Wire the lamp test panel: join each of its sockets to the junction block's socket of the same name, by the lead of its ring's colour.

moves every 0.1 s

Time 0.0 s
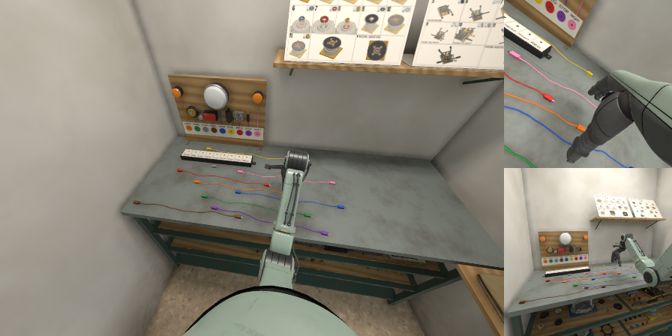C544 R537660399500600500524500597115t519487648i527625649m505626650r484626645e515651300 E514544

hold
Rm500498500
Ri497500500m500477498r500488501
Ri495500500m501448482r500451492
Ri493500499m502437455r502431465
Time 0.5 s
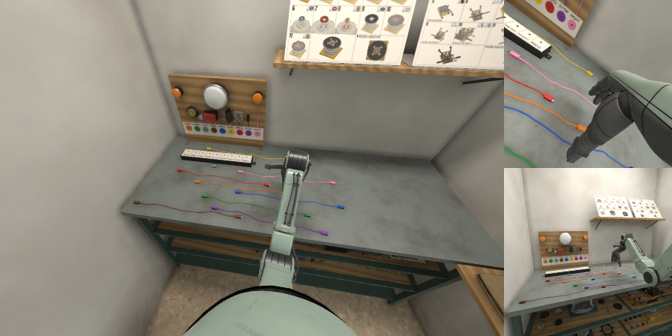C544 R537660399500600500524500597104t519487648i524625649m505597645r484605646e515651300 E514544

Rm502456451r503443438
Rm502482466r504475447
Rm501496487r501495472
Rm500498492
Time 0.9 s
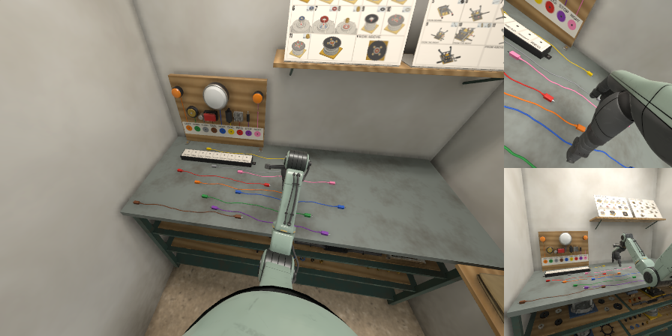C544 R537660399500600500524500597081t520487647i520621650m508553595r487548582e515651300 E514544

Ri500501500m500500494
R500495500t500503501i500497500m500500496
R500488499t500507501i500493500
R499479498t500510501i500491500
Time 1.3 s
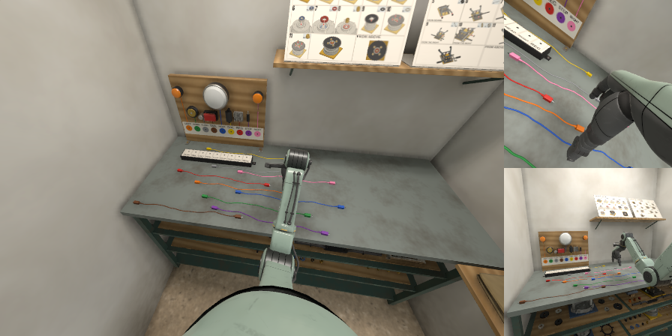C544 R537659399500600500524500597078t520489648i520618650m508553590r487548580e515651301 E514544

R499471496t500510500i500491500
R499468494t500510500i500491500
R499470493t500510500i500490500
R498475494t500511500i500489500
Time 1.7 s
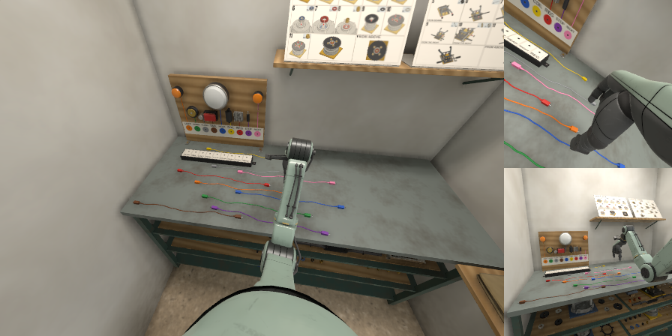C544 R536645397500600501524499597055t520504649i520604650m508553590r487548580e517647306 E514544

R499482496t500511500i500489500
R499490498t500511500i500489500
Rt500510500i500490500
R500500500t500510500i500495500
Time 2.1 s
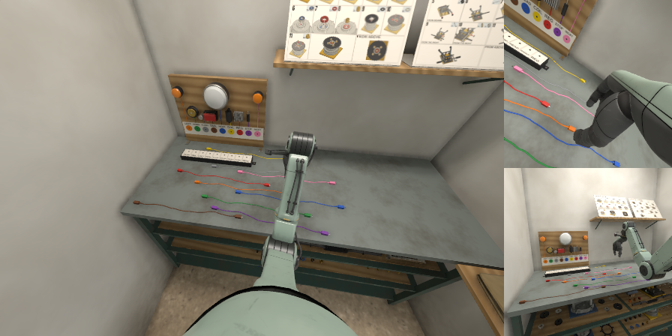C544 R536640396500600500524500597037t520516649i520592650m508553590r487548580e518645308 E514544

Rt500510500i500495500
Rt500504499i500492499m500500499r500500499
Rt500498500i500499500m500500501
Rt499500500i499500500m500500501 B501500503
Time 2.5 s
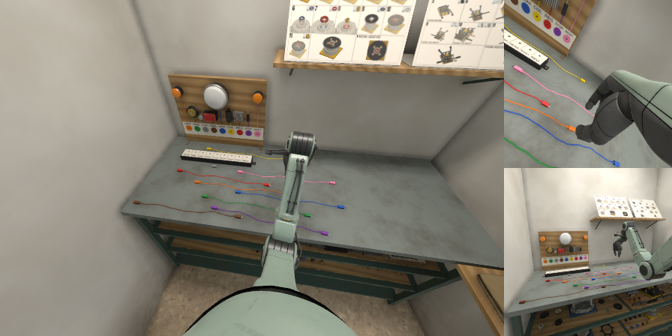C544 R536640396500600500524500597024t520525648i520584650m508552589r487548579e518645308 E514544

Rt500507499i500493499m500501500 B504500509
Rt502523495i503478494m500500497r500501497 B506500517
Rt500501500i500501500m500500501r500500501 B509500524
R499500501m500500501r500500501 B512500531
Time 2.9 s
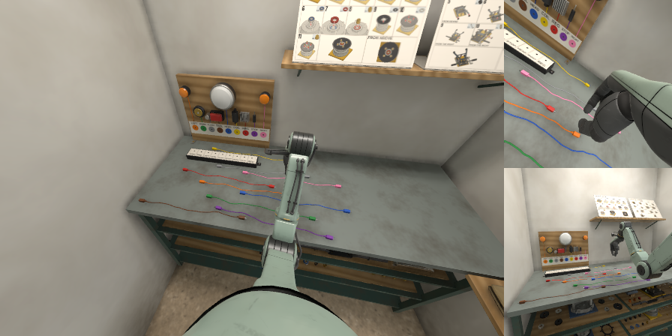C544 R536640396500600500524500597005t520538646i522571647m508553588r487549578e517645309 E514544

Ri498513503 B514500537
R499500501 B516501543
B518501548
B520501552
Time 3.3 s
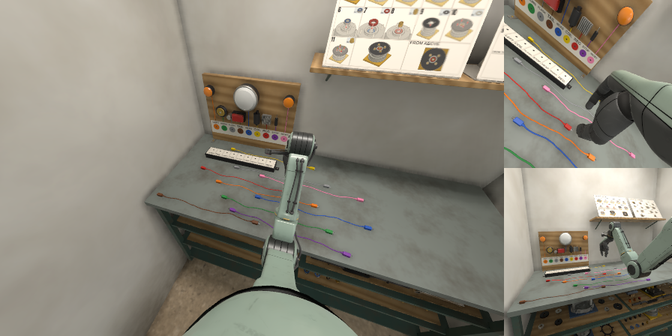C544 R536640396500600500524500597022t519527648i520585650m508553590r487548579e517645309 E514544

B522501556
R499500500 B523501560
B524501563
R499500500 B525502565
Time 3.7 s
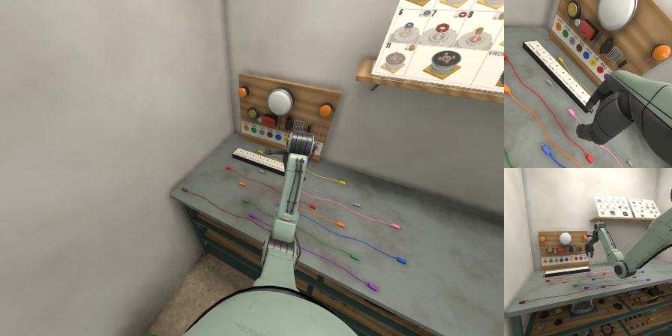C544 R535640396500600500524500597022t519527648i520585650m508553590r487548579e517645309 E514544

B525502567
B525502565
B525502565
B525502564
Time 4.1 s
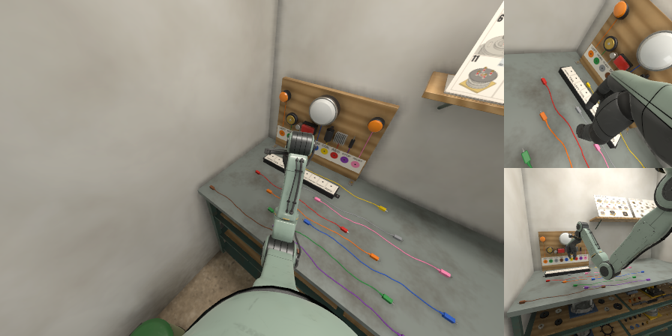C544 R535640396500600500524500597022t519527648i520585650m508553590r487548579e517645309 E514544

B525502563
B524502560
B522501557
B520501553
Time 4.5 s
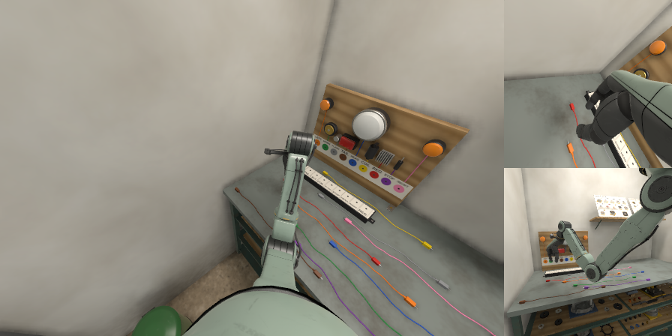C544 R535640396500600500524500597022t519527648i520585650m508553590r487548579e517645308 E514544

B519501550
B517501545
B515501539
R501500500 B512501533
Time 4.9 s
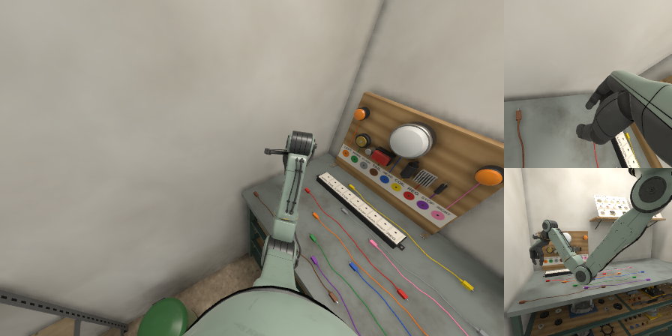C544 R536640396500600500524500597022t519527648i520585650m508553590r487548579e517645308 E514544

B510501526
B507501519
B505501513
R501500499
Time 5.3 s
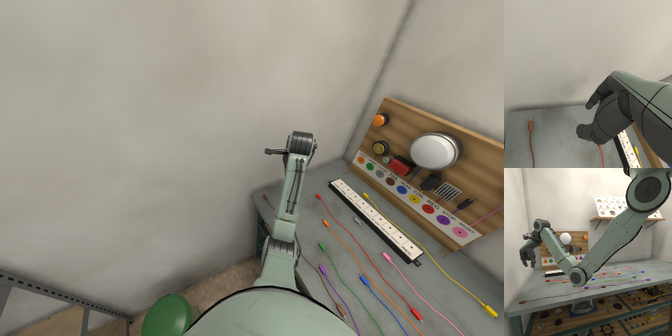C544 R536640396500600500524500597022t519527648i520585650m508553590r487548579e517645308 E514544

hold
R501499499
hold
hold
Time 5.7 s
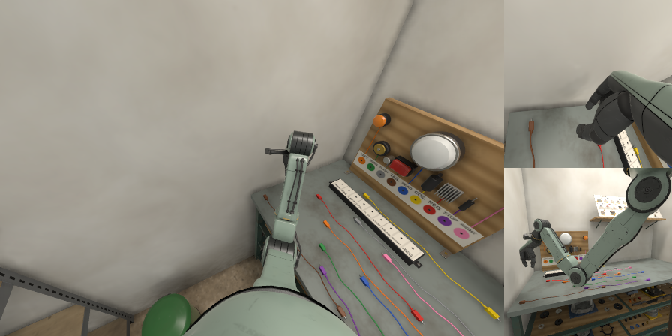C544 R536640396500600500524500597022t519527648i520585650m508553590r487548579e518645309 E514544

hold
R500501500 B500500500
R500507500e500507500
R500514500e500514500
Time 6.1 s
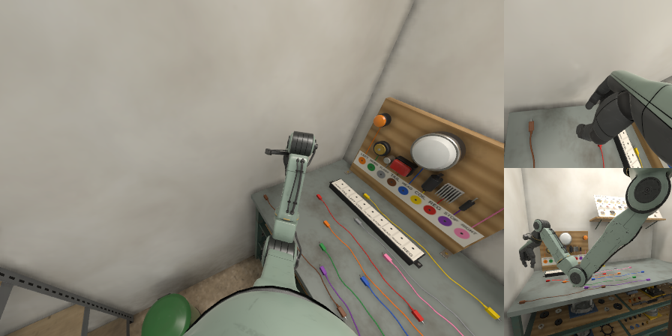C544 R536640396500600500524500597022t519527648i520585650m508553590r487548579e518646308 E514544

R500516500e500517501
R500512500e500513501
hold
hold
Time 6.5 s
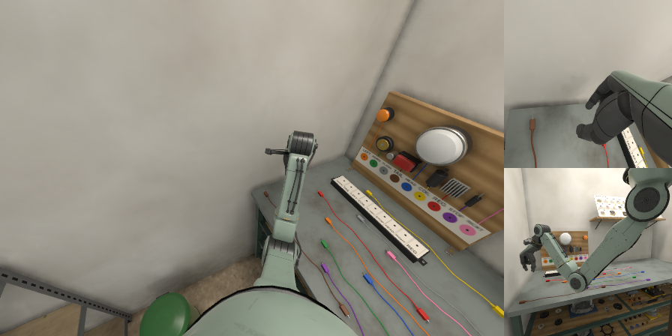C544 R536640396500600500524500597022t519527648i520585650m508553590r487548579e518645308 E514544

hold
hold
hold
E491501
E469504
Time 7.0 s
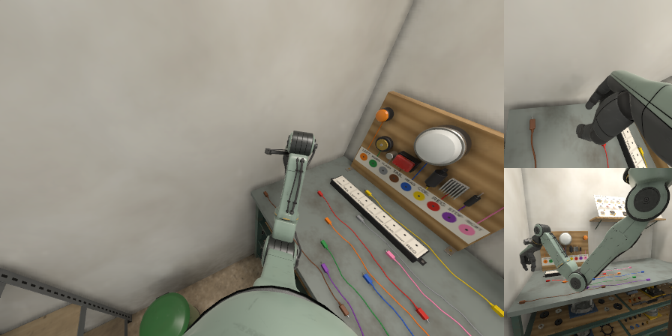C544 R535640396500600500523500597022t519527648i520585650m508553590r487548579e517645309 E513544

E438508
E406512
E379516
E362518
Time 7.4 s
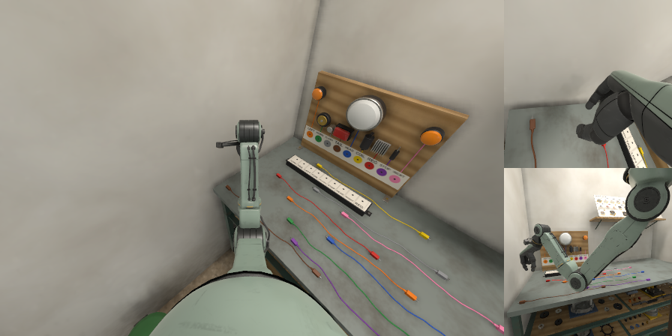C546 R488639401500600500495500600022t519527648i520585650m508553590r487548579e495644312 E497546

E357518
E365517
E384515
E414511
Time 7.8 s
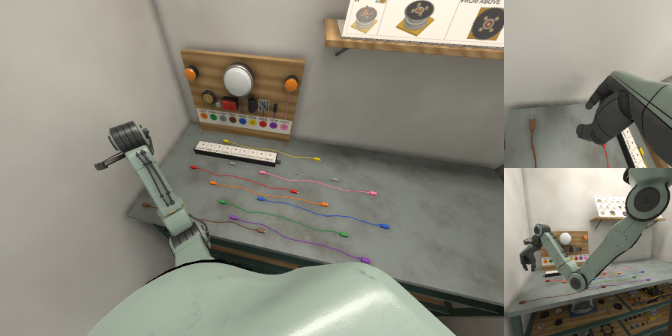C551 R394638367500600500439500579022t519527648i520585650m508553590r487548579e451643298 E462551

E449507
hold
hold
hold
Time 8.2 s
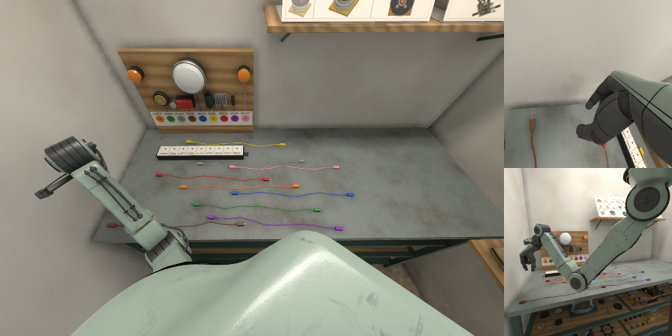C553 R366637339500600500422500563022t519527648i520585650m508553590r487548579e437642286 E449553

hold
hold
hold
R503501506500501501500
R507502512499503502500
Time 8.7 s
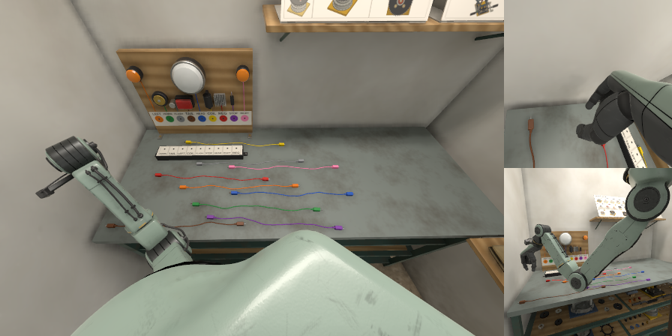C553 R366637340499600500422499563022t519527648i520585650m508553590r487548579e438643286 E448553

R513504520498505505500
R517505527497508507500
R522507534496511508500
R525509540495512510500
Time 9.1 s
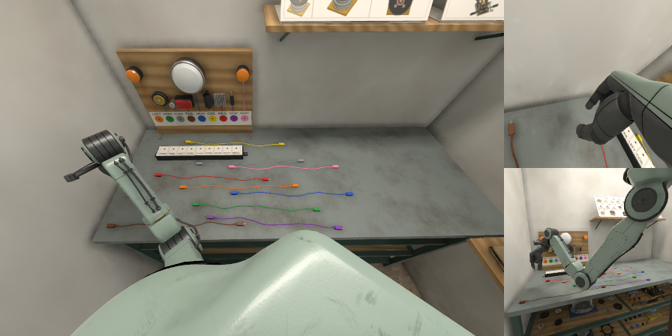C553 R374640354488599495432495573022t519527648i520585650m508553590r487548579e444644290 E448553

R528511545495513511500
R530512548495514511500
R530512549495514511500
R530512549495514511500
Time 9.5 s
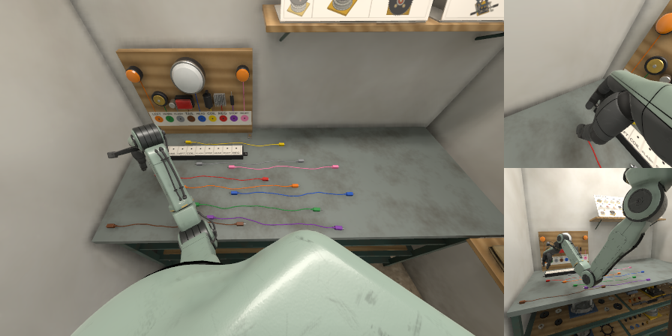C553 R386645375470595491450492586022t519527648i520585650m508553590r487548579e455646295 E448553

R531513549495514511500
R531513548496514511500
R530514548497514511500
R530514548497514511500
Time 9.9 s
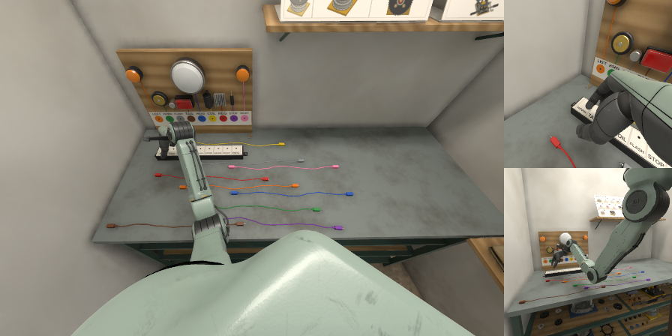C553 R399651397452588492470492595022t519527648i520585650m508553590r487548579e465645301 E448553

R530515548496514511500
R530516547496514511500
R529517547497514512500
R528519545497514511500
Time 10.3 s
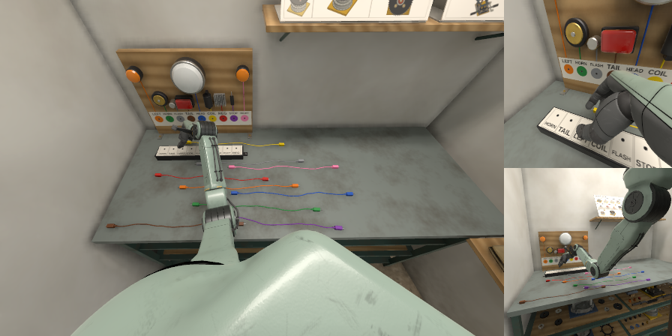C553 R412658418436577498492496600022t519527648i520585650m508553590r487548579e472642307 E448553

R526519541497513510500
R522518536498511509500
R517517528499509506500
R512517520499506503500
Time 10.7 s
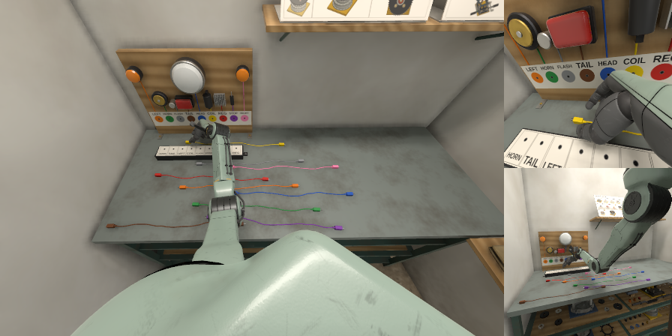C553 R420665431428569504505500600022t519527648i520585650m508553590r487548579e476637314 E448553

R507514512500503502500
R503511506
R500506502
hold
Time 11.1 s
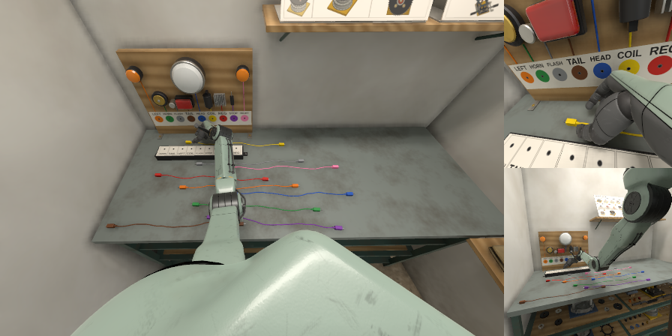C553 R423670435427568506508500600022t519527648i520585650m508553590r487548579e477635316 E448553

hold
hold
R492504501500499499500t500501500i500498500
R484509502499498499500t500505500i500495500
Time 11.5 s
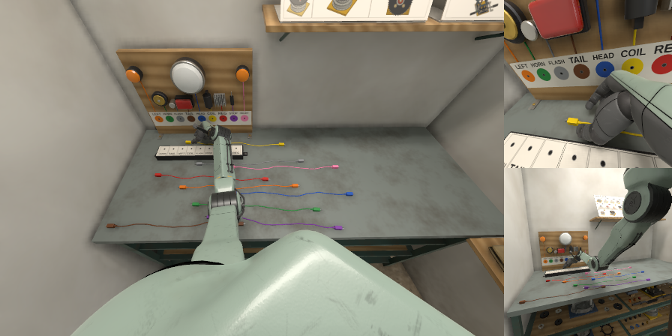C553 R420671436427568505507500600021t519528648i520584650m508553590r487548579e476634317 E448553

R480514502
R482516501500499500500t500504500i500495500
R486515500t500503500i500495500
R491510500t500503500i501495500
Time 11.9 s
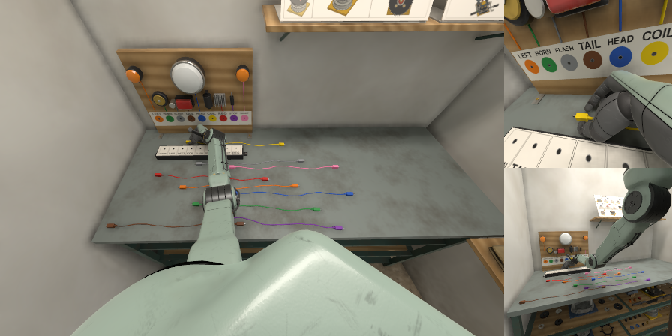C553 R413677436427568503505501600012t519533648i520577650m508553589r487548579e473630320 E448553

R496505500t500503500i501494500
Rt500503500i501495500
Rt499503500i500495500
Rt499504500i500495500
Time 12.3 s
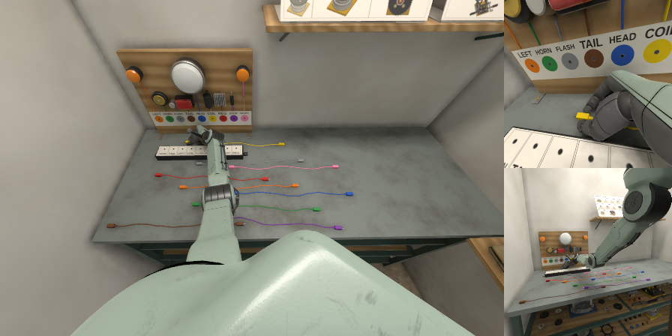C553 R412678436427568504505501600006t521536649i521571650m508553589r487548579e472629320 E448553

Rt499504500i501495500
Rt499505500i501494500
Rt498501500i500498500
Rt499507498i501492497m500500499r500500499
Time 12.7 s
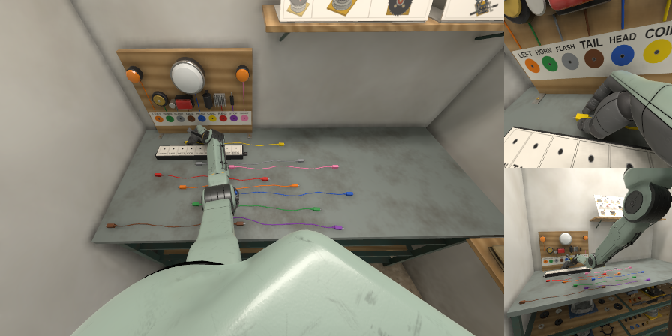C553 R412678436427568504506500600003t521538649i522568651m508553589r487548579e472629320 E448553

Rt500515495i503485494m500500496r500500496
Rt500520493i503482492
Rm500500496r500500496
Rt500519494i503482493m500500496r500500497
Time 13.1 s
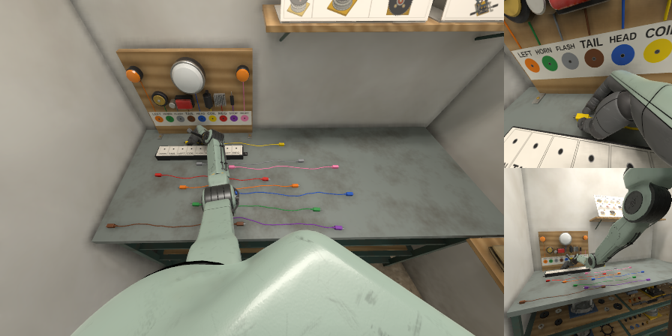C553 R412678436427568504506501600001t521539648i522567650m508553585r487548575e472630320 E448553

Rm500500496r500500497
Ri503481493m500500496r500501497
hold
Rm500500496r500501497
R501501500
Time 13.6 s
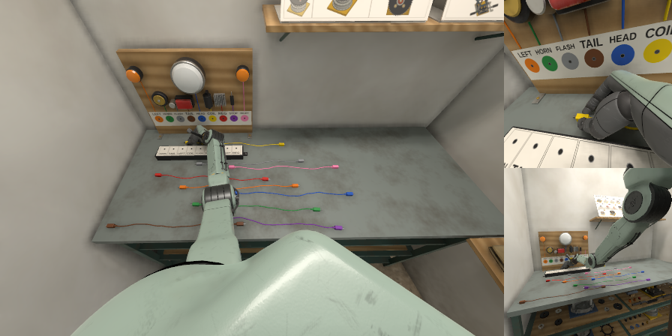C553 R412678436427568504506501600001t521539648i522566650m508553579r487549571e472630320 E448553

R502495500m500500497r500501497
R503487499m500501498
R504478496t501513496i502487495m500501498r499501498
R505472492501500499500t501508498i502492497r499502499
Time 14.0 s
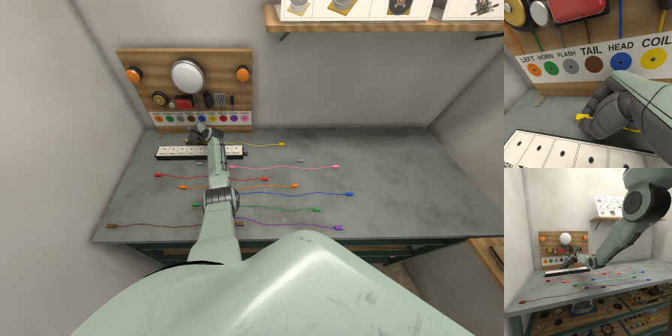C553 R413674435427569504506501600002t520539648i522566650m508554576r487550568e473632318 E448553

R503472484501499496500t501510497i502489496
R501476478501498491500t501512497i502487496
R499484479502496484500t501515496i502485495
R497490482502495479500t502516495i503483494
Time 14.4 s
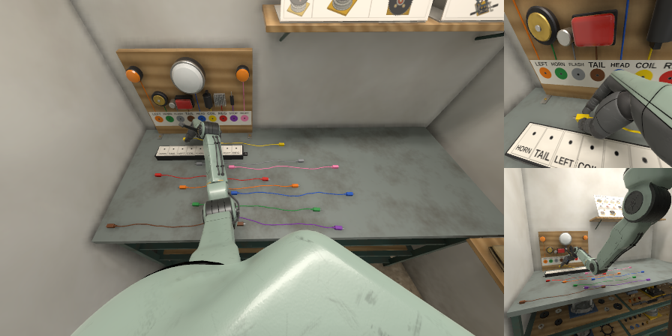C553 R415663428435576505504498600002t520539648i522567650m508554575r486552567e472638312 E448553

R496493485502496477500t502518494i503482493
R496494487503496477500t502519494i503481492
R496494489503496477500
R496494491502496476500
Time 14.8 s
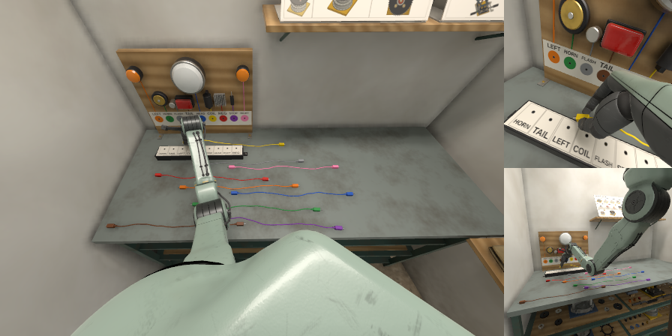C553 R415661421468594506496493600002t520539648i522566650m508554575r486552567e465637311 E448553

R496495492502495476500
R496496493502495476500
R496496495503494476500t503516495i503484494
R496495496504494477500t503518494i503482493
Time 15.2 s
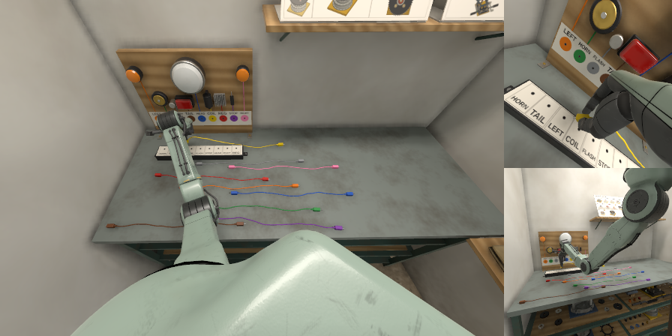C553 R415659419498600508488492599002t520539648i522566650m508554575r486552567e456634311 E448553

R497497496504494477500t503516495i503484494
R498497497504494477500t502518494i503482493
R498498498504494477500t502519494
R498499498504494478500t502513496i502487495
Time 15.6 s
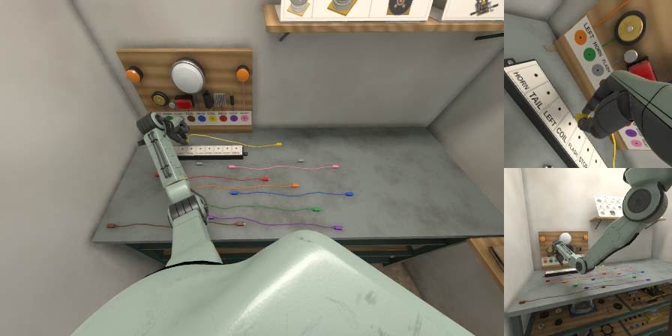C553 R416658418532594515476493597002t521539648i522566650m508554575r486552567e448631309 E448553

R498500499504494480500t501508498i501492497
R498501499504495482500
R499504499503496485500
R500507499502497489500
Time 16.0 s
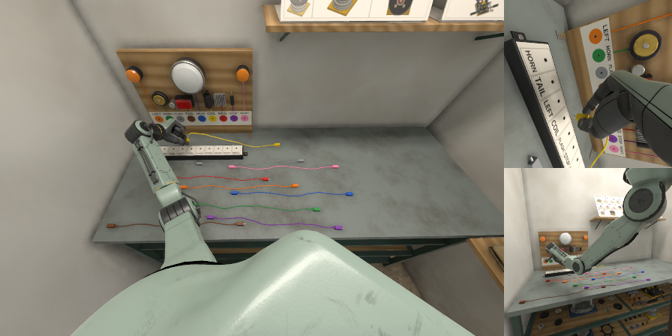C553 R416658418558578524465497594002t521539649i522567650m508554575r486552567e444631307 E448553

R500510499501499494500
R501511499
R500507499
hold
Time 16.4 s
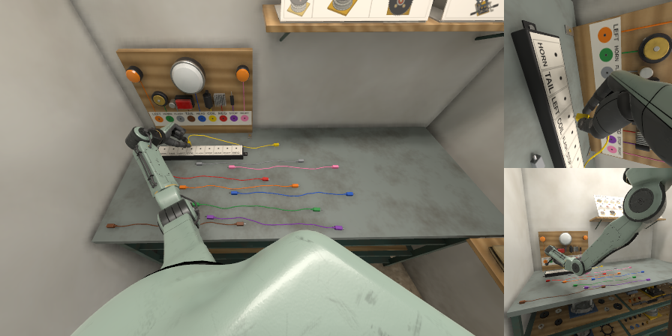C553 R417661417562574525464498593003t521539649i522567650m508554575r486552567e443632306 E448553

R500500500
hold
R500501500
R500504500502500498500
R500507499504500495500
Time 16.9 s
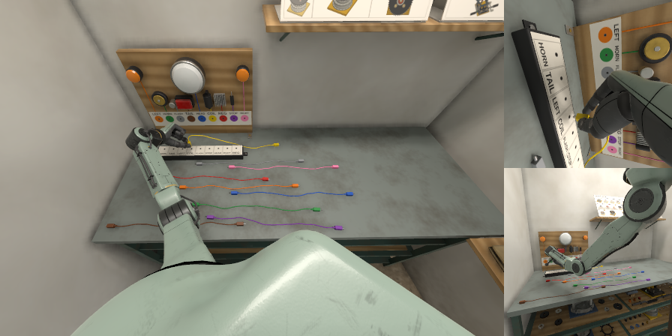C553 R417662417562574526464497593003t521539649i522567650m508554575r486552567e443632306 E448553

R500507499
R500505500502500499500
R501505500501500500500
R502506499
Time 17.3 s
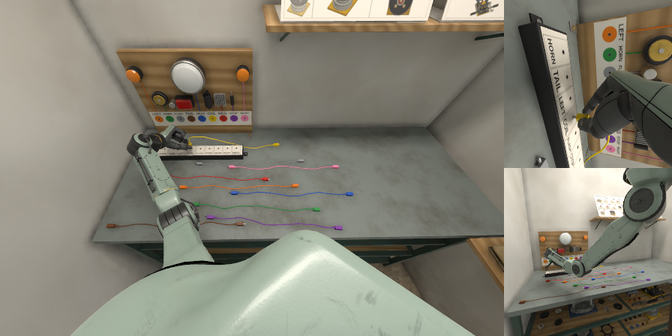C553 R417664417565571529464495593002t521539649i522567650m508554575r486552567e443633304 E448553

Rt502510497i501490497
Rt503512497i502488496
Rt503514496i502486495
Rt503515495i503484494
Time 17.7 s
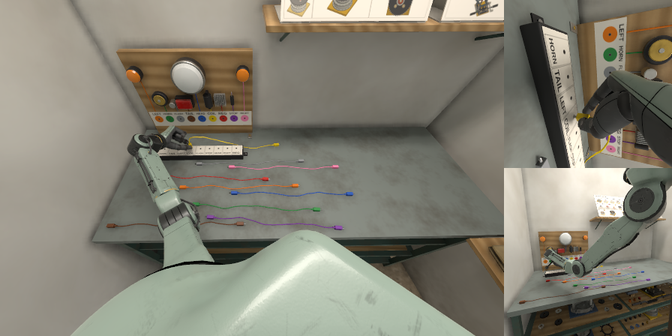C553 R417665417565571529464495593002t521540648i522567650m508554575r486552567e443633304 E448553

Rt503518494i503481493
R502505499
R502507499
R503509499
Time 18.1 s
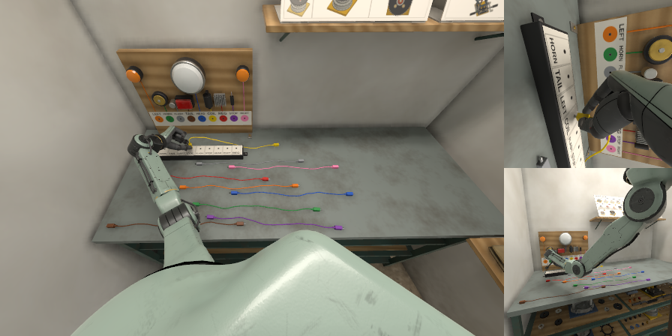C553 R417665417565571529464494593001t521540648i522567650m508554575r486552567e443634304 E448553

R503511499
R503511499
hold
hold
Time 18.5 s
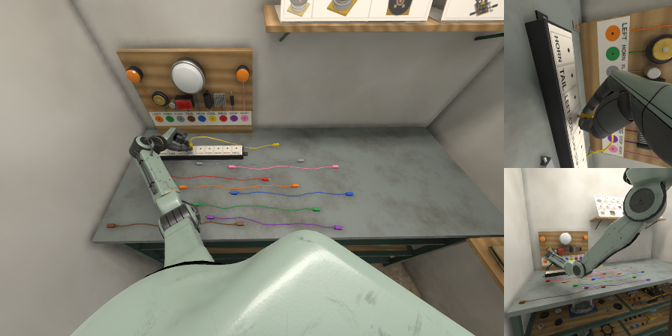C553 R417667417565570529464494593001t520541648i522568651m508554575r486552567e444634304 E448553

Rt504517495i504479492
hold
hold
R502505499
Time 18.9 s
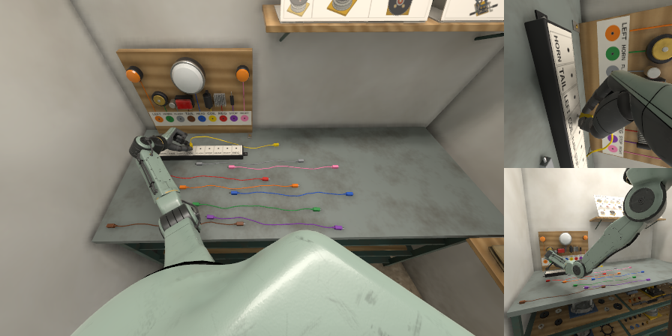C553 R417667417565570529464494593001t521541648i523568651m508554575r486552567e444634304 E448553

hold
hold
hold
hold
hold
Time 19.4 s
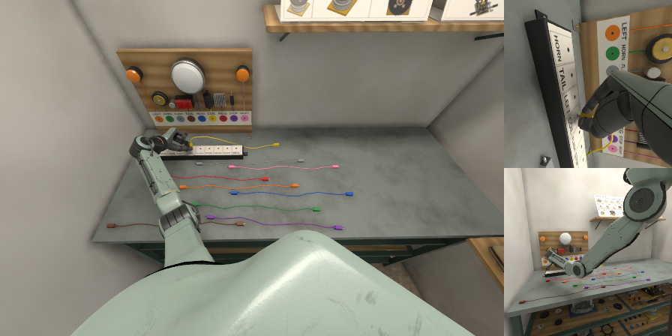C553 R418667417565570529464494593001t521541648i523568651m508554575r486552567e444634304 E448553

hold
R500506499
R498507499499501500500
R498506501499508500500
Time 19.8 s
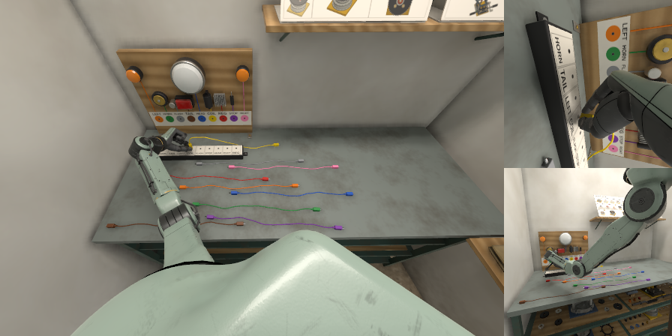C552 R417668417565571528466494594001t521541648i523568651m508554575r486552567e443634304 E448553

R499506502499513500500
R500505501499504500500
R502504498499490500500t505517495
R503504495499483500500
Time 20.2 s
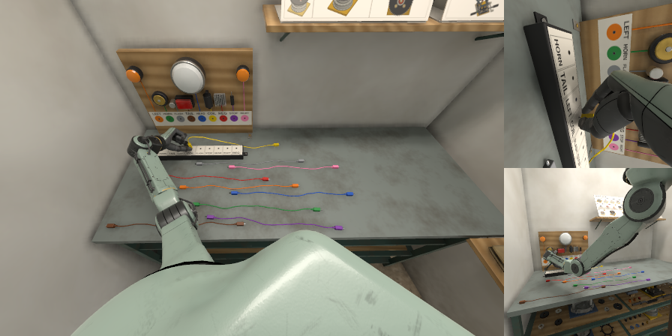C553 R417668417566571526468495594001t520541648i523567651m508554575r486552567e442632305 E448553

R504504495500482500500
R502504498500494500500
R500505502499510500500
R500505504499517500500
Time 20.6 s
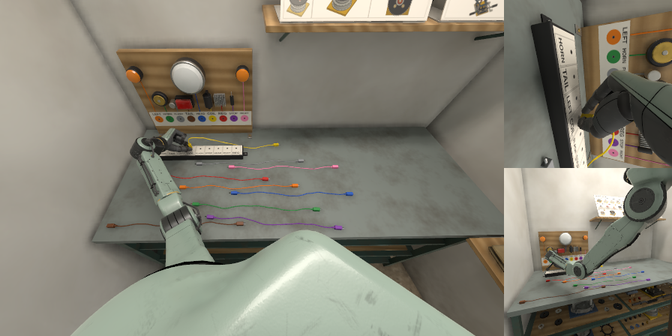C552 R416668417565571529464495593001t521540648i523567651m508554575r486552567e445636303 E448553

R500505503499518500500
R501505501499508500500
R502505498499493500500
R503504496499484500500t506518494i502480492
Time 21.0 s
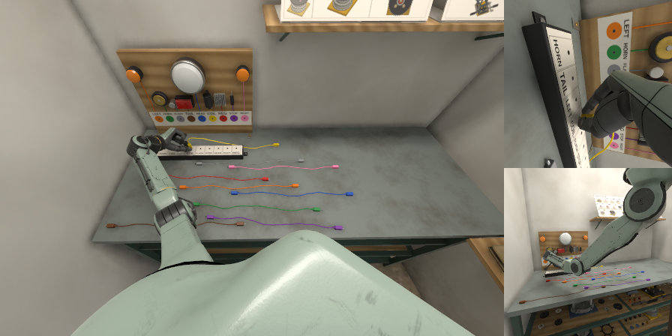C553 R416668417566571525469495595001t521540648i523567651m508554575r486552567e442631305 E448553

R504504495500481500500
R502505498500491500500
R501505501499507500500
R500505503499511500500
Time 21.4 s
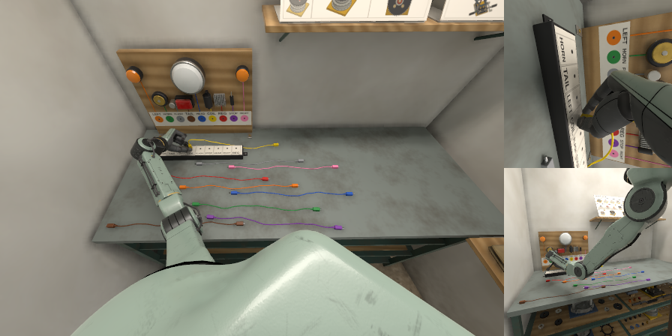C552 R417668417564571531462495592001t523540649i522567650m508554575r486552567e445636303 E448553

hold
hold
hold
Rt502518494
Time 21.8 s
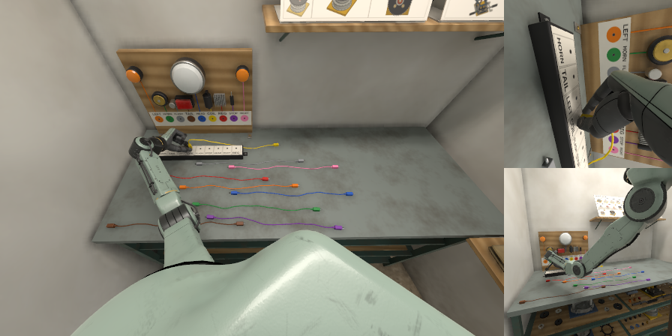C552 R416668417565571529464495593001t523540649i522567650m508554575r486552567e443634304 E448553

R501505500499501500500
R501505500
hold
R501505501
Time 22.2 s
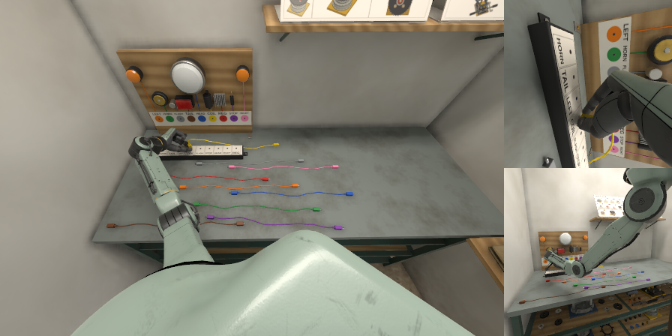C552 R416668417565571529464495593001t522540648i522567650m508554575r486552567e443634304 E448553

R501506503500501500500
R501506504500507500500
R501506504499513500500
R502506503499505500500
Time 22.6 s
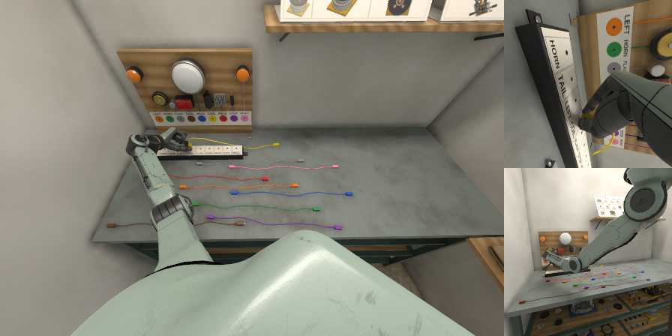C552 R416668418568570521475495597001t521540648i522567650m508554575r486552567e440628308 E448553

R502506499499492500500
R503506497500484500500
R504505497500481500500
R503505499500491500500
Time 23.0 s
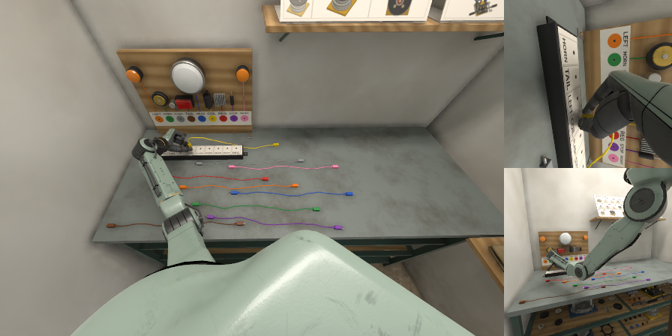C552 R416668417561570536454495589001t521540648i522567650m508554575r486552567e446637302 E448553

R502506502499507500500
R501507504499516500500
R501507505499518500500
R502506503499511500500
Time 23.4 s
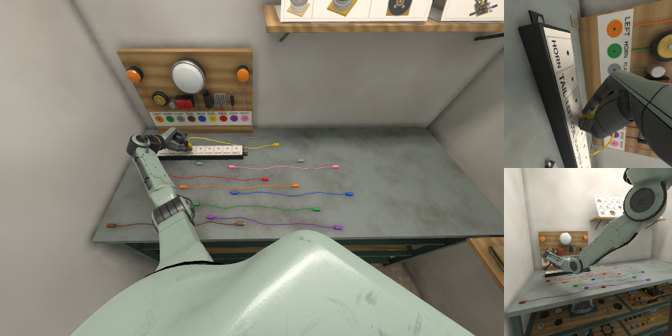C552 R416668418567571522474495596001t520540648i522567650m508554575r486552567e440629307 E448553

R503506500499497500500t506518494
R503506498500486500500
R504506497500482500500
R504506498500486500500
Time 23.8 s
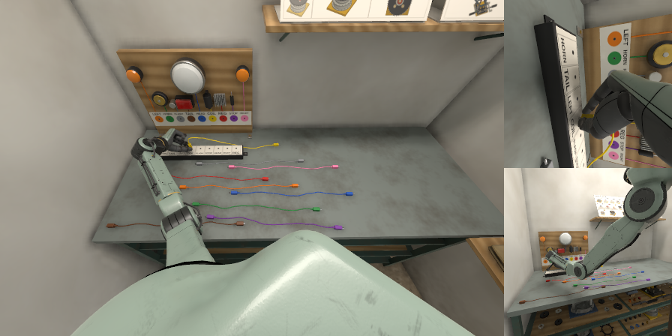C552 R416668418562570535456495590001t521540648i522567650m508554575r486552567e445636303 E448553

R502506501499500500500
R501507503499511500500
R501507503500509500500
R502506501
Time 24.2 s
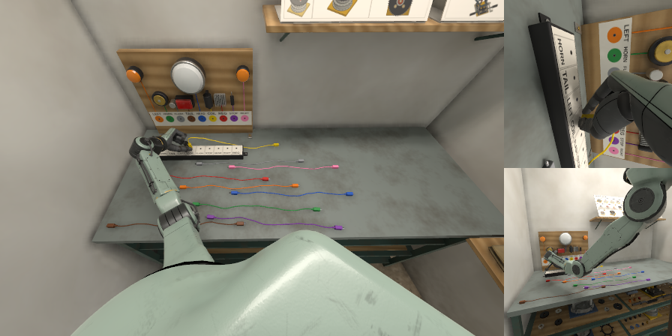C552 R416668418565570529464495593001t520540648i522567650m508554575r486552567e443634304 E448553

hold
hold
hold
hold
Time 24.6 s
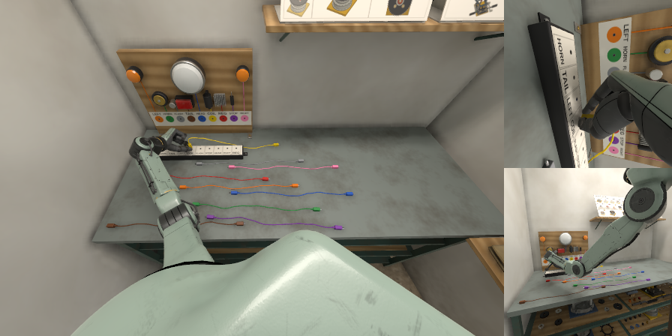C552 R416668418565570529464494593001t521540648i522567650m508554575r486552567e443634304 E448553

hold
hold
hold
R503506501499502500500
R503506502499508500500
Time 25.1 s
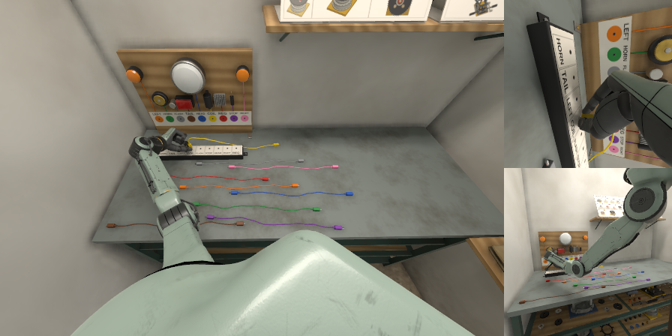C552 R416668418565571527466495594001t521540648i522567650m508554575r486552567e443633305 E448553

R503506504499513500500
R502507502499505500500
R503507499499491500500
R504506497500483500500t506518495
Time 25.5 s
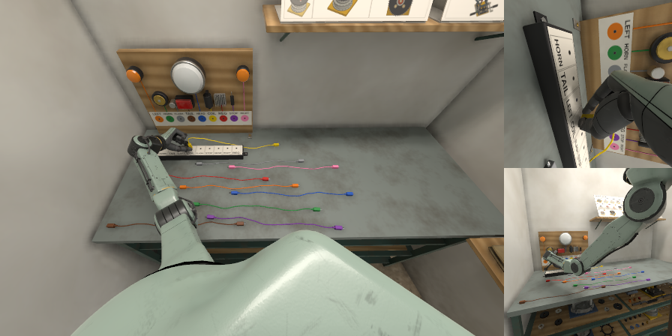C552 R417668418565571528465495594001t521540648i522567650m508554575r486552567e442631306 E448553

R505505497500482500500
R503506499500493500500
R502507503499508500500
R501507505499516500500
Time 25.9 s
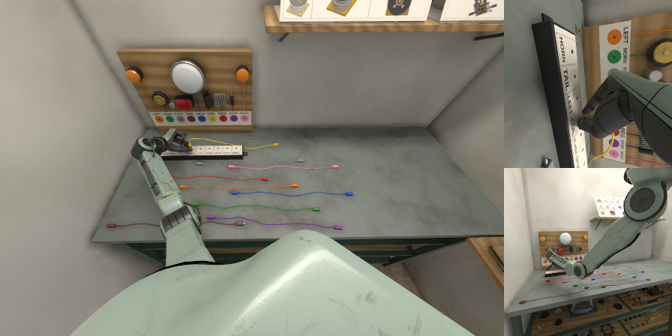C552 R417668418564571530463495593002t522539648i522566650m508554575r486552567e445636303 E448553

R501507505499518500500
R502506503
R503506500500496500500
R503506498500485500500
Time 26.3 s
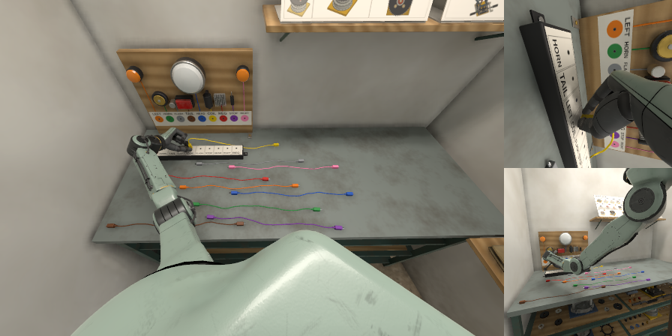C552 R416668418566571526468495595002t522539648i522566650m508554575r486552567e441630307 E448553

R504506497500481500500
R504506498500487500500
R502506501499502500500
R501507504499511500500
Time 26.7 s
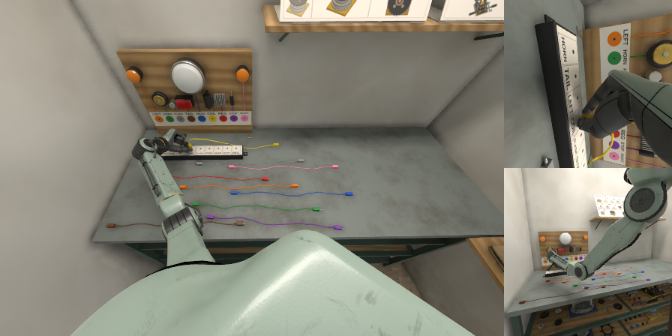C552 R416668418563571532460495591002t522539649i522566650m508554575r486552567e445637303 E448553

R501506503499508500500
R502506501
R503506501500501500500
hold
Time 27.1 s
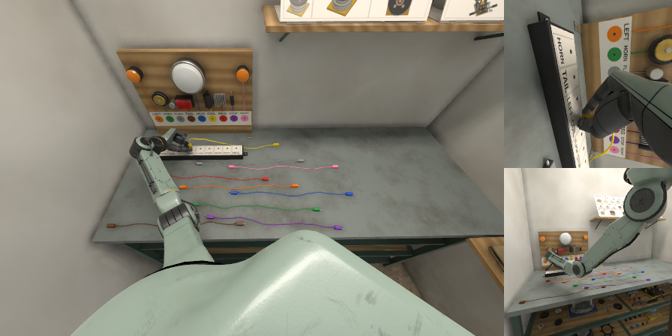C552 R417668418565571529464495593002t522539649i522566650m508554575r486552567e443634304 E448553

hold
R502506501t504518495i503482493
R501503501t502509498i501491497
R500500501t501500500i500501500
R500500501t500499500
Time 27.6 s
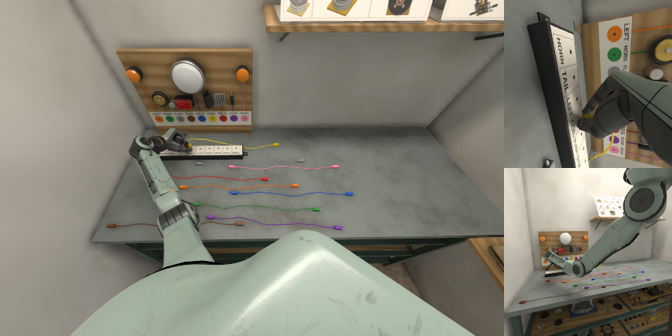C552 R416668418565571529464495593003t522539649i522567650m508554575r486552567e443633304 E448553

hold
Rt500500499i500501500
Rt501499500
Rt500495500i499506500m500500501r500499501
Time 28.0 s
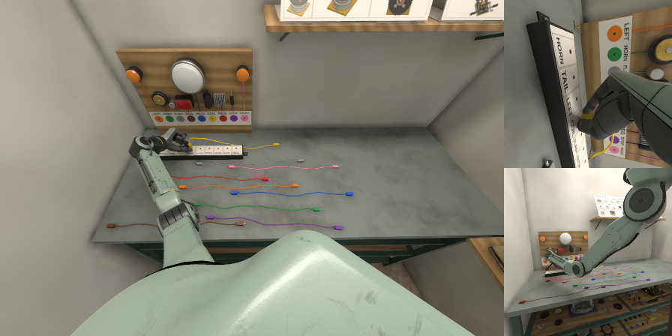C553 R417668417565571528464495593006t522537649i522569651m508554575r486552567e443633304 E448553

R500499500t499494500i499509499m500499506r500498506
R501496500t498497500i499507500m500499505
R502493500t498501500m500499508r500499506
R502490500t499503500m500501505r501499506
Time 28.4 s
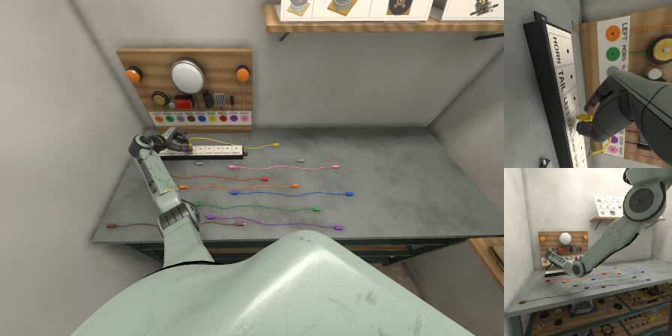C553 R417667417565571529464495593014t521532649i521577650m508553581r486550573e443633304 E448553

R502487499t499503500m500501505r501499506
R502487499m500500503r500499504
R502491499m500500503r500499502
R501495500t500501500
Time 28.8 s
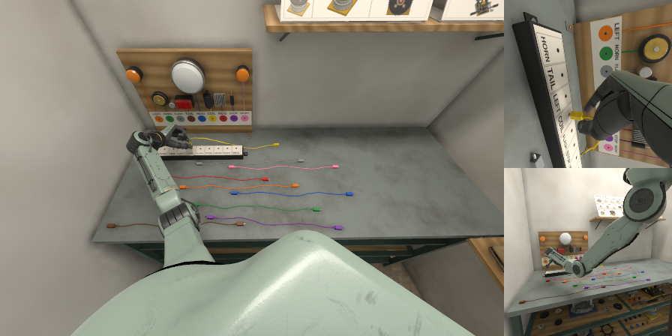C553 R418662417565571529464495593011t520535649i521577650m508553587r486549579e444634304 E448553

Rm500500502
hold
R500500500
Rt500502500i500497500
Rt500505500i501494500
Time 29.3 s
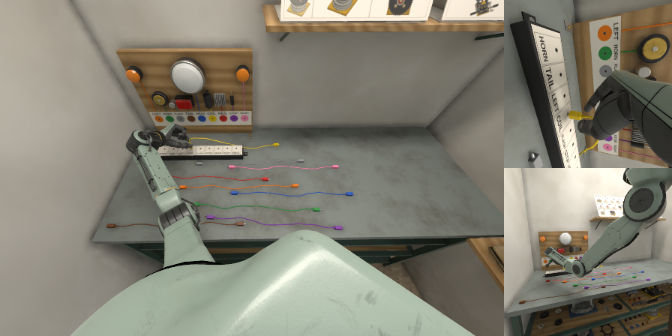C553 R418661417565571528464495593009t520536649i521576651m508553589r487548580e444633304 E448553

R501500500499500499500i501494500
Rt500505500i501494500
R501499500t500504500i501494500
Rt500504500i501494500
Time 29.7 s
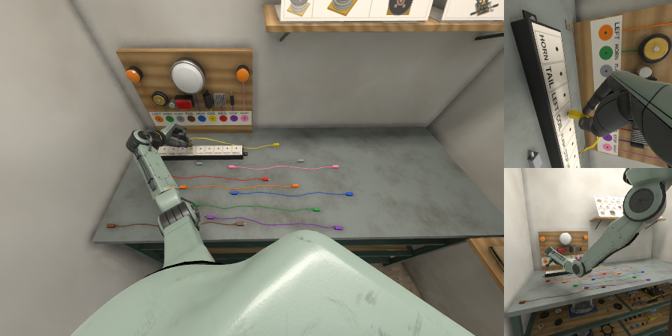C553 R418661417565570528464496593000t520542649i522568651m508553589r487548580e444633305 E448553

R501500499t500505500i501494500
Rt499505500
Rt500505499i500493498
Rt501510497i502488496m500499497r500500497
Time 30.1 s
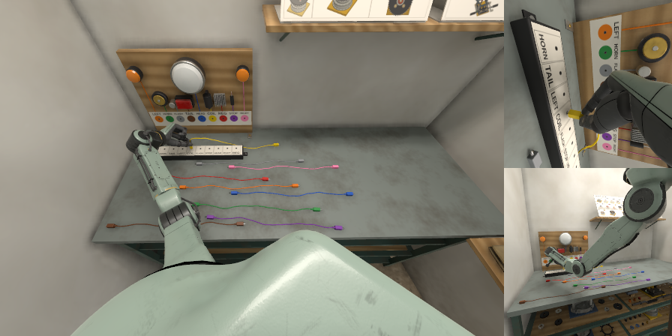C553 R419661417565570528464496593000t519544650i522566651m508553589r487548580e444633305 E448553

Rt501514495i502484494m500500496r500500496
Rm500500496
Rm500500496r500500497
R499502500m500500496r500500497
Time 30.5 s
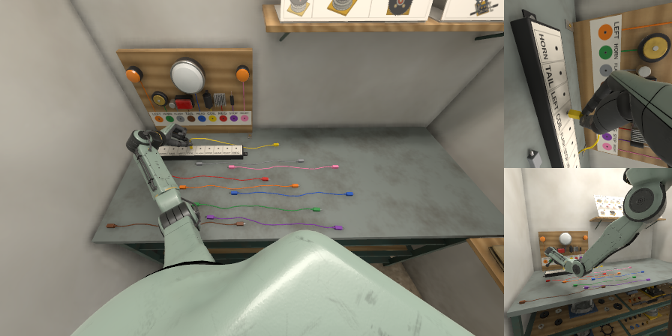C553 R419661417565570528464496593000t519545649i522564651m508553585r487548576e444633305 E448553

R499505499m500500496r500500497
R500508497i503485495m500500496r500501497
R502510497m500500496r500501497
R502510498
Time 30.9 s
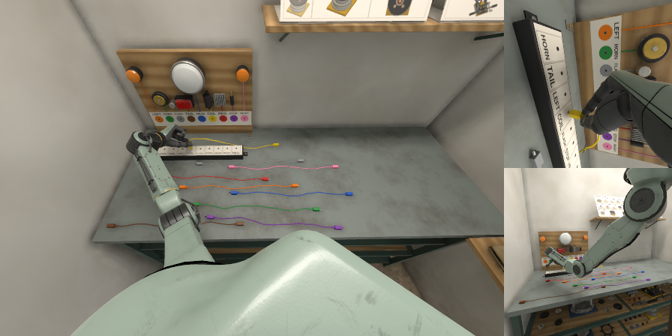C552 R418661417565570529464495593000t518545649i522565651m508553579r487549572e444634304 E448553

Rm500501497r500501497
hold
hold
R500514499r500502499
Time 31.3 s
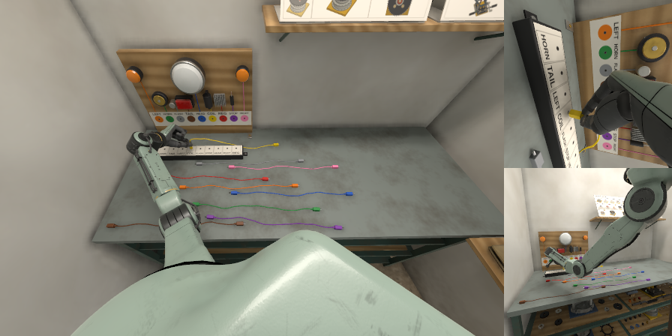C552 R418661417565570529464495593000t518545649i522565651m508554576r487550568e444634304 E448553

R500517499
R501519498
R503521498
R503521498
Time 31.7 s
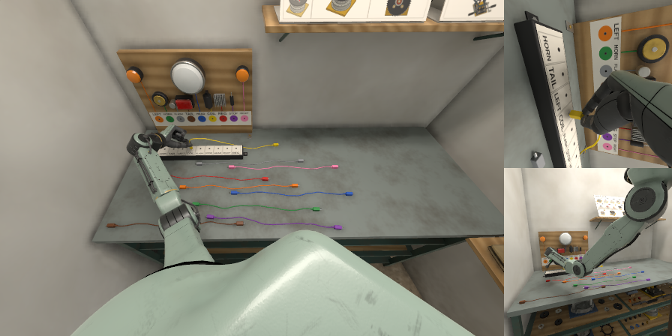C552 R418662418565570530464493593000t517546648i522566651m508554576r487552568e443634305 E448553

R503521498
R504518498
hold
hold
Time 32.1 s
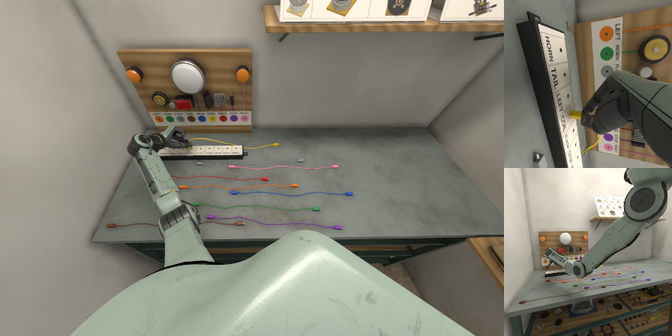C552 R418663417565570530464493593000t517547648i522566651m508554576r487552568e444635304 E448553

R502509499
R500501500
R499498500498500500500
R499496500
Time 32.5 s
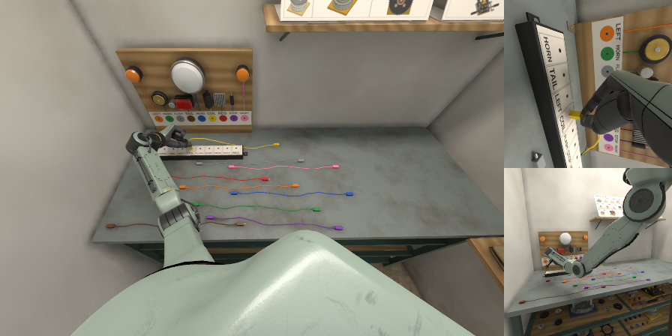C553 R418662416565571528464495593000t518547648i523566651m508554576r487552568e444634303 E448553

hold
hold
R500498500
R500499500t502504498i500492497m500499503r500499502
Rt501491500i498508500m500499507r500497507
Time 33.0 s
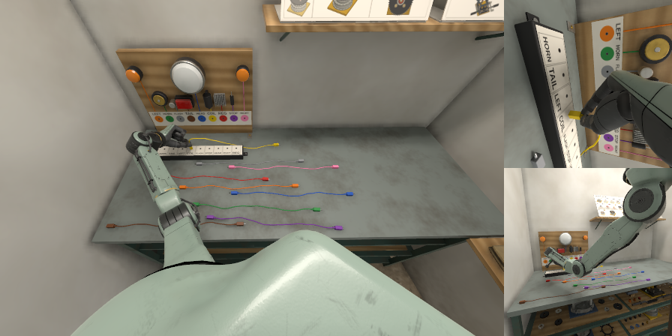C553 R418662417565571528464496593000t518546649i523565651m508553577r487552568e444634304 E448553

Rt501483500i497519499m500497510r500499508
R497493497t501482500i497520499m500499509r500499507
R494486495t500489500i498513499m500499504r500499506
R495477493m500501502
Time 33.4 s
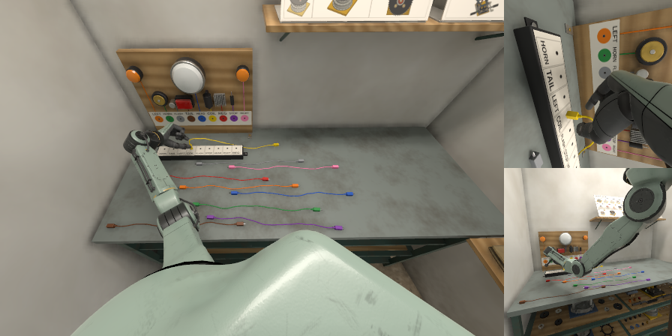C553 R417660416565571528464495593019t520529648i520584650m508551587r487550577e443633304 E448553

R501471491i500501500m499501502
R519471489i500499500
R539476488i500499500
R553486490499501499500
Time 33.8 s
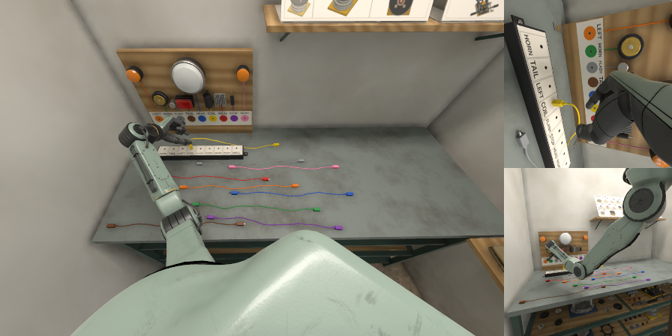C553 R424647411565571529464495593023t519527648i520586650m508552589r487549580e447637302 E448553

R560494492499503498500
R562500494499504496500
R562504495499505496500
R562506496499506495500
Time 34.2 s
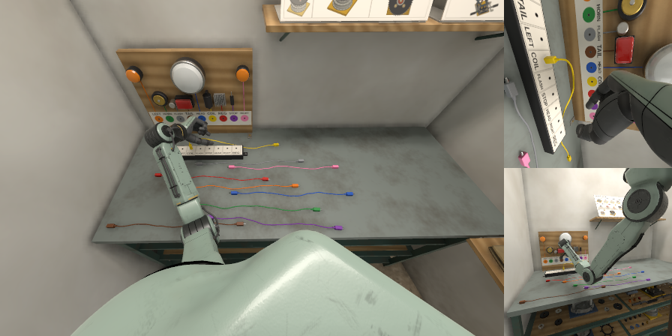C553 R447645408568569526467497594023t519527648i520586650m508552589r487549580e459645299 E448553

R562507496499506495500
R561508497499506495500
R561510497499506495500
R561511497499506495500
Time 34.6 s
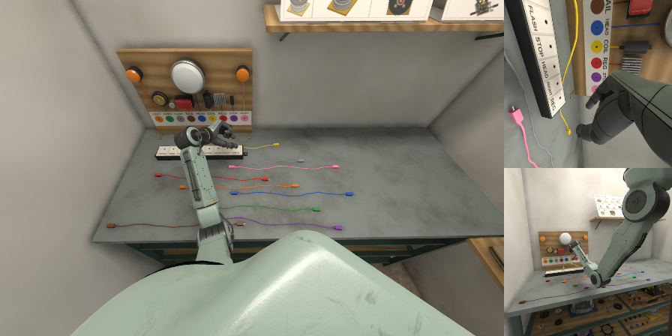C553 R479649406575564518476501597023t519527648i520586650m508552589r487549580e470650296 E448553

R560511497499506495500
R560512497499506496500
R560512498500507496500
R559513498499507496500
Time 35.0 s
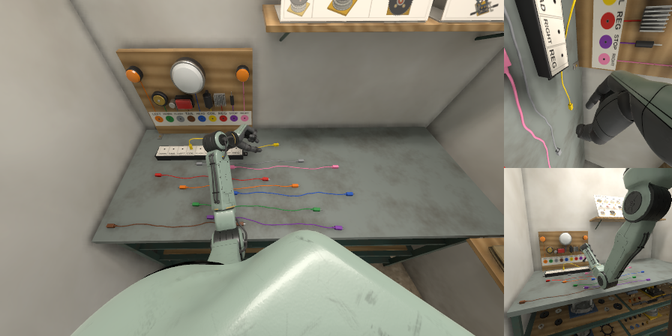C553 R503653405579560511484503599023t519527648i520586650m508552589r487549580e479653293 E448553

R559514498499506496500
R559514498500505496500
R558515498500505496500
R553515498
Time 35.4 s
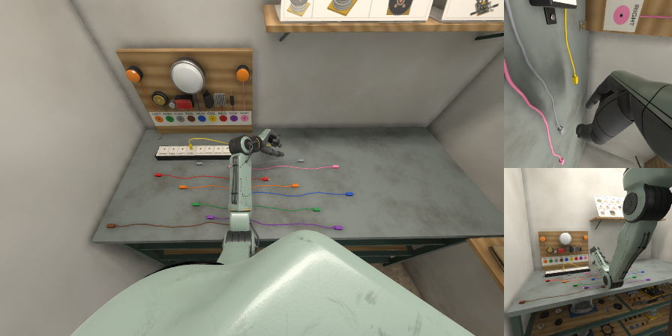C553 R533660403583555501495505600023t519527648i520586650m508552589r487549580e488654292 E448553

R547515498500501499500
R538514498
R529513499
R519512499
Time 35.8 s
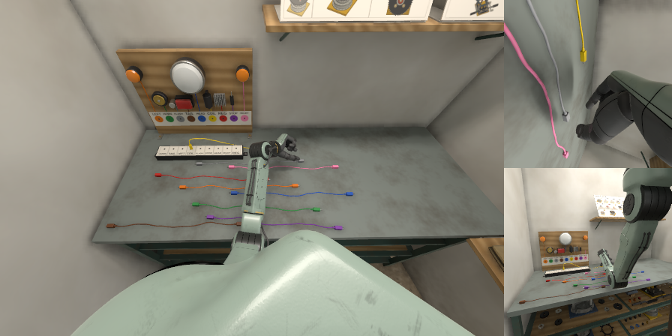C553 R551667403584555500496505600023t519527648i520586650m508552589r487549580e494654291 E448553

R511509499
R505505499
hold
hold
hold
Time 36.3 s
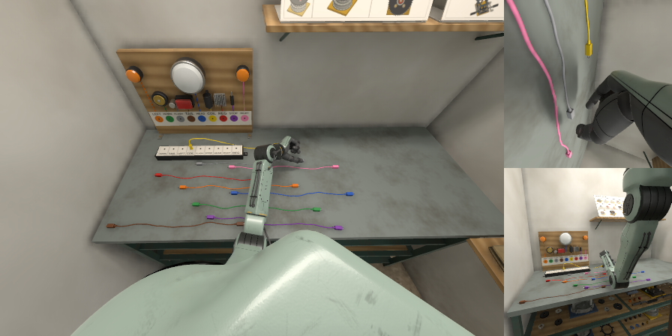C553 R554669402584554501496505600023t519527648i520586650m508552589r487549580e495654290 E448553

hold
R501506501t500503500i500497500
R503513501t500504500i500495500
R504516501t500504500i500495500
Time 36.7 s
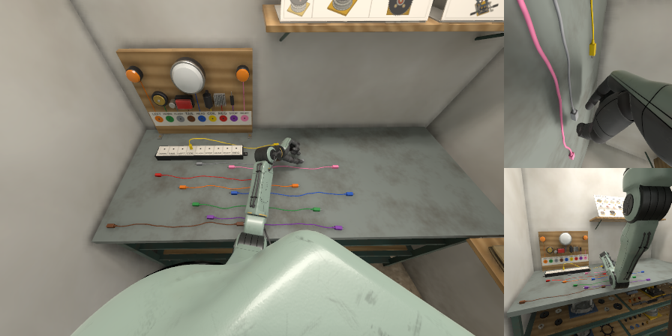C553 R554672403584554500496505600019t520529648i520583650m508552589r487549580e495655290 E448553

R503516500t500503500i501495500
R502513500t500503500i501495500
R502509500t500503500i501495500
Rt500503500i500495500
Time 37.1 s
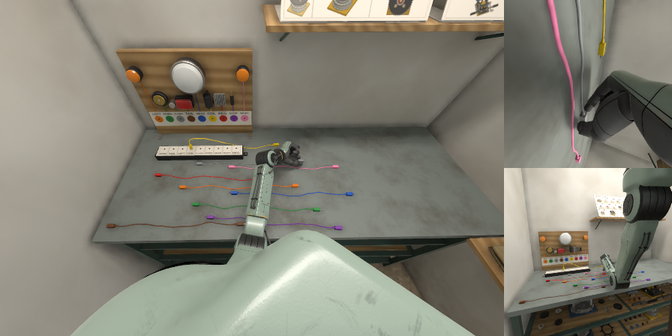C553 R556678403584554501496505600012t520534648i521577650m508552589r487549580e496655289 E448553

R500502499t500504500i500495500
Ri501494500
R500501499499501500500t500504500i501493500
Rt500504500i501493499
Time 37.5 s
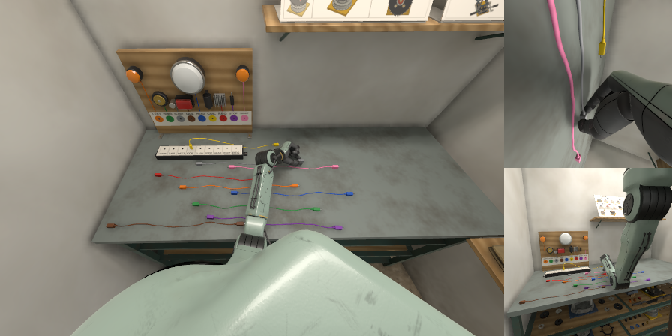C553 R556678403584554500497505600005t520538648i521572651m507552589r487549580e496655289 E448553

Rt500504500i501492499
Rt500504500i501493499
Rt500504499i501494498
Rt501512496i502487495m501500497r500500497
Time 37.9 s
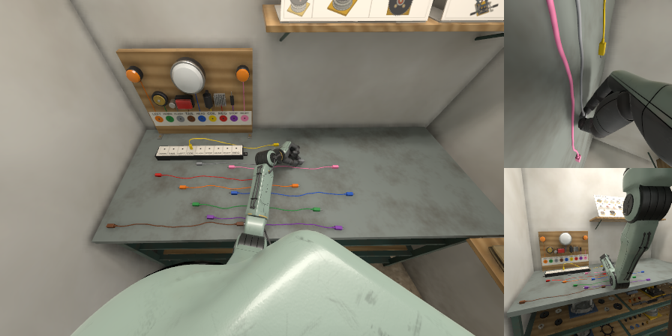C553 R556678403584554500497505600002t520540649i521569651m507552589r487549580e496655289 E448553

Rt502519493i504480492m501500496r500500496
Rt502520493i504479491
R500502500t502520493i504478491m500500496r500500497
Rm500500496r500500497
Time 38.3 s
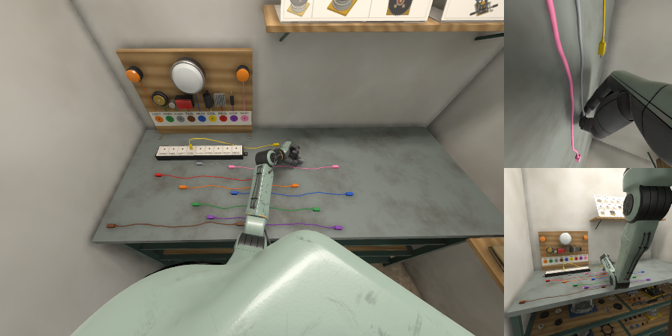C553 R556678403584554500497505600000t519542648i522568650m508552584r487549575e496655290 E448553

Rm500500496r500500497
Rt504519493m500500496r500501497
Rm500500496r500501497
R500501500
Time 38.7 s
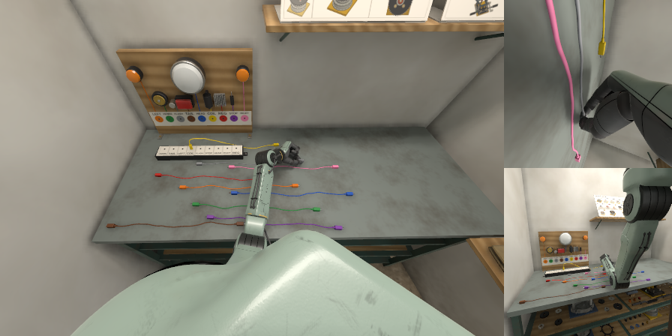C553 R556678403584554500497505600000t519542648i522568650m508553578r487550571e496655290 E448553

R502496500m500501497r500501497
R506491500
R516487502501500500500t504516495i502481493m500501498r500501498
R527487502t503510498i501487496m500501499r500501498
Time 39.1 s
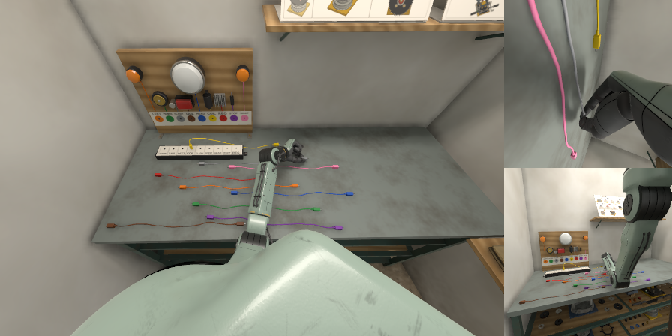C553 R559674403584554500497505600000t519542648i523568650m508554576r487551568e497654290 E448553

R538490503501501501500t503508499i501490497
R546493504502501501500t503509498
R552495504t503511497i501489496
R554498504502500500500t502513496i501487495
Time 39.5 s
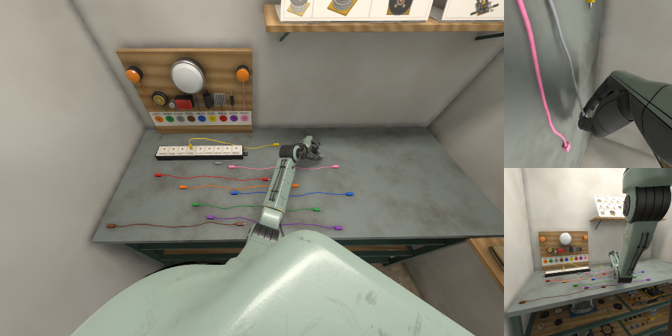C553 R582671405584555500498503600002t520540649i522568650m508554575r487551567e506650295 E448553

R555499504t502515495i502485494
R555501504502501500500t503517494i503483493
R550503503t503519494i503481493
R543505503t503521493i504479492
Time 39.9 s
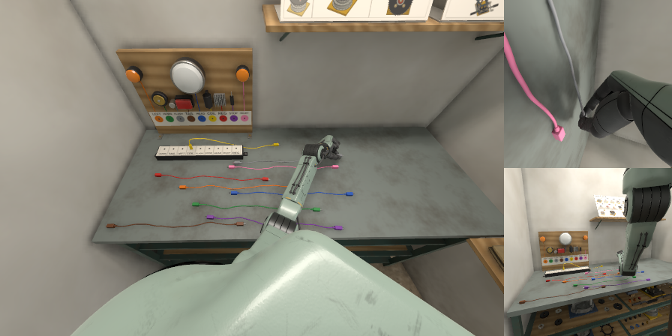C553 R605672406584555500500501600001t520541648i522568650m508554575r487551567e517643300 E448553

R534508502501500500500
R525510501
R515511501
R507510501
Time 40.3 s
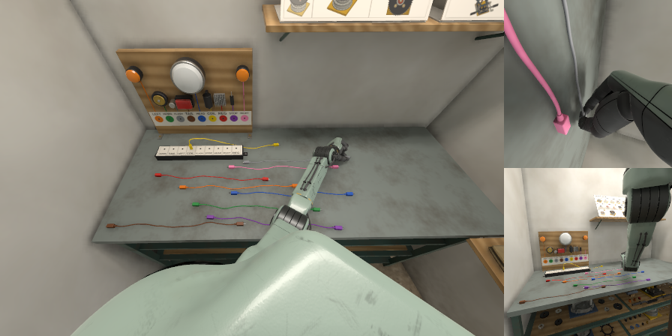C553 R615676407583555500500501600001t520541648i524568650m508554575r487551567e525637304 E448553

R501506501t503517494i501481493
Rt503511497i500488496
Rt503508498i501490497
hold
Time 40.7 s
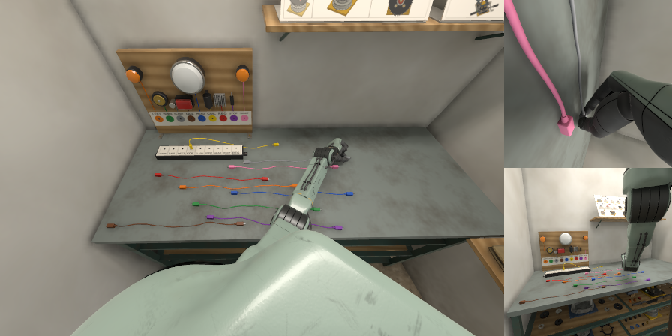C553 R615677407584555500500500600002t521541648i522569651m508554575r487551567e525637304 E448553

R500500500t501507498i501492497
Rt500503499i500497499
Rt499500500i499500500
Ri500501500
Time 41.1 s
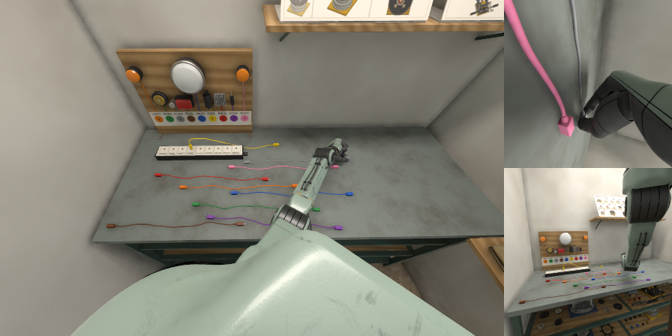C553 R615677407584555500500500600004t521539649i521570651m508554576r487551567e525637304 E448553

Rt500499500
Ri500501500
Rt500497500i499503500
Rt500493499i499509499m500498503r500499504
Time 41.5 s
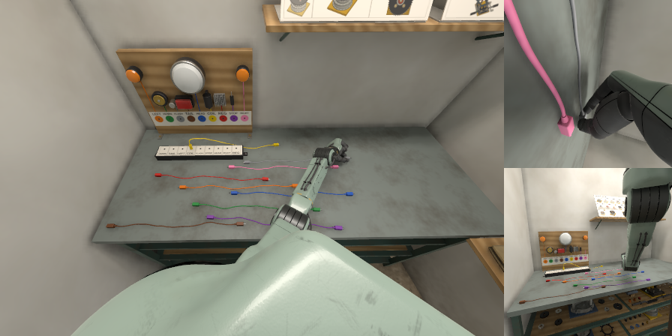C553 R615677407584555500500500600007t521537649i521572651m508554576r487551567e525637304 E448553

Rt500491500i499511499m500499505r500498506
Rt499490500i499511499m500499509r500499506
Ri499507500m500500508r500499507
Rt499497500m499501505r500499506
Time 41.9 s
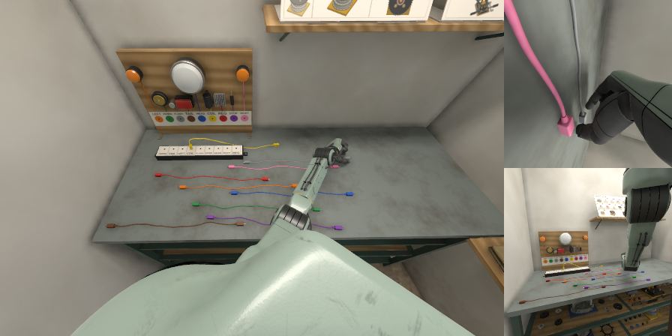C553 R615677407584555500500500600023t520526649i520585650m508553585r487549576e525637304 E448553

Rt500501500m499500503r500499505
Rt500501500m500500503
R499499499
R494496499m500500502
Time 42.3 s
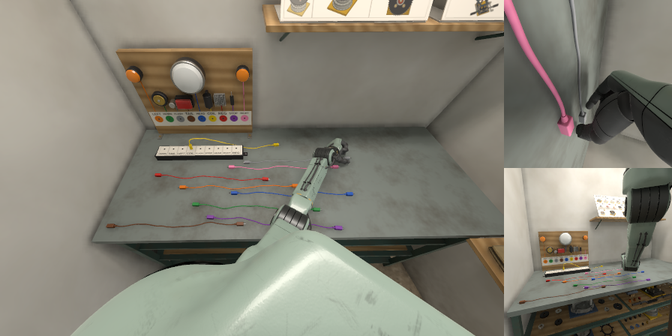C553 R615677407584555500500500600023t520527649i520585650m508553588r487549579e525637304 E448553

R487492498
R478489496
R470488493
R460489490499501500500
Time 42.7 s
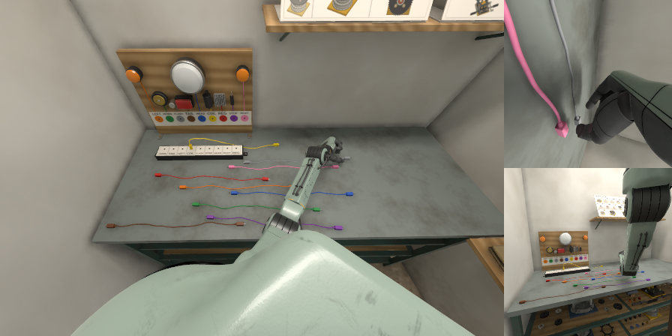C553 R604672405583555500499500600022t520527649i520585650m508552589r487549579e519643300 E448553

R451489487
R445490485499502499500
R441492483
R440493482499501499500
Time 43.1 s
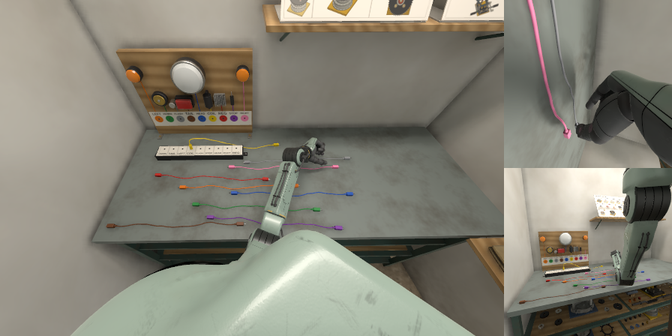C553 R579668398584555499500501600022t520527649i520585650m508552589r487549579e506652291 E448553

R440494482499502499500
R440495482
R440497481498502500500
R440497481
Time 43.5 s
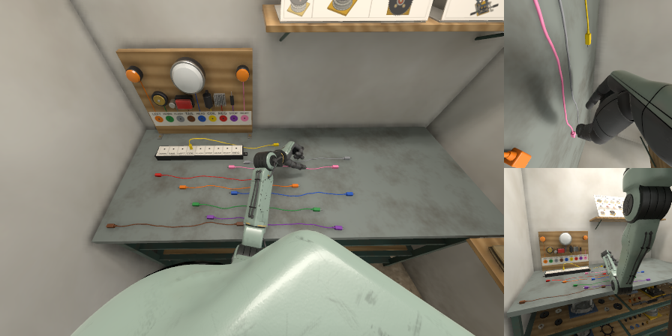C553 R552666390584554497502502600022t520527649i520585650m508552589r487549579e494658282 E448553

R440497481498502500500
R440499481
R441500481499502501500
R446502482
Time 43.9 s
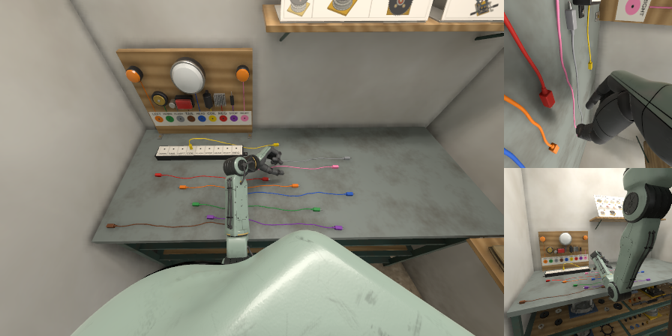C553 R526666381584555495504503600022t520527649i520585650m508552589r487549579e486661275 E448553

R452503484499502501500
R460504487
R468505491499501500500
R478507494
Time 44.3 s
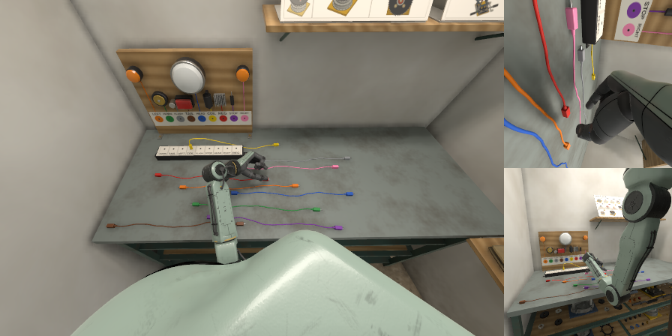C553 R511668376583555494505504600022t520527649i520585650m508552589r487549579e481662271 E448553

R488507496
R495504498
hold
R500500500
hold
R500501500t500501500i500499500
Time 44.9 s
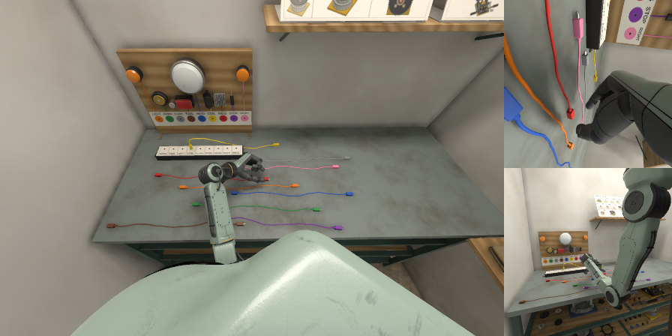C553 R507669375583555493505505600022t520527649i520585650m508552589r487549579e480662270 E448553

R501506500499500500500t500505500i501495500
R503512500
R504516500t500504500i500495500
R503517500500499500500t500504500i500495500
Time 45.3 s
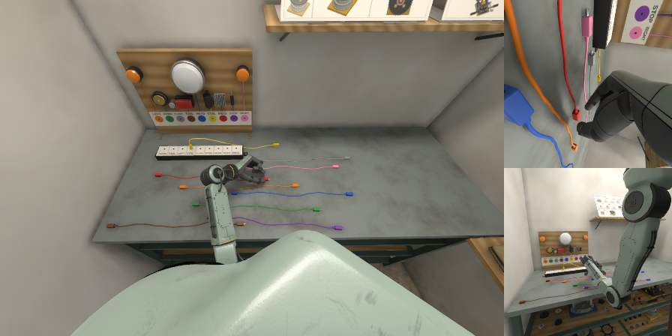C553 R509674375583555492505506600015t520532649i521581650m508552589r487549579e481663269 E448553

R502513500i500495500
R502508500t499504500i500495500
R501504500t499504500i500495500
Rt500504500i501495500
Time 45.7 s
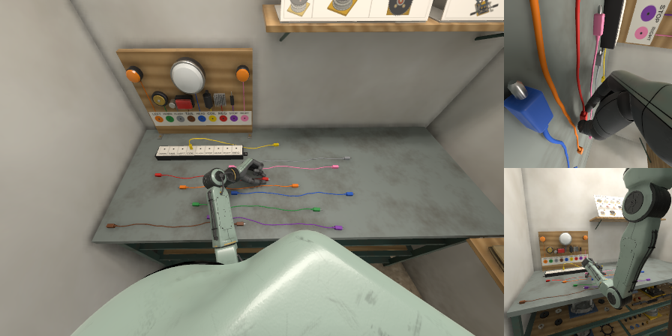C553 R509678375584554493505505600008t519537649i521575650m508552589r487549579e481663268 E448553

Rt500504500i501494500
Rt500504500i501493500
Rt500504500i501493499
Rt500504500i501492499
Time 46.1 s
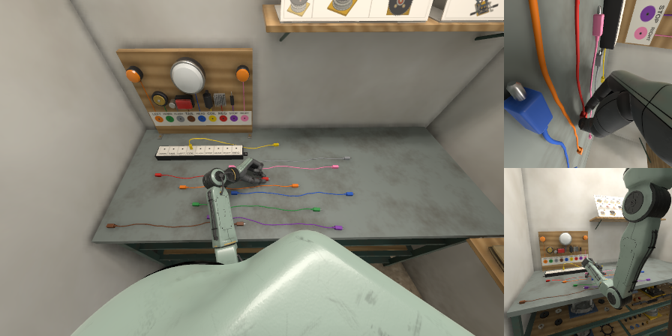C553 R509678375584554494504505600003t519540649i521572651m508552589r487549579e481663268 E448553

Rt500504499i501492498
Rt501512496i502484495m500500497r500500497
Rt502520493i504477491m500500496r500500496
Rt502521492i504477490m500500496
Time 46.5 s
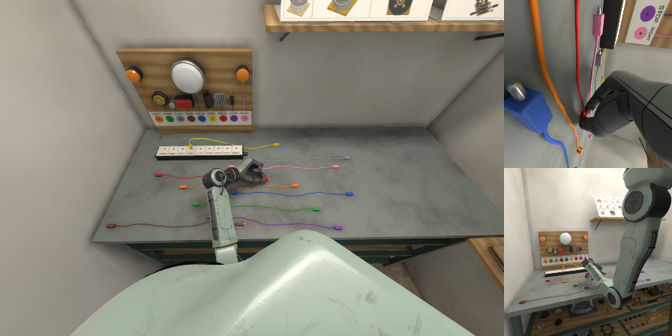C553 R509678375584554494504505600000t519542649i521570651m508553587r487549578e481663268 E448553

Rt503522492i504475490m500500496r500500497
Rm500500496r500500497
Rt504521493m500500496r500500497
Rm500500496r500501497
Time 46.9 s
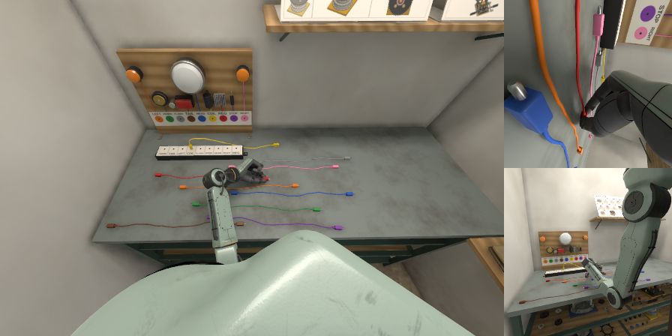C553 R509678375584554493504505600000t518542648i521569651m508553582r487549573e481663268 E448553

Rm500500496r500501497
hold
R500501499m500501497r500501497
R499497500499500502500
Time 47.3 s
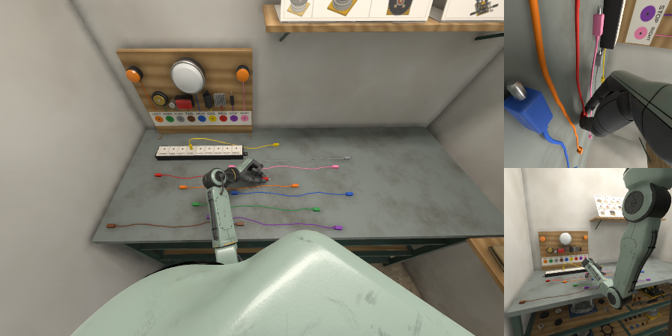C553 R509678375584554493504505600000t518542648i521569651m508553577r487550570e481663268 E448553

R498493502499499505500
R496488505499498509500t504519494i503480492r499502499
R493485509498498512500t504512496i502486495m500500499
R491482514498498515500t504510497i502488496r500501499
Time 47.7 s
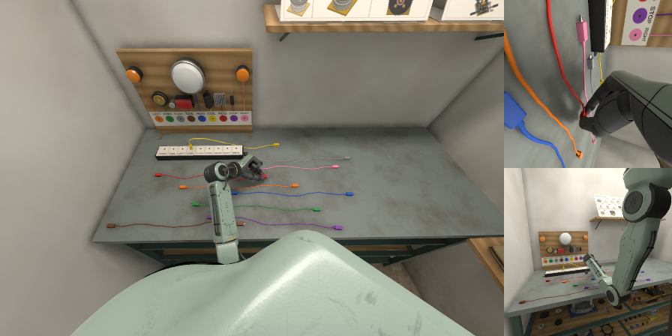C553 R508674377578562494502507600000t519542648i521569651m508554576r486552568e481662272 E448553

R489482517497497519500t503513496i502486495
R488483521497496521500t503516496i503484495
R487484523497496522500t503518495i503482494
R486484524497496522500t503520494i503480493
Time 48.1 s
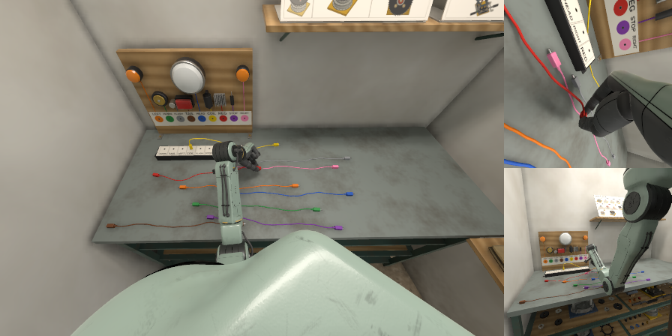C553 R502668385557582495494511599001t520542649i522569651m508554575r486552567e483657286 E448553

R486485525497496522500t504521492i504477491
R486487525498496523500t504522492
R487488525498496523500i504476490
R487490525497496523500
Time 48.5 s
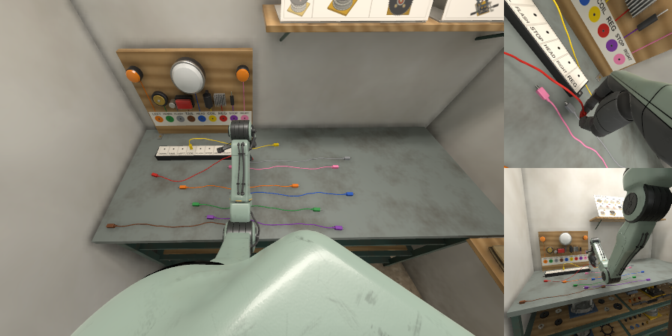C553 R493662397523597493482511598000t519543648i524569651m508554575r486552567e488648301 E448553

R487491525497497523500
R488493525497497523500
R488495524498497523500
R488497523498497523500
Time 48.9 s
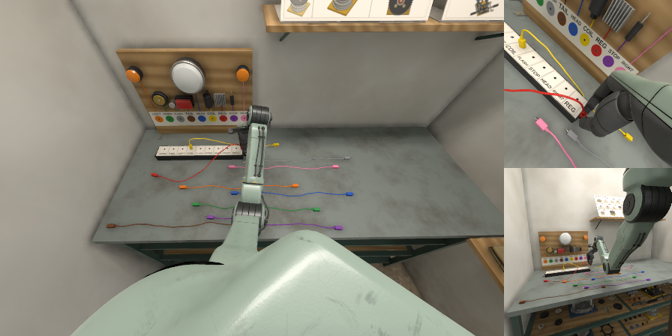C553 R487658407494599489474510596000t519542648i522569651m508554575r486552567e495639311 E448553

R489499522498497523500
R491501520498497521500
R492504517498498518500
R494507512499499515500
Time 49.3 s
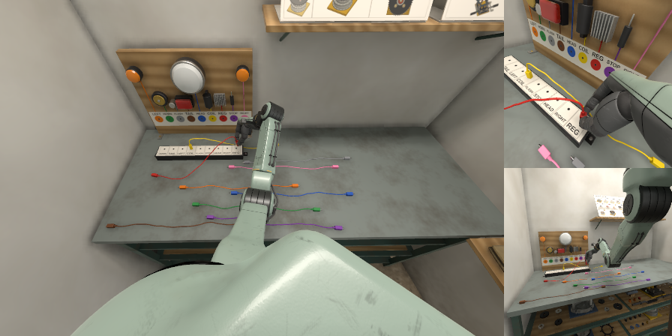C553 R480658417461590483466504594000t519542648i522569651m508554575r486552567e501631319 E448553

R497509508499499512500t506522492
R498509504499499508500
R499508502500500505500
R500505501t505519493i503480492
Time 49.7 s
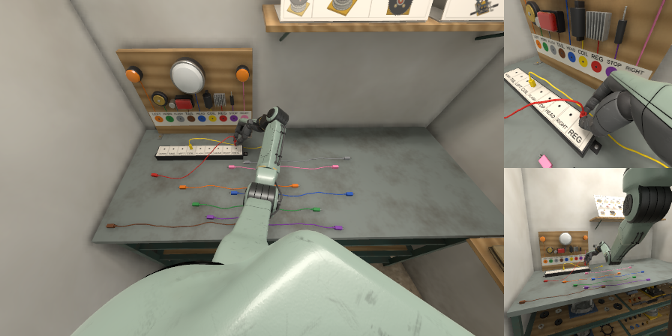C553 R478661419449584481464500593000t520542649i522569651m508554575r486552567e504628320 E448553

Rt504512496i501486495
Rt504510497i500489496
R500500500500500500500
hold
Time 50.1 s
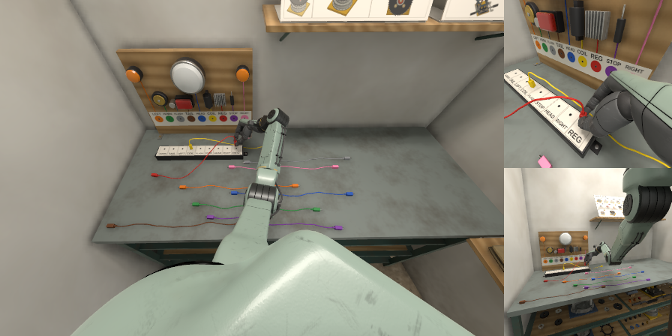C553 R479661419449584481465500594001t521541649i521569651m508554575r486552567e504629320 E448553

hold
R500504499503500501500
R501507499506500502500
R501507499504500502500t501512496i502487496
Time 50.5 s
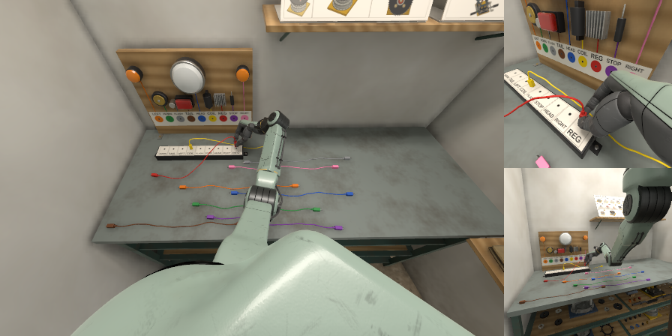C553 R479663419448584485465495593001t522541649i521569651m508554575r486552567e504631318 E448553

R500505499t501511497i502488497
R499505500
R499505500i502488496
hold
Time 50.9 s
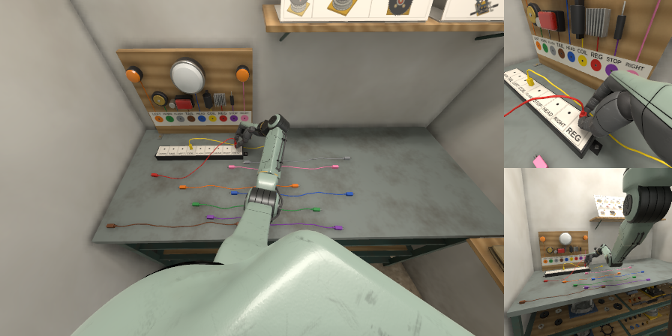C553 R479665419447584486465494593001t521541649i522569651m508554575r486552567e504631318 E448553

Rt502514496i502486495
Rt502516495i503484494
Rt502518494i503482493
R499502499t502521493i503479492
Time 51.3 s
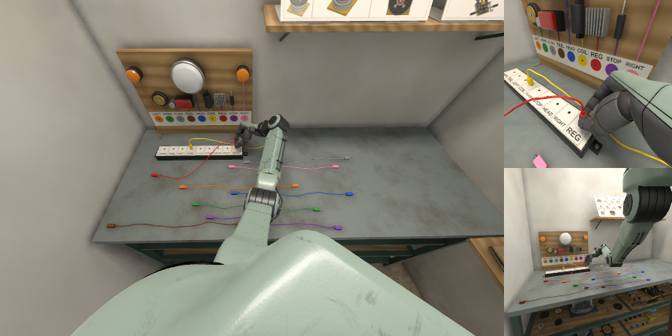C553 R479665419447584486465494593001t521541649i522569651m508554575r486552567e504631318 E448553

R499504499t503523492i504477491
R499505499
R499507500t502522492
R498508500
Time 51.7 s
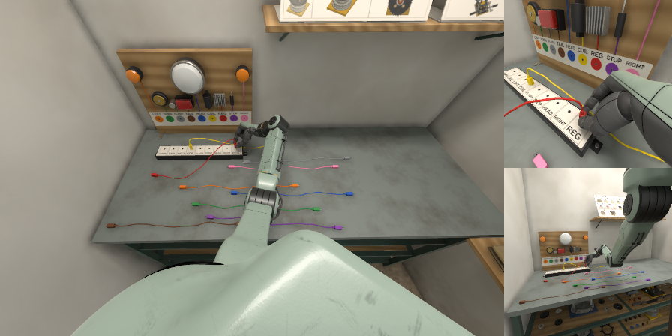C552 R479666420447584486465494593000t521542648i525569651m508554575r486552567e504632318 E448553

R498508500
hold
hold
hold
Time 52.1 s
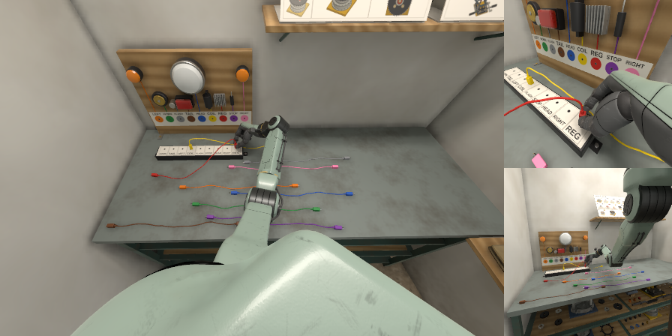C552 R479666420447583486465493593000t522543648i526569651m508554575r486552567e504631318 E448553

R497507500
R497508500
R497509500
R497510500t503521493i500475490
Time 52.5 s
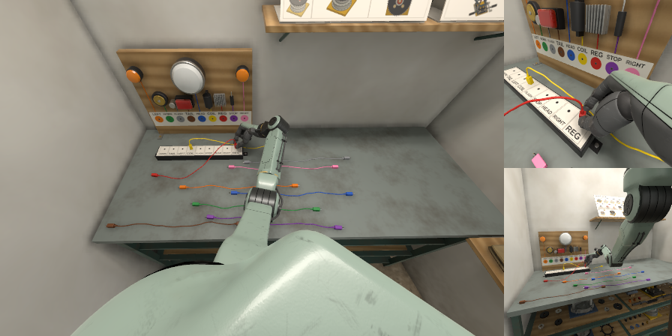C552 R479667420447584486465494593000t521543648i526569651m508554575r486552567e504631318 E448553

R496509500
hold
Rt505522493i504477491
hold
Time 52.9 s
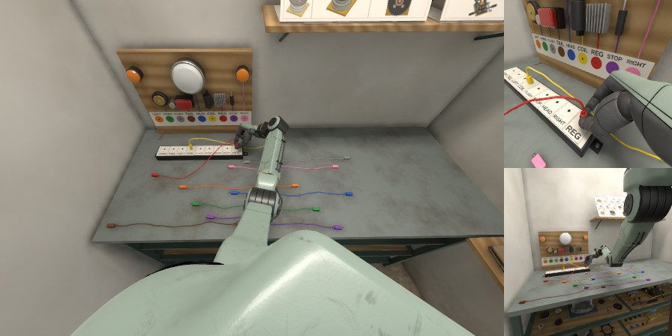C552 R478667420447583486465493593000t520542648i521569651m508554575r486552567e504631318 E448553

R498507500
R498504500
R499500501
R500498501
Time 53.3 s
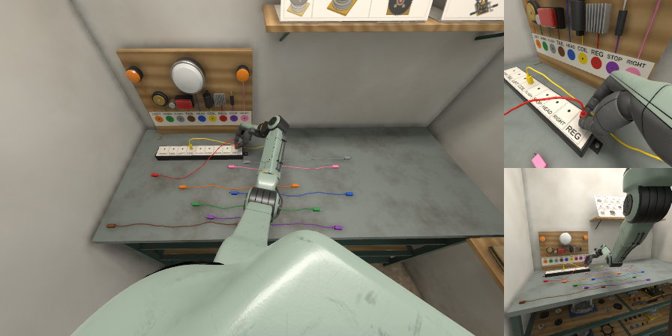C553 R479666419447583485464494593000t520542649i521569651m508554575r486552567e504631318 E448553

R500497501
hold
hold
R500499500t503511496i502488496
R499500500t501500500i500499500
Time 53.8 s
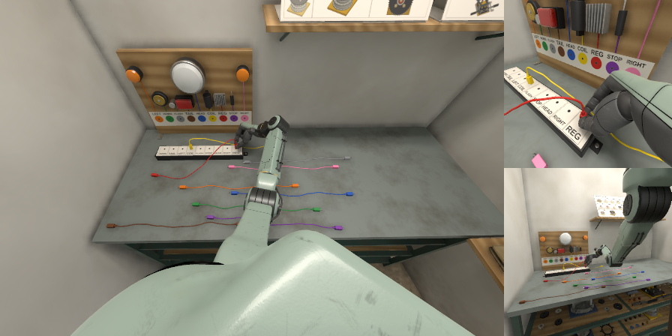C553 R479666419447584485465494593001t520541649i521569651m508554575r486552567e504631318 E448553

Rt500499500i500501500
R500499500
R503495500t501500500i500501500
R506489501
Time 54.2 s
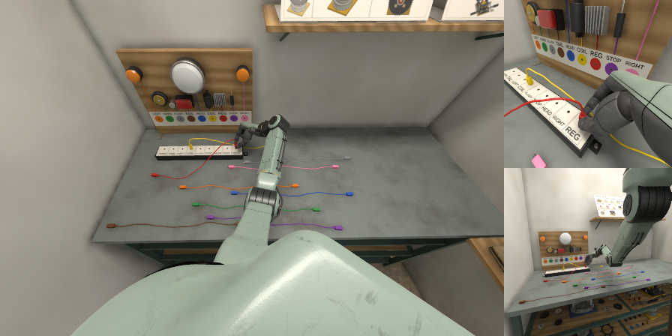C553 R479665419447584485465494593004t520539649i521571651m508554575r486552567e505631318 E448553

R510481501500501501500t500496499i499505499m500500501r500500501
R514476500499502502500t500493500i499509499m500500502r500498505
R523475495498505503500t499490500i499510499m500499509r500498506
R530480487497508504500t499490500i499510499m500499506r500499506
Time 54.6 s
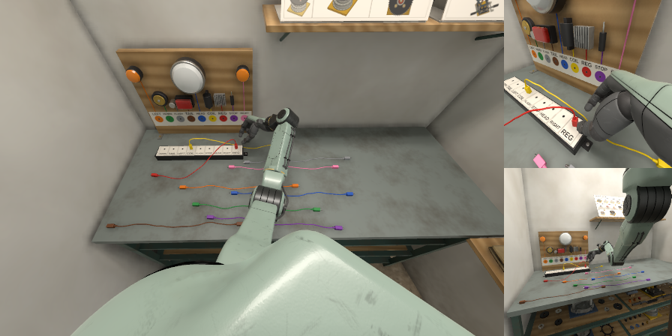C553 R488654418443581487471494595016t520531649i520580650m508553581r486550572e508630318 E448553

R532498477496510506500i499506500m500499508r500499506
R532515469496511508500t500498500m500500506r500499506
R527524468496510509500m500500506
R521525472496509508500m500500503r500499502
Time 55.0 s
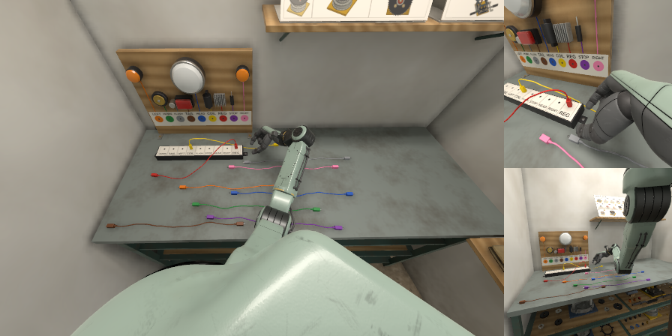C553 R499659408434575493485497599023t519527649i520585650m508552588r486549579e513641305 E448553

R514523479497507507500r500499501
R509521485497505506500
R505517491498503503500
R503513495499502501500
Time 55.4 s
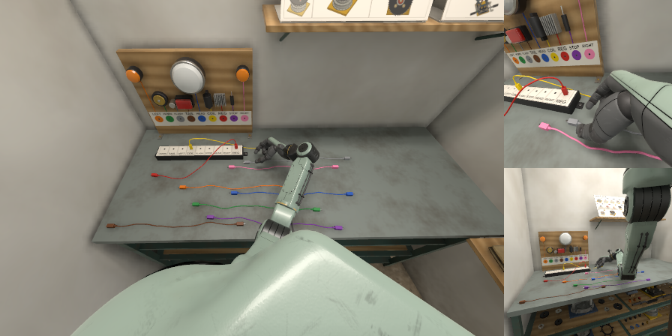C553 R504668401427569496494500600022t519527649i520585650m508552589r487548579e513647297 E448553

R500507498
hold
hold
hold
R492503500t500504500i500495500
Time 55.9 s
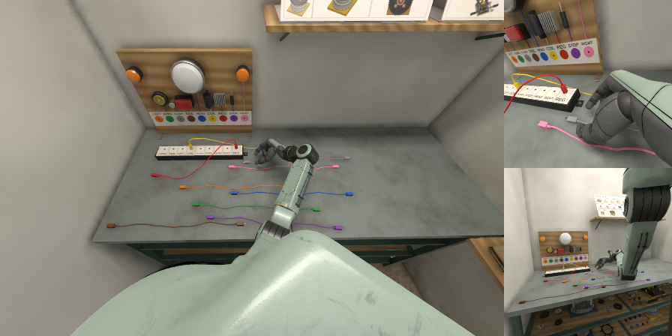C553 R504670400427568496495500600022t519527649i520585650m508552589r487548580e513648296 E448553

R485508500500500501500t500504499i500495499
R481513499t501511498i502489498m500500498r500501498
R482516498t500501500i500499500m500500501r500501500
R486515499t500504499i500495499m499500500r500500499
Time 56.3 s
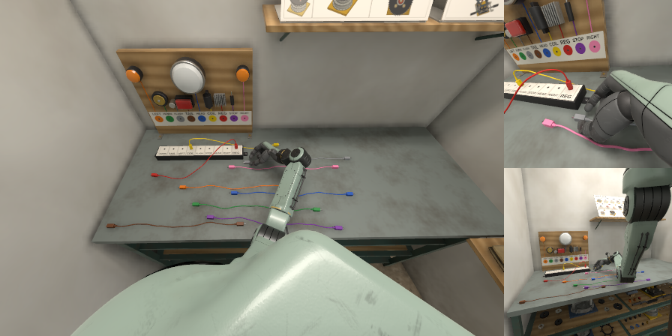C553 R497674400427568496495500600010t520535648i521577649m508552588r486549578e509650294 E448553

R492511499t499496501i499504501m500500501r500500501
R496505500
Rr500500501
Ri500501500
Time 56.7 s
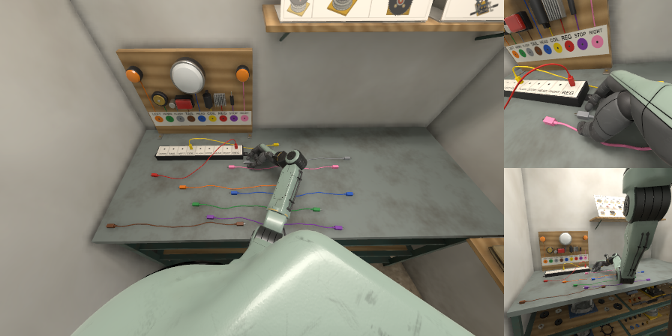C553 R494677400426568496495500600015t520532648i520580650m508552589r486549579e508651293 E448553

R500501499
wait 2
Rt499503500i500497500
Rt499504500i500495500
Rt499504500
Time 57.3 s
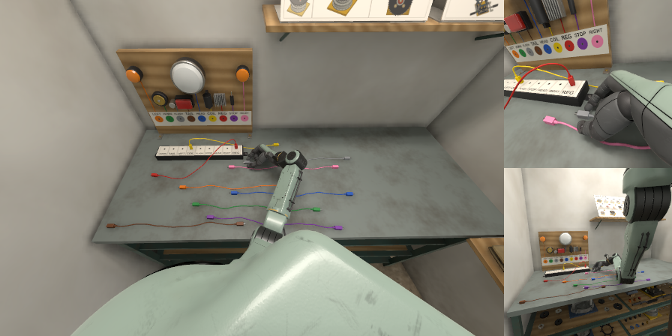C553 R494678400426568496495500600011t520535649i521577650m508552589r486549579e508651293 E448553

Rt499504500i500495500
Rt499504500i501495500
Rt499504500i501495500
Rt499504500i501495500
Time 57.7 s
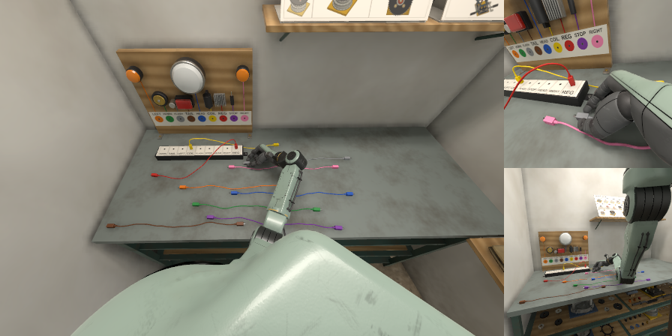C553 R494678400426568496495500600005t521538649i521572650m508552589r486549579e508651293 E448553

Rt499505500i501495500
Rt499505500i500497500
Rt499507498i501494498m500500499r500500499
Rt500513495i502487495m500500497r500500496
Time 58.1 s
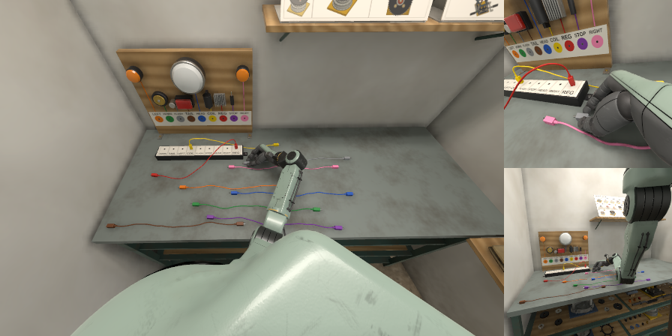C553 R494678400426568496495500600001t521540649i522570651m508552589r486549579e508651293 E448553

Rt500519493i503481492m500500496
Rt500513496i502487496m500500496r500500496
Rt500507498i501493498m500500496r500500497
Rm500500496r500500497
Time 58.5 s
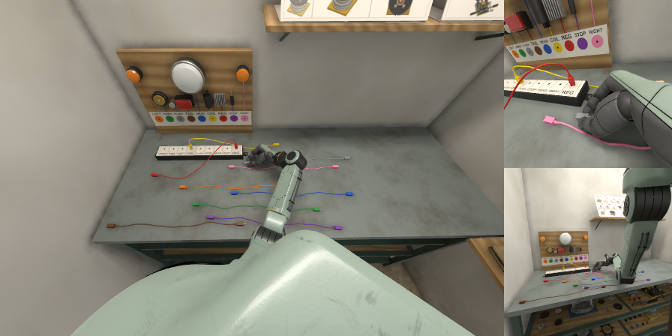C553 R494678400426568496495500600001t521541649i522569650m508552583r487549574e508651293 E448553

Rm500500496r500501497
Rm500500496r500501497
hold
Rm500500497r500501497
hold
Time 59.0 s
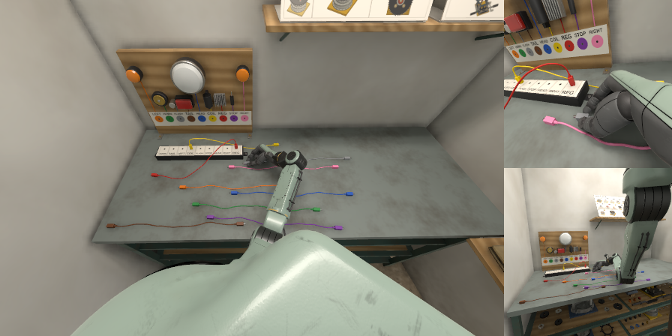C553 R494678400426568496495500600001t521541649i522569650m508552578r486550570e508651293 E448553

Rm500501498r500501498
hold
hold
R500493500501500498500
R499486501501500496500
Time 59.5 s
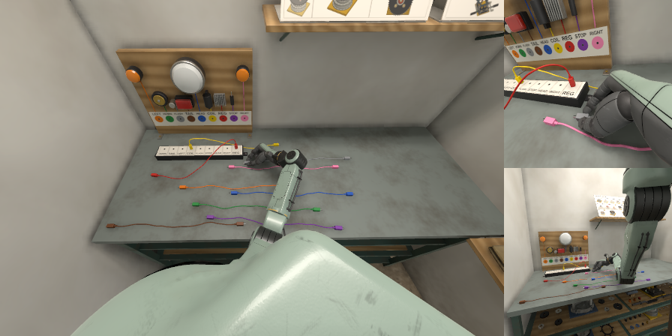C553 R494676400428569497495500600001t520541649i522569650m508553576r486551568e508651292 E448553

R494479501501500493500
R488475501502500489500t500509497i501491497m500501499r500501499
R479472500503500485500t501511497i502489496
R471470499503500482500t501513496i502488495
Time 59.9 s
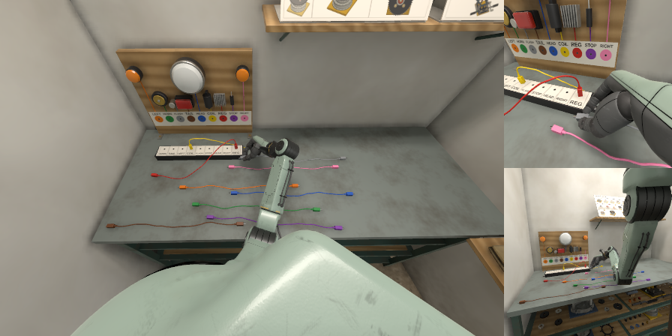C553 R488665400442582499495497600002t520541648i522569650m508554576r486552567e504652293 E448553

R464471499503500480500t501515495i502486495
R459473500503501479500t502517494i503485494
R457477502503501479500t502518494i503483494
R456481503503500479500
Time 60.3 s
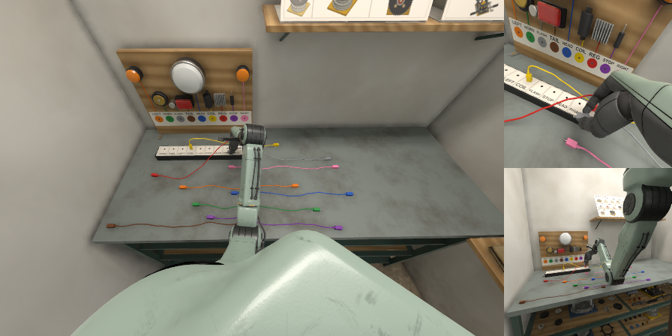C553 R471655401471596504495494600001t520542648i522569650m508554576r486552567e492651296 E448553

R457486505503500479500
R458490508503500478500i503482493
R459494510503499478500
R460497512502498478500
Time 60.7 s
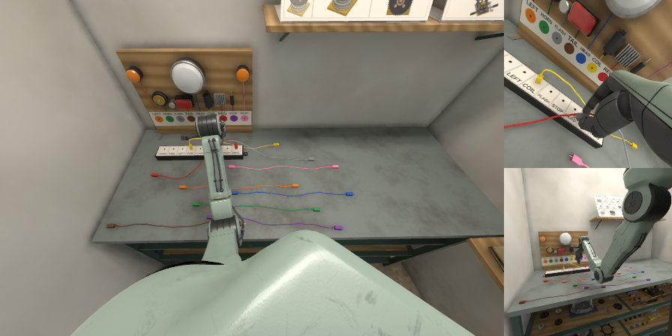C553 R454651404504600508492492599001t520542648i522569650m508554576r486552567e476647301 E448553

R461501514503498478500t501516495i502484494
R462505515503498477500t501518494i502482493
R464509516503498477500i503482493
R467511517503498478500
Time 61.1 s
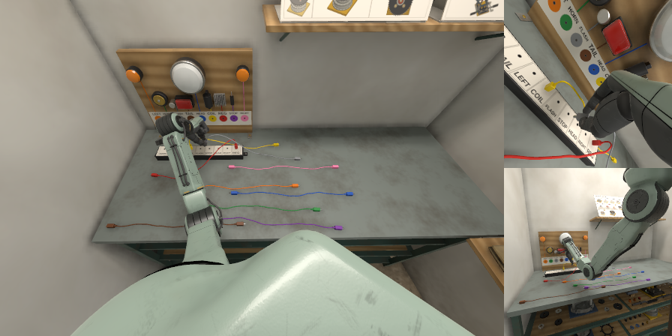C553 R439653412538592512487492599001t520542648i522569650m508554576r486552567e460641305 E448553

R471513515503498480500
R476513512503498482500
R482512508503498485500
R487512505503498489500
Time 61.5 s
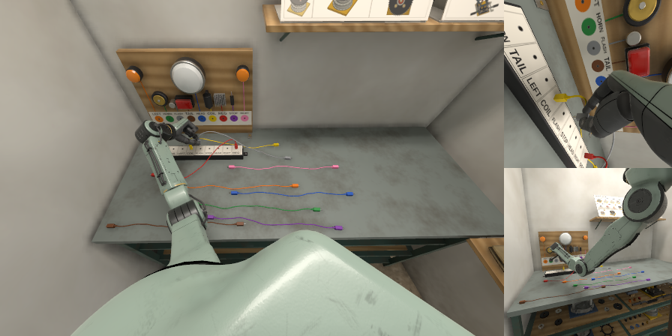C553 R430657416560579517482493598001t519542648i523569650m508554576r486552567e449634307 E448553

R493512503502499493500
R496509502501499496500t502515495i502484494
R499505501t502517495i502483494
Rt502515495i502484494
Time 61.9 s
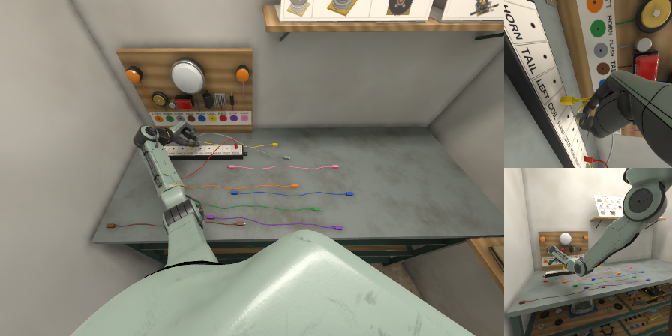C553 R428661417564575518481493598001t519542648i522569650m508554576r486552567e446633306 E448553

R500500500500500500500t501510498i501490497
R500500500t501508498i501492497
hold
Ri501491497
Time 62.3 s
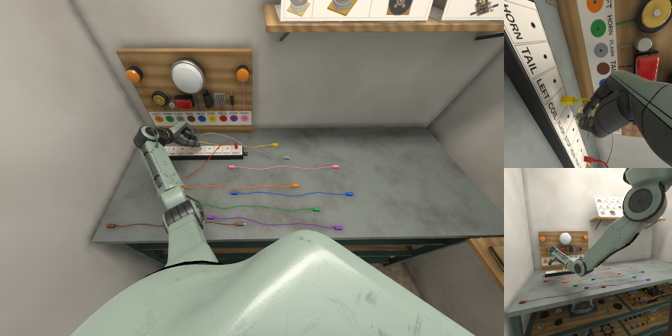C553 R428661417564575518481493598002t519541649i522569650m508554576r486552567e446633306 E448553

R500503500501500498500
R499505499501500497500
R498507499501500497500
R498507500501500497500t501510497i502490497
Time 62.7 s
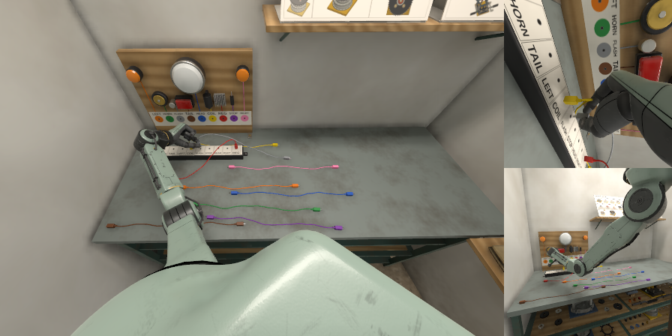C553 R428662417566572519481492598002t519541649i521569650m508554576r486552567e446633306 E448553

R499506500501500498500t501509498
R500504499t501510497i502489497
R501505499t501512496i502487496
R501506499t501514496i502485495
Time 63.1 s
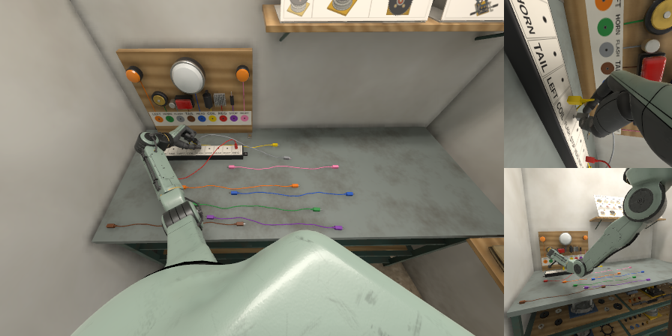C553 R428665417567571520481491598001t519542648i522570650m508554576r486552567e445634305 E448553

Rt502516495i503483494
Rt502517494i503481493
Rt502518494i503480493
hold
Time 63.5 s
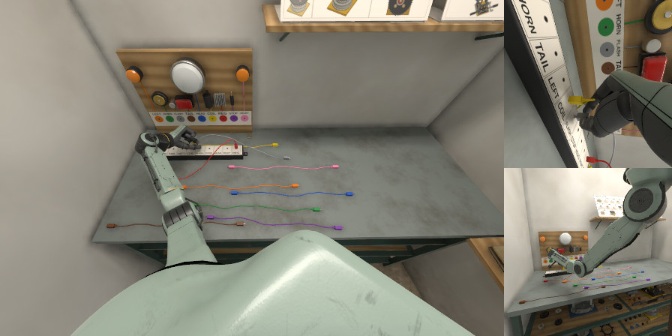C553 R428665417567571520481491598000t519543648i521570650m508554576r486552567e446634305 E448553

R501504499
R501505498
R501507497
R502509497
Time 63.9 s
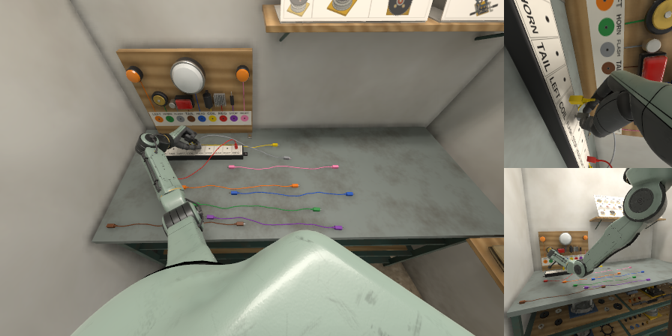C553 R428665417567571520481490598000t519543648i521570651m508554576r486552567e446634305 E448553

R503510498
R503510498
hold
hold
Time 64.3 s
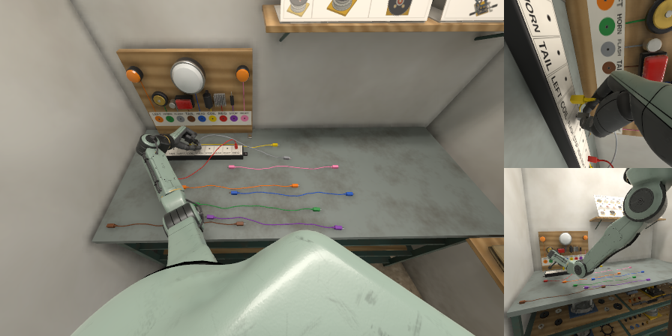C552 R428666417567571521481490598000t518543648i521570651m508554576r486552567e446635305 E448553

R500504499
R499500500t503512496i503486495m500500502r500499503
R499500500t502501499i501497498m500498508r500497508
Rt501494500i499506499m500497510r500499509
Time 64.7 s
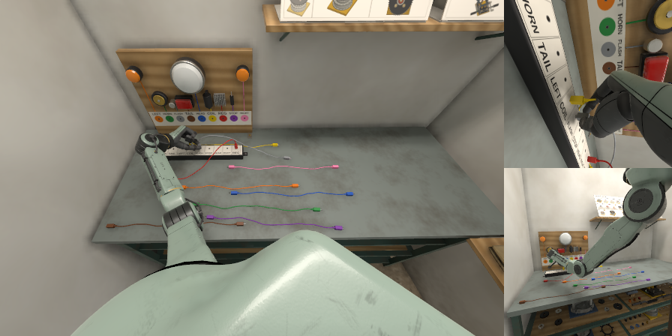C553 R428666417567571520481491598001t519541648i522571650m509553581r487550573e446634305 E448553

Rt501493501i499507500m499499509r500498508
Ri499507500m499500506r500499506
Ri500503500r500499503
Rm500500502
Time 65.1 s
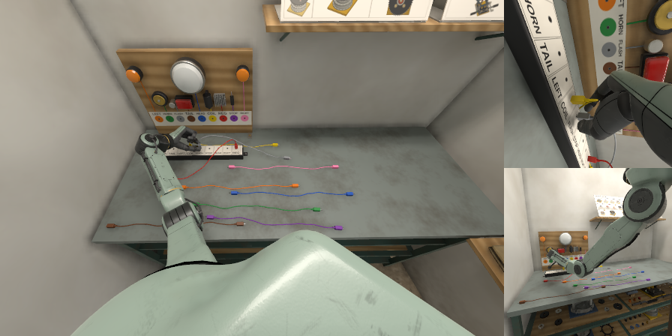C553 R428666417568571520481491598010t520535649i521577650m508552589r487549580e446634305 E448553

R501497500t499500500i500499501
R501495500t500501500
R502493501i500499500
R503491501
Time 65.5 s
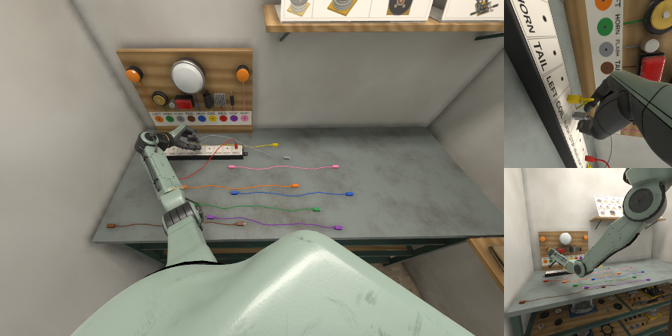C553 R429664417568571520481491598009t520536649i521576651m508552589r487549580e446634305 E448553

R503492501
R502493501
hold
hold
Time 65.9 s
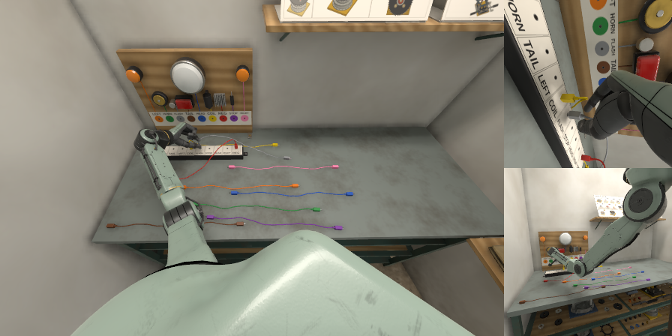C553 R430661417568571520481491598009t520536649i521576650m508552589r487549580e446634306 E448553

hold
Rt500505500i500497500
Rt500506500i500495500
Rt500506500i500495500
Rt500506500i501495500
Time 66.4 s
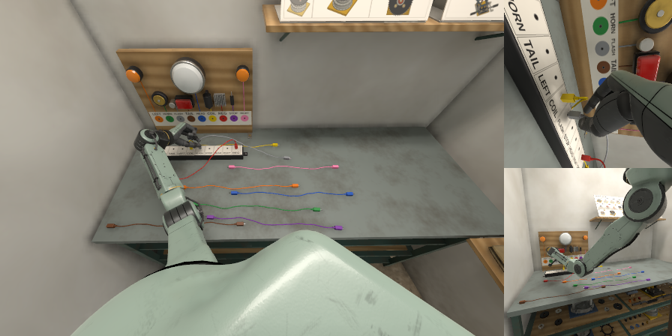C553 R430661417568571520481491598001t520541649i521572650m508552589r487549580e446634306 E448553

Rt500505500i501495500
Rt500506499i501495500
Rt500506499i500495500
Rt500503499i500497499
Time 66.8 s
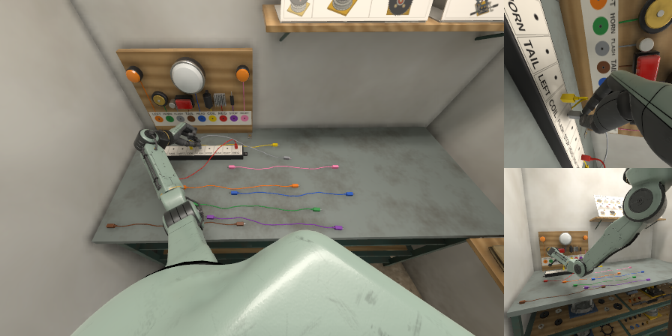C553 R429661417568571520481491598000t520546649i522568651m508552589r487549580e446634306 E448553

Rt501508497i501492497m500500498r500500498
R501501500t501513496i502488496m500500496r500500496
R501502499t501514496i502487496
R500504499m500500496r500500496
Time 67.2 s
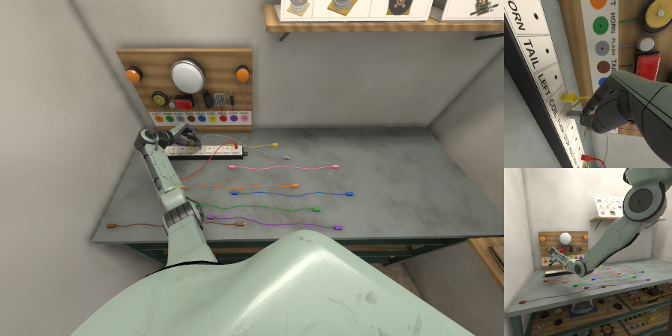C553 R430661417568571520481491598000t519547649i522567651m508552586r487549576e446634305 E448553

R501507498m500500496r500500497
R502509497m500500496r500500497
R502509498m500500496r500501497
Rm500500496r500501497
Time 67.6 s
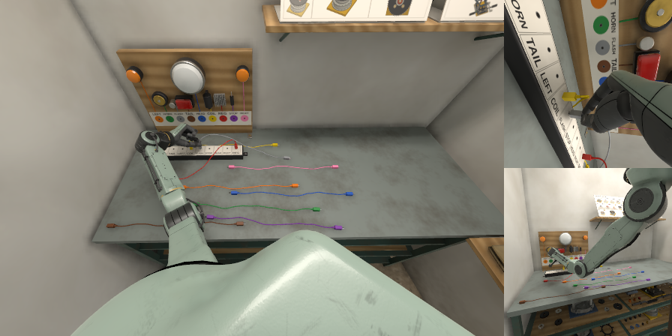C552 R430662417568571520481490598000t517548649i522568651m508552581r487549572e446635305 E448553

hold
Rm500501497r500501497
R500509498
R499511497
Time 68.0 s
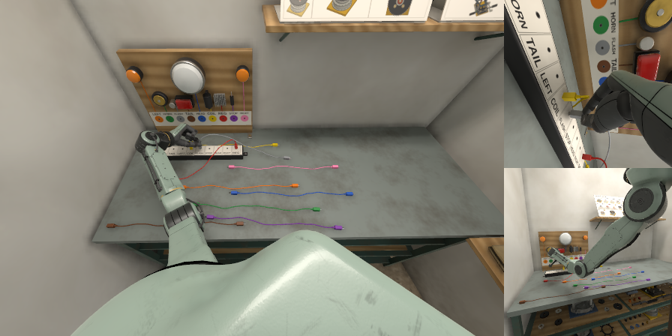C552 R430662417568571521481490598000t517548649i522568651m508553577r487550568e446635305 E448553

R499514497m500501499r500501499
R500513497
R502515496
R503516496
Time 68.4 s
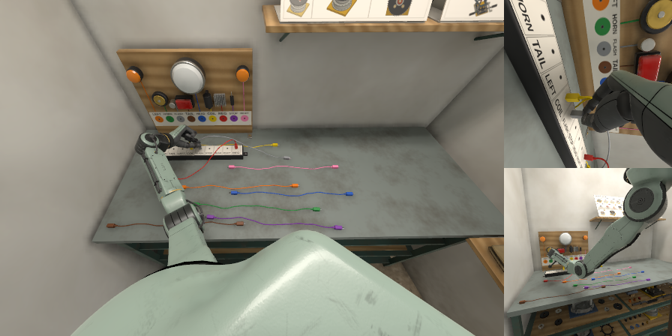C552 R429663417567571521481489597000t517550648i521569651m508554576r486551568e446635305 E448553

R503516497i503484495
hold
hold
R501508499t504505499i502489497m500499501r500500501
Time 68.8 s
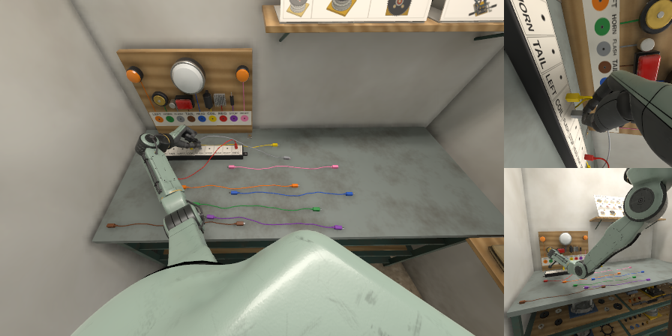C552 R429663417567571522480489597000t516550648i521570651m508554576r486551568e446636305 E448553

R500501500m500499503r500499503
R499498501t503506498i502487496
R499497500t503508497i502487496
R499497499t503510497i502486496
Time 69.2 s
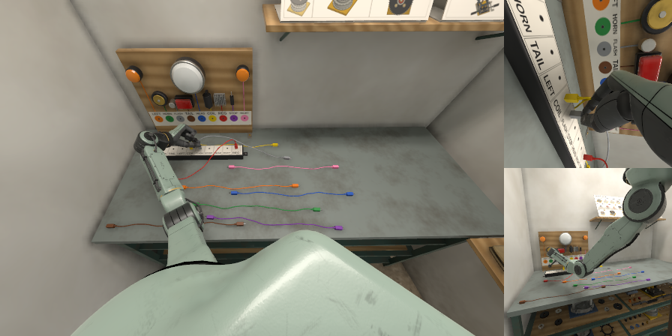C553 R429662416568571520481491598000t518548649i522568651m508553579r487550570e446635304 E448553

Rt503512496m500500499r500501499
Rt503513496i503485495m500500498r500501498
hold
Ri502486495
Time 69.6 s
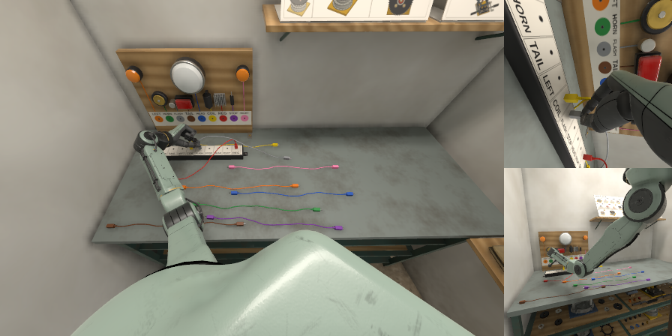C553 R429662416568571520481491598000t519548649i522567651m508553578r486551569e446634305 E448553

R500500499t501505498i500493497m500500502r500499502
R500500500t501491500i498507499m500500507r500498507
R500500500t501481500i498516499m500499506r500497508
R499499499t501480500i498518499m500499509r500498508
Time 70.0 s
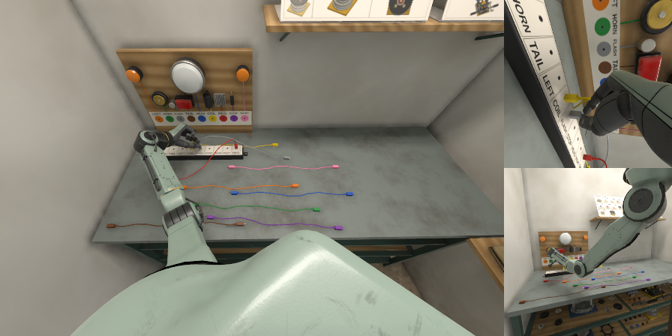C553 R429662416568571520481491598000t519543649i521570650m508553582r487549573e446634305 E448553

R496494498500500501500t500487500i499512500
R494487497499500503500t500496500i499504500
R495479495499500507500
R499474492499501511500
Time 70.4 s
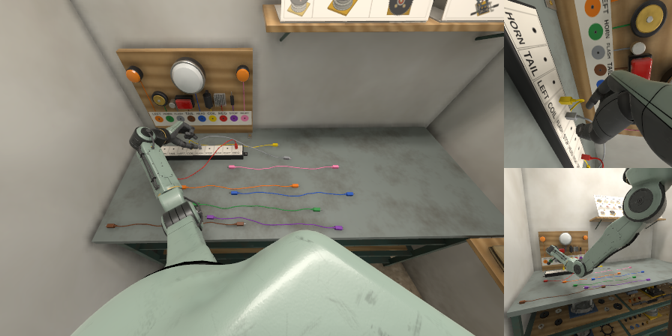C553 R427657415563575519481491598022t520527649i520586650m508552589r487548579e446634305 E448553

R508474488498501515500
R516475486497501519500
R526479486497502522500
R533483485497502524500
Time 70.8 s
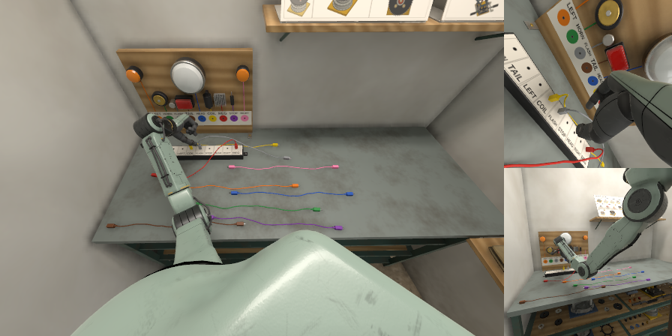C553 R432647409541590516485489598022t520527649i520586650m508552589r487548579e453638305 E448553

R537488485496501524500
R540493485496501523500
R542498486496502523500
R542501487496502524500
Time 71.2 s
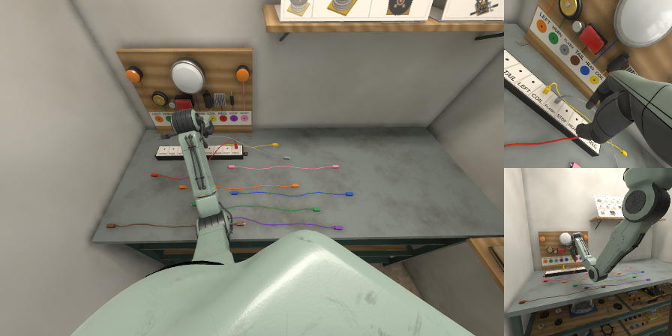C553 R447644402506599511491489599022t520527649i520586650m508552589r487548579e470645303 E448553

R542504489496501524500
R543508490496501523500
R542513491496502523500
R541516491495502523500
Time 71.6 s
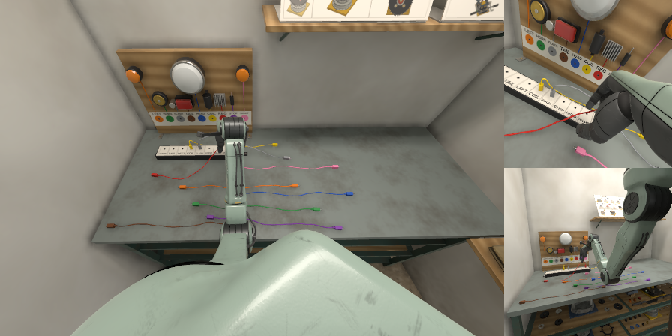C553 R464647397471596506496492600022t520527649i520586650m508552589r487548579e487651297 E448553

R540520492496501523500
R538524493496501523500
R533528494496502521500
R527529495497502518500
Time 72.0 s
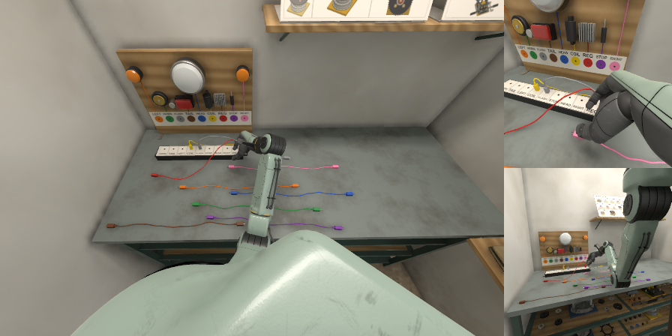C553 R479656394441580502499498600022t520527649i520586650m508552589r487548579e499654289 E448553

R518529496498501515500
R512527497499501511500
R506522498499501506500
R502515500
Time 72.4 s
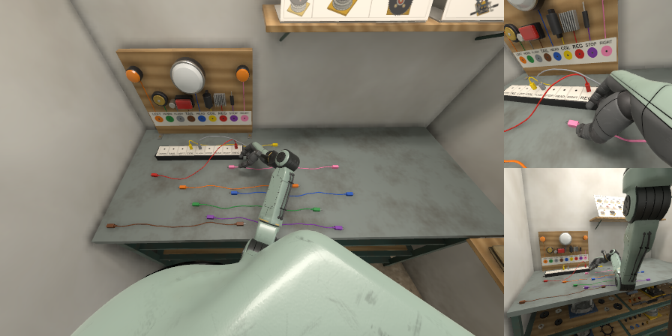C553 R485667392427569501501500600022t520527649i520586650m508552589r487548579e502656284 E448553

R501507500500500500500
R500503499500500500500
R500500500
hold
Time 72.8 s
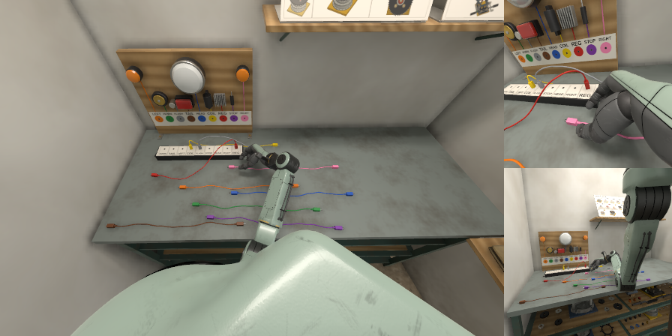C553 R485669393427568501501500600022t520527649i520586650m508552589r487548579e502657284 E448553

hold
hold
R492504500t500506500i500497500
R484509500t500507500i501495500
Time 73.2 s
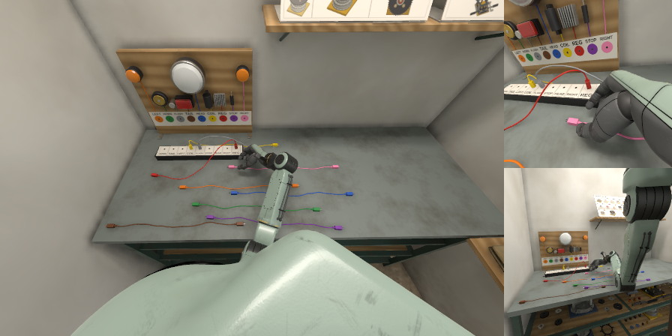C553 R484670393427568501501500600021t520529649i520585650m508552589r487548579e501657284 E448553

R481514499t500507500
R481516499t500505500i501495500
R486515500t500505500i500495500
R491511500t500505500i500495500
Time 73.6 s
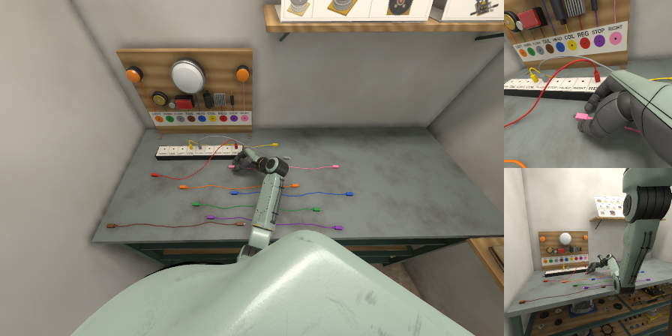C553 R476677393427568501501500600008t520538649i521578650m508552589r487548579e498658281 E448553

R496506500t500505500i500495500
R499502500500501500500t499505500i500495500
Rt499505499i501495500
Rt498506499i500495500
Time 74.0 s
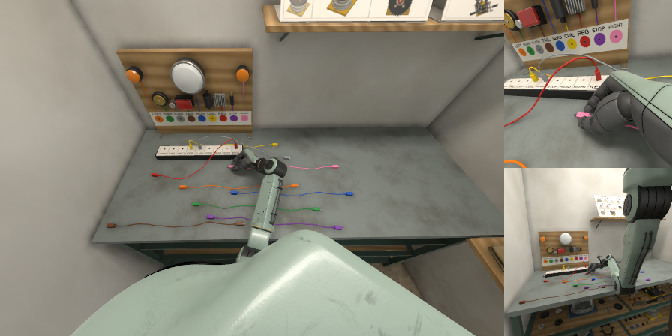C553 R475678393427568501502500600001t521542649i521573650m508552589r487548579e497659280 E448553

Rt498502499i500499499
Rt499508497i501492497m500500499r500501499
Rt500515495i503486495m500500496r500500496
Rt500520493i503482494
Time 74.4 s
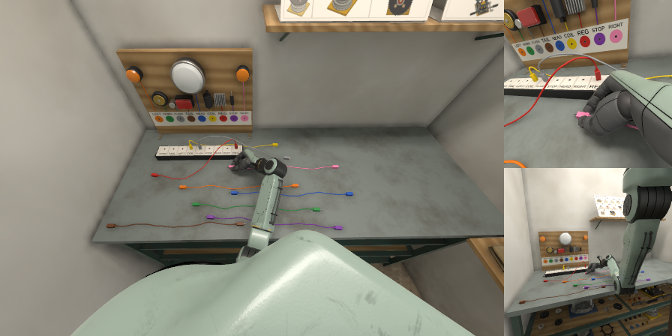C553 R475678393427568501502500600000t522543648i521571650m508552588r487549578e497659280 E448553

Rm500500496r500500496
Rm500500496r500500497
Rm500500496r500500497
Rm500500496r500501497
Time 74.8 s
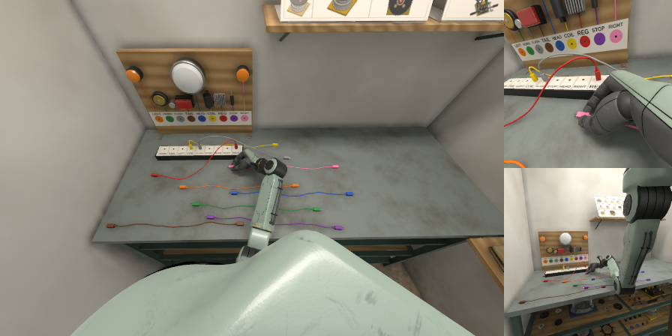C553 R475678393427568501502500600000t522544648i521571650m508552582r487548573e497659280 E448553

hold
Rm500500496r500501497
hold
Rm500501497r500501497
R500499500
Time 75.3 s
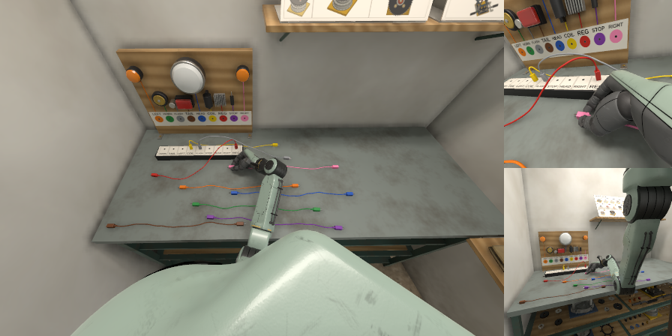C553 R475678393427568501502500600000t522544648i521571650m508553577r487550569e497659280 E448553

R501493498
R501486496t500512496i502488496m500501499r500502499
R500481491502498495500t500507498i501493498
R498479487503497489500t501508498i502492498
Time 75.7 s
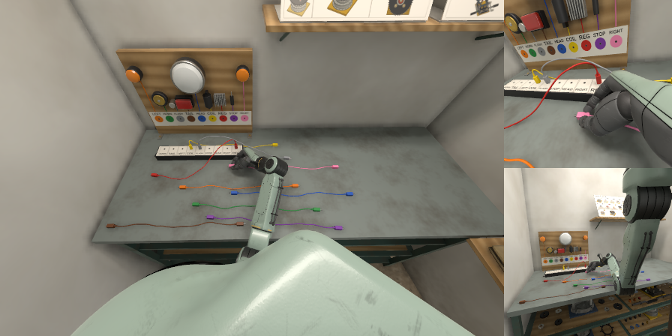C553 R475673390429571501501499600000t520544648i521572650m508554576r486552567e497659279 E448553

R496479485504495484500t501511497i502489497
R494479483506494481500t502513496i502487496
R493480484507493478500t502514495i502485495
R492482486507493477500t502516494i502484494
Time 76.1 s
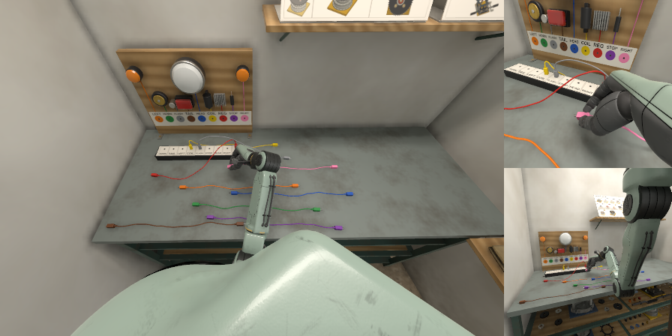C553 R474664384452588504492491599000t521544648i522572650m508554576r486552567e494660278 E448553

R492483489506493476500t502518494i503482493
R491485492506493476500
R490487497506493476500
R490490501506493476500
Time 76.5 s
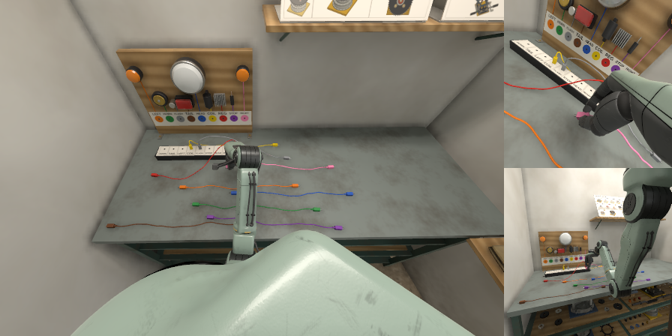C553 R472659380482598509479487597000t521544648i522571650m508554576r486552567e488660279 E448553

R490492506506493476500
R490494510506494476500t502515495i502485495
R489496515506494476500t502517494i502484494
R489499521505493476500t502511496i501489496
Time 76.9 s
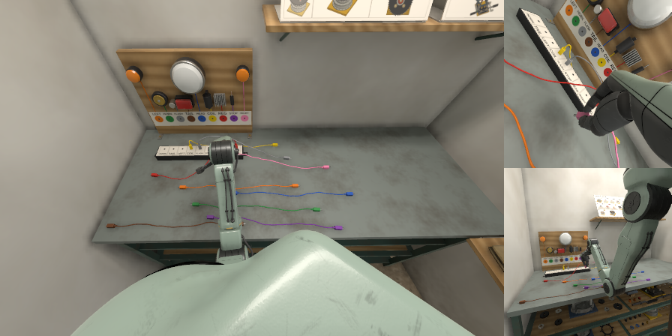C553 R469655385522596520464489592000t521544648i522571650m508554576r486552567e481658283 E448553

R489503529505493476500t502509497i501491497
R488506535506493477500t501508498i501492498
R489509540506494480500t501511497i501490497
R490511542505495484500t501513496i502488496
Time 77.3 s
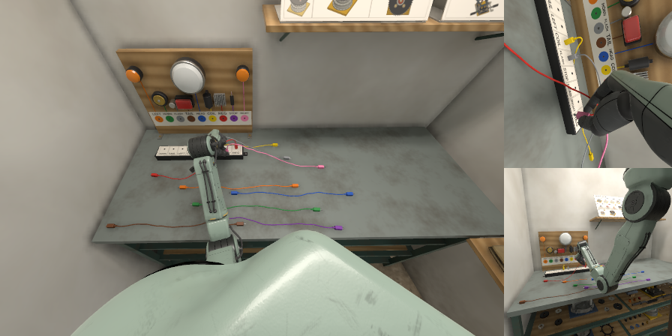C553 R466657401551581530452497588000t521543649i521572650m508554576r486552567e474655289 E448553

R492511537504496489500t500515495i503485495
R495510531503498493500t500517494i503483494
R497508523t500519493i503482493
R498505515501499500500
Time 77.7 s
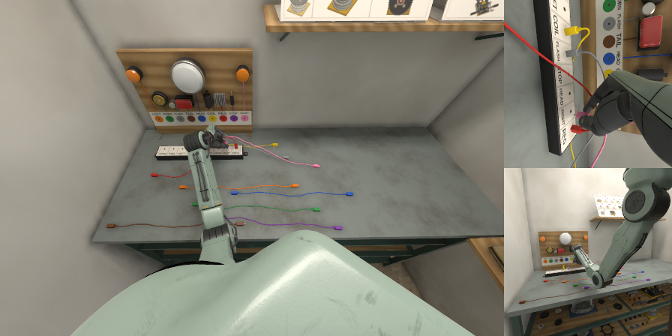C553 R463660415560573534449501586000t521544648i522571650m508554576r486552567e471650296 E448553

R500503507
Rt500513496i501488496
Rt500508498i501492498
R500500500
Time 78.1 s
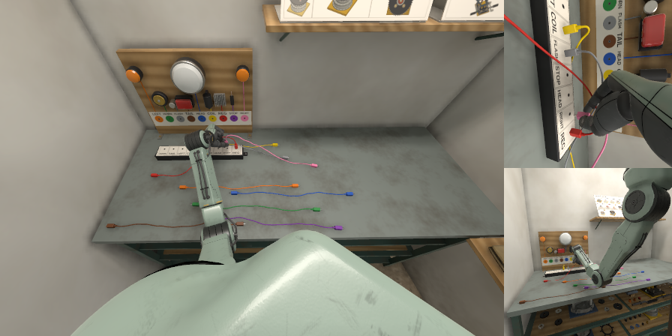C553 R463661417559573535449501586000t520544648i521571650m508554576r486552567e471650297 E448553

hold
hold
R500503500502500500500
R500507500505500499500
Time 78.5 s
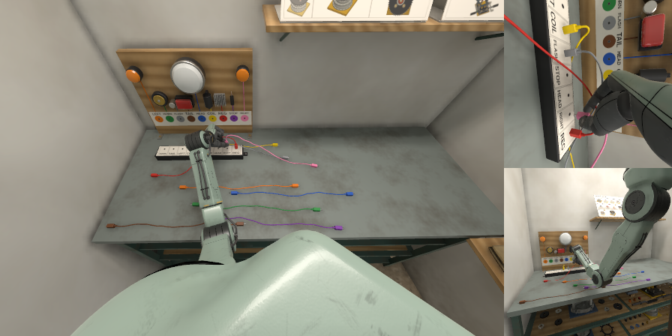C553 R463662417559573536449499586001t520543649i521572650m508554576r486552567e471650296 E448553

R500508499504500499500
R499506499502500500500
R500505500
R501506499
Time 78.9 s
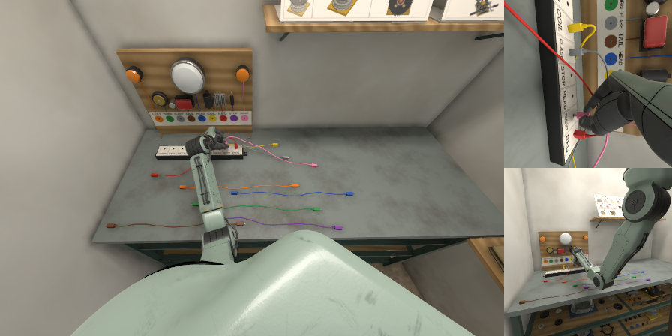C553 R463664417559571539449496586001t520544649i521572650m508554576r486552567e471652293 E448553

R502505499
R501504499t501510497i502490497
Rt501512496i502488496
Rt501513496i502486496
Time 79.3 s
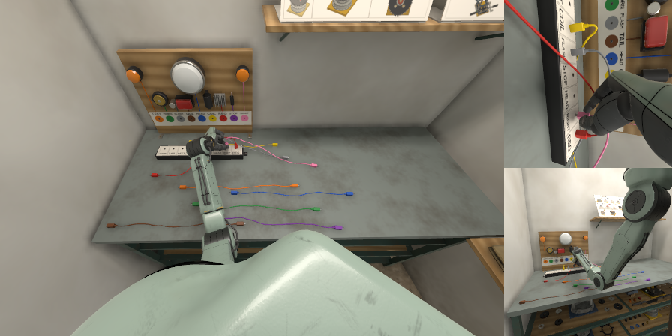C553 R463665417559570539449495586000t520544649i522572650m508554576r486552567e472652293 E448553

Rt501516495i502484495
Rt502517494i503483494
Rt502519493i503480493
hold
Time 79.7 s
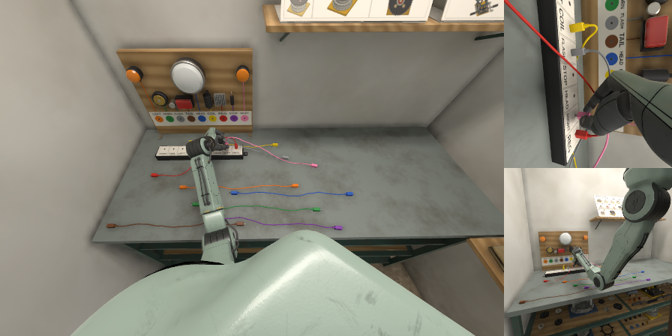C553 R463665417559571539449495586000t519545648i521572650m508554576r486552567e472652293 E448553

R502505499
R503507498
R504510498
R504511498
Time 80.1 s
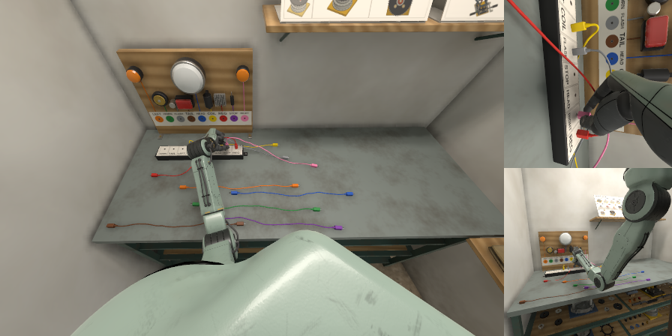C552 R464666417559570540449495586000t519545648i521572650m508554576r486552567e472653292 E448553

R503510498
hold
hold
R501504500
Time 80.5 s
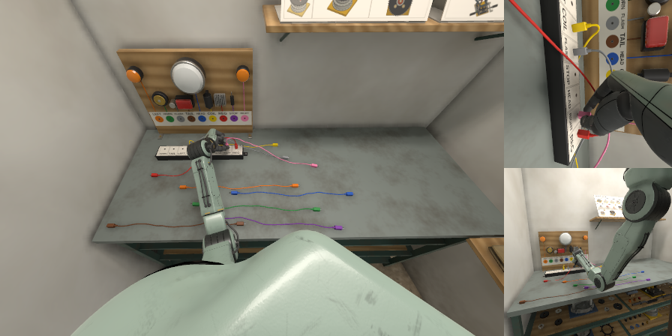C552 R464666416559570540449495586000t518546648i521573650m508554576r486552567e472653292 E448553

R500500501t503514495i503483494m500499502r500499502
R500500501t502503498i501493497m500498505r500497507
Rt501493500i500502499m500497509r500499508
Rt500491501i499504500m500499507r500498510
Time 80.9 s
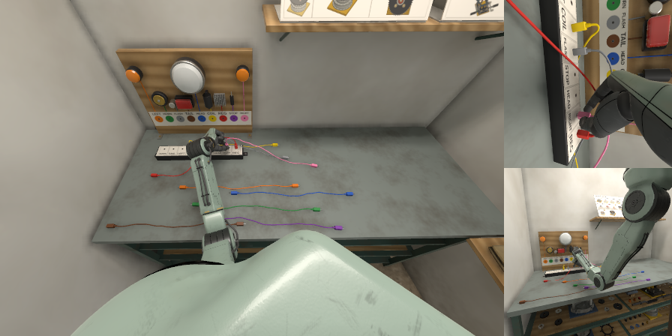C553 R463666416559571539449496586002t519541648i521574650m508551583r487550575e472652292 E448553

Rt500491501i499505501r500499506
Rt500496501m500500503
R500499500i500501500m500500503
R500497501i500499500
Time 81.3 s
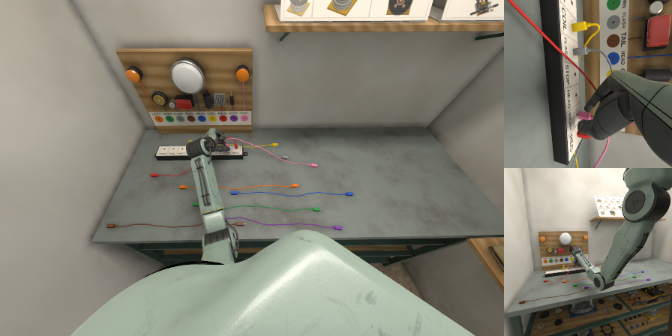C553 R463666416559571539449496586010t519535649i520578650m508551586r487549579e472652292 E448553

R500494502m499500503
R501492502m499501502
R501491503m500501502
R501491503m500501501
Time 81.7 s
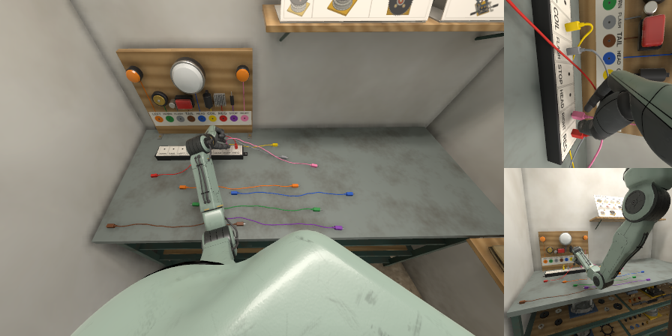C553 R464663417559571539449496586010t519535649i521577651m508552589r487549579e472651294 E448553

R501493502
R500496501
hold
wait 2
Rt500505500i500495500
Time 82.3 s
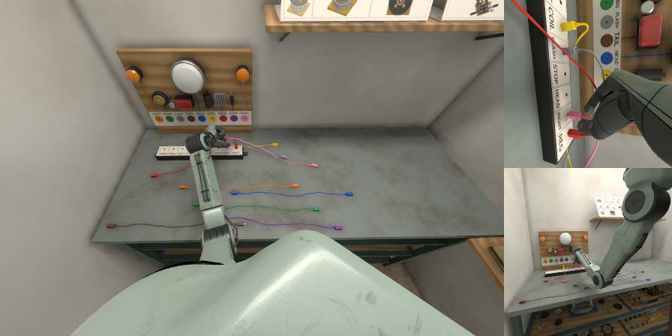C553 R464661418559571539449496586010t519535649i521577651m508552590r487549579e471651295 E448553

R501500499500500499500t500507500i501494500
Ri501493500
R501501499t500506500i501493500
Rt500506500i501494500
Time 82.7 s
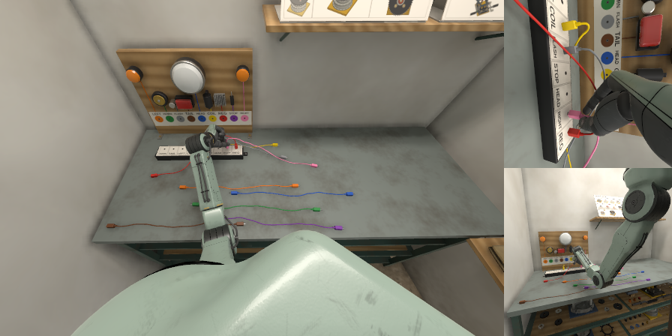C553 R464661417560570539449497586000t519543649i522569651m508552590r487549579e471651295 E448553

R500500499t500506499i501493499
Rt500503499i500496499
Rt501507498i501491498m500500499r500500499
Rt501511496i502488496m500500496r500500496
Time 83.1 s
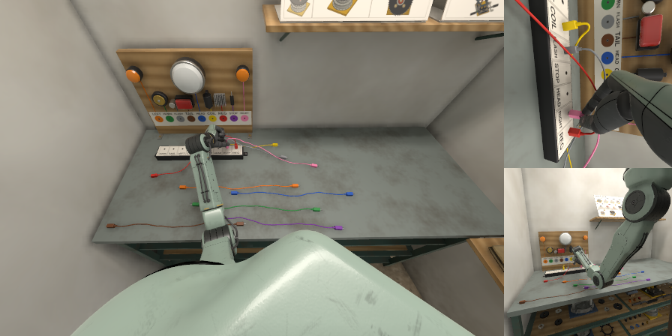C553 R464661417560570539449496586000t519545649i522566651m508552590r487549579e471651294 E448553

Rt501512496i502487495
Rt501513496m500500496r500500497
Rm500500496r500500497
R500502500i502487496m500500496r500500497
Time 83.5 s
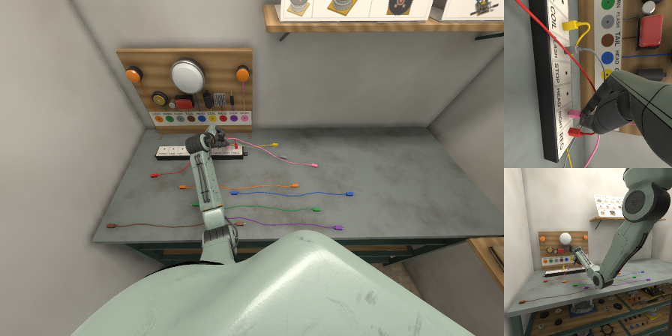C553 R464661417560570539449496586000t519546649i522566651m508553584r487549574e471651294 E448553

R501505499m500500496r500501497
R502508497m500500496r500501497
R502511496t502513496i503485495m500500496r500501497
R502511497m500500497r500501497
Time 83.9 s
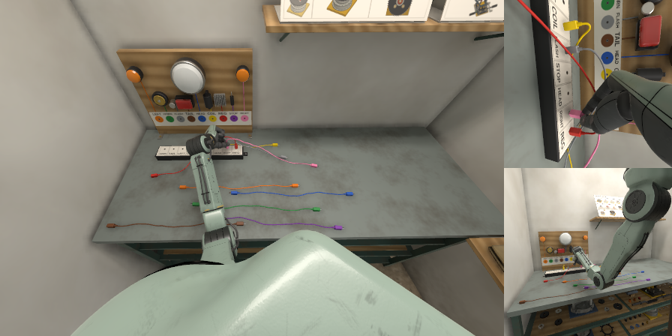C552 R464662417560570540449495586000t519546649i522566651m508553579r487550570e472652294 E448553

Rm500501497
Rr500501498
R502511499
R502512499
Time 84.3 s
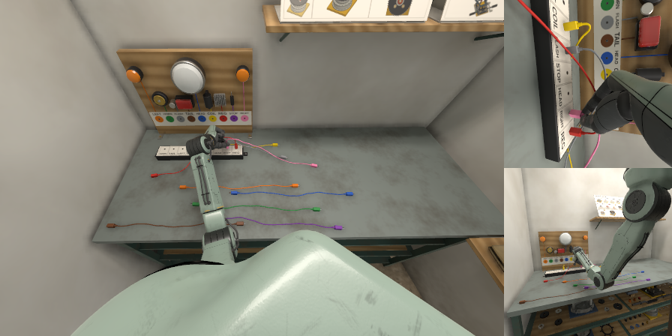C552 R464662417560570540449495586000t519547649i522566651m508554576r487551568e472652294 E448553

R503515499
R504518499
R504519498
R504520496
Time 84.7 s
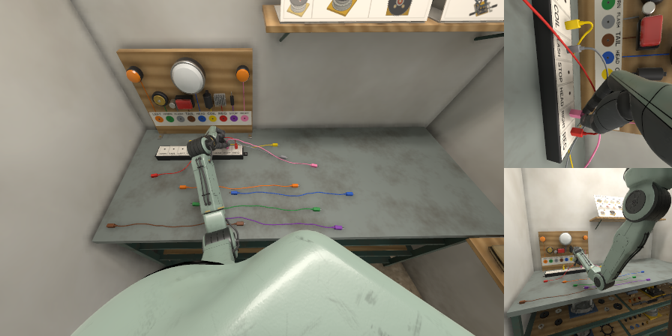C552 R465663418560569541449494586000t518548648i522567651m508554576r487551567e472652293 E448553

R504521496
R504521497
R504521497
hold
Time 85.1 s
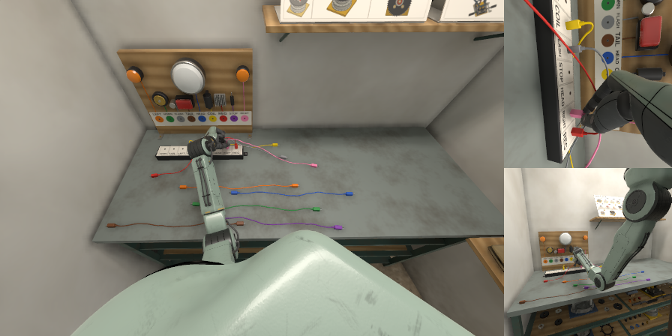C552 R465663418559569542448493585000t518549648i521568652m508554576r487551567e472653293 E448553

hold
R502511499
R501502500
R500498501
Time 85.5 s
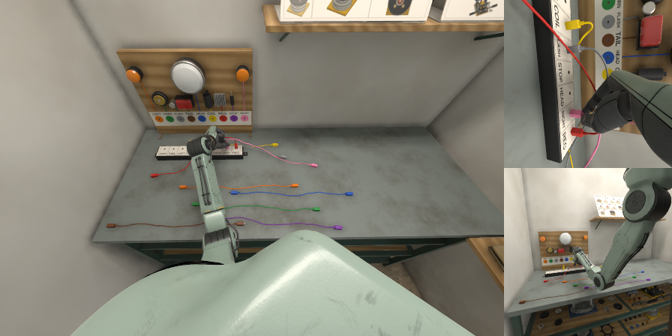C553 R465663417560570540449495586000t518549648i522568652m508554576r487551567e472652293 E448553

R499496500
hold
hold
R500499500
R500500500t500504498i500492497m500499503r500499503
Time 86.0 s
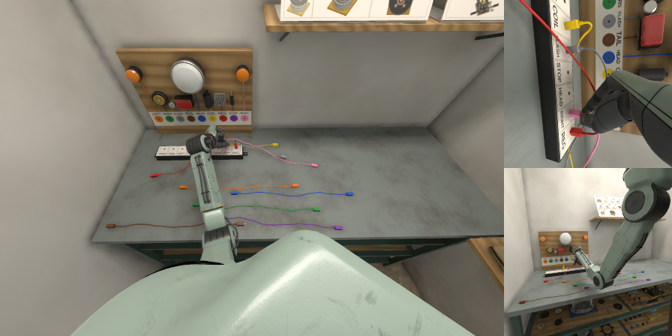C553 R464662417560570539449497586000t520548649i523567652m508554576r487551567e472651294 E448553

Rt500490500i498507499m500500507r500497507
R500499499t500482500i497520500m500497510r500499509
R497493497t500481500i498518499m500500505r500499507
R493486494t500488500i498516498m500500504r500499506
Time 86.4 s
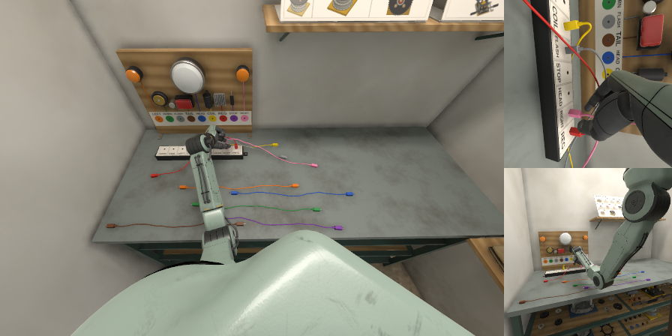C553 R464662417560570538449497586011t520535649i520578651m508552585r487549575e471651294 E448553

R489478491500501500500t500496500m500500505r500499503
R488472487500502499500i499503499m500500503
R492464481500504498500m500500502
R499459475500506497500i500499501
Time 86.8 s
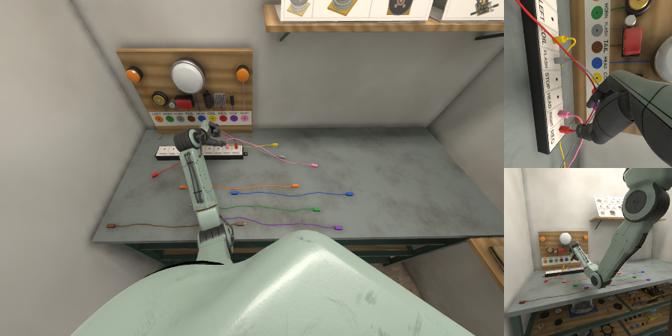C553 R460651412561569538450497587024t519527649i519589649m508552589r487548579e468650295 E448553

R516463469501508496500i500498501
R533472467502510495500i500497501
R547485469502510494500i500497500
R553496471501510494500
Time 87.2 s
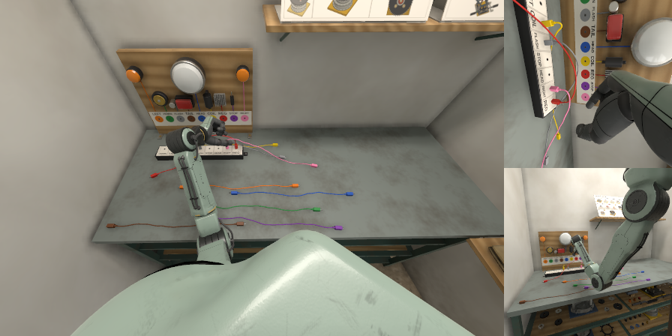C553 R473636397571564531462496593023t519527649i519587650m508552589r487548579e469653291 E448553

R555505473500510495500
R556511476499510495500i500499500
R556516477498510496500
R555519477498510497500
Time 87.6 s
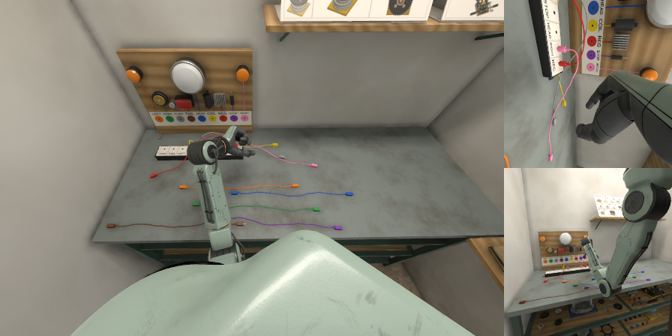C553 R494639386577560522474499597022t519527649i520586650m508552589r487548579e478658282 E448553

R553523477498509497500
R551525477498508497500
R550528477497508497500
R548531478497508497500
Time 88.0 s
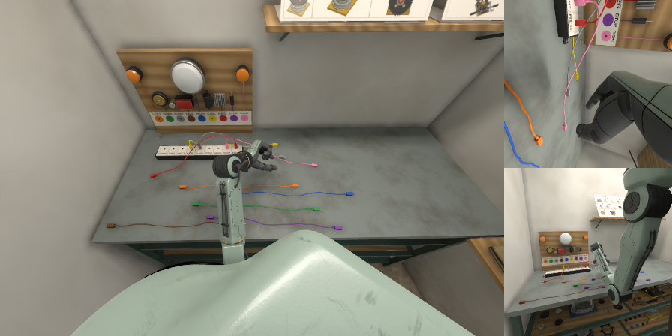C553 R521650374582557508488503599022t519527649i520586650m508552589r487548579e485663270 E448553

R543531482498507497500
R536530485499506498500
R528527488
R520524492500501499500
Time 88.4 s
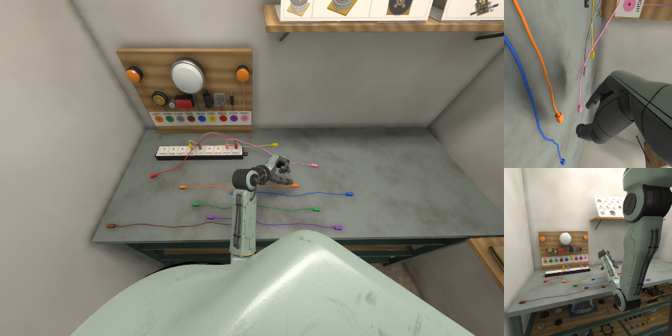C553 R536662367583555500497505600022t519527649i520586650m508552589r487548579e488665261 E448553

R512519495
R506513497
R502507499
hold
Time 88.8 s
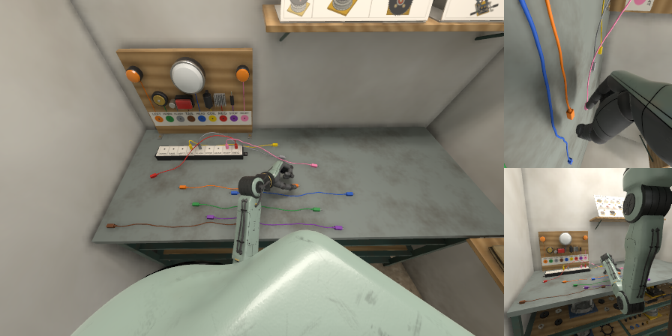C553 R541669366584554500497505600022t519527649i520586650m508552589r487548579e488666257 E448553

R500500500
hold
R500501500t500501500i500499500
R502506500t500505500i500495500
R504512500500501500500
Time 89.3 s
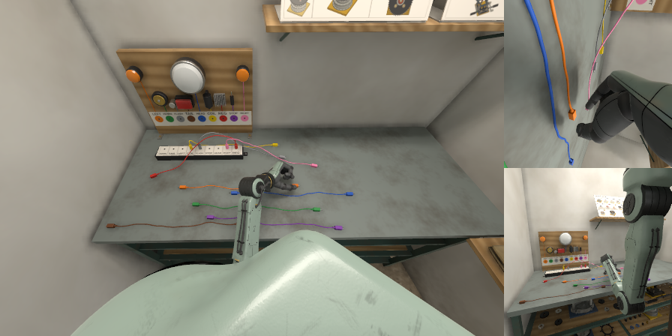C553 R541671366584554500497505600020t520529649i520584650m508552589r487548579e488666256 E448553

R504515500t500504500i501495500
R503516500t500504500i501495500
R503513500t500504500i501495500
R502508500t500504500i500495500
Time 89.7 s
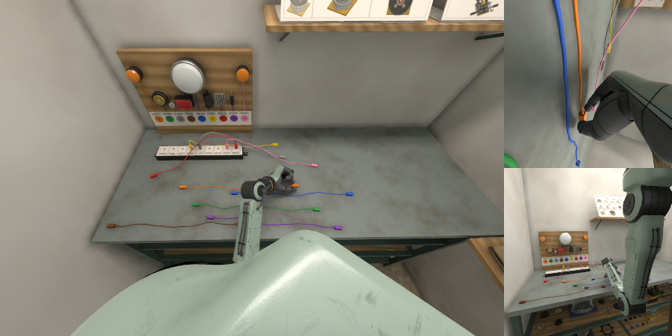C553 R543677366584554499498505600010t520535649i521577650m508552589r487548579e488666255 E448553

R501504500t500504500i500495500
Rt500504500i500495500
Rt500504500i501495500
Rt500504500i501494500
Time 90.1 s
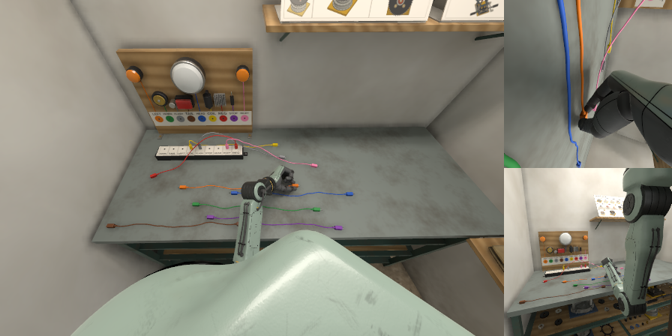C553 R543678366584554499498505600003t520540649i521573651m508552590r487548579e488666254 E448553

Rt500504500i501494500
Rt499500500i500497500
Rt500507498i501491497m500500499r500500499
Rt501516494i503483493m500500496r500500497
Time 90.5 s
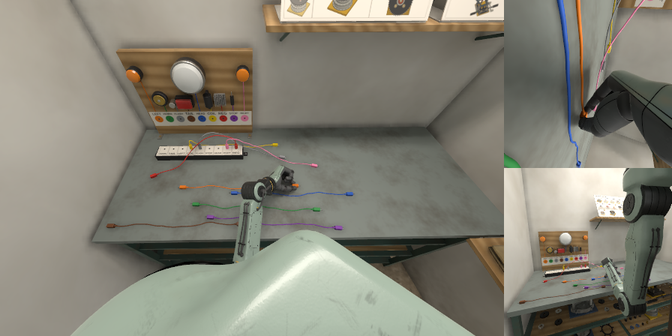C553 R543678366584554499498505600001t519541649i521570651m508552589r487548579e488666254 E448553

Rt503522492i504478491r500500496
Rm500500496r500500496
Rm500500496r500500497
Rm500500496r500500497
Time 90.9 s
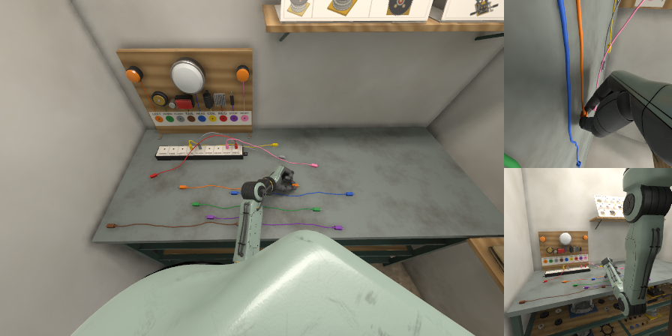C553 R543678366584554499498505600000t519543648i521569650m508552584r487548574e488666254 E448553

Rm500500496r500501497
hold
Rm500500496r500501497
hold
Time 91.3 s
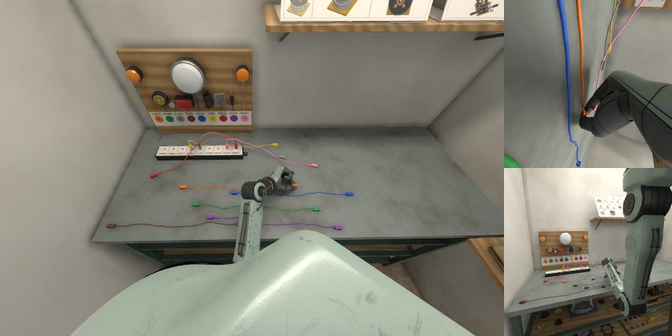C553 R543678366584554499498505600000t519543648i521569650m508553580r487549571e488666254 E448553

R499500500m500501497r500501497
R496495501500499502500
R492489502500498505500
R485483505500497508500t503514496i502485495m500501499r500502499
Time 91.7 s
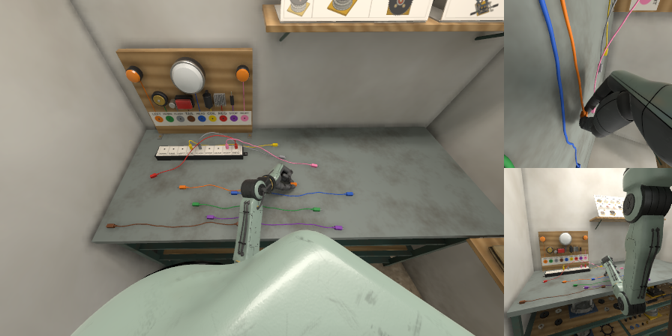C553 R540675366581558501495505600000t519543648i521569650m508554577r487550568e488666255 E448553

R477479508499496511500t503508498i502490497
R468476512499495513500m500500499
R460474515499494515500t502511497i502488496
R455474517498494516500t502514496i502486495
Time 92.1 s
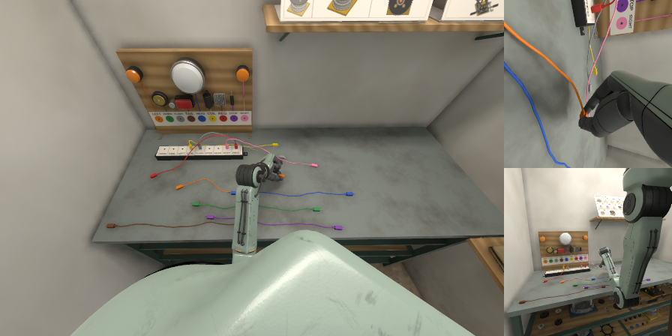C553 R524665372567574506486504599001t520542648i522570650m508554576r487552567e489664265 E448553

R451474519498494517500t502516495i502484494
R449475521497494518500t503518494i503482493
R449476521497494518500t503520493i503480492
R449478521497494517500t504521493i504479492
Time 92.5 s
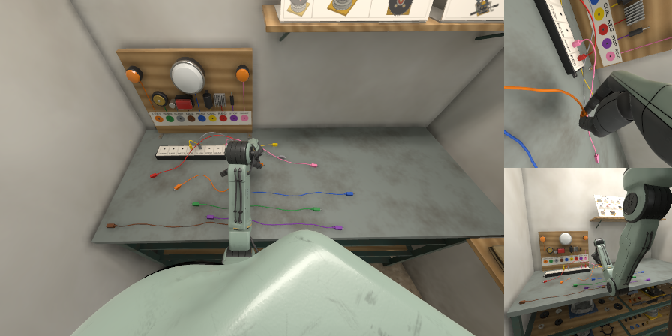C553 R501655381546589509476503597000t520542648i521569650m508554576r487552567e487659282 E448553

R449479521496495517500
R448481522496495517500
R448482523496495517500
R447483523495495517500
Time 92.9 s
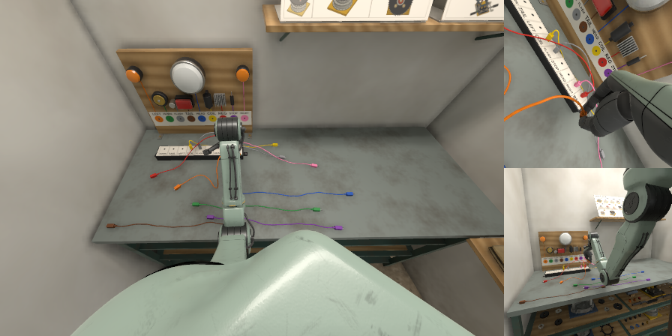C553 R477647391522597505468503595000t520543648i523569650m508554576r487552567e484651297 E448553

R447484523495495517500
R447487523495496516500
R447489523495496516500
R446491524495496517500
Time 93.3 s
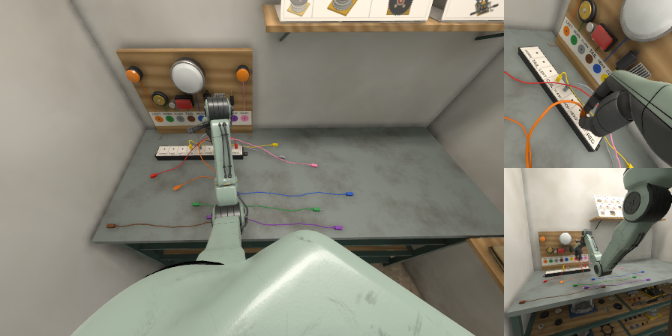C553 R456642399502600498461502592000t520543648i523569650m508554576r487552567e479641310 E448553

R446493524494496517500
R447498524494497517500
R447502524494497517500
R452509523493497516500
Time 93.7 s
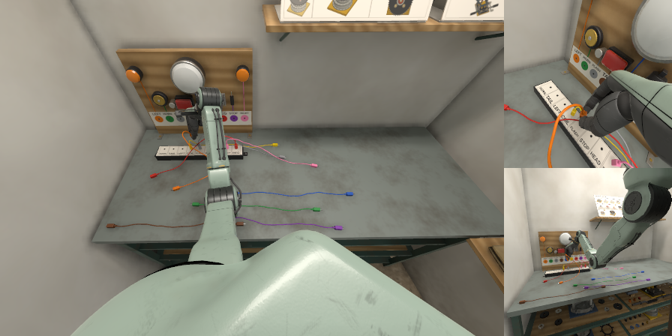C553 R431641409478597487455502589000t520543648i523569650m508554576r487552567e474631319 E448553

R457514521494497515500
R463521517495497514500
R471527514495498513500t505520493
R479530511495499511500
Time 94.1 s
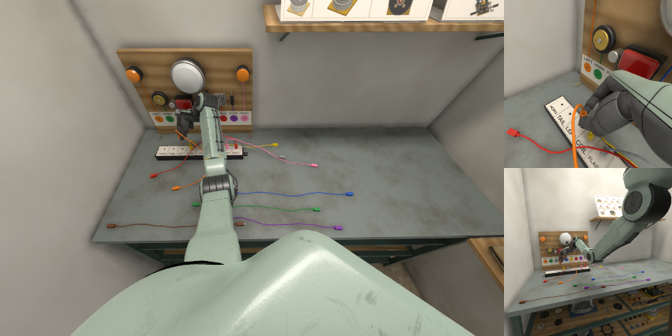C553 R413651417459588475450502586000t521543648i523569650m508554576r487552567e471623325 E448553

R487531507497499508500
R494527504499499505500
R498521502
R500513501
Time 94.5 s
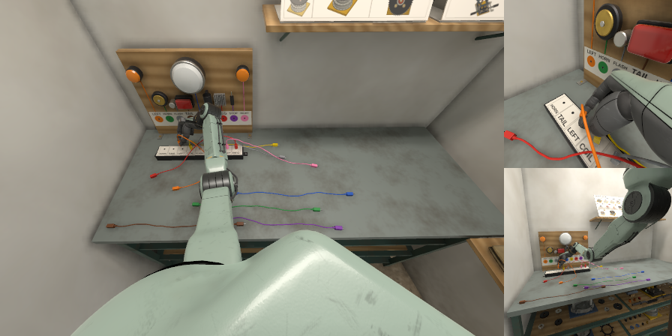C553 R410661418454584472448500585000t521543648i523569650m508554576r487552567e471621326 E448553

R500506500500501500500t504518494i501481493
Rt504512496i500487495
Rt504509497i500491497
hold
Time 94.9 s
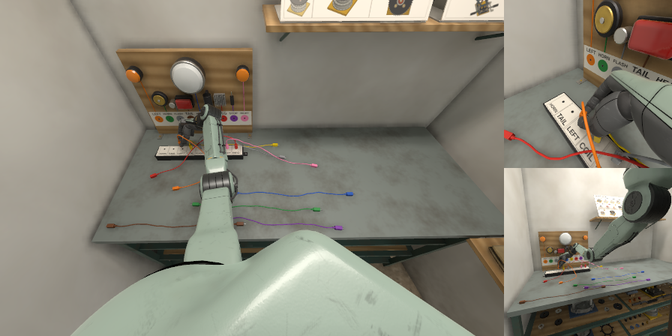C553 R410662418454584472449501586001t522542649i521570650m508554575r487552567e471621326 E448553

Rt502510497
hold
hold
R500503500502500499500
R500506499503500498500
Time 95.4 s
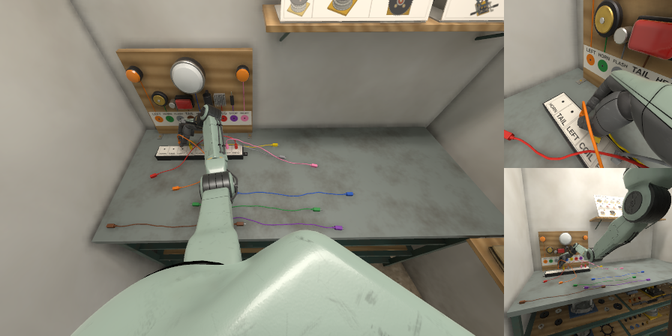C553 R410662419454585473449500586001t523542648i521570650m508554575r487552567e471622326 E448553

R500506499t500510497
R500504500
R500504500
R500505500
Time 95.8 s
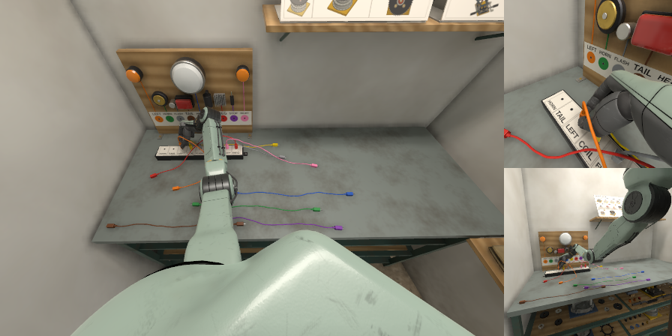C553 R410665418455586474449499586001t522542648i521570650m508554575r487552567e471623325 E448553

R500504500
R500502499i502489497
Rt501513496i502487496
Rt501515496i502485495
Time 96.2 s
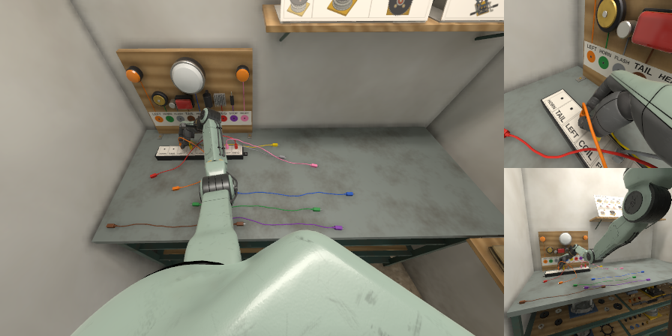C553 R410665419455586475449499586001t522542648i522570650m508554575r487552567e471623325 E448553

Rt502517495i503483494
R500502499t502520493i504479492
R500504499t502520492
R499506499i503478491
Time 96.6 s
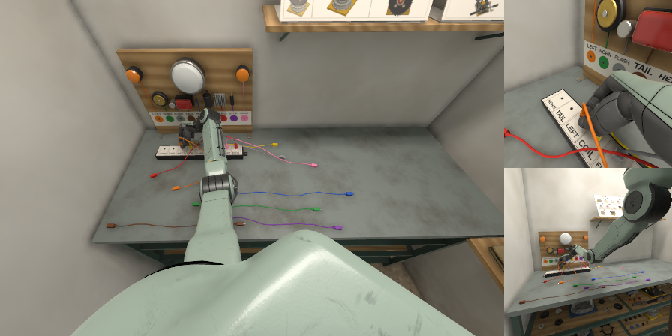C553 R410665419455586475449499586000t521543648i523570651m508554575r487552567e471623325 E448553

R499508499
R499508499
hold
R500506498
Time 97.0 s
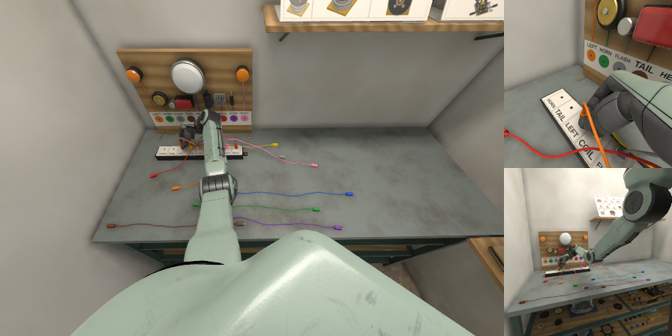C553 R409667419455586475449499586000t521542648i521569650m508554575r487552567e471623325 E448553

hold
hold
hold
R500500500
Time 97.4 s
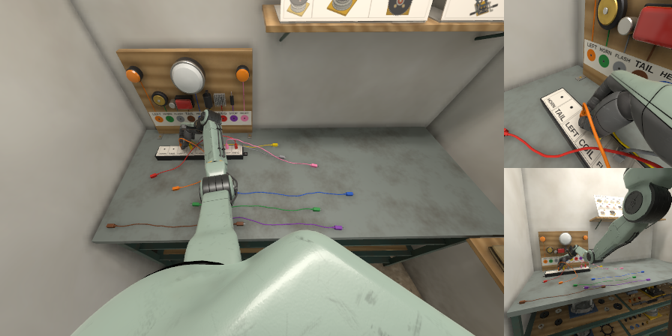C553 R409667419455586475449498586000t521542648i521569650m508554575r487552567e471623325 E448553

R500497501
R500496501
Rt502514496i503485495
Rt502517495i503483494
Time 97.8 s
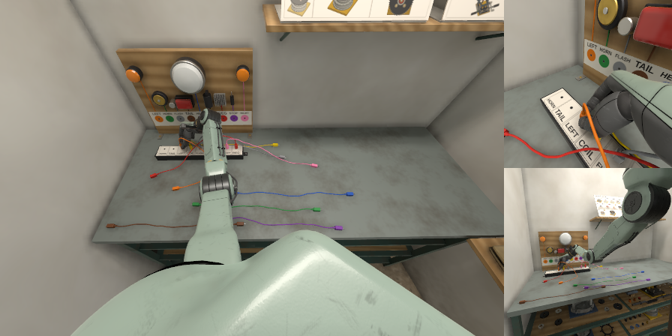C553 R410666418456586474449499586001t521542648i522569650m508554575r487552567e471623325 E448553

Rt502519494i503481493
Rt502515495i502485494
R501498500t501505499i501495499
R500500500t500499500i501500500
Ri500501500
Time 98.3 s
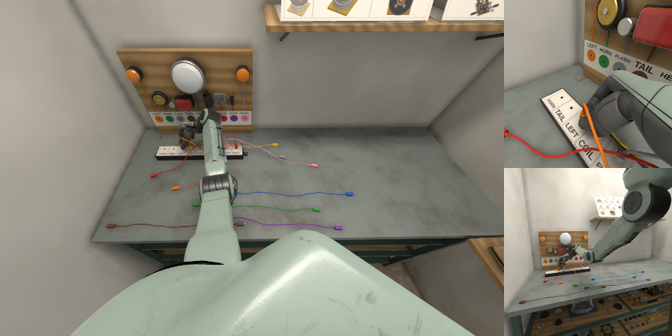C553 R410666418456586474449499586002t520541649i521570651m508554575r487552567e471623325 E448553

R500500499t500499500
Ri500501500
Rt501497500i500503500
Rt500493499i499508499m500498503r500498503
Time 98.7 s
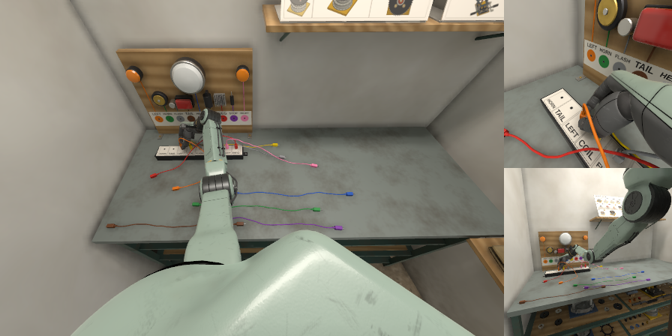C553 R410666418455586474449499586005t520539649i522572651m508554575r487552567e471623325 E448553

R501500500t500493500m500499505r500497507
R503496501t499496500i499504500m500498506r500497508
R505490503m500500508r500499507
R507485505m500500505r500500505
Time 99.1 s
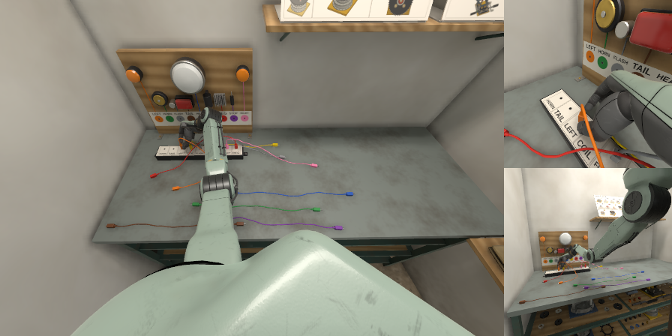C553 R411664419455586474449499586013t520533649i521579650m508552583r487549576e471622326 E448553

R509483505m500500503
R509484505m500500503r500500502
R507487504
R503493502m500500503
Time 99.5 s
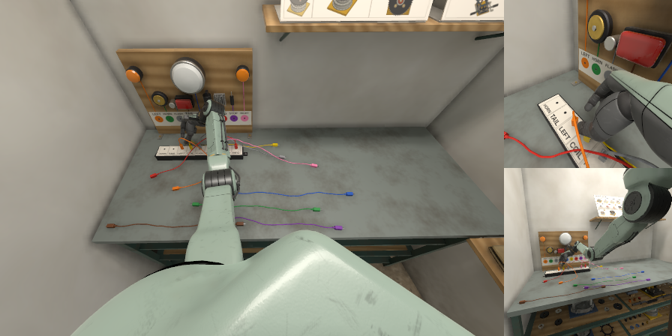C553 R414657421455586474449499586013t520533649i521579650m508552587r487549579e473619328 E448553

Rm499501502
hold
R500500500
R499501499t500501500i500497500
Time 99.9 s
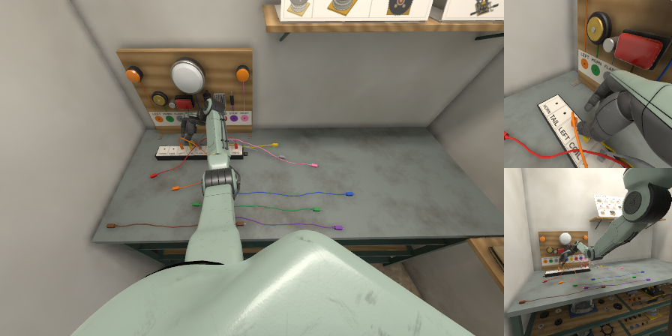C553 R414657422455586474449499586014t520533649i521579650m507552589r487549579e473619328 E448553

R494505497t500505500i501494500
R489509494
R488510493t500504500i501494500
R489509494t500504500i500494500
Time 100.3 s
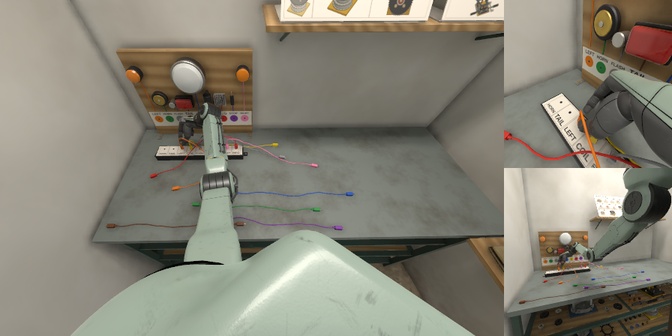C553 R410661419456586474449499586005t520538649i522572651m507553589r487549579e471621326 E448553

R493506496t500504500i500494500
R496503497t499504500i500494500
R498501499t500504500i501494500
Rt500504500i501494499
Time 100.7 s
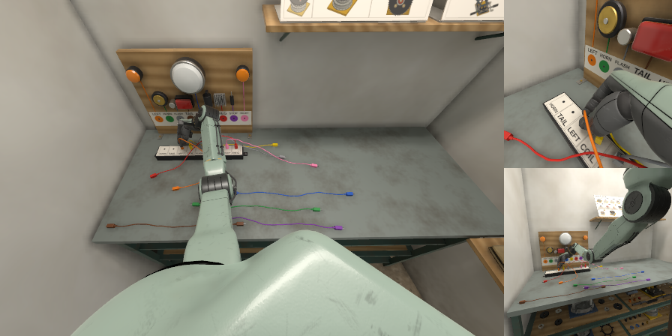C553 R408662418456586474449499586000t519542649i522566651m507553589r487549579e470622325 E448553

Rt500504500i501497499
Rt500502499i501495498
Rt500507498i501490498m501500498r500500498
Rt501511497i502486496m501500496r500500496
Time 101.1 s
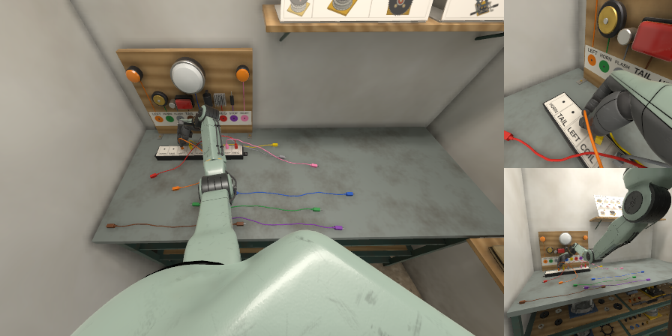C553 R408662418455586474449499586000t520543649i522564650m508553589r487549579e470622325 E448553

R500502499t501512496i502486495
R500504498m500500496r500500497
R499507498i502487495m500500496r500500497
R499509499m500500496r500500497
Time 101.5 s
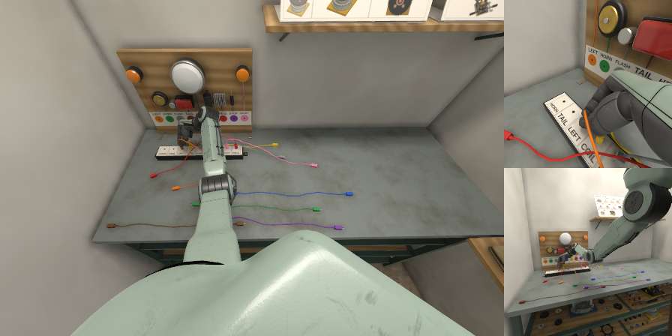C552 R408662418455586475449499586000t520544648i522563650m508553583r487549574e470623325 E448553

R499509499m500500496r500501497
Rm500500496r500501497
hold
Rm500501497r500501497
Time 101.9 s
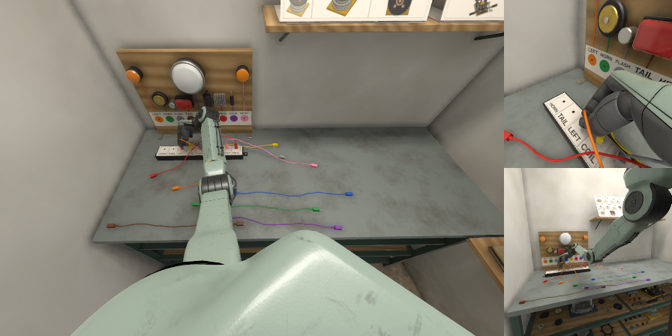C552 R408663418455586475449498586000t520544648i522563650m508553578r487550570e470623325 E448553

R500507499
R500503500
R500499501m500500499r500501499
R500498501
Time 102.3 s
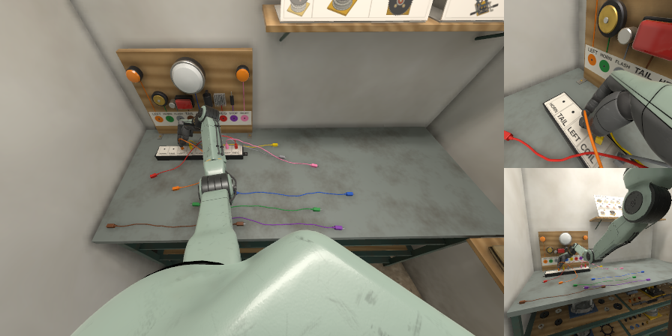C553 R408662418455586474449499586000t520543648i522563650m508554576r487551568e470622325 E448553

R500497501
hold
R500497500
hold
hold
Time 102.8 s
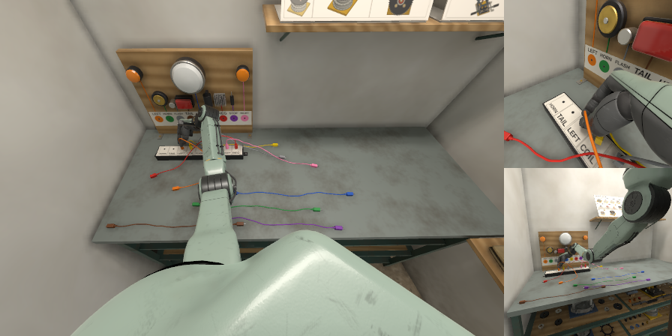C553 R408662418456586474449499586000t519543648i522563650m508554576r487552568e470622325 E448553

R501499500t502510497i502490496m500500501
R501500500t501499499i500502500m500499506r500498505
Rt500488500i498517500m500501509r500499506
R501498500t500484500i497522500m500499511r500497509
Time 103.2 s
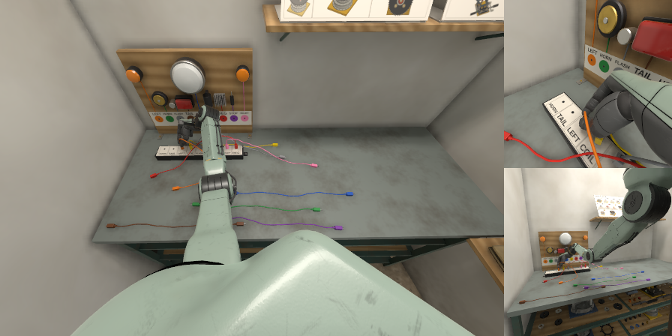C553 R408662419455586474449499586001t519540648i522568650m508553582r487550572e470622325 E448553

R504494500m500500503r500498508
R507489500500501500500i499508499m499500503
R514484497500503501500i500502500m499500502
R521480494500505501500
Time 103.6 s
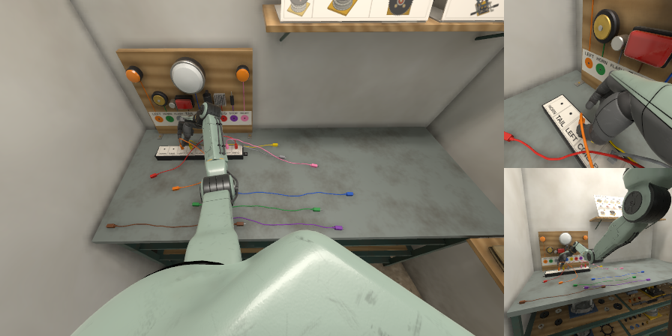C553 R412657418454586476451498587023t519527648i520585650m508553588r487548580e472624324 E448553

R527478490501506501500m500500502
R531478486502507500500m500500501
R535481483502507499500
R537482480502507499500
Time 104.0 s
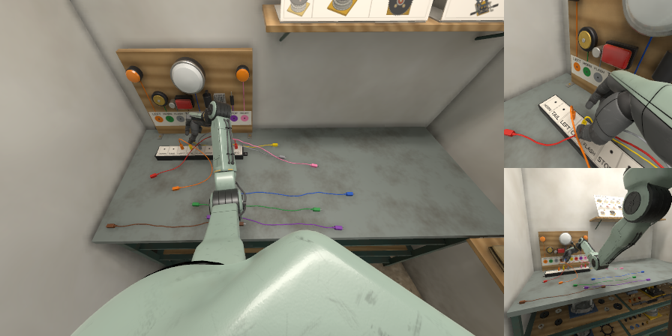C553 R425648413452586484461495592023t519527648i520586650m508553589r487548580e478634317 E448553

R540485477502508499500
R543490472502508500500
R546496468501508502500
R547502465500509504500
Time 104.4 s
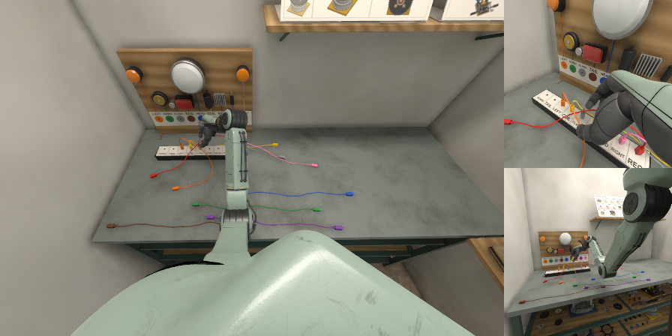C553 R444643402450586494473491596023t519527648i520586650m508553589r487548580e486645305 E448553

R546508463498508506500
R544514461497507508500
R542519461496507509500
R539522461495507509500
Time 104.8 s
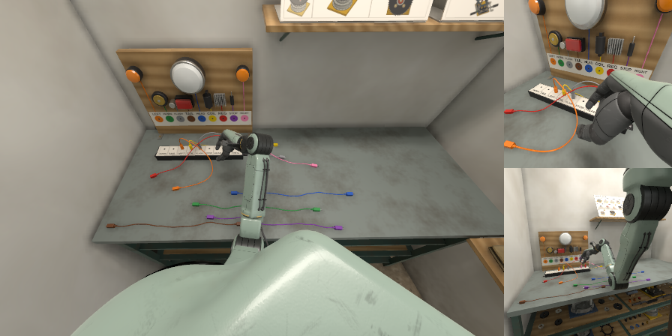C553 R463648385440580499487492599023t519527648i520586650m508553589r487548580e494656286 E448553

R538524461495506508500
R537527461495506508500
R535527462495506507500
R531526466496506506500
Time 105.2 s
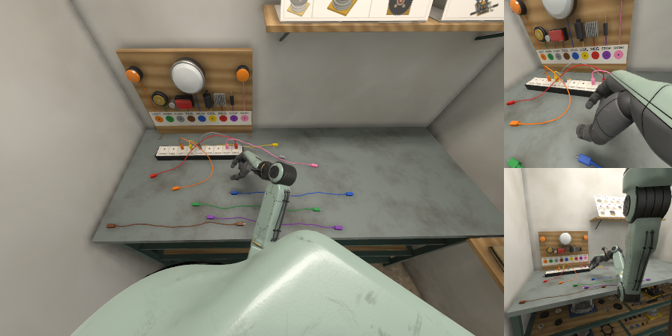C553 R479658368431572501498497600023t519527648i520586650m508553589r487548580e496663267 E448553

R526524471497505504500
R521521476498504503500
R516517482499502502500
R510514489
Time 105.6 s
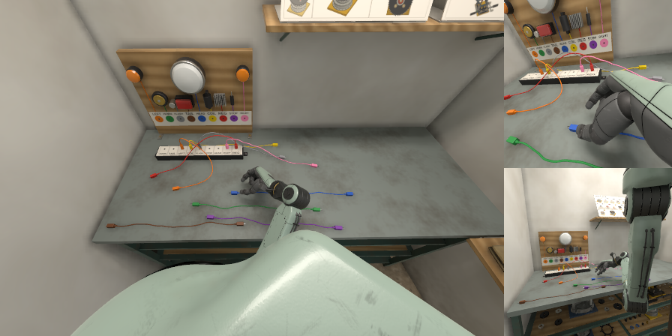C553 R489667357427568504505499600023t519527648i520586650m508553589r487548580e494665255 E448553

R505509495
R502505498
hold
hold
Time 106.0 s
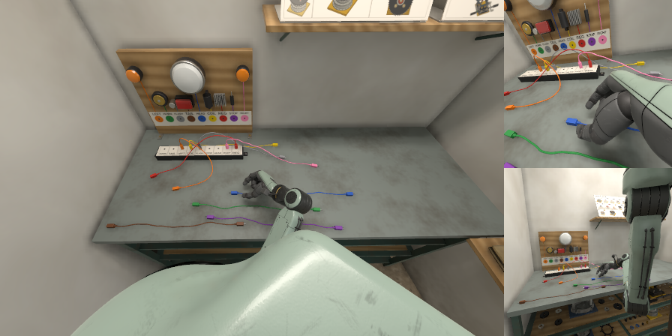C553 R490670356427568504505500600023t519527648i520586650m508553589r487548580e494666254 E448553

R500499500500501500500
hold
R500500500
R497502500500499500500t500502501i500496500
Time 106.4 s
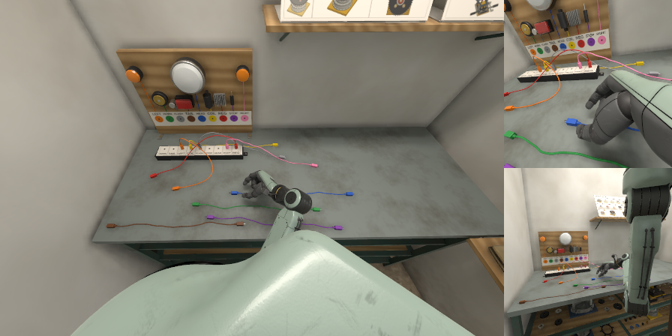C553 R490669356427568504506500600023t519527648i520586650m508553589r487548580e493666254 E448553

R490505501500498500500t500504501i500493500
R484510501500498500500t500504500
R481515501t500506500i500493500
R483516501500499500500t500505500i501493500
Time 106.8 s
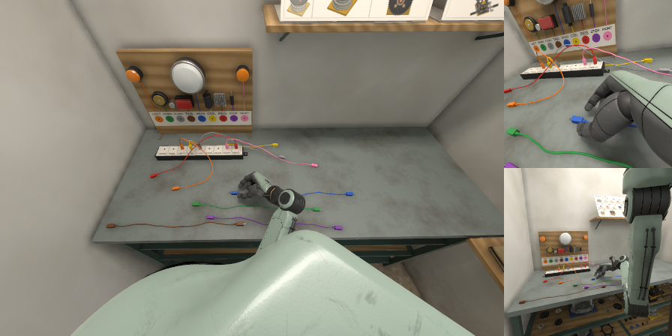C553 R484674356427568502503500600015t519531649i520579651m508553589r487548580e492666252 E448553

R488513500t500505500i501493500
R493509500t500505500i501493500
R497504500t500505500i501493500
Rt499505500i501493500
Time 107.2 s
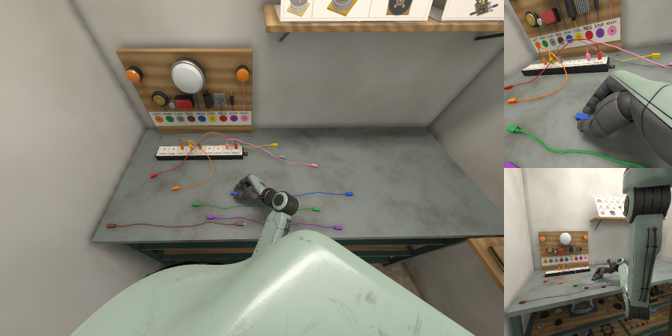C553 R480678356427568502502500600005t521537649i522570651m508553589r487548580e490666250 E448553

Rt499506500i501493500
Rt499506498i501493497r500500499
Rt500513495i502487494m500500496r500500497
Rt500520492i503481491r500500496
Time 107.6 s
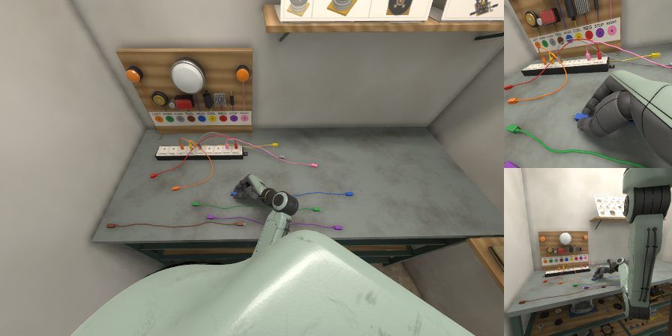C553 R480678356427568502502500600002t521538649i522567651m508553589r487548579e490666250 E448553

Rt500521493i503482493m500500496r500500496
Rt500519494m500500496r500500496
Rr500500497
Rm500500496r500501497
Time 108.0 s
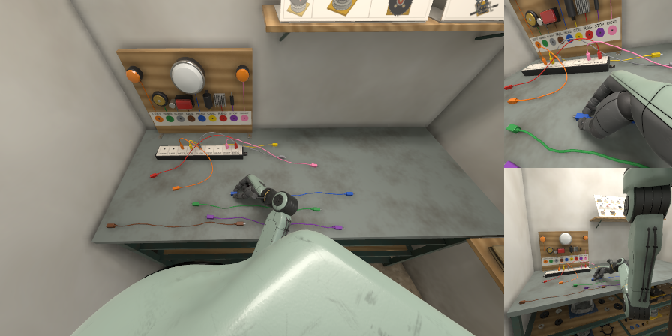C553 R480678356427568502502500600001t521539648i522567650m508553583r487548573e490666250 E448553

Rm501500496r500501497
hold
Rm500500497r500501497
Rm500500497
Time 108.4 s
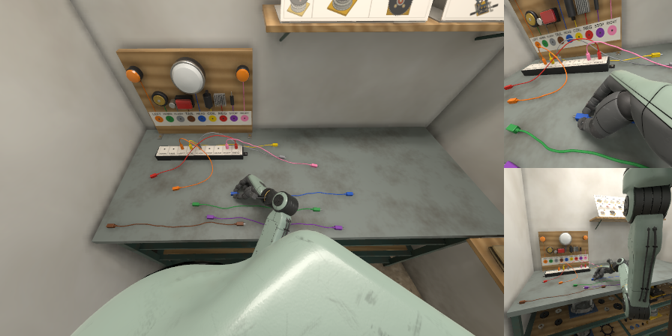C553 R480678356427568502502500600001t521539648i522567650m508553578r487550569e490666250 E448553

hold
Rm500501498r500502499
R500499501500500499500
R500494501501500497500
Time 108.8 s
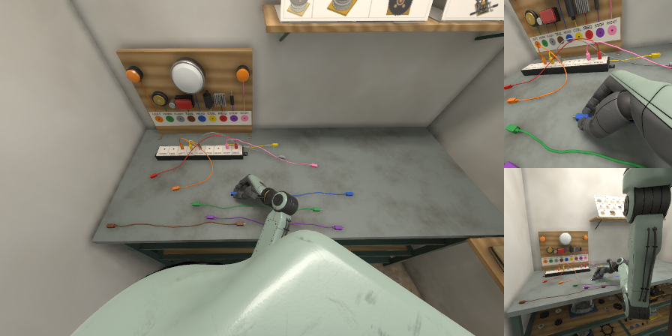C553 R480677356428569502502500600002t520540648i522567650m508554576r487552568e490666250 E448553

R499489502502499494500t500518494i503483493r500500499
R497485503503497490500t501512497i502488496
R494482505504496486500t501510498i501490497
R490480507505495482500i502490497
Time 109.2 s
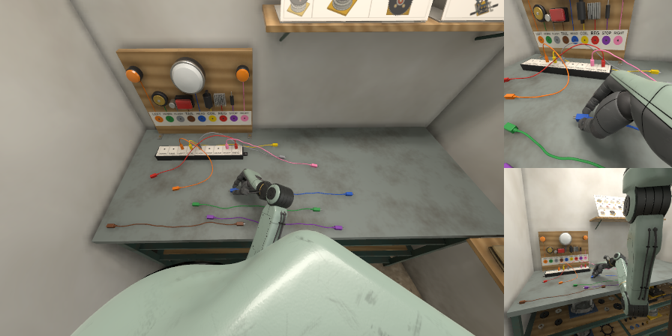C553 R479671358441581503497495600002t519539649i522567651m508554576r487551567e491666253 E448553

R486480510505494480500t502512496i502487495
R484480513505494478500t502514495i502485494
R482481515506493477500t502514496i502486495
R481482518506493477500t502515496
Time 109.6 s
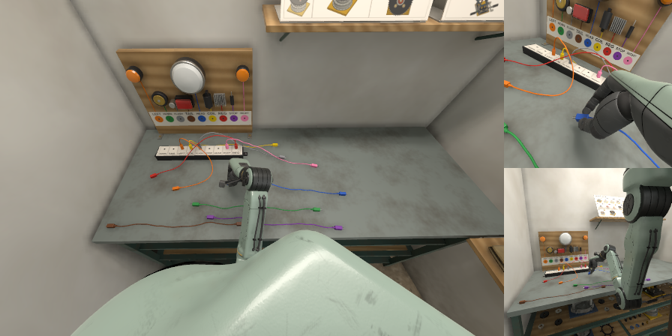C553 R473663364471596506485489598002t520539648i522567650m508554576r487551567e490665262 E448553

R481484520506493478500t502510498i502491497
R480487521506493478500t502508498
R480490523507494477500
R479491525507493477500t501510497
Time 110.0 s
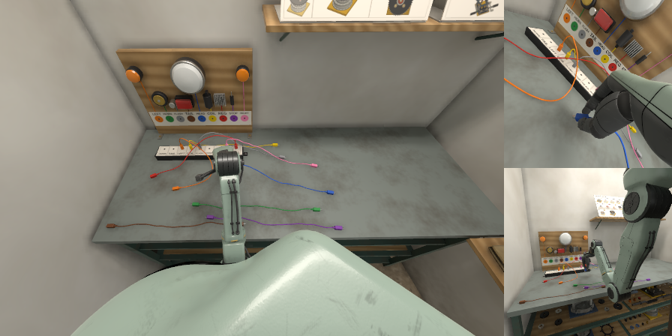C553 R466658375505599514471488595002t520539649i523567650m508554576r487551567e484662274 E448553

R479493527507493477500t501512496i501489496
R480496531507493478500t502514496i502487495
R480499535507493478500t502515495i502485494
R480502541507493478500t502517495i502483494
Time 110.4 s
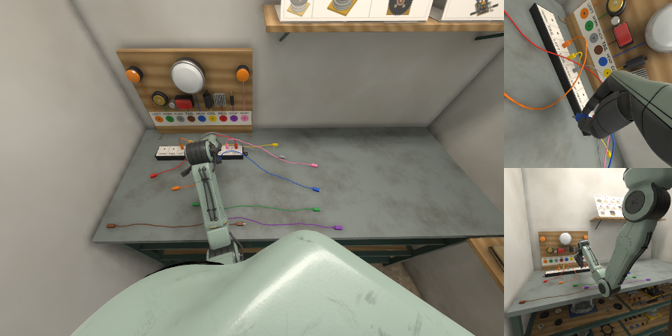C553 R458656390536590525457492590002t520540648i522567650m508554576r487551567e475657283 E448553

R481505544507494480500t503519494i503481493
R484508545506495484500
R488510542505496487500
R493510535504497491500t502519494
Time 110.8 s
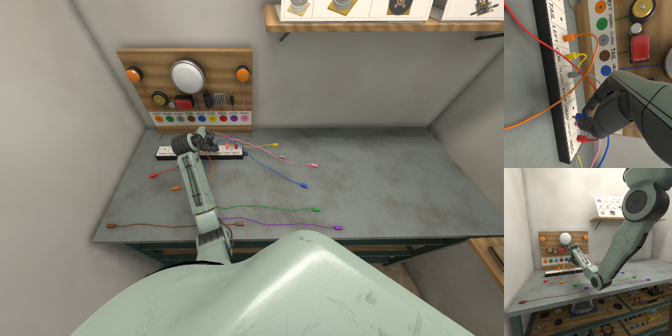C553 R452659409555576534450498587002t521540648i523567650m508554576r487551567e468651293 E448553

R495509528503497495500
R498507520
R500505512t501519494i503480492
R501503505t501518495i503482493
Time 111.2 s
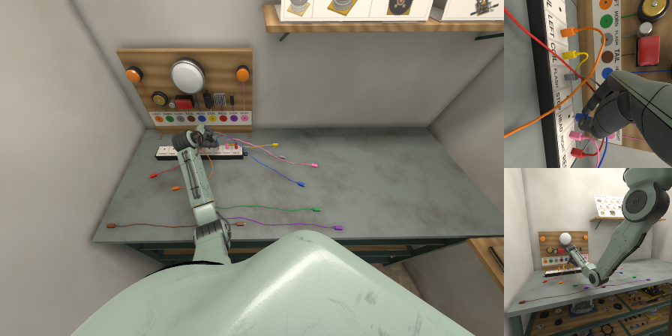C553 R451661417557574536448498586002t521540648i523567650m508554576r487551567e466648297 E448553

Rt500512497i501487496
Rt500509498i500490497
hold
Rt501510497
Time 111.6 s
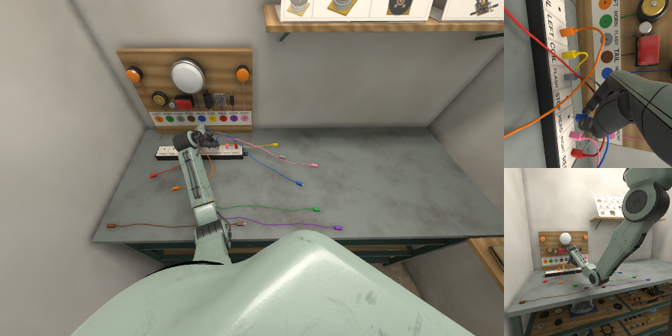C553 R451661417556574537448497585002t520539649i522567651m508554576r487551567e466648297 E448553

hold
hold
R500503499504500499500
R500507499507500499500
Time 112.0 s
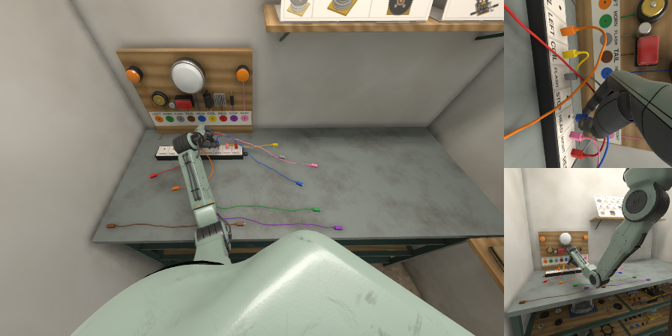C553 R451662417557572540448494585002t520539649i522567651m508554576r487551567e466649296 E448553

R500508499505500500500t501511497i502488496
R501505499i502489497
R501506499501500500500
R502506499
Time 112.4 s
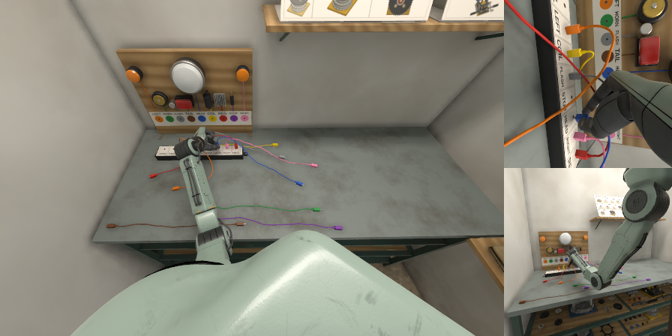C553 R451664417557571542448491585002t520539649i522567651m508554576r487551567e467651293 E448553

R501504499
Rt501512497i502486495
R501503500t501514496i502484494
Rt502516496i503482494
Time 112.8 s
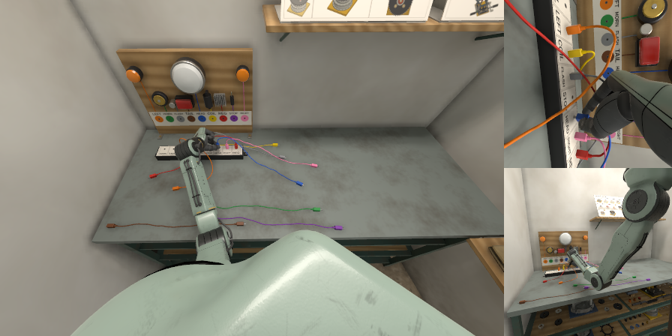C553 R451665417557571543448490585002t519540649i522567651m508554576r487551567e468651293 E448553

Rt502518495i503481493
Rt503520494i504479492
Rt503521493i504477491
R502504500
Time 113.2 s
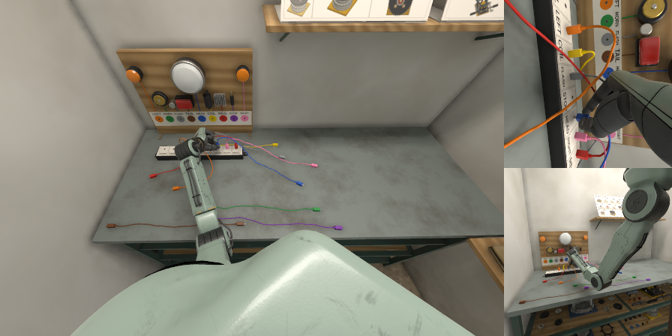C553 R451665417557571543448490585001t519540649i522567651m508554576r487551567e468651293 E448553

R502506500
R503508499
R503510499
R504511499
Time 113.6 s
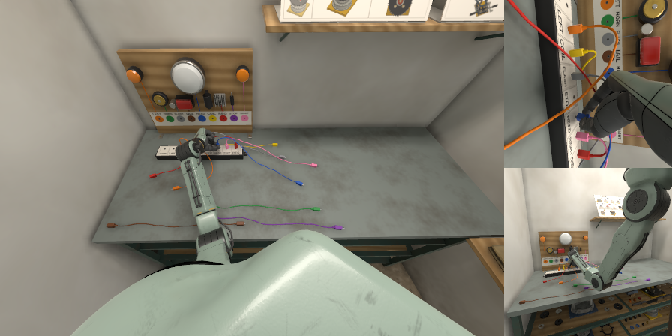C552 R452666417556570543448490585001t518541648i522567651m508554576r487551567e468652292 E448553

hold
hold
hold
R501504500t503518494i504480492m500500501r500500501
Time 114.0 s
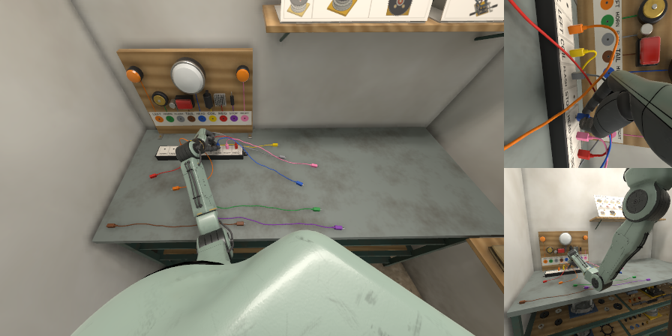C552 R452666417556570543448490585001t518541648i522567651m508554576r487551567e468652292 E448553

R500500500t502509497i501491496m500500502r500498505
R500500501t501499500i499504499m500499508r500497508
Rt500495500i498509499m500497509r500499507
Rt501495500i499509499m500499505r500499507
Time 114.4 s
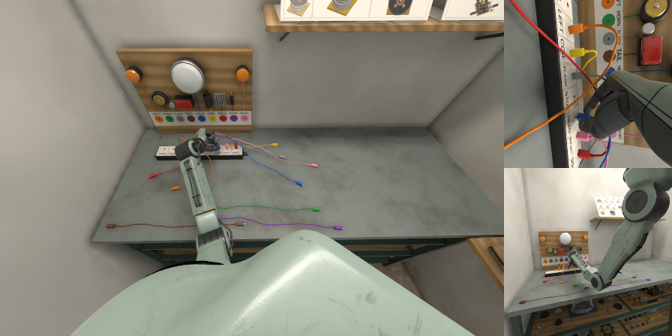C553 R451666417557571542448491585006t519538648i521573650m508552584r487549575e468652292 E448553

R500499500m500500503r500499505
Rm500500503
R500499500m500499504r500500501
R501497500m499500503
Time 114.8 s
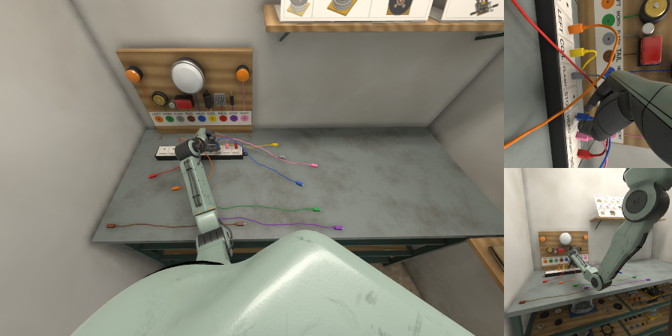C553 R452665417557571542448491585010t519535648i521578650m508551588r487548579e468652292 E448553

R501495501i500500501
R501493501i500499501
R502492501t500501500m500501501
R502492501
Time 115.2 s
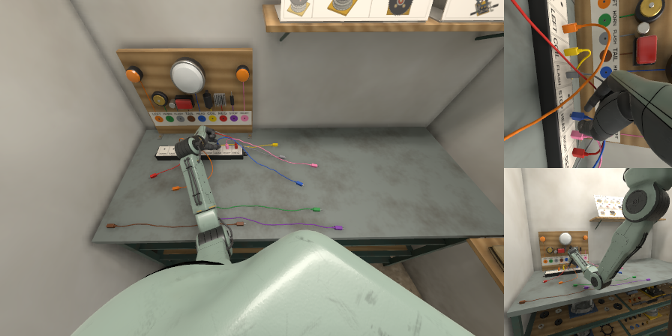C553 R452663417557571542448491585010t519535648i521577651m508552589r487548580e468651293 E448553

R502494501
R501497500
R500499500
hold
hold
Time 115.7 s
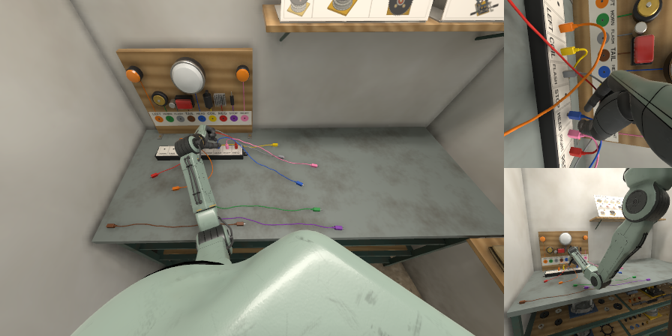C553 R453661417557571542448491585009t520536648i521577651m508553590r487548580e468651294 E448553

Rt500502500i501495499
Rt500503500i501493499
R501500500t500503501
Rt500503500i500496500
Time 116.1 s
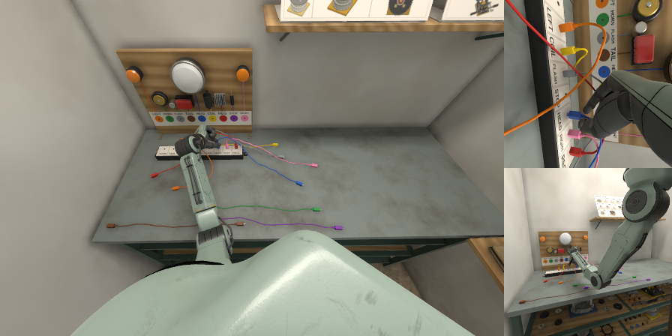C553 R453661417557571542448491585003t520539649i522570650m508553590r487548580e468651294 E448553

Rt500504500i500497500
R500500499t500505500i500497501
Ri500496500
Rt500505500i501495500
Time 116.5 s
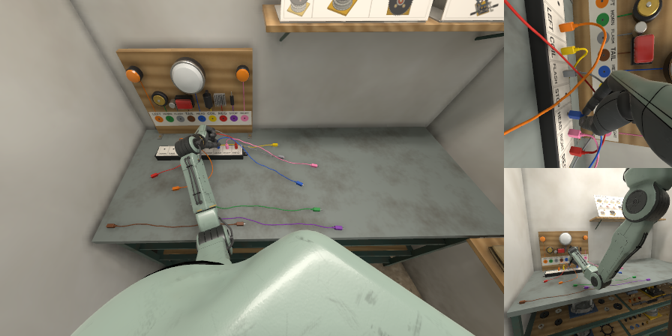C553 R453661417557571542448491585000t520543649i522567651m508553590r487548580e468651294 E448553

Rt500505500i501494500
Rt500502499i500498499
Rt500508498i501492498m500500498r500500499
Rt501513496i502488496m500499496r500500496
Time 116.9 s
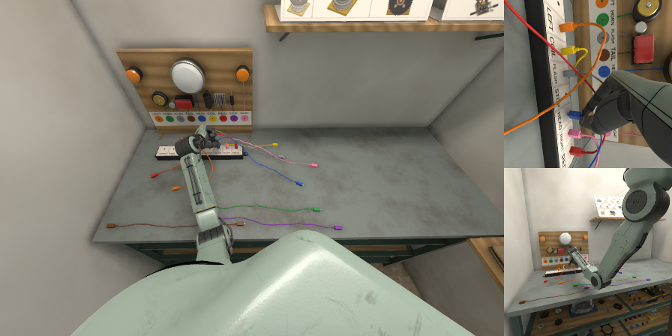C553 R453661417557571542448491585000t519545649i522566651m508553589r487548579e468651294 E448553

R500502499t501515495i502485495
R500505498m500500496r500500496
R501508497t501514496m500500496r500500497
R502511497m500500496r500500497
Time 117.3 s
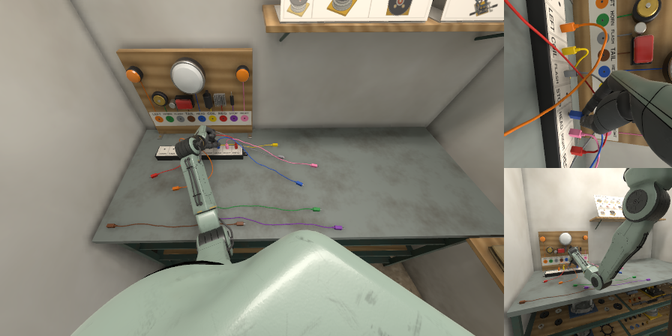C552 R453662417557570543448490585000t518546649i522566651m508552583r487548574e468651293 E448553

R502511498m500500496r500501497
Rm500500496r500501497
R501510499
Rm501500497r500501497
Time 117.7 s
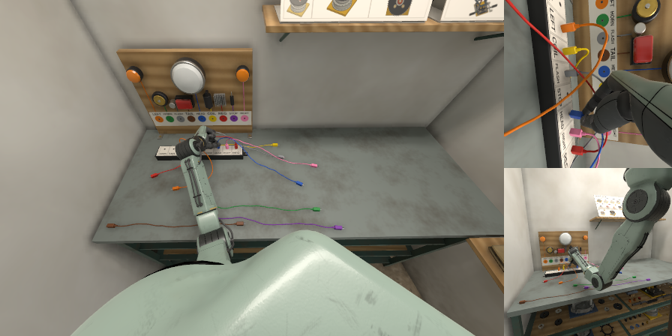C552 R453662417556570543448489585000t518546649i522566651m508552579r487549571e468652293 E448553

hold
R501511499m500501498r500501498
R501515500
R501519499m500501499r499502499
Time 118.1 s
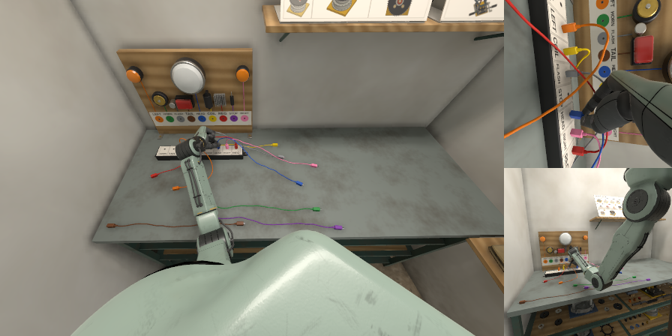C552 R453662417556570544448489585000t517547649i522566651m508553577r487550568e468652293 E448553

R502520498
R504519497i503484495m500501499
R504520497
R504520498496501499500
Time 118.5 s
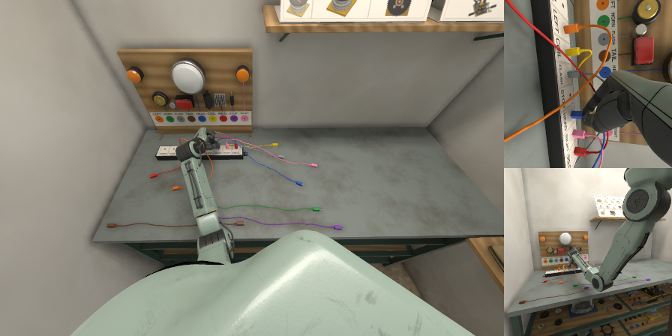C552 R452663417556570545448488584000t516549648i521569652m508554576r486552567e468652292 E448553

Rt504506498i502486496m500500501
Rt504505498i502487496m500499503r501499502
Rm500499504r501498504
hold
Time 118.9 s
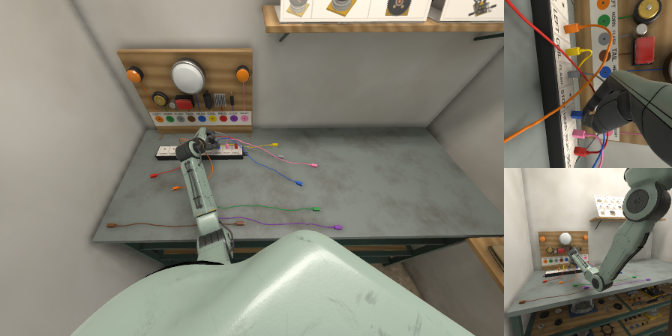C552 R452663417556570544448488585000t517549648i521569652m508553579r487551569e468652292 E448553

Rm500499502r500499503
hold
Rm500500501
R503512499m500500501
R501503500
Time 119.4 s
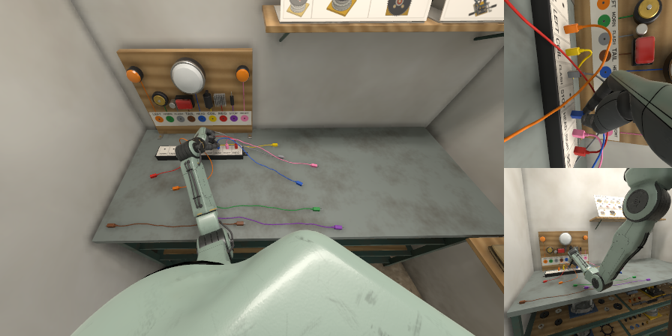C552 R452663417557570544448489585000t518549648i521569652m508553581r487550572e468652292 E448553

R499498501
R499496501t502506499i502486496
R500496500t502508498i502486496
R500496499t501510497i502486496m500500499r500500499
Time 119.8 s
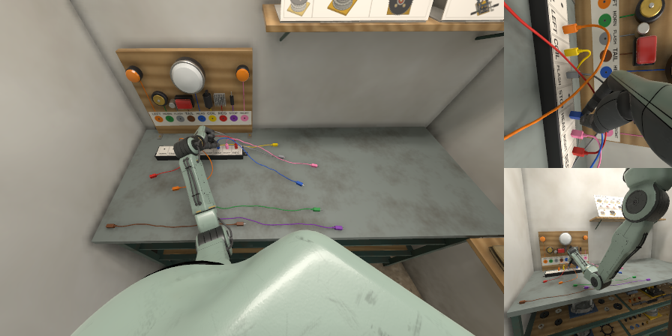C553 R452662416557571542448492585000t519547649i522566651m508553581r487550572e467651293 E448553

Rt501511496i502485495m500501498r500501498
Rt502512496i503485495m500501497r500501497
Rt501511497i502486496m500500497
R500499499t501506498i501492498m500499500r500499500
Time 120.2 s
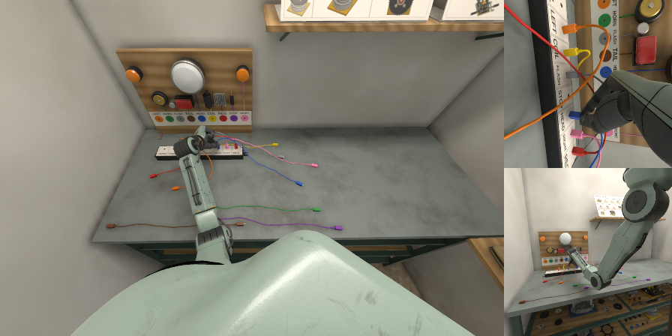C553 R452662416557571542448492585000t520546649i522565651m508553578r487551569e467651293 E448553

Rt500494499i499506499m500499506r500498505
R500500499t500483499i498520500m500499511r500497508
Rt500482500i498520499r500498508
R498496497m500500503r500500505
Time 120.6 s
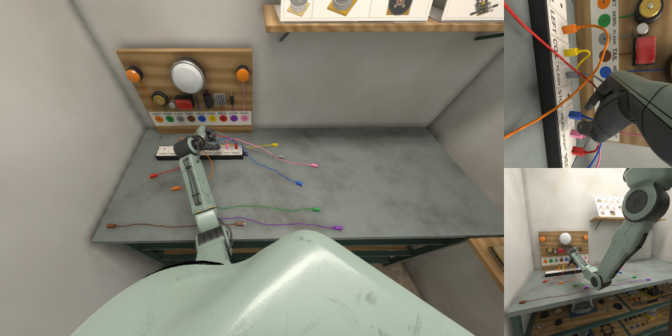C553 R452662416557571542448492585018t520530649i520583651m508552588r487548578e467651293 E448553

R496489493i499505499m500501502r500501503
R501484485
R508482476
R520485467
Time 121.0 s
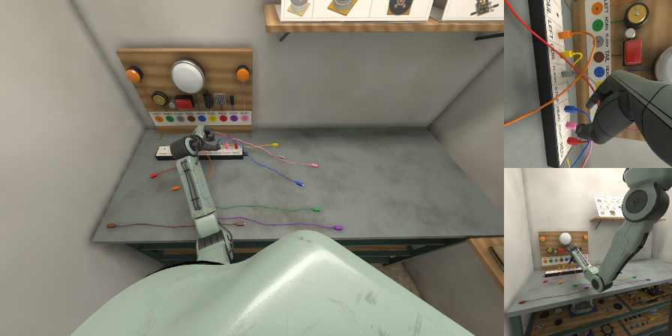C553 R454655408557571542448491585023t520527649i520586650m508553590r487549580e468653290 E448553

R531491461i500499500
R540496457
R545499455
R547502456499503499500
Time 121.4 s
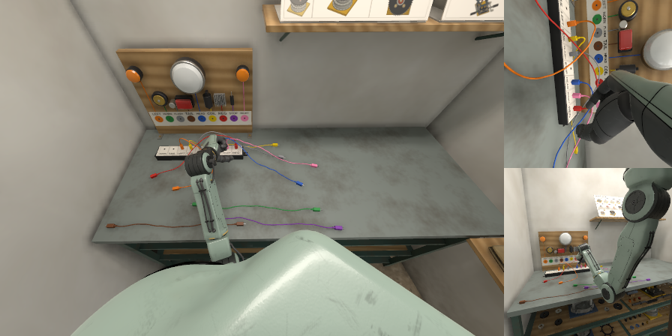C553 R472653389557571542448491585023t520527649i520585650m508553590r487549580e477661275 E448553

R547504457498506497500
R548506458497508496500
R549506460497510495500
R549507460496511494500
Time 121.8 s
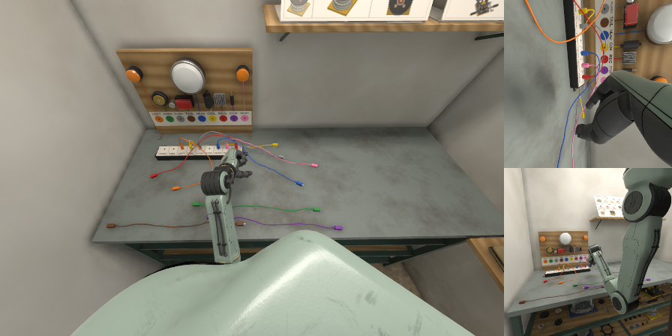C553 R493655370565569533458496591023t520527649i520585650m508553590r487549580e484665260 E448553

R549508461496511494500
R550509463496513494500
R551509464496514493500
R552509466498515492500
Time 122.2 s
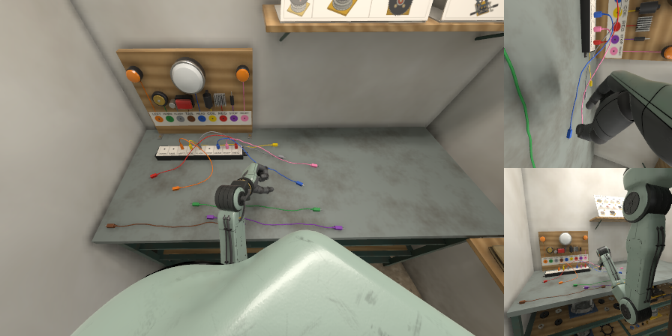C553 R515658353575564517475504597023t520527649i520585650m508553590r487549580e487666247 E448553

R553508469499516493500
R555509472499517493500
R556509476500518493500
R554510482500514494500
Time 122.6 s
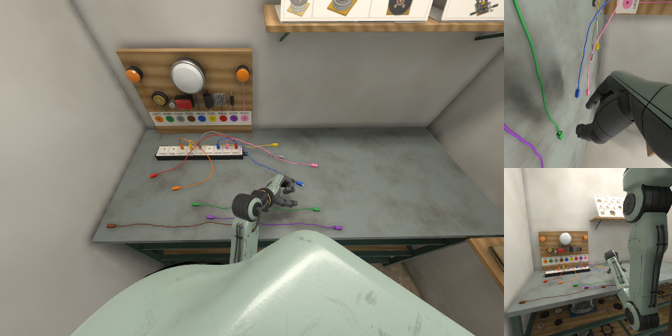C553 R540661341583556497500505600023t520527649i520585650m508553590r487549580e487666239 E448553

R549511488499508496500
R542512491
R533513493
R522513494
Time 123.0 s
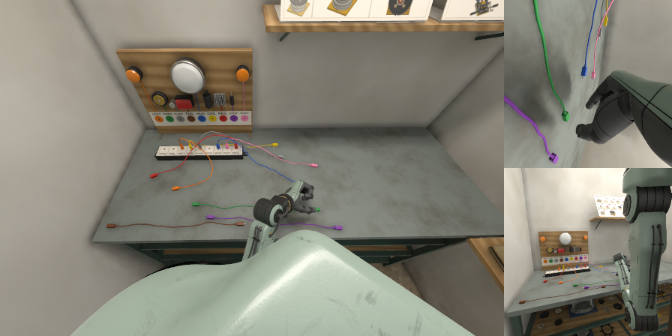C553 R557667337583555493505506600023t520527649i520585650m508553590r487549580e485666238 E448553

R512512495
R505508497
hold
hold
hold
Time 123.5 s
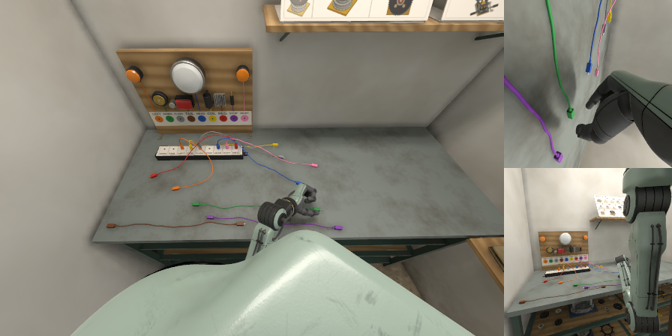C553 R559669336584554493505506600023t520527649i520585650m508553590r487549580e484666236 E448553

R502507501t500503500i500498500
R504513502t500505500i501495500
R505516502t500505500
R505516501501500500500t499504500i500495500
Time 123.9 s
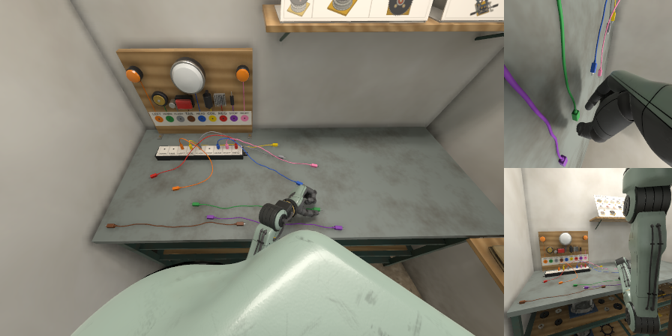C553 R560674337584554493505506600017t520531649i520582650m508553590r487549580e484666236 E448553

R504514500t500504500i500496500
R502509499t500504500i500496500
R501504500t500504500i500495500
Rt500504500i501495500
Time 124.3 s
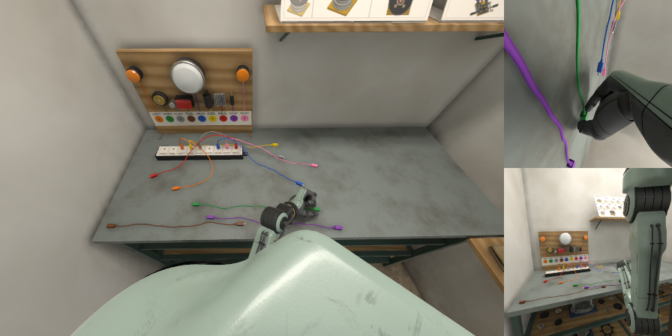C553 R561678337584554493505505600010t520536649i521577650m508553590r487549580e484666234 E448553

Rt500504500i501495500
Rt500504500i501494500
Rt500504500i501494500
Rt500505500i501493500
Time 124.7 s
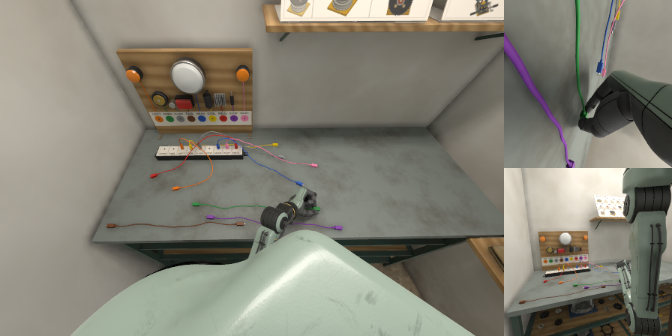C553 R562678337584554493505504600003t520541649i521573651m508553590r487549580e484666234 E448553

Rt500502500
Rt501507498i502490497m500500498r500500499
Rt501515494i503482493m500499496r500500496
Rt502522491i504477490
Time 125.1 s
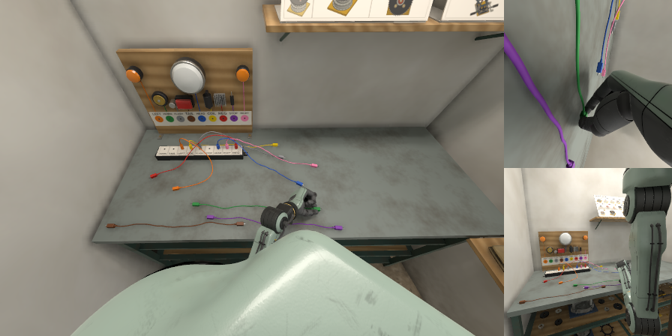C553 R562678337584554493505504600000t520542649i521570651m508553588r487549578e484666234 E448553

Rt502521492m500500496r500500496
Rt503521493i504477491m500500496r500500497
Rm500500496r500500497
Rm500500496r500500497
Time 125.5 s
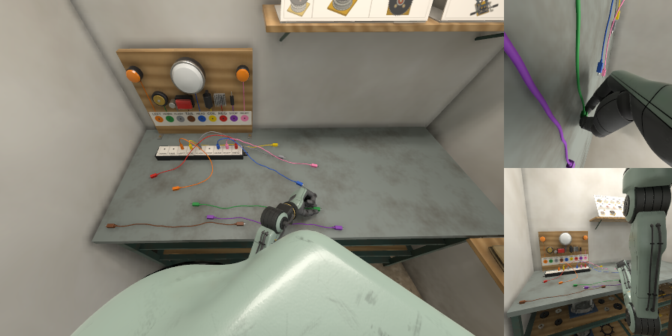C553 R562678337584554493505504600000t519543648i521570650m508552583r487549574e484666234 E448553

Rm500500496r500501497
hold
R499500499m500500497r500501497
R496495500
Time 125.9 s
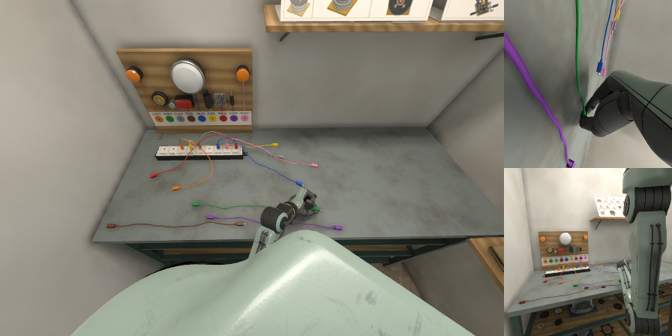C553 R561678337584554493505505600000t519543648i521570651m508552579r487550570e484666234 E448553

R492488502t503518494i503480493m500501497r500501497
R485481506500499501500t503511497i502487496
R476477510501498503500t503509498i502489497m500501498r500502499
R467474514503496508500t502510497i502488496
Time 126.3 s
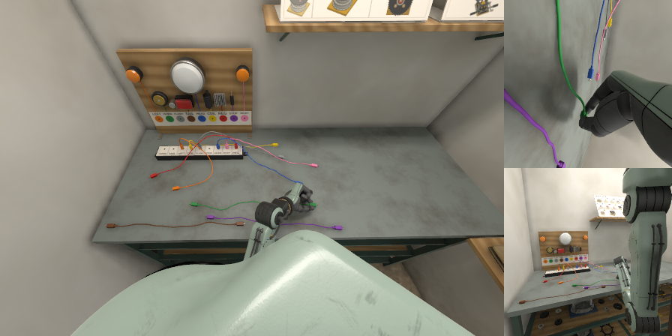C553 R554670340583556495503504600001t520542649i521570651m509554576r487551567e485666237 E448553

R460473517504495512500t502513496i502486495
R454473520505494515500t502516495i502484494
R450475523505493517500t503518494i503482493m500500501
R449476524503493517500t503520493i503480492
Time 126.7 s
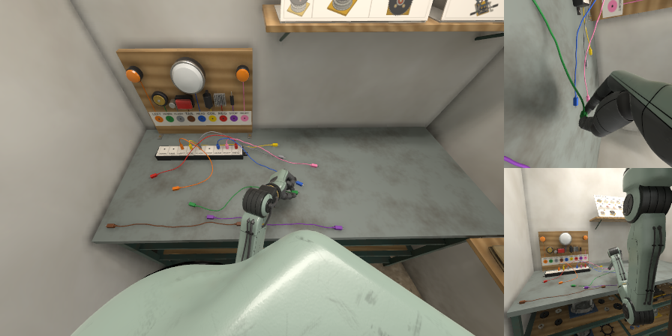C553 R534660349569572507494497600000t520542649i521569650m509554575r487552567e487666246 E448553

R449478524502494517500t504522492i504478491
R448480525502495518500
R448481525501494518500
R448482525500494518500
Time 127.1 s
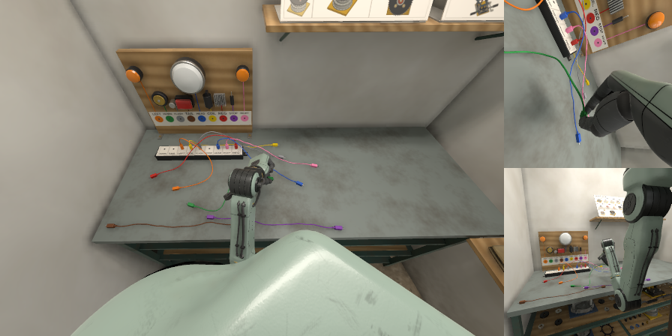C553 R513652358551585513488492599000t520543648i521569650m509554576r487552567e488664263 E448553

R447483526499495518500
R447485527498495518500
R448486526498494519500
R448487526498494519500
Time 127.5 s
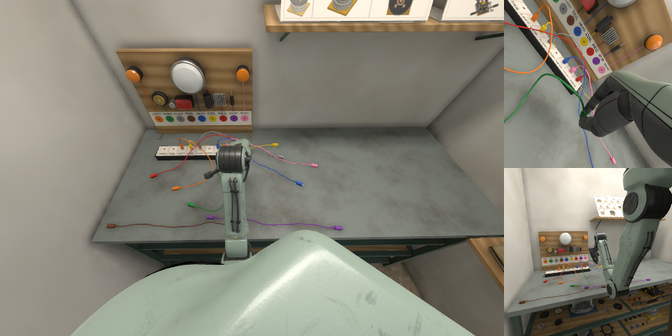C553 R486645371523596515481490598000t520543648i521569650m509554576r487552567e485659281 E448553

R448489527497495519500
R447490527496495519500
R447491527496495518500
R446493528495495518500
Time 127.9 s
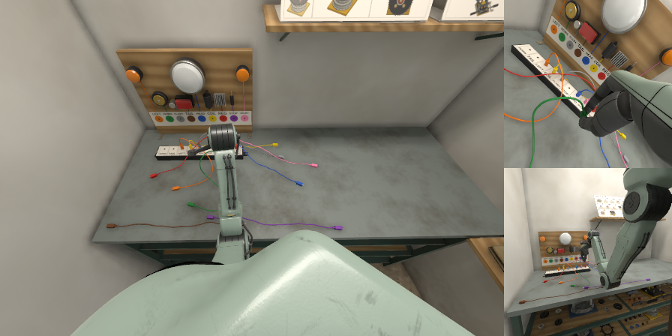C553 R464641381499599510477490597000t520543648i521569650m509554576r487552567e481652294 E448553

R446494528495494518500
R446496528494495517500
R446498529493495516500
R445500529493495516500
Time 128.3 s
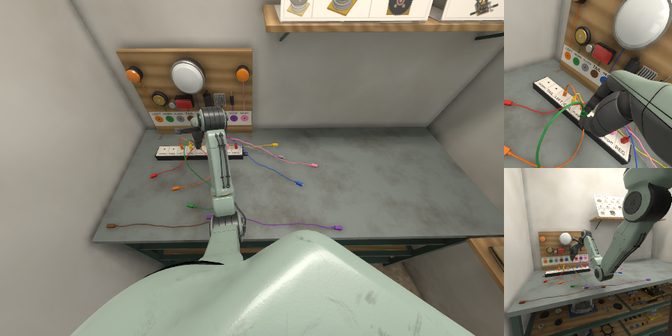C553 R436639394472596497471494595000t520543648i521569650m509554576r487552567e476644305 E448553

R446503528493496515500
R448506527493497513500
R450508527494497511500
R450511525496498508500
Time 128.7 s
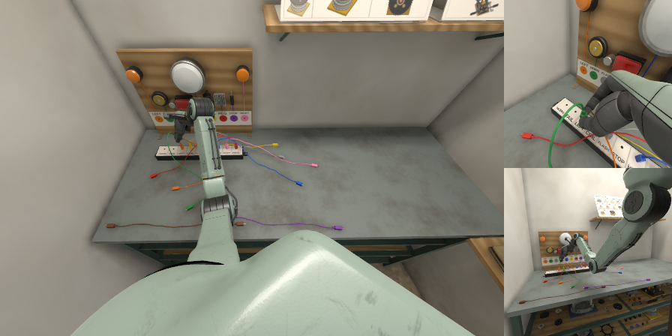C553 R412641406455588484465500594000t520543648i521569650m509554576r487552567e470634315 E448553

R451515524498500505500
R455521522499501503500
R461527519
R471530514
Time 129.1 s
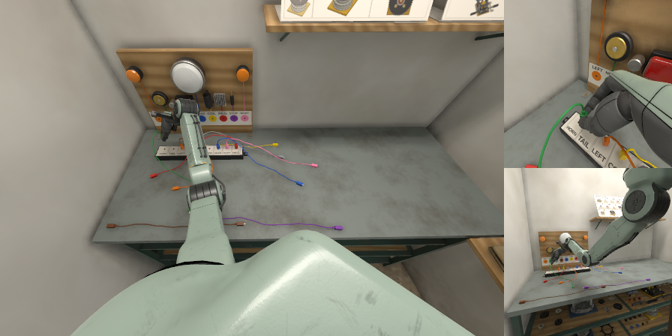C553 R392650415451585480464502593000t520543648i521569650m509554576r487552567e461625321 E448553

R482530509
R491525505
R497518503
R500511501
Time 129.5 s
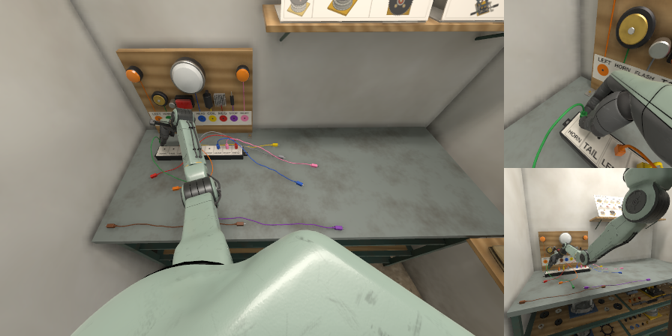C553 R387660418451585481464501593000t520543648i521569650m509554576r487552567e459623321 E448553

Rt503515495i502485495m500500499
R500501500t503510497i502490497
hold
hold
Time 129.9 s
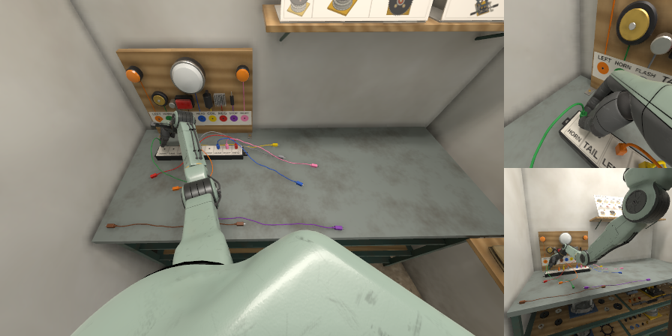C553 R387662418451585481465500594001t520542649i522570651m509554575r487552567e459624321 E448553

hold
R500503500500500502500
R501506500500500503500
R501506500
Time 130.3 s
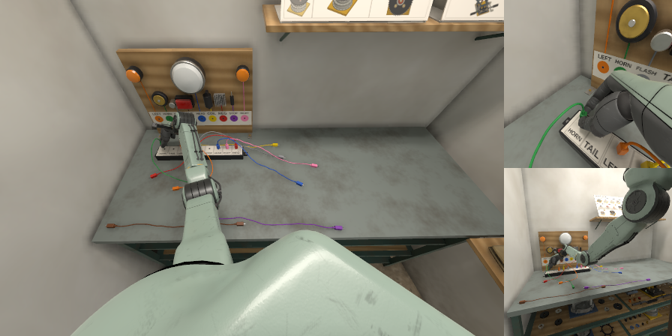C553 R387663418449584481465499594001t521542649i522570651m509554575r487552567e459624321 E448553

R500505500
R499505500
R500505500
R500504500
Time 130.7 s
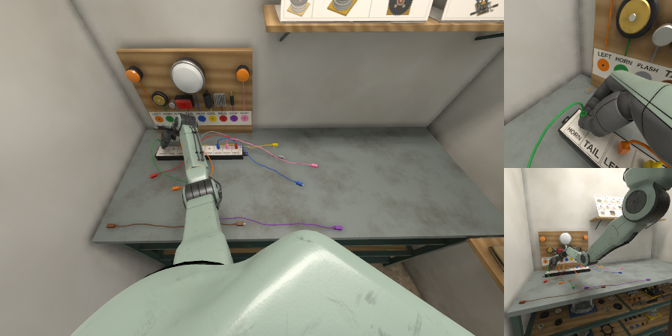C553 R387665418449584481465499594001t521542649i522570651m509554575r487552567e459624321 E448553

R500503499t502512497i501488496m500500501
Rt502514496i502486495
Rt502516495i502484494
Rt502518494i503482494
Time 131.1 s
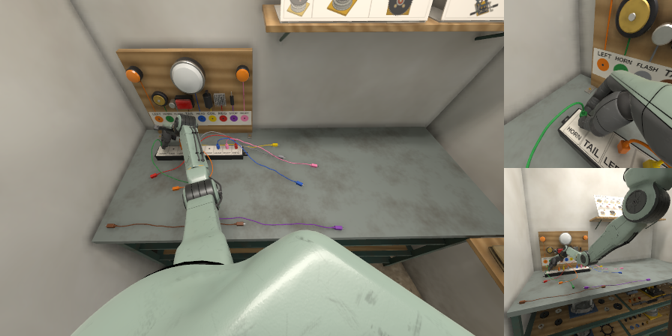C553 R387665418448584482465499594000t521542649i522570650m509554576r487552567e459625321 E448553

Rt502521492i503479492
R500504499t503522492i504478492
R499507499
R499509499i504478491
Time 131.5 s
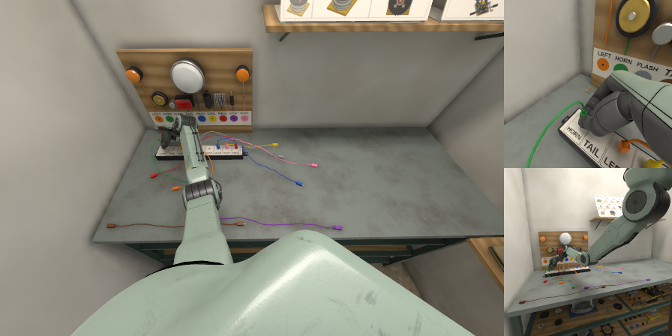C553 R387665418448584482465499594000t521543648i522570651m509554576r487552567e459625321 E448553

R499510498
hold
hold
hold
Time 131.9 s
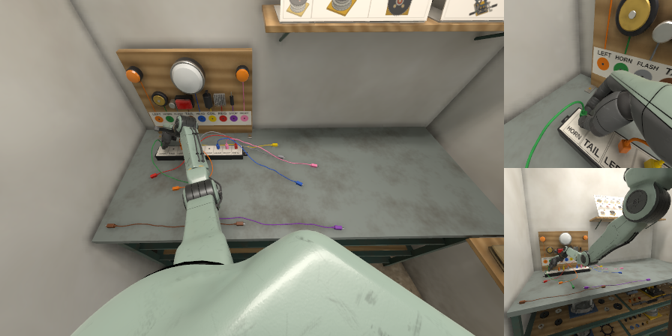C552 R386666418448583482465498594000t522543648i522570650m509554576r487552567e459625321 E448553

R500509498t502526489i505473488
R499511497t502528489i505471488
R499512497
R499514497i505471487
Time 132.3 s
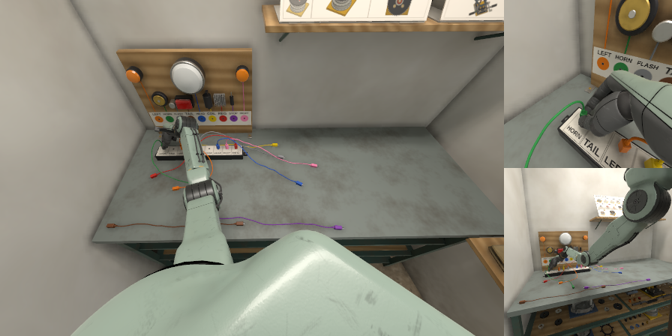C552 R386666418448583482465498594000t522544648i522570651m509554576r487552567e459625321 E448553

R499515497
R498515497
R498513497
R498513497
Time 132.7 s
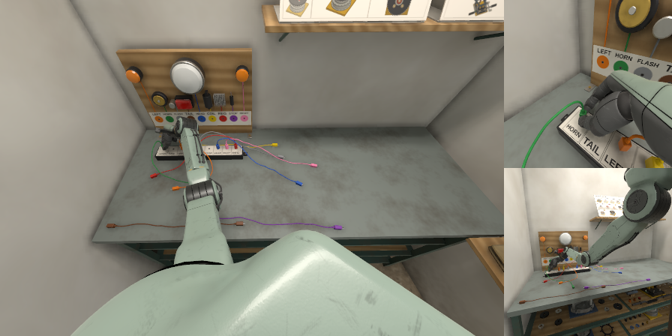C552 R386667418448583482465498594000t522544648i525570651m509554576r487552567e459625321 E448553

hold
hold
R499507499
R499501501
R500498501
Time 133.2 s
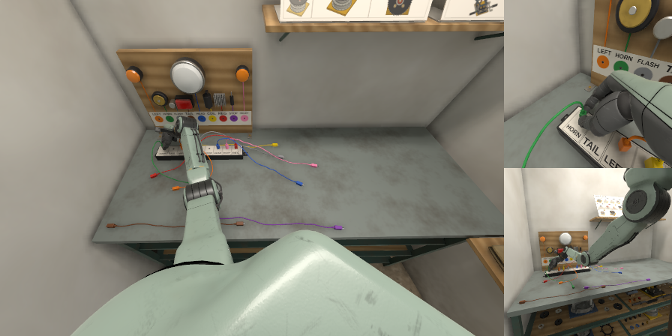C553 R387667418448584481465499594000t522543648i525570651m509554576r487552567e459625321 E448553

R500497501
R500497501
hold
R500497501
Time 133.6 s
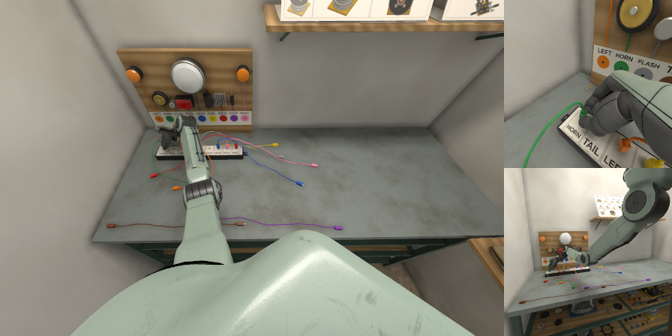C553 R387667418449584481465500594000t521543648i524570651m509554576r487552567e460624321 E448553

hold
Rt502521492i501477491
R500499500t501507498i500492498
R500500500t501500500i501500500
Rt501500500i502501500
R501500500t501500500
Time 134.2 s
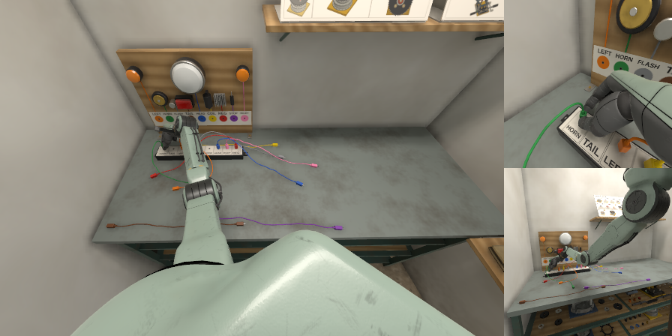C553 R387667418449584481465499594002t521541649i524571651m509554576r487552567e459624321 E448553

R503494501t500500499i500500499
R507486502t500498499i500502499
R513478501502500498500t500493499i499507499m500499504r500498503
R518473499504501496500t499490500i497510499m500500507r500497507
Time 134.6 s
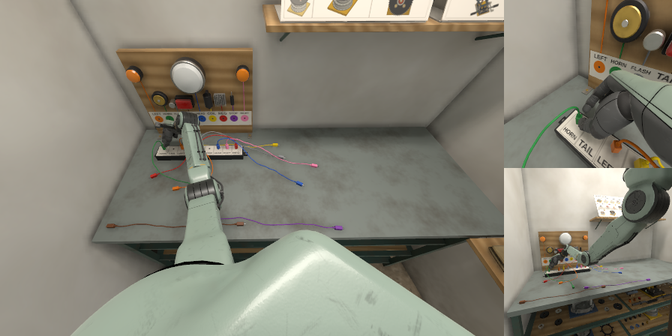C553 R390661418450585483465498594006t521539648i524574650m509553577r487552568e461625320 E448553

R524469497506502494500t499489501i497510500m499500507r500497508
R528467495507502493500i497507500m499500507r500499507
R533470491508503490500m500499506r500500505
R538472487508503488500i499501500m500500503r500500503
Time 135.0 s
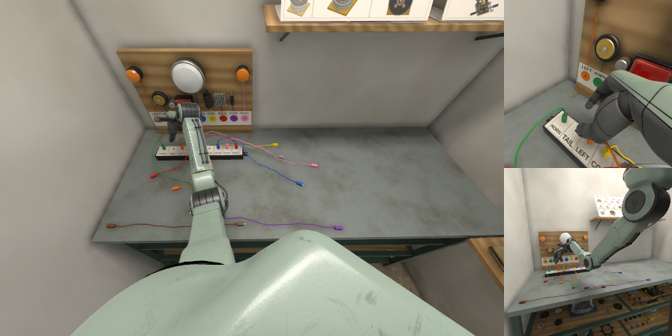C553 R403648417459591495468491595022t519528649i520585650m508553587r487549578e464631316 E448553

R541475483509503486500m500500502
R545478480509503484500m500500502r500500501
R548482477509503482500
R549486475508504481500
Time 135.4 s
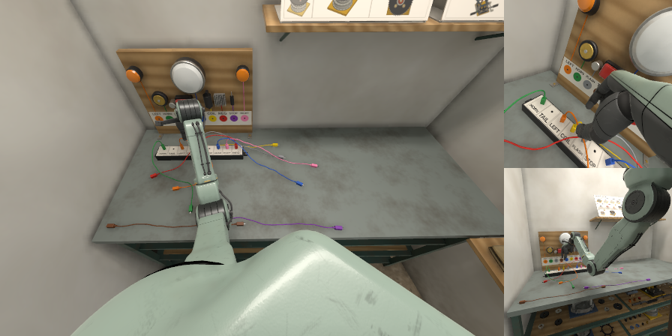C553 R421639410477597509471485594022t519527649i520585650m508552589r487549579e467639310 E448553

R549491474507504480500
R549494473506504480500
R549497472505505480500
R550500471504506480500
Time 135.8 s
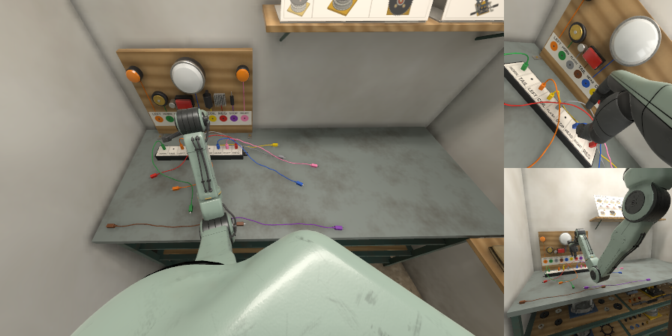C553 R447634397510597522473482594022t519527649i520585650m508552589r487549580e470647301 E448553

R550502471503506481500
R550504471502506481500
R551506470501507482500
R551508469500508483500
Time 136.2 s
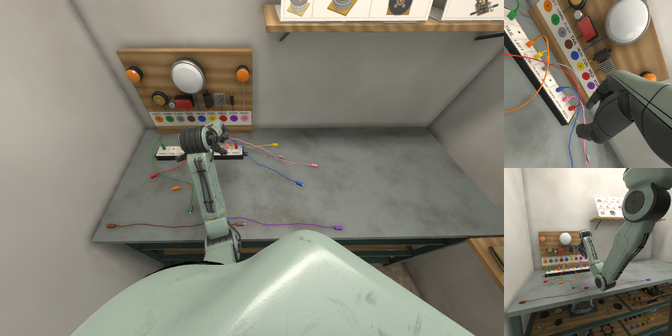C553 R470636384537590524477484596022t519527649i520585650m508552589r487549580e474654290 E448553

R550510470499508484500
R550511470498508485500
R551512469497509486500
R551513470497509486500
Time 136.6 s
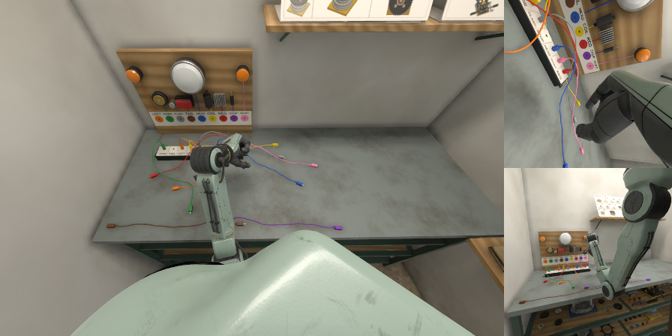C553 R494640370558580517486489599022t519527649i520585650m508552589r487549580e480660277 E448553

R551514470497508486500
R551515469496508487500
R551515469495507489500
R551516470495507489500
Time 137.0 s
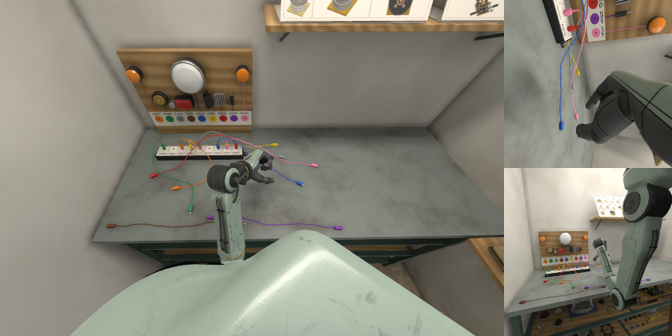C553 R514645358571570507495495600022t519527649i520585650m508552589r487549580e485665263 E448553

R551518470495507489500
R550518469495506490500
R550518469495505492500
R550519469496504494500
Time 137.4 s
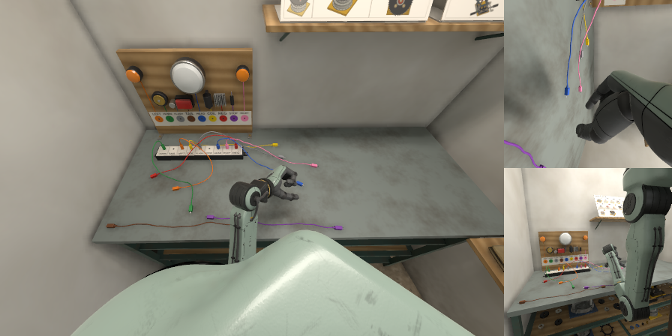C553 R540653342581558494506503600022t519527649i520585650m508552589r487549580e487666248 E448553

R548520469497503495500
R545519471
R542518473
R540518474
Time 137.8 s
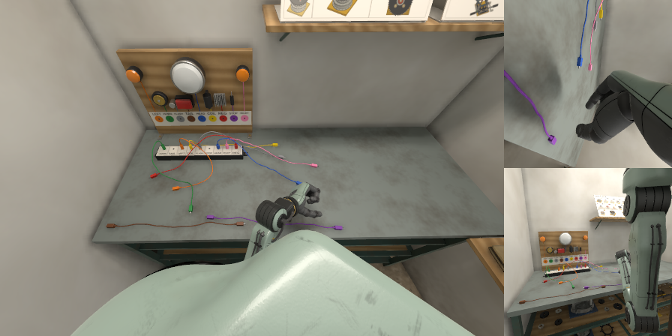C553 R560660329583555490508505600022t519527649i520585650m508552589r487549580e484666236 E448553

R537518476
R531517480
R525515484
R517513489
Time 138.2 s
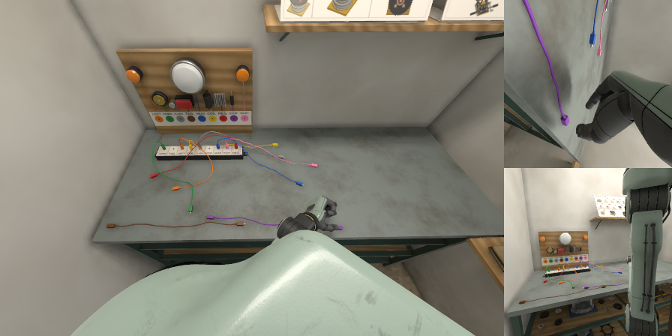C553 R574668320583555490508505600022t519527649i520585650m508552589r487549580e479666233 E448553

R510510493
R504506497
R501502499
hold
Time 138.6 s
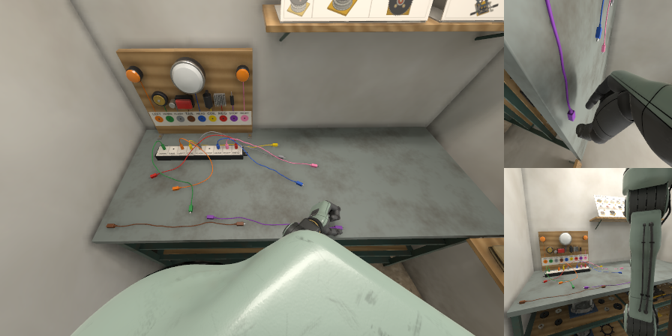C553 R577670318583555490508505600022t519527649i520585650m508552589r487549580e478666232 E448553

hold
R501505499t500504500i500497500
R503511498t500506500i500496500
R504514498i500496500
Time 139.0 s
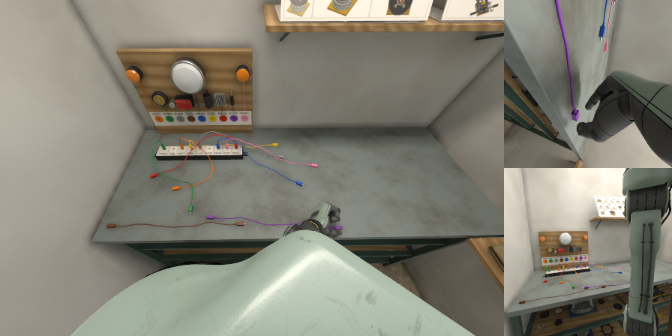C553 R578674317583555490508505600016t520532649i520582650m508552589r487549580e477665232 E448553

R503514499t500505500i500495500
R502511500t500504500i500495500
R502508500t500504500i501495500
Rt500504500i501495500
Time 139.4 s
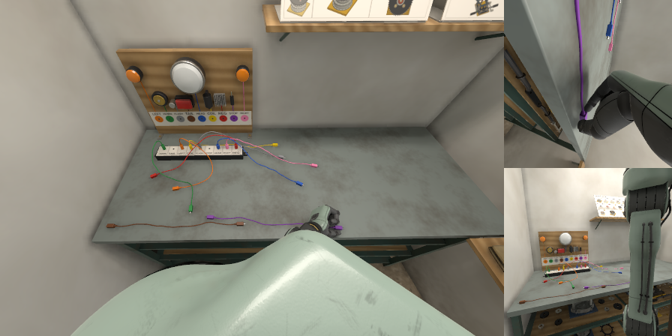C553 R579678317583554490508505600009t520536649i521577650m508553589r487549580e477665231 E448553

Rt500504500i501495500
Rt499505500i500495500
R500501500t499505500i500495500
Rt500505500i501495500
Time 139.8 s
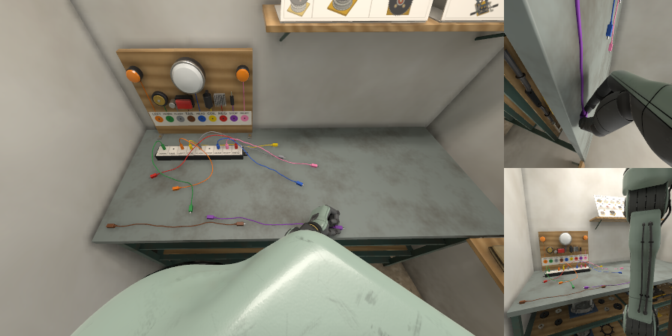C553 R579678317583554490508505600002t519541649i521572650m508553589r487549580e477665231 E448553

Rt501504499i501496499
Rt502512496i502488496m500500497r500500497
Rt502519492i503480492m500499496
Rt503521492i504479491m500500496r500500496
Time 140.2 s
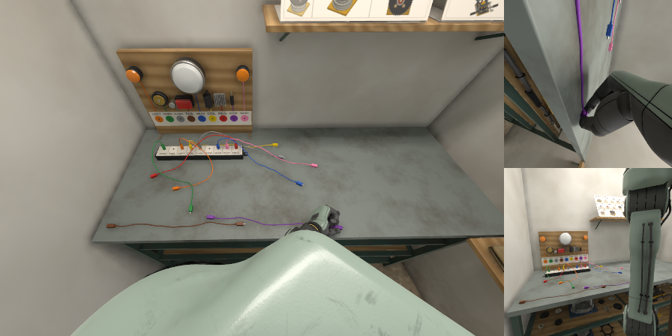C553 R579678317583554490508505600000t519543648i521570650m508552586r487549577e476665231 E448553

Ri504478492m500500496r500500497
Rt503521493m500500496r500500497
Ri503479492m500500496r500500497
Rm500500496r500501497
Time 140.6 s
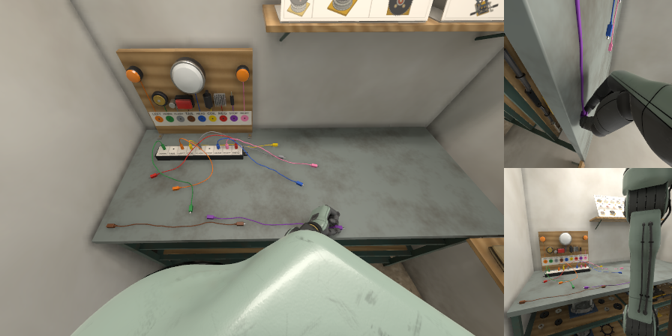C553 R579678317583554490508505600000t518543648i521570650m508553581r487549573e477665231 E448553

Rm500500496r500501497
hold
Rt504521493m500501497r500501497
R499500500
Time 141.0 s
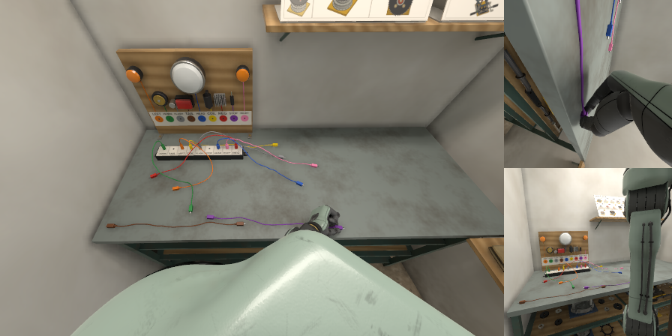C553 R579678317583554490508505600000t518544648i521570650m508553577r487550569e477665231 E448553

R495495502
R489490505t504518494i503482493m500501499r500501498
R481486509502498503500t503511497i502488496
R473484513503497507500t503509497i501490497
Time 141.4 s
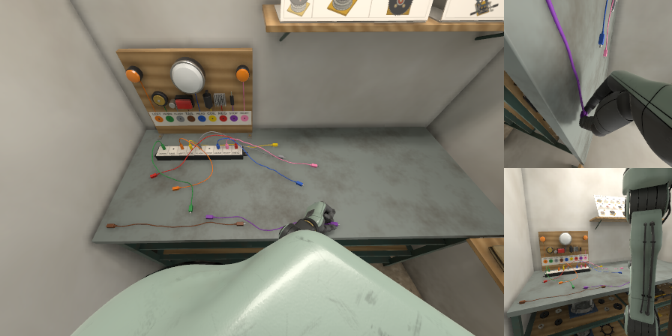C553 R572673320582557493506504600001t519543649i521570650m508555576r487552567e477665230 E448553

R465482518503496511500t503511497i502489497
R458482523504494514500t503513496i502487496
R453482528504494516500t503515495i503485494
R451482530503494517500t503518494i503483493
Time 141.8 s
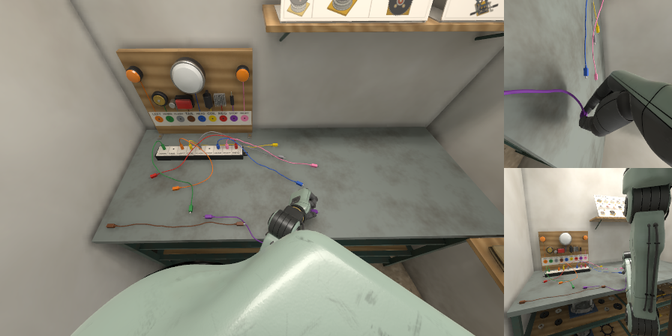C553 R552666331568573502498499600000t519543649i522570650m508555576r487552567e482666234 E448553

R450483530503493517500t503520493i503481493
R449484531502493518500t503522492i503479492
R449485532501493518500
R449487532500493518500t504521492
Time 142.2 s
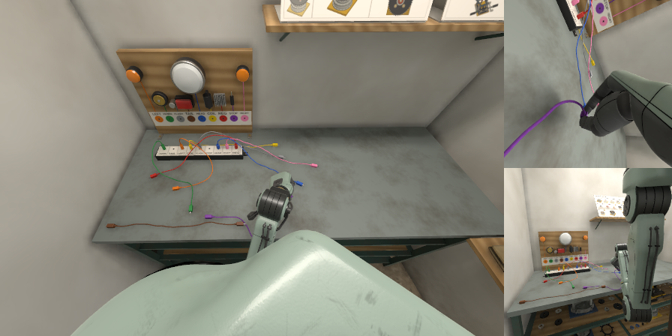C553 R529660345547588510489495599000t519543648i521570650m508555576r487552567e488666247 E448553

R449488532499494519500
R449489533499494518500
R449490533498493518500
R449491533498493518500
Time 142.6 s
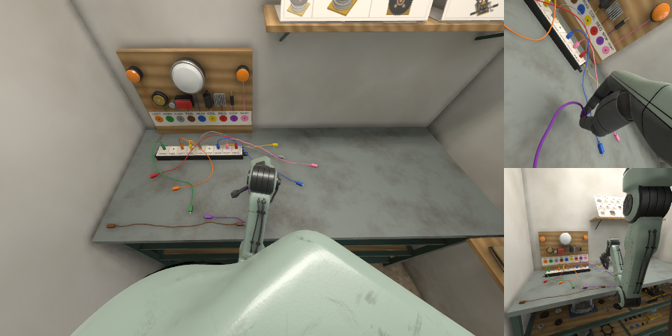C553 R505656359522597510481494598000t519544648i521570650m508555576r487552567e492664264 E448553

R450491534497493518500
R450492535496492518500
R450494536496492518500
R450495537496492518500
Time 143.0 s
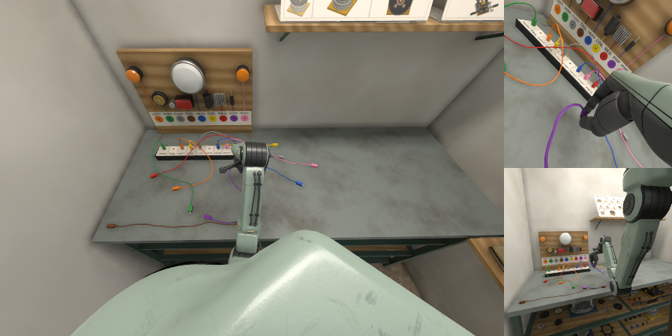C553 R482654374495600504471494596000t519544648i521570650m508555576r487552567e491659281 E448553

R451497538495492517500
R453498538494492517500
R456500539494493516500
R460501539494493514500
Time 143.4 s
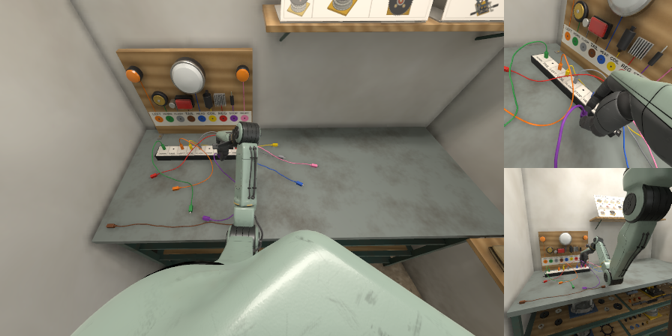C553 R460654391472596492461497592000t519544648i521570650m508555576r487552567e490651296 E448553

R467503536494494513500
R473504534495495511500
R477505533496495510500
R482506531496496508500
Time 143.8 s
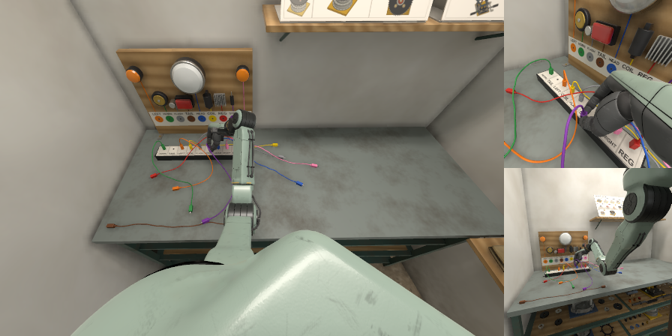C553 R449655403461590481454498589000t519544648i521570650m508555576r487552567e488641310 E448553

R487508529496497507500
R491508527497497506500t503521493
R495508523498498504500
R498507520499499503500
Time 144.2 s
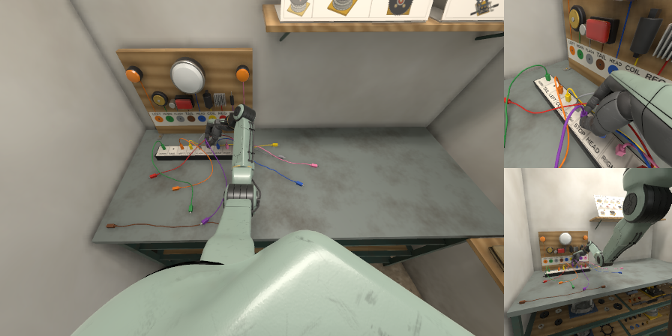C553 R444659415454585473449500586000t519543648i521570650m508555576r487552567e488630321 E448553

R500505516
R500503510
R500502504
Rt502517494i503482494
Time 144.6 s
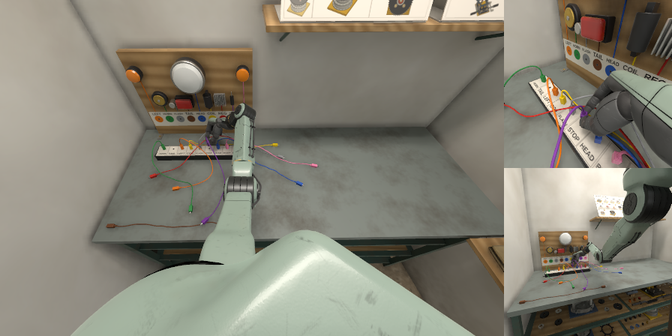C553 R444660419453584473449499586000t519543648i521570650m508554576r487552567e488625325 E448553

R501500500500500500500t502511497i502489497
Rt502510497i502490497
hold
hold
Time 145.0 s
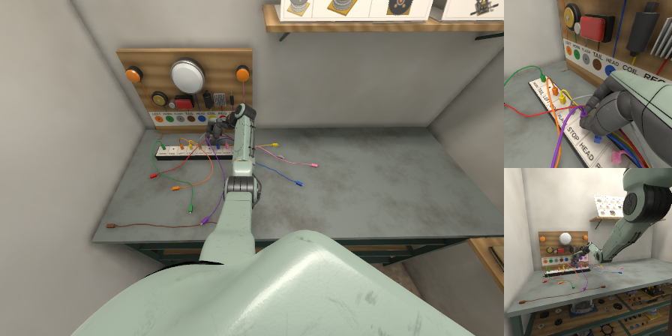C553 R444661419453584473449500586000t518543649i522571650m508554576r487552567e489625325 E448553

R499501500
R499504500
R499505501499500500500
R499506500498500499500
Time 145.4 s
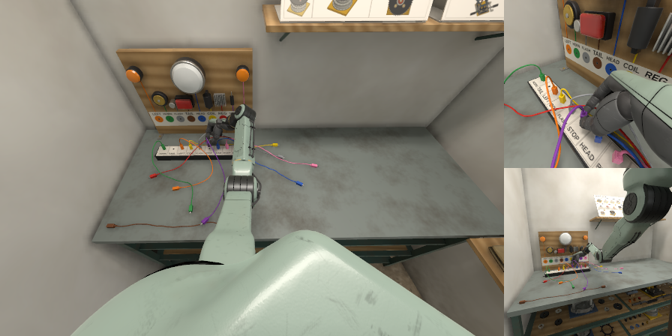C553 R444662419453584472449500586000t518543649i522571650m508554576r487552567e488624325 E448553

R499505500
R500504500
R500504500
R500505500
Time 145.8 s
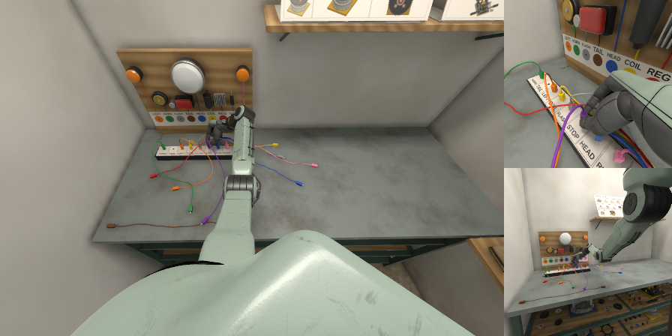C553 R444664419454584471449501586000t519543649i522571650m508554576r487552567e488624326 E448553

R499504500
Rt501511497i501488496
R499502499t502514496i502486495r500500501
Rt502516495i502484494
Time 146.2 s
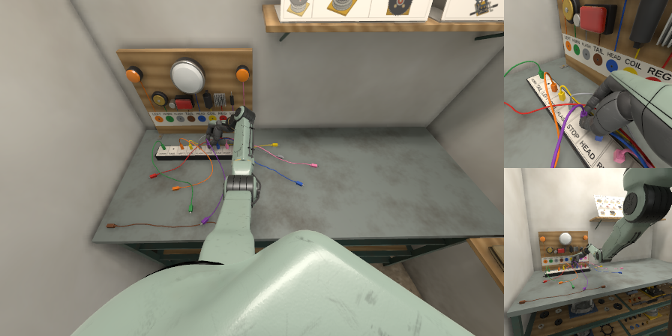C553 R444665419454584471449501586000t519543649i522570650m508554576r487552567e488624326 E448553

Rt502519493i503481493
Rt502520493i503480493
Rt503522492i504478492
R500503500
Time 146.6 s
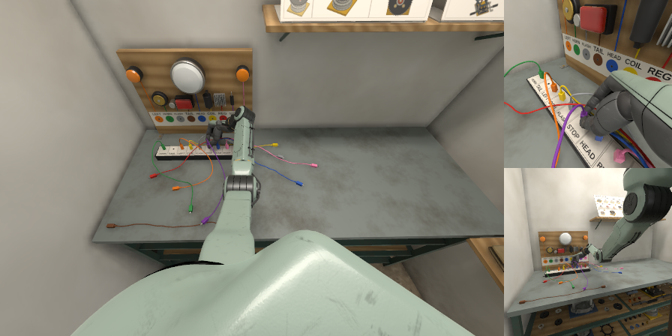C553 R444665419454584471449501586000t519543648i522570650m508554576r487552568e488624326 E448553

R500504500
R499506499
R498509499
R498510499
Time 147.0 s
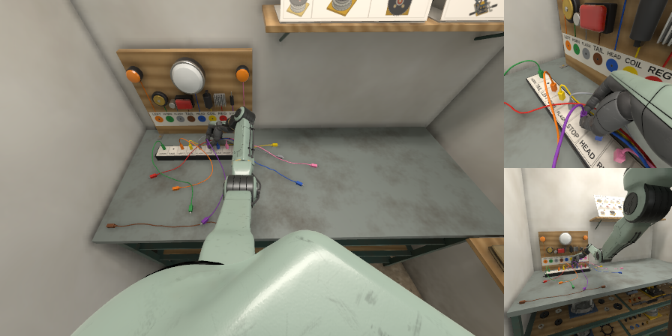C552 R444665419454584472449501586000t519543648i522570650m508554576r487552568e488624326 E448553

hold
hold
R499508498
Rt503527489i504473488
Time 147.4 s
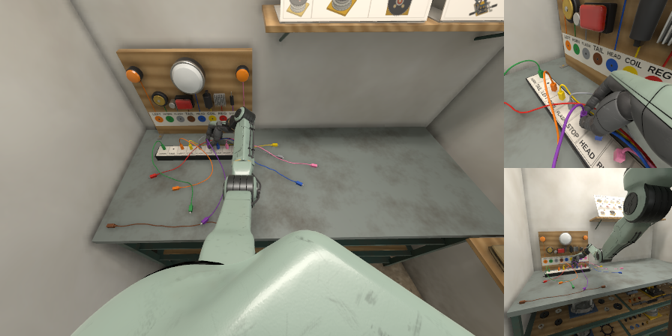C552 R444666419454584472449501586000t519544648i522570650m508554576r487552568e488624326 E448553

R498510497t503528488i504472487
R497512497t504529488
R497513498
R497514498
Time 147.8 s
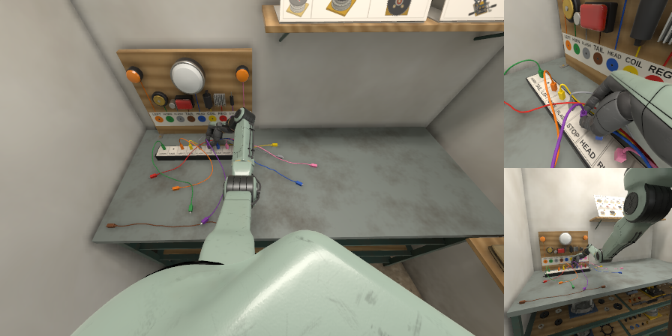C552 R443666420453584472449500586000t519544648i523570650m508554576r487552568e488624326 E448553

R497515498
R497515498
hold
hold
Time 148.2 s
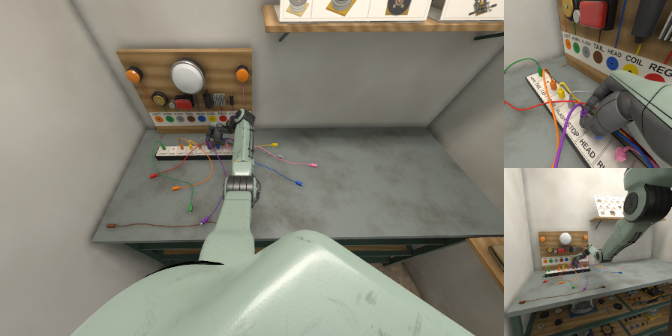C552 R443667420454584472449500586000t519544648i524570650m508554576r487552568e488624326 E448553

hold
R498506499
R499500501
R500498502
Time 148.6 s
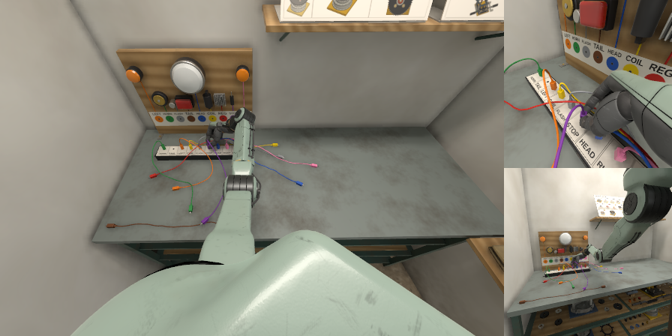C553 R444667419454584471449502586000t519544648i523569650m508554576r487552568e488624326 E448553

R500496502
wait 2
R500498501t504528489
R500499501t503518493i502482492m500499503r500499502
Rt502499498i499501498m500498509r500499506
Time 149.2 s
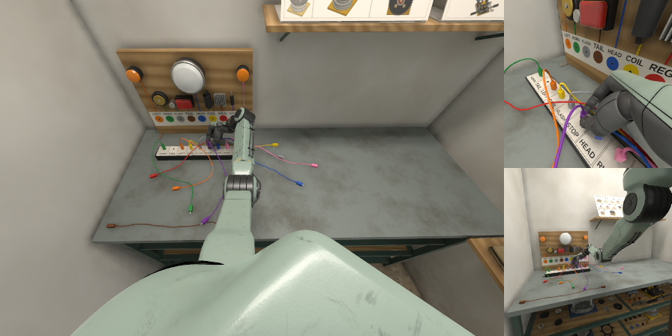C553 R444667419454584471449502586000t518543648i523570650m508554577r487551568e488624326 E448553

R500498501t501486500i497514500m500500509r500497511
R503492502t501484501i497516501m500499509r500497508
R506486501501500499500t500485501i496515501m499500506r500499506
R508480498502501495500t500494501i497510500r500500502
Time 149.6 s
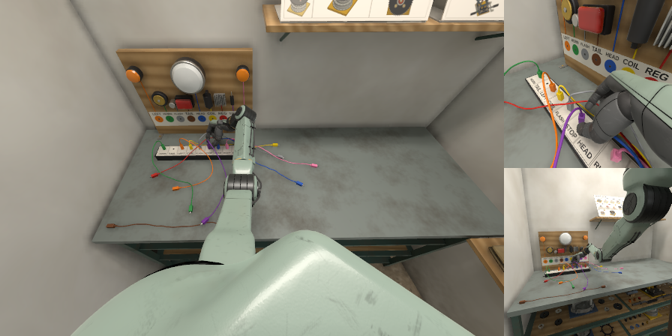C553 R445664420454584471449501586019t519530648i521583650m508553587r487548578e489623326 E448553

R510476494503502492500t500499500m500500501
R510476489504503490500
R509478484504503489500t500501500i500498500
R508481479505502489500i500495500
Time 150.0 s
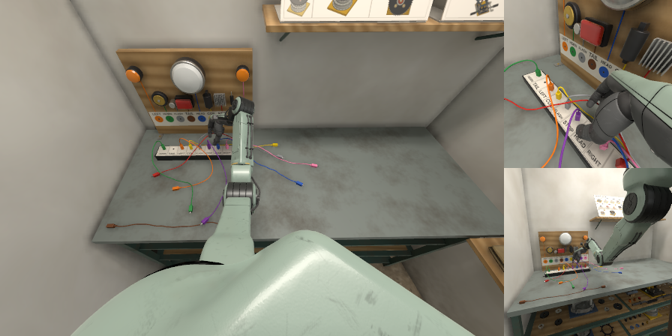C553 R450653416466592479453503588025t519527649i519590650m508553589r487548580e487629321 E448553

R508483476506502489500i501495500
R508485475506503488500
R507487472507503488500
R506489469508503487500
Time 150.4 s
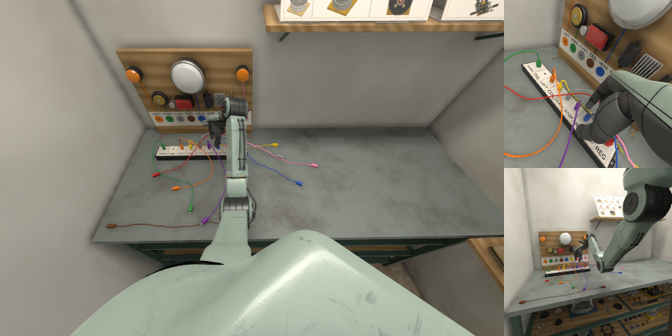C553 R455647405482598491458501591023t519527649i520586650m508552589r487548580e484639313 E448553

R507490466508504486500
R507491462508504486500
R507493459508505485500
R508495456508506483500
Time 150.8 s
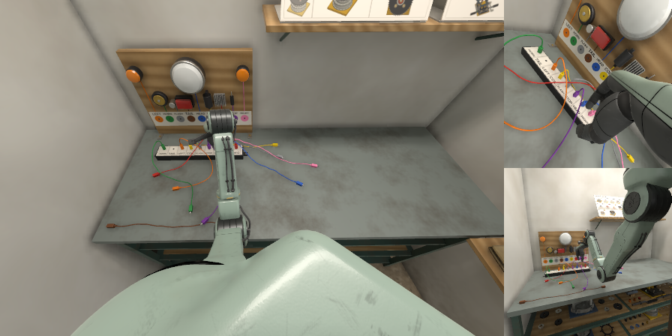C553 R459642389503600506465496593023t519527649i520585650m508552589r487548580e480648300 E448553

R508497452507507482500
R509501450506508481500
R510505450504508480500
R510509451501508480500
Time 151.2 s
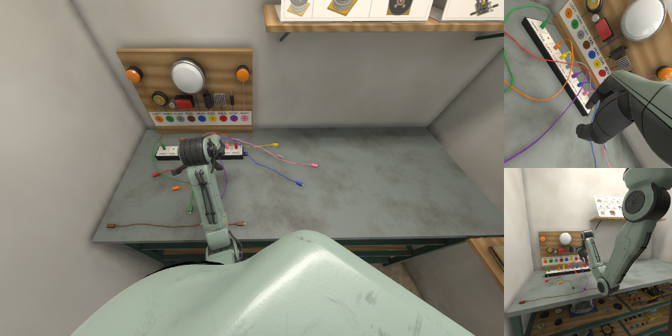C553 R464642368531594515474493596023t519527649i520585650m508552589r487548580e474657283 E448553

R511512452498508480500
R511516453497508480500
R512521454497508479500
R512525455496507479500
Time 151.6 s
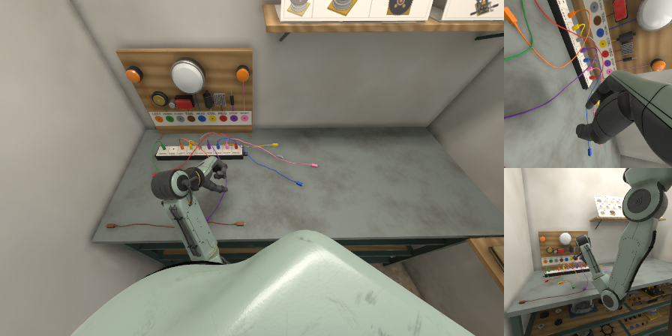C553 R471648347558581508486501599023t519527649i520585650m508552589r487548580e474663264 E448553

R513528456497507479500
R512530460498506480500
R510530464499505482500
R508528470500503486500
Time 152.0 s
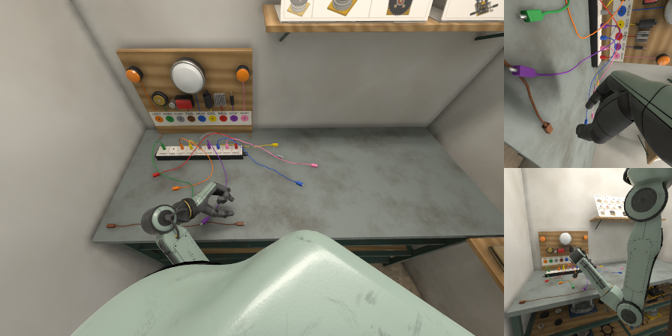C553 R476660329579561500496506600023t519527649i520585650m508552589r487548580e484666246 E448553

R507525477501502492500
R505521485500501496500
R503516492
R501510497
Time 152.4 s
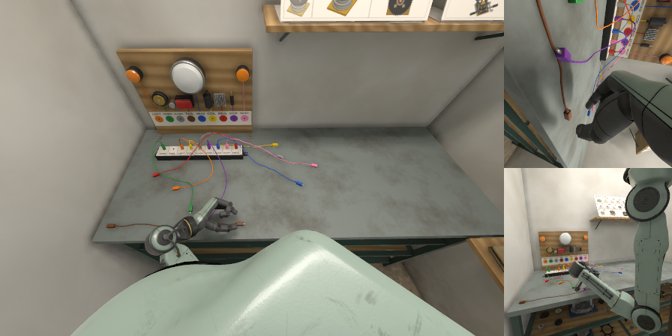C553 R479669321584554499498505600023t519527649i520585650m508552589r487548580e492666238 E448553

hold
hold
R500501500
R502506500500501500500t500504500i500496500
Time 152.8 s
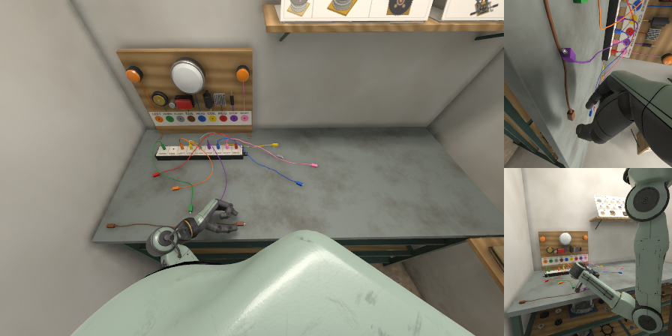C553 R479670321584554499498505600022t519527649i520585650m508552589r487548580e492666238 E448553

R504511500t500505500i500495500
R504514500500501501500t500505500i500494500
R504515500t500505500i500494500
R504513500t500504500i501494500
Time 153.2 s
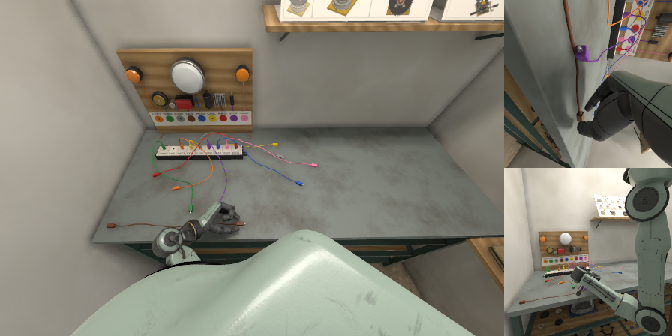C553 R481677321584555498499505600012t520534649i520578650m508552589r487548580e494666236 E448553

R503508499t500504500i501494500
R501504500t500504500i501494500
Rt500505500i501494500
Rt500505500i501494500
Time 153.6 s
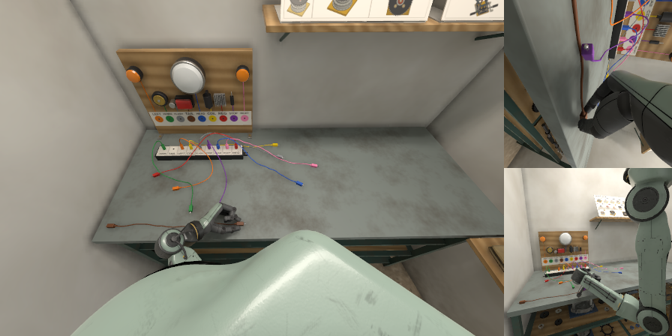C553 R481678321584555498499505600005t520538649i521573651m508552589r487548580e495666235 E448553

Rt500505500i501493500
R500501499t500505500i501492499
Rt500505498i501492497
Rt501512495i503485494m500500497r500500497
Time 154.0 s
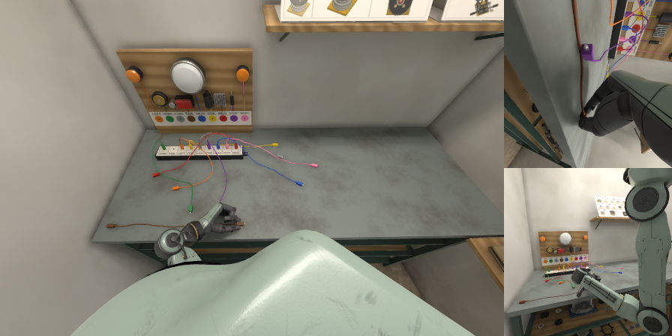C553 R481678321584555498499505600001t519541649i521570651m508552589r487548579e495666235 E448553

Rt502520493i504478491m500500496r500500496
Rt502521493i504477491m500500496
Rt503521493m500500496r500500497
Rm500500496r500500497
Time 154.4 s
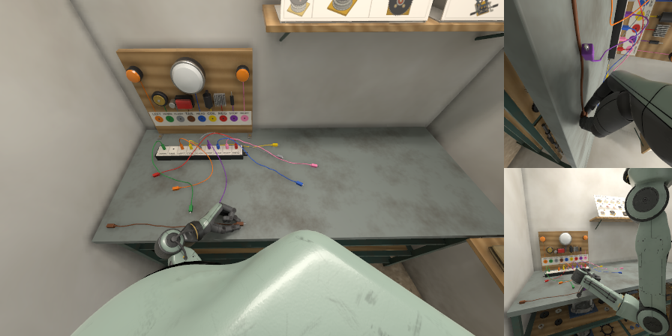C553 R481678321584555498499505600000t519543648i521569651m508553584r487548575e495666235 E448553

Rm500500496r500500497
Rm500500496r500501497
Rm500500496r500501497
hold
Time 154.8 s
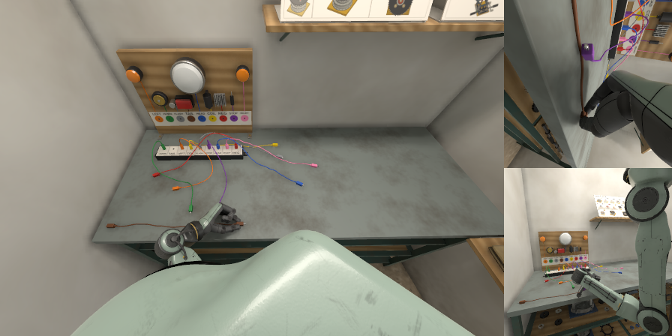C553 R481678321584555498499505600000t519543648i521569651m508553579r487549571e495666235 E448553

Rm500501497r500501497
R499500500
R496495499
R491488499500500502500t504520493r500502499
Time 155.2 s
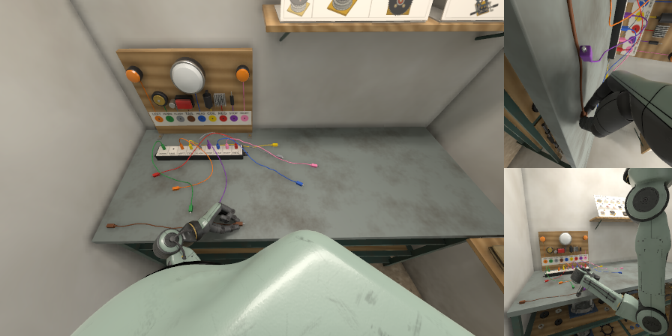C553 R480676321583555498499505600000t519542648i521569650m508554576r487550568e495666235 E448553

R484480501500499506500t504514495i503484494m500500499
R478475503500498509500t503509498i502489497r500501499
R471470505502498512500
R466466507505497515500
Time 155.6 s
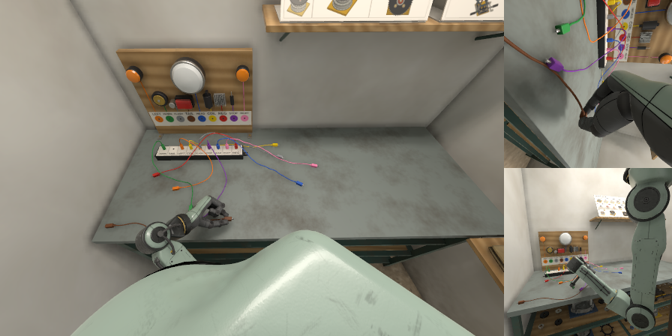C553 R469665323574568502495502600001t520541649i522569651m508554575r487552567e488666242 E448553

R463465509508496516500t502512496i502487495
R460466511510496516500t502514495i502485494
R460467512511495517500t502517495i502483494
R460469513512493517500t503519494i503481493
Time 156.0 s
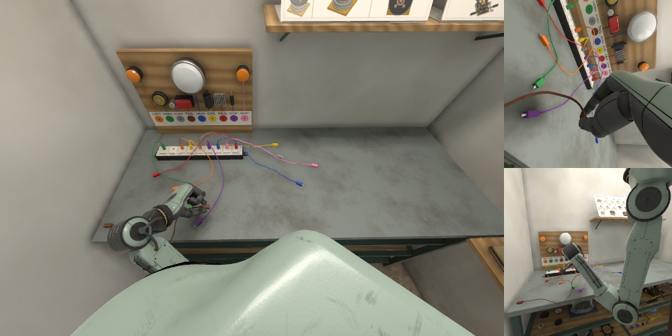C553 R452652328556581517490487599001t520541648i521569650m508554575r487552567e477666250 E448553

R460470514511492516500t503521493i503479492
R460472516509491516500i504478491
R459474521506490517500
R460475525503489518500
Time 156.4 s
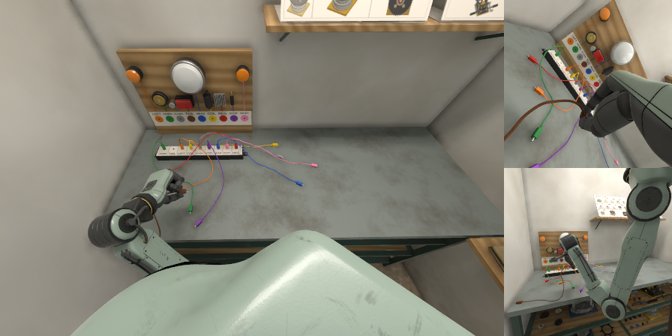C553 R431638337528590535482469593000t520542648i522569650m508554575r487552567e468664257 E448553

R464478528498489518500
R468482530493490517500
R472486533489490517500
R476489535487491517500
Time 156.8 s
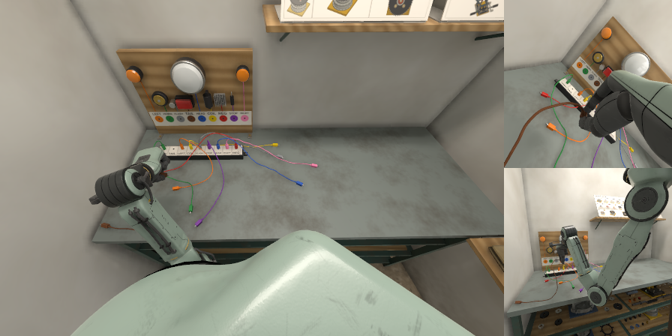C553 R415631350499597525475475594000t520542648i522569650m508554575r487552567e458657273 E448553

R481493537485492516500
R484496539484493516500
R486500542484494516500t504521492
R488504545485495516500
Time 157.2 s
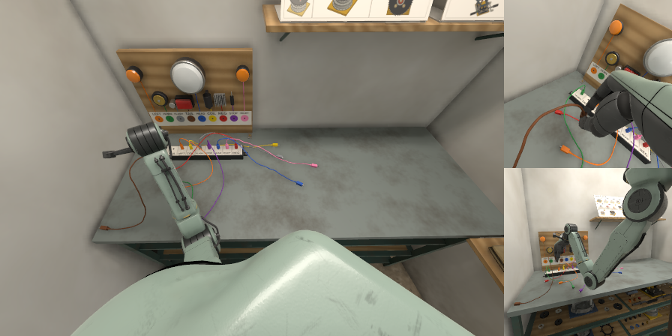C553 R407629365478597503470490595000t520542648i522569650m508554575r487552567e458648293 E448553

R491508548487496517500
R493512550489497517500
R495517550492498515500
R497520549495499513500
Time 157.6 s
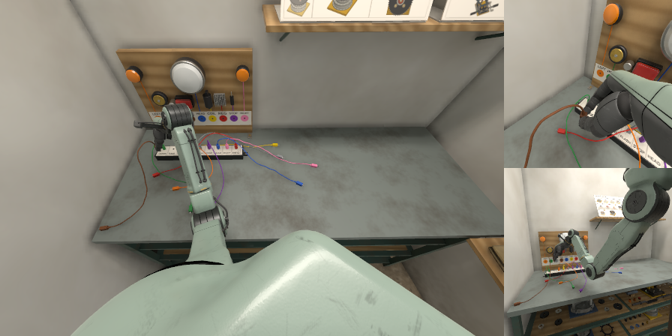C553 R402634388455588484465499594000t520542648i522569650m508554575r487552567e464641306 E448553

R497524547497499510500
R496528546499500506500
R496531543
R496533538
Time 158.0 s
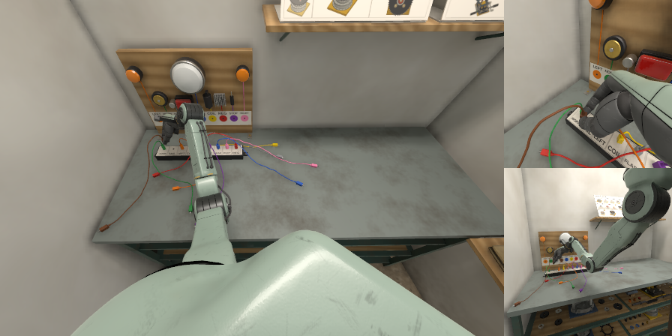C553 R399646407448583481463499593000t520542648i522569650m508554575r487552567e466634314 E448553

R498534532
R499531524
R500527516
R501521510
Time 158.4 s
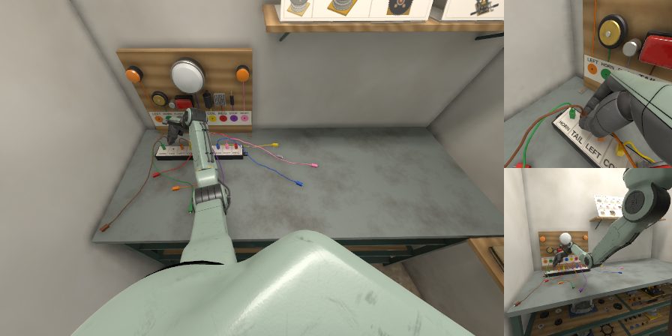C553 R398658417448583481464499593000t520542648i522569650m508554575r487552567e465629319 E448553

R501515506
Rt504520493i504479492
Rt503514496i502486495
Rt503509498i501490497
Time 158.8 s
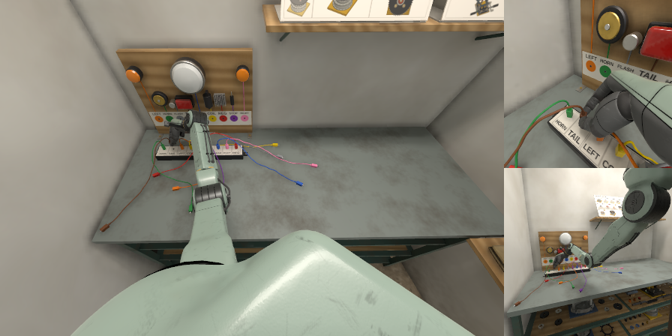C553 R398660418448584482465498593001t520542648i522569650m508554575r487552567e465628320 E448553

R500501500
R500501500t503510497
hold
hold
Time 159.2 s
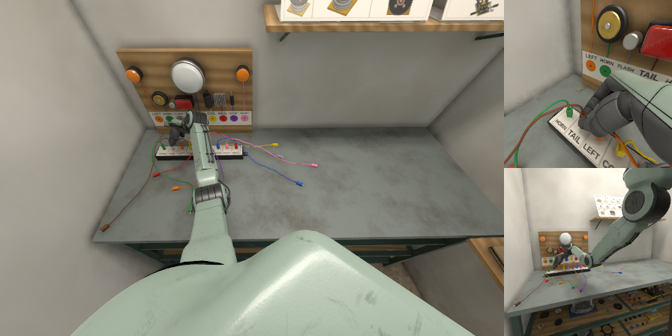C553 R398660418448584482465498594001t521541649i521569651m508554575r487552567e466628319 E448553

hold
R500502500501500500500
R500505500
R500506500502500501500
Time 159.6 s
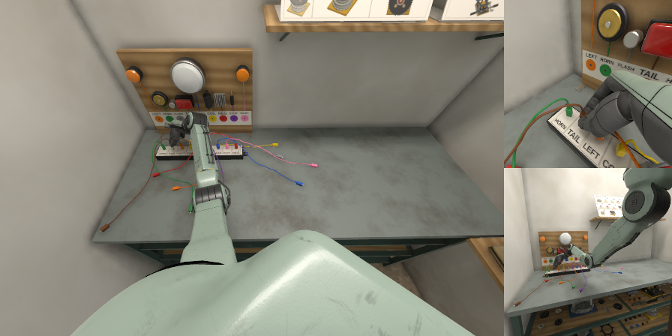C553 R398662418448584483465497593001t521541649i521569651m508554575r487552567e466629319 E448553

R500506500
R500506500
R500504500
R500505499
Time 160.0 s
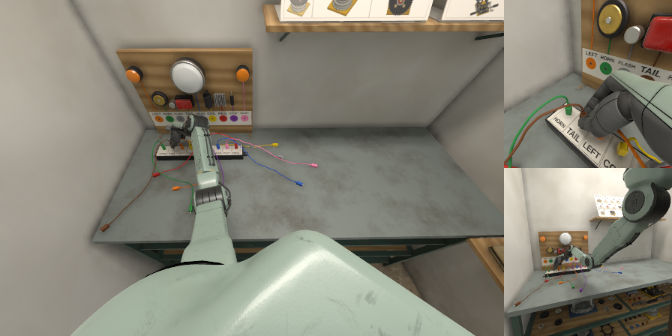C553 R398664418447584484465496593001t521541649i521569651m508554575r487552567e466630318 E448553

R500505499
R500504500t499510497i502488496
Rt499512496i502486495
Rt500514496i503484495
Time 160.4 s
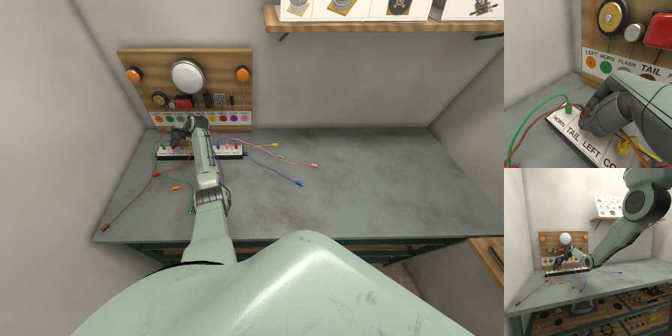C553 R398665418447584484465495593001t521541648i522569650m508554575r487552567e466630318 E448553

R499502499t500516495i503482494
Rt501519494i504480492
Rt501521493i503478491
Rt501522493i503477491
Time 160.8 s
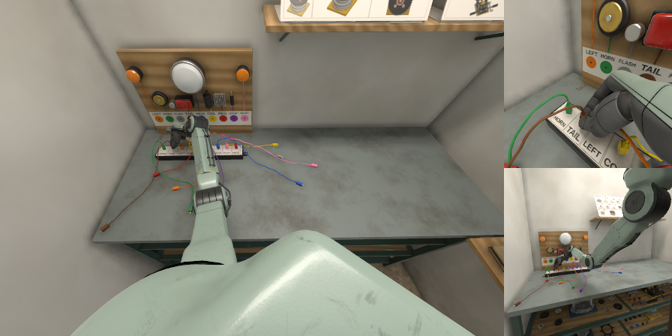C553 R398665418447584484465495593001t520541648i522568650m508554575r487552567e466630318 E448553

Ri504478491
hold
R499504500
R499506500
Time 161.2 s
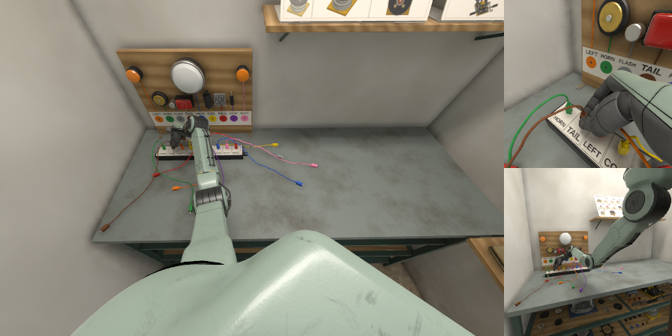C553 R398665418447583484465495593000t519542649i522568650m508554575r487552567e466630318 E448553

R499508499
R499510499
R499510499
hold
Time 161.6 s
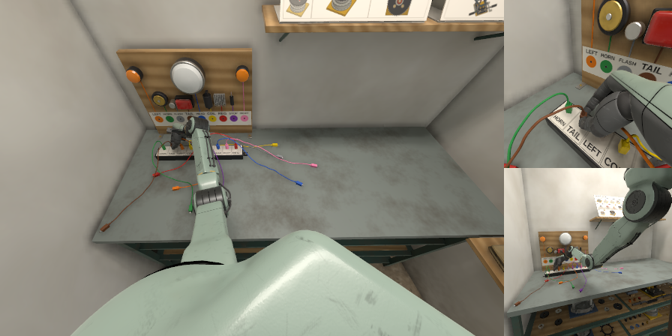C552 R398666418447583485465495593000t520542649i522568650m508554575r487552567e466630318 E448553

hold
Rt503528490i505472488
R498509500t503529489i506471487
R498511500
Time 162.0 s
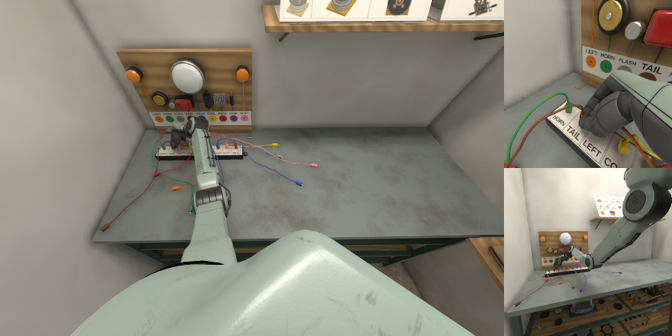C552 R398666419447583485465495593000t520542649i522568650m508554575r487552567e466630319 E448553

R498512499t503529488
R498513498
R498512498
R498513498
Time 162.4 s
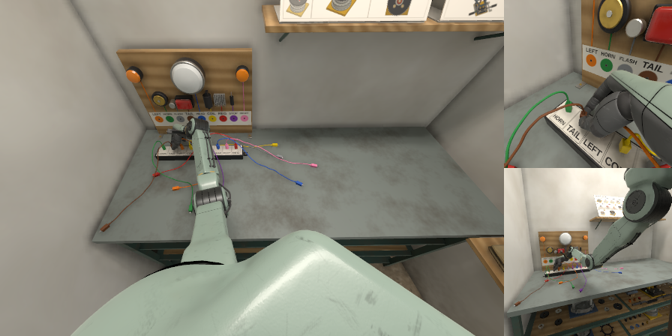C552 R398667419447583485465495593000t520542648i522568651m508554575r487552567e465630318 E448553

R498514498
hold
hold
R499507500
R500501501
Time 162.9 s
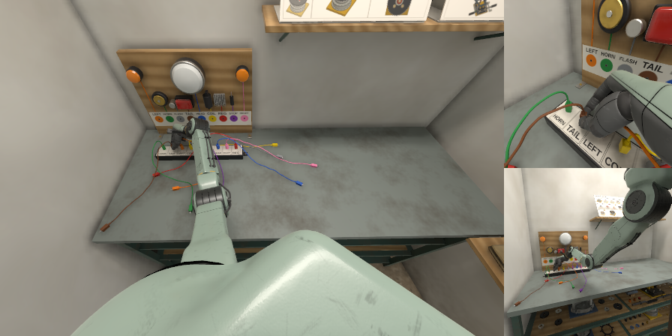C552 R398667419447583484465495593000t520542648i522568651m508554575r487552567e466630318 E448553

R500499501
R500497501
R500497501
hold
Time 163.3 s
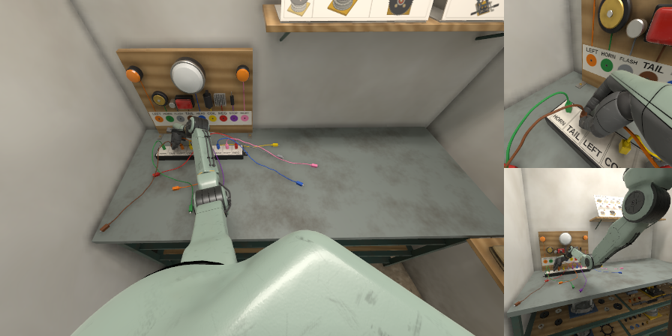C553 R398666418448584484465496593000t519542648i522568651m508554575r487552567e466630318 E448553

hold
R500499501t503525490i505474488m500500501r500500501
R500500500t501510496i502490495m500500504r500498505
Rt500492500i499510499m500499511r500498506
R501499501t500486501i498516500m500499507r500497509
R503493501t500484501i498517500r500498508
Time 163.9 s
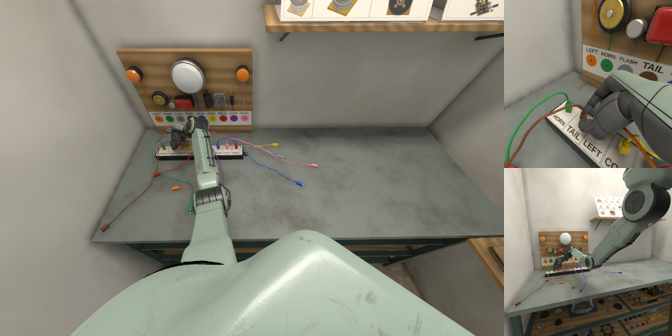C553 R398667418448584484465496593005t519538648i521573649m508553583r487550573e466630318 E448553

R506486501501500499500t500491500i499509500m500500503
R510476501502500497500t500497500
R514468501502499494500t500501500i500499500
R517461498504498489500m499500503
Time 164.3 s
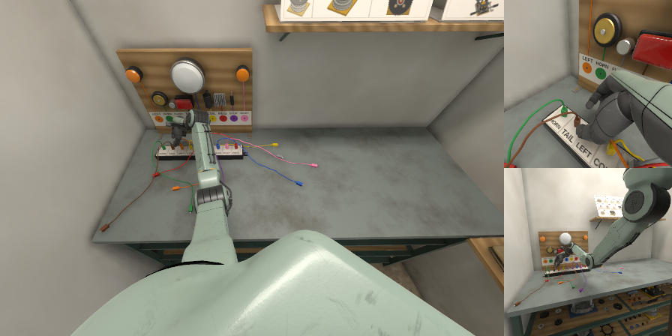C553 R403657419452586486464495593023t519527649i520586650m508553587r487548579e467629319 E448553

R518456495506497485500
R517456490508496481500
R515460486509496478500m500500501
R512468482509496477500
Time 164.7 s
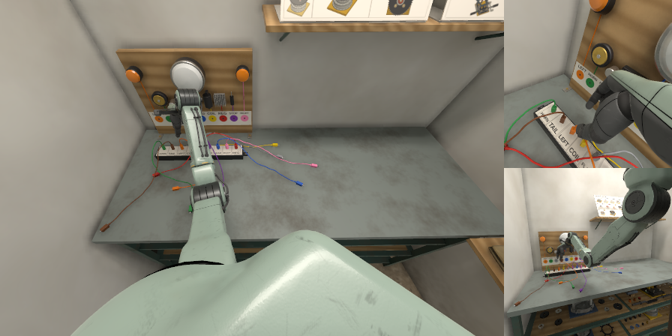C553 R412638415477597496459494591022t519527649i520585650m508552589r487548579e463627320 E448553

R510475481509496477500
R508481480509496476500
R506486479509495476500
R505490479509495476500
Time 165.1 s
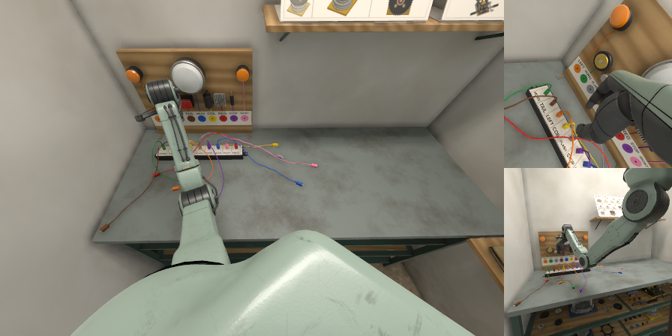C553 R417630408507599509453496588022t519527649i520585650m508552589r487548579e456628316 E448553

R504495479510496476500
R503500480510497476500
R502505481510497477500
R501507484510496478500
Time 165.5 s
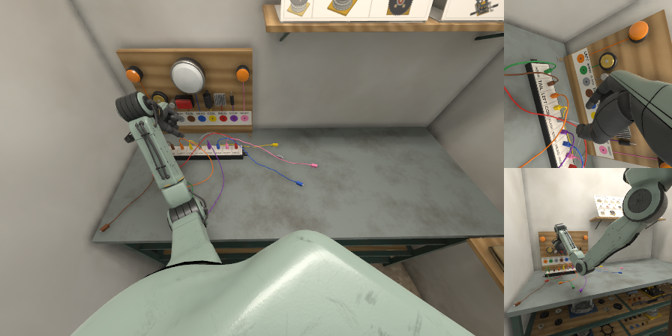C553 R420628400539589525447499585022t519527649i520585650m508552589r487548579e448634307 E448553

R501509486509497480500
R501509489507498484500
R501507491505498488500
R501505493503499492500
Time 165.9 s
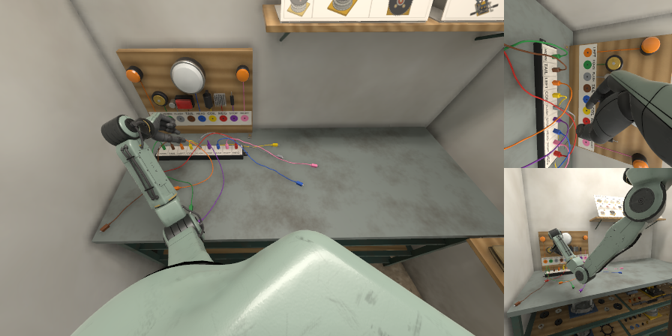C553 R422630395559571537444503583022t519527649i520585650m508552589r487548579e446641297 E448553

R501503494502500495500
R501502496
hold
R500500500
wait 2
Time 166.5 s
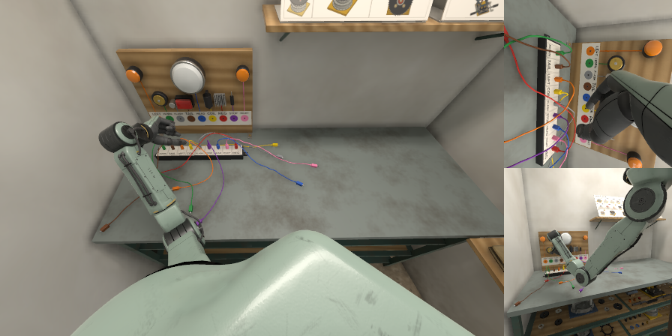C553 R422631393564567539444505583022t519527649i520585650m508552589r487548579e446642295 E448553

B500500495
B501500486
B502500475
R501500501 B503500465
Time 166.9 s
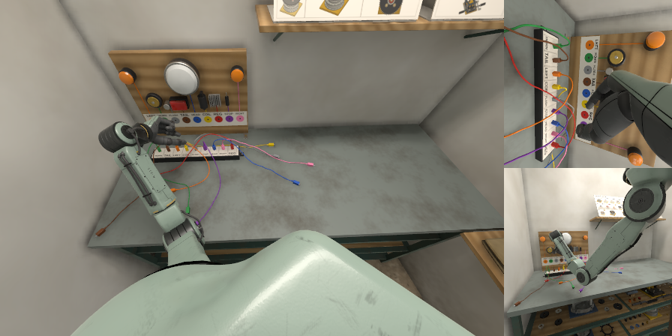C553 R422631393564566539444505583022t519527649i520585650m508552589r487548579e446642295 E448553

B503500457
R501500501 B504500451
B504500446
R501500500 B505500441
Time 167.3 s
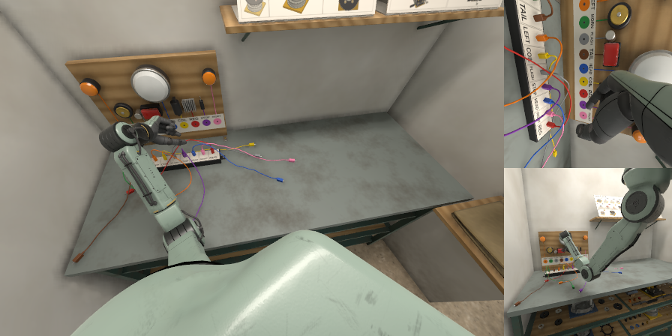C553 R422631393564567539444505583022t519527649i520585650m508552589r487548579e448642297 E448553

B505500438
B505500437
B505500438
B504500440
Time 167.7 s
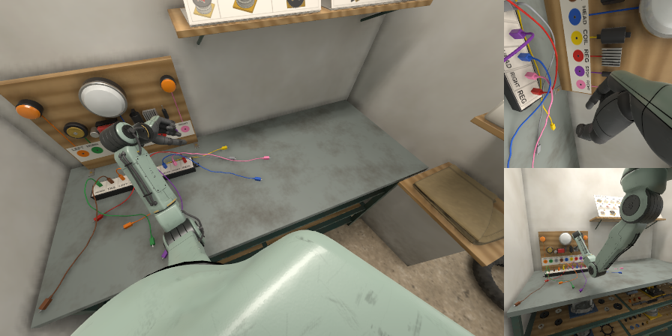C553 R423631393564567539444505583022t519527649i520585650m508552589r487548579e446642295 E448553

B504500445
B504500451
B504500457
B503500465
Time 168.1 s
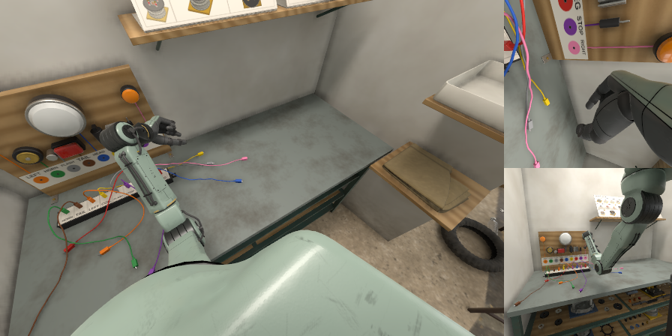C553 R423631393563567539444505583022t519527649i520585650m508552589r487548579e446642295 E448553

B502500474
R499499499 B501500484
R498499499
R498500499
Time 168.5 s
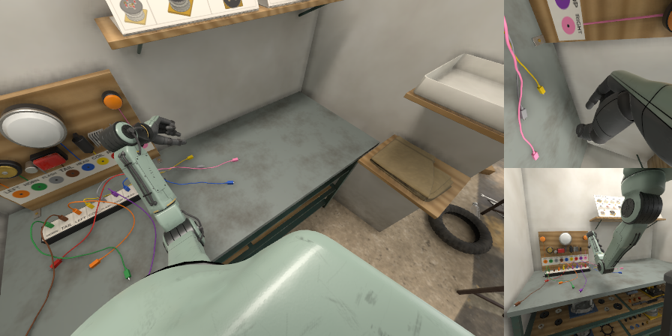C553 R422631393563567539444505583022t519527649i520585650m508552589r487548579e446642295 E448553

hold
hold
hold
E502500
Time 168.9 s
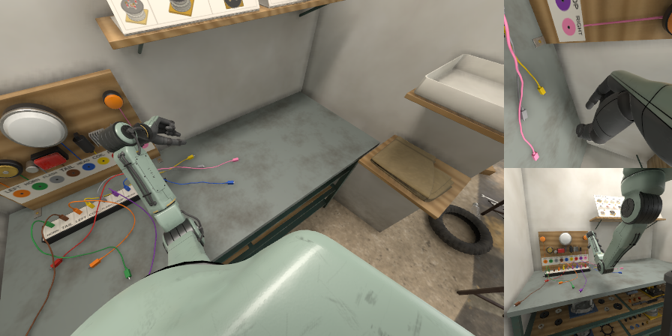C553 R422631393564567539444505583022t519527649i520585650m508552589r487548579e446642295 E448553

E516499
E544497
E578495
E608493
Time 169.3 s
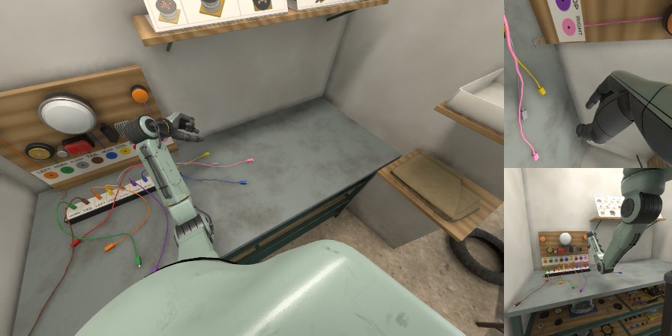C552 R448632403569567529458505590022t519527649i520585650m508552589r487548579e456642302 E457552

E628492
E635491
E628492
E607493
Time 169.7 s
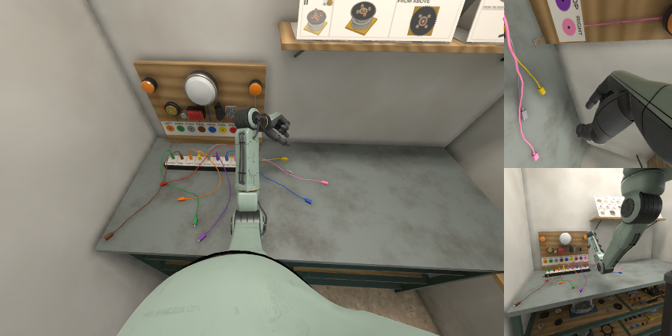C550 R546632402573567487513505599022t519527649i520585650m508552589r487548579e499643313 E490550

E575496
hold
hold
hold
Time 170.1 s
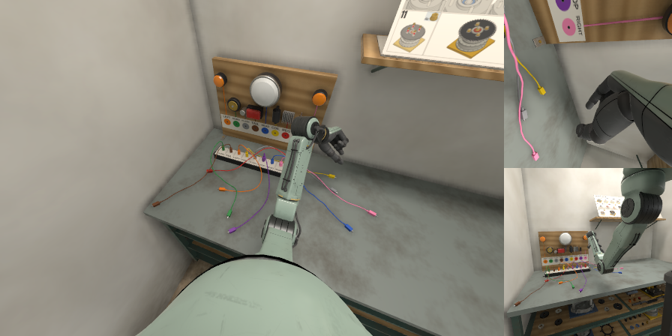C549 R587632384568567469538505593022t519527649i520585650m508552589r487548579e519643310 E505549

hold
hold
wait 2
R502505504
R503511509
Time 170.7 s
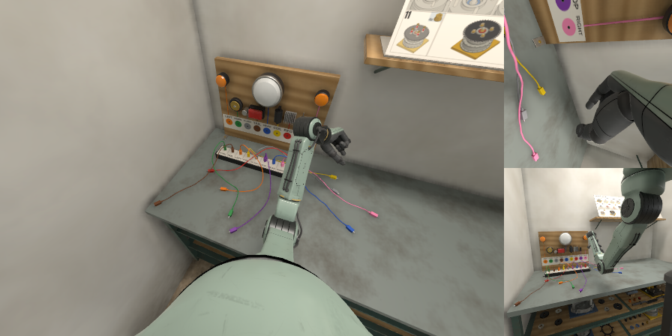C549 R588633384568567469538505592022t519527649i520585650m508552589r487548579e519643310 E505549

R504520512
R505527514
R507537515500499500500
R508543517
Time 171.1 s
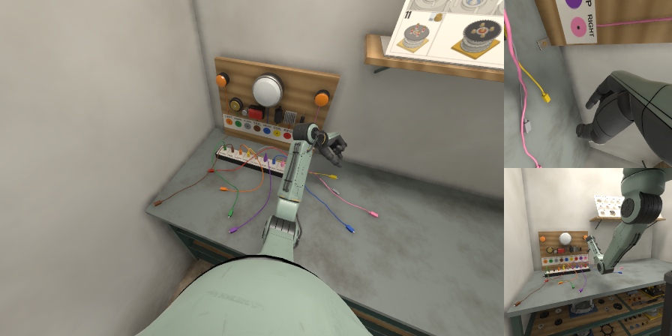C549 R590645390568566468538506592022t519527649i520585650m508552589r487548579e519644309 E505549

R507545516
R505543513
R504537509
R503530506501499500500
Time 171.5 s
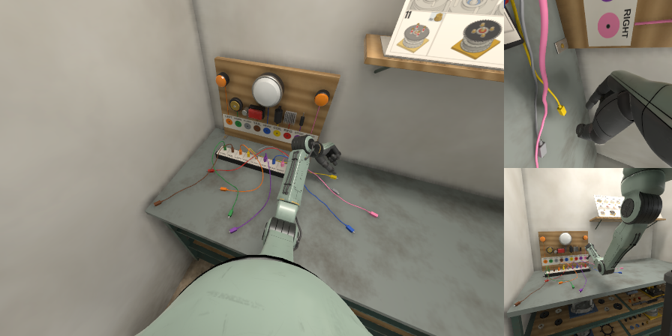C549 R593663396568566468538506592022t519527649i520585650m508552589r487548579e519644308 E505549

R502521503
R500514501
R500507501
hold
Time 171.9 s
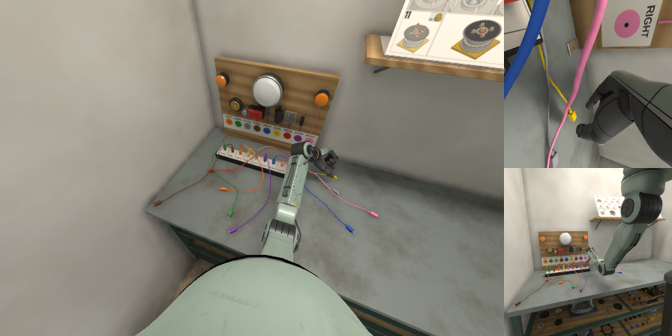C549 R593670397568567469538505593022t519527649i520585650m508552589r487548579e519645307 E505549

R500500500
hold
Rt500502500
R501505499500499501500t500505500i500497500
R503512499
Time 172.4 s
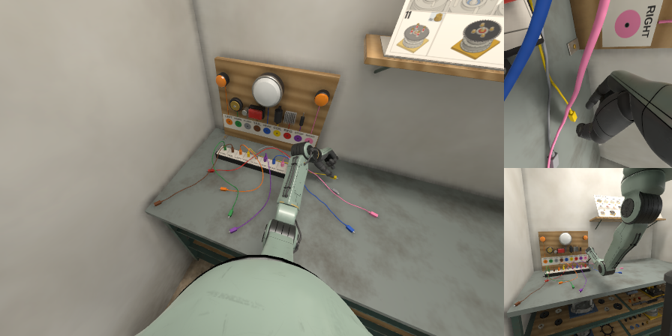C549 R594671397568567470537505593020t520530649i520585650m508552589r487548579e519645306 E505549

R504516498t500504500i500496500
R504516498t500504500i500496500
R503512499t500504500i500496500
R502508499t500504500i500496500
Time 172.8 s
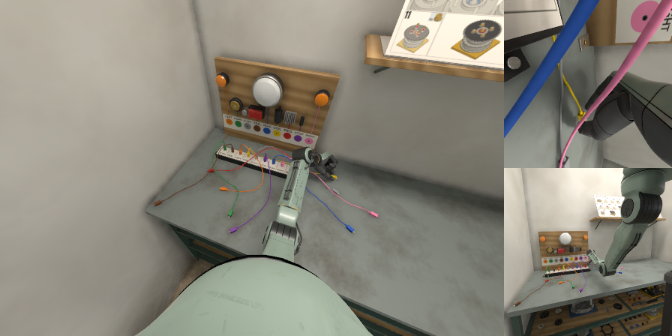C549 R595678397567567469537506593012t520535649i520580650m508552589r487548579e519646305 E505549

R501504499t500504500i501496500
Rt500504500i501496500
Rt500504500i501496500
Rt499504500i500495500
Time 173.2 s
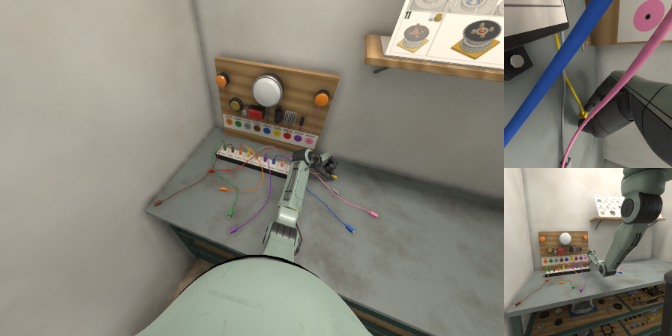C549 R596678397568567470536505593006t520539649i521577650m508552589r487548579e519646305 E505549

Rt499504500i500495500
Rt500504500i501494500
Rt500504500i501493500
Rt501503499i501495499
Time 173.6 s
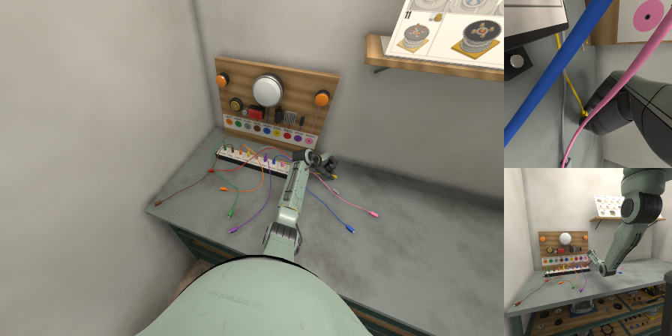C549 R596678397568567470536505593001t519543649i521574651m508552590r487548579e519646305 E505549

Rt501511496i502488495m500500497r500501498
Rt502519493i503480492m500500496r500500496
Rt502521492i504478492
Rm500500496r500500496
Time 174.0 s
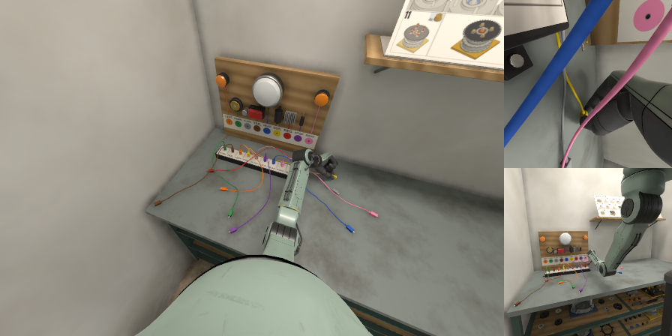C549 R596678397568567470536505593000t519545648i521572650m508552586r487548576e519646305 E505549

Rm500500496r500500497
Rt503519493m500500496r500500497
Rm500500496r500501497
hold
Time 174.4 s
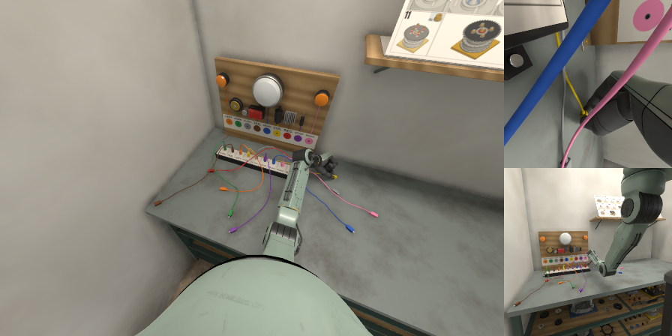C549 R596678397568567470536505593000t518545648i522572650m508553581r487549572e519646305 E505549

Rt504519493m500500496r500501497
hold
Rm500501497r500501498
hold
Rr500502499
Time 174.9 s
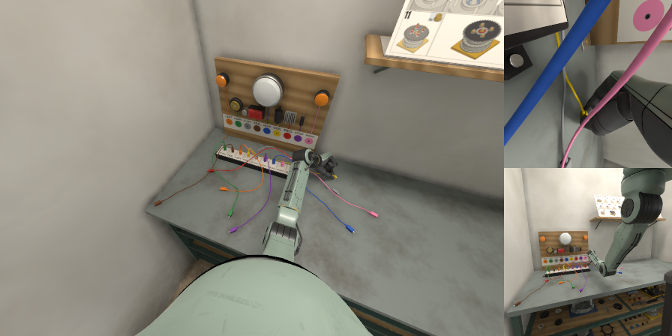C549 R596678397568567470537505593000t519545648i522572650m508554576r487551568e519646305 E505549

hold
hold
R498495500
R495487501499499500500
R492476503497496499500t504517494i503482493r500500499
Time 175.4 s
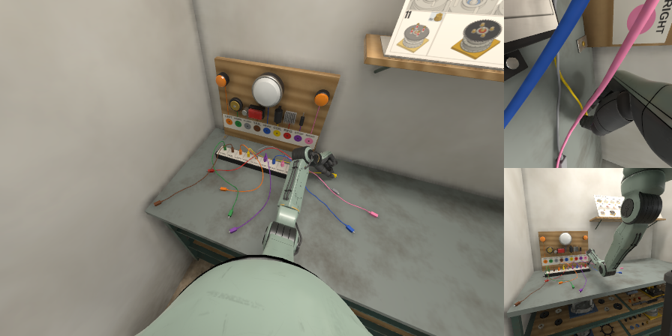C549 R594674397568567470535506593000t519545648i522572650m508554576r487552568e519646305 E505549

R487468504496494499500t503510497i501488496m500501499
R479462506495492498500t503509497i501489496
R471459507493489498500
R464458508492487498500t503512496i502487496
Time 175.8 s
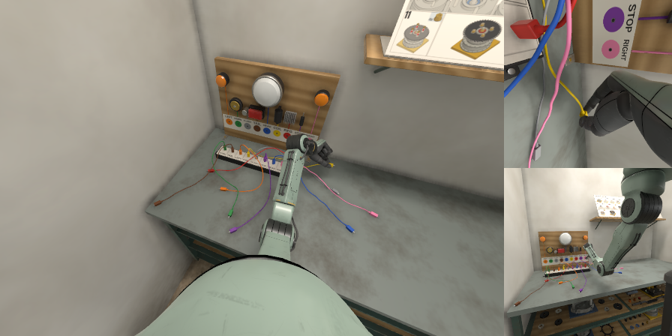C549 R586660399573563474523512596000t520544648i522572650m508555575r487552567e516645307 E505549

R458458509492486498500t503515495i502486495
R454461509492484499500t502517494i502484494
R451464510493483499500t503519493i503481493
R450469511493483499500t503521493i503480493
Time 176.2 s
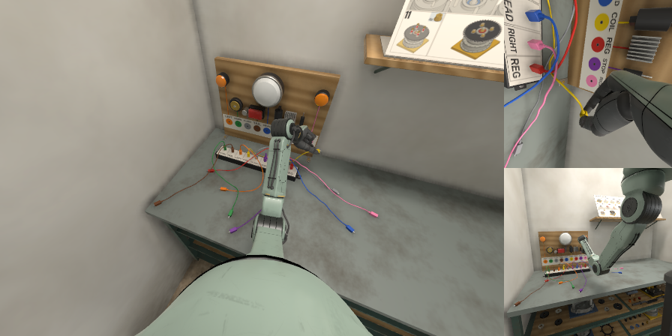C549 R564640405581558489497524597000t520544648i521571650m508555575r487552567e510643311 E505549

R450474512492482498500
R451480514491481497500
R453487516491480496500i504479492
R458495517490480494500
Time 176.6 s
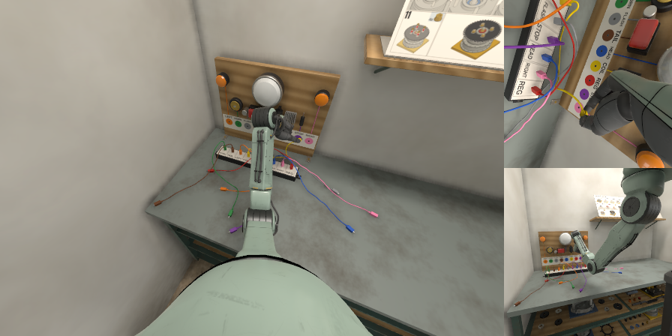C549 R543632412585553506470537588000t520545648i522572650m508555575r487552567e503640316 E505549

R464503518489481492500
R471510519487482491500
R476515520487482490500
R481520521487482490500
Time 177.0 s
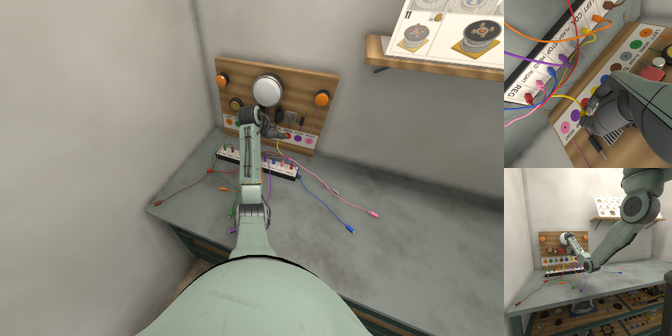C549 R530637421588542521456559568000t520545648i522572650m508555575r487552567e496637319 E505549

R485524520486483490500
R488526521486483490500
R491527522486483491500
R493524520487484493500
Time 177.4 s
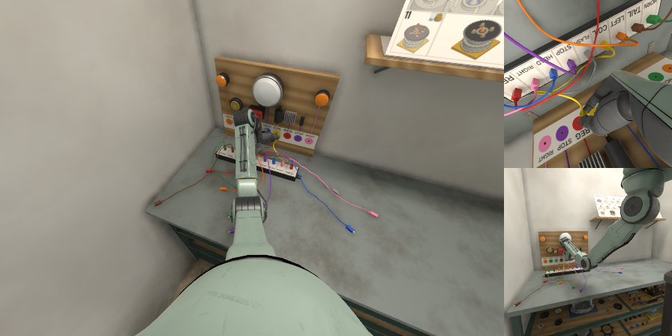C549 R525648431587535535452578540000t520545648i522572650m508555575r487552567e494633323 E505549

R495519518488485494500
R497515516490488495500
R498509514493490497500
R499505510496493498500
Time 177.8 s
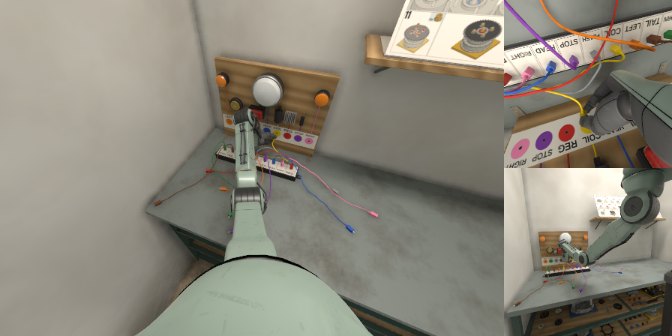C549 R524654439583534545453586521000t520545648i522572650m508555575r487552567e494627327 E505549

R501502507497496499500
R501500504t504517494i502482494
R501499501500499501500t503510496i500488496
Rt503508497i500490497
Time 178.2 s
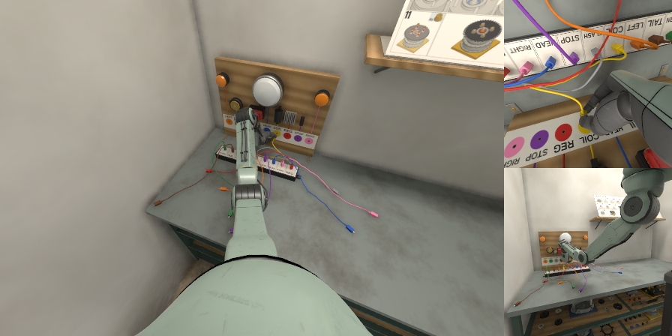C549 R524654440581535547453586518000t520544648i521572650m508555575r487552567e494625329 E505549

hold
Ri501491497
hold
R500500501499500500500
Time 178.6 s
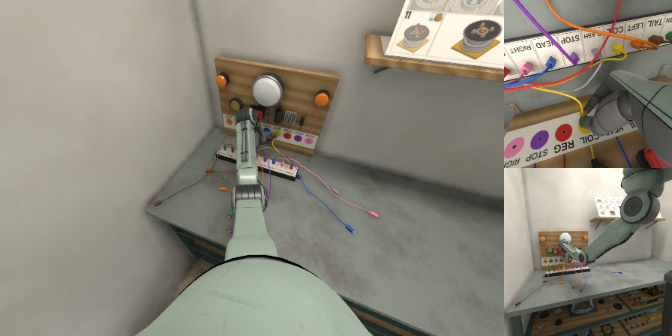C549 R524654440581535547453586518000t521544648i521572650m508555575r487552567e494626329 E505549

R502500504498499500500
R503500506497498501500
R503500506497498502500
R502499505498498501500
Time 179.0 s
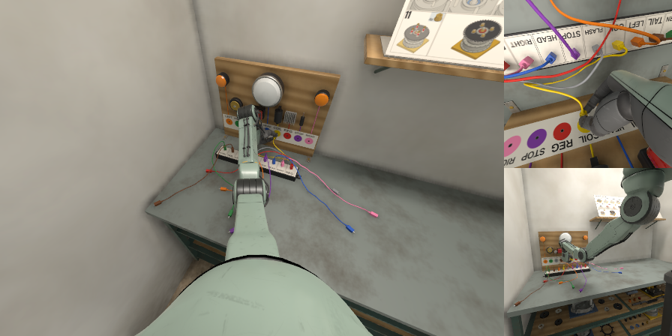C549 R525655442580538547451586513000t521544648i521572650m508555575r487552567e495622332 E505549

R501500504
R501499505
R502500505
R502500504t501509497
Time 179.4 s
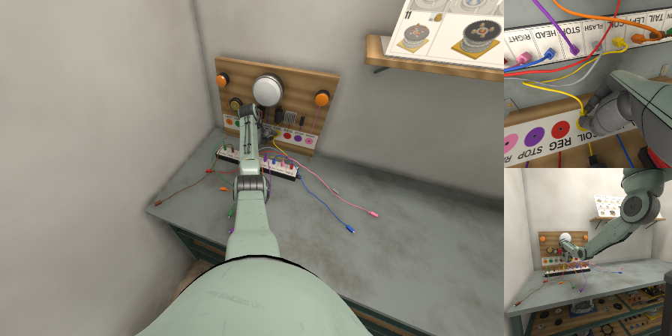C549 R526655445579538547451586512000t522544648i521572650m508555575r487552567e496619334 E505549

Rt500510497i502489497
Rt499512497i502487496
Rt500514496i503485495
Rt500516494i503483494
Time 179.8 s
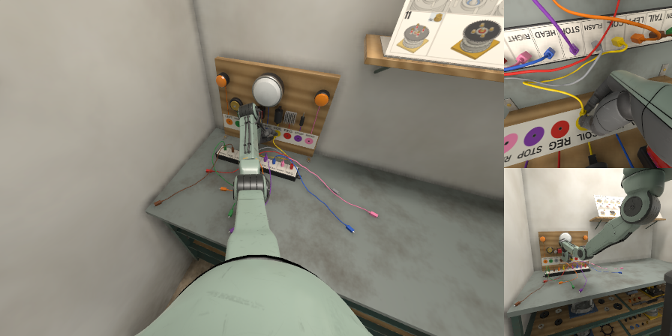C549 R526654445579538547451586512000t521545648i522572650m508555575r487552567e496619334 E505549

R502501503t500519493i503480493
R503501504t501520493i503479492
R504501506
R505501508t500519493
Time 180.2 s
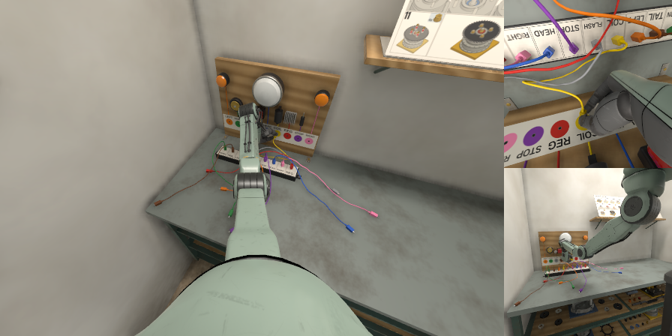C549 R526655446579538547451586512000t522545648i522572650m508555575r487552567e496618335 E505549

R505501508500500500500i503478492
R506501506
hold
hold
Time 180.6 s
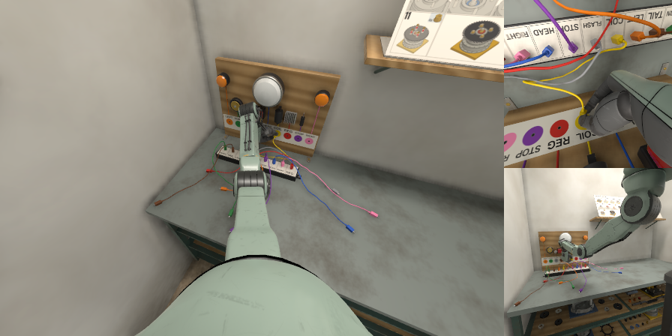C549 R526655446579539547451586512000t522545648i521572650m508555575r487552567e496616336 E505549

R506501506
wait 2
R507501506t499524490i505473489
R508501506t501526489i505472488
R508501507
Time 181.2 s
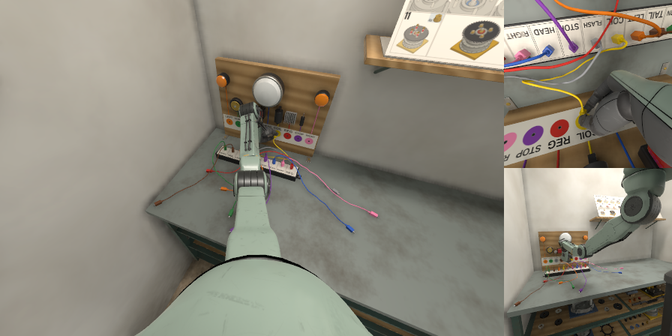C549 R526655447579539547451586512000t522546648i524572650m508555575r487552567e496616336 E505549

R508501509i503471488
R507502510
R508502511
R508502510
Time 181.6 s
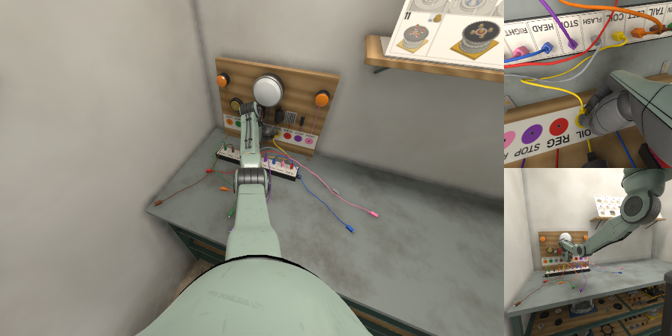C549 R527655448579539547451586512000t524547647i521572650m508555575r487552567e497614337 E505549

R508502510
hold
hold
R504502504
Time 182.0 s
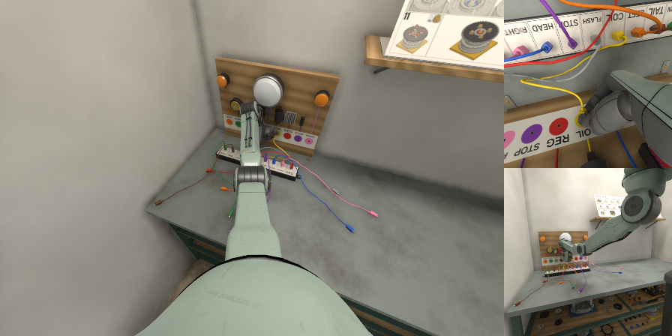C549 R527654449579539547451586512000t525547647i521572650m508555575r487552567e497613338 E505549

R501501500
R499501498
R499501497
R499501498
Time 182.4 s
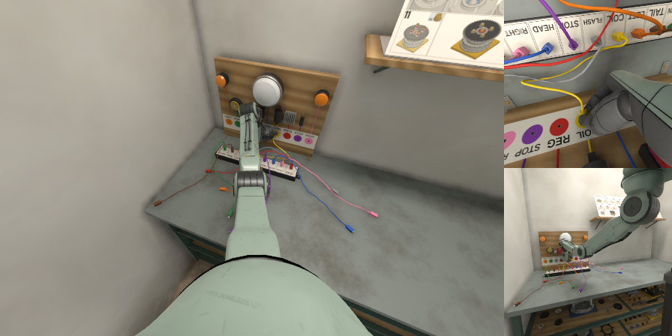C549 R526654446579538547451586512000t523546648i521573650m508555575r487552567e496616335 E505549

hold
hold
R500500503
R502500506
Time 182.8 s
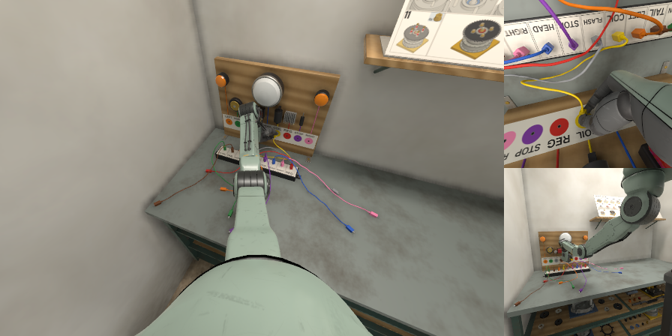C549 R526654447579538547451586512000t523546648i521572650m508555575r487552567e496616336 E505549

hold
hold
hold
R501500502t500513495i502485495
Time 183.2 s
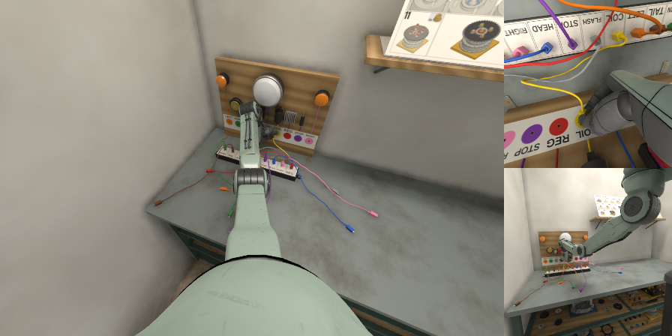C549 R526654448579539547451586512000t524546648i521572650m508555575r487552567e496615337 E505549

R501499499t499500500i500499500
Rt500499500i500501500
hold
R500499500t500499500
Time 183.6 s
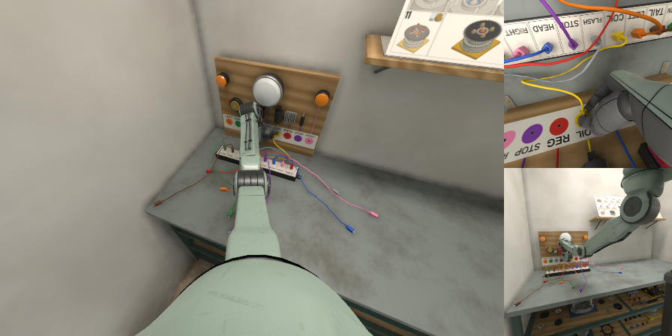C549 R526654447579538547451586512001t523544648i521575651m508555575r487552567e496616335 E505549

R500500500i500500499
Rt500495500i500504499m500500501r500500501
Rt498489500i499506499m500500502r500498506
R496498498t497490500i499505500m500499505r500497508
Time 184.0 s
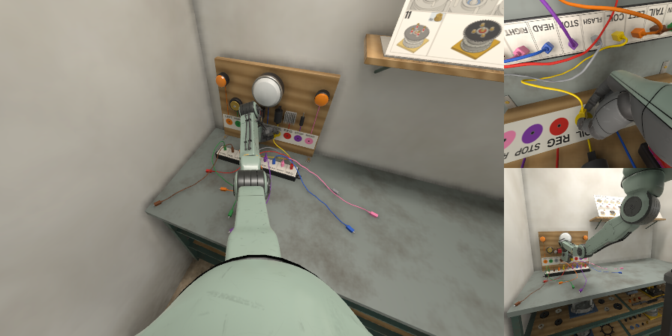C549 R526654447579538547451586512011t522537648i520580650m508554577r487550571e496616335 E505549

R492497495t497494501i499501501m500499507r500497508
R488497492m500496508r500499506
R485497491i500498500m500499507r500500504
R486497492m500500506
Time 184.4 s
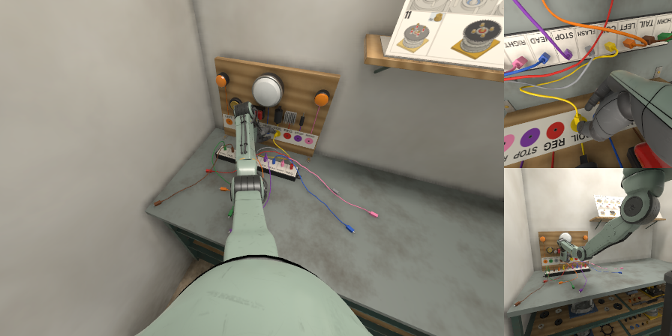C549 R520653443579538548451586512014t520533649i520580650m508551586r487548579e494619333 E505549

R490497493
R495499496r500500501
R498500499
Rm500500501
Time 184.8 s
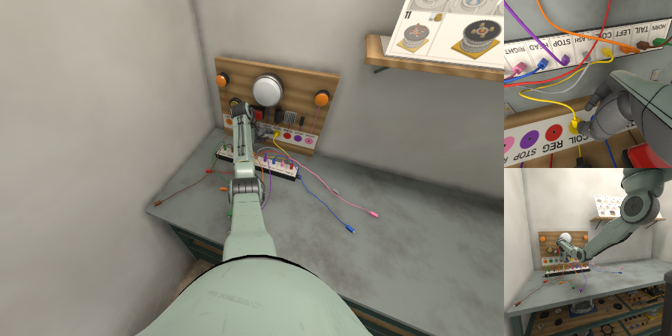C549 R518652442579538547451586512014t520533649i520579650m508552589r487548580e492621332 E505549

hold
R500499499t500499500i500501500
R500498494t499496500i499505500
R502496488500501500500t499495500i499505500
R510493483502503500500
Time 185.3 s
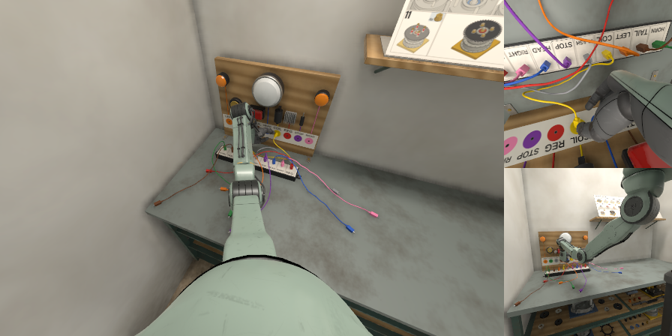C549 R519651439579538547451586512019t519530649i520583650m508552590r487548580e492623330 E505549

R520490479505507501500
R530486476507511501500
R539483474509513500500
R545481473510515500500
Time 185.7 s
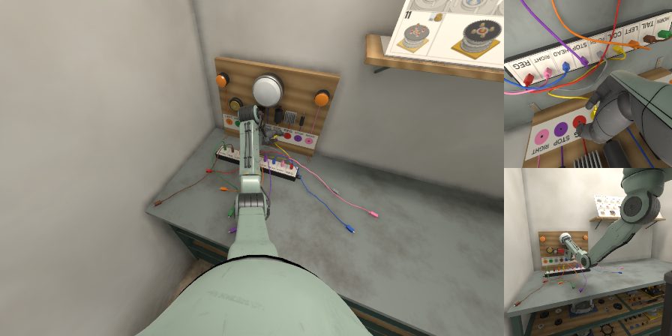C549 R531645429585535539453583528021t519528649i520584650m508552590r487548580e497632324 E505549

R548480472510516501500
R550479473510516501500
R551480473510516501500
R551481473510517500500
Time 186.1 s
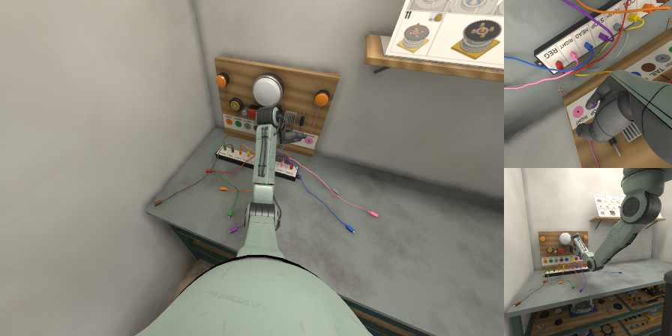C549 R553636416592532524460576551021t519528649i520584650m508552590r487548580e506637319 E505549

R551483473511517500500
R550484473511517501500
R550485472511517501500
R549488472511517500500
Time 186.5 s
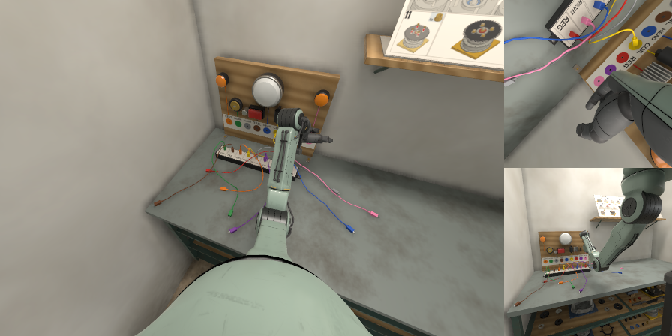C549 R573629404595532507473566570021t519528649i520584650m508552590r487548580e515639315 E505549

R548492471512518500500
R546497470512519501500
R544501469512519501500
R541506469513519500500
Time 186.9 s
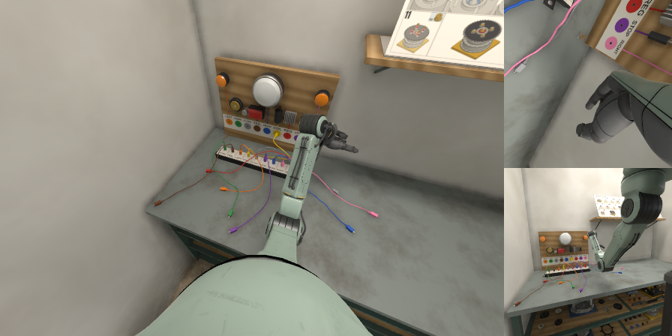C549 R597627388592534484497549587021t519528649i520584650m508552590r487548580e523641310 E505549

R537511469513520500500
R532518469513520500500
R527524469513520500500
R521531470513519500500
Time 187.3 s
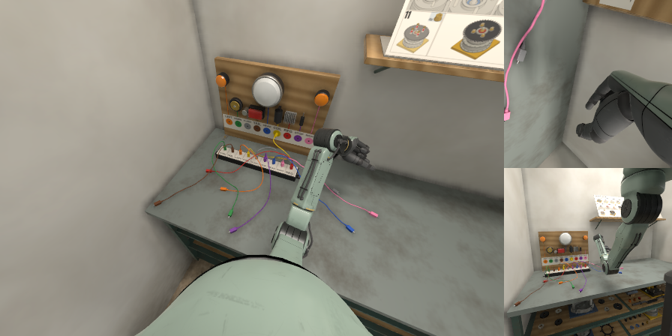C549 R612635373584541464525531592021t519528649i520584650m508552590r487548580e526646303 E505549

R517535470513519499500
R513540470513519500500
R511542471512518500500
R509540474511516500500
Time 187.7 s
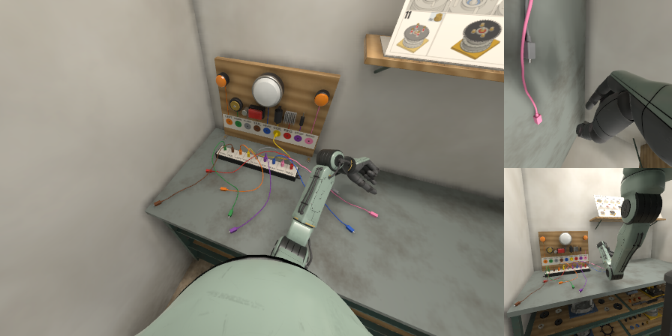C549 R618652359571549450551513585021t519528649i520584650m508552590r487548580e525652294 E505549

R508537477509513500500
R507532480506508500500
R507527483
R506520488
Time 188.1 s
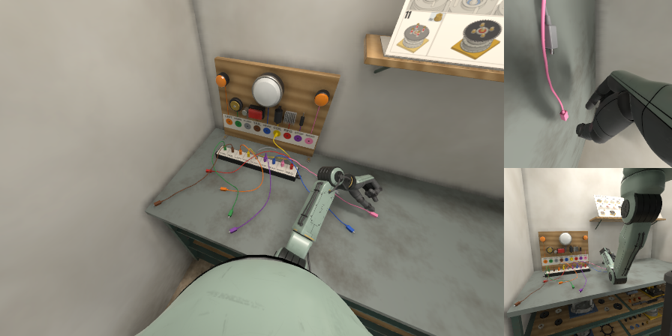C549 R621666350564554446562505578021t519528649i520584650m508552590r487548580e523656286 E505549

R505513493
R503507497
hold
hold
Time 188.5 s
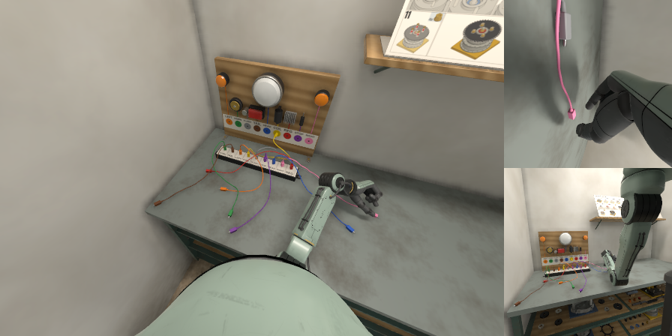C549 R622671348564554446562505579021t519528649i520584650m508552590r487548580e523657284 E505549

hold
R501505499t500503500i500498500
R503511499t501508499i501493499m500500499r500500499
R504515498t500503500i500498500m499500500r499500500
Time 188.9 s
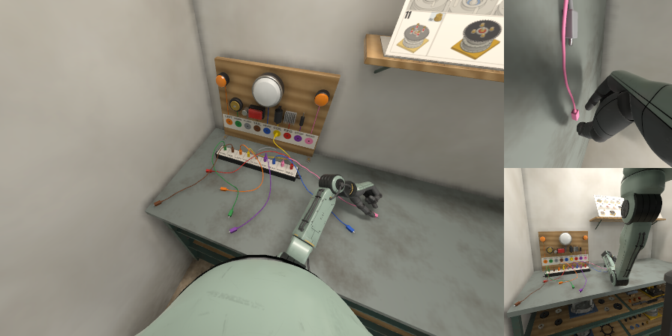C549 R623674347564554446562505578014t520533649i520580650m508552589r487548579e523657284 E505549

R503515499i500499500r500500501
R502512499r500500501
R501507499
R500504499
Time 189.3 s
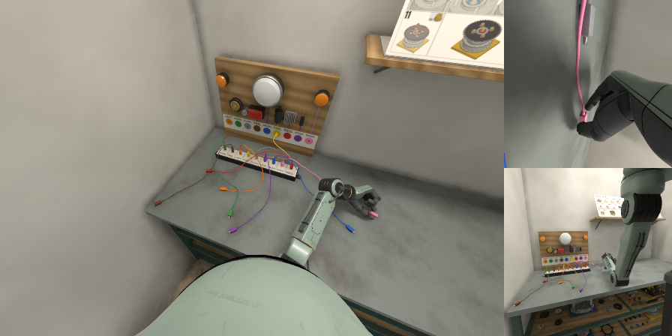C549 R624679347564554446562505579016t519531649i520581650m507552589r486548580e523657283 E505549

hold
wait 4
R501500499
hold
Ri500499500
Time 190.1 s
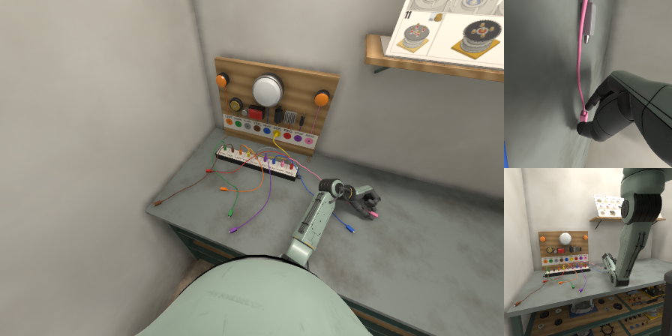C549 R624679347564554446562505579016t519531649i520581650m507552589r486548580e523657283 E505549

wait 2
Rt500505500i500496500
Rt500506500i501494500
Rt500506500i501494500
Rt500506500i501494500
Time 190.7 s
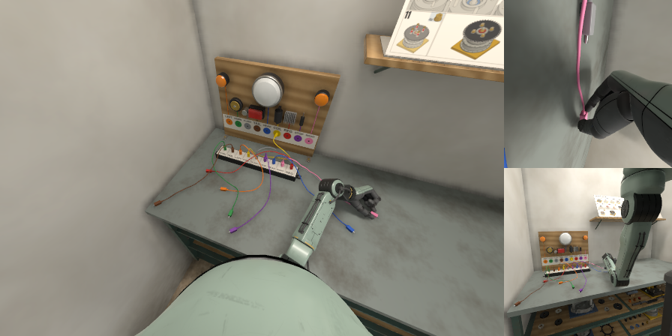C549 R624679347564554446562505579007t519538649i521576651m507552589r486548580e523657283 E505549

Rt500505500i501493500
Rt500505500i501493500
Rt500506499i501492499
Rt500504498i501494498
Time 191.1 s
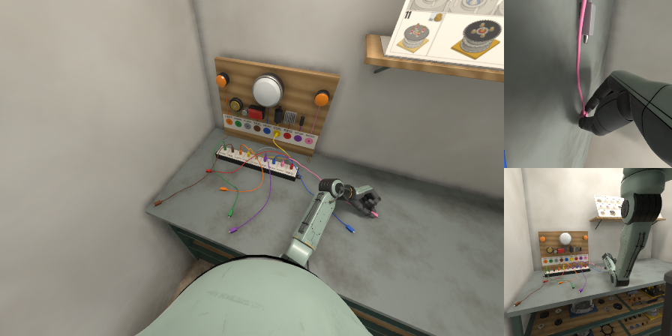C549 R624679347564554446562505579001t519542649i521572651m507552590r486548580e523657283 E505549

Rt501512496i502486495m501500497r500500497
Rt502519493i503479492m501500496r500500496
Rt503522492i504478491
Rm500500496r500500496
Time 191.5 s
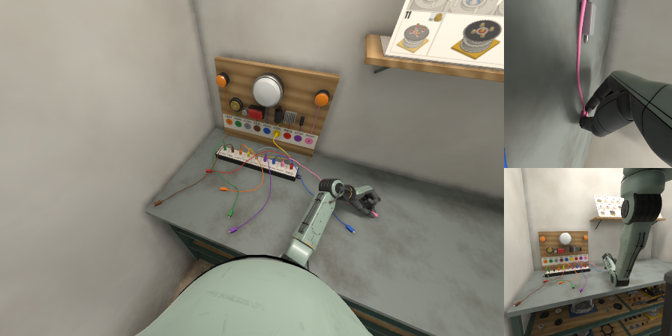C549 R624679347564554446562505579000t519543648i521570650m508552586r487548577e523657283 E505549

Rm500500496
Rm500500496r500500497
Rm500500496r500501497
hold
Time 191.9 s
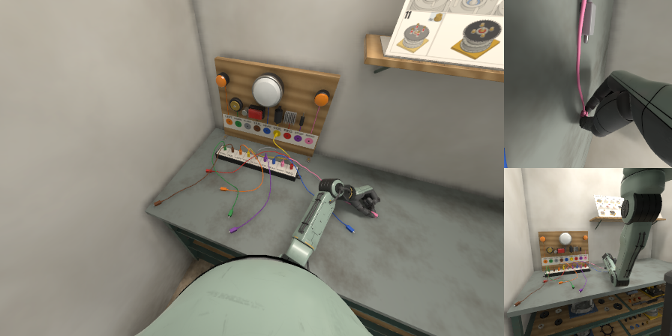C549 R624679347564554446562505579000t519543648i521570650m508552580r486549572e523657283 E505549

Rm500500496r500501497
hold
Rm500501497r500501497
hold
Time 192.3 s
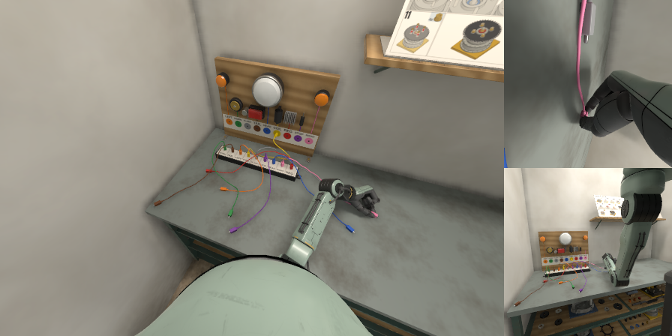C549 R624679347564554446562505579000t519543648i521570650m508553577r486550568e523657283 E505549

hold
R500495502500500501500m500501499r500501499
R501489506500502503500
R508487514499505506500t504518494i503481493
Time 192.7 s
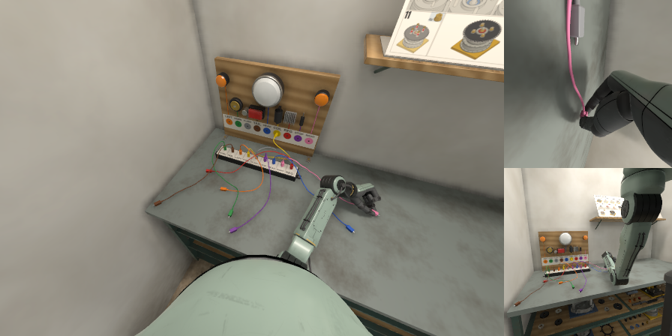C549 R625676348561556444563507577000t519543648i521570650m508554576r486551567e524656285 E505549

R514490520498507510500t503511497i502488496
R516494521498508513500t503510497i502489497
R516497520498509514500t502513496i502487496
R509497511499509511500t502515495i502484494
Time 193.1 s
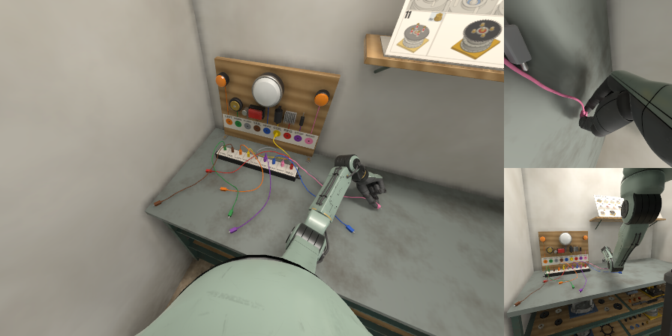C549 R631674356542563435570523568001t519543648i521570651m508554575r486551567e537642301 E505549

R499496501500507507500t503517494i503482493
R489499491501502501500t503515495i503484494
R482499484503497494500t502510497i501490497
R478500479503495490500t502511497i501489497
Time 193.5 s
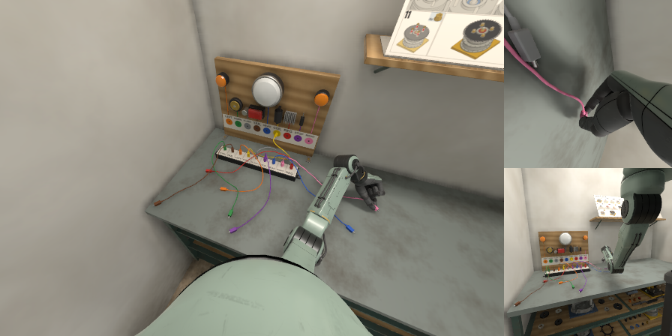C549 R626674353541565436571521567001t519542648i522570650m508554575r486551567e535644299 E505549

R476501476503495488500t503514496i502486496
R475502474502494487500t503516495i503484494
R475504475502494488500t503518494i503481493
R478507477502496490500t503520493i503479492
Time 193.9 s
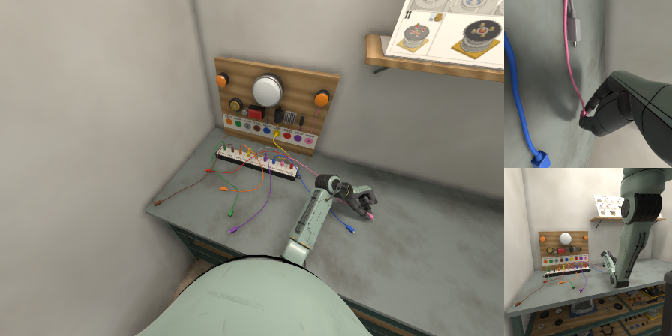C549 R616674343557559443568506573000t520543648i521570650m508554575r486551567e521658282 E505549

R484510482501498493500t504522492i504479491
R491511490
R497508497t503519494i503482493
R500504499t502512496i501488496
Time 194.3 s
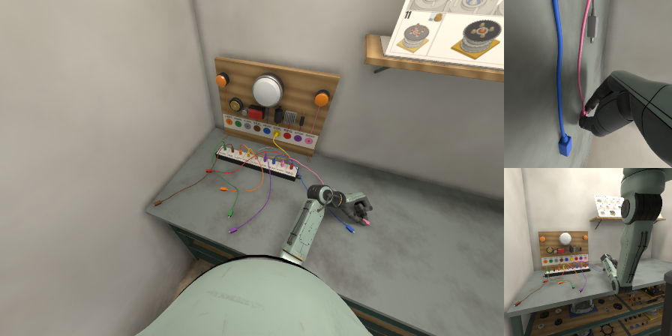C549 R612678338562556445566501575000t520543648i522570650m508554575r486551567e515662274 E505549

Rt502509497i501490497
hold
hold
Rt501505499i501495499
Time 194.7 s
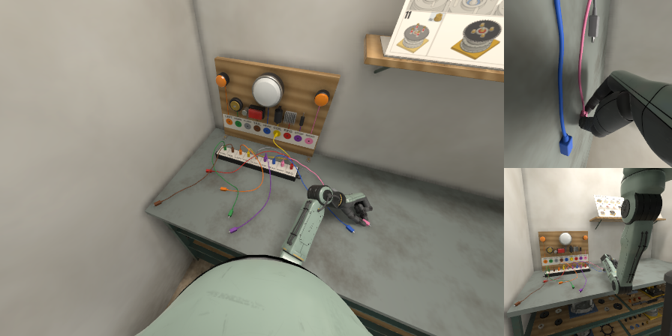C549 R612679338562556445567501575001t520542648i521570650m508554575r486551567e515662274 E505549

Rt500501500i499500500
Rt500499500i500500499
Ri500500499
Rt500499500i500501500
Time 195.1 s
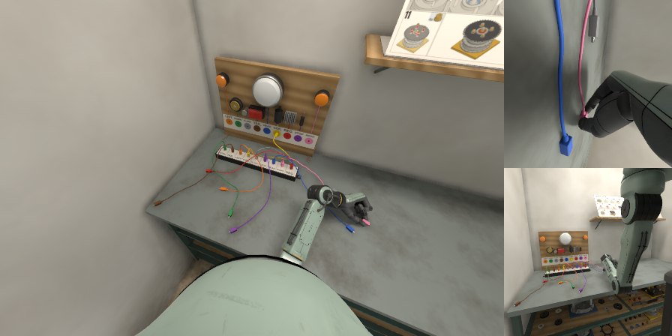C549 R612679338562556445567501575003t520540649i521572650m508554575r486551567e515662274 E505549

Rt500499500
Rt500495500i499505500m500500501r500500501
Rt500492500i499507500m500500502r500498506
Rt500490500i499510500m500498508r500497508
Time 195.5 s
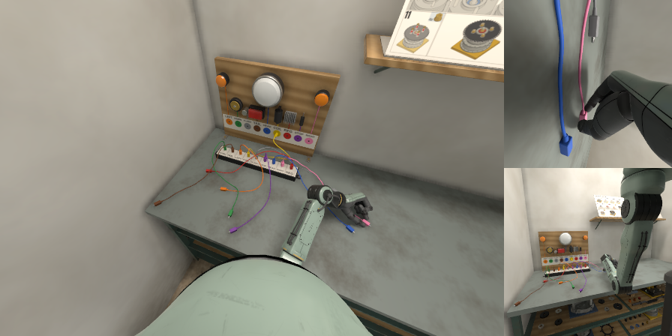C549 R612678338562556445567501575013t519534649i520578650m508554577r487550571e515662274 E505549

Rt500492500i499508500m500496508r500497508
Rt500495500m499499508r500499506
Rm499501505r500500504
Rm500502504
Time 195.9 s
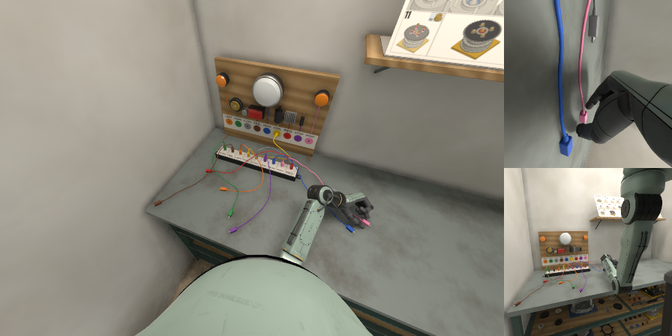C549 R612679338562556445567501575021t519528649i520585650m508552587r486548579e515662274 E505549

Rm500500503
Rm500500502r500500501
hold
R498497503
R495493506499501501500m500500501
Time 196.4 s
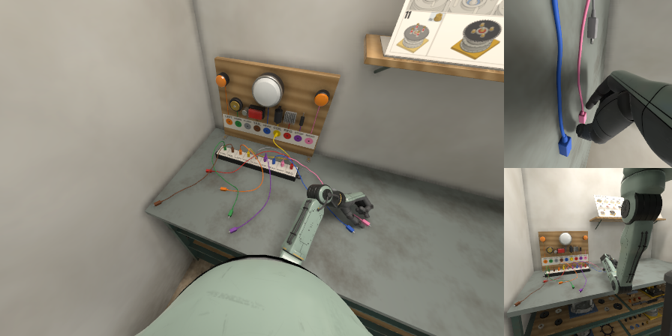C549 R611678339561556444567501575022t519528649i520585650m508552589r486548580e515662274 E505549

R495490508497504504500
R496489510495506507500
R497490511493508509500
R499490511490510512500
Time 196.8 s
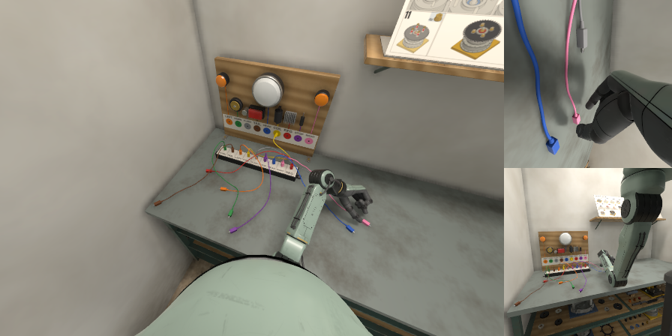C549 R609673342549557433573516567022t519528649i520585650m508552590r486548580e520658285 E505549

R500490511489512514500
R500490511488512514500
R500490511488512513500
R500490511490511512500
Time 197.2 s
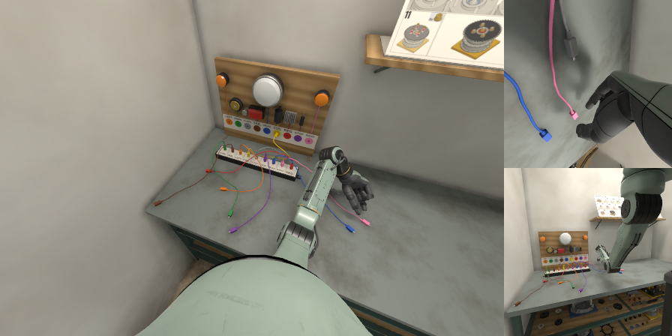C549 R608669346527551418577539550022t519528649i520585650m508552590r486548580e530643304 E505549

R500489511492509510500
R497483516497505504500
R494477521503500497500
R493480520509495490500
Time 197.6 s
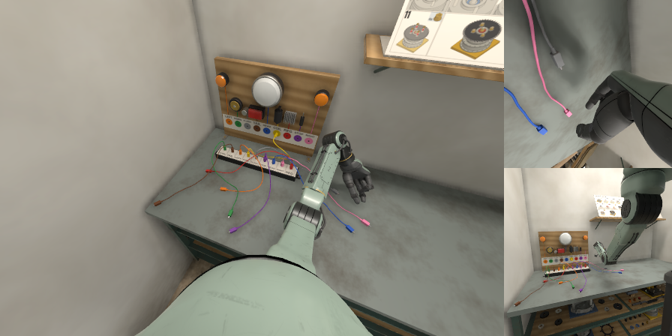C549 R606661354519549415579544543022t519528649i520585650m508552590r486548580e535632314 E505549

R493485514513491486500
R492489511514489484500
R492491512513490484500
R486495521511492486500
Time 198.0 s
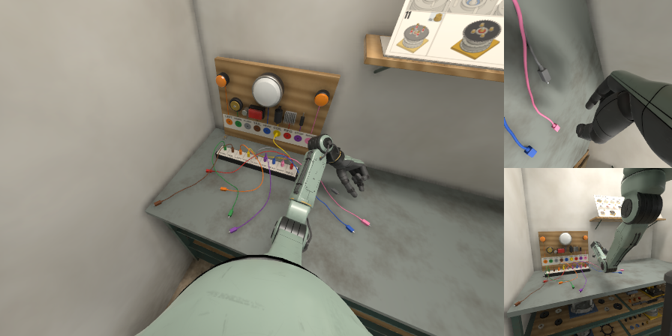C549 R604656361542558431578515560022t519528649i520585650m508552590r486548580e526643308 E505549

R479500532509494489500
R476511534505497493500
R477523529
R481526521
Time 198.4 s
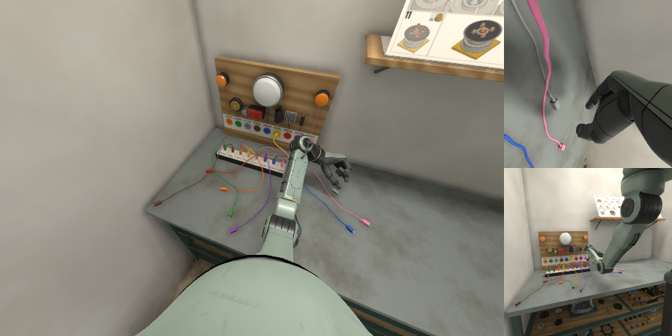C549 R594663375550558436577505564022t519528649i520585650m508552590r486548580e519643310 E505549

R487523515
R492519509
R496514504
R498507501
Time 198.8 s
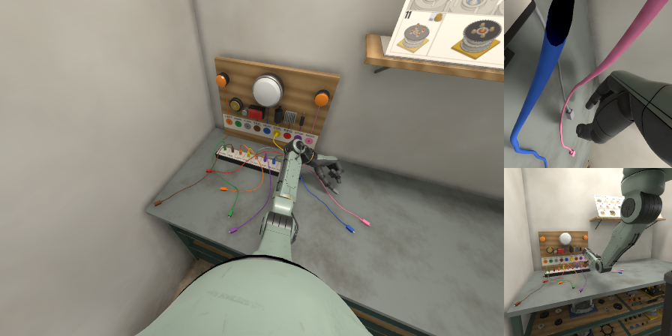C549 R591670378550558436577505564022t519528649i520585650m508552590r486548580e517641312 E505549

hold
R500500500
hold
R500501500t500501500i500497500
R501506499t500505500i501493500
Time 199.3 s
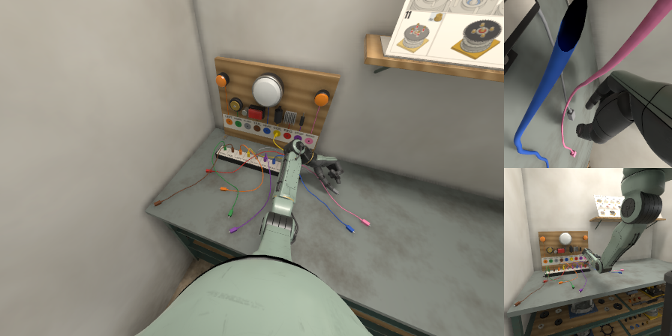C549 R591671378550559436577505564020t519528649i520583650m508552590r486548580e517642312 E505549

R502511498500499501500
R503515497t500505500i501493500
R503516497t500504500i500494500
R502513497t500504500i500494500
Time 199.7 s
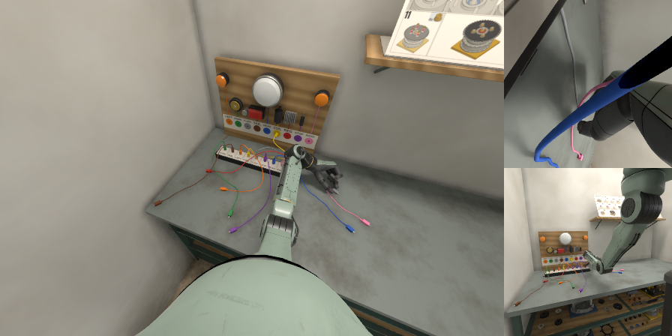C549 R592677377550559436576506565011t520534649i521576651m508552590r486548580e517643310 E505549

R501508498t500504500i501493500
R501504499t500504500i501493500
Rt500504500i501493500
Rt500505500i501492499
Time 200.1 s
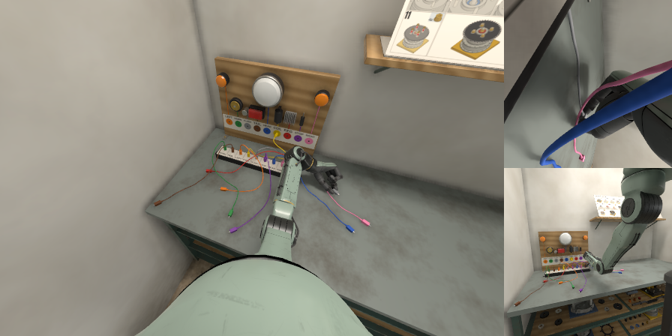C549 R592679377550559437576505565003t520538649i521569652m508552590r486548580e517643310 E505549

Rt500503499
Rt501511497i502486495m500500497r500500498
Rt502519493i504479491m500499496r500500496
Rt502522493i504477490m500500496
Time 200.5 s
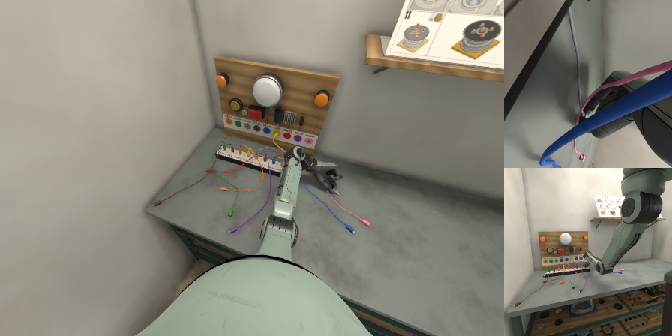C549 R592679377550559437576505565000t519540648i522567651m508552586r486548577e517643310 E505549

Ri504476490m500500496r500500496
Rt503521493m500500496r500500497
Rm500500496r500500497
Ri495480491m500500496r500501497
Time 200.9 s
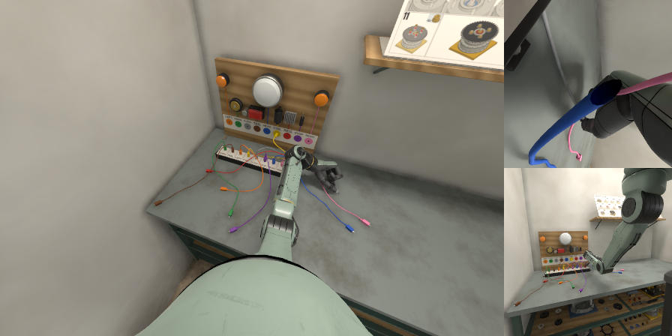C549 R593676378551559437576503565000t513542648i533560649m508552581r487548573e518643311 E505549

hold
Rt510519494i493486494m500500496r500501497
hold
Rt512519495i494487494m500501498r500501497
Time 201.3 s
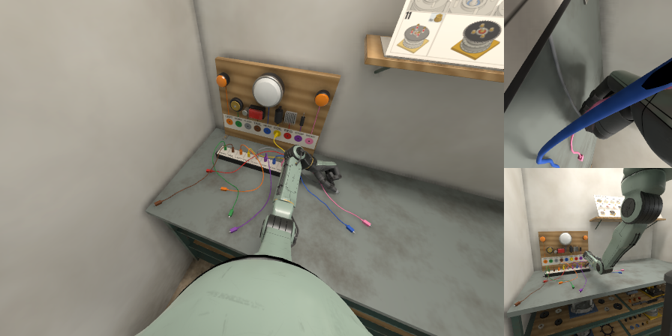C549 R592677378550559437576504565000t507542647i528559649m508552577r486550570e518643310 E505549

Rt514521495i498484493m500502499
Rt514522494i500481492m500502499r500502498
R502502499
Rt514521494i503483492r500501500
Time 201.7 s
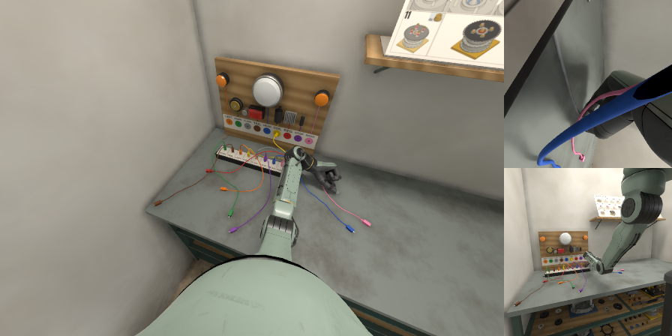C549 R593678377550559437576505565000t507540647i523561650m508554576r486552567e517643310 E505549

Rt513509498i500497498m500499505r500498505
Rt512494501i498516500m500498510r500499506
R500502500t511489501i497524501m500501509r500497509
Rt507488500i497522499m500501505r500498508
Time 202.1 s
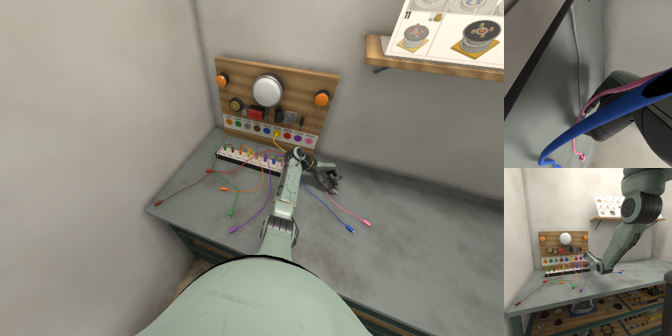C549 R592679377550559437576505565010t518534648i521573650m508553585r486550574e517643310 E505549

Rt502492500i498518499m500500503
Rt500498500i499511499m500500502
Rm500500502
R500499500m500499502
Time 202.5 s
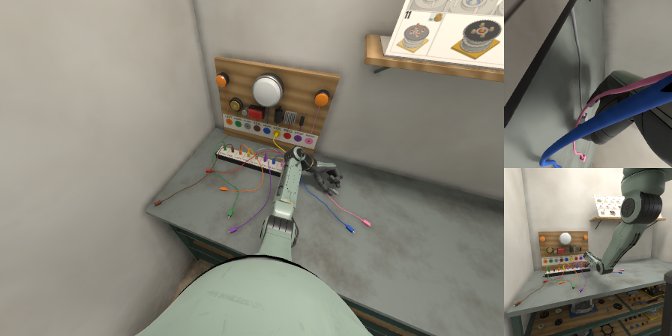C549 R592679377550559437576505565026t520527648i519591649m508554588r487548579e517643310 E505549

R500498500i500500501
R500494500i500496501
R500488500i501494501
R500484500i501494500
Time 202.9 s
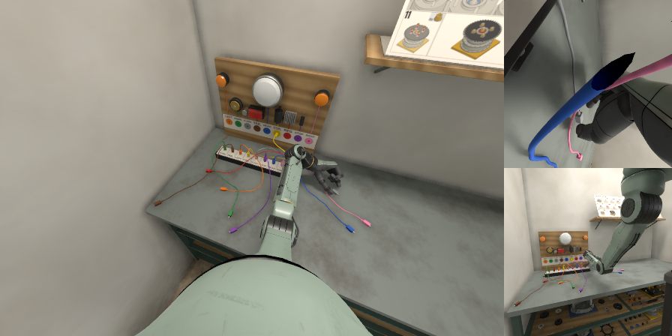C549 R592676377550559437576505565024t520527649i519589650m508552589r487548579e517643310 E505549

R500483500i500496500
R500486500
R500493500
R500498500
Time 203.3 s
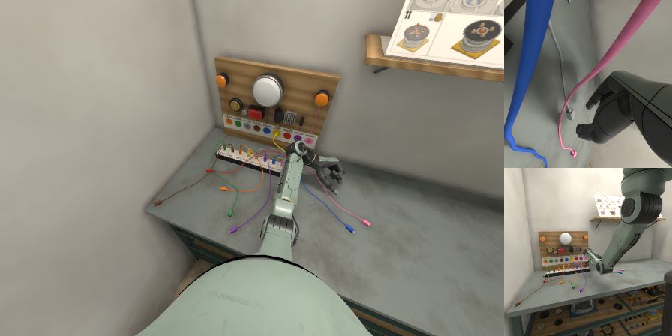C549 R592671377550559437576505565022t520527649i520585650m508552589r487548579e517643310 E505549

hold
hold
R499506499t500502500i501497500
R498512498499499499500t500504500i501495500
R498516498t500504500
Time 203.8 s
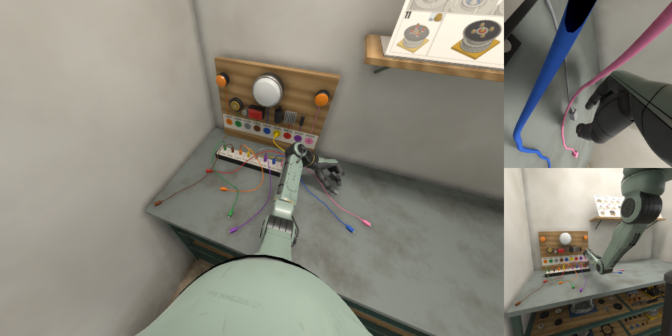C549 R592673376550558436576505565019t520529649i520583650m508552589r487548579e517644309 E505549

R499516499t500504500i500495500
R500513499t500504500i500496500
R500508500t499504500i500495500
R500504500t499504500i500495500
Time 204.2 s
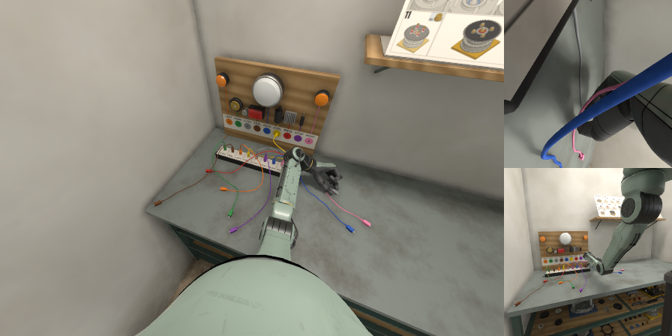C549 R592679376551558436576505565012t520534649i521577650m508552589r487548579e517644309 E505549

Rt500504500i501495500
Rt500504500i501494500
Rt500504500i501494500
Rt500504500i501494500
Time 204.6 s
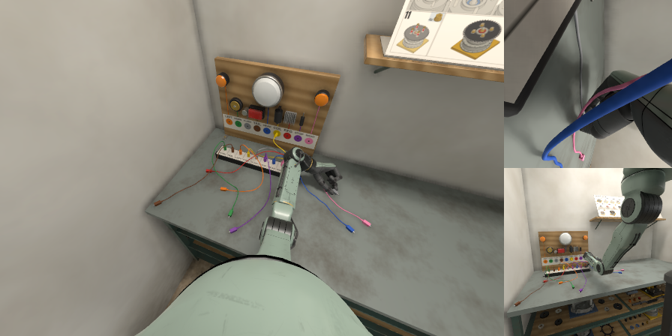C549 R592679376551558437576505565005t519538649i521573651m508552589r487548579e517644309 E505549

Rt500504500i501493500
Rt500501500i501496499
Rt501508497i502489496m500500499r500500499
Rt502516495i503482493m500500496r500500496
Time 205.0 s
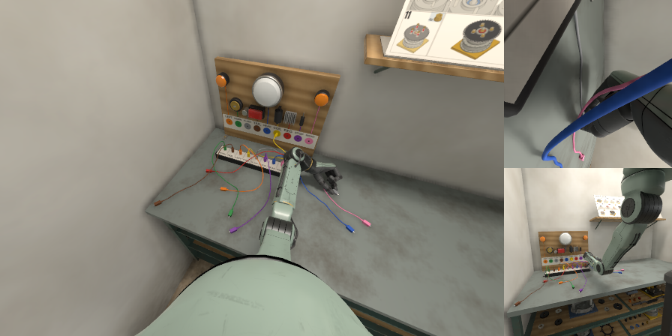C549 R592679376551558437576505565002t519540649i521570651m508552589r487548579e517644309 E505549

Rt502522492i504478491
Rm500500496r500500496
Rt503521493i504478491m500500496r500500497
Rm500500496r500500497
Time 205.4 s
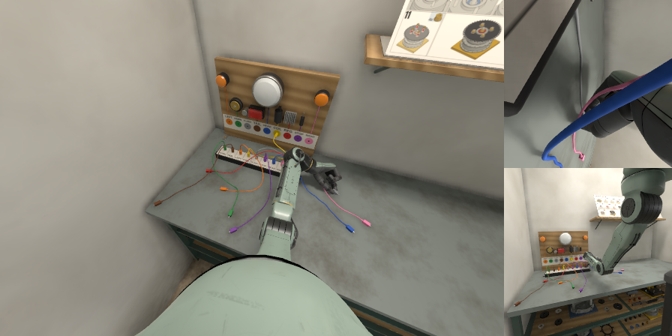C549 R592679376551558437576505565000t518542648i522569650m508553584r487548574e517644309 E505549

Rm500500496r500501497
hold
Rm500500496r500501497
R499500500
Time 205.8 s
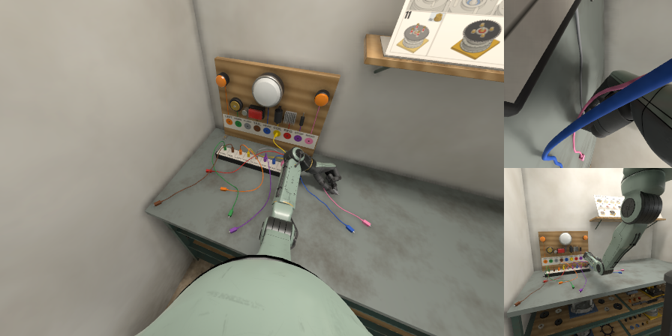C549 R592679376551558437576505565000t518542648i522569650m508553579r486549571e517644309 E505549

R498494501t505521493m500501497r500501497
R497486503500499500500t504518494i503481493m500501498
R494477506499497500500t503511497i502487496m500501498r500502498
R489470508498494500500t503509498i502490497
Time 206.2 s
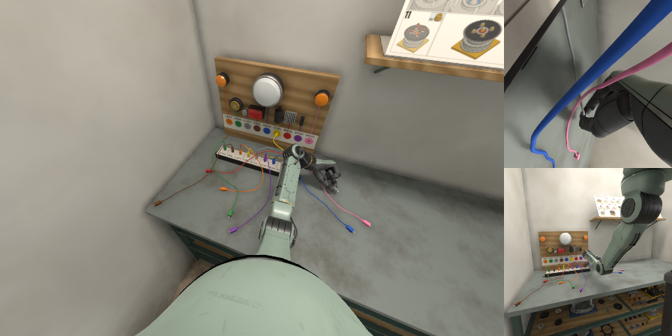C549 R590673377552558437574506567001t519542648i521569651m508554576r486551568e516644309 E505549

R482463512496490499500
R475460516494487499500t503511497i502488496
R469461520494484499500t502510497i501489496
R464465522493483499500t503512496i502487495
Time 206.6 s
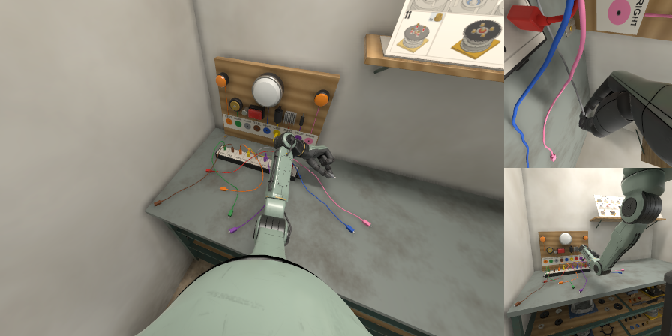C549 R580656385565553445559510580001t519541649i522569651m508554575r486552567e511644311 E505549

R460469523492482499500t503515495i502485495
R458473525493481499500t503513496i502488496
R458478525493480499500t503514496i502486495
R457482525493480499500t503516495i503483494
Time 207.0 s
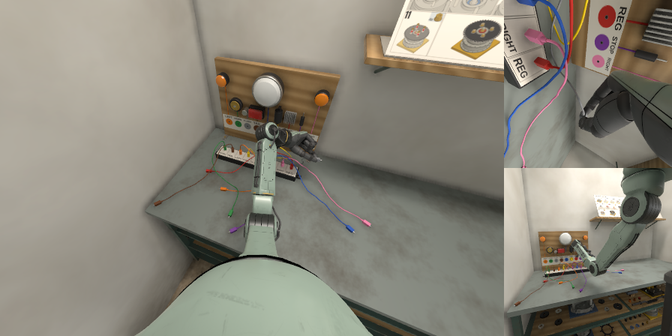C549 R563643396580546461534519592001t520541648i522569650m508554575r486552567e503643313 E505549

R456486525493480499500t503518494i503481493
R456489526492480499500t504521493i504479492
R456493526492480499500
R456496526493480499500
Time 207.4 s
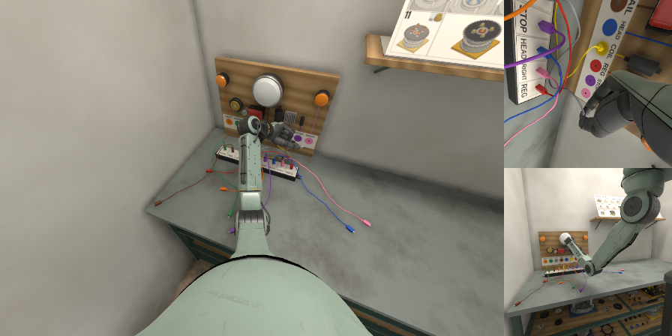C549 R543638409590541483505530595000t520542648i523568651m508554575r486552567e495641315 E505549

R456500526493480499500i503478491
R457503527492479499500
R458506526492479499500
R458509527493479499500
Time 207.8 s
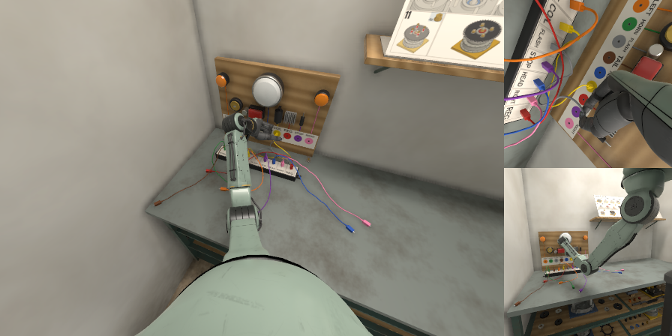C549 R524639422592538507476542588000t519542648i526568651m508554575r486552567e489638317 E505549

R459511527493479499500
R460513527492479499500
R462516527492480499500t506521493i500478491
R463517527492479499500
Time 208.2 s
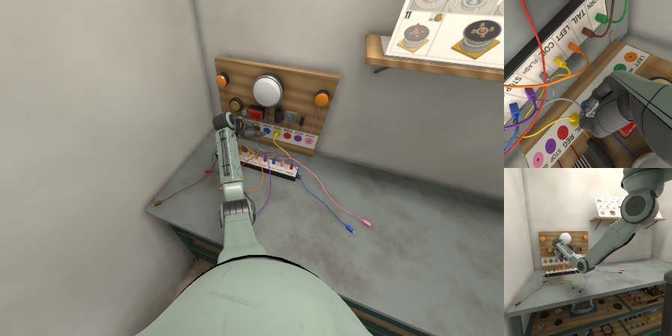C549 R505644435587538531453553571000t519542648i525568651m508554575r486552567e484634321 E505549

R465518528492479499500
R467518528492479499500
R473516525493480500500
R479513522493482500500
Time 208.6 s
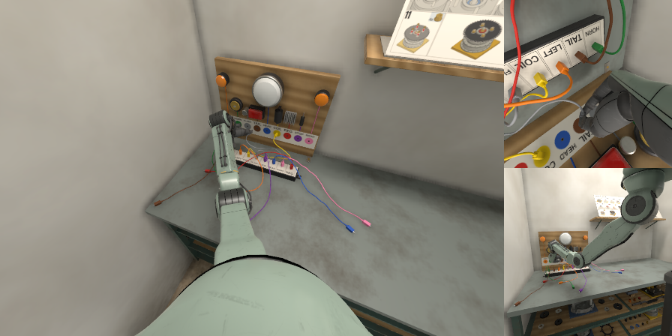C549 R491651447577540549437561549000t520542648i523568651m508554575r486552567e482627327 E505549

R486510518494485500500
R492506515496488501500
R497504511497492501500
R500502508498495500500
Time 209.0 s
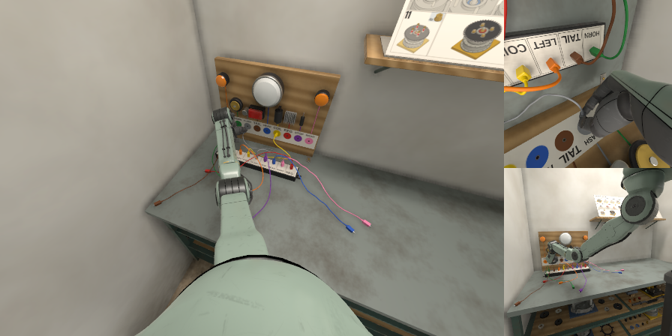C549 R485655455566544561429565529000t520542648i523568651m508554575r486552567e482620332 E505549

Rt506518494i501482493
Rt506512497i500488496
R501499500t504510497i500490497
Rt502510497i501491497
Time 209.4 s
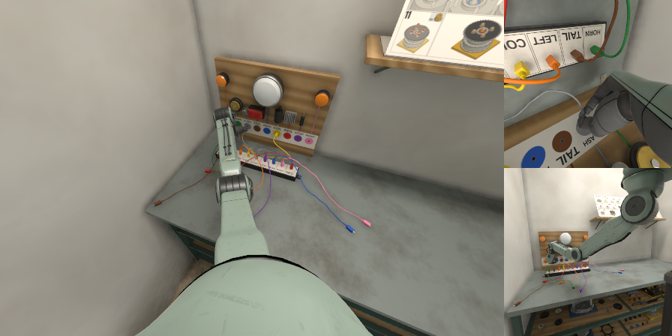C549 R485656456564545562429565527001t523541649i521569651m508554575r486552567e483618333 E505549

Rt500510497
hold
hold
R500500501
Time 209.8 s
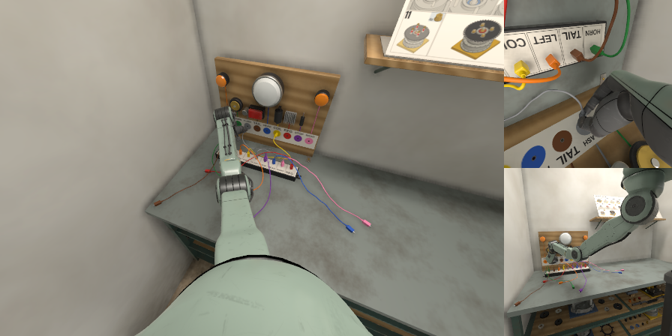C549 R485655457564545562429565527001t522541649i521570651m508554575r486552567e483618333 E505549

hold
hold
hold
R501498503498498501500
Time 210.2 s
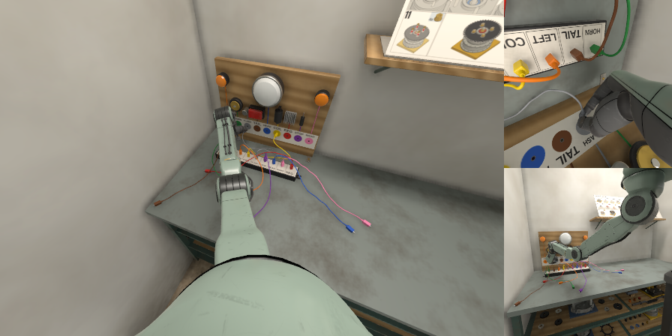C549 R485656457564545562429565527001t522541649i521570651m508554575r486552567e483618333 E505549

R502497506496496502500
R503498506t500511497i502488496
R502500504t500510497i502489496
R501500504
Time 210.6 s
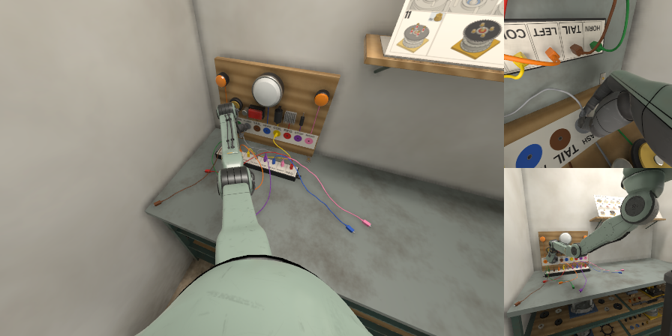C549 R486655459562548562427564522001t521541649i521569651m508554575r486552567e484613336 E505549

R501499505
Rt500511497i501488497
R502501502t500513496i502486496
Rt501515495i503484495
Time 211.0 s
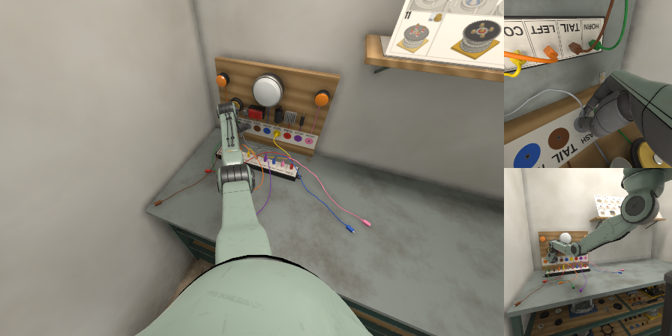C549 R486655460562548563427564523001t521541649i521569651m508554575r486552567e484611337 E505549

Rt501517494i503482493
R503500502t501520493i504479492
R504500503t501521493i504478491
R505501504
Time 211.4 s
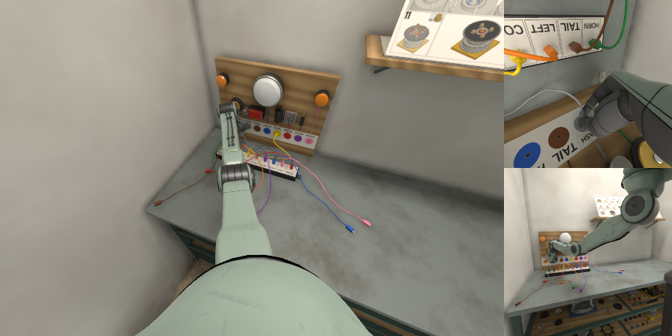C549 R486655461561548563427564522000t522542648i524568651m508554575r486552567e485611337 E505549

R506501507
R506501509
hold
hold
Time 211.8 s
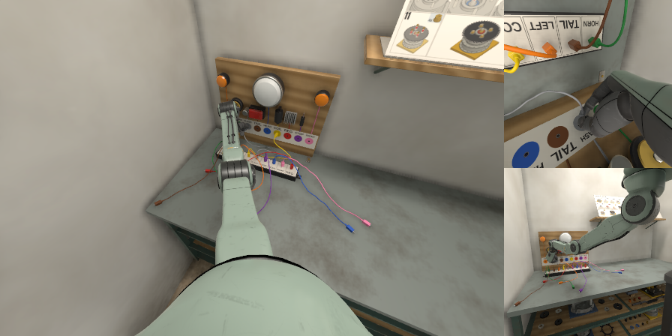C549 R487654462562548562427564522000t522542648i524568651m508554575r486552567e485608339 E505549

hold
R507502507
R508502508
R509502509
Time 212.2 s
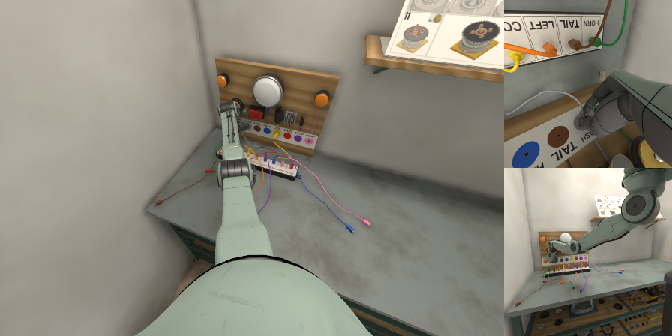C549 R487655463562548562427564522000t522542648i524568651m508554575r486552567e485608340 E505549

R509502510
hold
hold
hold
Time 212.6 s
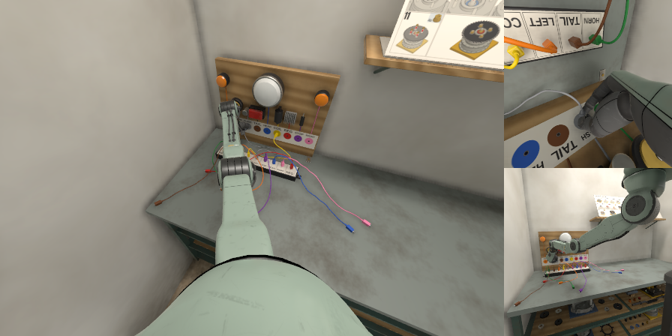C549 R487655463561548562427564522000t522542648i524568651m508554575r486552567e485606340 E505549

R504501503
R501501499
R499501497
R498501497
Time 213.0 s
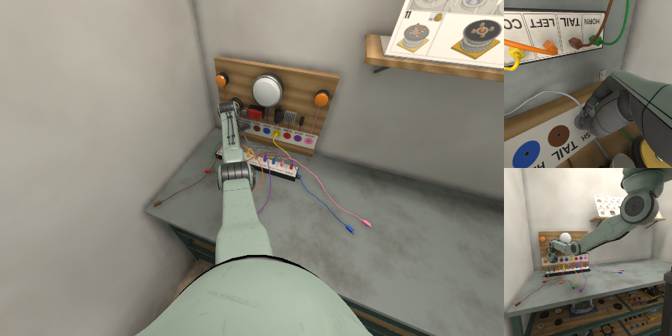C549 R486655461561548563427564523000t520542648i524568651m508554575r486552567e485609337 E505549

R499500497
hold
hold
hold
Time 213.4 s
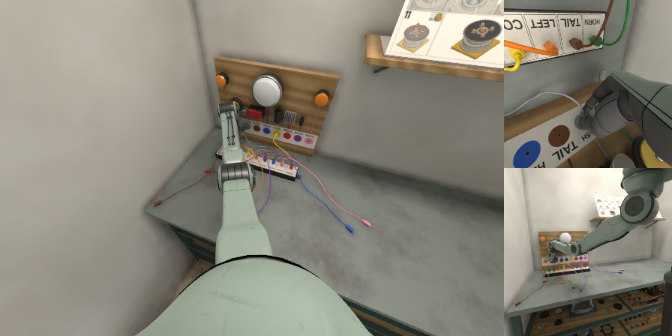C549 R486655461561548563427564523000t520542648i524568651m508554575r486552567e485610337 E505549

R501500502
R502500505
R502500505
R502500504
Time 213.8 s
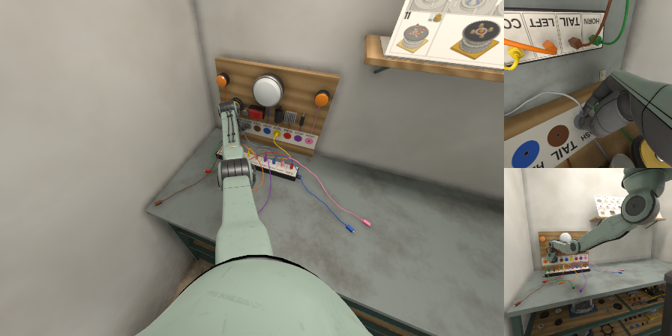C549 R487655463562548562427564523000t521542648i524568651m508554575r486552567e485607339 E505549

hold
R503500504
hold
hold
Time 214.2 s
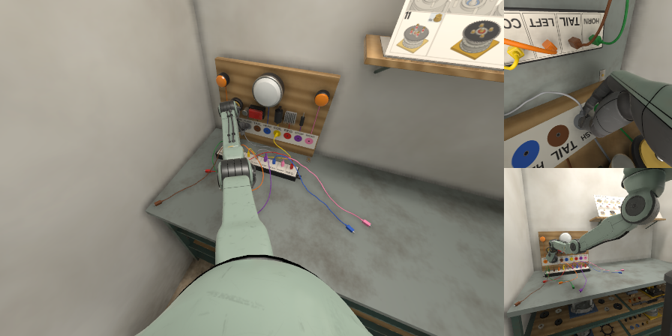C549 R487655463562548562427564522000t521542648i524568651m508554575r486552567e485607339 E505549

R502500501t502516495i501483494
R501500499t501505498i500494498
Rt500499500i500500499
R500500499i500501500
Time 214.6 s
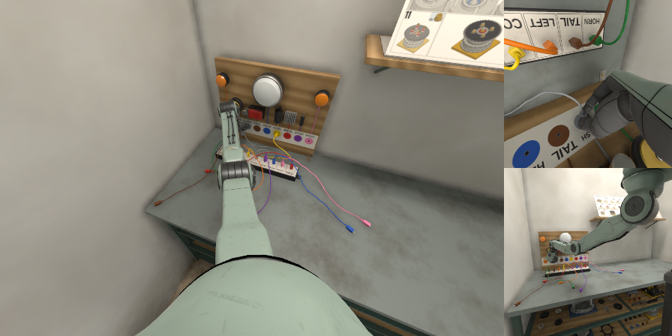C549 R487655462561548563427564523002t521541648i524570651m508554575r486552567e485609338 E505549

R497498496t500499500
R493496491
R488493484500500501500t500497500i500501499
R484491478500501503500t500494500i499507499m500499504r500499504
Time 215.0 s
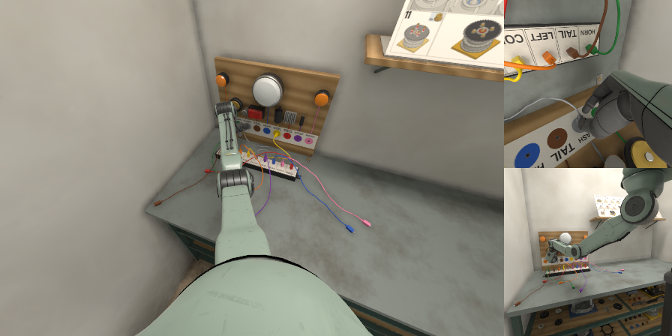C549 R484653458561548563426564522004t521539648i524571651m508554575r486552567e484615335 E505549

R479489471500503505500t499491500i497511499m500498508r500497507
R475487466499505507500t499489500i497511500m500499510r500497508
R470487461498506510500t499493500i497507500m500500507r500499507
R465486457497507512500m500500506r500500505
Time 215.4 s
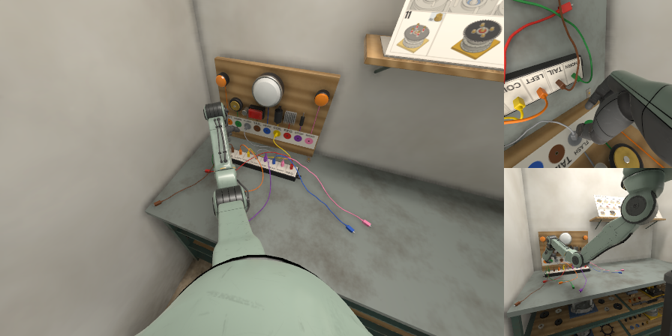C549 R471647440558558558420553527021t519528648i520584650m508552586r487549577e480626327 E505549

R464486456496508514500m500500503r500500503
R464487457495509516500m500500503r500500502
R464490459493510518500
R465492461492510519500r500500501
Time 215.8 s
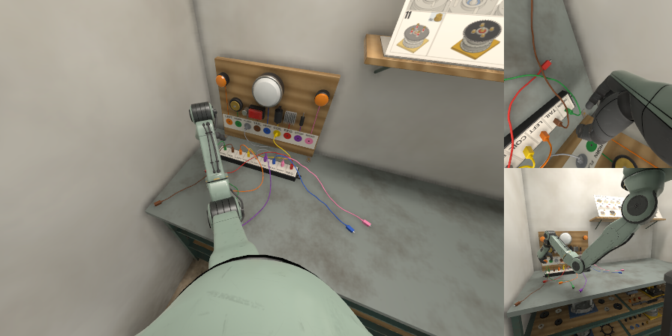C549 R454642421548575546413534535022t519527648i520585650m508552589r487549579e476633320 E505549

R465494463491510519500
R467497466489511519500
R469498468488511519500
R471500470488511519500
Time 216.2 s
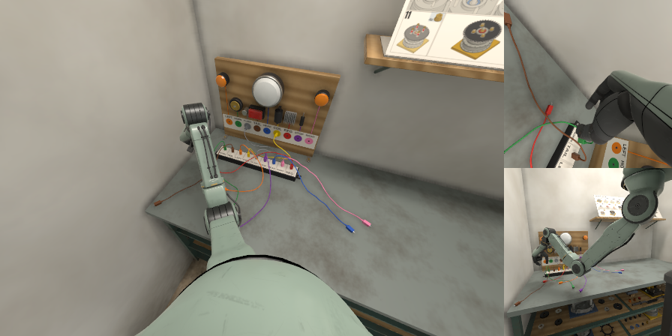C549 R439642405529592527412515545022t519527648i520585650m508552590r487549580e474635317 E505549

R472502471488511520500
R473504472487511519500
R474506472487511519500
R475508473487511519500
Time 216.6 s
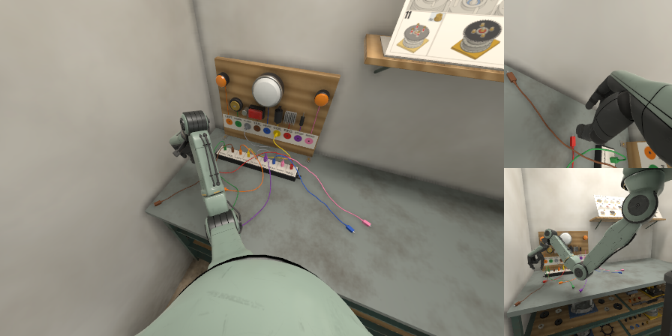C549 R426644392504600506419500558022t519527648i520585650m508552590r487549580e474640312 E505549

R477510474487511519500
R478512474486511519500
R479515473486510519500
R479517474486510519500
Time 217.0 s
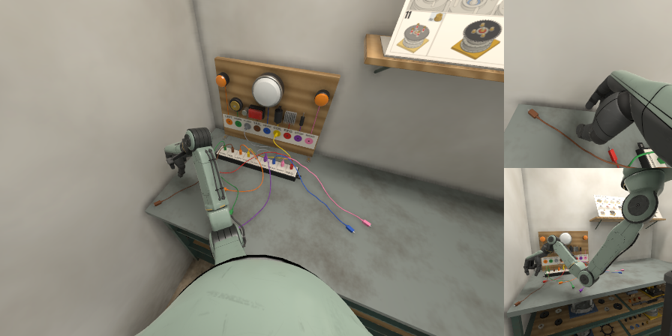C549 R415650379475596487431491572022t519527648i520585650m508552590r487549580e477647304 E505549

R480520475485509518500
R481523476484508518500
R484525480484507516500
R488526484485505514500
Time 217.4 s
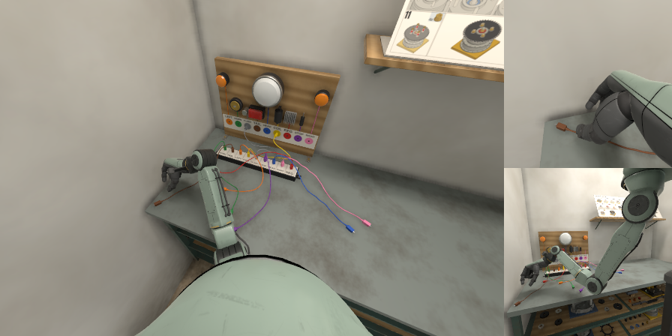C549 R406659369450581470442494581022t519527648i520585650m508552590r487549580e481655292 E505549

R492525489486504512500
R495523493488503510500
R497519497492502506500
R499515499496501503500
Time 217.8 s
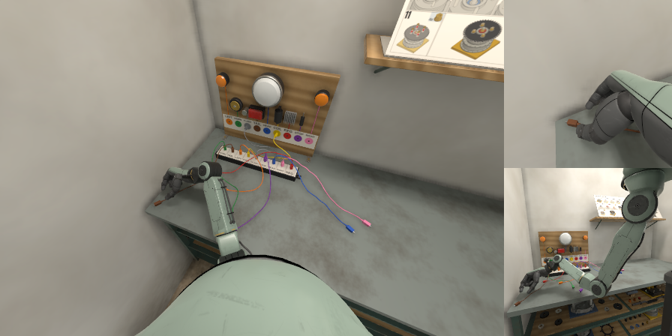C549 R403668365439569460445500584022t519527648i520585650m508552590r487549580e484658287 E505549

R500509499
hold
R500500500500500500500
hold
R499500500t500501500i500499500
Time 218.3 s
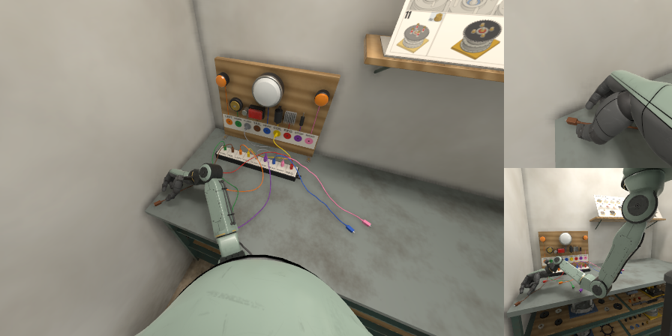C549 R403670365438568460446500584022t519527648i520585650m508552590r487549580e484658286 E505549

R494503497t500504500i500495500
R487507494500501500500t500505500
R484512491t500504500i500495500
R483517490500501500500t500504500i501495500
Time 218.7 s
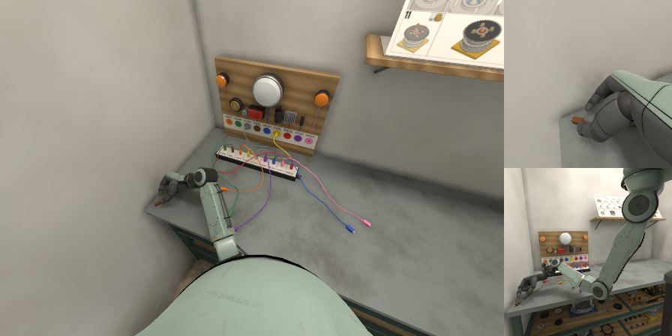C549 R398674363438568461446500584015t520532648i520579650m508552590r487549580e483659284 E505549

R487517492t500503500i501495500
R492512494t500504500i501495500
R496506497t500504500i500495500
Rt500504500i500495500
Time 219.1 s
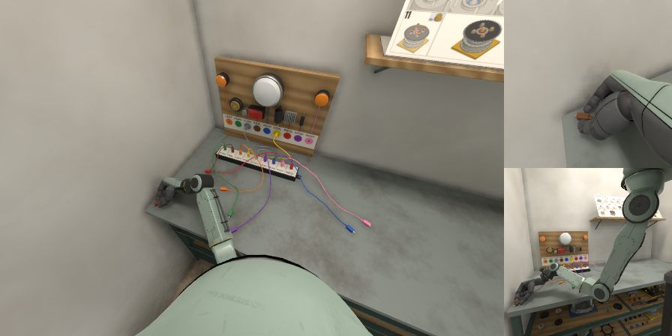C549 R394678360438568461447500585007t520536649i521573650m508552590r487549580e483660282 E505549

Rt499504500i500495500
Rt500504500i501495500
Rt499504500i501494500
Rt499502499i500497499
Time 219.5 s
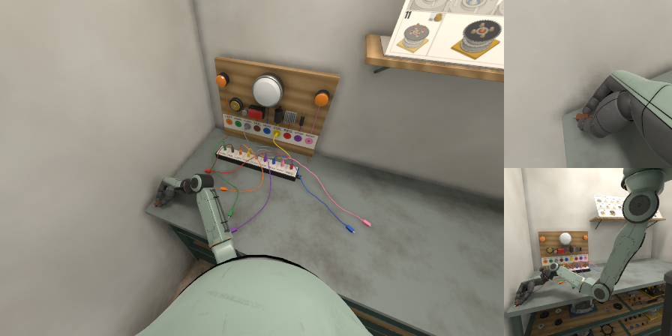C549 R394678360438568461447500585002t520539649i522569651m508552590r487549580e483660282 E505549

Rt500509497i501490496m500500497r500500498
Rt501516494i503484493m500499496r500500496
Rt500512496i502489496m500500496
Rt500508498i501493498m500500496r500500496
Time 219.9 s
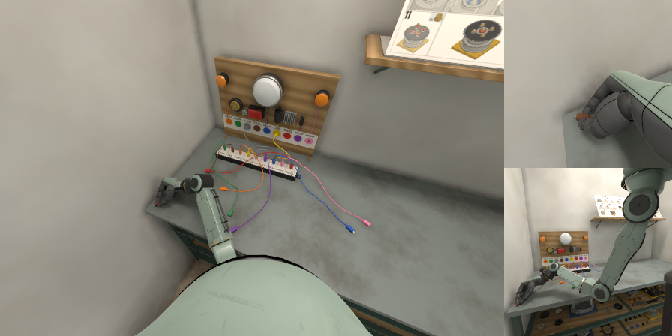C549 R394679360438568461447500585001t520540648i522567650m508552585r487549576e483660282 E505549

Rm500500496r500500497
Rm500500496r500500497
Rm500500496r500501497
hold
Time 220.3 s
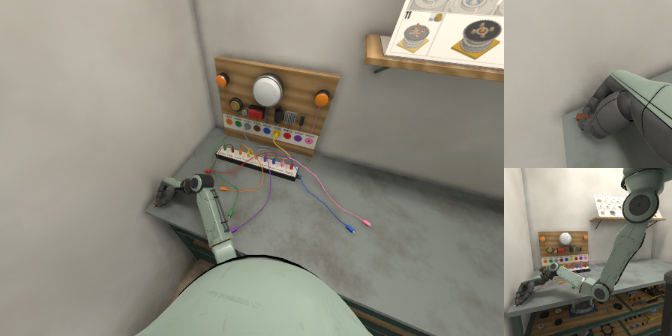C549 R394679360438568461447500585001t520540648i522568650m508552580r487549572e483660282 E505549

Rm500500496r500501497
hold
Rm500501497r500501497
R501494501
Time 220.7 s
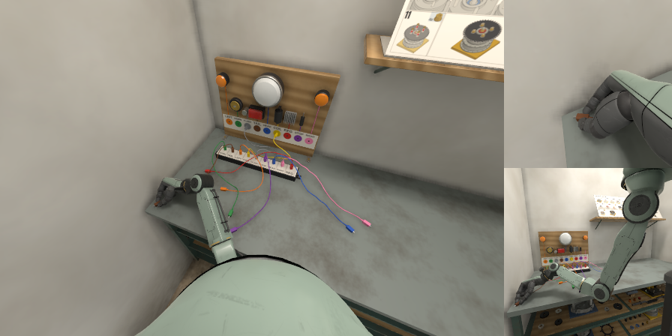C549 R394679360438568461447500585001t520540648i522568650m509553577r486550569e483660282 E505549

R503486502500501500500
R507477503499505501500
R511470503498509501500
R518464502497513502500i501491497m500501500r500501499
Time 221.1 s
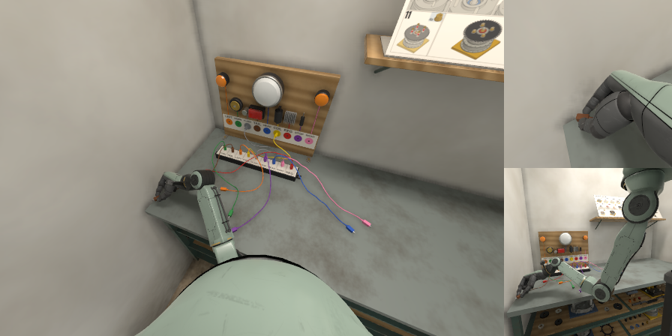C549 R397669362435567465453501588002t520540648i522568650m508553576r486551568e483660281 E505549

R525459502497516503500t501510497i502489496
R531457501496518503500t501513496i502487495r500501500
R535457499495520504500t502515496i503486495
R538460498494521504500t502516495i503485494
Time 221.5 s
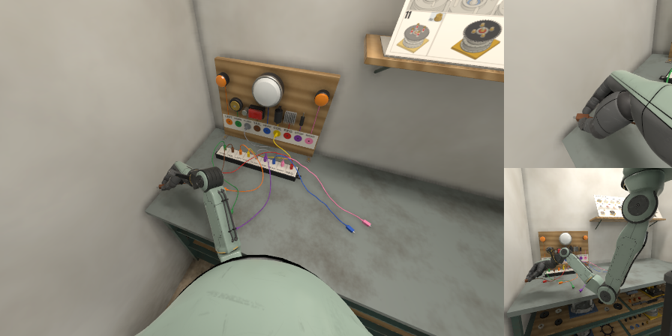C549 R412648363422561484484506598002t520540648i522567650m509554576r486552567e487663276 E505549

R540463497494522504500t502518494i503483493
R541466499494523504500
R541469500494522504500
R542474503494522504500
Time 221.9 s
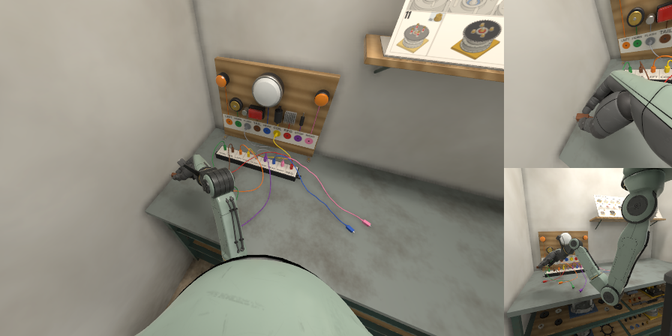C549 R430633363417555507518514597001t520540648i522567650m509554576r486552568e490664272 E505549

R542479506494523504500
R541484511494524503500
R539489515494524503500
R537495520494524503500
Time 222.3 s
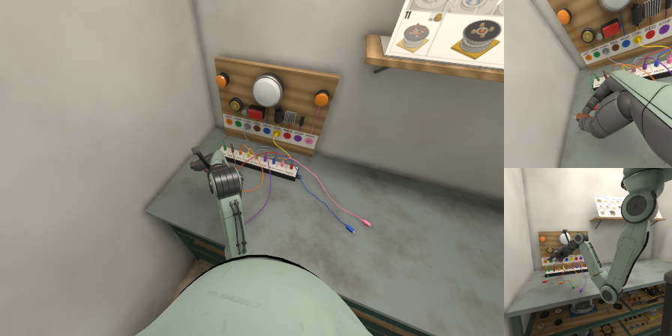C549 R449626370421551532550525583001t520541648i522568650m509554576r486552568e491663275 E505549

R536500524494524503500
R534505528495524503500
R532510531495525503500
R529514535495525503500
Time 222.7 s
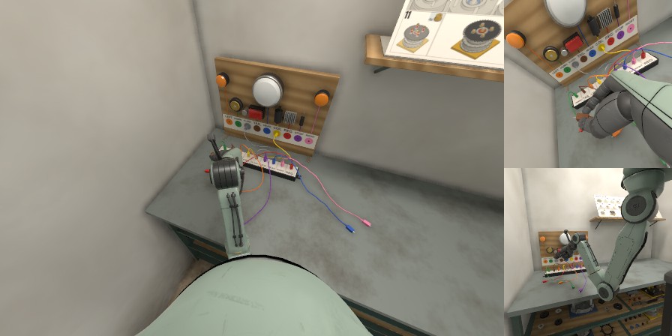C549 R464629383434551555574534557001t520541648i522568650m509554576r486552568e491662279 E505549

R527517539495524503500t503517494
R526520541495523503500
R526522543496523503500
R525523545496523502500
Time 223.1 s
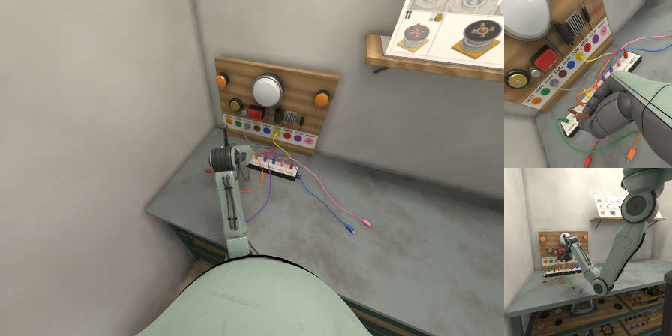C549 R477638402453552572587542526001t520540648i522567650m509554576r486552568e489658288 E505549

R523524546496522502500
R521523546496521503500
R521522545496520503500
R520518542496519502500
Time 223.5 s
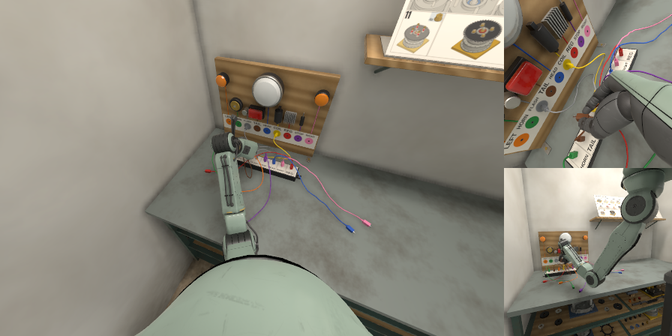C549 R487648422474555580588547496001t520540648i522567650m509554576r486552568e487651301 E505549

R518516538496517502500
R517514537497515502500
R516511535497513502500
R515509532497512502500
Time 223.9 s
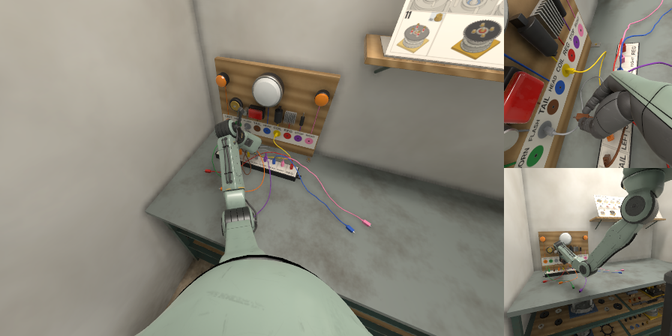C549 R495653438490558581583549475001t520540648i522567650m509554576r486552568e486639316 E505549

R513506529497511501500
R511504526498509501500t501517494i503482493
R509502521499506501500
R507501515
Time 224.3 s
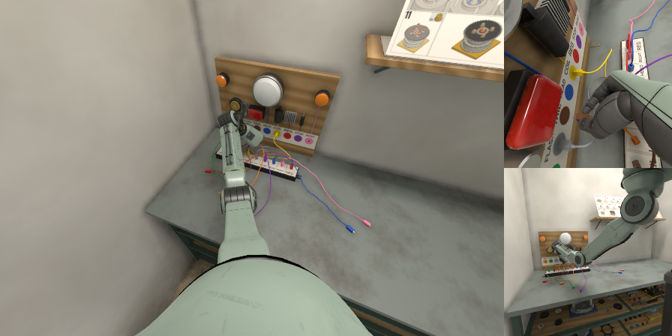C549 R500655448499559580579550464001t520541648i523567650m509554576r486552568e486627327 E505549

R504500509
R502500503t501514496i501485494
Rt501509498i500491497m500500499
Rt501507499i500493498
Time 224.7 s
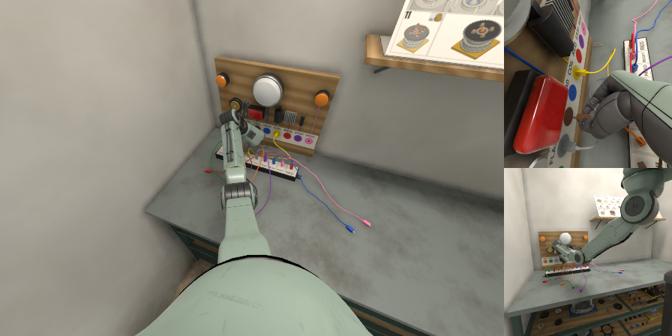C549 R501655450499560580579550464002t519540648i522567650m509554576r486552568e486624329 E505549

hold
R500500501t501508498i501491497
R501499504498503501500t501509498
R502498508496506502500
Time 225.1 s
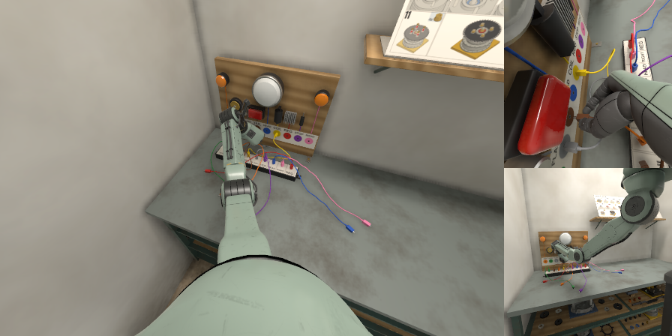C549 R501655451501561579577550461002t519540649i522568650m509554575r486552568e486622331 E505549

R502498508496505501500t502510497i502489496
R502500505t501509497i501490497
R501500504t501509498i501491498
R502499505
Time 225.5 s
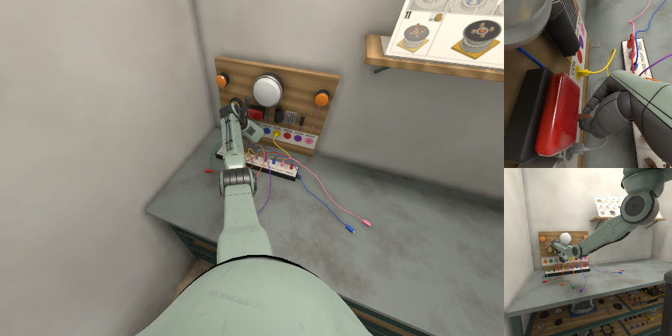C549 R502654454503563577576549457002t519540648i522568651m509554575r486552568e486614336 E505549

Rt502510497i502489496
Rt502513496i502485495
Rt503515496i503484494
Rt503517495i503482493
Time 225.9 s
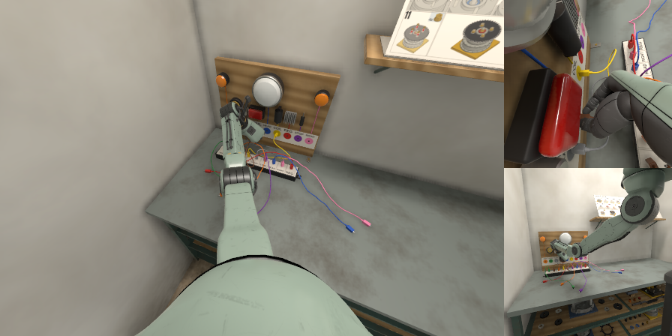C549 R503654454503563577576549457001t517541648i522568651m509554575r486552568e486613336 E505549

Rt504520494i504479492
R500501504
R500501506
R501500508
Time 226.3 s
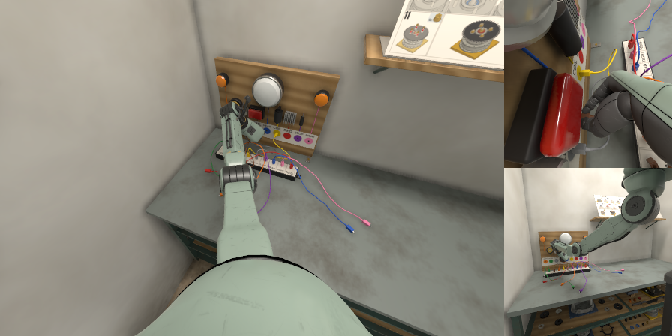C549 R503654455503564577576549457000t517542648i523568651m509554575r486552568e486612337 E505549

R501500510
R501500509
R501501508
hold
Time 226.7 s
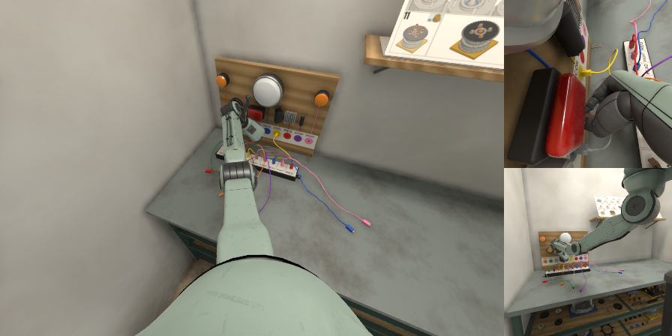C549 R503654456503564577575549456000t515543648i523569651m509554575r486552568e486610339 E505549

hold
R499500504
R498500501t506514496i501482493m500499502r500499501
Rt505504499i500494497m499499507r500498505
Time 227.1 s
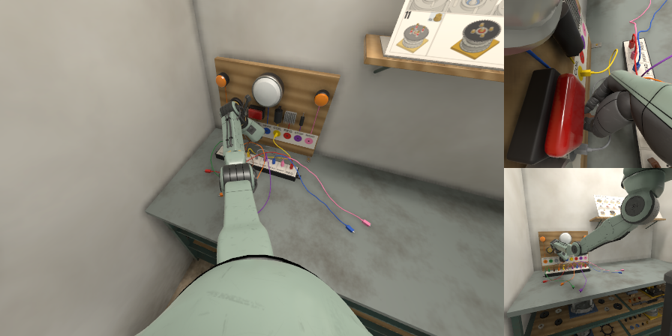C549 R503654455503564577575549457000t515543648i523569651m509554576r487552568e486611337 E505549

R499500501t504495501i498505499m500497510r500496509
Rt504493501i499508500m500499510r500497509
Rt504494501i499508500m500500506r500499507
Ri499504500m499501504
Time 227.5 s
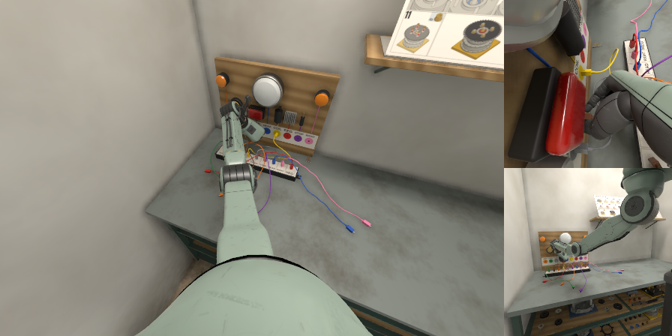C549 R503654455503563577576549457009t520536649i521577650m508552588r487548579e486611337 E505549

Rt500499500
R498500498
R497501495
R496503492
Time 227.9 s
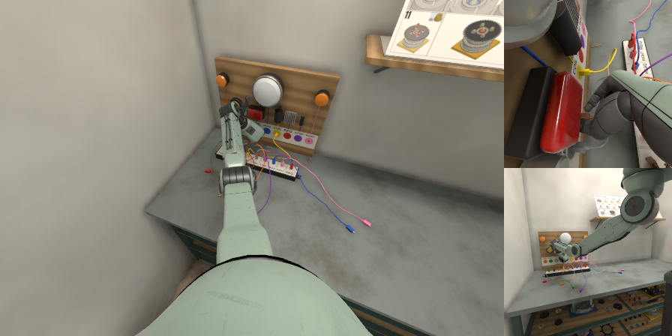C549 R502654454503563577576549457010t520535649i521577650m508552589r487548580e486613336 E505549

R496503491
R496502491
R497502492
R498501496
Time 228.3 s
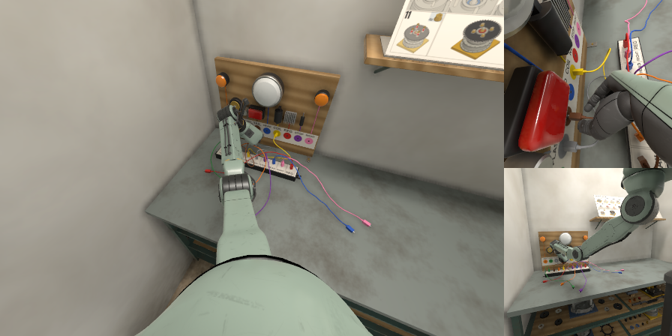C549 R500656450503563577576549457010t520536649i521577650m508552589r487548580e485618333 E505549

hold
hold
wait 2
R499500500t500504500i500497500
R499501500501500501500t500506500i501495500
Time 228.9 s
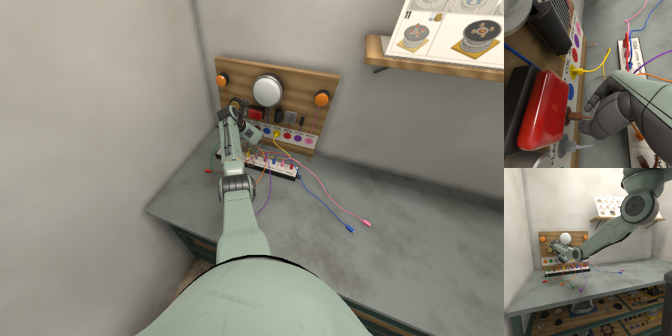C549 R500656450503563577576549457009t520536649i521577650m508552589r487548580e485618333 E505549

R499502500i501495500
R499502500500500500500t500505500i501495500
Rt500505500i500495500
Rt500505500i500495500
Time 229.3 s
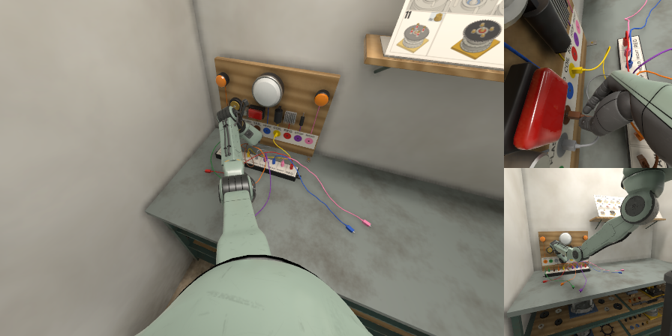C549 R500656450502563578575550457000t520543649i522570650m507552589r487548580e485619333 E505549

Rt500505500i501495500
Rt500503500i501495500
Rt500504499i500496499
Rt501509497i501491497m501500498r500500498
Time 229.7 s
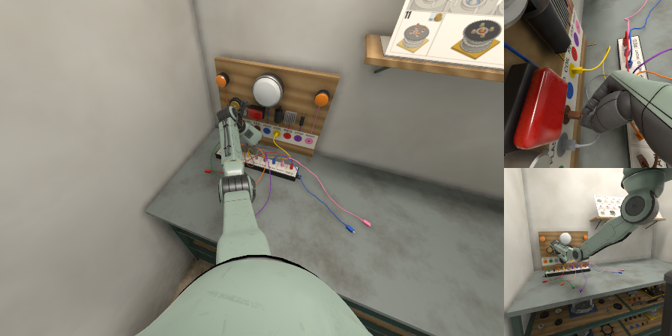C549 R500656450502563578575550457000t519545650i522567651m507552589r487548580e485619333 E505549

R500500501t501514495i502487495m501500496r500500496
Rt501514495i502486495
R501498502m500500496r500500496
R503496504m500500496r500500497
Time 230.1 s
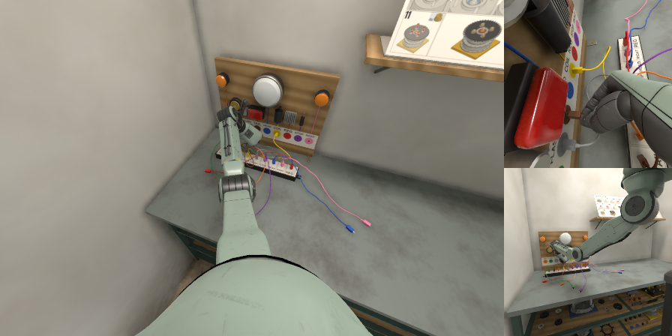C549 R500656451502563578575550457000t519547649i522566651m508552585r487548575e485618333 E505549

R504495507m500500496r500500497
R504497509m500500496r500501497
R504499509
R504499508m500500496r500501497
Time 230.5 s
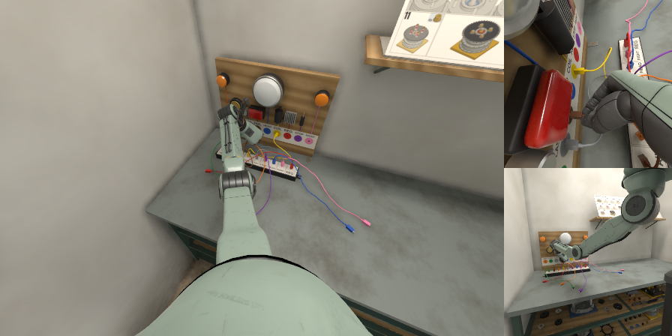C549 R500655452502564577575550457000t517548648i522567651m508553580r487549572e485616335 E505549

hold
Rm500501497r500501497
hold
R503499509
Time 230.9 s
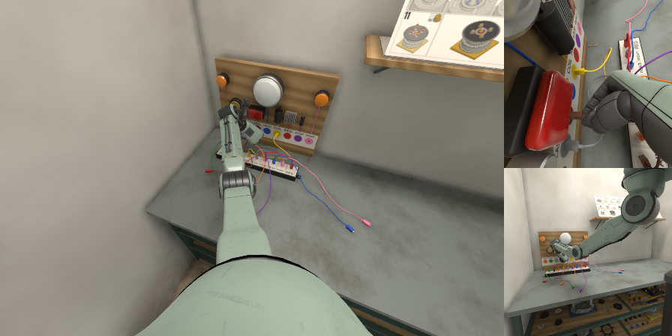C549 R501655452502564577575550457000t517548648i522567651m508553576r486550568e485616335 E505549

R504497513r500502499
R505496515
R504497515t504511497i502486495
R504497516t504506499i502490497m500500501r500499501
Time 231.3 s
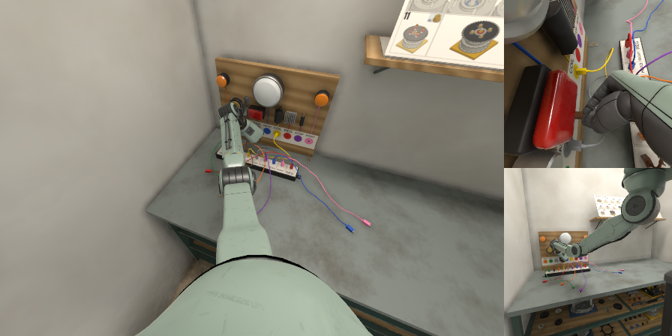C549 R501655454503564576575549456000t516549648i521569651m508554576r486552567e486612338 E505549

R505498516m500500503r500498503
R506499516
R506499516t504505499m500499503r500499503
hold
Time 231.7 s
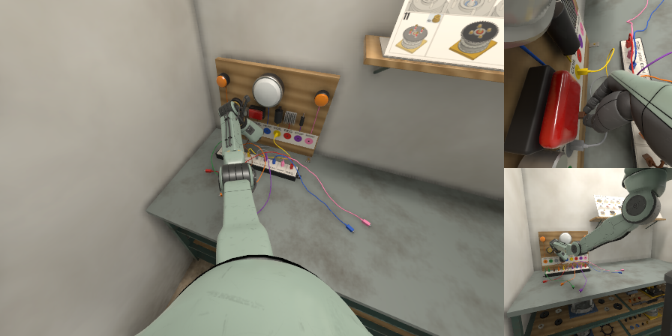C549 R502654455503564577575549456000t511551647i521573652m508553579r486550570e486610339 E505549

hold
R502501510t511506499i503482495
Rt511507499m500501499r500501499
Rt511507499i503480494m500501498r500501498
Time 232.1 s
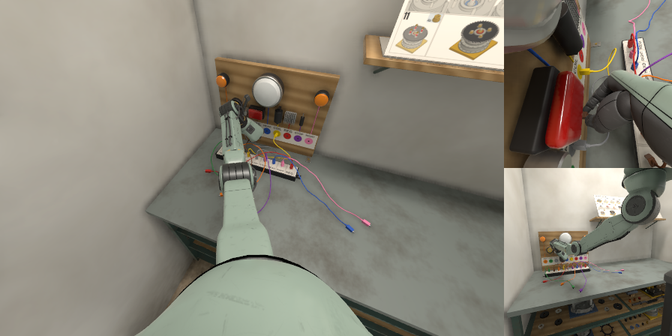C549 R501654456502564577575550457000t509552646i521574652m508553580r486551571e486610339 E505549

R502502509t511508499i503479494m500501497r500501498
R501501505
R500501501m500500498r500501498
R499500499
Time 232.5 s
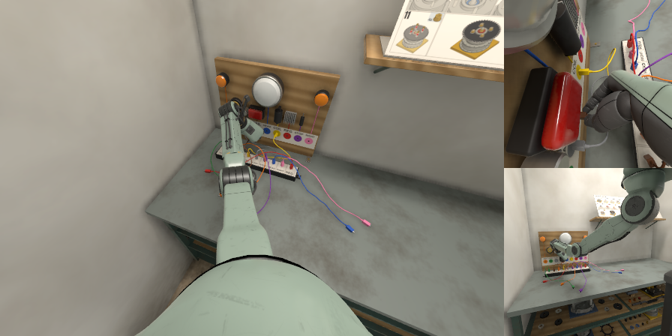C549 R501654454502563577575550457000t511550647i522572652m508554577r486552568e485613336 E505549

R499500499
hold
hold
Rt509511497i502480494
Rt508503499i501488496m500500503r500499502
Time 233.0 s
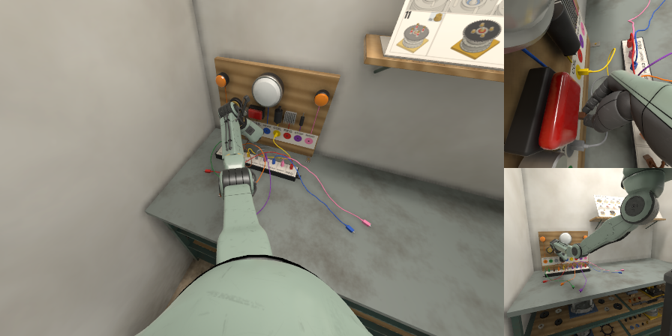C549 R501654453502563578575550457000t512549648i522571652m508554576r486552568e485614336 E505549

R500500501t508489501i499502498m500499508r500499506
R500499500t507480501i497513498m499499510r500496509
R499497498499499500500t507479501i497515498m499500507r500497508
R499498493498496500500i498512499m500501504r500499506
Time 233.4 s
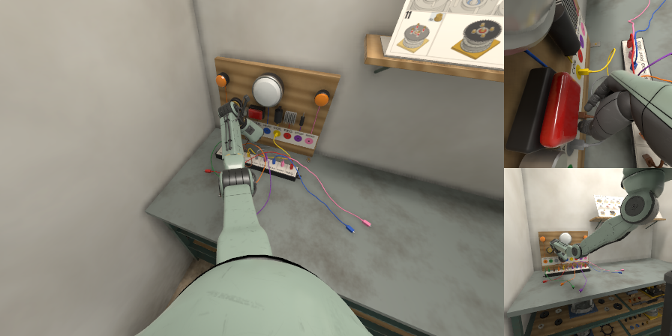C549 R501653453502563577576550458016t519532649i520581650m508553586r487548577e485614335 E505549

R499498489496492499500t500495500i499504500m500500503
R498498486494489499500
R496497480493485498500t500501500i500499500
R494498475493481497500m500500501
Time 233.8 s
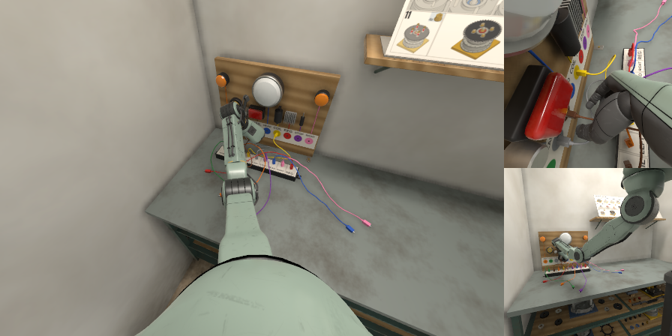C549 R500652448492569572582546465024t519526649i519586650m508552589r487549580e487623330 E505549

R492498470493479496500
R490499465494478495500i500499500
R488500462495478494500
R486501460496477494500
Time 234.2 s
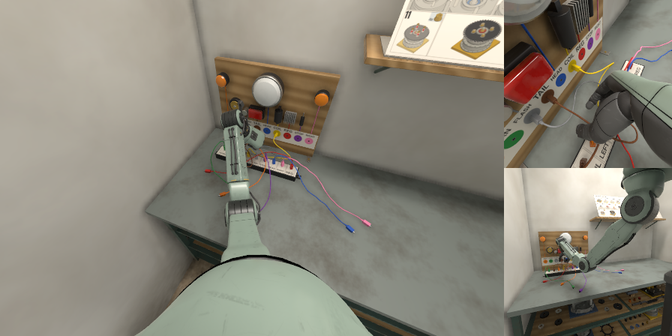C549 R495652433476576560592538489022t519527649i520585650m508552589r487549580e489637319 E505549

R486501459496477493500
R485501458497477492500
R485501459498477491500
R485502460498477490500
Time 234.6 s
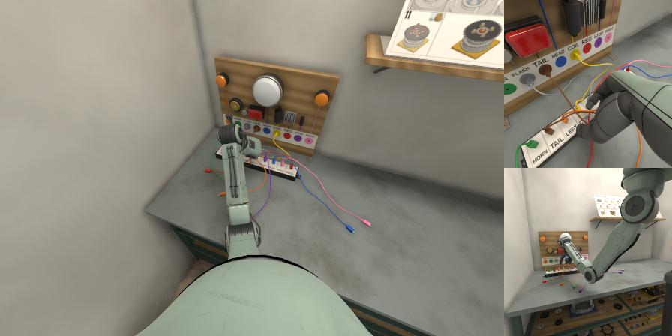C549 R488652412466583545594525525022t519527649i520585650m508552589r487549580e489649305 E505549

R485502461498477490500
R486503462498477490500
R487503464499477490500
R487502466498478490500
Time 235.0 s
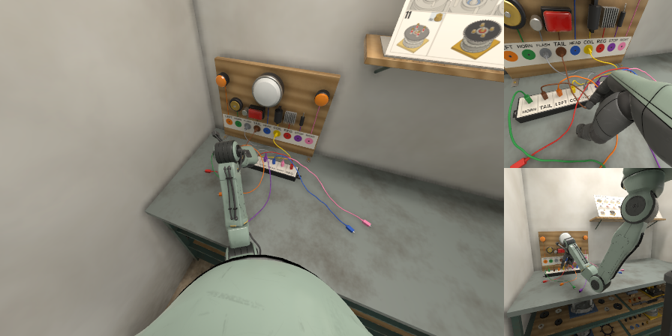C549 R482654394467589531582511556022t519527649i520585650m508552589r487549580e489657291 E505549

R488502469498478491500
R488503471498477491500
R490503473497477490500
R491502475497478491500
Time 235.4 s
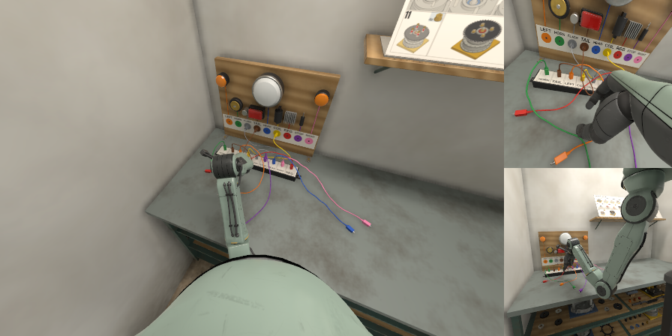C549 R477655380473595518559502580022t519527649i520585650m508552589r487549580e490661282 E505549

R494501484498486495500
hold
R500501500500499500500
hold
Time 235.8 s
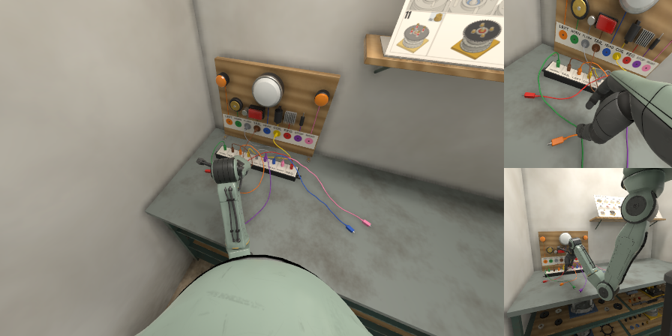C549 R475655376476596513549500587022t519527649i520585650m508552589r487549580e491662280 E505549

hold
R496500491499490496500
R493502482498480493500
R493502479498477492500
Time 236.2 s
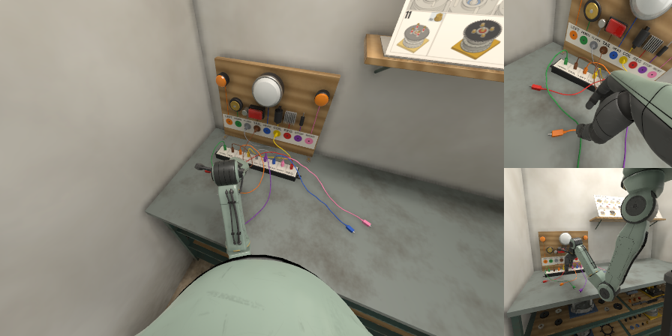C549 R474656372480598509535499594022t519527649i520585650m508552589r487549580e491662278 E505549

R494502480498477492500
R494503483499476492500
R494503485499476493500
R495503486499476494500
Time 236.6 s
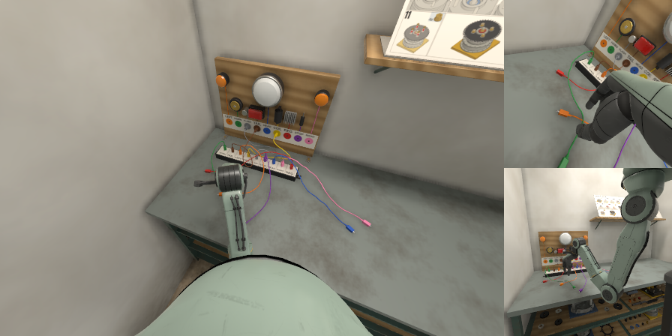C549 R472657363491600501499498600022t519527649i520585650m508552589r487549580e493663274 E505549

R497503487499476494500
R498503488500476494500
R498503489501476494500
R499504491502476494500
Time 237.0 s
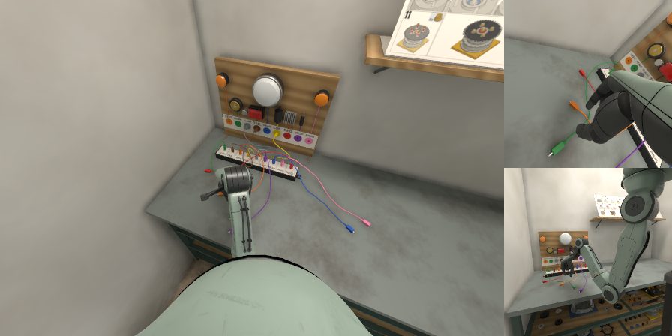C549 R471658358499600500466500594022t519527649i520585650m508552589r487549580e494664273 E505549

R500504493503476495500
R500504494504476495500
R502504494505476495500
R502504495505477495500
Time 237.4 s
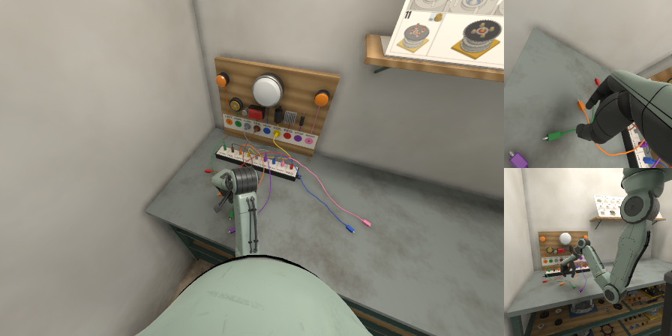C549 R471660355508599509430499572022t519527649i520585650m508552589r487549580e496664272 E505549

R503505497506477495500
R504506498508477495500
R505506498509478496500
R505505499509480496500
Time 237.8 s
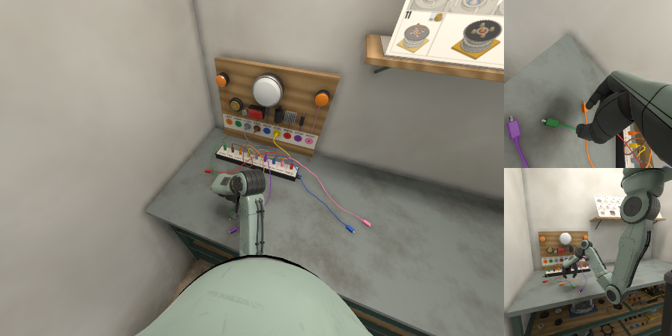C549 R473663355510597524410498543022t519527649i520585650m508552589r487549580e498665269 E505549

R505506500509483496500
R505509500507488497500
R506511499505492498500
R504512498
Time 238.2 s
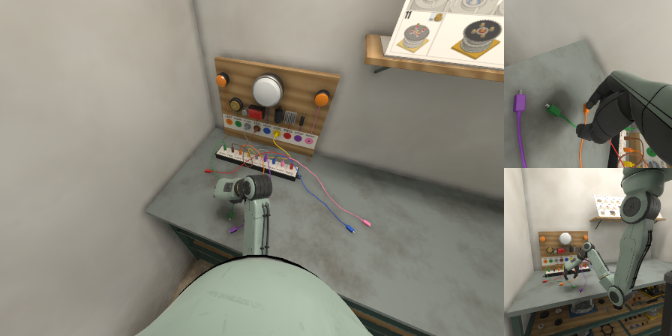C549 R475666355508593536403499524022t519527649i520585650m508552589r487549580e499666265 E505549

R502512496500499499500
R501507497
hold
hold
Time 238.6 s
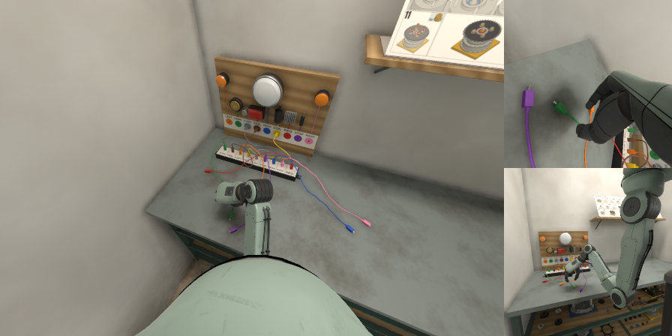C549 R476669354508593536403500523022t519527649i520585650m508552589r487549580e499666262 E505549

R500504494500498500500t500502500i500498500
R499509487500496500500t500505500i500495500
R499513484500496500500
R498516484500497500500t500505500i501495500
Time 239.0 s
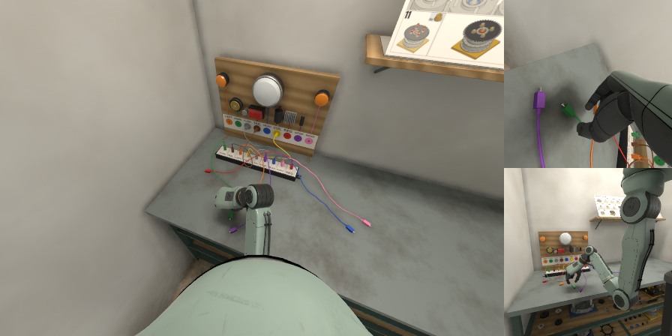C549 R475672350507593537402500519017t520531649i520582650m508552589r487549580e498667257 E505549

R498515488t500504500i501495500
R499512493t500504500i501495500
Rt500504500i500495500
R500502499t500504500i500495500
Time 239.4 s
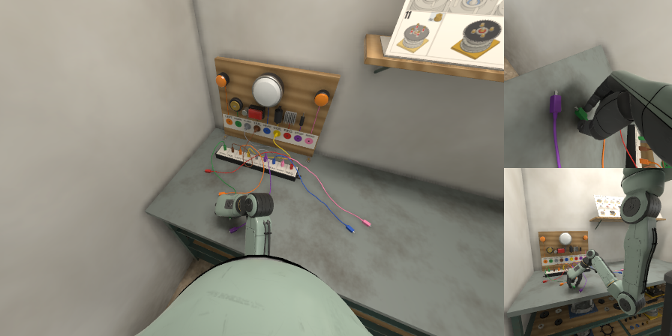C549 R475678346506593537402500517009t520536649i521576650m508552590r487549580e498667251 E505549

Rt500504500i501494500
R500501500t500504500i501494500
Rt500504500i501493500
Rt500505500i501493500
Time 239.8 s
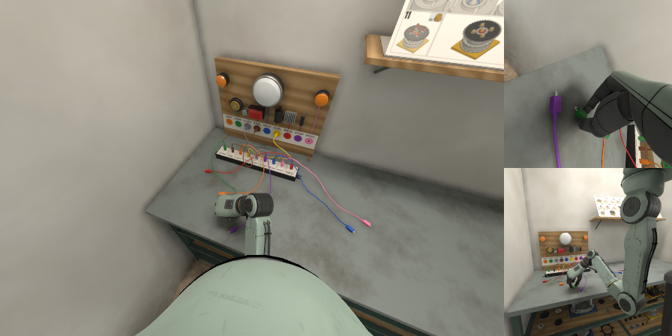C549 R475678346506593537402500517002t520541649i521572651m508553590r487549580e498667251 E505549

Rt500503499i501494498
Rt501510496i502487495m500500497r500500497
Rt501518493i503481492m500499496r500500496
Rt502519493i504481492
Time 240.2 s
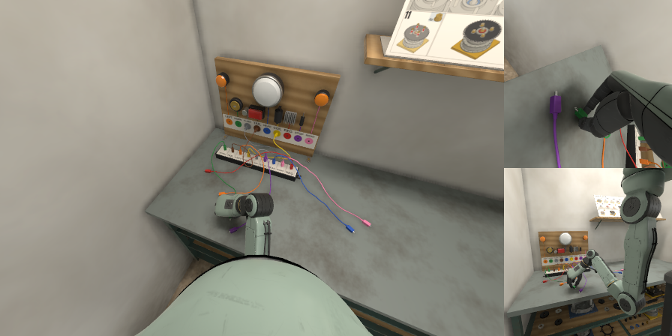C549 R475678346506593537402500517000t520542648i521569650m508552587r487549577e498667251 E505549

Rt502519494i503481493m500500496r500500497
Rm500500496r500500497
Rm500500496r500500497
Rm500500496r500501497
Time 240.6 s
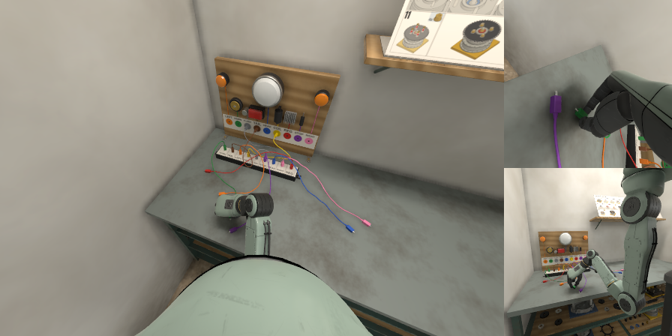C549 R475678346506593537402500517000t519542648i521569650m508552582r487549573e498667251 E505549

hold
Rm500500496r500501497
R500500500
R497494500m500501497r500501497
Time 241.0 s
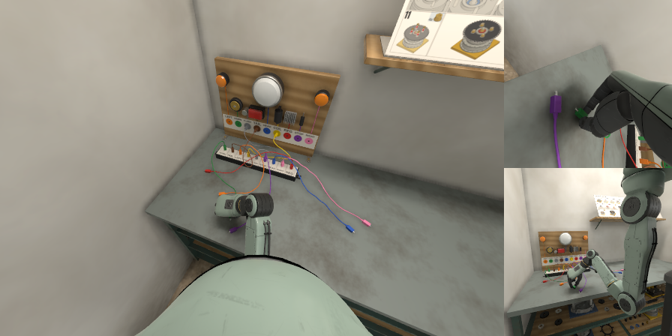C549 R475678346506593537402500517000t519542648i521569650m508552578r487550570e498667251 E505549

R493486501t503515495i503483494
R485478502500502500500t502510497i502489496m500502498r500501498
R477473503500505501500t502508498i502491497m500501499r500501499
R469467504499507502500
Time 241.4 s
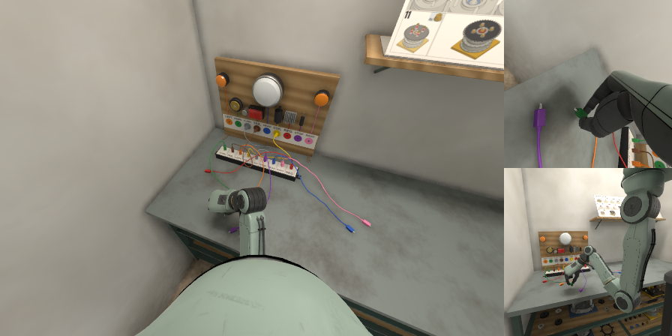C549 R470671346507593537402500520001t520542648i522570650m508554576r486551567e497667256 E505549

R462463505498508503500
R456461507498510504500i501491497
R451463508498511505500t501511497i501489497
R446470509497512506500t502513496i502487496
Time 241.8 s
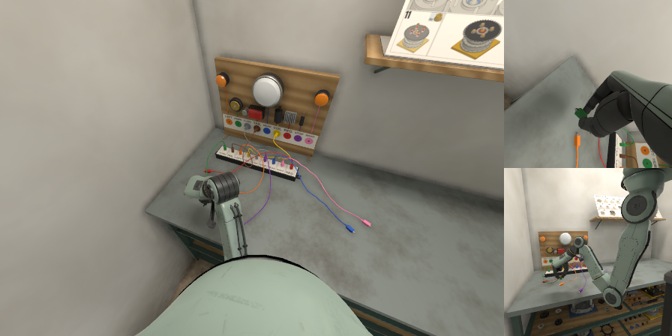C549 R449652349508594532407496536001t520542649i522570651m508554575r486552567e490664271 E505549

R442479510497513505500t502514496i502485495
R442495511499512502500t502516495i502483494
R444510511500511499500t503519493i503480492
R447525511502509496500
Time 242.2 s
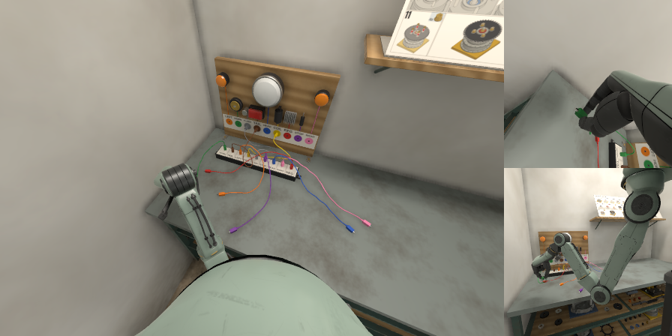C549 R427648353510596528414494551001t520542648i521569651m508554575r486552567e477660279 E505549

R451537512504508494500
R458542510505508494500t503518494i503481493
R466542508504507495500
R474537507503505496500
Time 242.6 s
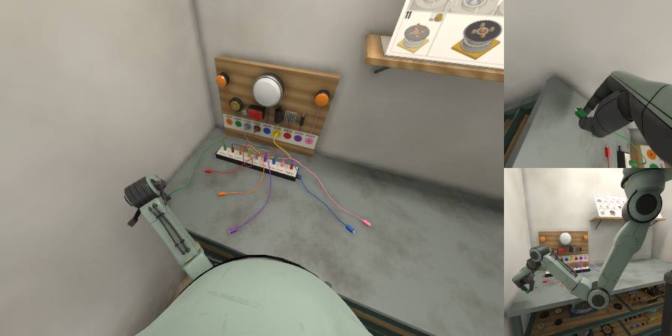C549 R405666358524593529423500563000t520542648i521569650m508554575r486552567e469659276 E505549

R481532506503504498500
R489525504502503500500
R496519502501502500500
R500511501t503517494i503482493
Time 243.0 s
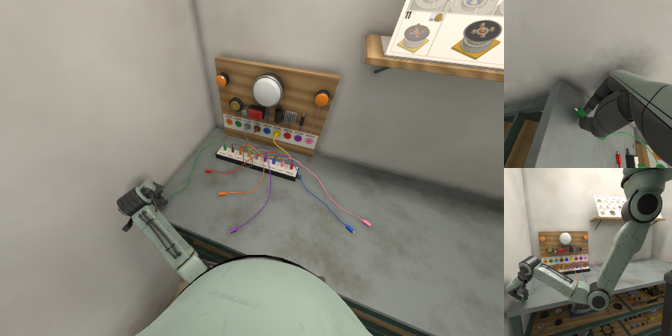C549 R399676360528591530426500568000t520542648i521569650m508554575r486552567e467659274 E505549

R501505500t502511497i502488496
Rt501508498i501491497
hold
Rt501508498i501493498
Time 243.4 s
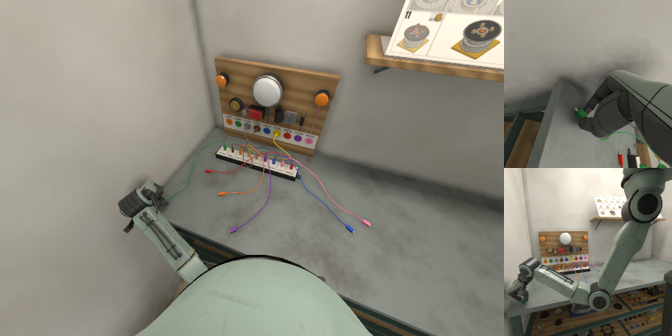C549 R399677360528591530426500568001t520541649i521569650m508554575r486552567e467659274 E505549

Rt501503499i501497499
Rt500500499i500501500
Rt500499500
hold
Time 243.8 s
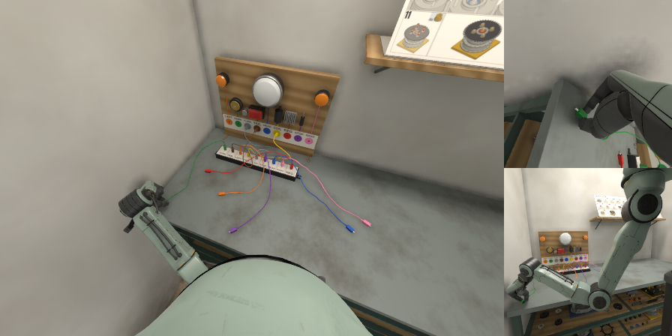C549 R399677360528591530426500567004t520540648i521571651m508554575r486552567e467659274 E505549

Rt500499500i500501500
Rt500498500i499502500
Rt500494500i499507499m500500502r500499502
Rt500491500i499509499m500499506r500499506
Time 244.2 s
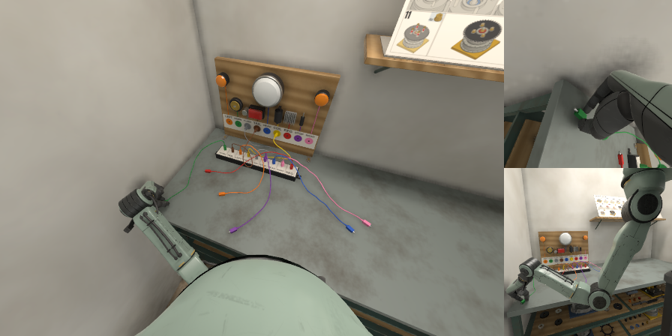C549 R399677360528591530426500567008t520537649i521573650m508554576r486551568e467659274 E505549

Rt500490500i499511500m500496507r500499506
Rt500493500i499508500m500499505r500499507
Rt500497500r500499506
Rm500500503r500498505
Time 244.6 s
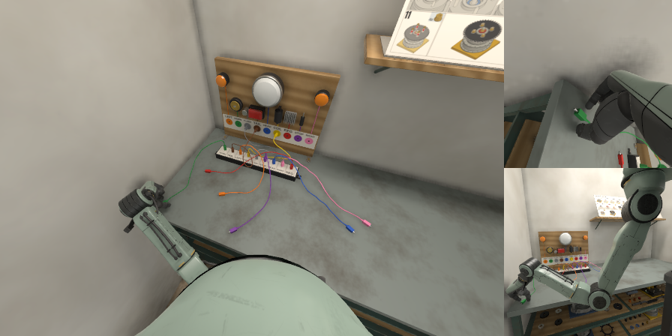C549 R399677360528591530426500567022t520528649i520585650m508552583r487550576e467659274 E505549

Rm500500503r500499503
hold
Rm500500503
R500499500m500500503
R501495499499501501500
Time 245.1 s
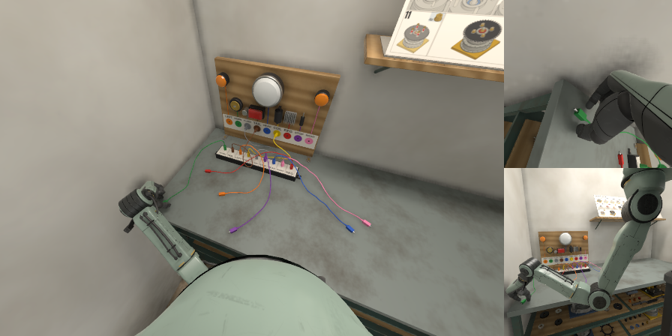C549 R399677360528591530426500567022t520527649i520585650m508552587r487549579e467659274 E505549

R502490499498502503500m500501502
R507487500497504506500
R515485501495505509500
R525484503493506513500
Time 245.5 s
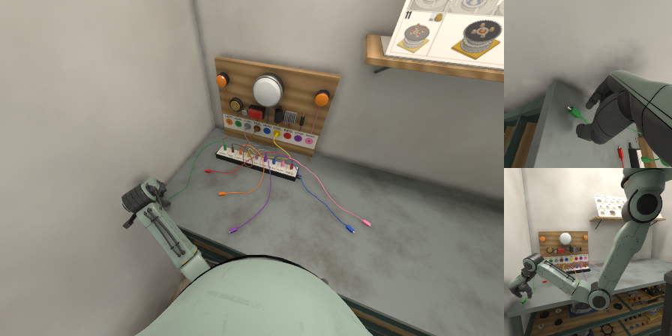C549 R402672360521595525430497571022t520527649i520585650m508553589r487549579e469659275 E505549

R534485505492508515500
R541486507492509516500
R546488508491509517500
R548490510490509517500
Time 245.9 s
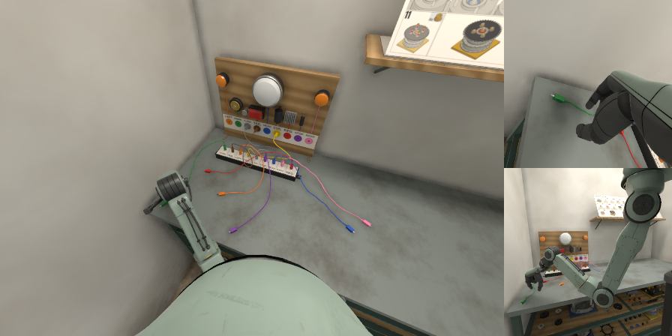C549 R419666362498599511441490580022t520527649i520585650m508553589r487549579e480662275 E505549

R549492510490509517500
R549493510491509517500
R550495510491509516500
R550496510490509516500
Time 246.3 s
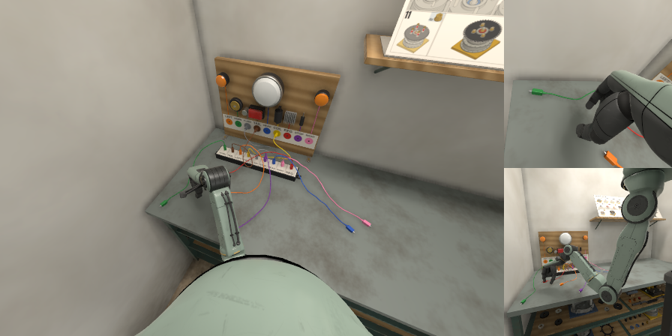C549 R440663366472596499456488589022t520527649i520585650m508553589r487549579e491663275 E505549

R549497510490509517500
R548498510491509517500
R548499509491509517500
R543501508491509516500
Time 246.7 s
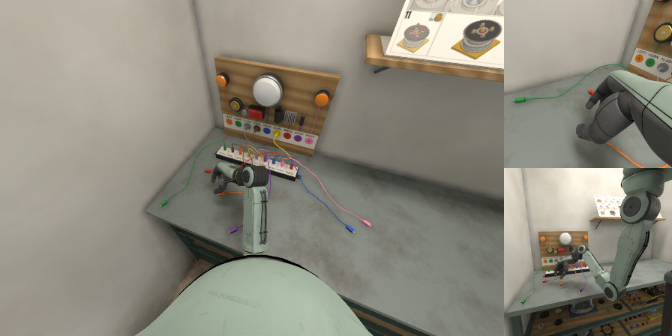C549 R458661369450586492470491595022t520527649i520585650m508553589r487549579e499664274 E505549

R537502507492508514500
R529503506493506511500
R521504505494505509500
R513505503496504507500
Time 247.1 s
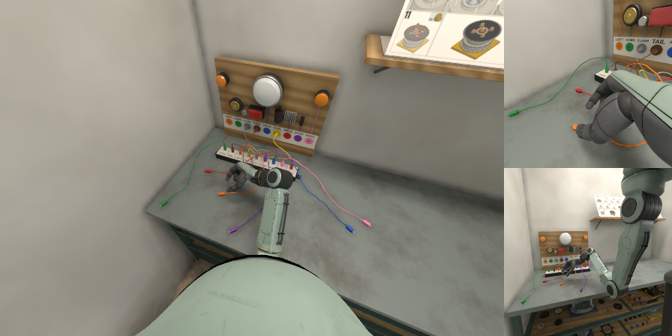C549 R473662372431571489482498598022t520527649i520585650m508553589r487549579e504663274 E505549

R508505501498503504500
R504503500499501502500
hold
hold
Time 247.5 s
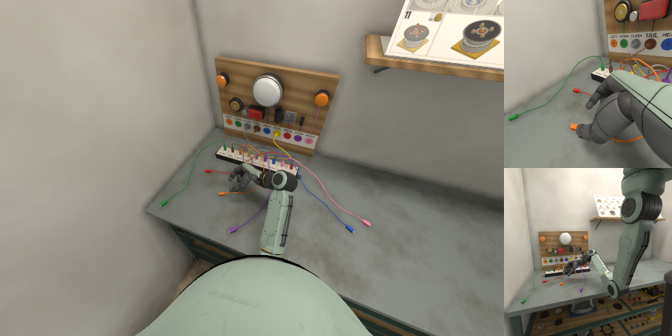C549 R475663372427568489485500599022t520527649i520585650m508553589r487549579e505663274 E505549

R500502500
R500508500e500507500
R500515500e500515500
R500517500e500519500
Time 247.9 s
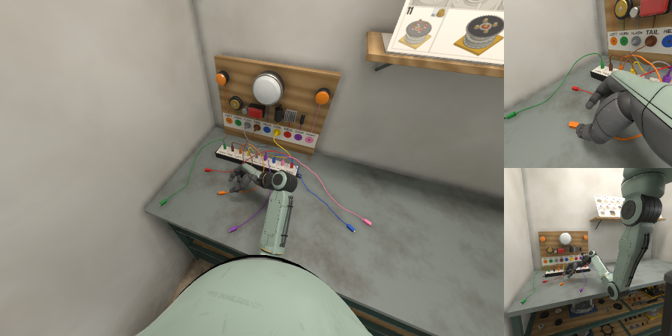C549 R475663372427568489485500599022t520527649i520585650m508553589r487549579e505664274 E505549

R500514500e500516500
R500507500e500509500
hold
hold
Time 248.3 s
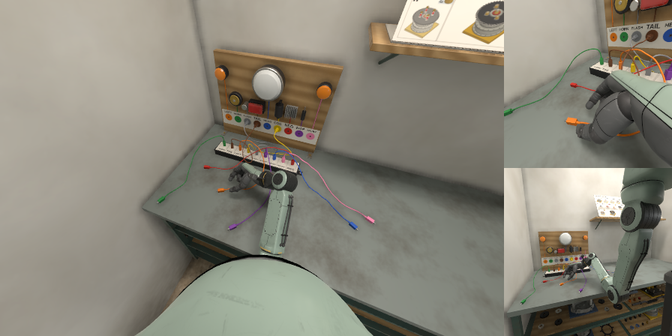C549 R475663372427568489485500599022t520527649i520585650m508553589r487549579e505663274 E505549

hold
hold
R492505500t500502500i500498500
R484509499t500505500i500496500
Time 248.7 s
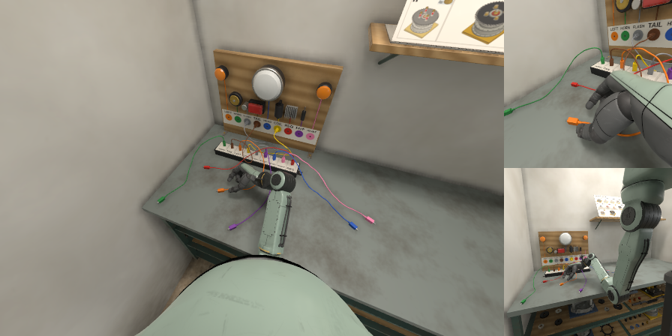C549 R474664372427568489485500599022t520528649i520585650m508553589r487549579e504664273 E505549

R480513498500500499500i500496500
R481516498t500504500i501495500
R486516498t500504500i501496500
R491511498i501496500
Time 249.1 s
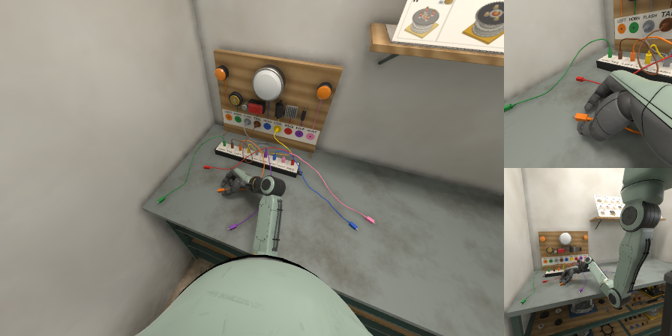C549 R466670372428569489484500599013t520533649i521579650m508553589r487549579e502665269 E505549

R496505499t500504500i500496500
Rt499503500i500496500
Rt499503500i500496500
Rt498504500i500496500
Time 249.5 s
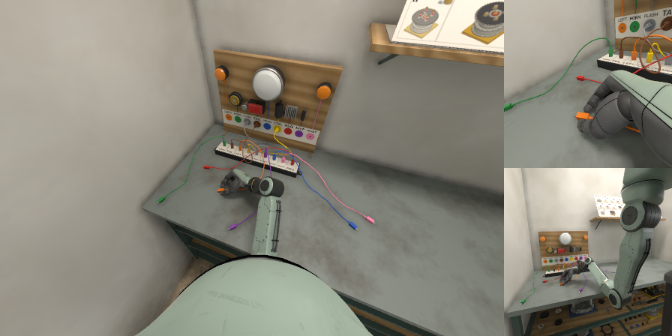C549 R465671371428568489485500599007t521537649i521574650m508553589r487549579e501665269 E505549

Rt498504500i500496500
Rt498505500i500495500
Rt498505500i500495500
Rt498501500i500499500
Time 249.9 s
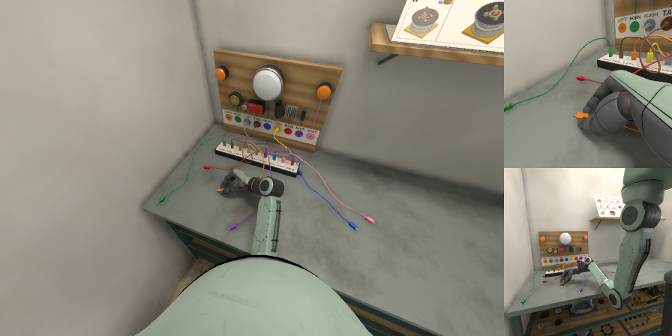C549 R465671371428568489485500599002t521540650i521570651m508553589r487549579e501665269 E505549

R500502500t499508497i501493497m500500499r500500499
Rt499515495i502486495m500499496r500500496
Rt500520493i503482493
Rm500500496r500500496
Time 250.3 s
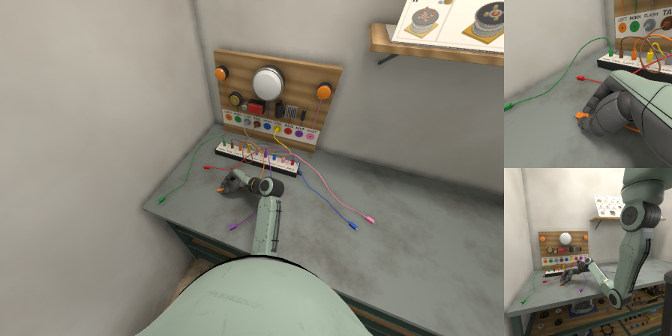C549 R465671371428568489485500599000t522541649i522569650m508552586r487549576e501665269 E505549

Rt500519493m500500496r500500497
Rm500500496r500500497
Rm500500496r500501497
hold
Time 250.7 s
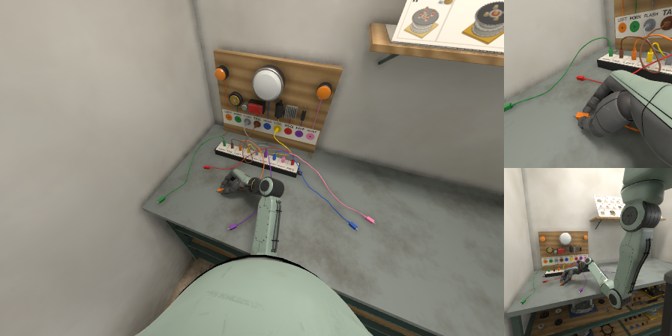C549 R465671371428568489485500599000t522542648i522569650m508552581r487549572e501665269 E505549

Ri503482493m500500496r500501497
hold
Rm500501497r500501497
hold
hold
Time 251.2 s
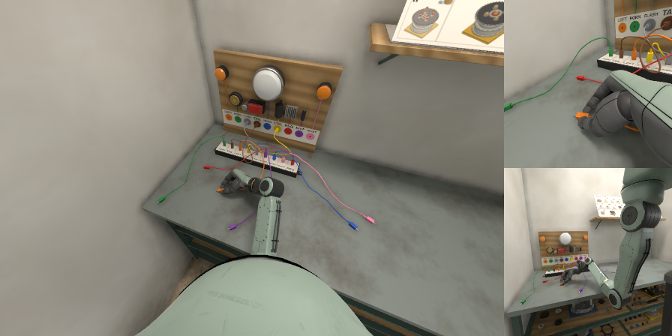C549 R465671371428568489485500599000t522542648i522569650m508553577r487551568e501665269 E505549

R501494501499501501500
R502486502498502502500
R502478503498506503500t500513496i502488496m500501499r500501499
R501472505497510504500t500508498i501492498
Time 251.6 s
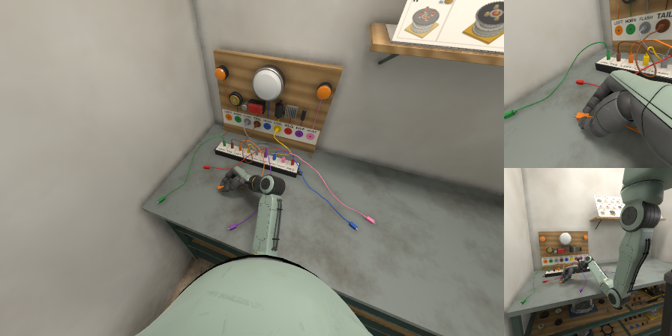C549 R466667372426567490488502599000t520542648i522569650m508554576r487551568e502665269 E505549

R497468506496515505500
R493464508495518506500t501510497i502489496
R489463508496521506500t501512497i502487496
R486463509497523505500t502514496i503486495
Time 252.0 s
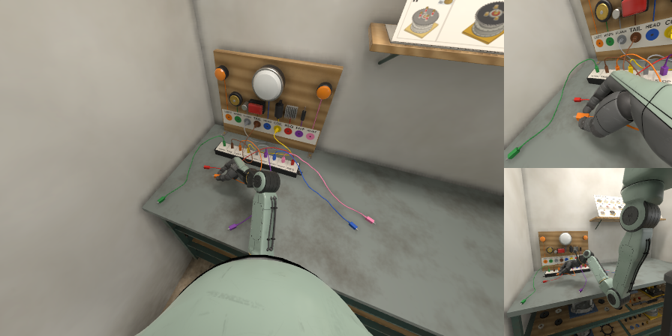C549 R463650376420560508516509598001t520541648i522569650m508554576r487552567e500665270 E505549

R484464509499523505500t502516495i503485494
R483465509500523505500t502518494i503482493
R482468508500523505500t502519494
R482469509501523505500
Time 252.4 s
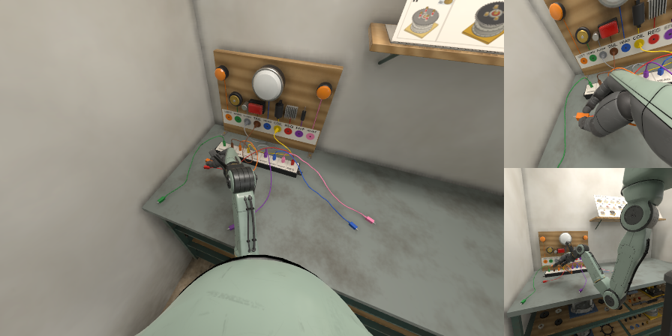C549 R455634381424554535549512586001t520542649i522569650m508554576r487552567e494664273 E505549

R482470510502523505500t503519494
R482471512502524506500
R482472514502524508500
R482474516503523509500
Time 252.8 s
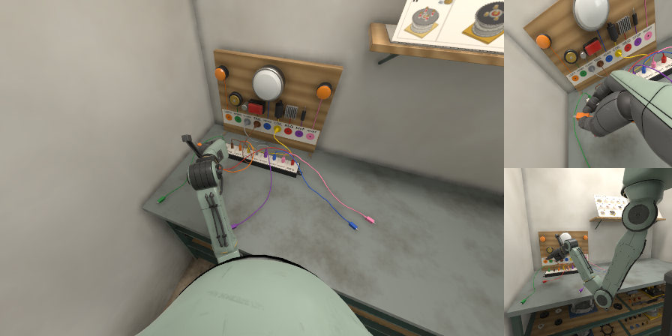C549 R448621388437545563575517564001t520542649i522569650m508554576r487552567e483660281 E505549

R482477519503522511500
R484479522502521514500t503516495i502484494
R488484526501518517500t503513496i502487495
R491491530500515519500t503515495i502485495
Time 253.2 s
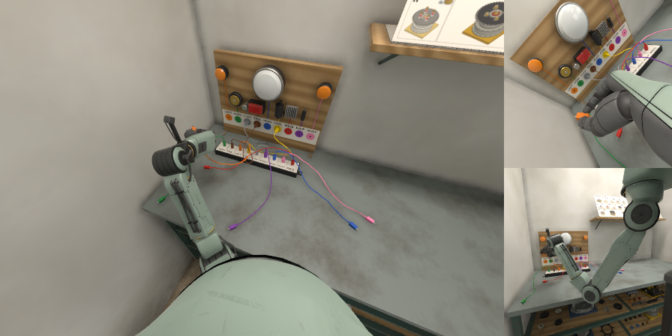C549 R442611398451531582586532539001t521542649i522569650m508554576r487552567e471653291 E505549

R496499534497513521500t503517494i503483494
R501505536495510523500t502518494i503482493
R506513538494507523500
R510519540493506523500t500519494i503481493
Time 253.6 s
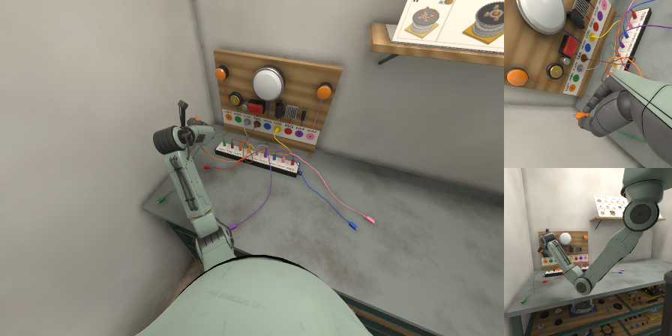C549 R441611412456522587578558524000t521542648i521569650m508554576r487552567e469646302 E505549

R513525541491505522500
R516530542490505521500
R519533543490506519500
R520536543489507517500
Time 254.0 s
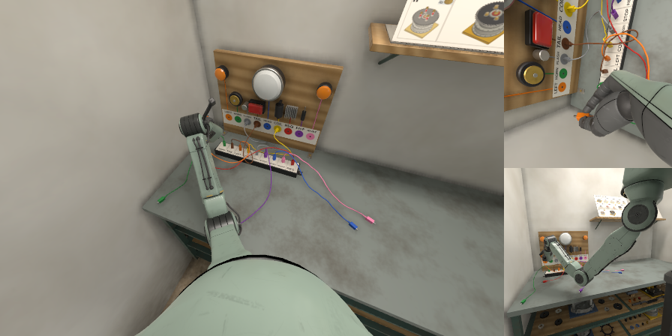C549 R448625434459519589553585506000t520543649i521570650m508554576r487552567e475640313 E505549

R520536541490508515500
R519534538492508512500
R518531535493508509500
R516527533495507507500
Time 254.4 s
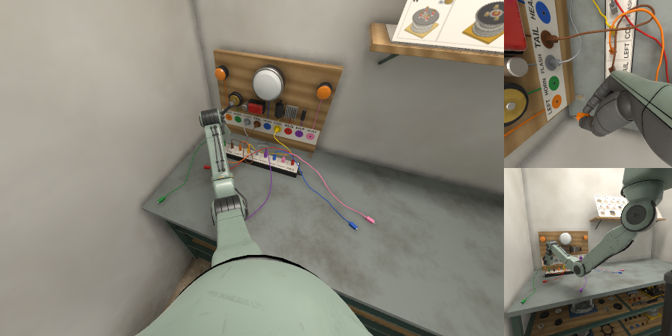C549 R455638449465523591537592491000t519543649i521570650m508554576r487552567e479630323 E505549

R514523530496505505500
R512519526
R510513521
R507507515
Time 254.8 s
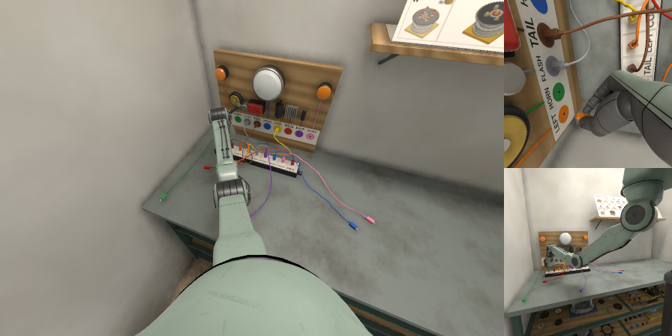C549 R461648463469525592531594484000t519543649i521570650m509554575r487552567e481621331 E505549

R505502510
hold
hold
hold
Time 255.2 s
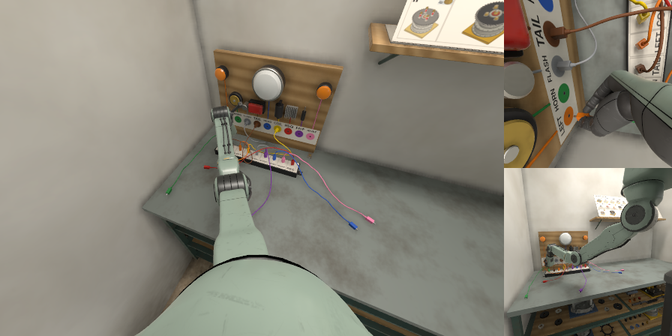C549 R462649466469526592531594484000t519543649i521570650m509554575r487552567e482617333 E505549

hold
R501500504499501500500
R503499508498502501500
R503498508
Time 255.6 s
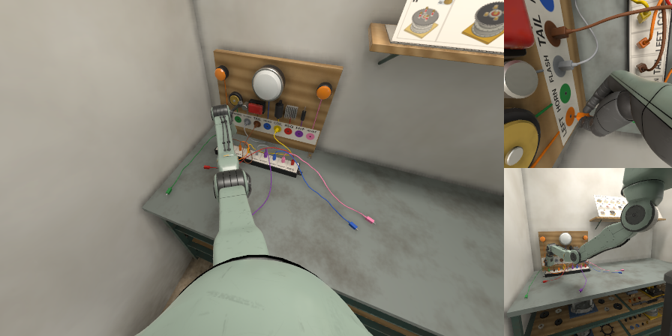C549 R463648467471527592530594482000t519543649i521570650m509554575r487552567e482614335 E505549

R502500505t501513496i502486496
R501498505500500500500t501508497i502491497
R502498505
Rt502510497i502489496
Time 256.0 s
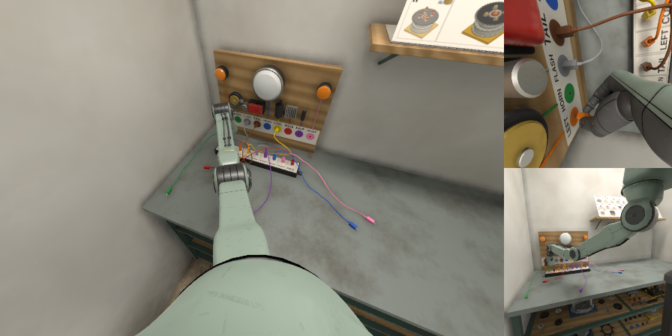C549 R463648469471528592530594481001t519542648i522570650m509554575r487552567e482610337 E505549

Rt502512497i502486496
Rt502514496i502485495
Rt502516495i502483494
R501499503t503518494i503480493
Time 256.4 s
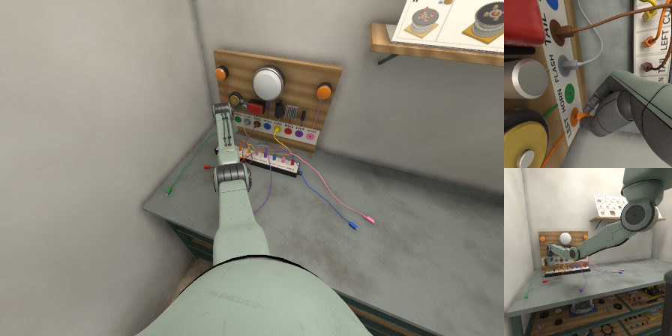C549 R463648469471528592530594481000t518543648i521570650m509554575r487552567e482610337 E505549

R501498505t503519494i504479493
R502497507
R503497508
R503497508
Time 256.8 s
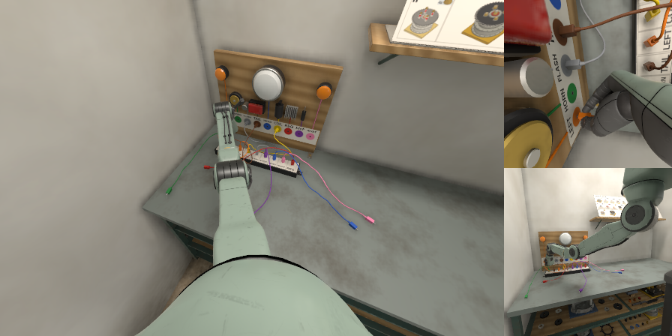C549 R464648471471528592530594481000t516545648i523570651m509554575r487552567e482608339 E505549

R502498507
hold
hold
hold
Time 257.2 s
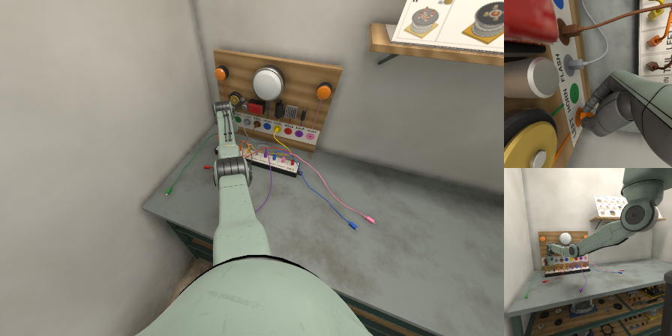C549 R464648472471528591529594481000t515544648i523570651m509554575r487552567e482606339 E505549

hold
hold
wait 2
R500499502t506516495i502481493m500499501r500500502
R499500501t504506498i500491496m500499506r500498506
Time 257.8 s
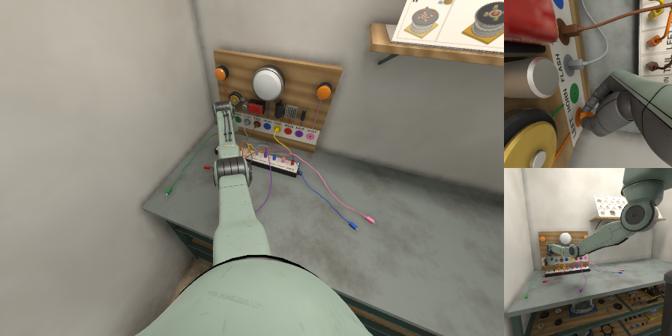C549 R464648472471528592529594481000t516544648i523570651m509554576r487551568e482606339 E505549

Rt504496500i499502498m499498512r500500508
Rt503492501i498506500m499500509r500498509
Rt504492501i498507500m500500503r500498507
Ri498505500m500500503
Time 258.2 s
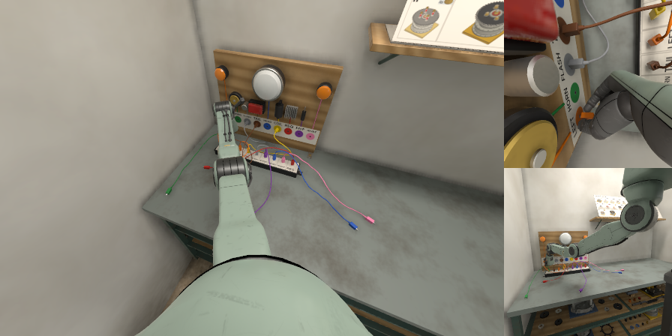C549 R464648472471527592529594481010t520536649i521576650m508553586r487549579e482606339 E505549

R500500499t500499500i499501500m500500503
Rr500500501
R499501497
R497501494m500500501
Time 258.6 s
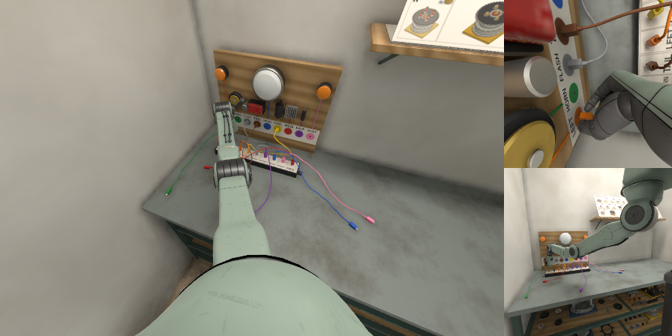C549 R464648471471528592529594481010t519536649i521577650m508553589r487548580e482607338 E505549

R494502491
R493501489
R494502490
R496502492
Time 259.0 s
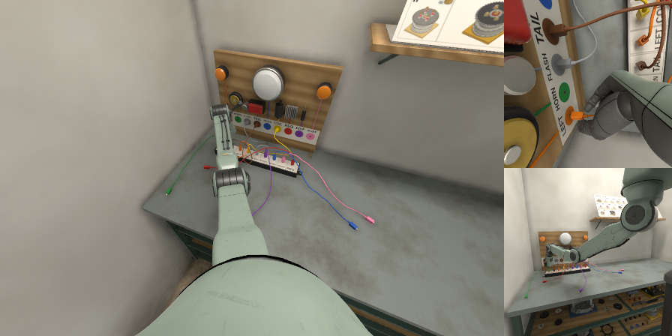C549 R461649467471528592529594481010t519536649i521577650m508553590r487548580e481614335 E505549

R498501496
R499501498
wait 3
Rt500503500i501496500
Rt500505500i501494500
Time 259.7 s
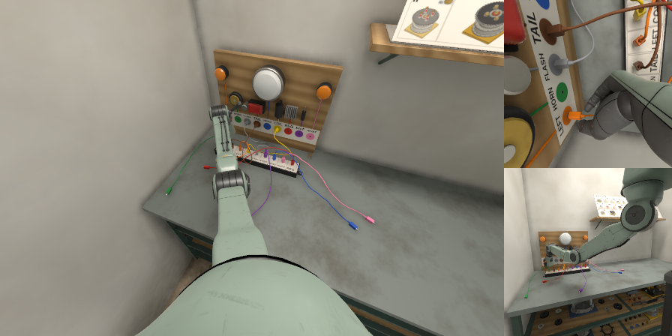C549 R461649466471528592529594481010t519536649i521577650m508553590r487548580e481615334 E505549

R499501500500500500500t500505500i501494500
Rt500505500i500494500
Rt500505500i501494500
Rt500505500i501494500
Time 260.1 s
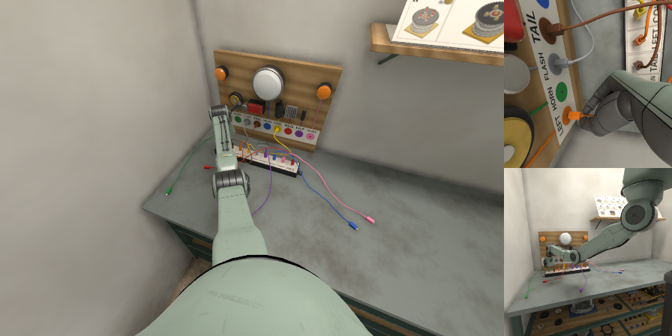C549 R461649466471528591529594481000t520543649i522568651m508553590r487548580e480615334 E505549

R500500500t500505500i501494500
Rt500502499i500497499
Rt500507498i501492498m500500499r500500499
Rt501512496i502487496m500499496r500500496
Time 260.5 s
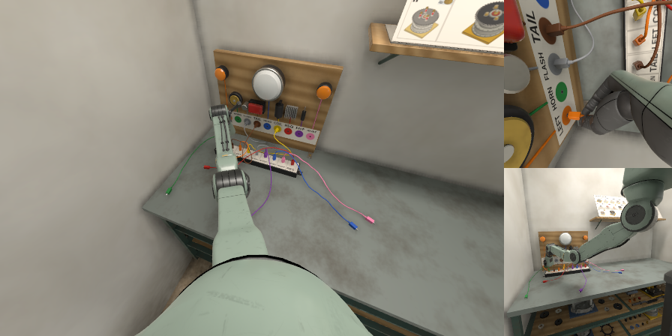C549 R461649466471528591529594481000t519544649i522566651m508553589r487548580e480615334 E505549

Rt501514496i502485495
Rm500500496r500500496
R502498502m500500496r500500497
R503497504m500500496r500500497
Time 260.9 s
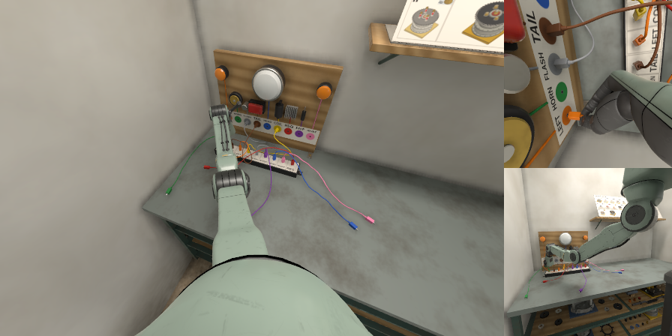C549 R461649466471528591530594481000t519545649i522565651m508552584r487548574e481614335 E505549

R505496507m500500496r500501497
R506495509
R507496509m500500496r500501497
hold
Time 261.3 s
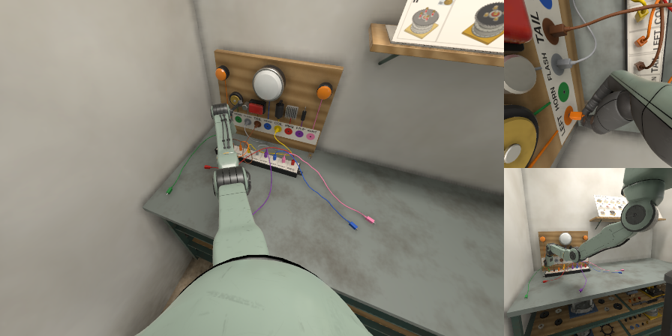C549 R462649467470529591530593480000t517547648i522566651m508552579r487550571e482613336 E505549

R505496508m500501497r500501497
hold
hold
Rm500501499r500501499
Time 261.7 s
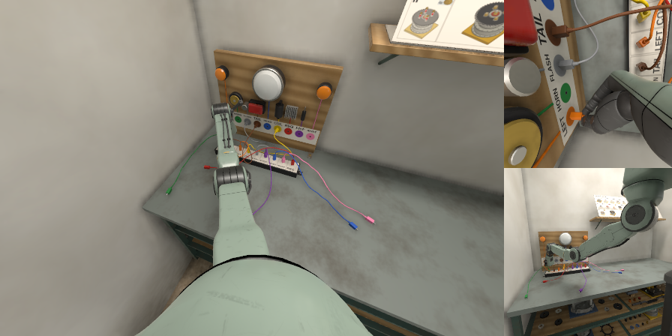C549 R462648468470529591529593480000t517547648i522566651m508553576r487551568e482612336 E505549

hold
R501499503
R498501498501500500500
R497501496
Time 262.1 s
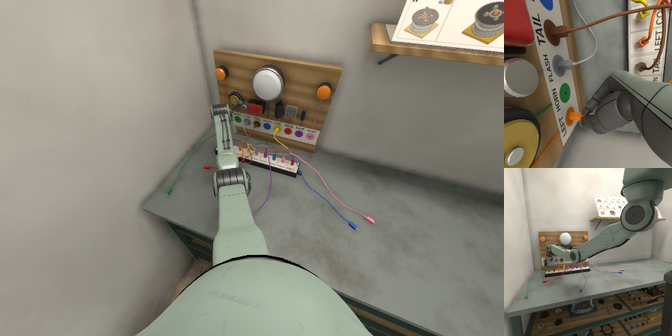C549 R462649467470528591529594481000t517546649i522565651m508554576r487551568e481614335 E505549

R497502495
hold
hold
R500500499
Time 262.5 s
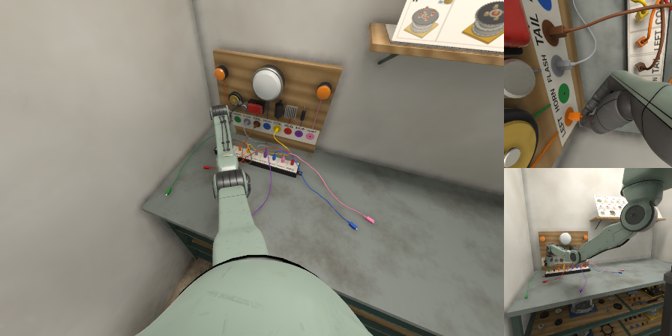C549 R461649466471528592529594481000t518545649i522564651m508554576r487551568e481615334 E505549

R501500500t502509497i502491497m500500502r500500501
Rt502496499i500505499m500499507r500498506
Rt502485500i498518500m500500509r500500508
R500499496500498500500t501483500i497520499m500500507r500498510
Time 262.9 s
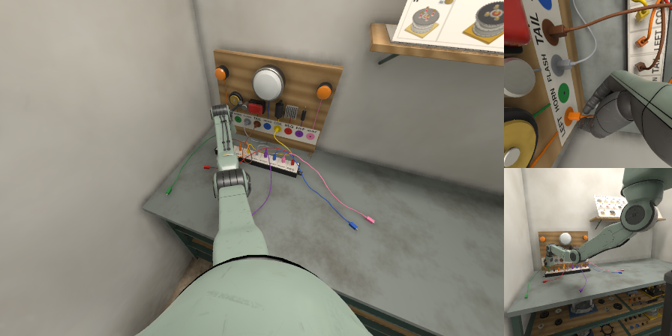C549 R462649466471528591530594481002t520540648i522570650m508553582r487550573e481614335 E505549

R500497492499496499500t500486500r500499506
R501494490498492497500t500494500m500500503r500498505
R501490490498488495500r500499503
R501485489497484494500m500500502r500500501
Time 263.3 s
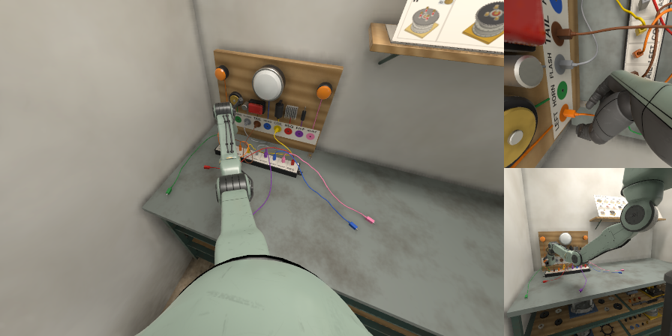C549 R461646461459533585538591483023t520527649i520586650m508553587r487548581e483618333 E505549

R500479488497480493500m500500502r500500499
R500471488497478493500i500499500m500499502
R498467489498477494500
R498463490498476494500
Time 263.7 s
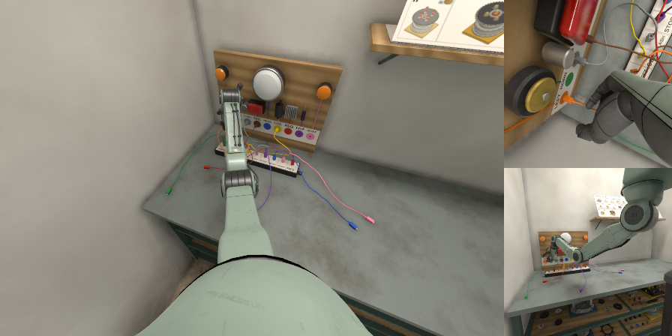C549 R460633455437541566550586495023t520527649i520585650m508552589r487548580e487615335 E505549

R498461490499475494500
R498460491500475495500
R498461491500475496500
R497462491501475497500
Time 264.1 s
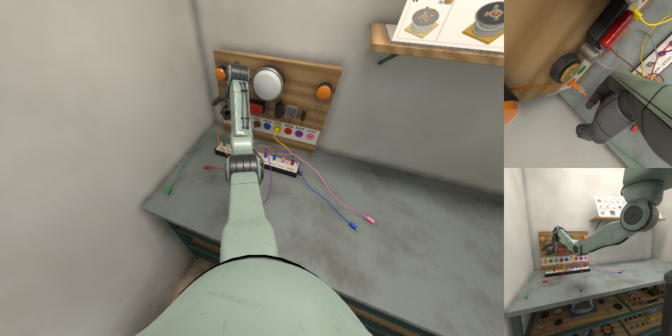C549 R458616450420546538555582515023t520527649i520585650m508552589r487548580e491604341 E505549

R496464491502476497500
R495467490503476498500
R494470490503475498500
R494474490504475499500
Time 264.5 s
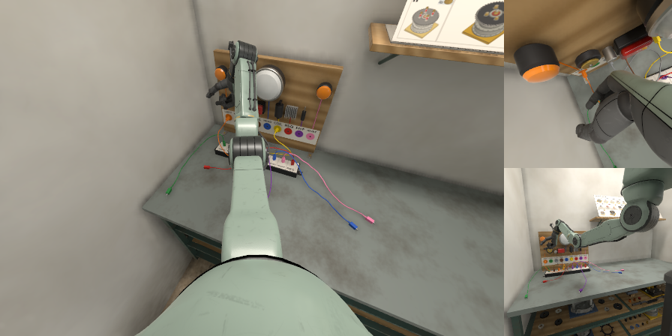C549 R456604445413548512549579536023t520527649i520585650m508552589r487548580e494591345 E505549

R492478488505476500500
R490483487505476500500
R489487486506476500500
R488491486507476501500
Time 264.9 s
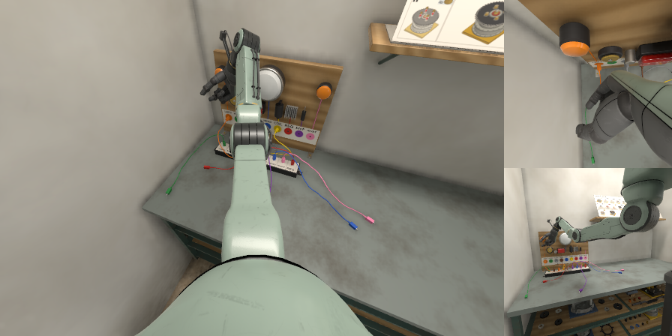C549 R451595437415549480529574560023t520527649i520585650m508552589r487548580e495582347 E505549

R487495485507476502500
R486500483507477502500
R485505482507477503500
R483510481507477504500
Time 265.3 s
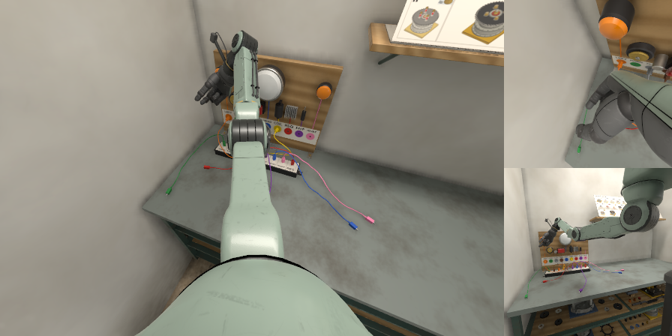C549 R446596429423549459505568573023t520527649i520585650m508552589r487548580e494579348 E505549

R482513480508477504500
R481517479509478504500
R480521478509478505500
R480525477509478506500
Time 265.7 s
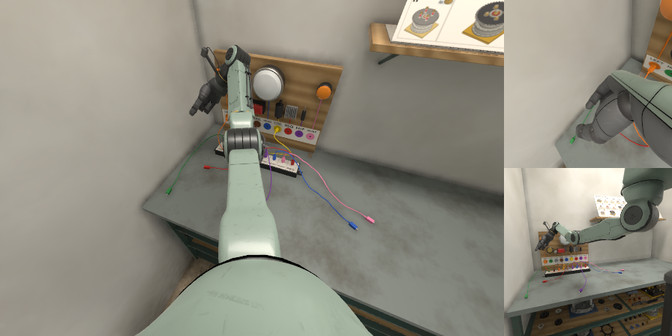C549 R437605418440552440470556578023t520527649i520585650m508552589r487548580e491585347 E505549

R479528476509479507500
R479532475509479507500
R478535474510479507500
R478536474510481508500
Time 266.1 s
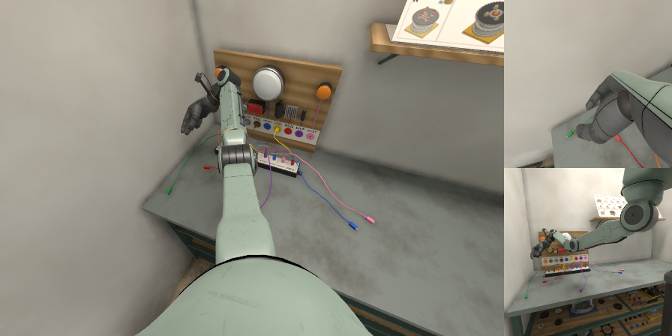C549 R428619406455557431441539570023t520527649i520585650m508552589r487548580e486597343 E505549

R478538474510482509500
R478539474510482509500
R478541474510482509500
R478542474510483510500
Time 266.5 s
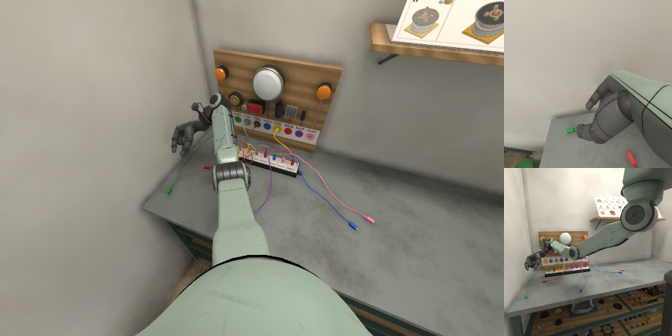C549 R419635396466562429421522558023t520527649i520585650m508552589r487548580e481609337 E505549

R479542475511484510500
R482538477511486510500
R485534480509488509500
R488531484505493505500
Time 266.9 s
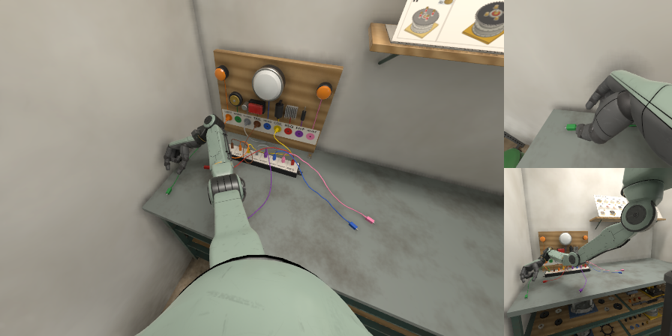C549 R410654385472568433408500539023t520527649i520585650m508552589r487548580e477618332 E505549

R491528488
R494521493
R498514496
R500507499
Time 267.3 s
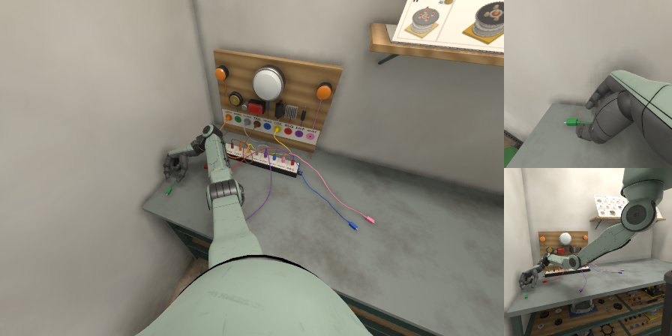C549 R409663382472568433408500538023t520527649i520585650m508552589r487548580e476621329 E505549

hold
hold
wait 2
R495504494500497500500t500504500i500497500
R491508487499494500500t500505500i501496500
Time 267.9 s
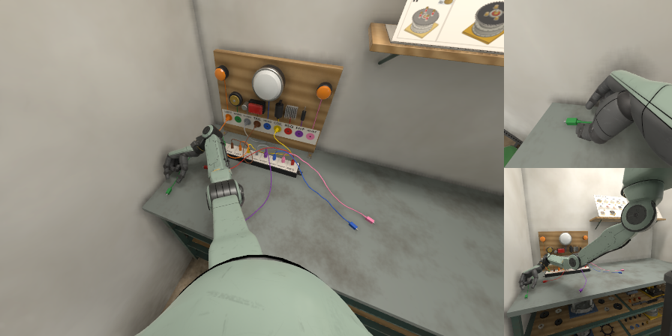C549 R408664381473569432407500537021t520528649i520584650m508552589r487548580e475621329 E505549

R491513483499494500500t500505500i501496500
R492516483500496500500t499505500i500496500
R495514487t500504500i500496500
R497510492t500504500i500496500
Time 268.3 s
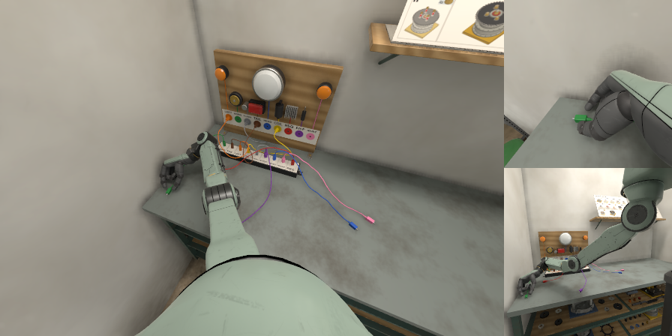C549 R405669374478568430405500531013t519534649i521580650m508552589r487548580e473624327 E505549

R499505496t500504500i500496500
Rt500505500i500496500
Rt499505500i500496500
Rt499505500i501496500
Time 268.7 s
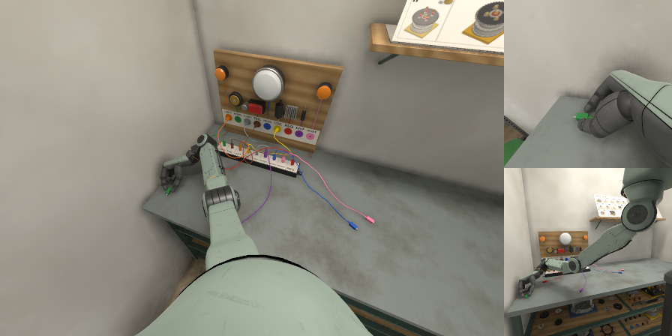C549 R404671373477568430405500531005t521539649i521574650m508552589r487548580e473625326 E505549

Rt499505500i501496500
Rt499505499i501495500
Rt499505498i500496499
Rt500512496i502489496m500500497r500501497
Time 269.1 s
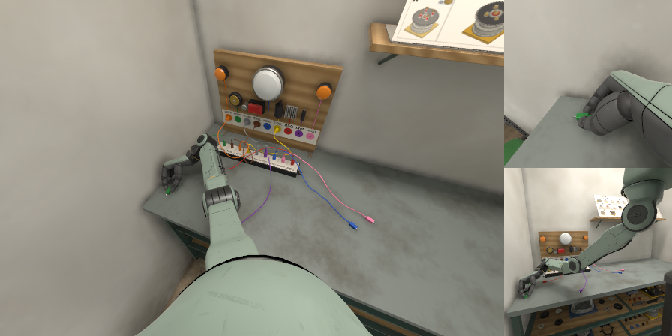C549 R404671373477568430405500531001t521542649i521572651m508552589r487548580e473625326 E505549

Rt500513496i502488496m500500496r500500496
Rt500510497i501491497
Rm500500496r500500497
Rm500500496r500500497
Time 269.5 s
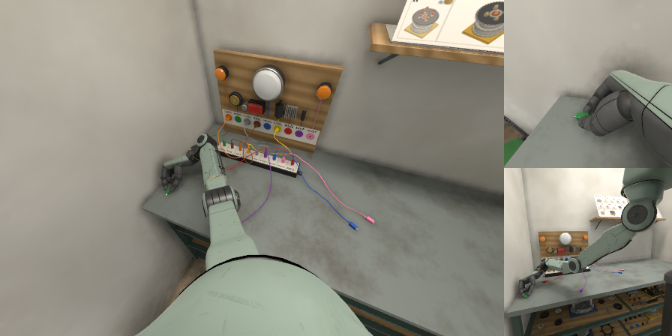C549 R404671373477568430405500531000t521543649i521571650m508553585r487548575e473625326 E505549

Rm500500496r500500497
Rm500500496r500501497
Rm500500496r500501497
hold
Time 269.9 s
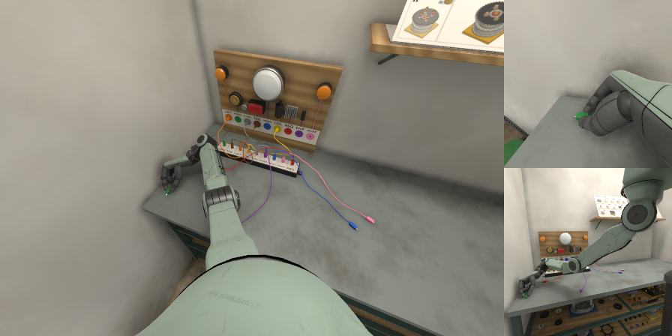C549 R404671373477568430405500531000t521543649i521571650m508553579r487549571e473625326 E505549

Rm500501497r500501497
R500495500e500496499
R500487500e500487499
R500480500m500500499r500502498e500481500
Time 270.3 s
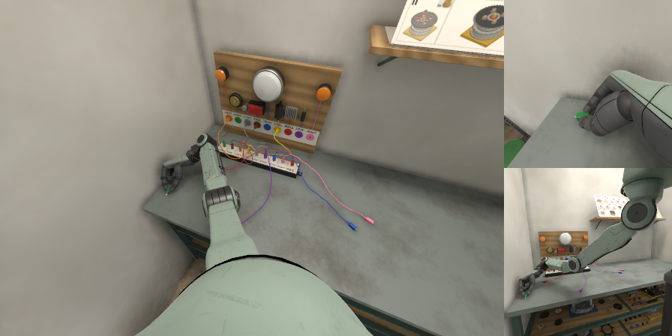C549 R404671373477568430405500531000t520543649i521571650m508554577r487550569e473624325 E505549

R500478499e500480499
R500481499e500480500
R500487500e500483500
hold
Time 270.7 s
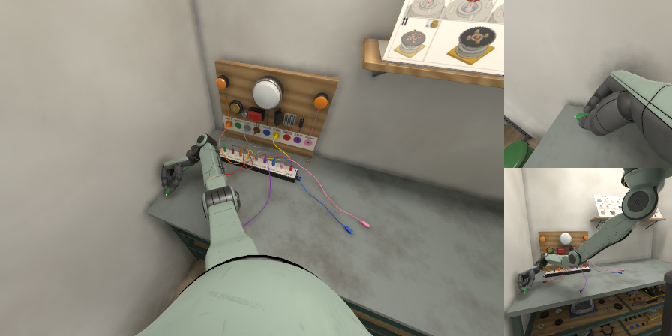C549 R404671373477568430405500531000t520543649i521571650m508554576r487552567e473625325 E505549

hold
hold
hold
R501495501499501499500
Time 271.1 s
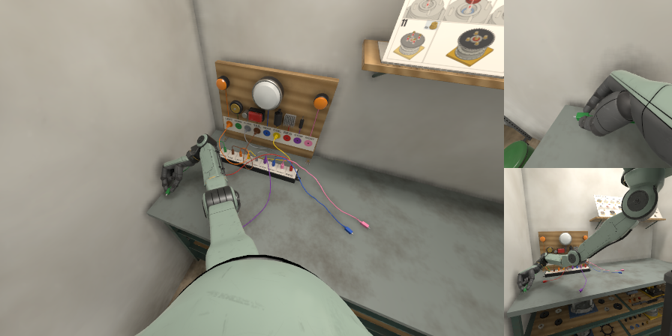C549 R404671373477568430405500531000t520543649i521571650m508554576r487552567e473625325 E505549

R502490503498503498500
R504487506496507496500
R506485507494510494500
R508481510492513493500t501511497i502490497
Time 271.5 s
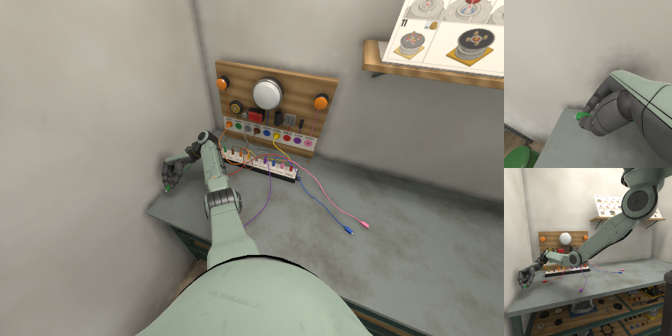C549 R406666375475565429409508540000t520543649i521571650m508554576r487552567e475627324 E505549

R511478513490516493500t501513497i502488497
R514476516489518493500t502515496i502486496
R516474518489519493500t502516495i502484495
R517472519489520494500t503517494i503482493
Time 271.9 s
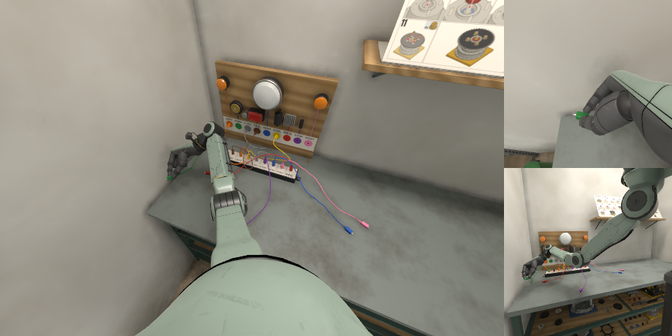C549 R411655382462557428424525560000t519544649i521571650m508554576r487552567e479629324 E505549

R518471519489521495500t503519493i503480492
R519471519488521496500
R519472519488521497500i503481493
R518472519489521498500
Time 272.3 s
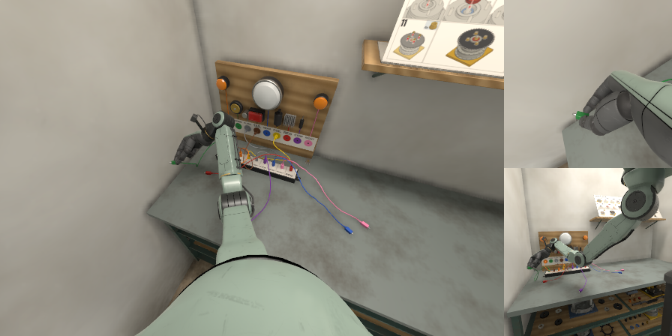C549 R418642391442548434449542575000t520544649i521571650m508554576r487552567e484630325 E505549

R519473519489521499500
R519474519489522499500
R519474519489522500500
R519475519489521501500
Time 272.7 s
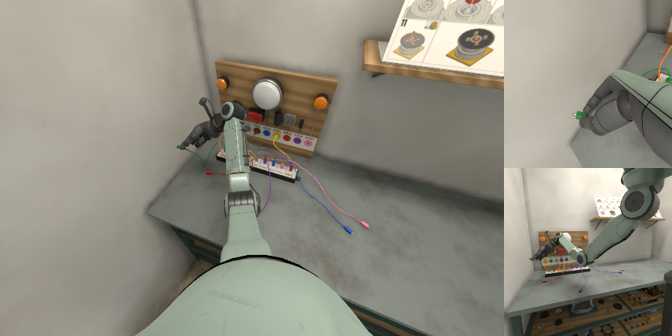C549 R425631399425540448473554580000t520544649i521571650m508554576r487552567e489630325 E505549

R519476519488521501500t503516494i503484494
R519478519488521501500t503514495i502486495
R519479519489522501500t503517494i503483494
R519481518489522502500t503519494i503482494
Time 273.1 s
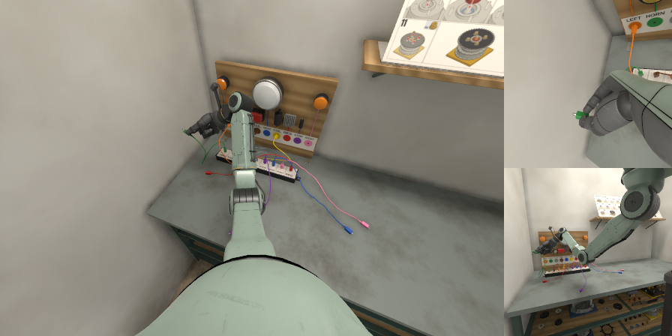C549 R433620409410531469498568574000t520544648i521571650m508554576r487552567e493628327 E505549

R518483518488521502500i503481493
R518485518488521502500t503517494i503482494
R518487519488522502500t503519493i503480493
R518490518489522502500
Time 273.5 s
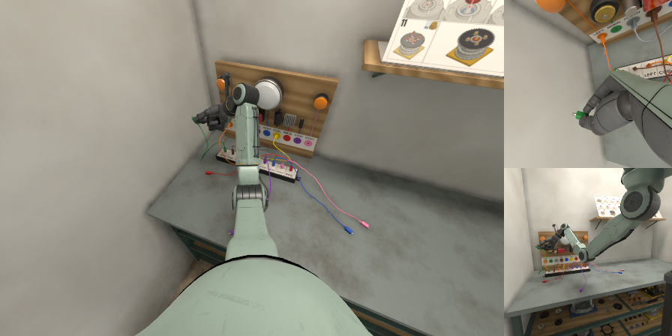C549 R442612419403525499520581555000t520544649i521571650m508554576r487552567e495625329 E505549

R517493518489521502500
R517498518489522502500
R517502518489522502500t503517495i503482494
R516506518489522502500t503519494i503480493
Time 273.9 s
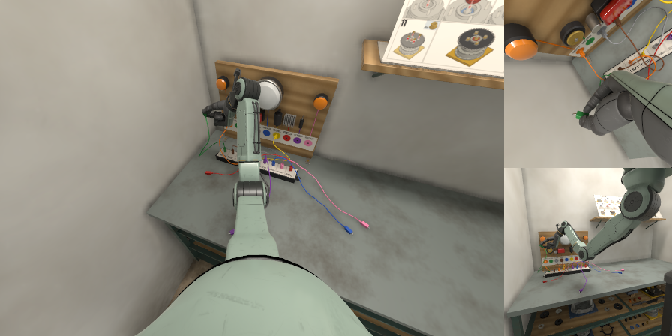C549 R450611429407524527532590531000t520544649i521571650m508554576r487552567e495623331 E505549

R516511518490523502500
R515517517491523502500t504519493
R515523516492523502500
R514529516493524503500
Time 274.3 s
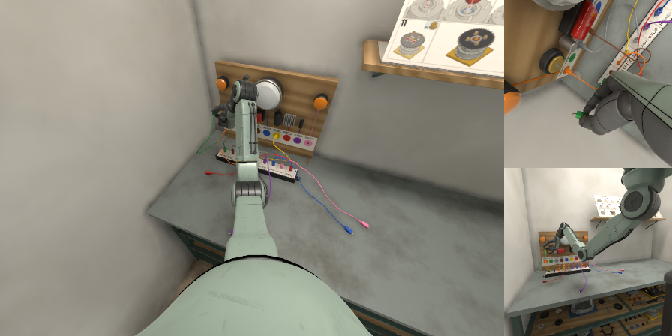C549 R457617437418526551535593509000t520544649i521571650m508554576r487552567e494624330 E505549

R513533515494524504500
R513537515496524505500
R512541514497524506500
R511543514498523507500
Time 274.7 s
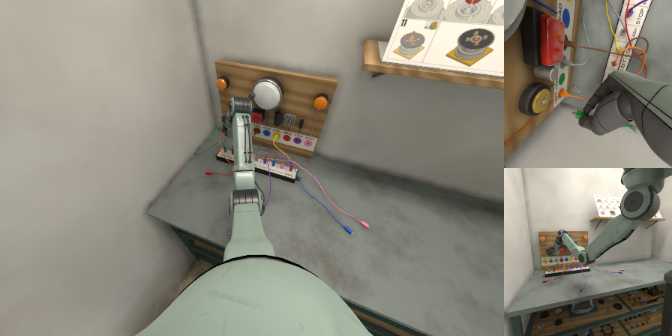C549 R464632445440526575527596489000t521544649i521571650m508554576r487552567e492630326 E505549

R511544515499522507500
R512543516499519506500
R512538516500514505500
R512530516500507503500
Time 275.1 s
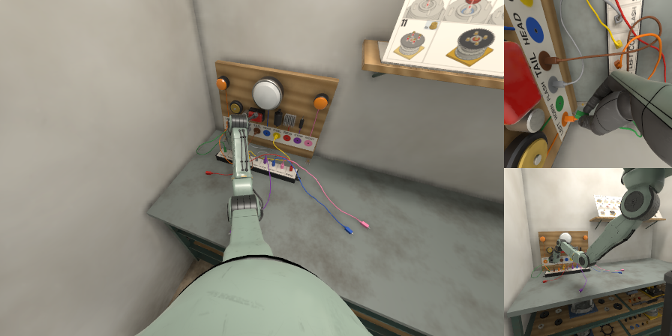C549 R471653453464522591512597481000t521544649i521571650m508554576r487552567e491632323 E505549

R512522516500502501500t501520493
R509512514
R506507510
R503503506
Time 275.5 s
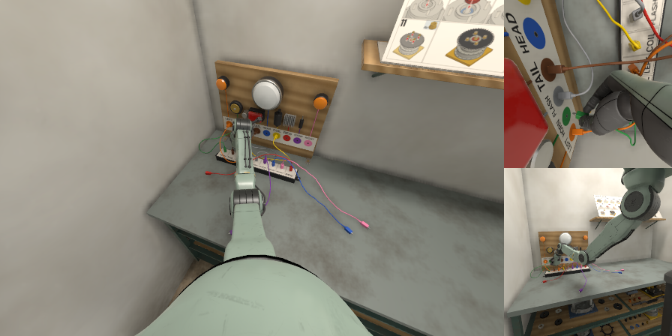C549 R475659459465522591510598480000t520545649i521571650m508554576r487552567e492628327 E505549

hold
hold
hold
hold
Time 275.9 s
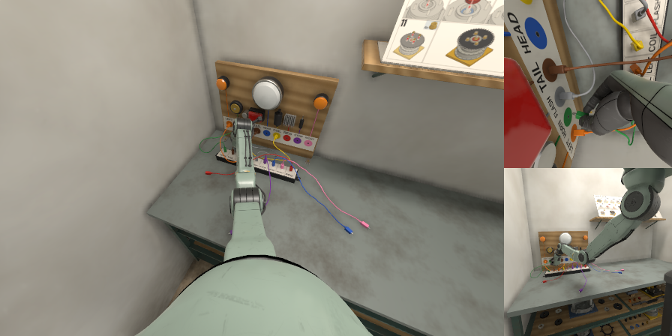C549 R475659460466522591510597480000t520545649i521571650m508554576r487552567e493628327 E505549

R498498495
R496494488
R491486484
R486476483501499499500
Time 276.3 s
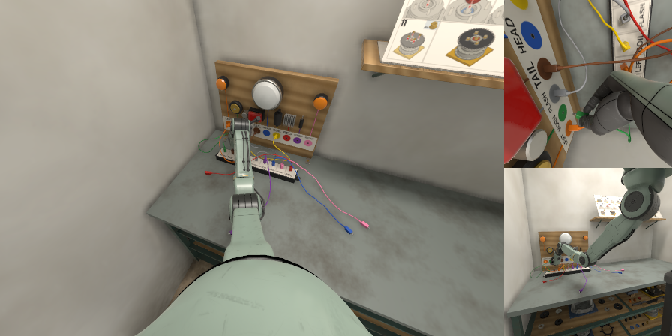C549 R472655454465522591511597480000t520545649i521571650m508554576r487552567e492632324 E505549

R481466485502494497500
R478459487502487494500
R476454490503482492500
R475452492505479491500
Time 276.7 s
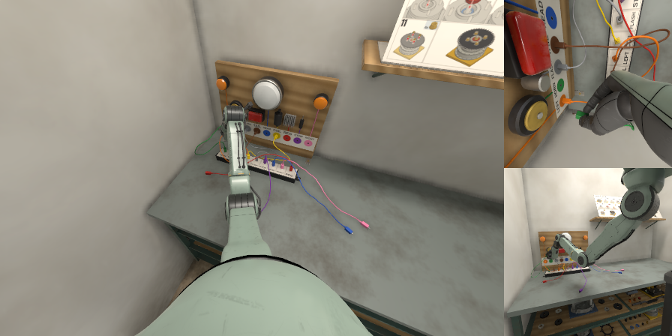C549 R462637449450523583524596488000t520545649i521571650m508554576r487552567e489631324 E505549

R475453493506478491500
R475455493507477491500
R475459492508477492500
R476465490509477492500t501518494i503481494
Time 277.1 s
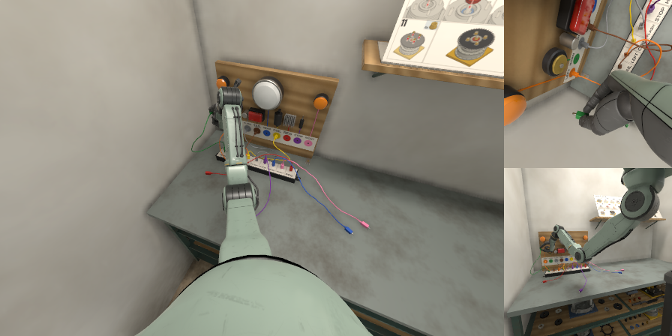C549 R450618444427523564537592509000t520545649i521572650m508554576r487552567e487625329 E505549

R478470488510478492500t500512496i502487496
R479474487511478493500t501509497i502490497
R479480485511478493500
R480485483512478492500t502511497i502489497
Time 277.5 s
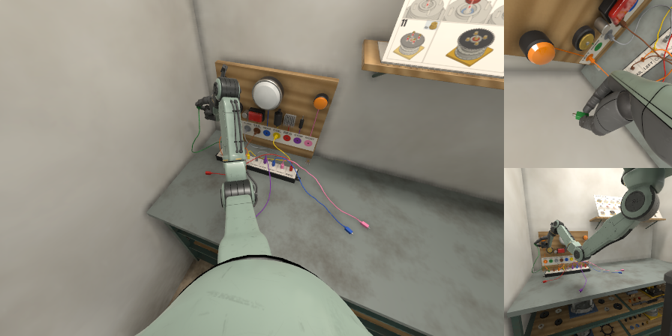C549 R440607437412524540540583537000t519544649i522572651m508554576r487552567e486622331 E505549

R481491481512478492500t501510497i501490497
R483496479512479492500
R484501476512479492500
R484505475512479492500
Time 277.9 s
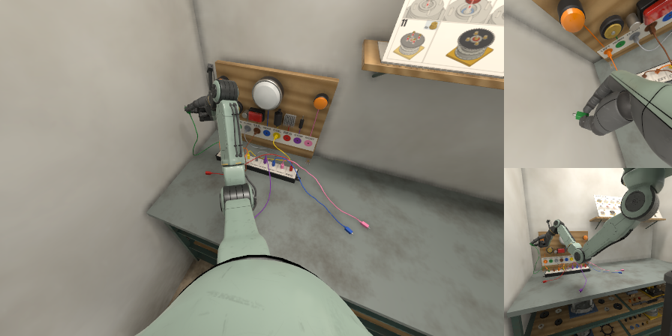C549 R432607426406531516534569564000t519544649i521572651m508554576r487552567e485625329 E505549

R484509474512479492500
R485514472511478492500
R486518470511478492500
R486521469511479492500t502512496i502488496
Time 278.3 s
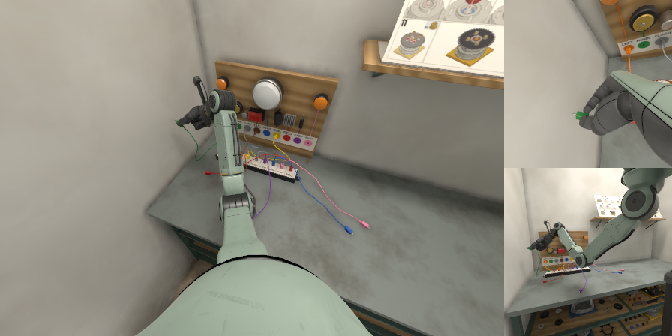C549 R426613413409541494519554582000t519544649i521572651m508554576r487552567e485631324 E505549

R487524468511479492500t502510497i502490497
R488526467510478492500
R488529467510478492500t502511497i502489497
R488531467510479493500t501510497i501490497
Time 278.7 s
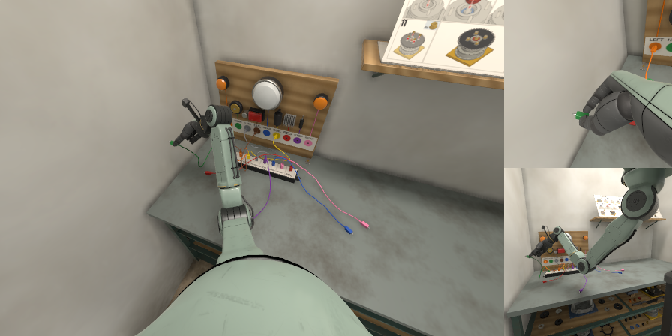C549 R420627396422556472493537593000t520544649i522572651m508554576r487552567e484638317 E505549

R489534467510479493500
R490535466510478494500
R490536466510478495500t502510497
R490538467510478495500
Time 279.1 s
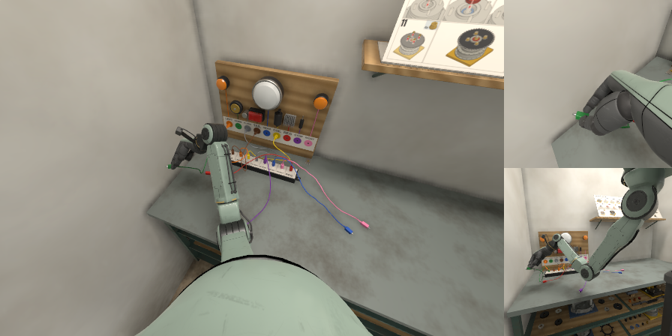C549 R416644380440569459465524591000t520544649i521572651m508554576r487552567e483646308 E505549

R490538469510479496500
R490539470510479497500
R491540471511478498500
R491540473511478498500i502489497
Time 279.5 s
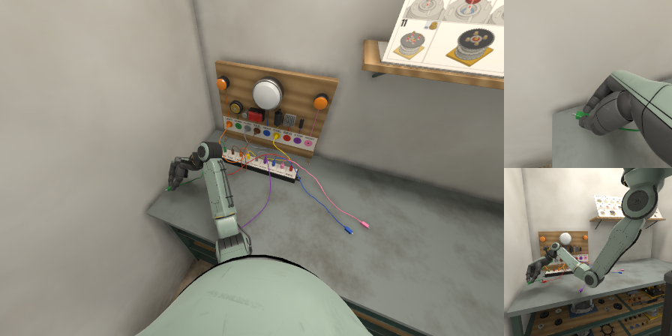C549 R413659368456577454441513580000t520544649i521572651m508554576r487552567e482652298 E505549

R492537479511481499500t502513496i502487496
R493533484510483500500t502515495i502485495
R495529488508486501500t502517495i502483494
R497524494507490501500t502518494i503481493
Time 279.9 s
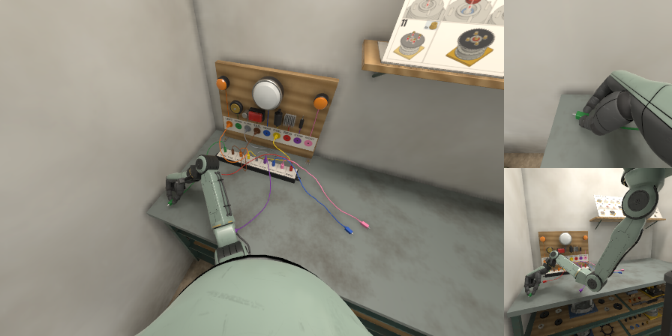C549 R410676360469585457421502561000t520544649i521571651m508554576r487552567e482655293 E505549

R499519497504494500500t503520493i504480493
R500514499
R500508499t502517494i502483494
Rt501511497i500488496
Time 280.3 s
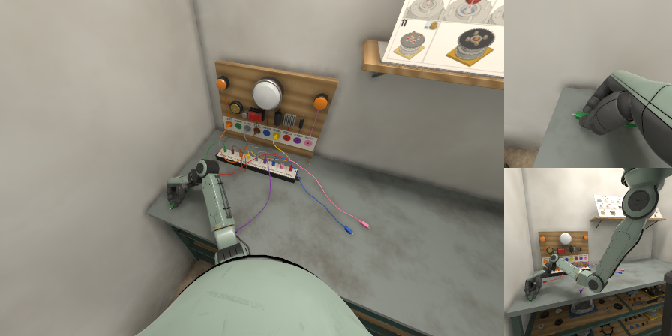C549 R410681360470586458418500558000t520544649i522571651m508554576r487552567e482656291 E505549

Rt502510497i501489497
Rt502512496i502487496
Rt501508498i501493498
Rt500503499i500497499
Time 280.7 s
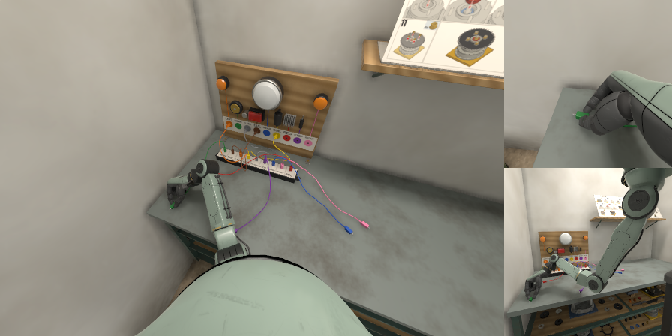C549 R410681360470586458419500558000t520543649i521572651m508554576r487552567e482656291 E505549

Rt500499500i500501500
hold
Rt500499500i500501500
hold
Rt500497500i499503500
Rt500493499i499506499m500499503r500498504
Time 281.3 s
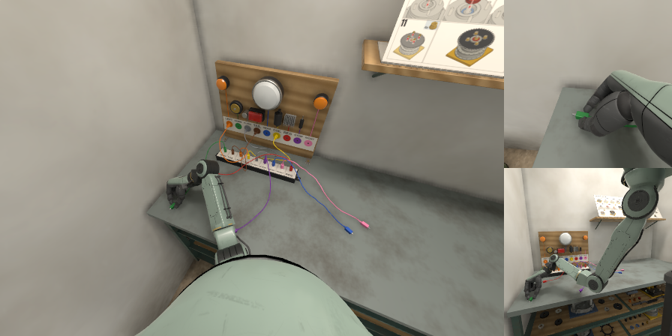C549 R410682360470586458419500558004t520541649i521574651m508554576r487552567e482656291 E505549

Rt500491499i499508499m500500505r500497507
Rt500489500i499509500m500497507r500497508
Rt500492500i499507500m500499508r500499507
Ri500503500m500501505r500500505
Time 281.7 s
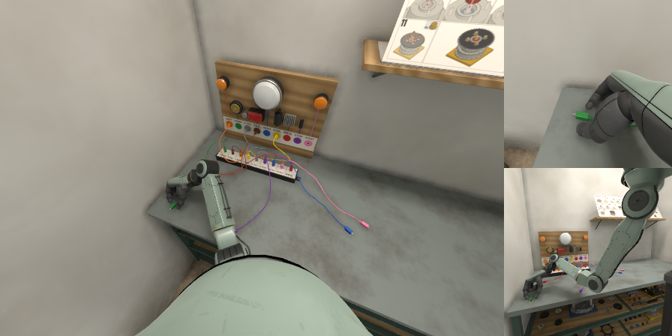C549 R410682360470586458419500558020t520529649i520585650m508551585r487549577e482656291 E505549

Rm499502504r500500504
Rm499500503
Rm500500503
Rm500500502
R500499501
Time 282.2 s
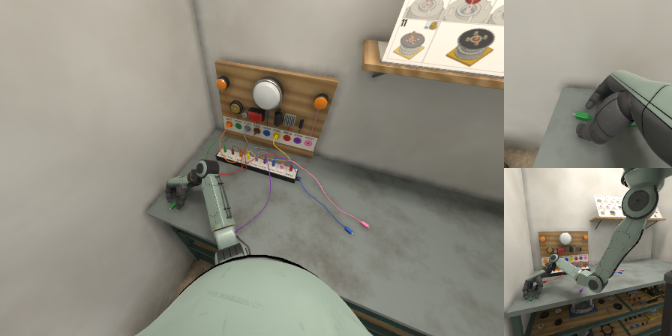C549 R410682360470586458419500558022t520528648i520585650m508552589r487549580e482656291 E505549

R502498503500500501500
R503497505499500502500
R505494508495499504500
R508492512492499505500
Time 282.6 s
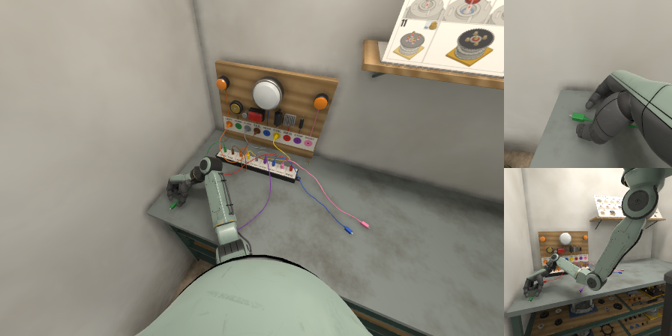C549 R411679363467582454418500557022t520528648i520585650m508552589r487549580e483654294 E505549

R509491514490499506500
R509490515489499507500
R508491513490499507500
R507493509493500506500
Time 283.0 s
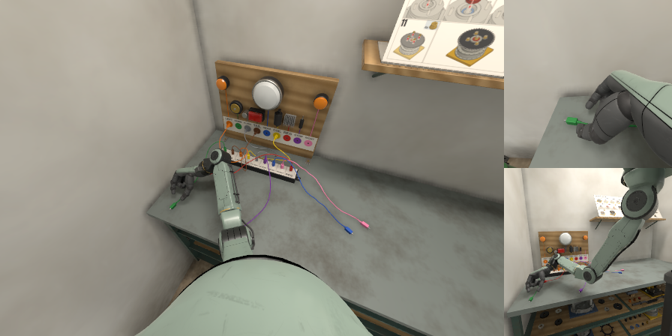C549 R415675368460570441417500556022t520528648i520585650m508552589r487549580e484649304 E505549

R504496505496500503500
hold
hold
hold
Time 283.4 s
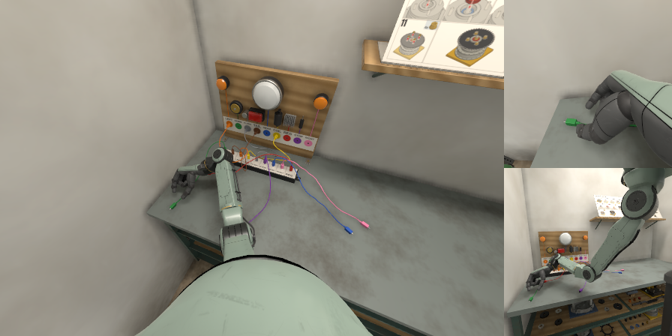C549 R415674369459568440417500556022t520528648i520585650m508552589r487549580e485648306 E505549

hold
R495504493500498500500t500501500i500498500
R490509487500496500500t500504500i500495500
R488514484500496500500i500495500
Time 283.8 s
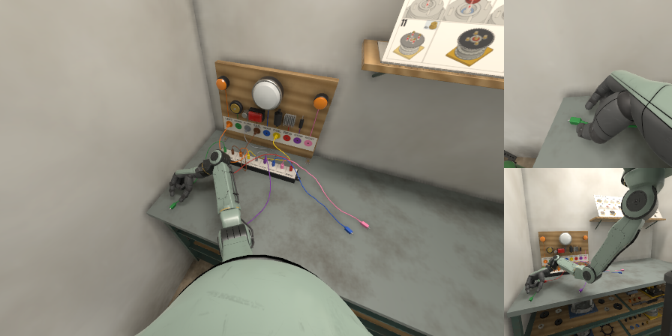C549 R413676366461568438416500554020t520529648i520584650m508552589r487549580e484648304 E505549

R489517485500497500500t500504500i500495500
R492515488t500503500i501495500
R496510493t500503500i501495500
R499505496t499503500i500494500
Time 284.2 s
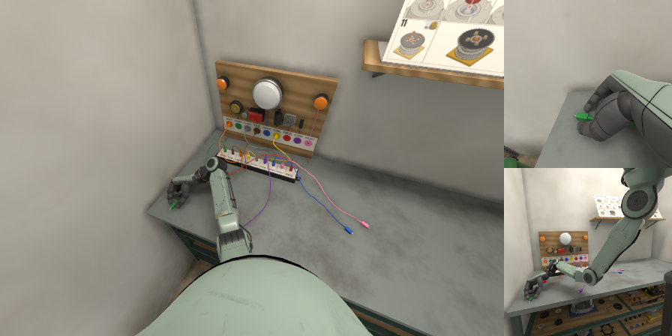C549 R410682360462568437414500551011t521534648i521576650m508552589r487549580e482650301 E505549

Rt499503500i500495500
R499501500t499503500i500495500
Rt499504500i501494500
Rt499504500i501494500
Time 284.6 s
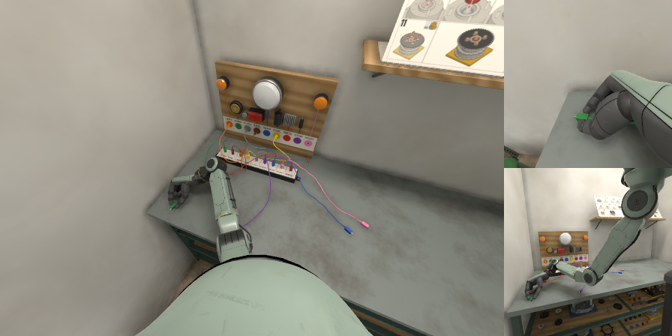C549 R409682360462568437414500551005t521537649i522570651m508552589r487549580e482650301 E505549

R500501500t499504500i501494500
Rt498501500i500498500
Rt499507498i501492497m500500499r500500499
Rt500515495i503485494m500500496r500500496
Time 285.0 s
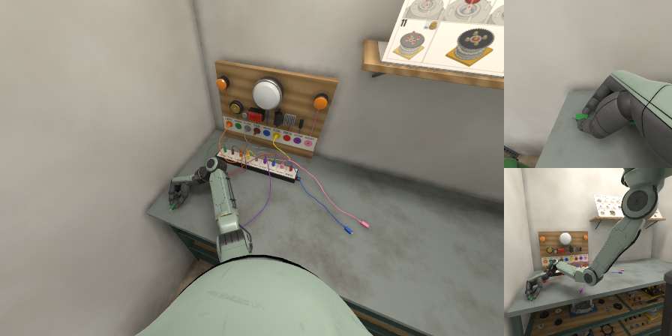C549 R409682360462568437414500551002t521538649i522567650m508552589r487549579e482650301 E505549

Rt500520493i503481492
Ri503483493m500500496r500500496
Rt500519494i503482493m500500496r500500497
Rm500500496r500500497
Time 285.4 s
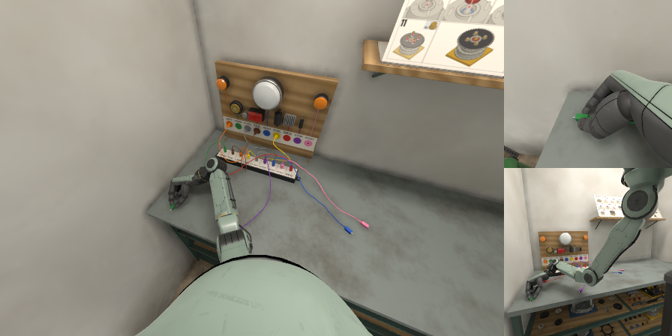C549 R409683360462568437414500551001t521539648i523566650m508553583r487549574e482650301 E505549

Rm500500496r500500497
Rm500500496r500501497
hold
R500499501m500500497r500501497
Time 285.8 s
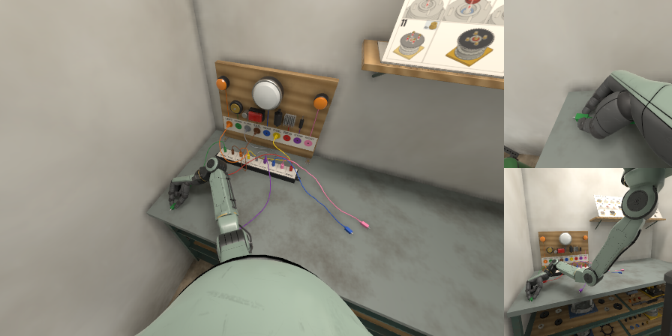C549 R409683360462568437414500551001t521539648i522566650m508553579r487550571e482650301 E505549

R501494502499501500500
R503487504498502501500t500516495i502484494m500501498r500501498
R505480506496505502500t501510497i501490496m500501498r500501498
R508475509493509503500t501508498i501492497r499502499
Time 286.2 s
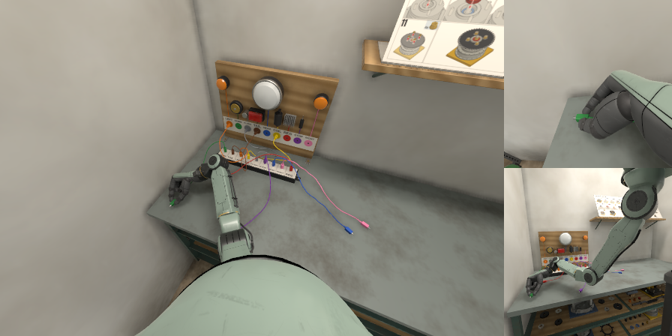C549 R411676362457564437417501556002t520539648i522567650m508554576r487551567e483650301 E505549

R511471514491513505500
R514468519489516506500
R517467523487517506500t502510498i502490497
R519466526487518506500
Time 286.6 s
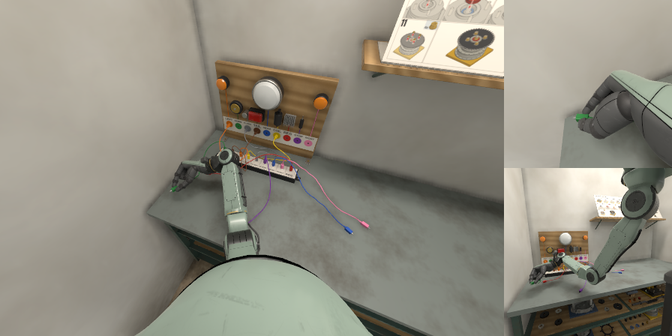C549 R416663370440551439431505572002t520539648i522567650m508554575r486552567e488651301 E505549

R520466528487519506500t501509498i501491497
R520468529488519506500i501490497
R520469529488519507500t502511497i502488496
R520470529488519507500t502513496i502486495
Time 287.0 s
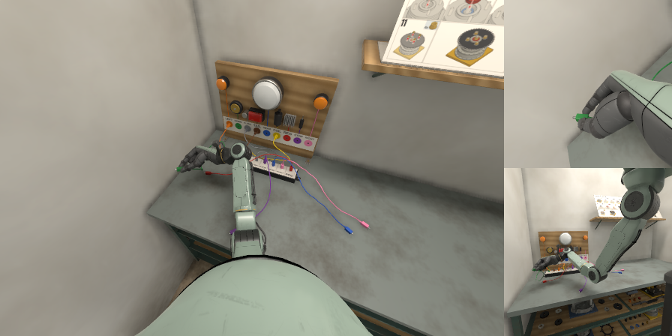C549 R425646385417531454457516589002t521539649i522567650m508554575r486552567e493651302 E505549

R520472530488519507500t502515495i503484494
R520473530488520507500t502517494i503483493
R520474529488520507500t502519494i503481493
R520476528488519508500
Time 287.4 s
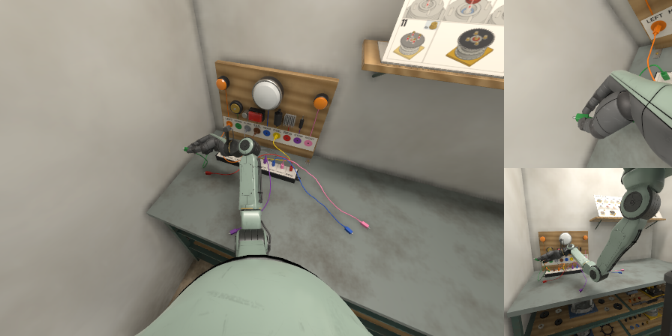C549 R433633399404515476482530594001t521540648i522567650m508554575r486552567e496650303 E505549

R519478527487519508500
R519480526487520508500
R518483525487519508500
R517486523487519508500
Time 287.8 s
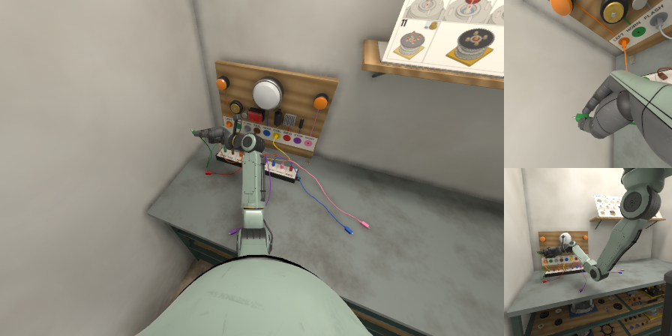C549 R442624412400501503503548588001t521540648i522567651m508554575r486552567e498650304 E505549

R516488522487519508500
R515491520486518508500
R514494518486518508500
R513497516486518508500
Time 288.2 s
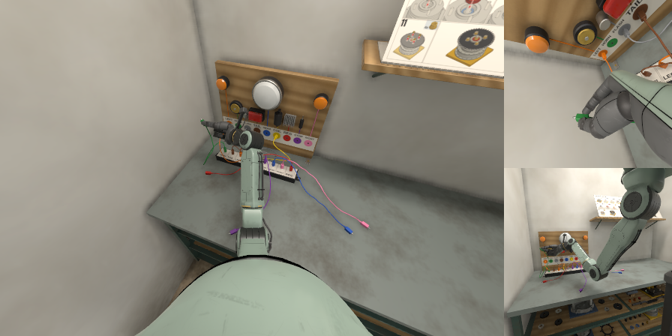C549 R449620422405492532519567572001t521540648i522567651m508554575r486552567e497650304 E505549

R512501515485518509500
R512503513485518509500
R512507512485518508500
R511510511484517508500
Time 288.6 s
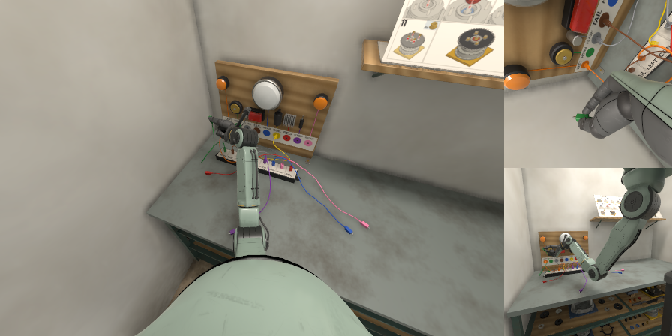C549 R454621428417491555525582552001t521540648i522567651m508554575r486552567e495649305 E505549

R510513510484517508500
R510516509484518507500
R509521509484518507500
R510523511484518507500
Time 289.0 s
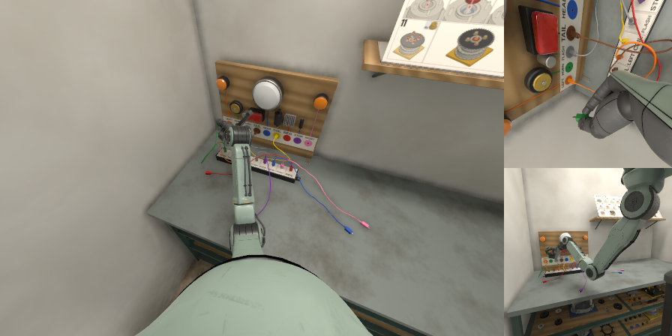C549 R461631434438500579524595520001t521540648i522567651m508554575r486552567e492648307 E505549

R511526513484518507500
R511529516485518507500
R513533521485517506500
R515534527487516505500
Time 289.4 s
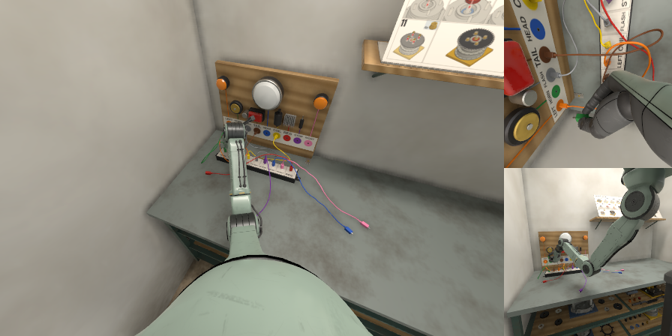C549 R467645443460514591516598492001t521540648i522567651m508554575r486552567e490643313 E505549

R516533531491511503500
R516531531
R514525527499501501500t503518494
R511519521
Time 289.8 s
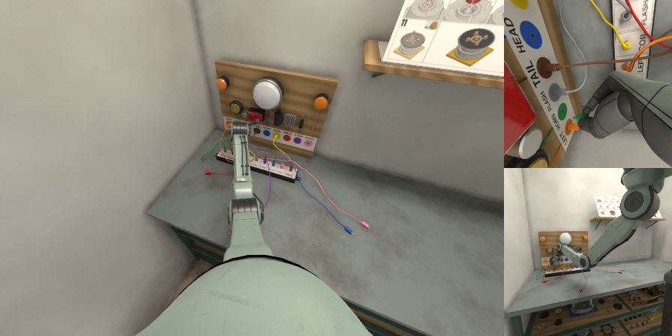C549 R473658456467518593512598485001t521540648i522567651m508554575r486552567e491635321 E505549

R507513515t501519494i504479492
R505508510
R503504505
hold
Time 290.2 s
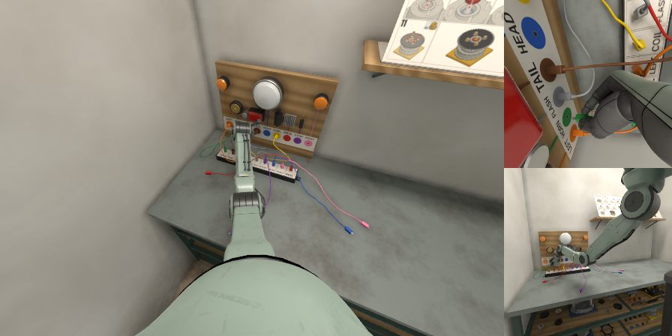C549 R475660460467518592512598485001t520540648i524566651m508554575r486552567e492631325 E505549

hold
R501502501
hold
R500501501
hold
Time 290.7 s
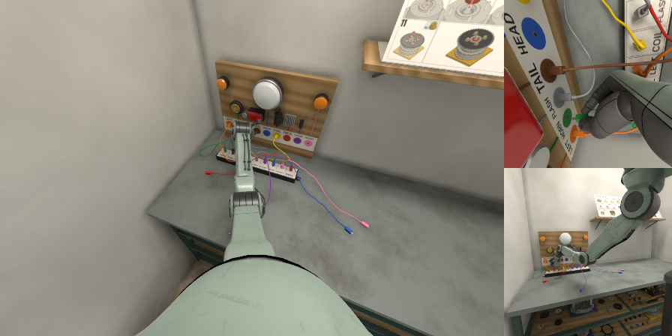C549 R475660460467519592512598485001t519540648i524566651m508554575r486552567e492630325 E505549

R500501502500499500500
R502501506498499500500
R503501509497500501500
R502501508
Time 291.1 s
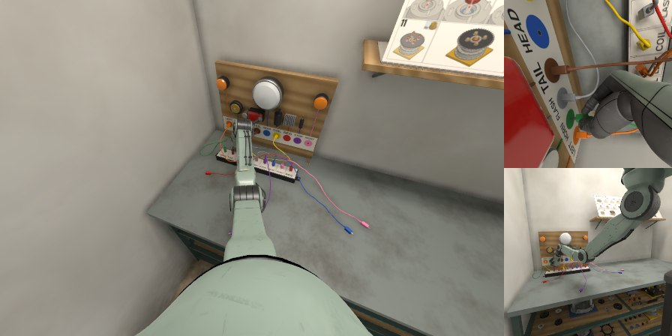C549 R476661462466522592511598481001t519540648i524566651m508554575r486552567e493626328 E505549

R501500505
R502498505
R502498505t502518495i501481493
Rt503519494i502479492
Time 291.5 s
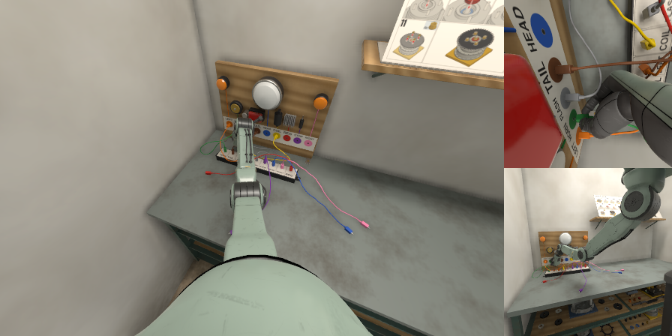C549 R477661464466522592511598481001t518540648i523567651m508554575r486552567e493624331 E505549

R501499504t503519494
Rt503519494i502478491
hold
R500498503
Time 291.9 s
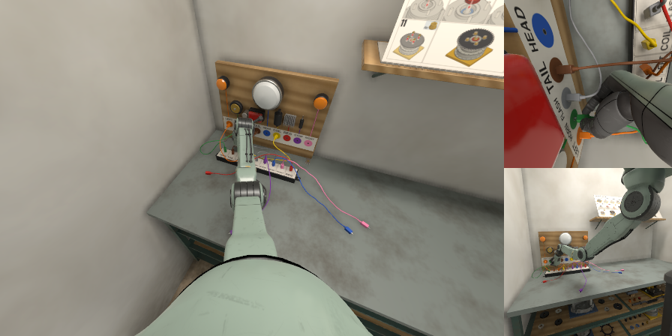C549 R477661464466522592511598481001t517540648i522567651m508554575r486552567e493624331 E505549

hold
hold
R500498504
R501496506
R502496509
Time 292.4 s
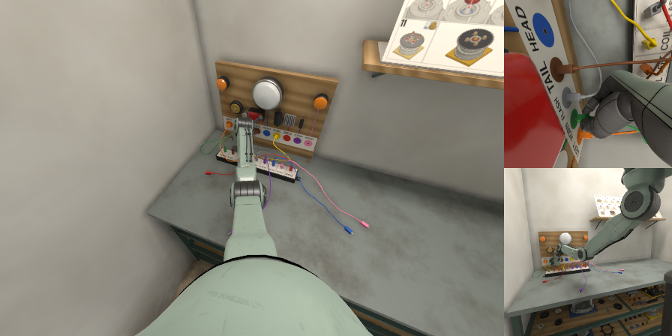C549 R477661465466522592511598481001t517541648i522567651m508554575r486552567e493623331 E505549

R503496511
hold
hold
R502497508
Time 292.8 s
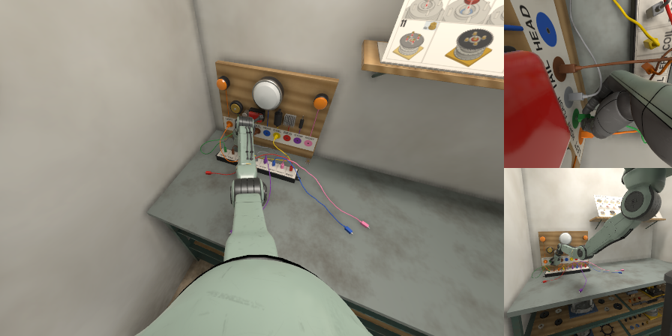C549 R477660466466522591511597480000t515542648i522567651m508554575r486552567e494621333 E505549

hold
R502496508
R503495510
R504494512
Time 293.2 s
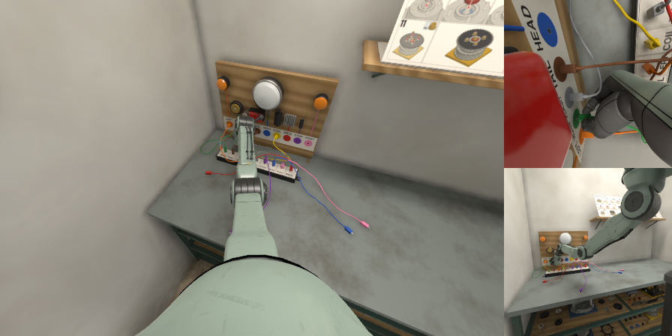C549 R478660466466522591511598481000t514542648i522567651m508554575r486552567e494621333 E505549

hold
R500496505
hold
hold
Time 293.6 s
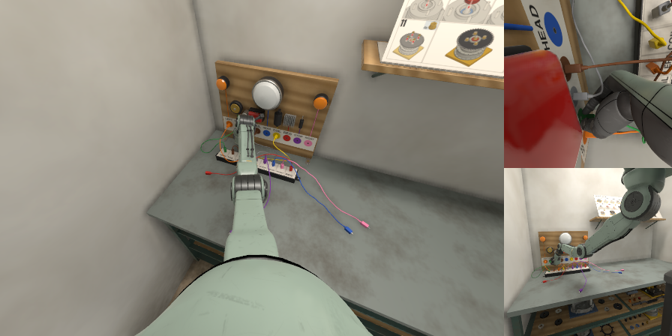C549 R478660467466522592511597481000t515541648i522567651m508554575r486552567e494619334 E505549

R500499503
R500501502t506514496i503484494m500500502r501499502
R499501502t505504499i501497497m500499505r501499506
Rt504496501i499508499m500500508r501496509
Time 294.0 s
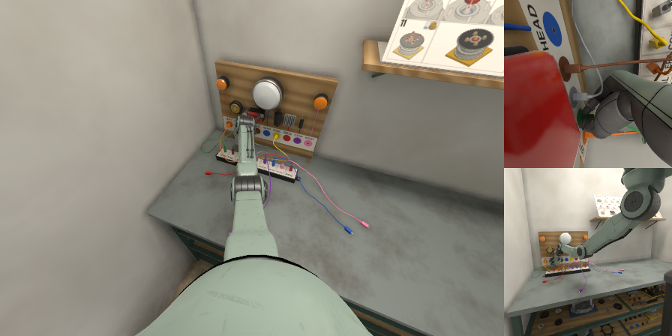C549 R478660467466521592511598481001t515541648i522567651m508554577r486551569e494620333 E505549

Rt504495501i499509500m500499506r500499507
Rt503495501i498509500r500499506
Rt503496500i499504500m500500503
Rt503496500r500499502
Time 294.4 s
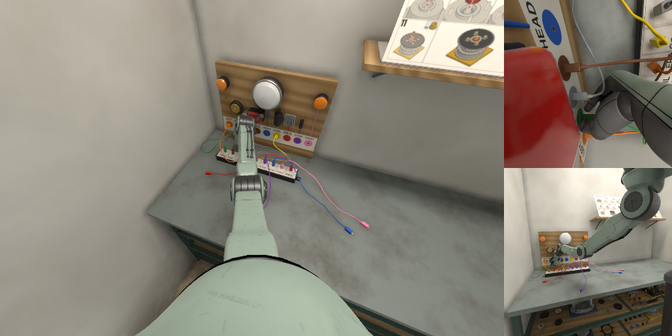C549 R478660467466521592511598481008t518537648i521577650m508553584r487549578e494619333 E505549

R499499498m500500503
R497499494t503497501i500499500m500500503
R494500490
R493500488t499501500m500500502
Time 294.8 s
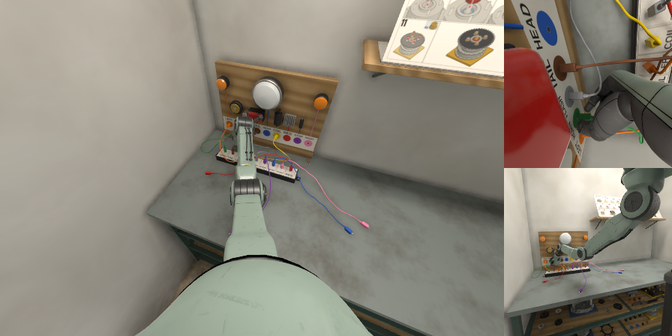C549 R477660465466521592511598481012t521533649i521577650m508553588r487548579e493623331 E505549

R493500488t499502500m500500502
R494501491t499502500
R496502495
hold
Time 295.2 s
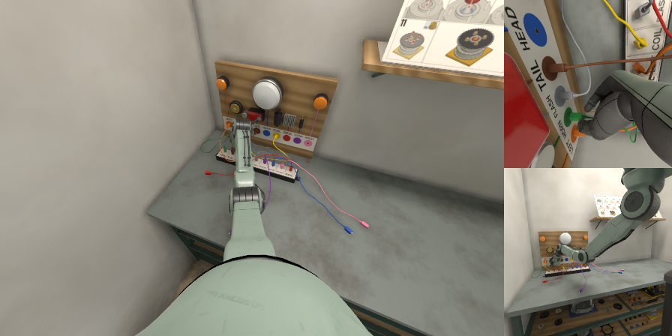C549 R475660461466522591511598481010t520535649i521577650m508553590r487548579e492627328 E505549

R498501499r500500501
hold
hold
R498501501t499502500i500499500
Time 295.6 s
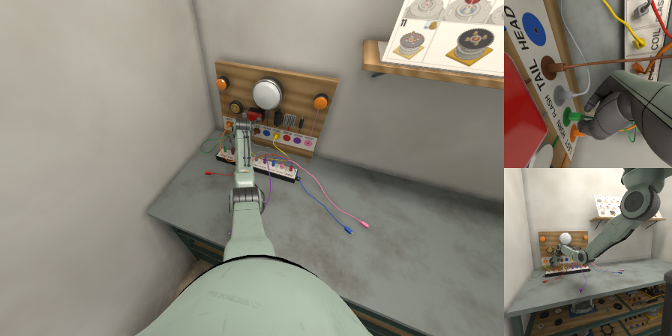C549 R474660461466522591511598481010t520535649i521577650m508553590r487548580e492627328 E505549

R497501501500501501500t499505500i500496500
Rt500505500r500500499
R498502500t500505500i500495500
Rt500505500i500495500
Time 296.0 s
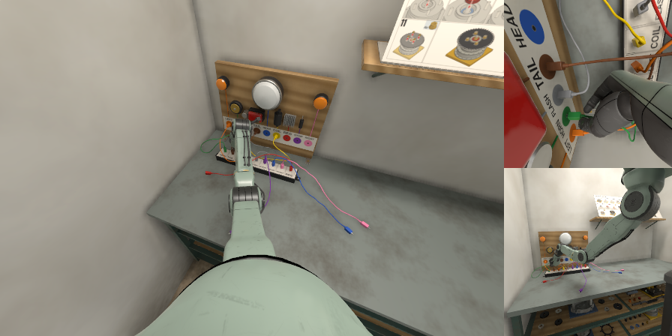C549 R474661461465522591510597480003t520541649i521572650m508553590r487549580e492627328 E505549

R498501501t500505500i501495500
Rt500505500i501495500
Rt500505500i501495500
Rt500500499
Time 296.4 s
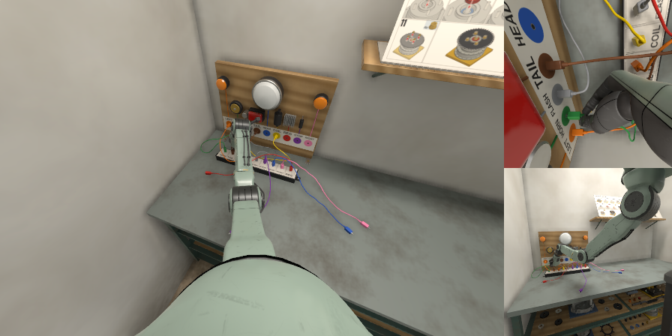C549 R473661461465522591510597480000t519545649i522568651m508553590r487549580e492627328 E505549

Rt501506498i501494498m500500499
Rt501512497i501490497m500500496r500500497
Rt501515496i502488496r500500496
R502499502m500500496
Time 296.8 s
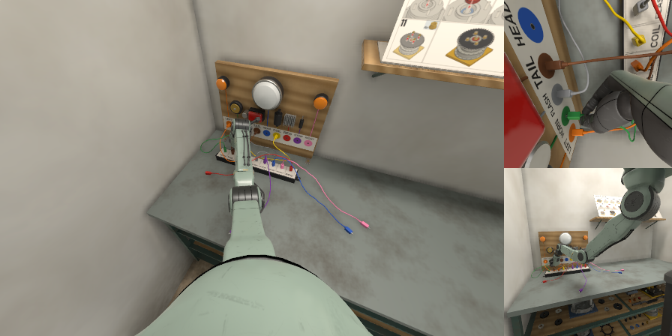C549 R473661461465522591510597480000t519547649i522566651m508553586r487549577e492627328 E505549

R505497504i502487495m500500496r500500497
R506496507m500500496r500500497
R507495509t502513496m500500496r500500497
R507495508m500500496r500501497
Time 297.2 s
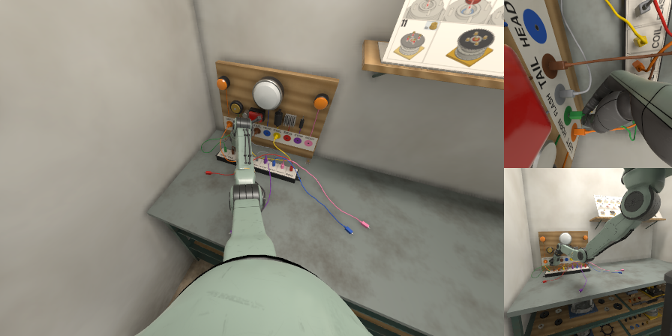C549 R475660462465522591510597480000t516549648i522568651m508553582r487549573e493625330 E505549

R506496507m500500496r500501497
R505497507502502500500
R505497507m500501497r500501497
hold
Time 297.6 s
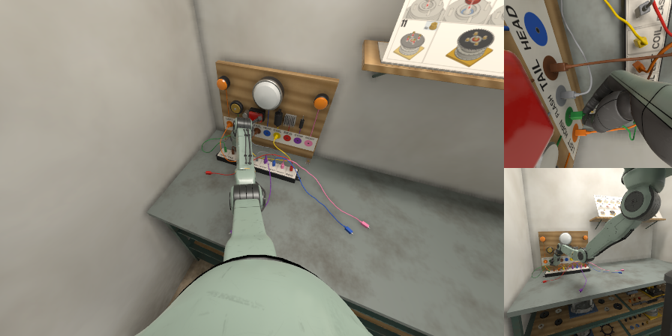C549 R475660462466522591510598480000t515550648i521569651m508553577r487550570e493625330 E505549

hold
R504496508r499501499
R506494511
R508491514
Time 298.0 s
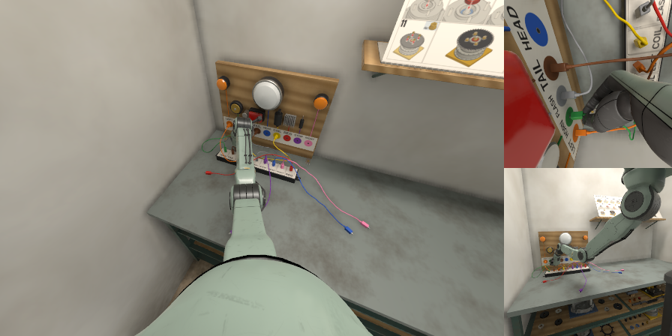C549 R476660463466522591510597480000t515551648i521569651m508554576r486551568e493625330 E505549

R509490516
R510491516t505506498i502487496
R510492517t505504499i502488497m500499502r501499502
R510493517m500499504r501499503
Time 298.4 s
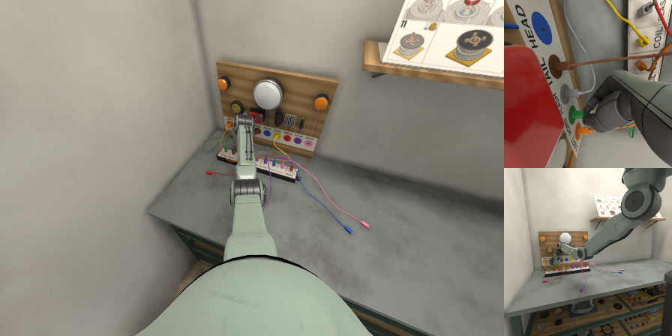C549 R477659465466523591509597479000t515551647i521572652m508554577r486551568e494622333 E505549

R510493516503501499500
hold
R505495510t512504500i503481495
R504495510
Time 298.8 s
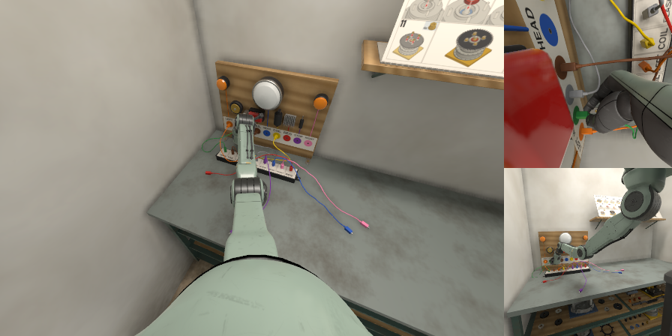C549 R477658465466523591510597479000t508553646i520575653m508553580r487550571e494621333 E505549

R503496510t512505500i503479494m500500498r500500499
R502498505t512506499i504478493r500501498
R499500500t512507499m500501497
R499500499
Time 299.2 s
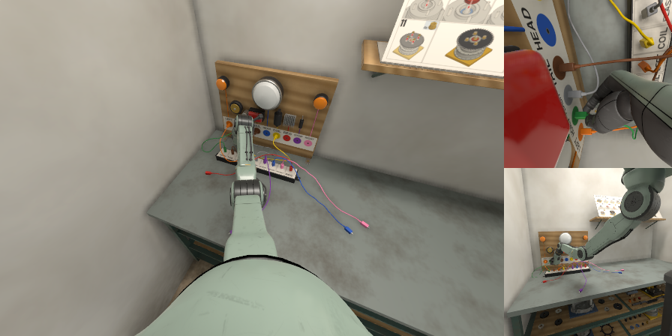C549 R477658464466522591510597480000t509552646i521573652m508553578r487551569e493623331 E505549

R499500499
Rm500500499r499500499
hold
hold
Rt508507498i501484495m500500501
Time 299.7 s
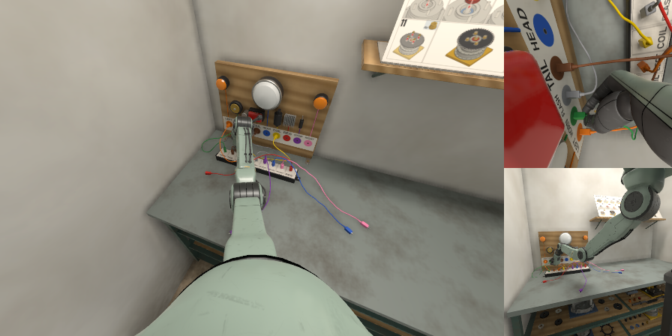C549 R476659463467521592510598481000t512550647i523571652m508554576r486551568e493624330 E505549

R500500501t508496500i499496497m500499506r501498505
Rt508483501i498509498m500498508r501499506
R500500500t508480502i498514499m500499510r501497509
R501499495500499500500t506481501i498515499r500499507
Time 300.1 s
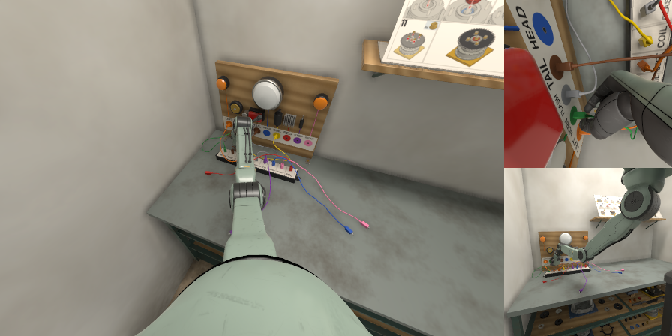C549 R476659464467521592510598481005t518539648i521575650m508552583r487550573e493624330 E505549

R501498488500497499500t501491500i499507500m499501505r500499505
R499494482502494496500t500498500
R497489477504490493500t499501500i500499500m500500501
R493481474505486491500
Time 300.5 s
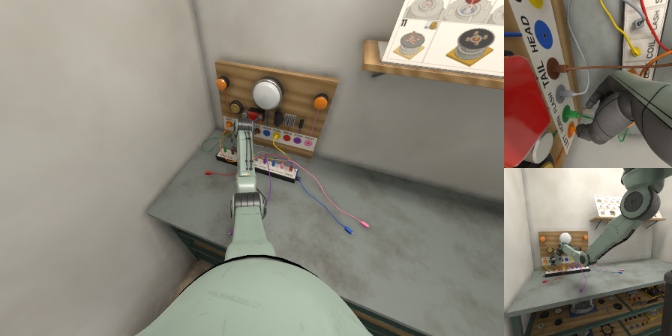C549 R475656456460521589518597485023t520527649i520586650m508553589r487548579e493632324 E505549

R489473473505483489500
R484466474505481487500
R481462476506480487500
R480460478506480486500
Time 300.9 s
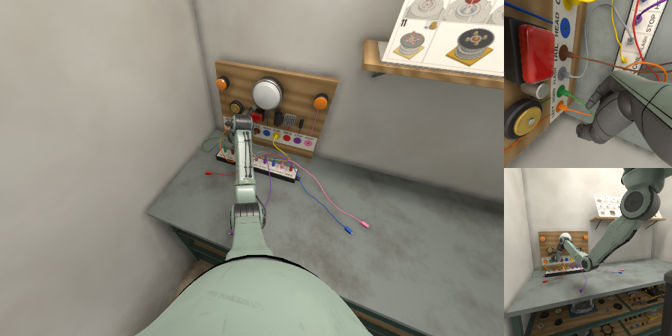C549 R469644445443523579535594498022t519527649i520585650m508552589r487548579e493637319 E505549

R480462479506480486500
R480465480506479486500
R480469481506479486500
R482476481507479486500
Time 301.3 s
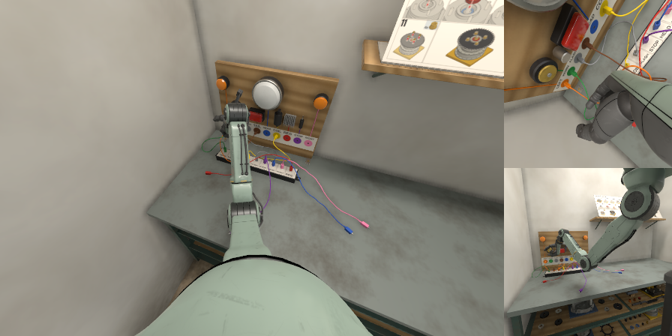C549 R460629435427531561552583519022t519527649i520585650m508552589r487548579e490636320 E505549

R484483481508479487500
R486493482509479488500
R489502482510479488500
R493512482510480489500
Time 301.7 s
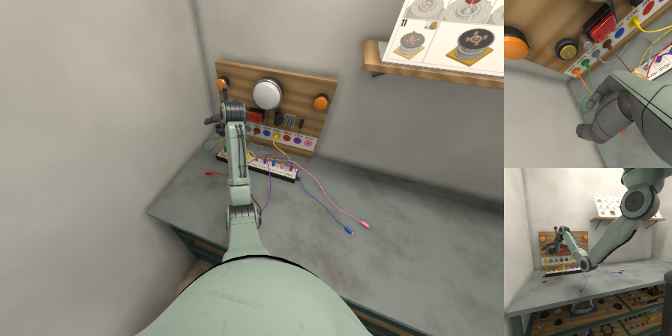C549 R453623425418541541557568547022t519527649i520585650m508552589r487548579e490638318 E505549

R495522482511480490500
R498531482513480490500
R500538482513481490500
R501543483513483491500
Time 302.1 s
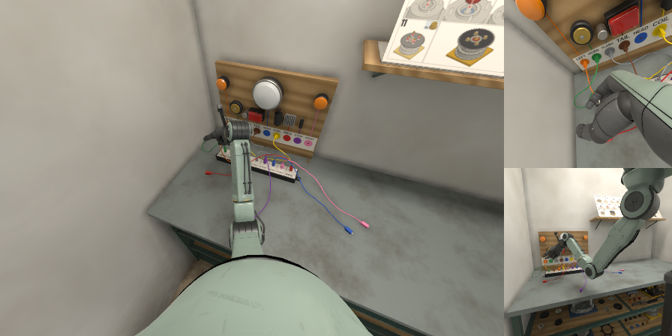C549 R451635417416549524548547574022t519527649i520585650m508552589r487548579e492648307 E505549

R502546484514483491500
R504548485514484491500
R504547486514485491500
R502542487513486491500
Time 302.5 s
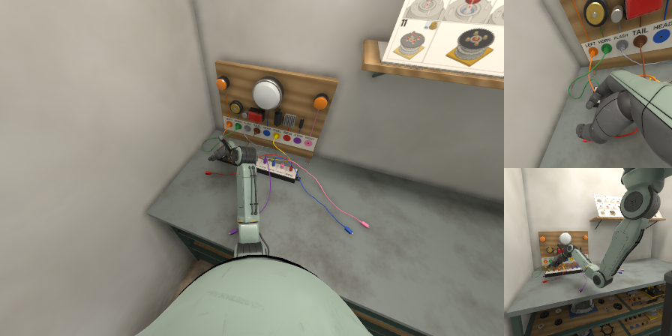C549 R452656409419557513532524592022t519527649i520585650m508552589r487548579e496656292 E505549

R502536489511488491500
R501527493510490492500
R499520495508492493500
R499514497505494495500
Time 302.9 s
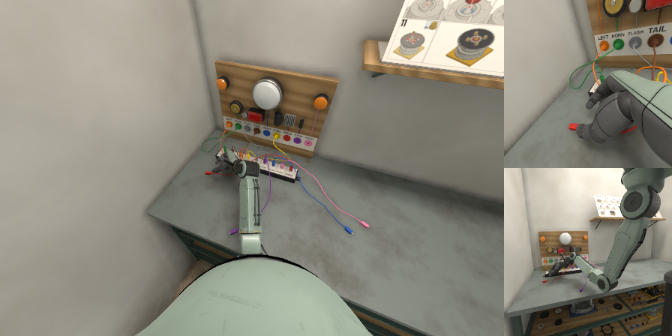C549 R453671405425565510517504599022t519527649i520585650m508552589r487548579e497660286 E505549

R499510498503497497500
R500505499
hold
hold
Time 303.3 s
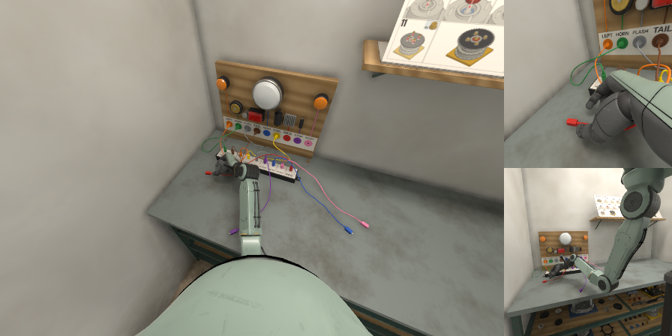C549 R453675404427568509513500599022t519527649i520585650m508552589r487548579e497660285 E505549

R492503501500498500500t500502500
R485508502t500505500i500496500
R483513502500498500500
R483515502t500504500i500496500
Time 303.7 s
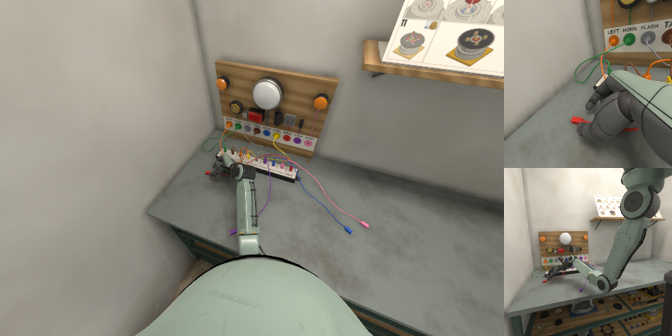C549 R448678405427568507510500600017t520531649i520583650m508552589r487548579e495659286 E505549

R487514501t500504500i500496500
R492510500t500504500i501496500
R496505500t500504500i501496500
Rt500504500i501496500
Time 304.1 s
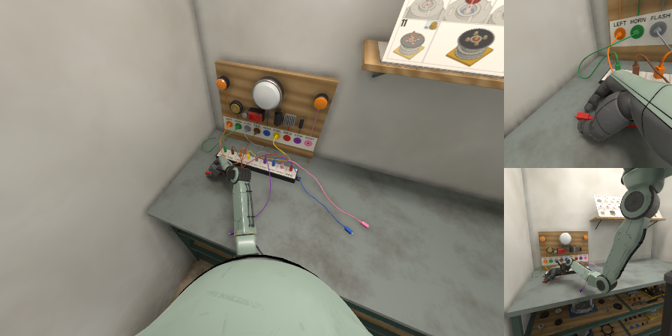C549 R443682405427568507510500600011t520535649i521579650m508552589r487548579e494659286 E505549

R500501500t499504500i500496500
Rt499504500i500496500
Rt499504500i500496500
Rt499505500i500496500
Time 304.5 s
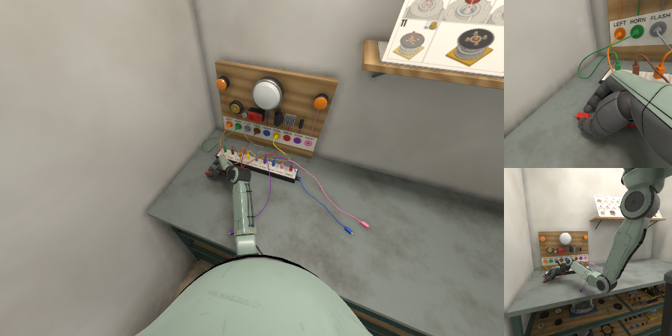C549 R443682405427568507510500600004t520540649i521574650m508552589r487548579e494659286 E505549

Rt499505500i500496501
Rt499502499i500499500
Rt500510497i502491497m500500499r500500499
Rt500518494i503483494m500500496r500500496
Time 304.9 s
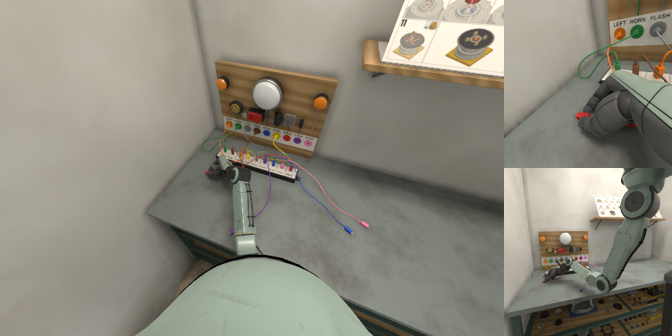C549 R443682405427568507510500600001t521542649i521571650m508552589r487548579e494659286 E505549

Rt500517495i502484495
Rt500514496i502487496m500500496r500500496
Rt500516495i502485495m500500496r500500497
Rt500511497i502490497m500500496r500500497
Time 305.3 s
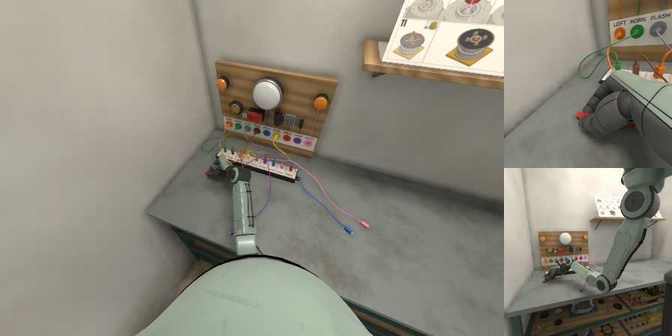C549 R443682405427568507510500600000t521543649i521571650m508553584r487548574e494659286 E505549

Rt500512497i502489497m500500496r500501497
Rt500514496i502487496m500500496r500501497
Rt500513496i502487496m500500496r500501497
Rt500514495i502485495m500500497r500501497
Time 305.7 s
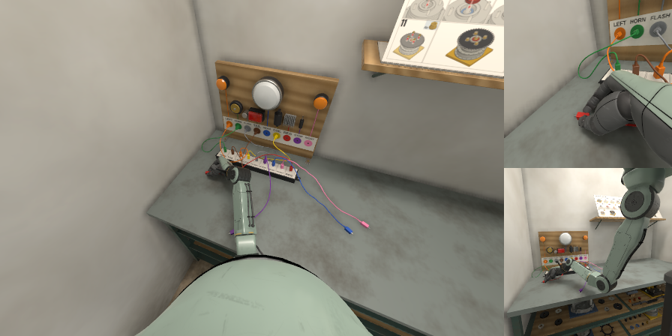C549 R443682405427568507510500600000t521543649i521571651m508553579r487549571e494659286 E505549

Rt500516494i502484494m500501498
Rt500518494i503482494m500501498r499502498
Rt501516495i503484495
Rt501518494i503482494
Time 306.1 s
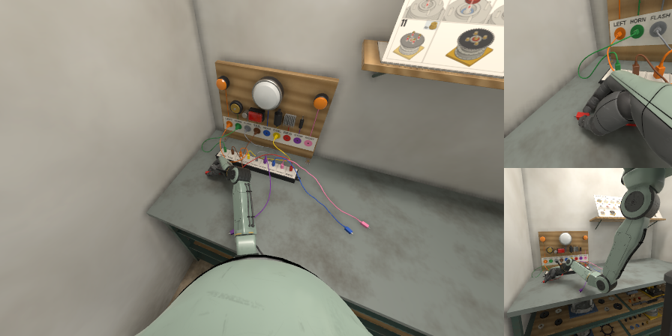C549 R443682405427568507510500600000t521543649i522571651m508554576r486552567e494659286 E505549

Rt500516495i502484495
R500500499t500511497i502489497
R502496495t500513496i502487496
R504491489t500511497i502488496
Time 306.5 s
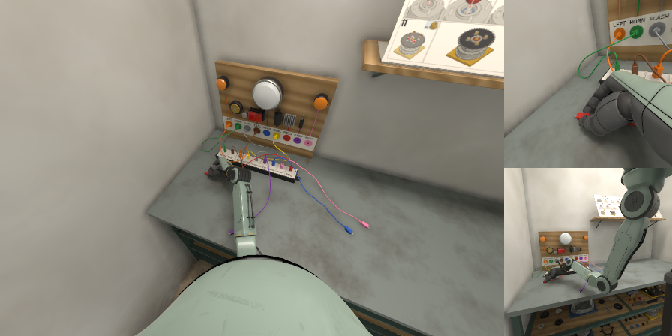C549 R444681403427568507510500600000t520543649i521571651m508554576r486552567e494660285 E505549

R508484482501503500500t501510497i501489496
R512478477501507499500
R519470476501511498500t502512496
R525464478500514497500t501514496i502487496
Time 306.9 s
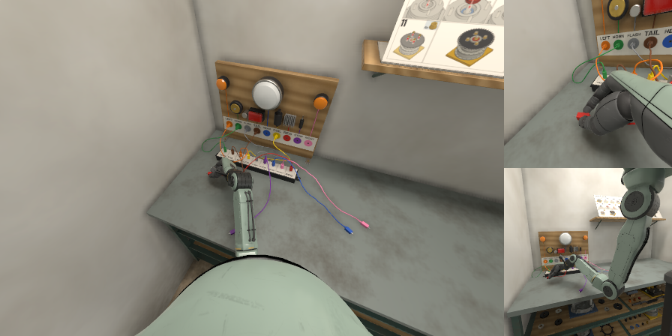C549 R451670394430570518523498597000t520543649i521571651m508554576r486552567e495663275 E505549

R532460485500516495500t502516495i503485495
R536457493501518493500t502517494i503483494
R538459500501520492500t502519494i503481493
R539461506501520492500t502520493i503479492
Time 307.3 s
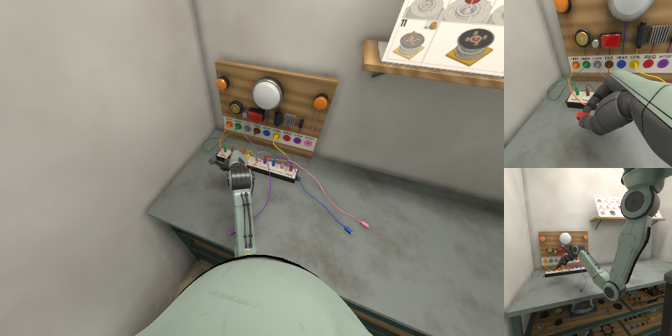C549 R468653392446575537549493587000t520544649i521571651m508554576r486552567e495664273 E505549

R539464511501520491500
R539466514502521490500t503520493
R539470517503521490500
R539474519504521491500
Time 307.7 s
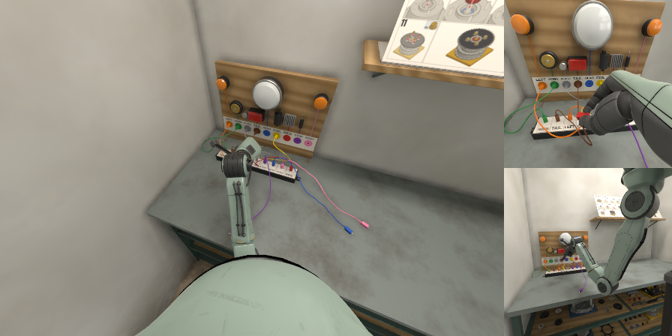C549 R484640398467579551569484570000t520544649i521571650m508554576r486552567e493661283 E505549

R539480520505522492500
R539486521505523493500
R539494523506524495500
R538501524508524498500
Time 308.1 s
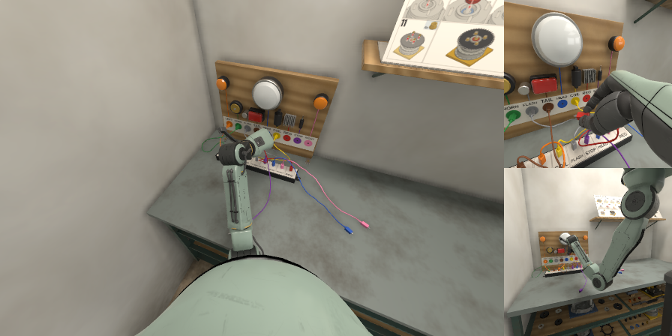C549 R505634409497576565588472537000t520544649i521571650m508554576r486552567e491657291 E505549

R536509523508523501500
R534516522508523503500
R532522522508523504500
R529526523507522505500
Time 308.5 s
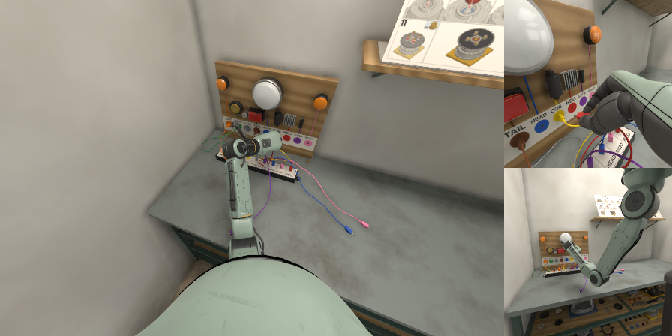C549 R519640418514569571596474506000t520544649i521571650m508554576r486552567e491654298 E505549

R526526523505521505500
R524526521504520504500
R522523520504518503500
R519519519503515502500
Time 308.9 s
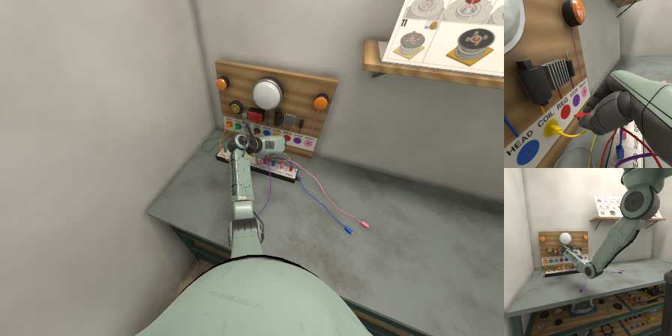C549 R531652428532565569594481473000t520544649i521571650m508554576r486552567e492646309 E505549

R516515518501513502500
R513511515500511501500
R511507512500508500500
R508505509500504500500
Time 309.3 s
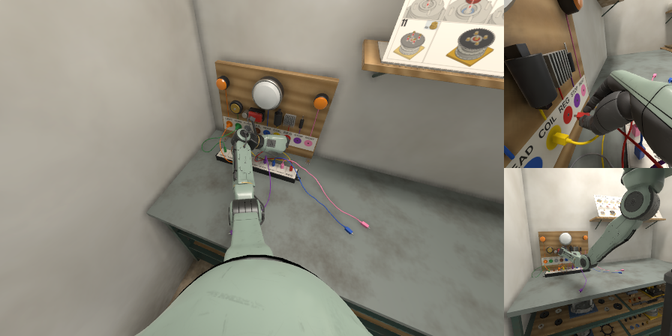C549 R537657434541565564590483460000t520544649i521571650m508554576r486552567e492635321 E505549

R505503506500502500500t503519494i503481494
R503501502t502514496i502486496
Rt502510497i502489497
hold
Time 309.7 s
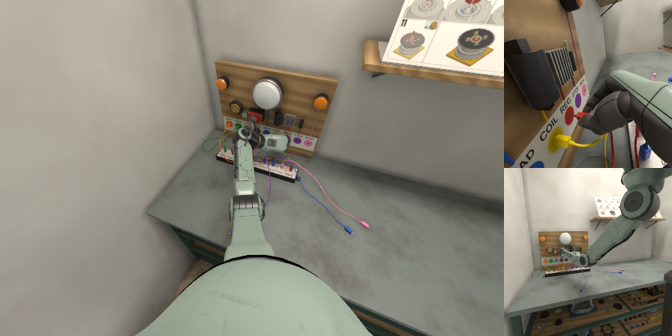C549 R539658435543565563589483458000t521544649i521571651m508554575r486552567e492632323 E505549

hold
R501500504499500501500
R502499507498499501500
R502498506
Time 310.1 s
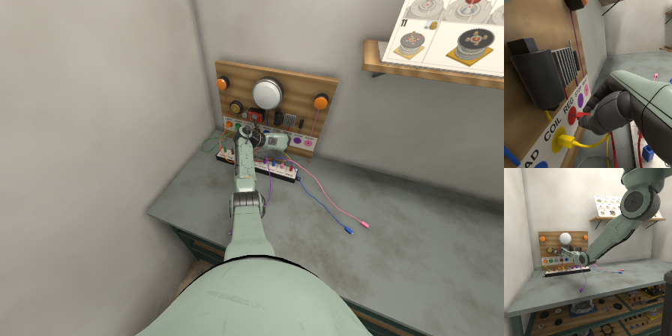C549 R539658437542566562589483459000t521543649i522571651m508554575r486552567e493630325 E505549

R502500504
R501500505
R501500505
R500500504
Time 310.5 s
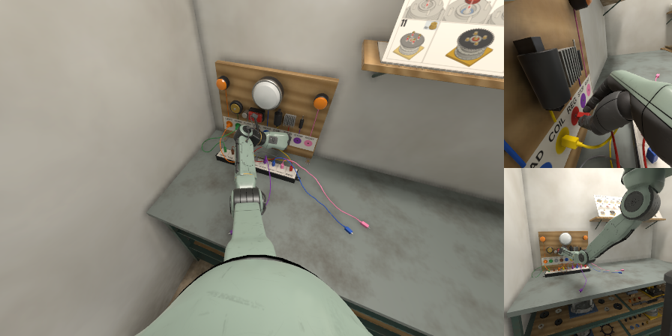C549 R540657439542566562589483459000t521544649i521571651m508554575r486552567e493628327 E505549

Rt502512497i502487496
Rt502514496i502485495
Rt502516495i502483494
Rt502518494i503481493
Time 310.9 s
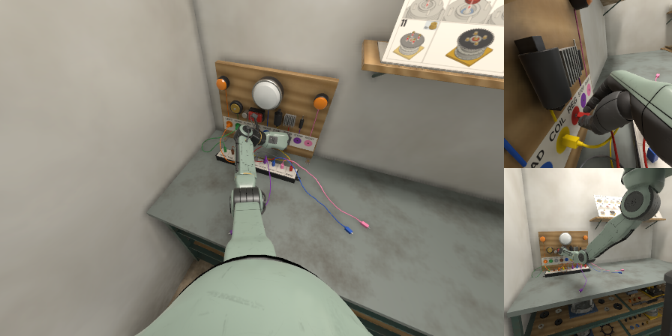C549 R540658439542566562589483459000t521544649i521571651m508554575r486552567e493628328 E505549

Rt503520493i504480492
Ri504479492
hold
R501501502
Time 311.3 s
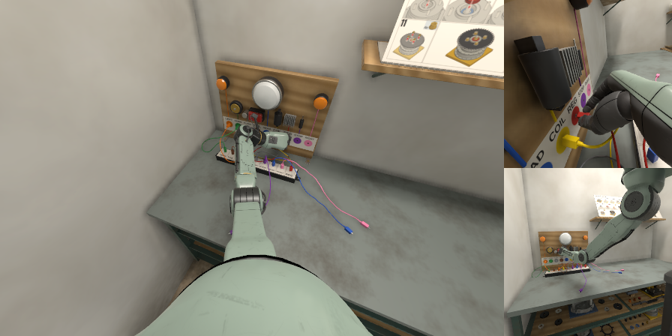C549 R540658439542566562589483459000t521544649i522571651m508554575r486552567e493628328 E505549

R501502503
R502502505
R502502507
R502501508
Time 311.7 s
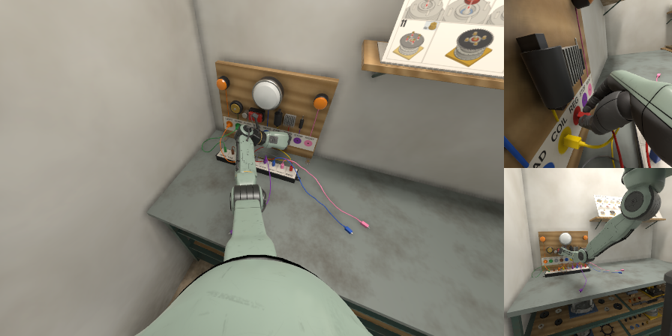C549 R540658441542566562589482459000t521544649i522571651m508554575r486552567e493626329 E505549

hold
hold
R501502506
R502503508
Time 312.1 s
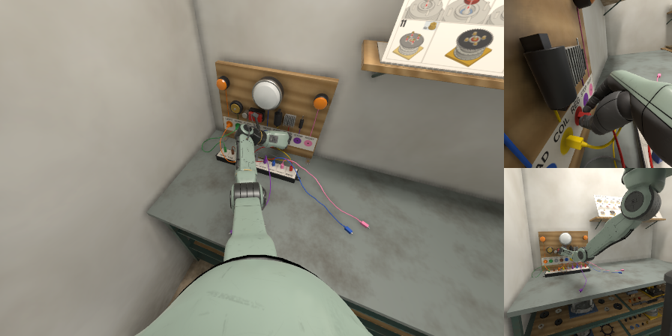C549 R540658442542566562589482458000t520545649i522571651m508554575r486552567e493624331 E505549

hold
hold
hold
R500501503t506519493
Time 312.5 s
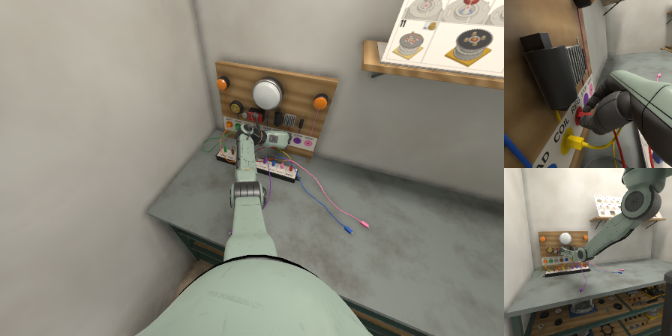C549 R541658442542566562589482458000t519545649i522572651m508554575r486552567e493624331 E505549

R499501499
R499500498
R499500498
hold
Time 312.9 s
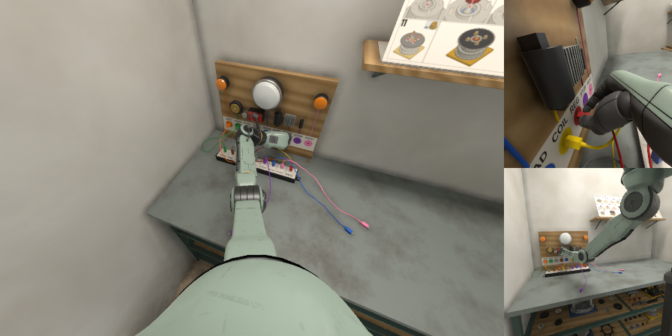C549 R540658440541566562590483459000t521544649i523571651m508554575r486552567e493626328 E505549

R499499499t504518494i502481493
Rt504520493i502479492
hold
hold
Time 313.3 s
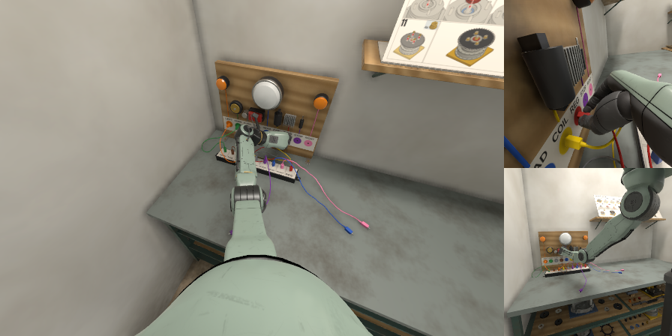C549 R540658440541566562590483459000t521544649i521571651m508554575r486552567e493626328 E505549

R499500503
R500500506
R500500506
hold
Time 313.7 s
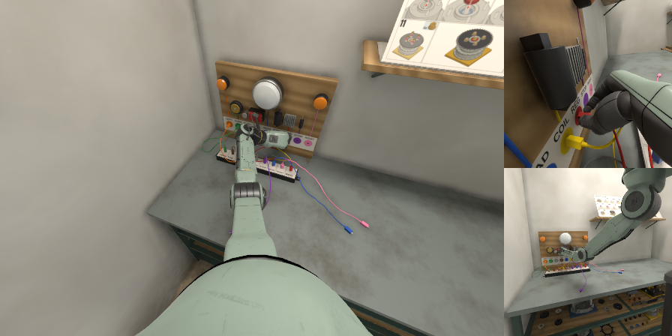C549 R540658442542566562589482459000t520545649i521572651m508554575r486552567e493624331 E505549

hold
R500500503t504514495i502484495
R500500500t502505499i501494499
Rt500499500i500501500
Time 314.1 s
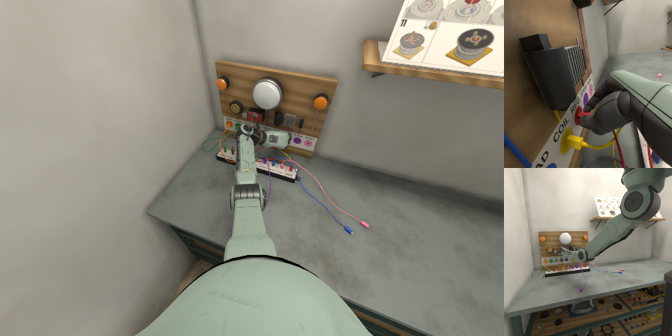C549 R540658441541566562589483459000t520544649i521573651m508554575r486552567e493625329 E505549

R499500500
R497498497t500499500
R495495492t500499500i500500499
R492492485500499500500t500497500i500502499
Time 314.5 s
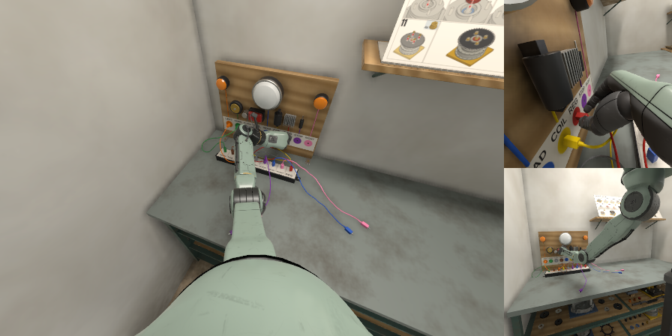C549 R539657439541566562590483459002t520543649i521574651m508554575r486552567e492628327 E505549

R490490481500498500500t500493500i499505499m500499503r500499503
R489489478499496500500t500490500i499508500m500499505r500499506
R489489476499495500500t500489500i499509500m500497507r500499506
R489489474500494500500t500491500m500500508r500499507
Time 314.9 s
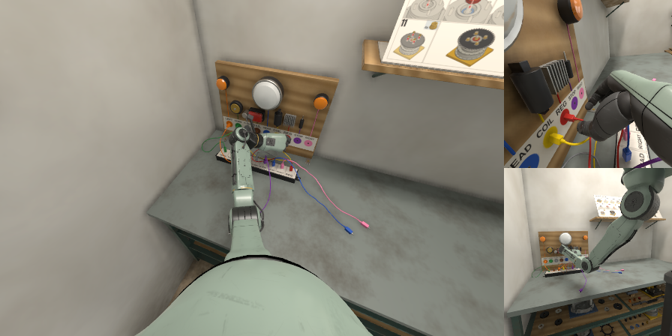C549 R533651428536567564592483466017t520531649i520584650m508551582r486550573e491639317 E505549

R487489472500492500500r501499506
R486489471499491500500m499501505r501498505
R486489470499490500500i500499500
R485489468499488501500i500499500m500500503
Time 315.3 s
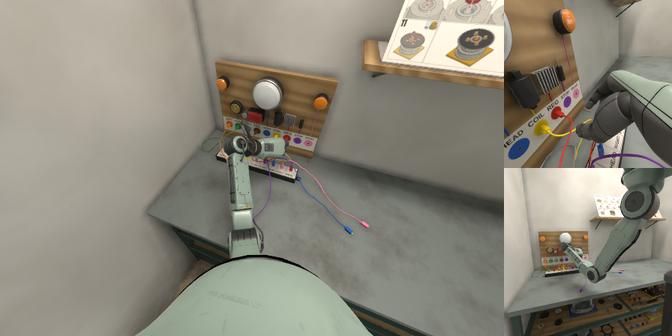C549 R527646415526568568597483480022t520528649i520586650m508552588r487548579e491650303 E505549

R485490467499487501500
R484490466499485500500
R483492464498482501500
R483493462498479501500
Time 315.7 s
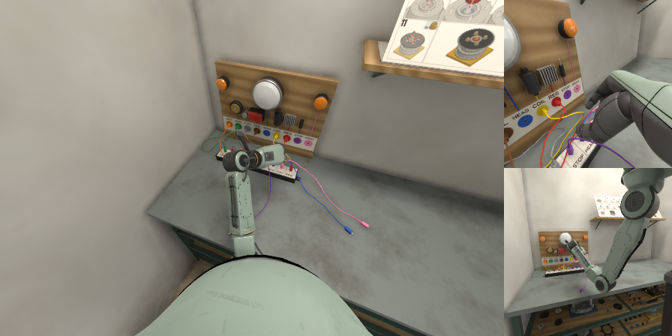C549 R518642399507570571599484506022t520528649i520585650m508552589r487548580e493659287 E505549

R484495463498478501500
R484497464498477501500
R485499467497476501500
R486502469497476501500
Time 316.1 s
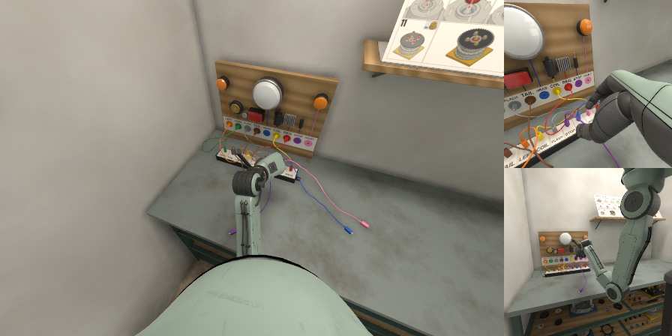C549 R510641383482573566590486540022t520528649i520585650m508552589r487548580e497665269 E505549

R488503470497476502500
R488505471497476502500
R489506472498476502500
R489508474498477502500
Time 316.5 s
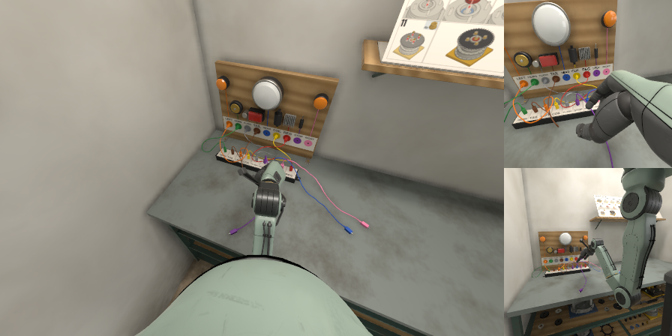C549 R504643370458574553570489570022t520528649i520585650m508552589r487548580e499667256 E505549

R490509474497477503500
R490511475497476503500
R491513475498476503500
R491515474498476503500
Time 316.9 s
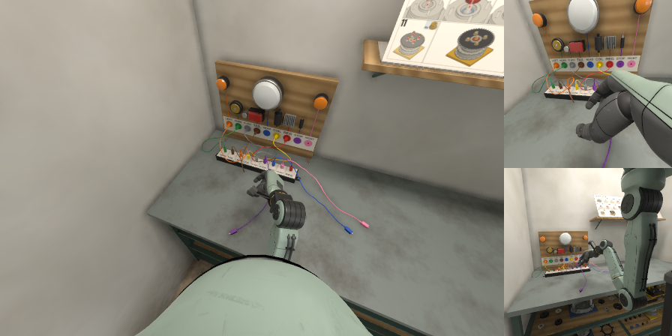C549 R498648357441574532541494591022t520528649i520585650m508552589r487548580e499667250 E505549

R491517474497476503500
R492519476497476503500
R493521477498476503500
R493523478498476503500
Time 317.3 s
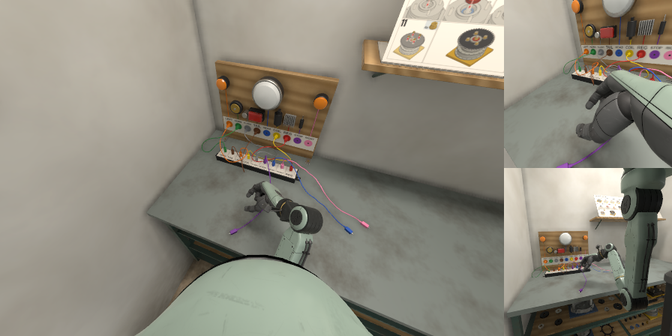C549 R494656344431572507506497600022t520528649i520585650m508552589r487548580e499667249 E505549

R493524479498475503500
R494524482498476503500
R495524486497478502500
R496523490497481502500
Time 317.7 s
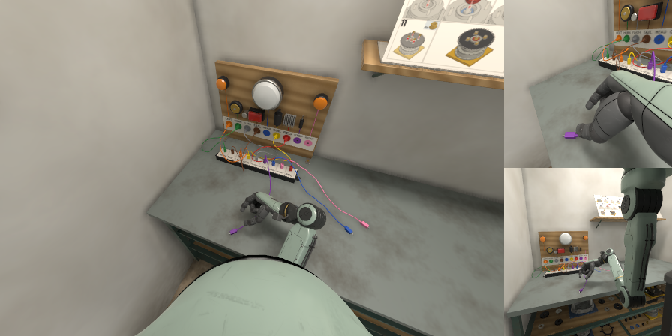C549 R491666336430570483475498597022t520528649i520585650m508552589r487548580e501667252 E505549

R498520494498485501500
R499516497499489500500
R499513498499493500500
R499510499499496500500
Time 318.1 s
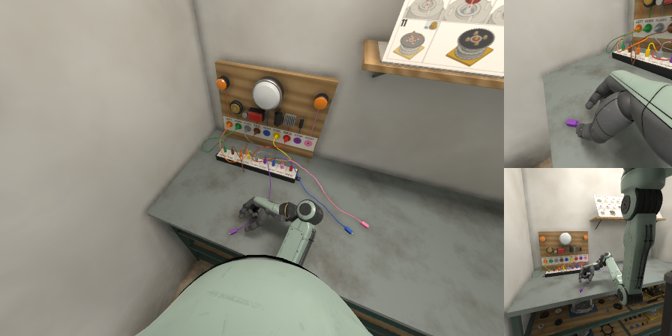C549 R490674334434568469457500590022t520528649i520585650m508552589r487548580e503667256 E505549

hold
hold
hold
R493504497t500504500i500497500
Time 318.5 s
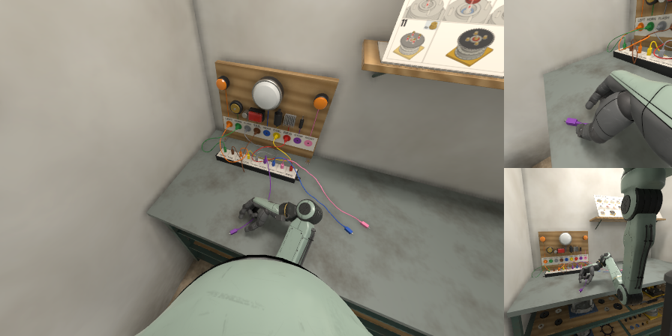C549 R490674334434568468457500590022t520528649i520585650m508552589r487548580e503667256 E505549

R486508493t500506500i500495500
R483513491i501495500
R484516492501500500500t500505500i501495500
R487515494t500505500i501495500
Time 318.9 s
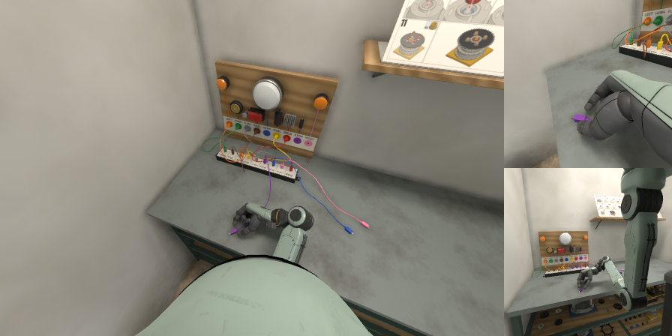C549 R483680330434568468456500590012t520535649i521579650m508552589r487548580e499667250 E505549

R492511496t500505500i500495500
Rt500505500i500495500
R499501500500500500500t499505500i500495500
Rt499505500i501495500
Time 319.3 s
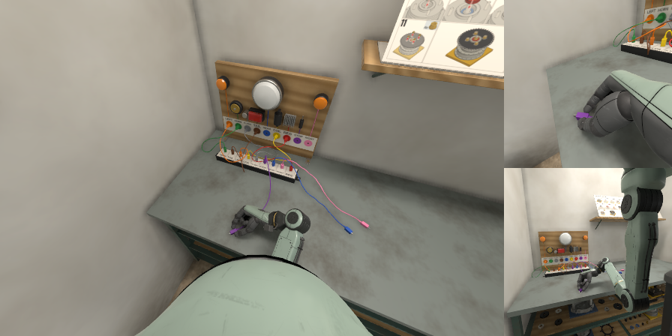C549 R481682330434568468456500590004t521540649i521573650m508552589r487548580e498667247 E505549

R500501500t499505500i501495500
Rt499502499i500498499
Rt499509497i501492497m500500498r500501499
Rt500515494i502485494m500499496r500500496
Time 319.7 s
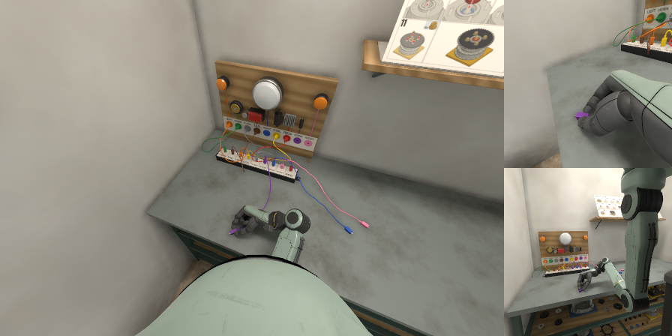C549 R481682329434568468456500590000t521542649i521571650m508552588r487549579e498667247 E505549

Rt500520493i503482493
Rt500516495i503485495m500500496r500500496
Rt499510497i501491497m500500496r500500497
Rt499508498i501493498m500500496r500500497
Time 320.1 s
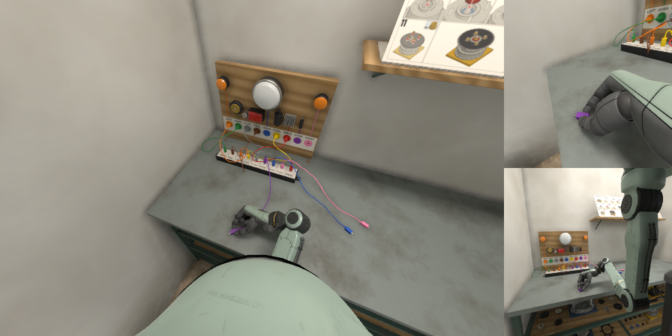C549 R481683329434568468456500590000t521543649i521571650m508552583r487548574e498667247 E505549

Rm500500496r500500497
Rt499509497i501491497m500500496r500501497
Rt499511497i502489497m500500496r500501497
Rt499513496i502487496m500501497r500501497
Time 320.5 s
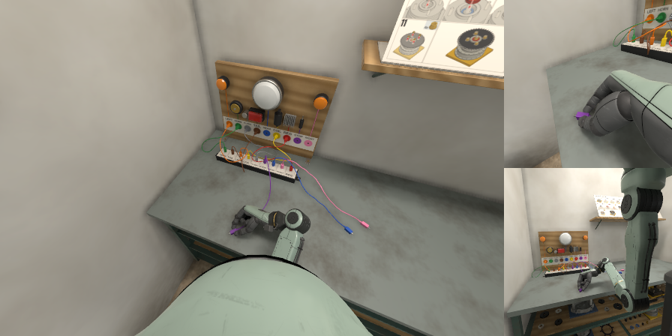C549 R481682329434568468456500590000t521543649i522571650m508552578r487549570e498667247 E505549

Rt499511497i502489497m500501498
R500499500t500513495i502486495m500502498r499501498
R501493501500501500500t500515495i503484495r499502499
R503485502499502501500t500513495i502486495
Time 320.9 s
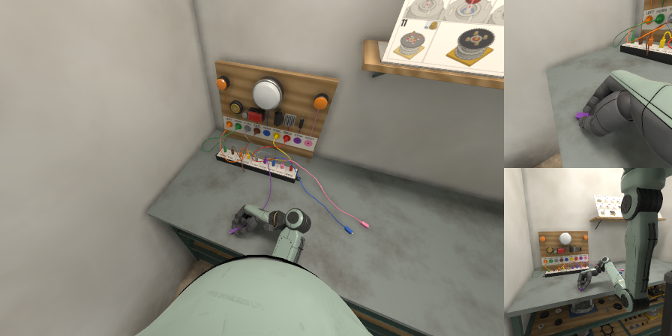C549 R481680330434568469457500590000t520543648i522570650m508554576r486551567e498667247 E505549

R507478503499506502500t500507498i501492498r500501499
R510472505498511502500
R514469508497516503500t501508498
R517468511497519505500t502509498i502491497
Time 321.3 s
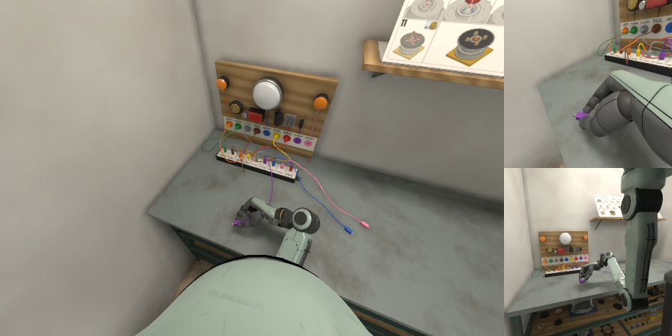C549 R486668333426564481476502597001t519542649i521571650m508554576r486552567e499667248 E505549

R521470514496522506500t502511497i502489496r500500501
R523472516496523506500t503513496i502487495
R523476517496524506500t503515495i502486495
R523479518496524506500t503517494i502485494
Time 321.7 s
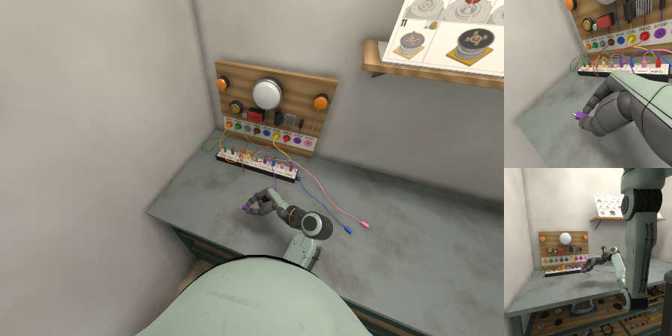C549 R496655341418557505511507599000t520543649i522570650m508554576r486552568e499667248 E505549

R523482520497524506500t503519494i503483494
R523484521497524506500
R523487521496524507500
R522488522495524507500i502482493
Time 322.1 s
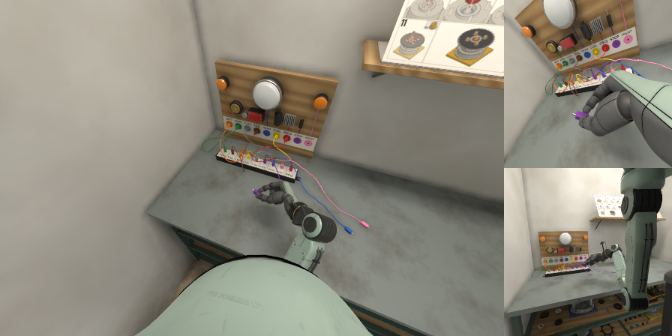C549 R507648352419549532545516588000t520544648i523571650m508554576r486552568e499667248 E505549

R521490523495524506500
R521492524495524505500
R521494525495524505500
R520495526495524505500
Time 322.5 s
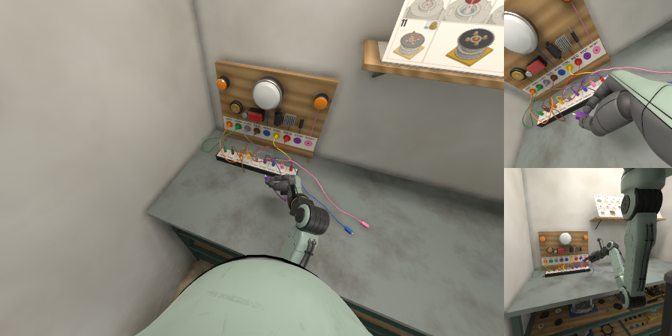C549 R517644364431546556571527565000t520543649i521570650m508554576r486552568e501667251 E505549

R520497528494523505500
R520499529493523505500
R520501531493524505500
R520502533494524504500
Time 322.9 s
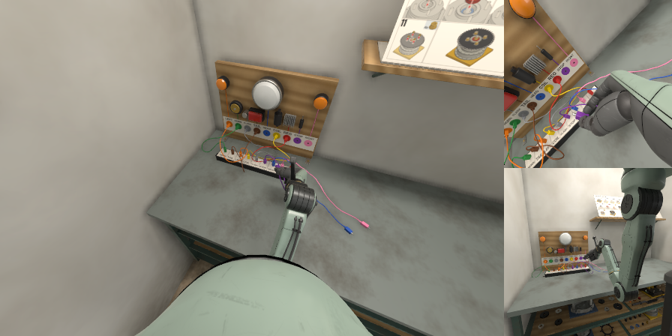C549 R527644378450547573586539533000t520543649i521570650m508554576r486552568e504666262 E505549

R520503536494524504500
R520506538493524504500
R521508542493523504500
R522510545494522504500
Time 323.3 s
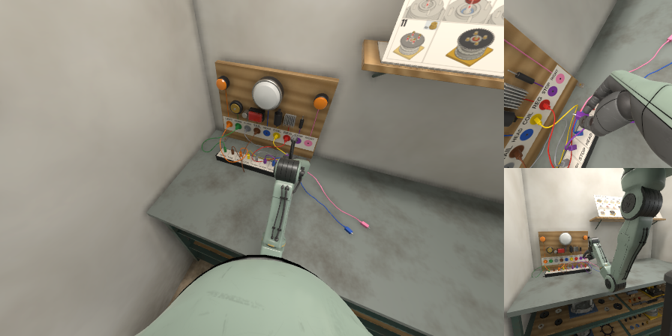C549 R537646393472551581589546502000t520543649i521570650m508554575r486552568e507661280 E505549

R522513547495520503500
R520514546495518503500
R519515544496515502500
R517515542497512502500t504518494
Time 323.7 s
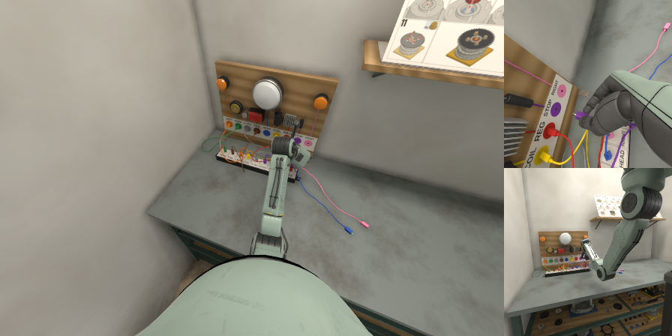C549 R548653416493556582583550473000t520543649i521570650m508554575r486552568e509652299 E505549

R515514536498509501500
R512512529499506501500
R508509521499503501500
R505507514
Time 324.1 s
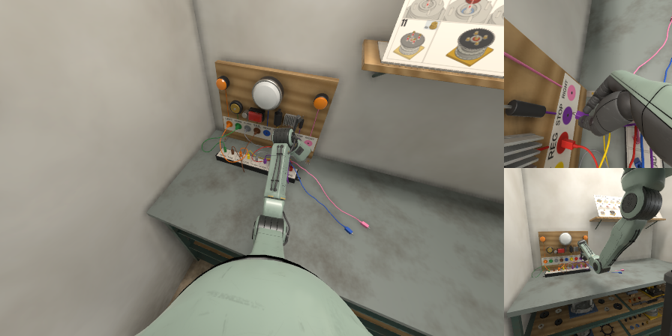C549 R553657428499557582579551466000t521543649i521570650m508554575r486552568e511644310 E505549

R502504507
R501502502t503516494i503484494
R500500500t502510497i502489497r500500499
Rt501507498i501493498
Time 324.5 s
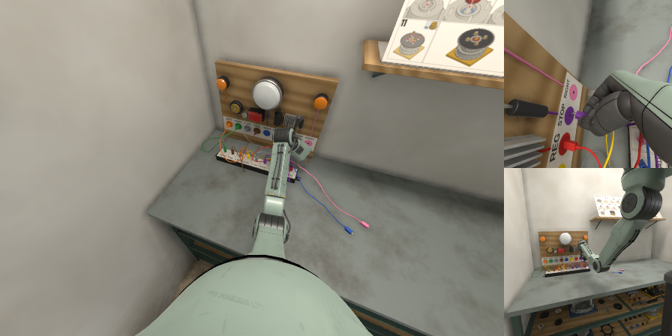C549 R554658429499557582579551466000t522543649i522570650m508554575r486552567e511643312 E505549

hold
R501502503499497500500i501492497
R502503507497494501500
R503501507
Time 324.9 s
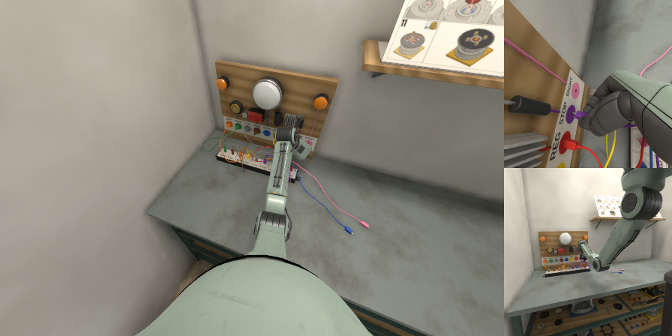C549 R554658431494559580581550469001t522543649i521571650m508554576r486552567e512642313 E505549

R502500505
R501500504
R500499505
R500499505t501509497i501490497r500500501
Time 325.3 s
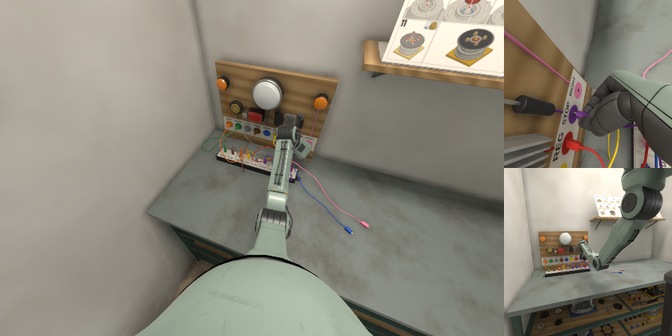C549 R554659433494560580580550469001t521543649i521571650m508554576r486552567e513640315 E505549

Rt502511496i502488496
Rt503513496i502486496
Rt503514496i502484495
Rt503517494i503481493
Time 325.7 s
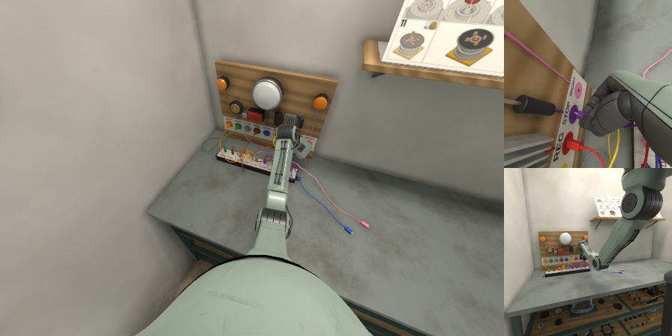C549 R554659433494560580580550468000t520544648i521571650m508554575r486552568e513640315 E505549

R501500504
R502500506
R502499509t504517494
R502498511
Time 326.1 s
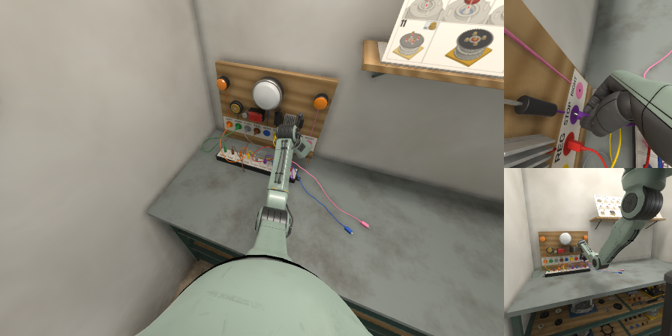C549 R555659434494560580580550468000t519545648i521570650m508554575r486552568e513639316 E505549

hold
Rt505512496
R500500503t504506498i501490496
Rt504501500i501495498m500499502r500499501
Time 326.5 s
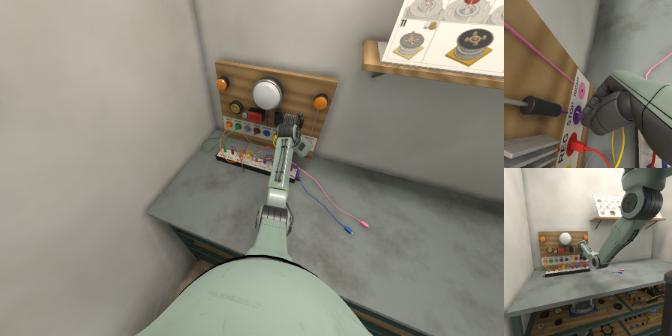C549 R555659435494560580580550469000t520549646i522566648m508554576r486552568e513638317 E505549

R500500504500499500500t502498501i500499500m500500502r500499502
Rt501500500m500500501r500500501
R500501504t500501500i500499500m500501499r500501499
R500502505t500501500i500500499
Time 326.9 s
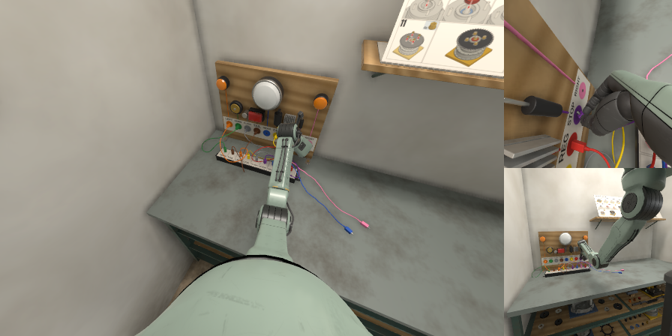C549 R555659435493560580581550469000t519549647i522567649m508554576r486552568e514638317 E505549

R499502506t500499500m500500499
R499502506i500501500
R500503507t501497500
Rt502498500
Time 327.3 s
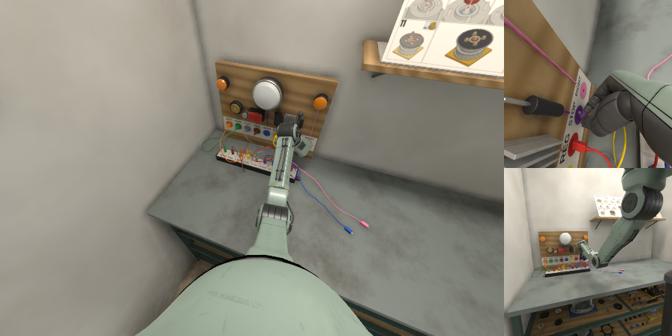C549 R556659436493560580581550469000t518547646i522570649m509554576r486552568e514637318 E505549

R499502506t502498500
Rt503498500
Ri500498499
Rt504498501
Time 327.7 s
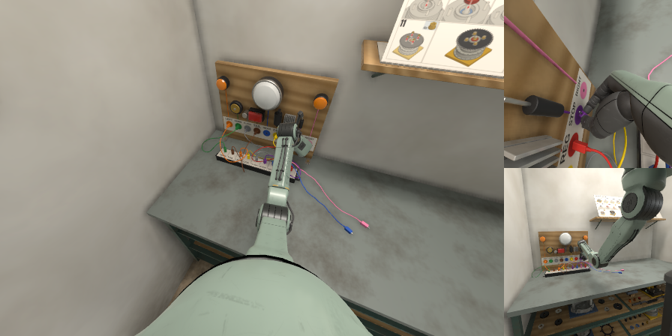C549 R556659436493560580581550469000t518546645i522571649m509554576r486552568e514637318 E505549

Ri501497499
Rt502493503i500502501m499498514r501497512
Rt501498501i500499500m499498511r501497510
R499501504m500500506r500499505
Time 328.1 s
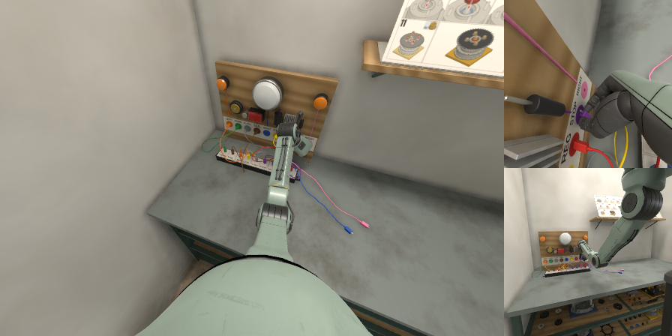C549 R555659436493560580581550469002t520542648i521574650m508552586r487549577e514637318 E505549

R499500501t500503500i500494499m500501498r500501498
Rt500503499i501493498m500500496r500500497
R499499500t500504499i501492498m500500496r500500497
Rt500503499i501494498m500500496r500500497
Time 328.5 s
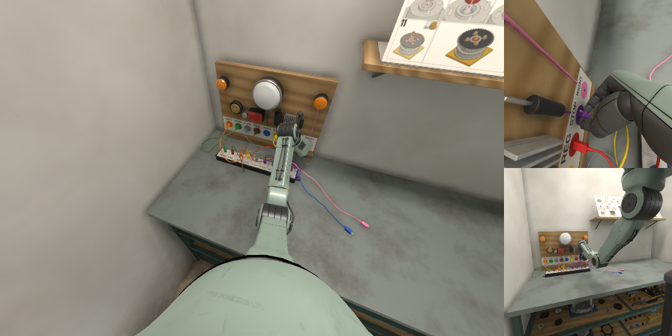C549 R556659436493560580581550469001t520543648i521573650m508553582r487549573e514637317 E505549

Rt500502500i501496499m500500496r500500497
Rt500501500i500497499m500500498r500501498
Ri500496499m500500501
Rt501507498i502491498r500500501
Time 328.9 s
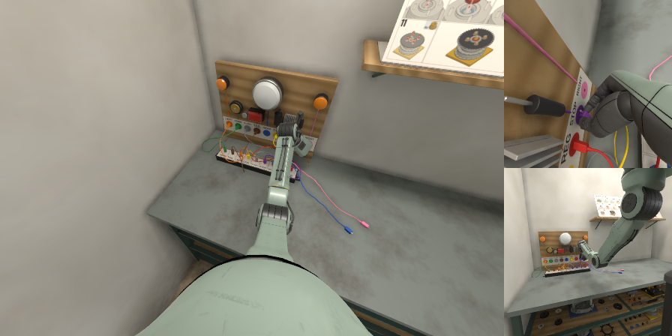C549 R555659436493560580581550469001t520542648i521573650m508553580r487550571e514637317 E505549

Rt501512496i502486496m500501500r499500500
Rt501512496i502485495m500501498r500501499
Rt501512496i502483495r500501498
Rt501513496i503483494m500500498r500501498
Rt501514496i503482494m500500498
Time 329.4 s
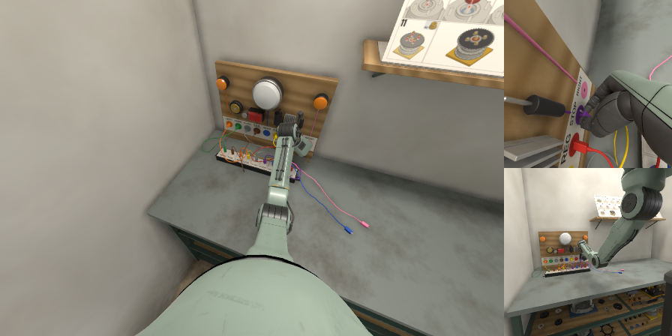C549 R555659436493560580581550469000t520544647i521572650m508554578r486551570e514637317 E505549

R499499500t501515495m500500498r500501498
R498497495
R497495489
R496492480499497498500t502510497i502487496m500500499
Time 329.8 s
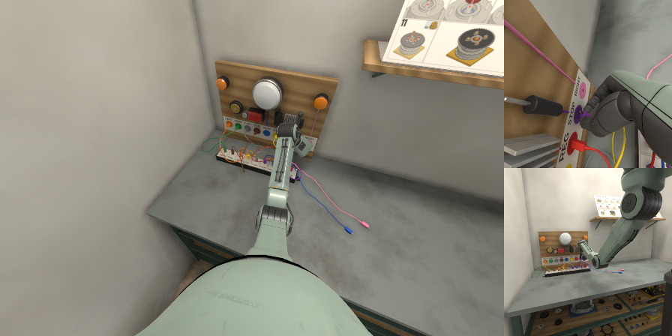C549 R555658433493560580581550469000t519544648i521572650m508554577r486552568e513639315 E505549

R496487474498493495500t502504499i501492498r500500499
R495484469497489493500t502506498i501491497
R494480465496486491500t502509497i502489496
R494478465495484489500t502512496i502487496
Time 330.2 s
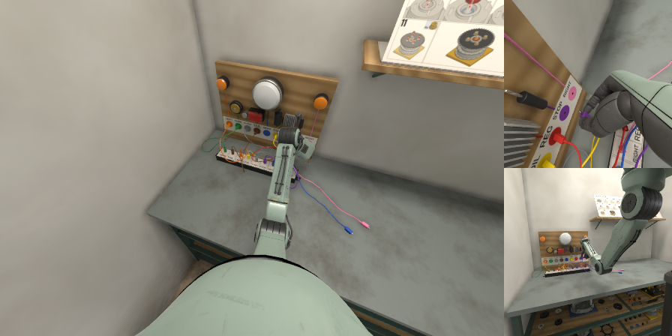C549 R552651420488564576589540481001t519543648i521571650m508554576r486552567e512647307 E505549

R494477469495482488500t502514495i502486495
R493478474495481487500t503516495i503485495
R493478478494480486500i503483494
R493480480494480486500
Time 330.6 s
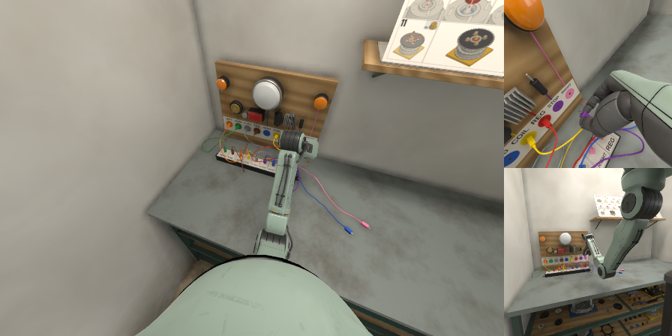C549 R549641408481573566598521505000t519544648i522571650m508554576r486552567e512651301 E505549

R493481482494481487500
R491484483494481487500
R489486483494481487500t503514495i502485495
R487489483494481487500t503515495
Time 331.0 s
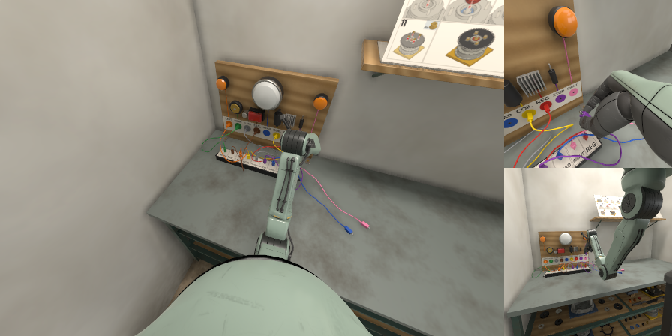C549 R545635400480582554596504529000t519543648i522571650m508554576r486552567e512652299 E505549

R484492483494481487500t503513496i502486495
R480496482494481487500t503515495i503484494
R478499480493481487500t502513496i502486495
R474504478493481487500t503515495i503484495
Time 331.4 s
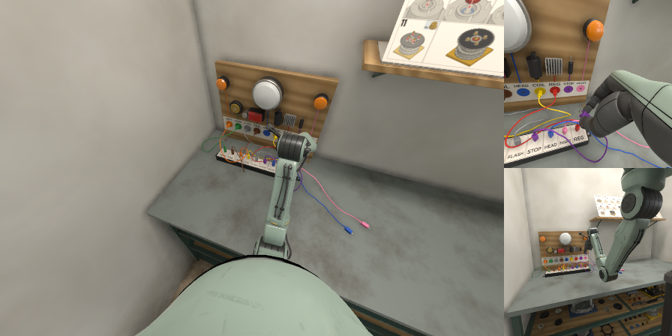C549 R537632390485591539580488559000t520543648i521571650m508554576r486552567e510654296 E505549

R470508477493480488500t503516494i503484494
R467512475492480489500
R464515474492481490500
R462520473493482490500
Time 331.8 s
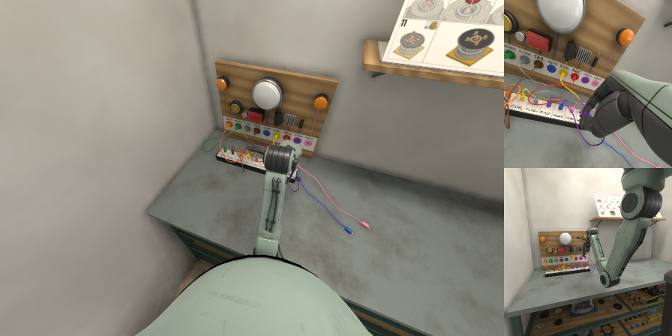C549 R522638378493596525556483581000t520544647i522571650m508554576r486552567e505658288 E505549

R461523472493482490500
R460526472493482491500
R460528472493483492500
R460530472494483492500
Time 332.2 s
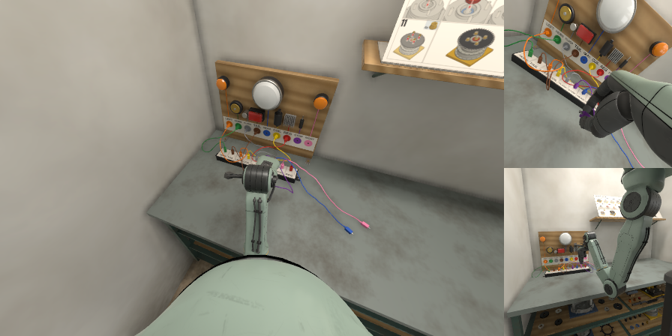C549 R505649365503599515530485594000t520544647i522571650m508554576r486552567e498664273 E505549

R460532474494482492500
R461534475494482492500
R463536476494483492500
R469536479494484492500
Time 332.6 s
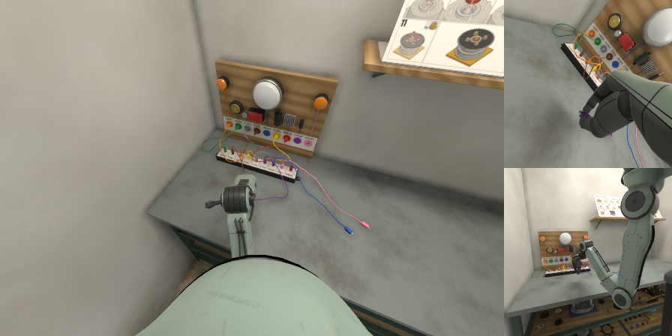C549 R488664354514599508502492600000t520544647i522571650m508554576r486552567e496667256 E505549

R475534484495485492500
R482531489496487494500
R489527494497490495500
R494521497498493497500t504514496i502485495
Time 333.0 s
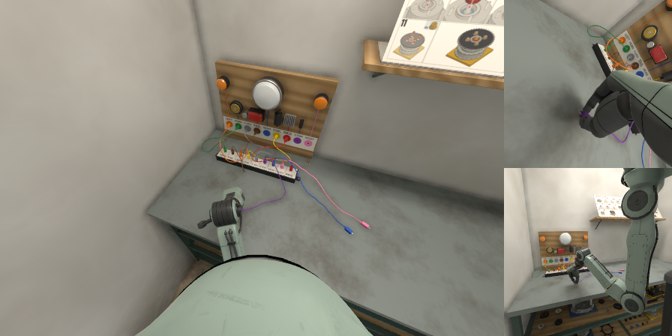C549 R480678348524597505481499598000t520544647i522571650m508554576r486552567e498667247 E505549

R497515498t503512496i501487495
R500509499500499500500t503510497i501489496
Rt502506498i500494498
Rt503507498i501492498
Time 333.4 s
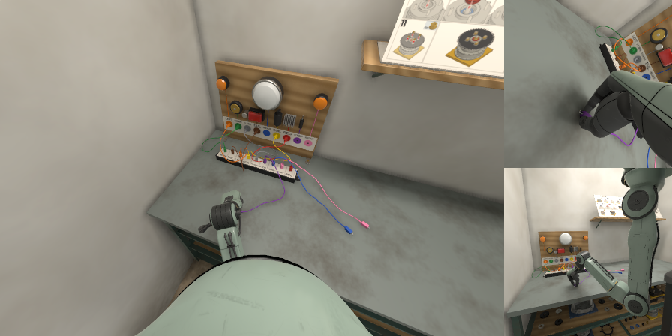C549 R480682348525597506478500598000t520543648i521572650m508554576r486552567e499667245 E505549

Rt503509497i501490497
Rt502509498
Rt501504499i501496499
Rt500499500i500501500
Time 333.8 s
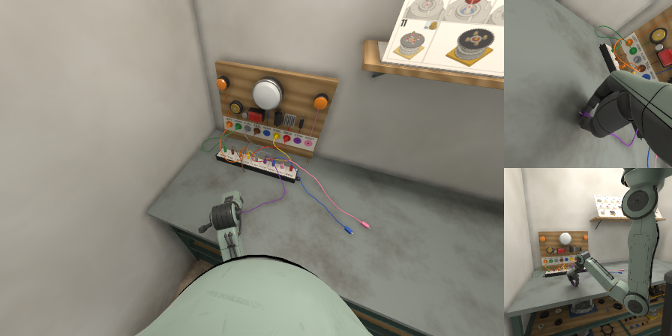C549 R480682348524597506478500598001t520543648i521572650m508554576r486552567e499667244 E505549

hold
Rt500499500i500501500
Ri499502500
Rt500498500i499504500
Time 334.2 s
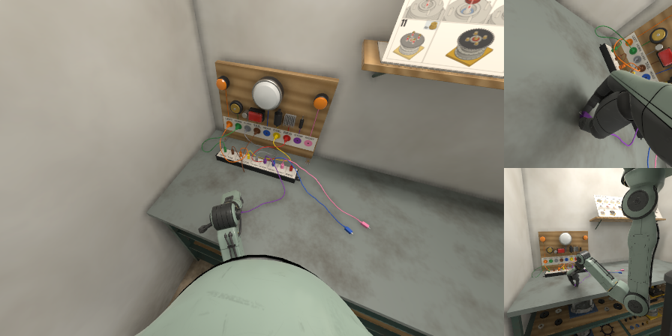C549 R480682348524597506478500598003t520541648i521573649m508554576r486552567e499667244 E505549

Rt500493500i499508500m500500502r500499502
Rt500488500i498514500m500499506r500497507
Rt500489501i498515501m500499505r500497508
Rt500491501i499512501m500499508r500498508
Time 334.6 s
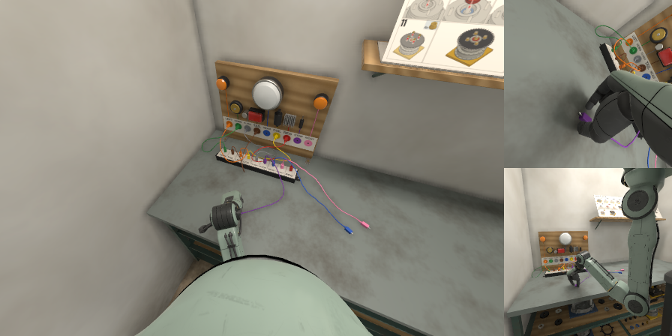C549 R480682348524597506478500598019t520531648i520585649m508553581r487549573e499667244 E505549

Rt500493501m500500507r500500506
Rm500500507r500500504
Rt500498500i500499500
R500500500t500501500i500495500
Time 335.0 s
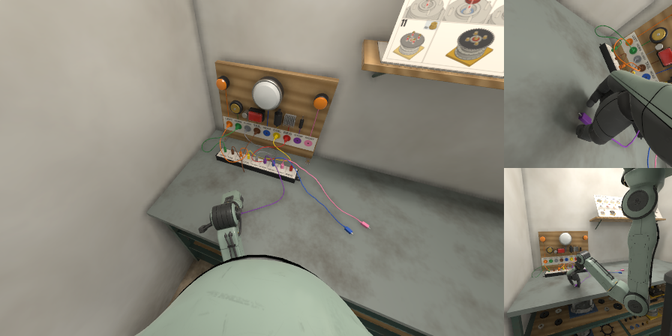C549 R480682348524597506478500598026t519526649i519591650m508552588r487549579e499667244 E505549

R501497501499500503500
R504492501498500507500t501500500i500498500
R508488502497500511500t501506499i501495499m500500499
R510488504497500514500t501500500i500499500m499500500
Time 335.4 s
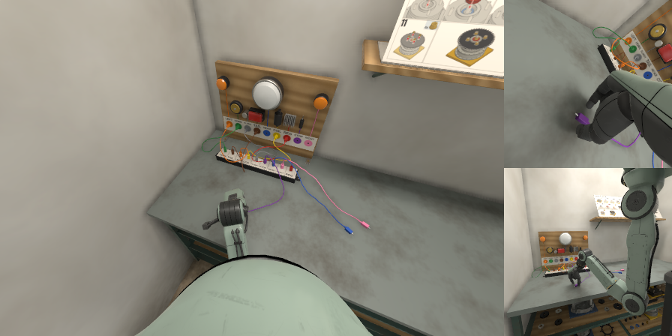C549 R481679348515599503478500598022t520528648i520586650m508552589r487548579e498667247 E505549

R513491504496500517500t500502500i500497500
R514492504495500519500t500507499i501492499m500500498r500500498
R515494504495500520500t500499500i500499500m500500501r500500501
R516496504495500522500r500500501
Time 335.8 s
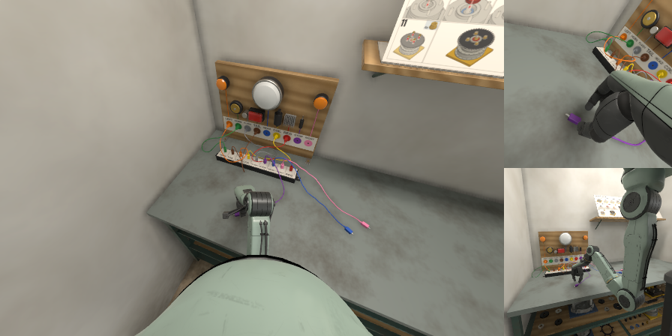C549 R486675349486599496478501597015t520533648i520581649m508552588r487548579e498667252 E505549

R516498505495499523500
R516500505494499524500
R515501504494500524500
R514501504494500523500
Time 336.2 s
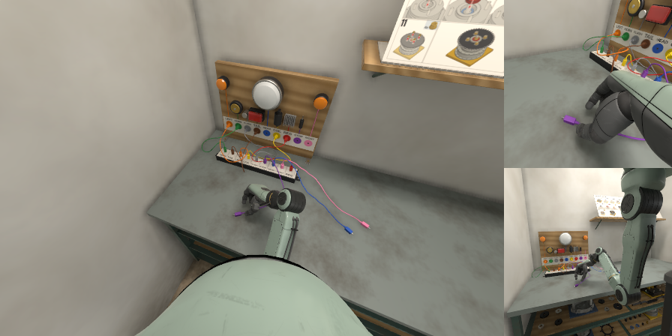C549 R491675351452587488477500597021t520528648i520584650m508552590r487548580e502667258 E505549

R511502503495500521500
R508502502496500518500
R505502501497500513500
R502501501498500506500
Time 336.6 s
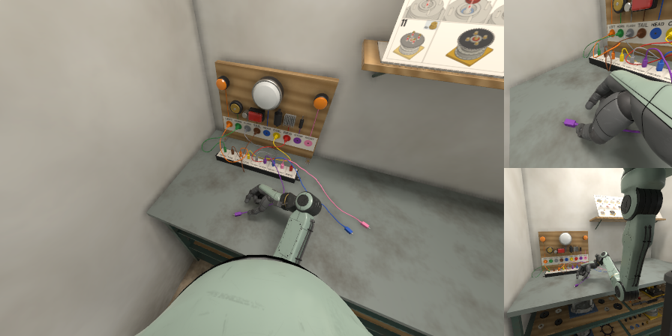C549 R494674352431571483476500597021t520528648i520584650m508552590r487548580e506666262 E505549

hold
R499500500500500500500
hold
hold
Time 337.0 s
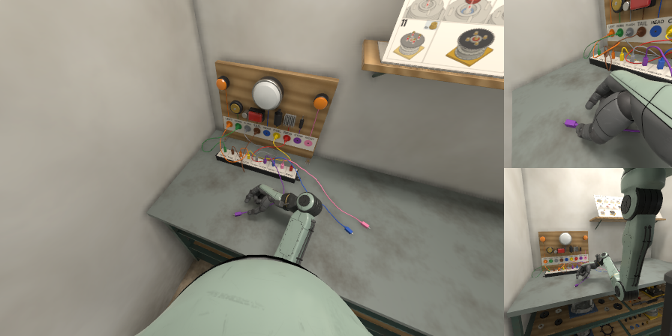C549 R494675352429568482476500597021t520528648i520584650m508552590r487548580e506666262 E505549

R493503496t500503500i500497500
R485508492t500504500i500496500
R482513491t499504500i500495500
R483516493t499504500i500495500
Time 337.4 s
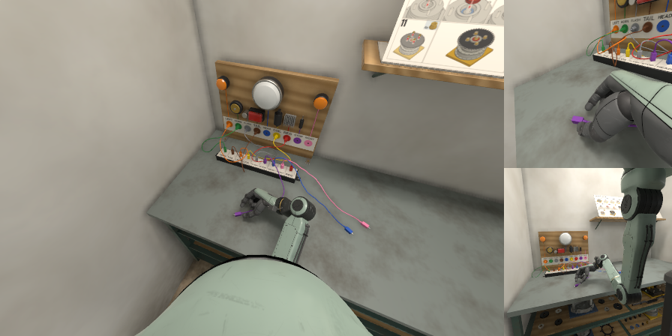C549 R489678349429568482476501597016t520532648i520581650m508552590r487548580e503667257 E505549

R486514496t500503500i501495500
R491510498t500503500i500495500
R496506498t500503500i500495500
Rt500503500i500495500
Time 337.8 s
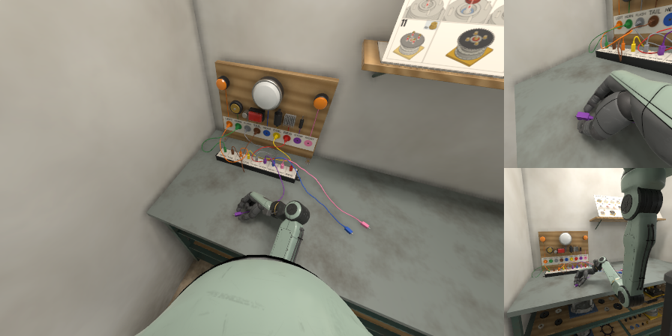C549 R485682348429568482476500597008t520536648i521574650m508552590r487548580e501667254 E505549

Rt499503500i500495500
Rt499504500i501495500
Rt499504500i501495500
Rt499504500i501494500
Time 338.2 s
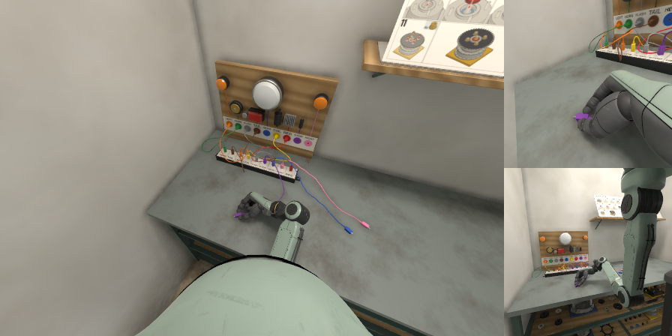C549 R485682348429568482476501597003t521538649i522569651m508552590r487548580e501667254 E505549

Rt499504499i500495499
Rt500513497i502487496m500500497r500500497
Rt501520494i504480492m500500496r500500496
Rt501522493i504479492m500500496
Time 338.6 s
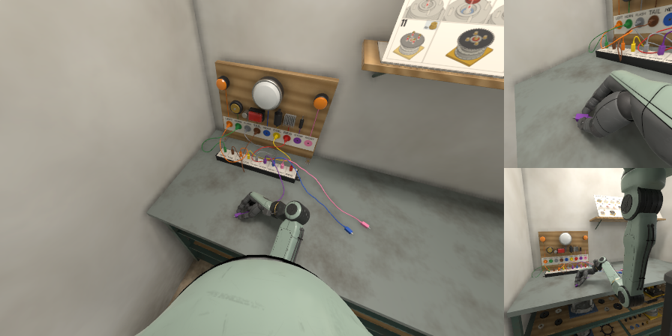C549 R485682348429568482476501597001t521540649i523567651m508552586r487549576e501667254 E505549

Rm500500496r500500497
Rm500500496r500500497
Rm500500496r500500497
Rm500500496r500501497
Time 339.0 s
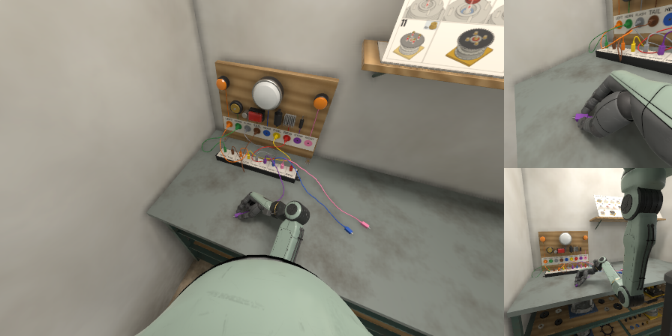C549 R485682348429568482476501597001t521540649i524567651m508552582r487549573e501667254 E505549

Rm501500496r500501497
hold
R500499501m500501497r500501497
R501493501
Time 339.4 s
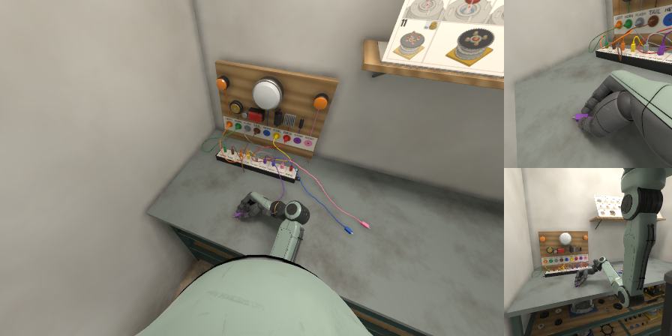C549 R485682348429568482476501597001t520540649i524567651m508553577r487550569e501667254 E505549

R503485502501501500500t501518494i501482493m500501498r500501498
R506475503499502501500t501512497i500488496m500501499r500501498
R509467504497504503500t501510497i500489496r500501499
R514460507496507504500
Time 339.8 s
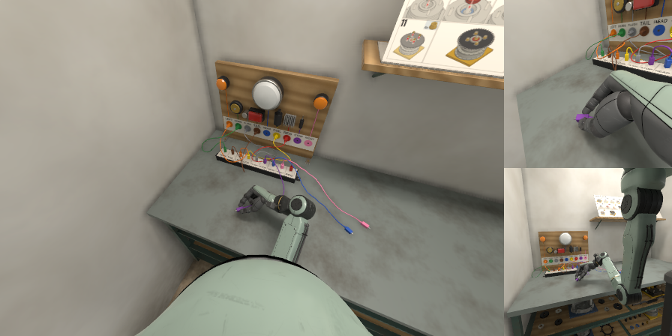C549 R488670350426566484481502598002t519539649i522567651m508554576r487551567e503667257 E505549

R518454510494509506500t502513497i502487496
R522452515493510508500t502512497i502488496
R526452519492511509500t501514496i502486495
R529454522491512509500t502516495i503484494
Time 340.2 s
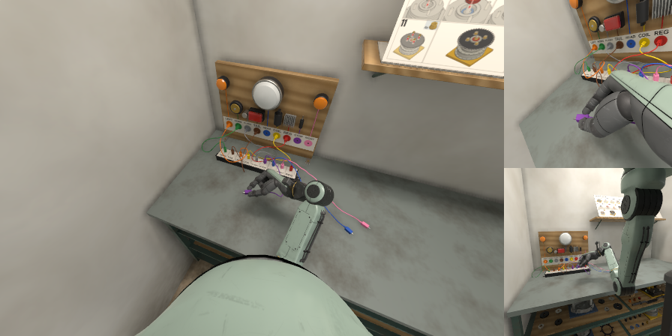C549 R498648357417555491497512599002t519540649i522567651m508554576r487551567e511664268 E505549

R531457524491513510500t502518495i503483494
R533460526491514511500t502519494i503481493
R534462527491514511500t503521493i504479491
R534466529490514511500
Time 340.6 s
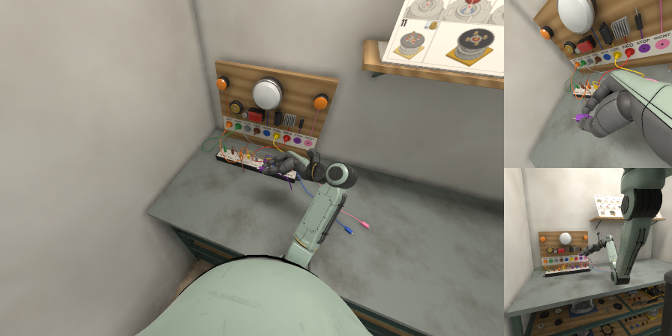C549 R513629369408540502514527595001t519540649i525566651m508554576r487551567e523658282 E505549

R534470530490515511500
R533475531489516512500
R533480530489516512500
R532485530488517512500t507521494i498480492
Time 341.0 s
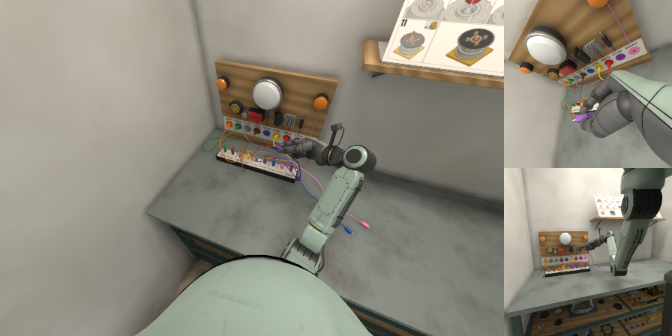C549 R526619382405526516527544585000t516541649i528565651m508554576r487551567e533650292 E505549

R529491530488518512500
R526498528488518511500
R523504526487518511500t508521493
R520511525487519511500
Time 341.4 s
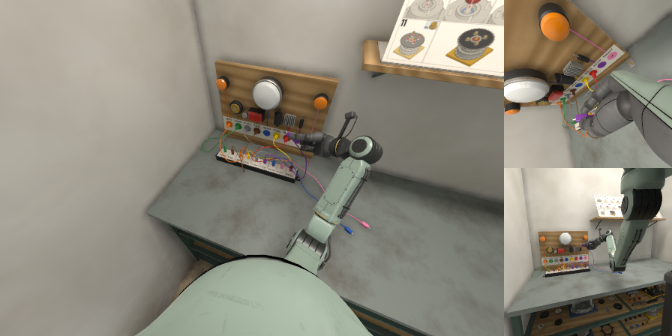C549 R540617397409513540538568563001t518541649i526567651m508554576r487551567e537645297 E505549

R517516523487519510500
R513522521487519510500t503522493i500478491
R511526520487519510500
R509531519487519510500
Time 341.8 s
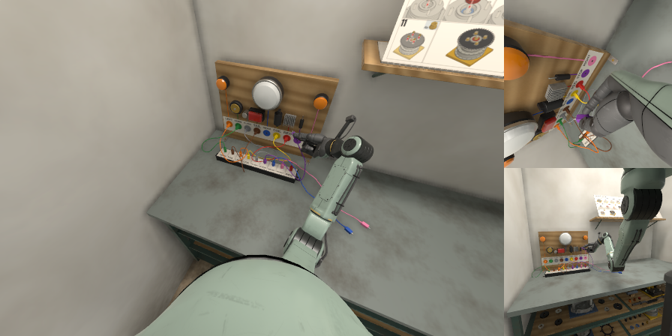C549 R546627407422509562539584536001t518541649i522567651m508554576r487551567e535645299 E505549

R506533518488519510500
R505536517488519509500
R504538517487519509500
R504538517487519510500
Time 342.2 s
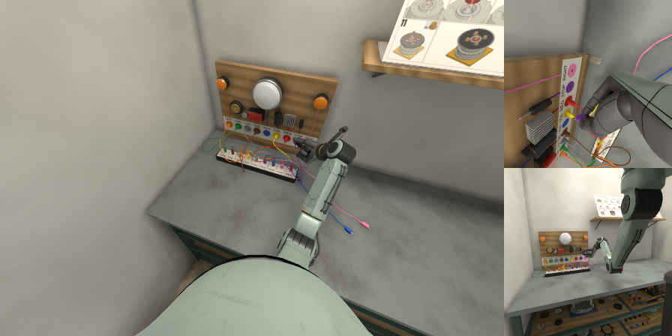C549 R549641415439512578533593512001t518541649i522567651m508554576r487551567e531647299 E505549

R504536518488519510500
R504531517489517509500
R504525516490515508500
R505519514492513507500
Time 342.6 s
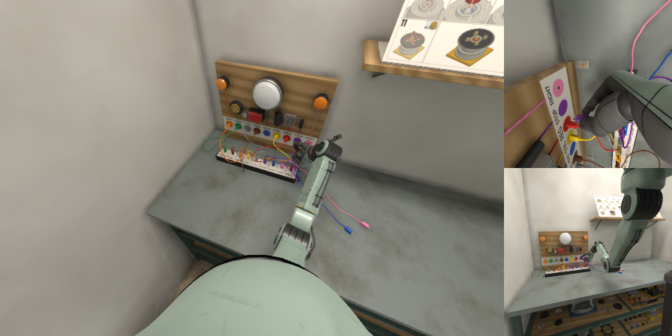C549 R553657424460519590517598487001t518541649i522567651m508554576r487551567e528645303 E505549

R504513512494510506500
R503508509495507504500
R503505507497504502500t503519494i503480493
Rt503513496i503486495
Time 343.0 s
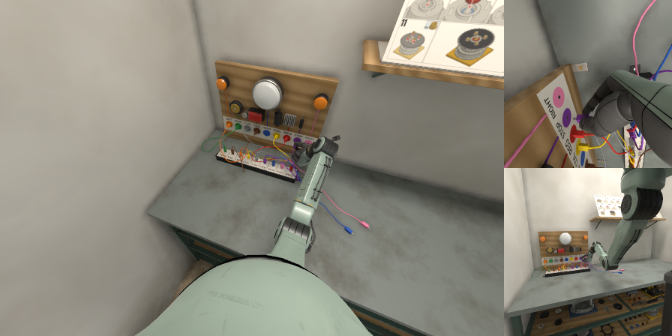C549 R555660428467522592511597480001t518540649i522567651m508554576r487551567e528642306 E505549

R500500501t503511497i502488496
Ri502487496
hold
R500500500499500500500
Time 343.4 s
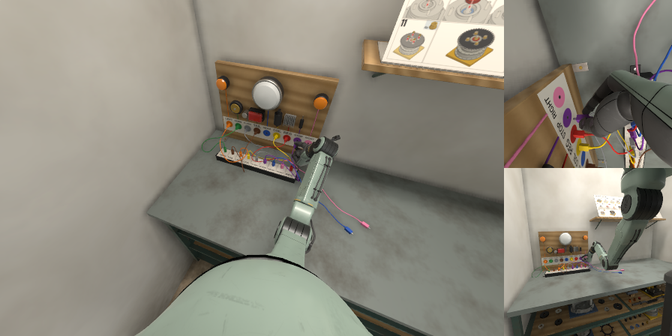C549 R555660428467522592511597480002t518540649i522568651m508554576r487551567e528642307 E505549

R501500502498500501500
R502499505496500502500
R503499505495500502500
R503498505495500501500t502513497i502486496
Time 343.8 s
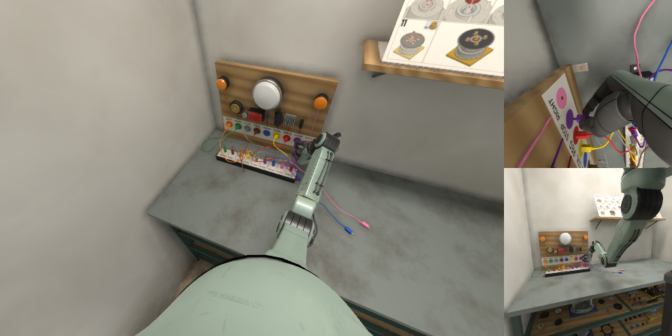C549 R555660430467527590508596474002t518540649i522567651m508554576r487551567e530639310 E505549

R502499504t502512497i502487496
R501499504
R502500505
R502499506i502487496
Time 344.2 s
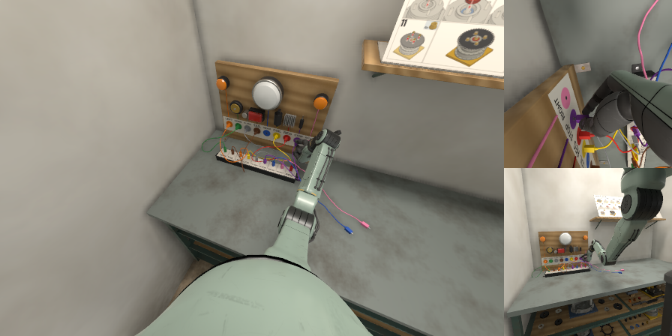C549 R556660432467528590508596473002t518540649i522567651m508554576r487551567e531636313 E505549

hold
R500500502t503515496i502485495
Rt503517495i503483494
Rt503518494i503481493
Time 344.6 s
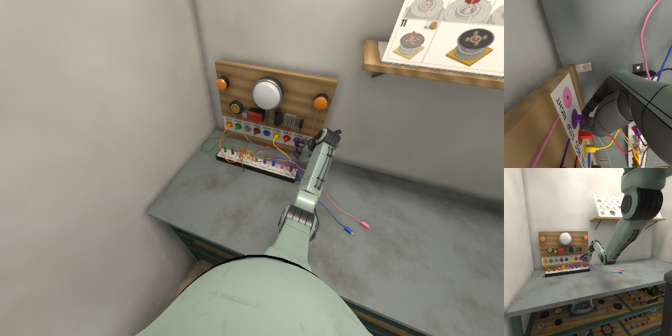C549 R556660432467528590508596473001t517540649i522567651m508554576r487551567e531635313 E505549

Rt504520494i504479493
Rt504522493i504478491
Rt505523493i504476491
hold
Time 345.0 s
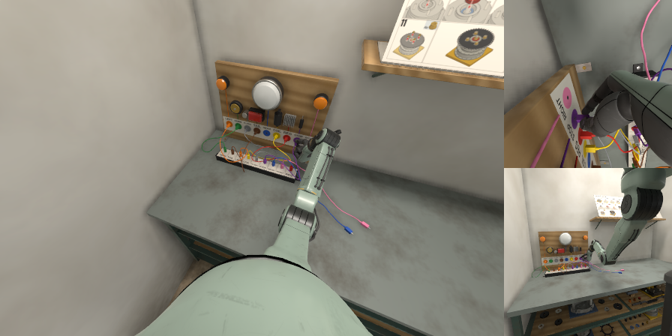C549 R556660432467529590508596473001t517541649i523567651m508554576r487551567e531635313 E505549

hold
R501500503
R502500506
R502500507
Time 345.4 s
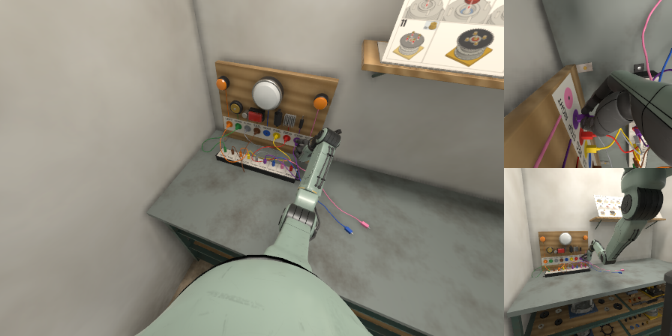C549 R557660433467529590508596472000t516542649i524567652m508554576r487551567e532634314 E505549

R502499508500500500500
hold
hold
R500500505
hold
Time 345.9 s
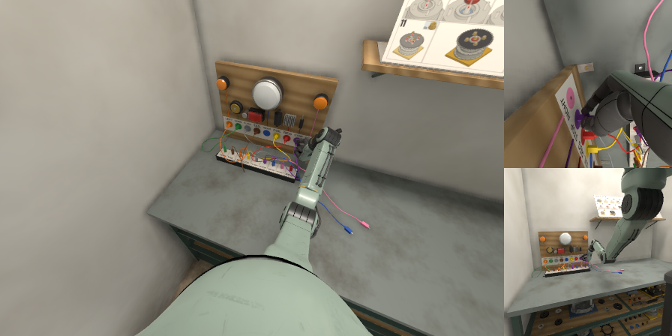C549 R558660434467529590508596472000t515542649i524568652m508554576r487551567e532633316 E505549

hold
R500499508
R500498510
hold
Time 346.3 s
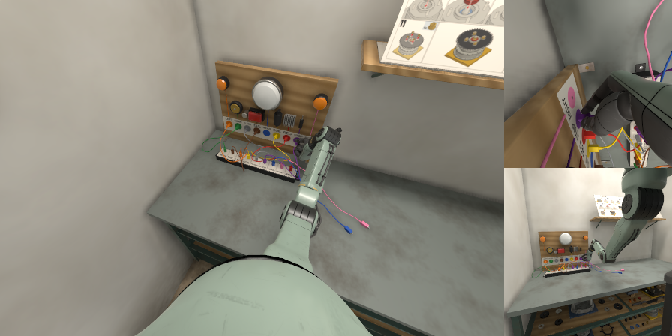C549 R558659435467529590508596472000t514543648i524568652m508554576r487551567e532632316 E505549

R500499509
hold
hold
R499500503
R499501499
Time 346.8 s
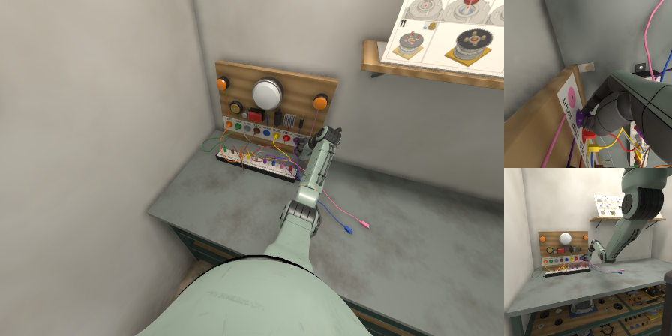C549 R558659435467529590508596472000t514543648i524568652m508554576r487551567e532633316 E505549

R499501498
R499501497
Rt506519494i502477492
Rt506521493i502476491
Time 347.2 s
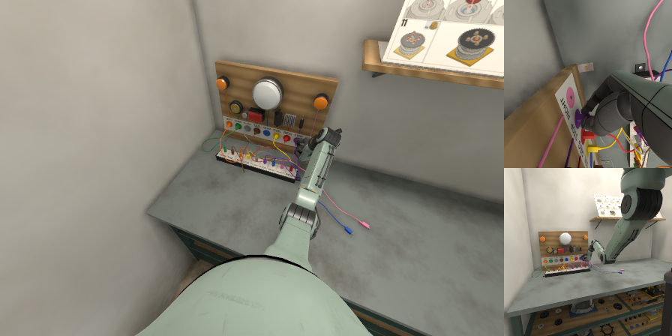C549 R557659433467529590508596472000t516542649i525567652m508554576r487551567e532634314 E505549

R500500498t505519494i500477492
Rt505521493i497477491
Rt505522492i497476490
R499499498t506520494i498478492
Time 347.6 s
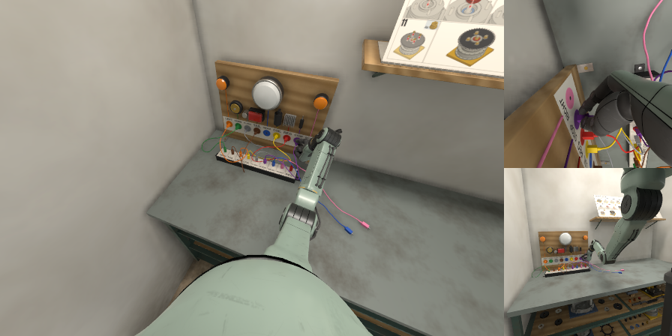C549 R557660433467529590508596472000t516542649i530564652m508554576r487551567e532634314 E505549

R497499496t506521493i497479491
R494500493t505520493i502482492
R494500490t504520493
R495500489
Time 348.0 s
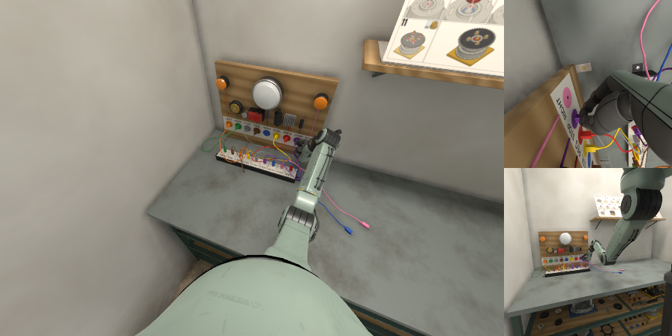C549 R556659432467529590508596473000t520545648i527560650m508554576r487551567e531636312 E505549

hold
hold
Rt504510497i498493497m500500501r500500501
Rt505508498i498492497
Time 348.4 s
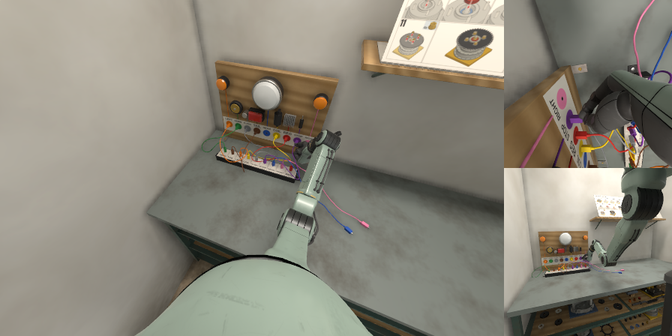C549 R556659430467529590508596472000t515552646i527554648m508554576r487551568e531637312 E505549

Rt506509497i499491496
R499500501t507506498i500495497m500499502r500499502
R500499500t508496501i498510502m500499507r500498506
Rt508487502i498519503m500501509r500500508
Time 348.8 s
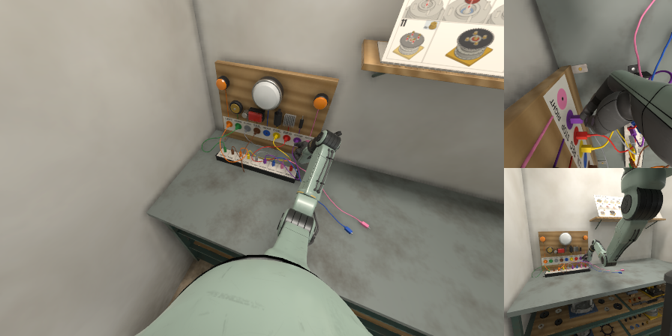C549 R556659429467529590508596473000t512549646i524554648m508553579r487550571e531637311 E505549

Rt508487502i497522503m500500507r500499507
Ri496521502m500499506r500499506
Ri498508500m500499504
R501500500r500499502
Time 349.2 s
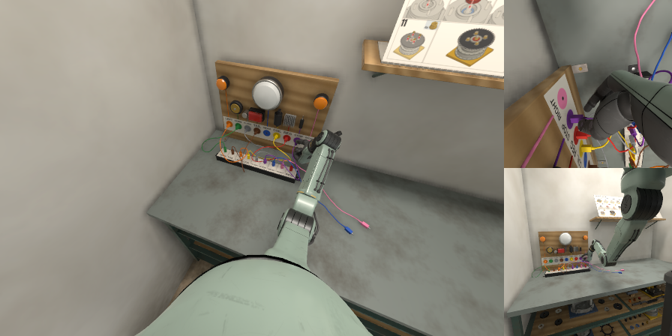C549 R556659429467529590508596473010t520536648i520578651m508553589r487549579e531637311 E505549

hold
R499500500
R497500500
R496501499
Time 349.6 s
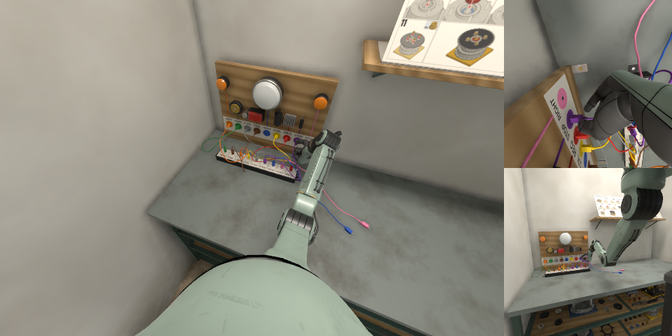C549 R555659430467529590508596473010t520536648i521577650m508553589r487548580e530637311 E505549

R495502499
R495502499
R496501500
R497500500
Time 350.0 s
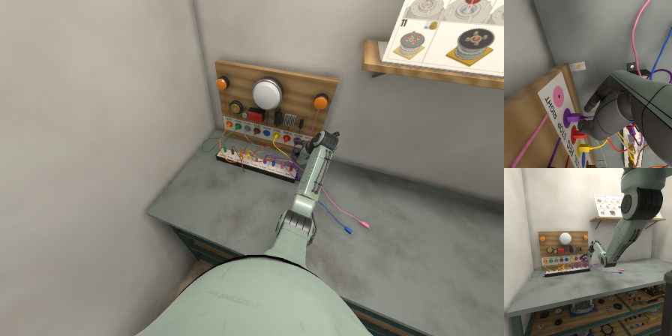C549 R554660429467529590508596472010t520536648i521577650m508553589r487548580e529638311 E505549

hold
hold
Rt500501500i500498500
R501500501t500504500i501494500
Ri501494500
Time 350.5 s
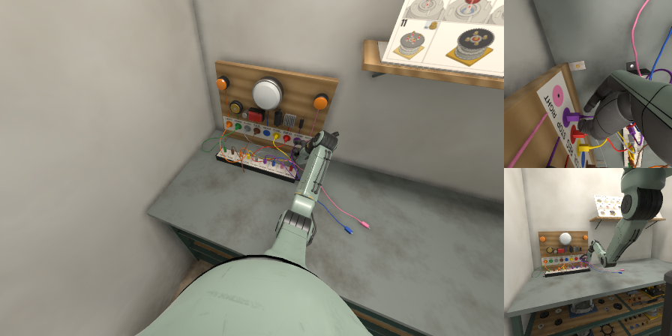C549 R553660429467529590508596472007t520537648i521574651m508553589r487548580e529638311 E505549

R500500501t500504500i501494500
R500500501t500504500i501494500
Ri500494500
Rt499504500i500494499
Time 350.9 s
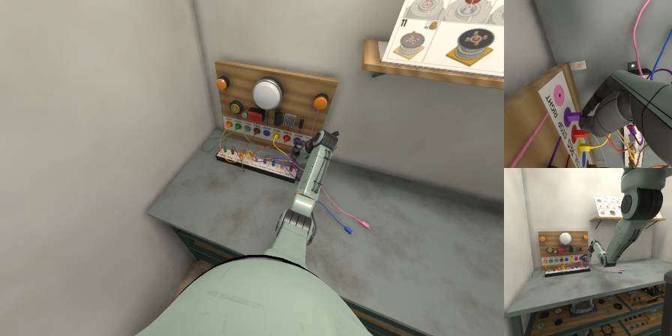C549 R553660430467529590508596473000t520542649i522567651m508553589r487548580e529638311 E505549

Rt499504500
Rt500505500i500499499
Rt501503499i501496499
Rt501507498i501491498m500500498r500500498
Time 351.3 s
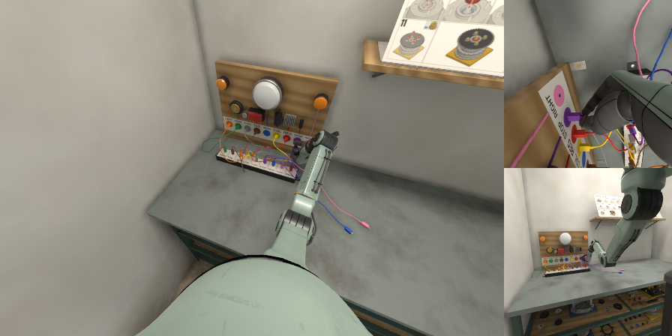C549 R553660430467529590508596473000t519544649i522566651m508553589r487548580e529638311 E505549

Rt501511496i502486496m500500496r500500496
R502499502t501512496i502486495
R504497504i502486495m500500496r500500496
R505496507t502511497i502488496m500500496r500500497
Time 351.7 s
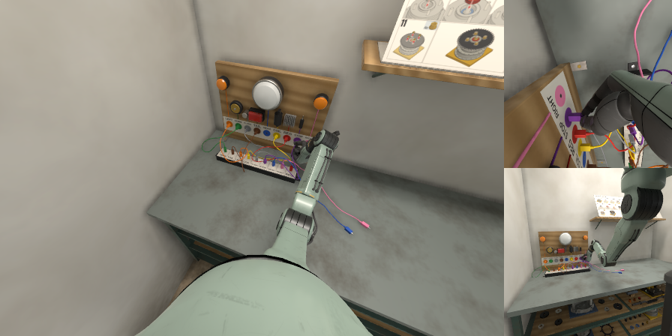C549 R554660430466529590508596472000t518545648i522564651m508553584r487548575e530637312 E505549

R505497509t502512497i502486496m500500496r500500497
R504498508t503511497m500500496r500501497
R503497507501501500500t504510497i503484495m500500496r500501497
Rt504512497i503484495m500500497r500501497
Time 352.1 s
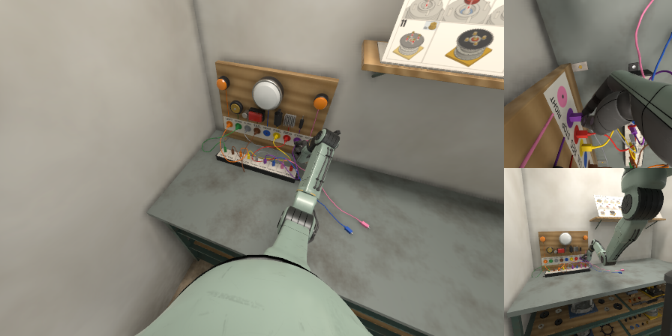C549 R555660431466529590508596472000t516546648i522565651m508553579r487549571e531636313 E505549

Rm500500497r500501497
hold
Ri502483494m500501498r500501498
hold
hold
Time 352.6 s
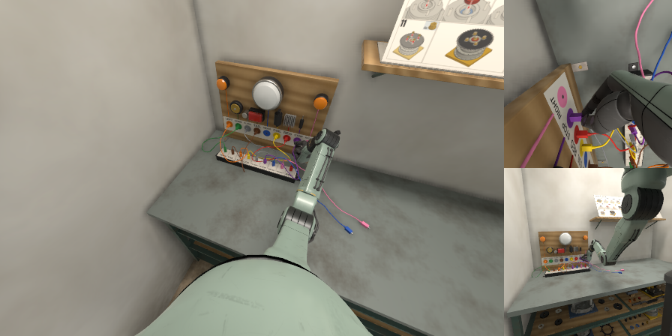C549 R555660431466529590507596472000t516547648i522565651m508554576r487551568e531636313 E505549

R501499503
R499500499
R499500498
R499499498
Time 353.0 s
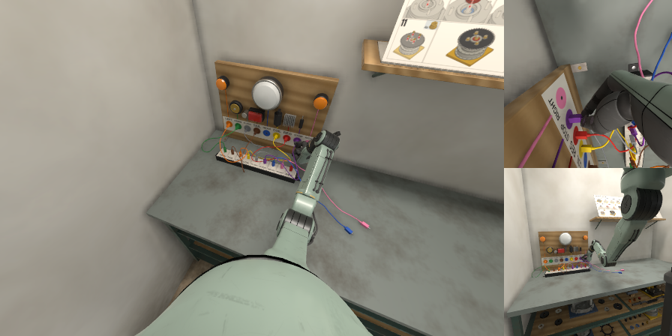C549 R555660429467529590508596472000t516544649i522562650m508554576r487551568e530637311 E505549

R499499498t504515496r500501500
hold
hold
Rt504513497i501493498m500500501
Rt504512497i501494498m500500502r500499502
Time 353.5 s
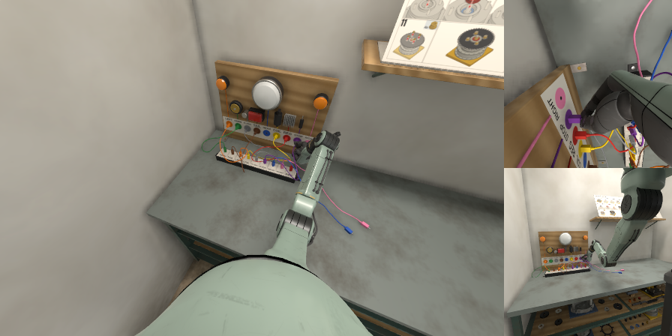C549 R555660429467528590508596473000t516543650i523559649m508554576r487552568e530638311 E505549

R500499500t504506498i500501500m500499505r500498504
R501500500t503494499i498515502m500498509r500497507
Rt503486499i497524502m500498509r500498510
R500500499t501484499i497520499m500500507r500499507
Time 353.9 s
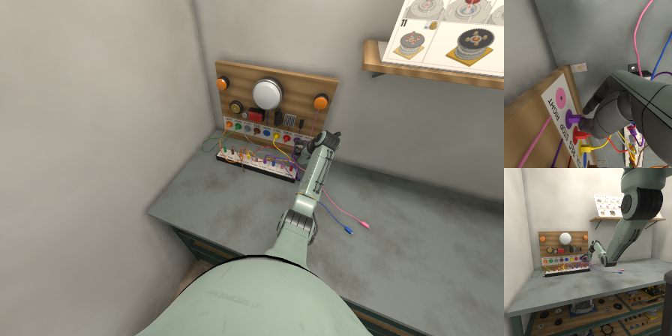C549 R555660429467528590508596473005t519537649i521570652m508552585r487548575e530638311 E505549

R501499495500499498500t500490500i498516498m500501505r500500504
R502498491499497495500i499508499
R504496488499495491500r500500501
R507495486499492488500
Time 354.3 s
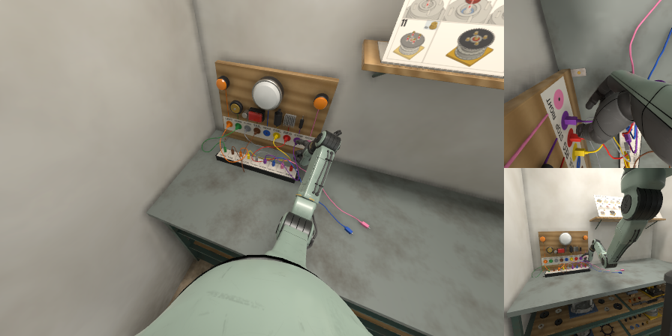C549 R556659425465533588519594473023t519527649i520585650m508553590r487548580e530639309 E505549

R510493484498490485500
R513491483498489482500
R516489482497487480500
R518488482495486479500
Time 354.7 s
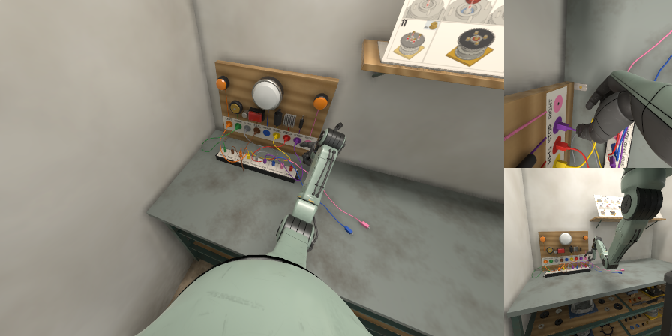C549 R563655417460547579550583475023t519527649i520585650m508553590r487548580e530641308 E505549

R520487483495486479500
R520487484494486480500
R520487484493485480500
R519488483492485480500
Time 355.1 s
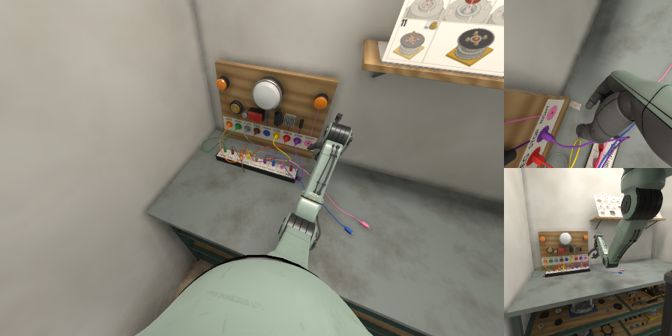C549 R570651409461564566575564482023t519527649i520585650m508553590r487548580e532639308 E505549

R518490482491486481500
R517491481490486481500
R516493480489486482500
R515495479488487482500
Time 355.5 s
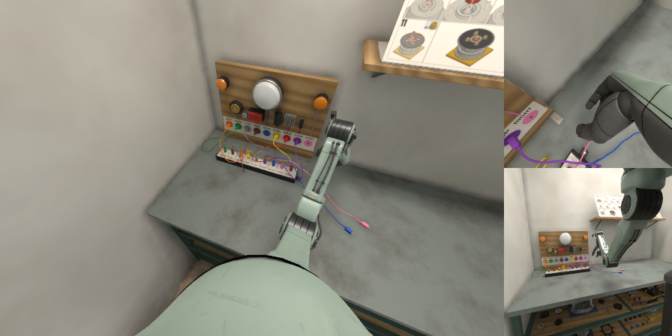C549 R580648399472585545594534494023t519527649i520585650m508553590r487548580e532639309 E505549

R513497477486487483500
R511499476485486484500
R510501474485486484500
R509504472484487485500
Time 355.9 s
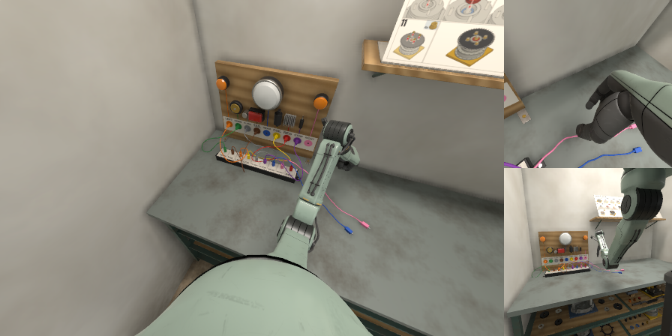C549 R586648386488597519599510510023t519527649i520585650m508553590r487548580e530641307 E505549

R508507471482488486500
R506509470482488487500
R505511469481488488500
R504513467480489488500
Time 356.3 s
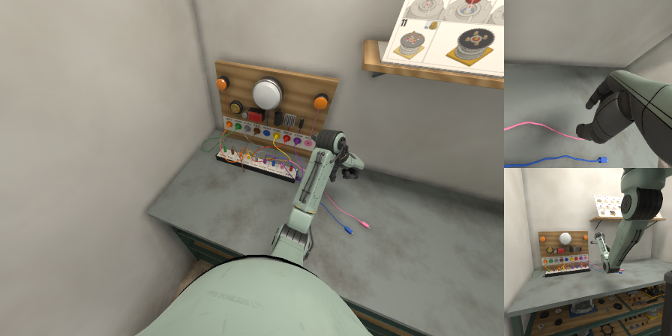C549 R589652371507599491596496527023t519527649i520585650m508553590r487548580e526646302 E505549

R503515466480489489500
R502516466479489490500
R501518466478490490500
R501520465478491490500
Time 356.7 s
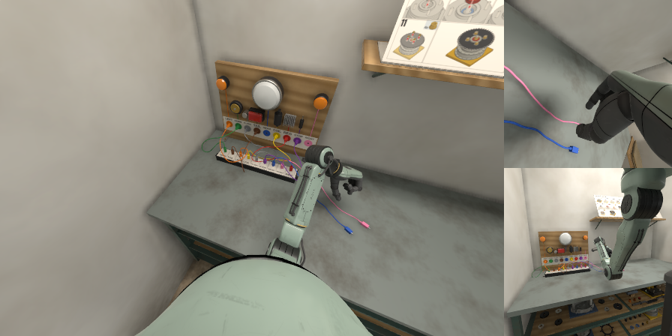C549 R591660354526589462589493544023t519527649i520585650m508553590r487548580e520653294 E505549

R501522465478491491500
R500522467478492492500
R500521471479493493500
R501519476480494494500
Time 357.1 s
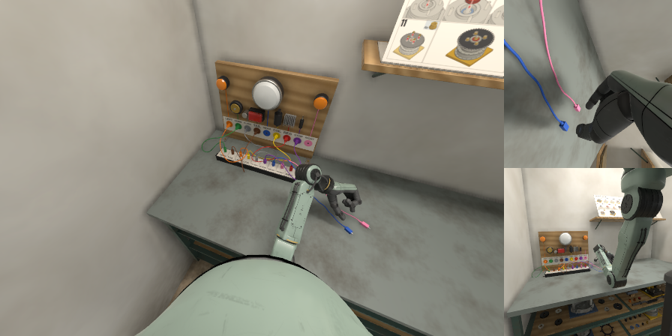C549 R592667341540572443583498555023t519527649i520585650m508553590r487548580e514659283 E505549

R501516482483496495500
R501514488487497496500
R501512492492498497500
R501510495496499499500
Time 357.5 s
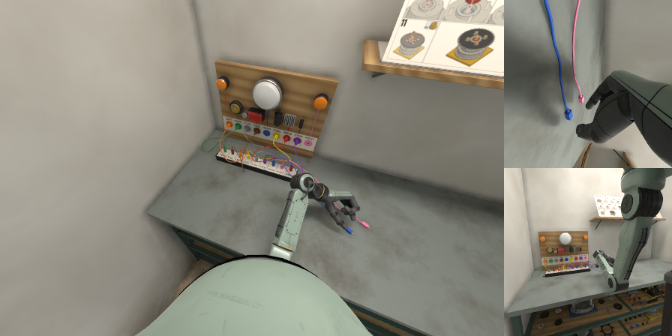C549 R593674334547555431580505559023t519527649i520585650m508553590r487548580e511662278 E505549

R500506498498500500500
R500502499
R500500500
hold
R501501500t500504500i500497500
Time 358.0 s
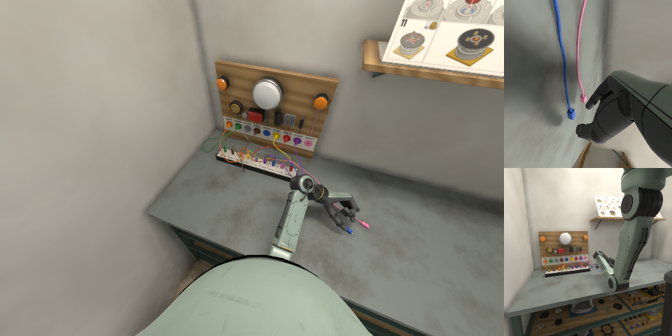C549 R593675333547554431580506559023t519527649i520585650m508553590r487548580e511662277 E505549

R502506499t500507500i500494500
R502511498i501494500
R502514498t500506500i501494500
R502515497501500499500t500505500i501494500
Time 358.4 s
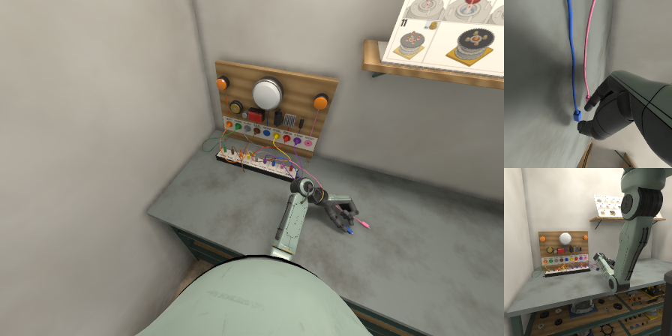C549 R594680333547555431581505559011t519535649i521578650m508553590r487548580e511662276 E505549

R502513497t500505500i500494500
R501509498500500500500t500505500i500494500
Rt500505500i501494500
R500501500t500505500i501494500
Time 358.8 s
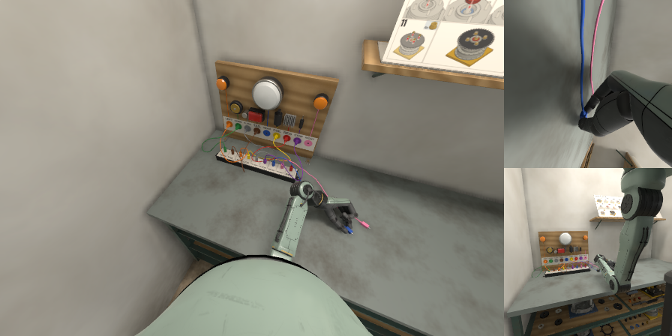C549 R594683332547555431581505559003t520540649i521572651m508553590r487548580e510663275 E505549

Rt500501500
Rt501508497i502490497m500500498r500500499
Rt502517494i503483493m500499496r500500496
Rt502523492i504478491
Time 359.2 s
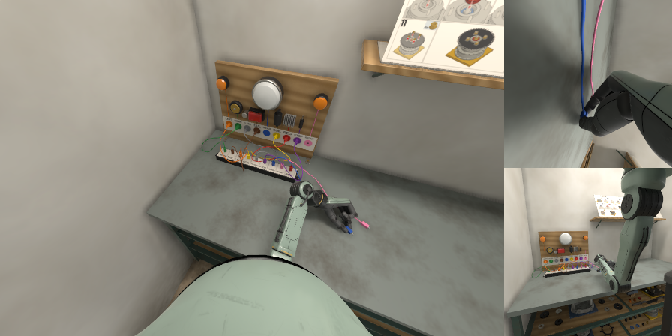C549 R594683332547555431581504559000t519543648i521570650m508552587r487548577e510663275 E505549

Rm500500496r500500496
Rt503521492i504478491m500500496r500500497
Rm500500496r500500497
Rm500500496r500501497
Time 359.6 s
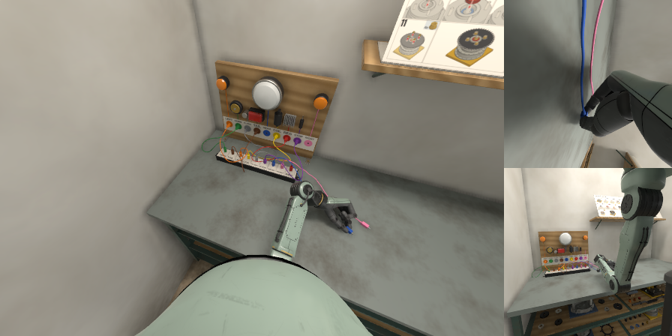C549 R594683332547555431581504559000t519543648i521570650m508552582r487548573e510663275 E505549

hold
Rm500500496r500501497
hold
Rm500501497r500501497
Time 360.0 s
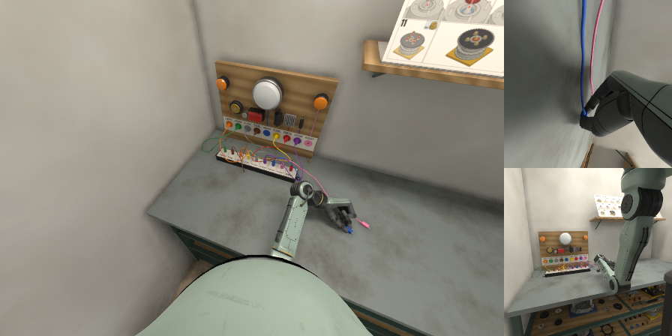C549 R594683332547555431581504559000t519543648i521570650m508553578r487550570e510663275 E505549

hold
hold
R497496501499498502500t504520493m500501499r500501499
R493490503499496503500
R487484507498493504500t504518494i503481493
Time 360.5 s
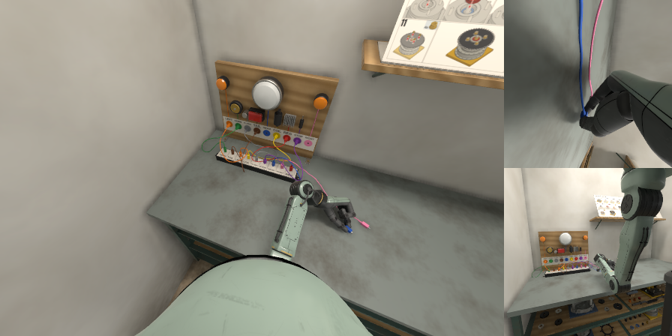C549 R593681333548555432579507561000t519543648i522570650m508554576r487551568e510663274 E505549

R480480511497490506500t503511497i502488496m500500499r500501499
R472477517497487507500t503509498i502490497
R466475521497485508500t503512497i502488496
R461473525497484508500t503515495i502486495
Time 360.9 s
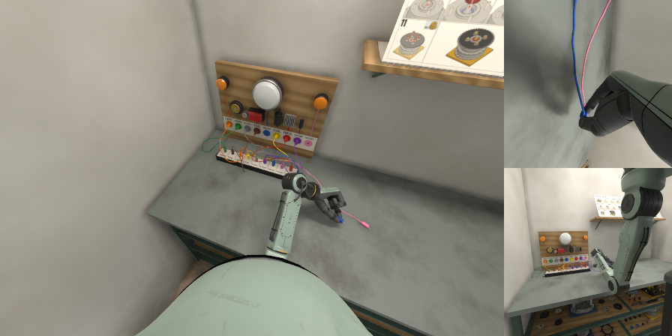C549 R581671340555557440564517575001t520542649i522570650m508554575r487552567e507663276 E505549

R458472528497483507500t503517494i503483494
R457473529498482506500t503519493i503481493r500500501
R456474529499482506500t503520493i503479492
R456476529499482506500t503521492i503478491
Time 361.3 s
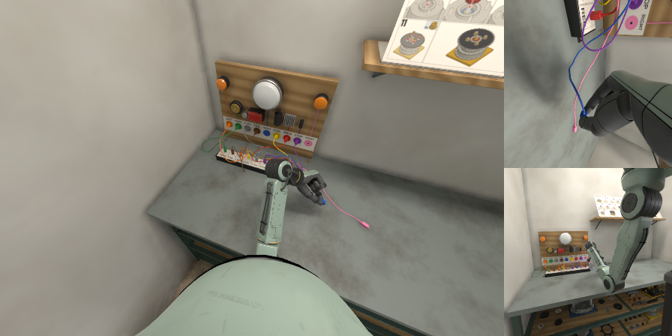C549 R565661351564561453542524587000t520543648i522570650m508554575r487552567e504661282 E505549

R456477530499482505500
R457477530500481504500
R457477531500481504500
R457479531500480503500
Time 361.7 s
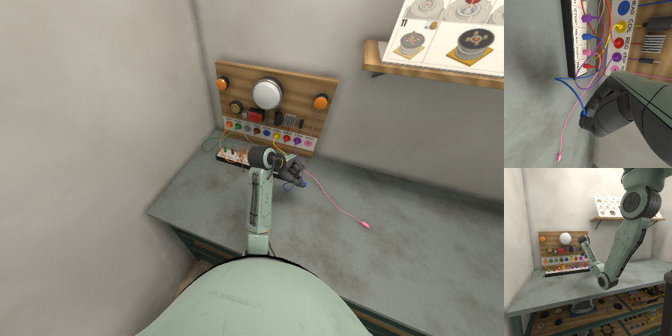C549 R544649367572565474510527596000t519543648i521570650m508554575r486552568e500658290 E505549

R458479531501479503500
R459481531501479503500
R461483531501479502500
R463485532501478501500
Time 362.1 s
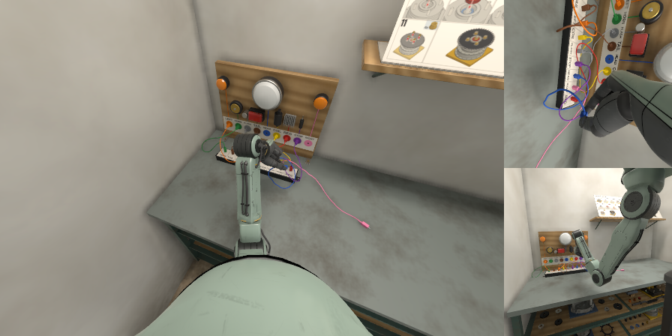C549 R526641382574567498479526594000t519543648i521570650m508554575r486552568e495654298 E505549

R464488533501477501500
R467492532501476500500
R472496533502476500500
R479502533502476500500
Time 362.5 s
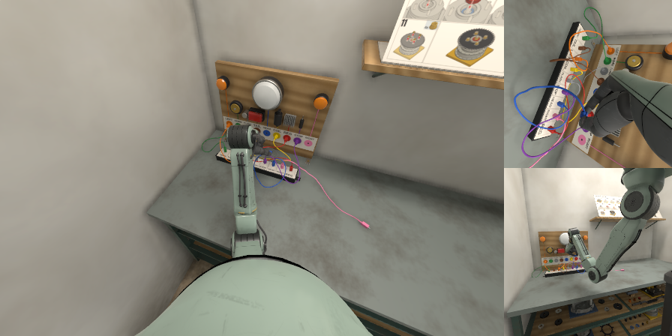C549 R511637397570566525447525581000t519543648i521570650m508554575r486552568e494650303 E505549

R485508534503475500500
R493516537505475500500
R501523540506476499500
R506527544507478499500
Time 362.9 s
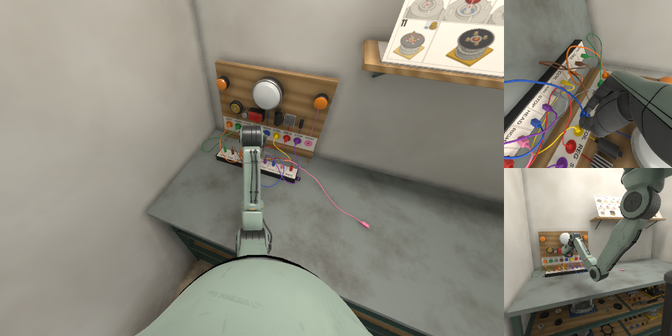C549 R506643415557563553422523558000t520543648i521570650m508554575r486552568e498650304 E505549

R510528547509480500500
R512525545509485500500
R512521541507489500500
R510516534505492500500
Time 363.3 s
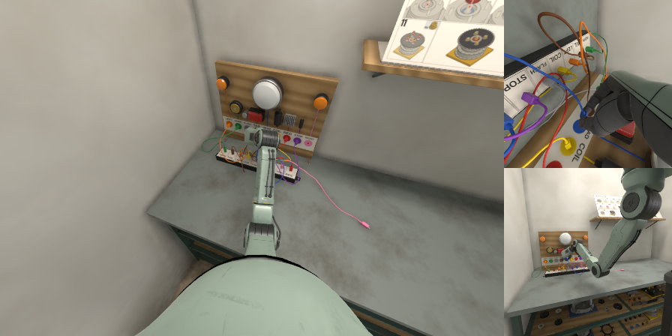C549 R509652433545556570411519542000t520543648i521570650m508554575r486552568e504647308 E505549

R509513527504495500500
R508510519503497500500
R506507512
R504504506t504518494i503481493
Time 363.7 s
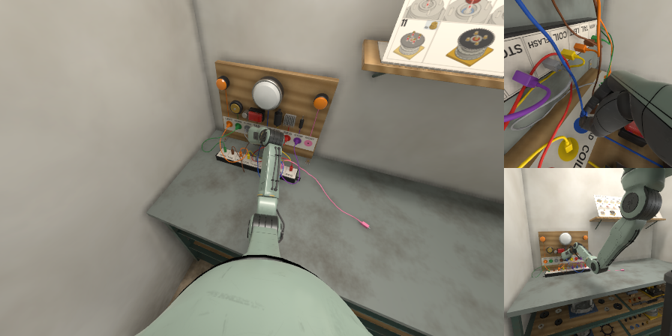C549 R512657445540553575408518536000t520543648i521570650m508554575r486552568e507643312 E505549

Rt503512497i502488496r500500499
Rt503509498i502490497
hold
Ri501490497
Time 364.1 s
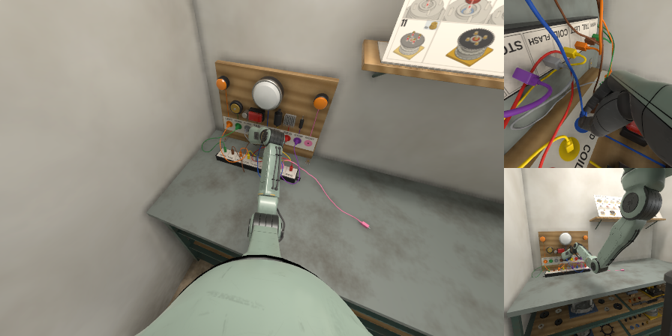C549 R513658445540553575408517536001t521542649i522570650m508554575r487552567e507643312 E505549

Rt501511497
hold
hold
hold
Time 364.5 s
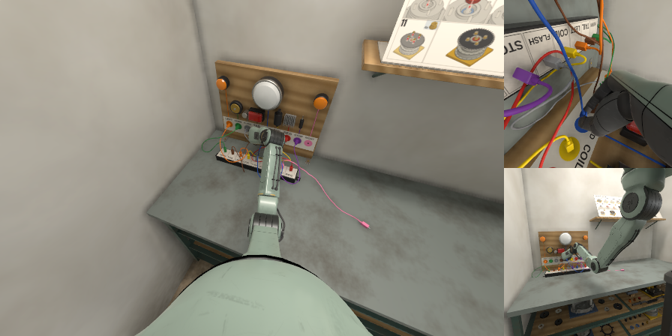C549 R513658445540553575408517536001t521542649i521570650m508554575r487552567e507643312 E505549

R501500505496498502500
R502500509493497503500
R503500509495498502500i502488496
R502501505i502490497
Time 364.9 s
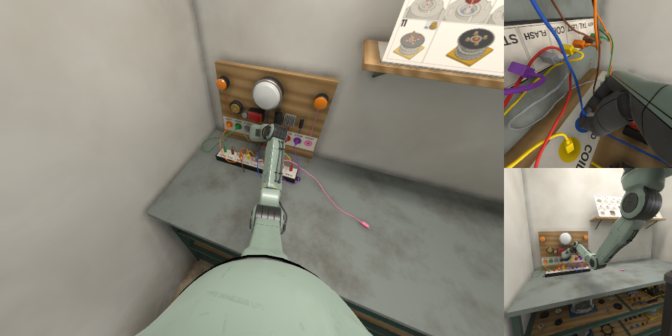C549 R513658448536558573407517532001t520542649i521570650m508554575r487552567e509638317 E505549

R502499504
R501499504
R501500503
Rt501512496i501487496r500500501
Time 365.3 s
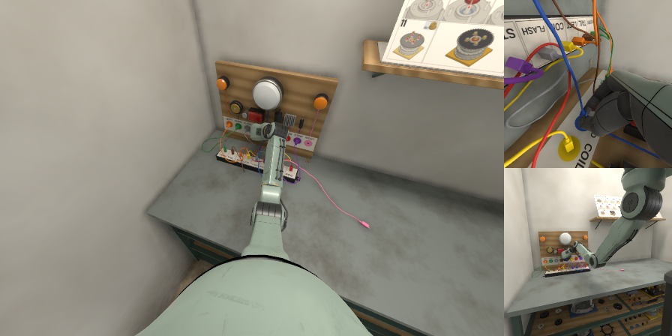C549 R514658449536559573407517532001t521542649i522570650m508554575r487552567e509637319 E505549

Rt501514495i502485495
R500500502t501516495i502483494
Rt502519493i504480492
R501500503t502521492i504478491
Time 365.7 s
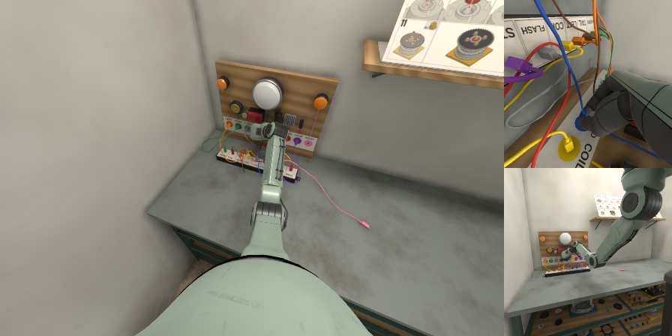C549 R514658450536559573407517532000t521542648i522570650m508554575r486552568e509636319 E505549

R502500505
R503500507
R503500508t501521493
hold
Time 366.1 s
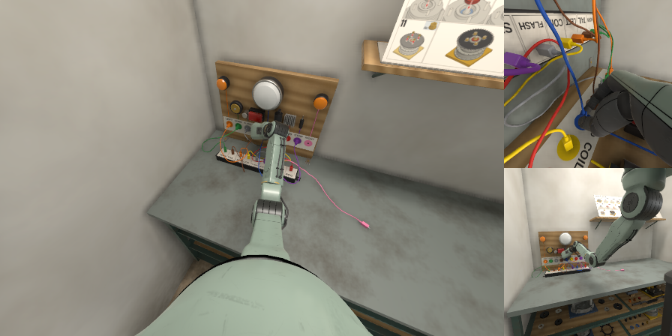C549 R515658451536559573407517532000t521543648i522569650m508554575r486552568e510635321 E505549

R502501505
hold
hold
R503500506
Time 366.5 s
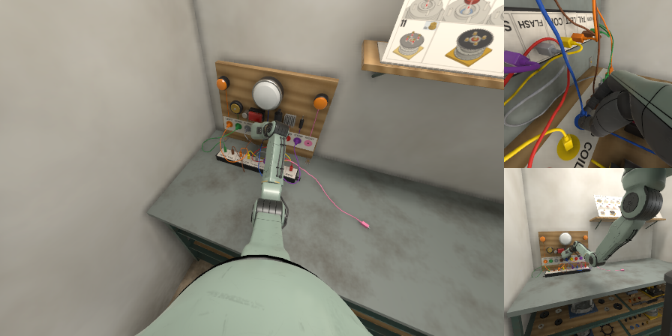C549 R515658452536559572407517532000t521542648i522569650m508554575r486552568e510635321 E505549

R503500508
hold
R503500507
hold
hold
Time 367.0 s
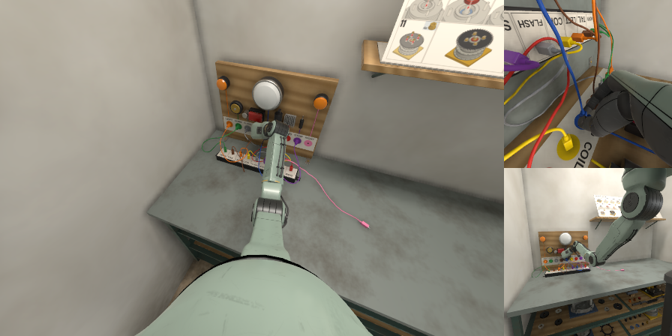C549 R515658452536559572407517532000t522542649i522569650m508554575r486552568e510634322 E505549

R501501503
R499501499
R498501498
R498500498
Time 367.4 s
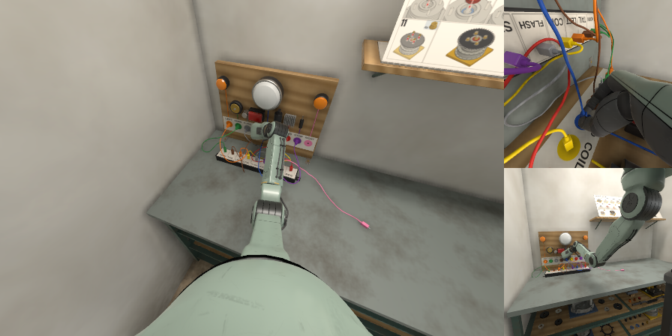C549 R514658450536559573407517532001t521542649i522569650m508554575r486552568e509636320 E505549

Rt501520493i503481493
Rt502522492i504479492
hold
hold
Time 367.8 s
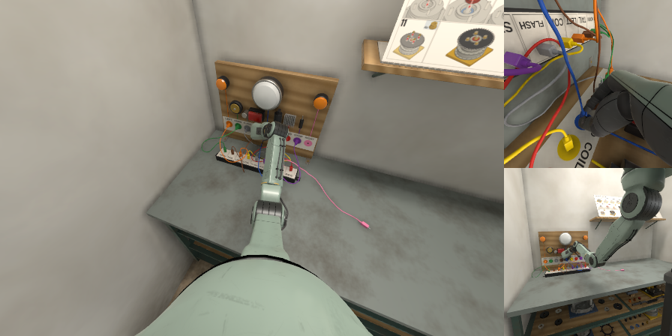C549 R514658450536558573407517532000t520542649i523569650m508554575r486552568e509636320 E505549

R500499502
R502499505
R502499505
hold
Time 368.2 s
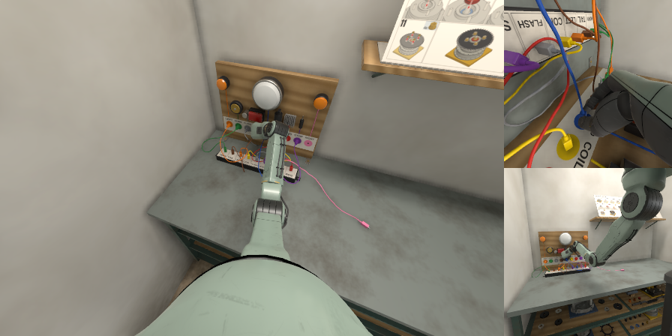C549 R515658452536559572407517532000t521542648i523569650m508554575r486552568e510635321 E505549

hold
R501500502t501511497i501489496
R501500500t499500500i500499500
R501500500t500499500i500501500
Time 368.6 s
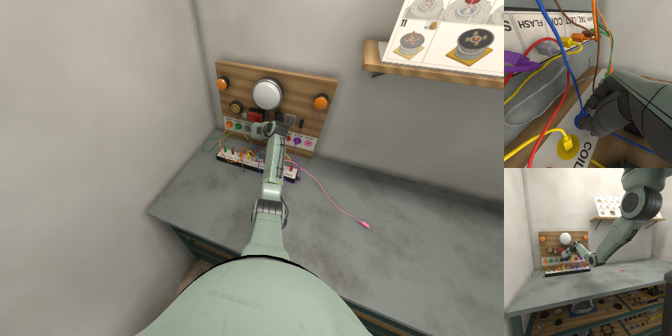C549 R515658451536559573407517532001t521542649i523570651m508554575r486552568e510635320 E505549

R500499499
R498497495t500499500
R495494488i500500499
R493491479t500495500i499504499m500500501
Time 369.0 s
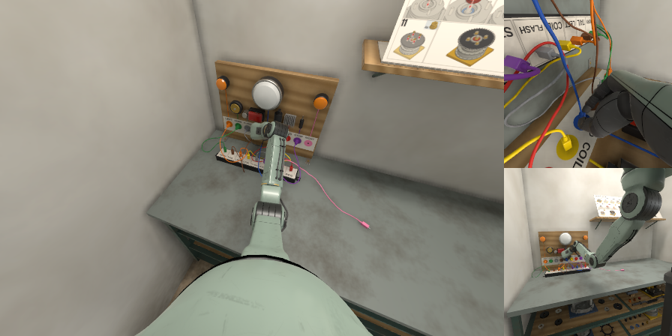C549 R513656448536559573407517532004t521540649i523572651m508554575r486552568e509637318 E505549

R492487472500501500500t499492500i498509499m500499506r500498505
R494484466500504500500t499490500i497511500m500499507r500499506
R497481462500508500500t499491500i498509500m500500507r500499506
R504478459500513500500m499500507r500499506
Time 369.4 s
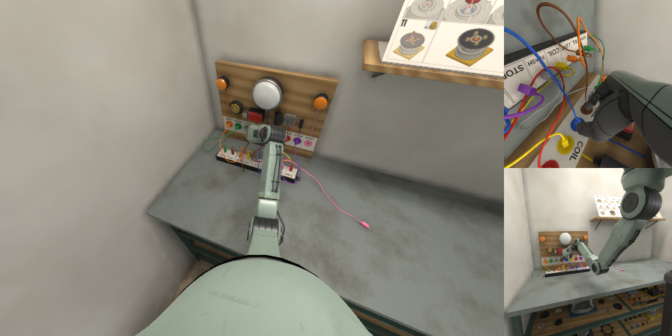C549 R511649434540558571409517538019t520530649i521583650m508553582r487551574e506646309 E505549

R513474456501517499500i499502500m500500503r500498505
R521472458501519499500m500500503r500498504
R528473462501520500500m500500502
R535475467501522500500
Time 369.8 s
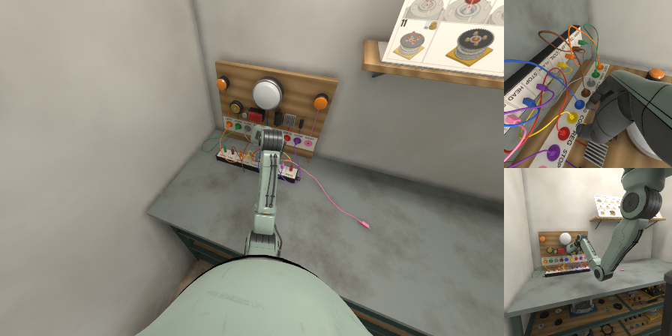C549 R520638415558557559422516561023t520527649i520585650m508553587r487548579e505652301 E505549

R539478470501523499500m500500502
R541481472501523499500
R544484472500523499500
R545489472500523499500
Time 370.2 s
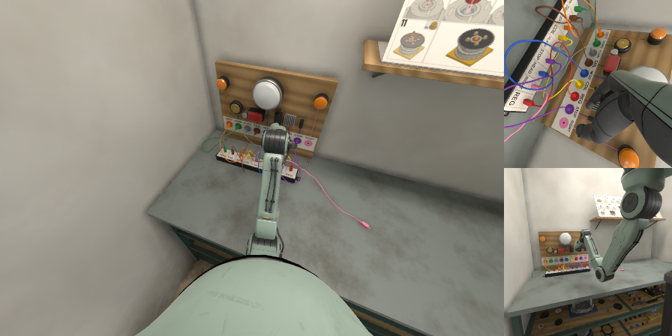C549 R539629401574556537447515583023t520527649i520585650m508553589r487548579e506652299 E505549

R546493472501523499500
R546498471501523499500
R545503470501522499500
R544509468501522499500
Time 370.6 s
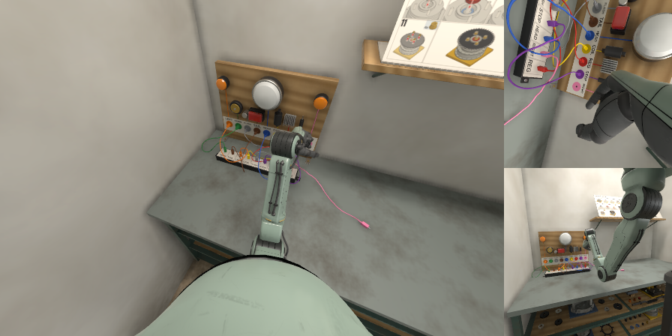C549 R559628387583555512477513596023t520527649i520585650m508553589r487548579e509653297 E505549

R543513467501522499500
R542517466501522499500
R541521466501521498500
R540524466501520498500
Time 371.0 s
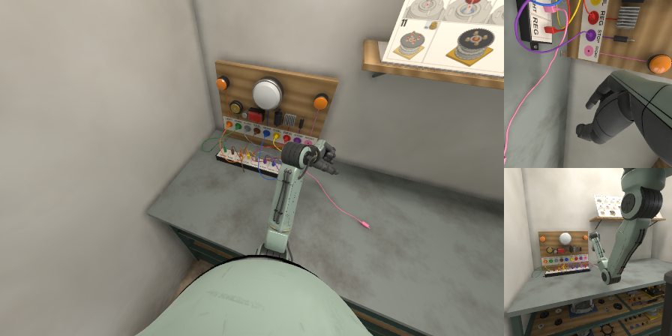C549 R576634373583555489506512599023t520527649i520585650m508553589r487548579e512657290 E505549

R538527465501520499500
R537529465502520499500
R536532466501520498500
R536534467501520498500
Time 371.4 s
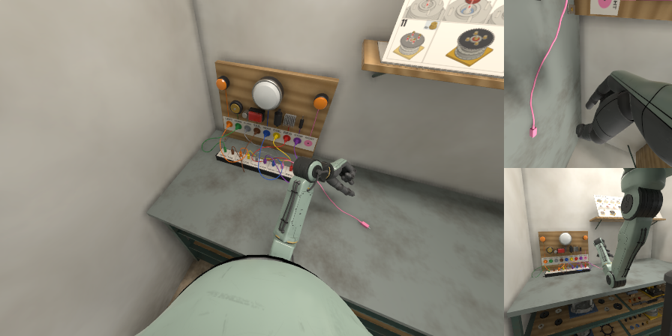C549 R592646357577554466535509593023t520527649i520585650m508553589r487548579e513660283 E505549

R535536469501520499500
R532536473501519499500
R527535478501517499500
R520532485501515499500
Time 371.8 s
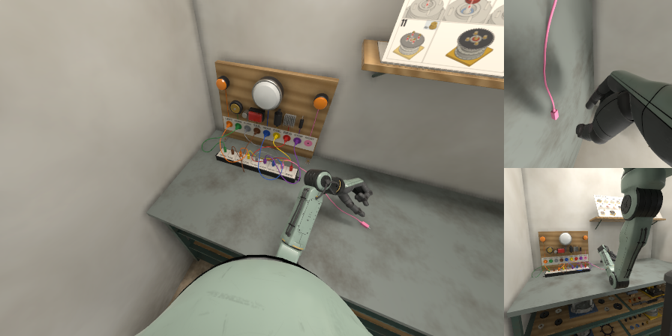C549 R607664342563554444563507577023t520527649i520585650m508553589r487548579e516660280 E505549

R515527491501512499500
R509522495501508500500
R504516498
R501509500500501500500
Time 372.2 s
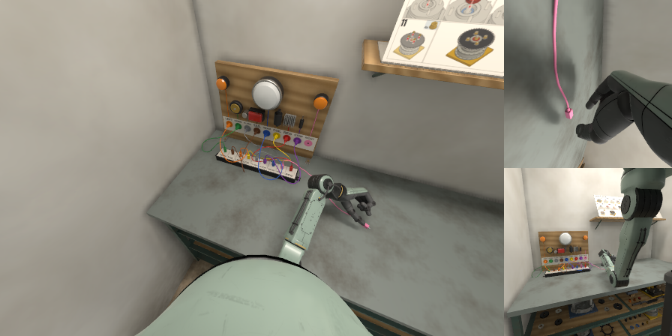C549 R611673339555555437573506568023t520527649i520585650m508553589r487548579e518659281 E505549

R500504500
hold
hold
R502505498t500501500
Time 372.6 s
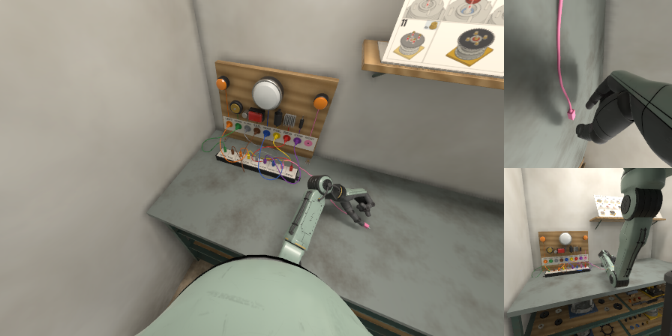C549 R611675339555554437573506568023t520527649i520585650m508553589r487548579e518659281 E505549

R503511497500499500500t500504500i500496500
R503515497t500505500i500495500
R503516498t500505500i501495500
R502513498t500504500i501495500
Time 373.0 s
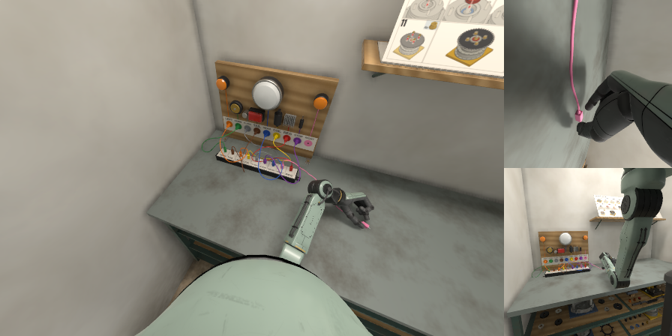C549 R613680338555554437573506569017t520531649i520581650m508553589r487548579e517660279 E505549

R501508498501499499500t500504500i501495500
Rt499504500i500495500
R500501499500500500500t499504500i500495500
Rt500504500i501495500
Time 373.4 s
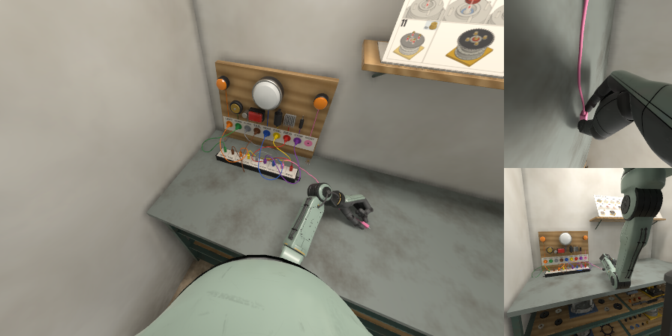C549 R613683337556554438572505569008t519537649i521575650m508553589r487548579e517661278 E505549

Rt500504500i500495500
Rt500504500i501494500
Rt500504500i501493500
Rt500505500i501492500
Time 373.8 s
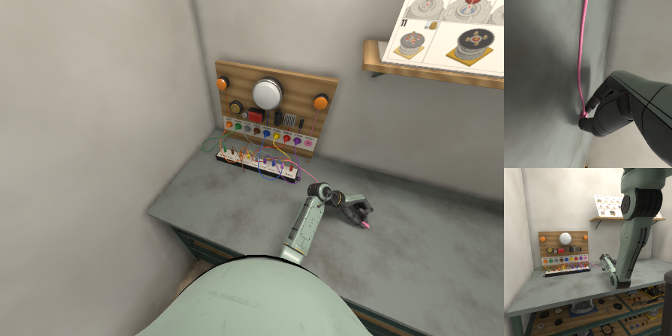C549 R613683337556554438572505569002t519541649i521572651m508553589r487548579e517661278 E505549

R500501500t501507498i502491497m500499499r500500499
Rt502515494i503484493m500500496r500500497
Rt503522492i504478490r500500496
Rm500500496r500500496
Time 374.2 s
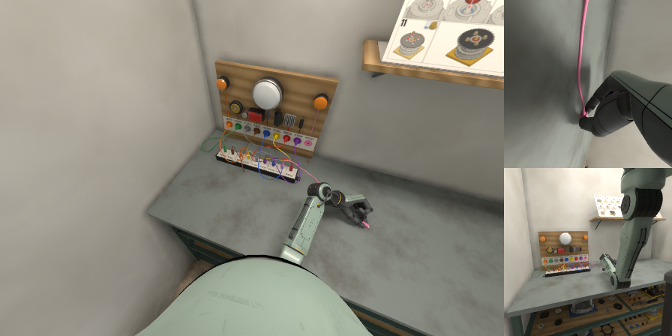C549 R613683337556554438572505569000t519542648i521570650m508553586r487548576e517661278 E505549

Rm500500496r500500497
Ri504478491m500500496r500500497
Rm500500496r500501497
hold
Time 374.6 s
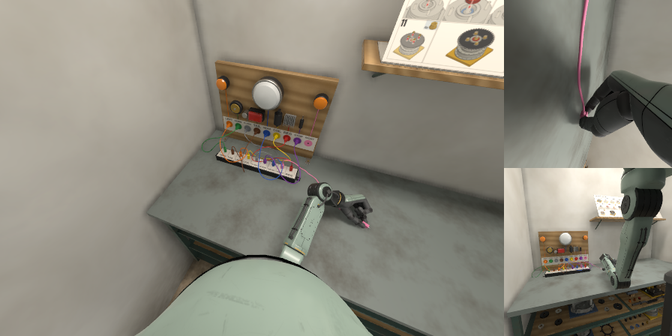C549 R613683337556554438572505569000t519543648i521569650m508553581r487549572e517661278 E505549

Rm500500497r500501497
R500500500m500500497r500501497
R498495501500498501500
R496489503501495501500t503518494i503481493m500501497r500501498
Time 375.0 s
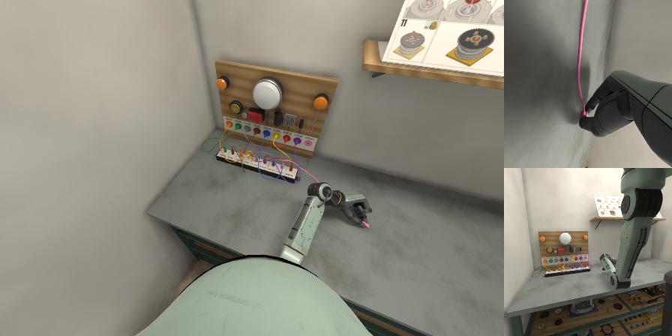C549 R613682337557555438571505570000t519543648i521569650m508553577r487550569e517661278 E505549

R493483507502492500500t502512497i502487496r500501498
R490479512503488500500t502509497i501490497r500502499
R485476517504484501500
R482475522505480502500t502511497i502488496
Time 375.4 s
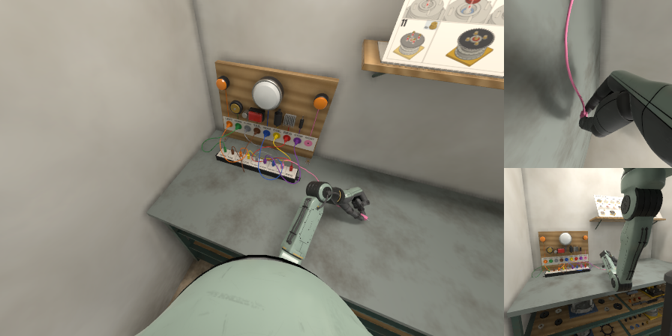C549 R609673343566558452557502582001t519542648i521570651m508554575r487552567e514662274 E505549

R481474526505478502500t502513496i502486495
R480475529506477502500t503515495i503484494
R479477532506477502500t503518494i503482493
R478479532506477502500t503520494i503480493
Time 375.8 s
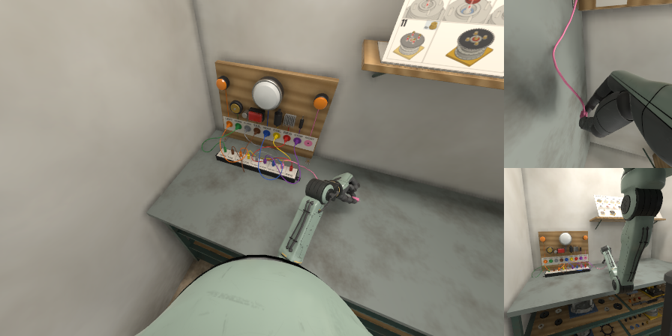C549 R601663355575562478530497595001t519542648i522569650m508554575r487552567e513663272 E505549

R478481533506477502500t504522493i504478492
R479484533506477502500
R479487532506476502500t504521492i504478491
R479490532507476501500
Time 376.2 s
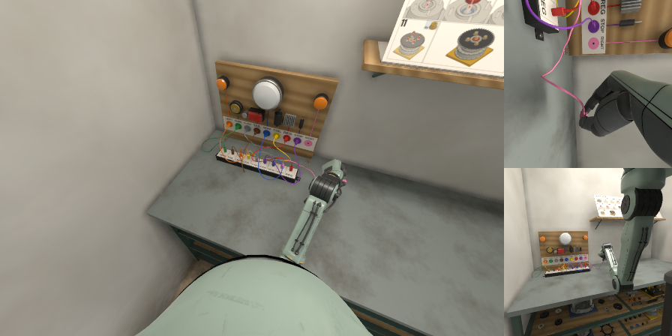C549 R590655373575564515491488599000t519543648i523569651m508554575r487552567e514663272 E505549

R479493532507476501500
R479495532506476502500
R480498532506476502500
R481501532506476502500
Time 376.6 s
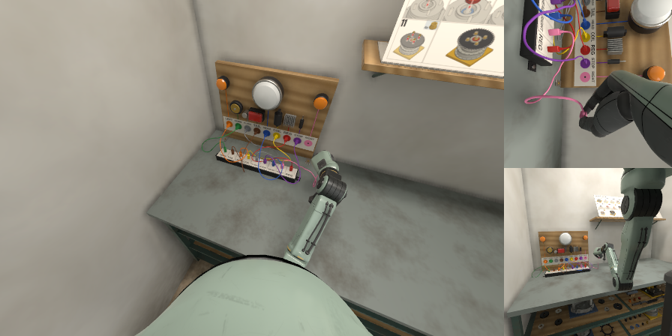C549 R580652389564562546457479588000t519542648i523569650m508554575r487552567e517662275 E505549

R482503533506476502500
R482504533506476501500
R483505534506476501500
R485507535505477502500
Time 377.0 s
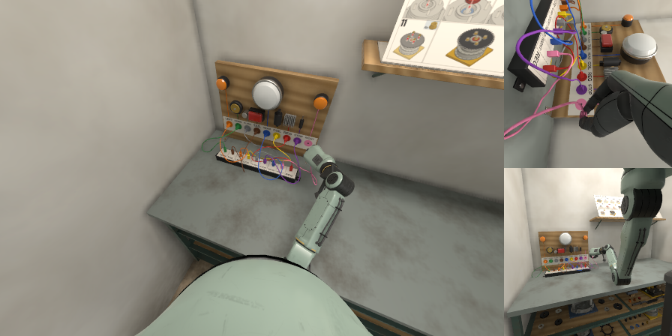C549 R571653405542557570429472565000t519542648i523569650m508554575r487552567e524657282 E505549

R489508533504479502500
R493508531504481501500
R497508526504485501500
R500507520503489501500t505521493
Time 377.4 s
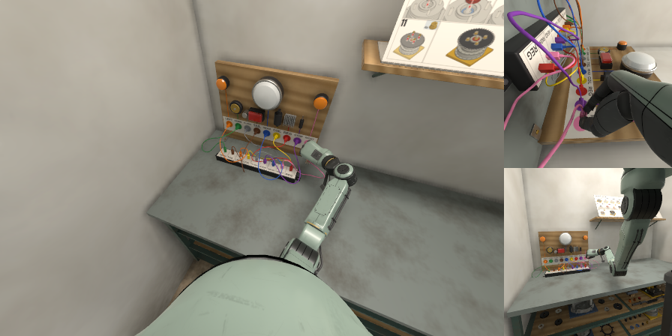C549 R566656417522553582416468543000t519542648i523569650m508554575r487552567e533649293 E505549

R501505515501493501500
R501503510500496501500t505519493i502482493
R500502505t504514496i501488496
Rt504511497i501491497
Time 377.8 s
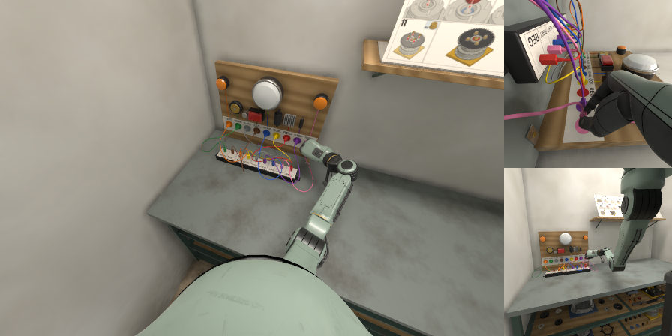C549 R566658424513552585413466534001t520542649i522569650m508554575r487552567e537644298 E505549

R500500500i501491497
Rt502511497
hold
hold
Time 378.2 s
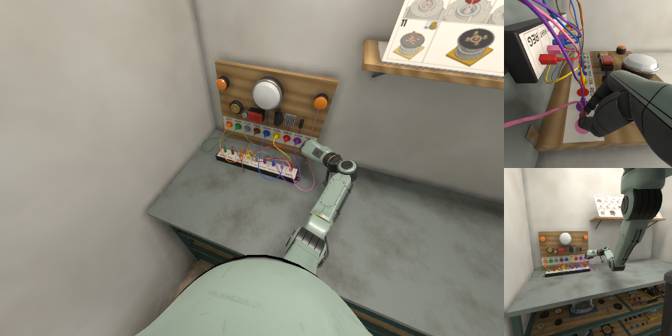C549 R566658424513552584413466534001t521542649i521570651m508554575r487552567e537644299 E505549

R502500502500497500500
R503500504500495500500
R504500505499494500500
R503500505499494500500
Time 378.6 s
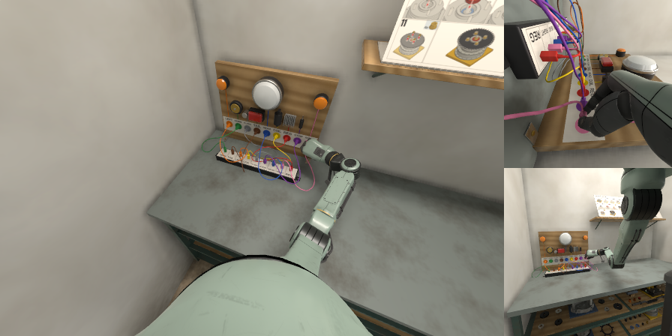C549 R567658425508552585411466529001t521542649i521570651m508554575r487552567e540640302 E505549

R502499505
R501499504
R501500504
R502500505
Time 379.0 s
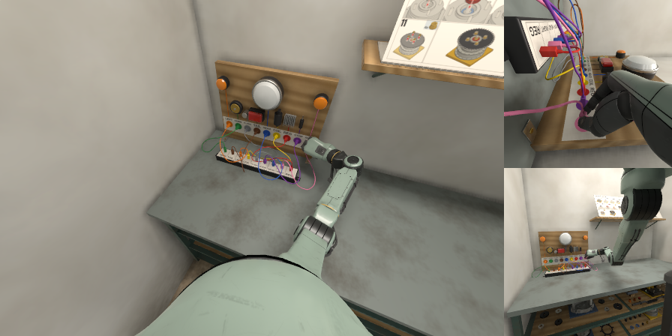C549 R568658427505552585410466526001t521542649i521570650m508554575r487552567e543636305 E505549

R501499504
Rt501512496i502489496
Rt500514496i502487496
Rt500516495i502485495
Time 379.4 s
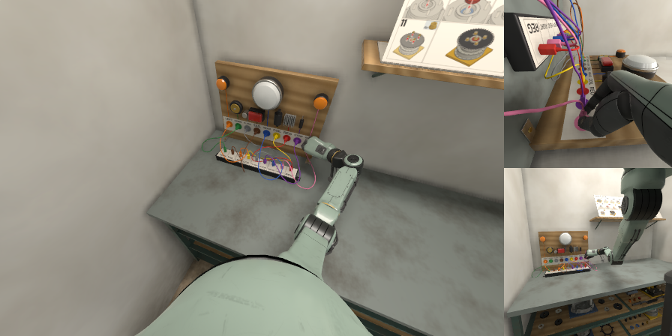C549 R568658428505553585410466527001t521542649i521570650m508554575r487552567e543636306 E505549

Rt501519493i503482493
R501501503t501521493i503479492
R501502505t502521492i504478492
R502501507500500500500t501521492
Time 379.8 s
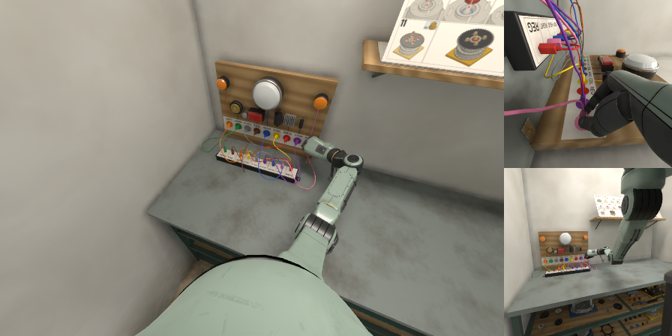C549 R568658429505553585410466526000t521543648i521569650m508554575r487552567e543635306 E505549

R502501508
R502501507
hold
hold
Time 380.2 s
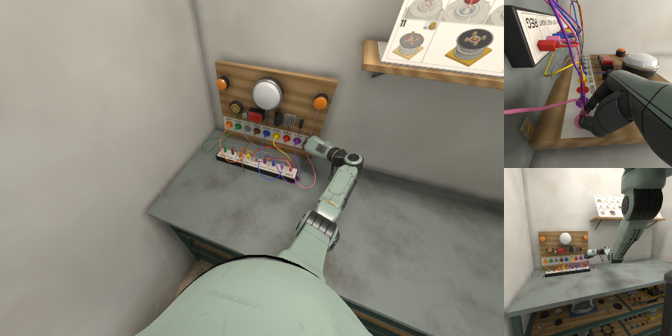C549 R569658430505553585410466526000t521543648i522570651m508554575r487552567e544633308 E505549

R500501500
R499500497
R499500497t501517494i502480492
Rt501511497i501487495
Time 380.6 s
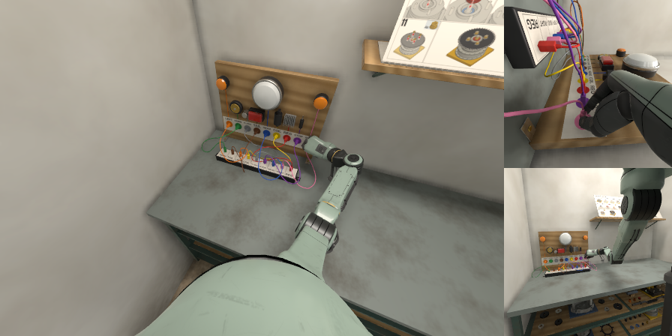C549 R569658428505553585410466527000t520543648i521570651m508554575r487552567e543635306 E505549

Rt502513496i503485495
Rt502516495i503483494
R499500499t503520493i504480492
R501500502t503522492i503478491
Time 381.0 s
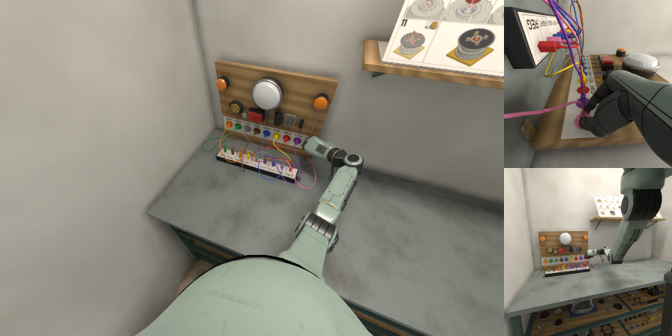C549 R569658429505553585410466527000t520542648i522570651m508554575r487552567e543635306 E505549

R502499505i503478491
R502499505t503521493
hold
hold
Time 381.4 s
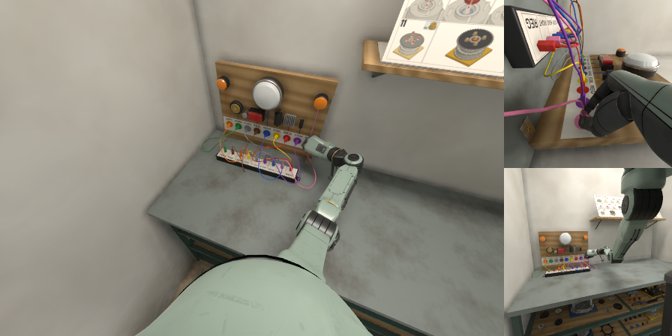C549 R569658430505553585410466526000t521543648i521569650m508554575r487552567e544633308 E505549

R501500502t501511497i502489497
R501500500t499500500i500499500
R501500500t500499500i500501500
hold
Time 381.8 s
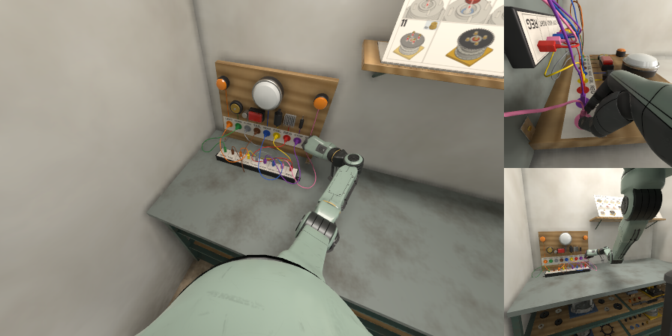C549 R569658429505553585410466526002t520541649i521571651m508554575r487552567e544634307 E505549

Rt500499499i500500499
Rt500499500i500500499
R500500500t500495500i499504499m500500501r500500501
R500500499t500492500i499509499m500500502r500498505
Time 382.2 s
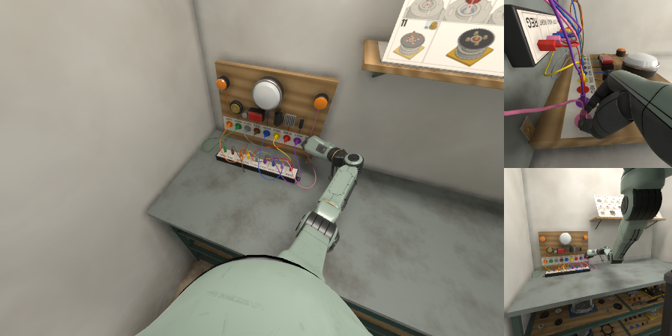C549 R569658429505553585410466527005t520539648i521573650m508554575r487552568e544634307 E505549

R500497496t500494500i499508500m500498509r500499506
R499494493t499497500i499504500m500499506r500499506
R498491489i500500501m499499508r500499506
R498490486m499500506r500498505
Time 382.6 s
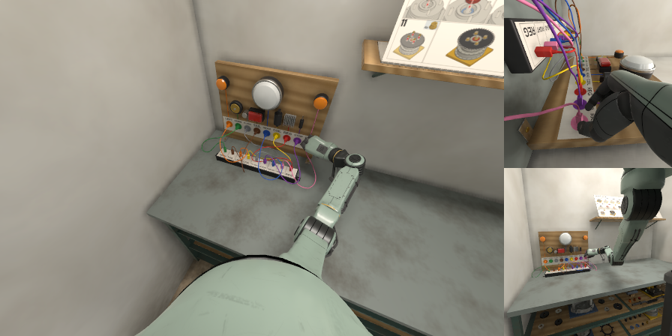C549 R568655425505553585410466527014t520533648i520580650m508552585r487550577e543637304 E505549

R499490487m500500506r500498504
R499492490m500500503
R499495495
hold
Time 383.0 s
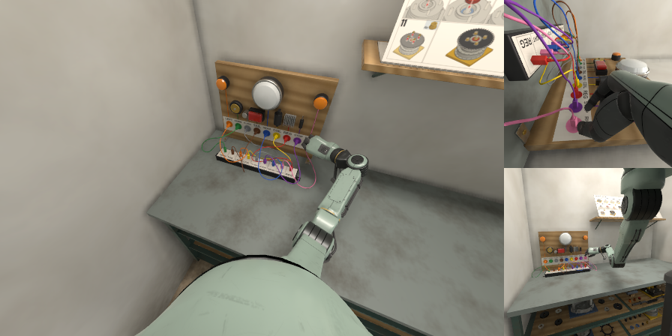C549 R568652422505553585410466527014t519533648i520580651m508552589r487548579e542640301 E505549

hold
R500498495t500498500i500501499
R500495488t500495500i499505499
R503490481
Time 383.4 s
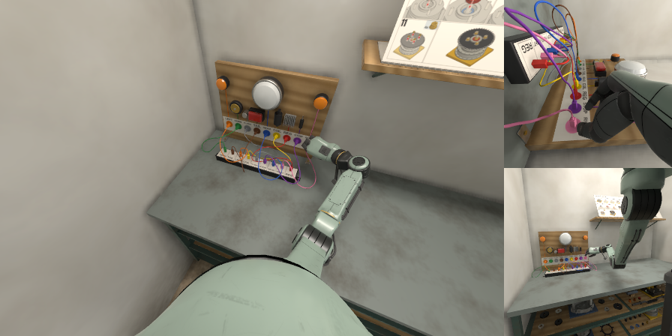C549 R568651419505553585410466527016t519531648i520581650m508552589r487548579e541641299 E505549

R507485477500500501500t500496500i499504500
R516481473
R523480470501499501500
R523485467
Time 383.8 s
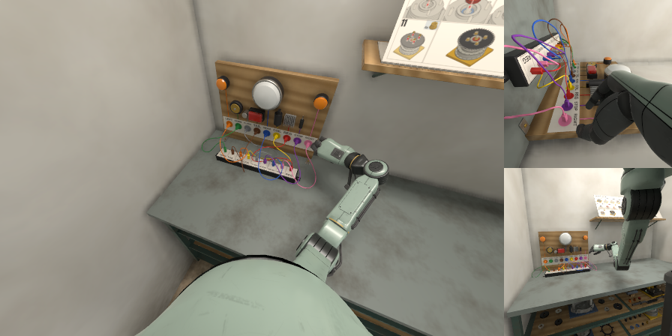C549 R576643406504552585410465526022t519527648i520585650m508552589r487548579e544643294 E505549

R520492466
R515498470499500500500
R510501475499500499500
R507501482
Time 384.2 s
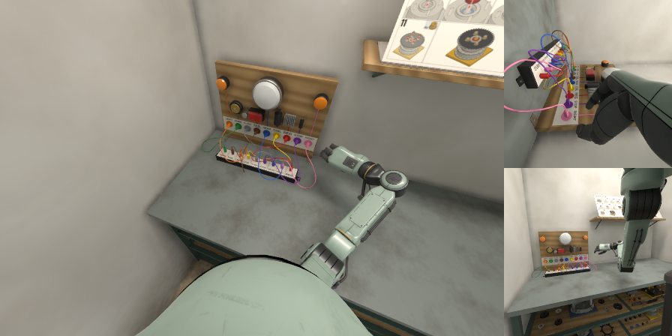C549 R582641393505552585410466526022t519527648i520585650m508552589r487548579e546646287 E505549

R505501488
R503500494
hold
R500500500
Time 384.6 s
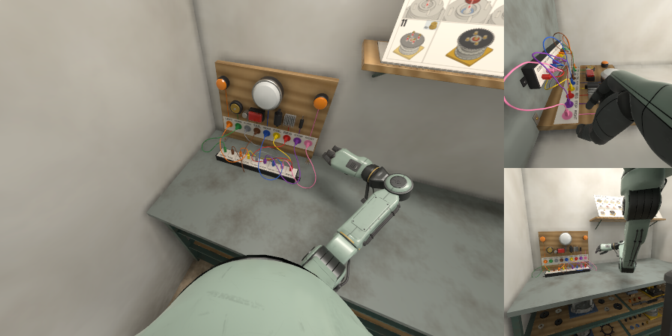C549 R583642391505553585410466526022t519527648i520585650m508552589r487548579e547646286 E505549

hold
hold
hold
hold
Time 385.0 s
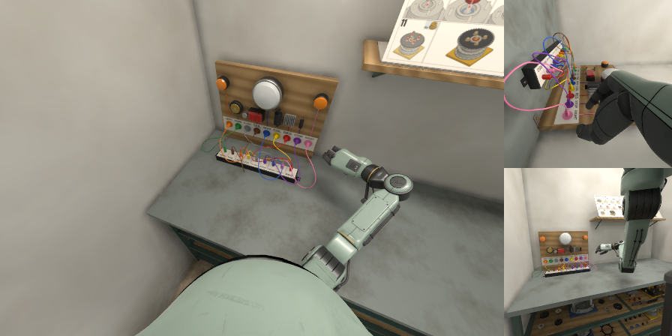C549 R583642391505553585410466526022t519527648i520585650m508552589r487548579e547646286 E505549

hold
hold
hold
hold
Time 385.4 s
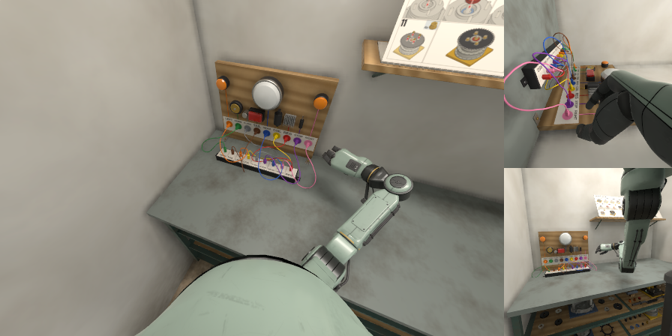C549 R583642391505553585410466526022t519527648i520585650m508552589r487548579e547646286 E505549

done
